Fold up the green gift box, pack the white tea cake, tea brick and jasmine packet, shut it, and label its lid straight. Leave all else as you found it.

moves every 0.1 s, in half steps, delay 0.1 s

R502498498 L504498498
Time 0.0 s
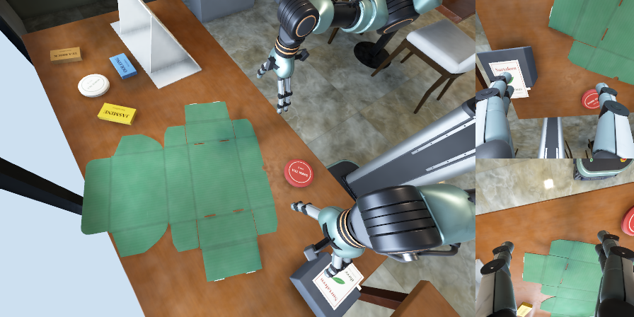C564 R544633374500600500544500410126t500425646i512574647m488574647e618580404 L559625264500600500455500590126t500575645i512426647m488426647e637552272

hold
hold
R504496500 L506496501
hold
hold
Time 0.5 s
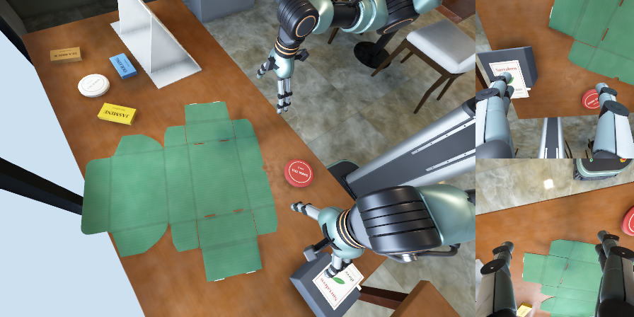C564 R544633373500600500544500410126t500425646i512574647m488574647e618580404 L559625263500600500455500590126t500575645i512426647m488426647e637552272

hold
hold
hold
hold
hold
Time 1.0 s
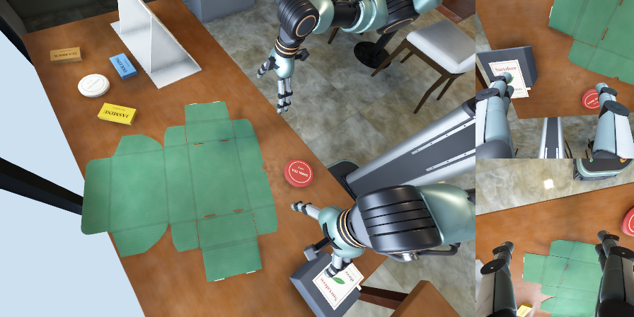C564 R544633374500600500544500410126t500425646i512574647m488574647e618580404 L559625264500600500455500590126t500575645i512426647m488426647e637552272

hold
hold
hold
hold
hold
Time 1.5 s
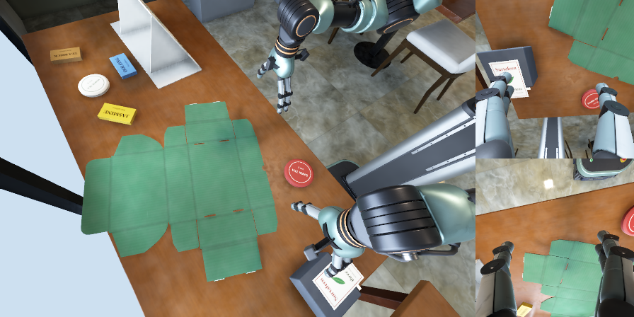C564 R544633374500600500544500410126t500425646i512574647m488574647e618580404 L559625264500600500455500590126t500575645i512426647m488426647e637552272

hold
hold
R505500493498502500500t500501500i500499500m500499500 L506498497t500499500i500501500m500501500
R520508464492518497500t500503501i500498501m500498501 L515500492504498500500t500497501i500503501m500503501
R540518432483534494500t500510503i500493502m500493502 L528504485508498501500t500490504i500508503m500508503
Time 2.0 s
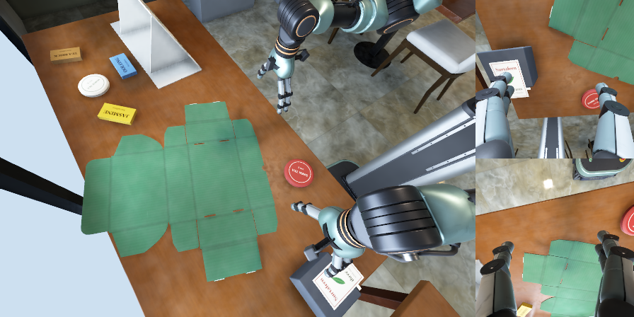C564 R545634371501600498540498409126t500426646i512573647m488573647e619581403 L559625263500600501455500589126t500574646i512427647m488427647e638553272

R552522411479544490500t500504500i500498500m500498500 L537506480510498501500t500496501i500502501m500502501
R554520412479546488500t500510503i500492502m500492502 L541506479510498501500t500490503i500508502m500508502
R554516412480548484500t500498498i500501499m500501499 L545506479510498501500t500503497i500499498m500499498
R552512415480546484500t500500498i500499499m500499499 L548506481510500501500t500501497i500500498m500500498
R554508416478546481500i500500498m500500498 L555508480508500501500t500502497i500500498m500500498
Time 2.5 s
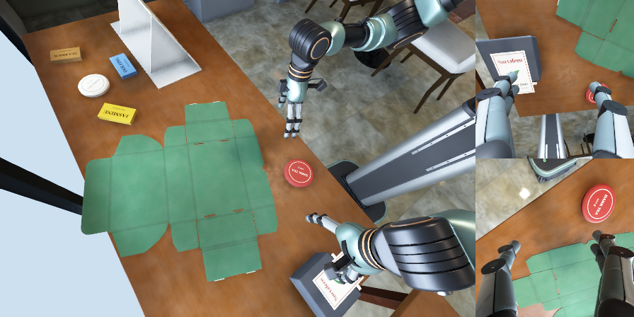C564 R560639346508597476495476403117t500433646i512567648m488567648e627587394 L570627258499599510454490588119t500568646i512432647m488432647e647566272

R554504418480546480500t500502499i500498499m500498499 L556510482506502501500t500497499i500503499m500503499
R554500420481546476500t500504499i500497499m500497499 L558510483506502501500t500495500i500504500m500504500
R502498500500500500500t500504500i500496500m500496500 L502498500500500500500t500495500i500504500m500504500
Rt500503500i500496500m500496500 Li500504500m500504500
Rt500502500i500495500m500495500 Lt500498500i500504500m500504500
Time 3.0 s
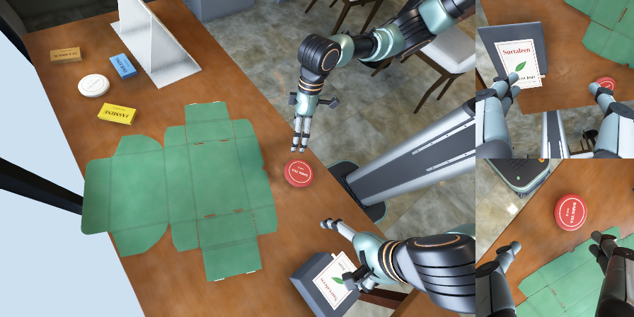C564 R564640339510595469482471406108t500437645i512563647m488563647e630588391 L575628256499599512454489588108t500562646i512438647m488438647e652571273

Rt500502500i500495500m500495500 Lt500498500i500504500m500504500
Rt500502500i500497500m500497500 Lt500498500
Rt500504501i500496501m500496501 Lt500494501i500506501m500506501
Rt500511501i500491501m500491501 L504498498t500487501i500511501m500511501
R512498485496508496500t500499500i500499500m500499500 L521508494502500500500t500497500i500502500m500502500
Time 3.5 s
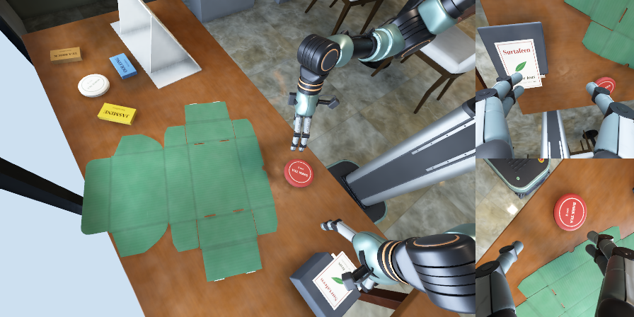C564 R564640339510595469482471406095t500443646i512555647m488555647e630588391 L575628256499599512454489588092t500555646i512446647m488446647e652571273

R524498465493520489500t500505500i500495500m500495500 L550522488504502500500t500494500i500505500m500505500
R536498448490528485500t500498499i500503499m500503499 L572532484506504503500t500503499i500499499m500499499
R541494444488530483500t500502500i500498500m500498500 L582532483508504503500t500498500i500504500m500504500
R502498498500500500500t500505500i500496500m500496500 L502496500500500500500t500489500i500511500m500511500
Rt500507500i500494500m500494500 Lt500480499i500517499m500517499
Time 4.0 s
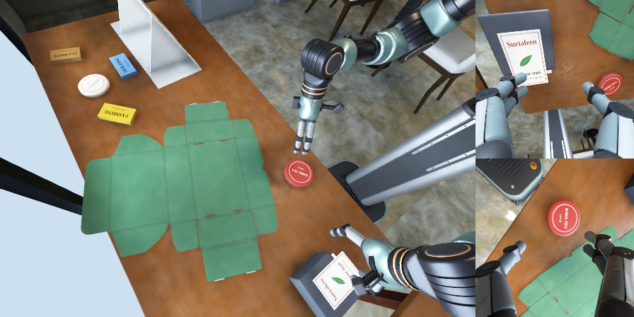C564 R566640335512593466473470408086t500448646i512551647m488551647e632589389 L580631255499599513455488588074t500546646i512455647m488455647e657575273

Rt500507500 Lt500482498i500514499m500514499
Lt500487498
Lt500494499
Rt500492500i500507500m500507500 Lt500518501i500486500m500486500
Lt500521501i500485500m500485500
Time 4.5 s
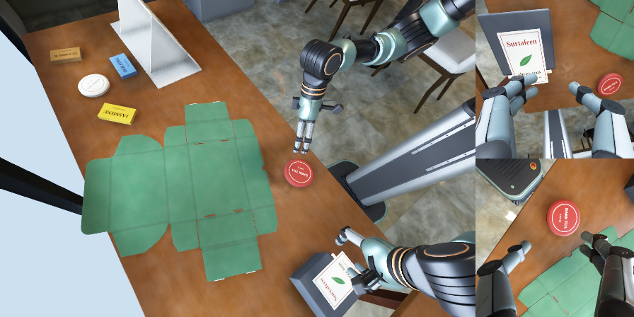C564 R566640335512593466473470408081t500451646i512550647m488550647e632589389 L580631255499599513455488588055t500535645i512463647m488463647e657575273

Rt500493499 Li500487500m500487500
hold
Lt500502500
R504498498500502500500i500499500m500499500 L502498500
R514496485496510496500
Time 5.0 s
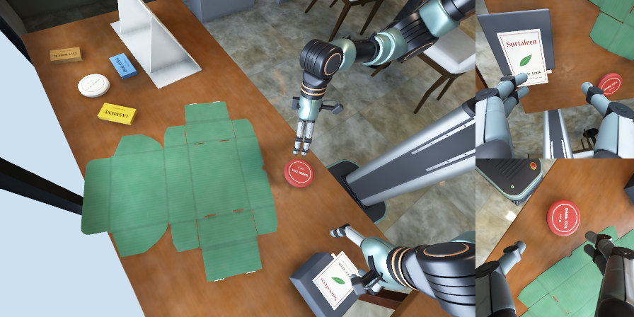C564 R566640335512593466473470409093t500444645i512555647m488555647e632589389 L580631255499599513455488588084t500551645i512450647m488450647e657575273

R524496469493518489500t500501500
R529496457490524485500
R531496455490524485500i500499500m500499500
R531494455490524485500t500504501i500498500m500498500
R531492459492524485500t500501501i500499500m500499500
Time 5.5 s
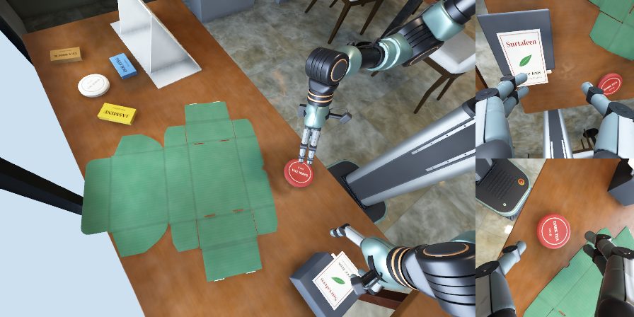C564 R573639325515589456453468418091t500446645i512553647m488553647e636591385 L580631255499599513455488588085t500551646i512450647m488450647e656575273

R529492461492524483500t500504500i500498500m500498500
R529490461492524483500t500500499i500499500m500499500
R529490461492522483500t500503500i500497500m500497500
R529490461492522481500t500499500i500499500m500499500
R529488461490522481500t500502500i500498500m500498500
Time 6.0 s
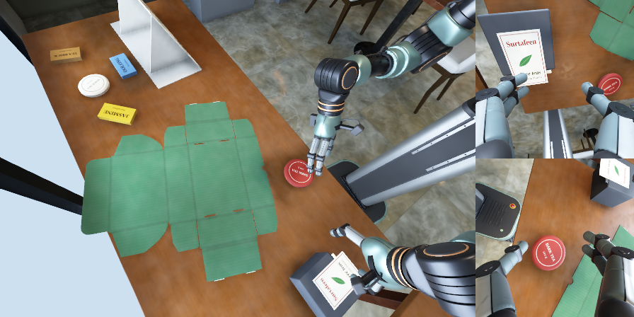C564 R581637313519582446430472434086t500449646i512551647m488551647e641592381 L580631255499599513455488588085t500551646i512450647m488450647e656575273

R528486463492524481500t500498500i500501500m500501500
R526486463492522481500t500499500i500500499m500500499
R526486465492522479500i500501500m500501500
R526486465492520479500i500499500m500499500
R526484465492520479500
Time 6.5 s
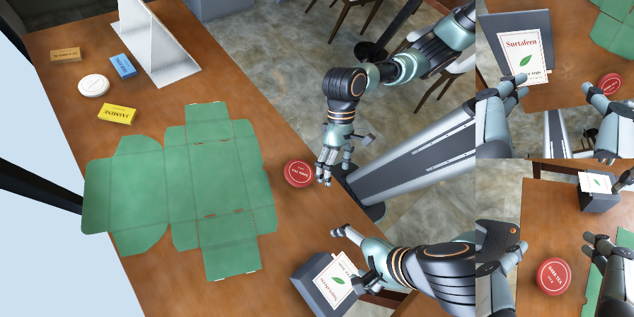C564 R586634305521575437416481449087t500448646i512551647m488551647e646592377 L580631255499599513455488588085t500551646i512450647m488450647e656575273

R526482467492520479500t500504500i500496500m500496500
R524482469494520479500t500501500i500499500m500499500
R516488480496514485500
hold
hold
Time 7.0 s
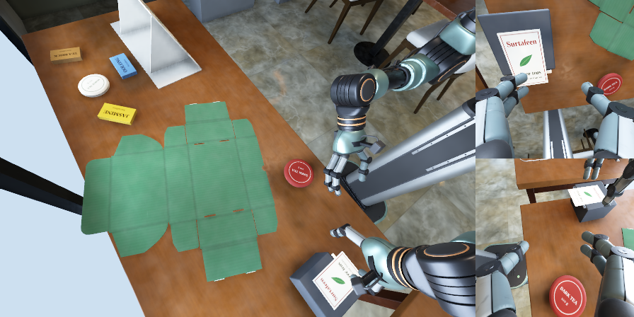C564 R591631298522569431408492462083t500449646i512550647m488550647e649592374 L580631255499599513455488588085t500551646i512450647m488450647e656575273

hold
hold
hold
R504498500
R504496500
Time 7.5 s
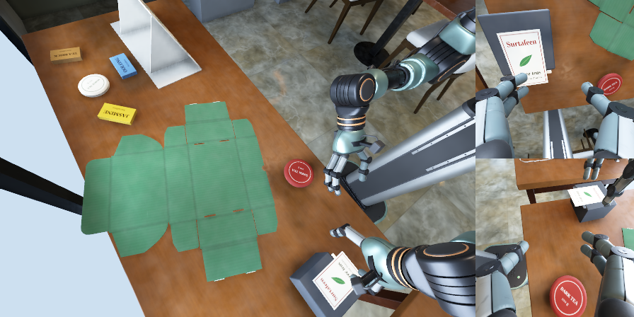C564 R591631298522569431408492462083t500449646i512550647m488550647e649592374 L580631255499599513455488588085t500551646i512450647m488450647e656575273

hold
hold
hold
B502497497
B508489489
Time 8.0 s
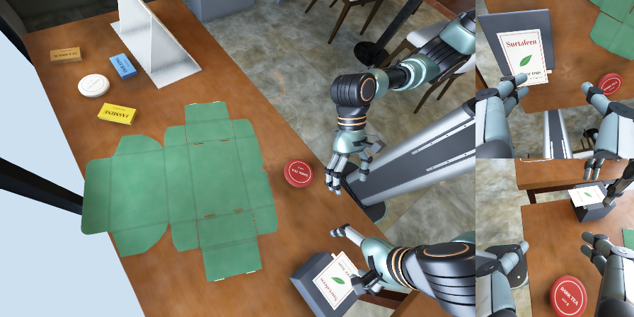C564 R591630299522569431408492462083t500449646i512550647m488550647e649593374 L580631255499599513455488588085t500551646i512450647m488450647e656575273

B518476476
B527464464
B532455456
R491504510 B534452453
B532456456
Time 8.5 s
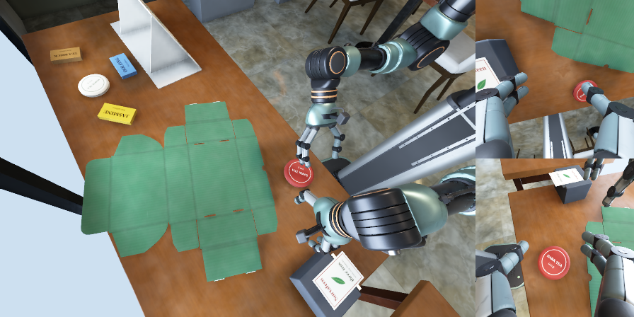C564 R567631323514569429404492474083t500449646i512550647m488550647e635592391 L551631281501599513466488593085t500551646i512450647m488450647e629575289

B527463463
B517476476
B508490489
B506499497
B513501500
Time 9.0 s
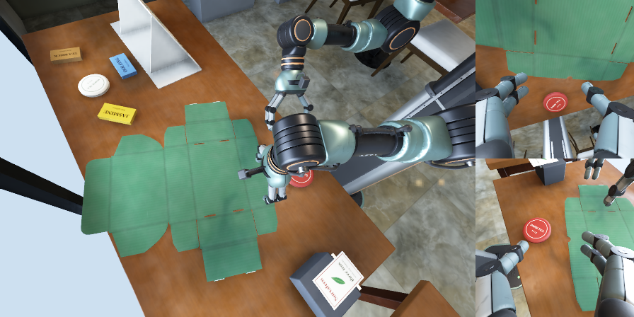C564 R555630339508569428402491481083t500449646i512550647m488550647e628593401 L535630298501599513474488596085t500551646i512450647m488450647e614575301

B525499500
B537498500
B547496500
B555496500
B559496500
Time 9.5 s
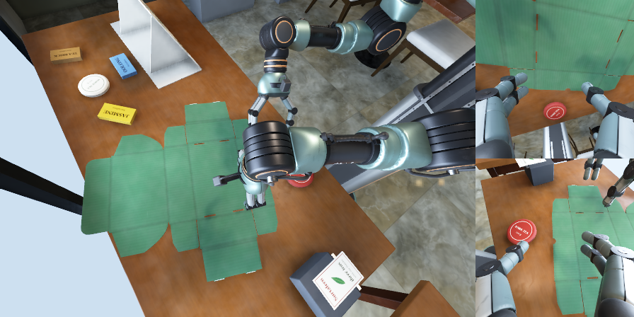C564 R535631336508569428402492481083t500449646i512550647m488550647e608592397 L516631295502599513474488596085t500551646i512450647m488450647e594575297

B562496500
B563496500
B562496499
B558497499
B554497499
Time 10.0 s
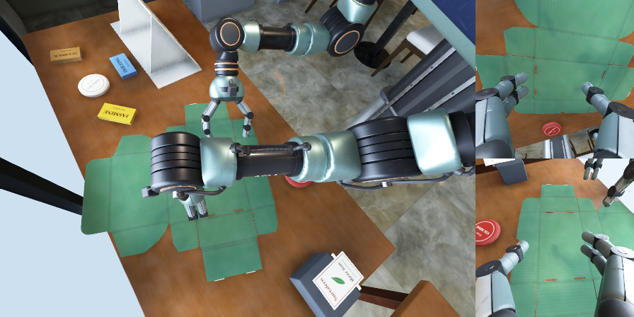C564 R504631329508569428402492481083t500449646i512550647m488550647e577593391 L485631289502599513474488596085t500551646i512450647m488450647e564575291

B548497500
B539497500
B529498500
B518499500
hold
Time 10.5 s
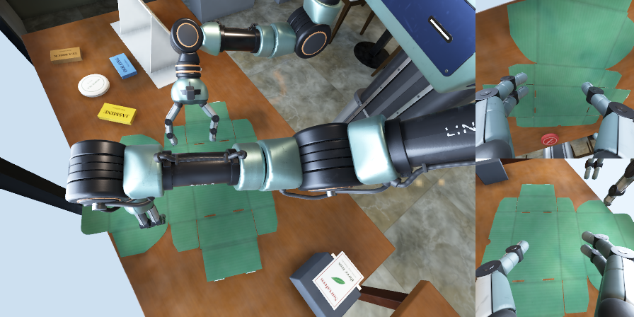C564 R486631326508569428402492481083t500449646i512550647m488550647e559593388 L466631285502599513474488596085t500551646i512450647m488450647e545575288

hold
hold
hold
hold
hold
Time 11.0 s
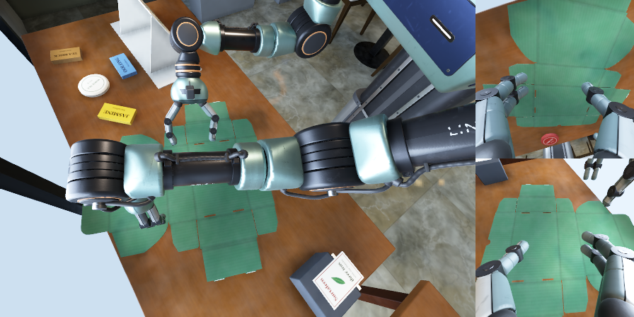C564 R486630326508569428402492481083t500449646i512550647m488550647e559593388 L467631285502599513474488596085t500551646i512450647m488450647e545575287

hold
hold
hold
R504498500 L504498500
R502508500e496510498 L502508500e496508498
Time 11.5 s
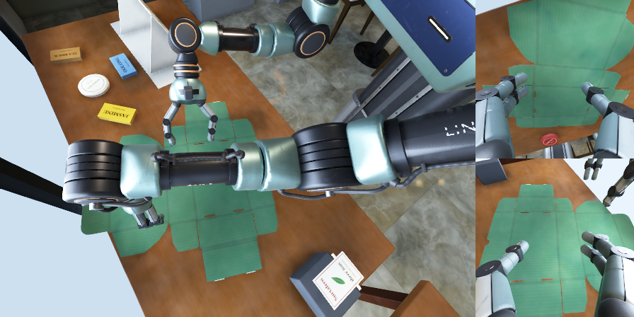C564 R486630326508569428402492481083t500449646i512550647m488550647e559593388 L467631285502599513474488596085t500551646i512450647m488450647e545575287

R500526500e496526498 L500526500e496524498
R500542500e496540500 L500542500e498538498
R500552500e498546500 L502552500e498544496
R502550500e498544500 L502550500e498544498
R504546500e498544500 L504546500e498544498
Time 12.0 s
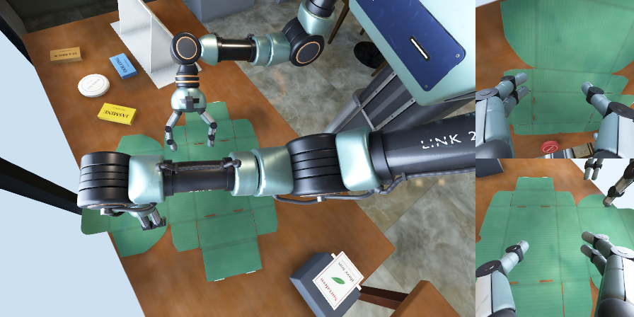C564 R486641326508569428402492481083t500449646i512550647m488550647e559602388 L467642285502599513474488596085t500551646i512450647m488450647e545584287

R502542500e498544500 L504540500e498542498
R502538500e498542498 L502536500e498542498
R502528500e498542498 L502528500e496540500
R502512500e498526498 Le498524500
hold
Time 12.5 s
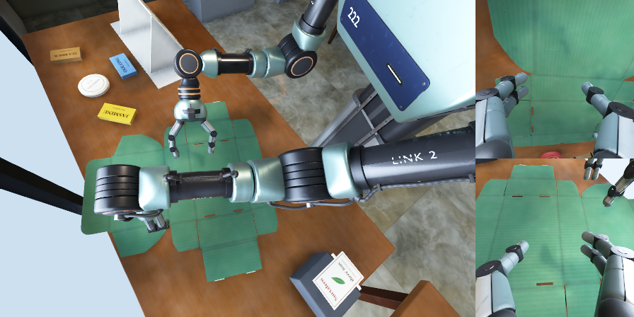C564 R486650326508569428402492481083t500449646i512550647m488550647e559612388 L467650285502599513474488596085t500551646i512450647m488450647e545595287

hold
hold
L502500500
E502501
E519505
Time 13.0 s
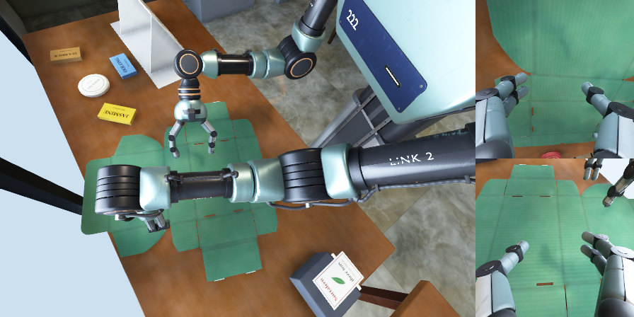C564 R486650326508569428402492481083t500449646i512550647m488550647e559612388 L467650285502599513474488596085t500551646i512450647m488450647e545594287

E545513
E571520
E578522
E561517
hold
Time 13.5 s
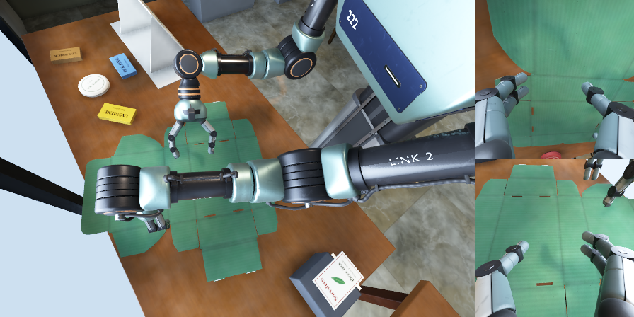C564 R486650326508569428402492481083t500449646i512550647m488550647e559612388 L467650285502599513474488596085t500551646i512450647m488450647e545594287

hold
hold
hold
hold
hold
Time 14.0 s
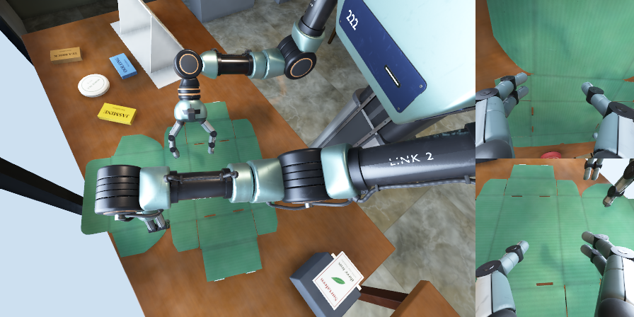C564 R486650326508569428402492481083t500449646i512550647m488550647e559612388 L467650285502599513474488596085t500551646i512450647m488450647e545594287

R499518498 L540500484517506492500t500497500i500502500m500502500
R497536497 L577502467531512485500t500494500i500503500m500503500
R495544495499498502500 L600498458525514490500t500485499i500511500m500511500
R496544493 L605492464512514501500t500497500i500505499m500505499
R499548498 L606484474501514513500t500501500i500503499m500503499
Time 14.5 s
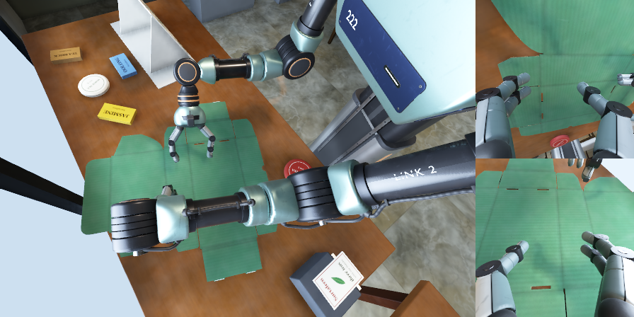C564 R485660324508569428402491480083t500449646i512550647m488550647e557612388 L487650278507596527483475595068t500543645i512457646m488457646e557603280

R501548502 L602480482493514519500t500501496i500502496m500502496
R501534502502500501500 L604482484489512520500t500496500i500503500m500503500
L603490486489512518500t500499498i500502497m500502497
R503520503 L601504487489512510500t500497496i500501498m500501498
L598514489491514502500t500492499i500506499m500506499
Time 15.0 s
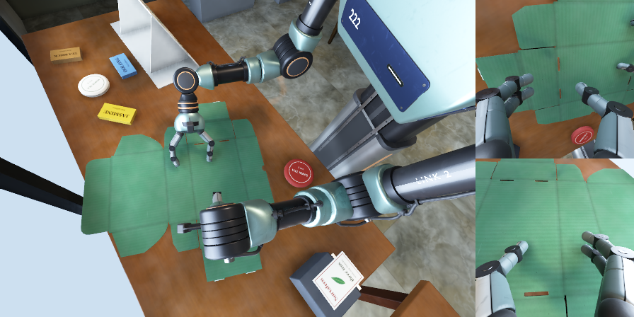C564 R485663324509568427402492480085t500448645i512550647m488550646e555611387 L510647274495598519496481598064t500541642i512461643m488461643e586611284

L599520493495516497500t500500498i500501497m500501497
L600522497502518494500t500499494i500503493m500503493
Rt500502501 L599528501504518493500
L596534505504518493500t500498494i500502493m500502493
L589544509503518495500i500504494m500504494
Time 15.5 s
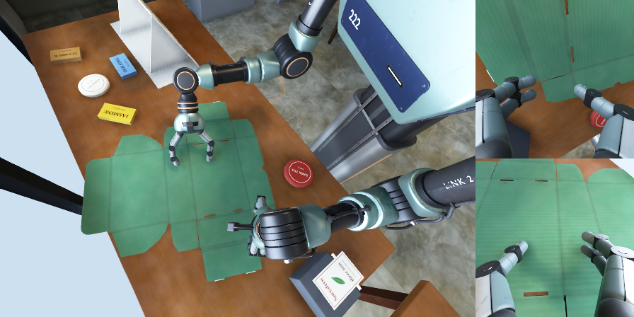C564 R485663324509568428402492480085t500448645i512550647m488550646e555611387 L536653273501598519510481598055t500537635i512465635m488465635e610611282

Rt500502501 L582552511504518499500t500499498
L554538508504512501500t500499498
Lt500497496
Rt500502501m500500501 L500500500t500496498
Lt500496500i500503498m500503498
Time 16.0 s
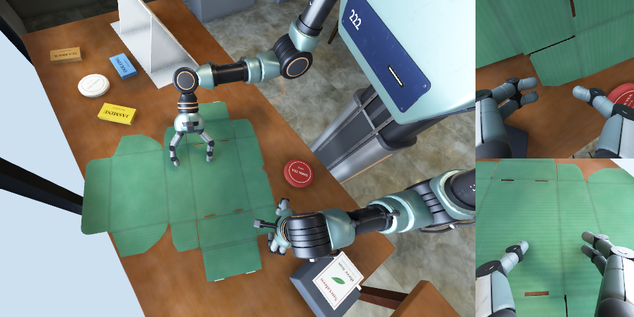C564 R485663324509568428402492480084t500448646i512550647m488550646e555611387 L548661275503598521518479596048t500533630i512469631m488469631e623607280

L498500499t500499499i500499500m500499500
Rt500503500 L496510499499500498500i500499500m500499500
L495522497
L493528496
L495528497
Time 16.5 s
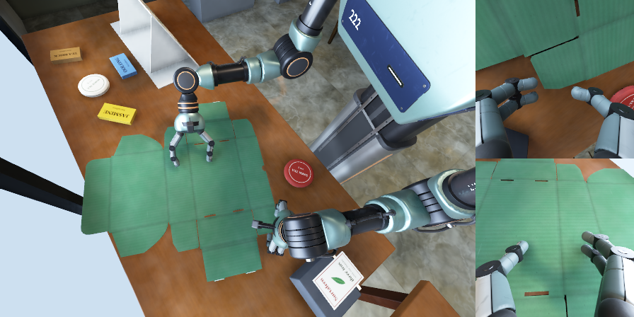C564 R485663325509568427402492480084t500449645i512550647m488550647e555611387 L547664274504598520518479596047t500532629i512469630m488469630e622608280

L495518505
L494506515
L493500517
L494500515
L496500509504502516500
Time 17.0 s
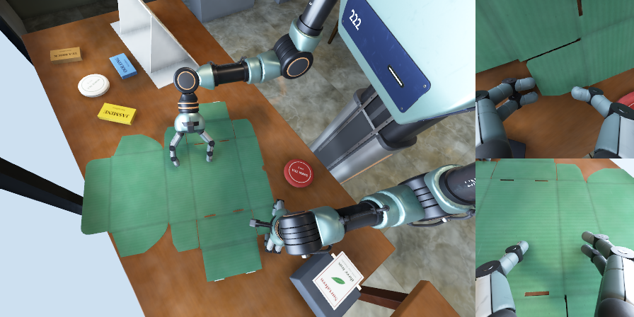C564 R485663325509568428402492481084t500449645i512550647m488551647e555611387 L547667276503598520518480596049t500532629i512464630m488469630e621608285

Rm500499500 L497498505508502533500i500505500
L499496504510500542500i500507500
Rt500503501 L498494506509494544500i500508499
L492494508506476531500i500510499
L485496510507458514500
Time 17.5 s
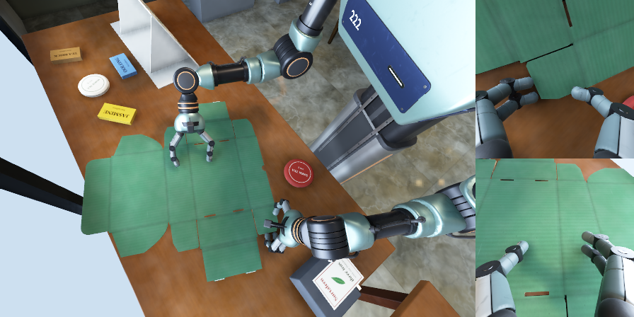C564 R485663325509569428402492480084t500449645i512550647m488551647e555611387 L546666277473593524517480597049t500532629i512464632m488469630e638600277

L481494509512452501500i500511498
L480490505519456497500i500511498
L482486499529458491500i500511497
Rm500498500 L483484495532460488500i500511497
Rt500502501 L485480500525480484500
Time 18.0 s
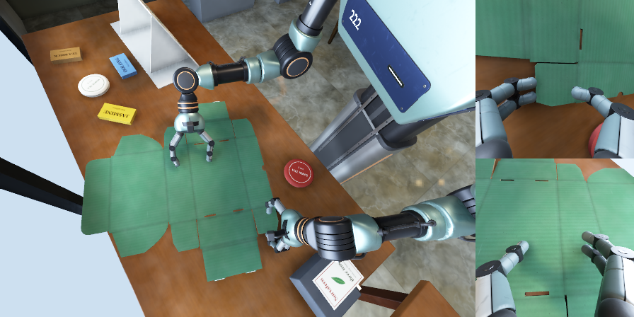C564 R485663325509569428402492480084t500449645i512550647m488551646e555611387 L543663276468590528478464591047t500532629i512470630m488467630e639599272

L490474508516502479500m500503500
L494470513510518478500i500505499
L495466517508522477500i500503499
Rm500498501 L494466521507520481500i500502500
L493468525506516485500m500502500
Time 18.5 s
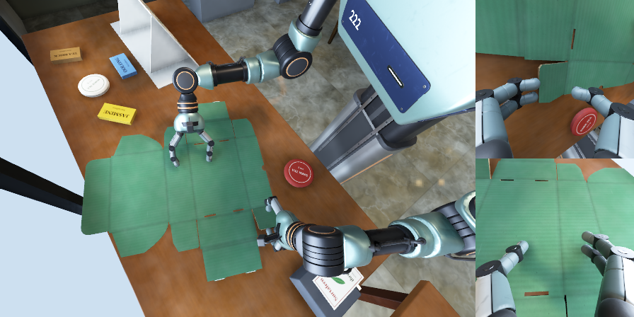C564 R485663325510569428402492480084t500449646i512550647m488550646e554611387 L542656279487592538480460589045t500532629i512472629m488469631e628604268

L493472527503510490500i500501501
L492476529i500500502m500500501
L492480531i500499502m500499500
L494484531
Rt500503500 L494494530i500498502
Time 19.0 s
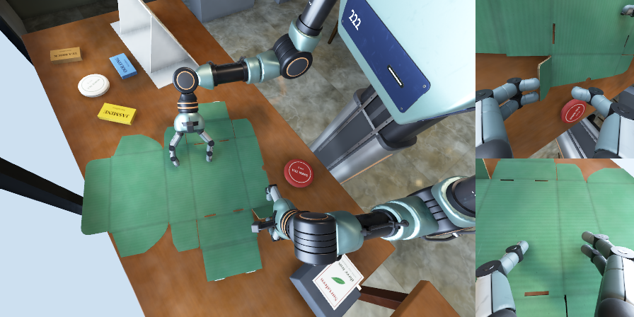C564 R485663325509568428402492480084t500449646i512550647m488550647e555611387 L541650285492592539482460590045t500532629i512472629m488469631e622608279

L493500527i500498503
Rm500498500 L493506525i500498502
L493506519
L501488488i500499500
L508468455499502502500
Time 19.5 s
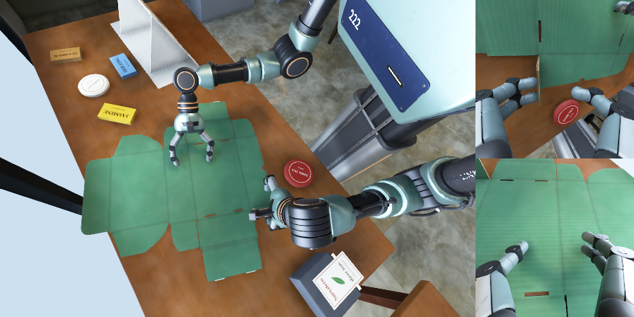C564 R485663325509568427402492480084t500449645i512550647m488550646e555611387 L541649288493592539482460590047t500532629i512468632m488468631e620608287

Rm500497501 L508476446497522518500i500500499
Rt500503501 L504498462497546536500
L504510476495558548500i500500499
L503508480493562552500
L505502483491560551500
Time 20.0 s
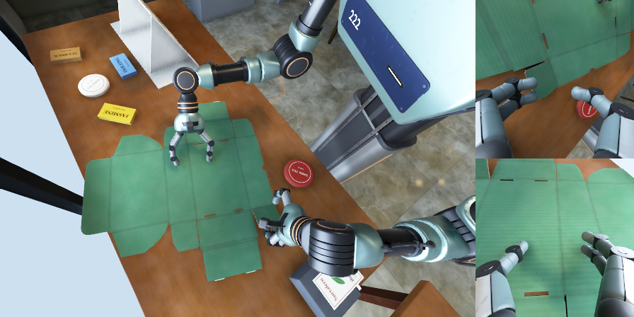C564 R485663325509568428402492480084t500449645i512550647m488550647e555611387 L542648280480589541528465589047t500532629i512468631m488469631e632601260

L504498485490562553500
L505494489491560551500
L505492489491558551500
L507494489488560553500
L507498487485562550500
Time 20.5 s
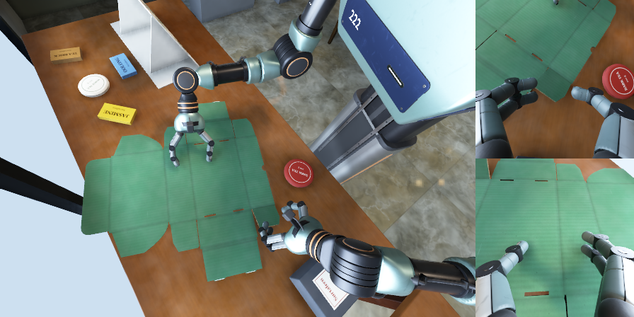C564 R485663325509568428402492480084t500449645i512550647m488550647e555611387 L544646276464579550583503556047t500532629i512468631m488469631e641585239

Rt500504501m500497500 L506502487483564547500
L504508485482564545500
L505516481480564544500
L505520481482566543500
L503522482484566543500
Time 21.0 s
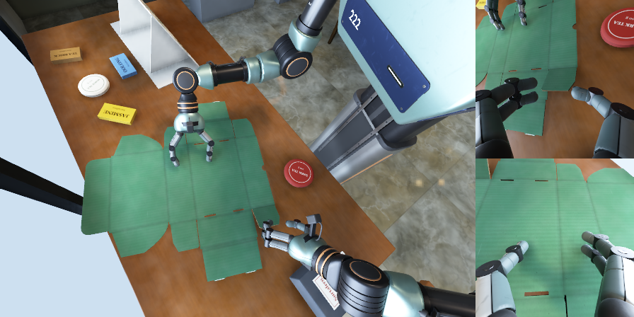C564 R485663325509568428402492480084t500449646i512550647m488550646e555611387 L546649273464574558592539507047t500532629i512468631m488469631e640578230

L502522486488568544500
L500518492492566545500
L499512498495566548500
L496506501498562553500
Rt500504500 L493502502502560556500
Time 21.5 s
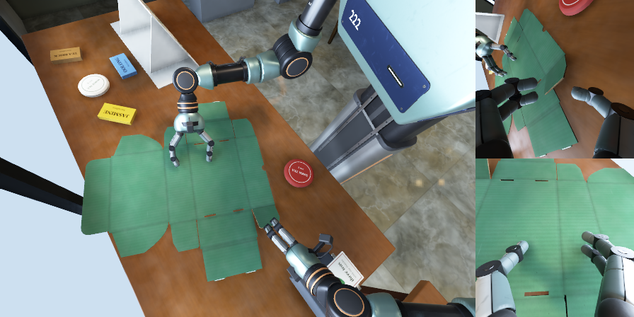C564 R485663325509569428402492480084t500449646i512550647m488550646e555611387 L546652271472562574551574457047t500532629i512468631m488469631e635584233

L491496504505554559500
L488492505507548560500
L491494504506530541500
L495496503
hold
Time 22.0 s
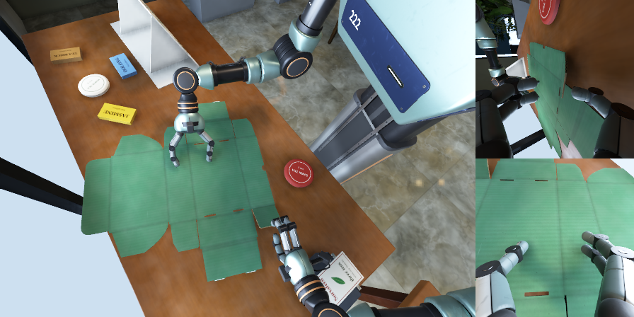C564 R485663325509568428402492480084t500449645i512550647m488550646e555611387 L545651272475549583510587452047t500532629i512468631m488469631e630590236

Rt500504501
Rm500496501 L498502501498502499500
L497510520494502498500
L494518540490502497500t500501501
L493520552483500495500t500499500i500501499m500502499
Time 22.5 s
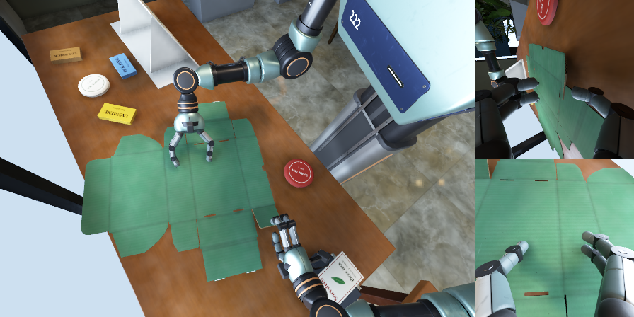C564 R485663325509569428402492480084t500449645i512550647m488550647e555611387 L545653275477552582510585448047t500533630i512468631m488469631e631593240

L490514547476498496500i500502500m500503500
L492508537471494499500t500498500i500503500m500502500
L495502528467492500500t500493498i500506498m500506498
L499502520468490502500t500486495i500512496m500512496
L500502515472490505500t500486494i500512496m500512496
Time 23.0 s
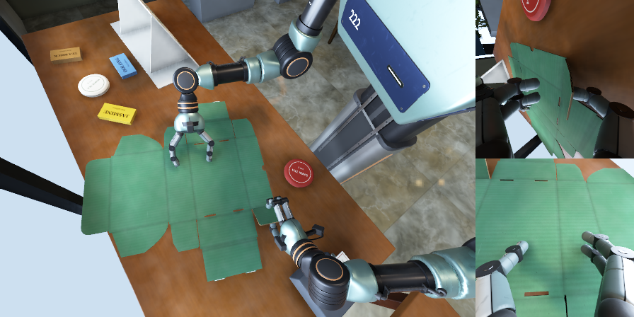C564 R485663325509568428402492480084t500449645i512550647m488550647e555611387 L543656284472572563514568428028t500522627i512478628m488478628e636596252

L501504513475488508500t500488495i500511497m500510497
Rt500505501 L501506513475488508500t500495499i500505499m500504499
L501506511481490508500t500494500i500506500m500506500
L502506507487492509500t500496501
L501508502489492510500i500504501m500504501
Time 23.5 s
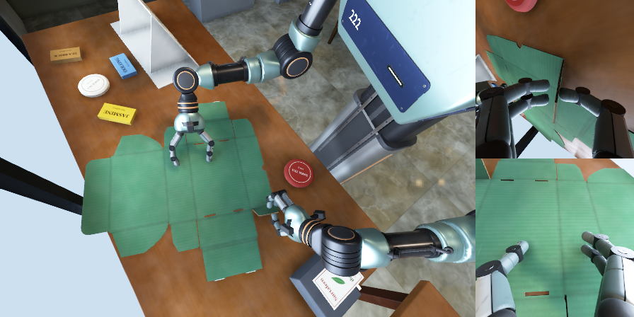C564 R485663325509568428402492480084t500449646i512550647m488550647e555611387 L544657286461579547516556419008t500512625i512488627m488488626e643595265

L501510502491492510500t500506505i500497504m500497504
L502508501494494509500t500505505
L502506499496494507500i500499503m500499503
L503506497498494508500t500498500i500501500m500501500
L503506497498494508500t500493497i500504498m500504498
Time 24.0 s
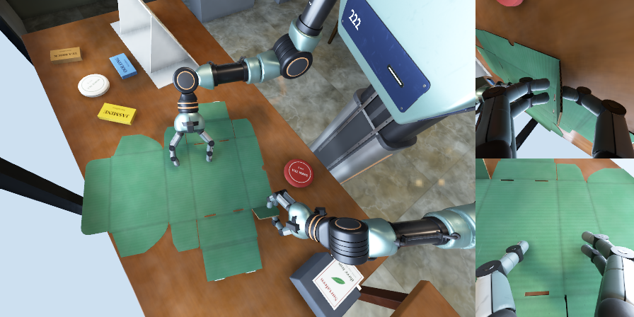C564 R485663325509568428402492480084t500449646i512550647m488550647e555611387 L545659285453578541517554418013t500516629i512486630m488486630e648592270

Rm500495500 L503506497498496506500t500489494i500507496m500507496
L501504498501498502500t500488493i500508496m500508496
Rt500504500 L499502498t500489493i500509495m500509495
L499502498502500501500t500490493i500508495m500508495
L501500498502500501500
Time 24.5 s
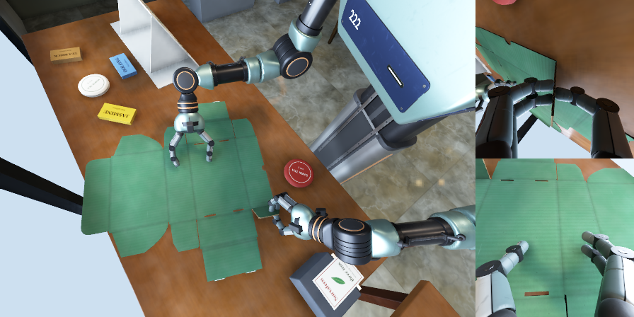C564 R485663325509568428402492480084t500449645i512550647m488550646e555611387 L545660285450576541517555418000t500508625i512491627m488491627e649591269

L500500500502500499500t500487493i500512495m500512495
L495494497512500487500
L489490493522498473500t500487492
Rt500504501m500495501 L484488490530496466500t500485490i500513493m500513493
L482488489532494465500i500513492m500514492
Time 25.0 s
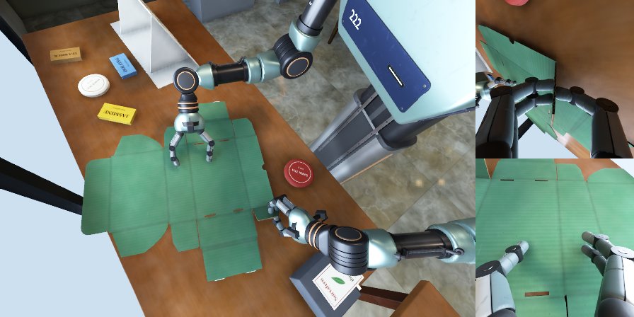C564 R485663325509568428402492480084t500449645i512550647m488550646e555611387 L544658283463576553528563428000t500507627i512492629m488492629e643593260

L482490491532492465500
L480492491534490466500
L482494491532488465500
L480494491532488465500
Rm500494501 L479494492532486465500
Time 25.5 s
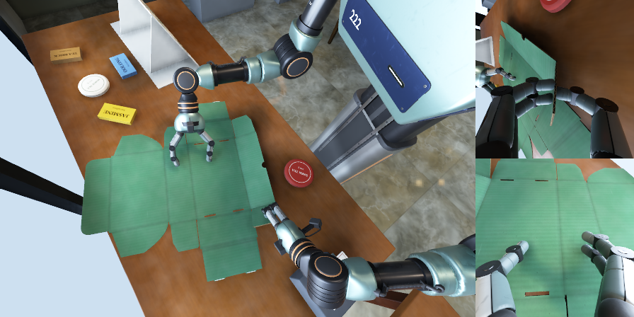C564 R485663325509569428402492480084t500449645i512550647m488550647e555611387 L542656281479568571553568450000t500508628i512493630m488492629e631598250

L481496493530482465500
Rm500494500 L483498493528480464500
L483498495528480466500
L483500495526480463500
L483500495526478463500
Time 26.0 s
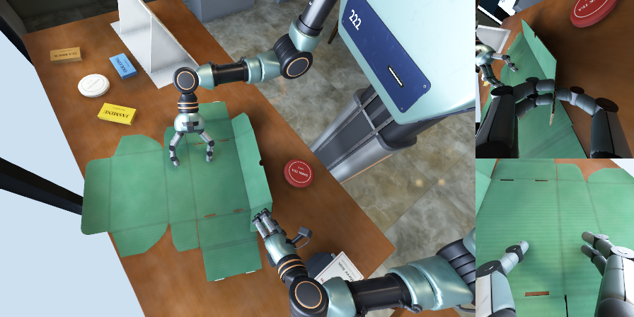C564 R485663325509569428402492480084t500449645i512550647m488550646e555611387 L539655280485555582577559474000t500508628i512493629m488492629e622601247

L485502496524476465500
L486502498520476464500
L486504498518474463500
L484504498518472463500
L486504498518472461500
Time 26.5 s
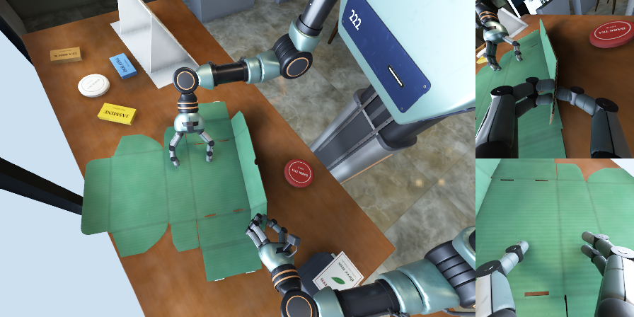C564 R485663325509569428402492480084t500449645i512550647m488550646e555611387 L537654278482544588594535501000t500508628i512493629m488492630e619602247

L485506500518474463500
L485506500514476462500
Rm500494501 L484506500511478459500
L484508500509480459500
L484508500509482459500
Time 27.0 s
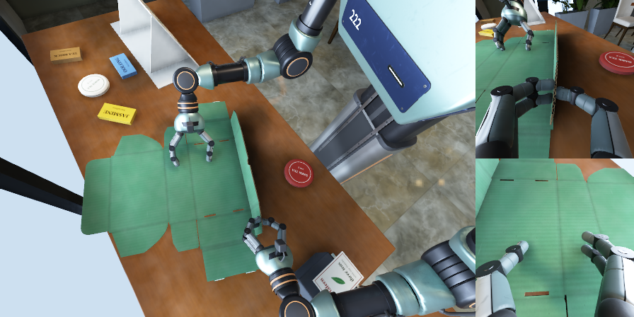C564 R485663325509568428402492480084t500449645i512550647m488550647e555611387 L534654278479540589597502522000t500508628i512493629m488492629e617603247

L481510501505488458500
L477512500504494455500
Rm500493500 L475514500504496455500
L475516500502498455500
L472522497497504456500
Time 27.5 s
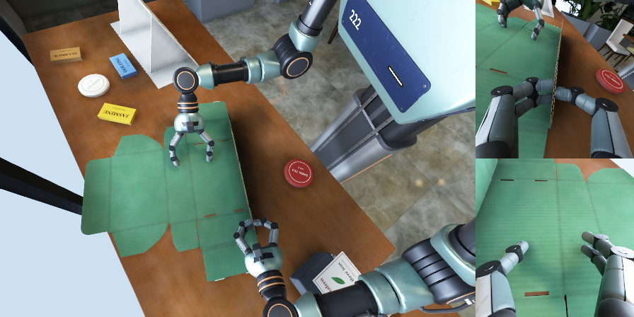C564 R485663325509568428402492480084t500449645i512550647m488550647e555611387 L529655277489543590590467527000t500508627i512493629m488492629e606606248

L466528495493510457500
L464536495492516461500
L464540495491518464500
L476534498494514476500
L487522501496506493500
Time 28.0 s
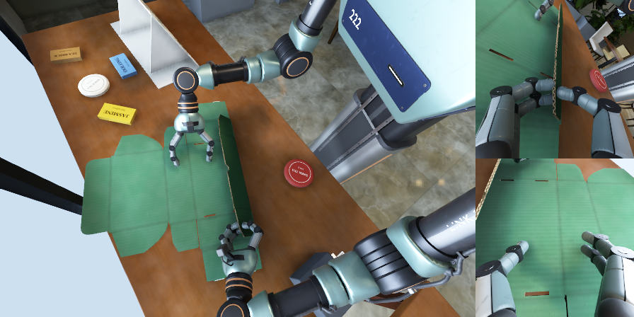C564 R485663325509568428402492480082t500450646i512550647m488549646e555611387 L522659275515546587578441518000t500513629i512495628m488498628e583607252

L503508505504498516500t500479486i500511493m500508494
Rt500502501m500495501 L519492507511494536500t500483490i500509495m500506496
Rt500502501 L532484511514494549500t500493497i500504498m500503498
L536484514509494552500t500502500i500501499m500501500
Rm500498501 L532488513505496553500t500504500i500499499m500500499
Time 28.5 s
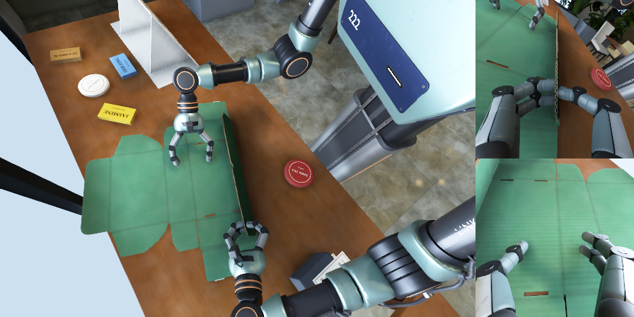C564 R484663325509568428402492480083t500448646i512550647m488547647e555611387 L528655276496541591593469518000t500513629i512495628m488496628e598607250

Rm500499501 L526492511499498549500t500502501i500500499m500502500
L518496509497498545500t500501500i500498500m500500499
Rm500499501 L513498506496498540500t500503500i500496500m500498500
Rt500503500m500500501 L510496503495500534500t500510501i500488502m500486501
L510494494494500530500t500505501i500494502m500489502
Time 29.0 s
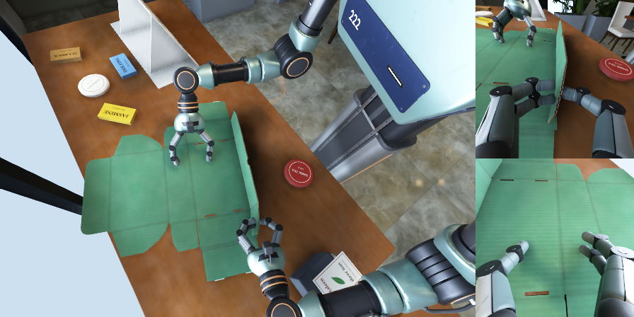C564 R485663325509568428402492480083t500449646i512550647m488547647e555611387 L531654277482540590598501519011t500519629i512490629m488491628e613604248

Rt500502500m500501500 L509490480497500520500t500509501i500488502m500485502
L512484464t500500499i500496501m500495501
Rm500502500 L510478455499500502500t500506500i500489501m500491501
L510476453498500499500t500498499i500497500m500498500
L512468476482504489500t500504500i500492500m500493500
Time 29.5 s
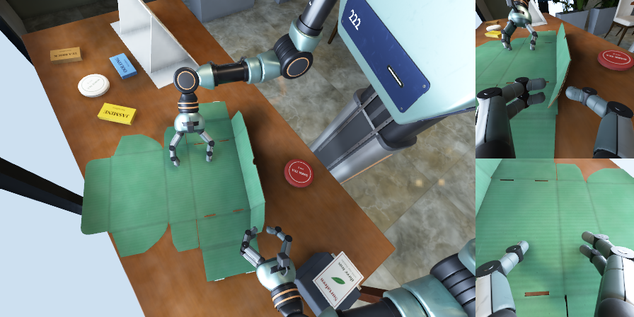C564 R485663325509568428402492480083t500449645i512550647m488548646e555611387 L535650268478541589598511519031t500526629i512477631m488477630e618598239

Rm500503501 L515462504464506480500t500501500i500498500m500498500
Rt500501501 L511488513450504477500t500505500i500494500m500495500
Rm500504501 L505528503448498478500t500502500i500498500m500498500
Rm500504500 L496568491453492483500t500504500i500496500m500496500
Rm500504500 L491590487457492489500
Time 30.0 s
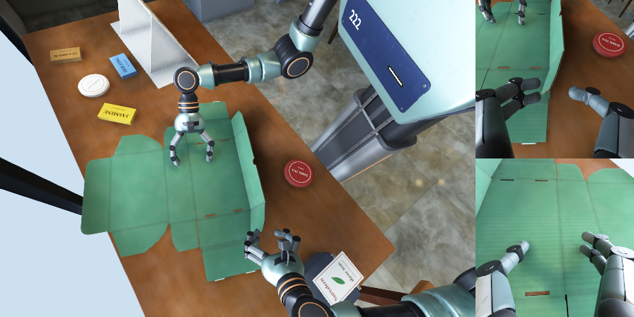C564 R485663325509568428402492481082t500449646i512550647m488548647e555611387 L537653267488574566599500517040t500529629i512472631m488472630e621597239

Rm500505500 L484574514473494493500
L481542547
Rt500500501 L484516543
Rm500506500
Rt500499500
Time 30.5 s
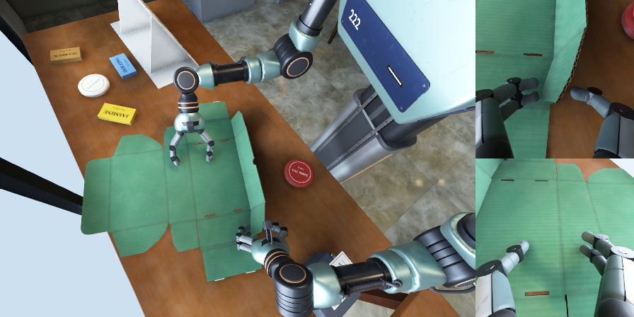C564 R485663325509568428402492480082t500449646i512550647m488548647e555611387 L534663273489582557598499520044t500531629i512470631m488470630e618605254

L498500499
Rm500507500 L494500500t500499500m500501500
L469500500
Rm500507500 L440498499t500498500i500502500m500502500
L425494509t500497499i500502499
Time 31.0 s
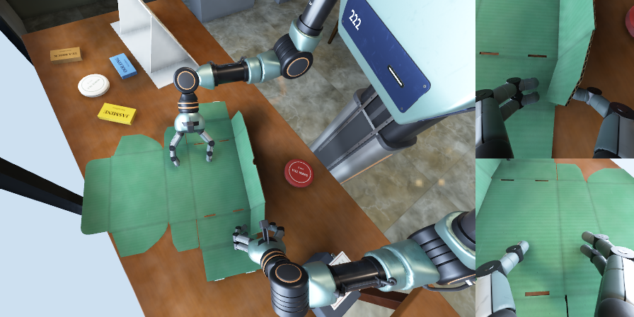C564 R485663325509568428402492480083t500450645i512550647m488550647e555611387 L529663273489582557598500520042t500530629i512471631m488471630e612607256

L426492522t500499500i500502500
Rt500499501 L433490540
L444490554t500502501i500498500m500498500
L456490563t500502501
Rt500499500 L466490566t500502500
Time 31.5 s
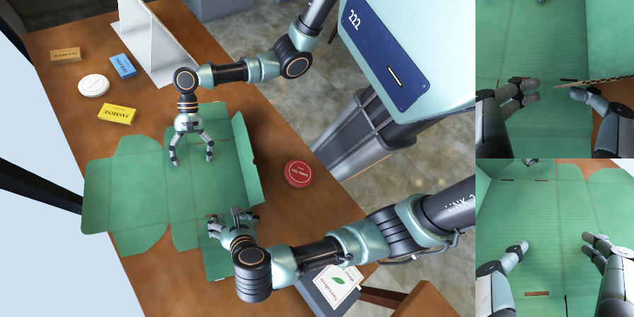C564 R485663325509568428402492480084t500449646i512550647m488551647e555611387 L513661285489582557598499519043t500531630i512471631m488471630e596612270

L468488566
L461482560t500501500
L467464533
L481446495
L491436473
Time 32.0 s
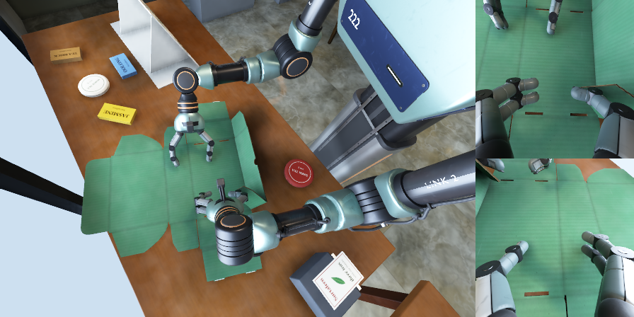C564 R485663325509568427402492480085t500449645i512550647m488551647e555611387 L506653294489582557598500519045t500532630i512470631m488470630e589612280

R505516503t500500501m500503500 L492438469500498500500
R511496505m500501500 L480470466497484489500
R519474507501500502500t500501500i500499500m500498500 L470508463493466473500
R538472512497500503500t500505500i500496500m500495500 L467530462488454466500
R561488520495500503500t500513499i500490500m500490500 L469532461486452467500i500499500m500499500
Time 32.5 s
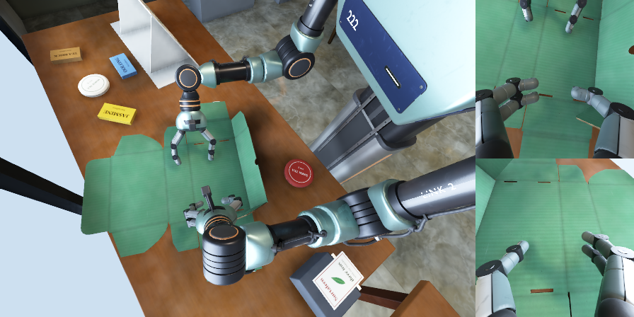C564 R488659326509569428402491480081t500451646i512549647m488550647e560612388 L500649284491586551591486539045t500532630i512470631m488470630e582611274

R576504526496500501500t500501500i500498500m500498500 L473530462485452469500
R572510523496498501500t500502500i500496500m500496500 L473528460485452469500
R546526514t500495500i500504500m500502500 L471528459485450471500
R519542505i500503500 L470526457483450471500
R502532501t500497500 L474524458482450473500
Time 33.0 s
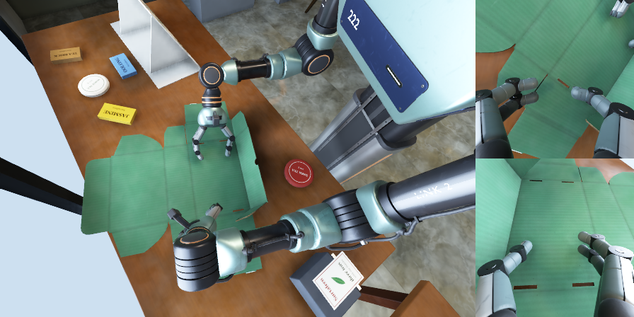C564 R501663330509566425402490480075t500454645i512546647m488546647e572612393 L493657273497593536560473575046t500532630i512469631m488469630e571608272

R503528503502500501500 L474522456482450475500
Rt500498501 L475520454481448476500
Rt500497501 L476514457481450478500
L485508471485468486500
L492504490493488496500
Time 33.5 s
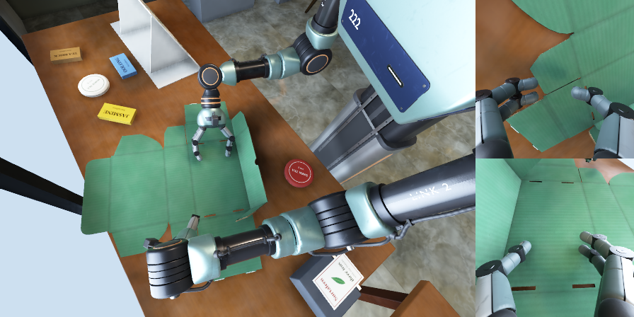C564 R501663330510565425402491480076t500453645i512547647m488546646e571612394 L487661263504597522519478596046t500532630i512469631m488469630e562604270

Rt500497501m500502501 L498500499
L502500501500500500500
Rt500496501 L500500500
Rm500503501 L498518499
L498536501498500499500
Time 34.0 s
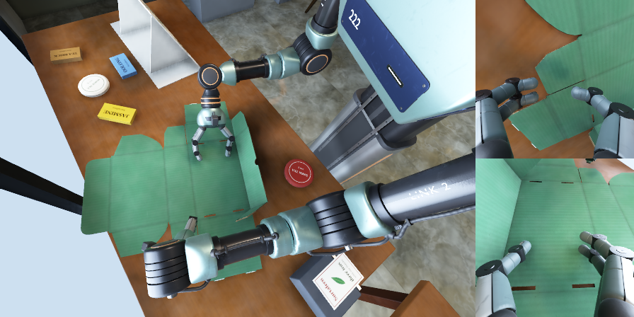C564 R501663330510565425402491480076t500453645i512547647m488546647e571612394 L487664262504598521518479596046t500532630i512469631m488469630e562605270

L500532508
Rt500495501 L496512515
Rm500504500 L496500515
L496500515
Rm500504500 L497500512504502516500
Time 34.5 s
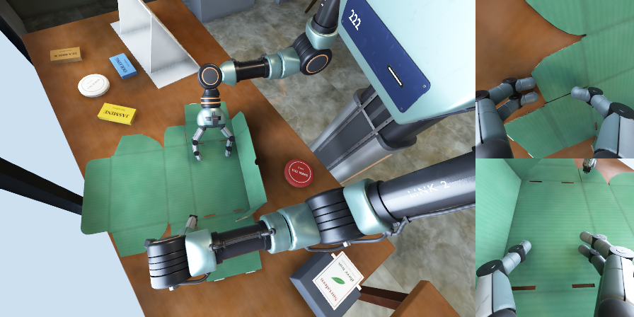C564 R501663330510565425402491480076t500453646i512547647m488546647e571612394 L487666264504598520517480596048t500532630i512465631m488469630e562605272

L497498510508502533500i500505500
Rt500494501m500505501 L500498506509500544500i500507499
L498496506509494544500i500508499
Rt500493500 L494496509506476531500i500510499
Rm500505500 L485496510507458514500i500511498m500499501
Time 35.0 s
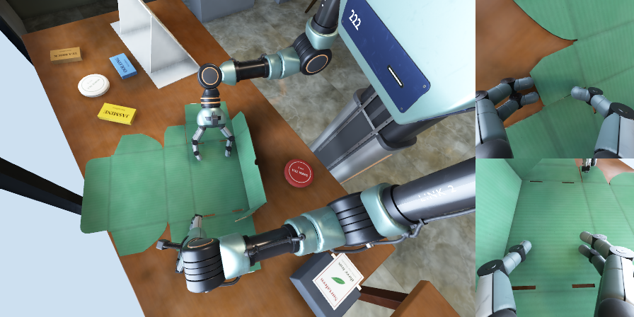C564 R501663330509566425402491480076t500453646i512547647m488546647e571612394 L486666265471593523513480597048t500532630i512464632m488469630e579610272

L483494510514452502500
Rm500506500 L481490508522456495500i500511497
Rt500492500 L485488500527460491500
L486484498532462488500i500510497m500502500
Rt500492500 L489478501525480484500
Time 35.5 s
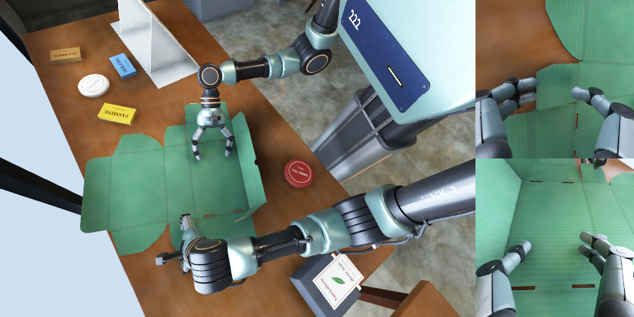C564 R501663330509566425402491480076t500453645i512547647m488546646e571612394 L483663265467590528478464591046t500532630i512470630m488467631e578610269

L492474508516502479500
Rt500491500m500506501 L494470515510516478500i500504499m500503500
Rm500507501 L495468517508522477500m500503499
L496468522507520481500i500502500
L495470526508516486500i500502501m500500499
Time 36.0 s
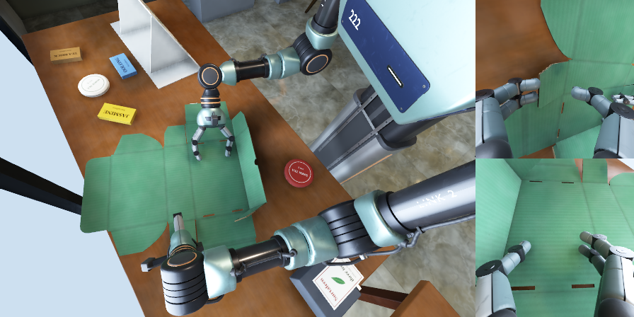C564 R501663330509566425402491480077t500453645i512547647m488546647e571612394 L483656267487592538479460589044t500532630i512473629m488469631e566606266

Rt500491500 L497480520516510494500i500498502m500501500
L498492514529508499500t500499500i500499502m500502500
Rm500507500 L498500508537506501500i500499502
Rt500490500 L498504508539504502500t500496500i500499503m500501500
L494510515524506496500t500496499i500501502m500502499
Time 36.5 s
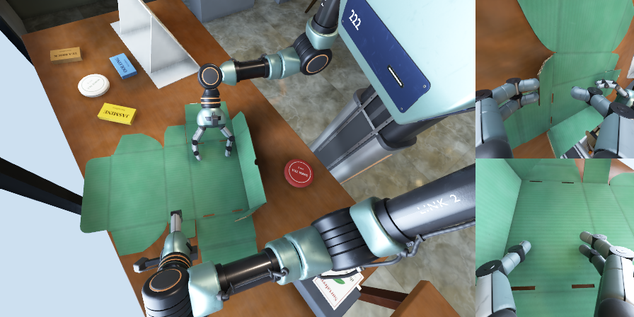C564 R501663330509566425402491480077t500453645i512547647m488547647e571612394 L483653270492579561484439578043t500530630i512470631m488470631e563603260

L490510514504508491500t500496498m500502499
L486510513495510486500t500496499i500504499m500503499
L490514506495508486500m500503499
L489514503497508487500t500497499i500504499m500504499
Rt500490500 L491512502497508487500t500497499i500504499m500504500
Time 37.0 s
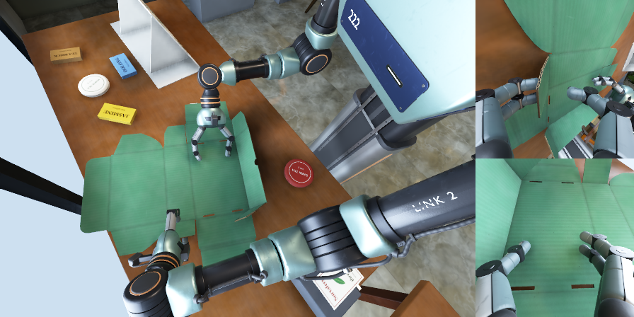C564 R501663330509565425402491480077t500452645i512547647m488547647e571612394 L481656272504580559484442580035t500525628i512474630m488473629e553598261

L492508500497508489500t500496499i500504499m500504500
L494508500496506491500t500496499i500504499m500504499
L494508500496506491500t500496499i500504499m500504499
L494506498498506491500t500496499i500504499m500505499
L495506497500506492500t500496499i500505499m500505499
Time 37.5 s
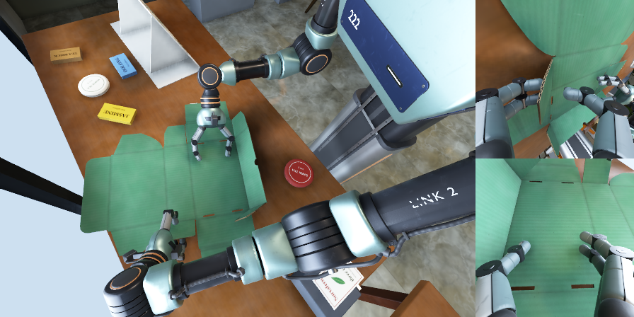C564 R501663330509565425402491480078t500452645i512547647m488547647e571612394 L479659272515581557483445582024t500519627i512479629m488478629e544591261

L495506495500506492500t500496499i500505499m500505499
L497504495502504494500t500495499i500505499m500505499
L499502496t500495499i500505499m500505499
L501504496t500495499i500505499m500506499
Rm500508500 L499502496502500501500t500495499i500505499m500506499
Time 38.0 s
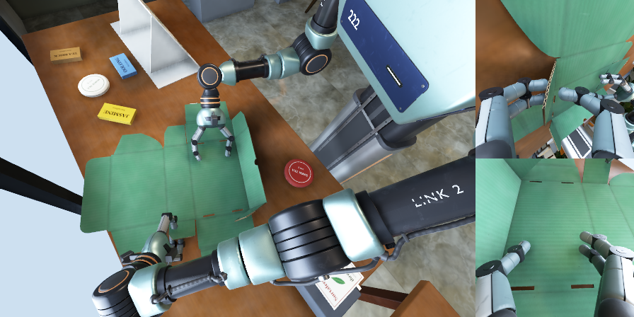C564 R501663330509565425402491480078t500452645i512547647m488547647e571612394 L479660271520579558483445582010t500512625i512485628m488484628e538585260

L499502498t500495499i500506499m500506499
Rt500490501 Lt500495499i500506499m500506499
L502496501503500511500t500495499i500506499m500506499
L506492500506502522500t500494499i500506499m500506499
Rt500498500i500498500m500498500 L511492497509502529500t500493498i500507498m500507498
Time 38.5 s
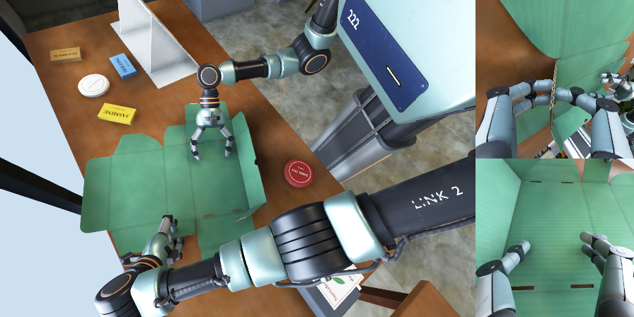C564 R500663330510565425402492480081t500451646i512547647m488551647e570612394 L479660271514579560488441580000t500507626i512490628m488490628e543590259

Rt500507500i500493500m500492500 L516490496512504534500t500492496i500509496m500508497
Rt500515499i500488500m500486500 L519490497515506539500t500491495i500510495m500509496
Rt500516499i500489499m500483500 L519490497517508544500t500490494i500511495
Rt500513499i500495499m500484500 L519492497517508544500t500489493i500512494m500510495
Rt500509500i500502500m500487500 L519494497517510544500t500488492i500513493
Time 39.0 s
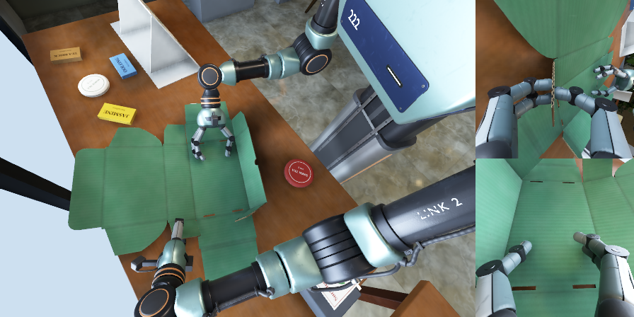C564 R501663330510565425402491480071t500455645i512535646m488551646e571612394 L482657270491572569514432572000t500506627i512490630m488491629e561601256

Rt500506500i500506500m500489500 L518496496516512541500i500514492m500511494
Rt500503501i500507501m500491501 L518498496514516541500
Rt500502501m500493501 L517498498513518543500t500487490i500515491m500512493
R503526503t500501501i500504501 L517498498513518543500
Ri500503500m500495501 L515500500513520543500t500486489i500517490
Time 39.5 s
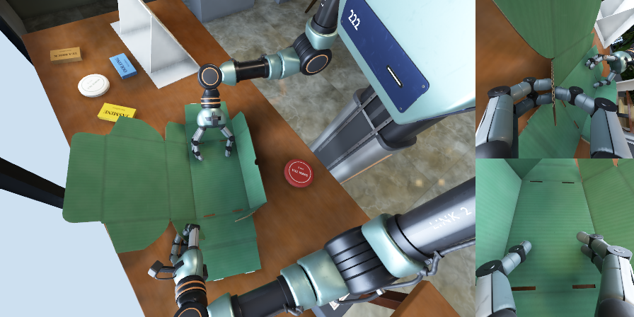C564 R501663330510565425402491480075t500454645i512542647m488550646e571612394 L485655269476556579547435560000t500507628i512490630m488492630e570604252

Rt500501501 L515500500512522542500
Ri500502499m500496500 L512500501510522542500t500485488i500517489m500512492
Rt500500501 L512500503508524541500
L512500503506526541500
Ri500501500 L509500504503528542500
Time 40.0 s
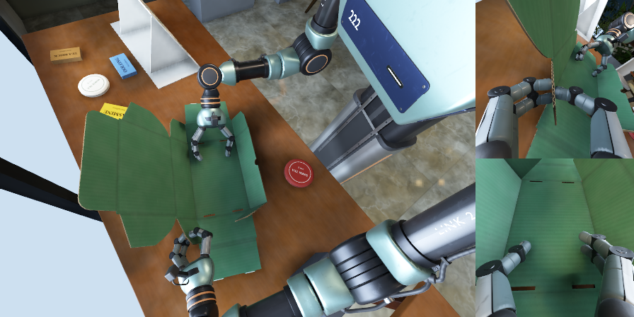C564 R501663330510566425402492480077t500453645i512545646m488549646e571612394 L489655269475540588578454543000t500507628i512490630m488492630e570602249

L509500504501528542500
L509500506501528542500
L509500506502528540500
Ri500501500 L504500507502518525500
hold
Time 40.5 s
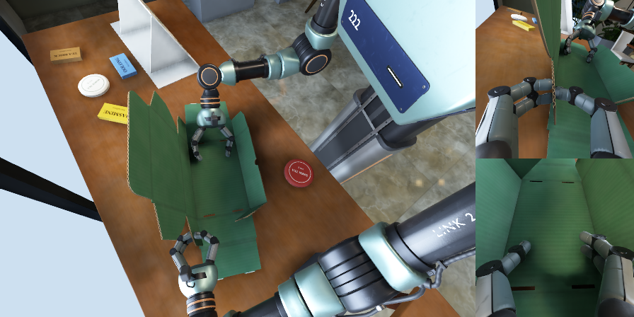C564 R501663330510566425402492480078t500453645i512546646m488549646e571612394 L491655268482531593595481524000t500507628i512490629m488492630e562599248

Rm500497501 L500498506499504504500
hold
hold
R501498529507502504500
R495474559514502504500t500499500i500501500m500498500
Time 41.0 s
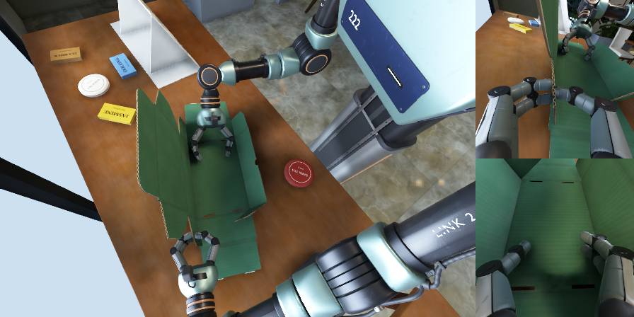C564 R501663331510567426402492480077t500453646i512546646m488549646e571612395 L491655269483531594596482523000t500507628i512490630m488492630e562599248

R486468585519502505500t500496500i500503500m500501500
R482480599524502504500t500495500i500505500m500503500
R482494607528502503500t500492500i500508500m500507500
R482500607528502503500t500497500i500503500m500503500
R481500603528502503500t500493500i500507500m500507500
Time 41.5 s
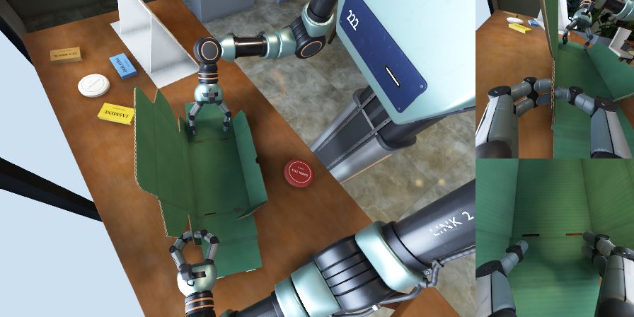C564 R496659357506581442402493480089t500446646i512553647m488552647e569610414 L491654269483531594596482523000t500507628i512490630m488492630e562599248

R481504596526504503500 L501500502499502504500t500484487i500516490
R487524565518502501500 L505500503498506516500
R497544526 L510500503494512530500
R501536502502500501500 L512500501492516537500
L512500501492516539500
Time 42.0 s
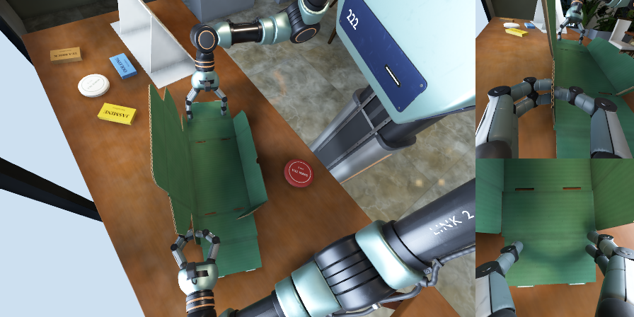C564 R493663370505588453402495480101t500440645i512558647m488558646e566607422 L493654270485531594599502515000t500506628i512490630m488492630e563599248

L514502504489512541500
L517502505487508542500
Rm500501501 L521504506485504542500
Rt500502501 L524508504485500542500
L530514506482494539500
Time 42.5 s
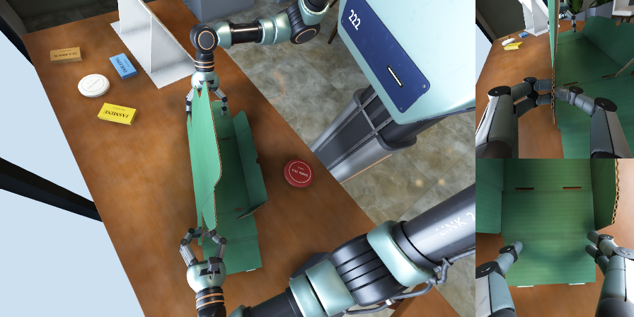C564 R493663370505588453402495480101t500440645i512558647m488558646e565607422 L497655271478535591592538508000t500506628i512491629m488492630e574604249

Rt500502501 L535522507479486534500
Rm500501501 L539530508477482531500
Rt500503501 L535534507480480528500i500515493m500513492
Rm500501501 L526528505488486515500
L512516501498494501500m500517490
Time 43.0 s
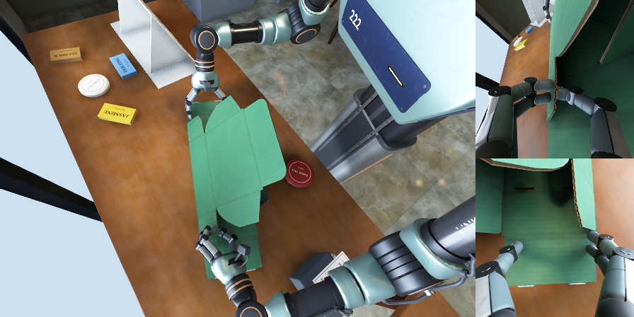C564 R493663370505588453402495480100t500441645i512558647m488558647e565607422 L504659272457540581579560512000t500505628i512490629m488488632e597608252

L492500498513502483500t500486489
L476486496525506467500t500489492i500512495m500514492
L466478495530506456500t500496497i500504498m500505498
L464480495529504454500t500500499i500500499m500498501
Rt500503502 L468486496522504454500t500502499i500498499m500495501
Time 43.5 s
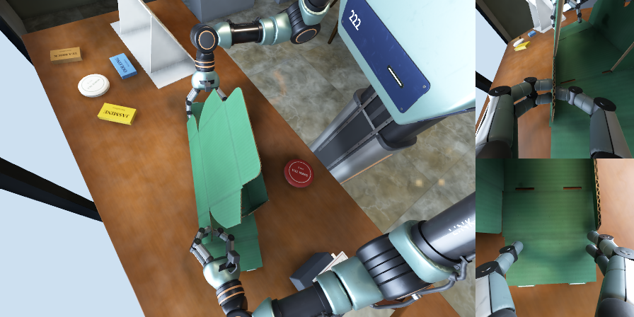C564 R493663370505588453402495480101t500440645i512558647m488558647e566607422 L498655271471532590593531519001t500507628i512489630m488490631e582606250

L472488497518504455500t500500499i500501499m500497501
R504524499 L478492496513502458500t500500499i500500499m500497500
L485494496508500461500t500503500i500497499m500495500
Rt500504501 L491496494505500466500t500514501i500490499m500492499
L493494488505500472500t500511501i500494500m500499499
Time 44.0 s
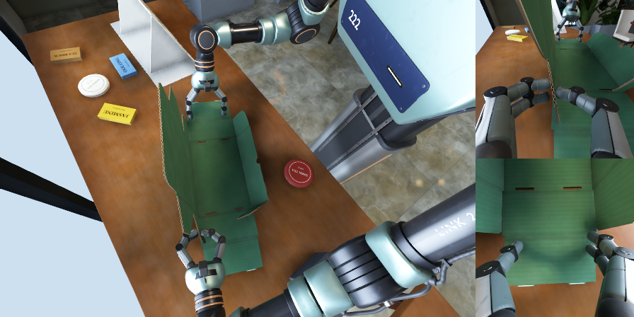C564 R493663370506588453402495480100t500440646i512558647m488558647e565607422 L494654270482531593598498519012t500513629i512484629m488483631e568601248

L498490475503500482500t500512500i500488500m500494499
L502484459t500504500i500493501m500497500
L507484450501500498500t500507501i500492501m500492500
L507484450i500499501
Rm500501500 L504490470t500504500
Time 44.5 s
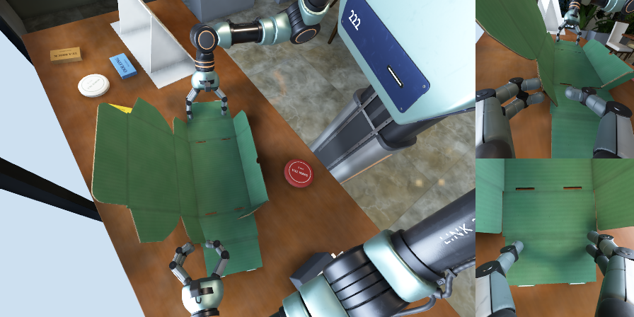C564 R493663370506588453402495480100t500441646i512558647m488558647e565607422 L495650260485530594598489519035t500526630i512473631m488476631e564597243

hold
Rt500504500
hold
hold
hold
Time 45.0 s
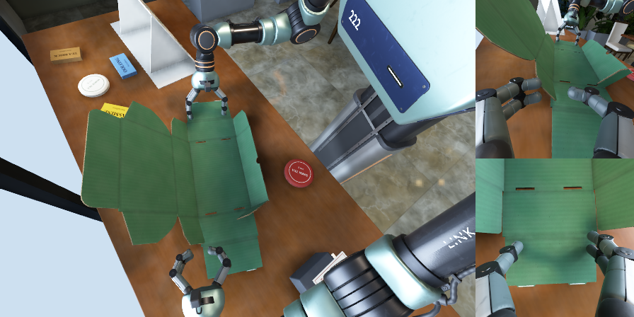C564 R493663370505588453402495480100t500441645i512558647m488559646e566607422 L495650258485531594598490519036t500527629i512474631m488474631e563596242

hold
L497500503
Rt500504502
hold
Rm500500501
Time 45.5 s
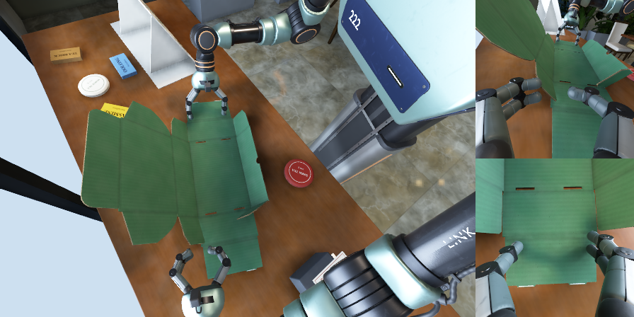C564 R493663370506588453402496480100t500441645i512558647m488558646e565607422 L495650258485531594598490519036t500527629i512474631m488474631e563596242

hold
L496504501492498500500t500501501i500499500m500499500
Rt500505501 L494512498477496500500
L494516498465494499500t500502500i500498500m500498500
Rm500501501 L492518498463492500500
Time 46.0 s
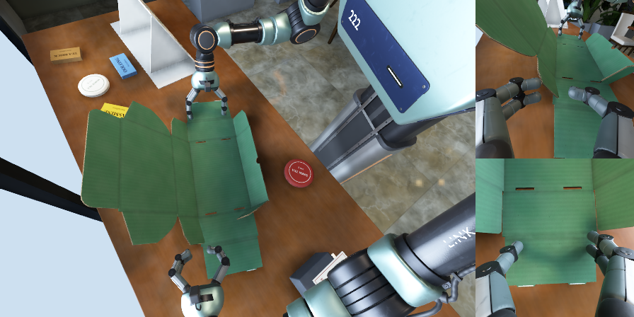C564 R493663370506588453402495480100t500441645i512558647m488558646e565607422 L494652258483543589597492523038t500528630i512473631m488473631e569599243

L490520499463494500500t500502500i500498500m500498500
L490522499463496499500t500501500
Rm500500501 L489526501463498499500t500501500i500498500
Rt500504502 L491530502464504497500i500499500
Rm500499501 L491534504463510492500t500501500i500499500m500499500
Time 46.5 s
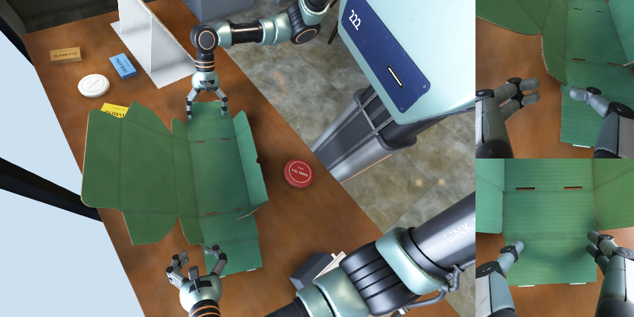C564 R494663370505588453402495480100t500441645i512558647m488559647e566607422 L493659257481570569597500526042t500530629i512471631m488471631e575603247

L491534504465512491500
L494530521473510493500
L501518552485506496500
Rt500505501 L519502567t500499500i500501500m500501500
L547486558
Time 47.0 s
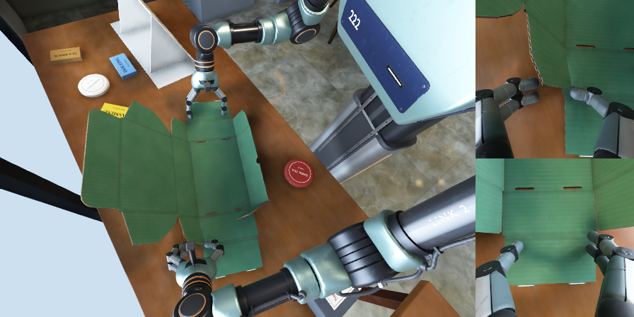C564 R493663370506588453402495480100t500440646i512558647m488558647e565607422 L493665265489582556598500519043t500531630i512470631m488470631e574607258

L564478546t500498499m500501499
R504524499 L561474551t500496499i500503499m500503499
L544476561504496501500t500495499i500504499m500504499
L528482567506488502500i500505498m500504499
L512488563510478503500m500502499
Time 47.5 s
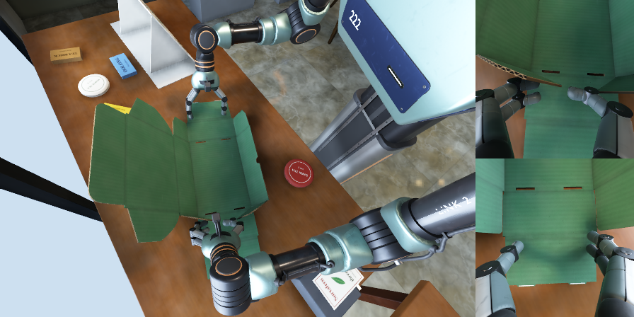C564 R493663370506588453402495479100t500441646i512558647m488558647e565607422 L506659281485581556597501525033t500524628i512474630m488475630e591611266

Rt500505501 L503498550514472504500t500502501i500501500m500499500
Rt500505500 L496500540513468506500t500505501i500497501m500496501
L492502537513466506500t500506501i500496501m500496501
L490502545513470506500t500506501i500495501m500496501
L492502562512476503500t500505501
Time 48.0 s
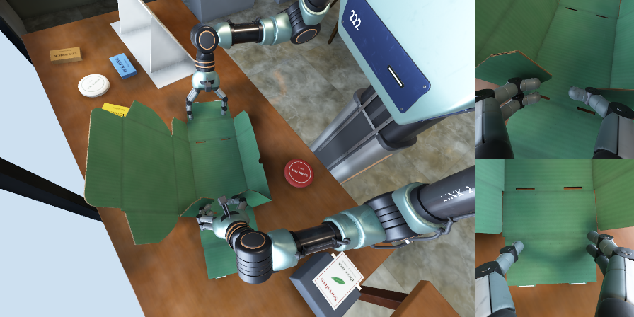C564 R494663370505588453402495480100t500441645i512558647m488559647e566607422 L505659292466573559586500550043t500531630i512470630m488471631e601612276

R502510501t500507501i500495500m500495500 L500488554506484502500t500506501i500494502m500496501
R502486501t500506501 L515464521t500506501i500494502
R506474500i500495500 L522458495499506502500t500507505i500492506m500495505
R517476498496500499500i500495500m500495500 L519468497497518503500i500493506
R529490501496500499500t500506500i500495500m500495500 L513488507497528505500t500507507i500492508m500495506
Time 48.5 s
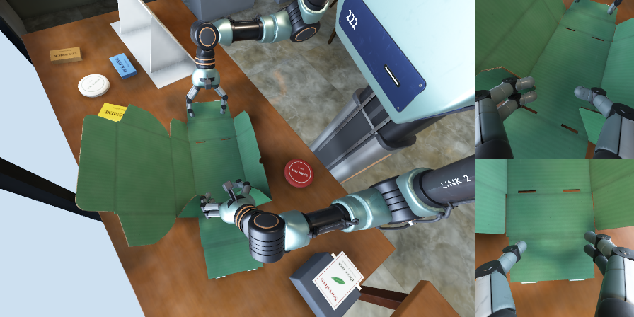C564 R495659371506588453402496480089t500447646i512552647m488554647e567606424 L508652296465573559587501550059t500539634i512461636m488465635e605612282

R530496504494500498500t500501500i500495500m500495500 L504500518496532507500t500504504i500496506m500497504
R530498506t500507499i500495500m500495500 L498508522494534507500t500503503i500498505m500494507
R530500506497500497500t500501500i500495500m500495500 L498516522495534505500t500500502i500502503m500495507
R530500504497500497500t500508496i500495498m500495500 L499522520495528505500t500500504i500499505m500496508
R530500504495500497500t500501500i500495496m500495498 L500528515497520505500t500498504i500499504m500495507
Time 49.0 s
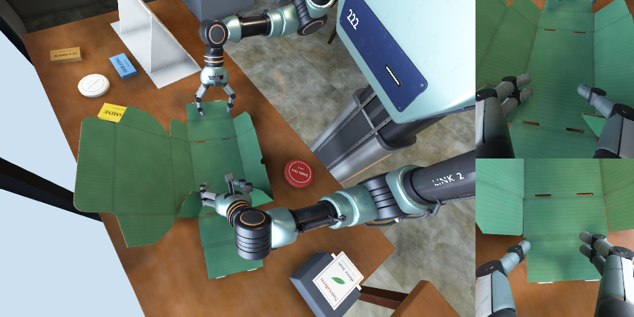C564 R502659372507586450402497481075t500453645i512544646m488546646e572604429 L508654302479574564597507524070t500544641i512457644m488457645e597612285

R531500502t500507494i500494493m500495496 L501534511497512503500t500500503i500496502m500493504
R531502502496500499500t500505494m500494493 L502538507t500500503m500493502
R531504500497500497500t500506493i500496493m500495493 L501538504t500501502i500498500m500496500
R531506500497500497500t500504494m500495493 L502540501t500501501
R529506499497500497500t500503496i500496493m500496493 L502530499t500502501m500500499
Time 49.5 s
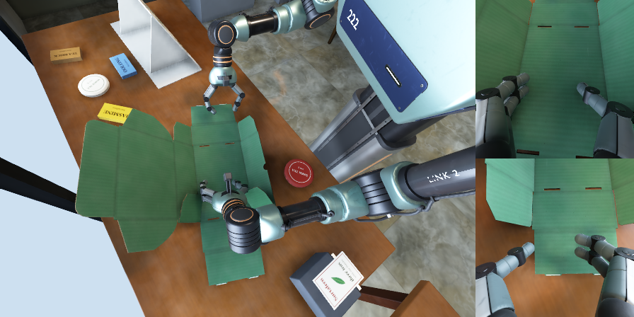C564 R510660372509584446402498481056t500463636i512536636m488536637e577601433 L507663304480574564598509519075t500544645i512453646m488451648e595612286

R532508498495500497500t500502497m500496494 Lt500503501m500499499
R528510497t500501498i500495496m500496495 L507522498
R528510495497500497500t500502497m500496497 Lt500505501m500500499
R520506495t500503496 Lt500506501m500501499
R511504497498500499500t500504498
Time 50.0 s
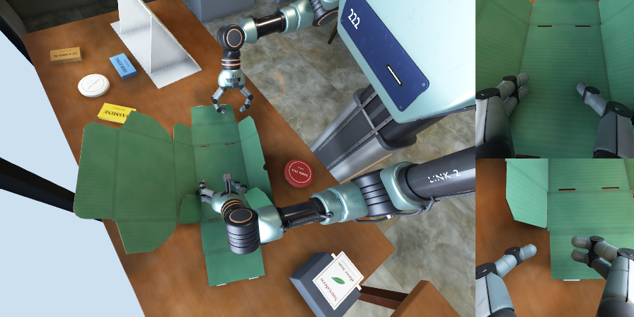C564 R517662372511582444402500481047t500466630i512530631m488530630e582599434 L507663304482574565598508518075t500544645i512453646m488451647e594612286

Rt500501502i500498500m500498500 Lt500507501m500502499
Rt500503501i500496499m500496499 Lt500508501
R499498498t500500499i500499500m500499500 Lm500503500
Rt500504497i500498499m500498499 Lt500509501
Rt500500499i500502501m500502501 Lm500503500
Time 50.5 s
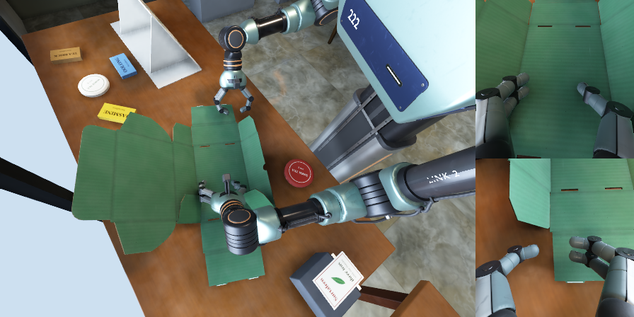C564 R517663372511582444402500481042t500469630i512528630m488528630e583599434 L507663304482574565598508518076t500545645i512453646m488452646e594612285

R497498495 Lt500509500
Rt500499500i500502500 Lt500510500
Rm500501500 Lm500503500
Lt500510500
Lt500511500
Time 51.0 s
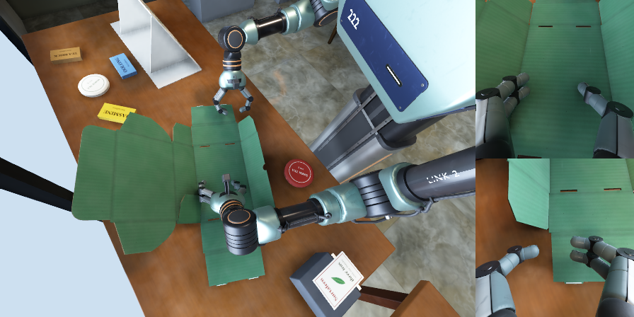C564 R517662371511582444402500481044t500469629i512530630m488530631e583599434 L507663304482574565598508518076t500546645i512453646m488453646e594612285

L511518499
L517496498
L523472500t500511500
L522448502t500506500
L522442502t500496500
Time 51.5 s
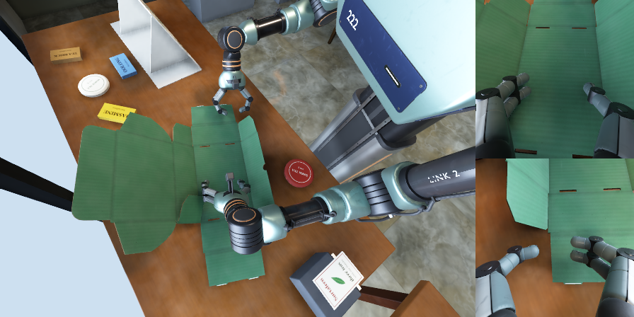C564 R517662371511582444402500481044t500469629i512530630m488530631e582599434 L510658303482575564598508519085t500556645i512453646m488455646e598612287

L516462500t500493500m500499500
Lt500493500
Lm500498500
hold
hold
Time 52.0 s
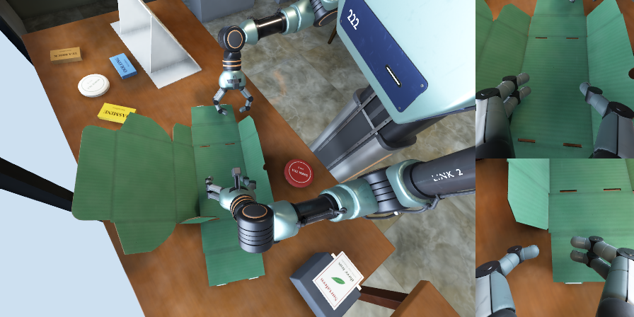C564 R517662371511582444402500481044t500469629i512530630m488530631e583599434 L512653304481575564598508519078t500548645i512453646m488453646e599612288

hold
L504498499
L505498497
hold
hold
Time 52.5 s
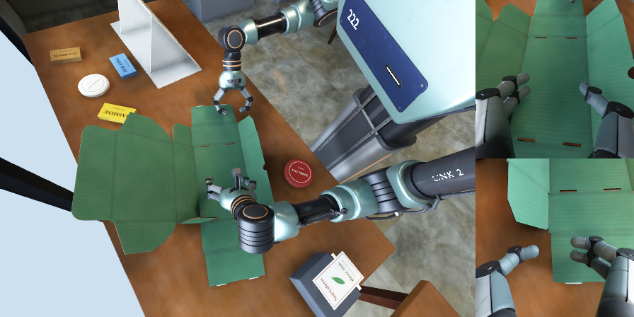C564 R517662371511582444402500481044t500469629i512530630m488530631e583599434 L512653303481575564598508519078t500548645i512453646m488453646e600612287

hold
R522500487504502501500 L492512523509502504500i500501500m500501500
R538500475506504502500 L484526543517504507500t500493500i500507500m500507500
R532500480506504502500 L480534553518506509500t500497500i500504499m500504499
R513498491 L481534549516504508500t500497498i500506494m500506494
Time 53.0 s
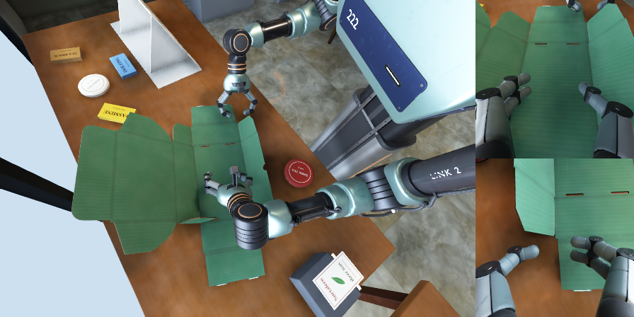C564 R522663368509584446401499483044t500469629i512530630m488530631e589600429 L509657311480568571598510517070t500544646i512457646m488457646e597611290

L487534532511502505500t500496494
L496536514t500487498i500508500m500508500
L500536500t500499497i500500498m500500498
R503500495 L503534497t500497500i500503499m500503499
R504504470 L503534495498500501500t500490498i500507497m500508497
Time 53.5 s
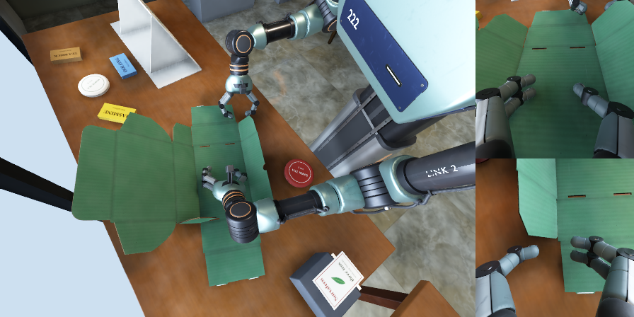C564 R522662368509584446401499483044t500469629i512530630m488530631e589600428 L507664316480562575598511517058t500538640i512463641m488463641e594611290

R498506444 Lt500488498i500508498m500509498
R474500441497500497500 Lt500491498i500505498m500508498
R447490457495500497500t500501500 Lt500493499i500501499m500507498
R434482466t500504499i500498499m500498499 Lt500496499i500498500m500505499
R436478460496498499500t500506499i500496499m500496499 Lt500499500i500496501m500503500
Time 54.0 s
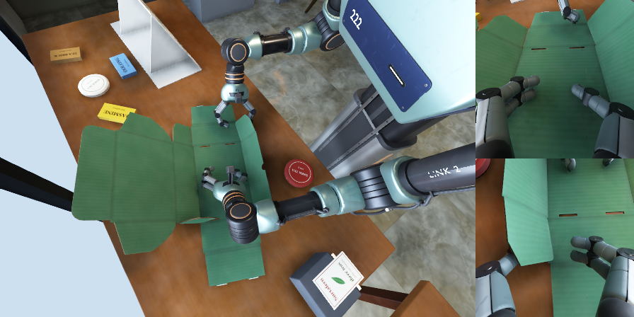C564 R515661357510582444401500483043t500470629i512529630m488529630e584607413 L508664316480562576598512517051t500535638i512470639m488463639e594611289

R450478445492490498500t500511497i500492498m500492498 Lt500501500i500495501m500502500
R466482433488482497500t500511496i500492498m500492497 Li500495501m500500501
R483488429485476496500t500513494i500490496m500490496 Lt500501501
R498492429481472493500t500510496i500491497m500491497 Lt500501501i500497500m500499501
R508500438481470493500t500504500i500496500m500495500 Lt500502501
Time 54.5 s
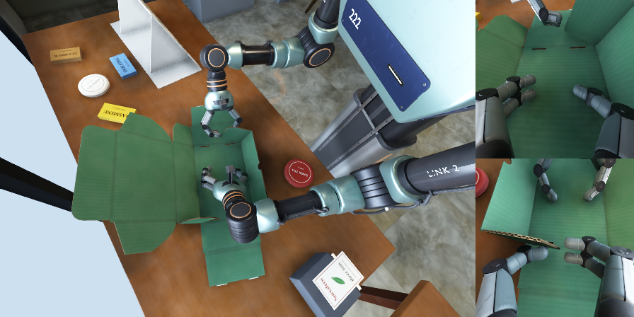C564 R509657339524573437406500465013t500486624i512516626m488516626e572612398 L507664316479562576598512517056t500537637i512463640m488464639e594611290

R512504447482470491500t500490506i500506504m500506504 Lm500498501
R514506456484468492500t500486507 Li500499500
R513506466487472493500t500486506i500506503 Lt500502502
R502502494499492498500t500490503
R490498522510516503500t500493502 Li500499500
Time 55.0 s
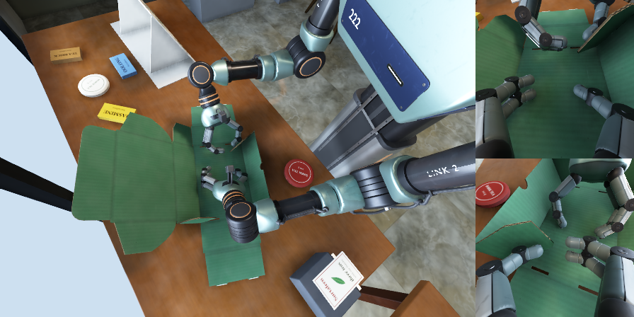C564 R512658332540566436415500447034t500472631i512523630m488523630e565612389 L507664316479562576598512517057t500537637i512462640m488465639e594611290

R482494539516530508500t500497501i500501500m500501501
R482494543516532508500t500493501i500502500m500502500
R484498554517532507500t500501499i500498499m500498499
R486504567519532507500t500503498i500504500m500504500
R490510578519528505500
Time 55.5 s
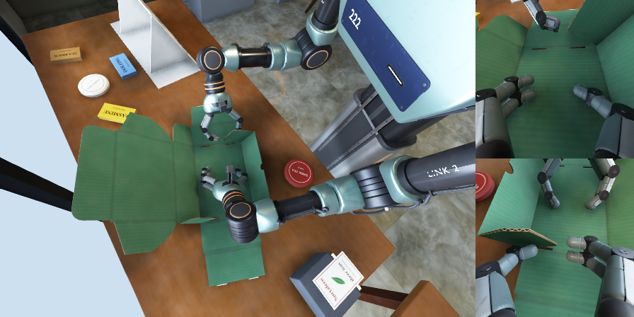C564 R508658346518577439404500472038t500469631i512524630m488524630e574611403 L507664316479562576598512517057t500537637i512462640m488464639e594611290

R489512580517524505500t500501499
R468512566522520504500t500501499
R445508552528518503500t500502499
R427506541532518502500 Lt500503502
R427508534532516502500t500501500
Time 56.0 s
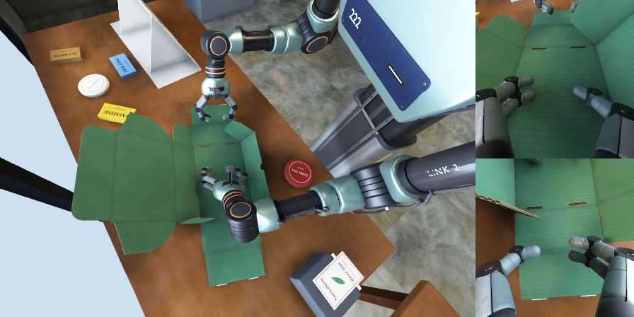C564 R499660363505589454400500490039t500472629i512528631m488527631e571610413 L507664316479562576598512517057t500537637i512462640m488464639e594611290

R420512520524512502500
R417516503516508502500
R415518484
R424516466
R449512443
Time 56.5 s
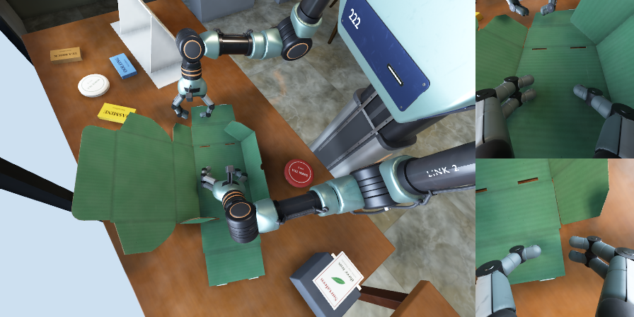C564 R479664363501594465400500497039t500472629i512528631m488527631e554611403 L507664316479562576598512517057t500537637i512462640m488464639e594611290

R483506429
R525494451498496499500t500503499i500498499m500498499
R552482483494492500500t500503500i500497500m500497500
R559478497488488499500t500503499i500497499m500497499
R553478489484486498500t500507497i500493498m500494498
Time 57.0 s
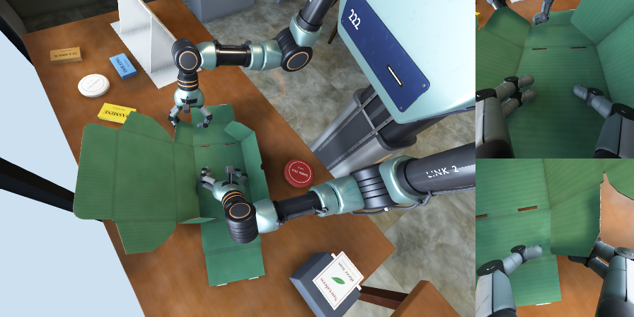C564 R485662354503592461400500492034t500474629i512527631m488525630e559612397 L507664316479562576598512517057t500537637i512462640m488465639e594611290

R542480476480492497500t500512494i500488495m500490496
R536484464478500498500t500512494i500488495m500490496
R531490454476510498500t500508497i500491496m500492497
R524492446474520497500t500507498i500490496m500495498
R517498444476526498500t500510498i500488496m500492498
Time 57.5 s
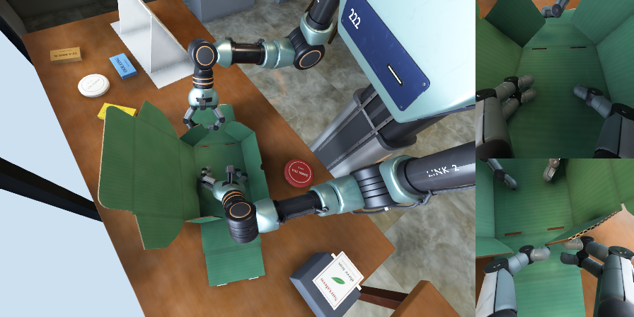C564 R494658344501582442400500498007t500489623i512514625m488513625e569612398 L507664316479562576598512517057t500537637i512462640m488464639e594611290

R511502449477530500500t500508498i500491498m500492499
R506504454477532502500t500504501i500495501m500495501
R502506459477532502500t500489507i500508507m500508506
R498510460478532505500i500512508
R497512464482528504500t500491505i500512507
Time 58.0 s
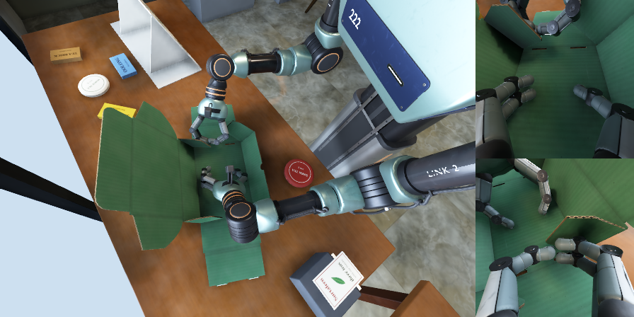C564 R496658334483569430403500523010t500486628i512513629m488513629e581611393 L507664316479562576598512517057t500537637i512462640m488464639e594611290

R497506489496506501500i500509504
R496498515511484499500t500498501
R494492531519472497500
R493492535522470495500i500502500m500502500
R492494537521470497500t500499500
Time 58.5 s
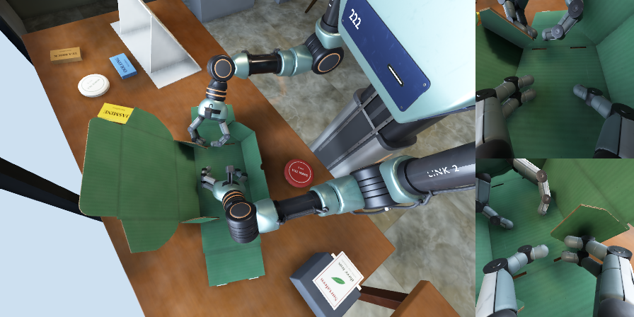C564 R495658337491575434401499513020t500482630i512522633m488517630e577611395 L507664316479562576598512517057t500537637i512462640m488464639e594611290

R489496541521470497500t500497500i500502499m500503500
R485500548523470498500i500501499
R480504553525474498500t500496500i500501498m500504500
R475510555525480500500i500500499
R476512554522486502500t500496500i500501499m500504500
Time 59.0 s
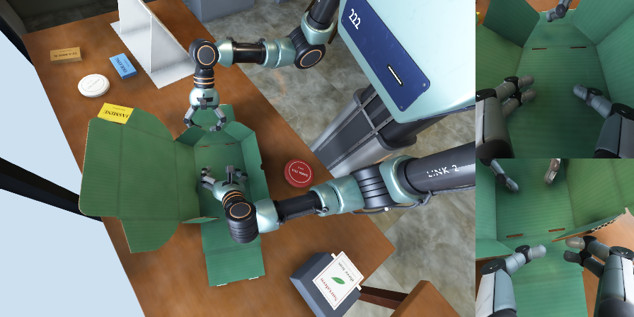C564 R492658350505586450401500489027t500478629i512523631m488521630e565612400 L507664316479562576598512517057t500537637i512462640m488464639e594611290

R481510540510484501500
R488502522493478496500t500496500i500502500m500503500
R490500514483476493500i500503500m500503500
R491500512481476495500t500497500i500503500m500503500
R491502512481476495500t500497500i500503500m500503500
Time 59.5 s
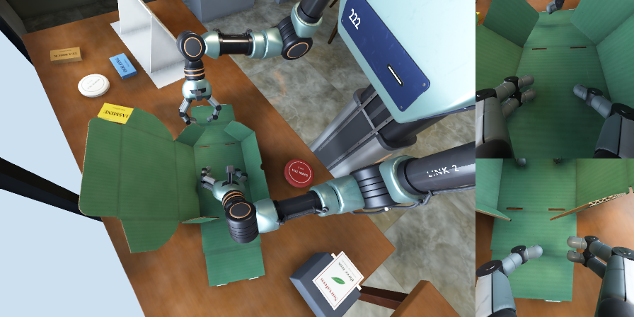C564 R490659358516584448404500471035t500473629i512526631m488526631e556610408 L507664316479562576598512517057t500537637i512462640m488464639e594611290

R491500510483476495500
R494500507
R496500501496494499500m500501500
R499500498
hold
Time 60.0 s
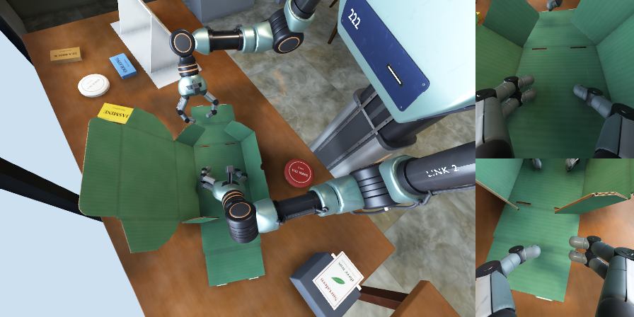C564 R489659360524579443408499460040t500471629i512528631m488528631e551609411 L507664316479562576598512517057t500537637i512462640m488464639e594611290

hold
hold
R497502497
hold
R497502497
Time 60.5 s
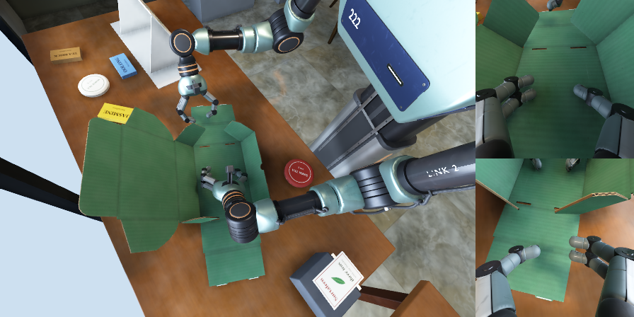C564 R489659360524579443408499460040t500471629i512528631m488528631e551609411 L507664316479562576598512517057t500537637i512462640m488465639e594611290

hold
hold
hold
Rt500497502i500504502m500503502
Rt500480509i500520510m500520510
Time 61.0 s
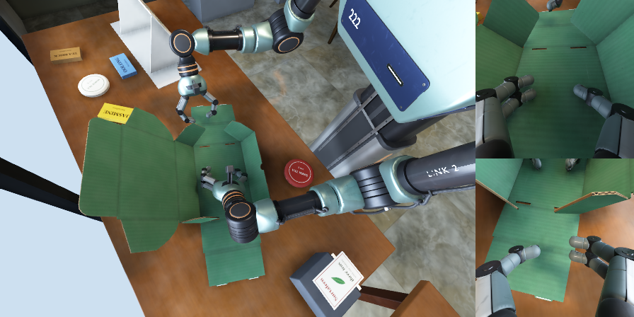C564 R489660360524579443408499460044t500469631i512530633m488530632e551609411 L507664316479562576598512517057t500537637i512462640m488465639e594611290

Rt500454509i500548510m500548510
Rt500442498i500563497m500563497
Rt500448486i500552487m500552487
Rm500529487
Ri500511493
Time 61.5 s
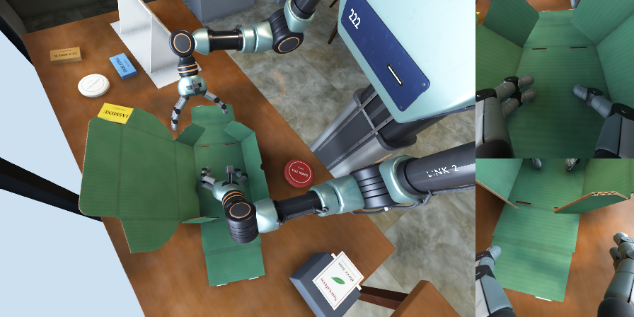C564 R489659360524579443408499460126t500402628i512599631m488599631e551609411 L507664316479562576598512517057t500537637i512462640m488465639e594611290

Ri500504497
Rm500501499
R502504486501502498500
R505508466
R509510449499504498500
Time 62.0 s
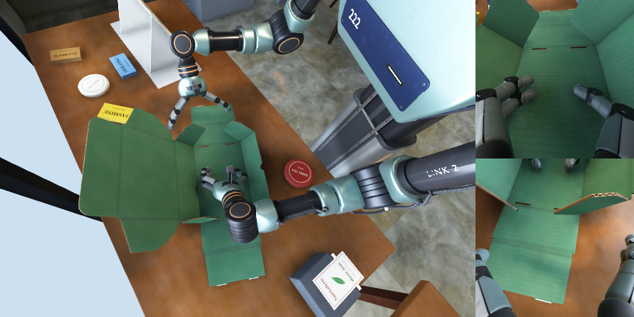C564 R489660357524578443408500461126t500399626i512602629m488602629e552610408 L507664316479562576598512517057t500537637i512462640m488464639e594611290

R510510445497504497500
R508510453489504495500
R506508462478502490500
R502508469470502488500
R500506475468500487500
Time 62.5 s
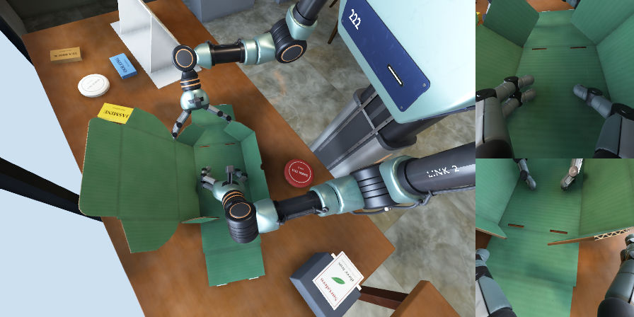C564 R492662345528566430407500464126t500399626i512602629m488602629e552611403 L507664316479562576598512517057t500537637i512462640m488464639e594611290

R502504478468500487500
R502504478468500487500
R502504478468500487500
R502502478470500488500
R508496479476504489500
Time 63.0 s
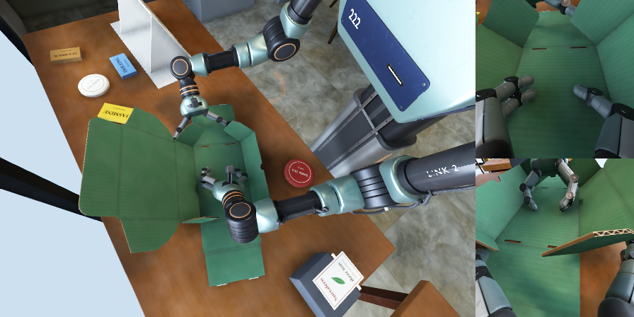C564 R493662340533543416407500463126t500399626i512602629m488602629e546610402 L507664316479562576598512517057t500537637i512462640m488464639e594611290

R519494482487510494500
R528492487496514499500
R532492490499514502500
R530498496498508506500
R528508505497502510500
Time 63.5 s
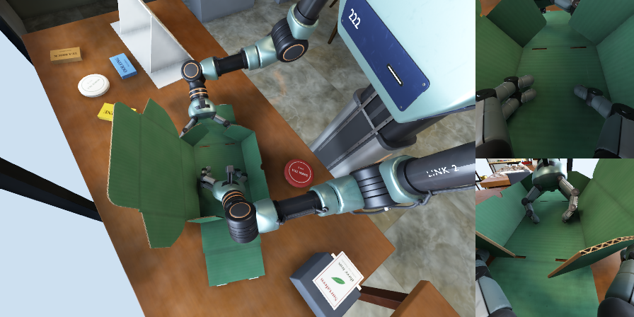C564 R499660338525537411404498472126t500398626i512602628m488602629e557611404 L507664316479562576598512517057t500537637i512462640m488464639e594611290

R526514513497498512500
R525516517497496512500
R519514513497496510500
R509508504
R502502499
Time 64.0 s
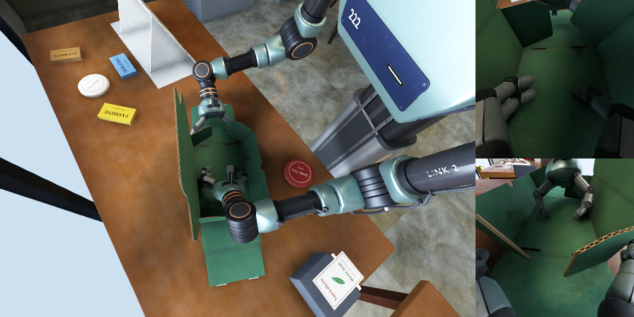C564 R505663341524537410405489470126t500398626i512603628m488602629e562611408 L507664316479562576598512517057t500537637i512462640m488464639e594611290

hold
hold
Ri500499501
hold
hold
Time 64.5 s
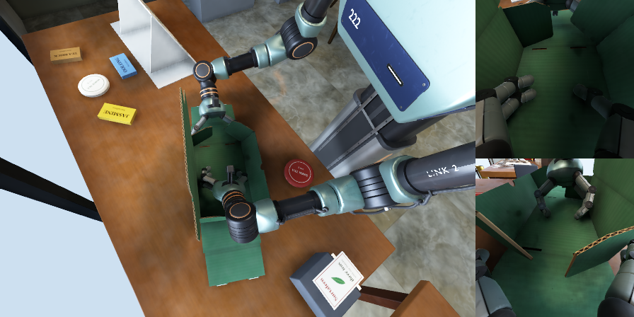C564 R505663341524537410405489470126t500398626i512603628m488602629e562611408 L507664316479562576598512517057t500537637i512462640m488464639e594611290

R498502491500508500500
R501502482500522500500
R502494478502526494500i500498502
R501484482505518483500
R496482482505508481500i500497502
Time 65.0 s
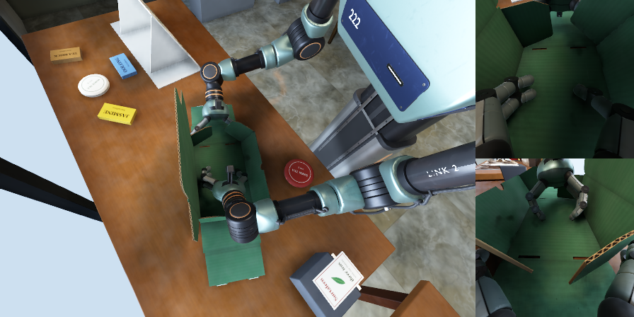C564 R505662338513537408401494484126t500398625i512604628m488602629e569611408 L507664316479562576598512517057t500537637i512462640m488464639e594611290

R492486477504502486500i500497502
R490490475
hold
Rm500490506
Ri500501500m500487509
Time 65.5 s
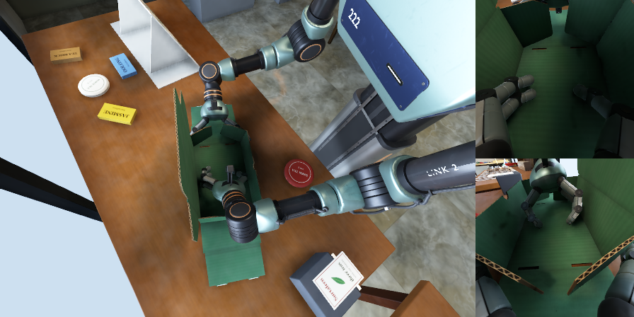C564 R504660336514537408401501485126t500398625i512602629m488600630e568611406 L507664316479562575598512517057t500537637i512462640m488464638e594611290

Rm500487508
Rt500500501i500498502m500501499
Rt500504503i500492506m500500499
Rt500505504
R498498491i500494505m500499501
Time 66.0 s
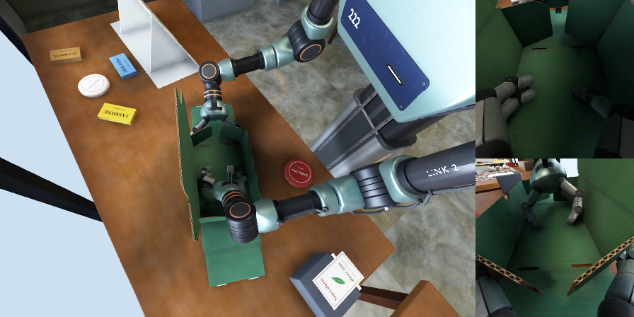C564 R504660336514537408401501485126t500399626i512601629m488593634e568611406 L507664316479562576598512517057t500537637i512462640m488464638e594611290

R497498495i500497502
R497498497
R494496498t500504503i500496503m500497502
R494496500
R493496502t500503503m500496502
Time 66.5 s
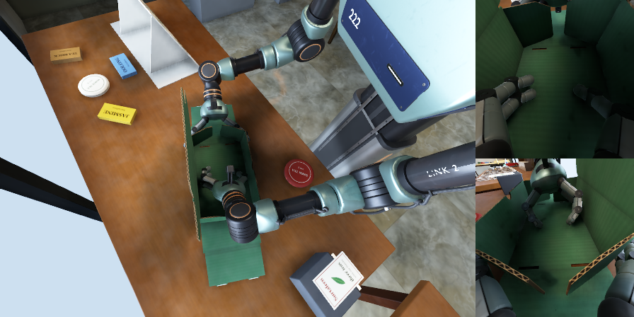C564 R504660336514537408401501485126t500402628i512599631m488593635e568611406 L507664316479562576598512517057t500537637i512462640m488464639e594611290

R495498503500500500500i500497502
R497500503t500503503i500497502m500497502
R498500501i500497502m500497502
Rt500503502m500496502
Rt500504502i500497501m500494503
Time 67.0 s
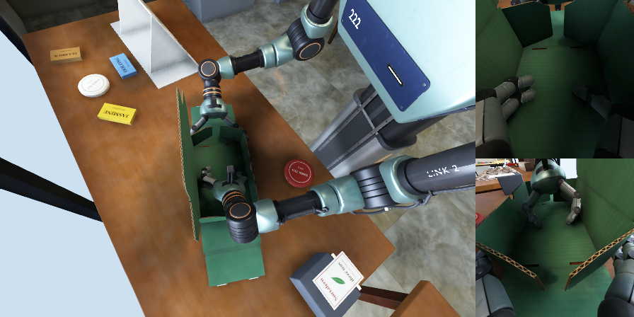C564 R503659337514537408401500485126t500403630i512596633m488590636e568611407 L507664316479562576598512517057t500537637i512462640m488464639e594611290

Rt500504503i500497502
Rt500504503m500493504
Rm500493504
Rt500504503i500498502m500492505
Ri500495503m500492504
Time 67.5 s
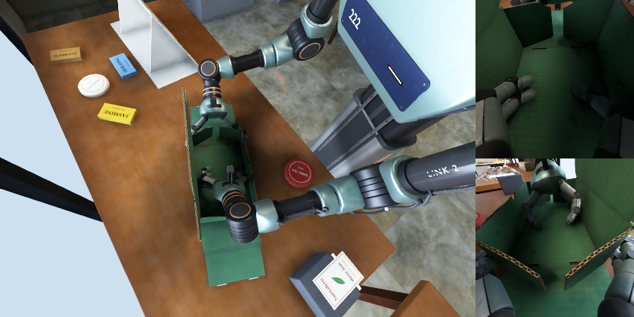C564 R503659338514537408401500485126t500405632i512594635m488588637e568611407 L507664316479562576598512517057t500537637i512462640m488464639e594611290

Rt500505503i500494503m500491504
Rt500506504i500494503m500491505
Rt500508505i500494503m500488506
Ri500494503
R500502494t500509506m500487507
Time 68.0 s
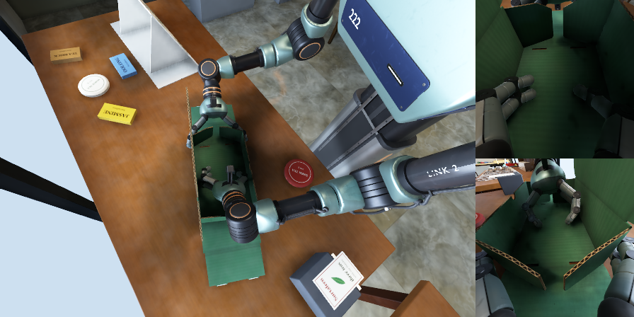C564 R503659338514537408401500485126t500406632i512589637m488586638e568611408 L507664316479562576598512517057t500537637i512462640m488464639e594611290

Ri500494503m500486507
R500502492t500510506i500493504m500485507
hold
Rt500511506i500492504m500483507
Rt500511507i500491505m500482508
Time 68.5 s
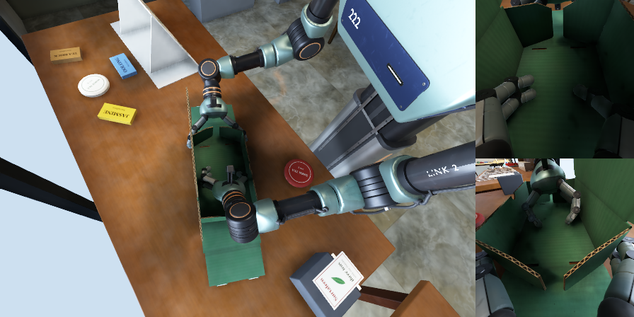C564 R503659338514537408401500485126t500406632i512588637m488586639e568611407 L507664316479562576598512517057t500537637i512462640m488464638e594611290

hold
R501502490
L506524493
Ri500490505 L506514491
L506504491
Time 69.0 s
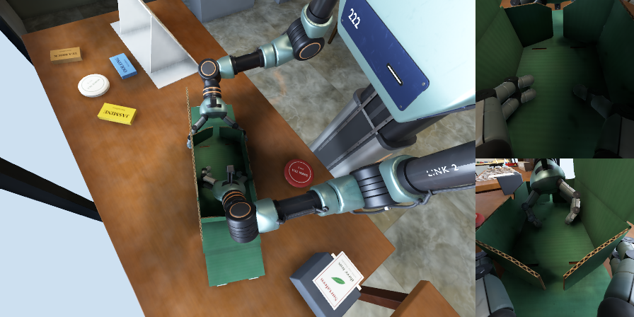C564 R503659337514537408401500485126t500406632i512587638m488586639e568611407 L507664316479563575598512517057t500536637i512462640m488464639e594612290

R500502492 L504494491
L503490495m500498501
hold
Lt500501500i500499500m500499500
Rt500511507 Lm500499500
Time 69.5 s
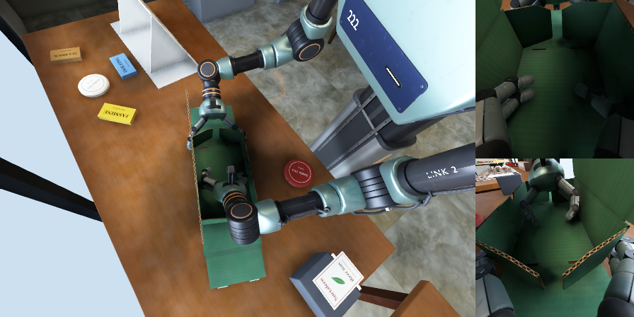C564 R503659336514537408401500485126t500405632i512586638m488585639e568611407 L508663314480564574598512517061t500540639i512462640m488462640e595612290

hold
L505478489
L509442473
L513416458
L516410448498500499500
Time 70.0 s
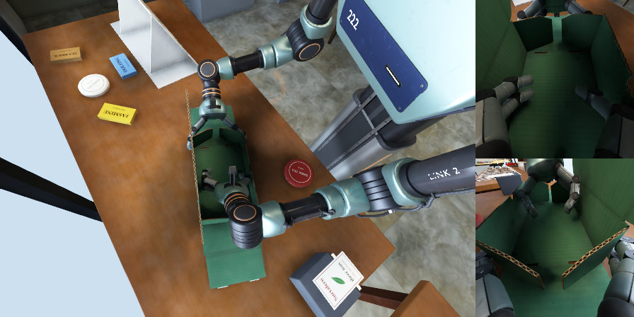C564 R503659336514537408401500485126t500405631i512585638m488585640e568611407 L509653310479564574598512517062t500540639i512461640m488461640e598612287

L519422435493500496500
L521440421486500492500
L524456409478498488500
L526466403476498488500
Ri500491505 L526480403476498488500
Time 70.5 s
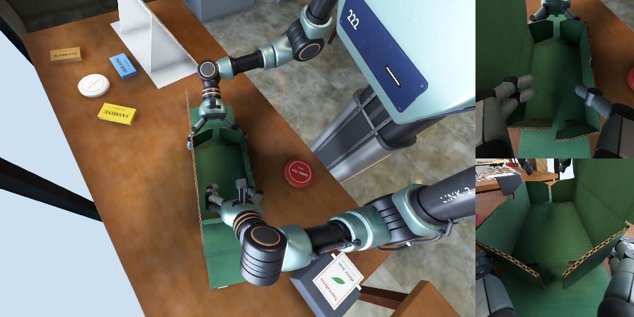C564 R503659336514537408401500485126t500405631i512585638m488585640e568611407 L514638289483575564598507517062t500540639i512461640m488461640e600611267

L522498402475498485500
L517518405475498485500
L509542418476500488500
L505568441484500492500
L499588471492500498500
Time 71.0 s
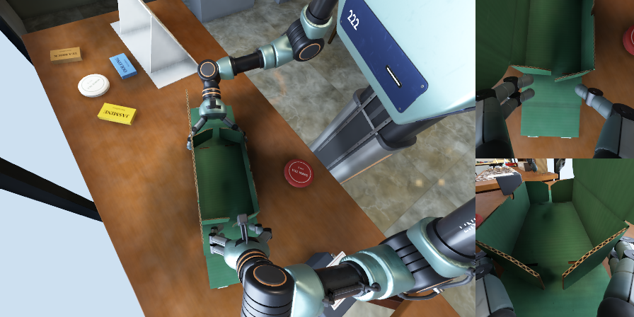C564 R503659336514537408401500485126t500405631i512586639m488584640e568611407 L517646266492587548598500517062t500540639i512461640m488461640e599608252

L496582499
L494550521
Ri500490505 L493518533
L494508538
L496506538
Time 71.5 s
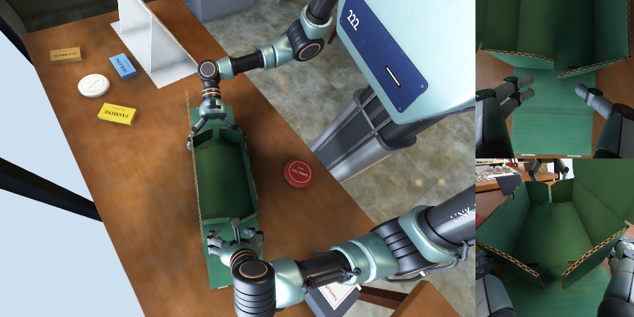C564 R503659336514537408401500485126t500405631i512585639m488584640e568611407 L516658271492588547598500517062t500540639i512461640m488461640e598610261

L496504538
L498498522
L501488498
L507488475500488494500t500498500i500501500m500501500
L515498458494470482500t500495499i500504499m500503499
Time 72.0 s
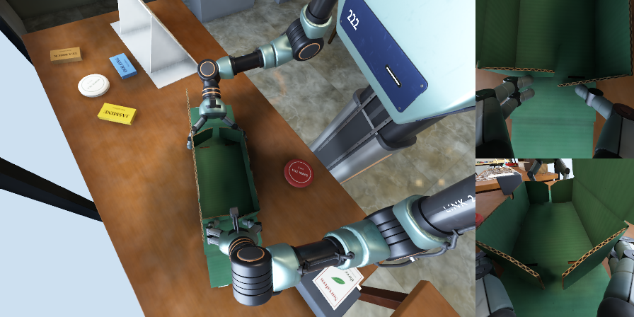C564 R503659337514537408401500485126t500404631i512585639m488584640e568611407 L516657273492588546598499520061t500540639i512461640m488461640e598611263

L520508456493456473500t500491498i500507499m500506499
L520510456491452471500t500500498i500501497m500501497
Ri500489505 L521510454489450472500t500501498i500498500m500499500
L521508454488450474500t500497499i500502499m500503499
L521506454488450474500t500500497i500501496m500502496
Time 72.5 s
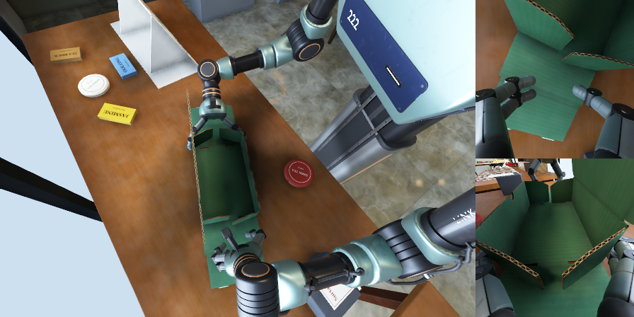C564 R503659336514537408401500485126t500404631i512585639m488584640e568611407 L521660259497594535575479562051t500534636i512466638m488466638e600609256

L521506454488448474500t500498499i500502499m500502499
L519504453487448478500t500494498i500506498m500505498
L520504456487448480500t500500497i500501496m500500496
L521502454487448480500t500499497i500500499m500499499
L521502454487448480500t500495498i500504498m500504498
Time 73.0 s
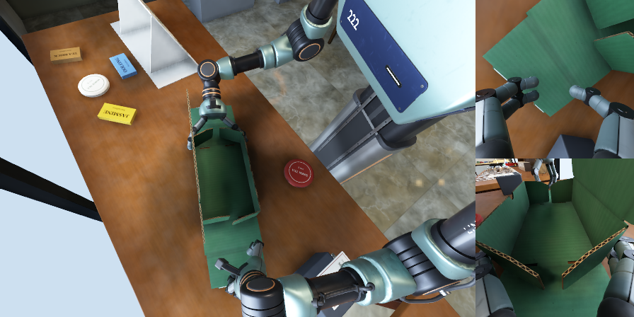C564 R503659336514537408401500485126t500404631i512584639m488584640e568611407 L525661248502597525539476589046t500532632i512469633m488468634e602607250

L514500464490460485500t500501497i500500497m500500497
L509498482494478492500t500498500i500503498m500503498
Lt500504499i500498498m500498498
Li500498499
hold
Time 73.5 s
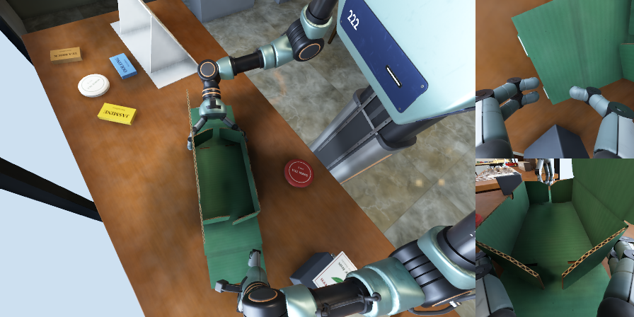C564 R503659336514537408401500485126t500404631i512584639m488584640e568611407 L527661243504598521520479596045t500531630i512470631m488469631e603606247

hold
hold
hold
L499498502
hold
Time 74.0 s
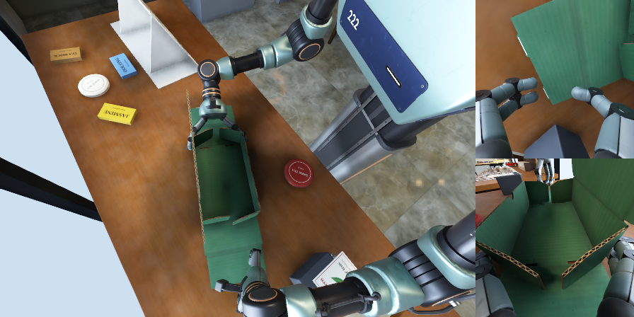C564 R503659336514537408401500485126t500404631i512584639m488584640e568611407 L527661243504598521520479596047t500532630i512469630m488469631e603606247

hold
hold
L504510501
L506522502
L508528500
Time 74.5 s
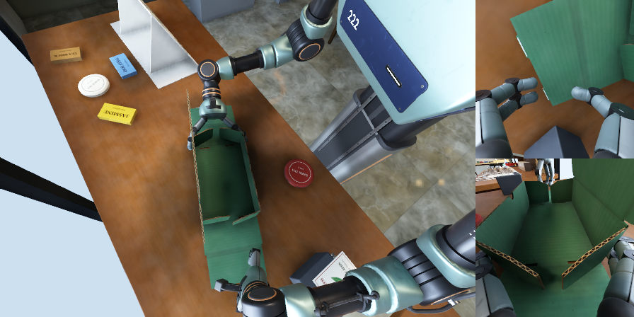C564 R503659336514537408401500485126t500404631i512584639m488584640e568611407 L528664244504598521520479596047t500532630i512469630m488469631e603606248

L506524502
Ri500489505 L502514509
L498504516
L497502518
L497500518501500504500i500501501
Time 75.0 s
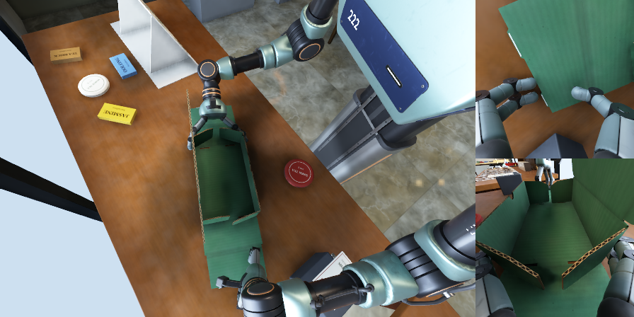C564 R503659337514537408401500485126t500404631i512584639m488584640e568611407 L528667245504598520520480596049t500532630i512465630m488469630e603607251

L501500513504502518500i500504501
L502498509508502533500i500506501
L502498507512500542500i500508500
L500496508512492542500i500509500
L495496511509474529500i500511498
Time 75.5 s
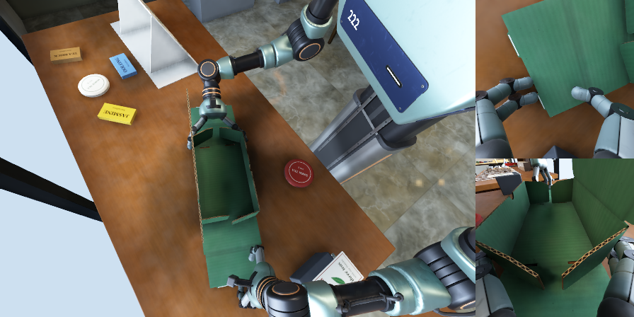C564 R503659337513538408401500485126t500404631i512584639m488584640e568611407 L527666246475594524521481596050t500533630i512463633m488469629e618601244

L488496513509458515500i500512498
Ri500488506 L485494510514458502500i500512497m500500502
L486490507522464495500i500512496
L486488498529460491500i500500499m500505502
L486484496532456488500i500495501
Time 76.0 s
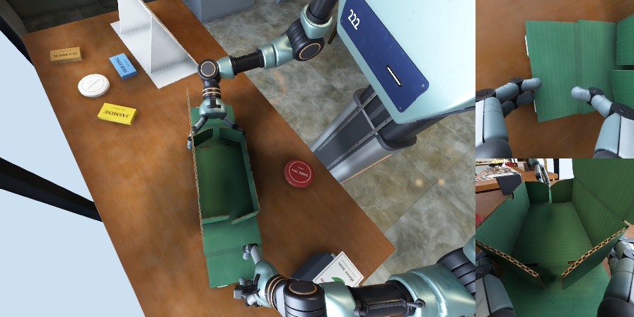C564 R503659337513537408401500486126t500404631i512584639m488584640e568611407 L524664246468591527485467593048t500533630i512474629m488462632e621599242

L489478501525474482500m500508500
L494474509516500479500i500496501m500510499
L496468515510516478500m500512498
L499464520508522477500m500513497
L498464524507518481500m500514497
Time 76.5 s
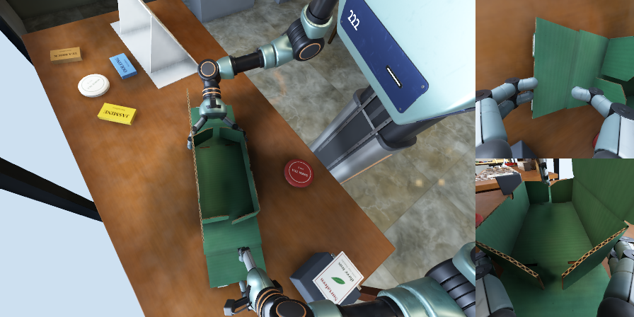C564 R503659337514538408401500485126t500404631i512584639m488584640e568611407 L524658247485592537480461590050t500533630i512469631m488462632e611600239

L497468528507514487500t500498500i500502500m500509500
L499480529516508496500t500497500i500503499m500507500
L502494525524504502500t500492498i500507498m500511498
L503504521524500504500i500507498
L500508523518500503500t500498500i500502500m500511500
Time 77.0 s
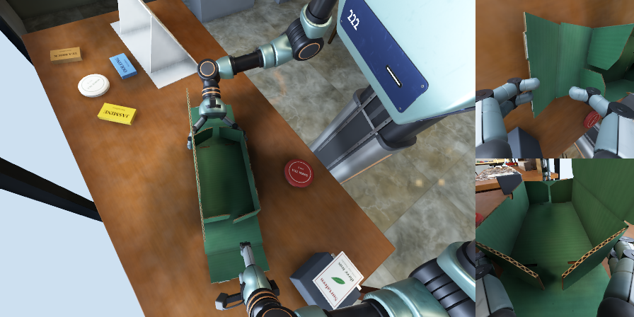C564 R503659337514538408401500485126t500403630i512584639m488584640e567611408 L524654251491588547485452586040t500526628i512475629m488463630e607600238

L498510522514498504500t500497499i500504500m500514499
L498514522512498503500t500497499
L498516522t500496498i500504499m500516499
Rt500521512i500493503m500488505 L496516522i500503500m500516500
L496514522t500498499i500503500m500517500
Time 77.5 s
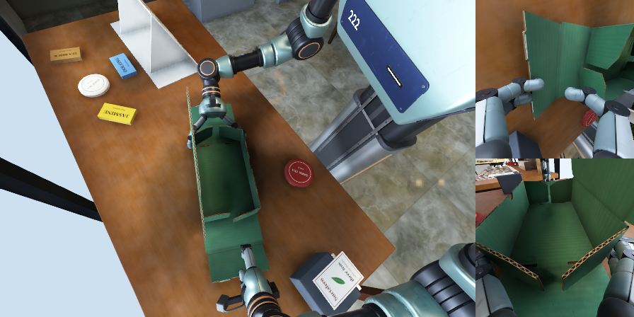C564 R503659338514538408401500485126t500404631i512585639m488584640e567611408 L524655251491586550485449585035t500522627i512479628m488462628e607601238

L496514522t500500501i500501501m500516501
L496514522t500503502i500498502m500513502
L496512522t500504502i500496502m500512502
L497510520
L497510518
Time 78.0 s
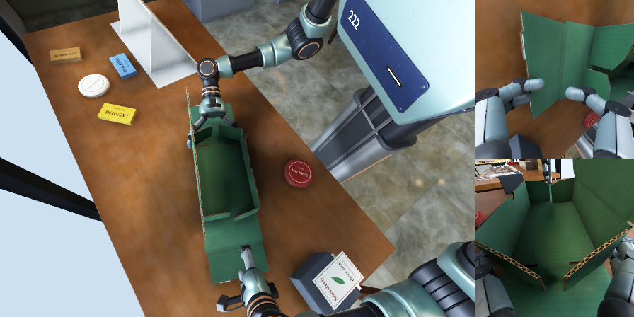C564 R503659338515538409401500484126t500406632i512587637m488586639e567611408 L524657251491586550485449585040t500525629i512477629m488459629e606601239

L498508516
L498506516
L498504516
L498504514
hold
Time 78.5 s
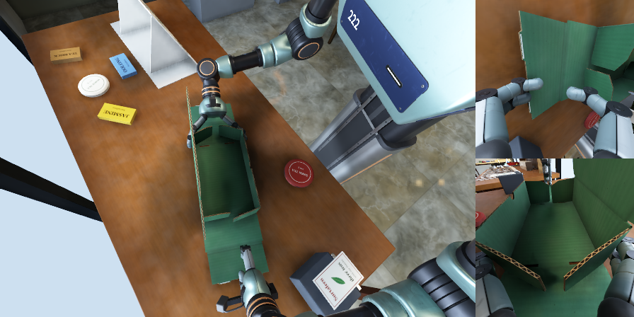C564 R503659338515538409401500484126t500406632i512587637m488586639e567611408 L524658250491586551485448584041t500525629i512476629m488459629e606601239

hold
hold
hold
hold
hold
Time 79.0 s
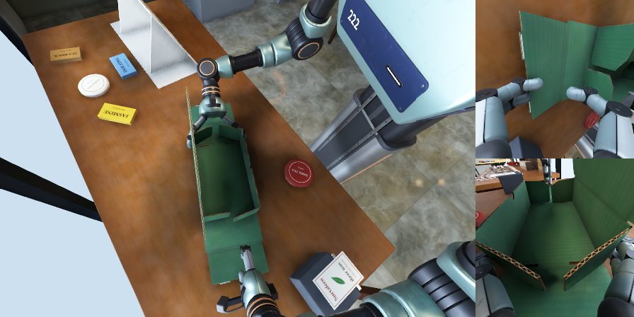C564 R503659338515538409401500484126t500406632i512587637m488586639e567611408 L524658250491585551485448584041t500525629i512476629m488459629e606601239

hold
hold
hold
hold
hold
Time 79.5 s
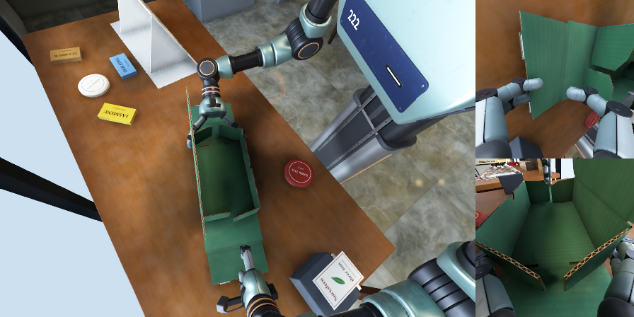C564 R503659338515538409401500484126t500406632i512587637m488586639e567611408 L524658250491585551485448584041t500525629i512476629m488459629e606601239

hold
hold
hold
hold
hold
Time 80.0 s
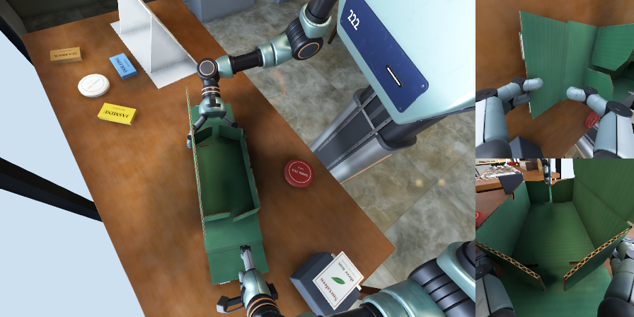C564 R503659338515538409401500484126t500406632i512587637m488586639e567611408 L524658250491585551485448584041t500525629i512476629m488459629e606601239

hold
hold
hold
hold
hold
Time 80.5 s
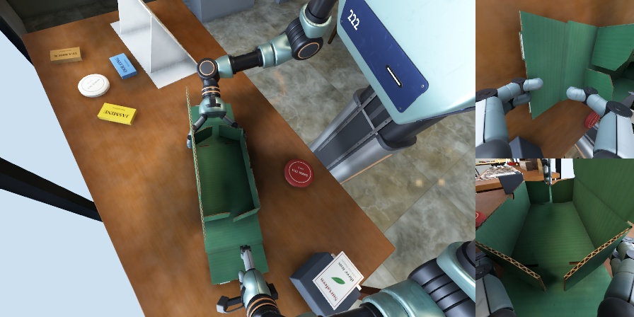C564 R503659338515538409401500484126t500406632i512587637m488586639e567611408 L524658250491585551485448584041t500525629i512476630m488459629e606601239

hold
hold
hold
hold
hold
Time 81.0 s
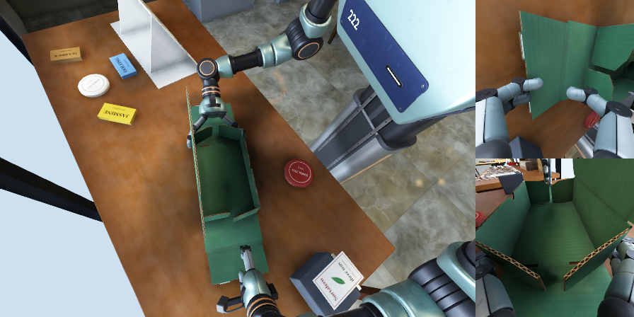C564 R503659338515538409401500484126t500406632i512587637m488586639e567611408 L524658250491585551485448584041t500525629i512476629m488459629e606601239

hold
hold
hold
hold
hold
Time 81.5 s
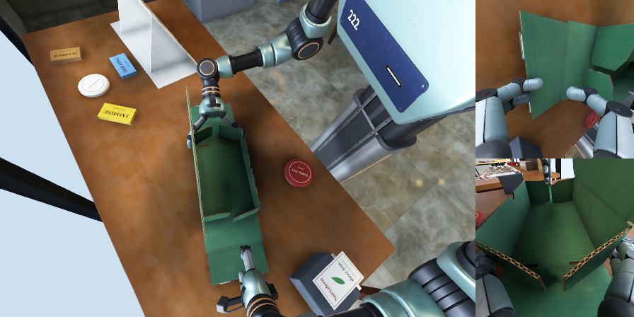C564 R503659338515538409401500484126t500406632i512587637m488586639e567611408 L524658250491585551485448584041t500525629i512476630m488459629e606601239

hold
hold
hold
hold
hold
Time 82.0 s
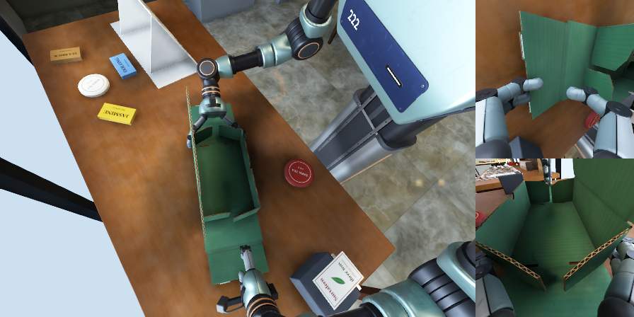C564 R503659338515538409401500484126t500406632i512587637m488586639e567611408 L524658250491585551485448584041t500525629i512476630m488459629e606601239

hold
hold
hold
hold
hold
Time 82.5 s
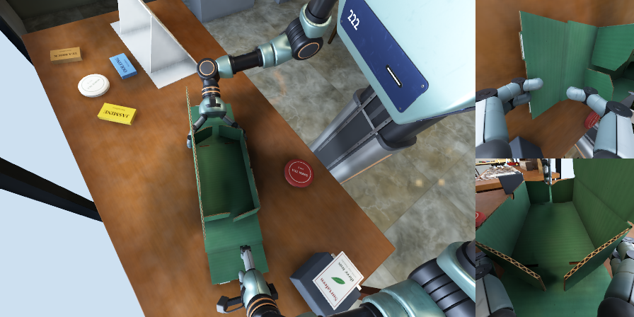C564 R503659338515538409401500484126t500406632i512587637m488586639e567611408 L524658250491585551485448584041t500525629i512476630m488459629e606601239

hold
hold
hold
hold
hold
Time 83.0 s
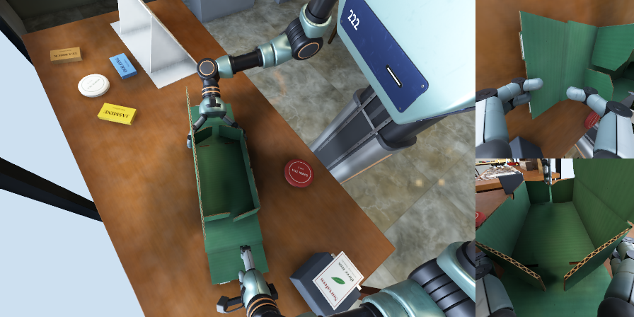C564 R503659338515538409401500484126t500406632i512587637m488586639e567611408 L524658250491585551485448584041t500525629i512476630m488459629e606601239

hold
hold
hold
hold
hold
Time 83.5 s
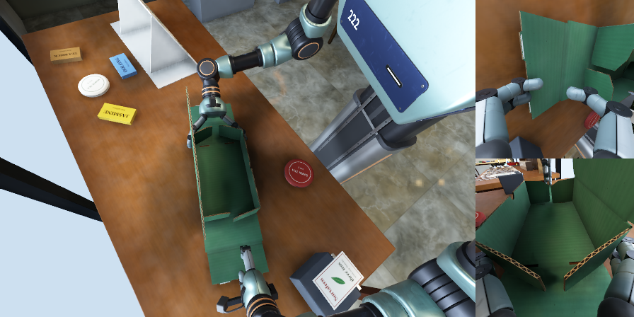C564 R503659338515538409401500484126t500406632i512587637m488586639e567611408 L524658250491585551485448584041t500525629i512476630m488459629e606601239

hold
hold
hold
hold
hold
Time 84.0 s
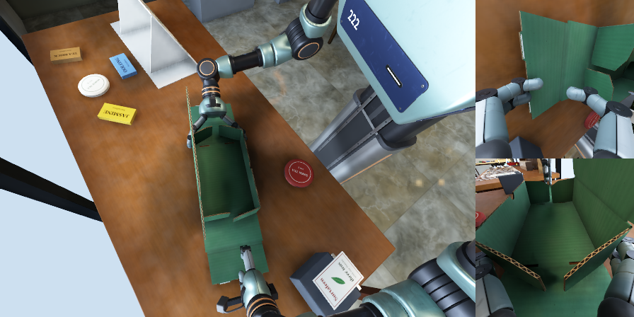C564 R503659338515538409401500484126t500406632i512587637m488586639e567611408 L524658250491585551485448584041t500525629i512476629m488459629e606601239

hold
hold
hold
hold
hold
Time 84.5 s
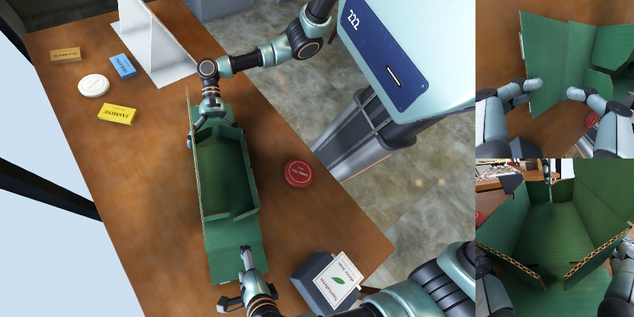C564 R503659338515538409401500484126t500406632i512587637m488586639e567611408 L524658250491585551485448584041t500525629i512476630m488459629e606601239

hold
hold
hold
hold
hold
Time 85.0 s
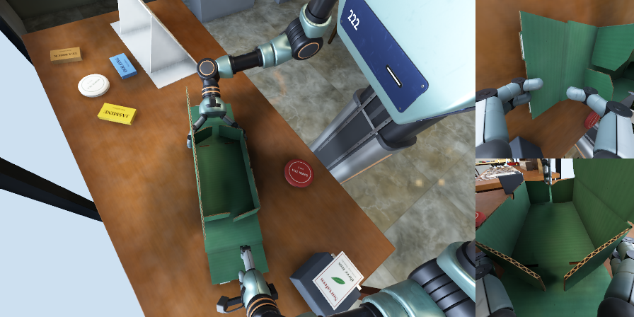C564 R503659338515538409401500484126t500406632i512587637m488586639e567611408 L524658250491585551485448584041t500525629i512476630m488459629e606601239

hold
hold
hold
hold
hold
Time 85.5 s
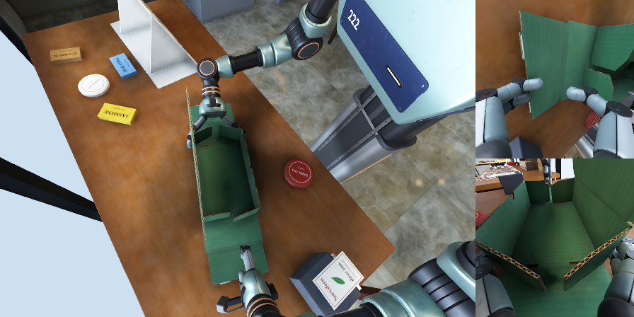C564 R503659338515538409401500484126t500406632i512587637m488586639e567611408 L524658250491585551485448584041t500525629i512476630m488459629e606601239

hold
hold
hold
hold
hold
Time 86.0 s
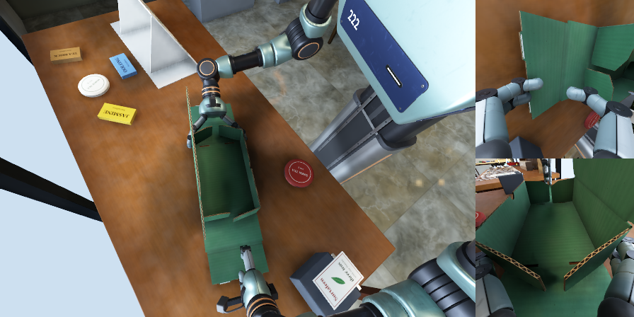C564 R503659338515538409401500484126t500406632i512587637m488586639e567611408 L524658250491585551485448584041t500525629i512476630m488459629e606601239

hold
hold
hold
hold
hold
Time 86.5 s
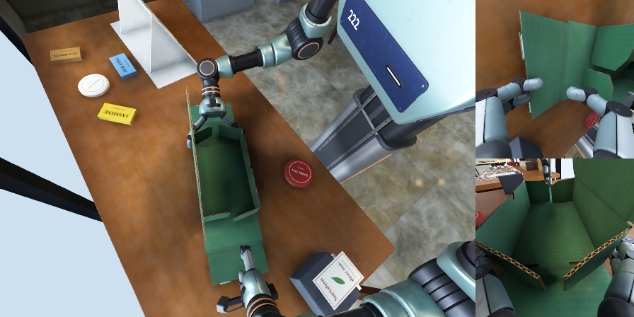C564 R503659338515538409401500484126t500406632i512587637m488586639e567611408 L524658250491585551485448584041t500525629i512476630m488459629e606601239

hold
hold
hold
hold
hold
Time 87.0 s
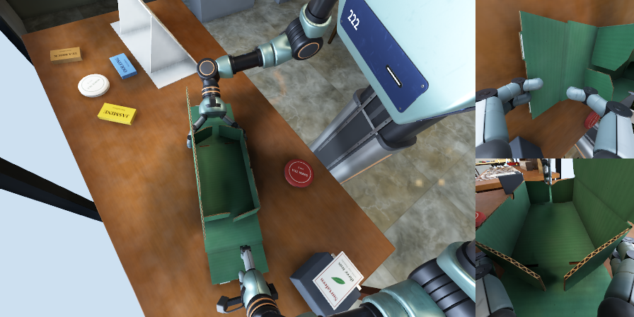C564 R503659338515538409401500484126t500406632i512587637m488586639e567611408 L524658250491585551485448584041t500525629i512476629m488459629e606601239

hold
hold
hold
L498500506t500501500
L501500498t500503501i500497501m500513501
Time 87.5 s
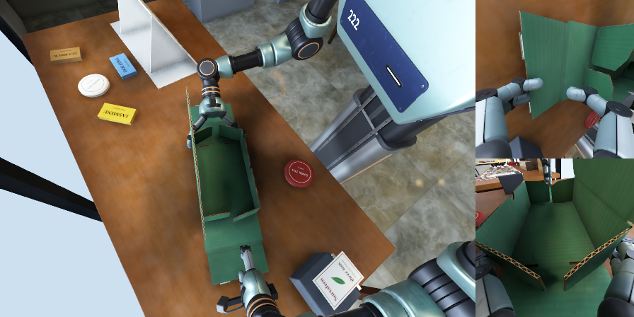C564 R503659338515538409401500484126t500406632i512587637m488586639e567611408 L524658250491585551485448584040t500525629i512476630m488460630e606601238

L505504489496498499500t500506501i500494501m500509501
L507510481484498498500t500506501i500492501m500506501
L510514478476498496500i500493501m500506500
L511512476474498495500i500494501m500506499
L508506486
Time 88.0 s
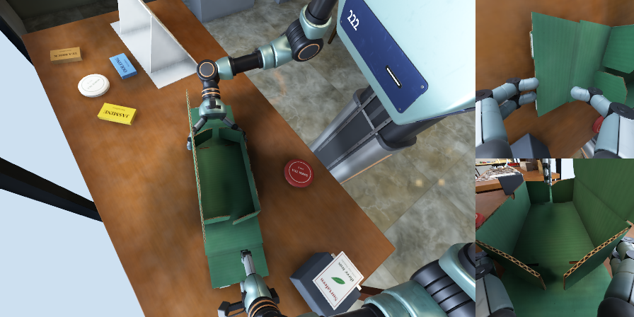C564 R503659336515537408401500484126t500407633i512587637m488586639e567611407 L526661244493592538483462591047t500532630i512468631m488469631e607601239

L503502495494500498500i500499500m500501500
Li500501500m500499500
hold
L502498501498502501500
L502504501494512500500
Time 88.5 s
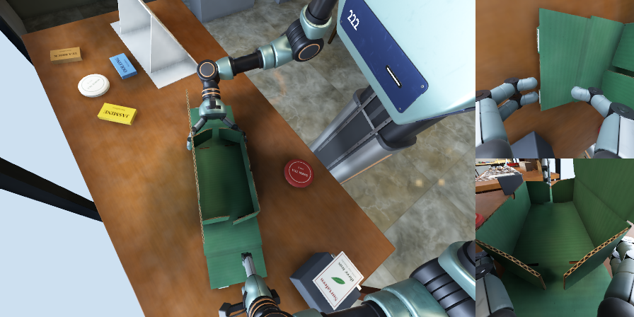C564 R503659336515537408401500484126t500407633i512587637m488586639e567611407 L526662243493593536484464592047t500532630i512468631m488469631e607601239

L504512501487524501500
L504514501484530500500
L506514502484532500500
L506516502484532500500
L506516502484530500500
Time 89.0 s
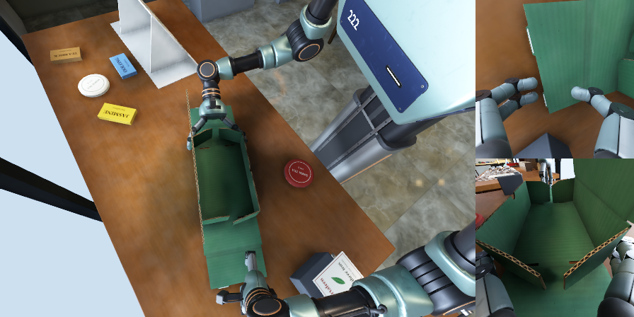C564 R503659336515537408401500484126t500407633i512587637m488586639e567611407 L527666243501597525507475597047t500532630i512468631m488469631e604605246

L501508511490522499500
L499502520496512499500
L499500520500508500500
L500500516501506502500
L501500511502504509500
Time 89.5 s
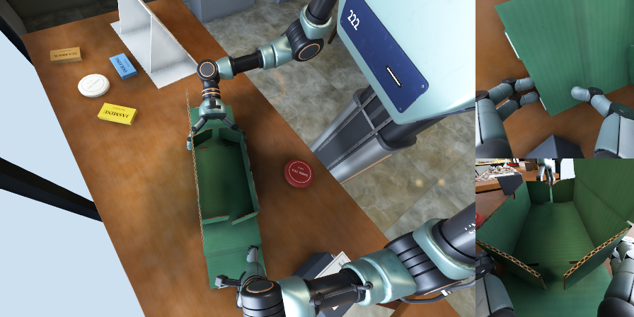C564 R503659337515537408401500484126t500407633i512587637m488586638e567611407 L527666246503598520519480596049t500532630i512464631m488469630e603607251

Rt500516509m500485507 L502500509506502518500i500505500
L504498507506502524500i500507500
L505498505507502527500i500508499
L503496505507500527500i500509499
L502496507507498529500i500510499
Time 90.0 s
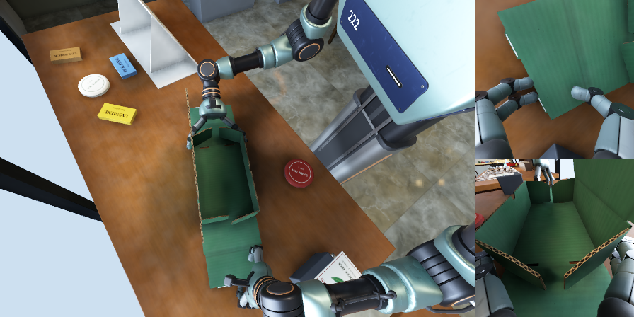C564 R503659337515537408401500484126t500407633i512587637m488586638e567611407 L527666246485596524524480595049t500532630i512464631m488469630e614603246

L502496507507498529500i500511498
L502496507507496529500i500511498
L498498506505484520500i500508498
L494498507505470512500
L490498506504462507500i500502499m500500501
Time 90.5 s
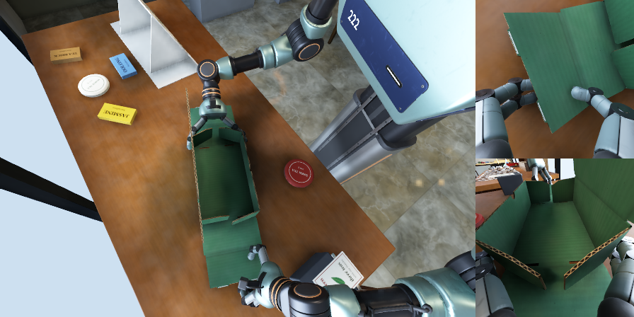C564 R503659337515537408401500484126t500407633i512587637m488586639e567611407 L526665247464590524517481597044t500532630i512474630m488469630e624598243

L490498506502460507500i500500499
L490498506503462503500i500499500
L491498504504462501500i500498500
L489498501504460499500i500498501
L491498502505462497500i500497501
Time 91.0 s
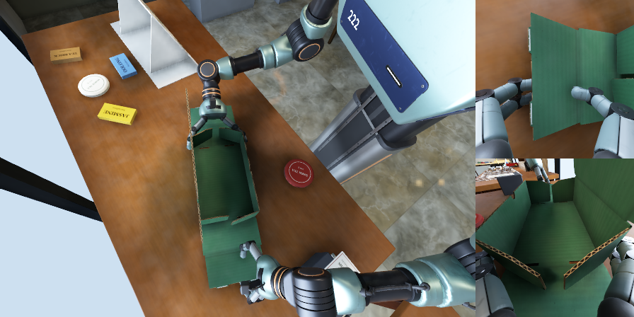C564 R503659336514537408401500485126t500407633i512587637m488586639e568611407 L523665247456589513483478596045t500532630i512472630m488469631e627600249

L492496500510470492500i500497500
L495494497516480488500m500499501
Ri500490505m500484507 L496492493516486486500i500498500
L496492493516488486500m500500499
L497492495518494486500
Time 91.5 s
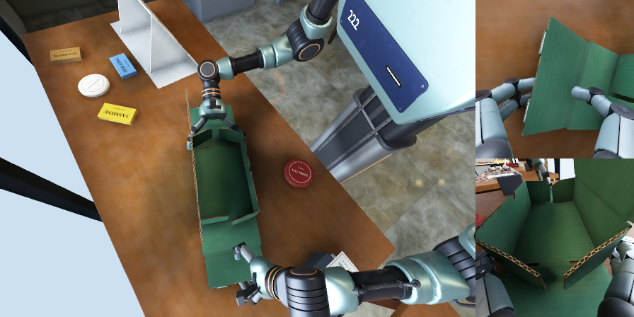C564 R503659336514537408401500485126t500407633i512587637m488586639e568611407 L522664246463592517461469587047t500532630i512468631m488468631e622601248

L498492499521502485500
L500490500519506484500
L500490500519506484500
L500492500
Rt500515508m500483507 L500496500505502497500
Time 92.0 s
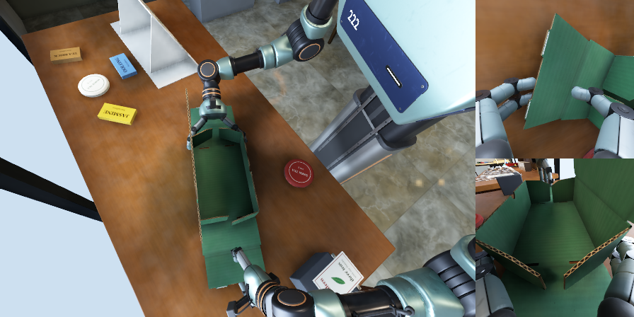C564 R503659336514537408401500485126t500407633i512587637m488586639e568611407 L521662246474592531460461583048t500532630i512468631m488468630e615601242

hold
hold
L503498505503516497500m500501501
L504498507504530493500
L502498509506536491500i500501500
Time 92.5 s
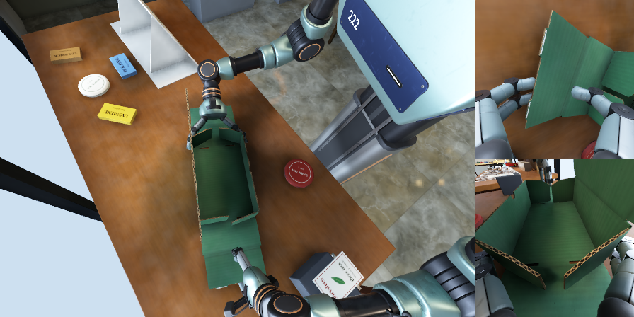C564 R503659336514537408401500485126t500407632i512587637m488586639e568611407 L522662247482592536471460587048t500532630i512468631m488468631e611602242

Ri500489506 L501498511506536491500m500501500
L501488513508528494500
L500474516509520496500t500501501m500499500
L499464518511510499500t500498500i500502500m500502500
L498462522512504501500t500494499i500506499m500505499
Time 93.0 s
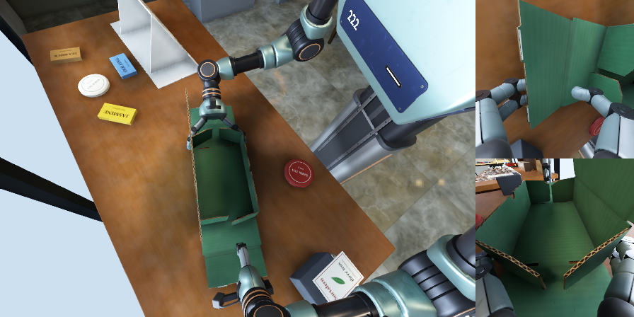C564 R503659336514537408401500485126t500406632i512587637m488586639e568611407 L522658251493589545485455588048t500532630i512468631m488468631e604603242

L497472520512500501500t500488496i500511497m500510497
L498486514510500501500t500488495i500512496m500511496
L500496508508500502500t500490496i500510496m500510496
L500500506t500497499i500505498m500505498
L501504504504500501500t500497500i500504499m500504499
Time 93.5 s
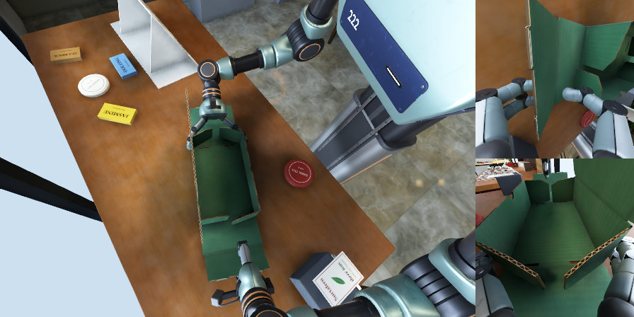C564 R503659336514537408401500485126t500406632i512587637m488586638e568611407 L522655254492585552486448584022t500518626i512479627m488479627e604602241

L501504502t500500501i500502500m500501500
L500504500502500501500t500498499i500504499m500503499
L502504501502500501500t500500499i500502500m500502500
L502506501t500489495i500512497m500512497
L502506499t500490496
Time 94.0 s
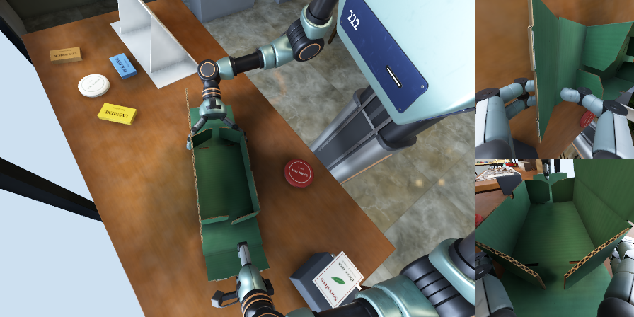C564 R503659336514537408401500485126t500406632i512587637m488586638e568611407 L522657253492584553486446583010t500512623i512485626m488485626e604602240

L501504498t500492498
L501502498t500498501i500504500m500504500
L501502498m500502500
L502502499t500498499i500504498m500504498
L502502499t500495497i500507497m500507497
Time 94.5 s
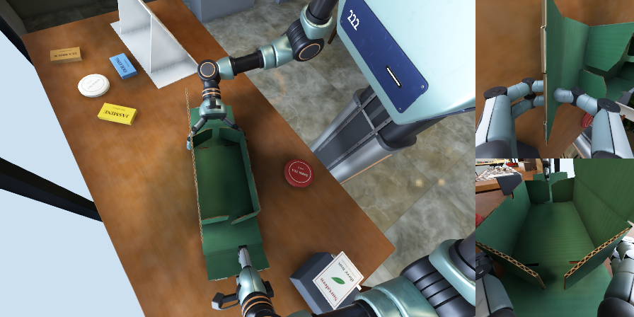C564 R503659336514537408401500485126t500406632i512587637m488586638e568611407 L522657252492584554486446583001t500508623i512489626m488490626e604602240

L502502499t500490496i500512496m500511496
Lm500511497
Lt500489495i500512496m500512496
Lt500488493i500513494m500513494
Lt500487491i500514493m500513493
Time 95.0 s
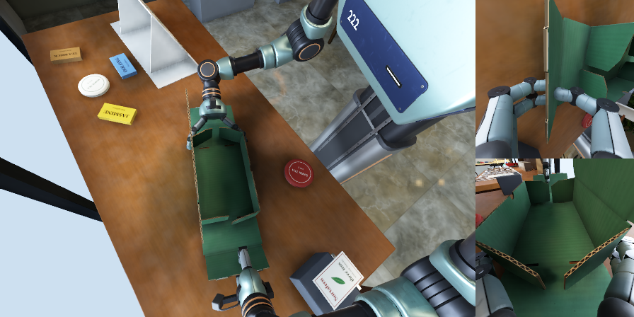C564 R503659336514537408401500485126t500406632i512587637m488586638e568611407 L522658252491584554486446583000t500507626i512491629m488491629e604602240

Lt500486490m500513492
hold
L501496502498500501500
L503476513489498503500
L504452526480496507500
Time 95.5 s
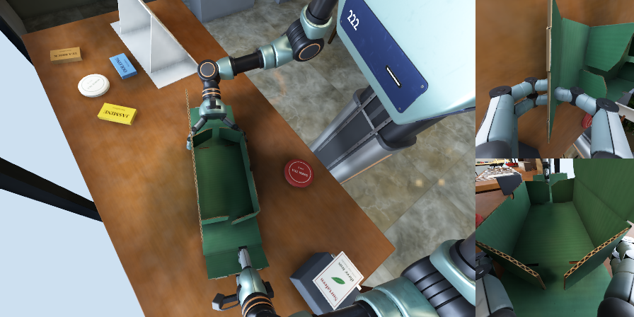C564 R503659336514537408401500485126t500406632i512587637m488586639e568611407 L522656252490585552486448584000t500507626i512492629m488492629e605602240

L500438539474498512500
L496440547476498512500
Ri500490505m500484507 L491444556479500515500i500515491m500513493
L488450561483500516500
L486458567485500517500
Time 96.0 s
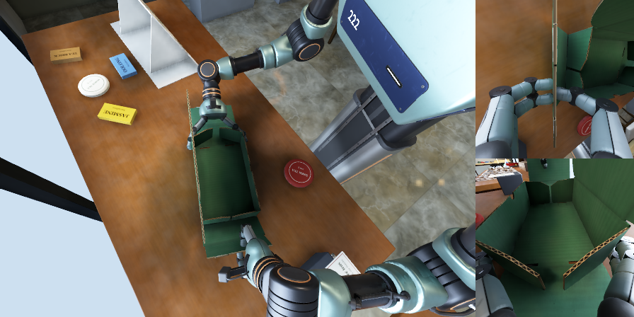C564 R503659336514537408401500485126t500406632i512586638m488585639e568611407 L520641265478592532490465593000t500507627i512491631m488492628e610606250

L487468571490498516500t500486489i500516489
L486476577492500514500
L487484571496500514500t500489492i500512492m500510496
L493490544t500496498i500505498m500504499
L501494511500502500500t500501499i500499500m500499500
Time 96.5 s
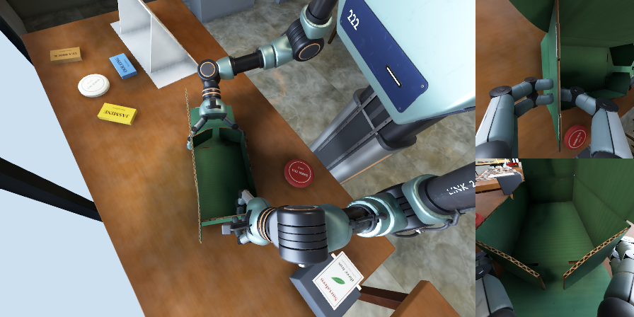C564 R503659337514537408401500485126t500406632i512586638m488585639e568611407 L517636279469591527491469595000t500508628i512491631m488491629e607611281

L504496491t500501499i500498500m500498500
L506496485503500497500t500499498i500500499m500500499
L507498483503500497500t500500499i500499500m500499500
L508500484502500494500t500503499i500496499m500497499
L508502484502502492500t500511502i500491499m500490501
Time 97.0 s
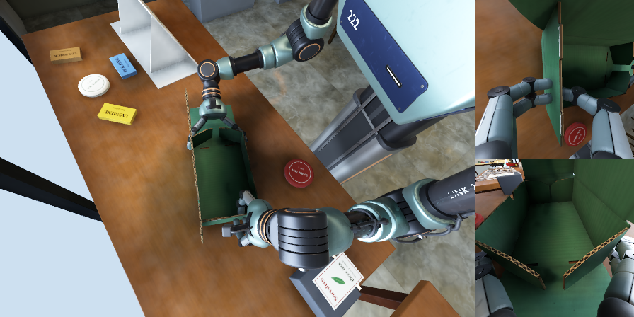C564 R503659336515537408401500484126t500406632i512586638m488585639e568611407 L519636275473592528490469595005t500510627i512488631m488489629e607611273

L511504482504502493500t500506501i500495499m500494501
L513508481504500491500t500509502i500493500m500492502
Rt500517510i500492504 L513510481504502491500t500504501i500496500m500496501
L515510481502506494500t500507502i500492500m500494501
L520512480501514496500t500503500i500496499m500498500
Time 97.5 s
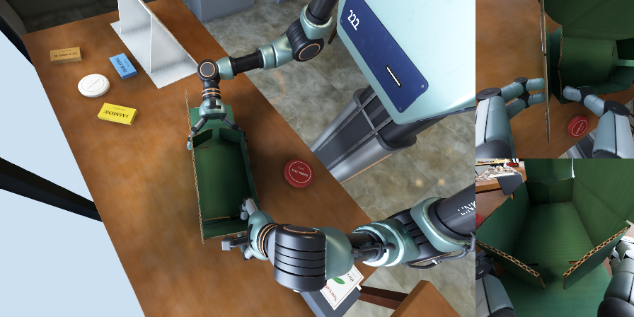C564 R503659336515537408401500484126t500406632i512586638m488585639e568611407 L522638271480593531490467594027t500522630i512477631m488479630e608609261

L528516479500524500500t500507500i500493499m500494500
L533520478499532504500t500503500i500499500m500497500
L535524476498538508500t500506500i500496500m500494500
L533520478499540510500t500503500i500499500m500497500
L528516479498548514500t500504500i500497500m500496500
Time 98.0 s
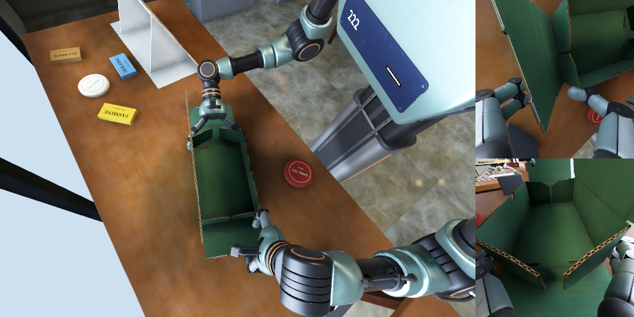C564 R503659336515537408401500484126t500406632i512587638m488586639e568611407 L529644265486593535518468593040t500529629i512471630m488472631e616603248

L524512481497556518500t500503500
L519508484497560520500m500498500
L517506484496562522500t500502500i500498500m500498500
L514506485496562524500i500499500
L514506485498562522500i500499500
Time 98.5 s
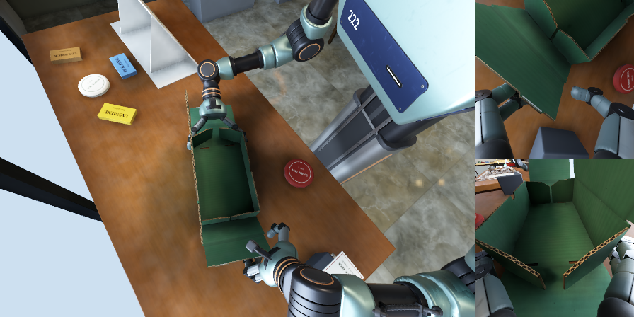C564 R503659336515537408401500484126t500406632i512587638m488586639e568611407 L535646260489591539571480567047t500532629i512469630m488469631e620597238

L514504485498560522500m500499500
L512504485498560524500
L508506486498560524500
L502508484498560524500
L494508482499560527500
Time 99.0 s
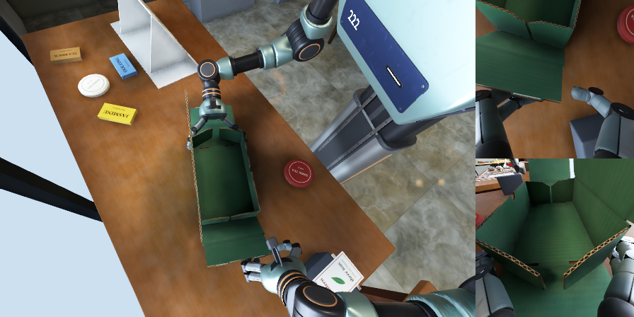C564 R503659336515537408401500484126t500406632i512587638m488586639e568611407 L536648256492590542597496525047t500532629i512468630m488468631e620593233

L491508481501560529500
L487508480503558530500
L487510480503560530500
L486510482501558527500
L488510484501558529500
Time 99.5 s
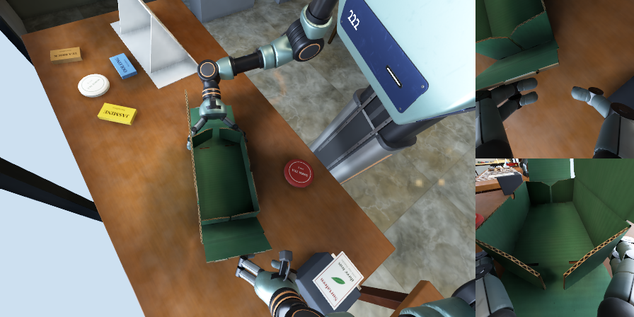C564 R503659336515537408401500484126t500406632i512587638m488586639e568611407 L533651251493587548594521474047t500532629i512468630m488468631e616594232

L489508489501558533500
L492508492503554536500
L491508496506552539500
L492508498506550539500
L494508500506550541500
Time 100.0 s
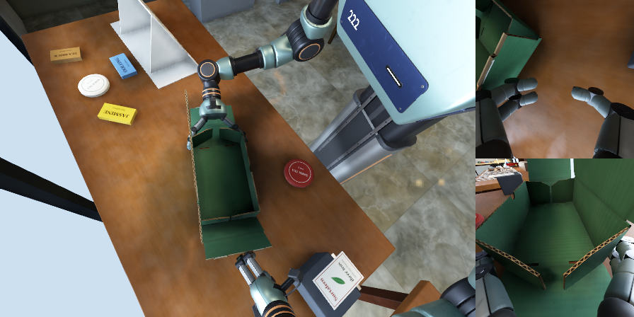C564 R503659336515537408401500484126t500406632i512587638m488586639e568611407 L530653249491583555561549438047t500532629i512468630m488468631e613595231

L494510500507550543500t500501501
L491510502508550541500t500501500
L491508502508548539500t500500499
L495504503504530526500t500499500
hold
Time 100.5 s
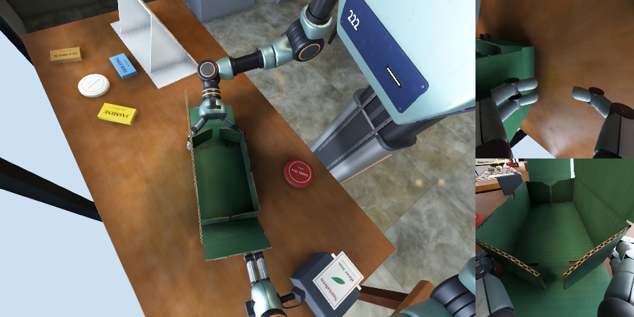C564 R503659336515537408401500484126t500406632i512587638m488586639e568611407 L528655249488575565514566426047t500533629i512468630m488468631e610596233

hold
Rt500516509m500483507
L501498504502500501500
L499500529512500501500
L498500555522500504500
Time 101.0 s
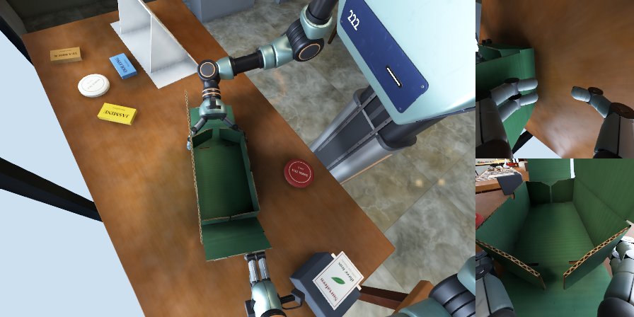C564 R503659336514537408401500485126t500406632i512587638m488586639e568611407 L528656251488573567513568428047t500532630i512468630m488468631e610597234

L496498571524500504500
L495494573520500503500
L491486572512500503500
L489482572
L490476570492500498500
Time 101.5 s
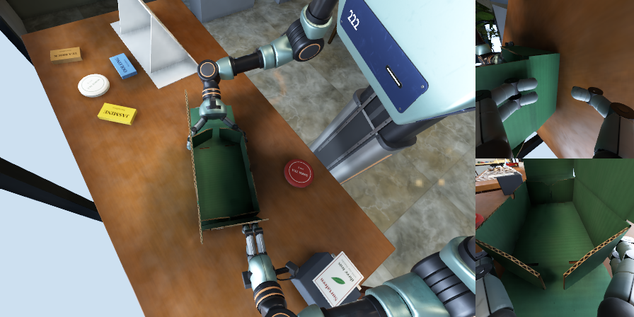C564 R503659336514537408401500485126t500406632i512587638m488586639e568611407 L526653270486563577511578438047t500532630i512469630m488468631e610603244

L490474570481500495500
L489484563472500495500
L491498556470500496500t500498500i500500502m500500502
L494510540484500498500i500499502m500499502
L499520520498500499500t500495498i500503501m500503501
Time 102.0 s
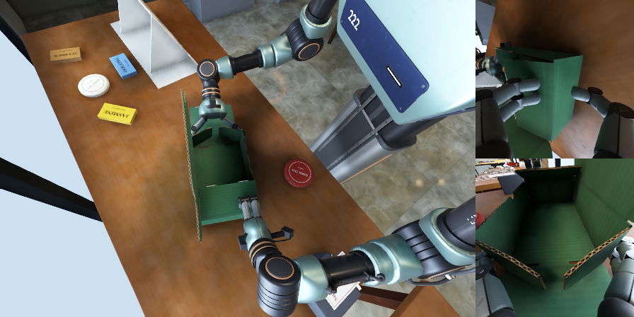C564 R503659337515537408401500484126t500406632i512587637m488586639e567611407 L524651283488576564513565425042t500531630i512472629m488472629e609609261

L501526504502500499500t500495498i500504500m500504500
L501532502495500497500t500498499i500502501m500502501
L501536502485500496500t500502501i500499502m500499502
L501540504478500496500t500500502i500500502m500500502
L503528503485500496500t500498500i500502500m500502500
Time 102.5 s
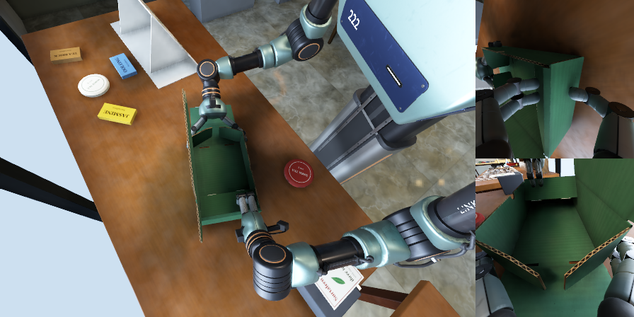C564 R503659337515537408401500484126t500406632i512587637m488586638e567611407 L523657284489580559514560421041t500529629i512471630m488471630e607610267

L504518499492500498500
Li500504499m500504499
L504510499t500497500
L504510499
Lt500497500i500504499m500504499
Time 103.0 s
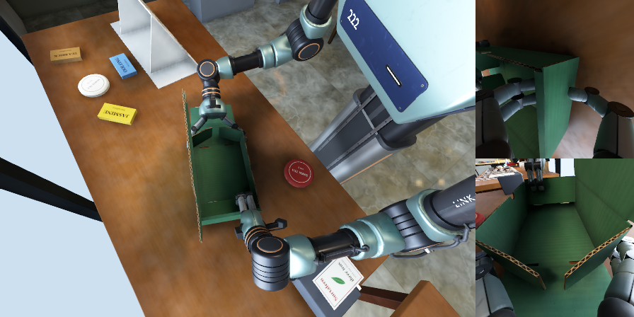C564 R503659337515537408401500484126t500406632i512587637m488586638e567611407 L523659284489582556514557419037t500526627i512472629m488473629e607611269

L503510497
hold
L505508497t500497500i500505499m500505499
L505508497498500499500t500497500
Lt500496500i500505499m500505499
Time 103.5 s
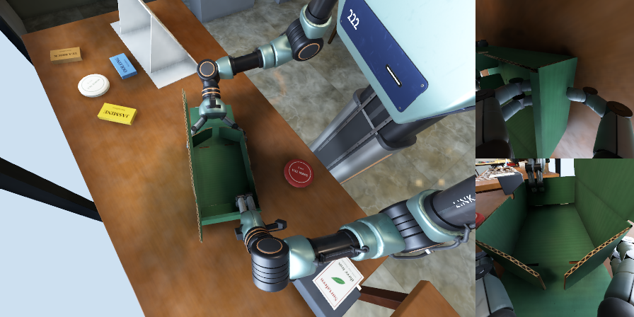C564 R503659337515537408401500484126t500406632i512587637m488586638e567611407 L523660284489582556514557419032t500524627i512475629m488475629e607611268

L503508497t500496500i500505499m500505499
L503508497t500495500i500506499m500506499
L502508499t500495500i500506499m500506499
Rt500515509i500490505m500482508 L502508499t500495500i500506499m500506499
Lt500495500i500506499m500506499
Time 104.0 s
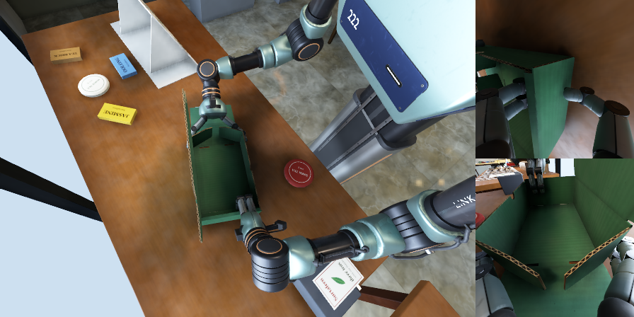C564 R503659337515537408401500484126t500406632i512587637m488586638e567611407 L524661283489583555514556419022t500519626i512480628m488480628e607611268

L504506501t500494500i500506499m500506499
Lt500494499i500506499m500506499
Lt500493499i500506499m500506499
Lt500492499i500506499m500507499
Lt500492498i500506498m500506498
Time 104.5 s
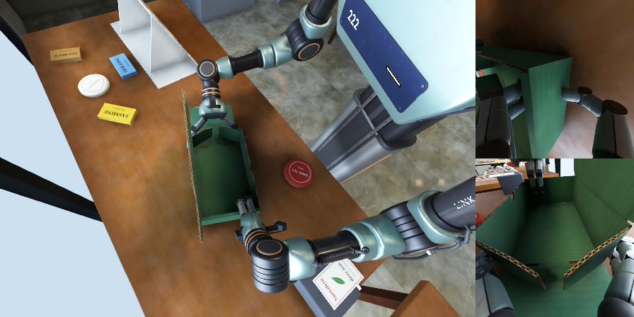C564 R503659337515538409401500484126t500406632i512587637m488586639e567611407 L524661282489583555514556418015t500516626i512485628m488485628e607611268

Lt500491498i500507498m500507498
Lt500490497m500507498
Rt500512507i500493504m500487506 L503502505498500499500t500492498i500505498m500505498
Rt500504502i500498501m500496502 L501502502488500497500t500498499i500501499m500501499
Rt500499499i500501499m500501499 L502502499479500494500t500501500i500499500m500499500
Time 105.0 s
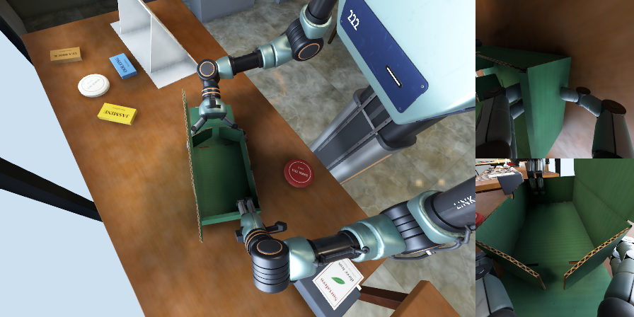C564 R503659337515538408401500484126t500405631i512587637m488586638e567611407 L524661282490585552515553416012t500515627i512486628m488486628e607611269

Rt500498499i500502499m500502499 L502502499483500495500t500503500i500498500m500498500
Rt500497498i500503499m500503498
Rt500496497i500505498m500504497
Rt500496496i500511494m500513492 Lm500500499
Rt500496496i500511493m500512493
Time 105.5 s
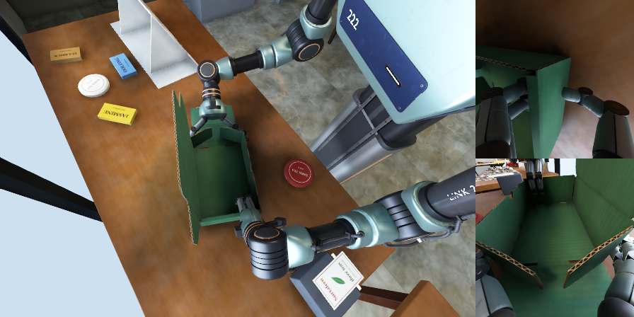C564 R503660336514537408401501485126t500400627i512596633m488593634e568611407 L524661282492589545516546413018t500518627i512483628m488483628e606611274

Rt500497497i500509494 Li500501499
R502498501t500499500i500503498m500503498 Lm500501499
Lt500499499
Li500501499m500502499
hold
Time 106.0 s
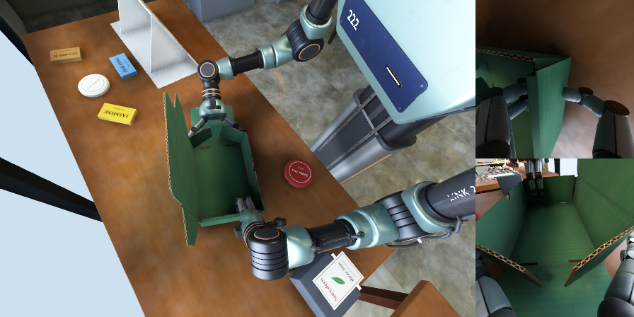C564 R503659336514537408401501485126t500397626i512603628m488602629e568611407 L524662282492589545516546413019t500518626i512483628m488483628e606611273

R504498501
R506496502
Lt500499500
hold
Li500502499m500502500
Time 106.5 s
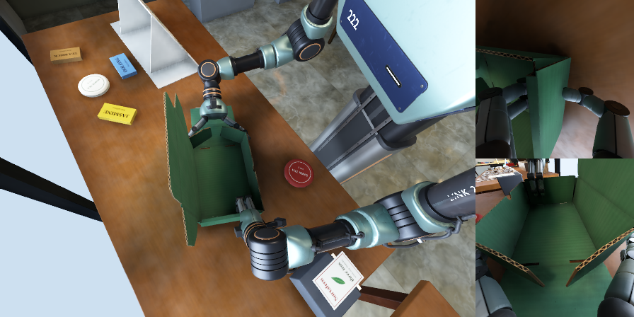C564 R503659336514537408401501485126t500398626i512603628m488602629e568611407 L524662282492589545516546413019t500519626i512483628m488483628e606611273

hold
R500496506 L502498501496500501500t500497501i500501501m500501501
R499488520 L502500501484502498500t500490498i500506499m500506499
R497480534 L501500502476500496500t500484493i500511496m500511495
R496476540 L501500502482500497500t500485491i500512494m500512494
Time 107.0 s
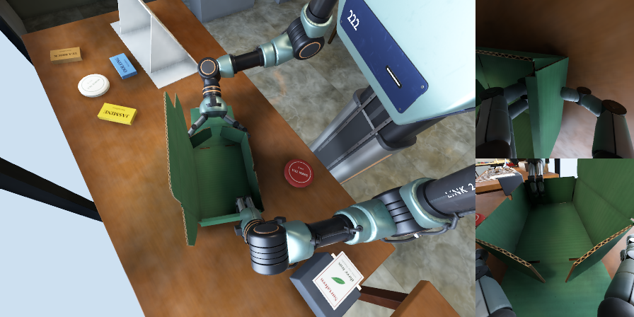C564 R503657340514538408401501485126t500398626i512603628m488602629e568610411 L524662281493593537516537409009t500512626i512486627m488487628e605612280

R495476542 Lt500486493i500512495m500512495
R494476540 Li500512495m500512495
R496478532 Lt500486492i500513495m500513494
R497486518 L502500501t500485491i500514494m500514494
hold
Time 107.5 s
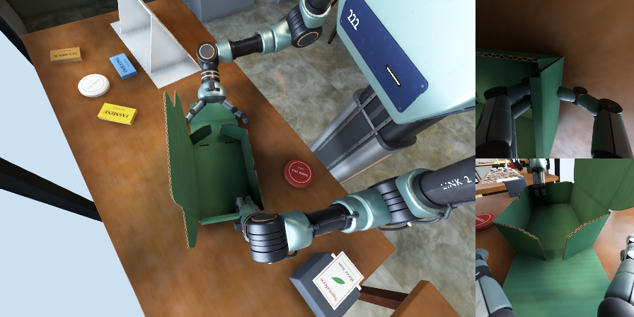C564 R501652349514538408401501485126t500398626i512603628m488602629e567608420 L524662281493594533516534407006t500512627i512488628m488488628e604612282

Lt500484490
R502498501
Lt500483488
hold
Lt500489492i500508496m500508496
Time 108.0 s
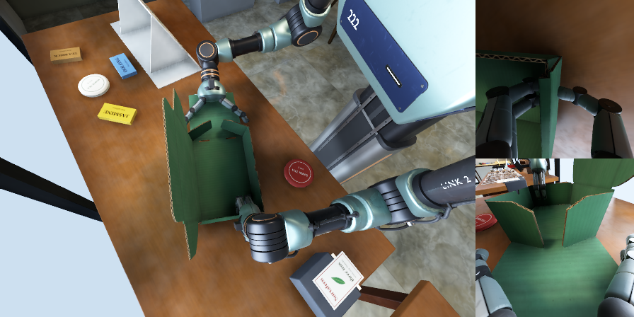C564 R501652349514537408401501485126t500398626i512603628m488602629e567608420 L524662281493594533516534407005t500511628i512489628m488489628e604612282

L501502502498500499500t500497498i500502499m500502499
L501502502494500498500t500501500i500499500m500499500
L502502501498500499500t500503500i500498500m500498500
L502502499504500501500t500501500i500500499m500500499
L503502497510500501500t500502500i500499500m500499500
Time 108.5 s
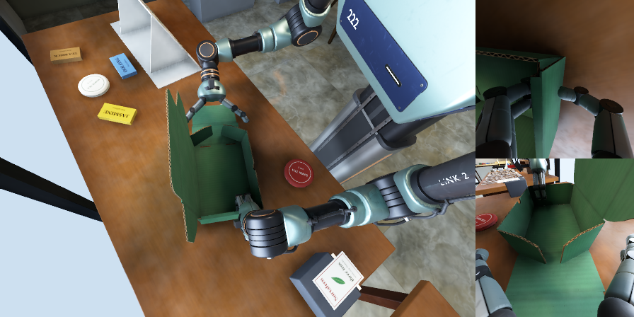C564 R501652349514537408401501485126t500398626i512603628m488602629e567608420 L524662282494594533516533407010t500514628i512487628m488487628e604612283

L503500497512500501500t500509501i500492501m500492501
Lt500516501i500485501m500485501
Lt500516501i500484501m500484501
Lt500508501i500487501m500488501
Lt500500501i500491501m500492500
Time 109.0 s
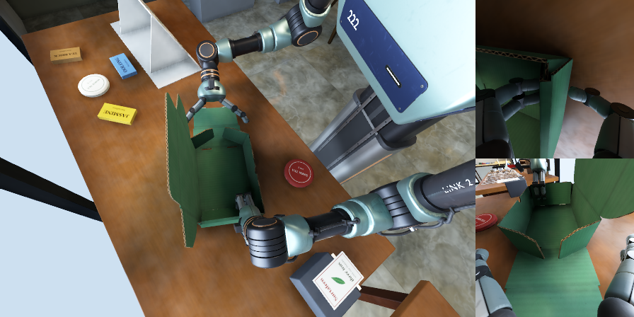C564 R501652349514537408401501485126t500398626i512603628m488602629e567608420 L524662281493593537516537409043t500530629i512470630m488470630e605612279

Lt500497500i500498501m500496501
Li500504501m500499501
Li500506500m500502501
Li500506500m500505500
Li500505500m500507500
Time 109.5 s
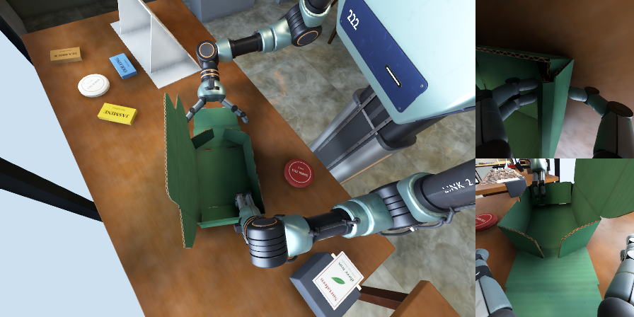C564 R501652349514537408401501485126t500398626i512603628m488602629e567608420 L524662281493593537516537409040t500527629i512471631m488469631e605612279

Li500505500
Lt500499499i500503499m500501499
Lt500494498i500505498m500504498
Lt500490496i500507497m500507497
Lt500492497i500506498m500505498
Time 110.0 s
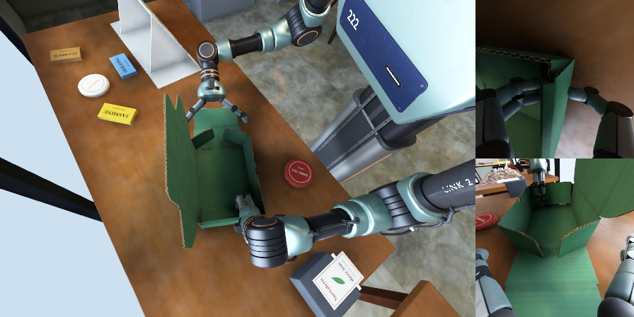C564 R501652349514537408401501485126t500398626i512603628m488602629e567608420 L524662281494593537516537409030t500522627i512476630m488476629e605612279

Lt500495499i500506499m500504499
Lt500499501i500503500m500502500
Rt500502501i500497501m500498501 Li500502500
R501502502501500502500t500503502i500497502m500498502 L502498499508500502500i500501499m500501500
R503506505503500503500t500501500i500499500m500499500 L502498499519502505500t500498499
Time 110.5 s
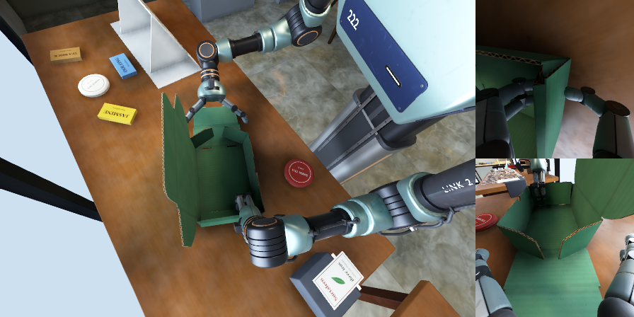C564 R501652349514538408401500485126t500399627i512600630m488600630e567608420 L524662282493592538516539409028t500522628i512477630m488476630e605612278

R505508505505500503500t500505504i500494503m500494503 L503498497526502505500t500499498i500501499m500500499
R505506505505500503500t500506506m500493504 L503496497528502505500t500498498m500501499
R504506507505500505500t500510508i500494503m500494503 L501496496528500505500t500498499
R504508507505500505500t500505505i500495504m500495504 L502496499528502505500t500502502i500500501m500499501
R504508507505500505500t500505504i500494504m500495504 L502496499528502505500t500500502i500502499m500501500
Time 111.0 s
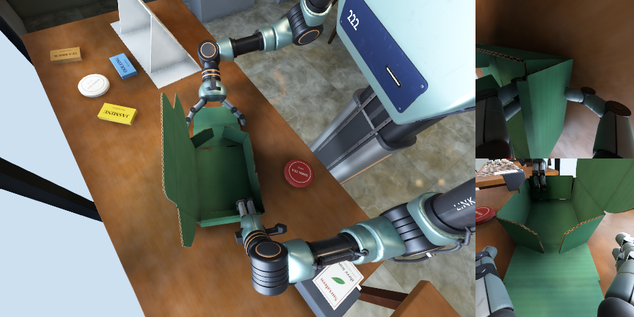C564 R502655351513542410401497485126t500408634i512592635m488592635e568607421 L524661281491580559513559421030t500522627i512475631m488475630e607610265

R504506507505500503500t500506505i500494505m500494505 L501498498526502505500t500498500i500504498m500503499
R504506507505500503500t500506505i500494504m500493505 L501498498520500503500t500495498i500506497m500505498
R504508507505500503500t500507505i500494505m500493505
R504508507505500505500t500508505i500494504m500493505
R504508507505502505500t500508504i500493504m500493504 L504498501
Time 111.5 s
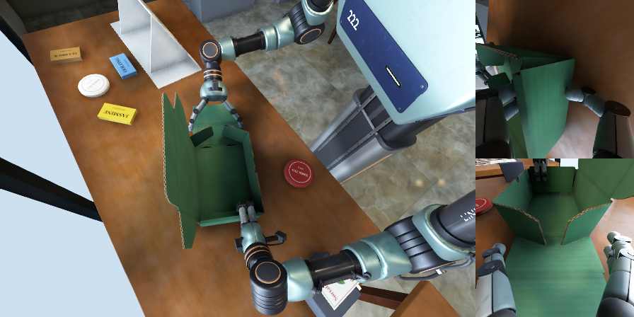C564 R502657353511547412401495484126t500417641i512583642m488583642e570607422 L524661281489572569511570429029t500522628i512476631m488476630e607609260

R504506507505502503500t500506503i500493504m500492504 Lt500496500m500503499
R504506507505500503500i500494503m500492503
R503514505t500502501i500495502 L501500498502500501500t500490497i500509497m500508497
R502524501i500496502 L501500498504500501500t500484492i500514493m500514494
R501528496t500502501i500497501 L503500497506500502500t500483491i500515493m500515494
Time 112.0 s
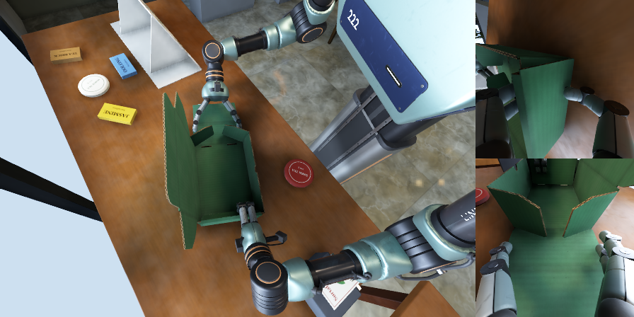C564 R503661354510550414401493485126t500423644i512575646m488573646e571607422 L524661281489571569511570429025t500520628i512478630m488477630e607609259

R503530497i500496501m500497501 L502500499506500502500t500484491i500516492m500515493
R502522499t500507502i500493502m500494502 Lt500485493m500515493
Rt500503501i500501500m500500501 L502498501504500501500t500487496i500516492
Lt500488497m500515492
Rt500503502i500503499m500499501 L499498502
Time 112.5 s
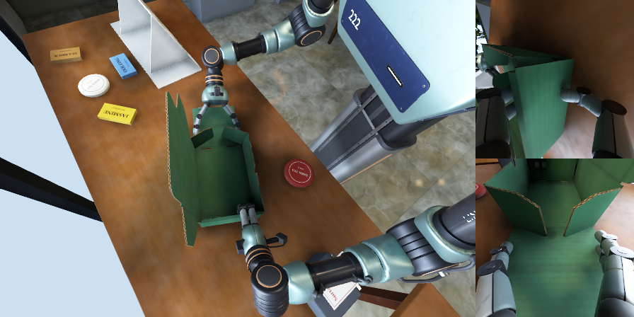C564 R503664353510549413402493484126t500424644i512572647m488574647e569608420 L524662281489570570511571431020t500516624i512479631m488478630e607609258

Rt500504502 L499498502496500499500
L499500502484500498500
Rm500498500 L499502502476502498500
Rt500505502 L499504502474502495500
L499506502474500495500
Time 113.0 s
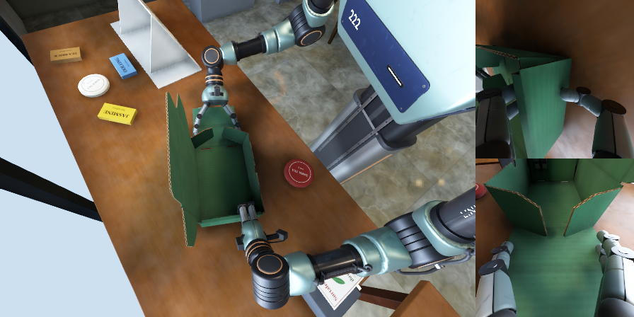C564 R503664353510549413402493484126t500424645i512573647m488574646e569608420 L524662280490580559512560421019t500515626i512480630m488480629e607610263

L499508502474500495500
Rt500506502 L499510502472500495500t500487495i500516493m500515494
Rm500497501 L499512502472500495500
Rt500506502 L499514502472500495500
Rm500496502 L500516500472500495500
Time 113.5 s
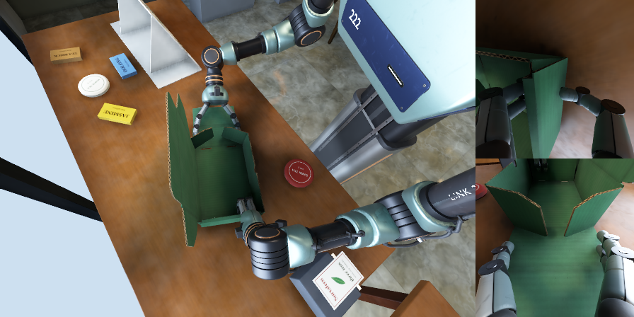C564 R503664353511549413402493484126t500425645i512573647m488575646e569608420 L524662280493592537514538409015t500515627i512483627m488483627e605612277

Rm500495502 L500516500481500495500t500486492i500512496m500511497
R500512500
Rm500494502
Rt500506502
hold
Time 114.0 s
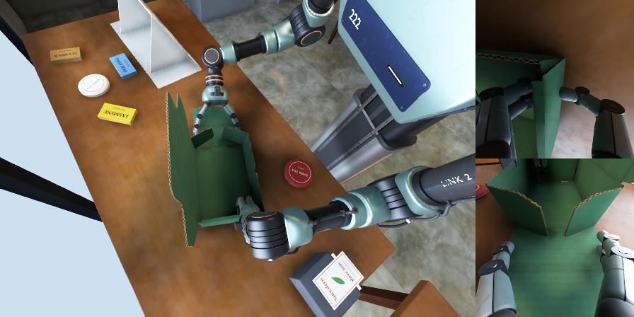C564 R503664353511549413402493484126t500426645i512573647m488575646e569608420 L524662280494596529515530406013t500514627i512484626m488484626e604612283

Rm500493503 L500512500504502499500
L500508500508502500500
Rm500492503 L500504500512500501500
L500500500512500501500
L500500500515500500500
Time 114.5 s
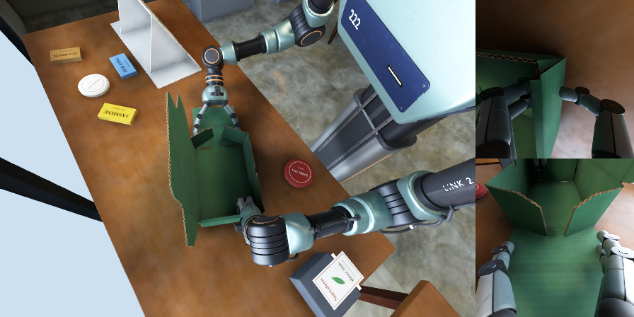C564 R503664353510549413402493484126t500425645i512573647m488574646e569608420 L524661280493593536514536408014t500515628i512484628m488484628e605612279

Rt500507503m500492503 L500498500516502500500t500483489i500515494m500513495
Rm500492503 L500498500512500501500
L499498502506500502500m500514494
Rt500508503m500492503
hold
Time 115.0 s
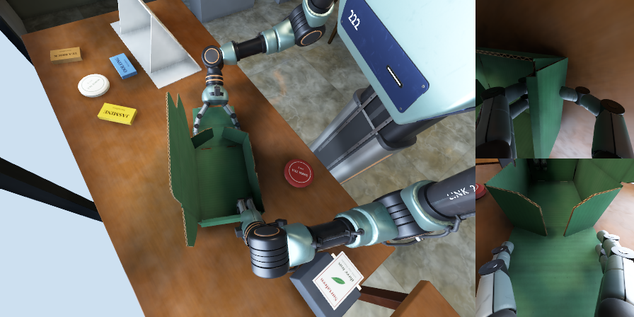C564 R503664353510549413402493484126t500425645i512573647m488574646e570608420 L525661280493591541514542410014t500515629i512484630m488484629e605612274

Rm500491503
hold
Rt500509503
L500500500508500502500
L500498500516500502500
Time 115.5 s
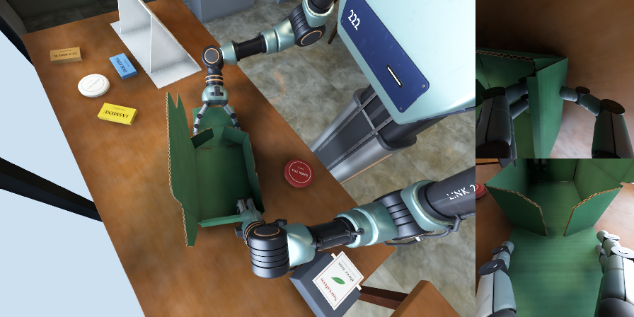C564 R503664353510549413402493484126t500425645i512573647m488574646e570608420 L524661280493590542514543411014t500515629i512484630m488484630e606611274

Rt500509503m500490503 L500498500522500504500
L500498500524500504500i500516491m500514491
Rt500510503 L499496502524500504500
L498496501524500504500
L498496501522500504500t500484492i500516490m500515491
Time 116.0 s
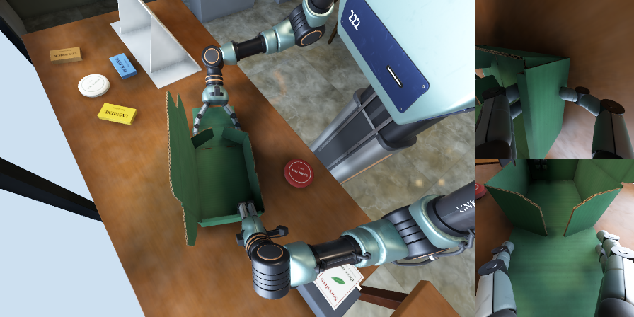C564 R503664353510549414402493484126t500425645i512573647m488574646e570608420 L525661280490580559513560421013t500514627i512484631m488484630e607610264

Rm500489503 L499496502522500504500
Rt500510504 L499496502518500503500
hold
hold
Rt500511504m500489504 L499500504496500501500t500486495i500517488m500516489
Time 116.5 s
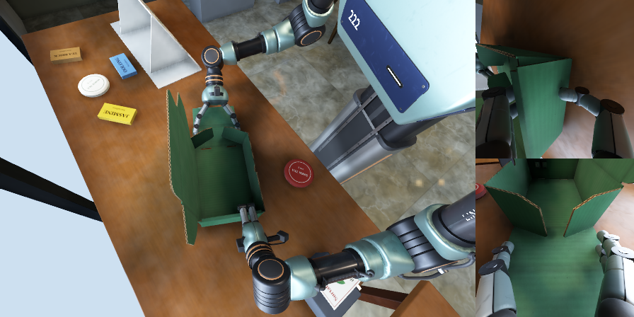C564 R503664353510549414402493484126t500425645i512573647m488574646e569608420 L525660280489575565512566426013t500514626i512484631m488483631e608609260

Rm500488504 L499502504486500498500
L499502504482500497500
L499502504482500497500
Rt500511503 L499502502480500497500
L499502502480500497500
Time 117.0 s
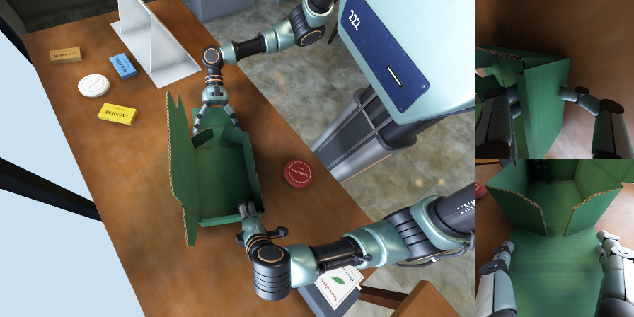C564 R503664353511549414402493484126t500425645i512573647m488574646e569608420 L525661280491585552513553416012t500514628i512486630m488485629e607610267

Rm500487504 L499504502480500497500
Rt500512504 L499506502481500495500
L499506502481500495500
L499508502480500497500
L499510502482500497500
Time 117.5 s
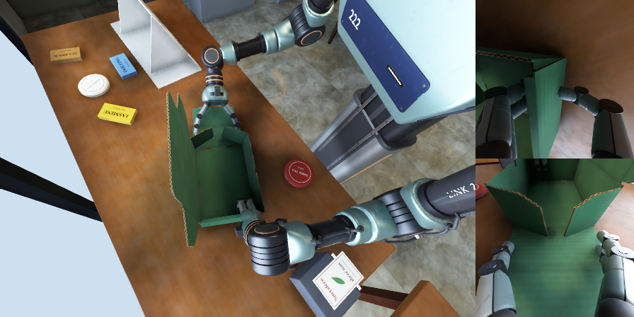C564 R503664354510549413402493484126t500426645i512573647m488574646e569608420 L525662280493594534515535407009t500513628i512487627m488487627e605612278

Rm500486504 L499510502483500495500t500486493i500513493m500511494
L500510500488500497500
hold
L500510500
hold
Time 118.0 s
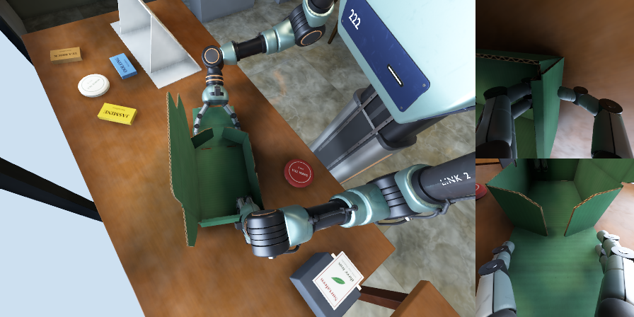C564 R503664354510549413402493484126t500426645i512573647m488573646e569608420 L525662280494596527515527405007t500512628i512488627m488488626e604612285

Rm500486505 Lt500490495i500509496m500508496
L499504502504500499500t500497499i500503499m500503499
L501500504508500500500t500501500i500499500m500499500
Rm500486504 L501498504510500501500t500502500i500498500m500498500
L501500502508500500500t500503500i500497500m500497500
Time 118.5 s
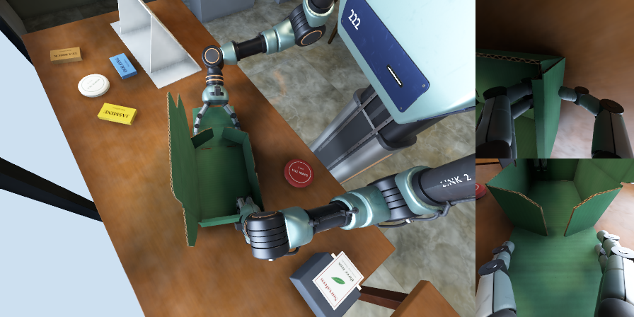C564 R503664354510549413402493484126t500426645i512573647m488573647e570608420 L525661280494595531515532406013t500516629i512486627m488486627e604612283

Rt500512504 L499500502t500503500i500497500m500496500
L500500500i500497500
Li500498499
Lt500501499
Lm500500499
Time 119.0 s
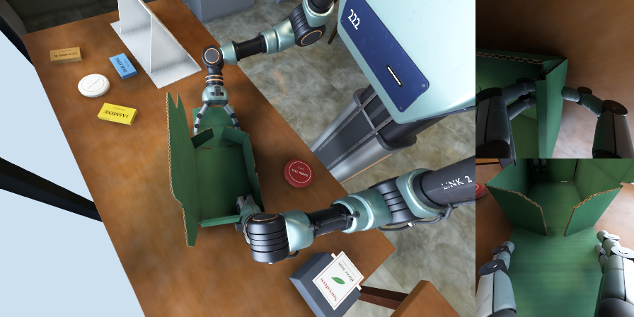C564 R503664354510549413402493484126t500426645i512573647m488573647e570608420 L525661281494594532515533407019t500518628i512482627m488482627e604612282

Li500501499
Rt500509503i500504499m500491503 Lm500501499
R502504501t500508503 Li500502499
R502496501t500507503i500503499m500493502 Lt500500501
R501488498t500502500i500504498m500498500
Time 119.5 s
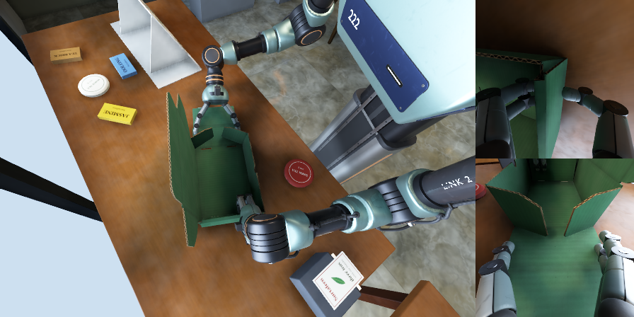C564 R503663354510550414401493484126t500428646i512576646m488570648e570607421 L525662281494595532515533407020t500518628i512482627m488482627e604612282

R501484496t500501500i500501499m500500499 Li500502500m500502500
R502482494498500499500t500490495i500506496m500512495 Lt500499500i500502500m500502500
R502486492496500499500t500494498i500499500m500507498 Lt500500501i500497504m500497504
R501488490495500497500t500487493i500507495m500514493 L504500499498500499500t500498500i500498503m500497503
R503492488495500497500t500498499i500498501m500502499 L505500497t500497499i500500501m500499501
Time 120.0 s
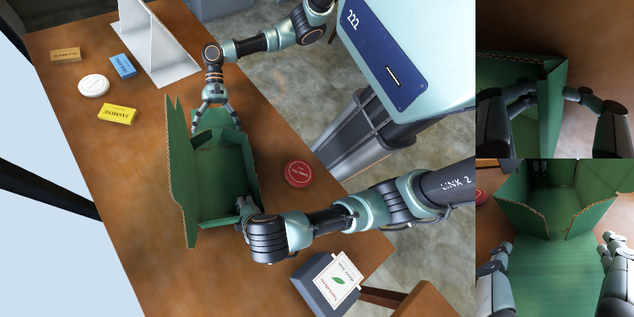C564 R503660352510548413401494485126t500421643i512580643m488578644e570607421 L525661280495595532515532407021t500518629i512480630m488480629e604612282

R503494488493498496500t500492495i500507496m500509495 L504500499498500499500i500501500m500501500
R503496488493498496500t500499500i500500501m500501500 L502500499t500497499i500502500m500502500
R502496486493500496500t500491494i500508494m500509494
R502496486495500497500t500499499i500501499m500501499
R502496486495498495500t500491493i500509493m500509493 Li500502499
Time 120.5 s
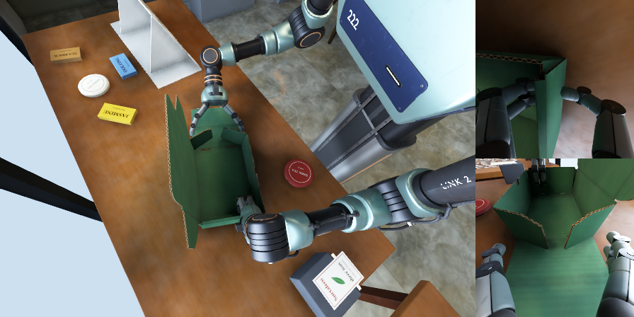C564 R503659348513542410401497484126t500413638i512586639m488586639e569608418 L525662280495595531516531406019t500517629i512481630m488481630e605612282

R502496486493498494500t500497498i500503498m500503498 Lm500502499
R504496486493500496500t500490492i500511493m500511493 Lt500497499
R504496485495500497500t500489491i500513492m500513492 Lm500502500
R504498476i500511493
R507500465t500495495m500505496 Li500502500
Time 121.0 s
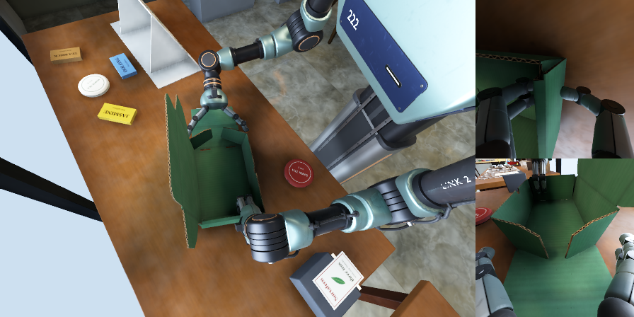C564 R503658344515538409401500484126t500400628i512601630m488601630e568610414 L525662280495595531516531406018t500516629i512481629m488482630e605612282

R509500457
R509500459
R505500474 Li500502499m500502499
hold
hold
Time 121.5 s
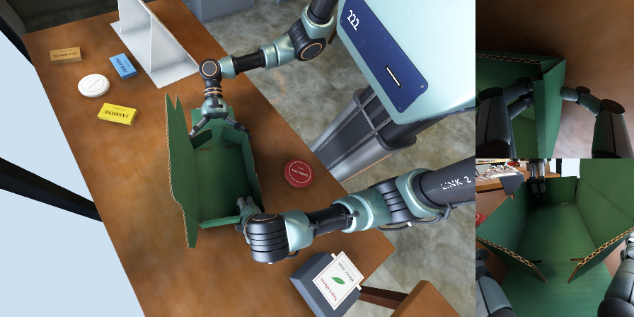C564 R505658337515538409401500484126t500398626i512602629m488602629e569611407 L525662280495595531516531406017t500516629i512482630m488482629e605612282

hold
hold
Rt500504504i500495503m500495503
Rt500503503i500498502m500498502
R504498501t500503503i500498501m500497502
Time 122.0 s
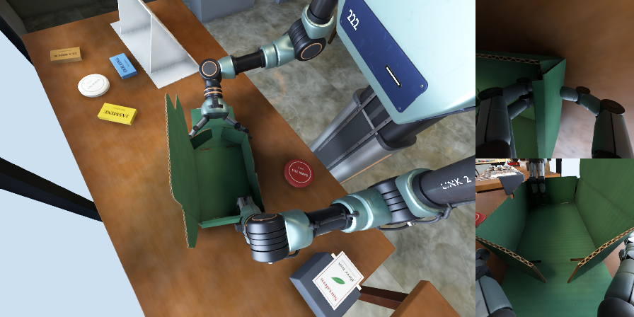C564 R505658337515538409401500484126t500401628i512600631m488599631e569611408 L525662280495595531516531406016t500516629i512482629m488482629e605612282

Rt500504503i500498502m500496503
Rt500509506i500493505m500492506
Rt500507505i500494504m500494504
Rt500503502i500496503m500497502 Li500502500
Rt500503502i500496503m500498501
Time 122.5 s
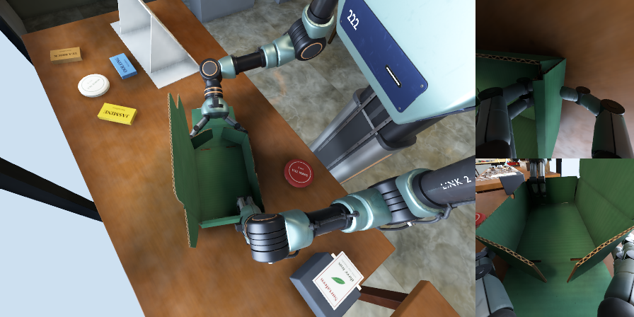C564 R505658337515538409401500484126t500406632i512597633m488593635e569611408 L525662280495595531516531406016t500516629i512482629m488482629e605612282

Rt500504503m500498501
Ri500495503m500497501 Lt500497499
Rt500505503
Rt500506504i500494503m500496502
Rt500509506i500493504m500493504
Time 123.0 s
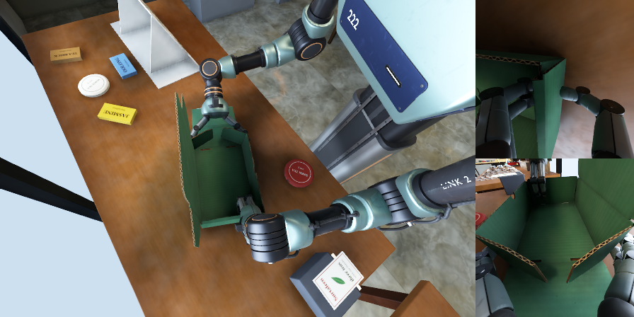C564 R505658337515538409401500484126t500407633i512595634m488591636e569611408 L525662280495595531516531406016t500515629i512483630m488483629e605612282

R502500499t500509506i500493504m500492504 Li500502499
Rt500507504i500495502m500494503 Lm500502499
Rt500503502i500498501
hold
Rt500501501m500497502 Lt500496498i500503499m500503499
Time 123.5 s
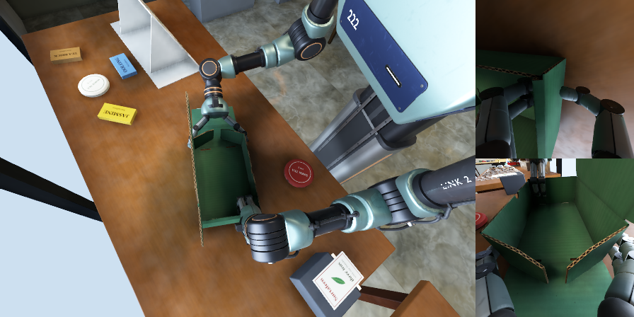C564 R505658337515538409401499484126t500410635i512592635m488589637e569611408 L525662280495595531516531406015t500515629i512483630m488483629e605612282

Rt500501500i500499500m500499500 Lt500490495i500508497m500508497
Rt500500499i500501500m500501500 Lt500484490i500513493m500512494
Rt500498499i500502499m500502499 L501498502t500484490m500512494
Rt500497498i500502499m500502499 L501498502501498502500t500484491i500511495m500511495
L502496501510498503500i500512495
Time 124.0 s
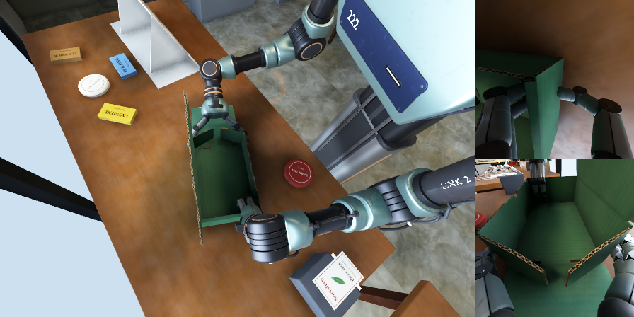C564 R505659337515538409401500484126t500407633i512594634m488591635e570611408 L525662280494595531516531406007t500511628i512487628m488487628e605612282

Rm500501499 L502496499518500503500t500484490i500513494m500513494
L503496497524502504500t500484489i500514493m500514493
Rt500501501 L502496499524500504500t500483488i500514493m500514493
L502496499526500505500
L502496501525500507500
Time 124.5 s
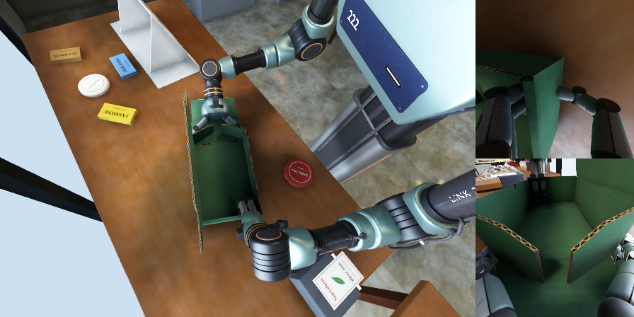C564 R505658337515538409401499484126t500407633i512595633m488592634e570611408 L525661280492587549515550414008t500510629i512486630m488486630e607611270

L502496499525500507500
Rt500501501 L502496499526500505500i500516490m500516490
Rt500502501 L502496499526500505500
L500496500523500506500
L502496501515500504500t500484490i500518488m500518488
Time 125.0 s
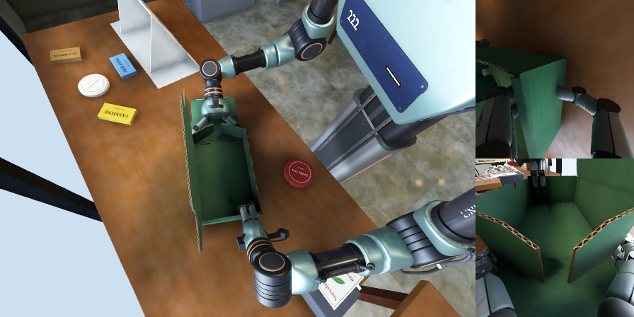C564 R505658337515538409401500484126t500407633i512595633m488593634e569611408 L525661280489577563513564424009t500510628i512484632m488484632e609609260

L502496501510500503500
Rt500501500
hold
hold
Lt500485492i500519487m500519486
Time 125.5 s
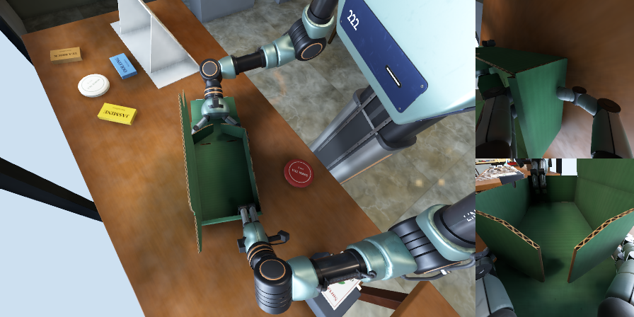C564 R505658337515538409401500484126t500408633i512595633m488593634e570611408 L525660280489575565513566426010t500511627i512484632m488484632e609609259

L502498501499500502500
Rt500501501 L501498502492500500500
L501500502484500498500
L501502502480500497500
L501502502480500497500
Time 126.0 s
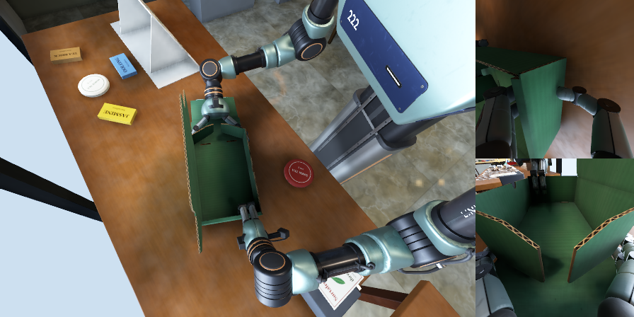C564 R505658337515538409401499484126t500408633i512595633m488593634e570611408 L525661280490583555514556418008t500511628i512485631m488485631e608610264

Ri500501500 L501502502478500496500
L502504501478500496500
Ri500499500 L502504501478500496500
Ri500499500 L502504501478500496500
L502506501478500496500t500484491i500515490m500516490
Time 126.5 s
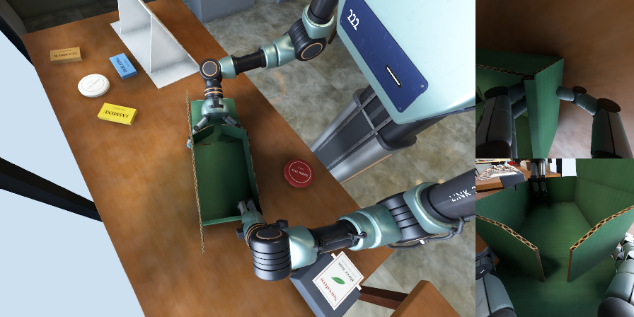C564 R505658337515538409401499483126t500408633i512594633m488593634e570611408 L525662280493593536516537408006t500511629i512487629m488487629e607611276

L501508502478500496500
L501510502478500496500
Rm500499501 L501510502479500494500
Li500514493m500514492
L502510501497500497500
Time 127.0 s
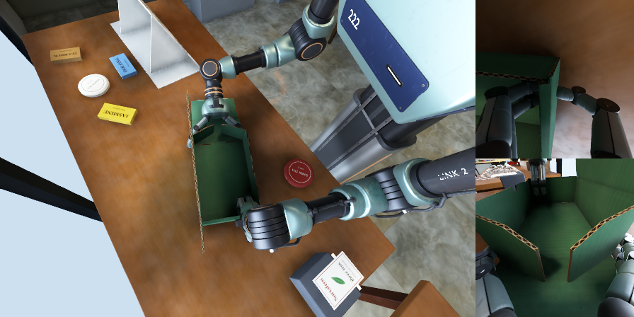C564 R505658337515538409401499484126t500408633i512594633m488593635e569611408 L525662280496598520517521404005t500510629i512488628m488488627e603611290

Rt500500501
Rm500499500
Lt500486492i500512495m500513494
Lt500490495i500509497m500510496
Rt500501500 Lt500493497i500506498m500507497
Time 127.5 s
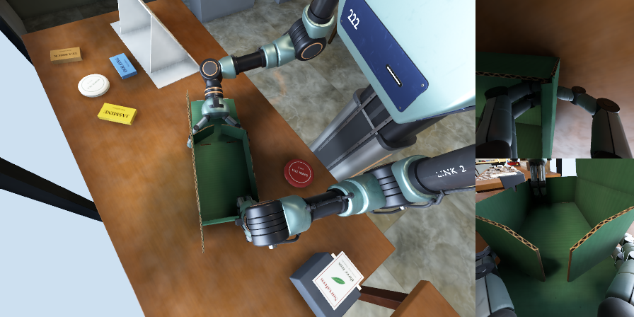C564 R505658337515538409401499484126t500407634i512594633m488592635e569611408 L525662280496598520517520404005t500510629i512488628m488488628e603611290

L502512501t500495498i500505499m500505498
Lt500496499i500504499m500504499
L502512501t500497500i500503500
L502514499t500498500i500502500m500503500
Rm500501500
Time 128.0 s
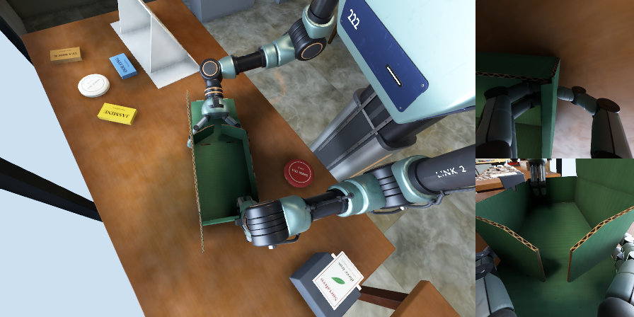C564 R505659337515538409401499484126t500408633i512594633m488592635e569611408 L525663280496598520517521404006t500510629i512488628m488488628e603611290

L502512499t500499500i500502500m500502500
hold
Lm500502500
Li500502500
hold
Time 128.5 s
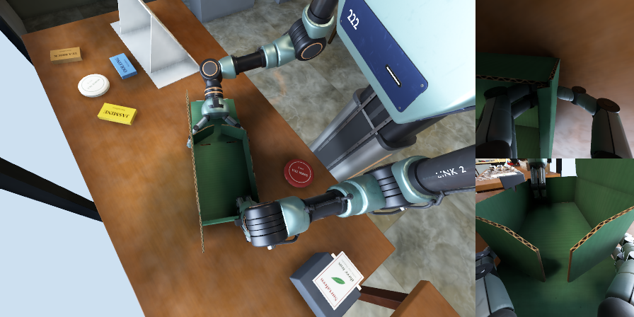C564 R505658337515538409401499484126t500408633i512594633m488593634e570611408 L525664280496598521517521404006t500510629i512487629m488487628e603611290

hold
Rt500498498i500503499m500502499 Lm500502500
Rt500497497i500503498
Rm500504498
Rt500497498i500501499m500503498
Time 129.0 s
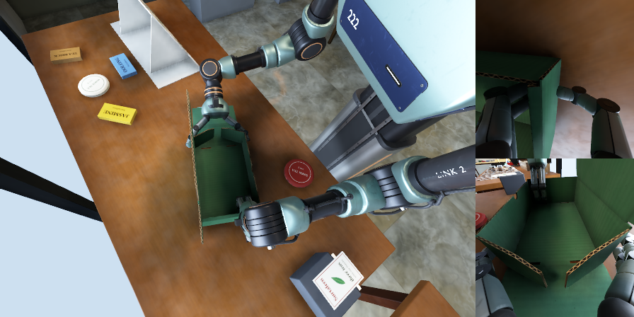C564 R505658337515538409401499484126t500405631i512596632m488596633e569611408 L525664280496598521517521404007t500511629i512487629m488487629e603611290

Rt500497499
Rt500497499i500502499m500501499 L502506499
Rm500501499 L502508499
Rt500499499 L502508499
hold
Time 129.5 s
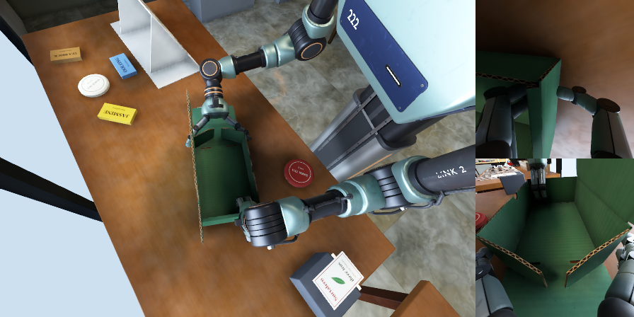C564 R505658337515538409401499484126t500402629i512598631m488597632e569611408 L525664280496598521517521404007t500511629i512487629m488487629e603611290

L502506499
hold
hold
Rm500499500
Rt500503503i500498502m500497502
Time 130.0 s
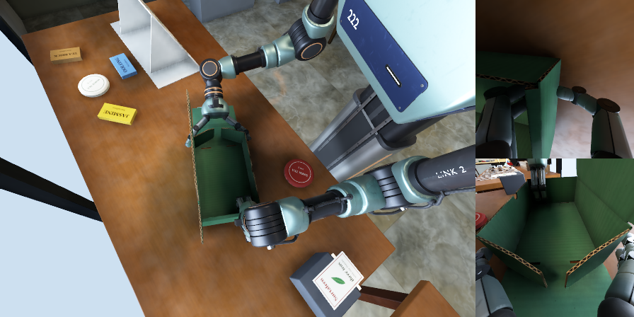C564 R505658337515538409401499484126t500402629i512598631m488596632e569611408 L525665280496598521517521404007t500511629i512487629m488487629e603611290

Rt500502501i500498501m500499500
Rt500504503i500497502m500498502
Rt500499500i500499500m500501499
Rt500499500
hold
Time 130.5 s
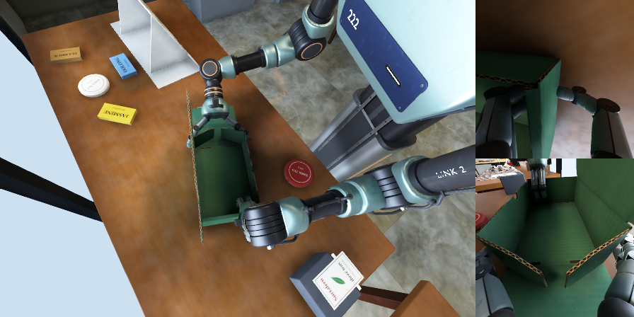C564 R505658337515538409401499484126t500403631i512596633m488595633e569611408 L525665280496598521517521404007t500511629i512487629m488487629e603611290

hold
Li500502499m500502500
Lt500499500i500501500
Lm500501500
L502506499t500500501m500501500
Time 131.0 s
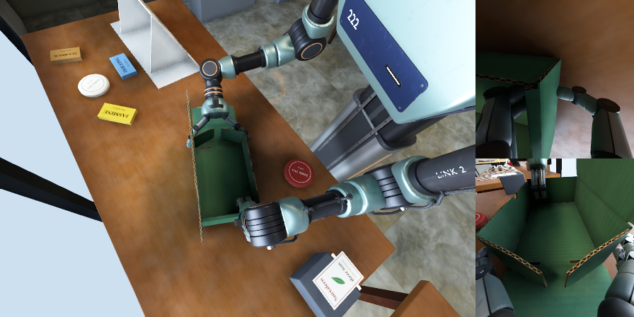C564 R505659337515538409401500484126t500403631i512596633m488595633e569611408 L525665280496598521517521404007t500511629i512487630m488487629e604611290

L502506499
L502506499
hold
Lt500500499
Li500501500
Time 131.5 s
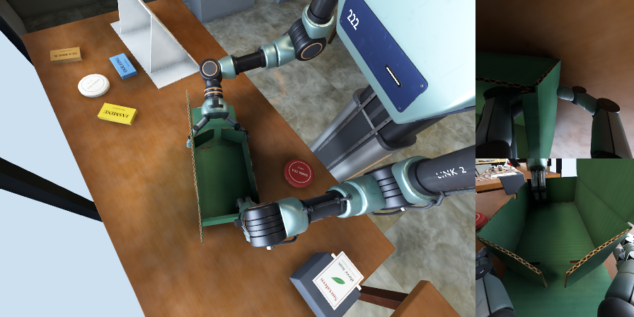C564 R505658337515538409401500484126t500403631i512596633m488595633e569611408 L525665280496598521517521404008t500511630i512487630m488486629e604611290

hold
Lm500501500
hold
Rt500503502i500497501m500498501
Rt500505504i500498502m500497502
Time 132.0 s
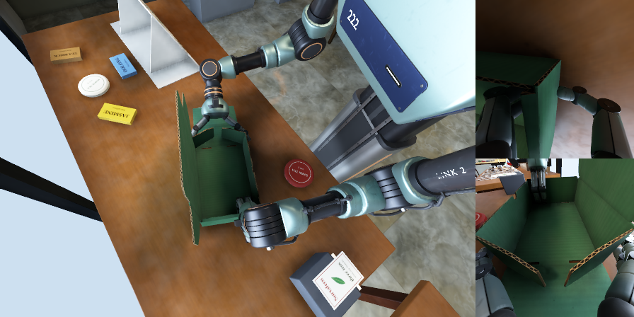C564 R505658337515538409401500484126t500404631i512594634m488594634e569611408 L525666280496598521517521404008t500511629i512487630m488486630e604611290

Rt500508505i500495503m500495503 L500498500501500502500
Rt500508505i500495504m500495504 L494494498505498514500
Ri500493504m500495503 L490490499507494527500
Rt500504503i500495503 L487486501510492534500
Rt500501501i500497502m500498501 L485484500510492534500
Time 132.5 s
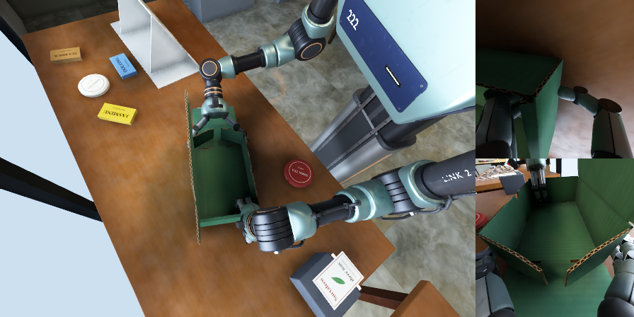C564 R505658337515538409401500484126t500409635i512593635m488590636e569611408 L523664279481595525516528405010t500513630i512487630m488486630e611610286

Ri500498501m500499500 L484484500510490534500
Rt500499499 L483486502512490534500
Ri500497502 L484486500512488534500
L484488500510486534500
Ri500499501m500500501 L484488500510486534500
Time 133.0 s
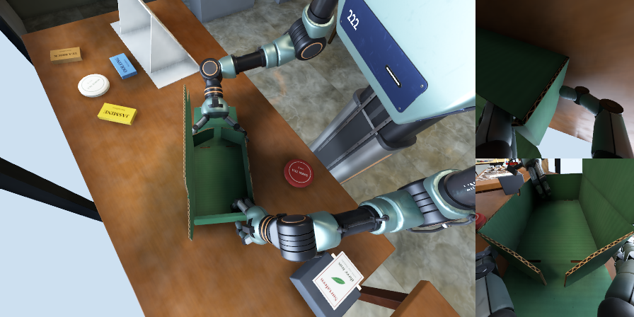C564 R504658337514538408401500485126t500408634i512594633m488591635e570611408 L518661279451582529515541410013t500516631i512487630m488485631e623607280

L483490502509486536500
Rt500498499m500501499 L483490502509486536500
Rt500495497i500501500m500503498 L483490502510486532500t500494498i500499501
Rt500496497m500504498 L487492501507490520500
Ri500499501m500504498
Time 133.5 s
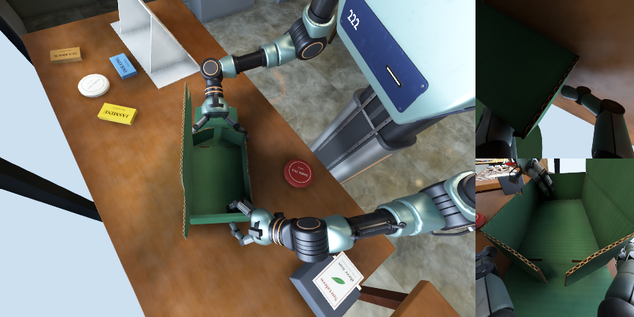C564 R505658337513538408401499485126t500404631i512599631m488597632e570611408 L514659278431567528514550414016t500518632i512486631m488483632e630604279

Ri500497502m500501499
Ri500496502m500499500
Ri500496503
Ri500496502
Ri500496502
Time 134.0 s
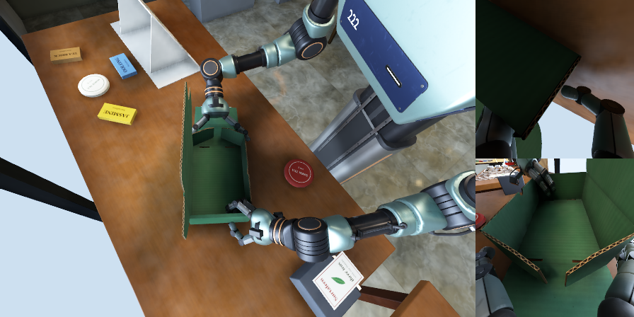C564 R504658337513538408401499485126t500404631i512597632m488595633e570611408 L514659278431567528514550414016t500518632i512486631m488483632e631604279

hold
hold
L497498503501504498500
Rt500499499i500499501m500502499 L497502503500510492500
R503500495501500498500 L497504503501512488500
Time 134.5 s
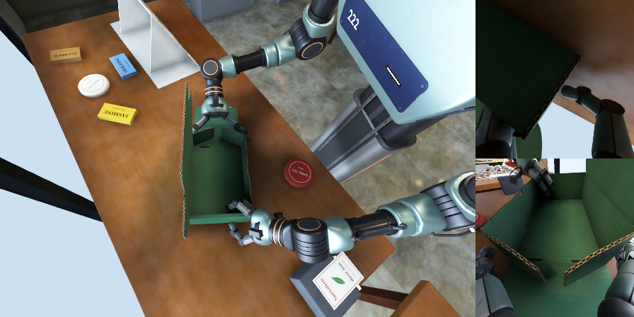C564 R505658338513538408401499485126t500404631i512595633m488595633e570611408 L514659278434569530512549414016t500518632i512486631m488483632e629605277

R502500494500504500500t500499499i500501500m500502499 L499504502501514488500
R499498496500506500500t500499499 L499504502499514487500
R501498498500506500500t500499499m500501499 L501504502499514487500
R498498499500508500500t500499499i500499500 L501504502502512486500
R498498499500508500500t500504504m500495503 L502504501502514486500
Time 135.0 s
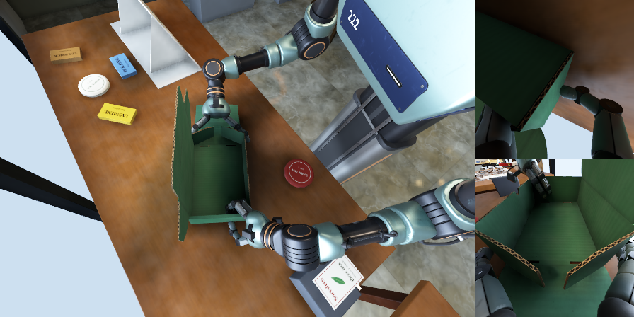C564 R504658337507537408400500493126t500402629i512596632m488597632e572611409 L515661279448577537508548413014t500515631i512486631m488483631e623607274

R498498499500506500500i500501500m500494503 L502506499500514485500
Rt500505504i500502499m500495503 L502506499499512487500
Rt500504503i500494504 L502502501500506492500
Rt500508505i500488507m500494504
Rt500513507i500486508m500489506
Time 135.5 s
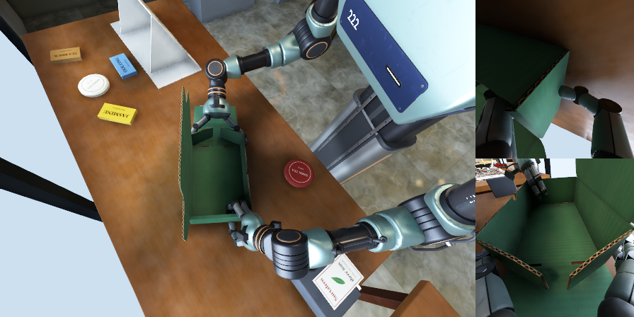C564 R503658337505537407400500494126t500408634i512593634m488591635e573610409 L515662279456580540505547412012t500514631i512486631m488483631e618609272

Ri500489506
Rt500512507i500489506m500489506
R504500501m500490505
R503500503
Ri500491505
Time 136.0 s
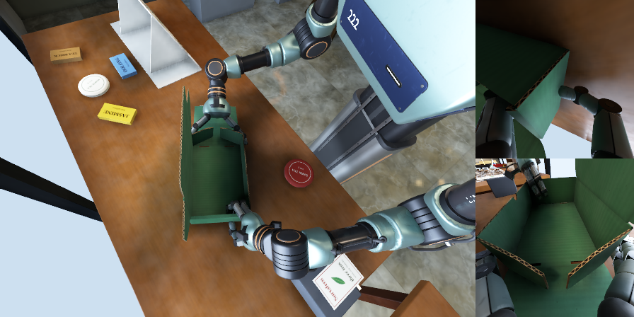C564 R503658337505537407400500494126t500409635i512592635m488589636e573610409 L515662279456580540505547412012t500514631i512486631m488483631e618609272

hold
hold
hold
L500500500
L492500500
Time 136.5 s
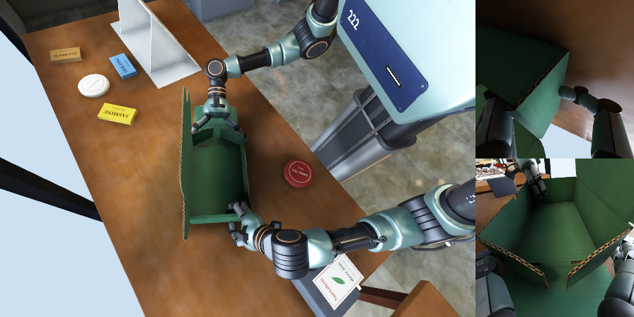C564 R503658337505538407400500494126t500410635i512592635m488590636e573610409 L515662279456580540505547412012t500514630i512486631m488483631e618609272

L484500500
L477500500
Rt500510505m500488506 L475500500
L475500500
Ri500488506m500486507 L475500500
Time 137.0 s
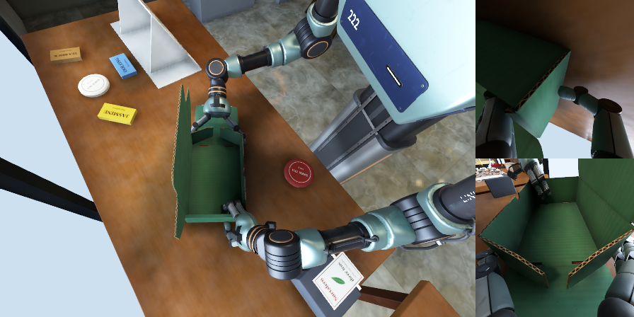C564 R503658338503538407400500497126t500412637i512593634m488591635e574610410 L510663278457581540505547412012t500513630i512486631m488483631e613610272

L475500500
L473498499502500501500
hold
L489496501
hold
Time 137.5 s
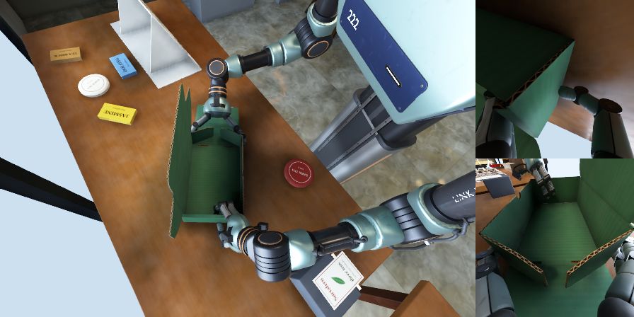C564 R503658338502538407400500497126t500411636i512592634m488590635e574610410 L506663278457581541505547412012t500514630i512486631m488483631e609611272

Rt500508504i500490506m500486508
Lt500496499i500501499m500505498
L498496501502498509500t500494498i500503499m500507497
L499496504502496517500t500494497i500503498
L501496504503494521500i500502499m500508496
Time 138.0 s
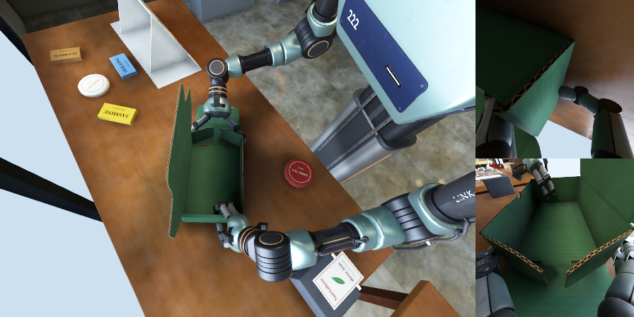C564 R503658338502538407400500497126t500411636i512592634m488590636e575610410 L506663278451577540503547412012t500514630i512487630m488483632e611610272

L501496504505494522500
L499494504505494522500
Rt500507503m500485507 L499496504505496522500
L499500504
L501506504504500509500
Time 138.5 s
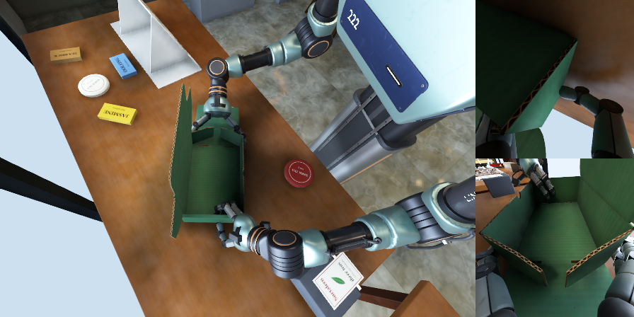C564 R503658338502538407400499497126t500411636i512592634m488590636e575610410 L506662278440570539500549413013t500515630i512487630m488483632e617609273

L501508504i500500501m500507495
L501510504
L501512504
hold
hold
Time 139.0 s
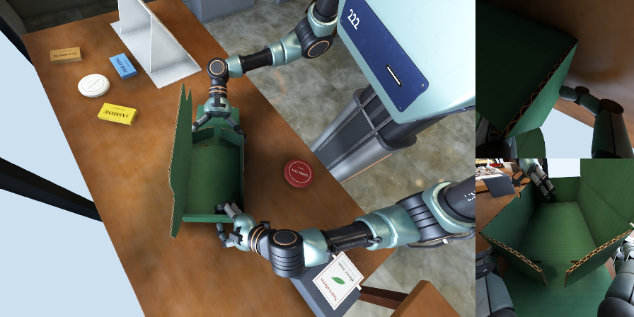C564 R503658338502538407400499497126t500411635i512592634m488589636e575610410 L506662278441570539501549413013t500515630i512486631m488483632e617609273

Li500503498m500506497
Rt500506504m500485508
L501512504
L501514504
L501516504
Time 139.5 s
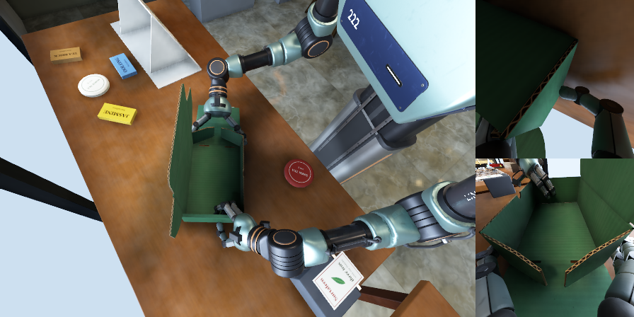C564 R503658338503538407400500497126t500410636i512591635m488589636e574610410 L506662278441571539501549413013t500515629i512487630m488483632e617609273

L501518502
L501520502
hold
R502500494
hold
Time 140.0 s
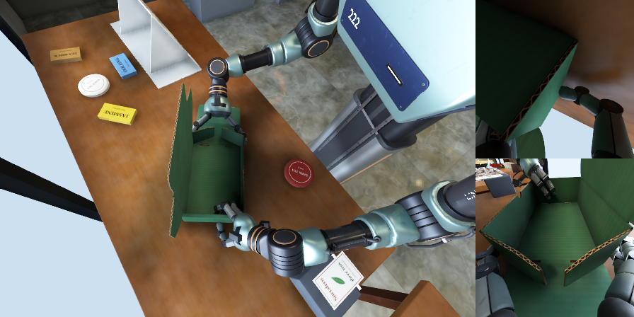C564 R503658338503537407400499497126t500410636i512591635m488589636e574610410 L506662278441571538501549413012t500514629i512487630m488483632e617609273

hold
L503514505t500494499i500501500m500505497
L503508505t500495499
L503502505
L503496505t500495499m500504498
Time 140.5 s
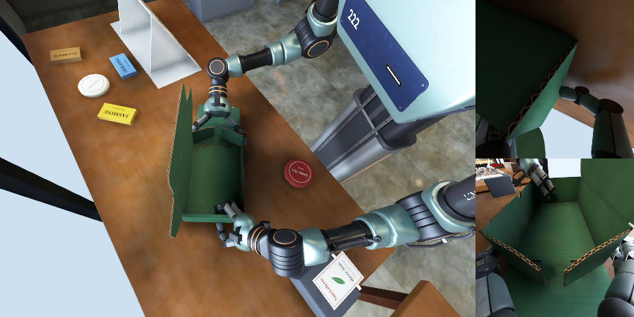C564 R503658338503538407400499497126t500410636i512591635m488589637e574610410 L506662278441571539501549413013t500515630i512487630m488483632e617609273

Ri500492505 L503496505i500500501
Lt500495498
hold
L501498504503502505500
Li500501499m500503498
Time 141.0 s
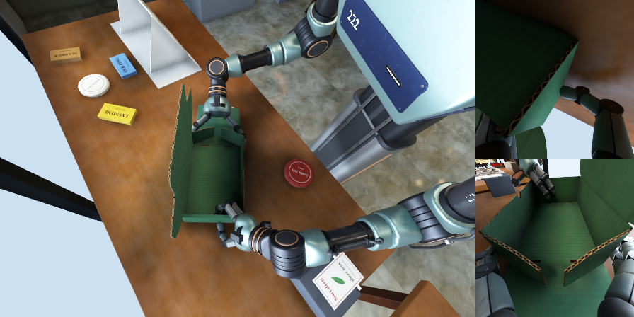C564 R503658338503538407400499496126t500410635i512591635m488588637e574610410 L507662278440570539500549413014t500516631i512486631m488483632e618609273

hold
Rt500505503i500494504m500489506
R503498497498504499500t500502501i500498501m500496502
R502498499498510499500t500499499i500501499m500501499
R501498498500508500500t500498499i500503499m500503499
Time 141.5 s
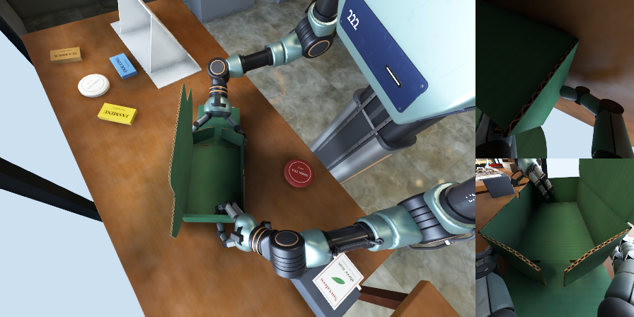C564 R504658338500537407400499500126t500408634i512591635m488588637e576610410 L507662278440569540499549413014t500516631i512487630m488483632e618609273

R499498498500504500500t500498499i500505498m500505498
Rt500499499i500503499 L499500502
Rm500501499
Rt500501500i500499500
hold
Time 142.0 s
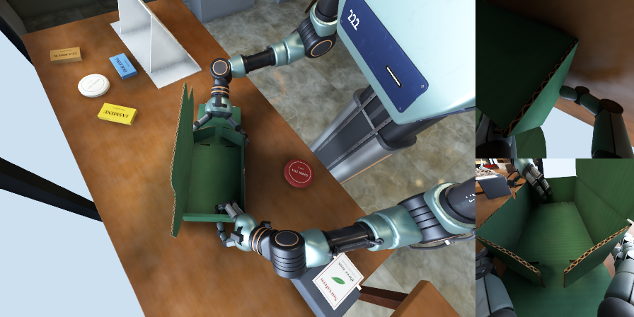C564 R503658338498537407400499502126t500405632i512595634m488592635e577610410 L506662279440569540499550413013t500515631i512487630m488483632e618609273

hold
hold
hold
R500500500
Rt500501501
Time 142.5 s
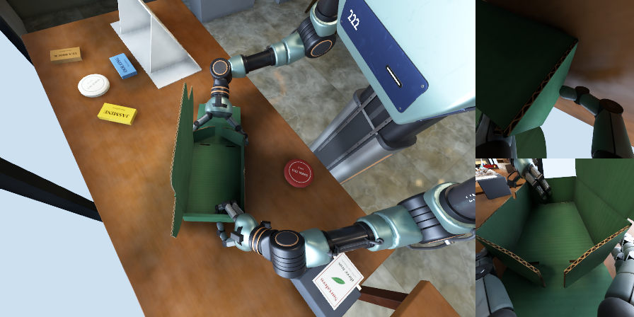C564 R503658338498537407400499502126t500405632i512594634m488593635e577610410 L506662279440569540499550413013t500515631i512487630m488483632e618609273

hold
Rt500502501
hold
Lt500496498i500500501m500502499
Lt500499499i500500501m500501499
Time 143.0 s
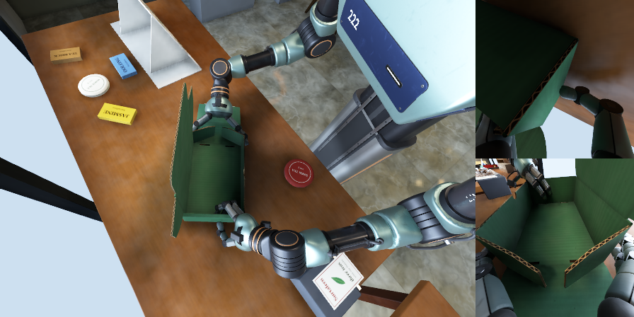C564 R503658338498537407400499502126t500406632i512594634m488593635e577610410 L506662279440569540499549413014t500515631i512487630m488483632e618609273

L501500504t500501500i500499500m500499500
Lt500502500i500498499m500498500
Lt500503500i500496499m500497500
hold
Lt500502500m500499499
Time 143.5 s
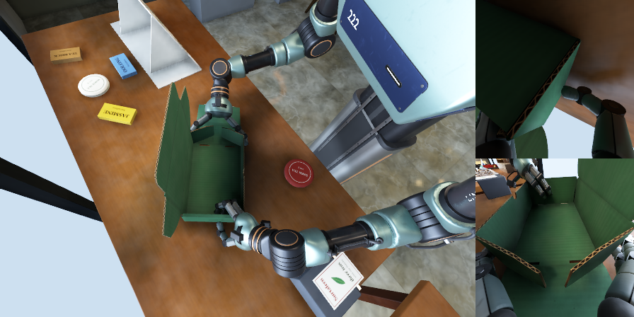C564 R503659338498537407400499502126t500406632i512595633m488593635e577610410 L506662279439569540499550413021t500519631i512483630m488479633e618609273

Rt500500501 Lm500499499
L501498498m500500499
hold
hold
hold
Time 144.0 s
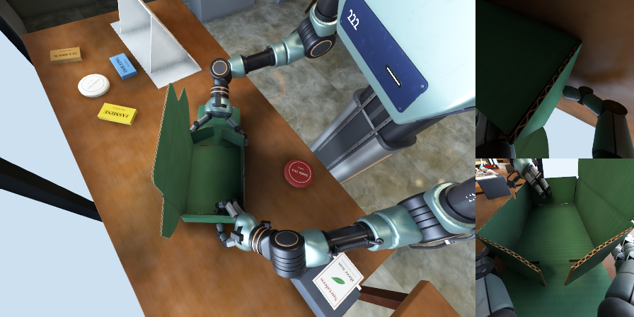C564 R503659338498537407400499502126t500405632i512595633m488593635e577610410 L506662279439568541498550413024t500520631i512482630m488478632e618609273

Rt500501500 Lm500501499
Lt500498498m500504498
L502496499t500497498
L503496497
L503494497t500498499i500501500
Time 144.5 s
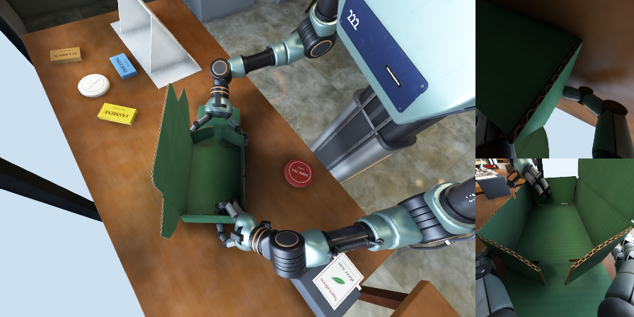C564 R503659338498537407400499502126t500406632i512595633m488593635e577610410 L506662279439568540498550413022t500520630i512482630m488479632e619609272

hold
hold
hold
hold
hold
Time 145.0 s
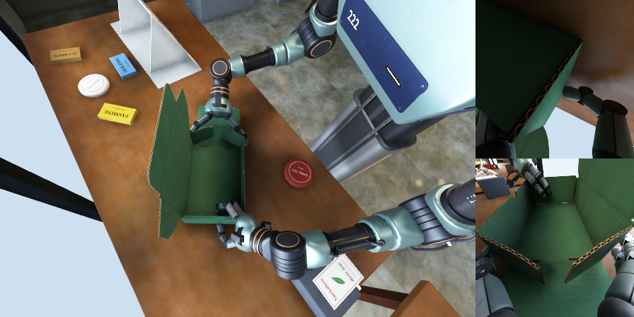C564 R503659338498537407400499502126t500406632i512595633m488593635e577610410 L507661278439568540498550413022t500520630i512482630m488479632e619608272

hold
Ri500499501
hold
hold
Lt500496498i500503499m500504498
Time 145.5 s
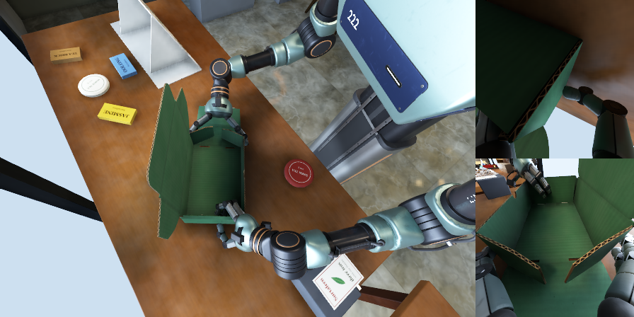C564 R503659338498537407400499502126t500406632i512595633m488593635e577610410 L507661278439568540498550413022t500520630i512482630m488479632e619608272

hold
hold
Lt500495498i500502499m500504498
Li500502499
hold
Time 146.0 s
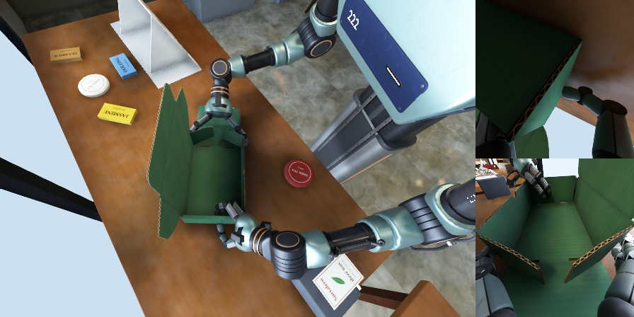C564 R503659338498537407400499502126t500406632i512595633m488593635e577610410 L506661278439568540499550413019t500519629i512484629m488480631e619608272

Ri500498501
Lm500504498
hold
hold
hold
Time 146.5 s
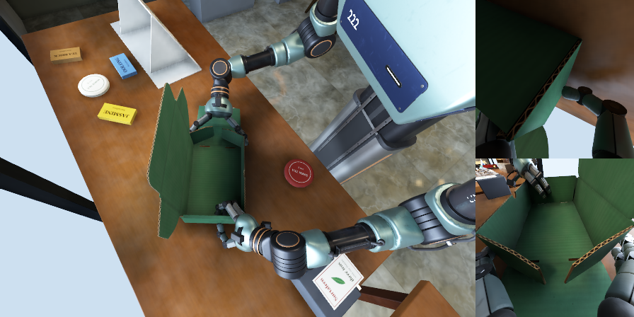C564 R503659338498537407400499502126t500406632i512594633m488593635e577610410 L506661278439568540499550413019t500518629i512485629m488481631e619608272

hold
L501496502
hold
hold
Lt500494497i500502499m500504498
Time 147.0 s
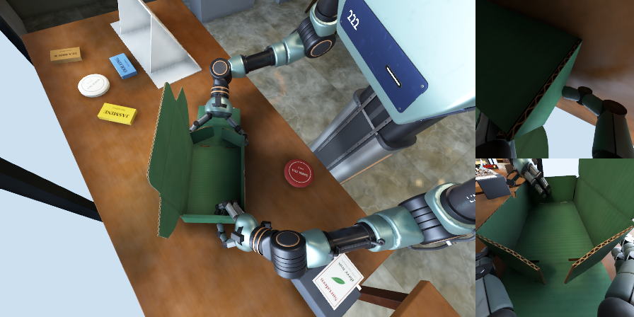C564 R503659338498537407400499502126t500406632i512594633m488593635e577610410 L506661278439568540499550413019t500518629i512485629m488481631e619608272

Lt500493497i500503499m500505498
hold
Ri500499501 Lt500493497m500505498
Rt500501501 Lt500493497
hold
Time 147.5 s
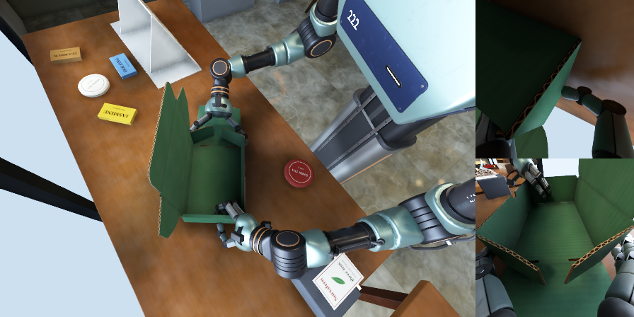C564 R503659338498537407400499502126t500405632i512595633m488593635e577610410 L506661278439568540499550413016t500517630i512487629m488483631e619608272

hold
R501498496
R502498494t500502502 Lt500492496i500502500m500505498
R502498492
R503498490
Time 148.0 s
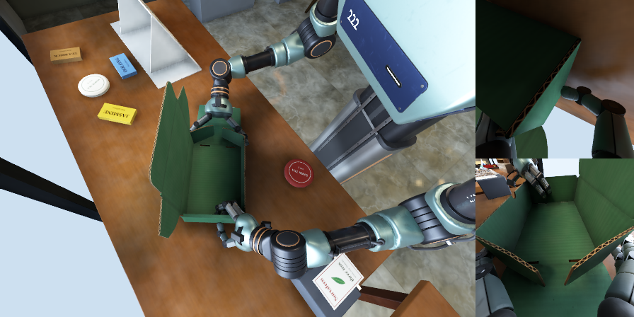C564 R503658337498537407400499502126t500405632i512595633m488593635e577610410 L506661278439568540499549413014t500517630i512488629m488483631e619608272

hold
Rt500503502i500497502
hold
hold
Rt500503502i500496503 L501502502
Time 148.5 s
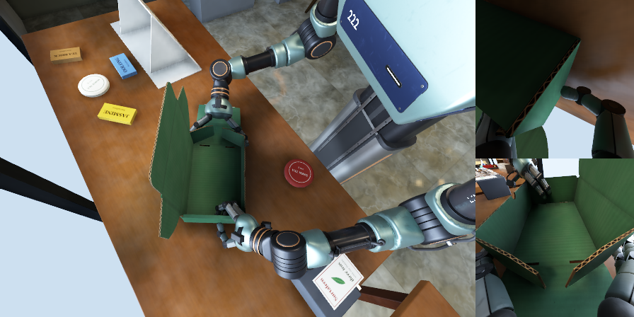C564 R503658337498537407400499502126t500405632i512596633m488593635e577610409 L507661278439568540499549413014t500517630i512489629m488484631e619608272

L504506501
Rt500504502 L502506501
Ri500495503 L504506501
L503508503
L503510503
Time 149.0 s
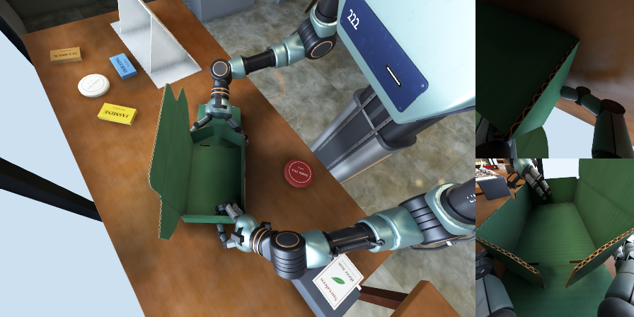C564 R503658337498537407400500502126t500406632i512595633m488593635e577610409 L506662278439569540499549413013t500516629i512489629m488484631e619608272

Ri500495503 L504512501
L504514501
L503516503
L503518503
hold
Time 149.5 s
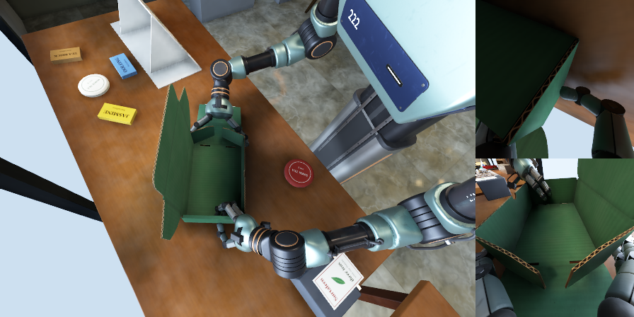C564 R503658337498537407400500502126t500406632i512594633m488593635e577610409 L506662278439569539499549413013t500515628i512488629m488484630e618609272

L505518503
hold
hold
hold
R501500496 L505520503
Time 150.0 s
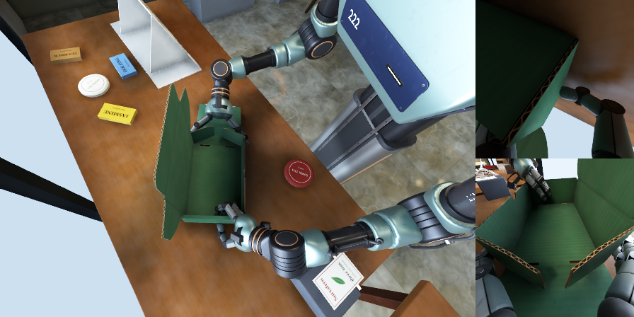C564 R503658337498537407400500502126t500406632i512594634m488593635e577610409 L506662278439569539500549413013t500515628i512488629m488484630e618609273

hold
R503500497t500502503i500497503 L505522503
Ri500497502 L505524503
R501502496t500502502
hold
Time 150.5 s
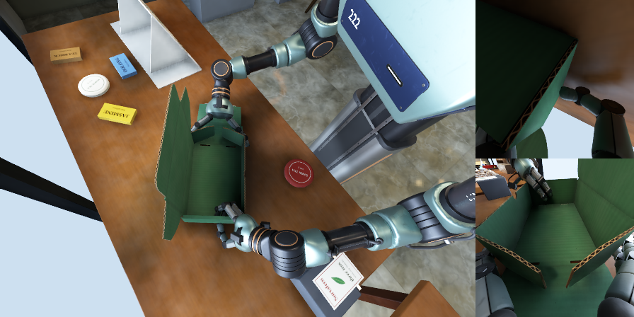C564 R504658337498537407400499502126t500406633i512595633m488593634e577610409 L506663278439569539500548413012t500515628i512488629m488483630e618609273

hold
Rt500502501
hold
Rt500502501
L505520503t500493497i500503499m500507497
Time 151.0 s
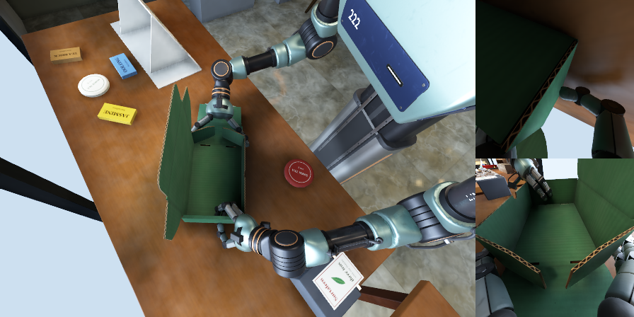C564 R504658336498537407400499502126t500406633i512594633m488593634e577610409 L506663278439569539500548413012t500515628i512488629m488483630e618609273

Rt500502501 L505510503t500487493i500507496m500511494
L505500503t500488494m500511495
Rt500502501 L505496503t500496498i500501499m500503499
Rt500502501 L505492505505504503500t500500499i500498500m500499500
L505488505503506497500t500501499i500497501m500498500
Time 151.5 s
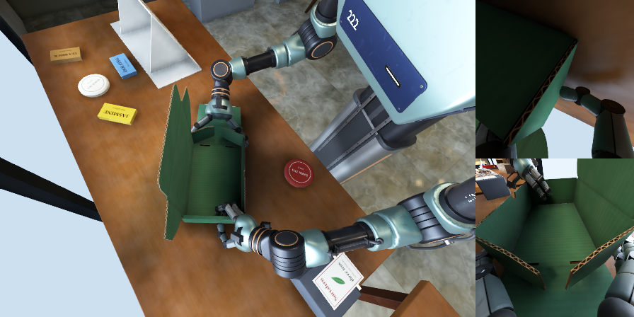C564 R503659336498537407400499502126t500406632i512594633m488593634e577610409 L507662278440569539499549413013t500517629i512489628m488484631e619609272

Ri500498502 L505486503501510488500t500499499i500499501m500499500
L503488503499512481500t500499499i500498501m500499500
L501490502497512481500t500502499i500496500m500496500
Rt500501501 L501490502497512481500t500509501i500489501m500492500
L502492501497510481500t500510502i500489501
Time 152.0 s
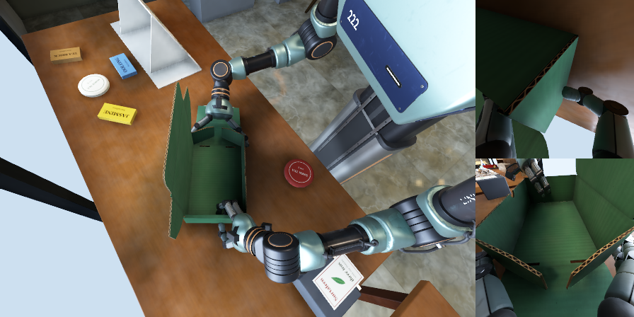C564 R503659336498537407400499502126t500406632i512594634m488593634e577610409 L508659279456579543498547412027t500523629i512481630m488478631e612610271

L502494501499506487500t500507501i500492501
Lt500502500
Rt500501501 Lt500499500
hold
Ri500498501 L502498499499502498500i500499501
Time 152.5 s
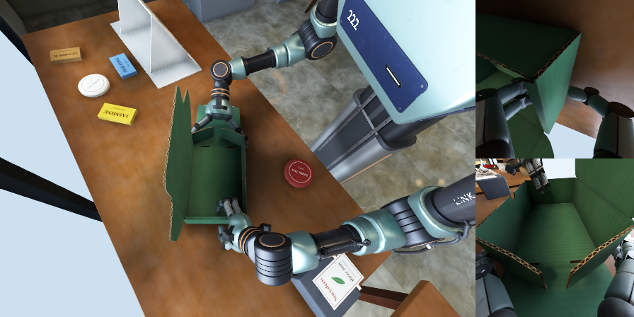C564 R504659336498537407400499502126t500406632i512594634m488593634e577610408 L508659279460580544498547412034t500527630i512476630m488475631e609611271

L504494499497506489500
L504488499494510478500t500501500i500498500m500499500
L504486499491510471500
L506486500491510471500m500499500
L506484500492512469500
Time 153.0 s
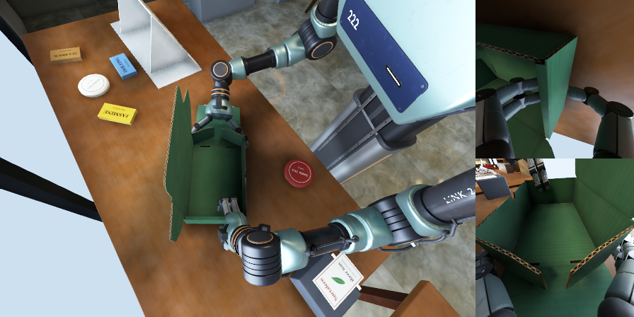C564 R503659336498537407400499502126t500406632i512594634m488593634e577610408 L509657278478588542500543410036t500527630i512474630m488474631e599612273

Ri500499501 L506482500493512471500t500501500i500499500m500499500
Ri500499500 L506470502496510476500
Ri500499500 L507456504501508482500
L504444509510506492500
L502440517518502501500
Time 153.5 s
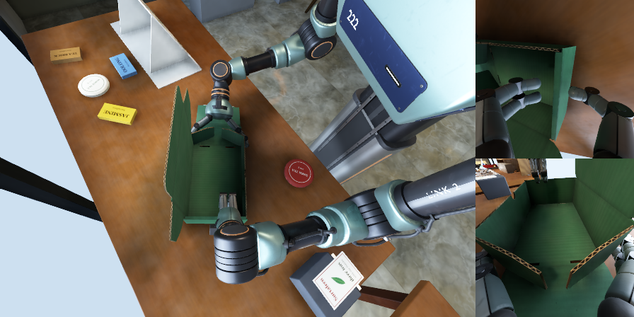C564 R503659336498537407400499502126t500406632i512593634m488593634e577610409 L511647280498590544500544410038t500528630i512473630m488473631e587612273

Ri500501500 L502454532517500505500
L501476542513500506500
Rt500501500 L501502533
L502520517499500498500
L501528502493500494500
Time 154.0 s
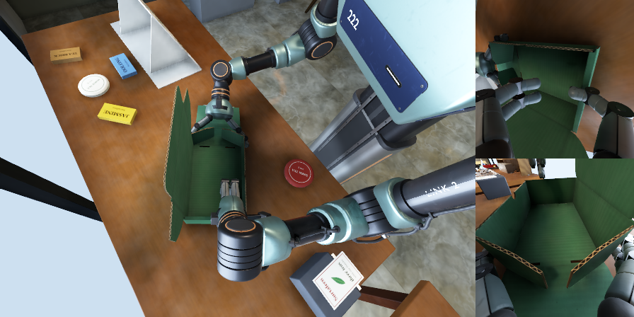C564 R504659336498537407400499502126t500407632i512595633m488593634e577610409 L511644286496587549499549413036t500526628i512473630m488473631e588612277

L500528500494500492500
Rt500499500 L501526502t500504502
Rt500494496i500504498m500506497 Lt500506504
Rt500492494i500507496m500509495 L503520505t500508506
Ri500507495 Lt500510506
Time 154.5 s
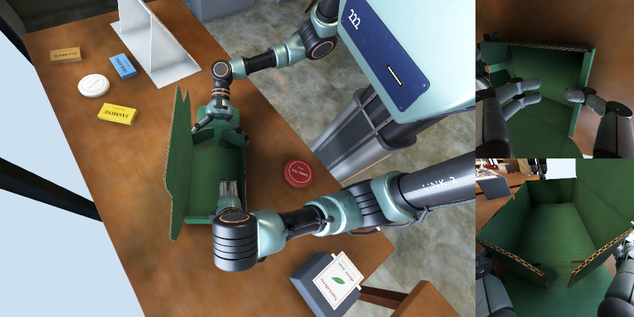C564 R504658336498537407400499502126t500402629i512600631m488598632e577610408 L511645286498589545501545411032t500522625i512473630m488473631e586612279

Rt500496496i500503497m500504497 Lt500511507
Ri500500499 Lt500512507
Rt500499499 Lt500513508
Lt500514508
Lt500515508
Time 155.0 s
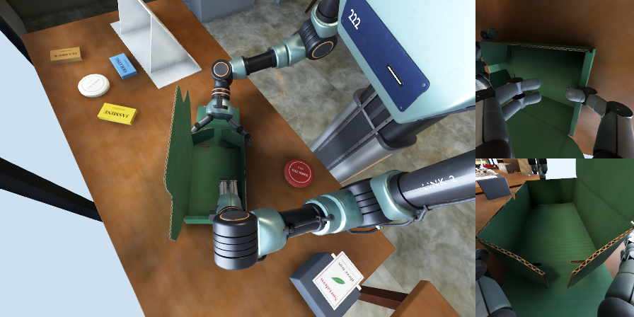C564 R504658336498537407400499502126t500398625i512600630m488602629e577610408 L511645286498590544501544410034t500524627i512473630m488473631e586612280

Lt500515508
Lt500516507
Lt500516507
Lt500516507
Lt500516506
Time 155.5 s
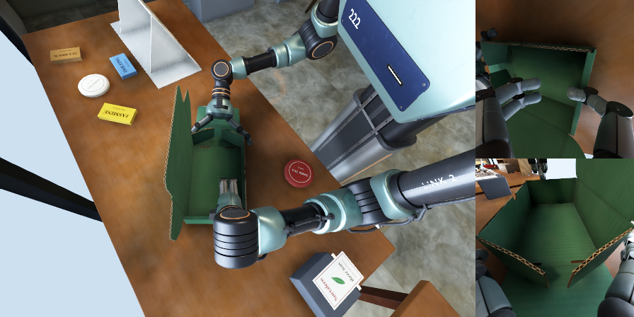C564 R504658336498537407400499502126t500398625i512600630m488602629e577610408 L511644286498590544500544410036t500526629i512473630m488473631e586612280

L502526501t500516506
Lt500516506
R497500495
R495500495 Lt500516506
R495500495
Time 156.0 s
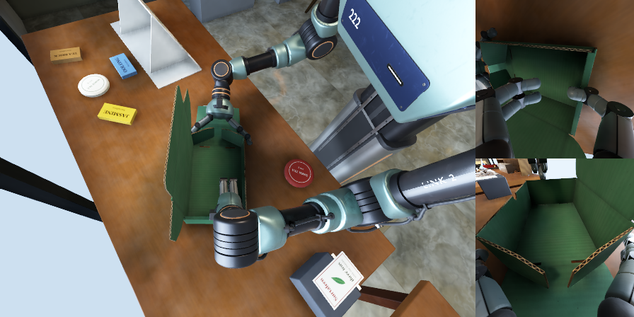C564 R504658336498537407400499502126t500398625i512600630m488602629e577610408 L511644286498590544501544410036t500526629i512473630m488473631e586612280

Lt500517506
hold
hold
hold
Rt500501500i500499500 L502520501t500516506
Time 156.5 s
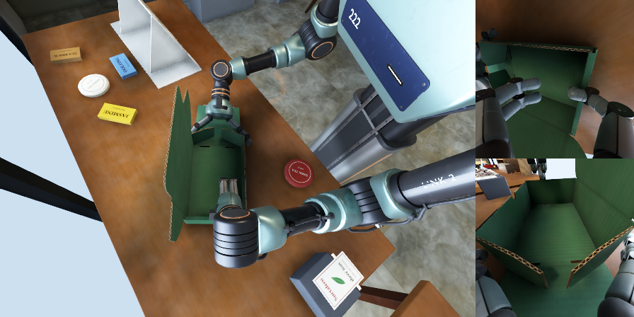C564 R504658336498537407400499502126t500398625i512600630m488602629e577610408 L511644286498590544501544410037t500527628i512473630m488473631e586612280

R497500495501498498500t500503503i500497502m500497502 L504514499
R490500485501490498500t500503503m500496502 L513514491509492498500
R482500475500482500500i500498502m500498502 L521516483507482498500
R480498466500478500500t500507505i500493505m500495504 L529518477507476498500t500512504
R482498466502476501500t500502502i500499501m500498502 L533516478507476498500
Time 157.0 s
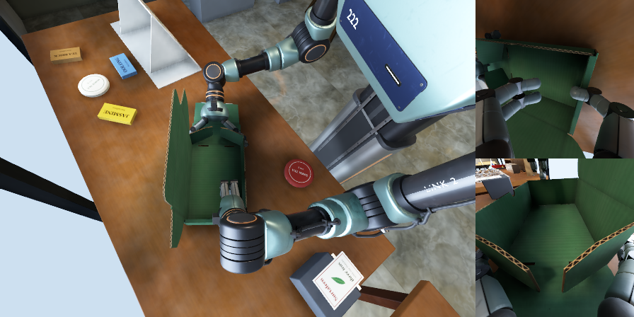C564 R500659331510537408401500490126t500402629i512596633m488597632e569612404 L513644283492589545511545411041t500531630i512473630m488473631e591612276

R484498465502476501500t500503502i500498501m500496502 L535516478507476498500t500511504
R483500462500476500500 L534516480505476497500t500510505
R483500462500476500500t500503502i500496503m500498501 L532516482505474497500t500509505
R481500462502476501500i500495503 L529516483505474497500
R482498460501476502500 L529516483506474500500t500508505
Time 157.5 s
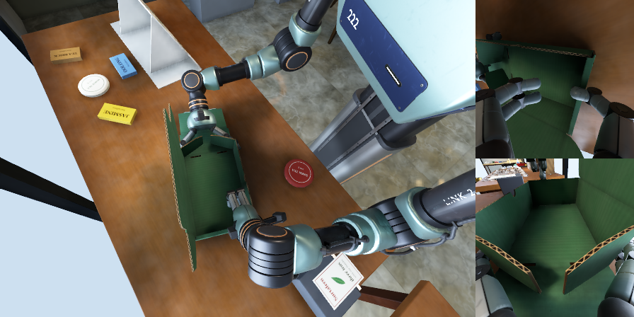C564 R496659323529537412405500468126t500403629i512595633m488594634e553611393 L519644278483589542529545416040t500530630i512473630m488473631e603611268

R484498459499476502500 L529516483506476500500
R487498457500476500500t500503502m500499500 L531516485504476499500t500508505
R487500457502478501500 L528516487504474499500t500508505
R485498457502478501500 L526516486504474499500
R487498457501478502500 L524514488504476499500
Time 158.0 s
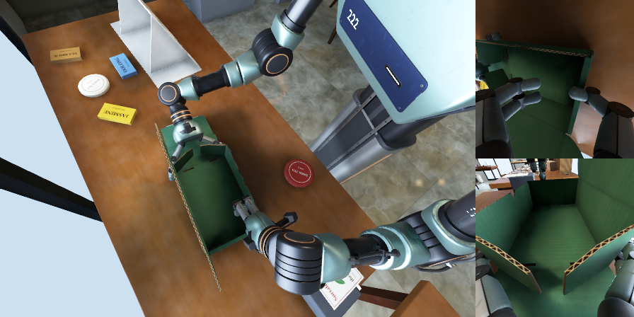C564 R492659314545537419413500451126t500403629i512595633m488593634e536606382 L523644274475589539544546423038t500528630i512473630m488473631e615608260

R493498471499486502500t500502502i500498502 L518514494504484499500
Rt500501501m500501499
R503502497502500501500i500498501m500502499 L508514502
Rt500501501
hold
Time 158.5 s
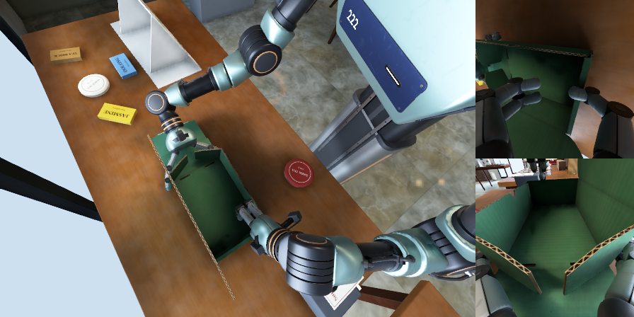C564 R491658311551537422416500445126t500402629i512594633m488595633e529602378 L525644273473589537549546426038t500528630i512473630m488473631e619606258

Rt500501501i500499501 Lt500509504
R503500497t500501500i500501500 L507514506
Rt500500499i500502499 L506514508
R501500496t500498498i500502498m500502498 L505514512
Ri500503498m500504497 L503512513
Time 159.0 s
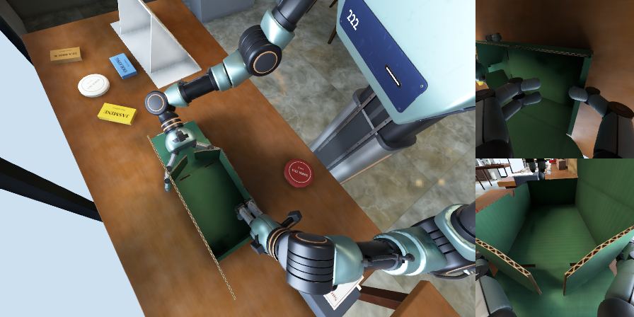C564 R491659310550537422416500446126t500401627i512596632m488595633e529602378 L524644274473589537549546426039t500529630i512473630m488473631e618607260

Rt500498499i500504497m500505497 L505508512t500508504
R498496506i500505497 L506500508
R487488527 L508486502
R472480552 L507470498t500505503
R475468564i500502499m500502499 L505458497t500499500
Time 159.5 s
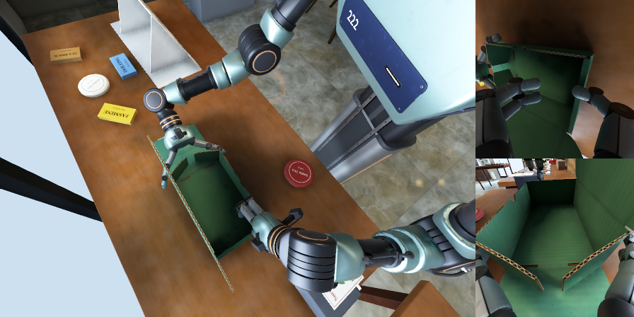C564 R488657315550538422416500446126t500399626i512601629m488600630e528602381 L525641274473589538550547427046t500536634i512473630m488473631e618606259

R486456567 L505456497502500501500t500494497
R503450565t500499499m500501499 L505472497t500493496
R512450555
R514464535 L502498501
R507486514
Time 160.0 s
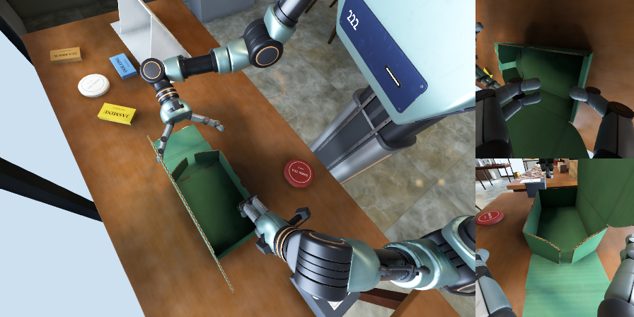C564 R488645329550538422416500446126t500398626i512603629m488601629e534606391 L526635274473588539550547427039t500529630i512473630m488473631e618604253

hold
R500500500
hold
hold
R504498501
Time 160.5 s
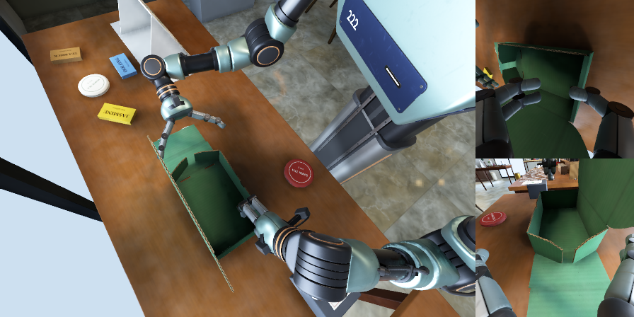C564 R487646329550538422416500446126t500398626i512603629m488601629e534606391 L526635274473588539550547427039t500529630i512473630m488473631e618604253

R505496503
R505496503
hold
hold
hold
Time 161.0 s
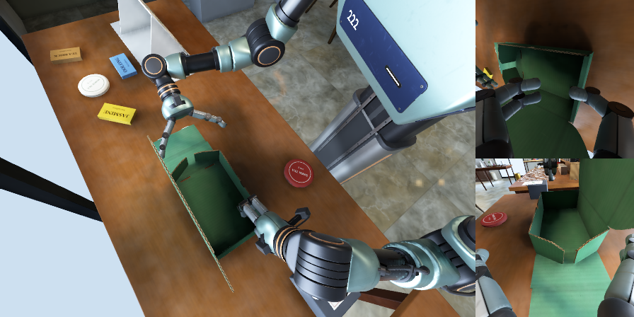C564 R488645329550538422416500446126t500398626i512603629m488601629e534606392 L526635274473588539550547427039t500529630i512473630m488473631e618604253

Rt500501501i500499501m500500501
Rt500506506i500493506m500494505
Rt500516513i500483512m500483512
Rt500522517i500476515m500476515
Rt500520514i500478512m500479512
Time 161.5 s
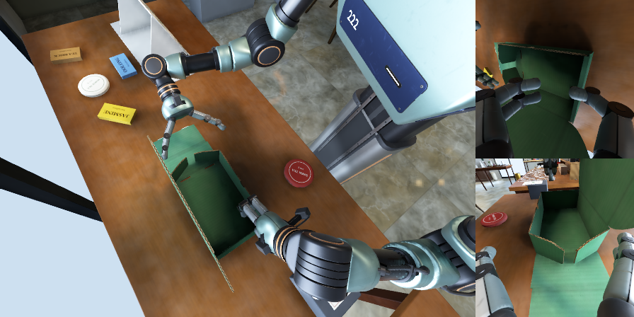C564 R488645330550538422416500446126t500412638i512588640m488587640e534606392 L526635274473588539550547427039t500529630i512473630m488473631e618604253

Rt500513508
hold
Ri500498501
hold
R501500502
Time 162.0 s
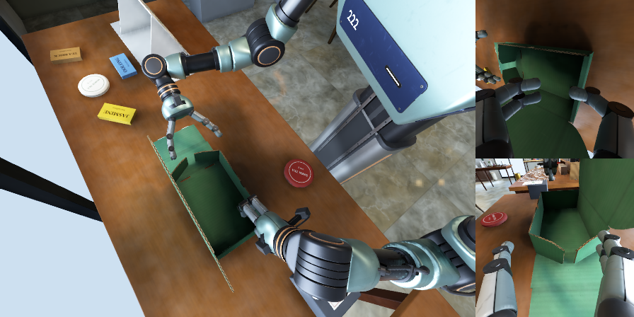C564 R488645330550538422416500446126t500425646i512574646m488575646e534606392 L526635274473588539550547427039t500529630i512473630m488473631e618604253

R501500504 B500500502
R502498507500502500500 B500500504
R501498511 B500500506
R501498513500504500500 B500500508
R500498516 B500500510
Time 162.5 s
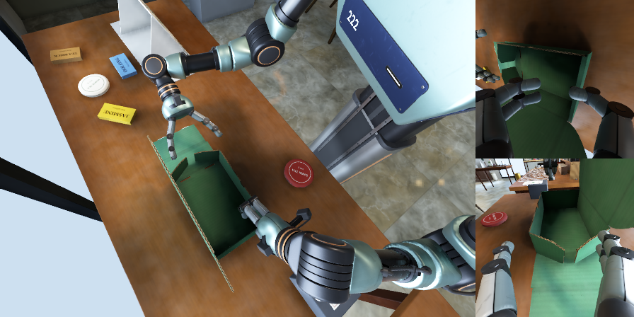C564 R488645330550538422416500446126t500425646i512574646m488575646e534606393 L527635273473588538551547428039t500529630i512473630m488473631e620604253

R501498519498506499500 B500499512
R500498521499506502500 B500499514
R501500525500506500500 B500499516
R500498527500506500500 B499500517
R499498529500508500500 B499500519
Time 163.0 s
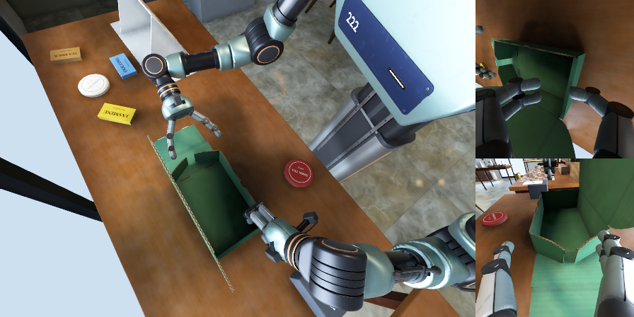C564 R488645330550538422416500446126t500425646i512574646m488575646e534607395 L531635269470588537555547431039t500529630i512473630m488473631e624604255

R501498530500508500500 L502498501 B500500521
R501500532500510500500 B500499522
R498498533500510500500 B500499522
R498498538498510499500 B500499524
R499498539498510499500 B500499525
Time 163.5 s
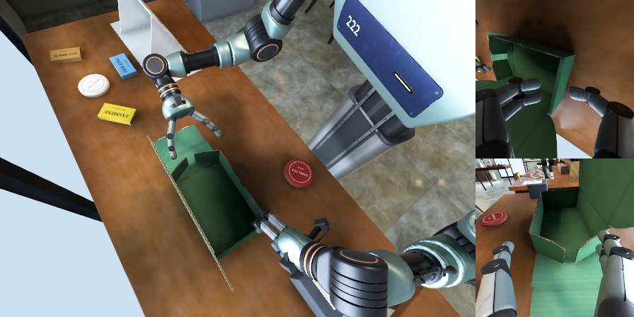C564 R488645330550537422416500446126t500425646i512574646m488575646e533608400 L536635265468588535560547435039t500529630i512473630m488473631e631604257

R499500539500510500500 B499499525
R499498537500510500500 B499499525
R500498538499510502500 B500499525
R499500538500510500500 B500499526
R498498539500510500500 B500500526
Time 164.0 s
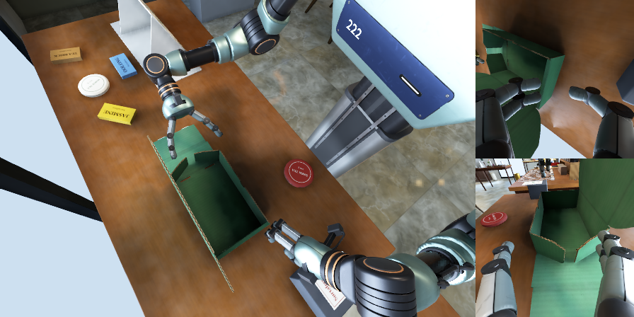C564 R488645330550538422416500446126t500425646i512574646m488575646e530606405 L543635260465588531565547441039t500529630i512473630m488473631e638604261

R499498536500510500500 B500500524
R500498537500510500500 B500499524
R500498535500510500500 B499499523
R500498535500508500500 B499499523
R500500533498508499500 B500499522
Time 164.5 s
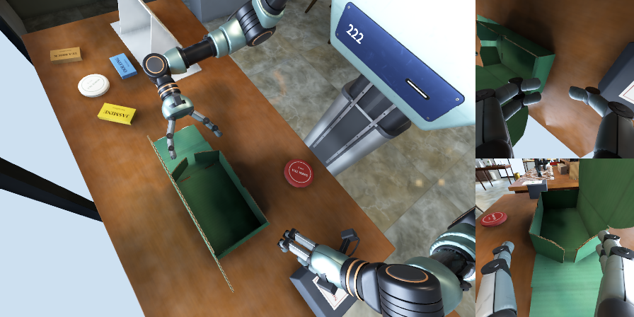C564 R488645330550538422416500446126t500425646i512574646m488575646e527603411 L550635256462588528570547447039t500529630i512473630m488473631e645605266

R500498529497508501500 B500499520
R498500528500508500500 B500500519
R500498524500506500500 B500500517
R501498523500506500500 B500499515
R502498521500506500500 B500499514
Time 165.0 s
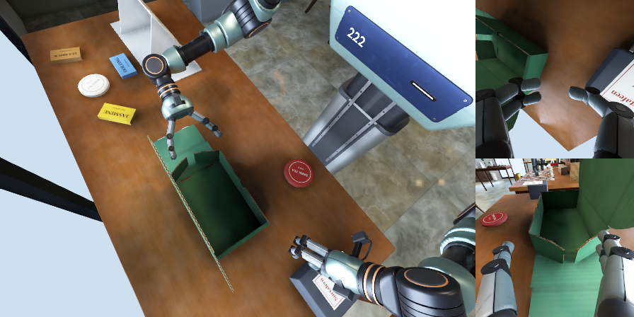C564 R488645330550537422416500446126t500425646i512574646m488575646e524600414 L556635254460588526573547451039t500529630i512473630m488473631e649605269

R500498520 B500500512
R501498516500504500500 B500500510
R500498510 B499500507
R501498508 B500500506
R502500507500502500500
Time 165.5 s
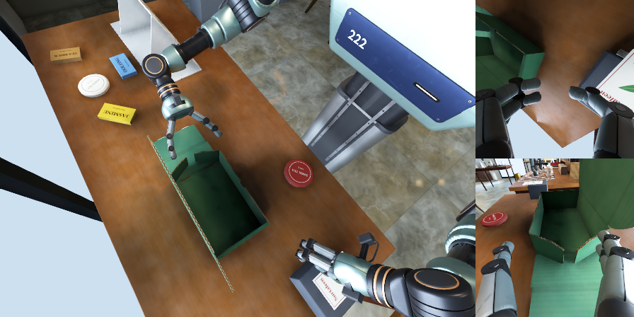C564 R488645330551537422416500445126t500425646i512574646m488575646e522598416 L559635253460588524575547454039t500529630i512473630m488473631e652605271

hold
hold
hold
Rt500501500i500499500m500499500 L500496500503498500500t500501500i500499500m500498500
R493494502500502500500t500503501i500497501m500497501 L487488503511488499500t500502500i500497500m500497500
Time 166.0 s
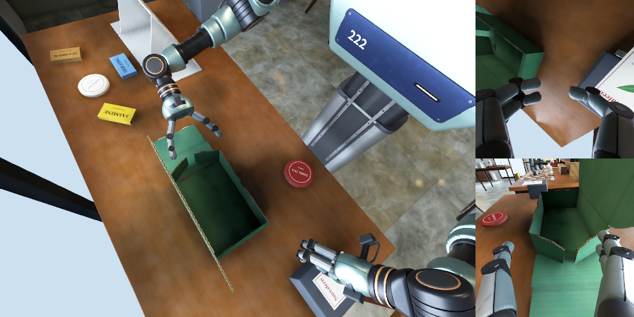C564 R488646330550537422416500446126t500425646i512574646m488574646e522598417 L559635252460588525575547455039t500529630i512473630m488473631e652605271

R485490503500504500500t500510503i500492503m500492503 L476478504523478498500t500504500i500495500m500495500
R479488504500504500500t500504500i500497500m500496500 L467476506529474496500t500504500
R479488504499504502500t500509502i500493502m500493502 L467478506531472494500i500497500
R479490504499504502500t500498498i500501498m500501498 L465484508532474495500t500504503i500496503m500496503
R482492503500504500500t500500498i500499498m500499498 L467492509532474495500t500503504i500495506m500495506
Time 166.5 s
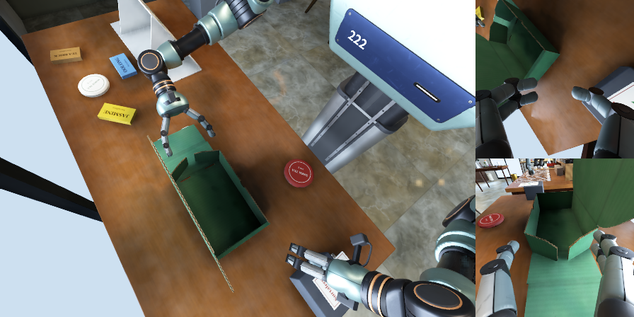C564 R483643330547537420414499449115t500434648i512567648m488567648e519596418 L551630254456582536584551484050t500534630i512467631m488467632e643607268

R483494502502504501500t500500498i500499498m500499498 L464498509532476492500t500503505i500496506m500495506
R484496500502504501500t500503499i500496499m500496499 L464502509532476492500t500502504i500498504
R483498499499504502500t500504500i500495500m500495500 L461504513533478494500t500505506i500497505m500497505
R483500499499504502500i500494500m500494500 L462506515532478492500t500502503i500498503m500498503
R486502499500506500500t500503500i500494500m500495500 L461506517533480491500t500505506i500496506m500496506
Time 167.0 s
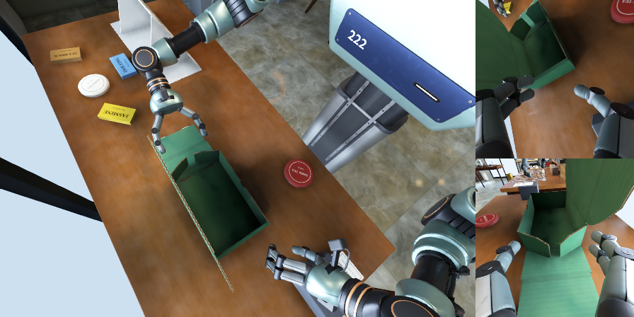C564 R477643330544538419412499452107t500437646i512561646m488560646e517596417 L539631258453572551588544520062t500540639i512460640m488460640e632610271

R487504500t500504500i500494500m500494500 L459508518533480491500t500502502i500498503m500498503
R488506498500504500500t500502500i500495500m500495500 L459510518533482491500t500505505i500495505m500496505
R487506497t500506500i500494500m500494500 L458514520534482489500t500502502i500498503m500499503
R488506496500504500500t500504501i500495501m500495501 L458522520534484489500t500506503i500495503m500495503
R490506497500504500500t500514501i500488501m500488501 L458528523534484489500t500502501i500499501m500498501
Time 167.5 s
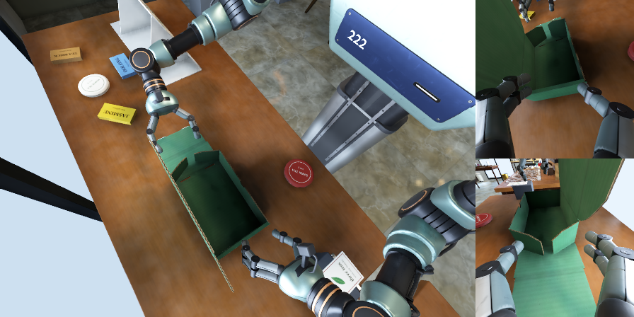C564 R474645330542538417411499455093t500443646i512553646m488553646e516597414 L529635263450560562586527542074t500546644i512455646m488455646e620612274

R490506497499504502500t500502499i500496500m500496500 L459534526534486489500t500505501i500495500m500495500
R490508497499504502500t500504499i500496500m500496500 L460538527532486490500i500496500
R489510494500504500500t500499499 L478536518519492495500m500497500
R491510492t500502500i500497500m500496500 L492534507507496498500
R491510492502504501500t500504500 L503536500
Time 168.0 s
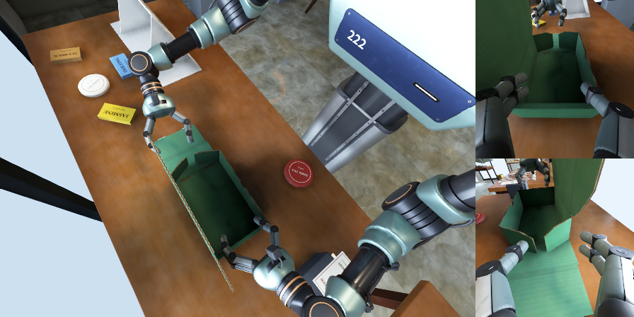C564 R470647329539537416409499458080t500449646i512546647m488546647e515598411 L521644268448550570583511554083t500550645i512450646m488450646e613612277

R490512490t500506500i500496497m500496497 L504532498
R493514487500504500500i500496496m500496496 L506520499
R493518484500504500500t500503499i500495493m500495493 L506514499
R492522478500504500500t500503498 Lt500501500
R494524472500504500500t500505494i500496493m500496493
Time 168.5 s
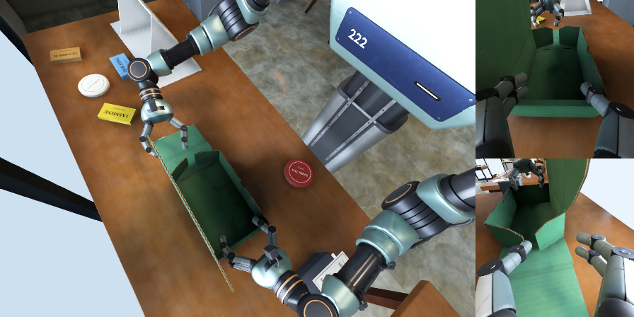C564 R468652325536537414408499461066t500456645i512539640m488538640e514600405 L521647268448550570583510554083t500550645i512450646m488449646e613611277

R499524466t500505493i500497495
R502526463t500504493i500495493m500496493
R505526463501502498500t500504494 Lt500502500
R507524459t500503495 Lt500502501
R519516454t500503495
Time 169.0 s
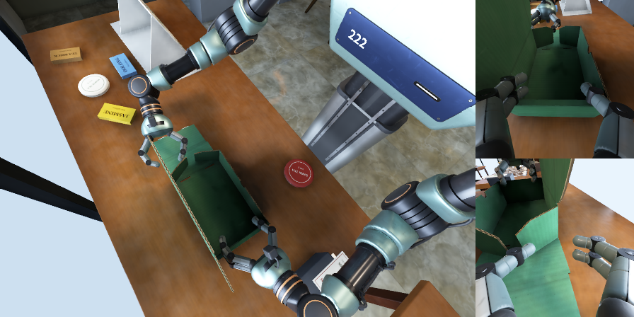C564 R468659316535537414407500463052t500464634i512533632m488533632e514603395 L521647268448550569583510554084t500551645i512450646m488450646e613611277

R530506450t500503499i500499500m500499500 Lt500502501m500501501
R539502449t500504502i500496499m500496499
R540500447t500503502m500495498
R540500447t500503500i500496498
R538500446t500498496i500502500m500502500 Lt500501500m500501500
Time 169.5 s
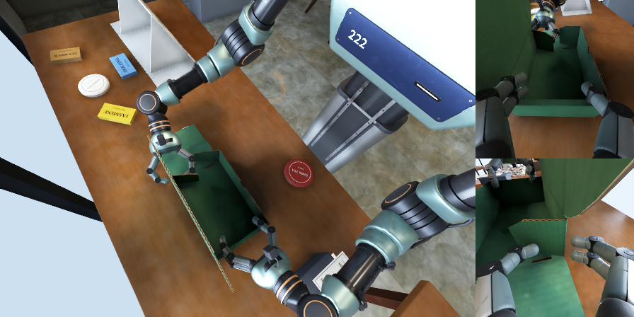C564 R477660303535537414407500463043t500469633i512529631m488529630e520607389 L521646268448550569583510554085t500551646i512450646m488450647e613611277

R536500447t500497496i500503500
R533498447i500499500m500500501
R521498465t500502499i500496499m500496499 Lt500501499
Rt500504500i500495499
Rm500497499
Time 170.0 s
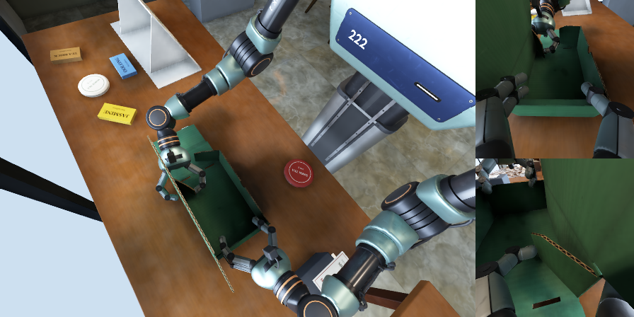C564 R483660293535537414407500463043t500468630i512527630m488528630e525609383 L521646268448550569583510554084t500551645i512450646m488450647e613611277

R499500502t500504499i500496500m500496500
R496500499t500504499i500496500m500496500 Lm500501499
R493498497t500505498m500496499
R491498495t500505498i500496499m500496499
R491498495t500503500i500498500m500498500
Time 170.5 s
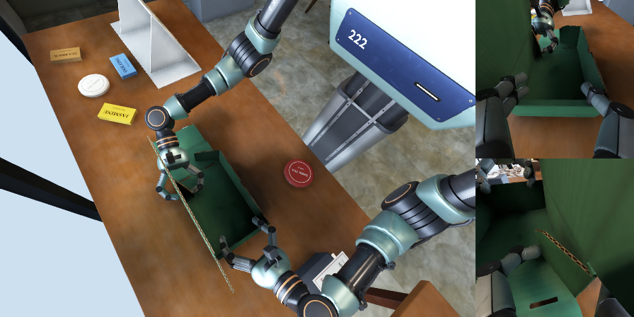C564 R482661293535537414407500463032t500473628i512522630m488523629e524609382 L521647268448550569583510555084t500551645i512450646m488451646e613611277

Rt500502500i500498500m500498500 Lm500500501
R498498499t500502500i500498500m500498500 Lt500502501m500499501
Rt500502500i500498500m500498500
Rt500502500i500498500m500498500
R504500501t500501500i500500501m500500501
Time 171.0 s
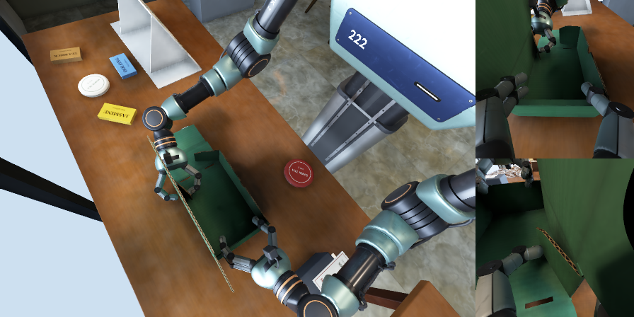C564 R481660293535537414407500463027t500475629i512519629m488520629e523609382 L521647268448550569583510554085t500551646i512450646m488450647e613611277

R509500502t500498500i500505501m500504501
R509500508t500492502i500512501m500511501 Lt500501500
R504498514t500498501i500506501m500505501
R487498536t500492502i500509501m500509501
R467498556t500497501i500502500m500502500
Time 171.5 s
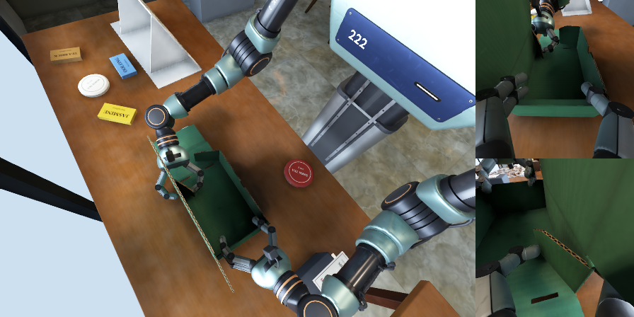C564 R480660298535537414407500463044t500468631i512529631m488529631e523609385 L521646268448550570583510554084t500551646i512450646m488450647e613611277

R459498570t500493501i500505501m500505501 Lt500501499
R462496572t500497500
R492494571500496500500t500499500
R521492569502492501500t500501500
R549494560502486501500
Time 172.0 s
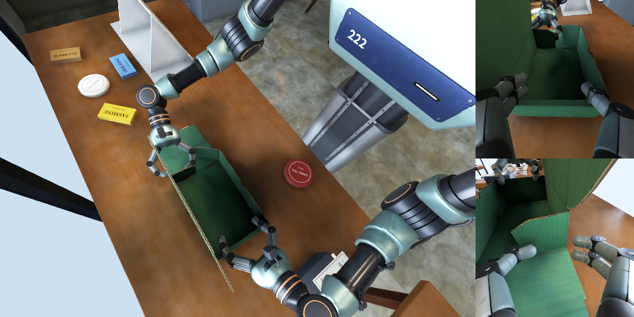C564 R476660314537538415408500460050t500465631i512533632m488532632e519605397 L521647268448550569583510555084t500551645i512450646m488450647e613611277

R561496555503482503500
R566498551503482503500 Lt500502501m500501500
R569496545502482501500
R571500524503486500500
R574502498501490498500t500501499
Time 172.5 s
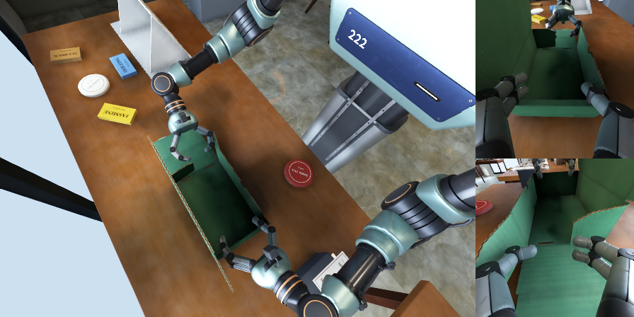C564 R493659327548541422415500448050t500466631i512533632m488532632e527603409 L521647268448550569583510554084t500551646i512450646m488450647e613611277

R571504470
R566502448500498500500
R557502433i500499499m500500499
R547500430t500503500i500497499m500497499
R528500456t500506499i500495499m500495499 Lt500499499
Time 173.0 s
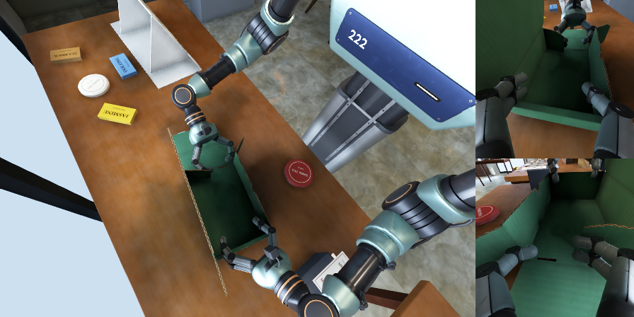C564 R509660314550541423416500446047t500468630i512531631m488532631e539608403 L521647267447550569583513554087t500552646i512450646m488448646e613612277

Rt500513496i500490497m500489497 Lt500499500m500504501
Rt500516493i500486495m500486495 Lt500499500
Rt500510496i500491497m500490497 Lm500505501
R503498503t500504499i500495499
R507498503t500494505i500501503m500501503 Lm500506501
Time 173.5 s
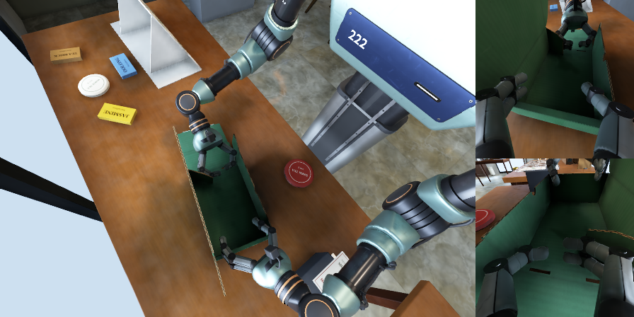C564 R510660312550541423416500446017t500484625i512518627m488518627e541608401 L521647267447550569583513554086t500551646i512450646m488448646e614612277

R511500506t500492504i500502503
R512500507t500498501i500498501m500498501 Lm500506501
Rt500502500i500498500m500498500
Rt500502500i500499500m500499500 Lm500506501
hold
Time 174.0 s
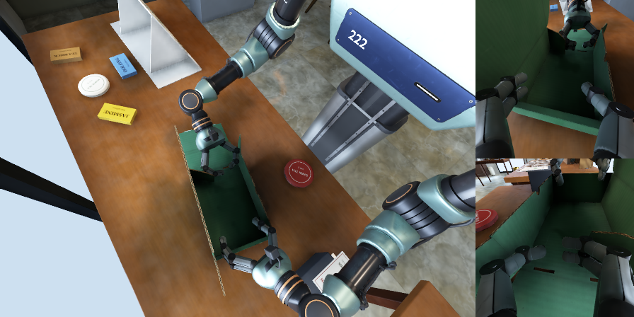C564 R512660313550541423416500446020t500480628i512517629m488518629e542608403 L521647267447550569583513554085t500551646i512450646m488449646e614612277

Lm500507501
R497500497t500499501i500503501m500502501
R495500496t500496501i500506501m500505501
R495498496t500494501i500507501m500507501
Ri500506501
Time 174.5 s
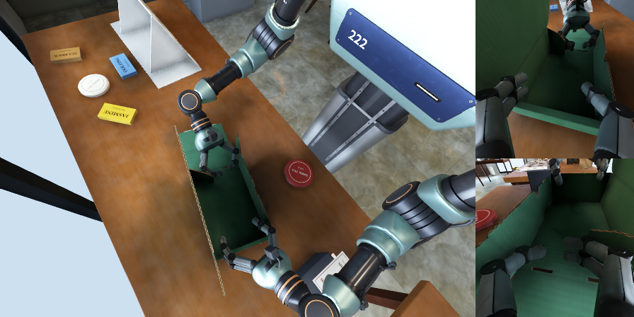C564 R511660313550541423416500446028t500477629i512522630m488522630e541608402 L521647267447550569583513554085t500551646i512450646m488449647e613612277

Ri500505500 Lm500507501
hold
Rt500499500
hold
Ri500501501
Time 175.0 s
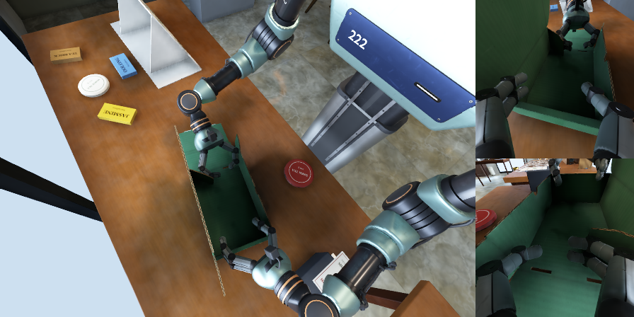C564 R511660313550541423416500446035t500474629i512526630m488525631e541608402 L521647267447550569583513554085t500551646i512450646m488450647e613612277

R500500500
hold
R501500498
Ri500499500
hold
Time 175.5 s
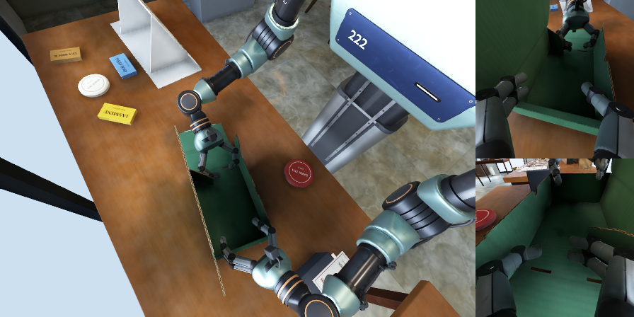C564 R511660313550541423416500446035t500473629i512527631m488525631e541608402 L521647267447550569583513554085t500551646i512450646m488450647e613612277

hold
R497498500t500495501i500504500m500506500
R490498502t500495500i500504500m500505500 Lm500507501
R479498519t500494500i500507500m500506500
R470500540t500498500i500505500m500502500
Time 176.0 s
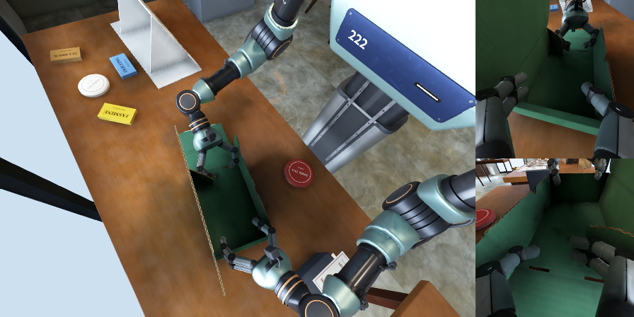C564 R509660314550541423416500446044t500469630i512530631m488530631e539608403 L521647267447550569583513554085t500551646i512450646m488450647e613612277

R462500557t500497501i500504501m500503501
R461496564 Lm500507500
R461486567t500499501i500500501
R466474568503502500500
R480450563521504494500 Lm500506501
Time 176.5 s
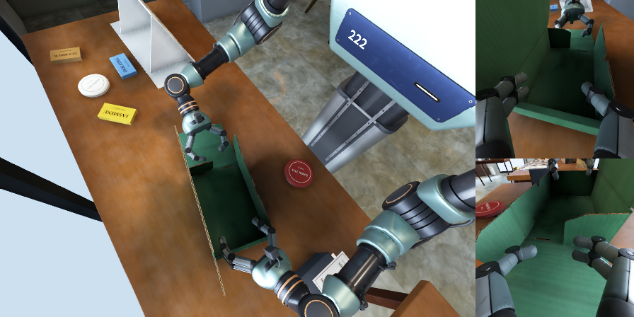C564 R498657331549542424416501446050t500466631i512533632m488532632e531601415 L521647267447550569583513554084t500551646i512450646m488451646e613612277

R496432559541508487500i500500499
R513434541552510483500t500500499i500500499
R519456521552512483500 Lm500506501
R507484501554516487500
R486512489553520492500t500500501i500499500
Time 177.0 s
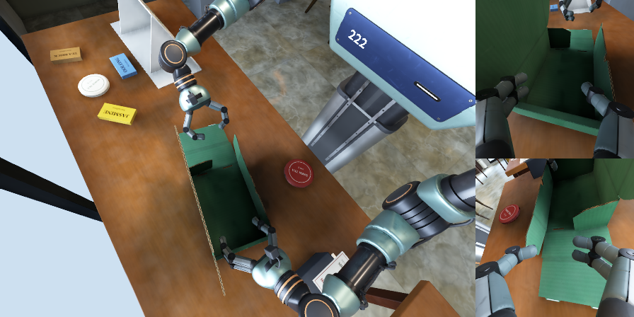C564 R499647339549567443413533464049t500466630i512533631m488532632e524590429 L521647267447550569583513554085t500551646i512450646m488450646e613612277

R469526478551526495500t500501500m500500499
R462532474551530498500
R459528474547532499500
R458524479546536501500
R458520489544538502500i500500499
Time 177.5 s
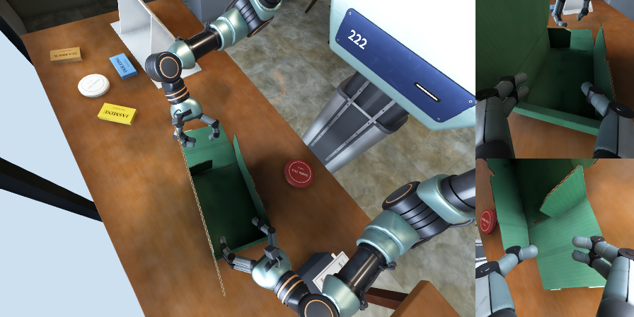C564 R490654334539584461409542502048t500467630i512532631m488532631e525602411 L521647267447550569583513554084t500551646i512450646m488450646e613612277

R459516503543540504500m500499500 Lm500506501
R457518527539542506500
R454520550536544509500
R449520572536544513500
R450518578531540515500
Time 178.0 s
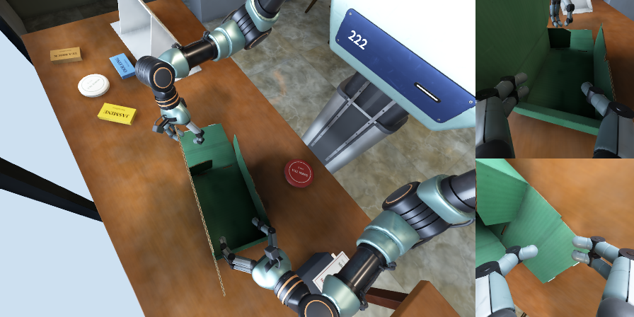C564 R476660345521596483419526552048t500467630i512532630m488532631e523603407 L521647267447550569583513554085t500551646i512450646m488450647e613612277

R468510552520526511500
R488504521
Lm500506501
hold
hold
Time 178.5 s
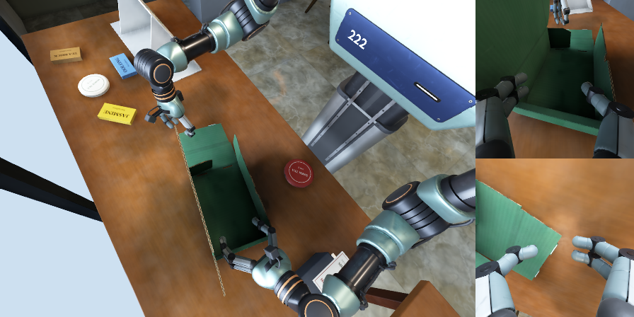C564 R473661350516598488422521560048t500467630i512532630m488532631e522601411 L521647267447550569583513554085t500551646i512450646m488450647e613612277

hold
L506490499504504495500
L508474496504508495500
L508472491503516497500
L509480486503522500500m500498500
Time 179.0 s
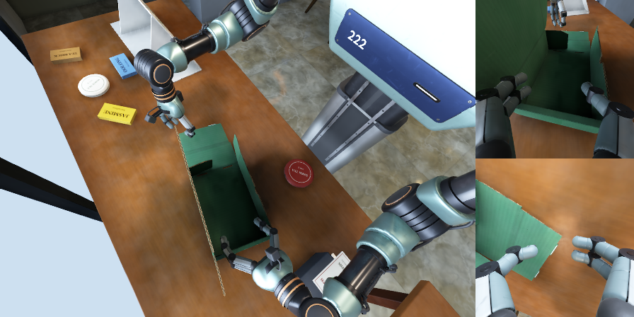C564 R473661350516598488422521560048t500467630i512532630m488532631e522601411 L522643266454550573587511548082t500551646i512450646m488455648e612611275

L510488485502528501500m500495499
L510494488500526500500
L506508492500518500500
L504524498
L504532501
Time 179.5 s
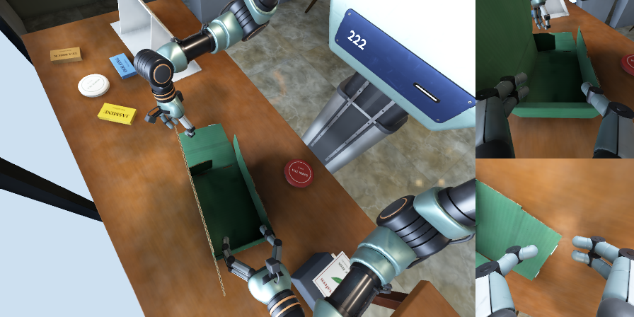C564 R473661350516598488422521560048t500467630i512532630m488532631e522601411 L523645264465549580593511534084t500551646i512450646m488450647e605609268

L504530501
L503522500
L503520500498498499500
L502520501500490500500
L502518504499484502500
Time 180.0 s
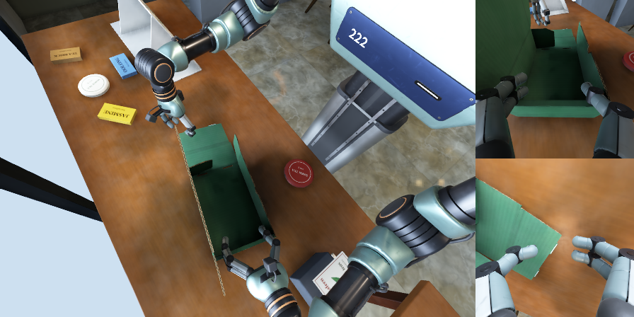C564 R473661350516598487422521560048t500467630i512532630m488532631e522601411 L523647265464550579593511536085t500551645i512450646m488450646e605609268

L502516507500478500500
L502516510503478500500
L502514510504476498500
L501512508504478495500m500502501
L501510506504484495500m500503501
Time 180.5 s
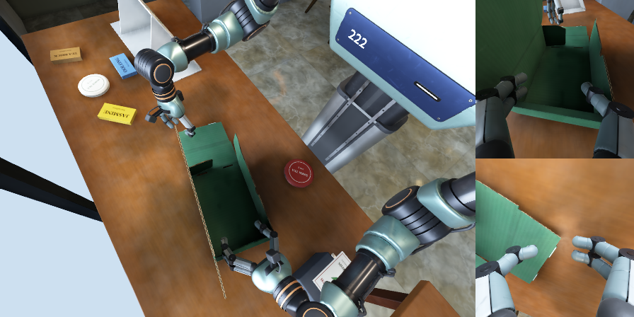C564 R473661350516598487422521560048t500467630i512532630m488532631e522601411 L522648267449550570584514552086t500551646i512450646m488447646e613611275

L503510503m500504501
Lm500505501
Lm500505501
R503498503499498502500 L507506498505500494500t500501500
R509498520488488506500 L509488495502504491500m500505501
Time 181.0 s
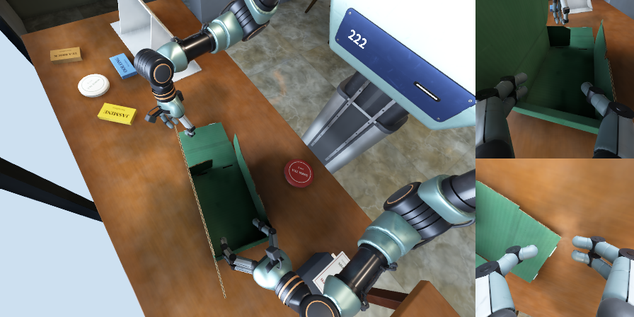C564 R473661350516598487422521559048t500467630i512532630m488532631e522601411 L522648267447550569583514554085t500551646i512450646m488448646e614612276

R517496539480476509500 L510468490500510490500t500502500i500498500m500503501
R530490545474470510500 L510460485495520491500
R541482538470468509500 L508466481489528491500t500503500i500496500m500496500
R553474527469468506500 L509476476488532490500i500497500
R563468518469470500500 L507482475489530491500m500496499
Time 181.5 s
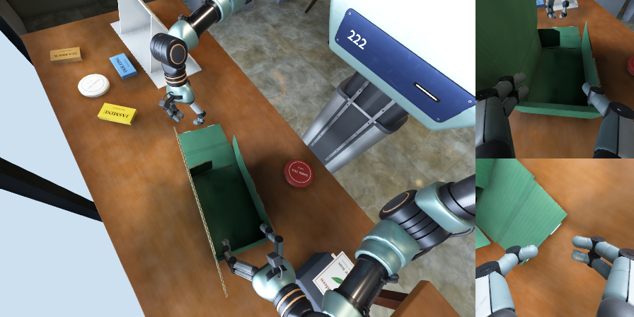C564 R481658359514594469409524533048t500467630i512532630m488532631e520580437 L524641263465558573593510536090t500554646i512447646m488448647e606610270

R576464502470472496500 L508500481492520494500
R588460497469474493500 L507514488
R594462492469480490500 L505514497
R598466490469484488500
R600476488466490491500 L503500500
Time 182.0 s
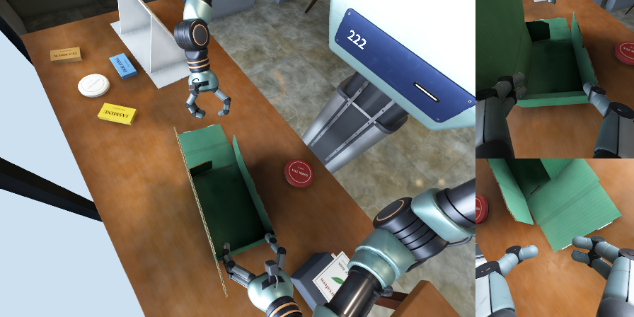C564 R503649357527582450406535506048t500467630i512532630m488532631e507551445 L525642260473562574596509528092t500555646i512446646m488446646e602608267

R597486491465494495500
R587502498465502505500
R570516503465506515500
R556526501465508521500t500502500i500498500m500498499
R545528492470508522500t500500501i500500501m500499500
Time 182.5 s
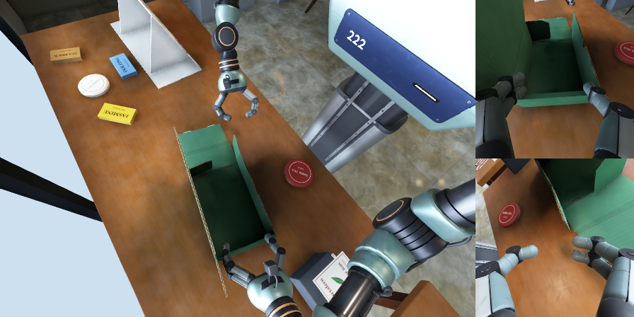C564 R522650356522565427404528497047t500468630i512532630m488531631e528556452 L525642260473562574596509528092t500555646i512446646m488446646e603608267

R544528481473510524500t500501500i500498500m500498500
R547526471474510525500t500500499i500501500m500501500
R551522459476512527500t500500499i500500499m500501500
R556518447476514527500i500501500
R551512446480512525500
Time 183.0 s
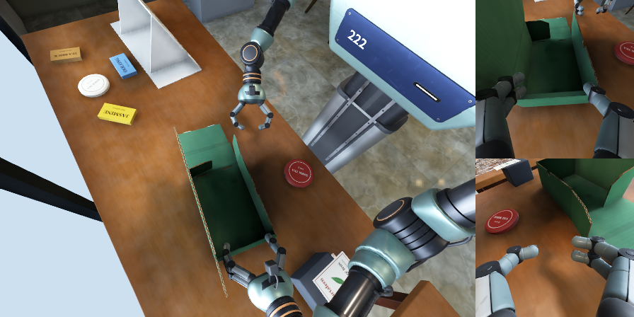C564 R535657346498547412400504505046t500468629i512531630m488531631e572573442 L525642260473562574596509528092t500555646i512446646m488446646e602608267

R529506467487508516500
R510502488
hold
hold
hold
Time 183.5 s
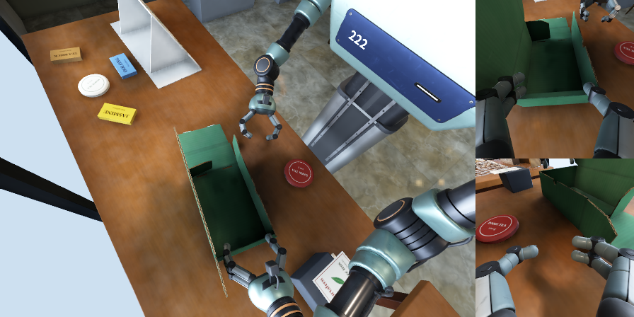C564 R537657343493543410400499507046t500468629i512532631m488531631e581576435 L525642260473562574596509528092t500555646i512446646m488446646e603608267

hold
hold
hold
hold
R481508482501496498500 L505502497502498501500
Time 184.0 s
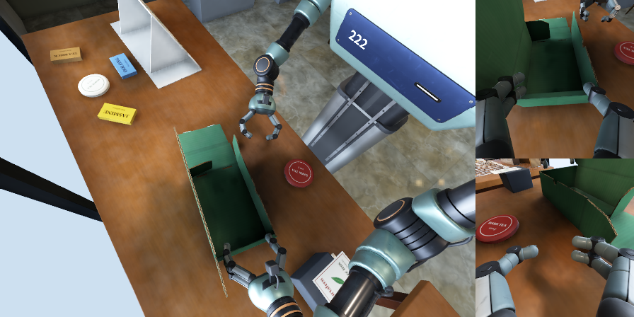C564 R537657342494543410400500507046t500468629i512532631m488531631e581576435 L525642260473562574596509528092t500555646i512446646m488446646e603608267

R459516462 L507504495502496501500
R443514456500496500500 L506512499
R436510461 L500518503
R435504460500498500500 L499514504
R440504454500494500500
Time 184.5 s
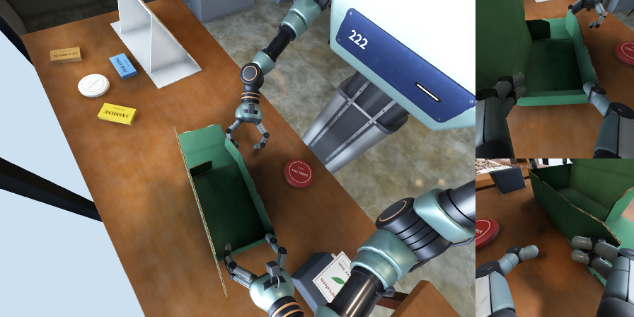C564 R524660333497543410400500504046t500468629i512531631m488531631e572588429 L526644260472561574595508530092t500555645i512446646m488446646e603608267

R456502449497482500500
R473500447497472500500i500499500 L503510500
R494498441497472500500
R511498432497480500500i500500501
R522498428498490499500i500501501 Lm500499501
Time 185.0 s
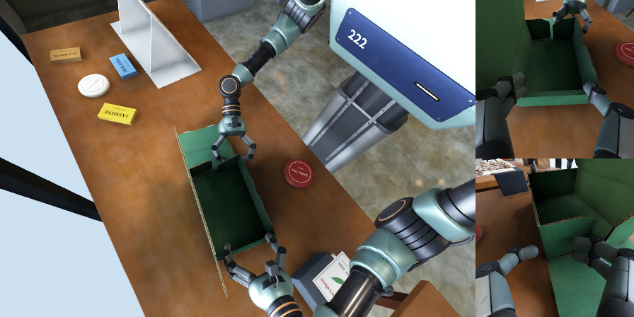C564 R519661318513541410401500485046t500468629i512530630m488531631e564600417 L525644260472561574595508530092t500555645i512446646m488446646e603608267

R525498431t500503500m500497500
R518498455t500504499i500498499m500498499
R511500483t500505499i500496499m500497499
R507500501t500504499
R509500502i500497500m500498500
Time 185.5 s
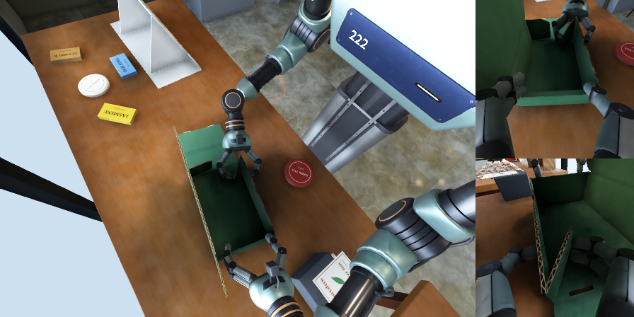C564 R523661309515541410401500484039t500473629i512529630m488528630e569603407 L526644260472561574595508530092t500555645i512446646m488446647e603608267

R512498502t500503499i500497499m500498499
R512498502i500496499m500497500
Rt500503500i500496499 Lm500500499
R502500501500498500500t500503500i500496499m500497500
R489500501500494500500t500504499i500495499m500497499 L500510503499494502500
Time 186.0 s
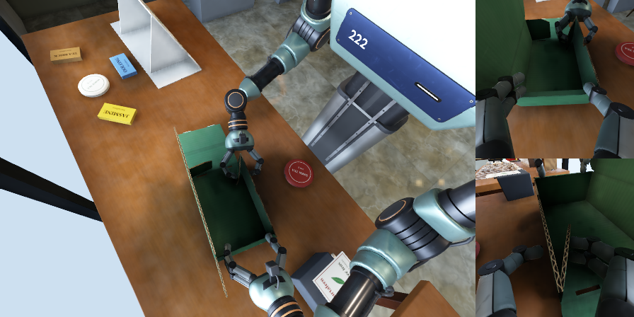C564 R525661309515541410401500483032t500477628i512526630m488525630e571602408 L526644260472561574595508530092t500555645i512446646m488446646e603608267

R477498502500488500500t500504499i500495499m500496499 L499510504499488502500
R470498502500486500500t500504499i500495499m500496499 L501508506497484503500
R469498503500486500500t500505499i500495499m500496500 L499508507499484502500
R469500503500486500500t500506498i500495499m500496499 L499508507500484500500m500500501
R469500503500484500500t500507497i500495498m500496499 L499508507500486500500
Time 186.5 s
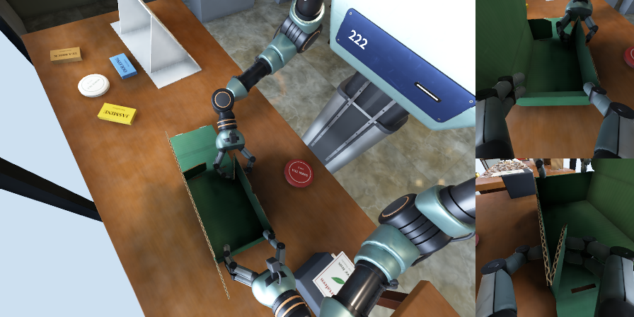C564 R518661310525541412404500472021t500481628i512520629m488519629e560605408 L525645261463561570591509541092t500555646i512446646m488445646e608610270

R469498500500484500500t500506498i500495499m500495499 L499506507499486502500
R470498502500486500500t500504499m500497500 L498502509499486502500
R479498501t500499500i500500501m500501500
R487498500m500501500 L500500503500496500500
R490498500t500497501i500503500m500503500
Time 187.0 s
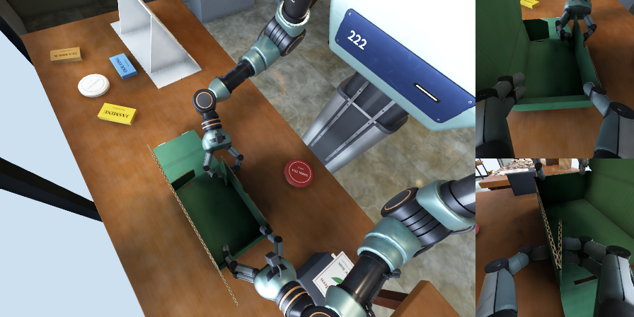C564 R512661310533540415407500464017t500483627i512518629m488517628e550607406 L524645262457561566587508549092t500555646i512446646m488446647e611611273

R486498504t500500501i500500499m500499500
R477498525t500499500i500501499m500501500
R468498546t500495501i500505500m500506500
R461498564t500485502i500513501m500512501
R461494567i500513502m500511502 Lt500501500
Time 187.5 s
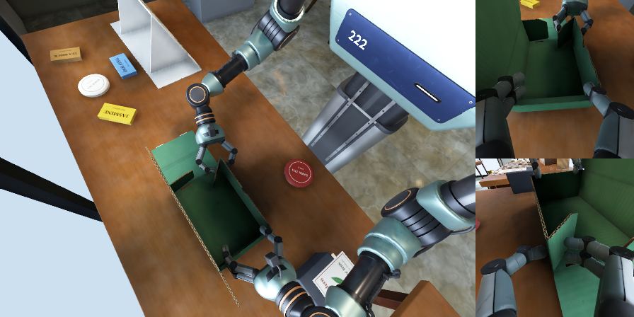C564 R505660318533541415407500464030t500476629i512524629m488523628e543604412 L524645262457561566587508549092t500555646i512446646m488446647e611611273

R463484565i500507501m500508502
R464468561503498500500t500497501
R461442548518498491500
R460424537535498479500t500500499
R468434533546502475500t500500499 Lt500500499
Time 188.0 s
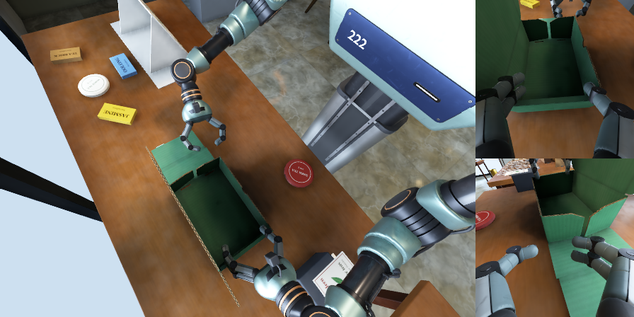C564 R495650332537548421408511463046t500468630i512531630m488531630e530593427 L524645262457561566587508549093t500555646i512446646m488446647e611611273

R478458536549506478500
R489484542548512482500 L503498500
R493504546548514485500
R494516552548518488500
R491522555549522491500
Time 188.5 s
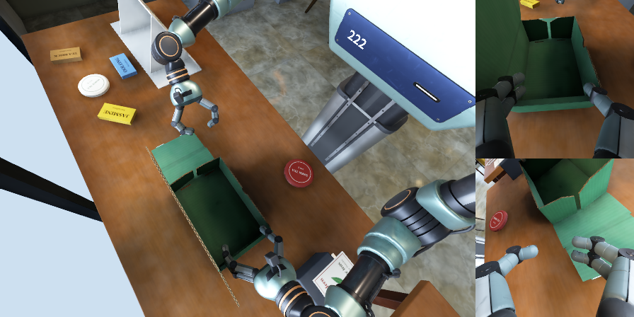C564 R490648345539574445409539487046t500468629i512531630m488531630e519583433 L524645262457561566587509549092t500555645i512446646m488446647e611611273

R487524554548526495500 Lt500501501
R482526550548528498500
R473528540544530502500
R466530526542532506500
R456532503541534507500
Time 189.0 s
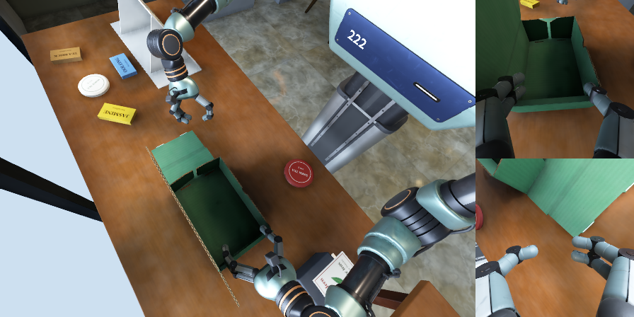C564 R483656356528591469411537528047t500468629i512531630m488531630e518583433 L524645262457561566587509549093t500556646i512446646m488446647e611611273

R453532482536536509500
R453526459536540509500 Lt500499500
R462516449533538506500
R479506460522526505500
hold
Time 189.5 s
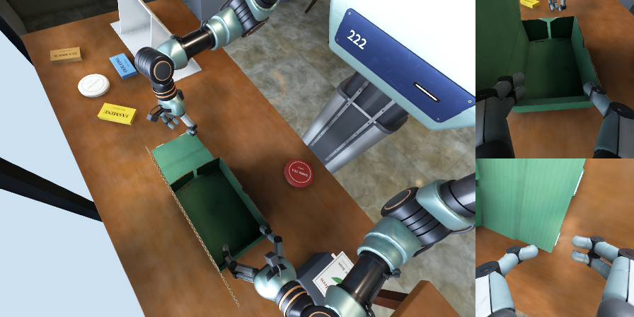C564 R473661348517598487422521559047t500468629i512531630m488531630e522602410 L524645262457561566587508549093t500555646i512446646m488446647e611611273

hold
hold
hold
R501498498 L504476498
L505452494497502503500t500498500i500502500m500503500
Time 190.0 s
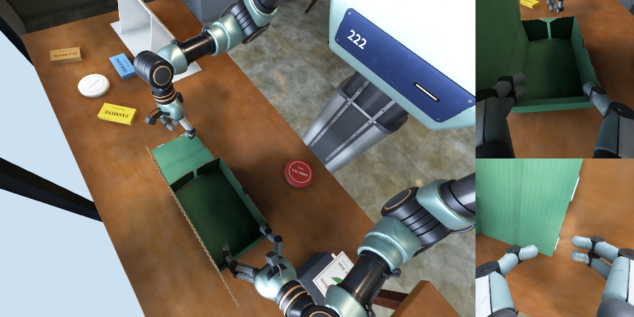C564 R473661348517598487422521559047t500468629i512531630m488531630e523602409 L524644262457561566587508549092t500555646i512446646m488446647e611611273

L503430497489516520500t500495500i500505500m500504500
L497424503480530538500t500497500i500504500m500502500
L495432506475538547500t500495500i500505500m500504500
L497448507474540548500t500486500i500511500m500511500
L497464507474540548500t500498500i500503500m500505500
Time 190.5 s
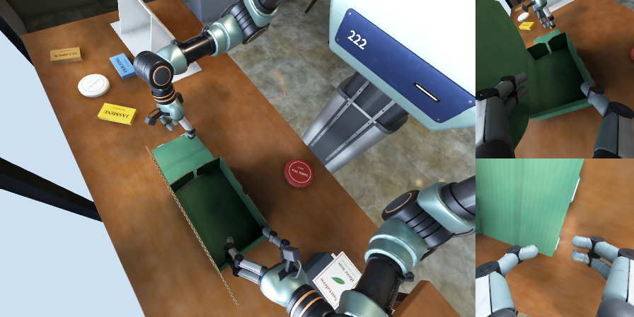C564 R473661348517598487422521559047t500468629i512531630m488531630e523602409 L523628262455559567588542523077t500547646i512453646m488452647e611611271

L497478507474540548500t500501500i500503500m500504500
L495486506472540550500t500502500
L495492506474538548500i500503497m500503497
L495502506472536550500t500497498
L496514505472536550500t500496496i500504494m500504494
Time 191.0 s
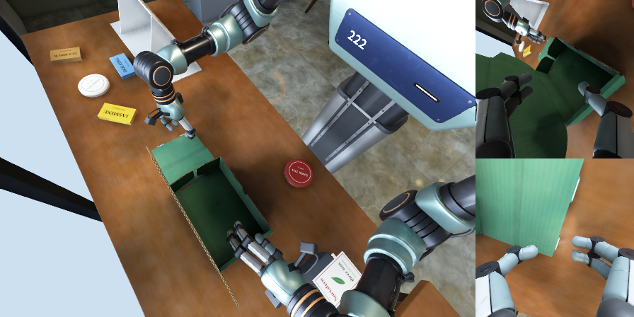C564 R473661348517598487422521559047t500468629i512531630m488531630e523602409 L522625264453555569562576481070t500545645i512459644m488458645e610610272

L498534506472536550500t500495494
R501498498 L498548506472534547500t500494500i500504500m500504500
R502502491 L499550504482522529500t500487498i500508499m500508499
R501506483500498500500 L500542503493508512500t500499499i500500499m500500499
R501508480500496500500 L500532503t500498498i500502498m500502498
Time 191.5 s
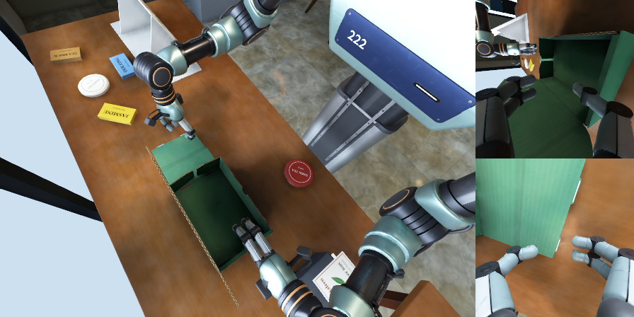C564 R473662347517598487422521559047t500468629i512531630m488531630e523603407 L521635265452553570530585456051t500534641i512466640m488465641e610611274

R499506479502496501500 L502524504t500495498i500505498m500505498
L500514503t500504498i500497500m500497500
hold
R503498500 L502500501t500509500i500494501
Lt500510501
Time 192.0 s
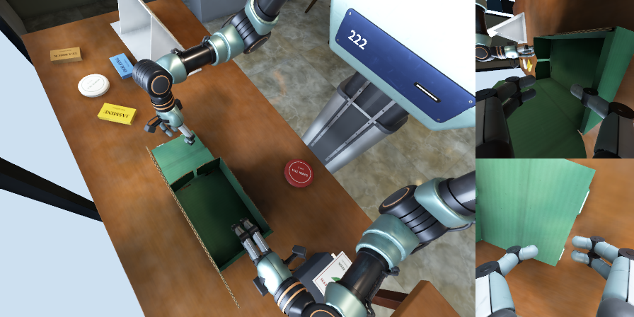C564 R473663344517598488421521557047t500468629i512531630m488531630e524605402 L520638266452553570530585456054t500533638i512462640m488462640e610611275

R501500498 L504506498t500511501
R498512499 L504512498t500512501
R500524497 L504518498t500513501
R506520489500498500500 Lt500514501
R512506482499496502500 Lt500516501
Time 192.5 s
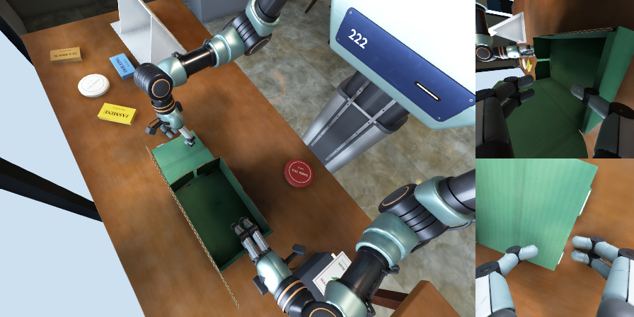C564 R473667343517598488420521557046t500468629i512531630m488531630e525606400 L520638266452554569530584455055t500533638i512461640m488462640e610611275

R514500483500494500500 Lt500518501
R512500489497494500500i500500501 Lt500519501
R508500491491496505500 Lt500520501
R506498492482498509500i500496501 Lt500521501
R504498495480498512500i500494500 Lt500522501
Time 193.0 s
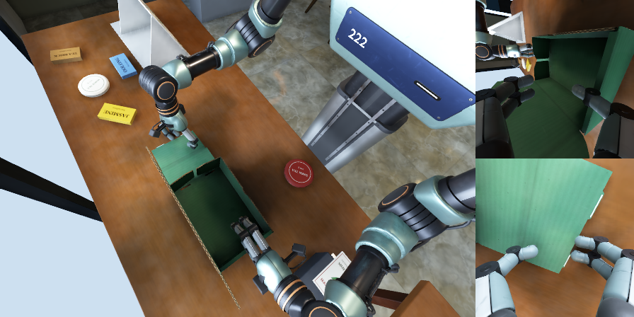C564 R475666342512597481417520553049t500468629i512536631m488531630e527606402 L520638266452554569530584455057t500536638i512461640m488462640e610611275

R504498495477498512500i500493500 Lt500522501
R505498494476500514500i500492499 Lt500522501
R505496494476500514500i500492499m500501501 Lt500522501
R505496494475502515500i500491499 Lt500522500
R506496492476504514500i500490498 Lt500522500
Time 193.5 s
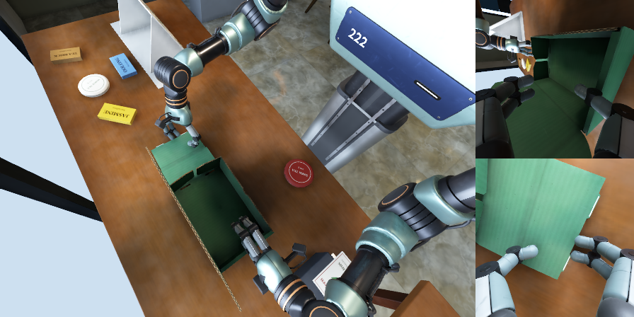C564 R475666342500593464415519550048t500468629i512535631m488530630e531601416 L520637266452555569530584454061t500539639i512461640m488462640e610611275

R504498488481516510500i500490498
R501498483488528506500i500489498m500502502
R499498479492536504500
R499498479493538502500i500490498
R498500480494540498500t500501501i500495499m500499500
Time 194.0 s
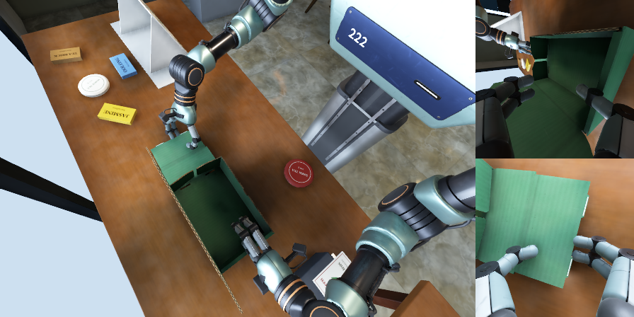C564 R474665340483589457430520569048t500468629i512533631m488533631e537600420 L520637266452555568530583454063t500542639i512461640m488462640e610611275

R497500482497540495500t500503500m500496499 Lt500518499
R497500482497540495500i500496499
R497500482497538495500t500499500i500498500m500498500
R496498486497530487500 Lt500517500
R496496489498522480500
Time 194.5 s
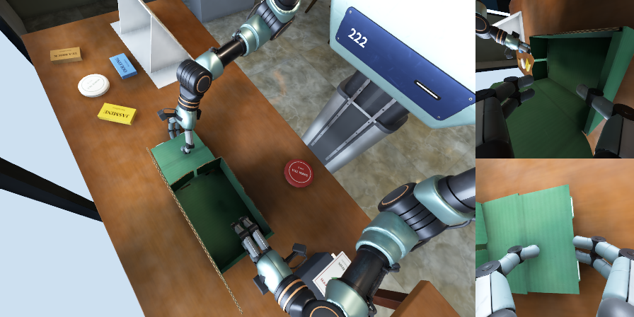C564 R472665338476589462453524585048t500468630i512533630m488535631e541603415 L520637266452555568530583454063t500542639i512461640m488462640e610611275

R493494492497516475500m500495500
R495494493497514475500
R495492493497508475500i500497500m500494499 Lt500516500
R498492496497500475500
R498490496499494473500
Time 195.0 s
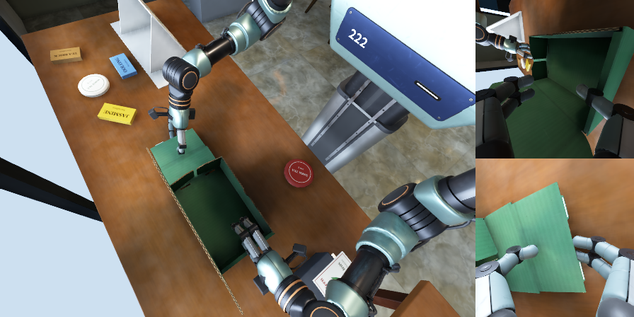C564 R471663337492592461467535588046t500468630i512532631m488530631e532602415 L520637266452555568531583454063t500541639i512461640m488462640e610611275

R498492496499494476500m500500499 Lt500516500
R498494496500496484500i500499500m500502500 Lt500515500
Ri500501500
hold
hold
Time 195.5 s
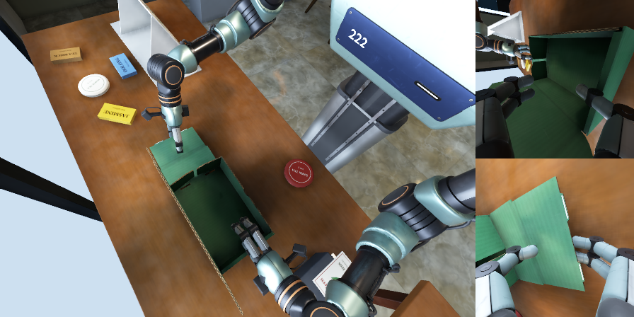C564 R471662337504592460469539587046t500467630i512531631m488531630e527601414 L520638266452555568531583454062t500541639i512461640m488462640e610611275

Lt500515500
hold
R498500496
hold
hold
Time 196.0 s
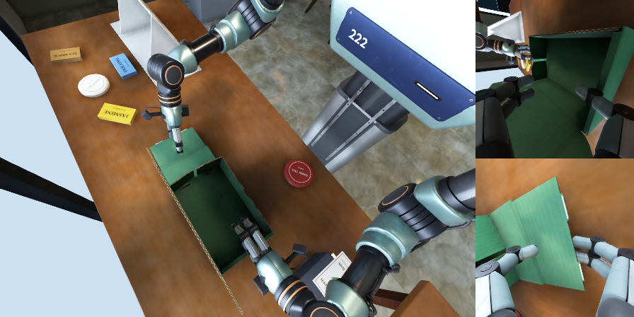C564 R471662337504592460469539587046t500467630i512531631m488531630e527601413 L520638266452555568531583454062t500540639i512461640m488462640e610611275

R500500497 Lt500515501
hold
R500500497498498499500
R503500497500490497500 Lt500516501
R507500495501480493500
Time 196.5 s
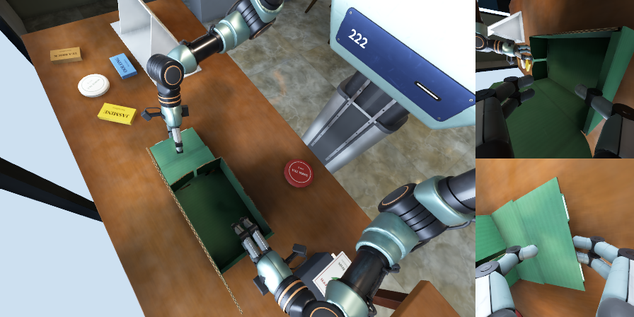C564 R472662337507592460465539585047t500467630i512531631m488531630e526601413 L520638266452555568531583454061t500539639i512461640m488462640e610611275

R509500495502474491500 L502520501
R509502495502472491500 L499520504
R509502495500472490500 L498520506
R509500495499474492500 L499520507
R505500497501484496500
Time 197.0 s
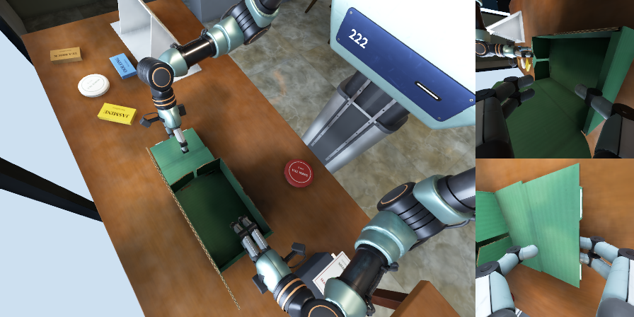C564 R475663336523590464450543575047t500467630i512531631m488531630e522603407 L519638267452555568531583454061t500539639i512461640m488462640e609611276

Lt500516500
hold
R500498497500500500500
R500496497 L502520501
R505482491497500497500 L500520503
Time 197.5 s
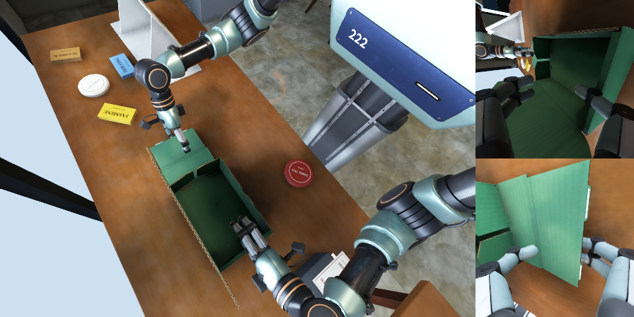C564 R475662336523590464449543575047t500468630i512531631m488531631e522603407 L519638267452555568531583454061t500539639i512461640m488462640e609611276

R510466485492500494500t500502500i500498500m500499500 L499520504
R511462480491500492500m500498500
R509470482491500492500t500506498i500494498m500494498
R507482485492500494500t500510497i500491497m500491497
R505492491494500495500t500509497i500491497m500491497
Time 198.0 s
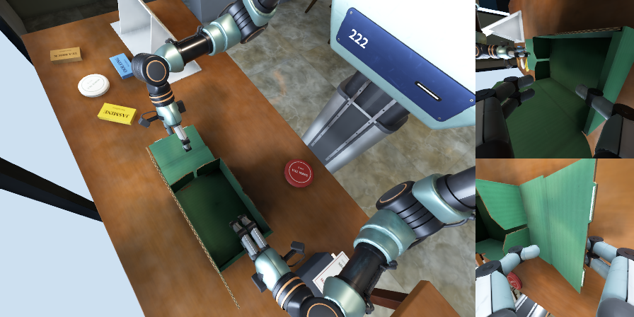C564 R477655332528586458452551571033t500476628i512526629m488526629e521602409 L519638267452556568531583454062t500540639i512461640m488462640e609611276

R502500494495500496500t500511496i500490496m500490496
R501504496497500497500t500506498i500493498m500493498 Lt500515501
R500504497497500497500t500505498i500495498m500494498
R500504497t500501500i500498500m500498500 Lt500514501
R497506500498500499500t500509497i500490498m500490498
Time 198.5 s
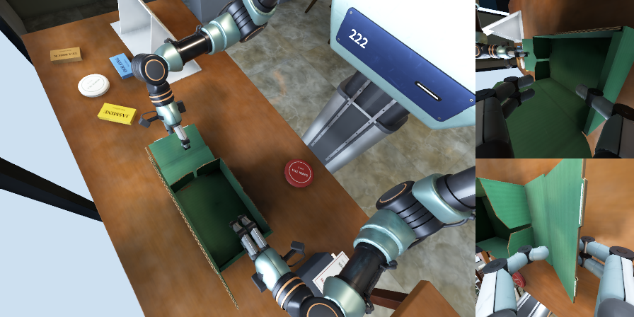C564 R478656332530584455453554570017t500484625i512518626m488518626e520601409 L519638267452556568531583454062t500541639i512461640m488462640e609611276

R497508500t500506498i500492499m500492499
R497506500t500508497i500490498m500490498
R498506499t500503500i500495500m500495500
R498504499t500505500i500493500m500493500 Lt500513501
R497504500500500500500t500505500i500493499m500493499
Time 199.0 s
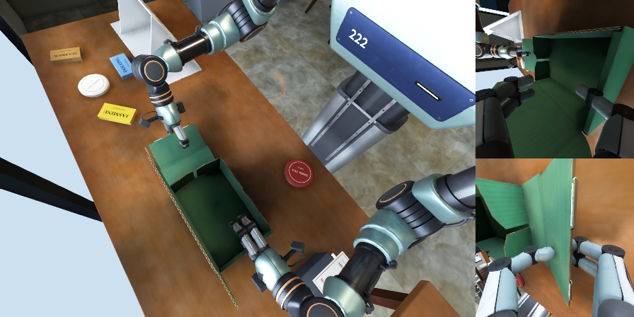C564 R477657333530584455453555569002t500491623i512510627m488510626e520601409 L519638267452556568531583454062t500541639i512461640m488462640e609611276

R497504500t500507497i500491497m500491497
R497504500t500508496
R497504500t500509495i500491495m500491495 Lt500513501
R497504500t500513493i500487494m500487494
Lt500513501
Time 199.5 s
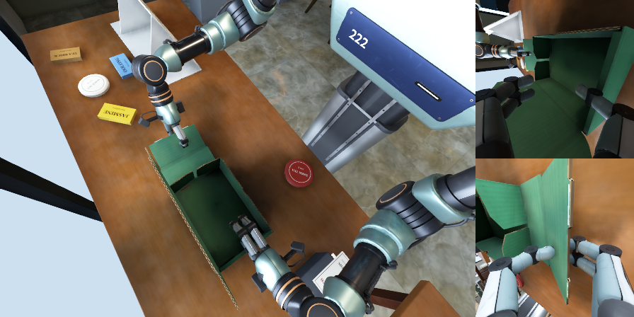C564 R477658334531584454453555569000t500492625i512509628m488509628e520601409 L519638267452556568531583454062t500540639i512461640m488462640e609611276

Rt500513492i500486493m500486493
Rt500515491i500486492m500486492
hold
hold
hold
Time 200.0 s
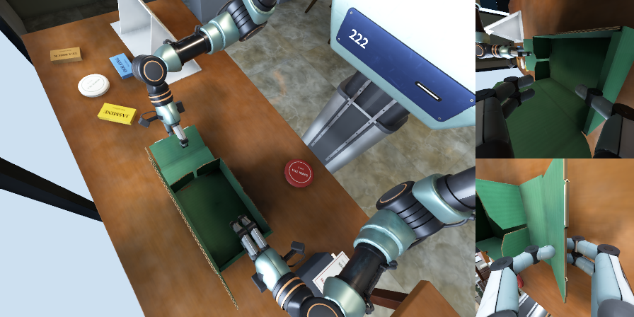C564 R477658334531584454453555569000t500492627i512508630m488508629e520601410 L519638267452556568531583454062t500540639i512461640m488462640e609611276

R504476488506500512500 Lt500513501
R515452476511500522500
R523444465511500524500
R527448460510502526500
R528454456507502526500
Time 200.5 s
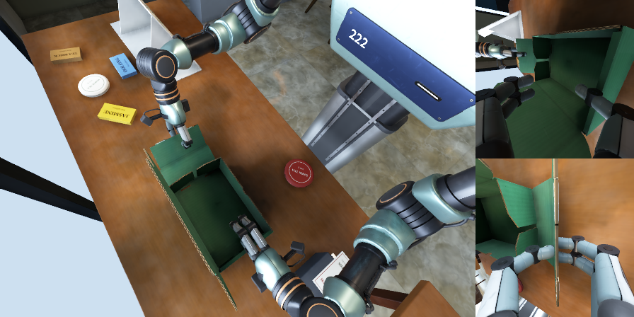C564 R480648328516590460445542573000t500492627i512508630m488508629e525603408 L519638267453556568531583454062t500540639i512461640m488462640e609611276

R533458450504502527500
R535468444504502524500t500514489i500485490
R537474442501502521500
R538482441496502517500
R537490442493500515500 Lt500513501
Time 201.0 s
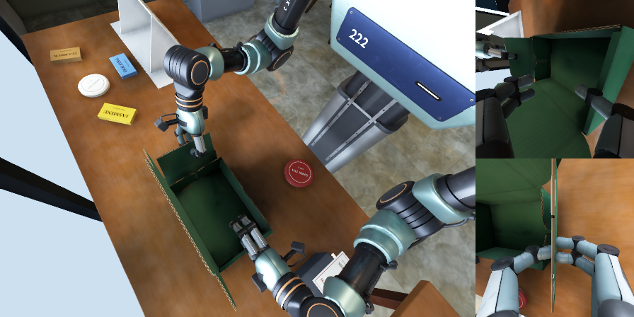C564 R488639316496592462440529575000t500492627i512508631m488508628e546612387 L519638267452556568531583454061t500540639i512461640m488462640e609611276

R523496462
Ri500485488m500488494 Lt500513501
hold
hold
hold
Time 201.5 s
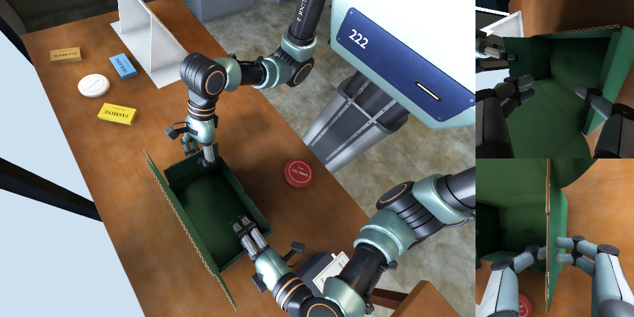C564 R491638312493592461439527575000t500492628i512508631m488508628e554612379 L519638267452556568531583454061t500540639i512461640m488462640e609611276

R497500500498498499500t500512491i500488491m500490496
R492498507498498496500t500504497i500496497m500496499
R488498511t500499500i500501500m500501500
R487498516498498496500
R489500517499498494500t500499500i500502500m500501500
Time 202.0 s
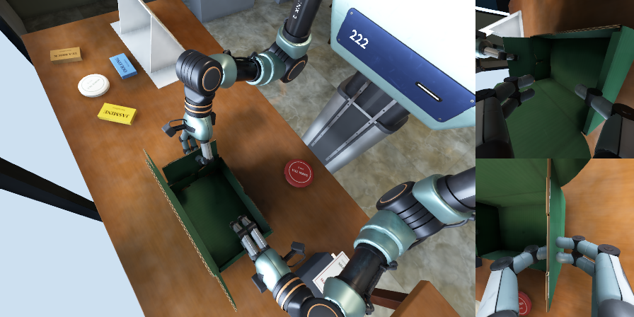C564 R489638314495592460440529574002t500490628i512510631m488509629e548612385 L519638267452556568531583454061t500539639i512461640m488462640e609611276

R489502517501498493500i500500499
R490506518502498491500t500494500i500506500m500505500
R491508521503500490500t500495500i500505500
R491510521504500488500t500489501i500510500m500511501
R492510522504498488500t500496501i500503500m500505502
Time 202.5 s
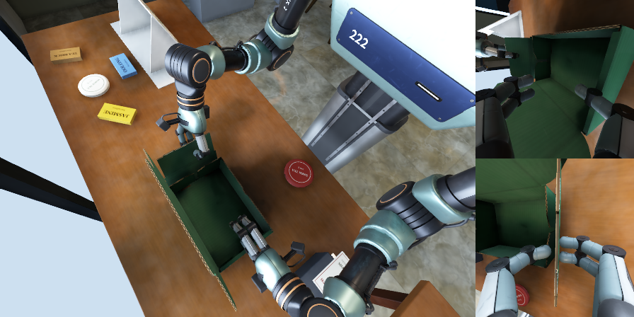C564 R487639319503592462441532574015t500484629i512517631m488515629e538610395 L519638267452556568531583454061t500539639i512461640m488462640e609611276

R497514523503492490500t500491502i500508500m500510502
R500516528502486494500t500497501i500502500m500503501
R506520533498476499500t500492501i500507499m500507500
R511524537496470502500t500498500i500502500m500501500
R513526541493464505500t500493500i500507500m500507500 Lt500514501
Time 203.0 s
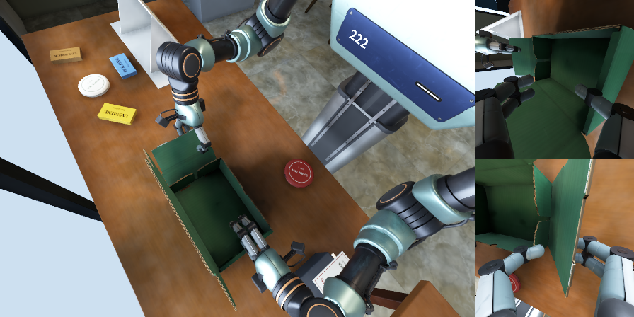C564 R489644327512592464432534564033t500475630i512524631m488524631e533606406 L519638267452556568531583454061t500539639i512461640m488462640e609611276

R513524541494460508500t500498499i500502500m500502500
R509520536491452511500t500494500i500505500m500506500
R507516529487444516500t500498500i500502500m500502500
R505514525486440520500t500496500i500504500m500504500
R504512524486440520500
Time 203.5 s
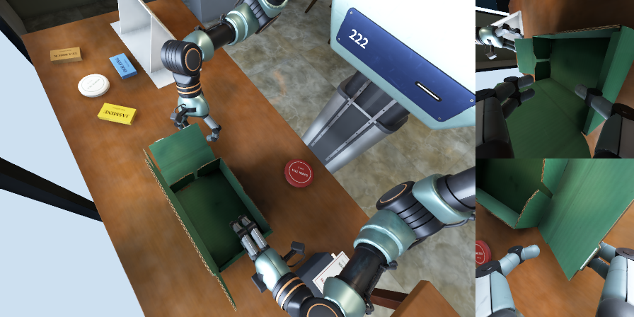C564 R492649337518591462406527519044t500469630i512530631m488530631e530598420 L519638267452556568531583454061t500539639i512461640m488462640e609611276

R504510521486442520500
R504510521486442520500t500498501i500502501m500502501
R504512521485440521500
R502512520485440521500
R498512519485440521500
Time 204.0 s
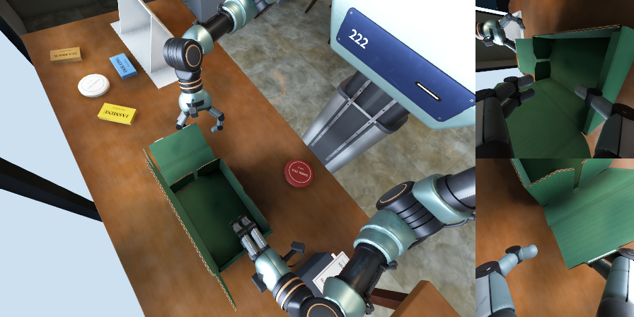C564 R493651342521590461405510471049t500466630i512532632m488532632e528592428 L519638267452556568531583454061t500539639i512461640m488462640e609611276

R493512515484442520500
R488512511481442520500m500501500
R484512507480442522500
R482512506480442522500
R481512505478442521500
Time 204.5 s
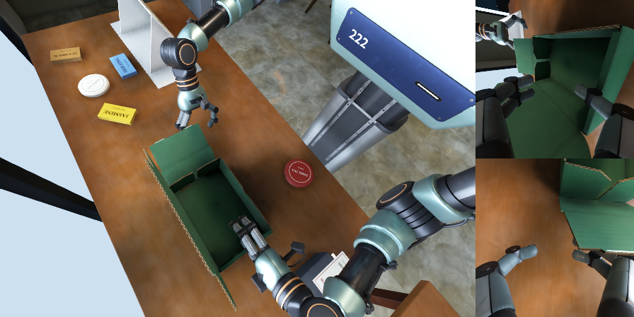C564 R490655346525587458436482425049t500466631i512532632m488533632e525589430 L519638267452556568531583454061t500539639i512461640m488462640e609611276

R481514505478442521500
R480512502480442522500
R480510499477444522500 Lt500515501
R477508497474446523500m500499500
R474504491473446524500t500500499i500500499m500499499
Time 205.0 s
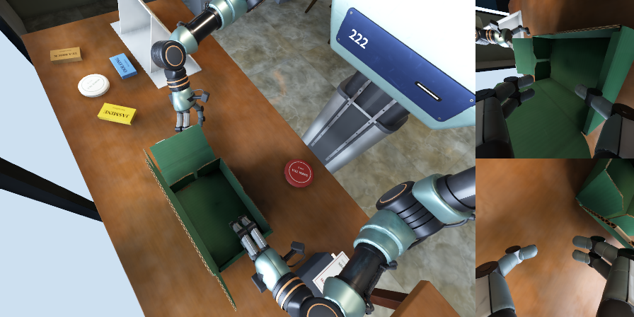C564 R485657346530583454479459411049t500466631i512532632m488533632e522591427 L519638267452556568531583454061t500540639i512461640m488462640e609611276

R473500486470448524500t500501500i500500499m500499500
R471498482467448525500t500501499m500499499
R471500482467448525500t500500501
R471500482468450523500t500502500i500498500m500498500
R473500483471454523500t500504499i500496499m500497499
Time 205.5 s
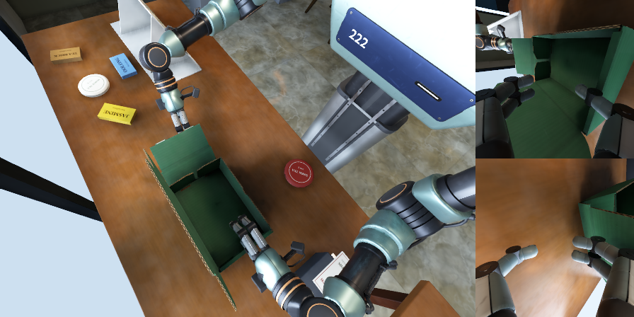C564 R478657343536576447529436428047t500467630i512532631m488531631e518594420 L519638267452556568531583454061t500540639i512461640m488462640e609611276

R484498487480470515500t500500499i500499500m500501500
R494500495i500501500m500501500
hold
hold
R510498475495500496500
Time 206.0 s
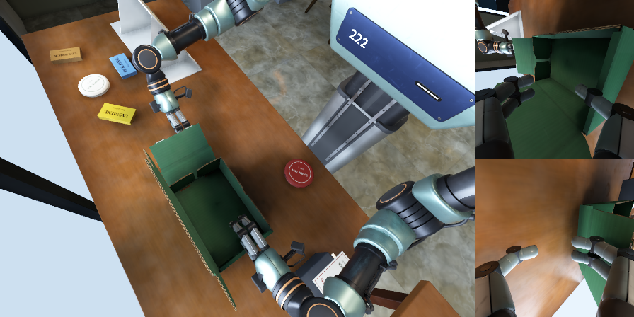C564 R476657341538574445542433439047t500468629i512531631m488531631e517595418 L519638267452556568531583454061t500540639i512461640m488462640e609611276

R519498451489500491500
R526496436486500489500
R526496439488500490500
R529492441489500494500
R531488443493502497500
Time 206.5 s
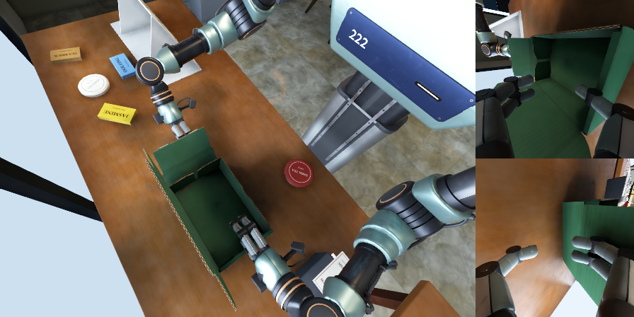C564 R483655328544565438537424447047t500467629i512531631m488531631e520601409 L519638267452556568531583454062t500540639i512461640m488462640e609611276

R533484444
R536482447501500498500
R536480447509500505500
R536480447515500510500
R532488451521500515500
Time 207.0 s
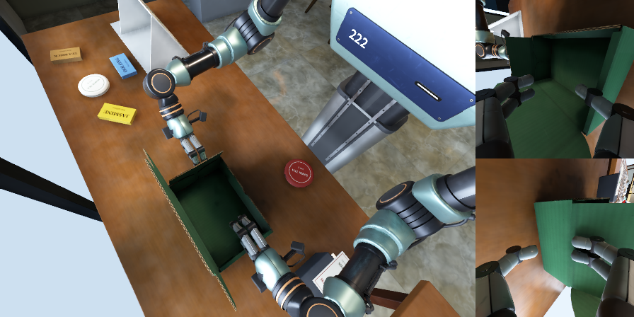C564 R491651315541568440539427444043t500467629i512527628m488527629e528607400 L519638267453556568531583453062t500540639i512461640m488462640e609611276

R531500453523500516500t500502500i500502502m500502502
R521514465514500509500t500501500i500501502m500501502
R509520482503500500500t500504499i500497501m500497501
R501526496t500505498i500495500m500495500
R501532498504500501500t500502500i500500501m500500501
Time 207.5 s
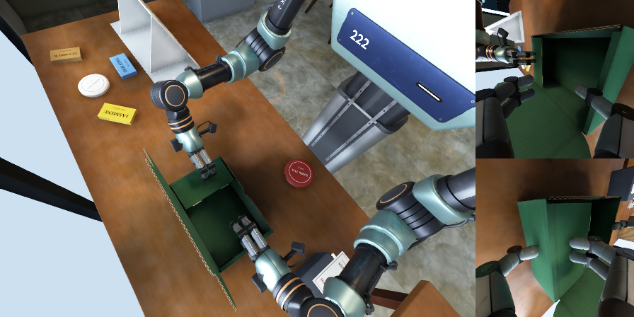C564 R495652308537575446543434438040t500470628i512527630m488527630e534610391 L519638267452556568531583454062t500540639i512461640m488462640e608611276

R504538495512500507500t500501502i500501501
R503538493517500511500t500500502i500500501m500499501
R502528494514500509500t500503501i500496500m500496500
R503518497t500503500m500496499
R501512498
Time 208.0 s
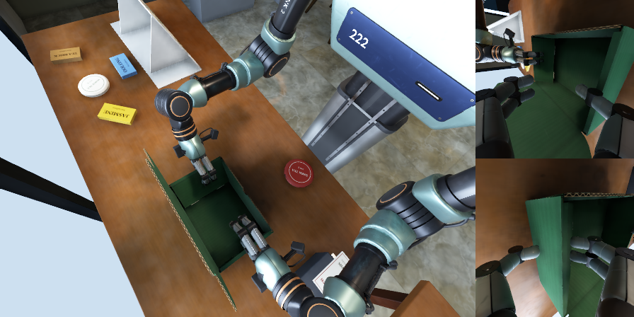C564 R495658308532582453547443432039t500471628i512527630m488527630e537611386 L519638267452556568531583454062t500541639i512461640m488462640e608611276

R501512498i500498499
R501512498501500498500
R500512500
hold
R500512500
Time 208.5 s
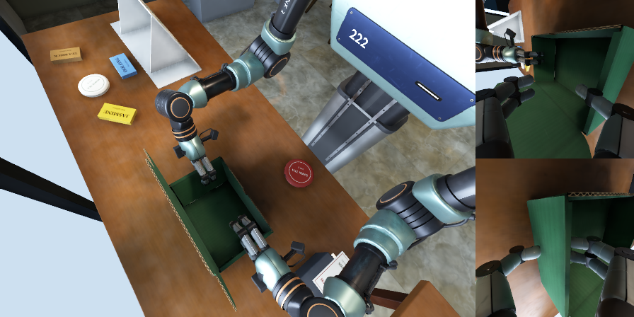C564 R495659308532582453547443432037t500472628i512526629m488526629e537611386 L519638267452556568531583454062t500540639i512461640m488462640e608611276

hold
R499512502503500500500t500503500i500497500m500497500
hold
R499510502t500504500i500496500m500496500
R499510502t500504500i500495500m500495500
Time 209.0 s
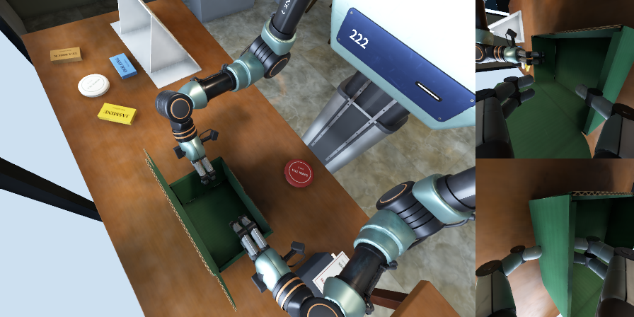C564 R495660309532583454547444431034t500474628i512525629m488525630e537611386 L519638267452556568531583454062t500540639i512461640m488462640e609611276

R499510502t500505499
R499510502t500505499i500495499m500495499
Rt500505499i500495499m500494499 Lt500513501
R500508500t500505499i500494499m500494499
Rt500506499i500494499m500494499
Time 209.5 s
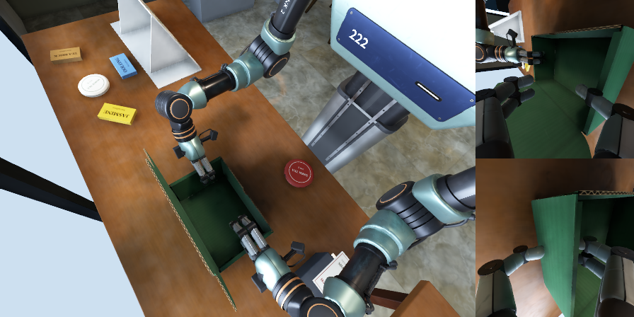C564 R495661309531583454547444431026t500478627i512521629m488521629e537611386 L519638267452556568531583454062t500540639i512461640m488462640e609611276

Rt500507499i500494499m500494499
Rt500508499i500494499
Rt500508498i500493498m500493498
hold
hold
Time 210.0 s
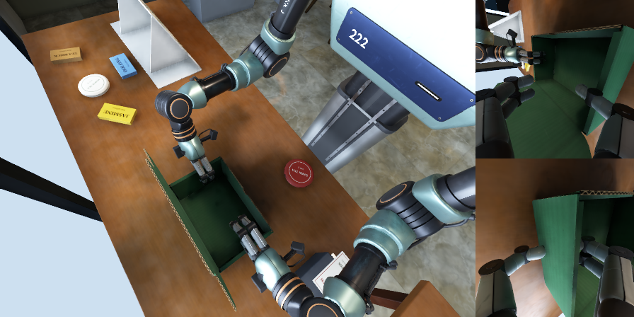C564 R494661309531583454547445431025t500479627i512520630m488520630e537611386 L519638267452556568531583453062t500540639i512461640m488462640e608611276

R503502500494500495500t500509497i500492497m500492497
R502498501485500490500i500491497m500491497
R500496503480500486500t500510495i500491496
R500494503480500486500t500511495i500490495m500490495
R499494502482500488500t500513495i500488495m500489495
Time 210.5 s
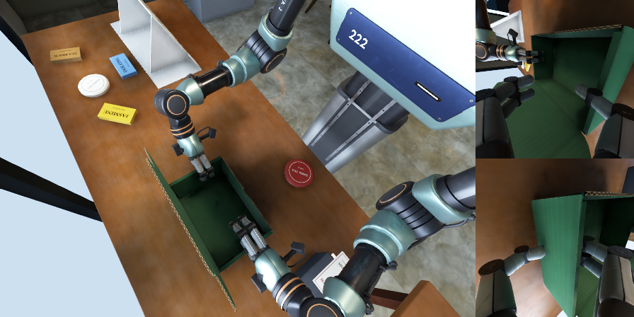C564 R495660310537575445542433438025t500479627i512521631m488520631e534610391 L519638267452556568531583454062t500540639i512461640m488462640e609611276

R497496503482500488500i500487494m500487494
R497498503488500490500
R499498502t500513495i500485491m500485491
hold
hold
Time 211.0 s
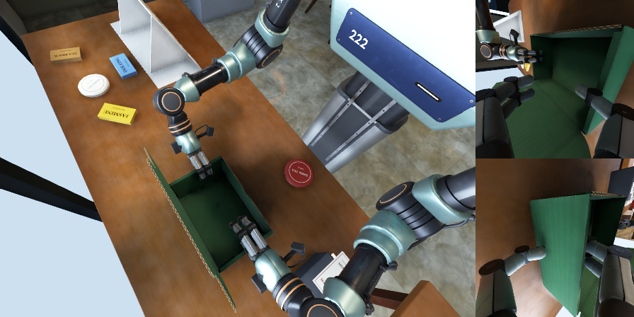C564 R494659310541570441539428442025t500479626i512522633m488521633e532610393 L519638267452556568531583454062t500540639i512461640m488462640e609611276

hold
Lt500514500
R500498500498500499500t500510498i500487493m500488493
R503500500505500504500t500503499i500495498m500496498
R503502500514502509500t500499500i500501500m500501500
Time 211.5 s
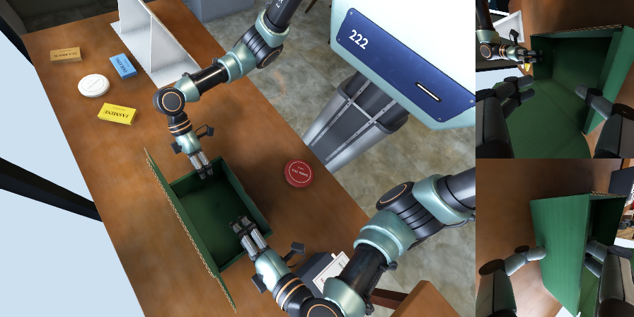C564 R495660310539571442540430441025t500479627i512521633m488521633e533610393 L519638267452556568531583454062t500540639i512461640m488462640e609611276

R504506498520502514500t500498500i500503500m500502500
R504508498523500516500t500500499i500501500m500501500
R503510497527500517500t500499500i500501500m500501500 Lt500514501
R500510497529500518500t500501500i500499500m500499500
R500510497529500518500
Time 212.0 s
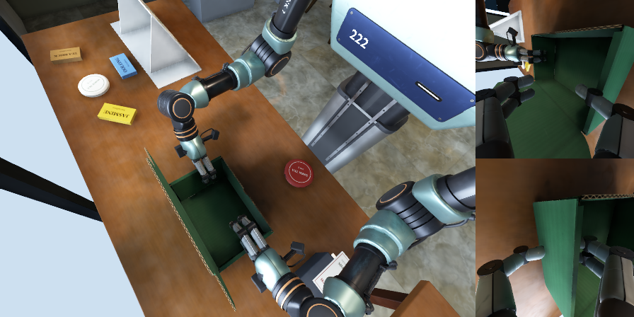C564 R495662310526588461549453427029t500478626i512524633m488524633e540612384 L519638267452556568531583454062t500540639i512461640m488462640e608611276

R498508499527500517500t500502500i500498500
R498508499527500517500i500498499m500498499 Lt500514501
R498506499525500517500t500497503i500496497m500496497
R497504500518500512500t500503501i500491495m500490495
Rt500511496i500486493m500485493
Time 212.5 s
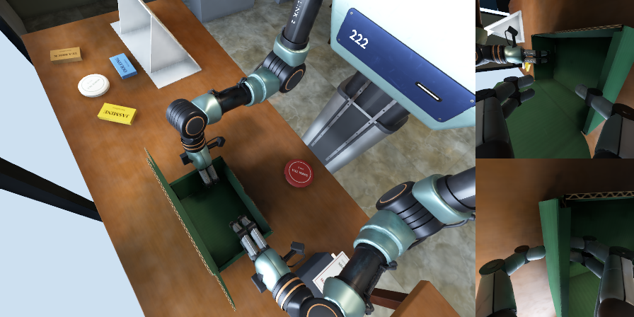C564 R495663310515596478553473420026t500478628i512521631m488521631e548612372 L519638267452555568531583454061t500540639i512461640m488462640e608611276

Rt500517491i500483491m500483491
Rm500485492
R496500502497500497500t500517491i500484493m500484492
R496500505494500495500
hold
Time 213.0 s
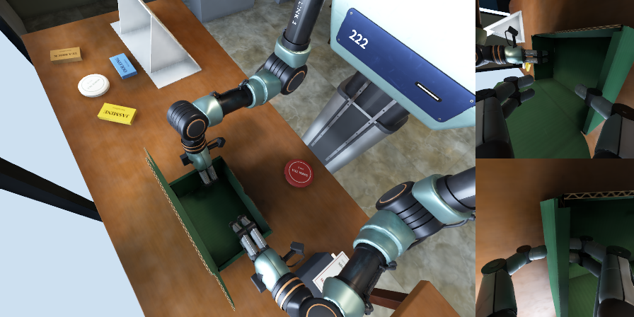C564 R494663311515596478553473420018t500482628i512517630m488517630e547612373 L519638267452555568530583454061t500539639i512461640m488462640e608611276

hold
Rt500517490i500485493m500485493
hold
Lt500515501
Rt500518489i500487494m500487494
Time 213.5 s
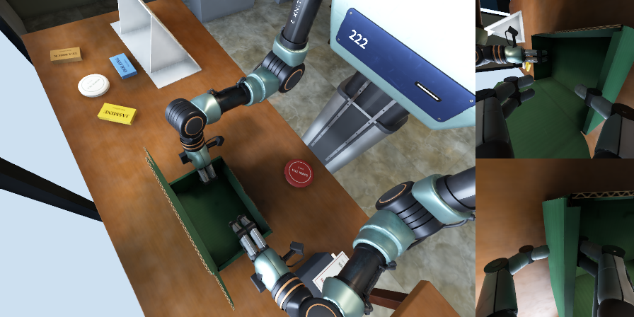C564 R494663312516596477553472420007t500486627i512510628m488510628e547612374 L519638267452555568530583454061t500539639i512461640m488462640e608611276

hold
Rt500515491i500490496m500490496
R502498494t500512493i500492497m500492497 Lt500516500
R502498494494500501500t500510494i500494498m500494498
R502500494488506506500t500509494i500495498m500495498
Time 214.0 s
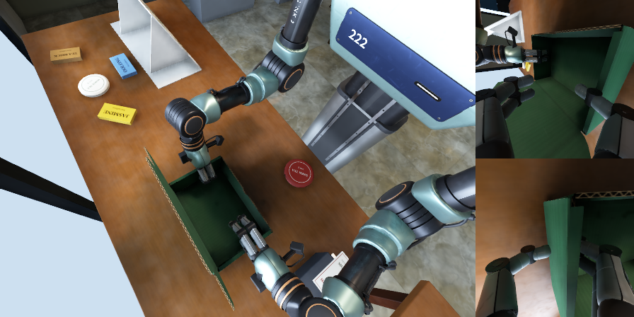C564 R494663312516596476553472420007t500486628i512510630m488510630e547612374 L519638267452555568530583454061t500540639i512461640m488462640e608611276

R501498496480510512500t500508495i500496498m500496498
R501498496476512517500i500497498m500497498
R501498496475512518500t500507496i500497499
R501498496472514519500t500506496i500497499
R501496496472514519500t500506497
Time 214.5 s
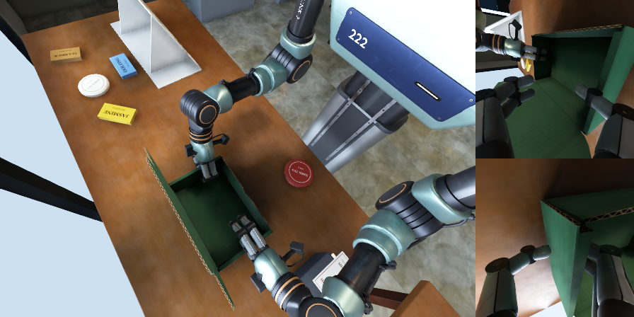C564 R494663311499591458550464421008t500486628i512511630m488512631e556611385 L519638267452555568530583454062t500540639i512461640m488462640e608611276

R501496496473512517500i500498499
R499496494473512517500t500505498m500494496
R499498494473514517500
R499496494474514520500m500493495
R499496494474514520500m500492494
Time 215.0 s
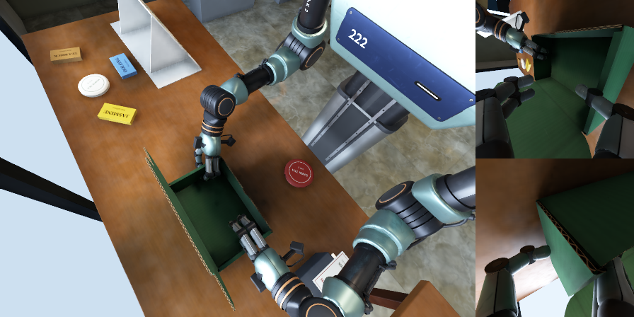C564 R493662311478577439548454425010t500486627i512511630m488515633e566608395 L519638267452555568530583454062t500540639i512461640m488462640e608611276

R499496494475512518500
R499504494483508512500t500505499i500499500
R498510496 Lt500514501
R498516496
R501522496
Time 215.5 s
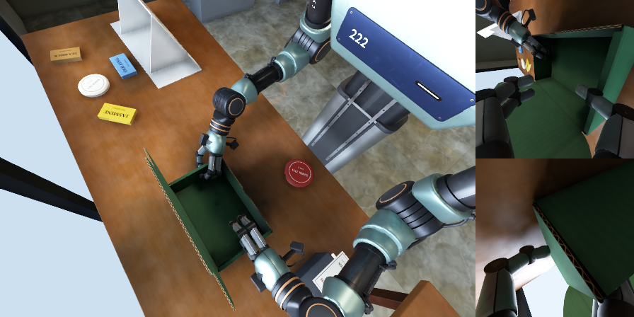C564 R493662311470570435547451426011t500485626i512511630m488516633e570606398 L519637267452555568530583454062t500540639i512461640m488462640e608611276

R501522496i500496498m500491495
hold
hold
hold
R499522494t500509497i500493496m500487492
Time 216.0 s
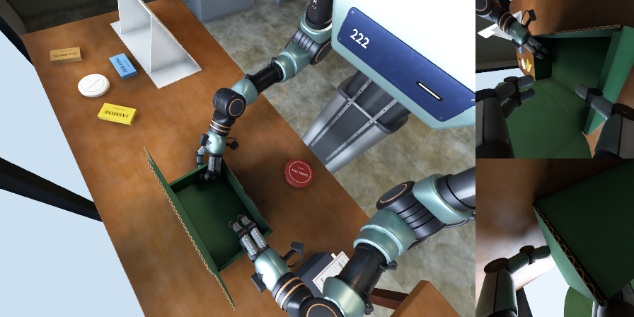C564 R493663311470570435547452426010t500486626i512510630m488516633e570606397 L519637267452555568529584454062t500540639i512461640m488462640e608611276

R499524494494498501500m500488493
Rt500503499i500498499m500496498
Rt500499500i500501500m500501500
Rt500497500i500503500m500502500
Rt500496501i500504500m500503500
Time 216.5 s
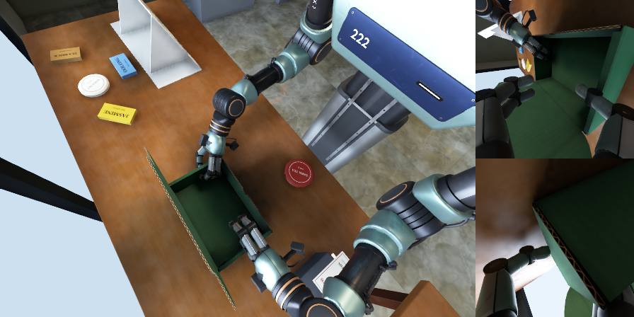C564 R493663311471570435546451426014t500484626i512513629m488517633e570606397 L519637267452555568529584454062t500540639i512461640m488462640e608611276

R498520496t500495502i500504501m500505500
Ri500507501m500504499
Rt500498502i500507501m500502498
Rt500499502i500506501m500500498
Ri500504500
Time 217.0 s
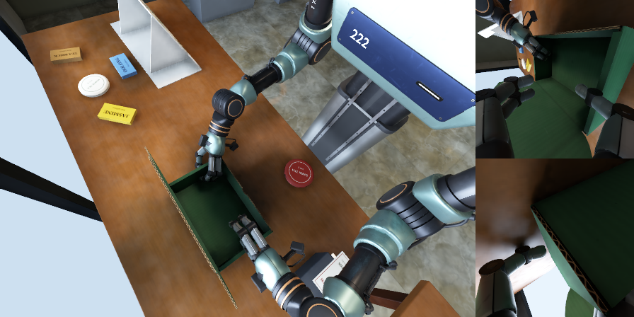C564 R493663310471570434547450427024t500480628i512521631m488521631e569606398 L519637267452555568530584454062t500540639i512461640m488462640e608611276

Rm500499499
Rt500499501
Ri500499500
Rt500498501i500498500
Ri500497500
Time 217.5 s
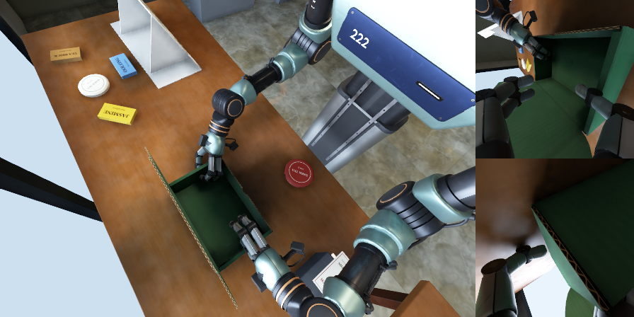C564 R493663311471569434547450427025t500480629i512523631m488520631e569606398 L519638267452555568530584454062t500540639i512461640m488462640e608611276

Rt500498502i500497500
Rt500497502i500497500
R500516497t500494502i500500499m500502500
R500498497499498502500t500494501i500501500
R498478499498496499500t500492501i500503500m500504500
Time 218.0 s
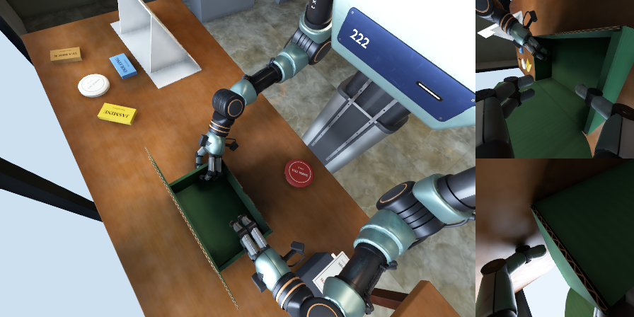C564 R493663311472570434547450427027t500477630i512521630m488521631e569606398 L519638267452555568530584454062t500540639i512461640m488462640e608611276

R497462497499492489500t500493500i500504500
R497454497502486478500t500498499i500504500m500503500
R497456497504482473500t500501499m500502500
R498462499503482471500t500501500i500502500m500503500 Lt500515500
R498464499501480470500m500502500
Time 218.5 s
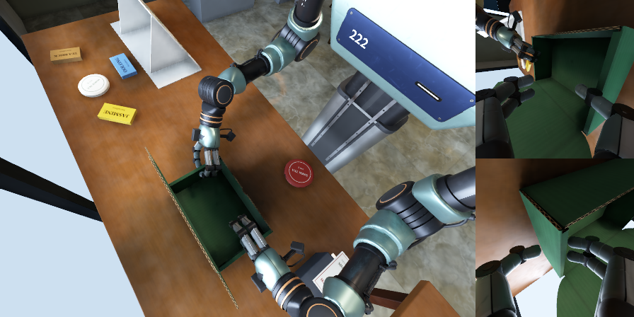C564 R493653310492574433546443431036t500473629i512526630m488525631e556608402 L519638267452555568530583454062t500540639i512461640m488462640e608611276

R498464499500480469500t500498500i500502500m500502500
R497466500498480470500
R497468500496480471500t500498500i500502500m500502500
R497468500496478471500
R496468499496480471500t500498500i500502500m500502500
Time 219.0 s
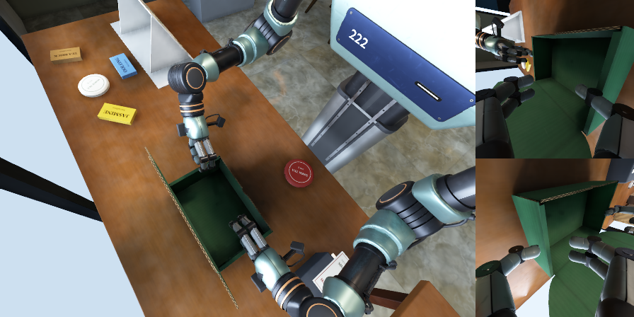C564 R494644311523571433541430441041t500470630i512528631m488528631e536607405 L519638267452555568531583454062t500540639i512461640m488462640e608611276

R497466497493480471500m500502500
R498468499493482474500
R498480499497488482500
hold
hold
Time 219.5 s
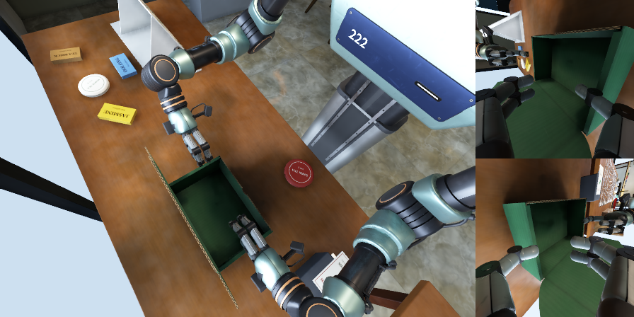C564 R494637311544562435534421448044t500469629i512530631m488530631e526606403 L519638267452555568531583454061t500540639i512461640m488462640e608611276

hold
R498500499 L503520503
R498492499e500494500 L503514503e505494497
R498480499e500482500 L503502503e505482497
R501468498e501466498 L503484503e505466497
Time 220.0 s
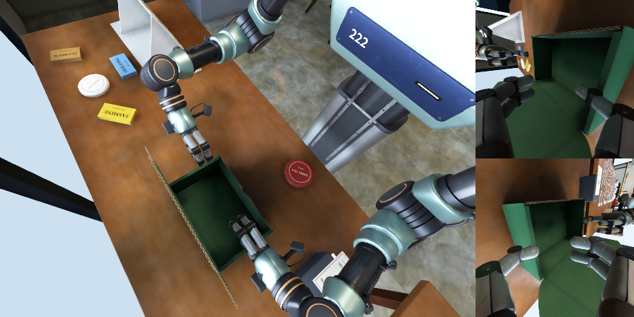C564 R494635311544562435534421448044t500469629i512530631m488530631e526604403 L519637267453555569531583454065t500544639i512461640m488462640e609609276

R501456498e498458499 L503466503e504458495
R503442500e497452500 L504448501t500505500e503454497
R504444501e496454502 L504444501t500491500e501456496
R503450503e498456499 L504450501t500487500e500456497
R503458503e500456497 L502456501e500456497
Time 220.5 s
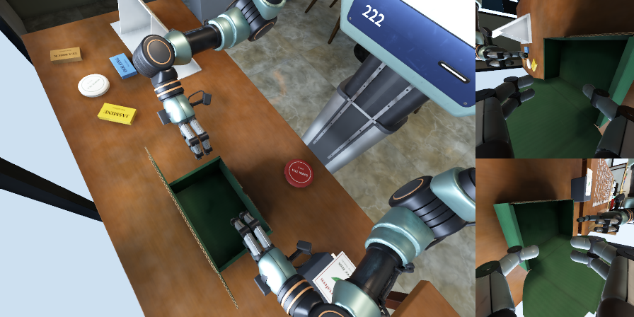C564 R494623311544562435534421448044t500469629i512530631m488530631e526593404 L519626267452553570530585456068t500546640i512461640m488462640e609599276

R502458501e500456497 L502456501t500494500e498456499
R503458500e500458497 L502456501e498456499
R503456500e500458497 L503456500e498456499
R502458501e500458497 L503460500e498456499
R502458501e500458497 L503458500e498456499
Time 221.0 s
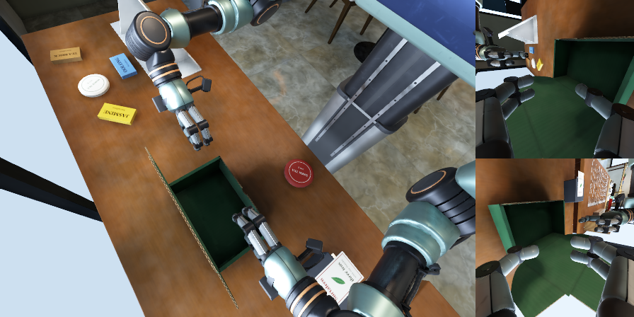C564 R494612311544562435534421448044t500469629i512530631m488530631e526581404 L519615267452553570530585456062t500540639i512461640m488462640e609587276

R502456501e500458497 L502456501e498456499
R503458500e500458497 L502456501e498456499
R503462500e501458496 L502462501e498456499
R502470501e503460493 L503470500e498456499
R502482501e502476494 L503482500e498472499
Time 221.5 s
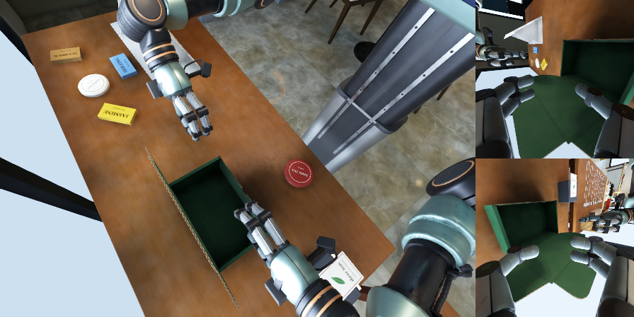C564 R493602311544562435534421448044t500469629i512530631m488530631e526570403 L519605267452553570530585456062t500540639i512461640m488462640e609576276

hold
hold
L502498501
hold
hold
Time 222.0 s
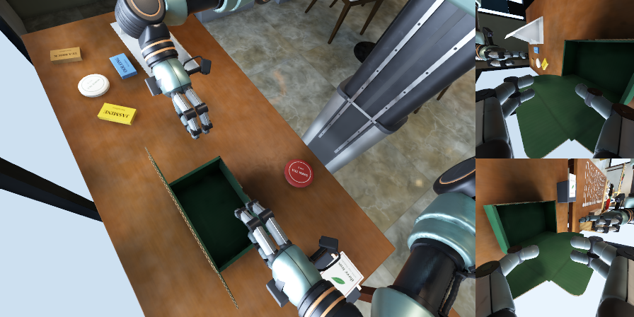C564 R493601311544562435534421448044t500469629i512530631m488530631e526569403 L519604267452553570530585456062t500540639i512461640m488462640e609575276

E491500
E467498
E434495
E399491
E373489
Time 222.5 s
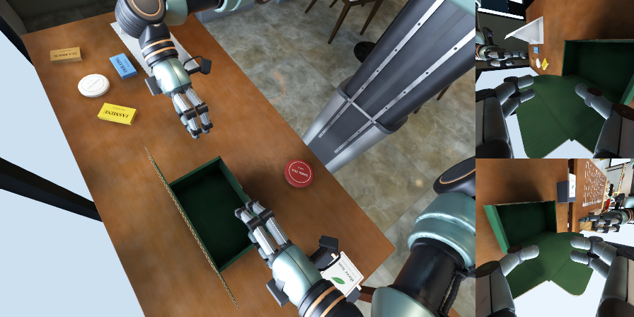C564 R493601311544562435534421448044t500469629i512530631m488530631e526569403 L519604267452553570530585456062t500540639i512461640m488462640e609575276

E361488
E363489
L502498500 E382490
E414493
E449495
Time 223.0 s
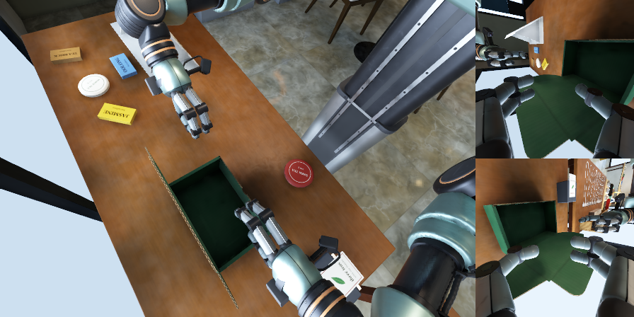C564 R493601311544562435534421448044t500469629i512530631m488530631e526569403 L519604267452553570530585456062t500540639i512461640m488462640e609575276

hold
hold
hold
hold
hold
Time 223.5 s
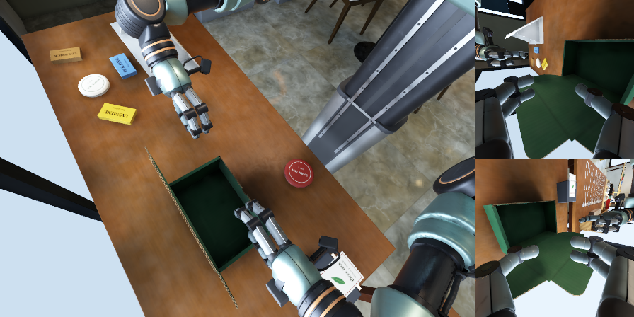C564 R493601311544562435534421448044t500469629i512530631m488530631e526569403 L519604267452553570530585456062t500540639i512461640m488462640e609575276

hold
Rt500499501i500501501m500501501
Rt500492508i500509508m500508508
Rt500479515i500524515m500524515
Rt500467515i500535514m500535514
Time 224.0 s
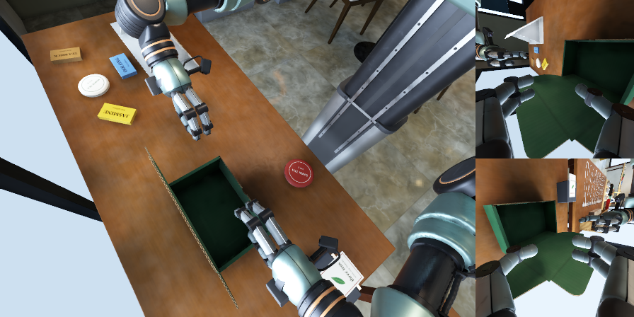C564 R493601311544562435534421448064t500460638i512541640m488541640e526569403 L519604267452553570530585456062t500540639i512461640m488462640e609575276

Rt500468508i500529508m500529508
Rt500479501
Rt500489498i500509499m500509499
Ri500505499
hold
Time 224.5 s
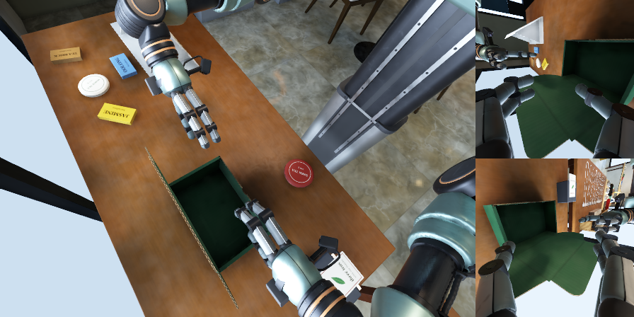C564 R493601311544562435534421448126t500426645i512573647m488573647e526569403 L519604267452553570530585456062t500540639i512461640m488462640e609575276

Rt500499500 B499499502
B497497508
B493492518
B488487529
B483482540
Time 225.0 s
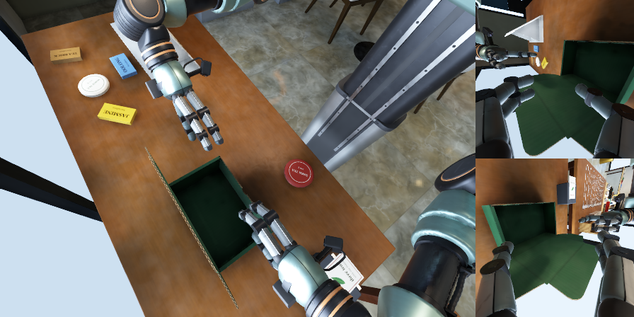C564 R495601309546562437536422450126t500425645i512574646m488574647e524569404 L523604267449553568532585458062t500540639i512461640m488462640e613575281

B479478551
B477474559
B473470568
B471466574
B469464578
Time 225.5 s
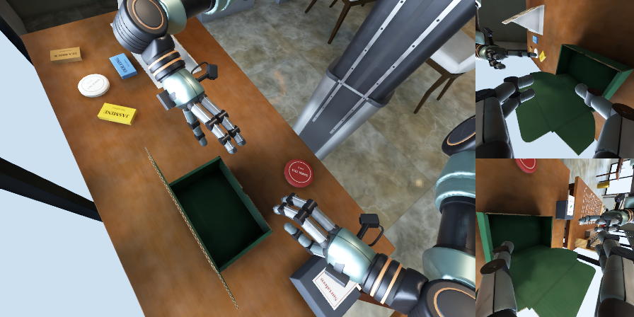C564 R505601307559562448546422459126t500425645i512574646m488574647e512569405 L541604272435553555540585466062t500540639i512461640m488462640e626575304

B469463580
B468463583
B468462585
B469462583
B469464580
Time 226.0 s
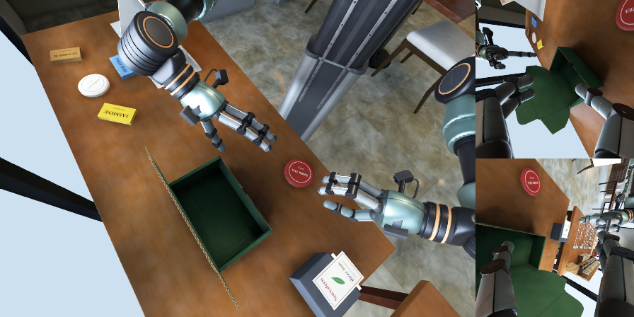C564 R518601307572562468556421474126t500425645i512574646m488574647e497569403 L563604284422553534548585479062t500540639i512461640m488462640e634575339

B470465577
B472468571
B475471564
B478476555
B482480547
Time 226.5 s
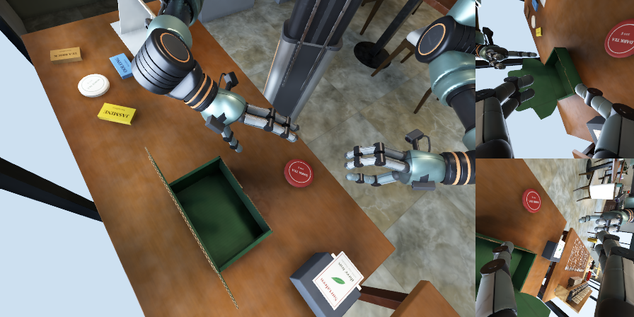C564 R528601310577562486561421488126t500425645i512574646m488574647e484569397 L577604299416553514552585491062t500540639i512461640m488462640e633575369

B486485536
B490489525
B494494514
hold
hold
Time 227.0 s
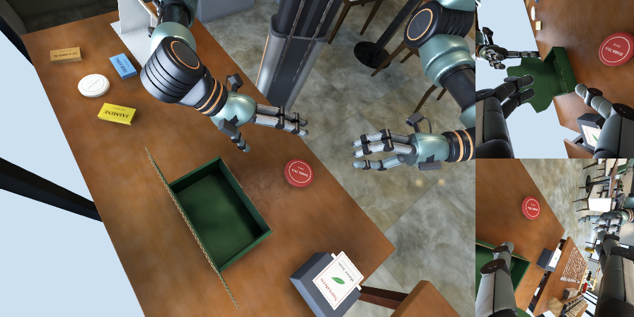C564 R531601311578562492561421493126t500425645i512574646m488574647e481569395 L581604304416553507553585496062t500540639i512461640m488462640e632575379

hold
R470520525510510503500
R436542553521522505500
R417550566525528506500
R415544568525528506500
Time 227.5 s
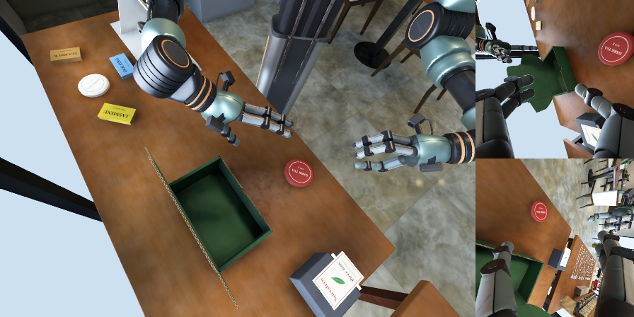C564 R521608319575565490562425476126t500425645i512574646m488574647e470563404 L581604303415553507553585496062t500540639i512461640m488462640e632575379

R419542563526528508500
R421542559526530508500t500501500i500499500m500499500
R426542556526530508500
R426542556526528508500
R425544555525528510500
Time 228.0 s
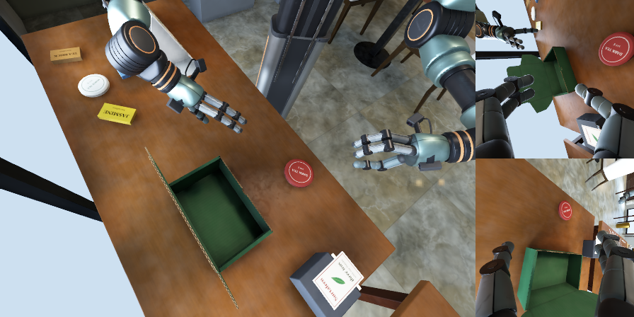C564 R498621335567573488555440442126t500426646i512573647m488573647e453546414 L581604303415553507553585496062t500540639i512461640m488462640e632575379

R423546553524528512500
R421546552522530513500
R421546552522530513500
R417544554521530515500
R416542556521528515500t500501500
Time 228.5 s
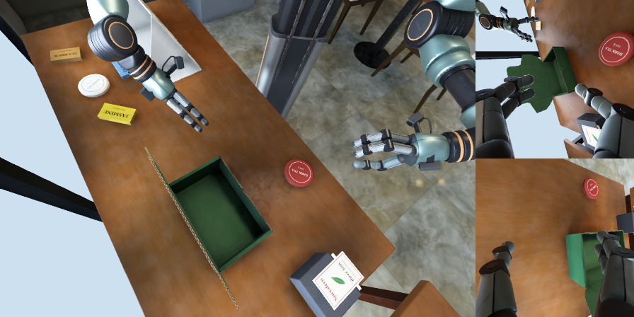C564 R479632347556582487543458421126t500426646i512573647m488573647e447535417 L581604304415553507553585496062t500540639i512461640m488462640e632575379

R415540558518528515500
R417538559517528517500
R416534560517526517500
R412530562516526519500i500499500m500499500
R409526563515526520500
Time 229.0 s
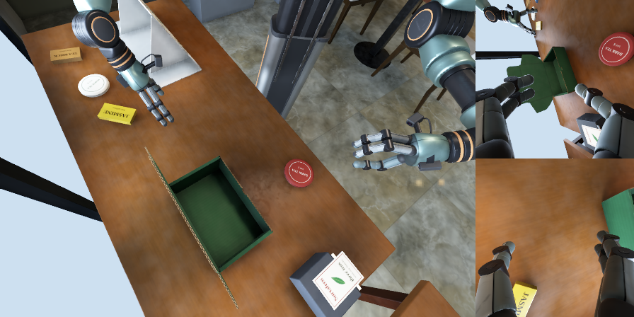C564 R456643362541591489527477406126t500427646i512572647m488572647e444528418 L581604304416553507553585496062t500540639i512461640m488462640e632575379

R410520559515524520500
R408516557514524522500
R408514557513524524500
R405510555512524525500
R403506554510522524500
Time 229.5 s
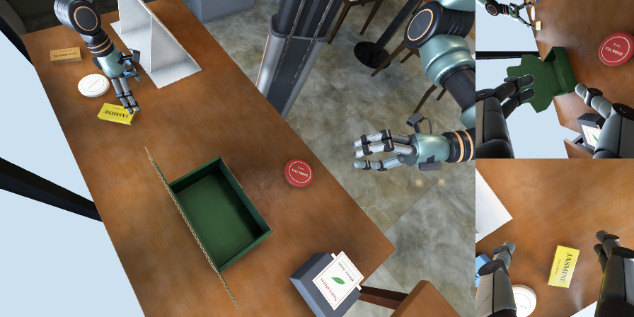C564 R431648377521598494508492401126t500427646i512572647m488572647e442524419 L581604304416553507553585496062t500540639i512461640m488462640e632575379

R403502551509522526500
R400502547509524529500t500501500i500499500
R401502543509524529500
R403502539508524530500
R407502542508526530500
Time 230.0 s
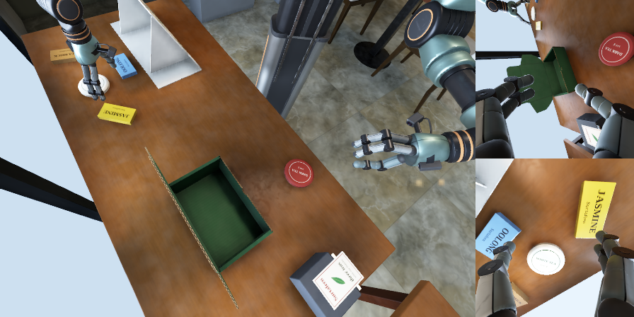C564 R402649390494600501486500401126t500428646i512571647m488572647e443525419 L581604304416553507553585496062t500540639i512461640m488462640e632575379

R412500541506526529500i500501500
R447498526503516520500
hold
hold
hold
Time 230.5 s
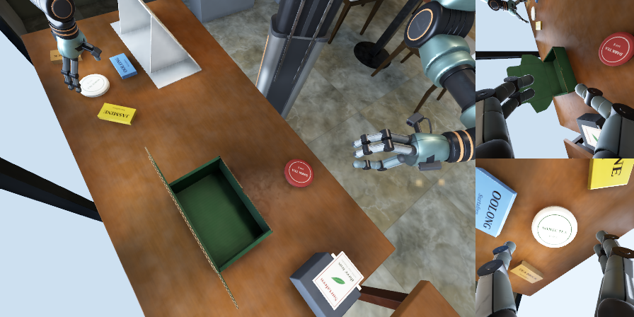C564 R393649394483599504476500403126t500428646i512572647m488572647e444529419 L581604304416553507553585496062t500540639i512461640m488462640e632575379

hold
hold
R500496503
hold
hold
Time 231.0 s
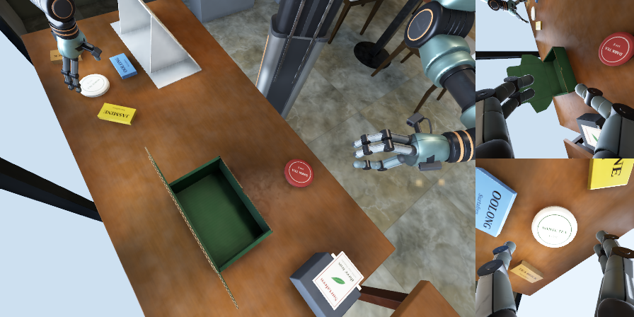C564 R392649394483599504477500403126t500428646i512572647m488572647e444528419 L581604304416553507553585496062t500540639i512461640m488462640e632575379

R503496502
hold
R502498501t500502500i500497500m500497500
R500512500t500505501i500496501m500497501
R499526502t500503500i500497500m500498500
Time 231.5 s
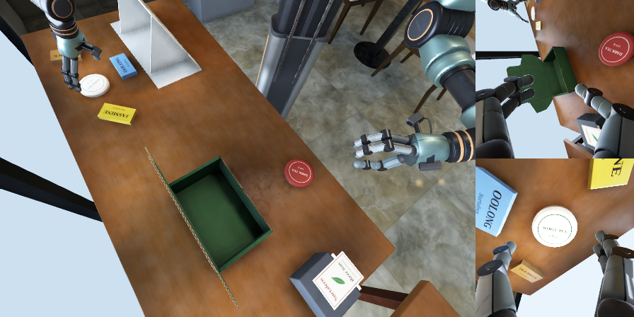C564 R392650394483598504477500403122t500430646i512569647m488569647e444530418 L581604304416553507553585496062t500540639i512461640m488462640e632575379

R500534503t500502501i500498501m500498501
R500534500t500506502i500495502m500494502
R500534500t500502500i500499500m500499500
R500534500t500504500i500497500m500498500
R500534503t500509501i500493501m500493501
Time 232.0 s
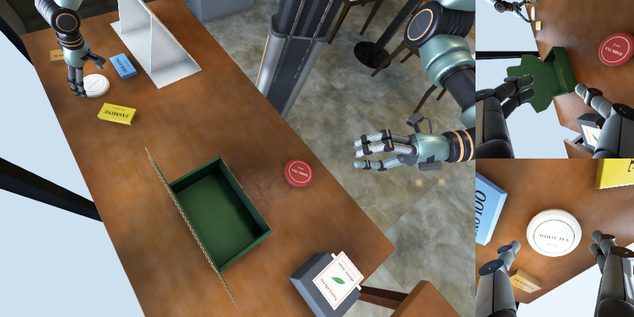C564 R392659394484599504477500403113t500435647i512565648m488566648e451543414 L581604304416553507553585496062t500540639i512461640m488462640e632575379

R502532501t500498499i500502499m500502499
R504520501t500503500i500498500m500498500
R502506501t500494498i500503498m500502498
Rt500502500i500499500m500499500
Rt500501499i500498499m500500499
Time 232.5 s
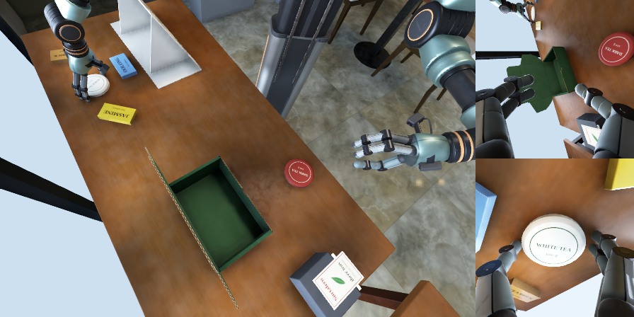C564 R392664394483599504477500403110t500437646i512565647m488564647e454548408 L581604304415553507553585496062t500540639i512461640m488462640e632575379

Rt500504499i500496500m500497499
Ri500495500
Rt500502499i500494500m500496499
Ri500494501m500495500
Rt500502500i500493500m500495500
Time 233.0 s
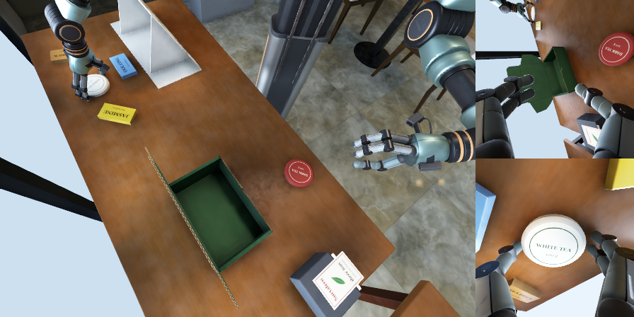C564 R392664394483599504477500403102t500441645i512562646m488558646e454548408 L581604304415553507553585496062t500540639i512461640m488462640e632575379

Rt500502500i500493500m500494500
Rt500503500m500495500
Rt500498500i500493501m500499500
Ri500492501
hold
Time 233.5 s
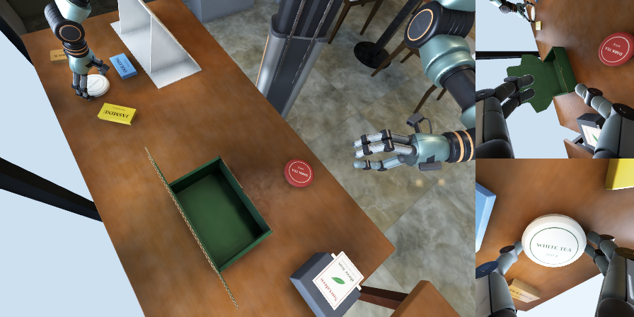C564 R392664394483599504477500403098t500440645i512556646m488555646e454548408 L581604304416553507553585496062t500540639i512461640m488462640e632575379

hold
Ri500494500
Ri500494500
Ri500494500
Rt500507501i500496501m500496501
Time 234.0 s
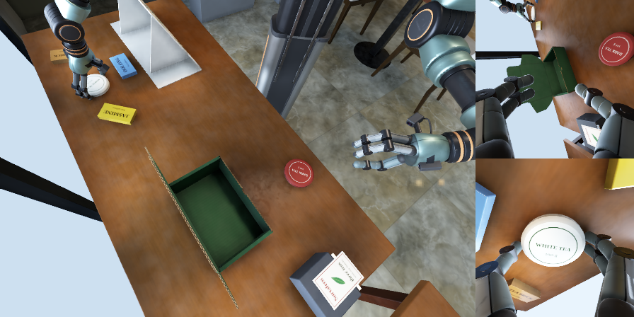C564 R392664394483599504477500403097t500439645i512552646m488555646e454548408 L581604304416553507553585496062t500540639i512461640m488462640e632575379

Rt500514501i500491501m500491501
Rt500520501i500485501m500486501
Rt500519500i500483500m500485500
Rt500519500i500482500m500484500
R502498501
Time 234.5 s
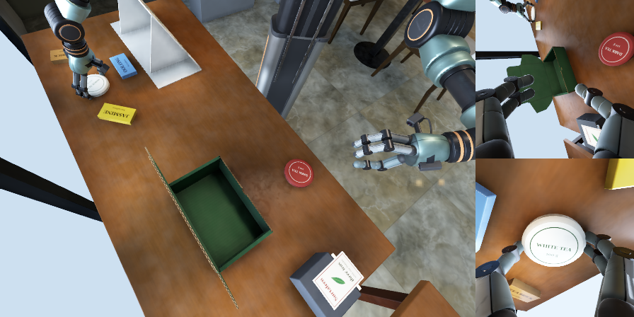C564 R392664394483599503477499403092t500443646i512552646m488553647e454548408 L581604304416553507553585496062t500540639i512461640m488462640e632575379

R500490503
R500478503
R499458502
R502442501
R504434501
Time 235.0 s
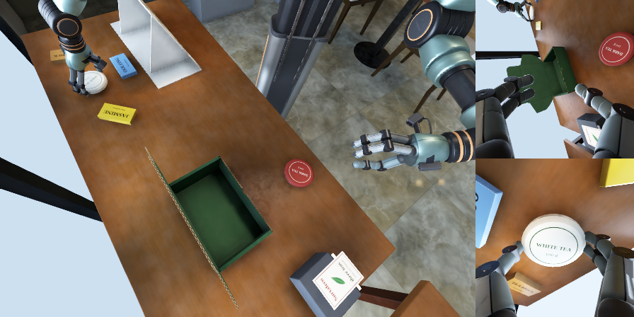C564 R391657394483598504477500403092t500443646i512551646m488553647e449540416 L581604304415553507553585496062t500540639i512461640m488462640e632575379

R506440502
R504460501
hold
hold
hold
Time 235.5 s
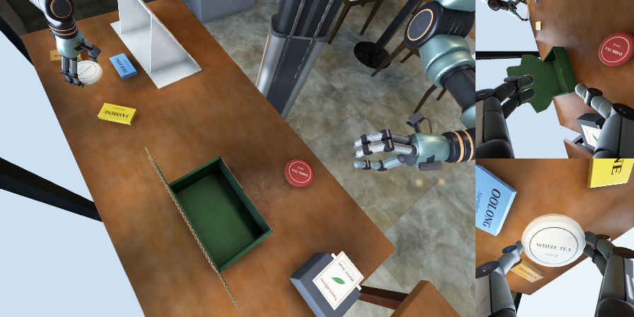C564 R392649394483598504477500403092t500443645i512551646m488553647e444529418 L581604304416553507553585496062t500540639i512461640m488462640e632575379

R536492474500486500500
R573484446500470500500
R593480434500462500500
R595482435500462500500
R595482432500462500500
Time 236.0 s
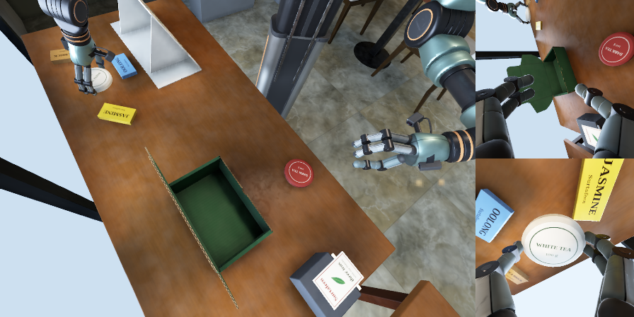C564 R408646382482598500500500400092t500443645i512551646m488553647e440521417 L581604304415553507553585496062t500540639i512461640m488462640e632575379

R591482434500464500500
R591482434498464499500
R592482435498462499500
R592482435500462500500
R589482436500462500500
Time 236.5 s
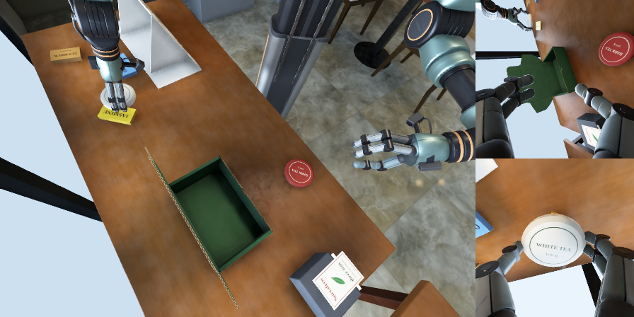C564 R433642362483598494536500407092t500443645i512551646m488553647e440522417 L581604304416553507553585496062t500540639i512461640m488462640e632575379

R592482433501462498500
R591482434498462499500
R591484434498464499500
R593484434500464500500
R592482433500462500500
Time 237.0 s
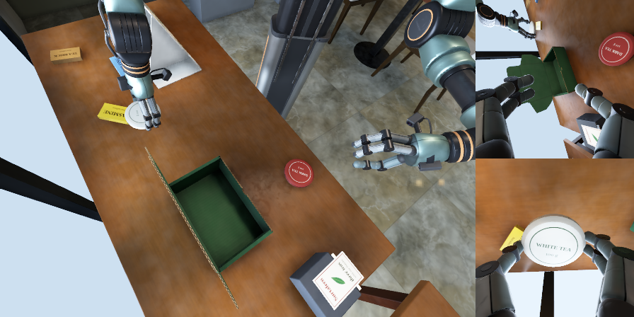C564 R454638346487599489562500422092t500443645i512551646m488553647e451540420 L581604304416553507553585496062t500540639i512461640m488462640e632575379

R589482436500462500500
R589484433498464499500
R590486429498464499500
R583488424500464500500
R579492419499466502500
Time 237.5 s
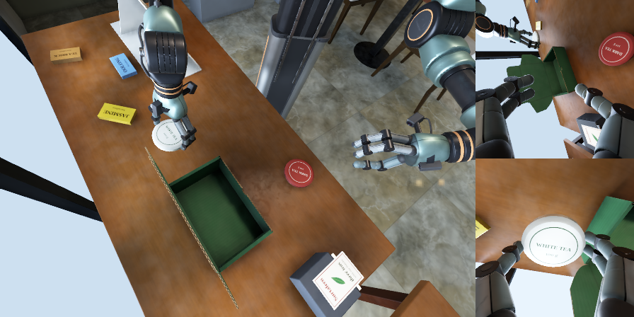C564 R476635328491599486584500446092t500443645i512551646m488553647e473563414 L581604304416553507553585496062t500540639i512461640m488462640e632575379

R573498414499468502500
R568500411500468500500
R564502410500470500500
R561504406500472500500
R561506406500472500500
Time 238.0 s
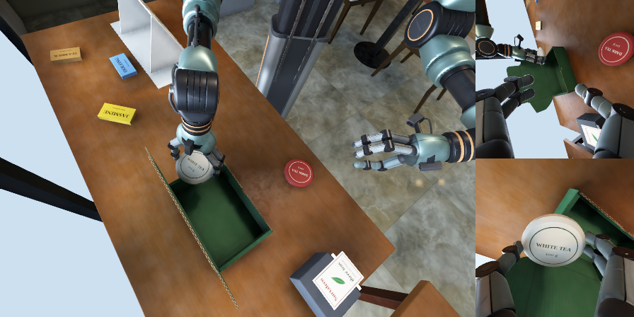C564 R493636304495599484596500471092t500443645i512551646m488553647e497574393 L581604303416553507553585496062t500540639i512461640m488462640e632575379

R561504406498472499500
R561504406497470500500
R560504405497470500500
R559504410500472500500
R557504413500474500500
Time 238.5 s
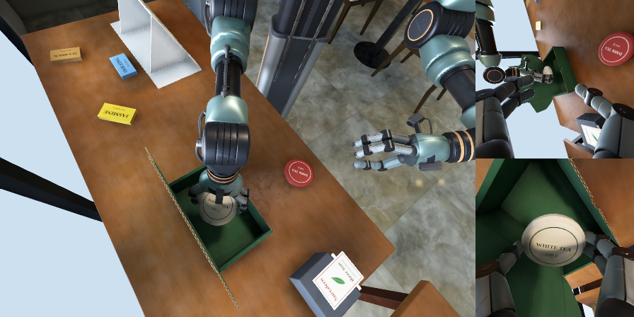C564 R509638279500599483600500496092t500443645i512551646m488553647e511572369 L581604304416553507553585496062t500540639i512461640m488462640e632575379

R538500443498482499500
R514498480
hold
hold
hold
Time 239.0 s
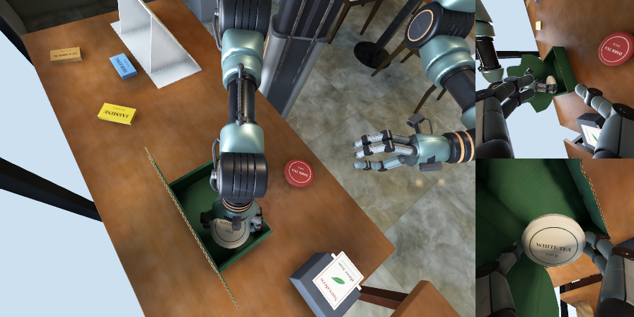C564 R514638272501598483600499504092t500443645i512551646m488553647e513569361 L581604304415553507553585496062t500540639i512461640m488462640e632575379

hold
hold
R499498502
hold
hold
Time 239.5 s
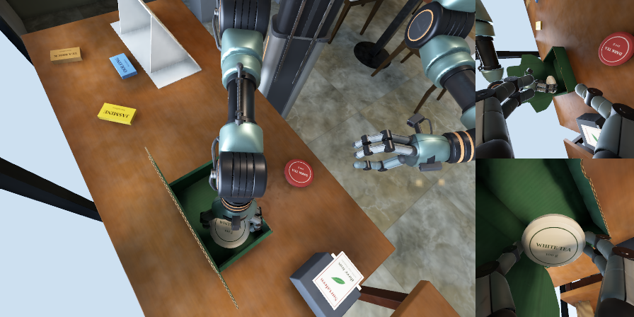C564 R513639272501598483600499504092t500443645i512551646m488553647e513569361 L581604303415553507553585496062t500540639i512461640m488462640e632575379

hold
hold
R500538503500500503500
R502578501
R503596502
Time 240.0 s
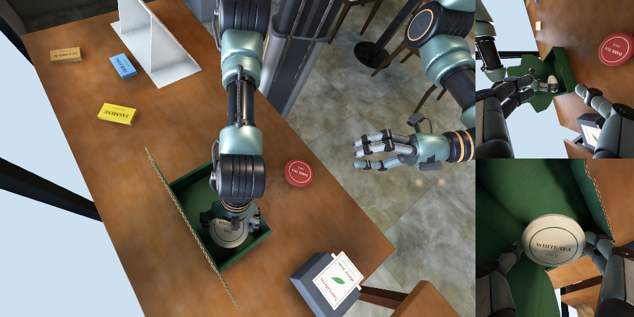C564 R514649272500599483600500504092t500443645i512551646m488553647e514568359 L581604304415553507553585496062t500540639i512461640m488462640e632575379

R502588501
R502566504
R502538504
R500518503
R500514503t500517500i500485500m500486500
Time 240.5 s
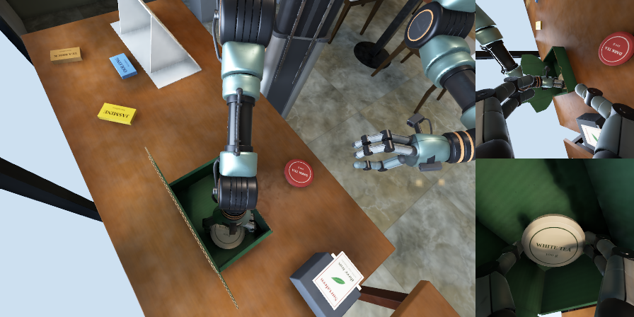C564 R514662272500599483600500504092t500443645i512551646m488553647e514563351 L581604303415553507553585496062t500540639i512461640m488462640e632575379

R500510503t500508500i500493500m500494500
Rt500499500i500501500m500501500
Rt500499500i500502500m500502500
Rt500498500i500504500m500503500
Rt500497500i500505501m500504500
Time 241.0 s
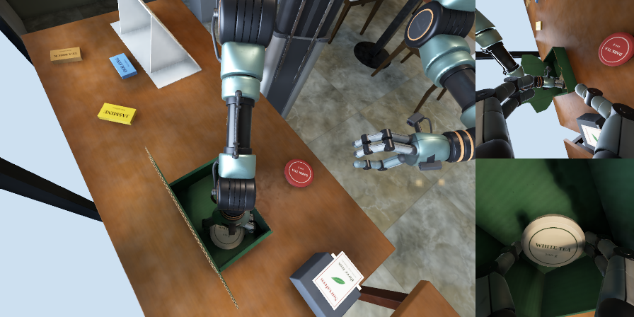C564 R514663272501599483600500504096t500440645i512552645m488555647e513562349 L581604304415553507553585496062t500540639i512461640m488462640e632575379

Ri500508501m500504500
Rt500500501i500508501
Ri500508501
Rt500502500i500507500
R503502507i500507500
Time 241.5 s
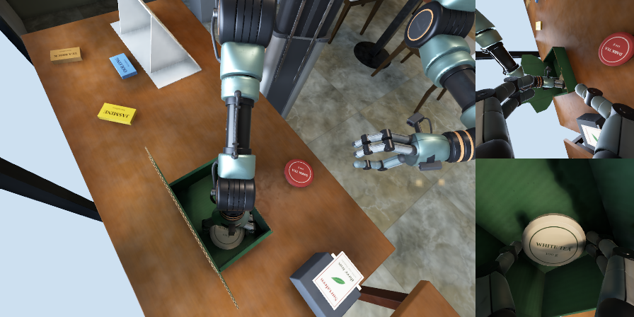C564 R514663272501598483600500504102t500439646i512558647m488558647e513562349 L581604304415553507553585496062t500540639i512461640m488462640e632575379

R503484507t500501500
R501458506
R500424503i500499500
R499400504t500501500i500499500
R491396520500504500500i500496500
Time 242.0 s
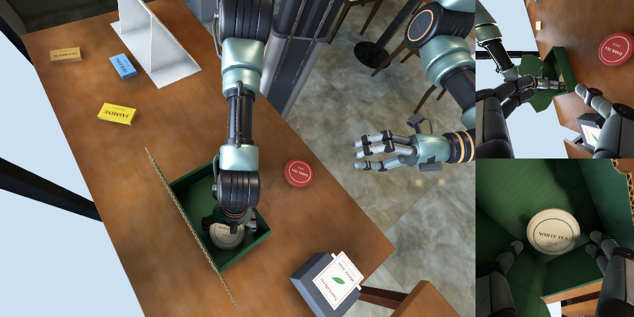C564 R514647272500598482600500504102t500440646i512562647m488558647e514568358 L581604304415553507553585496062t500540639i512461640m488462640e632575379

R477406540502512501500t500504500i500498500m500497500
R460434567502520501500t500499500i500499500m500499500
R447466585500524500500t500501500i500498500m500498500
R441490598501528498500t500506501i500494501m500495501
R440494599501528498500t500502500i500496500m500499500
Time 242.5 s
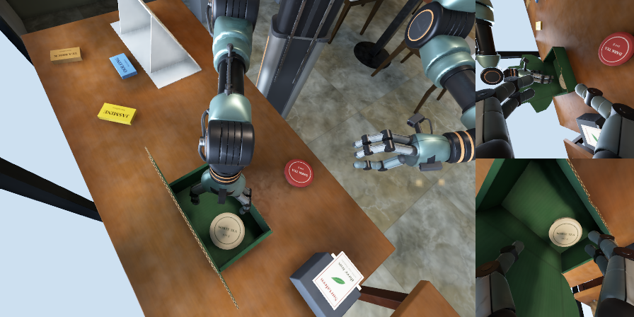C564 R504636289497598483599500487097t500443646i512558647m488556647e507574379 L581604304415553507553585496062t500540639i512461640m488462640e632575379

R439496597502528501500t500502500m500497500
R439496597502528501500t500497499i500501499m500501499
R442498596500528500500t500501500i500499500m500498500
R441498598500528500500t500499500i500499500m500501500
R437498595500528500500t500501500i500498500
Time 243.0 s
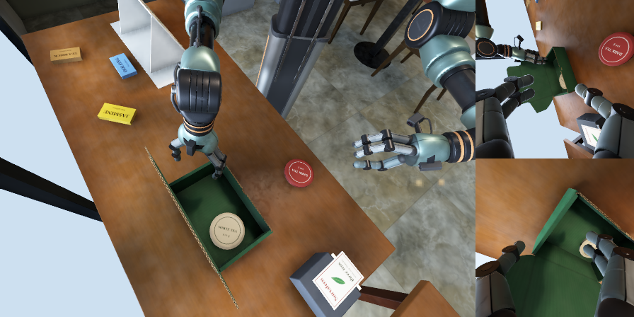C564 R488635314493598484593500462093t500444646i512556647m488554647e489572403 L581604303415553507553585496062t500540639i512461640m488462640e632575379

R435498591500528500500t500501500m500499500
R429502587500526500500t500503500i500498500m500498500
R423508578500524500500t500501500i500499500m500499500
R416512570502522501500t500502500i500498500m500498500
R410514569503520500500t500501500i500499500m500499500
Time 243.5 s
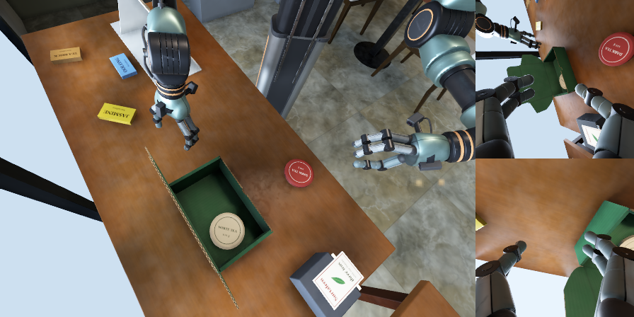C564 R466637337489599487581501441089t500446646i512553647m488552647e464555418 L581604304415553507553585496062t500540639i512461640m488462640e632575379

R411514564500520500500t500500499m500501500
R409514566500520500500t500500499i500499500m500500499
R411514567500520500500t500500499m500499500
R408514567500520500500t500501500m500499500
R409514566500520500500i500499500
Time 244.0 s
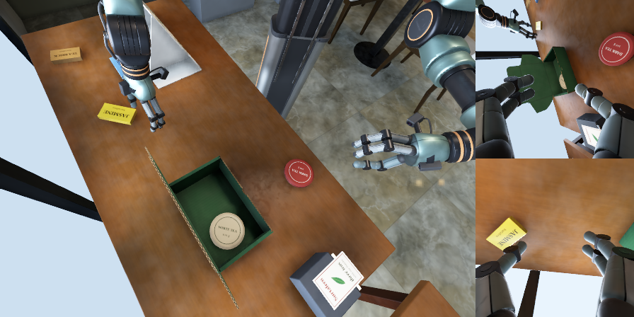C564 R443641353488599489569501427088t500447645i512552647m488552646e446532419 L581604304415553507553585496062t500540639i512461640m488462640e632575379

R411512564500520500500t500501501
R411512564500520500500
R409514566500520500500i500499500m500499500
R411514567500520503500
R411514567500520503500t500501500i500499500
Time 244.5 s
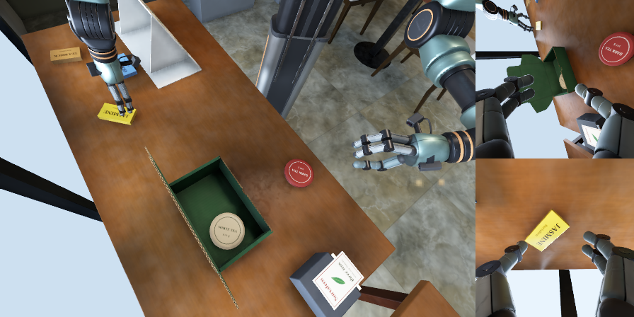C564 R422645368486599491556501417087t500448646i512552646m488551646e440521417 L581604303415553507553585496062t500540639i512461640m488462640e632575379

R412512565500520500500t500503500i500497500m500497500
R411514564500520500500t500501500i500498500m500499500
R409514566500520500500i500499500
R411514564500520500500
R438510547499514502500
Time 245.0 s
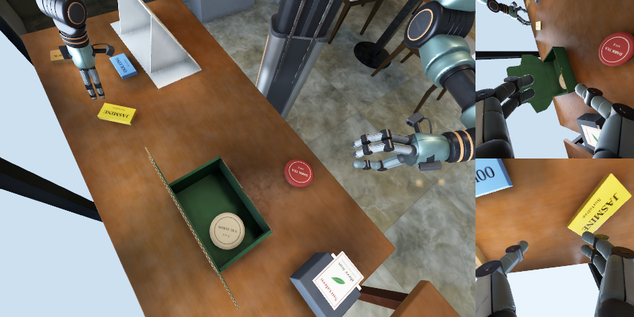C564 R396649386485599494539500408084t500449646i512550646m488550646e443527419 L581604304416553507553585496062t500540639i512461640m488462640e632575379

R475504522
hold
R503496502502500501500
hold
hold
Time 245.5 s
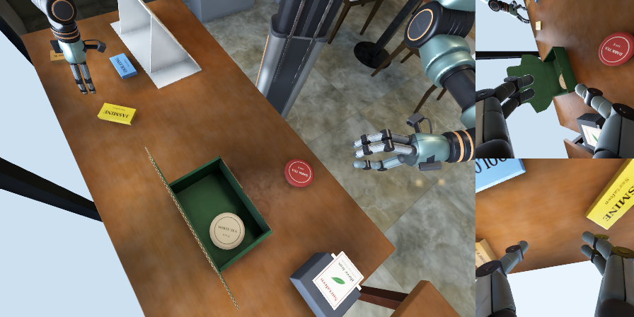C564 R394650387484599495538501407084t500449646i512550646m488550646e444529419 L581604304416553507553585496062t500540639i512461640m488462640e632575379

hold
hold
R503498500
R506496499
hold
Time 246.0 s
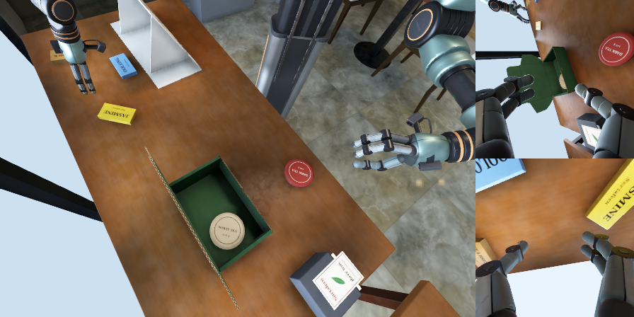C564 R395650387484599495538501407084t500449646i512550646m488550646e444529419 L581604304416553507553585496062t500540639i512461640m488462640e632575379

hold
hold
B499498501
B493493500
B483484499
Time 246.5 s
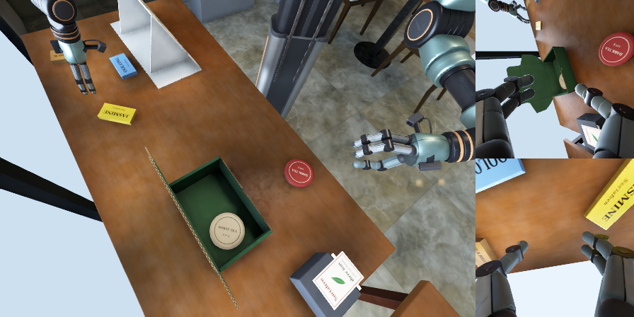C564 R393649388484599495538502407084t500449646i512550646m488550646e443529419 L580605304415553508553585496062t500540639i512461640m488462640e631575380

B473473498
B465464498
B459458497
B455456496
B455455496
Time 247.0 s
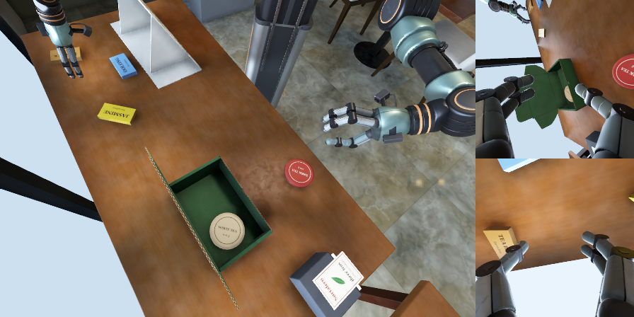C564 R375650408484599495537501407084t500449646i512550646m488550646e425529439 L561604323416553508553585495062t500540639i512461640m488462640e613575398

B457457497
B464464498
B471471498
B481480498
B492491499
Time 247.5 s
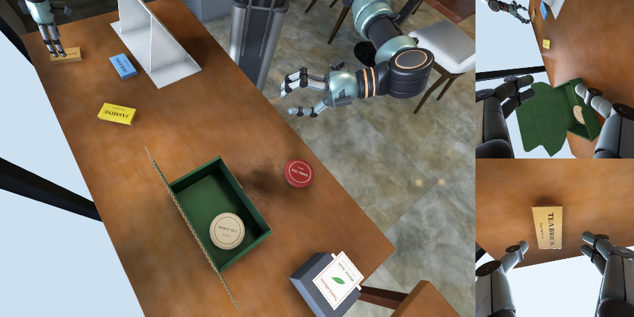C564 R358650428484599494536500407084t500449646i512550646m488550646e408529458 L543604341416553509553585494062t500540639i512461640m488462640e596575414

hold
hold
hold
hold
hold
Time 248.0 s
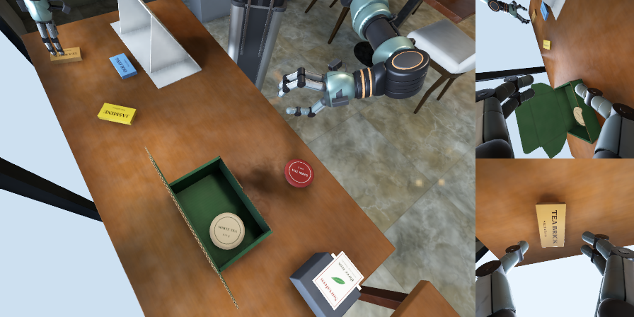C564 R358649427484599495536501407084t500449646i512550646m488550646e408529458 L544604340416553509553585495062t500540639i512461640m488462640e595575415

hold
hold
hold
hold
hold
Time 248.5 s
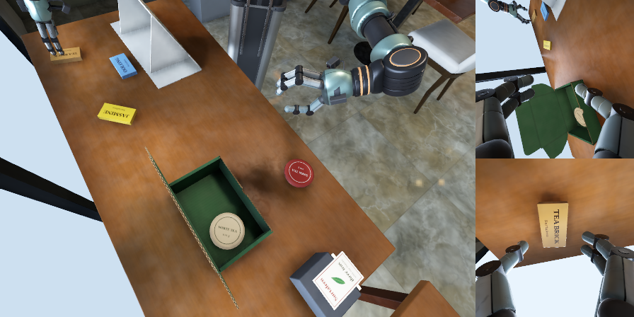C564 R358649427484599495536501407084t500449646i512550646m488550646e408529458 L543604340416553509553585495062t500540639i512461640m488462640e595575415

R503510502t500501500i500498500m500498500
R502524504500502500500t500506500i500495500m500495500
R502532504497504501500t500502500i500499500m500499500
R503532502t500505500i500496500m500496500
R505530503t500501500i500496500m500496500
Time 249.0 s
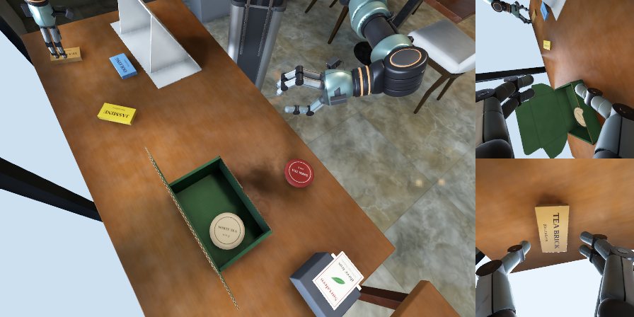C564 R358657428484599494535500406076t500453646i512546646m488546646e412537457 L543604341416553509553585495062t500540639i512461640m488462640e595575415

R505530503t500502500
R503532502499502502500t500502500
R503534502t500504500i500496500m500495500
R502522501t500501500i500499500m500499500
hold
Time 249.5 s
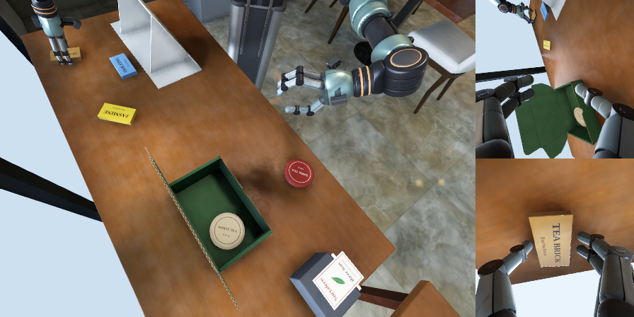C564 R359663428484598494534499406068t500456646i512542646m488541646e417546452 L543604341416553509553585495062t500540639i512461640m488462640e595575415

Rt500504500i500496501m500496501
Ri500495501m500495501
Rt500505500m500495500
Rt500505500i500495500m500495500
Rt500500499m500495500
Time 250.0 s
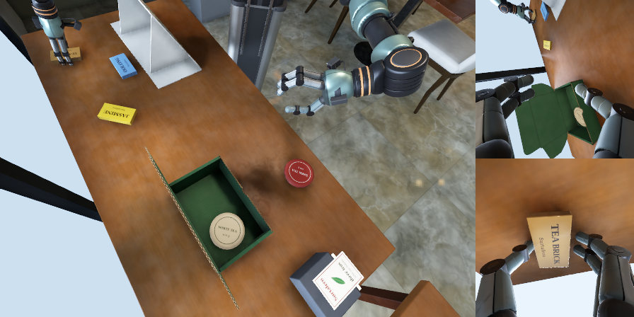C564 R359663427484598493534499406059t500462646i512540647m488536647e417546452 L543604341416553509553585495062t500540639i512461640m488462640e595575415

Rt500499500i500495500m500495500
Ri500495500m500495500
Rm500494499
Ri500495500m500498500
Rt500503499i500498500m500498499
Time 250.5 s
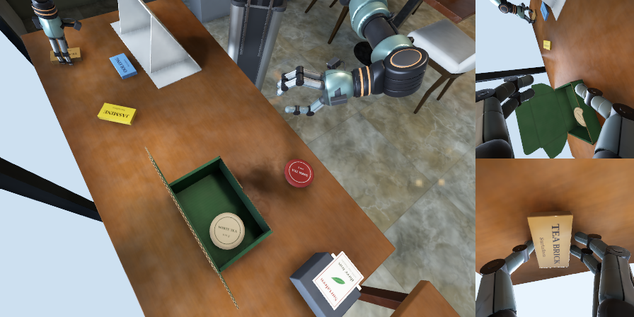C564 R359663427484598493534499406058t500460646i512538646m488530647e417546452 L543604341416553509553585495062t500540639i512461640m488462640e595575415

Rt500510499i500493500m500494499
Rt500516497i500488498m500489497
Rt500516497i500486498m500487497
Rt500517497i500488499m500482496
R502498504i500491499m500481496
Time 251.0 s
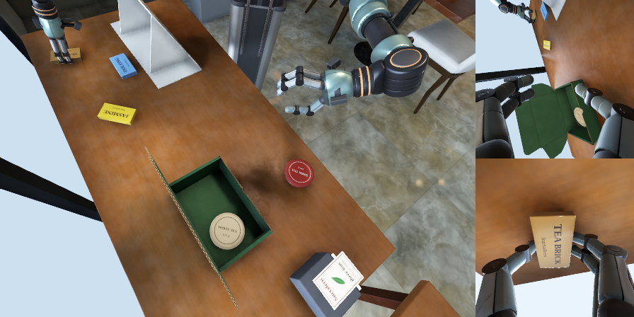C564 R359664428484598493534499406050t500465645i512532646m488531647e417547452 L543604341416553509553585495062t500540639i512461640m488462640e595575415

R499490504
R499478504
R500456500
R502440501
R503432502
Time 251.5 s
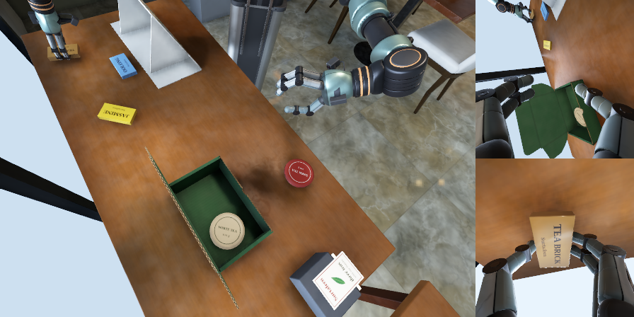C564 R358657428483598494534500406050t500464645i512532646m488530647e413538457 L543604341416553509553585495062t500540639i512461640m488462640e595575415

R504436501
R504460501
R503484499
hold
hold
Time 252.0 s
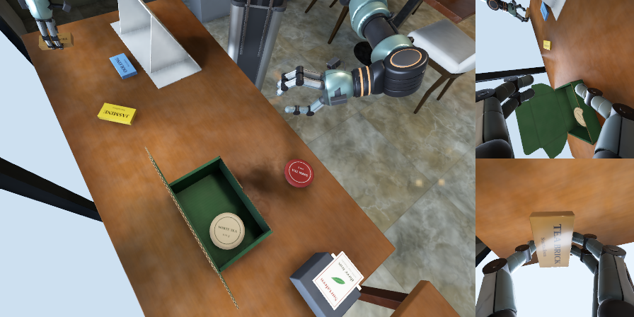C564 R359648428483598494534500406050t500464645i512532646m488530647e407526459 L543604341416553509553585495062t500540639i512461640m488462640e595575415

hold
hold
R502496504
hold
R502498504
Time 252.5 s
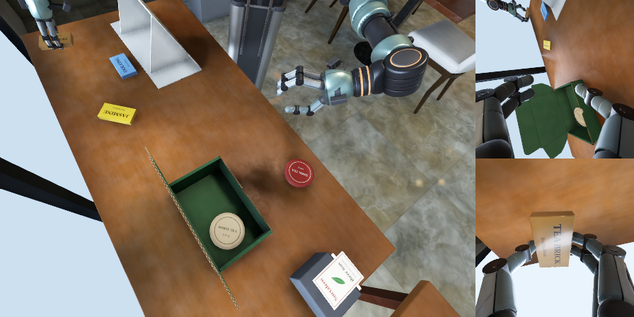C564 R359648428483598494534500406050t500464645i512532646m488530647e407526459 L543604341416553509553585495062t500540639i512461640m488462640e595575415

R503498502
hold
hold
B502502500
B509509501
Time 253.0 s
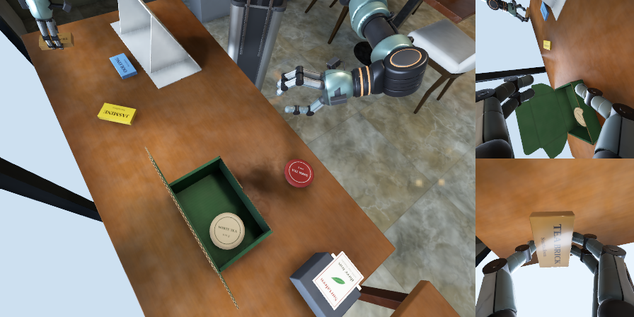C564 R359648428483598494534500406050t500464645i512532646m488530647e407526459 L543604341416553509553585495062t500540639i512461640m488462640e595575415

B520520502
B530531503
B537539504
B542543505
B546547505
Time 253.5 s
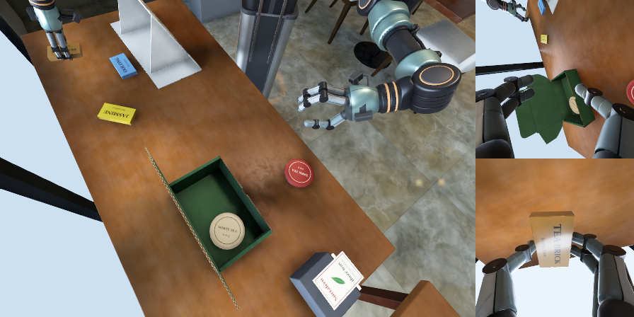C564 R377648408483598494535500406050t500464645i512532646m488530647e422526442 L563604322415553508553585495062t500540639i512461640m488462640e611575400

B545545504
B540541504
B533534504
B525526503
B515515501
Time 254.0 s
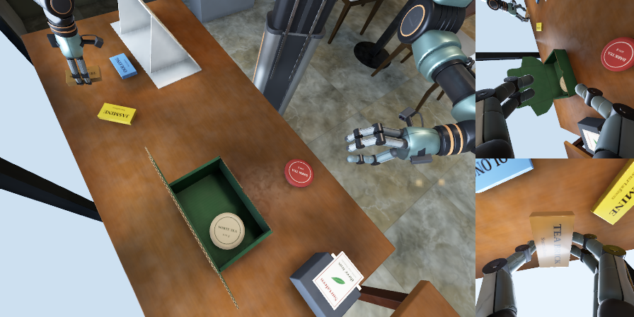C564 R396648387483598494536500407050t500464645i512532646m488530647e442526420 L582604304415553507553585496062t500540639i512461640m488462640e630575381

hold
hold
hold
hold
hold
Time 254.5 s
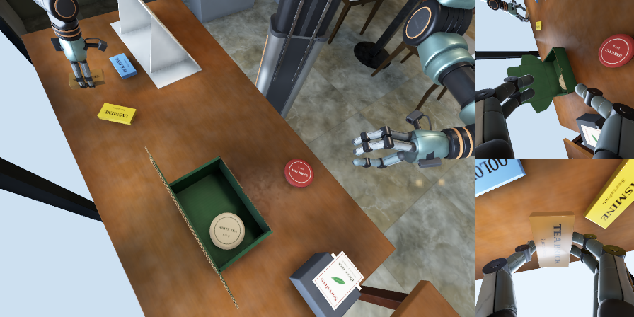C564 R395649388484598493536499407050t500464645i512532646m488530647e443526419 L581604305416553507553585496062t500540639i512461640m488462640e631575380

hold
hold
hold
hold
R537492480500496500500
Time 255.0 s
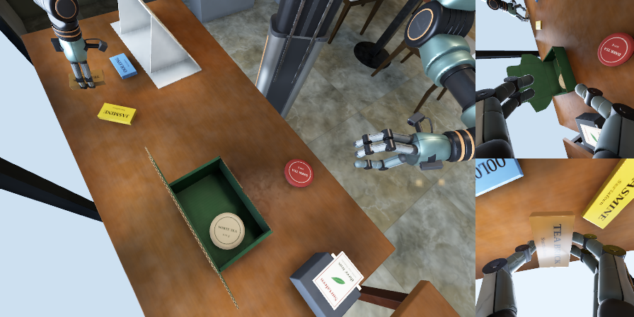C564 R395648387484598493536500407050t500464645i512532646m488530647e443526419 L582604304415553507553585496062t500540639i512461640m488462640e632575380

R577484452500494500500
R599478438500492500500
R599478441500492500500
R599478441500492500500
R598480440500492500500
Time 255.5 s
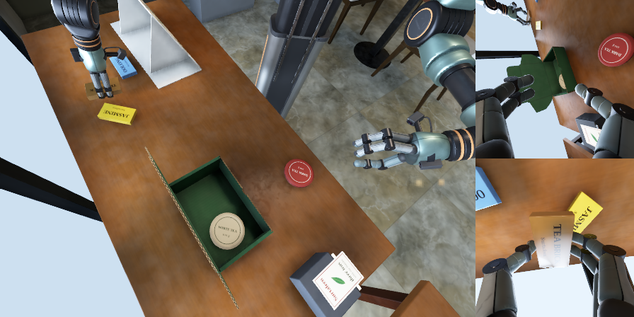C564 R417644373484598493543500409050t500464645i512532646m488530647e439518416 L582604304415553507553585496062t500540639i512461640m488462640e632575380

R595480440498492499500 L500498503
R594482442498492499500
R598480440498492499500
R600480439500492500500
R595480443501492498500
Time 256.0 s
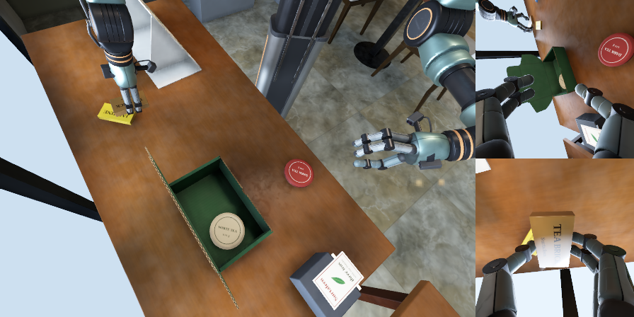C564 R444640355485598491549500413050t500464645i512532646m488530647e442526418 L582604304415553507553585496062t500540639i512461640m488462640e632575380

R598480440500492497500
R594482442498492499500
R596482441500492500500
R594482437500492500500t500517496i500493499m500482495
R589486431500494500500
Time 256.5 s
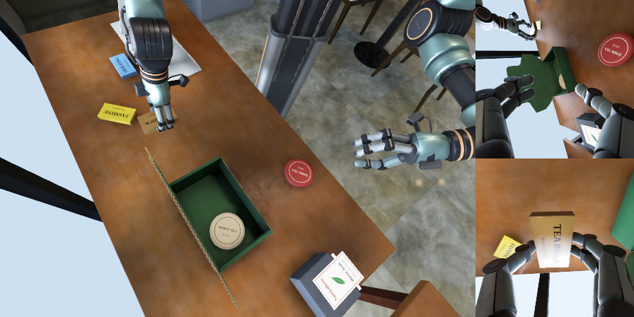C564 R465636341486599490555500416050t500464645i512532646m488530647e460551420 L582604304416553507553585496062t500540639i512461640m488462640e632575380

R583490422499494502500
R575496416
R567498413500498500500
R567500410
R565500409500498500500
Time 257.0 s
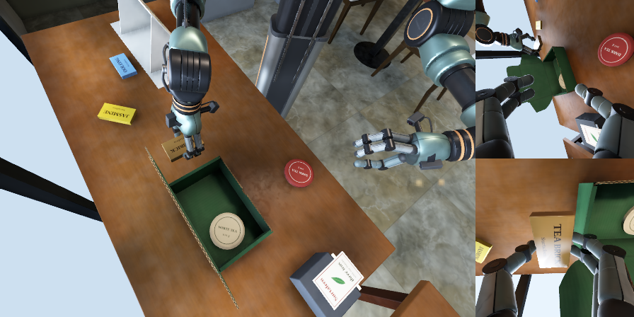C564 R484635318486599490557500418050t500464645i512532646m488530647e489572404 L582604304415553507553585496062t500540639i512461640m488462640e632575380

R567500410
R568502409499496502500
R562514417
R546546437
R528580461498500499500
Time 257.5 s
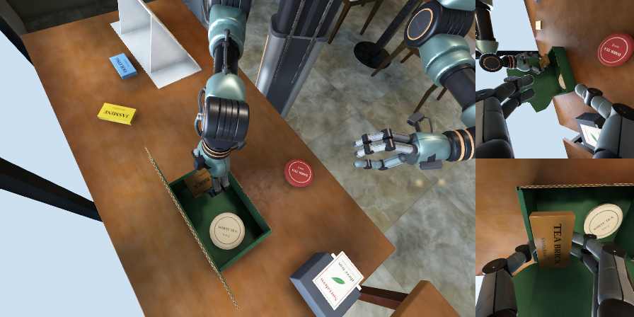C564 R500640296486598490559500419050t500464645i512532646m488530647e509575381 L582604304415553507553585496062t500540639i512461640m488462640e632575380

R511602488
R501604498
R499574504
R499538504
R500520503
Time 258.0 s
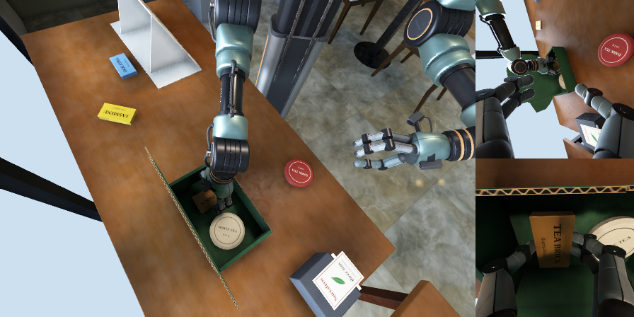C564 R502661294486599490559500419050t500464645i512532646m488530647e511574374 L582604304415553507553585496062t500540639i512461640m488462640e632575380

R499516504t500513498i500494500m500486497
R498510503t500504499i500498500m500495499
Rt500499500i500501500m500501500
Rt500498500i500503500m500502500
Rt500498500i500504500m500503500
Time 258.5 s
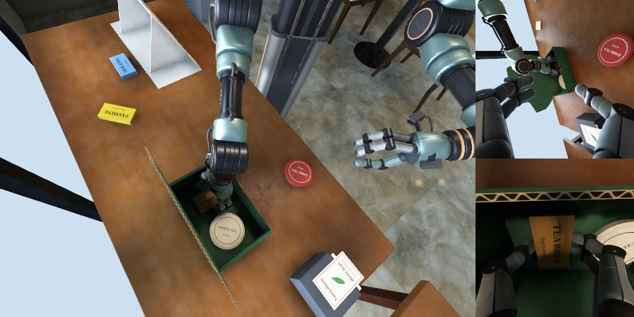C564 R502663294487598489559499419053t500462645i512532646m488532647e511573373 L582604304415553507553585496062t500540639i512461640m488462640e632575380

Rt500497500i500505500m500503500
Ri500505501m500503500
Rt500499500i500506501
R500496503t500501500i500506501
R500470503i500507501
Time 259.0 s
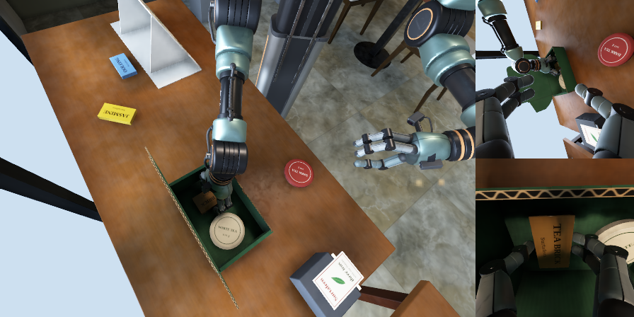C564 R501662294487599489559499419059t500460645i512537646m488535647e511573374 L582604304415553507553585496062t500540639i512461640m488462640e632575380

R500438503i500505501m500502500
R500408503i500501500m500504500
R497396508t500499500m500504500
R480402528500504500500m500503500
R463422552502508501500t500498500i500501500m500503500
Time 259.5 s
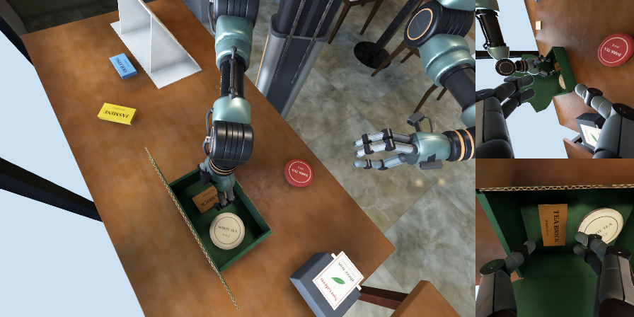C564 R500642296486598489558499419062t500460645i512539646m488539647e509575382 L582604304415553507553585496062t500540639i512461640m488462640e632575380

R446454575502514501500m500502500
R438482586500516500500t500498500i500503500m500502500
R429496595501518498500
R431498593501518498500t500498500m500502500
R432498591502518501500i500502500
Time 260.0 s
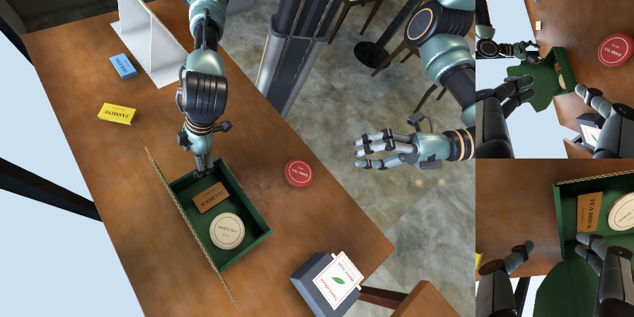C564 R483636320485599492545499411067t500457645i512542646m488541647e491573402 L582604304415553507553585496062t500540639i512461640m488462640e632575380

R433500590502516501500t500498500i500502500m500503500
R426504585500520500500t500498500m500502500
R418510576500522500500t500497500i500503500m500503500
R412516567500524500500m500502500
R407520561500526500500t500497500i500503500m500503500
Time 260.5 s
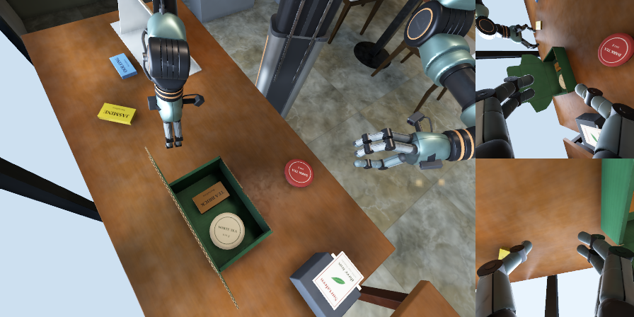C564 R465638338483598494530500405073t500454645i512544646m488544647e466557416 L582604304415553507553585496062t500540639i512461640m488462640e632575380

R406520558500528500500t500498500m500502500
R408520557500528500500t500498500i500502500m500503500
R406522558500528500500m500502500
R405522560500528500500t500498500i500503500m500502500
R405520560500528500500t500498500
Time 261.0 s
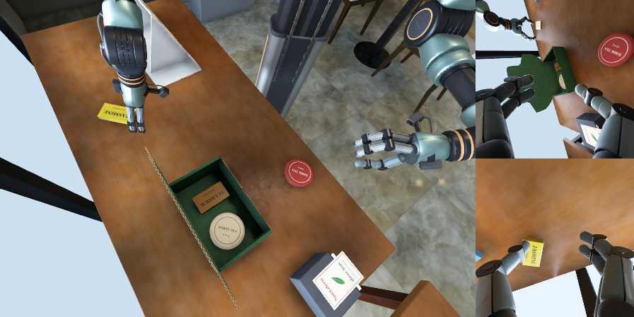C564 R438645354483599499503500400079t500451645i512548646m488548647e450540418 L582604304415553507553585496062t500540639i512461640m488462640e632575380

R406520558500528500500t500497500i500503500m500503500
R406520558500528500500m500502500
R413518553499526502500
R444510536500516503500
hold
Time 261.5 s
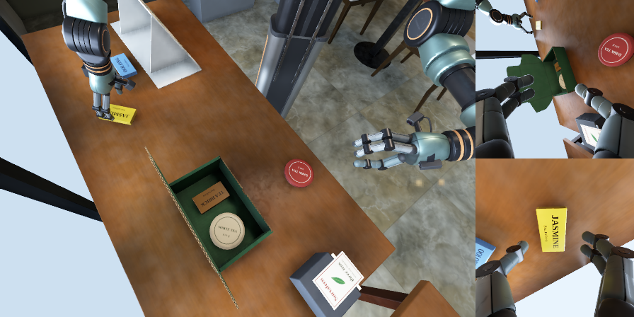C564 R418650366483599503483500401083t500449645i512550646m488549647e446534416 L582604304415553507553585496062t500540639i512461640m488462640e632575380

R500498503500500500500
R504498501500500500500
hold
R502500501t500502500i500499500
R502510501i500498500m500499500
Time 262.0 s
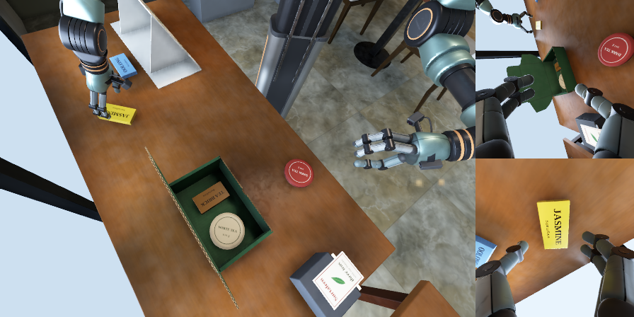C564 R418650366483598503483500401083t500450645i512549646m488549647e446535416 L582604304415553507553585496062t500540639i512461640m488462640e632575380

R502522501t500504500i500496500m500497500
R503530500t500504500
R503532500t500502500i500496500
R504532498t500499500i500498500
R503530500500498500500t500504500i500495500m500495500
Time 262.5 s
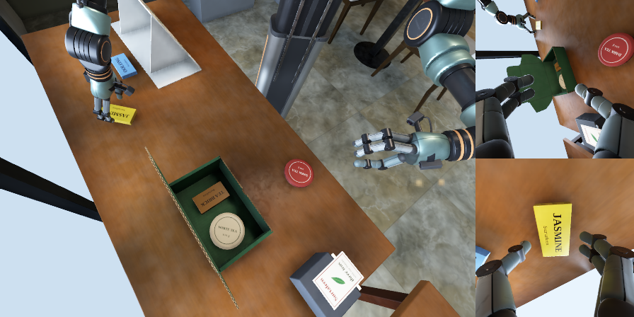C564 R418658365483599503483500401076t500453645i512545646m488547647e452544415 L582604304415553507553585496062t500540639i512461640m488462640e632575380

R503532500t500501500i500499500m500497500
R503532502t500504500i500496500m500497500
R503520502t500501500i500501500m500500499
Rt500499500m500500499
R502502504t500499500m500501500
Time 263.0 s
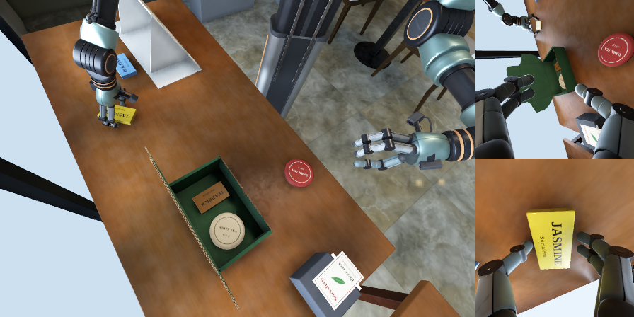C564 R418664365483599503484500401070t500456645i512542646m488544646e457550413 L582604304415553507553585496062t500540639i512461640m488462640e632575380

Rt500504500i500496501m500495501
Rt500505500i500494501
R500500503502500501500t500505500i500495501m500495500
R502502504t500505500i500495501m500495500
Rt500505500m500495500
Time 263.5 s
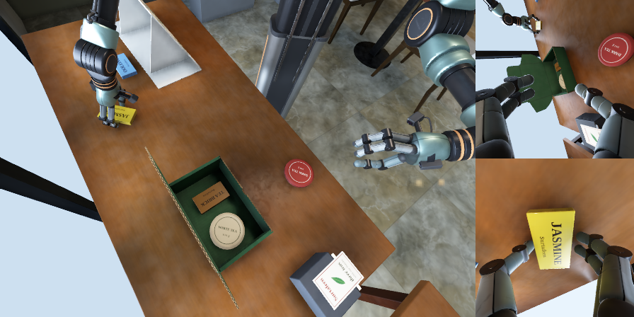C564 R418663364483598502484499401060t500461646i512540646m488537647e457550413 L582604304415553507553585496062t500540639i512461640m488462640e632575380

Rt500505500i500495500m500495500
Rt500505500i500495500m500495500
Rt500499500m500500499
Rt500499500
Rt500504499i500498500m500497499
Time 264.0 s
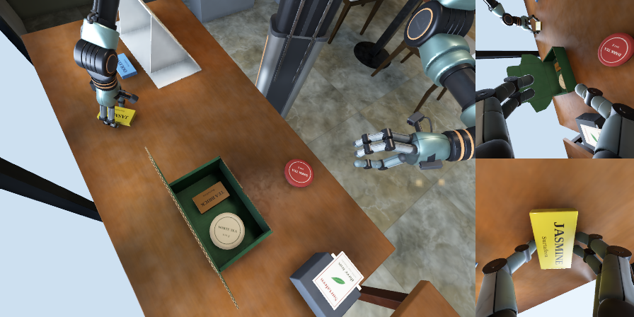C564 R418664364483598502484499401058t500463646i512540646m488536646e457550413 L582604304415553507553585496062t500540639i512461640m488462640e632575380

Rt500511498i500493500m500491499
Rt500517496i500487499m500487498
Rt500517497i500485499m500485498
Rt500515497m500482497
R503500507t500515497i500487499
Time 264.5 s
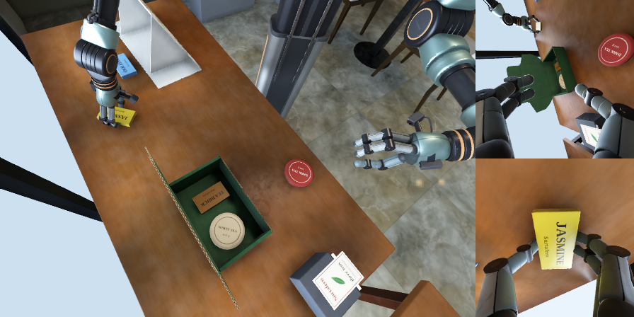C564 R418664364483598502484499401053t500467645i512538646m488536646e457550413 L582604304415553507553585496062t500540639i512461640m488462640e632575380

R501492508
R501480506
R500458503
R502440501
R502434501
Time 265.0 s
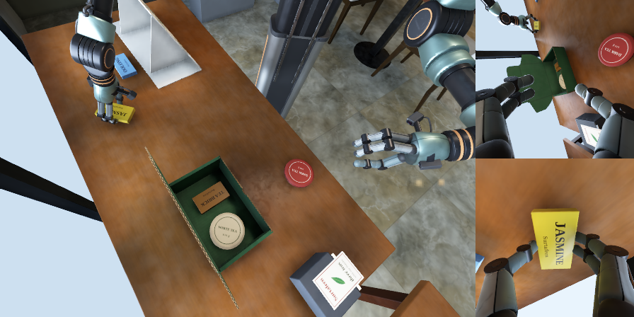C564 R418655365482598503484500401052t500466645i512536646m488535646e452543416 L582604304415553507553585496062t500540639i512461640m488462640e632575380

R502438501
R503460502
R503484502
hold
hold
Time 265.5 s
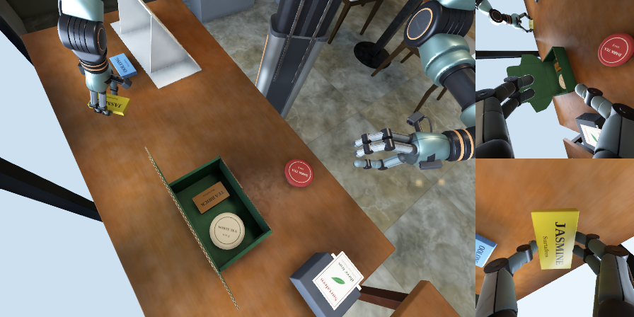C564 R418649365483598503484500401052t500466645i512536646m488535646e445533416 L582604304415553507553585496062t500540639i512461640m488462640e632575380

R541486480500488500500
R582476461500476500500
R602470450500470500500
R601470452500472500500
R599470451500472500500
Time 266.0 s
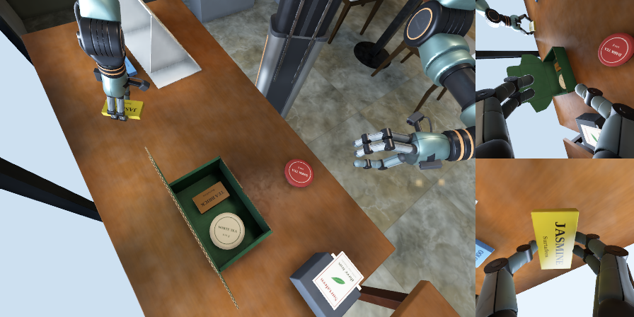C564 R436644356482598500502500400052t500466645i512536646m488535646e447535417 L582604304415553507553585496062t500540639i512461640m488462640e632575380

R601472449498470499500
R601472449498470499500
R599472451500470500500
R601472449500470500500
R597474447500472500500
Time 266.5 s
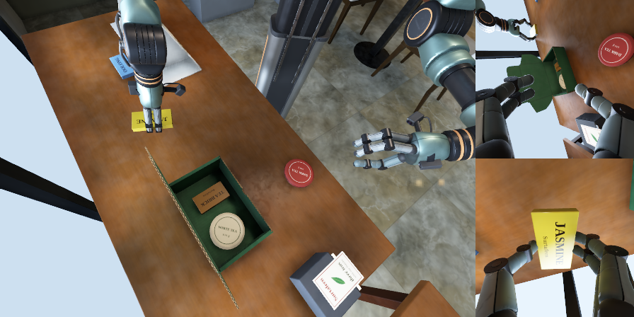C564 R461637342483598495528500404052t500466645i512536646m488535646e460551419 L582604304415553507553585496062t500540639i512461640m488462640e632575380

R592480433500474500500
R583488422500478500500
R574496415500482500500
R567500410500484500500
R568500406500484500500
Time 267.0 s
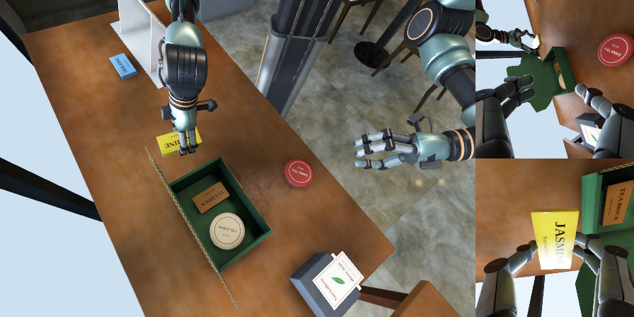C564 R482635322485599492546500411052t500466645i512536646m488535646e486571405 L582604304415553507553585496062t500540639i512461640m488462640e632575380

R565500409500484500500
R567502407498484499500
R561506411498484499500
R555530424499486502500
R543558440499490502500
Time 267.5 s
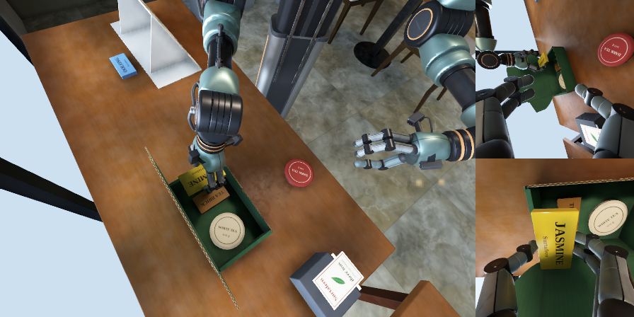C564 R498637298486599490558500419052t500466645i512536646m488535646e507575383 L582604304415553507553585496062t500540639i512461640m488462640e632575380

R526588467 L500498503
R508598489498498499500
R499574504
R496538505
R498520503
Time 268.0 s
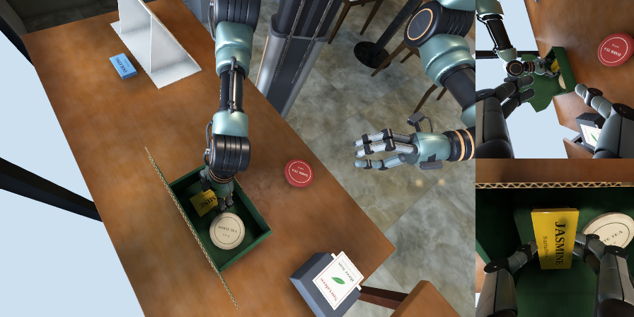C564 R501656293487599490560500420052t500466645i512536646m488535646e510574375 L582604304415553507553585496062t500540639i512461640m488462640e632575380

R500516503t500512497i500492499m500488498
R500508503t500504500i500497500m500496500
Rt500499500i500501500m500501500
Rt500499500i500502500m500502500
Rt500498500i500504500m500503500
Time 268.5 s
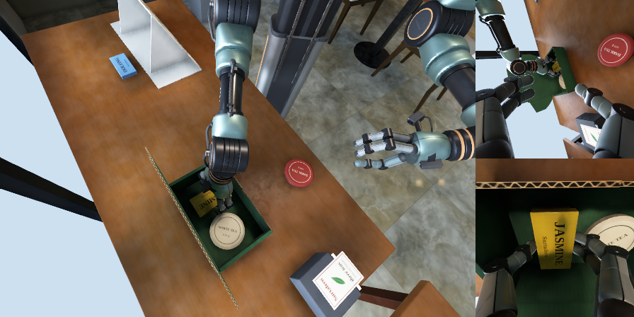C564 R501659293487599489560500420056t500464646i512537646m488537647e510574375 L582604304415553507553585496062t500540639i512461640m488462640e632575380

R500502503t500497500i500504500m500504500
hold
Rt500497500i500499500m500501500
R500492503i500499500
R499468502
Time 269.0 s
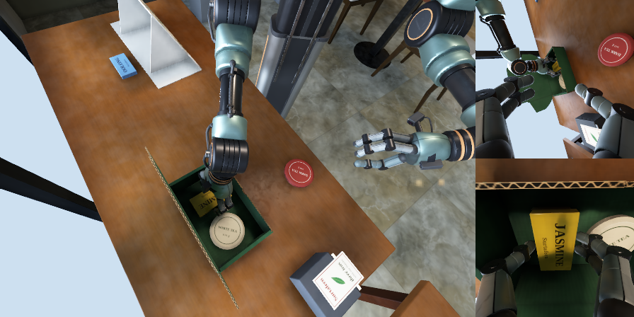C564 R501659294487599490560500420062t500460646i512540646m488540647e510574375 L582604304415553507553585496062t500540639i512461640m488462640e632575380

R499440502
R500418500
R500408503
R500402503
R500408503
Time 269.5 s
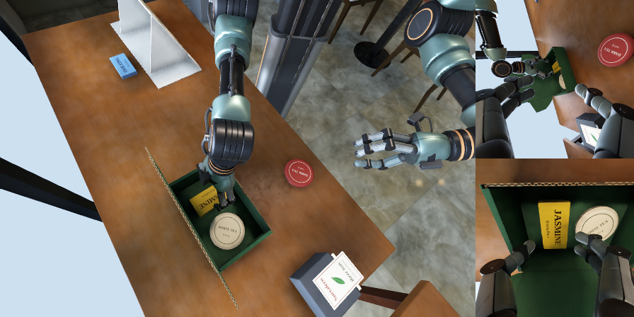C564 R501639294487598489560499420063t500460646i512540646m488540647e510575379 L582604304415553507553585496062t500540639i512461640m488462640e632575380

R499442502
R500474500
hold
hold
hold
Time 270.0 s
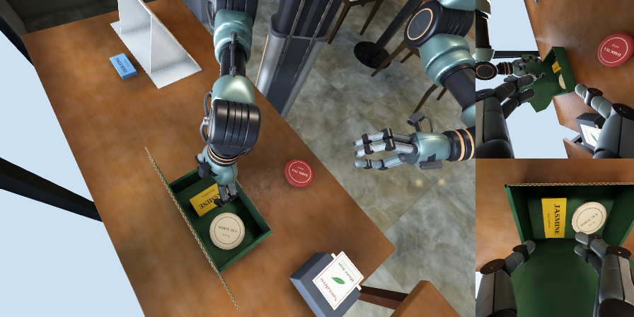C564 R501631293487599490560500420063t500460646i512540646m488540647e509575379 L582604304415553507553585496062t500540639i512461640m488462640e632575380

hold
R499500502
hold
hold
hold
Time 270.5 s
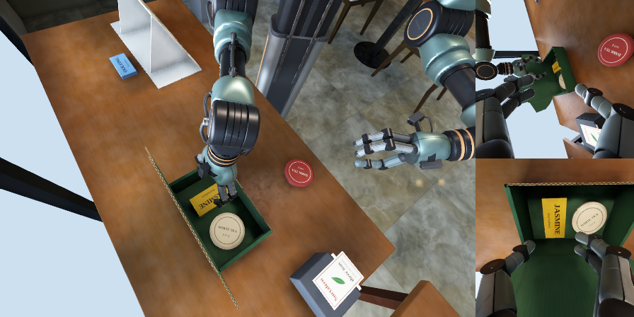C564 R501632293487599490560500420063t500460646i512540646m488540647e509575379 L582604304415553507553585496062t500540639i512461640m488462640e632575380

Rt500498501i500502501m500502501
Rt500489502i500510502m500510502
Rt500478502i500522502m500519502
Rt500474500i500524500m500527500
Rt500479498i500523498
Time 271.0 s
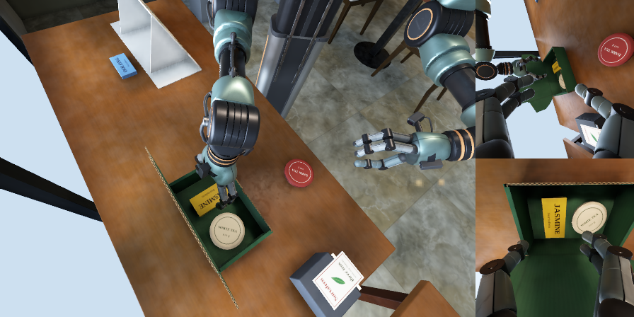C564 R501632293487599490560500420103t500439648i512559649m488559649e509575379 L582604304415553507553585496062t500540639i512461640m488462640e632575380

Rt500488498m500515498
Rt500491498
Rt500495499i500503499m500504499
Rt500498499
R510504507500502493500t500512500i500492500m500492500 L504502505
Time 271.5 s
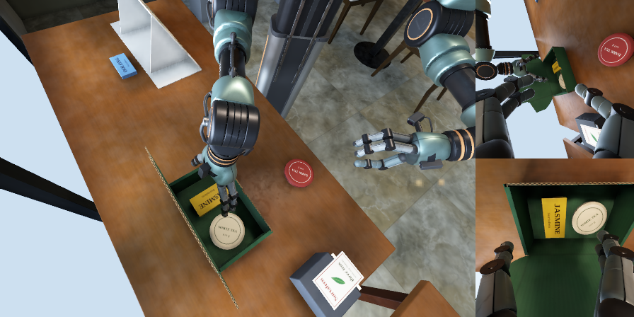C564 R501632293487599490560500420126t500425646i512574647m488574647e509575379 L582604304415553507553585496062t500540639i512461640m488462640e632575380

R524514518504506478500i500488500m500488500 L512510511500498500500
R536518526506508467500t500511500i500489500 L518518516
R541514529507508463500t500508499i500490499m500491499 L520520517500498500500
R541510529505510462500i500489499m500490499 L520520517500498500500
R541506529507510463500t500505500i500489500m500489500 L518520516500496500500
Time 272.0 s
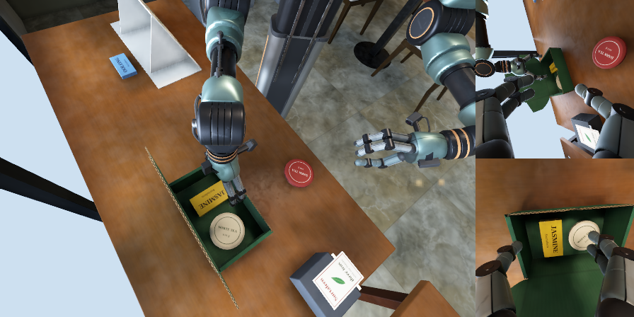C564 R511636300515599494552487415095t500442645i512554646m488555647e504575382 L587609307415553505553585497062t500540639i512461640m488462640e636575384

R539500531510510463500t500506500i500488499m500488500 L518520516
R539494531510510463500t500507500i500487494m500488496 L521520515500498500500
R536490528510510463500t500508500i500487490m500489492 L521520515498498499500
R535484527510510463500t500508500i500487486m500487485 L520520517500496500500
R532480528511510464500t500509497i500489490m500488488 L518518516
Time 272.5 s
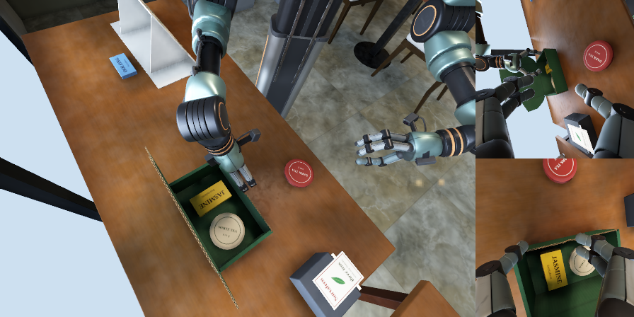C564 R521634306543590499540480410067t500451646i512535636m488537638e497574386 L591614310415553503553585498062t500540639i512461640m488462640e640575388

R532476528511510464500t500509493i500497494m500496493 L518520516500498500500
R529472525511512464500t500509489i500498498m500497497 L518520516498498499500
R527466524512512462500t500512487i500498499m500497499 L520520517
R522462524514510463500t500510493m500499499 L521518515500496500500
R520460524514510463500t500507501i500492498m500494498 L520520517
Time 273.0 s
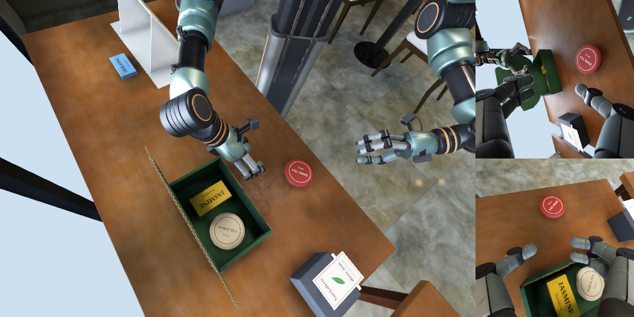C564 R528626312569572502524480405043t500469631i512528630m488529631e490573390 L596619314415553501553585499062t500540639i512461640m488462640e644575392

R516456522514510463500t500497502i500499500m500499500 L515516513
R513454519515510466500t500499497i500501501
R512452518515510466500t500500496
R508448516516510464500t500502497
R502444514516510464500t500505497i500496498m500496498
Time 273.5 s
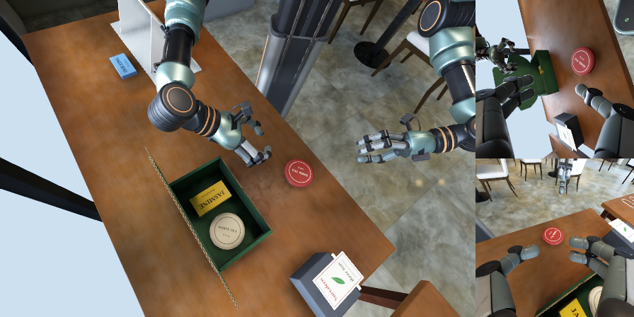C564 R532612317589545503509489401040t500470630i512527631m488528630e484571393 L598622315415553501553585500062t500540639i512461640m488462640e646575393

R498442513516510464500t500501500i500501500m500501500
R496440512516508464500
R493438510516508464500t500499501m500502501
R493450507513506472500
R496474505506504485500
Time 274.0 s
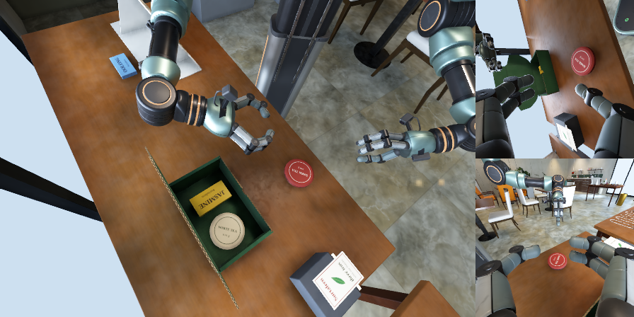C564 R531598319598519500500500400040t500471630i512528631m488528630e478568396 L598622315415553501553585500062t500540639i512461640m488462640e646575393

hold
hold
hold
E508501
E530503
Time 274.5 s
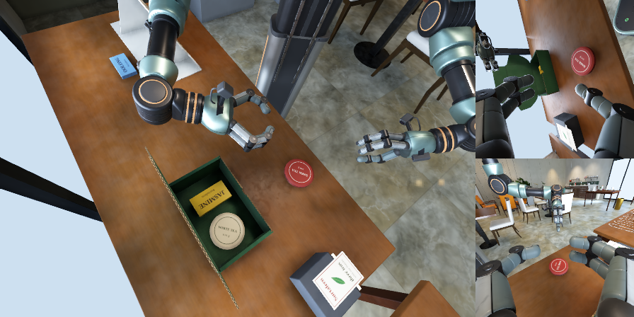C564 R531598319599517500500500400040t500471630i512528631m488528630e478568396 L598622315415553501553585500062t500540639i512461640m488462640e646575393

E563506
E598509
E625511
E640512
E638511
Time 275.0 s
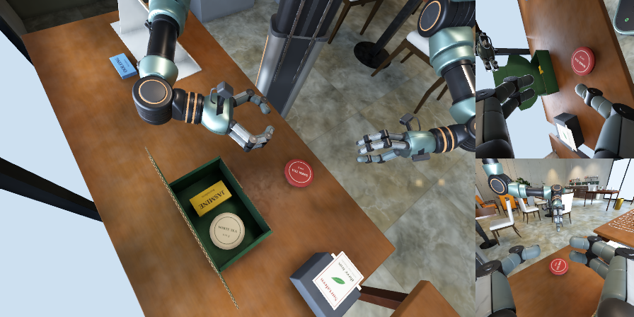C564 R531598319599517500500500400040t500471630i512528631m488528630e478568396 L598622315415553501553585500062t500540639i512461640m488462640e646575393

E620510
E590507
E554505
hold
hold
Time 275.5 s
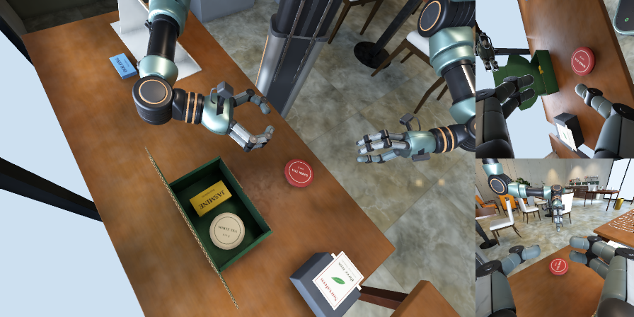C564 R531598319599517500500500400040t500471630i512528631m488528630e478568396 L598622315415553501553585500062t500540639i512461640m488462640e646575393

hold
hold
hold
hold
B501500499
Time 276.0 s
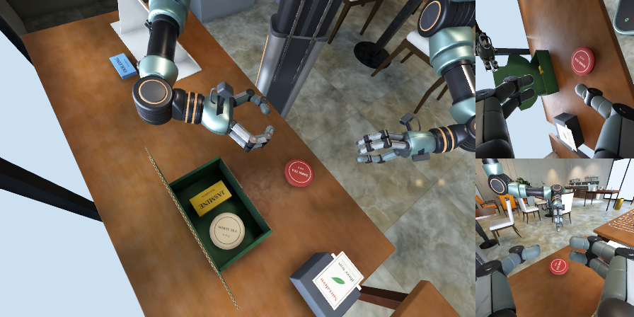C564 R531598319598517500500500400040t500471630i512528631m488528630e478568396 L598622315415553501553585500062t500540639i512461640m488462640e646575393

B503502494
B506506485
B511510474
B516513463
B520515454
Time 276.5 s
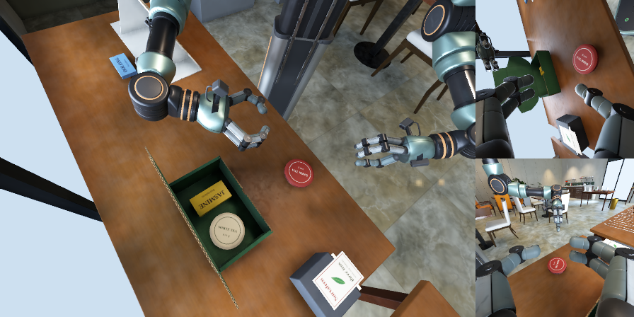C564 R528598318598517491491500400040t500471630i512528631m488528630e481568398 L594621309416553508553585495062t500540639i512461640m488462640e648575384

B523518445
B527520438
B530523430
B533524425
B535526420
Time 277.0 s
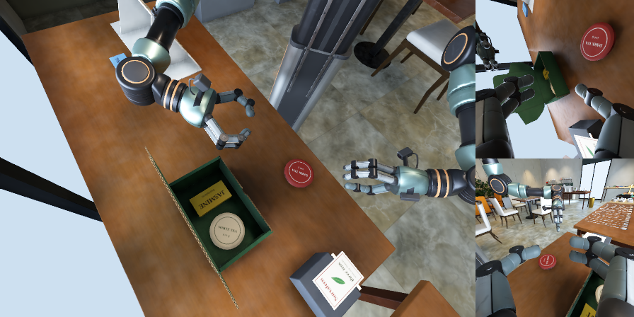C564 R518598316594517471470500404040t500471630i512528631m488528630e490568405 L581622293419553525551585484062t500540639i512461640m488462640e649575353

B536526418
B537527415
B538527414
B538527414
B536526417
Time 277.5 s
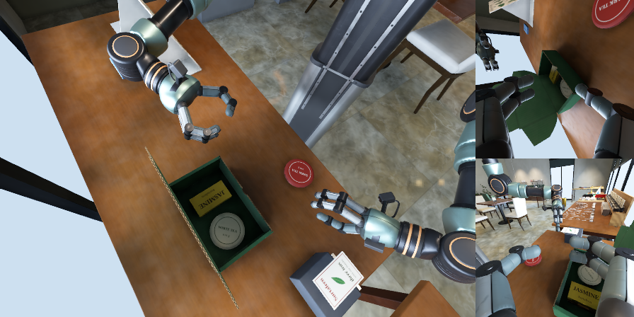C564 R503598316580517442441500419040t500471630i512528631m488528630e504568410 L555622274432553550543585469062t500540639i512461640m488462640e641575313

B535526419
B533525423
B530523429
B527520438
B524518444
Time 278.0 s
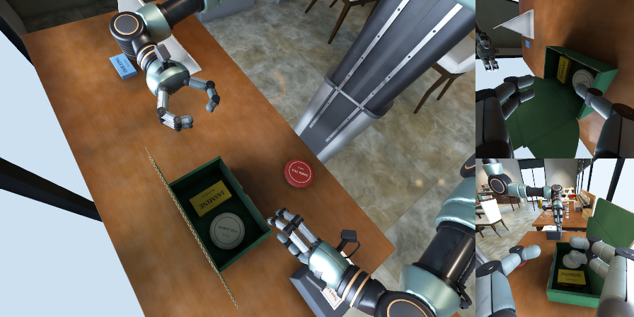C564 R492598320563517424423500437040t500471630i512528631m488528630e517568411 L532622267447553566534585459062t500540639i512461640m488462640e624575281

B520515454
B515513462
B511509473
B507506483
hold
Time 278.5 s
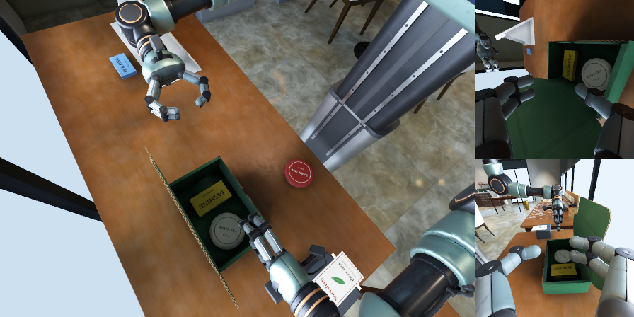C564 R488598323554517418417500445040t500471630i512528631m488528630e523568410 L522622265454553571529585456062t500540639i512461640m488462640e613575269

hold
hold
hold
hold
hold
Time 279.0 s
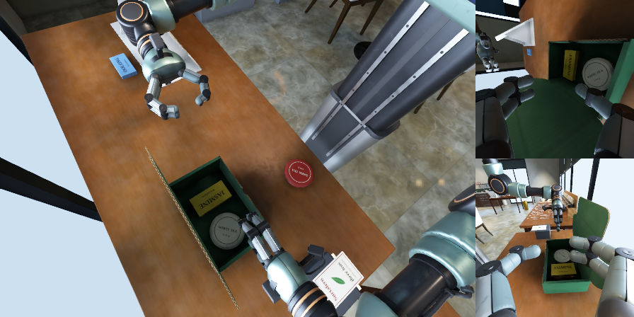C564 R488598323554517418416500445040t500471630i512528631m488528630e523568410 L522622266454553571529585456062t500540639i512461640m488462640e613575268

R472498469t500501500i500499500m500499500 L499524497
R443498441i500499500m500500501 L498548496500498500500
R428496423500498500500t500503499i500498499m500498500 L497560493500496500500
R431498420t500503500i500497500m500497500 L496556492
R450498416501498503500t500503499i500497499m500497499 L499540497
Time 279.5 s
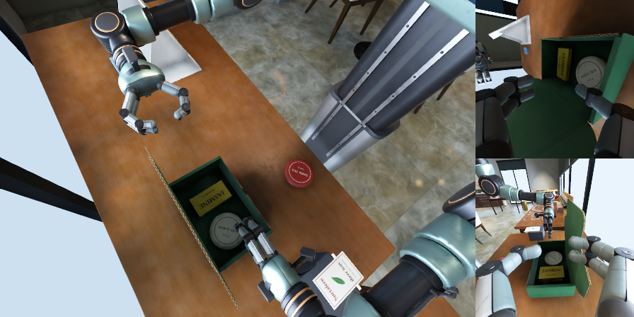C564 R475598309555517418417501444036t500474629i512526630m488527631e512570392 L521633264453553570530585456062t500540639i512461640m488462640e609575268

R476496417t500507497i500493498m500493497 L502520501
R507496425t500503500i500495500m500495500 L505510503
R527496438i500496501m500496501 L502510504
R535498451t500501502i500497502m500497502 L499510504
R528498461t500502501i500496501m500496501 L498512506
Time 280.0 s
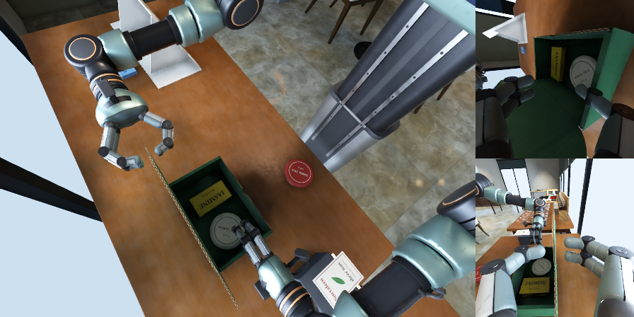C564 R476597290555518419417499444024t500478630i512519631m488520631e511570377 L521637265453553570530585456061t500540639i512461640m488462640e607575268

R517500478t500503500i500495500m500495500 L497512508
Rt500504500 L496514509t500502500
Rt500504500 L496512509
Rt500501499i500498499m500498499 Lt500507501
Rt500505496i500494497m500494497 Lt500508501
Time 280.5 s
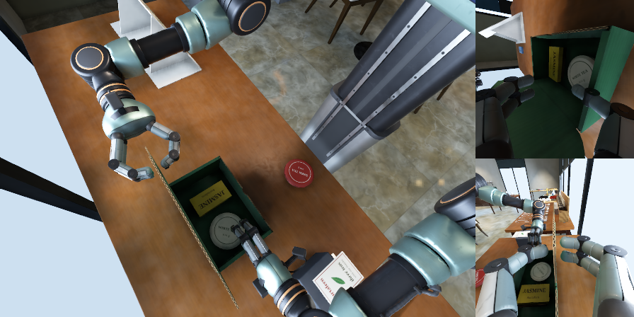C564 R478597288555518419417499444015t500483629i512514630m488515630e512571375 L520639265453555569531584455056t500534637i512461640m488462640e606575268

Rt500504500i500495500m500495500 Lt500510502
Lt500512502
R500498500t500503502i500497502m500497502 Lt500513503
Rt500503501i500496501m500496501 L498508506505500503500t500514503
Rt500504500i500495500m500495500 L498510506t500515502
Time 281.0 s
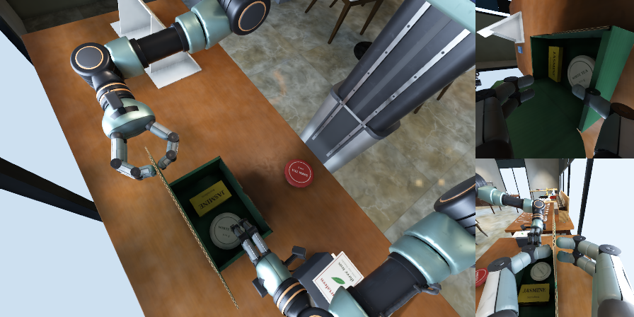C564 R478597288555518419417499444004t500488630i512509631m488509631e512571374 L520638265453555569531583455057t500536638i512461640m488462640e606575268

Rt500505500i500495500m500495500 Lt500515502
Rt500501499i500499499m500499499
Rt500507494i500493495m500494495 Lt500516501
Rt500514489i500488492m500488492
Rt500517487i500485490m500486491 Lt500516501
Ri500486491 Lt500517501
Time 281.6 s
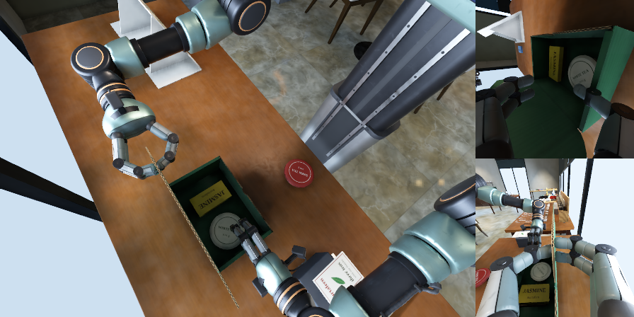C564 R478597288555518418417499444000t500491629i512506630m488506630e512571374 L520638265453555569531584455060t500538639i512461640m488462640e606575268

Rt500517487i500485490m500486491
Lt500518501
hold
Lt500518501
Lt500518501
Lt500519501
hold
R501500503493500510500 Lt500519501
R507500507478500529500 Lt500520501
R514502512468500544500
R516504513466498552500
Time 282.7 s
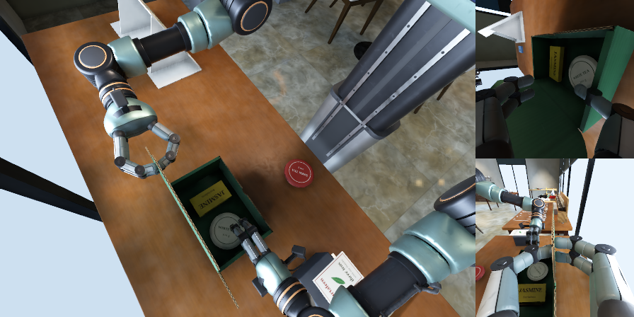C564 R479597289553517417418484445000t500491629i512506630m488505630e516572377 L520638265453555569531584455060t500539639i512461640m488462640e606575268

R514506512466500552500 Lt500520501
R512508511467500550500
R511510509469500547500 Lt500520501
R510512507470500545500 Lt500520500
R510514507471498543500
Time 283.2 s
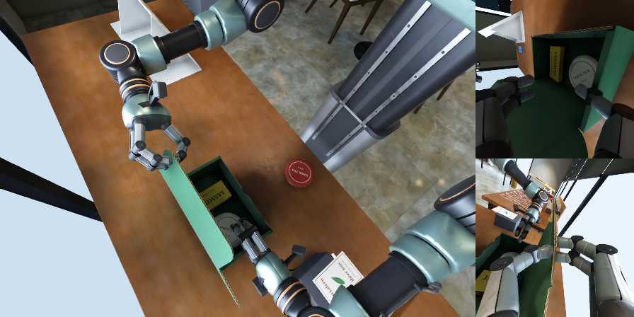C564 R483599292546513412438434458000t500491629i512508631m488505630e523574383 L520638266452555569531584455061t500539639i512461640m488462640e606575268

R510516507469500542500 Lt500521500
R508518506469500542500i500482488m500487491
R507518504470500545500
R505518503471500543500
R505520503471500543500
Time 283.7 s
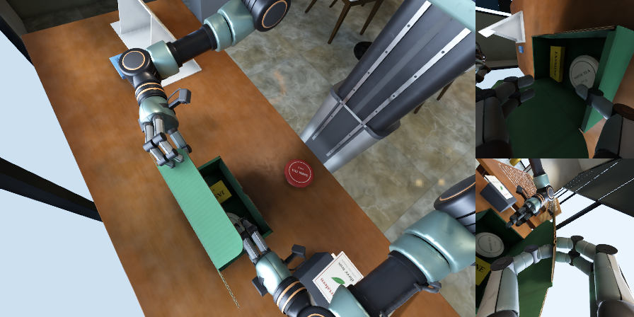C564 R486602294542507410465409476000t500491629i512507631m488505630e526575385 L520638266452555569531584455062t500540639i512461640m488462640e606575269

R503520502471500543500
R502520501471500543500 Lt500519501
R500520500471500543500
R498520499471500543500
R497520498471500543500
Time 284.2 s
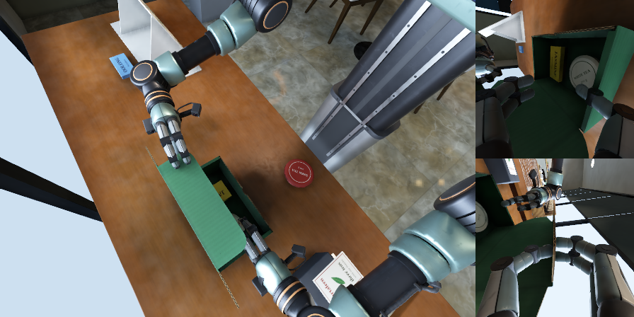C564 R487607295541499409505400504000t500491629i512507631m488505630e525575383 L520638266452555569531584455062t500541639i512461640m488462640e606575269

R495520497471500543500
R495520497471500543500
R493520496471500543500
R493516496477500535500
R495508497487500520500 Lt500518501
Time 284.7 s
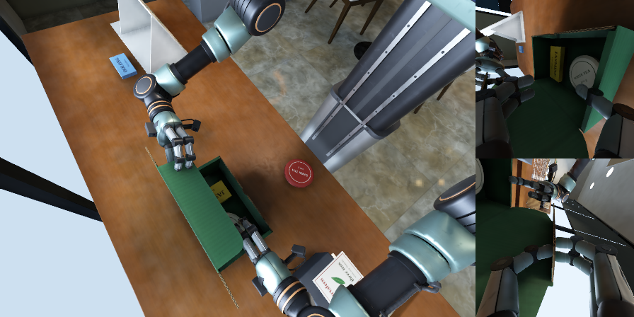C564 R486612294543491410539412527000t500491629i512507631m488505630e519573377 L520638266452555569531584455062t500541639i512461640m488462640e606575269

R498498499503500499500
R500488500521500473500
R502480501533500455500
R502478501536500450500
R502478501536500450500
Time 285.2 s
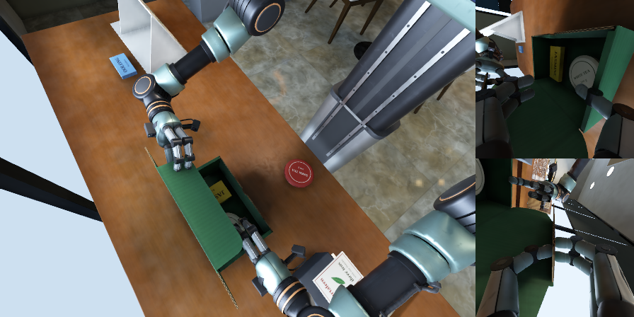C564 R487610294542496409521403514000t500491629i512506631m488505630e524574381 L520638266452555569531584455062t500540639i512461640m488462640e606575269

R498478499536500447500
R497478498536500447500
R493478496536500447500
R492478494536500450500
R490480493535500451500
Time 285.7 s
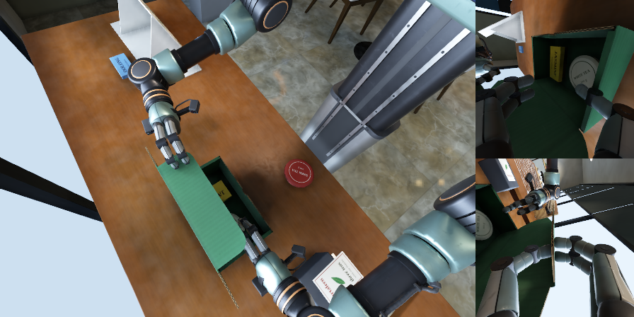C564 R486604294542506409470407480000t500491629i512505631m488505630e526575385 L520638266452555569531584455062t500540639i512461640m488462640e606575268

R492486494526500462500
R495494497513500480500
hold
hold
L519486479511492495500t500508501
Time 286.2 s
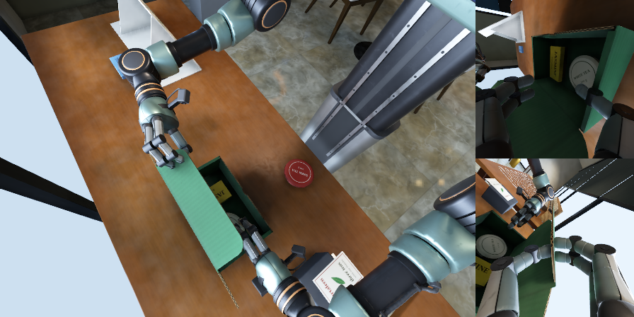C564 R485602293543510410455416469000t500491629i512505630m488505630e525574384 L520638266452555569531584455062t500540639i512461640m488462640e606575269

L533460455516482487500t500503500
L543450440522474478500t500494499i500502500m500502500
L542454437525468473500t500487498i500505499m500505499
R504500505 L538464439526466472500t500485498i500508499m500508499
L529468438527464470500t500499497i500500498m500499498
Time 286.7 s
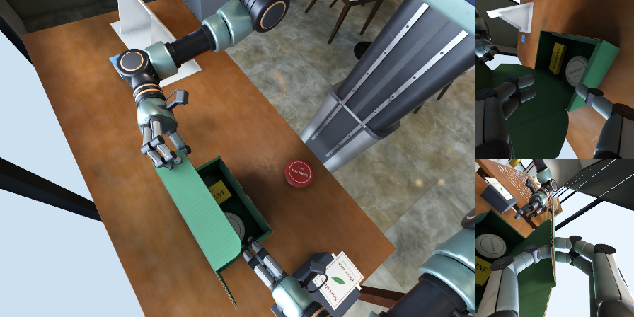C564 R485602293543510410455416469000t500491629i512505630m488505630e525575385 L528629253448553567553581476055t500536638i512464640m488465640e619572259

L520472434526464469500t500501500i500499500m500499500
L511474430524466468500t500506500i500498497m500498497
L501476426523466470500t500501500i500499500m500499500
L492478425523466470500t500496499i500503499m500503499
L484482430524464468500t500500497i500499499m500499499
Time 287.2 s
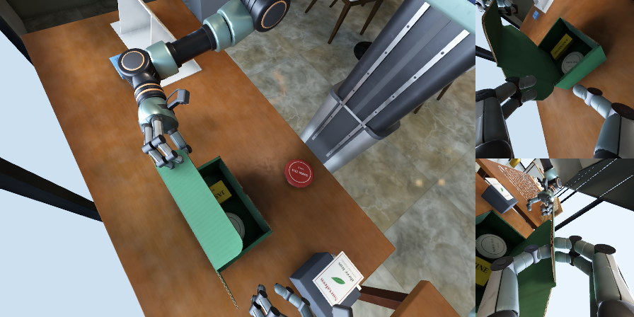C564 R485602293543510410455416469000t500491629i512505630m488505630e525574385 L531622234443555561576564513055t500536637i512465638m488465638e621567247

L475484437524464468500t500498498i500502499m500502499
L462492446524464468500t500502498i500499497m500499497
L452498453524464468500t500500499i500500499m500500499
L441504466524464468500t500496498i500503499m500503499
L430506472524464468500t500501500i500500499m500500499
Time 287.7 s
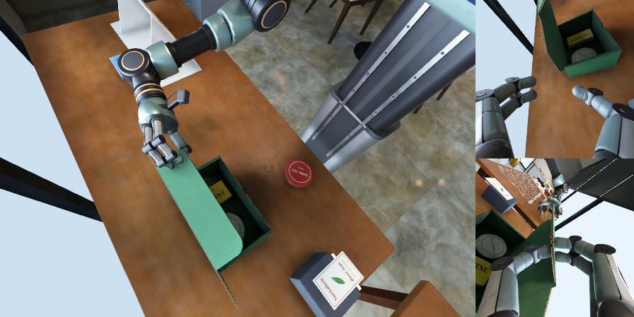C564 R485602293543510410455416469000t500491629i512505630m488505630e526574385 L521620219441559555580534549052t500535634i512466635m488466636e608565241

L422510487523466470500t500497500i500503499m500503499
L418512501521466468500t500502500i500498500m500498500
L417514531518472473500t500499499i500501500m500500499
L426514554512480482500t500502499i500498499m500498499
L472510556506488492500t500502499m500499498
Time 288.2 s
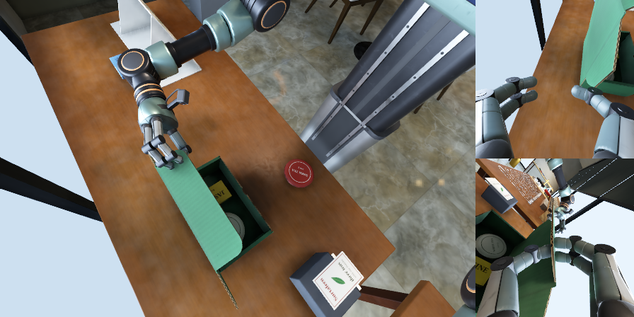C564 R485602293543510410455416469000t500491629i512505630m488505630e526574385 L501624220442564551567502574049t500533633i512467635m488467635e589565244

L524502540m500499499
L557500531
L557498531
L550498541
L537498549
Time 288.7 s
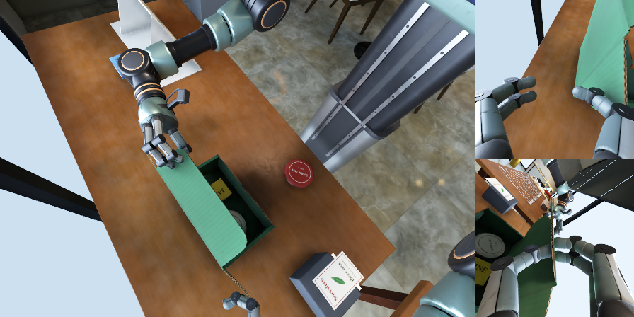C564 R485602293543510410455416469000t500491629i512505630m488505631e525574385 L507625229442565549565500576052t500535632i512466634m488466633e603570251

L524498554
L516500559t500501500
Rt500517488i500485490m500485489 L507500562
L495500562t500499498i500502497m500502498
L482500555500500500500t500498500i500502500m500502500
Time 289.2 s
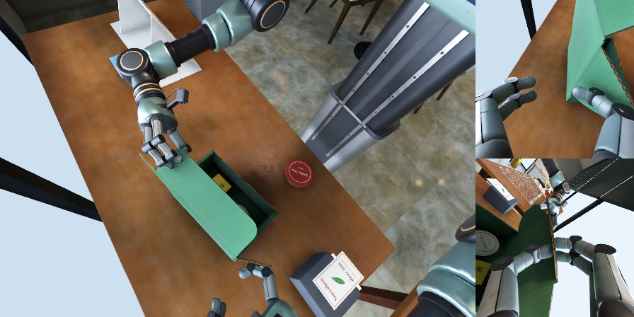C564 R485602294544510411455416469000t500491629i512506630m488506632e525574385 L512625243442564550565500576051t500534632i512466634m488466633e610574261

L474500550t500495499i500505499m500505499
L472500542t500490497i500509498m500509497
L471500536t500489496i500514494m500514494
L472496532t500495500i500511495m500510496
L474492528t500509507i500499500m500499501
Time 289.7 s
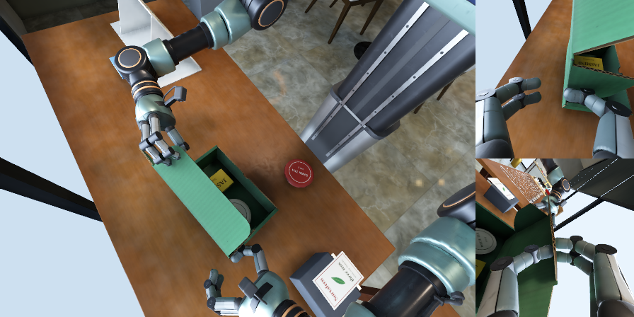C564 R483602295543510411456416469000t500491628i512506629m488506630e524574386 L508626252443565550566500575021t500516621i512478629m488478628e606575268

L475492527t500512509i500496502m500496502
L476498522t500508508i500499502m500499502
L478500514t500502502i500503500m500503500
L482500509t500498500
Rt500517487 L486498507t500496500i500504500m500504500
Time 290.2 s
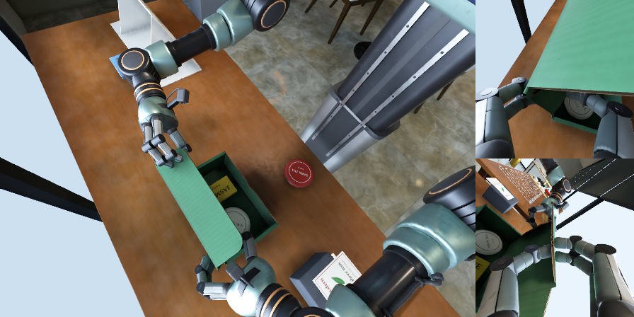C564 R485602294543510410455416469000t500491629i512506630m488506630e525574385 L503625257442564550565500576028t500524628i512479630m488479630e602575272

L488498507t500497500
L489498505m500502500
L491498503t500498500i500502500m500502500
L489498502t500498500
L491498503t500498500i500502500m500502500
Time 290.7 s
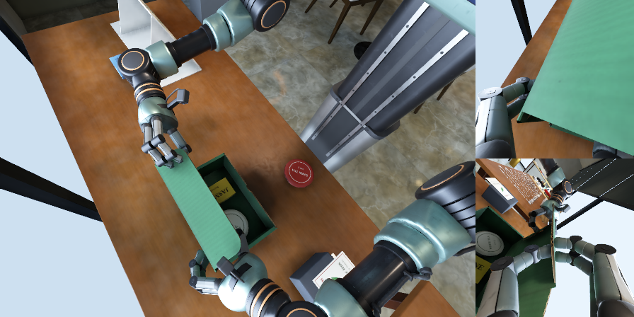C564 R485602294543510410455416469000t500491629i512506630m488506630e526574385 L500625258442564550565500576021t500520628i512483630m488483630e599575273

Lt500497500
L499500502i500502500m500502500
hold
Lt500497499i500502499m500503499
Lt500496498i500503499m500503499
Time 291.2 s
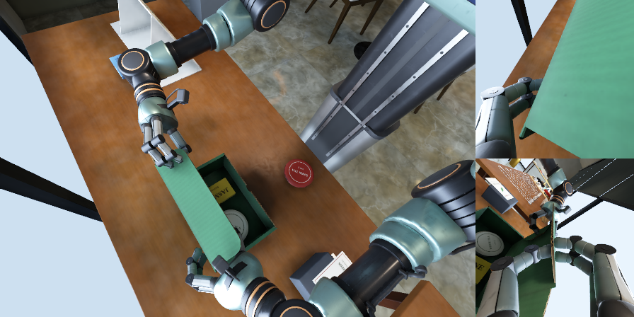C564 R485602293543510410455416469000t500491629i512506630m488506630e525574385 L499625259442564550565500576017t500519629i512485630m488485630e598575273

Lt500495498m500503499
Li500503499m500503499
Lt500495498i500503499m500503499
Lt500495498i500503499m500503499
Lt500494498i500503500m500504499
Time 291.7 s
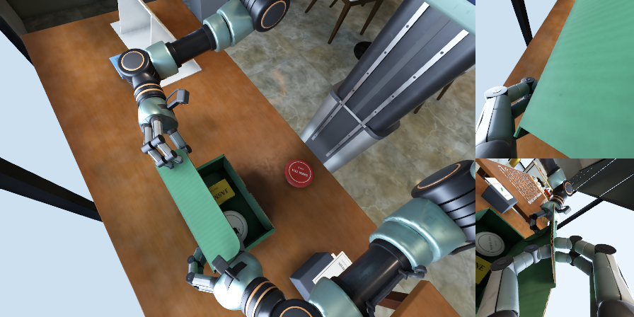C564 R485602293543510410455416470000t500491629i512506630m488506630e526574385 L499625259442564550565500576010t500515628i512489628m488487629e598575273

Lt500493498i500503500m500505499
Lt500493497i500504499m500506498
Rm500486491 Lt500492496i500505498m500507497
Lt500491496m500508497
Rt500514490i500488492m500489494 Li500505498
Rt500505497i500496498m500496498 Lt500490495m500508496
Rt500499500i500501500m500501500 Li500506497m500509495
Rt500498500i500502500m500502500 Lt500489494
Rt500497500i500503500m500503500
Rt500496500i500504500m500504500
Rt500495500i500507500m500507500 Lt500488493i500507496m500510494
Rt500498500i500505500m500505500
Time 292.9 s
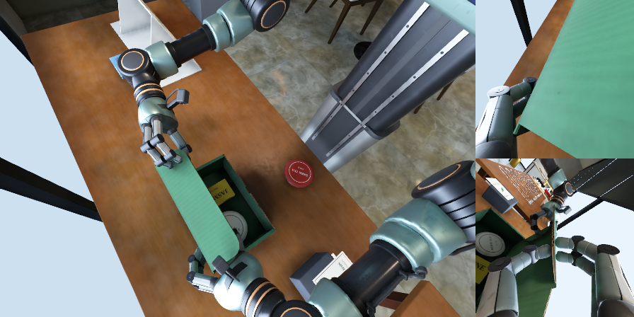C564 R485602293543510410455416469006t500487629i512510631m488510630e525574385 L499625258442564550566500576009t500515629i512490629m488488630e598575273

Lt500487492i500508495m500511494
hold
Rt500497500i500503500m500503500
R498498506 Lt500486491i500509495m500512493
R492498516t500496500i500503500m500503500 L502502501
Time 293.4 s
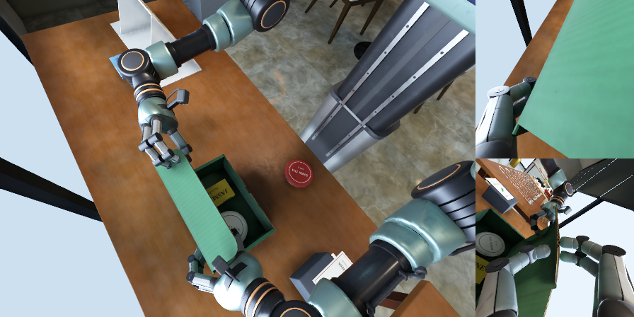C564 R485602293543510410455416469014t500484629i512515631m488515630e525574385 L499625258442564550566500575009t500514629i512490629m488488630e598575273

R476498537501500498500t500496500i500504499m500504500 L502504501t500484490i500511494m500514492
R461498555506502494500i500503499
R448500559517510485500t500496500i500505500m500505500
R443502553529516478500 Lt500483490i500512494m500515492
R443502542535520473500t500496500i500504500m500504500
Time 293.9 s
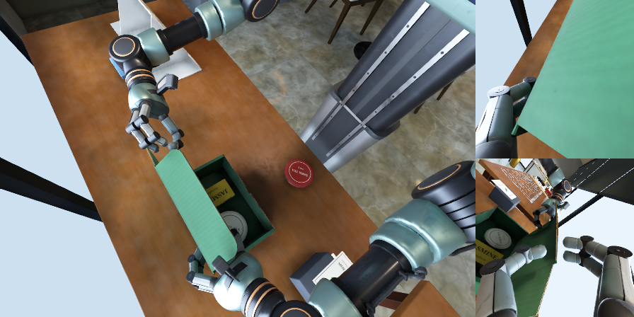C564 R476602305540514409448423465025t500478629i512521630m488521630e519572395 L499625258442564550566500575008t500514629i512490629m488488630e598575273

R446504534539520471500i500503500m500503500 Lt500483489i500513493m500516491
R448506523540522469500t500496500i500504500m500504500
R448510516539522471500 Lt500482488i500514492m500517490
R448516506539522471500t500496500i500504500m500504500
R447522496542522470500t500497501
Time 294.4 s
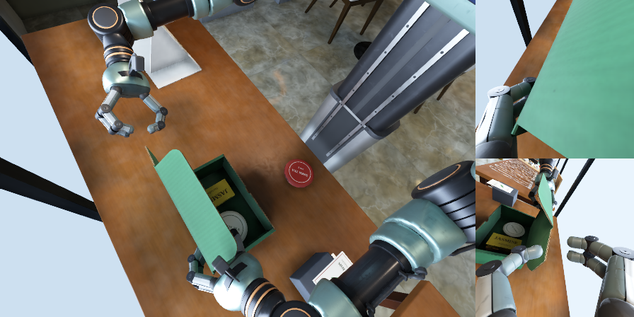C564 R461605312530536412423454455035t500473629i512526630m488526631e512569398 L499625258442564551566500575008t500514629i512490629m488488630e598575272

R450530486542522470500t500496501i500503500m500503500
R449536476542522470500i500503500m500503500
R451544465540522469500t500497500i500503500m500503500
R458550455539520471500i500503500m500503500
R484562441533516476500t500496503i500504503m500504503
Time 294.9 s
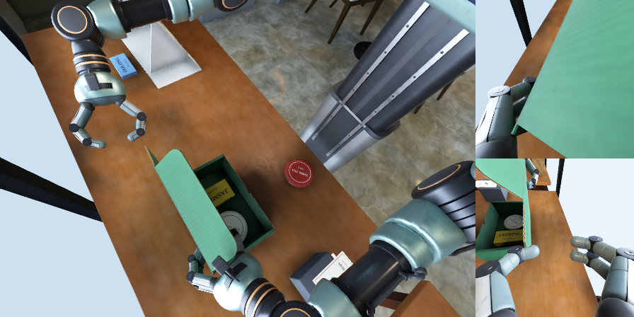C564 R447617305528559424407497463045t500468630i512531631m488531631e501566381 L499625258442564551566500575008t500514629i512490629m488488630e598575272

R511566440526512483500
R534542474516508491500m500502502
R543512514t500499500
R547496541 L503504502
R550492541
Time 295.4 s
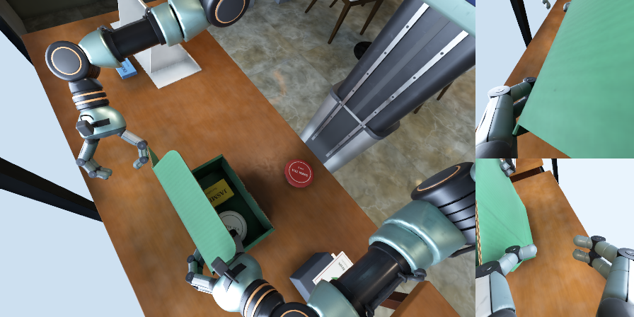C564 R452626300529566431405509469051t500466632i512534633m488534633e506568377 L499625258442564551566500575008t500514629i512490629m488488630e598575273

R555494529
R558494514
R561494502t500498500
R562494493
R560496482t500497501
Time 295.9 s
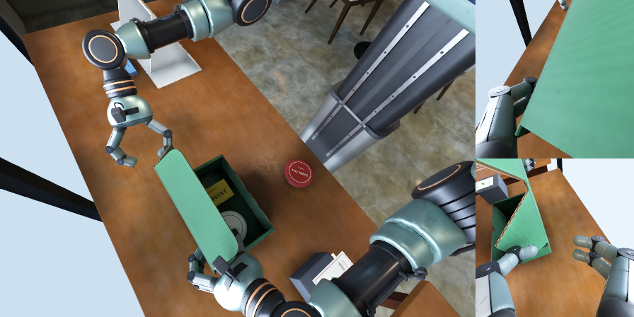C564 R466624305529566431405509469051t500466632i512534633m488534633e519573385 L499625258443564551566500575008t500514629i512490629m488488630e598575272

R554496473t500500499i500498498m500499498
R543498464t500502499i500498499m500498499
R535500458t500506498i500496499m500496499
R526502462t500510497i500492498m500491498
R519500472t500510496i500491497m500490497
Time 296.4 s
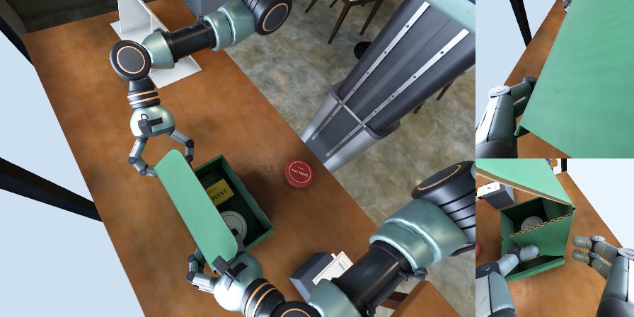C564 R478624297529566430405509469043t500470629i512531632m488531632e528575380 L499625258442564551566500575008t500514629i512490629m488488630e598575272

R513500477t500511496i500488495m500489495
R514498478t500506498i500491496m500491496
R514498476t500505499i500493497m500492497
R515498474t500505499i500494498m500492498
R509498475t500508497i500492497m500489497
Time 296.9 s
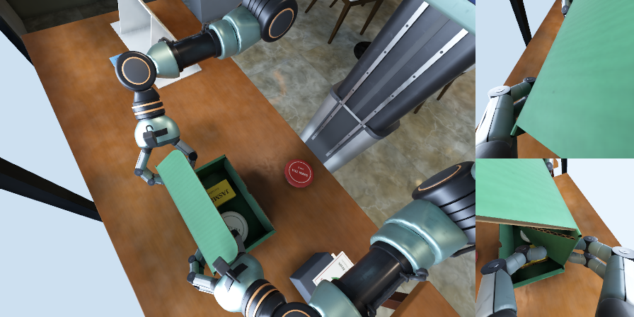C564 R480625292529566430405509469023t500482625i512521628m488524628e529575375 L499625258443564551566500575008t500514629i512490629m488488630e598575272

R507498478
R504498483t500510497i500489497m500485496
R504500486t500509498i500490498m500486496
R503500488t500508498i500491498m500487496
R504500486t500508498i500491498m500487496
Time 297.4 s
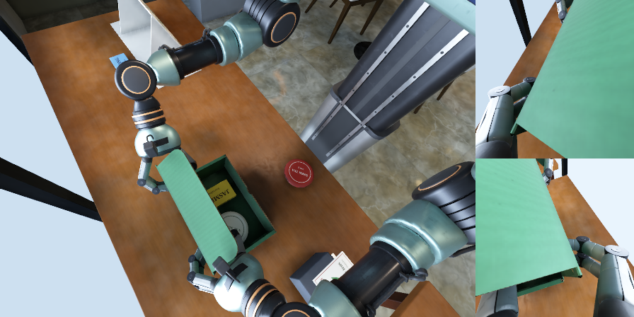C564 R480625288529566430405509469007t500490623i512512626m488515627e529575372 L499625258443565551566500575008t500514629i512490629m488488630e598575272

R507500483t500509498i500491498
R508500481i500490497m500486495
Rt500510497i500489496m500485494
R507502486t500510496i500488495
hold
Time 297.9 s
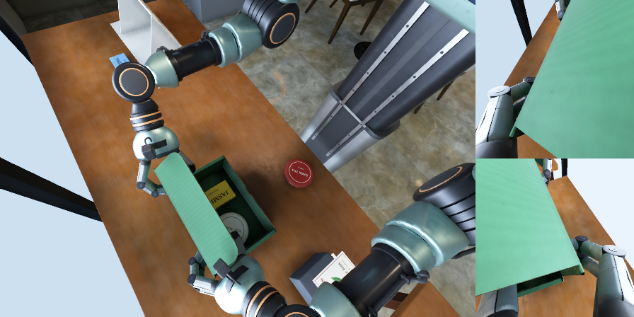C564 R480625287529566431405508469006t500491624i512512628m488516628e529575371 L499625257443565550566500575008t500514628i512490629m488488630e598575271

R509502489
hold
hold
R506500492500500500500t500505498i500494498m500492497 L498502506506498492500t500491495i500508496m500509495
R503498495500498500500t500501500i500499500m500499500 L501498503512498486500t500500499i500501500m500501500
R499498502500498500500t500499500i500501500m500501500 L507498497t500501500i500499500m500499500
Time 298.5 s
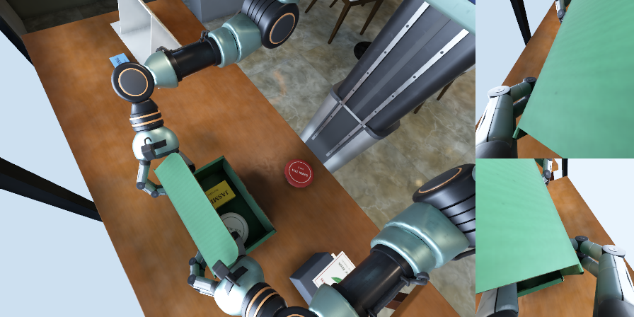C564 R480624287529566431406508468007t500490624i512512628m488516629e528575371 L500625257446566553566494575009t500515628i512490629m488488630e596575270

R499500512i500500499m500500499 L515498496503498495500
R498500521t500499500i500501500m500501500 L522498493t500501500i500498500m500499500
R498500525t500501499i500501500m500499500 L524496492i500499500
R496500524t500489501i500510501m500509501 L524496489t500509500i500490501m500491500
R496500521t500491502i500506501m500506500 L523498487t500505500i500494500m500495499
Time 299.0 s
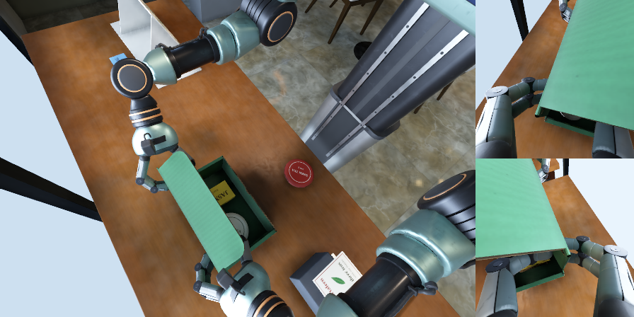C564 R479625291530566431406508467019t500483625i512518629m488521630e528575374 L504625255447566553565492575021t500521629i512484630m488481631e600575268

R495498518t500482504i500512501m500514500 L522498481t500513500i500487500m500488498
R495498518t500489504i500504501m500504500 L521498480t500506501i500496500m500495499
R494498523t500483504i500510502m500508502 L523498477t500513500i500490501m500489500
R491496528t500490503i500504501m500500501 L525498473t500507500i500496500m500498500
R472490549501502498500t500486503i500509503m500505503 L532500452t500508502i500490502m500493502
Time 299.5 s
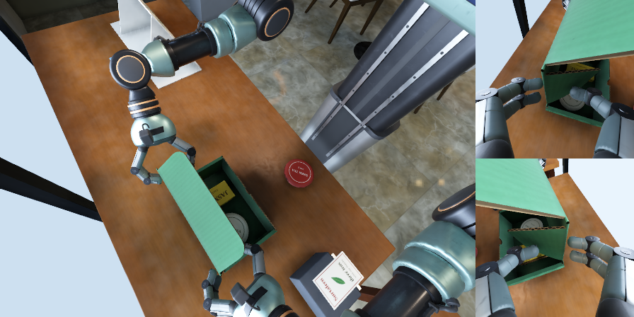C564 R477624296530566431406508467048t500464631i512528630m488530631e526575379 L509625249447566553565492575045t500534629i512474630m488471630e605574264

R454484568502504494500t500497502i500508504m500505504 L534502431497502501500t500502504i500491504m500494504
R454472561503512485500t500501503i500507505m500506505 L508510419487506498500i500492505m500494505
R469464539504520476500t500505502i500505505m500505505 L475520423478512497500t500499503m500496504
R481460518507524471500t500502503i500503504m500503504 L447528438471516497500t500501503i500497504m500497504
R487462508508524469500t500500502i500502503m500502503 L436532455469516496500i500497504m500498504
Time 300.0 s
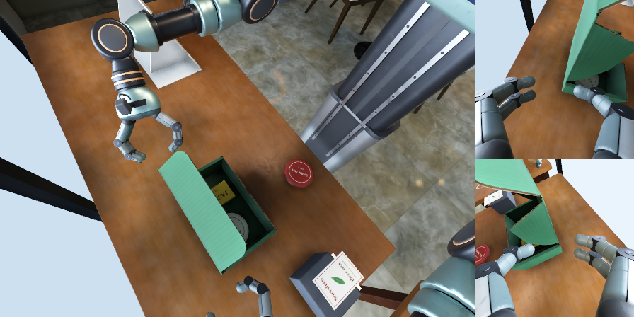C564 R468617308531564429405526482059t500462636i512538638m488538638e518572390 L506630230452575547572502570057t500537635i512463637m488463637e597570252

R494460501507524468500t500498504i500502503m500502503 L429538484469516496500t500503504i500497504m500497504
R498462499507524468500i500502504m500502504 L426544513472514496500i500498503m500498503
R502460494507526468500t500497505i500502504m500502504 L431548543475512498500t500504505i500498504m500497504
R502462489508526469500t500498503i500502503m500502503 L437546559478510497500i500498503
R509462479508526469500t500496506i500503505m500503505 L438548567479510498500t500504505i500497504m500498504
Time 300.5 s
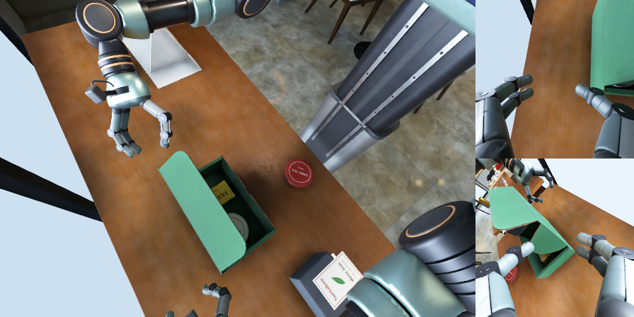C564 R467608306532560427413550503066t500458641i512541643m488541643e516571391 L490641235459584536579513560066t500542641i512459642m488458642e576566257

R516464465507524471500t500497504 L442544562482508498500t500502503
R528474447504518479500t500495502i500504502m500504502 L464528539488504499500
R542484430502510487500t500493501i500506501m500506501 Lm500500501
R553492417502504494500m500505500
R556496417 L506496499500500500500
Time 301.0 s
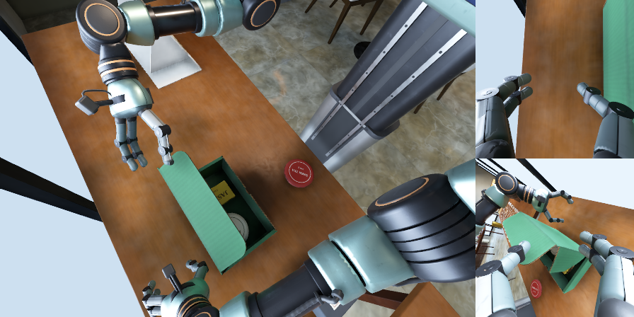C564 R475603292532557425424563516082t500450646i512549647m488548647e523574380 L481648243461587530581518556070t500544644i512457645m488457645e568564262

R536498447t500499500
R514498483
L501498503
hold
hold
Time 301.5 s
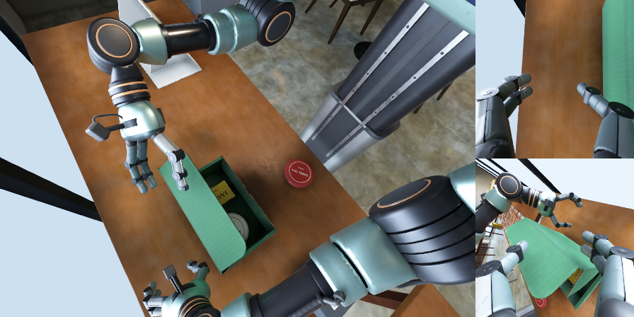C564 R479603285532558425424563517083t500449646i512550647m488549647e527575373 L482648243461587530581517555070t500544644i512457645m488457645e568564262

hold
L529482467504482493500
R503498499 L555466436507462486500
L569458421508454481500
L568460427508454481500
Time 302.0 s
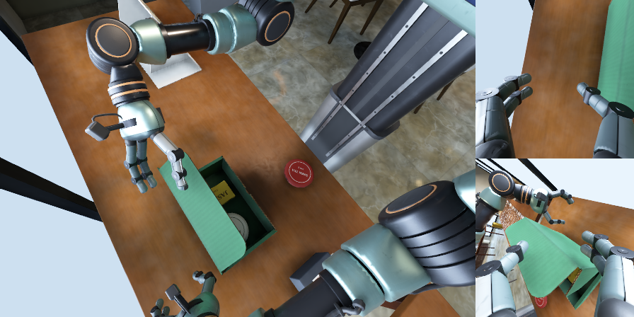C564 R479603285532558425424563516083t500449646i512550647m488549647e527575373 L490642232462589525569509572070t500544644i512457645m488457645e576567260

L567464439508454481500
L567468458508452481500
L568476488508452481500
L570482513506452480500
L571486531508452481500
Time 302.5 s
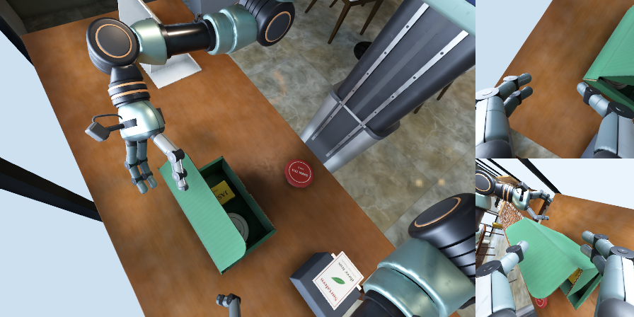C564 R479603285532558425424563516083t500449646i512550647m488549647e527575373 L510635225470594515529494595070t500544644i512457645m488457645e591572260

L569488537508452481500
L570490539509450479500
L566490542509452479500
L560496550509452479500
L552502559509452479500
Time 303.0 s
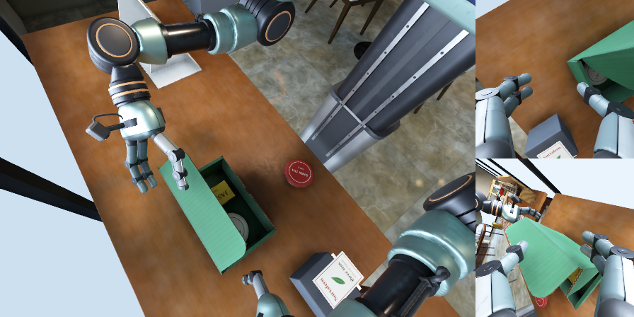C564 R479603285532558425424563517083t500449646i512550647m488549647e527575373 L526634235481597512485485598070t500544644i512457645m488457645e603575271

L545508573511452481500
L537512585509452482500
L535516591511452481500
L532520586509454482500
L519538554505472489500
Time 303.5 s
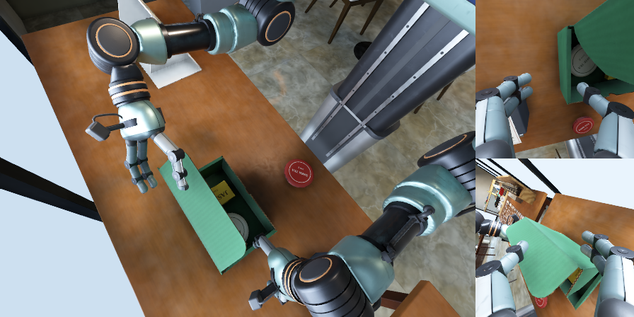C564 R479602285532558425424563516083t500449646i512550647m488549647e527575373 L535637255490599514447483583070t500544644i512457645m488457645e607575291

L507560522
L502576501499500497500
L502578497497500498500
L502572497
L503560499
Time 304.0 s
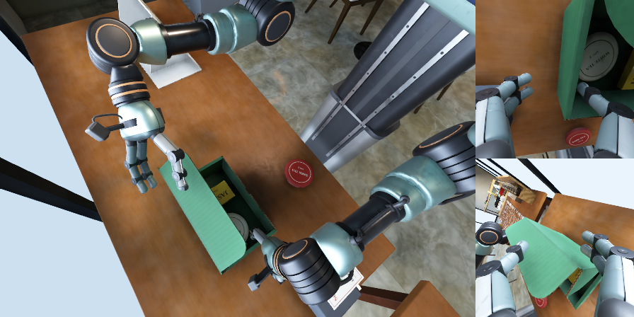C564 R479603285532558425424563517083t500449646i512550647m488549647e527575373 L536655257493599513442485580070t500544644i512457645m488457645e605575291

L503544499
L503530499
L497516501
L492504504
L487498508
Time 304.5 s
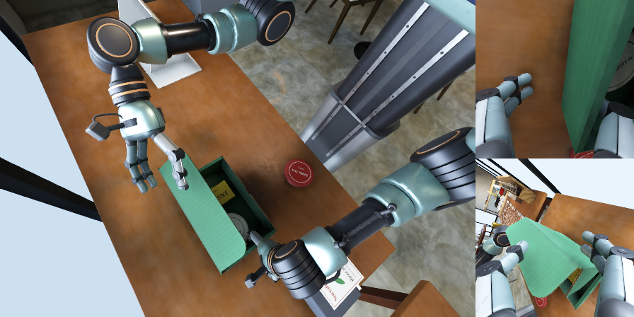C564 R479603285532558425424563517083t500449646i512550647m488549647e527575373 L535663257493599513442485580070t500544644i512457645m488457645e603576288

L486498507
L486498507
L489490505
L503454502503500502500t500501500
L517410497505500503500
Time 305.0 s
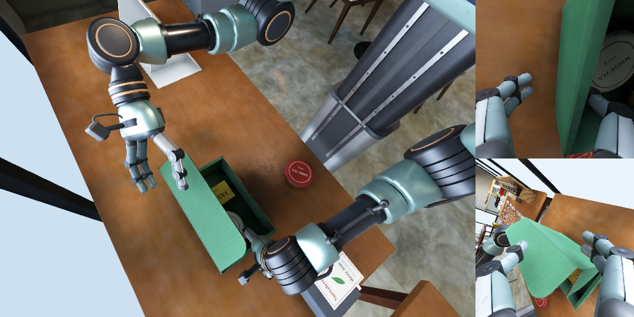C564 R479603285532558425424563517083t500449646i512550647m488549647e527575373 L533657258492599514442484580070t500544644i512457645m488457645e601575290

L521386497507500504500
L517388499507500504500
L511430502505500503500
L504470501
hold
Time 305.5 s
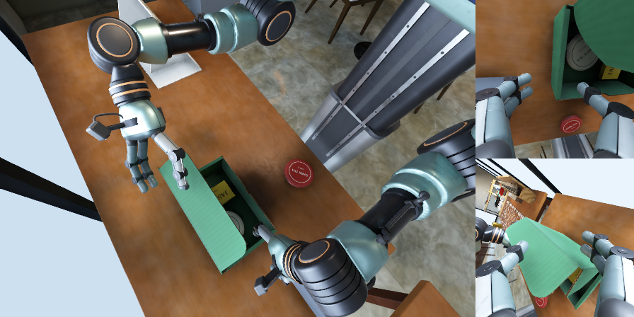C564 R479602285532558425424563516083t500449646i512550647m488549647e527575373 L536639258489598517443480579071t500544644i512457645m488457645e608575292

hold
hold
hold
Lt500501501i500499501m500498501
Lt500509503i500491502m500491502
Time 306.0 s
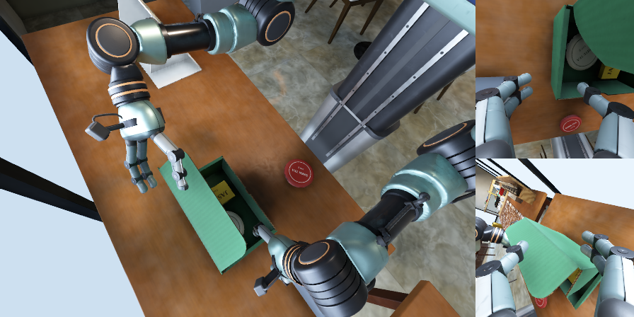C564 R479602285532558425424563517083t500449646i512550647m488549647e527575373 L536639258489598518443479579073t500545645i512455646m488455646e608575292

Lt500518504i500485503m500481503
Lt500525501i500476501m500475501
Lt500522498i500478499m500483499
Lm500488498
hold
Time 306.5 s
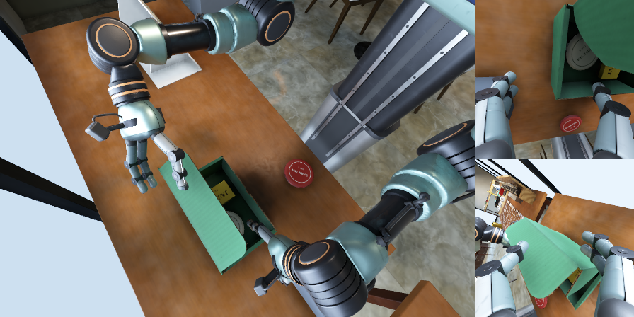C564 R479603285532558425424563517083t500449646i512550647m488549647e527575373 L536639258489598518443479579126t500574646i512428647m488430647e608575292

Lt500501500
hold
L507492483498512503500
L519478450494530513500
R507502497t500503500i500499500m500499500 L519472424491544521500
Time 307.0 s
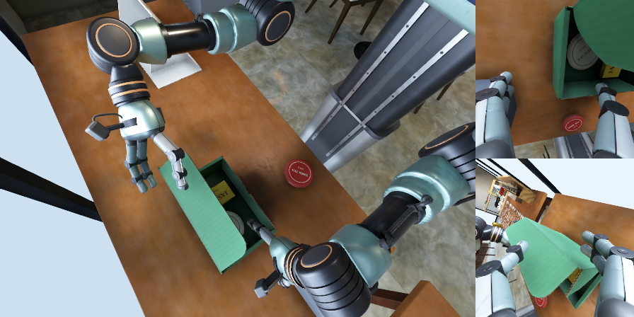C564 R479603285532558425424563516083t500449646i512550647m488549647e527575373 L537637253488598517451479585126t500575646i512426647m488426646e610576288

R514506493t500507500i500496500m500495500 L509476415490550522500
R519510489t500501500i500500499m500499500 L485484415488552521500
R519512489500498500500t500509500i500493500m500493500 L463492422489550519500
R517512489t500499500i500497500m500497500 L444498429489550519500
R518512491t500504500i500494500m500494500 L432502433488550521500
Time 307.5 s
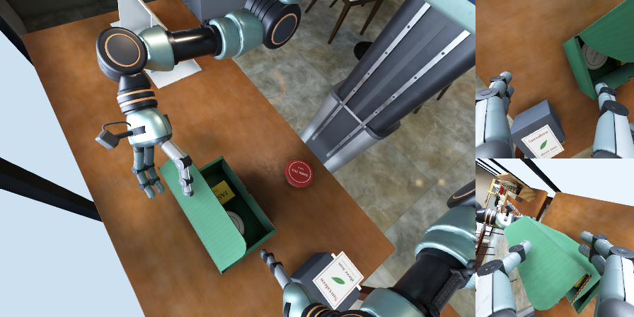C564 R483605282532558425424563516071t500456646i512545647m488544647e530575370 L531634233477596516497483598126t500575646i512426647m488426646e611575267

R526512501497496505500t500497500i500501500m500501500 L426508446488550521500
R540510519493488514500m500502500 L423510456490550522500
R549510535490482522500t500496500i500503500m500504500 L422512469490550522500
R553510540488480526500i500502500 L418514479487550523500
R551514539487478527500t500496500i500503500m500503500 L413520493487550523500
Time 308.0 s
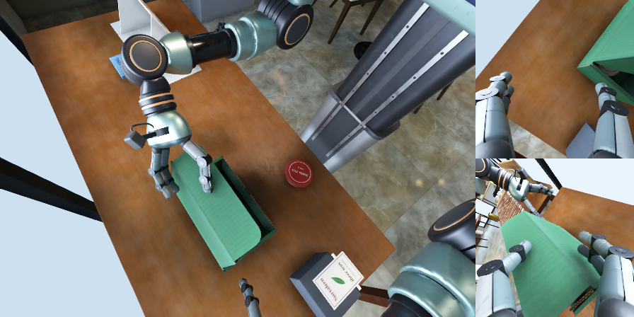C564 R494609288532557425414551501076t500453646i512546647m488546647e540576375 L508638221466592521547497588126t500575646i512426647m488426646e593571257

R548520537487478527500 L411524508487550523500
R545526533487476530500t500496500i500502500m500502500 L415530530488548521500
R544528532487476530500m500502500 L423536557489542517500
R539528528487476530500m500501500 L433542578490536515500
R529530524487478530500t500500499 L443542589493532514500
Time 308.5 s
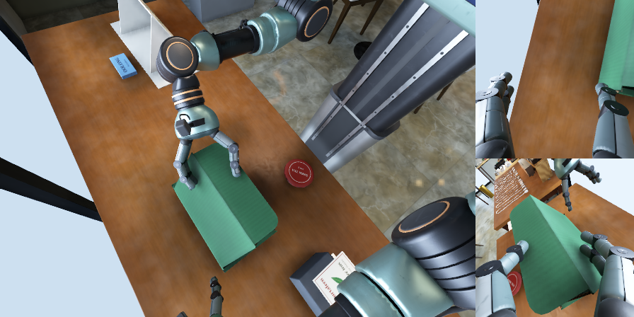C564 R503615295533558425406528480083t500448646i512548647m488549647e551575382 L489646231461588527574512566126t500575646i512426647m488426646e573565257

R524530518484476531500t500505500i500498500m500498500 L458536580495524511500
R521530516486476529500t500510500i500494500m500494500 L479524556
R520528513487476530500t500517500i500489500m500489500 L494518534
R517528511487478530500t500523497i500484499m500483499 L501516527
R514528507486476532500t500525496i500483498m500480498 L502510523
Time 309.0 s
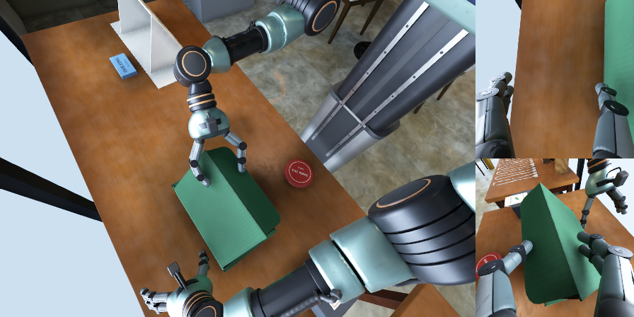C564 R509623299533557425410496458056t500465645i512535646m488541646e555575385 L483654246460587530580517557126t500575646i512426647m488426646e567563262

R511526505487476530500t500514498i500491499m500486499 L502504511
R511524502487478530500t500508497i500495498m500486498
R509526501487478530500t500503498i500500499m500489499
R507526500487476530500t500508497i500497498m500488498
R506526499487476530500i500498499m500492499 L502498501
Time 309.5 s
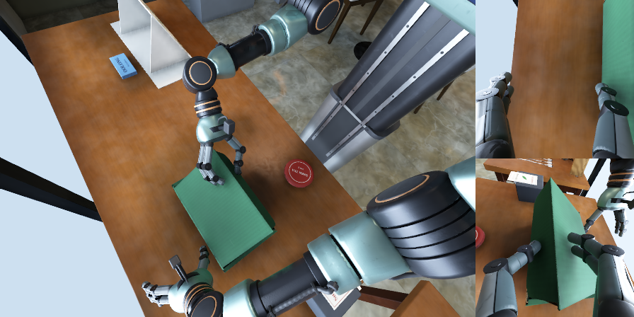C564 R511629300533557425423470444043t500470643i512527644m488532645e556574386 L483654247460587529580517558126t500575646i512426647m488426646e567563263

R504522498488478528500t500518494i500492498m500486498
R503520495489482524500t500519493i500491497m500485497
R503514495493488514500t500516493i500492497m500483495
R503506495497494508500t500511494i500496497m500482494
R502502497t500509495m500482494
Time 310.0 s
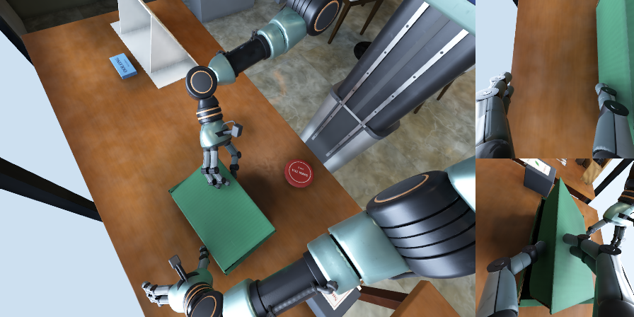C564 R511633299532557424438452438028t500479640i512519641m488530644e555575385 L483654247460587529580517558126t500575646i512426647m488426646e567563263

Rt500508495
Rm500485495
Rt500508492i500496484m500485481
R503504502t500504488i500500486m500489483
R506514506499500502500t500499488i500506492m500495488
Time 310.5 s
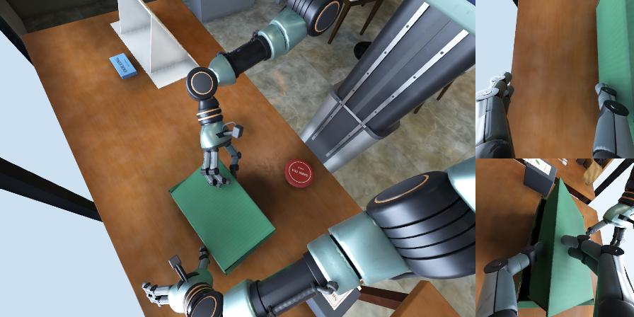C564 R512634299532557425438452437024t500479635i512515628m488525633e555575385 L483654247460587529580517558126t500575646i512426647m488426646e567563263

R507522507498500503500t500496493i500510501m500500496
R507526507500500500500t500494499i500509503m500503500
R506528506503500495500t500500501i500501501m500500501 L504486491499502502500t500498501i500502501m500502501
R500518500t500503502i500494498m500497500 L511462473497502505500t500491503i500508503m500508503
R502512504502500497500t500507495i500486497m500489500 L522446460496502509500t500482505i500514504m500514504
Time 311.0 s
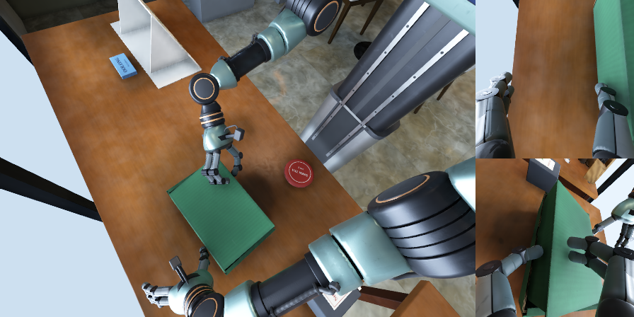C564 R513640300533557425438452437030t500476629i512521628m488527630e554575385 L484649243458586528580520557122t500569648i512431648m488430648e569565263

R504508508t500505492i500490498m500491500 L536444464497504512500t500471505i500523505m500523505
R508510510t500505492 L545448472496504514500t500504497i500499498m500499498
R509514511t500500499i500501500m500497499 L550452478496504514500t500511495i500493496m500493496
R509518511t500495506i500510502m500507500 L554456481497504515500t500512495i500491496m500491496
R508522510t500488517i500520507m500520508 L557458483496504517500t500501498i500498498m500499498
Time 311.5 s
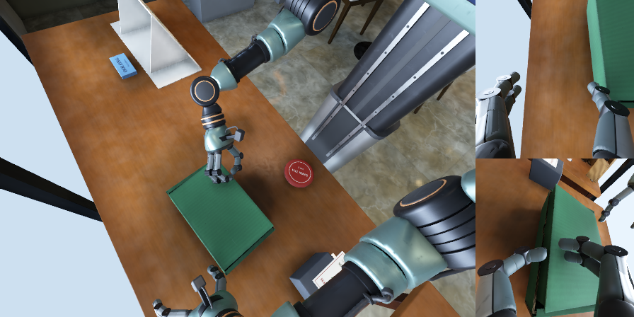C564 R514643302533557425438453437023t500479625i512516627m488523630e554575386 L494638237450582527579530553114t500566647i512435648m488435648e587572265

R507522507t500495507i500508502m500509500 L560462485496504517500t500496499i500502499m500502499
R507520504t500494510i500511504m500514505 L564464490494504516500i500503499m500503499
R505516503t500483510i500517515m500514511 L565470496496504514500t500495499i500504499m500504499
R503514502t500479510i500517515m500519514 L569474501496504517500t500498500i500505500m500505500
R502508501t500485505i500511509m500513510 L570480503496504517500t500498500i500505500m500505500
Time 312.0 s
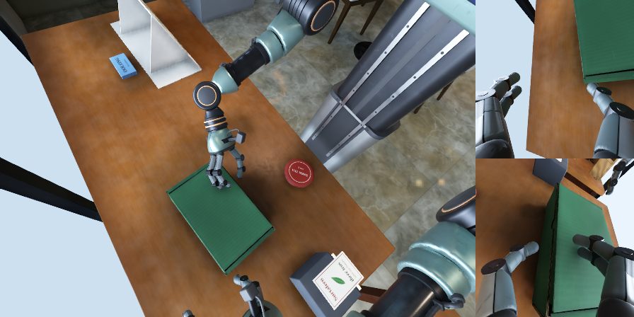C564 R515648303533557425438453437076t500455645i512543645m488553646e553575386 L512629234439575525575545549102t500560646i512441646m488441646e610574264

Rt500494501i500504502m500505505 L572484507497506515500t500499500i500505500m500505500
R500486500t500503500i500499500m500495502 L577488511496506514500t500498500i500505500m500505500
R498460499501502498500t500505498m500491501 L578492513494504516500t500497500i500505500m500505500
R494450494502502497500t500494500i500496496m500509498 L578494516496504517500t500494500i500506500m500506500
R491458489503504492500t500499500m500511498 L580494517496504517500t500497500
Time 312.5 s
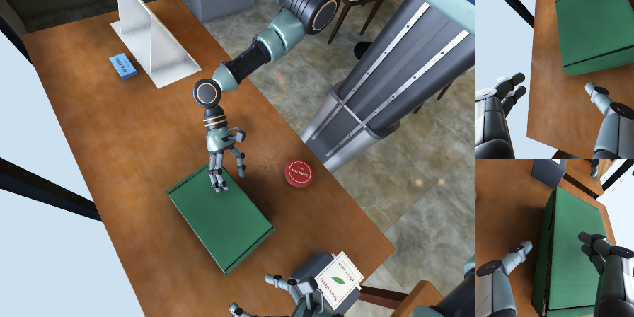C564 R515643302533557425437454437076t500454645i512542645m488552649e555574386 L529626237431568525571555544091t500556646i512448646m488448646e635568263

R486474486502504489500t500507493i500495494 L578496516494504516500t500492500i500505500m500506500
R481482482503504488500t500504499i500499501m500499499 L580498517494504516500i500507500m500507500
R479488481503504488500t500511501i500492498m500487500 L579498519496504517500t500499500i500504500m500503500
R477490480503506488500t500503497i500496494m500495500 L580498520496504517500t500499500i500503500m500503500
R479492481503506488500t500505491i500498493m500491499 L582500521496504517500t500495500
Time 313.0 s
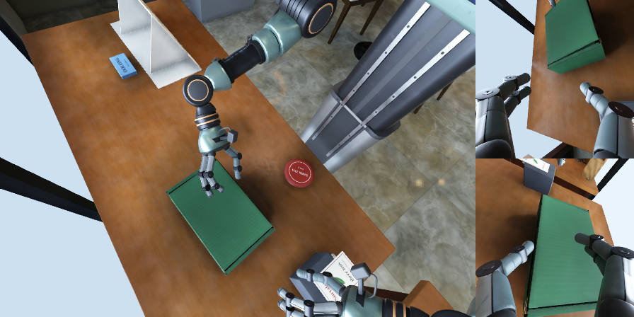C564 R510638298536556425430463439064t500462643i512534639m488553647e550575383 L549626241423559525564566539079t500551646i512455646m488454646e657555260

R479492481503506488500t500504488i500500493m500490498 L583502524494506516500t500491500i500509500m500509500
R479490481503506488500t500507490i500498494m500489496 L583506524494504516500t500498499i500504500m500504500
R479492481504506486500t500505494i500496496m500487489 L582508526495504518500t500498499i500505500m500505500
R479490481503506488500t500504497i500495498m500487485 L583508527495504518500t500496500i500504500m500505500
R479492481503504488500t500502499m500489488 L582508526493506517500i500504500
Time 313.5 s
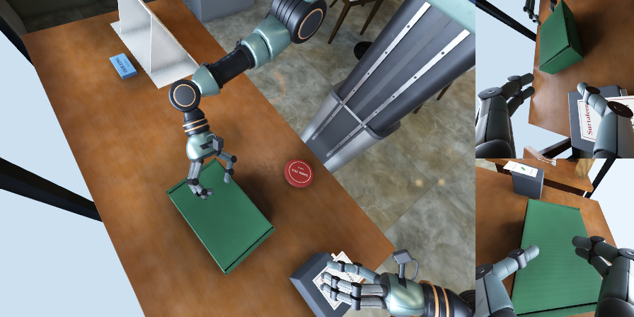C564 R504636292538554425423474442044t500470629i512530631m488532634e544576378 L573627247416548526554577533063t500542645i512462646m488463646e668543260

R478492483505504489500t500503500i500495500m500490494 L582508526493506517500t500495500i500505500m500505500
R476492482505506489500t500503501i500495500m500497499 L580508524493504517500t500495500i500504500m500504500
R477492480503506488500t500504501i500495500m500495500 L582510526495504518500t500495500i500505500m500505500
R479492481504506486500t500504500i500495500m500495500 L577512525495504518500t500495500i500505500
R479490481503506488500t500506500i500495500m500495500 L569516522494504516500t500495500i500505500m500505500
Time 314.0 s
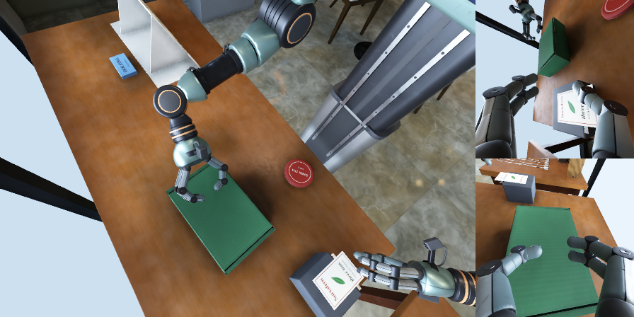C564 R499634287541553425418484444032t500475630i512523631m488525631e537576373 L592630252411537527544585528051t500536645i512468646m488468646e672539265

R479490481503506488500t500503500i500495500m500495500 L561524517494504516500t500495500i500505500m500504500
R479492481503506488500t500502500i500495500m500495500 L548536508494506516500t500495500i500505500m500505500
R476492482503506488500t500502500i500495500m500495500 L532550499494506516500t500495500i500504500m500504500
R478492483503504488500t500508500i500495500m500495500 L518554495496504514500t500495500i500505500m500505500
R483494486504504491500t500504500i500496500m500495500 L506552492497504512500t500495500i500504500m500505500
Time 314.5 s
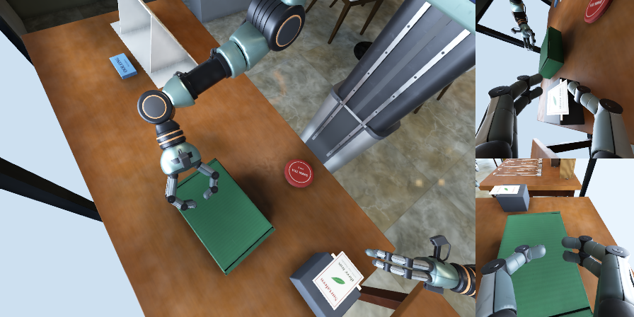C564 R494632282543551425415495448019t500481630i512516631m488517631e529574368 L603640253408526529532592522037t500528645i512475646m488475646e662552269

R486494488503504492500t500503500i500497500m500496500 L501548491496504509500t500495500i500503500
R489496491502502494500t500503500 L498540492497504508500t500494499i500504499m500504499
Rt500503497i500496498m500497498 Lt500499500i500501500m500501500
R497498501501500498500t500501500i500499500m500499500 L499506502t500499500
Rt500501499i500498499m500498499 Lt500501501
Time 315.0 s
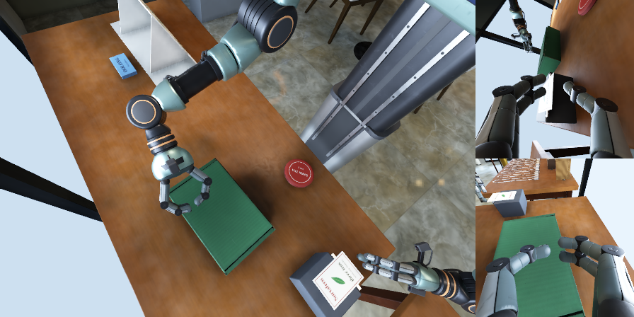C564 R491632279544550425414500449009t500486628i512512630m488513630e526574366 L602647252407521530527594520028t500523645i512478646m488479646e648562265

Rt500500501i500501501m500500501
R502498504
Rm500501501
hold
Ri500501500
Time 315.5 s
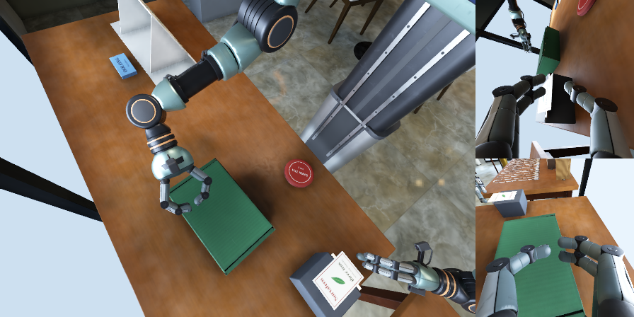C564 R491632280544550425414500450010t500486629i512512631m488513631e526574366 L602647252407521530528594520028t500524646i512478646m488478646e648562265

hold
hold
R535510516t500501500i500499500m500499500 L488500497500502500500t500498499
R570520532502498501500t500504499i500497499m500497499 L475502491502504501500t500493498i500504499m500504499
R590526541503498502500t500502499i500498499m500498499 L468502486502506501500t500497499i500501500m500501500
R587524539502498504500t500506497i500495498m500495498 L473502487502506501500t500491497i500507498m500507498
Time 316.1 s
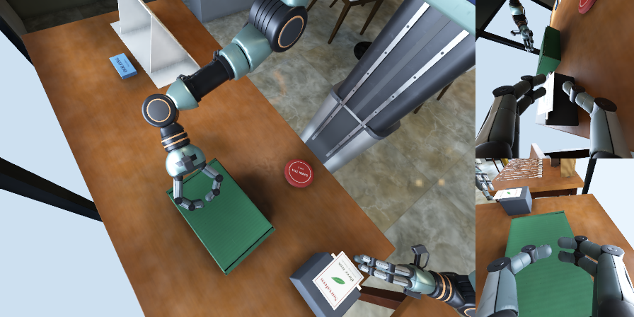C564 R502635284544551426414500449006t500488629i512511630m488511630e537575370 L598648250408520533528594520022t500519645i512480646m488480646e645564263

R589526540502496501500t500504501i500496501m500496501 L469502484502506501500t500499501i500502501m500502501
R581526537502496501500i500496501m500496501 L471502486502506501500t500497500i500503500m500503500
R551530524t500502502i500496501m500496501 L479500491t500488496i500509497m500509497
R518534512t500500499i500499499m500499499 Lt500497501i500504500m500504500
R499528504t500508495i500494496m500493496 L499496502t500499502
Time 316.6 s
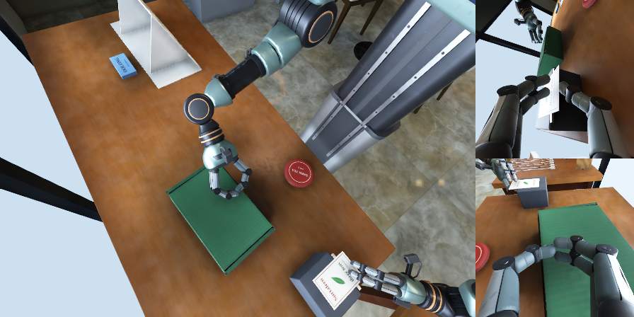C564 R518644291545553428415500447000t500493629i512506630m488506630e549575375 L593648247409519537528594520006t500511644i512487645m488488645e640566260

R499518502t500514490i500489493m500489493 Lt500501503i500500502m500500502
R499512502t500516488i500486491m500486491 L501496503t500497501i500503501m500503501
R501510503t500511493i500490495m500490495 Lt500496500m500504500
R501506503t500506496i500494497m500493497 Lt500495500i500505500m500505500
Rt500502499i500498499m500497499 Lt500496500i500505500m500505500
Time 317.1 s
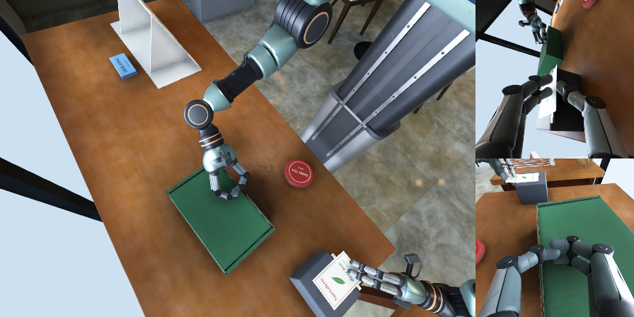C564 R518646291545553428415499447000t500498626i512502628m488501628e547576374 L593648247409519537528594520000t500508646i512491647m488490647e641565260

Rt500498501i500501501m500501501 Li500505500m500499500
R501504503t500496502i500503502m500503502 Lt500495498i500503499m500505498
Lt500483491i500511494m500514493
Rm500503502 Lt500474482i500519488m500523488
Lt500472480i500522487m500525486
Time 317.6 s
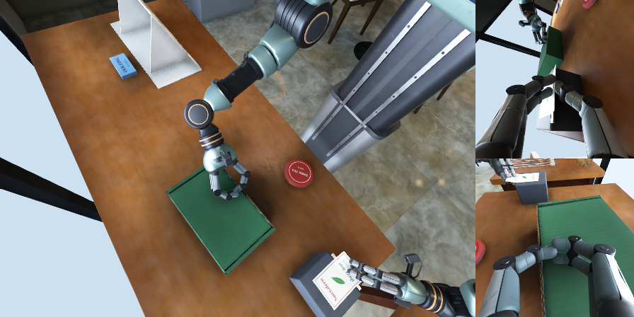C564 R518646291545553428415499447000t500494627i512504630m488502628e547576374 L593648247409519537528594520000t500504644i512494645m488491646e641565260

Lm500525487
R496490502i500499500 L505496503t500473482i500522488
R489462502 L512488508
R472448498 L520474513
R451460494 L527458521
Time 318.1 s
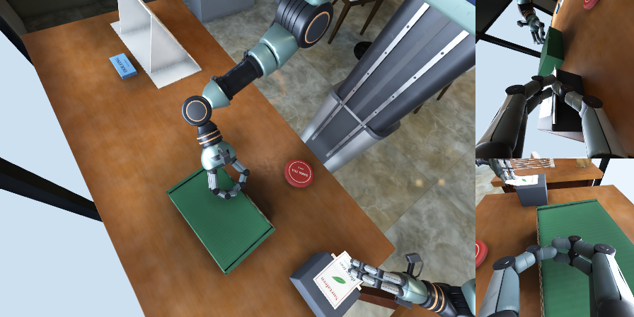C564 R514639291545553428415500447000t500494628i512504630m488504630e548576375 L595645249409519537528594520000t500504644i512494646m488492646e646563262

R436474491 L525440524
R432484491 L517426526
R430488489t500501500i500499500m500499500 L500418529
R428488488 L476422537502498504500
R427488490 L451436544504496505500
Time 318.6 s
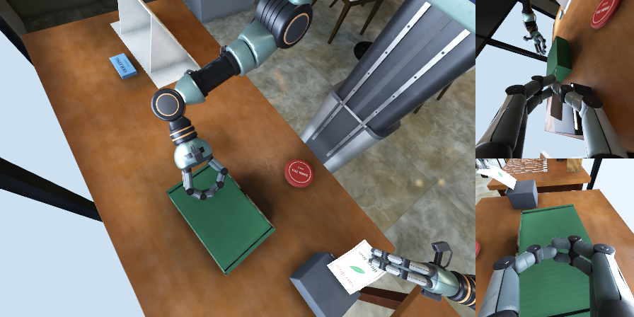C564 R496636288545553428415500447000t500494628i512504630m488504630e533575372 L595627256409519536527594521000t500504644i512494646m488492646e667546266

R426486489 L430454547505494503500
R436488491 L417468548505494503500
R465492496t500501500m500499500 L413478548505494503500
R490498501 L412484545505494503500
L413488543505496503500
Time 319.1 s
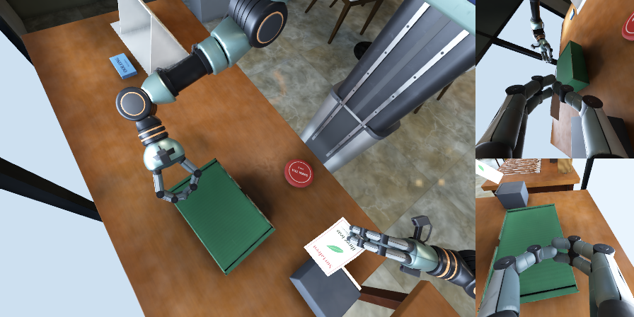C564 R486634286545553428415500447000t500494628i512504630m488504630e521573369 L576620267407515532524593526000t500504644i512494646m488492646e668547276

L415492542505496503500
L411494539505496503500
L409498535504496501500
L406504533504496501500
L410506531
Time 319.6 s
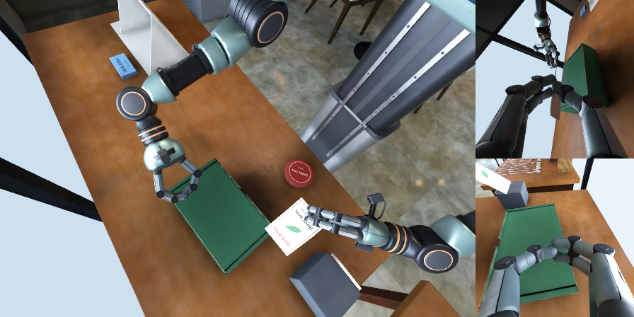C564 R486634286545553428415500447000t500494628i512504630m488504630e522573369 L552620276405512529521593531000t500504644i512493646m488492646e656558291

L408508530503498502500t500474482i500523487
L411510529
L408510530504498501500
L408510530
L408510530503498499500
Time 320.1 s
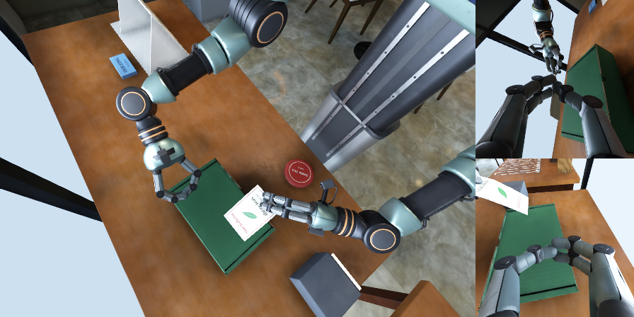C564 R486634286545553428415500447000t500494628i512504630m488504630e522573369 L526623285404510527519592535000t500504644i512494646m488492646e636567302

L423508525502498501500
L457502514502498501500
L489500505
hold
hold
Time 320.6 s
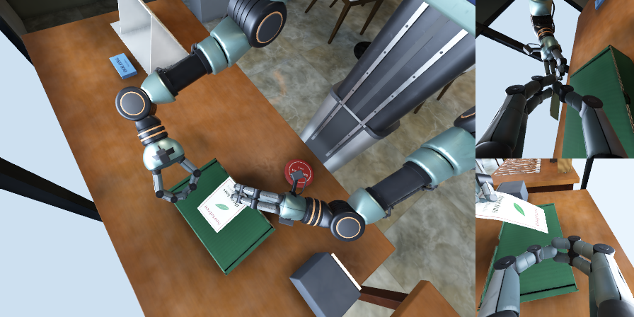C564 R486634286545553428415500447000t500494628i512504630m488504630e522573369 L517624287404509526518592536000t500504644i512494646m488492646e627569305

hold
L495514497498502499500
L487528494497502498500
L482534491495504497500
R505498496 L484534492495504497500
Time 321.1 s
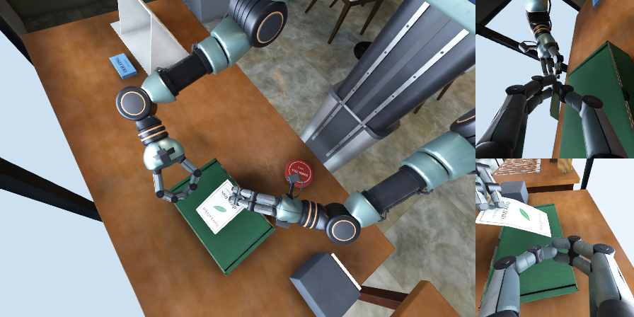C564 R486634286545553428415500447000t500494628i512504630m488504630e522573369 L515628286404510527520592534000t500504644i512494646m488492646e623571302

R521504480 L492530494
R537512462 L498524499
R547516455 L505520503
R548518453 L508518506
R547522455 L510516507
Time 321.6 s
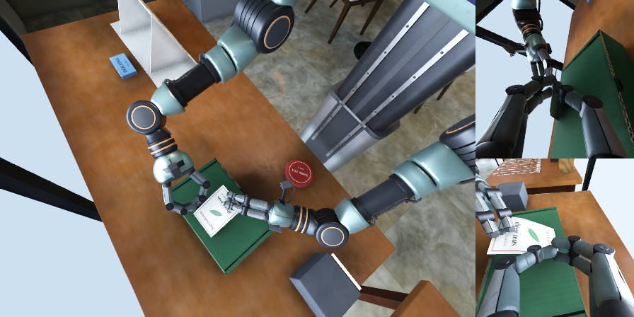C564 R495638276545553428415500447000t500494628i512504630m488504630e526573363 L515635286405512528521592532000t500504644i512494646m488492646e619573298

R544522460 L507514507499500497500
R528514476 L504508505
hold
hold
hold
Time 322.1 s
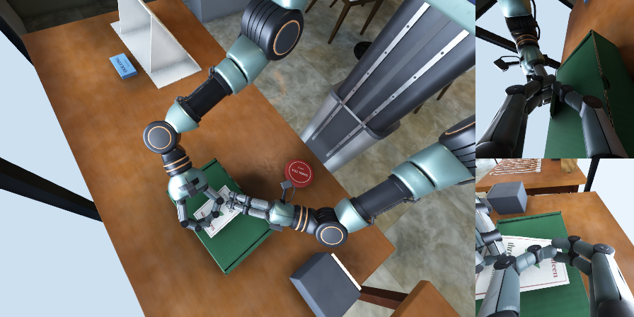C564 R500641272545553428415500447000t500494628i512504630m488504630e528572358 L515637286405513528522592532000t500504644i512494646m488492646e619573298

hold
hold
hold
R501498503
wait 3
R503508502
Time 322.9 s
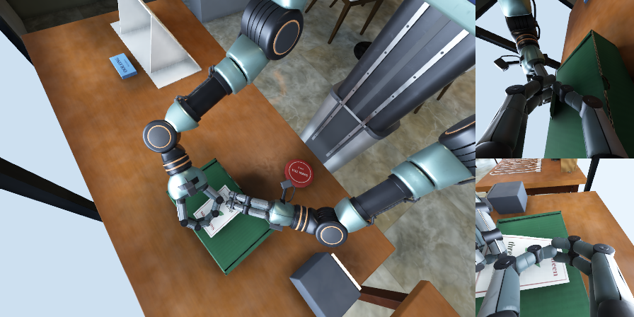C564 R500641272545553428415500447000t500494628i512504630m488504630e528572358 L515637287405513528522592532000t500504644i512494646m488492646e619573298

R505520503
R503522502
R502520501 Lt500474483i500524486m500523488
R503516499
R506516502t500507496i500494496m500494497 L500496500501500503500t500480488i500519490m500517492
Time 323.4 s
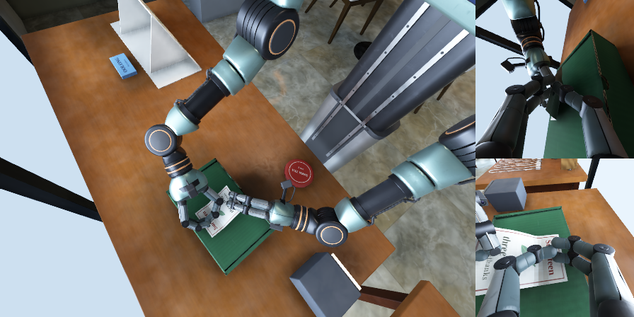C564 R500645272545553428415500447000t500494628i512504630m488502628e525571357 L515637286405513528522592532000t500504644i512492646m488494646e619573298

Rt500513490i500489492m500490494 Lt500493497i500507497m500505498
Rt500516488i500486491m500488493 L499492502t500501500i500501500m500498500
Rt500513491i500489493m500490495 L501492503t500501499i500500499m500496500
Rt500509494i500492495m500492497 L502492504t500502499i500499499m500495500
R507510507t500507496i500494496m500494498 L511496509t500503499i500497499m500494500
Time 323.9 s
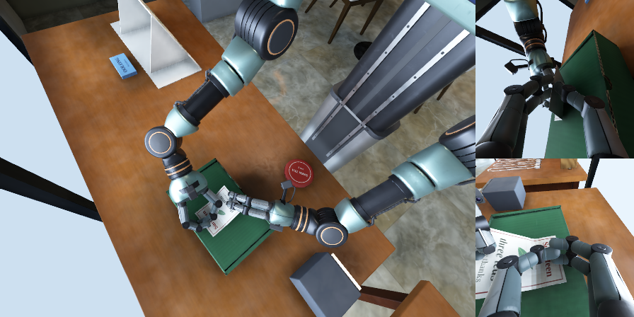C564 R500645271545553428415499447000t500499626i512501629m488501627e525571357 L515636286405512528521592533000t500508645i512490646m488492646e619573298

L522496514t500507500i500494500m500494501
L543498526t500507500i500496501
Ri500493495 L560500536t500504500
Ri500493496 L568506543i500499500
L566514542m500499500
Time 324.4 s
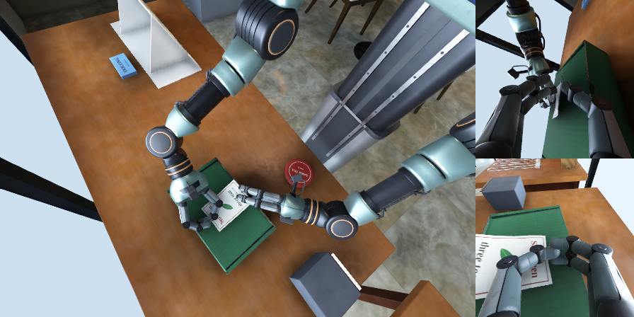C564 R500645272544553428415499447000t500498627i512501629m488500627e525571357 L526636293405512528521592533015t500518646i512486647m488486646e627570303

Ri500494496m500495498 L550530533
Rt500506496i500494496m500495498 L535550523t500500499
Rt500506497i500495497m500496499 L515564510
Rt500503498i500497498m500498500 L501568498t500499499
Rt500501499i500499499m500500501 L493552493t500498500
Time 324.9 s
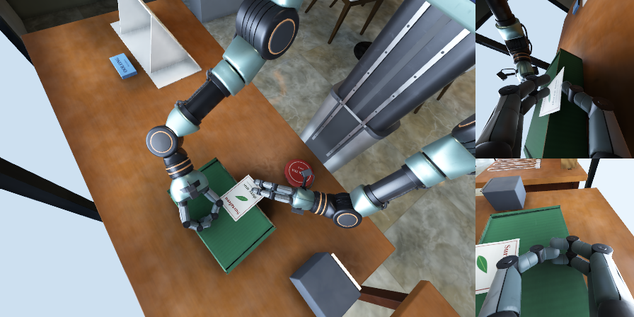C564 R500645272544553428415499447000t500497627i512502629m488501627e525571357 L533650297405511528520592533016t500517645i512485646m488484647e622572298

Rt500499500i500500499m500502502 L491532489
Rt500498501i500502500m500503502 L494518491t500499499i500502499m500506498
Rt500498501m500503502 Lt500495498i500505498m500514496
Rt500498501m500502502 Lt500497499i500503499m500512497
Lt500496499i500502500m500512497
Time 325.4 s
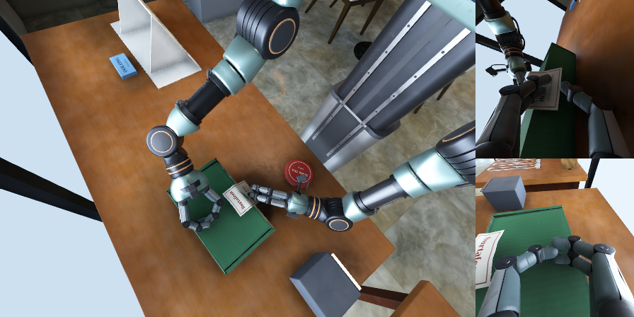C564 R500645272544553428415499447000t500495627i512504630m488503627e525571357 L532653297405511528521592532015t500517645i512489645m488480648e617574294

Rt500498501 Lt500495498i500502500m500512497
R502504504 L500494500t500495498
R501496506 L504486505t500496499i500501499m500503499
R492476509 L506484506t500499500i500499500m500499500
R478456514 L502484504t500504502i500495501m500495501
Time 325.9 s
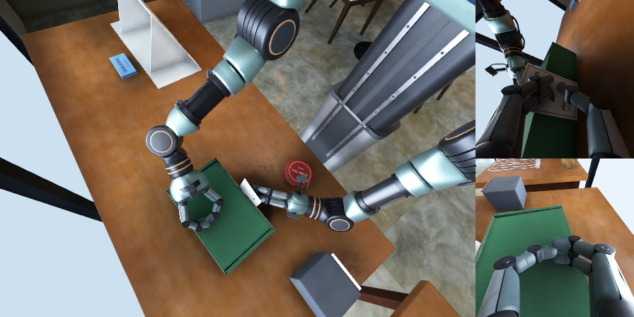C564 R499642273545553428415500447000t500494628i512504630m488504629e526572358 L532651297405512528521592533004t500511643i512490645m488490645e620573297

R468452527 L502484501t500507503i500493502m500493502
R463462538 L498484499t500507502
R460470545i500499500 L498484499t500504501
R462474542t500501500 L498486499
R477484528500502500500 L498488499
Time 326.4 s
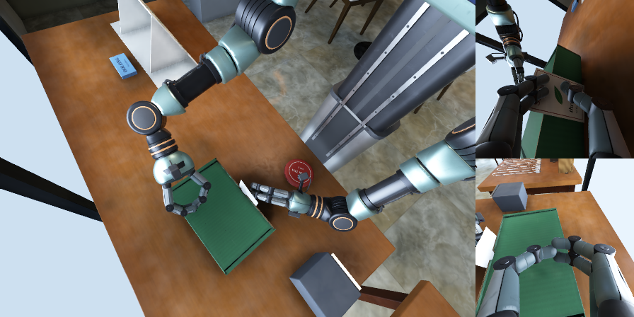C564 R490635281545553428415500447000t500494628i512504630m488505630e524573365 L531648296405512528522592533017t500518645i512484647m488484647e623572299

Rm500499500 L498490499
hold
Ri500499500
hold
Rm500499500
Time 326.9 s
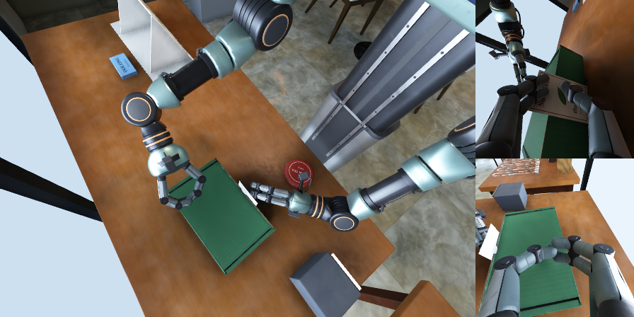C564 R489634282544553428415500448000t500494628i512504630m488504630e524573366 L531647296405512528521592533018t500518645i512483647m488483647e623572299

Rt500501501
Rt500495505i500504504m500507507
Rt500474518i500529518m500526518
Rt500449520i500544520m500544519
Rt500442510i500557510m500553510
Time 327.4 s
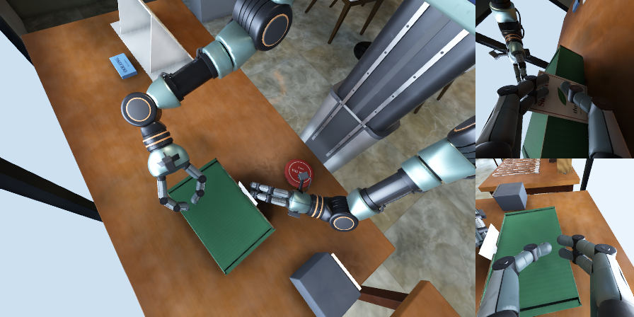C564 R489634282544553428415500448042t500469647i512528648m488528648e524573366 L531647296405512528521592533018t500518645i512483647m488483647e623572299

Ri500543500m500543500
Rt500480497i500527496m500528496
Rt500492498i500512497
Rt500495498i500505498
Rt500499499i500499499m500499499
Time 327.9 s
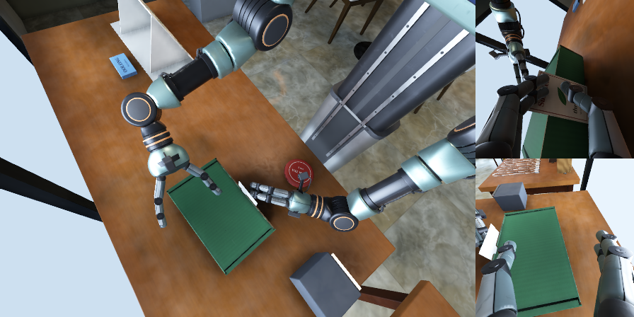C564 R489634282544553428415500448126t500427646i512573647m488573647e524573366 L531647296405512528521592533018t500518645i512483647m488483647e623572299

R508494506498498499500t500504501i500497501m500496501 L505498503
R515490510t500503499i500498499m500498499 L507498504
R520490513498498499500t500503501i500498501m500499501 L508498506
R520490513497498498500t500513503i500490502m500490502 L507500504
R520490513498498496500t500503499i500497499m500497499 L505508503
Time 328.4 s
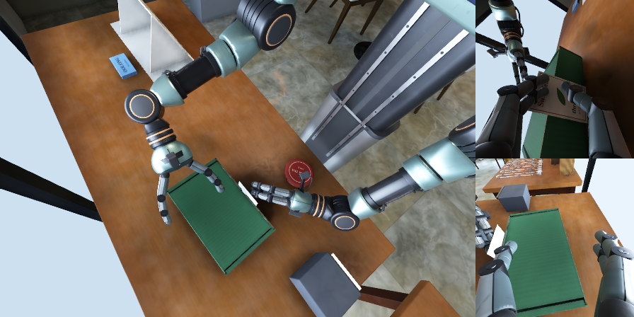C564 R492632284546552427415500447118t500433647i512568648m488568648e527574369 L532647297405512528521592533018t500518645i512483647m488483647e624572300

R518490512499498497500t500500498 L504516501
R518490512498498499500t500497497i500500498m500500498 L504520498
R518490512497496498500t500501499i500497499m500497499 L504520498
R520490513t500503500i500495500m500496500 L504520498
R518490512498498496500t500505500i500495500m500495500 L504520501
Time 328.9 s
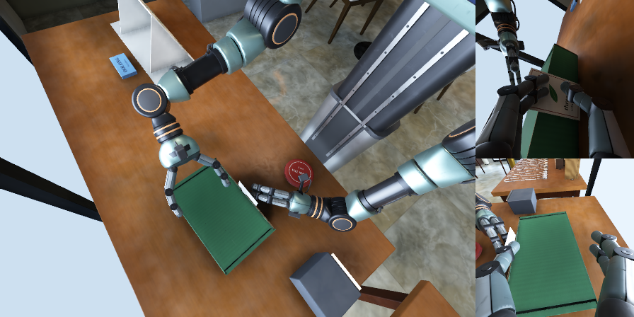C564 R497629288548549428417501445109t500436646i512562647m488562647e531575372 L533652296405512528521592533018t500518645i512483647m488483647e620573296

R519492511i500495500m500495500
R519492511498498499500i500495500m500495500 L502504501
R519492511498498499500t500502500i500495500m500495500
R521494512497498498500t500506500i500495500m500495500
R519494511497498498500t500503500i500495500m500495500
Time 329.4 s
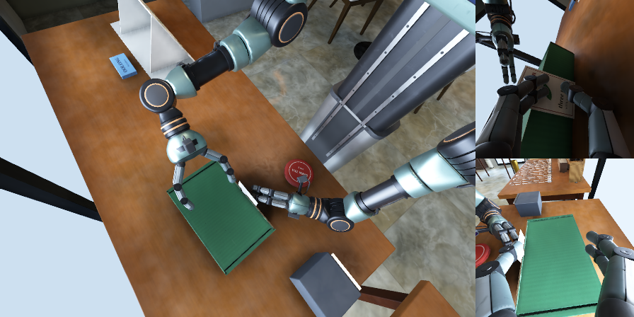C564 R501628290550547428417502444096t500442646i512555646m488555647e535576374 L533653296405512528521592533018t500518645i512483647m488483647e618574294

R521496509t500506500i500495500m500495500
R521496509498498499500t500502500i500495500m500495500
R522498507499496497500t500506500i500494500m500495500
R522500507t500503500m500495500
R520500506498498499500t500507500i500494500m500495500
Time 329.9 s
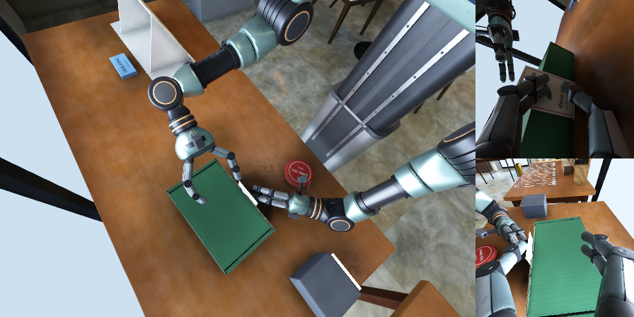C564 R506628292553546428419503442082t500448646i512547646m488548646e538576376 L533653296405512528521592533018t500518645i512483647m488483647e618574295

R522500507497498498500t500503500m500495500
R521500504t500506500i500495500m500495500
R523504506t500503500i500496500m500495500
R521504504498498499500t500506500i500495500m500495500
R522506503t500499500i500499500m500499500
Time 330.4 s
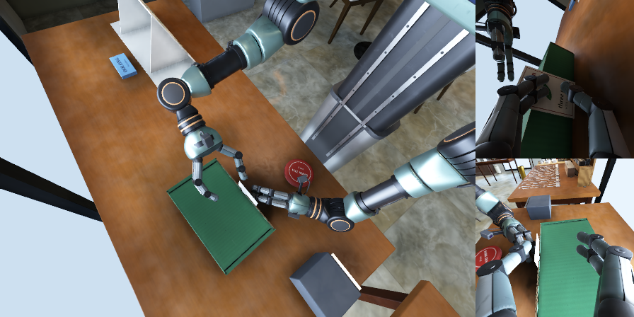C564 R511629293554544428419503441068t500455646i512540646m488541646e542576377 L533653296405512528521592533018t500518645i512483647m488483647e618574295

R522506503498498499500t500508500i500492500m500493500
R524506504t500503500i500497500m500497500
R521506504498498499500t500508500i500495500m500495500
R522506503i500496500m500495500
R522506503499498497500t500505500i500495500m500495500
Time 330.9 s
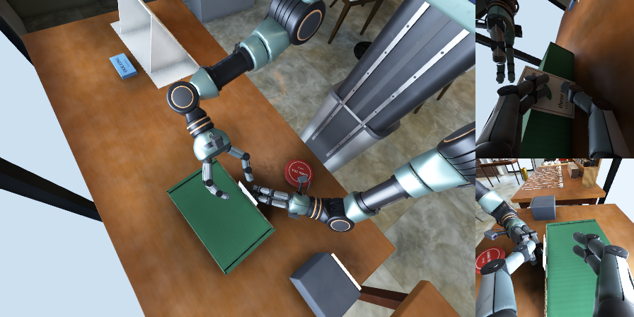C564 R517631294556542429420503439053t500463646i512534646m488534647e545576377 L533653296405512528521592533018t500518645i512483647m488483647e618574295

R524506504t500505500i500495500m500495500
R522508503498498499500t500505500i500495500m500495500
R522506503t500505500i500495500m500495500
R521506502498498499500t500505500i500496500m500495500
R513504502t500506499i500496499m500496499
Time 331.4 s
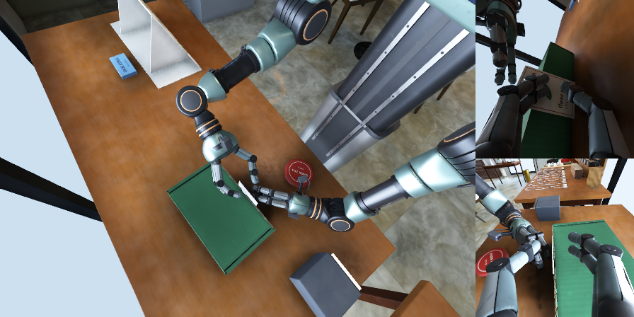C564 R522632294557541429421503438041t500470646i512527646m488528647e548576377 L533653296405512528521592533018t500518645i512483647m488483647e618574295

Rt500513497i500490498m500490498
Rt500504499i500498500m500498500
Rt500498501i500502501m500502501
R502500501t500497501i500502501m500502501
R504512501t500503500i500497500m500497500 L506500499
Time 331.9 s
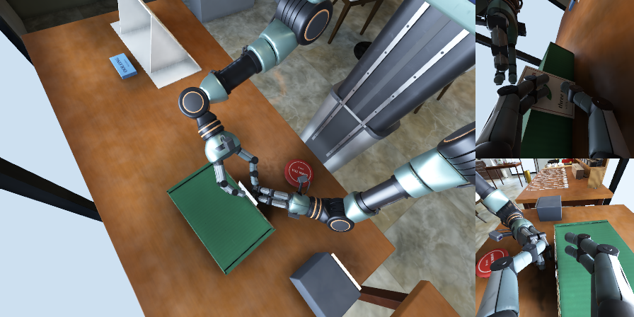C564 R523633294557541429421503438032t500475645i512524646m488524646e548576377 L533653296405512528521592533018t500518645i512483647m488483647e618574295

R506526499t500502500i500497500m500497500 L509500497
R507532497i500499500m500499500 L512502496
R505528496t500509497i500493498m500493498 L511500498
R502524497t500502500i500497500m500497500 L508500498
R501518498t500503501i500497501m500496501
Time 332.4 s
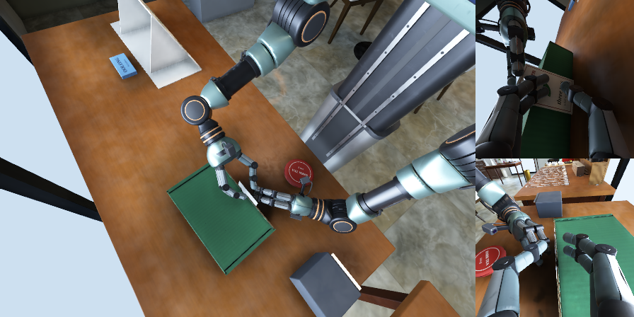C564 R524640294558541429422503438020t500481644i512518646m488518646e546576375 L536654296405512528521592533018t500518645i512483647m488483647e619574294

R502512501t500501502i500498501m500498501
R502506501t500503501i500496500m500496500
Rt500503499i500497499m500497499
Rt500510496i500492497m500491497
Rt500503500i500498500m500497500
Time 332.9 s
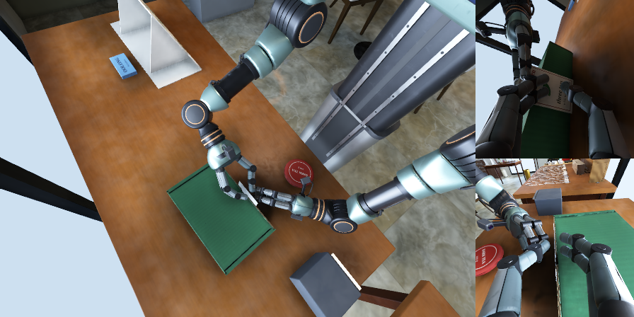C564 R524642294557541429421503438010t500486644i512514645m488513645e545576375 L536654296405512528521592533018t500518645i512483647m488483647e619574294

Rt500502501i500498501m500498501
Rt500500502i500499502m500499502
Rt500503501i500497501m500497501
Rt500504500i500496500m500495500
Rt500505500i500495500m500494500
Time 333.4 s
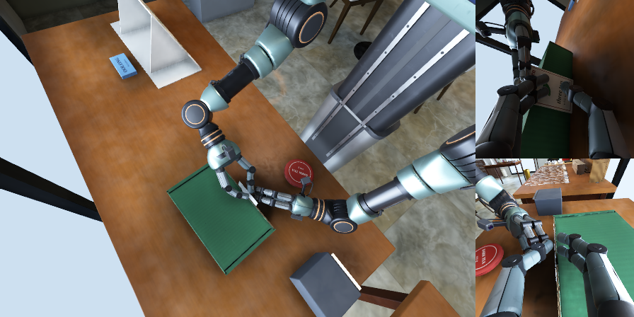C564 R524642294557541429421503438002t500490645i512510647m488509647e545576375 L535654296405512528521592533018t500518645i512483647m488483647e619574294

Rt500505500i500495500m500495500
Rt500501499i500499499m500498499
Rt500512493i500490495m500490495
Rt500523485i500482490m500481489
Rt500528481i500477487m500477486
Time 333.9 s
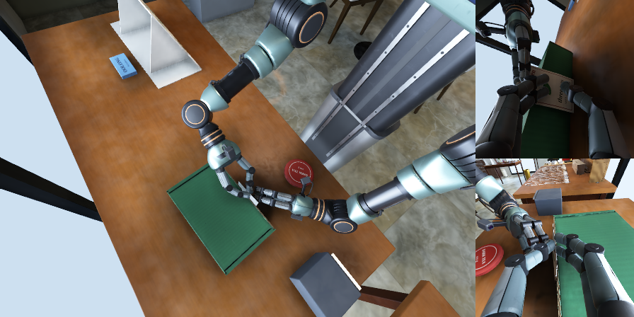C564 R524642294557541429421503438000t500494644i512506646m488506646e545576375 L535654296405512528521592533018t500518645i512483647m488483647e619574294

R502490501
R503480502
R505466503t500526483m500478488
R507454504
R505436503
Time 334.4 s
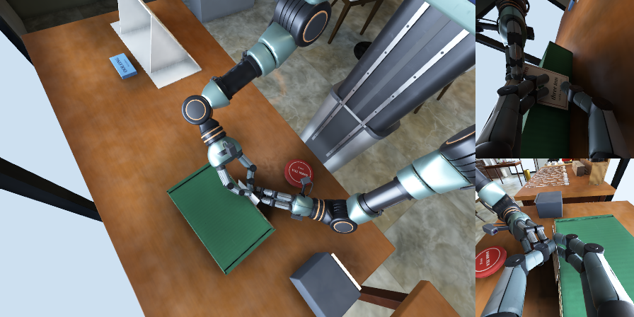C564 R525636294557541429421503438000t500495644i512506645m488505646e549576376 L535654296405512528521592533018t500518645i512483647m488483647e619574294

R503430502
R503452502498500499500
hold
hold
hold
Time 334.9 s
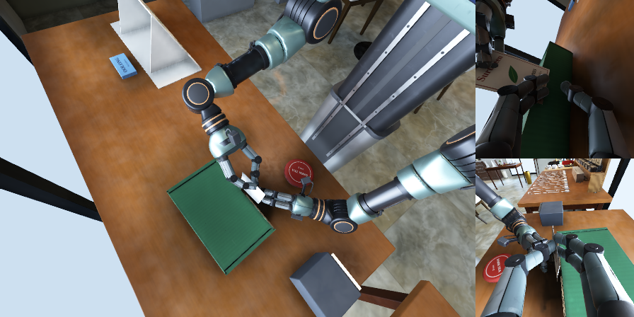C564 R525626294557541429421503438000t500495644i512506645m488505646e553575378 L536654296405512528521592533018t500518645i512483647m488483647e619574294

hold
R497474498501500498500 L513486499511502488500t500499500i500501500m500501500
R495450497502500497500 L524472492522502474500t500496499i500503499m500503499
R490444493507500493500 L531460489529502467500t500499500i500501500m500501500
R480460487514500483500 L524454485533502465500t500491497i500507498m500507498
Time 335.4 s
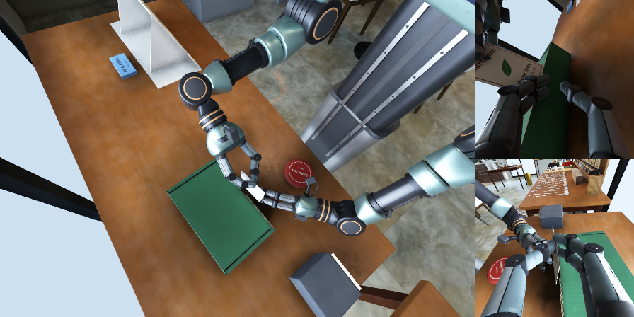C564 R524619294558541430421507438000t500495644i512506645m488505646e553575377 L539650294408522532535583543014t500516645i512485646m488485646e630570299

R467476481519498474500 L516448484536502461500t500499500i500501500m500502500
R460494478522498471500 L504446479537502460500t500497501i500504501m500504501
R459502475523498472500 L496446478539502459500t500496499i500503499m500503499
R460508473523498472500 L488452478539502459500t500500501i500501501m500501501
R458508472523498472500 L486460478538502458500t500497500i500504500m500504500
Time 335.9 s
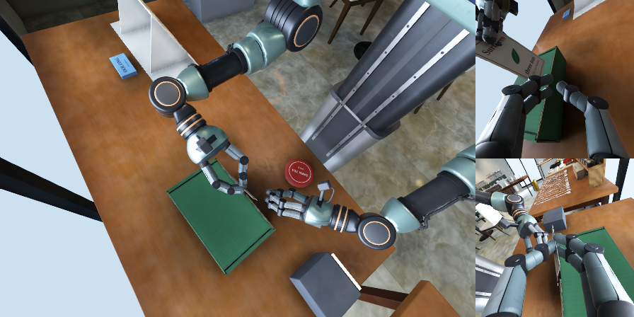C564 R514617287570537439429540442000t500495644i512506645m488505646e538575368 L540636289422543546562544565005t500511645i512489646m488490646e640566299

R455512470522500474500 L481468475538502458500t500498501i500503501
R452514468522500474500 L476476474537502460500t500496500i500505500m500505500
R453516469521498476500 L472484474534502463500t500496500i500505500m500504500
R458514472519498479500 L474490478531502468500t500494498i500505498m500505498
R477508484511500488500 L484492487519502479500t500484492i500513494m500513494
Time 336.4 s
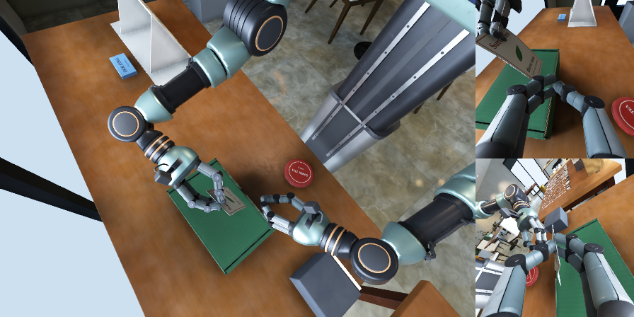C564 R503621280578531446440562450000t500495644i512506645m488505646e515568355 L535632283437550560571505570000t500506645i512495646m488495646e633571289

R493502496 L495496497t500475484i500521489m500521489
Lt500481489i500516492m500516492
Lt500488493i500510495m500510495
R503498502502500501500 Lt500495497i500504498m500504498
Lt500501500i500499500m500499500
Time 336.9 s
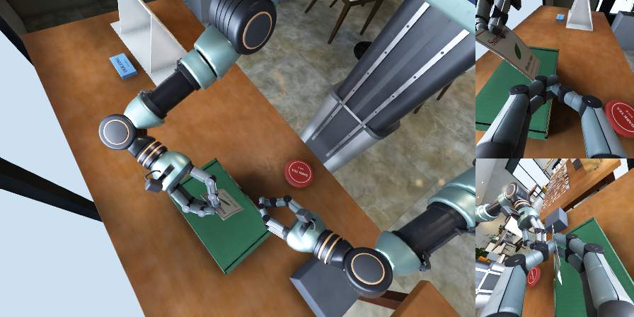C564 R502621280578531446441564451000t500495644i512506645m488505646e513566354 L534632283440551561571500570000t500503643i512498645m488498645e631572287

Lt500502501i500498501m500498501
L497498501502500501500
Lt500501500
hold
hold
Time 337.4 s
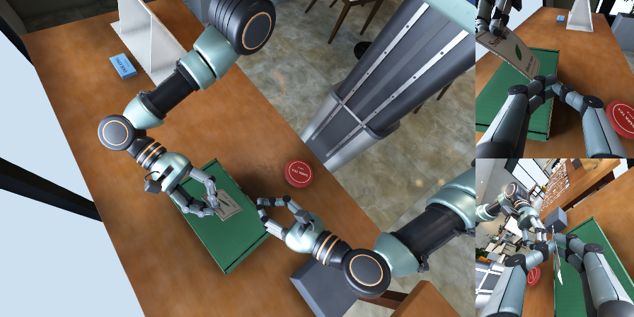C564 R502621279578532446441564451000t500495644i512506645m488505646e513566354 L534632283439550562571500570000t500505644i512496646m488496646e630572287

hold
hold
R500496500e503510502 Le502506501
Re508522506 Lt500499500m500501500e506514502
Re513534509 L502496501i500501500e511522502
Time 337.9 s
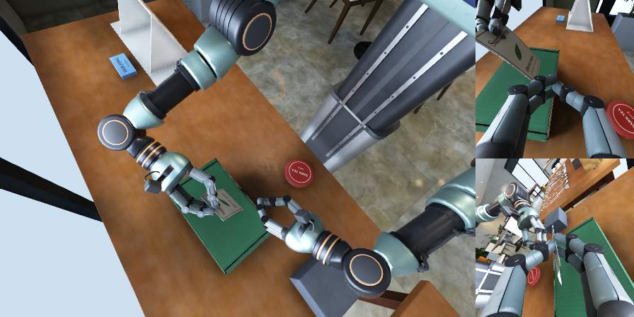C564 R502621279578532446441564451000t500495644i512506645m488505646e514568354 L534632283439550562571500570000t500505644i512496646m488496646e631573287

Re516540508 Le511528502
Re516546508 Le513532502
R501496503498500499500e514548507 Le512536501
Re513546506 Le512536501
R502498501e511546505 Le512536501
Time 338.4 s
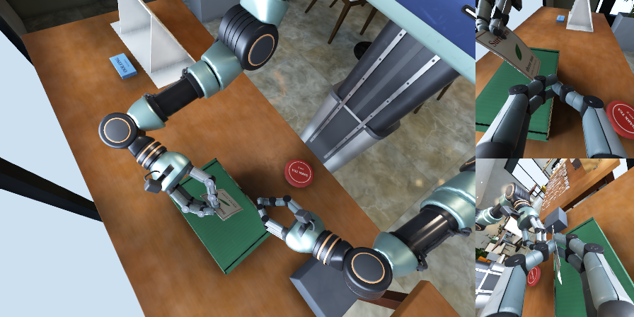C564 R502621279578531446441564451000t500495644i512506645m488505646e518580356 L534632283439550562571500570000t500505644i512496646m488496646e634582288

Re511542502 Le510534499
Re508536503 L502500501t500499500i500501499e508530498
R502498501e504530501 Le506526499
R502500501e503520499 Lm500501499
Re500512500 L501500503
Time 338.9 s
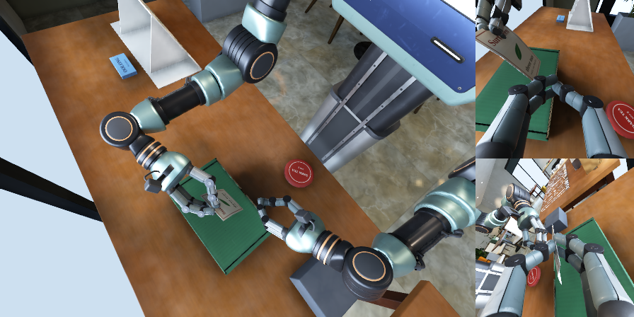C564 R502621279578531446441564451000t500495644i512506645m488505646e520589357 L534632283439550562571500570000t500505644i512496646m488496646e636589287

hold
hold
hold
R506508506503504502500
R511518509506508506500
R516524513507510507500
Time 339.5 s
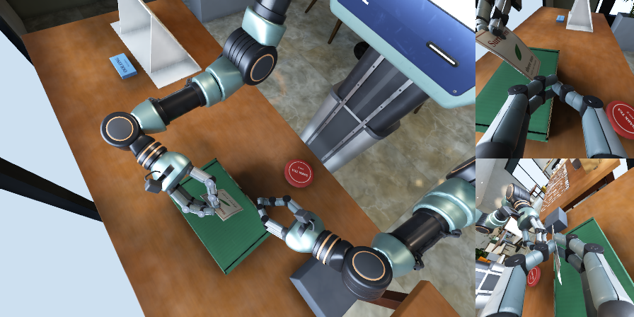C564 R503622280577533445440564453000t500495644i512506645m488505646e522590358 L534632283439550562571500570000t500504644i512496646m488496646e636589287

R515522510507510507500
R505526503507508504500
R493528493 L499500502
R483532486502500497500 L478506507
R479530484502500497500 L454514515
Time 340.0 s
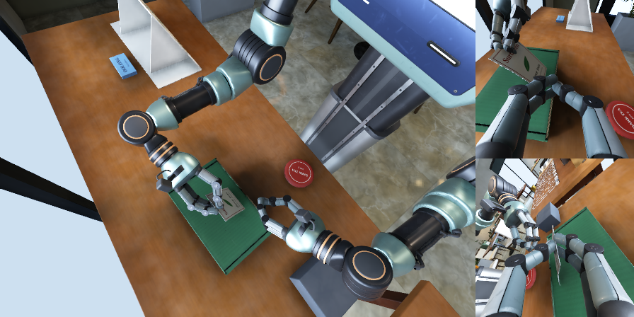C564 R503629280572538442435564460000t500495644i512506645m488505646e523591359 L533632283439550562571500570000t500504644i512496646m488496646e634590288

R482532488503500495500 L442518522
R485532490505500496500 L444520523
R488530492505500496500 L448524523
R491526492504500498500 L454524522
R495514497 L471514514
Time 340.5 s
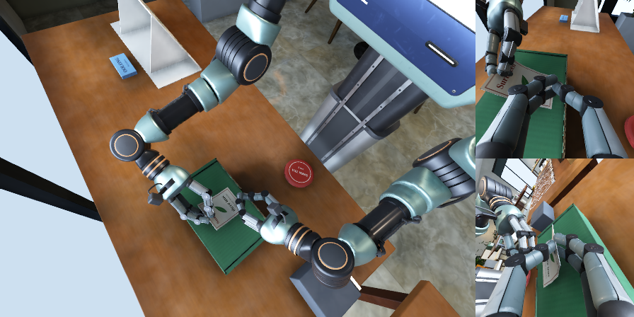C564 R499638277574536444438568462000t500495644i512506645m488505646e514586354 L519638288439550562571500570000t500504644i512496646m488496646e618593296

R498504499
hold
hold
Rt500525484m500477487
hold
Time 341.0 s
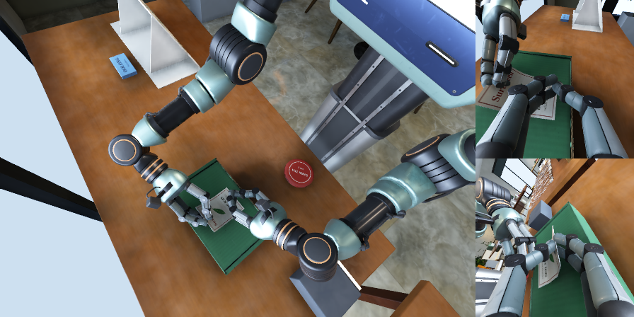C564 R498639276574537444438569462000t500495644i512506645m488505646e513586353 L517639289439550562571500570000t500504644i512496646m488496646e617593297

L502500501
L503500499
L504498501
hold
hold
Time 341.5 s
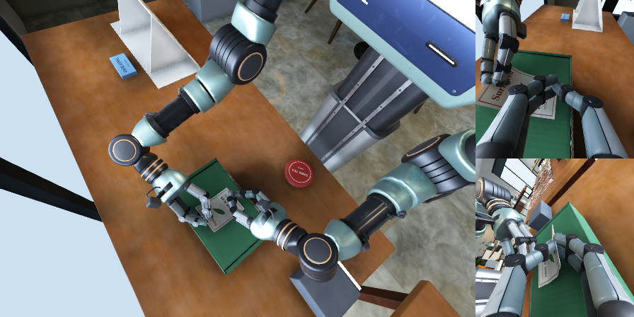C564 R498639276574537444438569462000t500494644i512506645m488505646e513586353 L517639289439550562571500570000t500504644i512496646m488496646e617593297

hold
L490506493
L482512488
L483516486
L489516491
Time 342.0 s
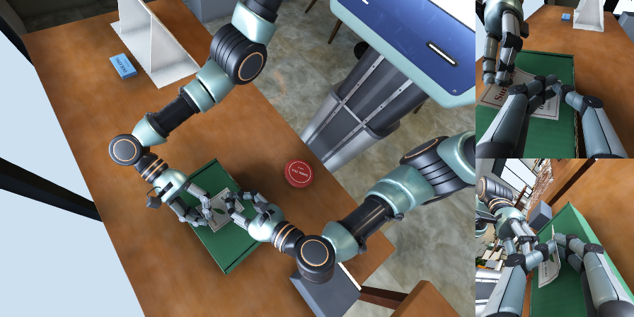C564 R498639276574537444438569462000t500494644i512506645m488505646e513586353 L514641288439550562571500570000t500504644i512496646m488496646e614594294

L497514498
L499510502
L501510503m500501500
L502512504
L502512504
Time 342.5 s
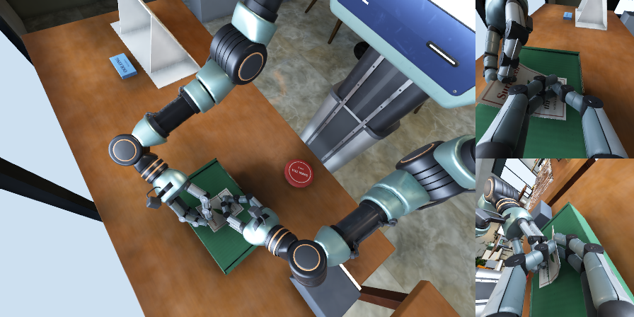C564 R499639276574537444438569462000t500494644i512506645m488505646e513586353 L513643287439549562571500570000t500505644i512496646m488498645e613594293

hold
hold
Rt500519489i500483491m500483491 Li500501500m500499501
R500498500t500507497i500494497m500494497
Rt500499500i500501500m500501500
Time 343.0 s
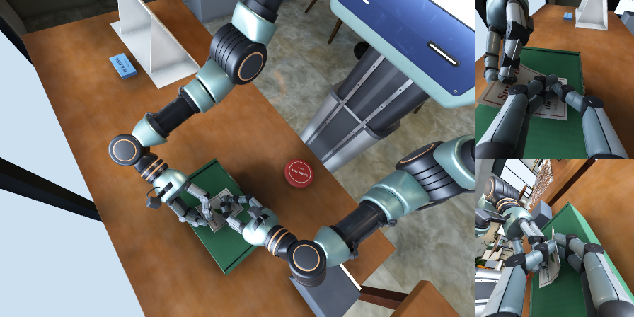C564 R498639276574537444438569462000t500494644i512506645m488505646e513586353 L513643287439549562571501570000t500505644i512496646m488498644e613594293

R498496499t500498500i500502500m500502500 Lt500500499m500498501
R498494499t500500499i500499500m500500499
R499492497t500499500i500500499m500501500
R497494498t500494500i500506500m500508500
R497494498t500488501i500511500m500514501
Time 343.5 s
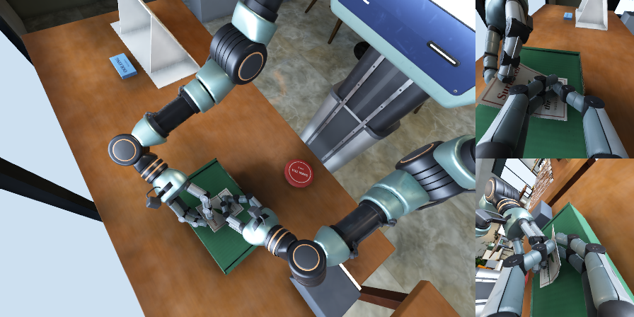C564 R498639276574537444438569463000t500492644i512509646m488506646e513586353 L513643287439549562571501570000t500506644i512497646m488498644e613594293

Rt500490501i500511500m500515500
Ri500508500m500513501
Ri500505500m500511501
Rm500503501
Ri500501501
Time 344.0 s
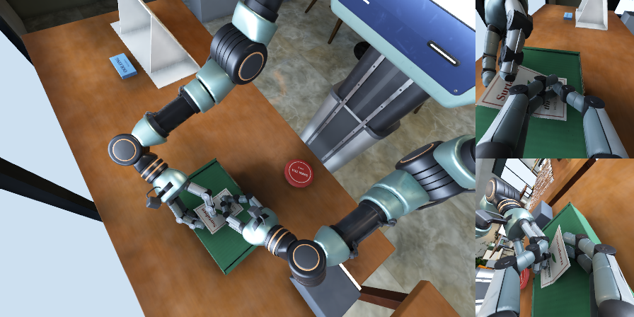C564 R498638276574537444438569462024t500481645i512521646m488522646e512585353 L513643287439549562571501570000t500506644i512497646m488498644e613594293

Ri500497500m500497500 Lm500498502
Ri500496500m500496500
R500498500
R497494498i500498500
R490492493
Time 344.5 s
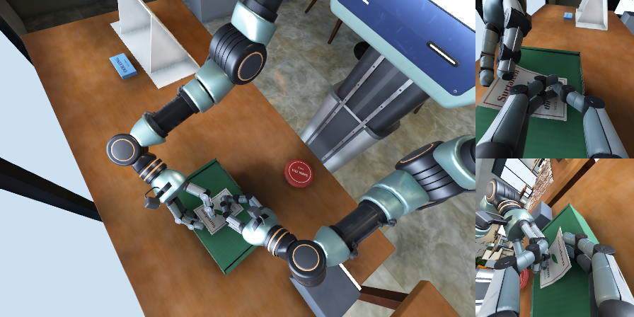C564 R498638275574537444438569462021t500481645i512519646m488519647e512585353 L513643287439549562571501570000t500506644i512497646m488498644e613594293

R485490490
R477490487
R470490487
R468484493
R468474501
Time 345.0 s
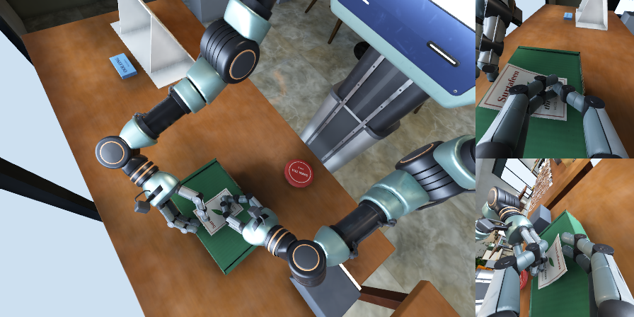C564 R492636272574537444438569462021t500481645i512518646m488518647e505581349 L513643287439549562571501570000t500506644i512497646m488498644e613594293

R478474504 Lt500500501m500497502
Lt500500501
Lt500500499
R502498501 Lt500500499
Rm500499500
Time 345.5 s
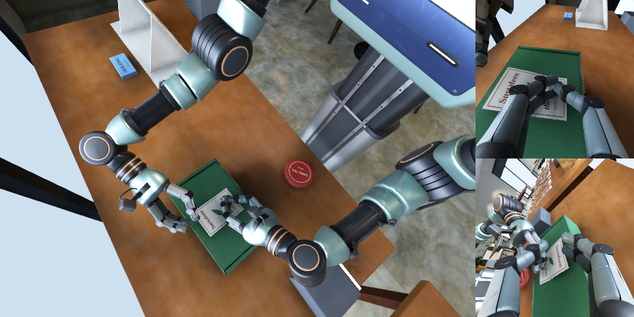C564 R489632273574537444438569462021t500481645i512518646m488518647e504580349 L513643287439549562571501570000t500506644i512497646m488498644e613594293

R502498511496500507500t500501500i500498500m500498500
R504496527488498518500t500508498i500493498m500493498
R508494539482498527500t500501500i500499500m500499500
R510490543480498530500t500509497i500493498m500492498
R513494542480498530500t500501501i500499501m500499501
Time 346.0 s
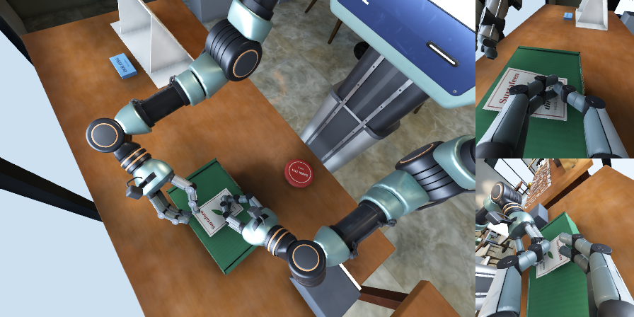C564 R490631279568543441428553455012t500485644i512514646m488514646e513587358 L513643287439549562571501570000t500506644i512497646m488498644e613594293

R514498541478496529500t500505499i500496499m500496499
R516504537479496527500t500511495i500490496m500491496
R522510536481496528500t500501500i500499500m500499500
R528514538481498528500t500505499i500496499m500495499
R532518536479498527500t500495504i500502503m500502503
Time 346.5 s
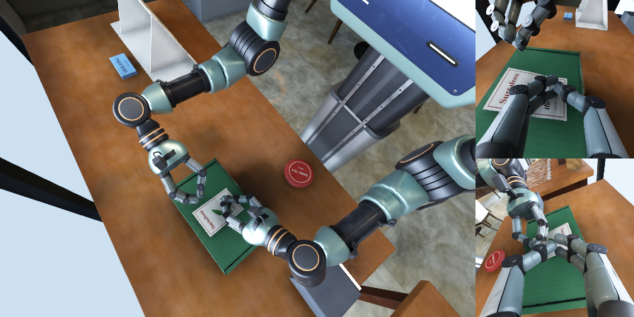C564 R494633289558549434419524446000t500493642i512508644m488508645e526594371 L513643287439549562571501570000t500506644i512497646m488498644e613594293

R533520534479496527500t500499503i500500502m500499502
R533522534480496530500t500499503i500499502m500499502
R526526527486498522500t500503501i500496501m500496501
R516534516493500510500t500502499i500499499m500498499
R506532502t500511495i500492496m500491496
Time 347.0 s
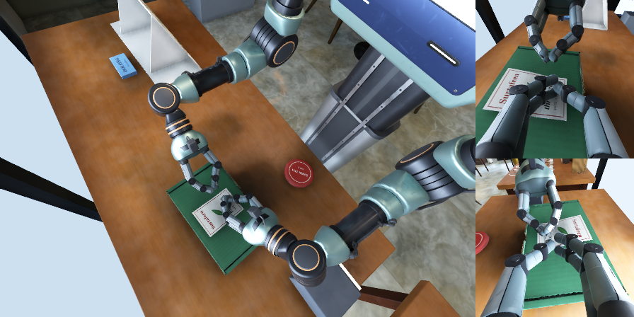C564 R501641296549550429418500443000t500494645i512506646m488505646e537595380 L513643287439549562571501570000t500506644i512497646m488498644e613594293

R504528498500500500500t500520489i500484492m500484492
R502518497t500528482i500478488m500477487 L498510499499500497500
R501512498t500520487i500484492m500483491 L488508492
R502510501t500513493i500490496m500489495 L479508484t500499500
Rt500506496i500495498m500495498 L474506478
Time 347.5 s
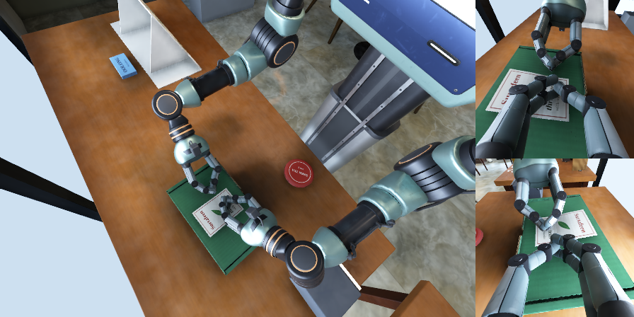C564 R501643295549549428418499443000t500499643i512502645m488501645e537595379 L511643285439549562571500570000t500507644i512497646m488501643e610595291

Rt500500499i500499500m500499500 L475506476
Rt500497501i500502501m500502502 L473506475t500499500m500494503
Rt500498500i500503501m500503501 L473506475
L473506475
Rm500503501 L473506475t500499499
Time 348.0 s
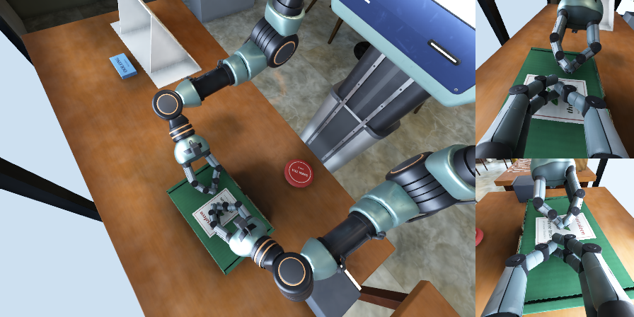C564 R501643295549549428418499443000t500495644i512505646m488502644e537595379 L504643280439550562571500570000t500508644i512497646m488501643e604595285

L472506477m500493503
Ri500499500m500503502 L474506478
Ri500499500 L474506478
L481506482
Rt500499500
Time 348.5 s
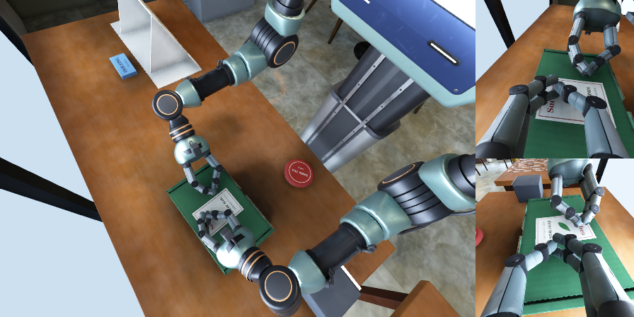C564 R501643295549549428418499443000t500495643i512505646m488502644e537595379 L498643275439549562571500570000t500508644i512497646m488501642e598595280

hold
hold
R510488499i500499500 L496506495
R522470496503502499500 L494506491m500493504
R542470484500502500500 L498506489t500500499m500492504
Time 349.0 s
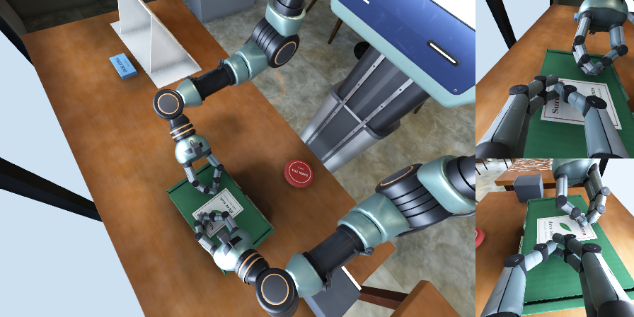C564 R503641295549550428417500444000t500494643i512504646m488504646e539596380 L497643274439550562571500570000t500508644i512497646m488501642e597595279

R555486479 L504506491
R563496477 L508506491498502499500
R559500480t500511495i500491496m500492496 L511506491
R539510488t500522487i500483490m500483491 L514508490t500500501
R516518494t500524485i500481489m500481489 L513508492
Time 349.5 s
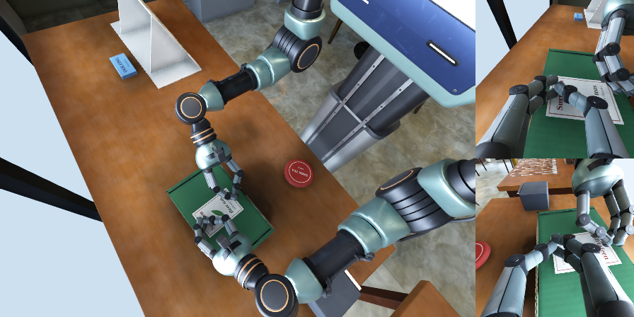C564 R516640290548550428417499444000t500497642i512502645m488502645e553594375 L498643272440549563572500569000t500508643i512497646m488498644e598595278

R506524499t500516490i500487492m500487493 L513508492t500499500m500495502
R500522500t500508495i500492496m500493496 L513508492t500489494i500508496m500504498
R496516507t500501499i500498499m500498499 L516508491t500478487i500517491m500513493
R491508513t500496502i500502501m500504502 L516508491t500477485i500519489m500516491
R488506518t500495501i500503501m500505502 L514508493t500485491i500513493m500510495
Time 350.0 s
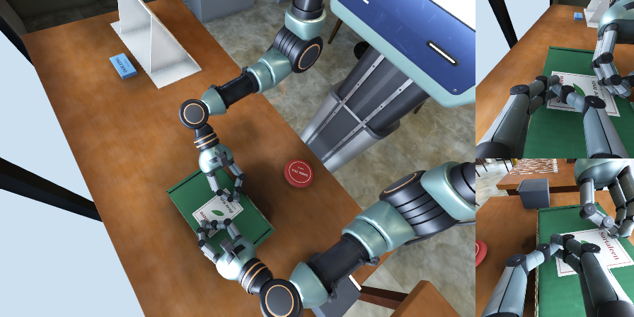C564 R516643291549549428417500444000t500497642i512502645m488501644e551595376 L500643270439550562572500570000t500502641i512500645m488499643e599595276

R486506522t500496501i500503501m500505502 L512508493t500492495i500507496m500505498
R483506522 L511506495t500498499i500502499m500500501
R482506519m500505502 L513508494t500504502i500497501m500495503
R478506504t500498501 L521508504t500505502i500497501m500494503
R474506488 L529510514i500497501
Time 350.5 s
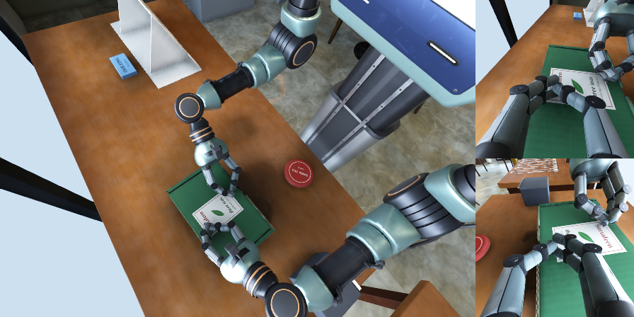C564 R512644294549549428417500444000t500493643i512505646m488499643e548595379 L503643270439549562572501570000t500507643i512498646m488493646e602595276

R470504477i500499500 L535510523m500497501
R468504476 L535512526t500496498i500503498m500507497
R468504476m500508504 L536514529t500484491i500513493m500519491
R471504476t500498501 L536514529t500475483i500520488m500527486
R471504476 L536510529t500479486i500518490m500521489
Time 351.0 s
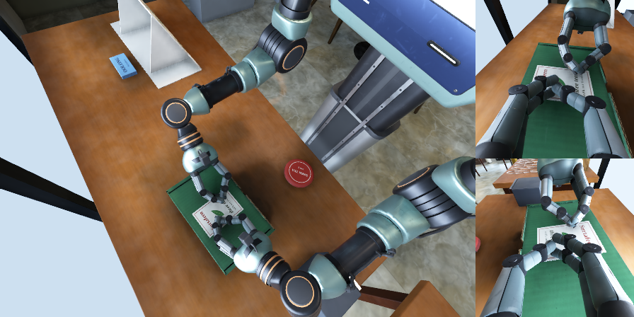C564 R505643289549549428417500444000t500493643i512504646m488499643e540595374 L510643275439550562572501570000t500501640i512500644m488498643e609595281

R469504474t500498500 L534510528t500488493i500512494m500512495
R469504474 L533508527t500495497i500506497m500506498
R469504474m500509504 L533508529t500501500i500501500m500501500
R471504476 L533510529t500506503i500496502m500497502
R471504476 L533510529t500507503i500495502m500496502
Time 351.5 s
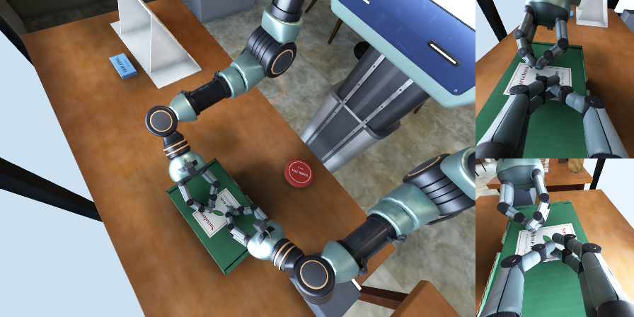C564 R497643282549549428417500444000t500492642i512504646m488499643e532594368 L518643282439550562572501570000t500503641i512498645m488496645e617595287

R471504476 L534510528
R472504477 L533512527t500505502
R481504485m500509504 L523512520t500497499i500503499m500507498
Lt500484492i500513494m500518493
Lt500474484i500521488m500527486
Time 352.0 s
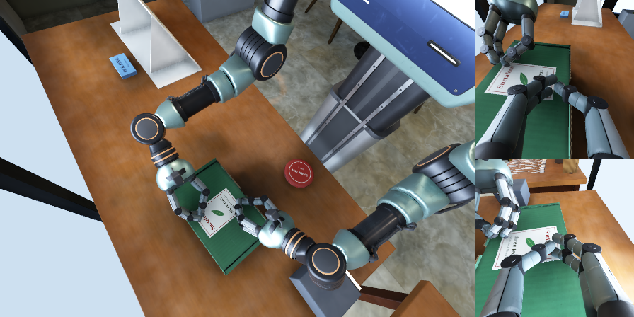C564 R493643278549550428417500444000t500492642i512504646m488499643e527593364 L522643285439549562572501570000t500504641i512498645m488493646e621593291

Lt500479487i500518489m500523488
R499500502t500498501 L505504503t500486491i500514492m500515492
R497476505t500496501i500502500m500512504 L507482500t500494496i500507496m500509496
R494448508t500491501i500507500m500516504 L509458497t500507502i500495501m500496501
R496430521t500488502i500511501m500515502 L513438492t500519504i500484503m500485503
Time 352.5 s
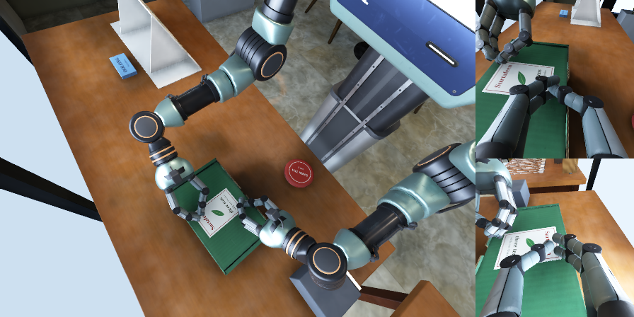C564 R492636279548550428417500444008t500486644i512508646m488512647e528593365 L523638285440550562572500570000t500502640i512497645m488496645e623593292

R499434533t500492502m500509501 L521440487t500517505i500486503m500487503
R501442546t500493501i500510501m500508500 L523444479t500518504i500484502m500485502
R499446552t500495500i500508500m500506499 L527448474t500509502i500492501m500492501
R498452557t500495500i500508500m500506500 L529452471t500508501i500492500m500492500
R500454558t500496500i500506500m500504500 L530454470i500494500m500494500
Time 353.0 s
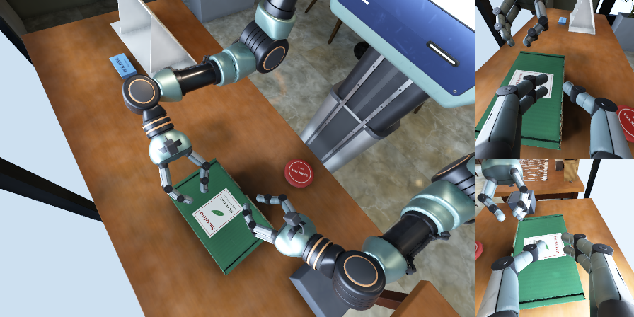C564 R491623290548550428417500444029t500476645i512520647m488523647e529595376 L529626279440551562572500570026t500523645i512480647m488480647e632591284

R501458560t500495500i500506500m500505500 L531456468t500505501i500493500m500494500
R501462563i500505500m500504500 L535460466m500495500
R502468566t500494501i500507500m500506500 L539464463t500506500i500494499m500494499
R504472570 L540466462t500504500i500497500m500496500
R504474570t500494500i500507499m500506499 L540470462t500507500i500493500m500493500
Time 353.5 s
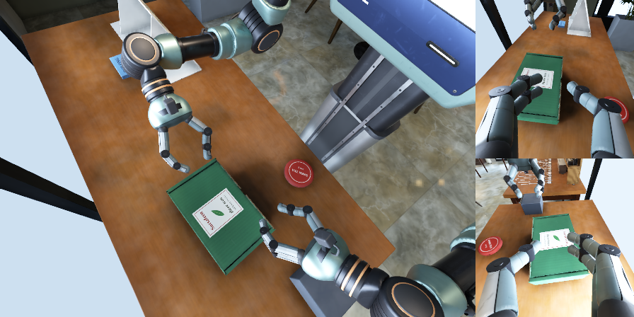C564 R491614306548550428417500444044t500469646i512529647m488530647e527593395 L538616270440550562572500569042t500530645i512472647m488472647e646583264

R502474569t500497500i500504500m500503500 L540474462t500503500i500496500m500496500
R501476570t500494500i500507500m500507500 L541474460t500508500i500492500m500492500
R503478567t500495500 L538474461
R503486543 L524484478
R502494516i500502500 L509494494
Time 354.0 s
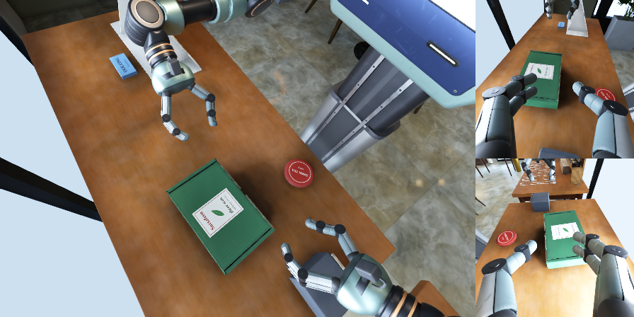C564 R492609322548550428417500444059t500462646i512537647m488537647e522584417 L547610260440551562572500569058t500539645i512463647m488463647e657563241

hold
hold
hold
hold
L503500502
hold
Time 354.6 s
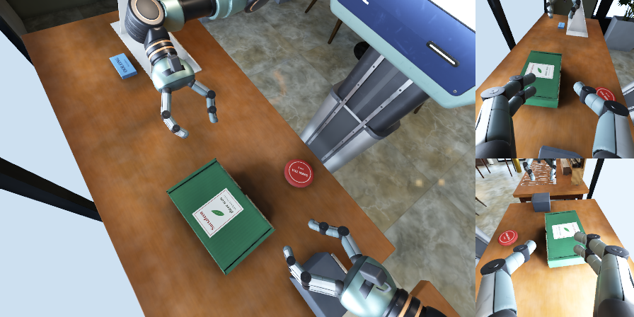C564 R492609322549550428417500444060t500461645i512538647m488538647e522584417 L546610260440550562572500569060t500539645i512463647m488463647e657563241

R502498501
hold
hold
hold
hold
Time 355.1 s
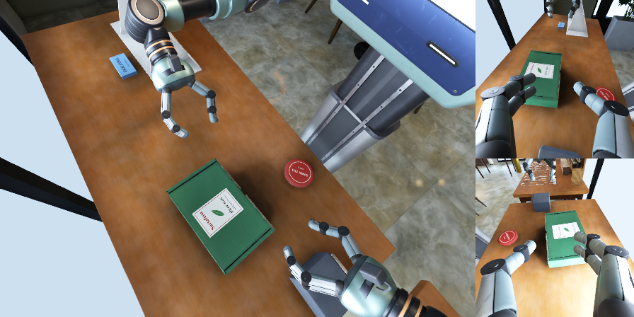C564 R492609322549550428417500444060t500461645i512538647m488538647e522584417 L547610260440550562572500569060t500539645i512463647m488463647e657563241

hold
hold
hold
hold
hold
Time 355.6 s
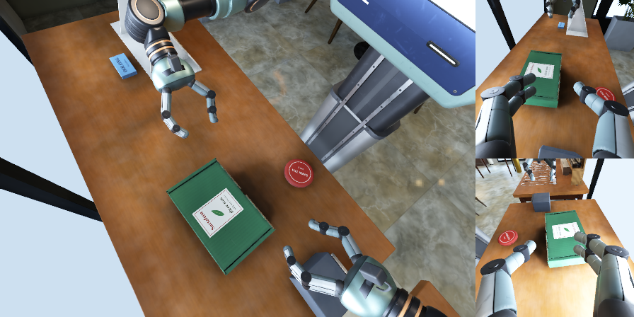C564 R492609322549550428417500444060t500461645i512538647m488538647e522584417 L547610260440550562572500569060t500539645i512463647m488463647e657563241

done
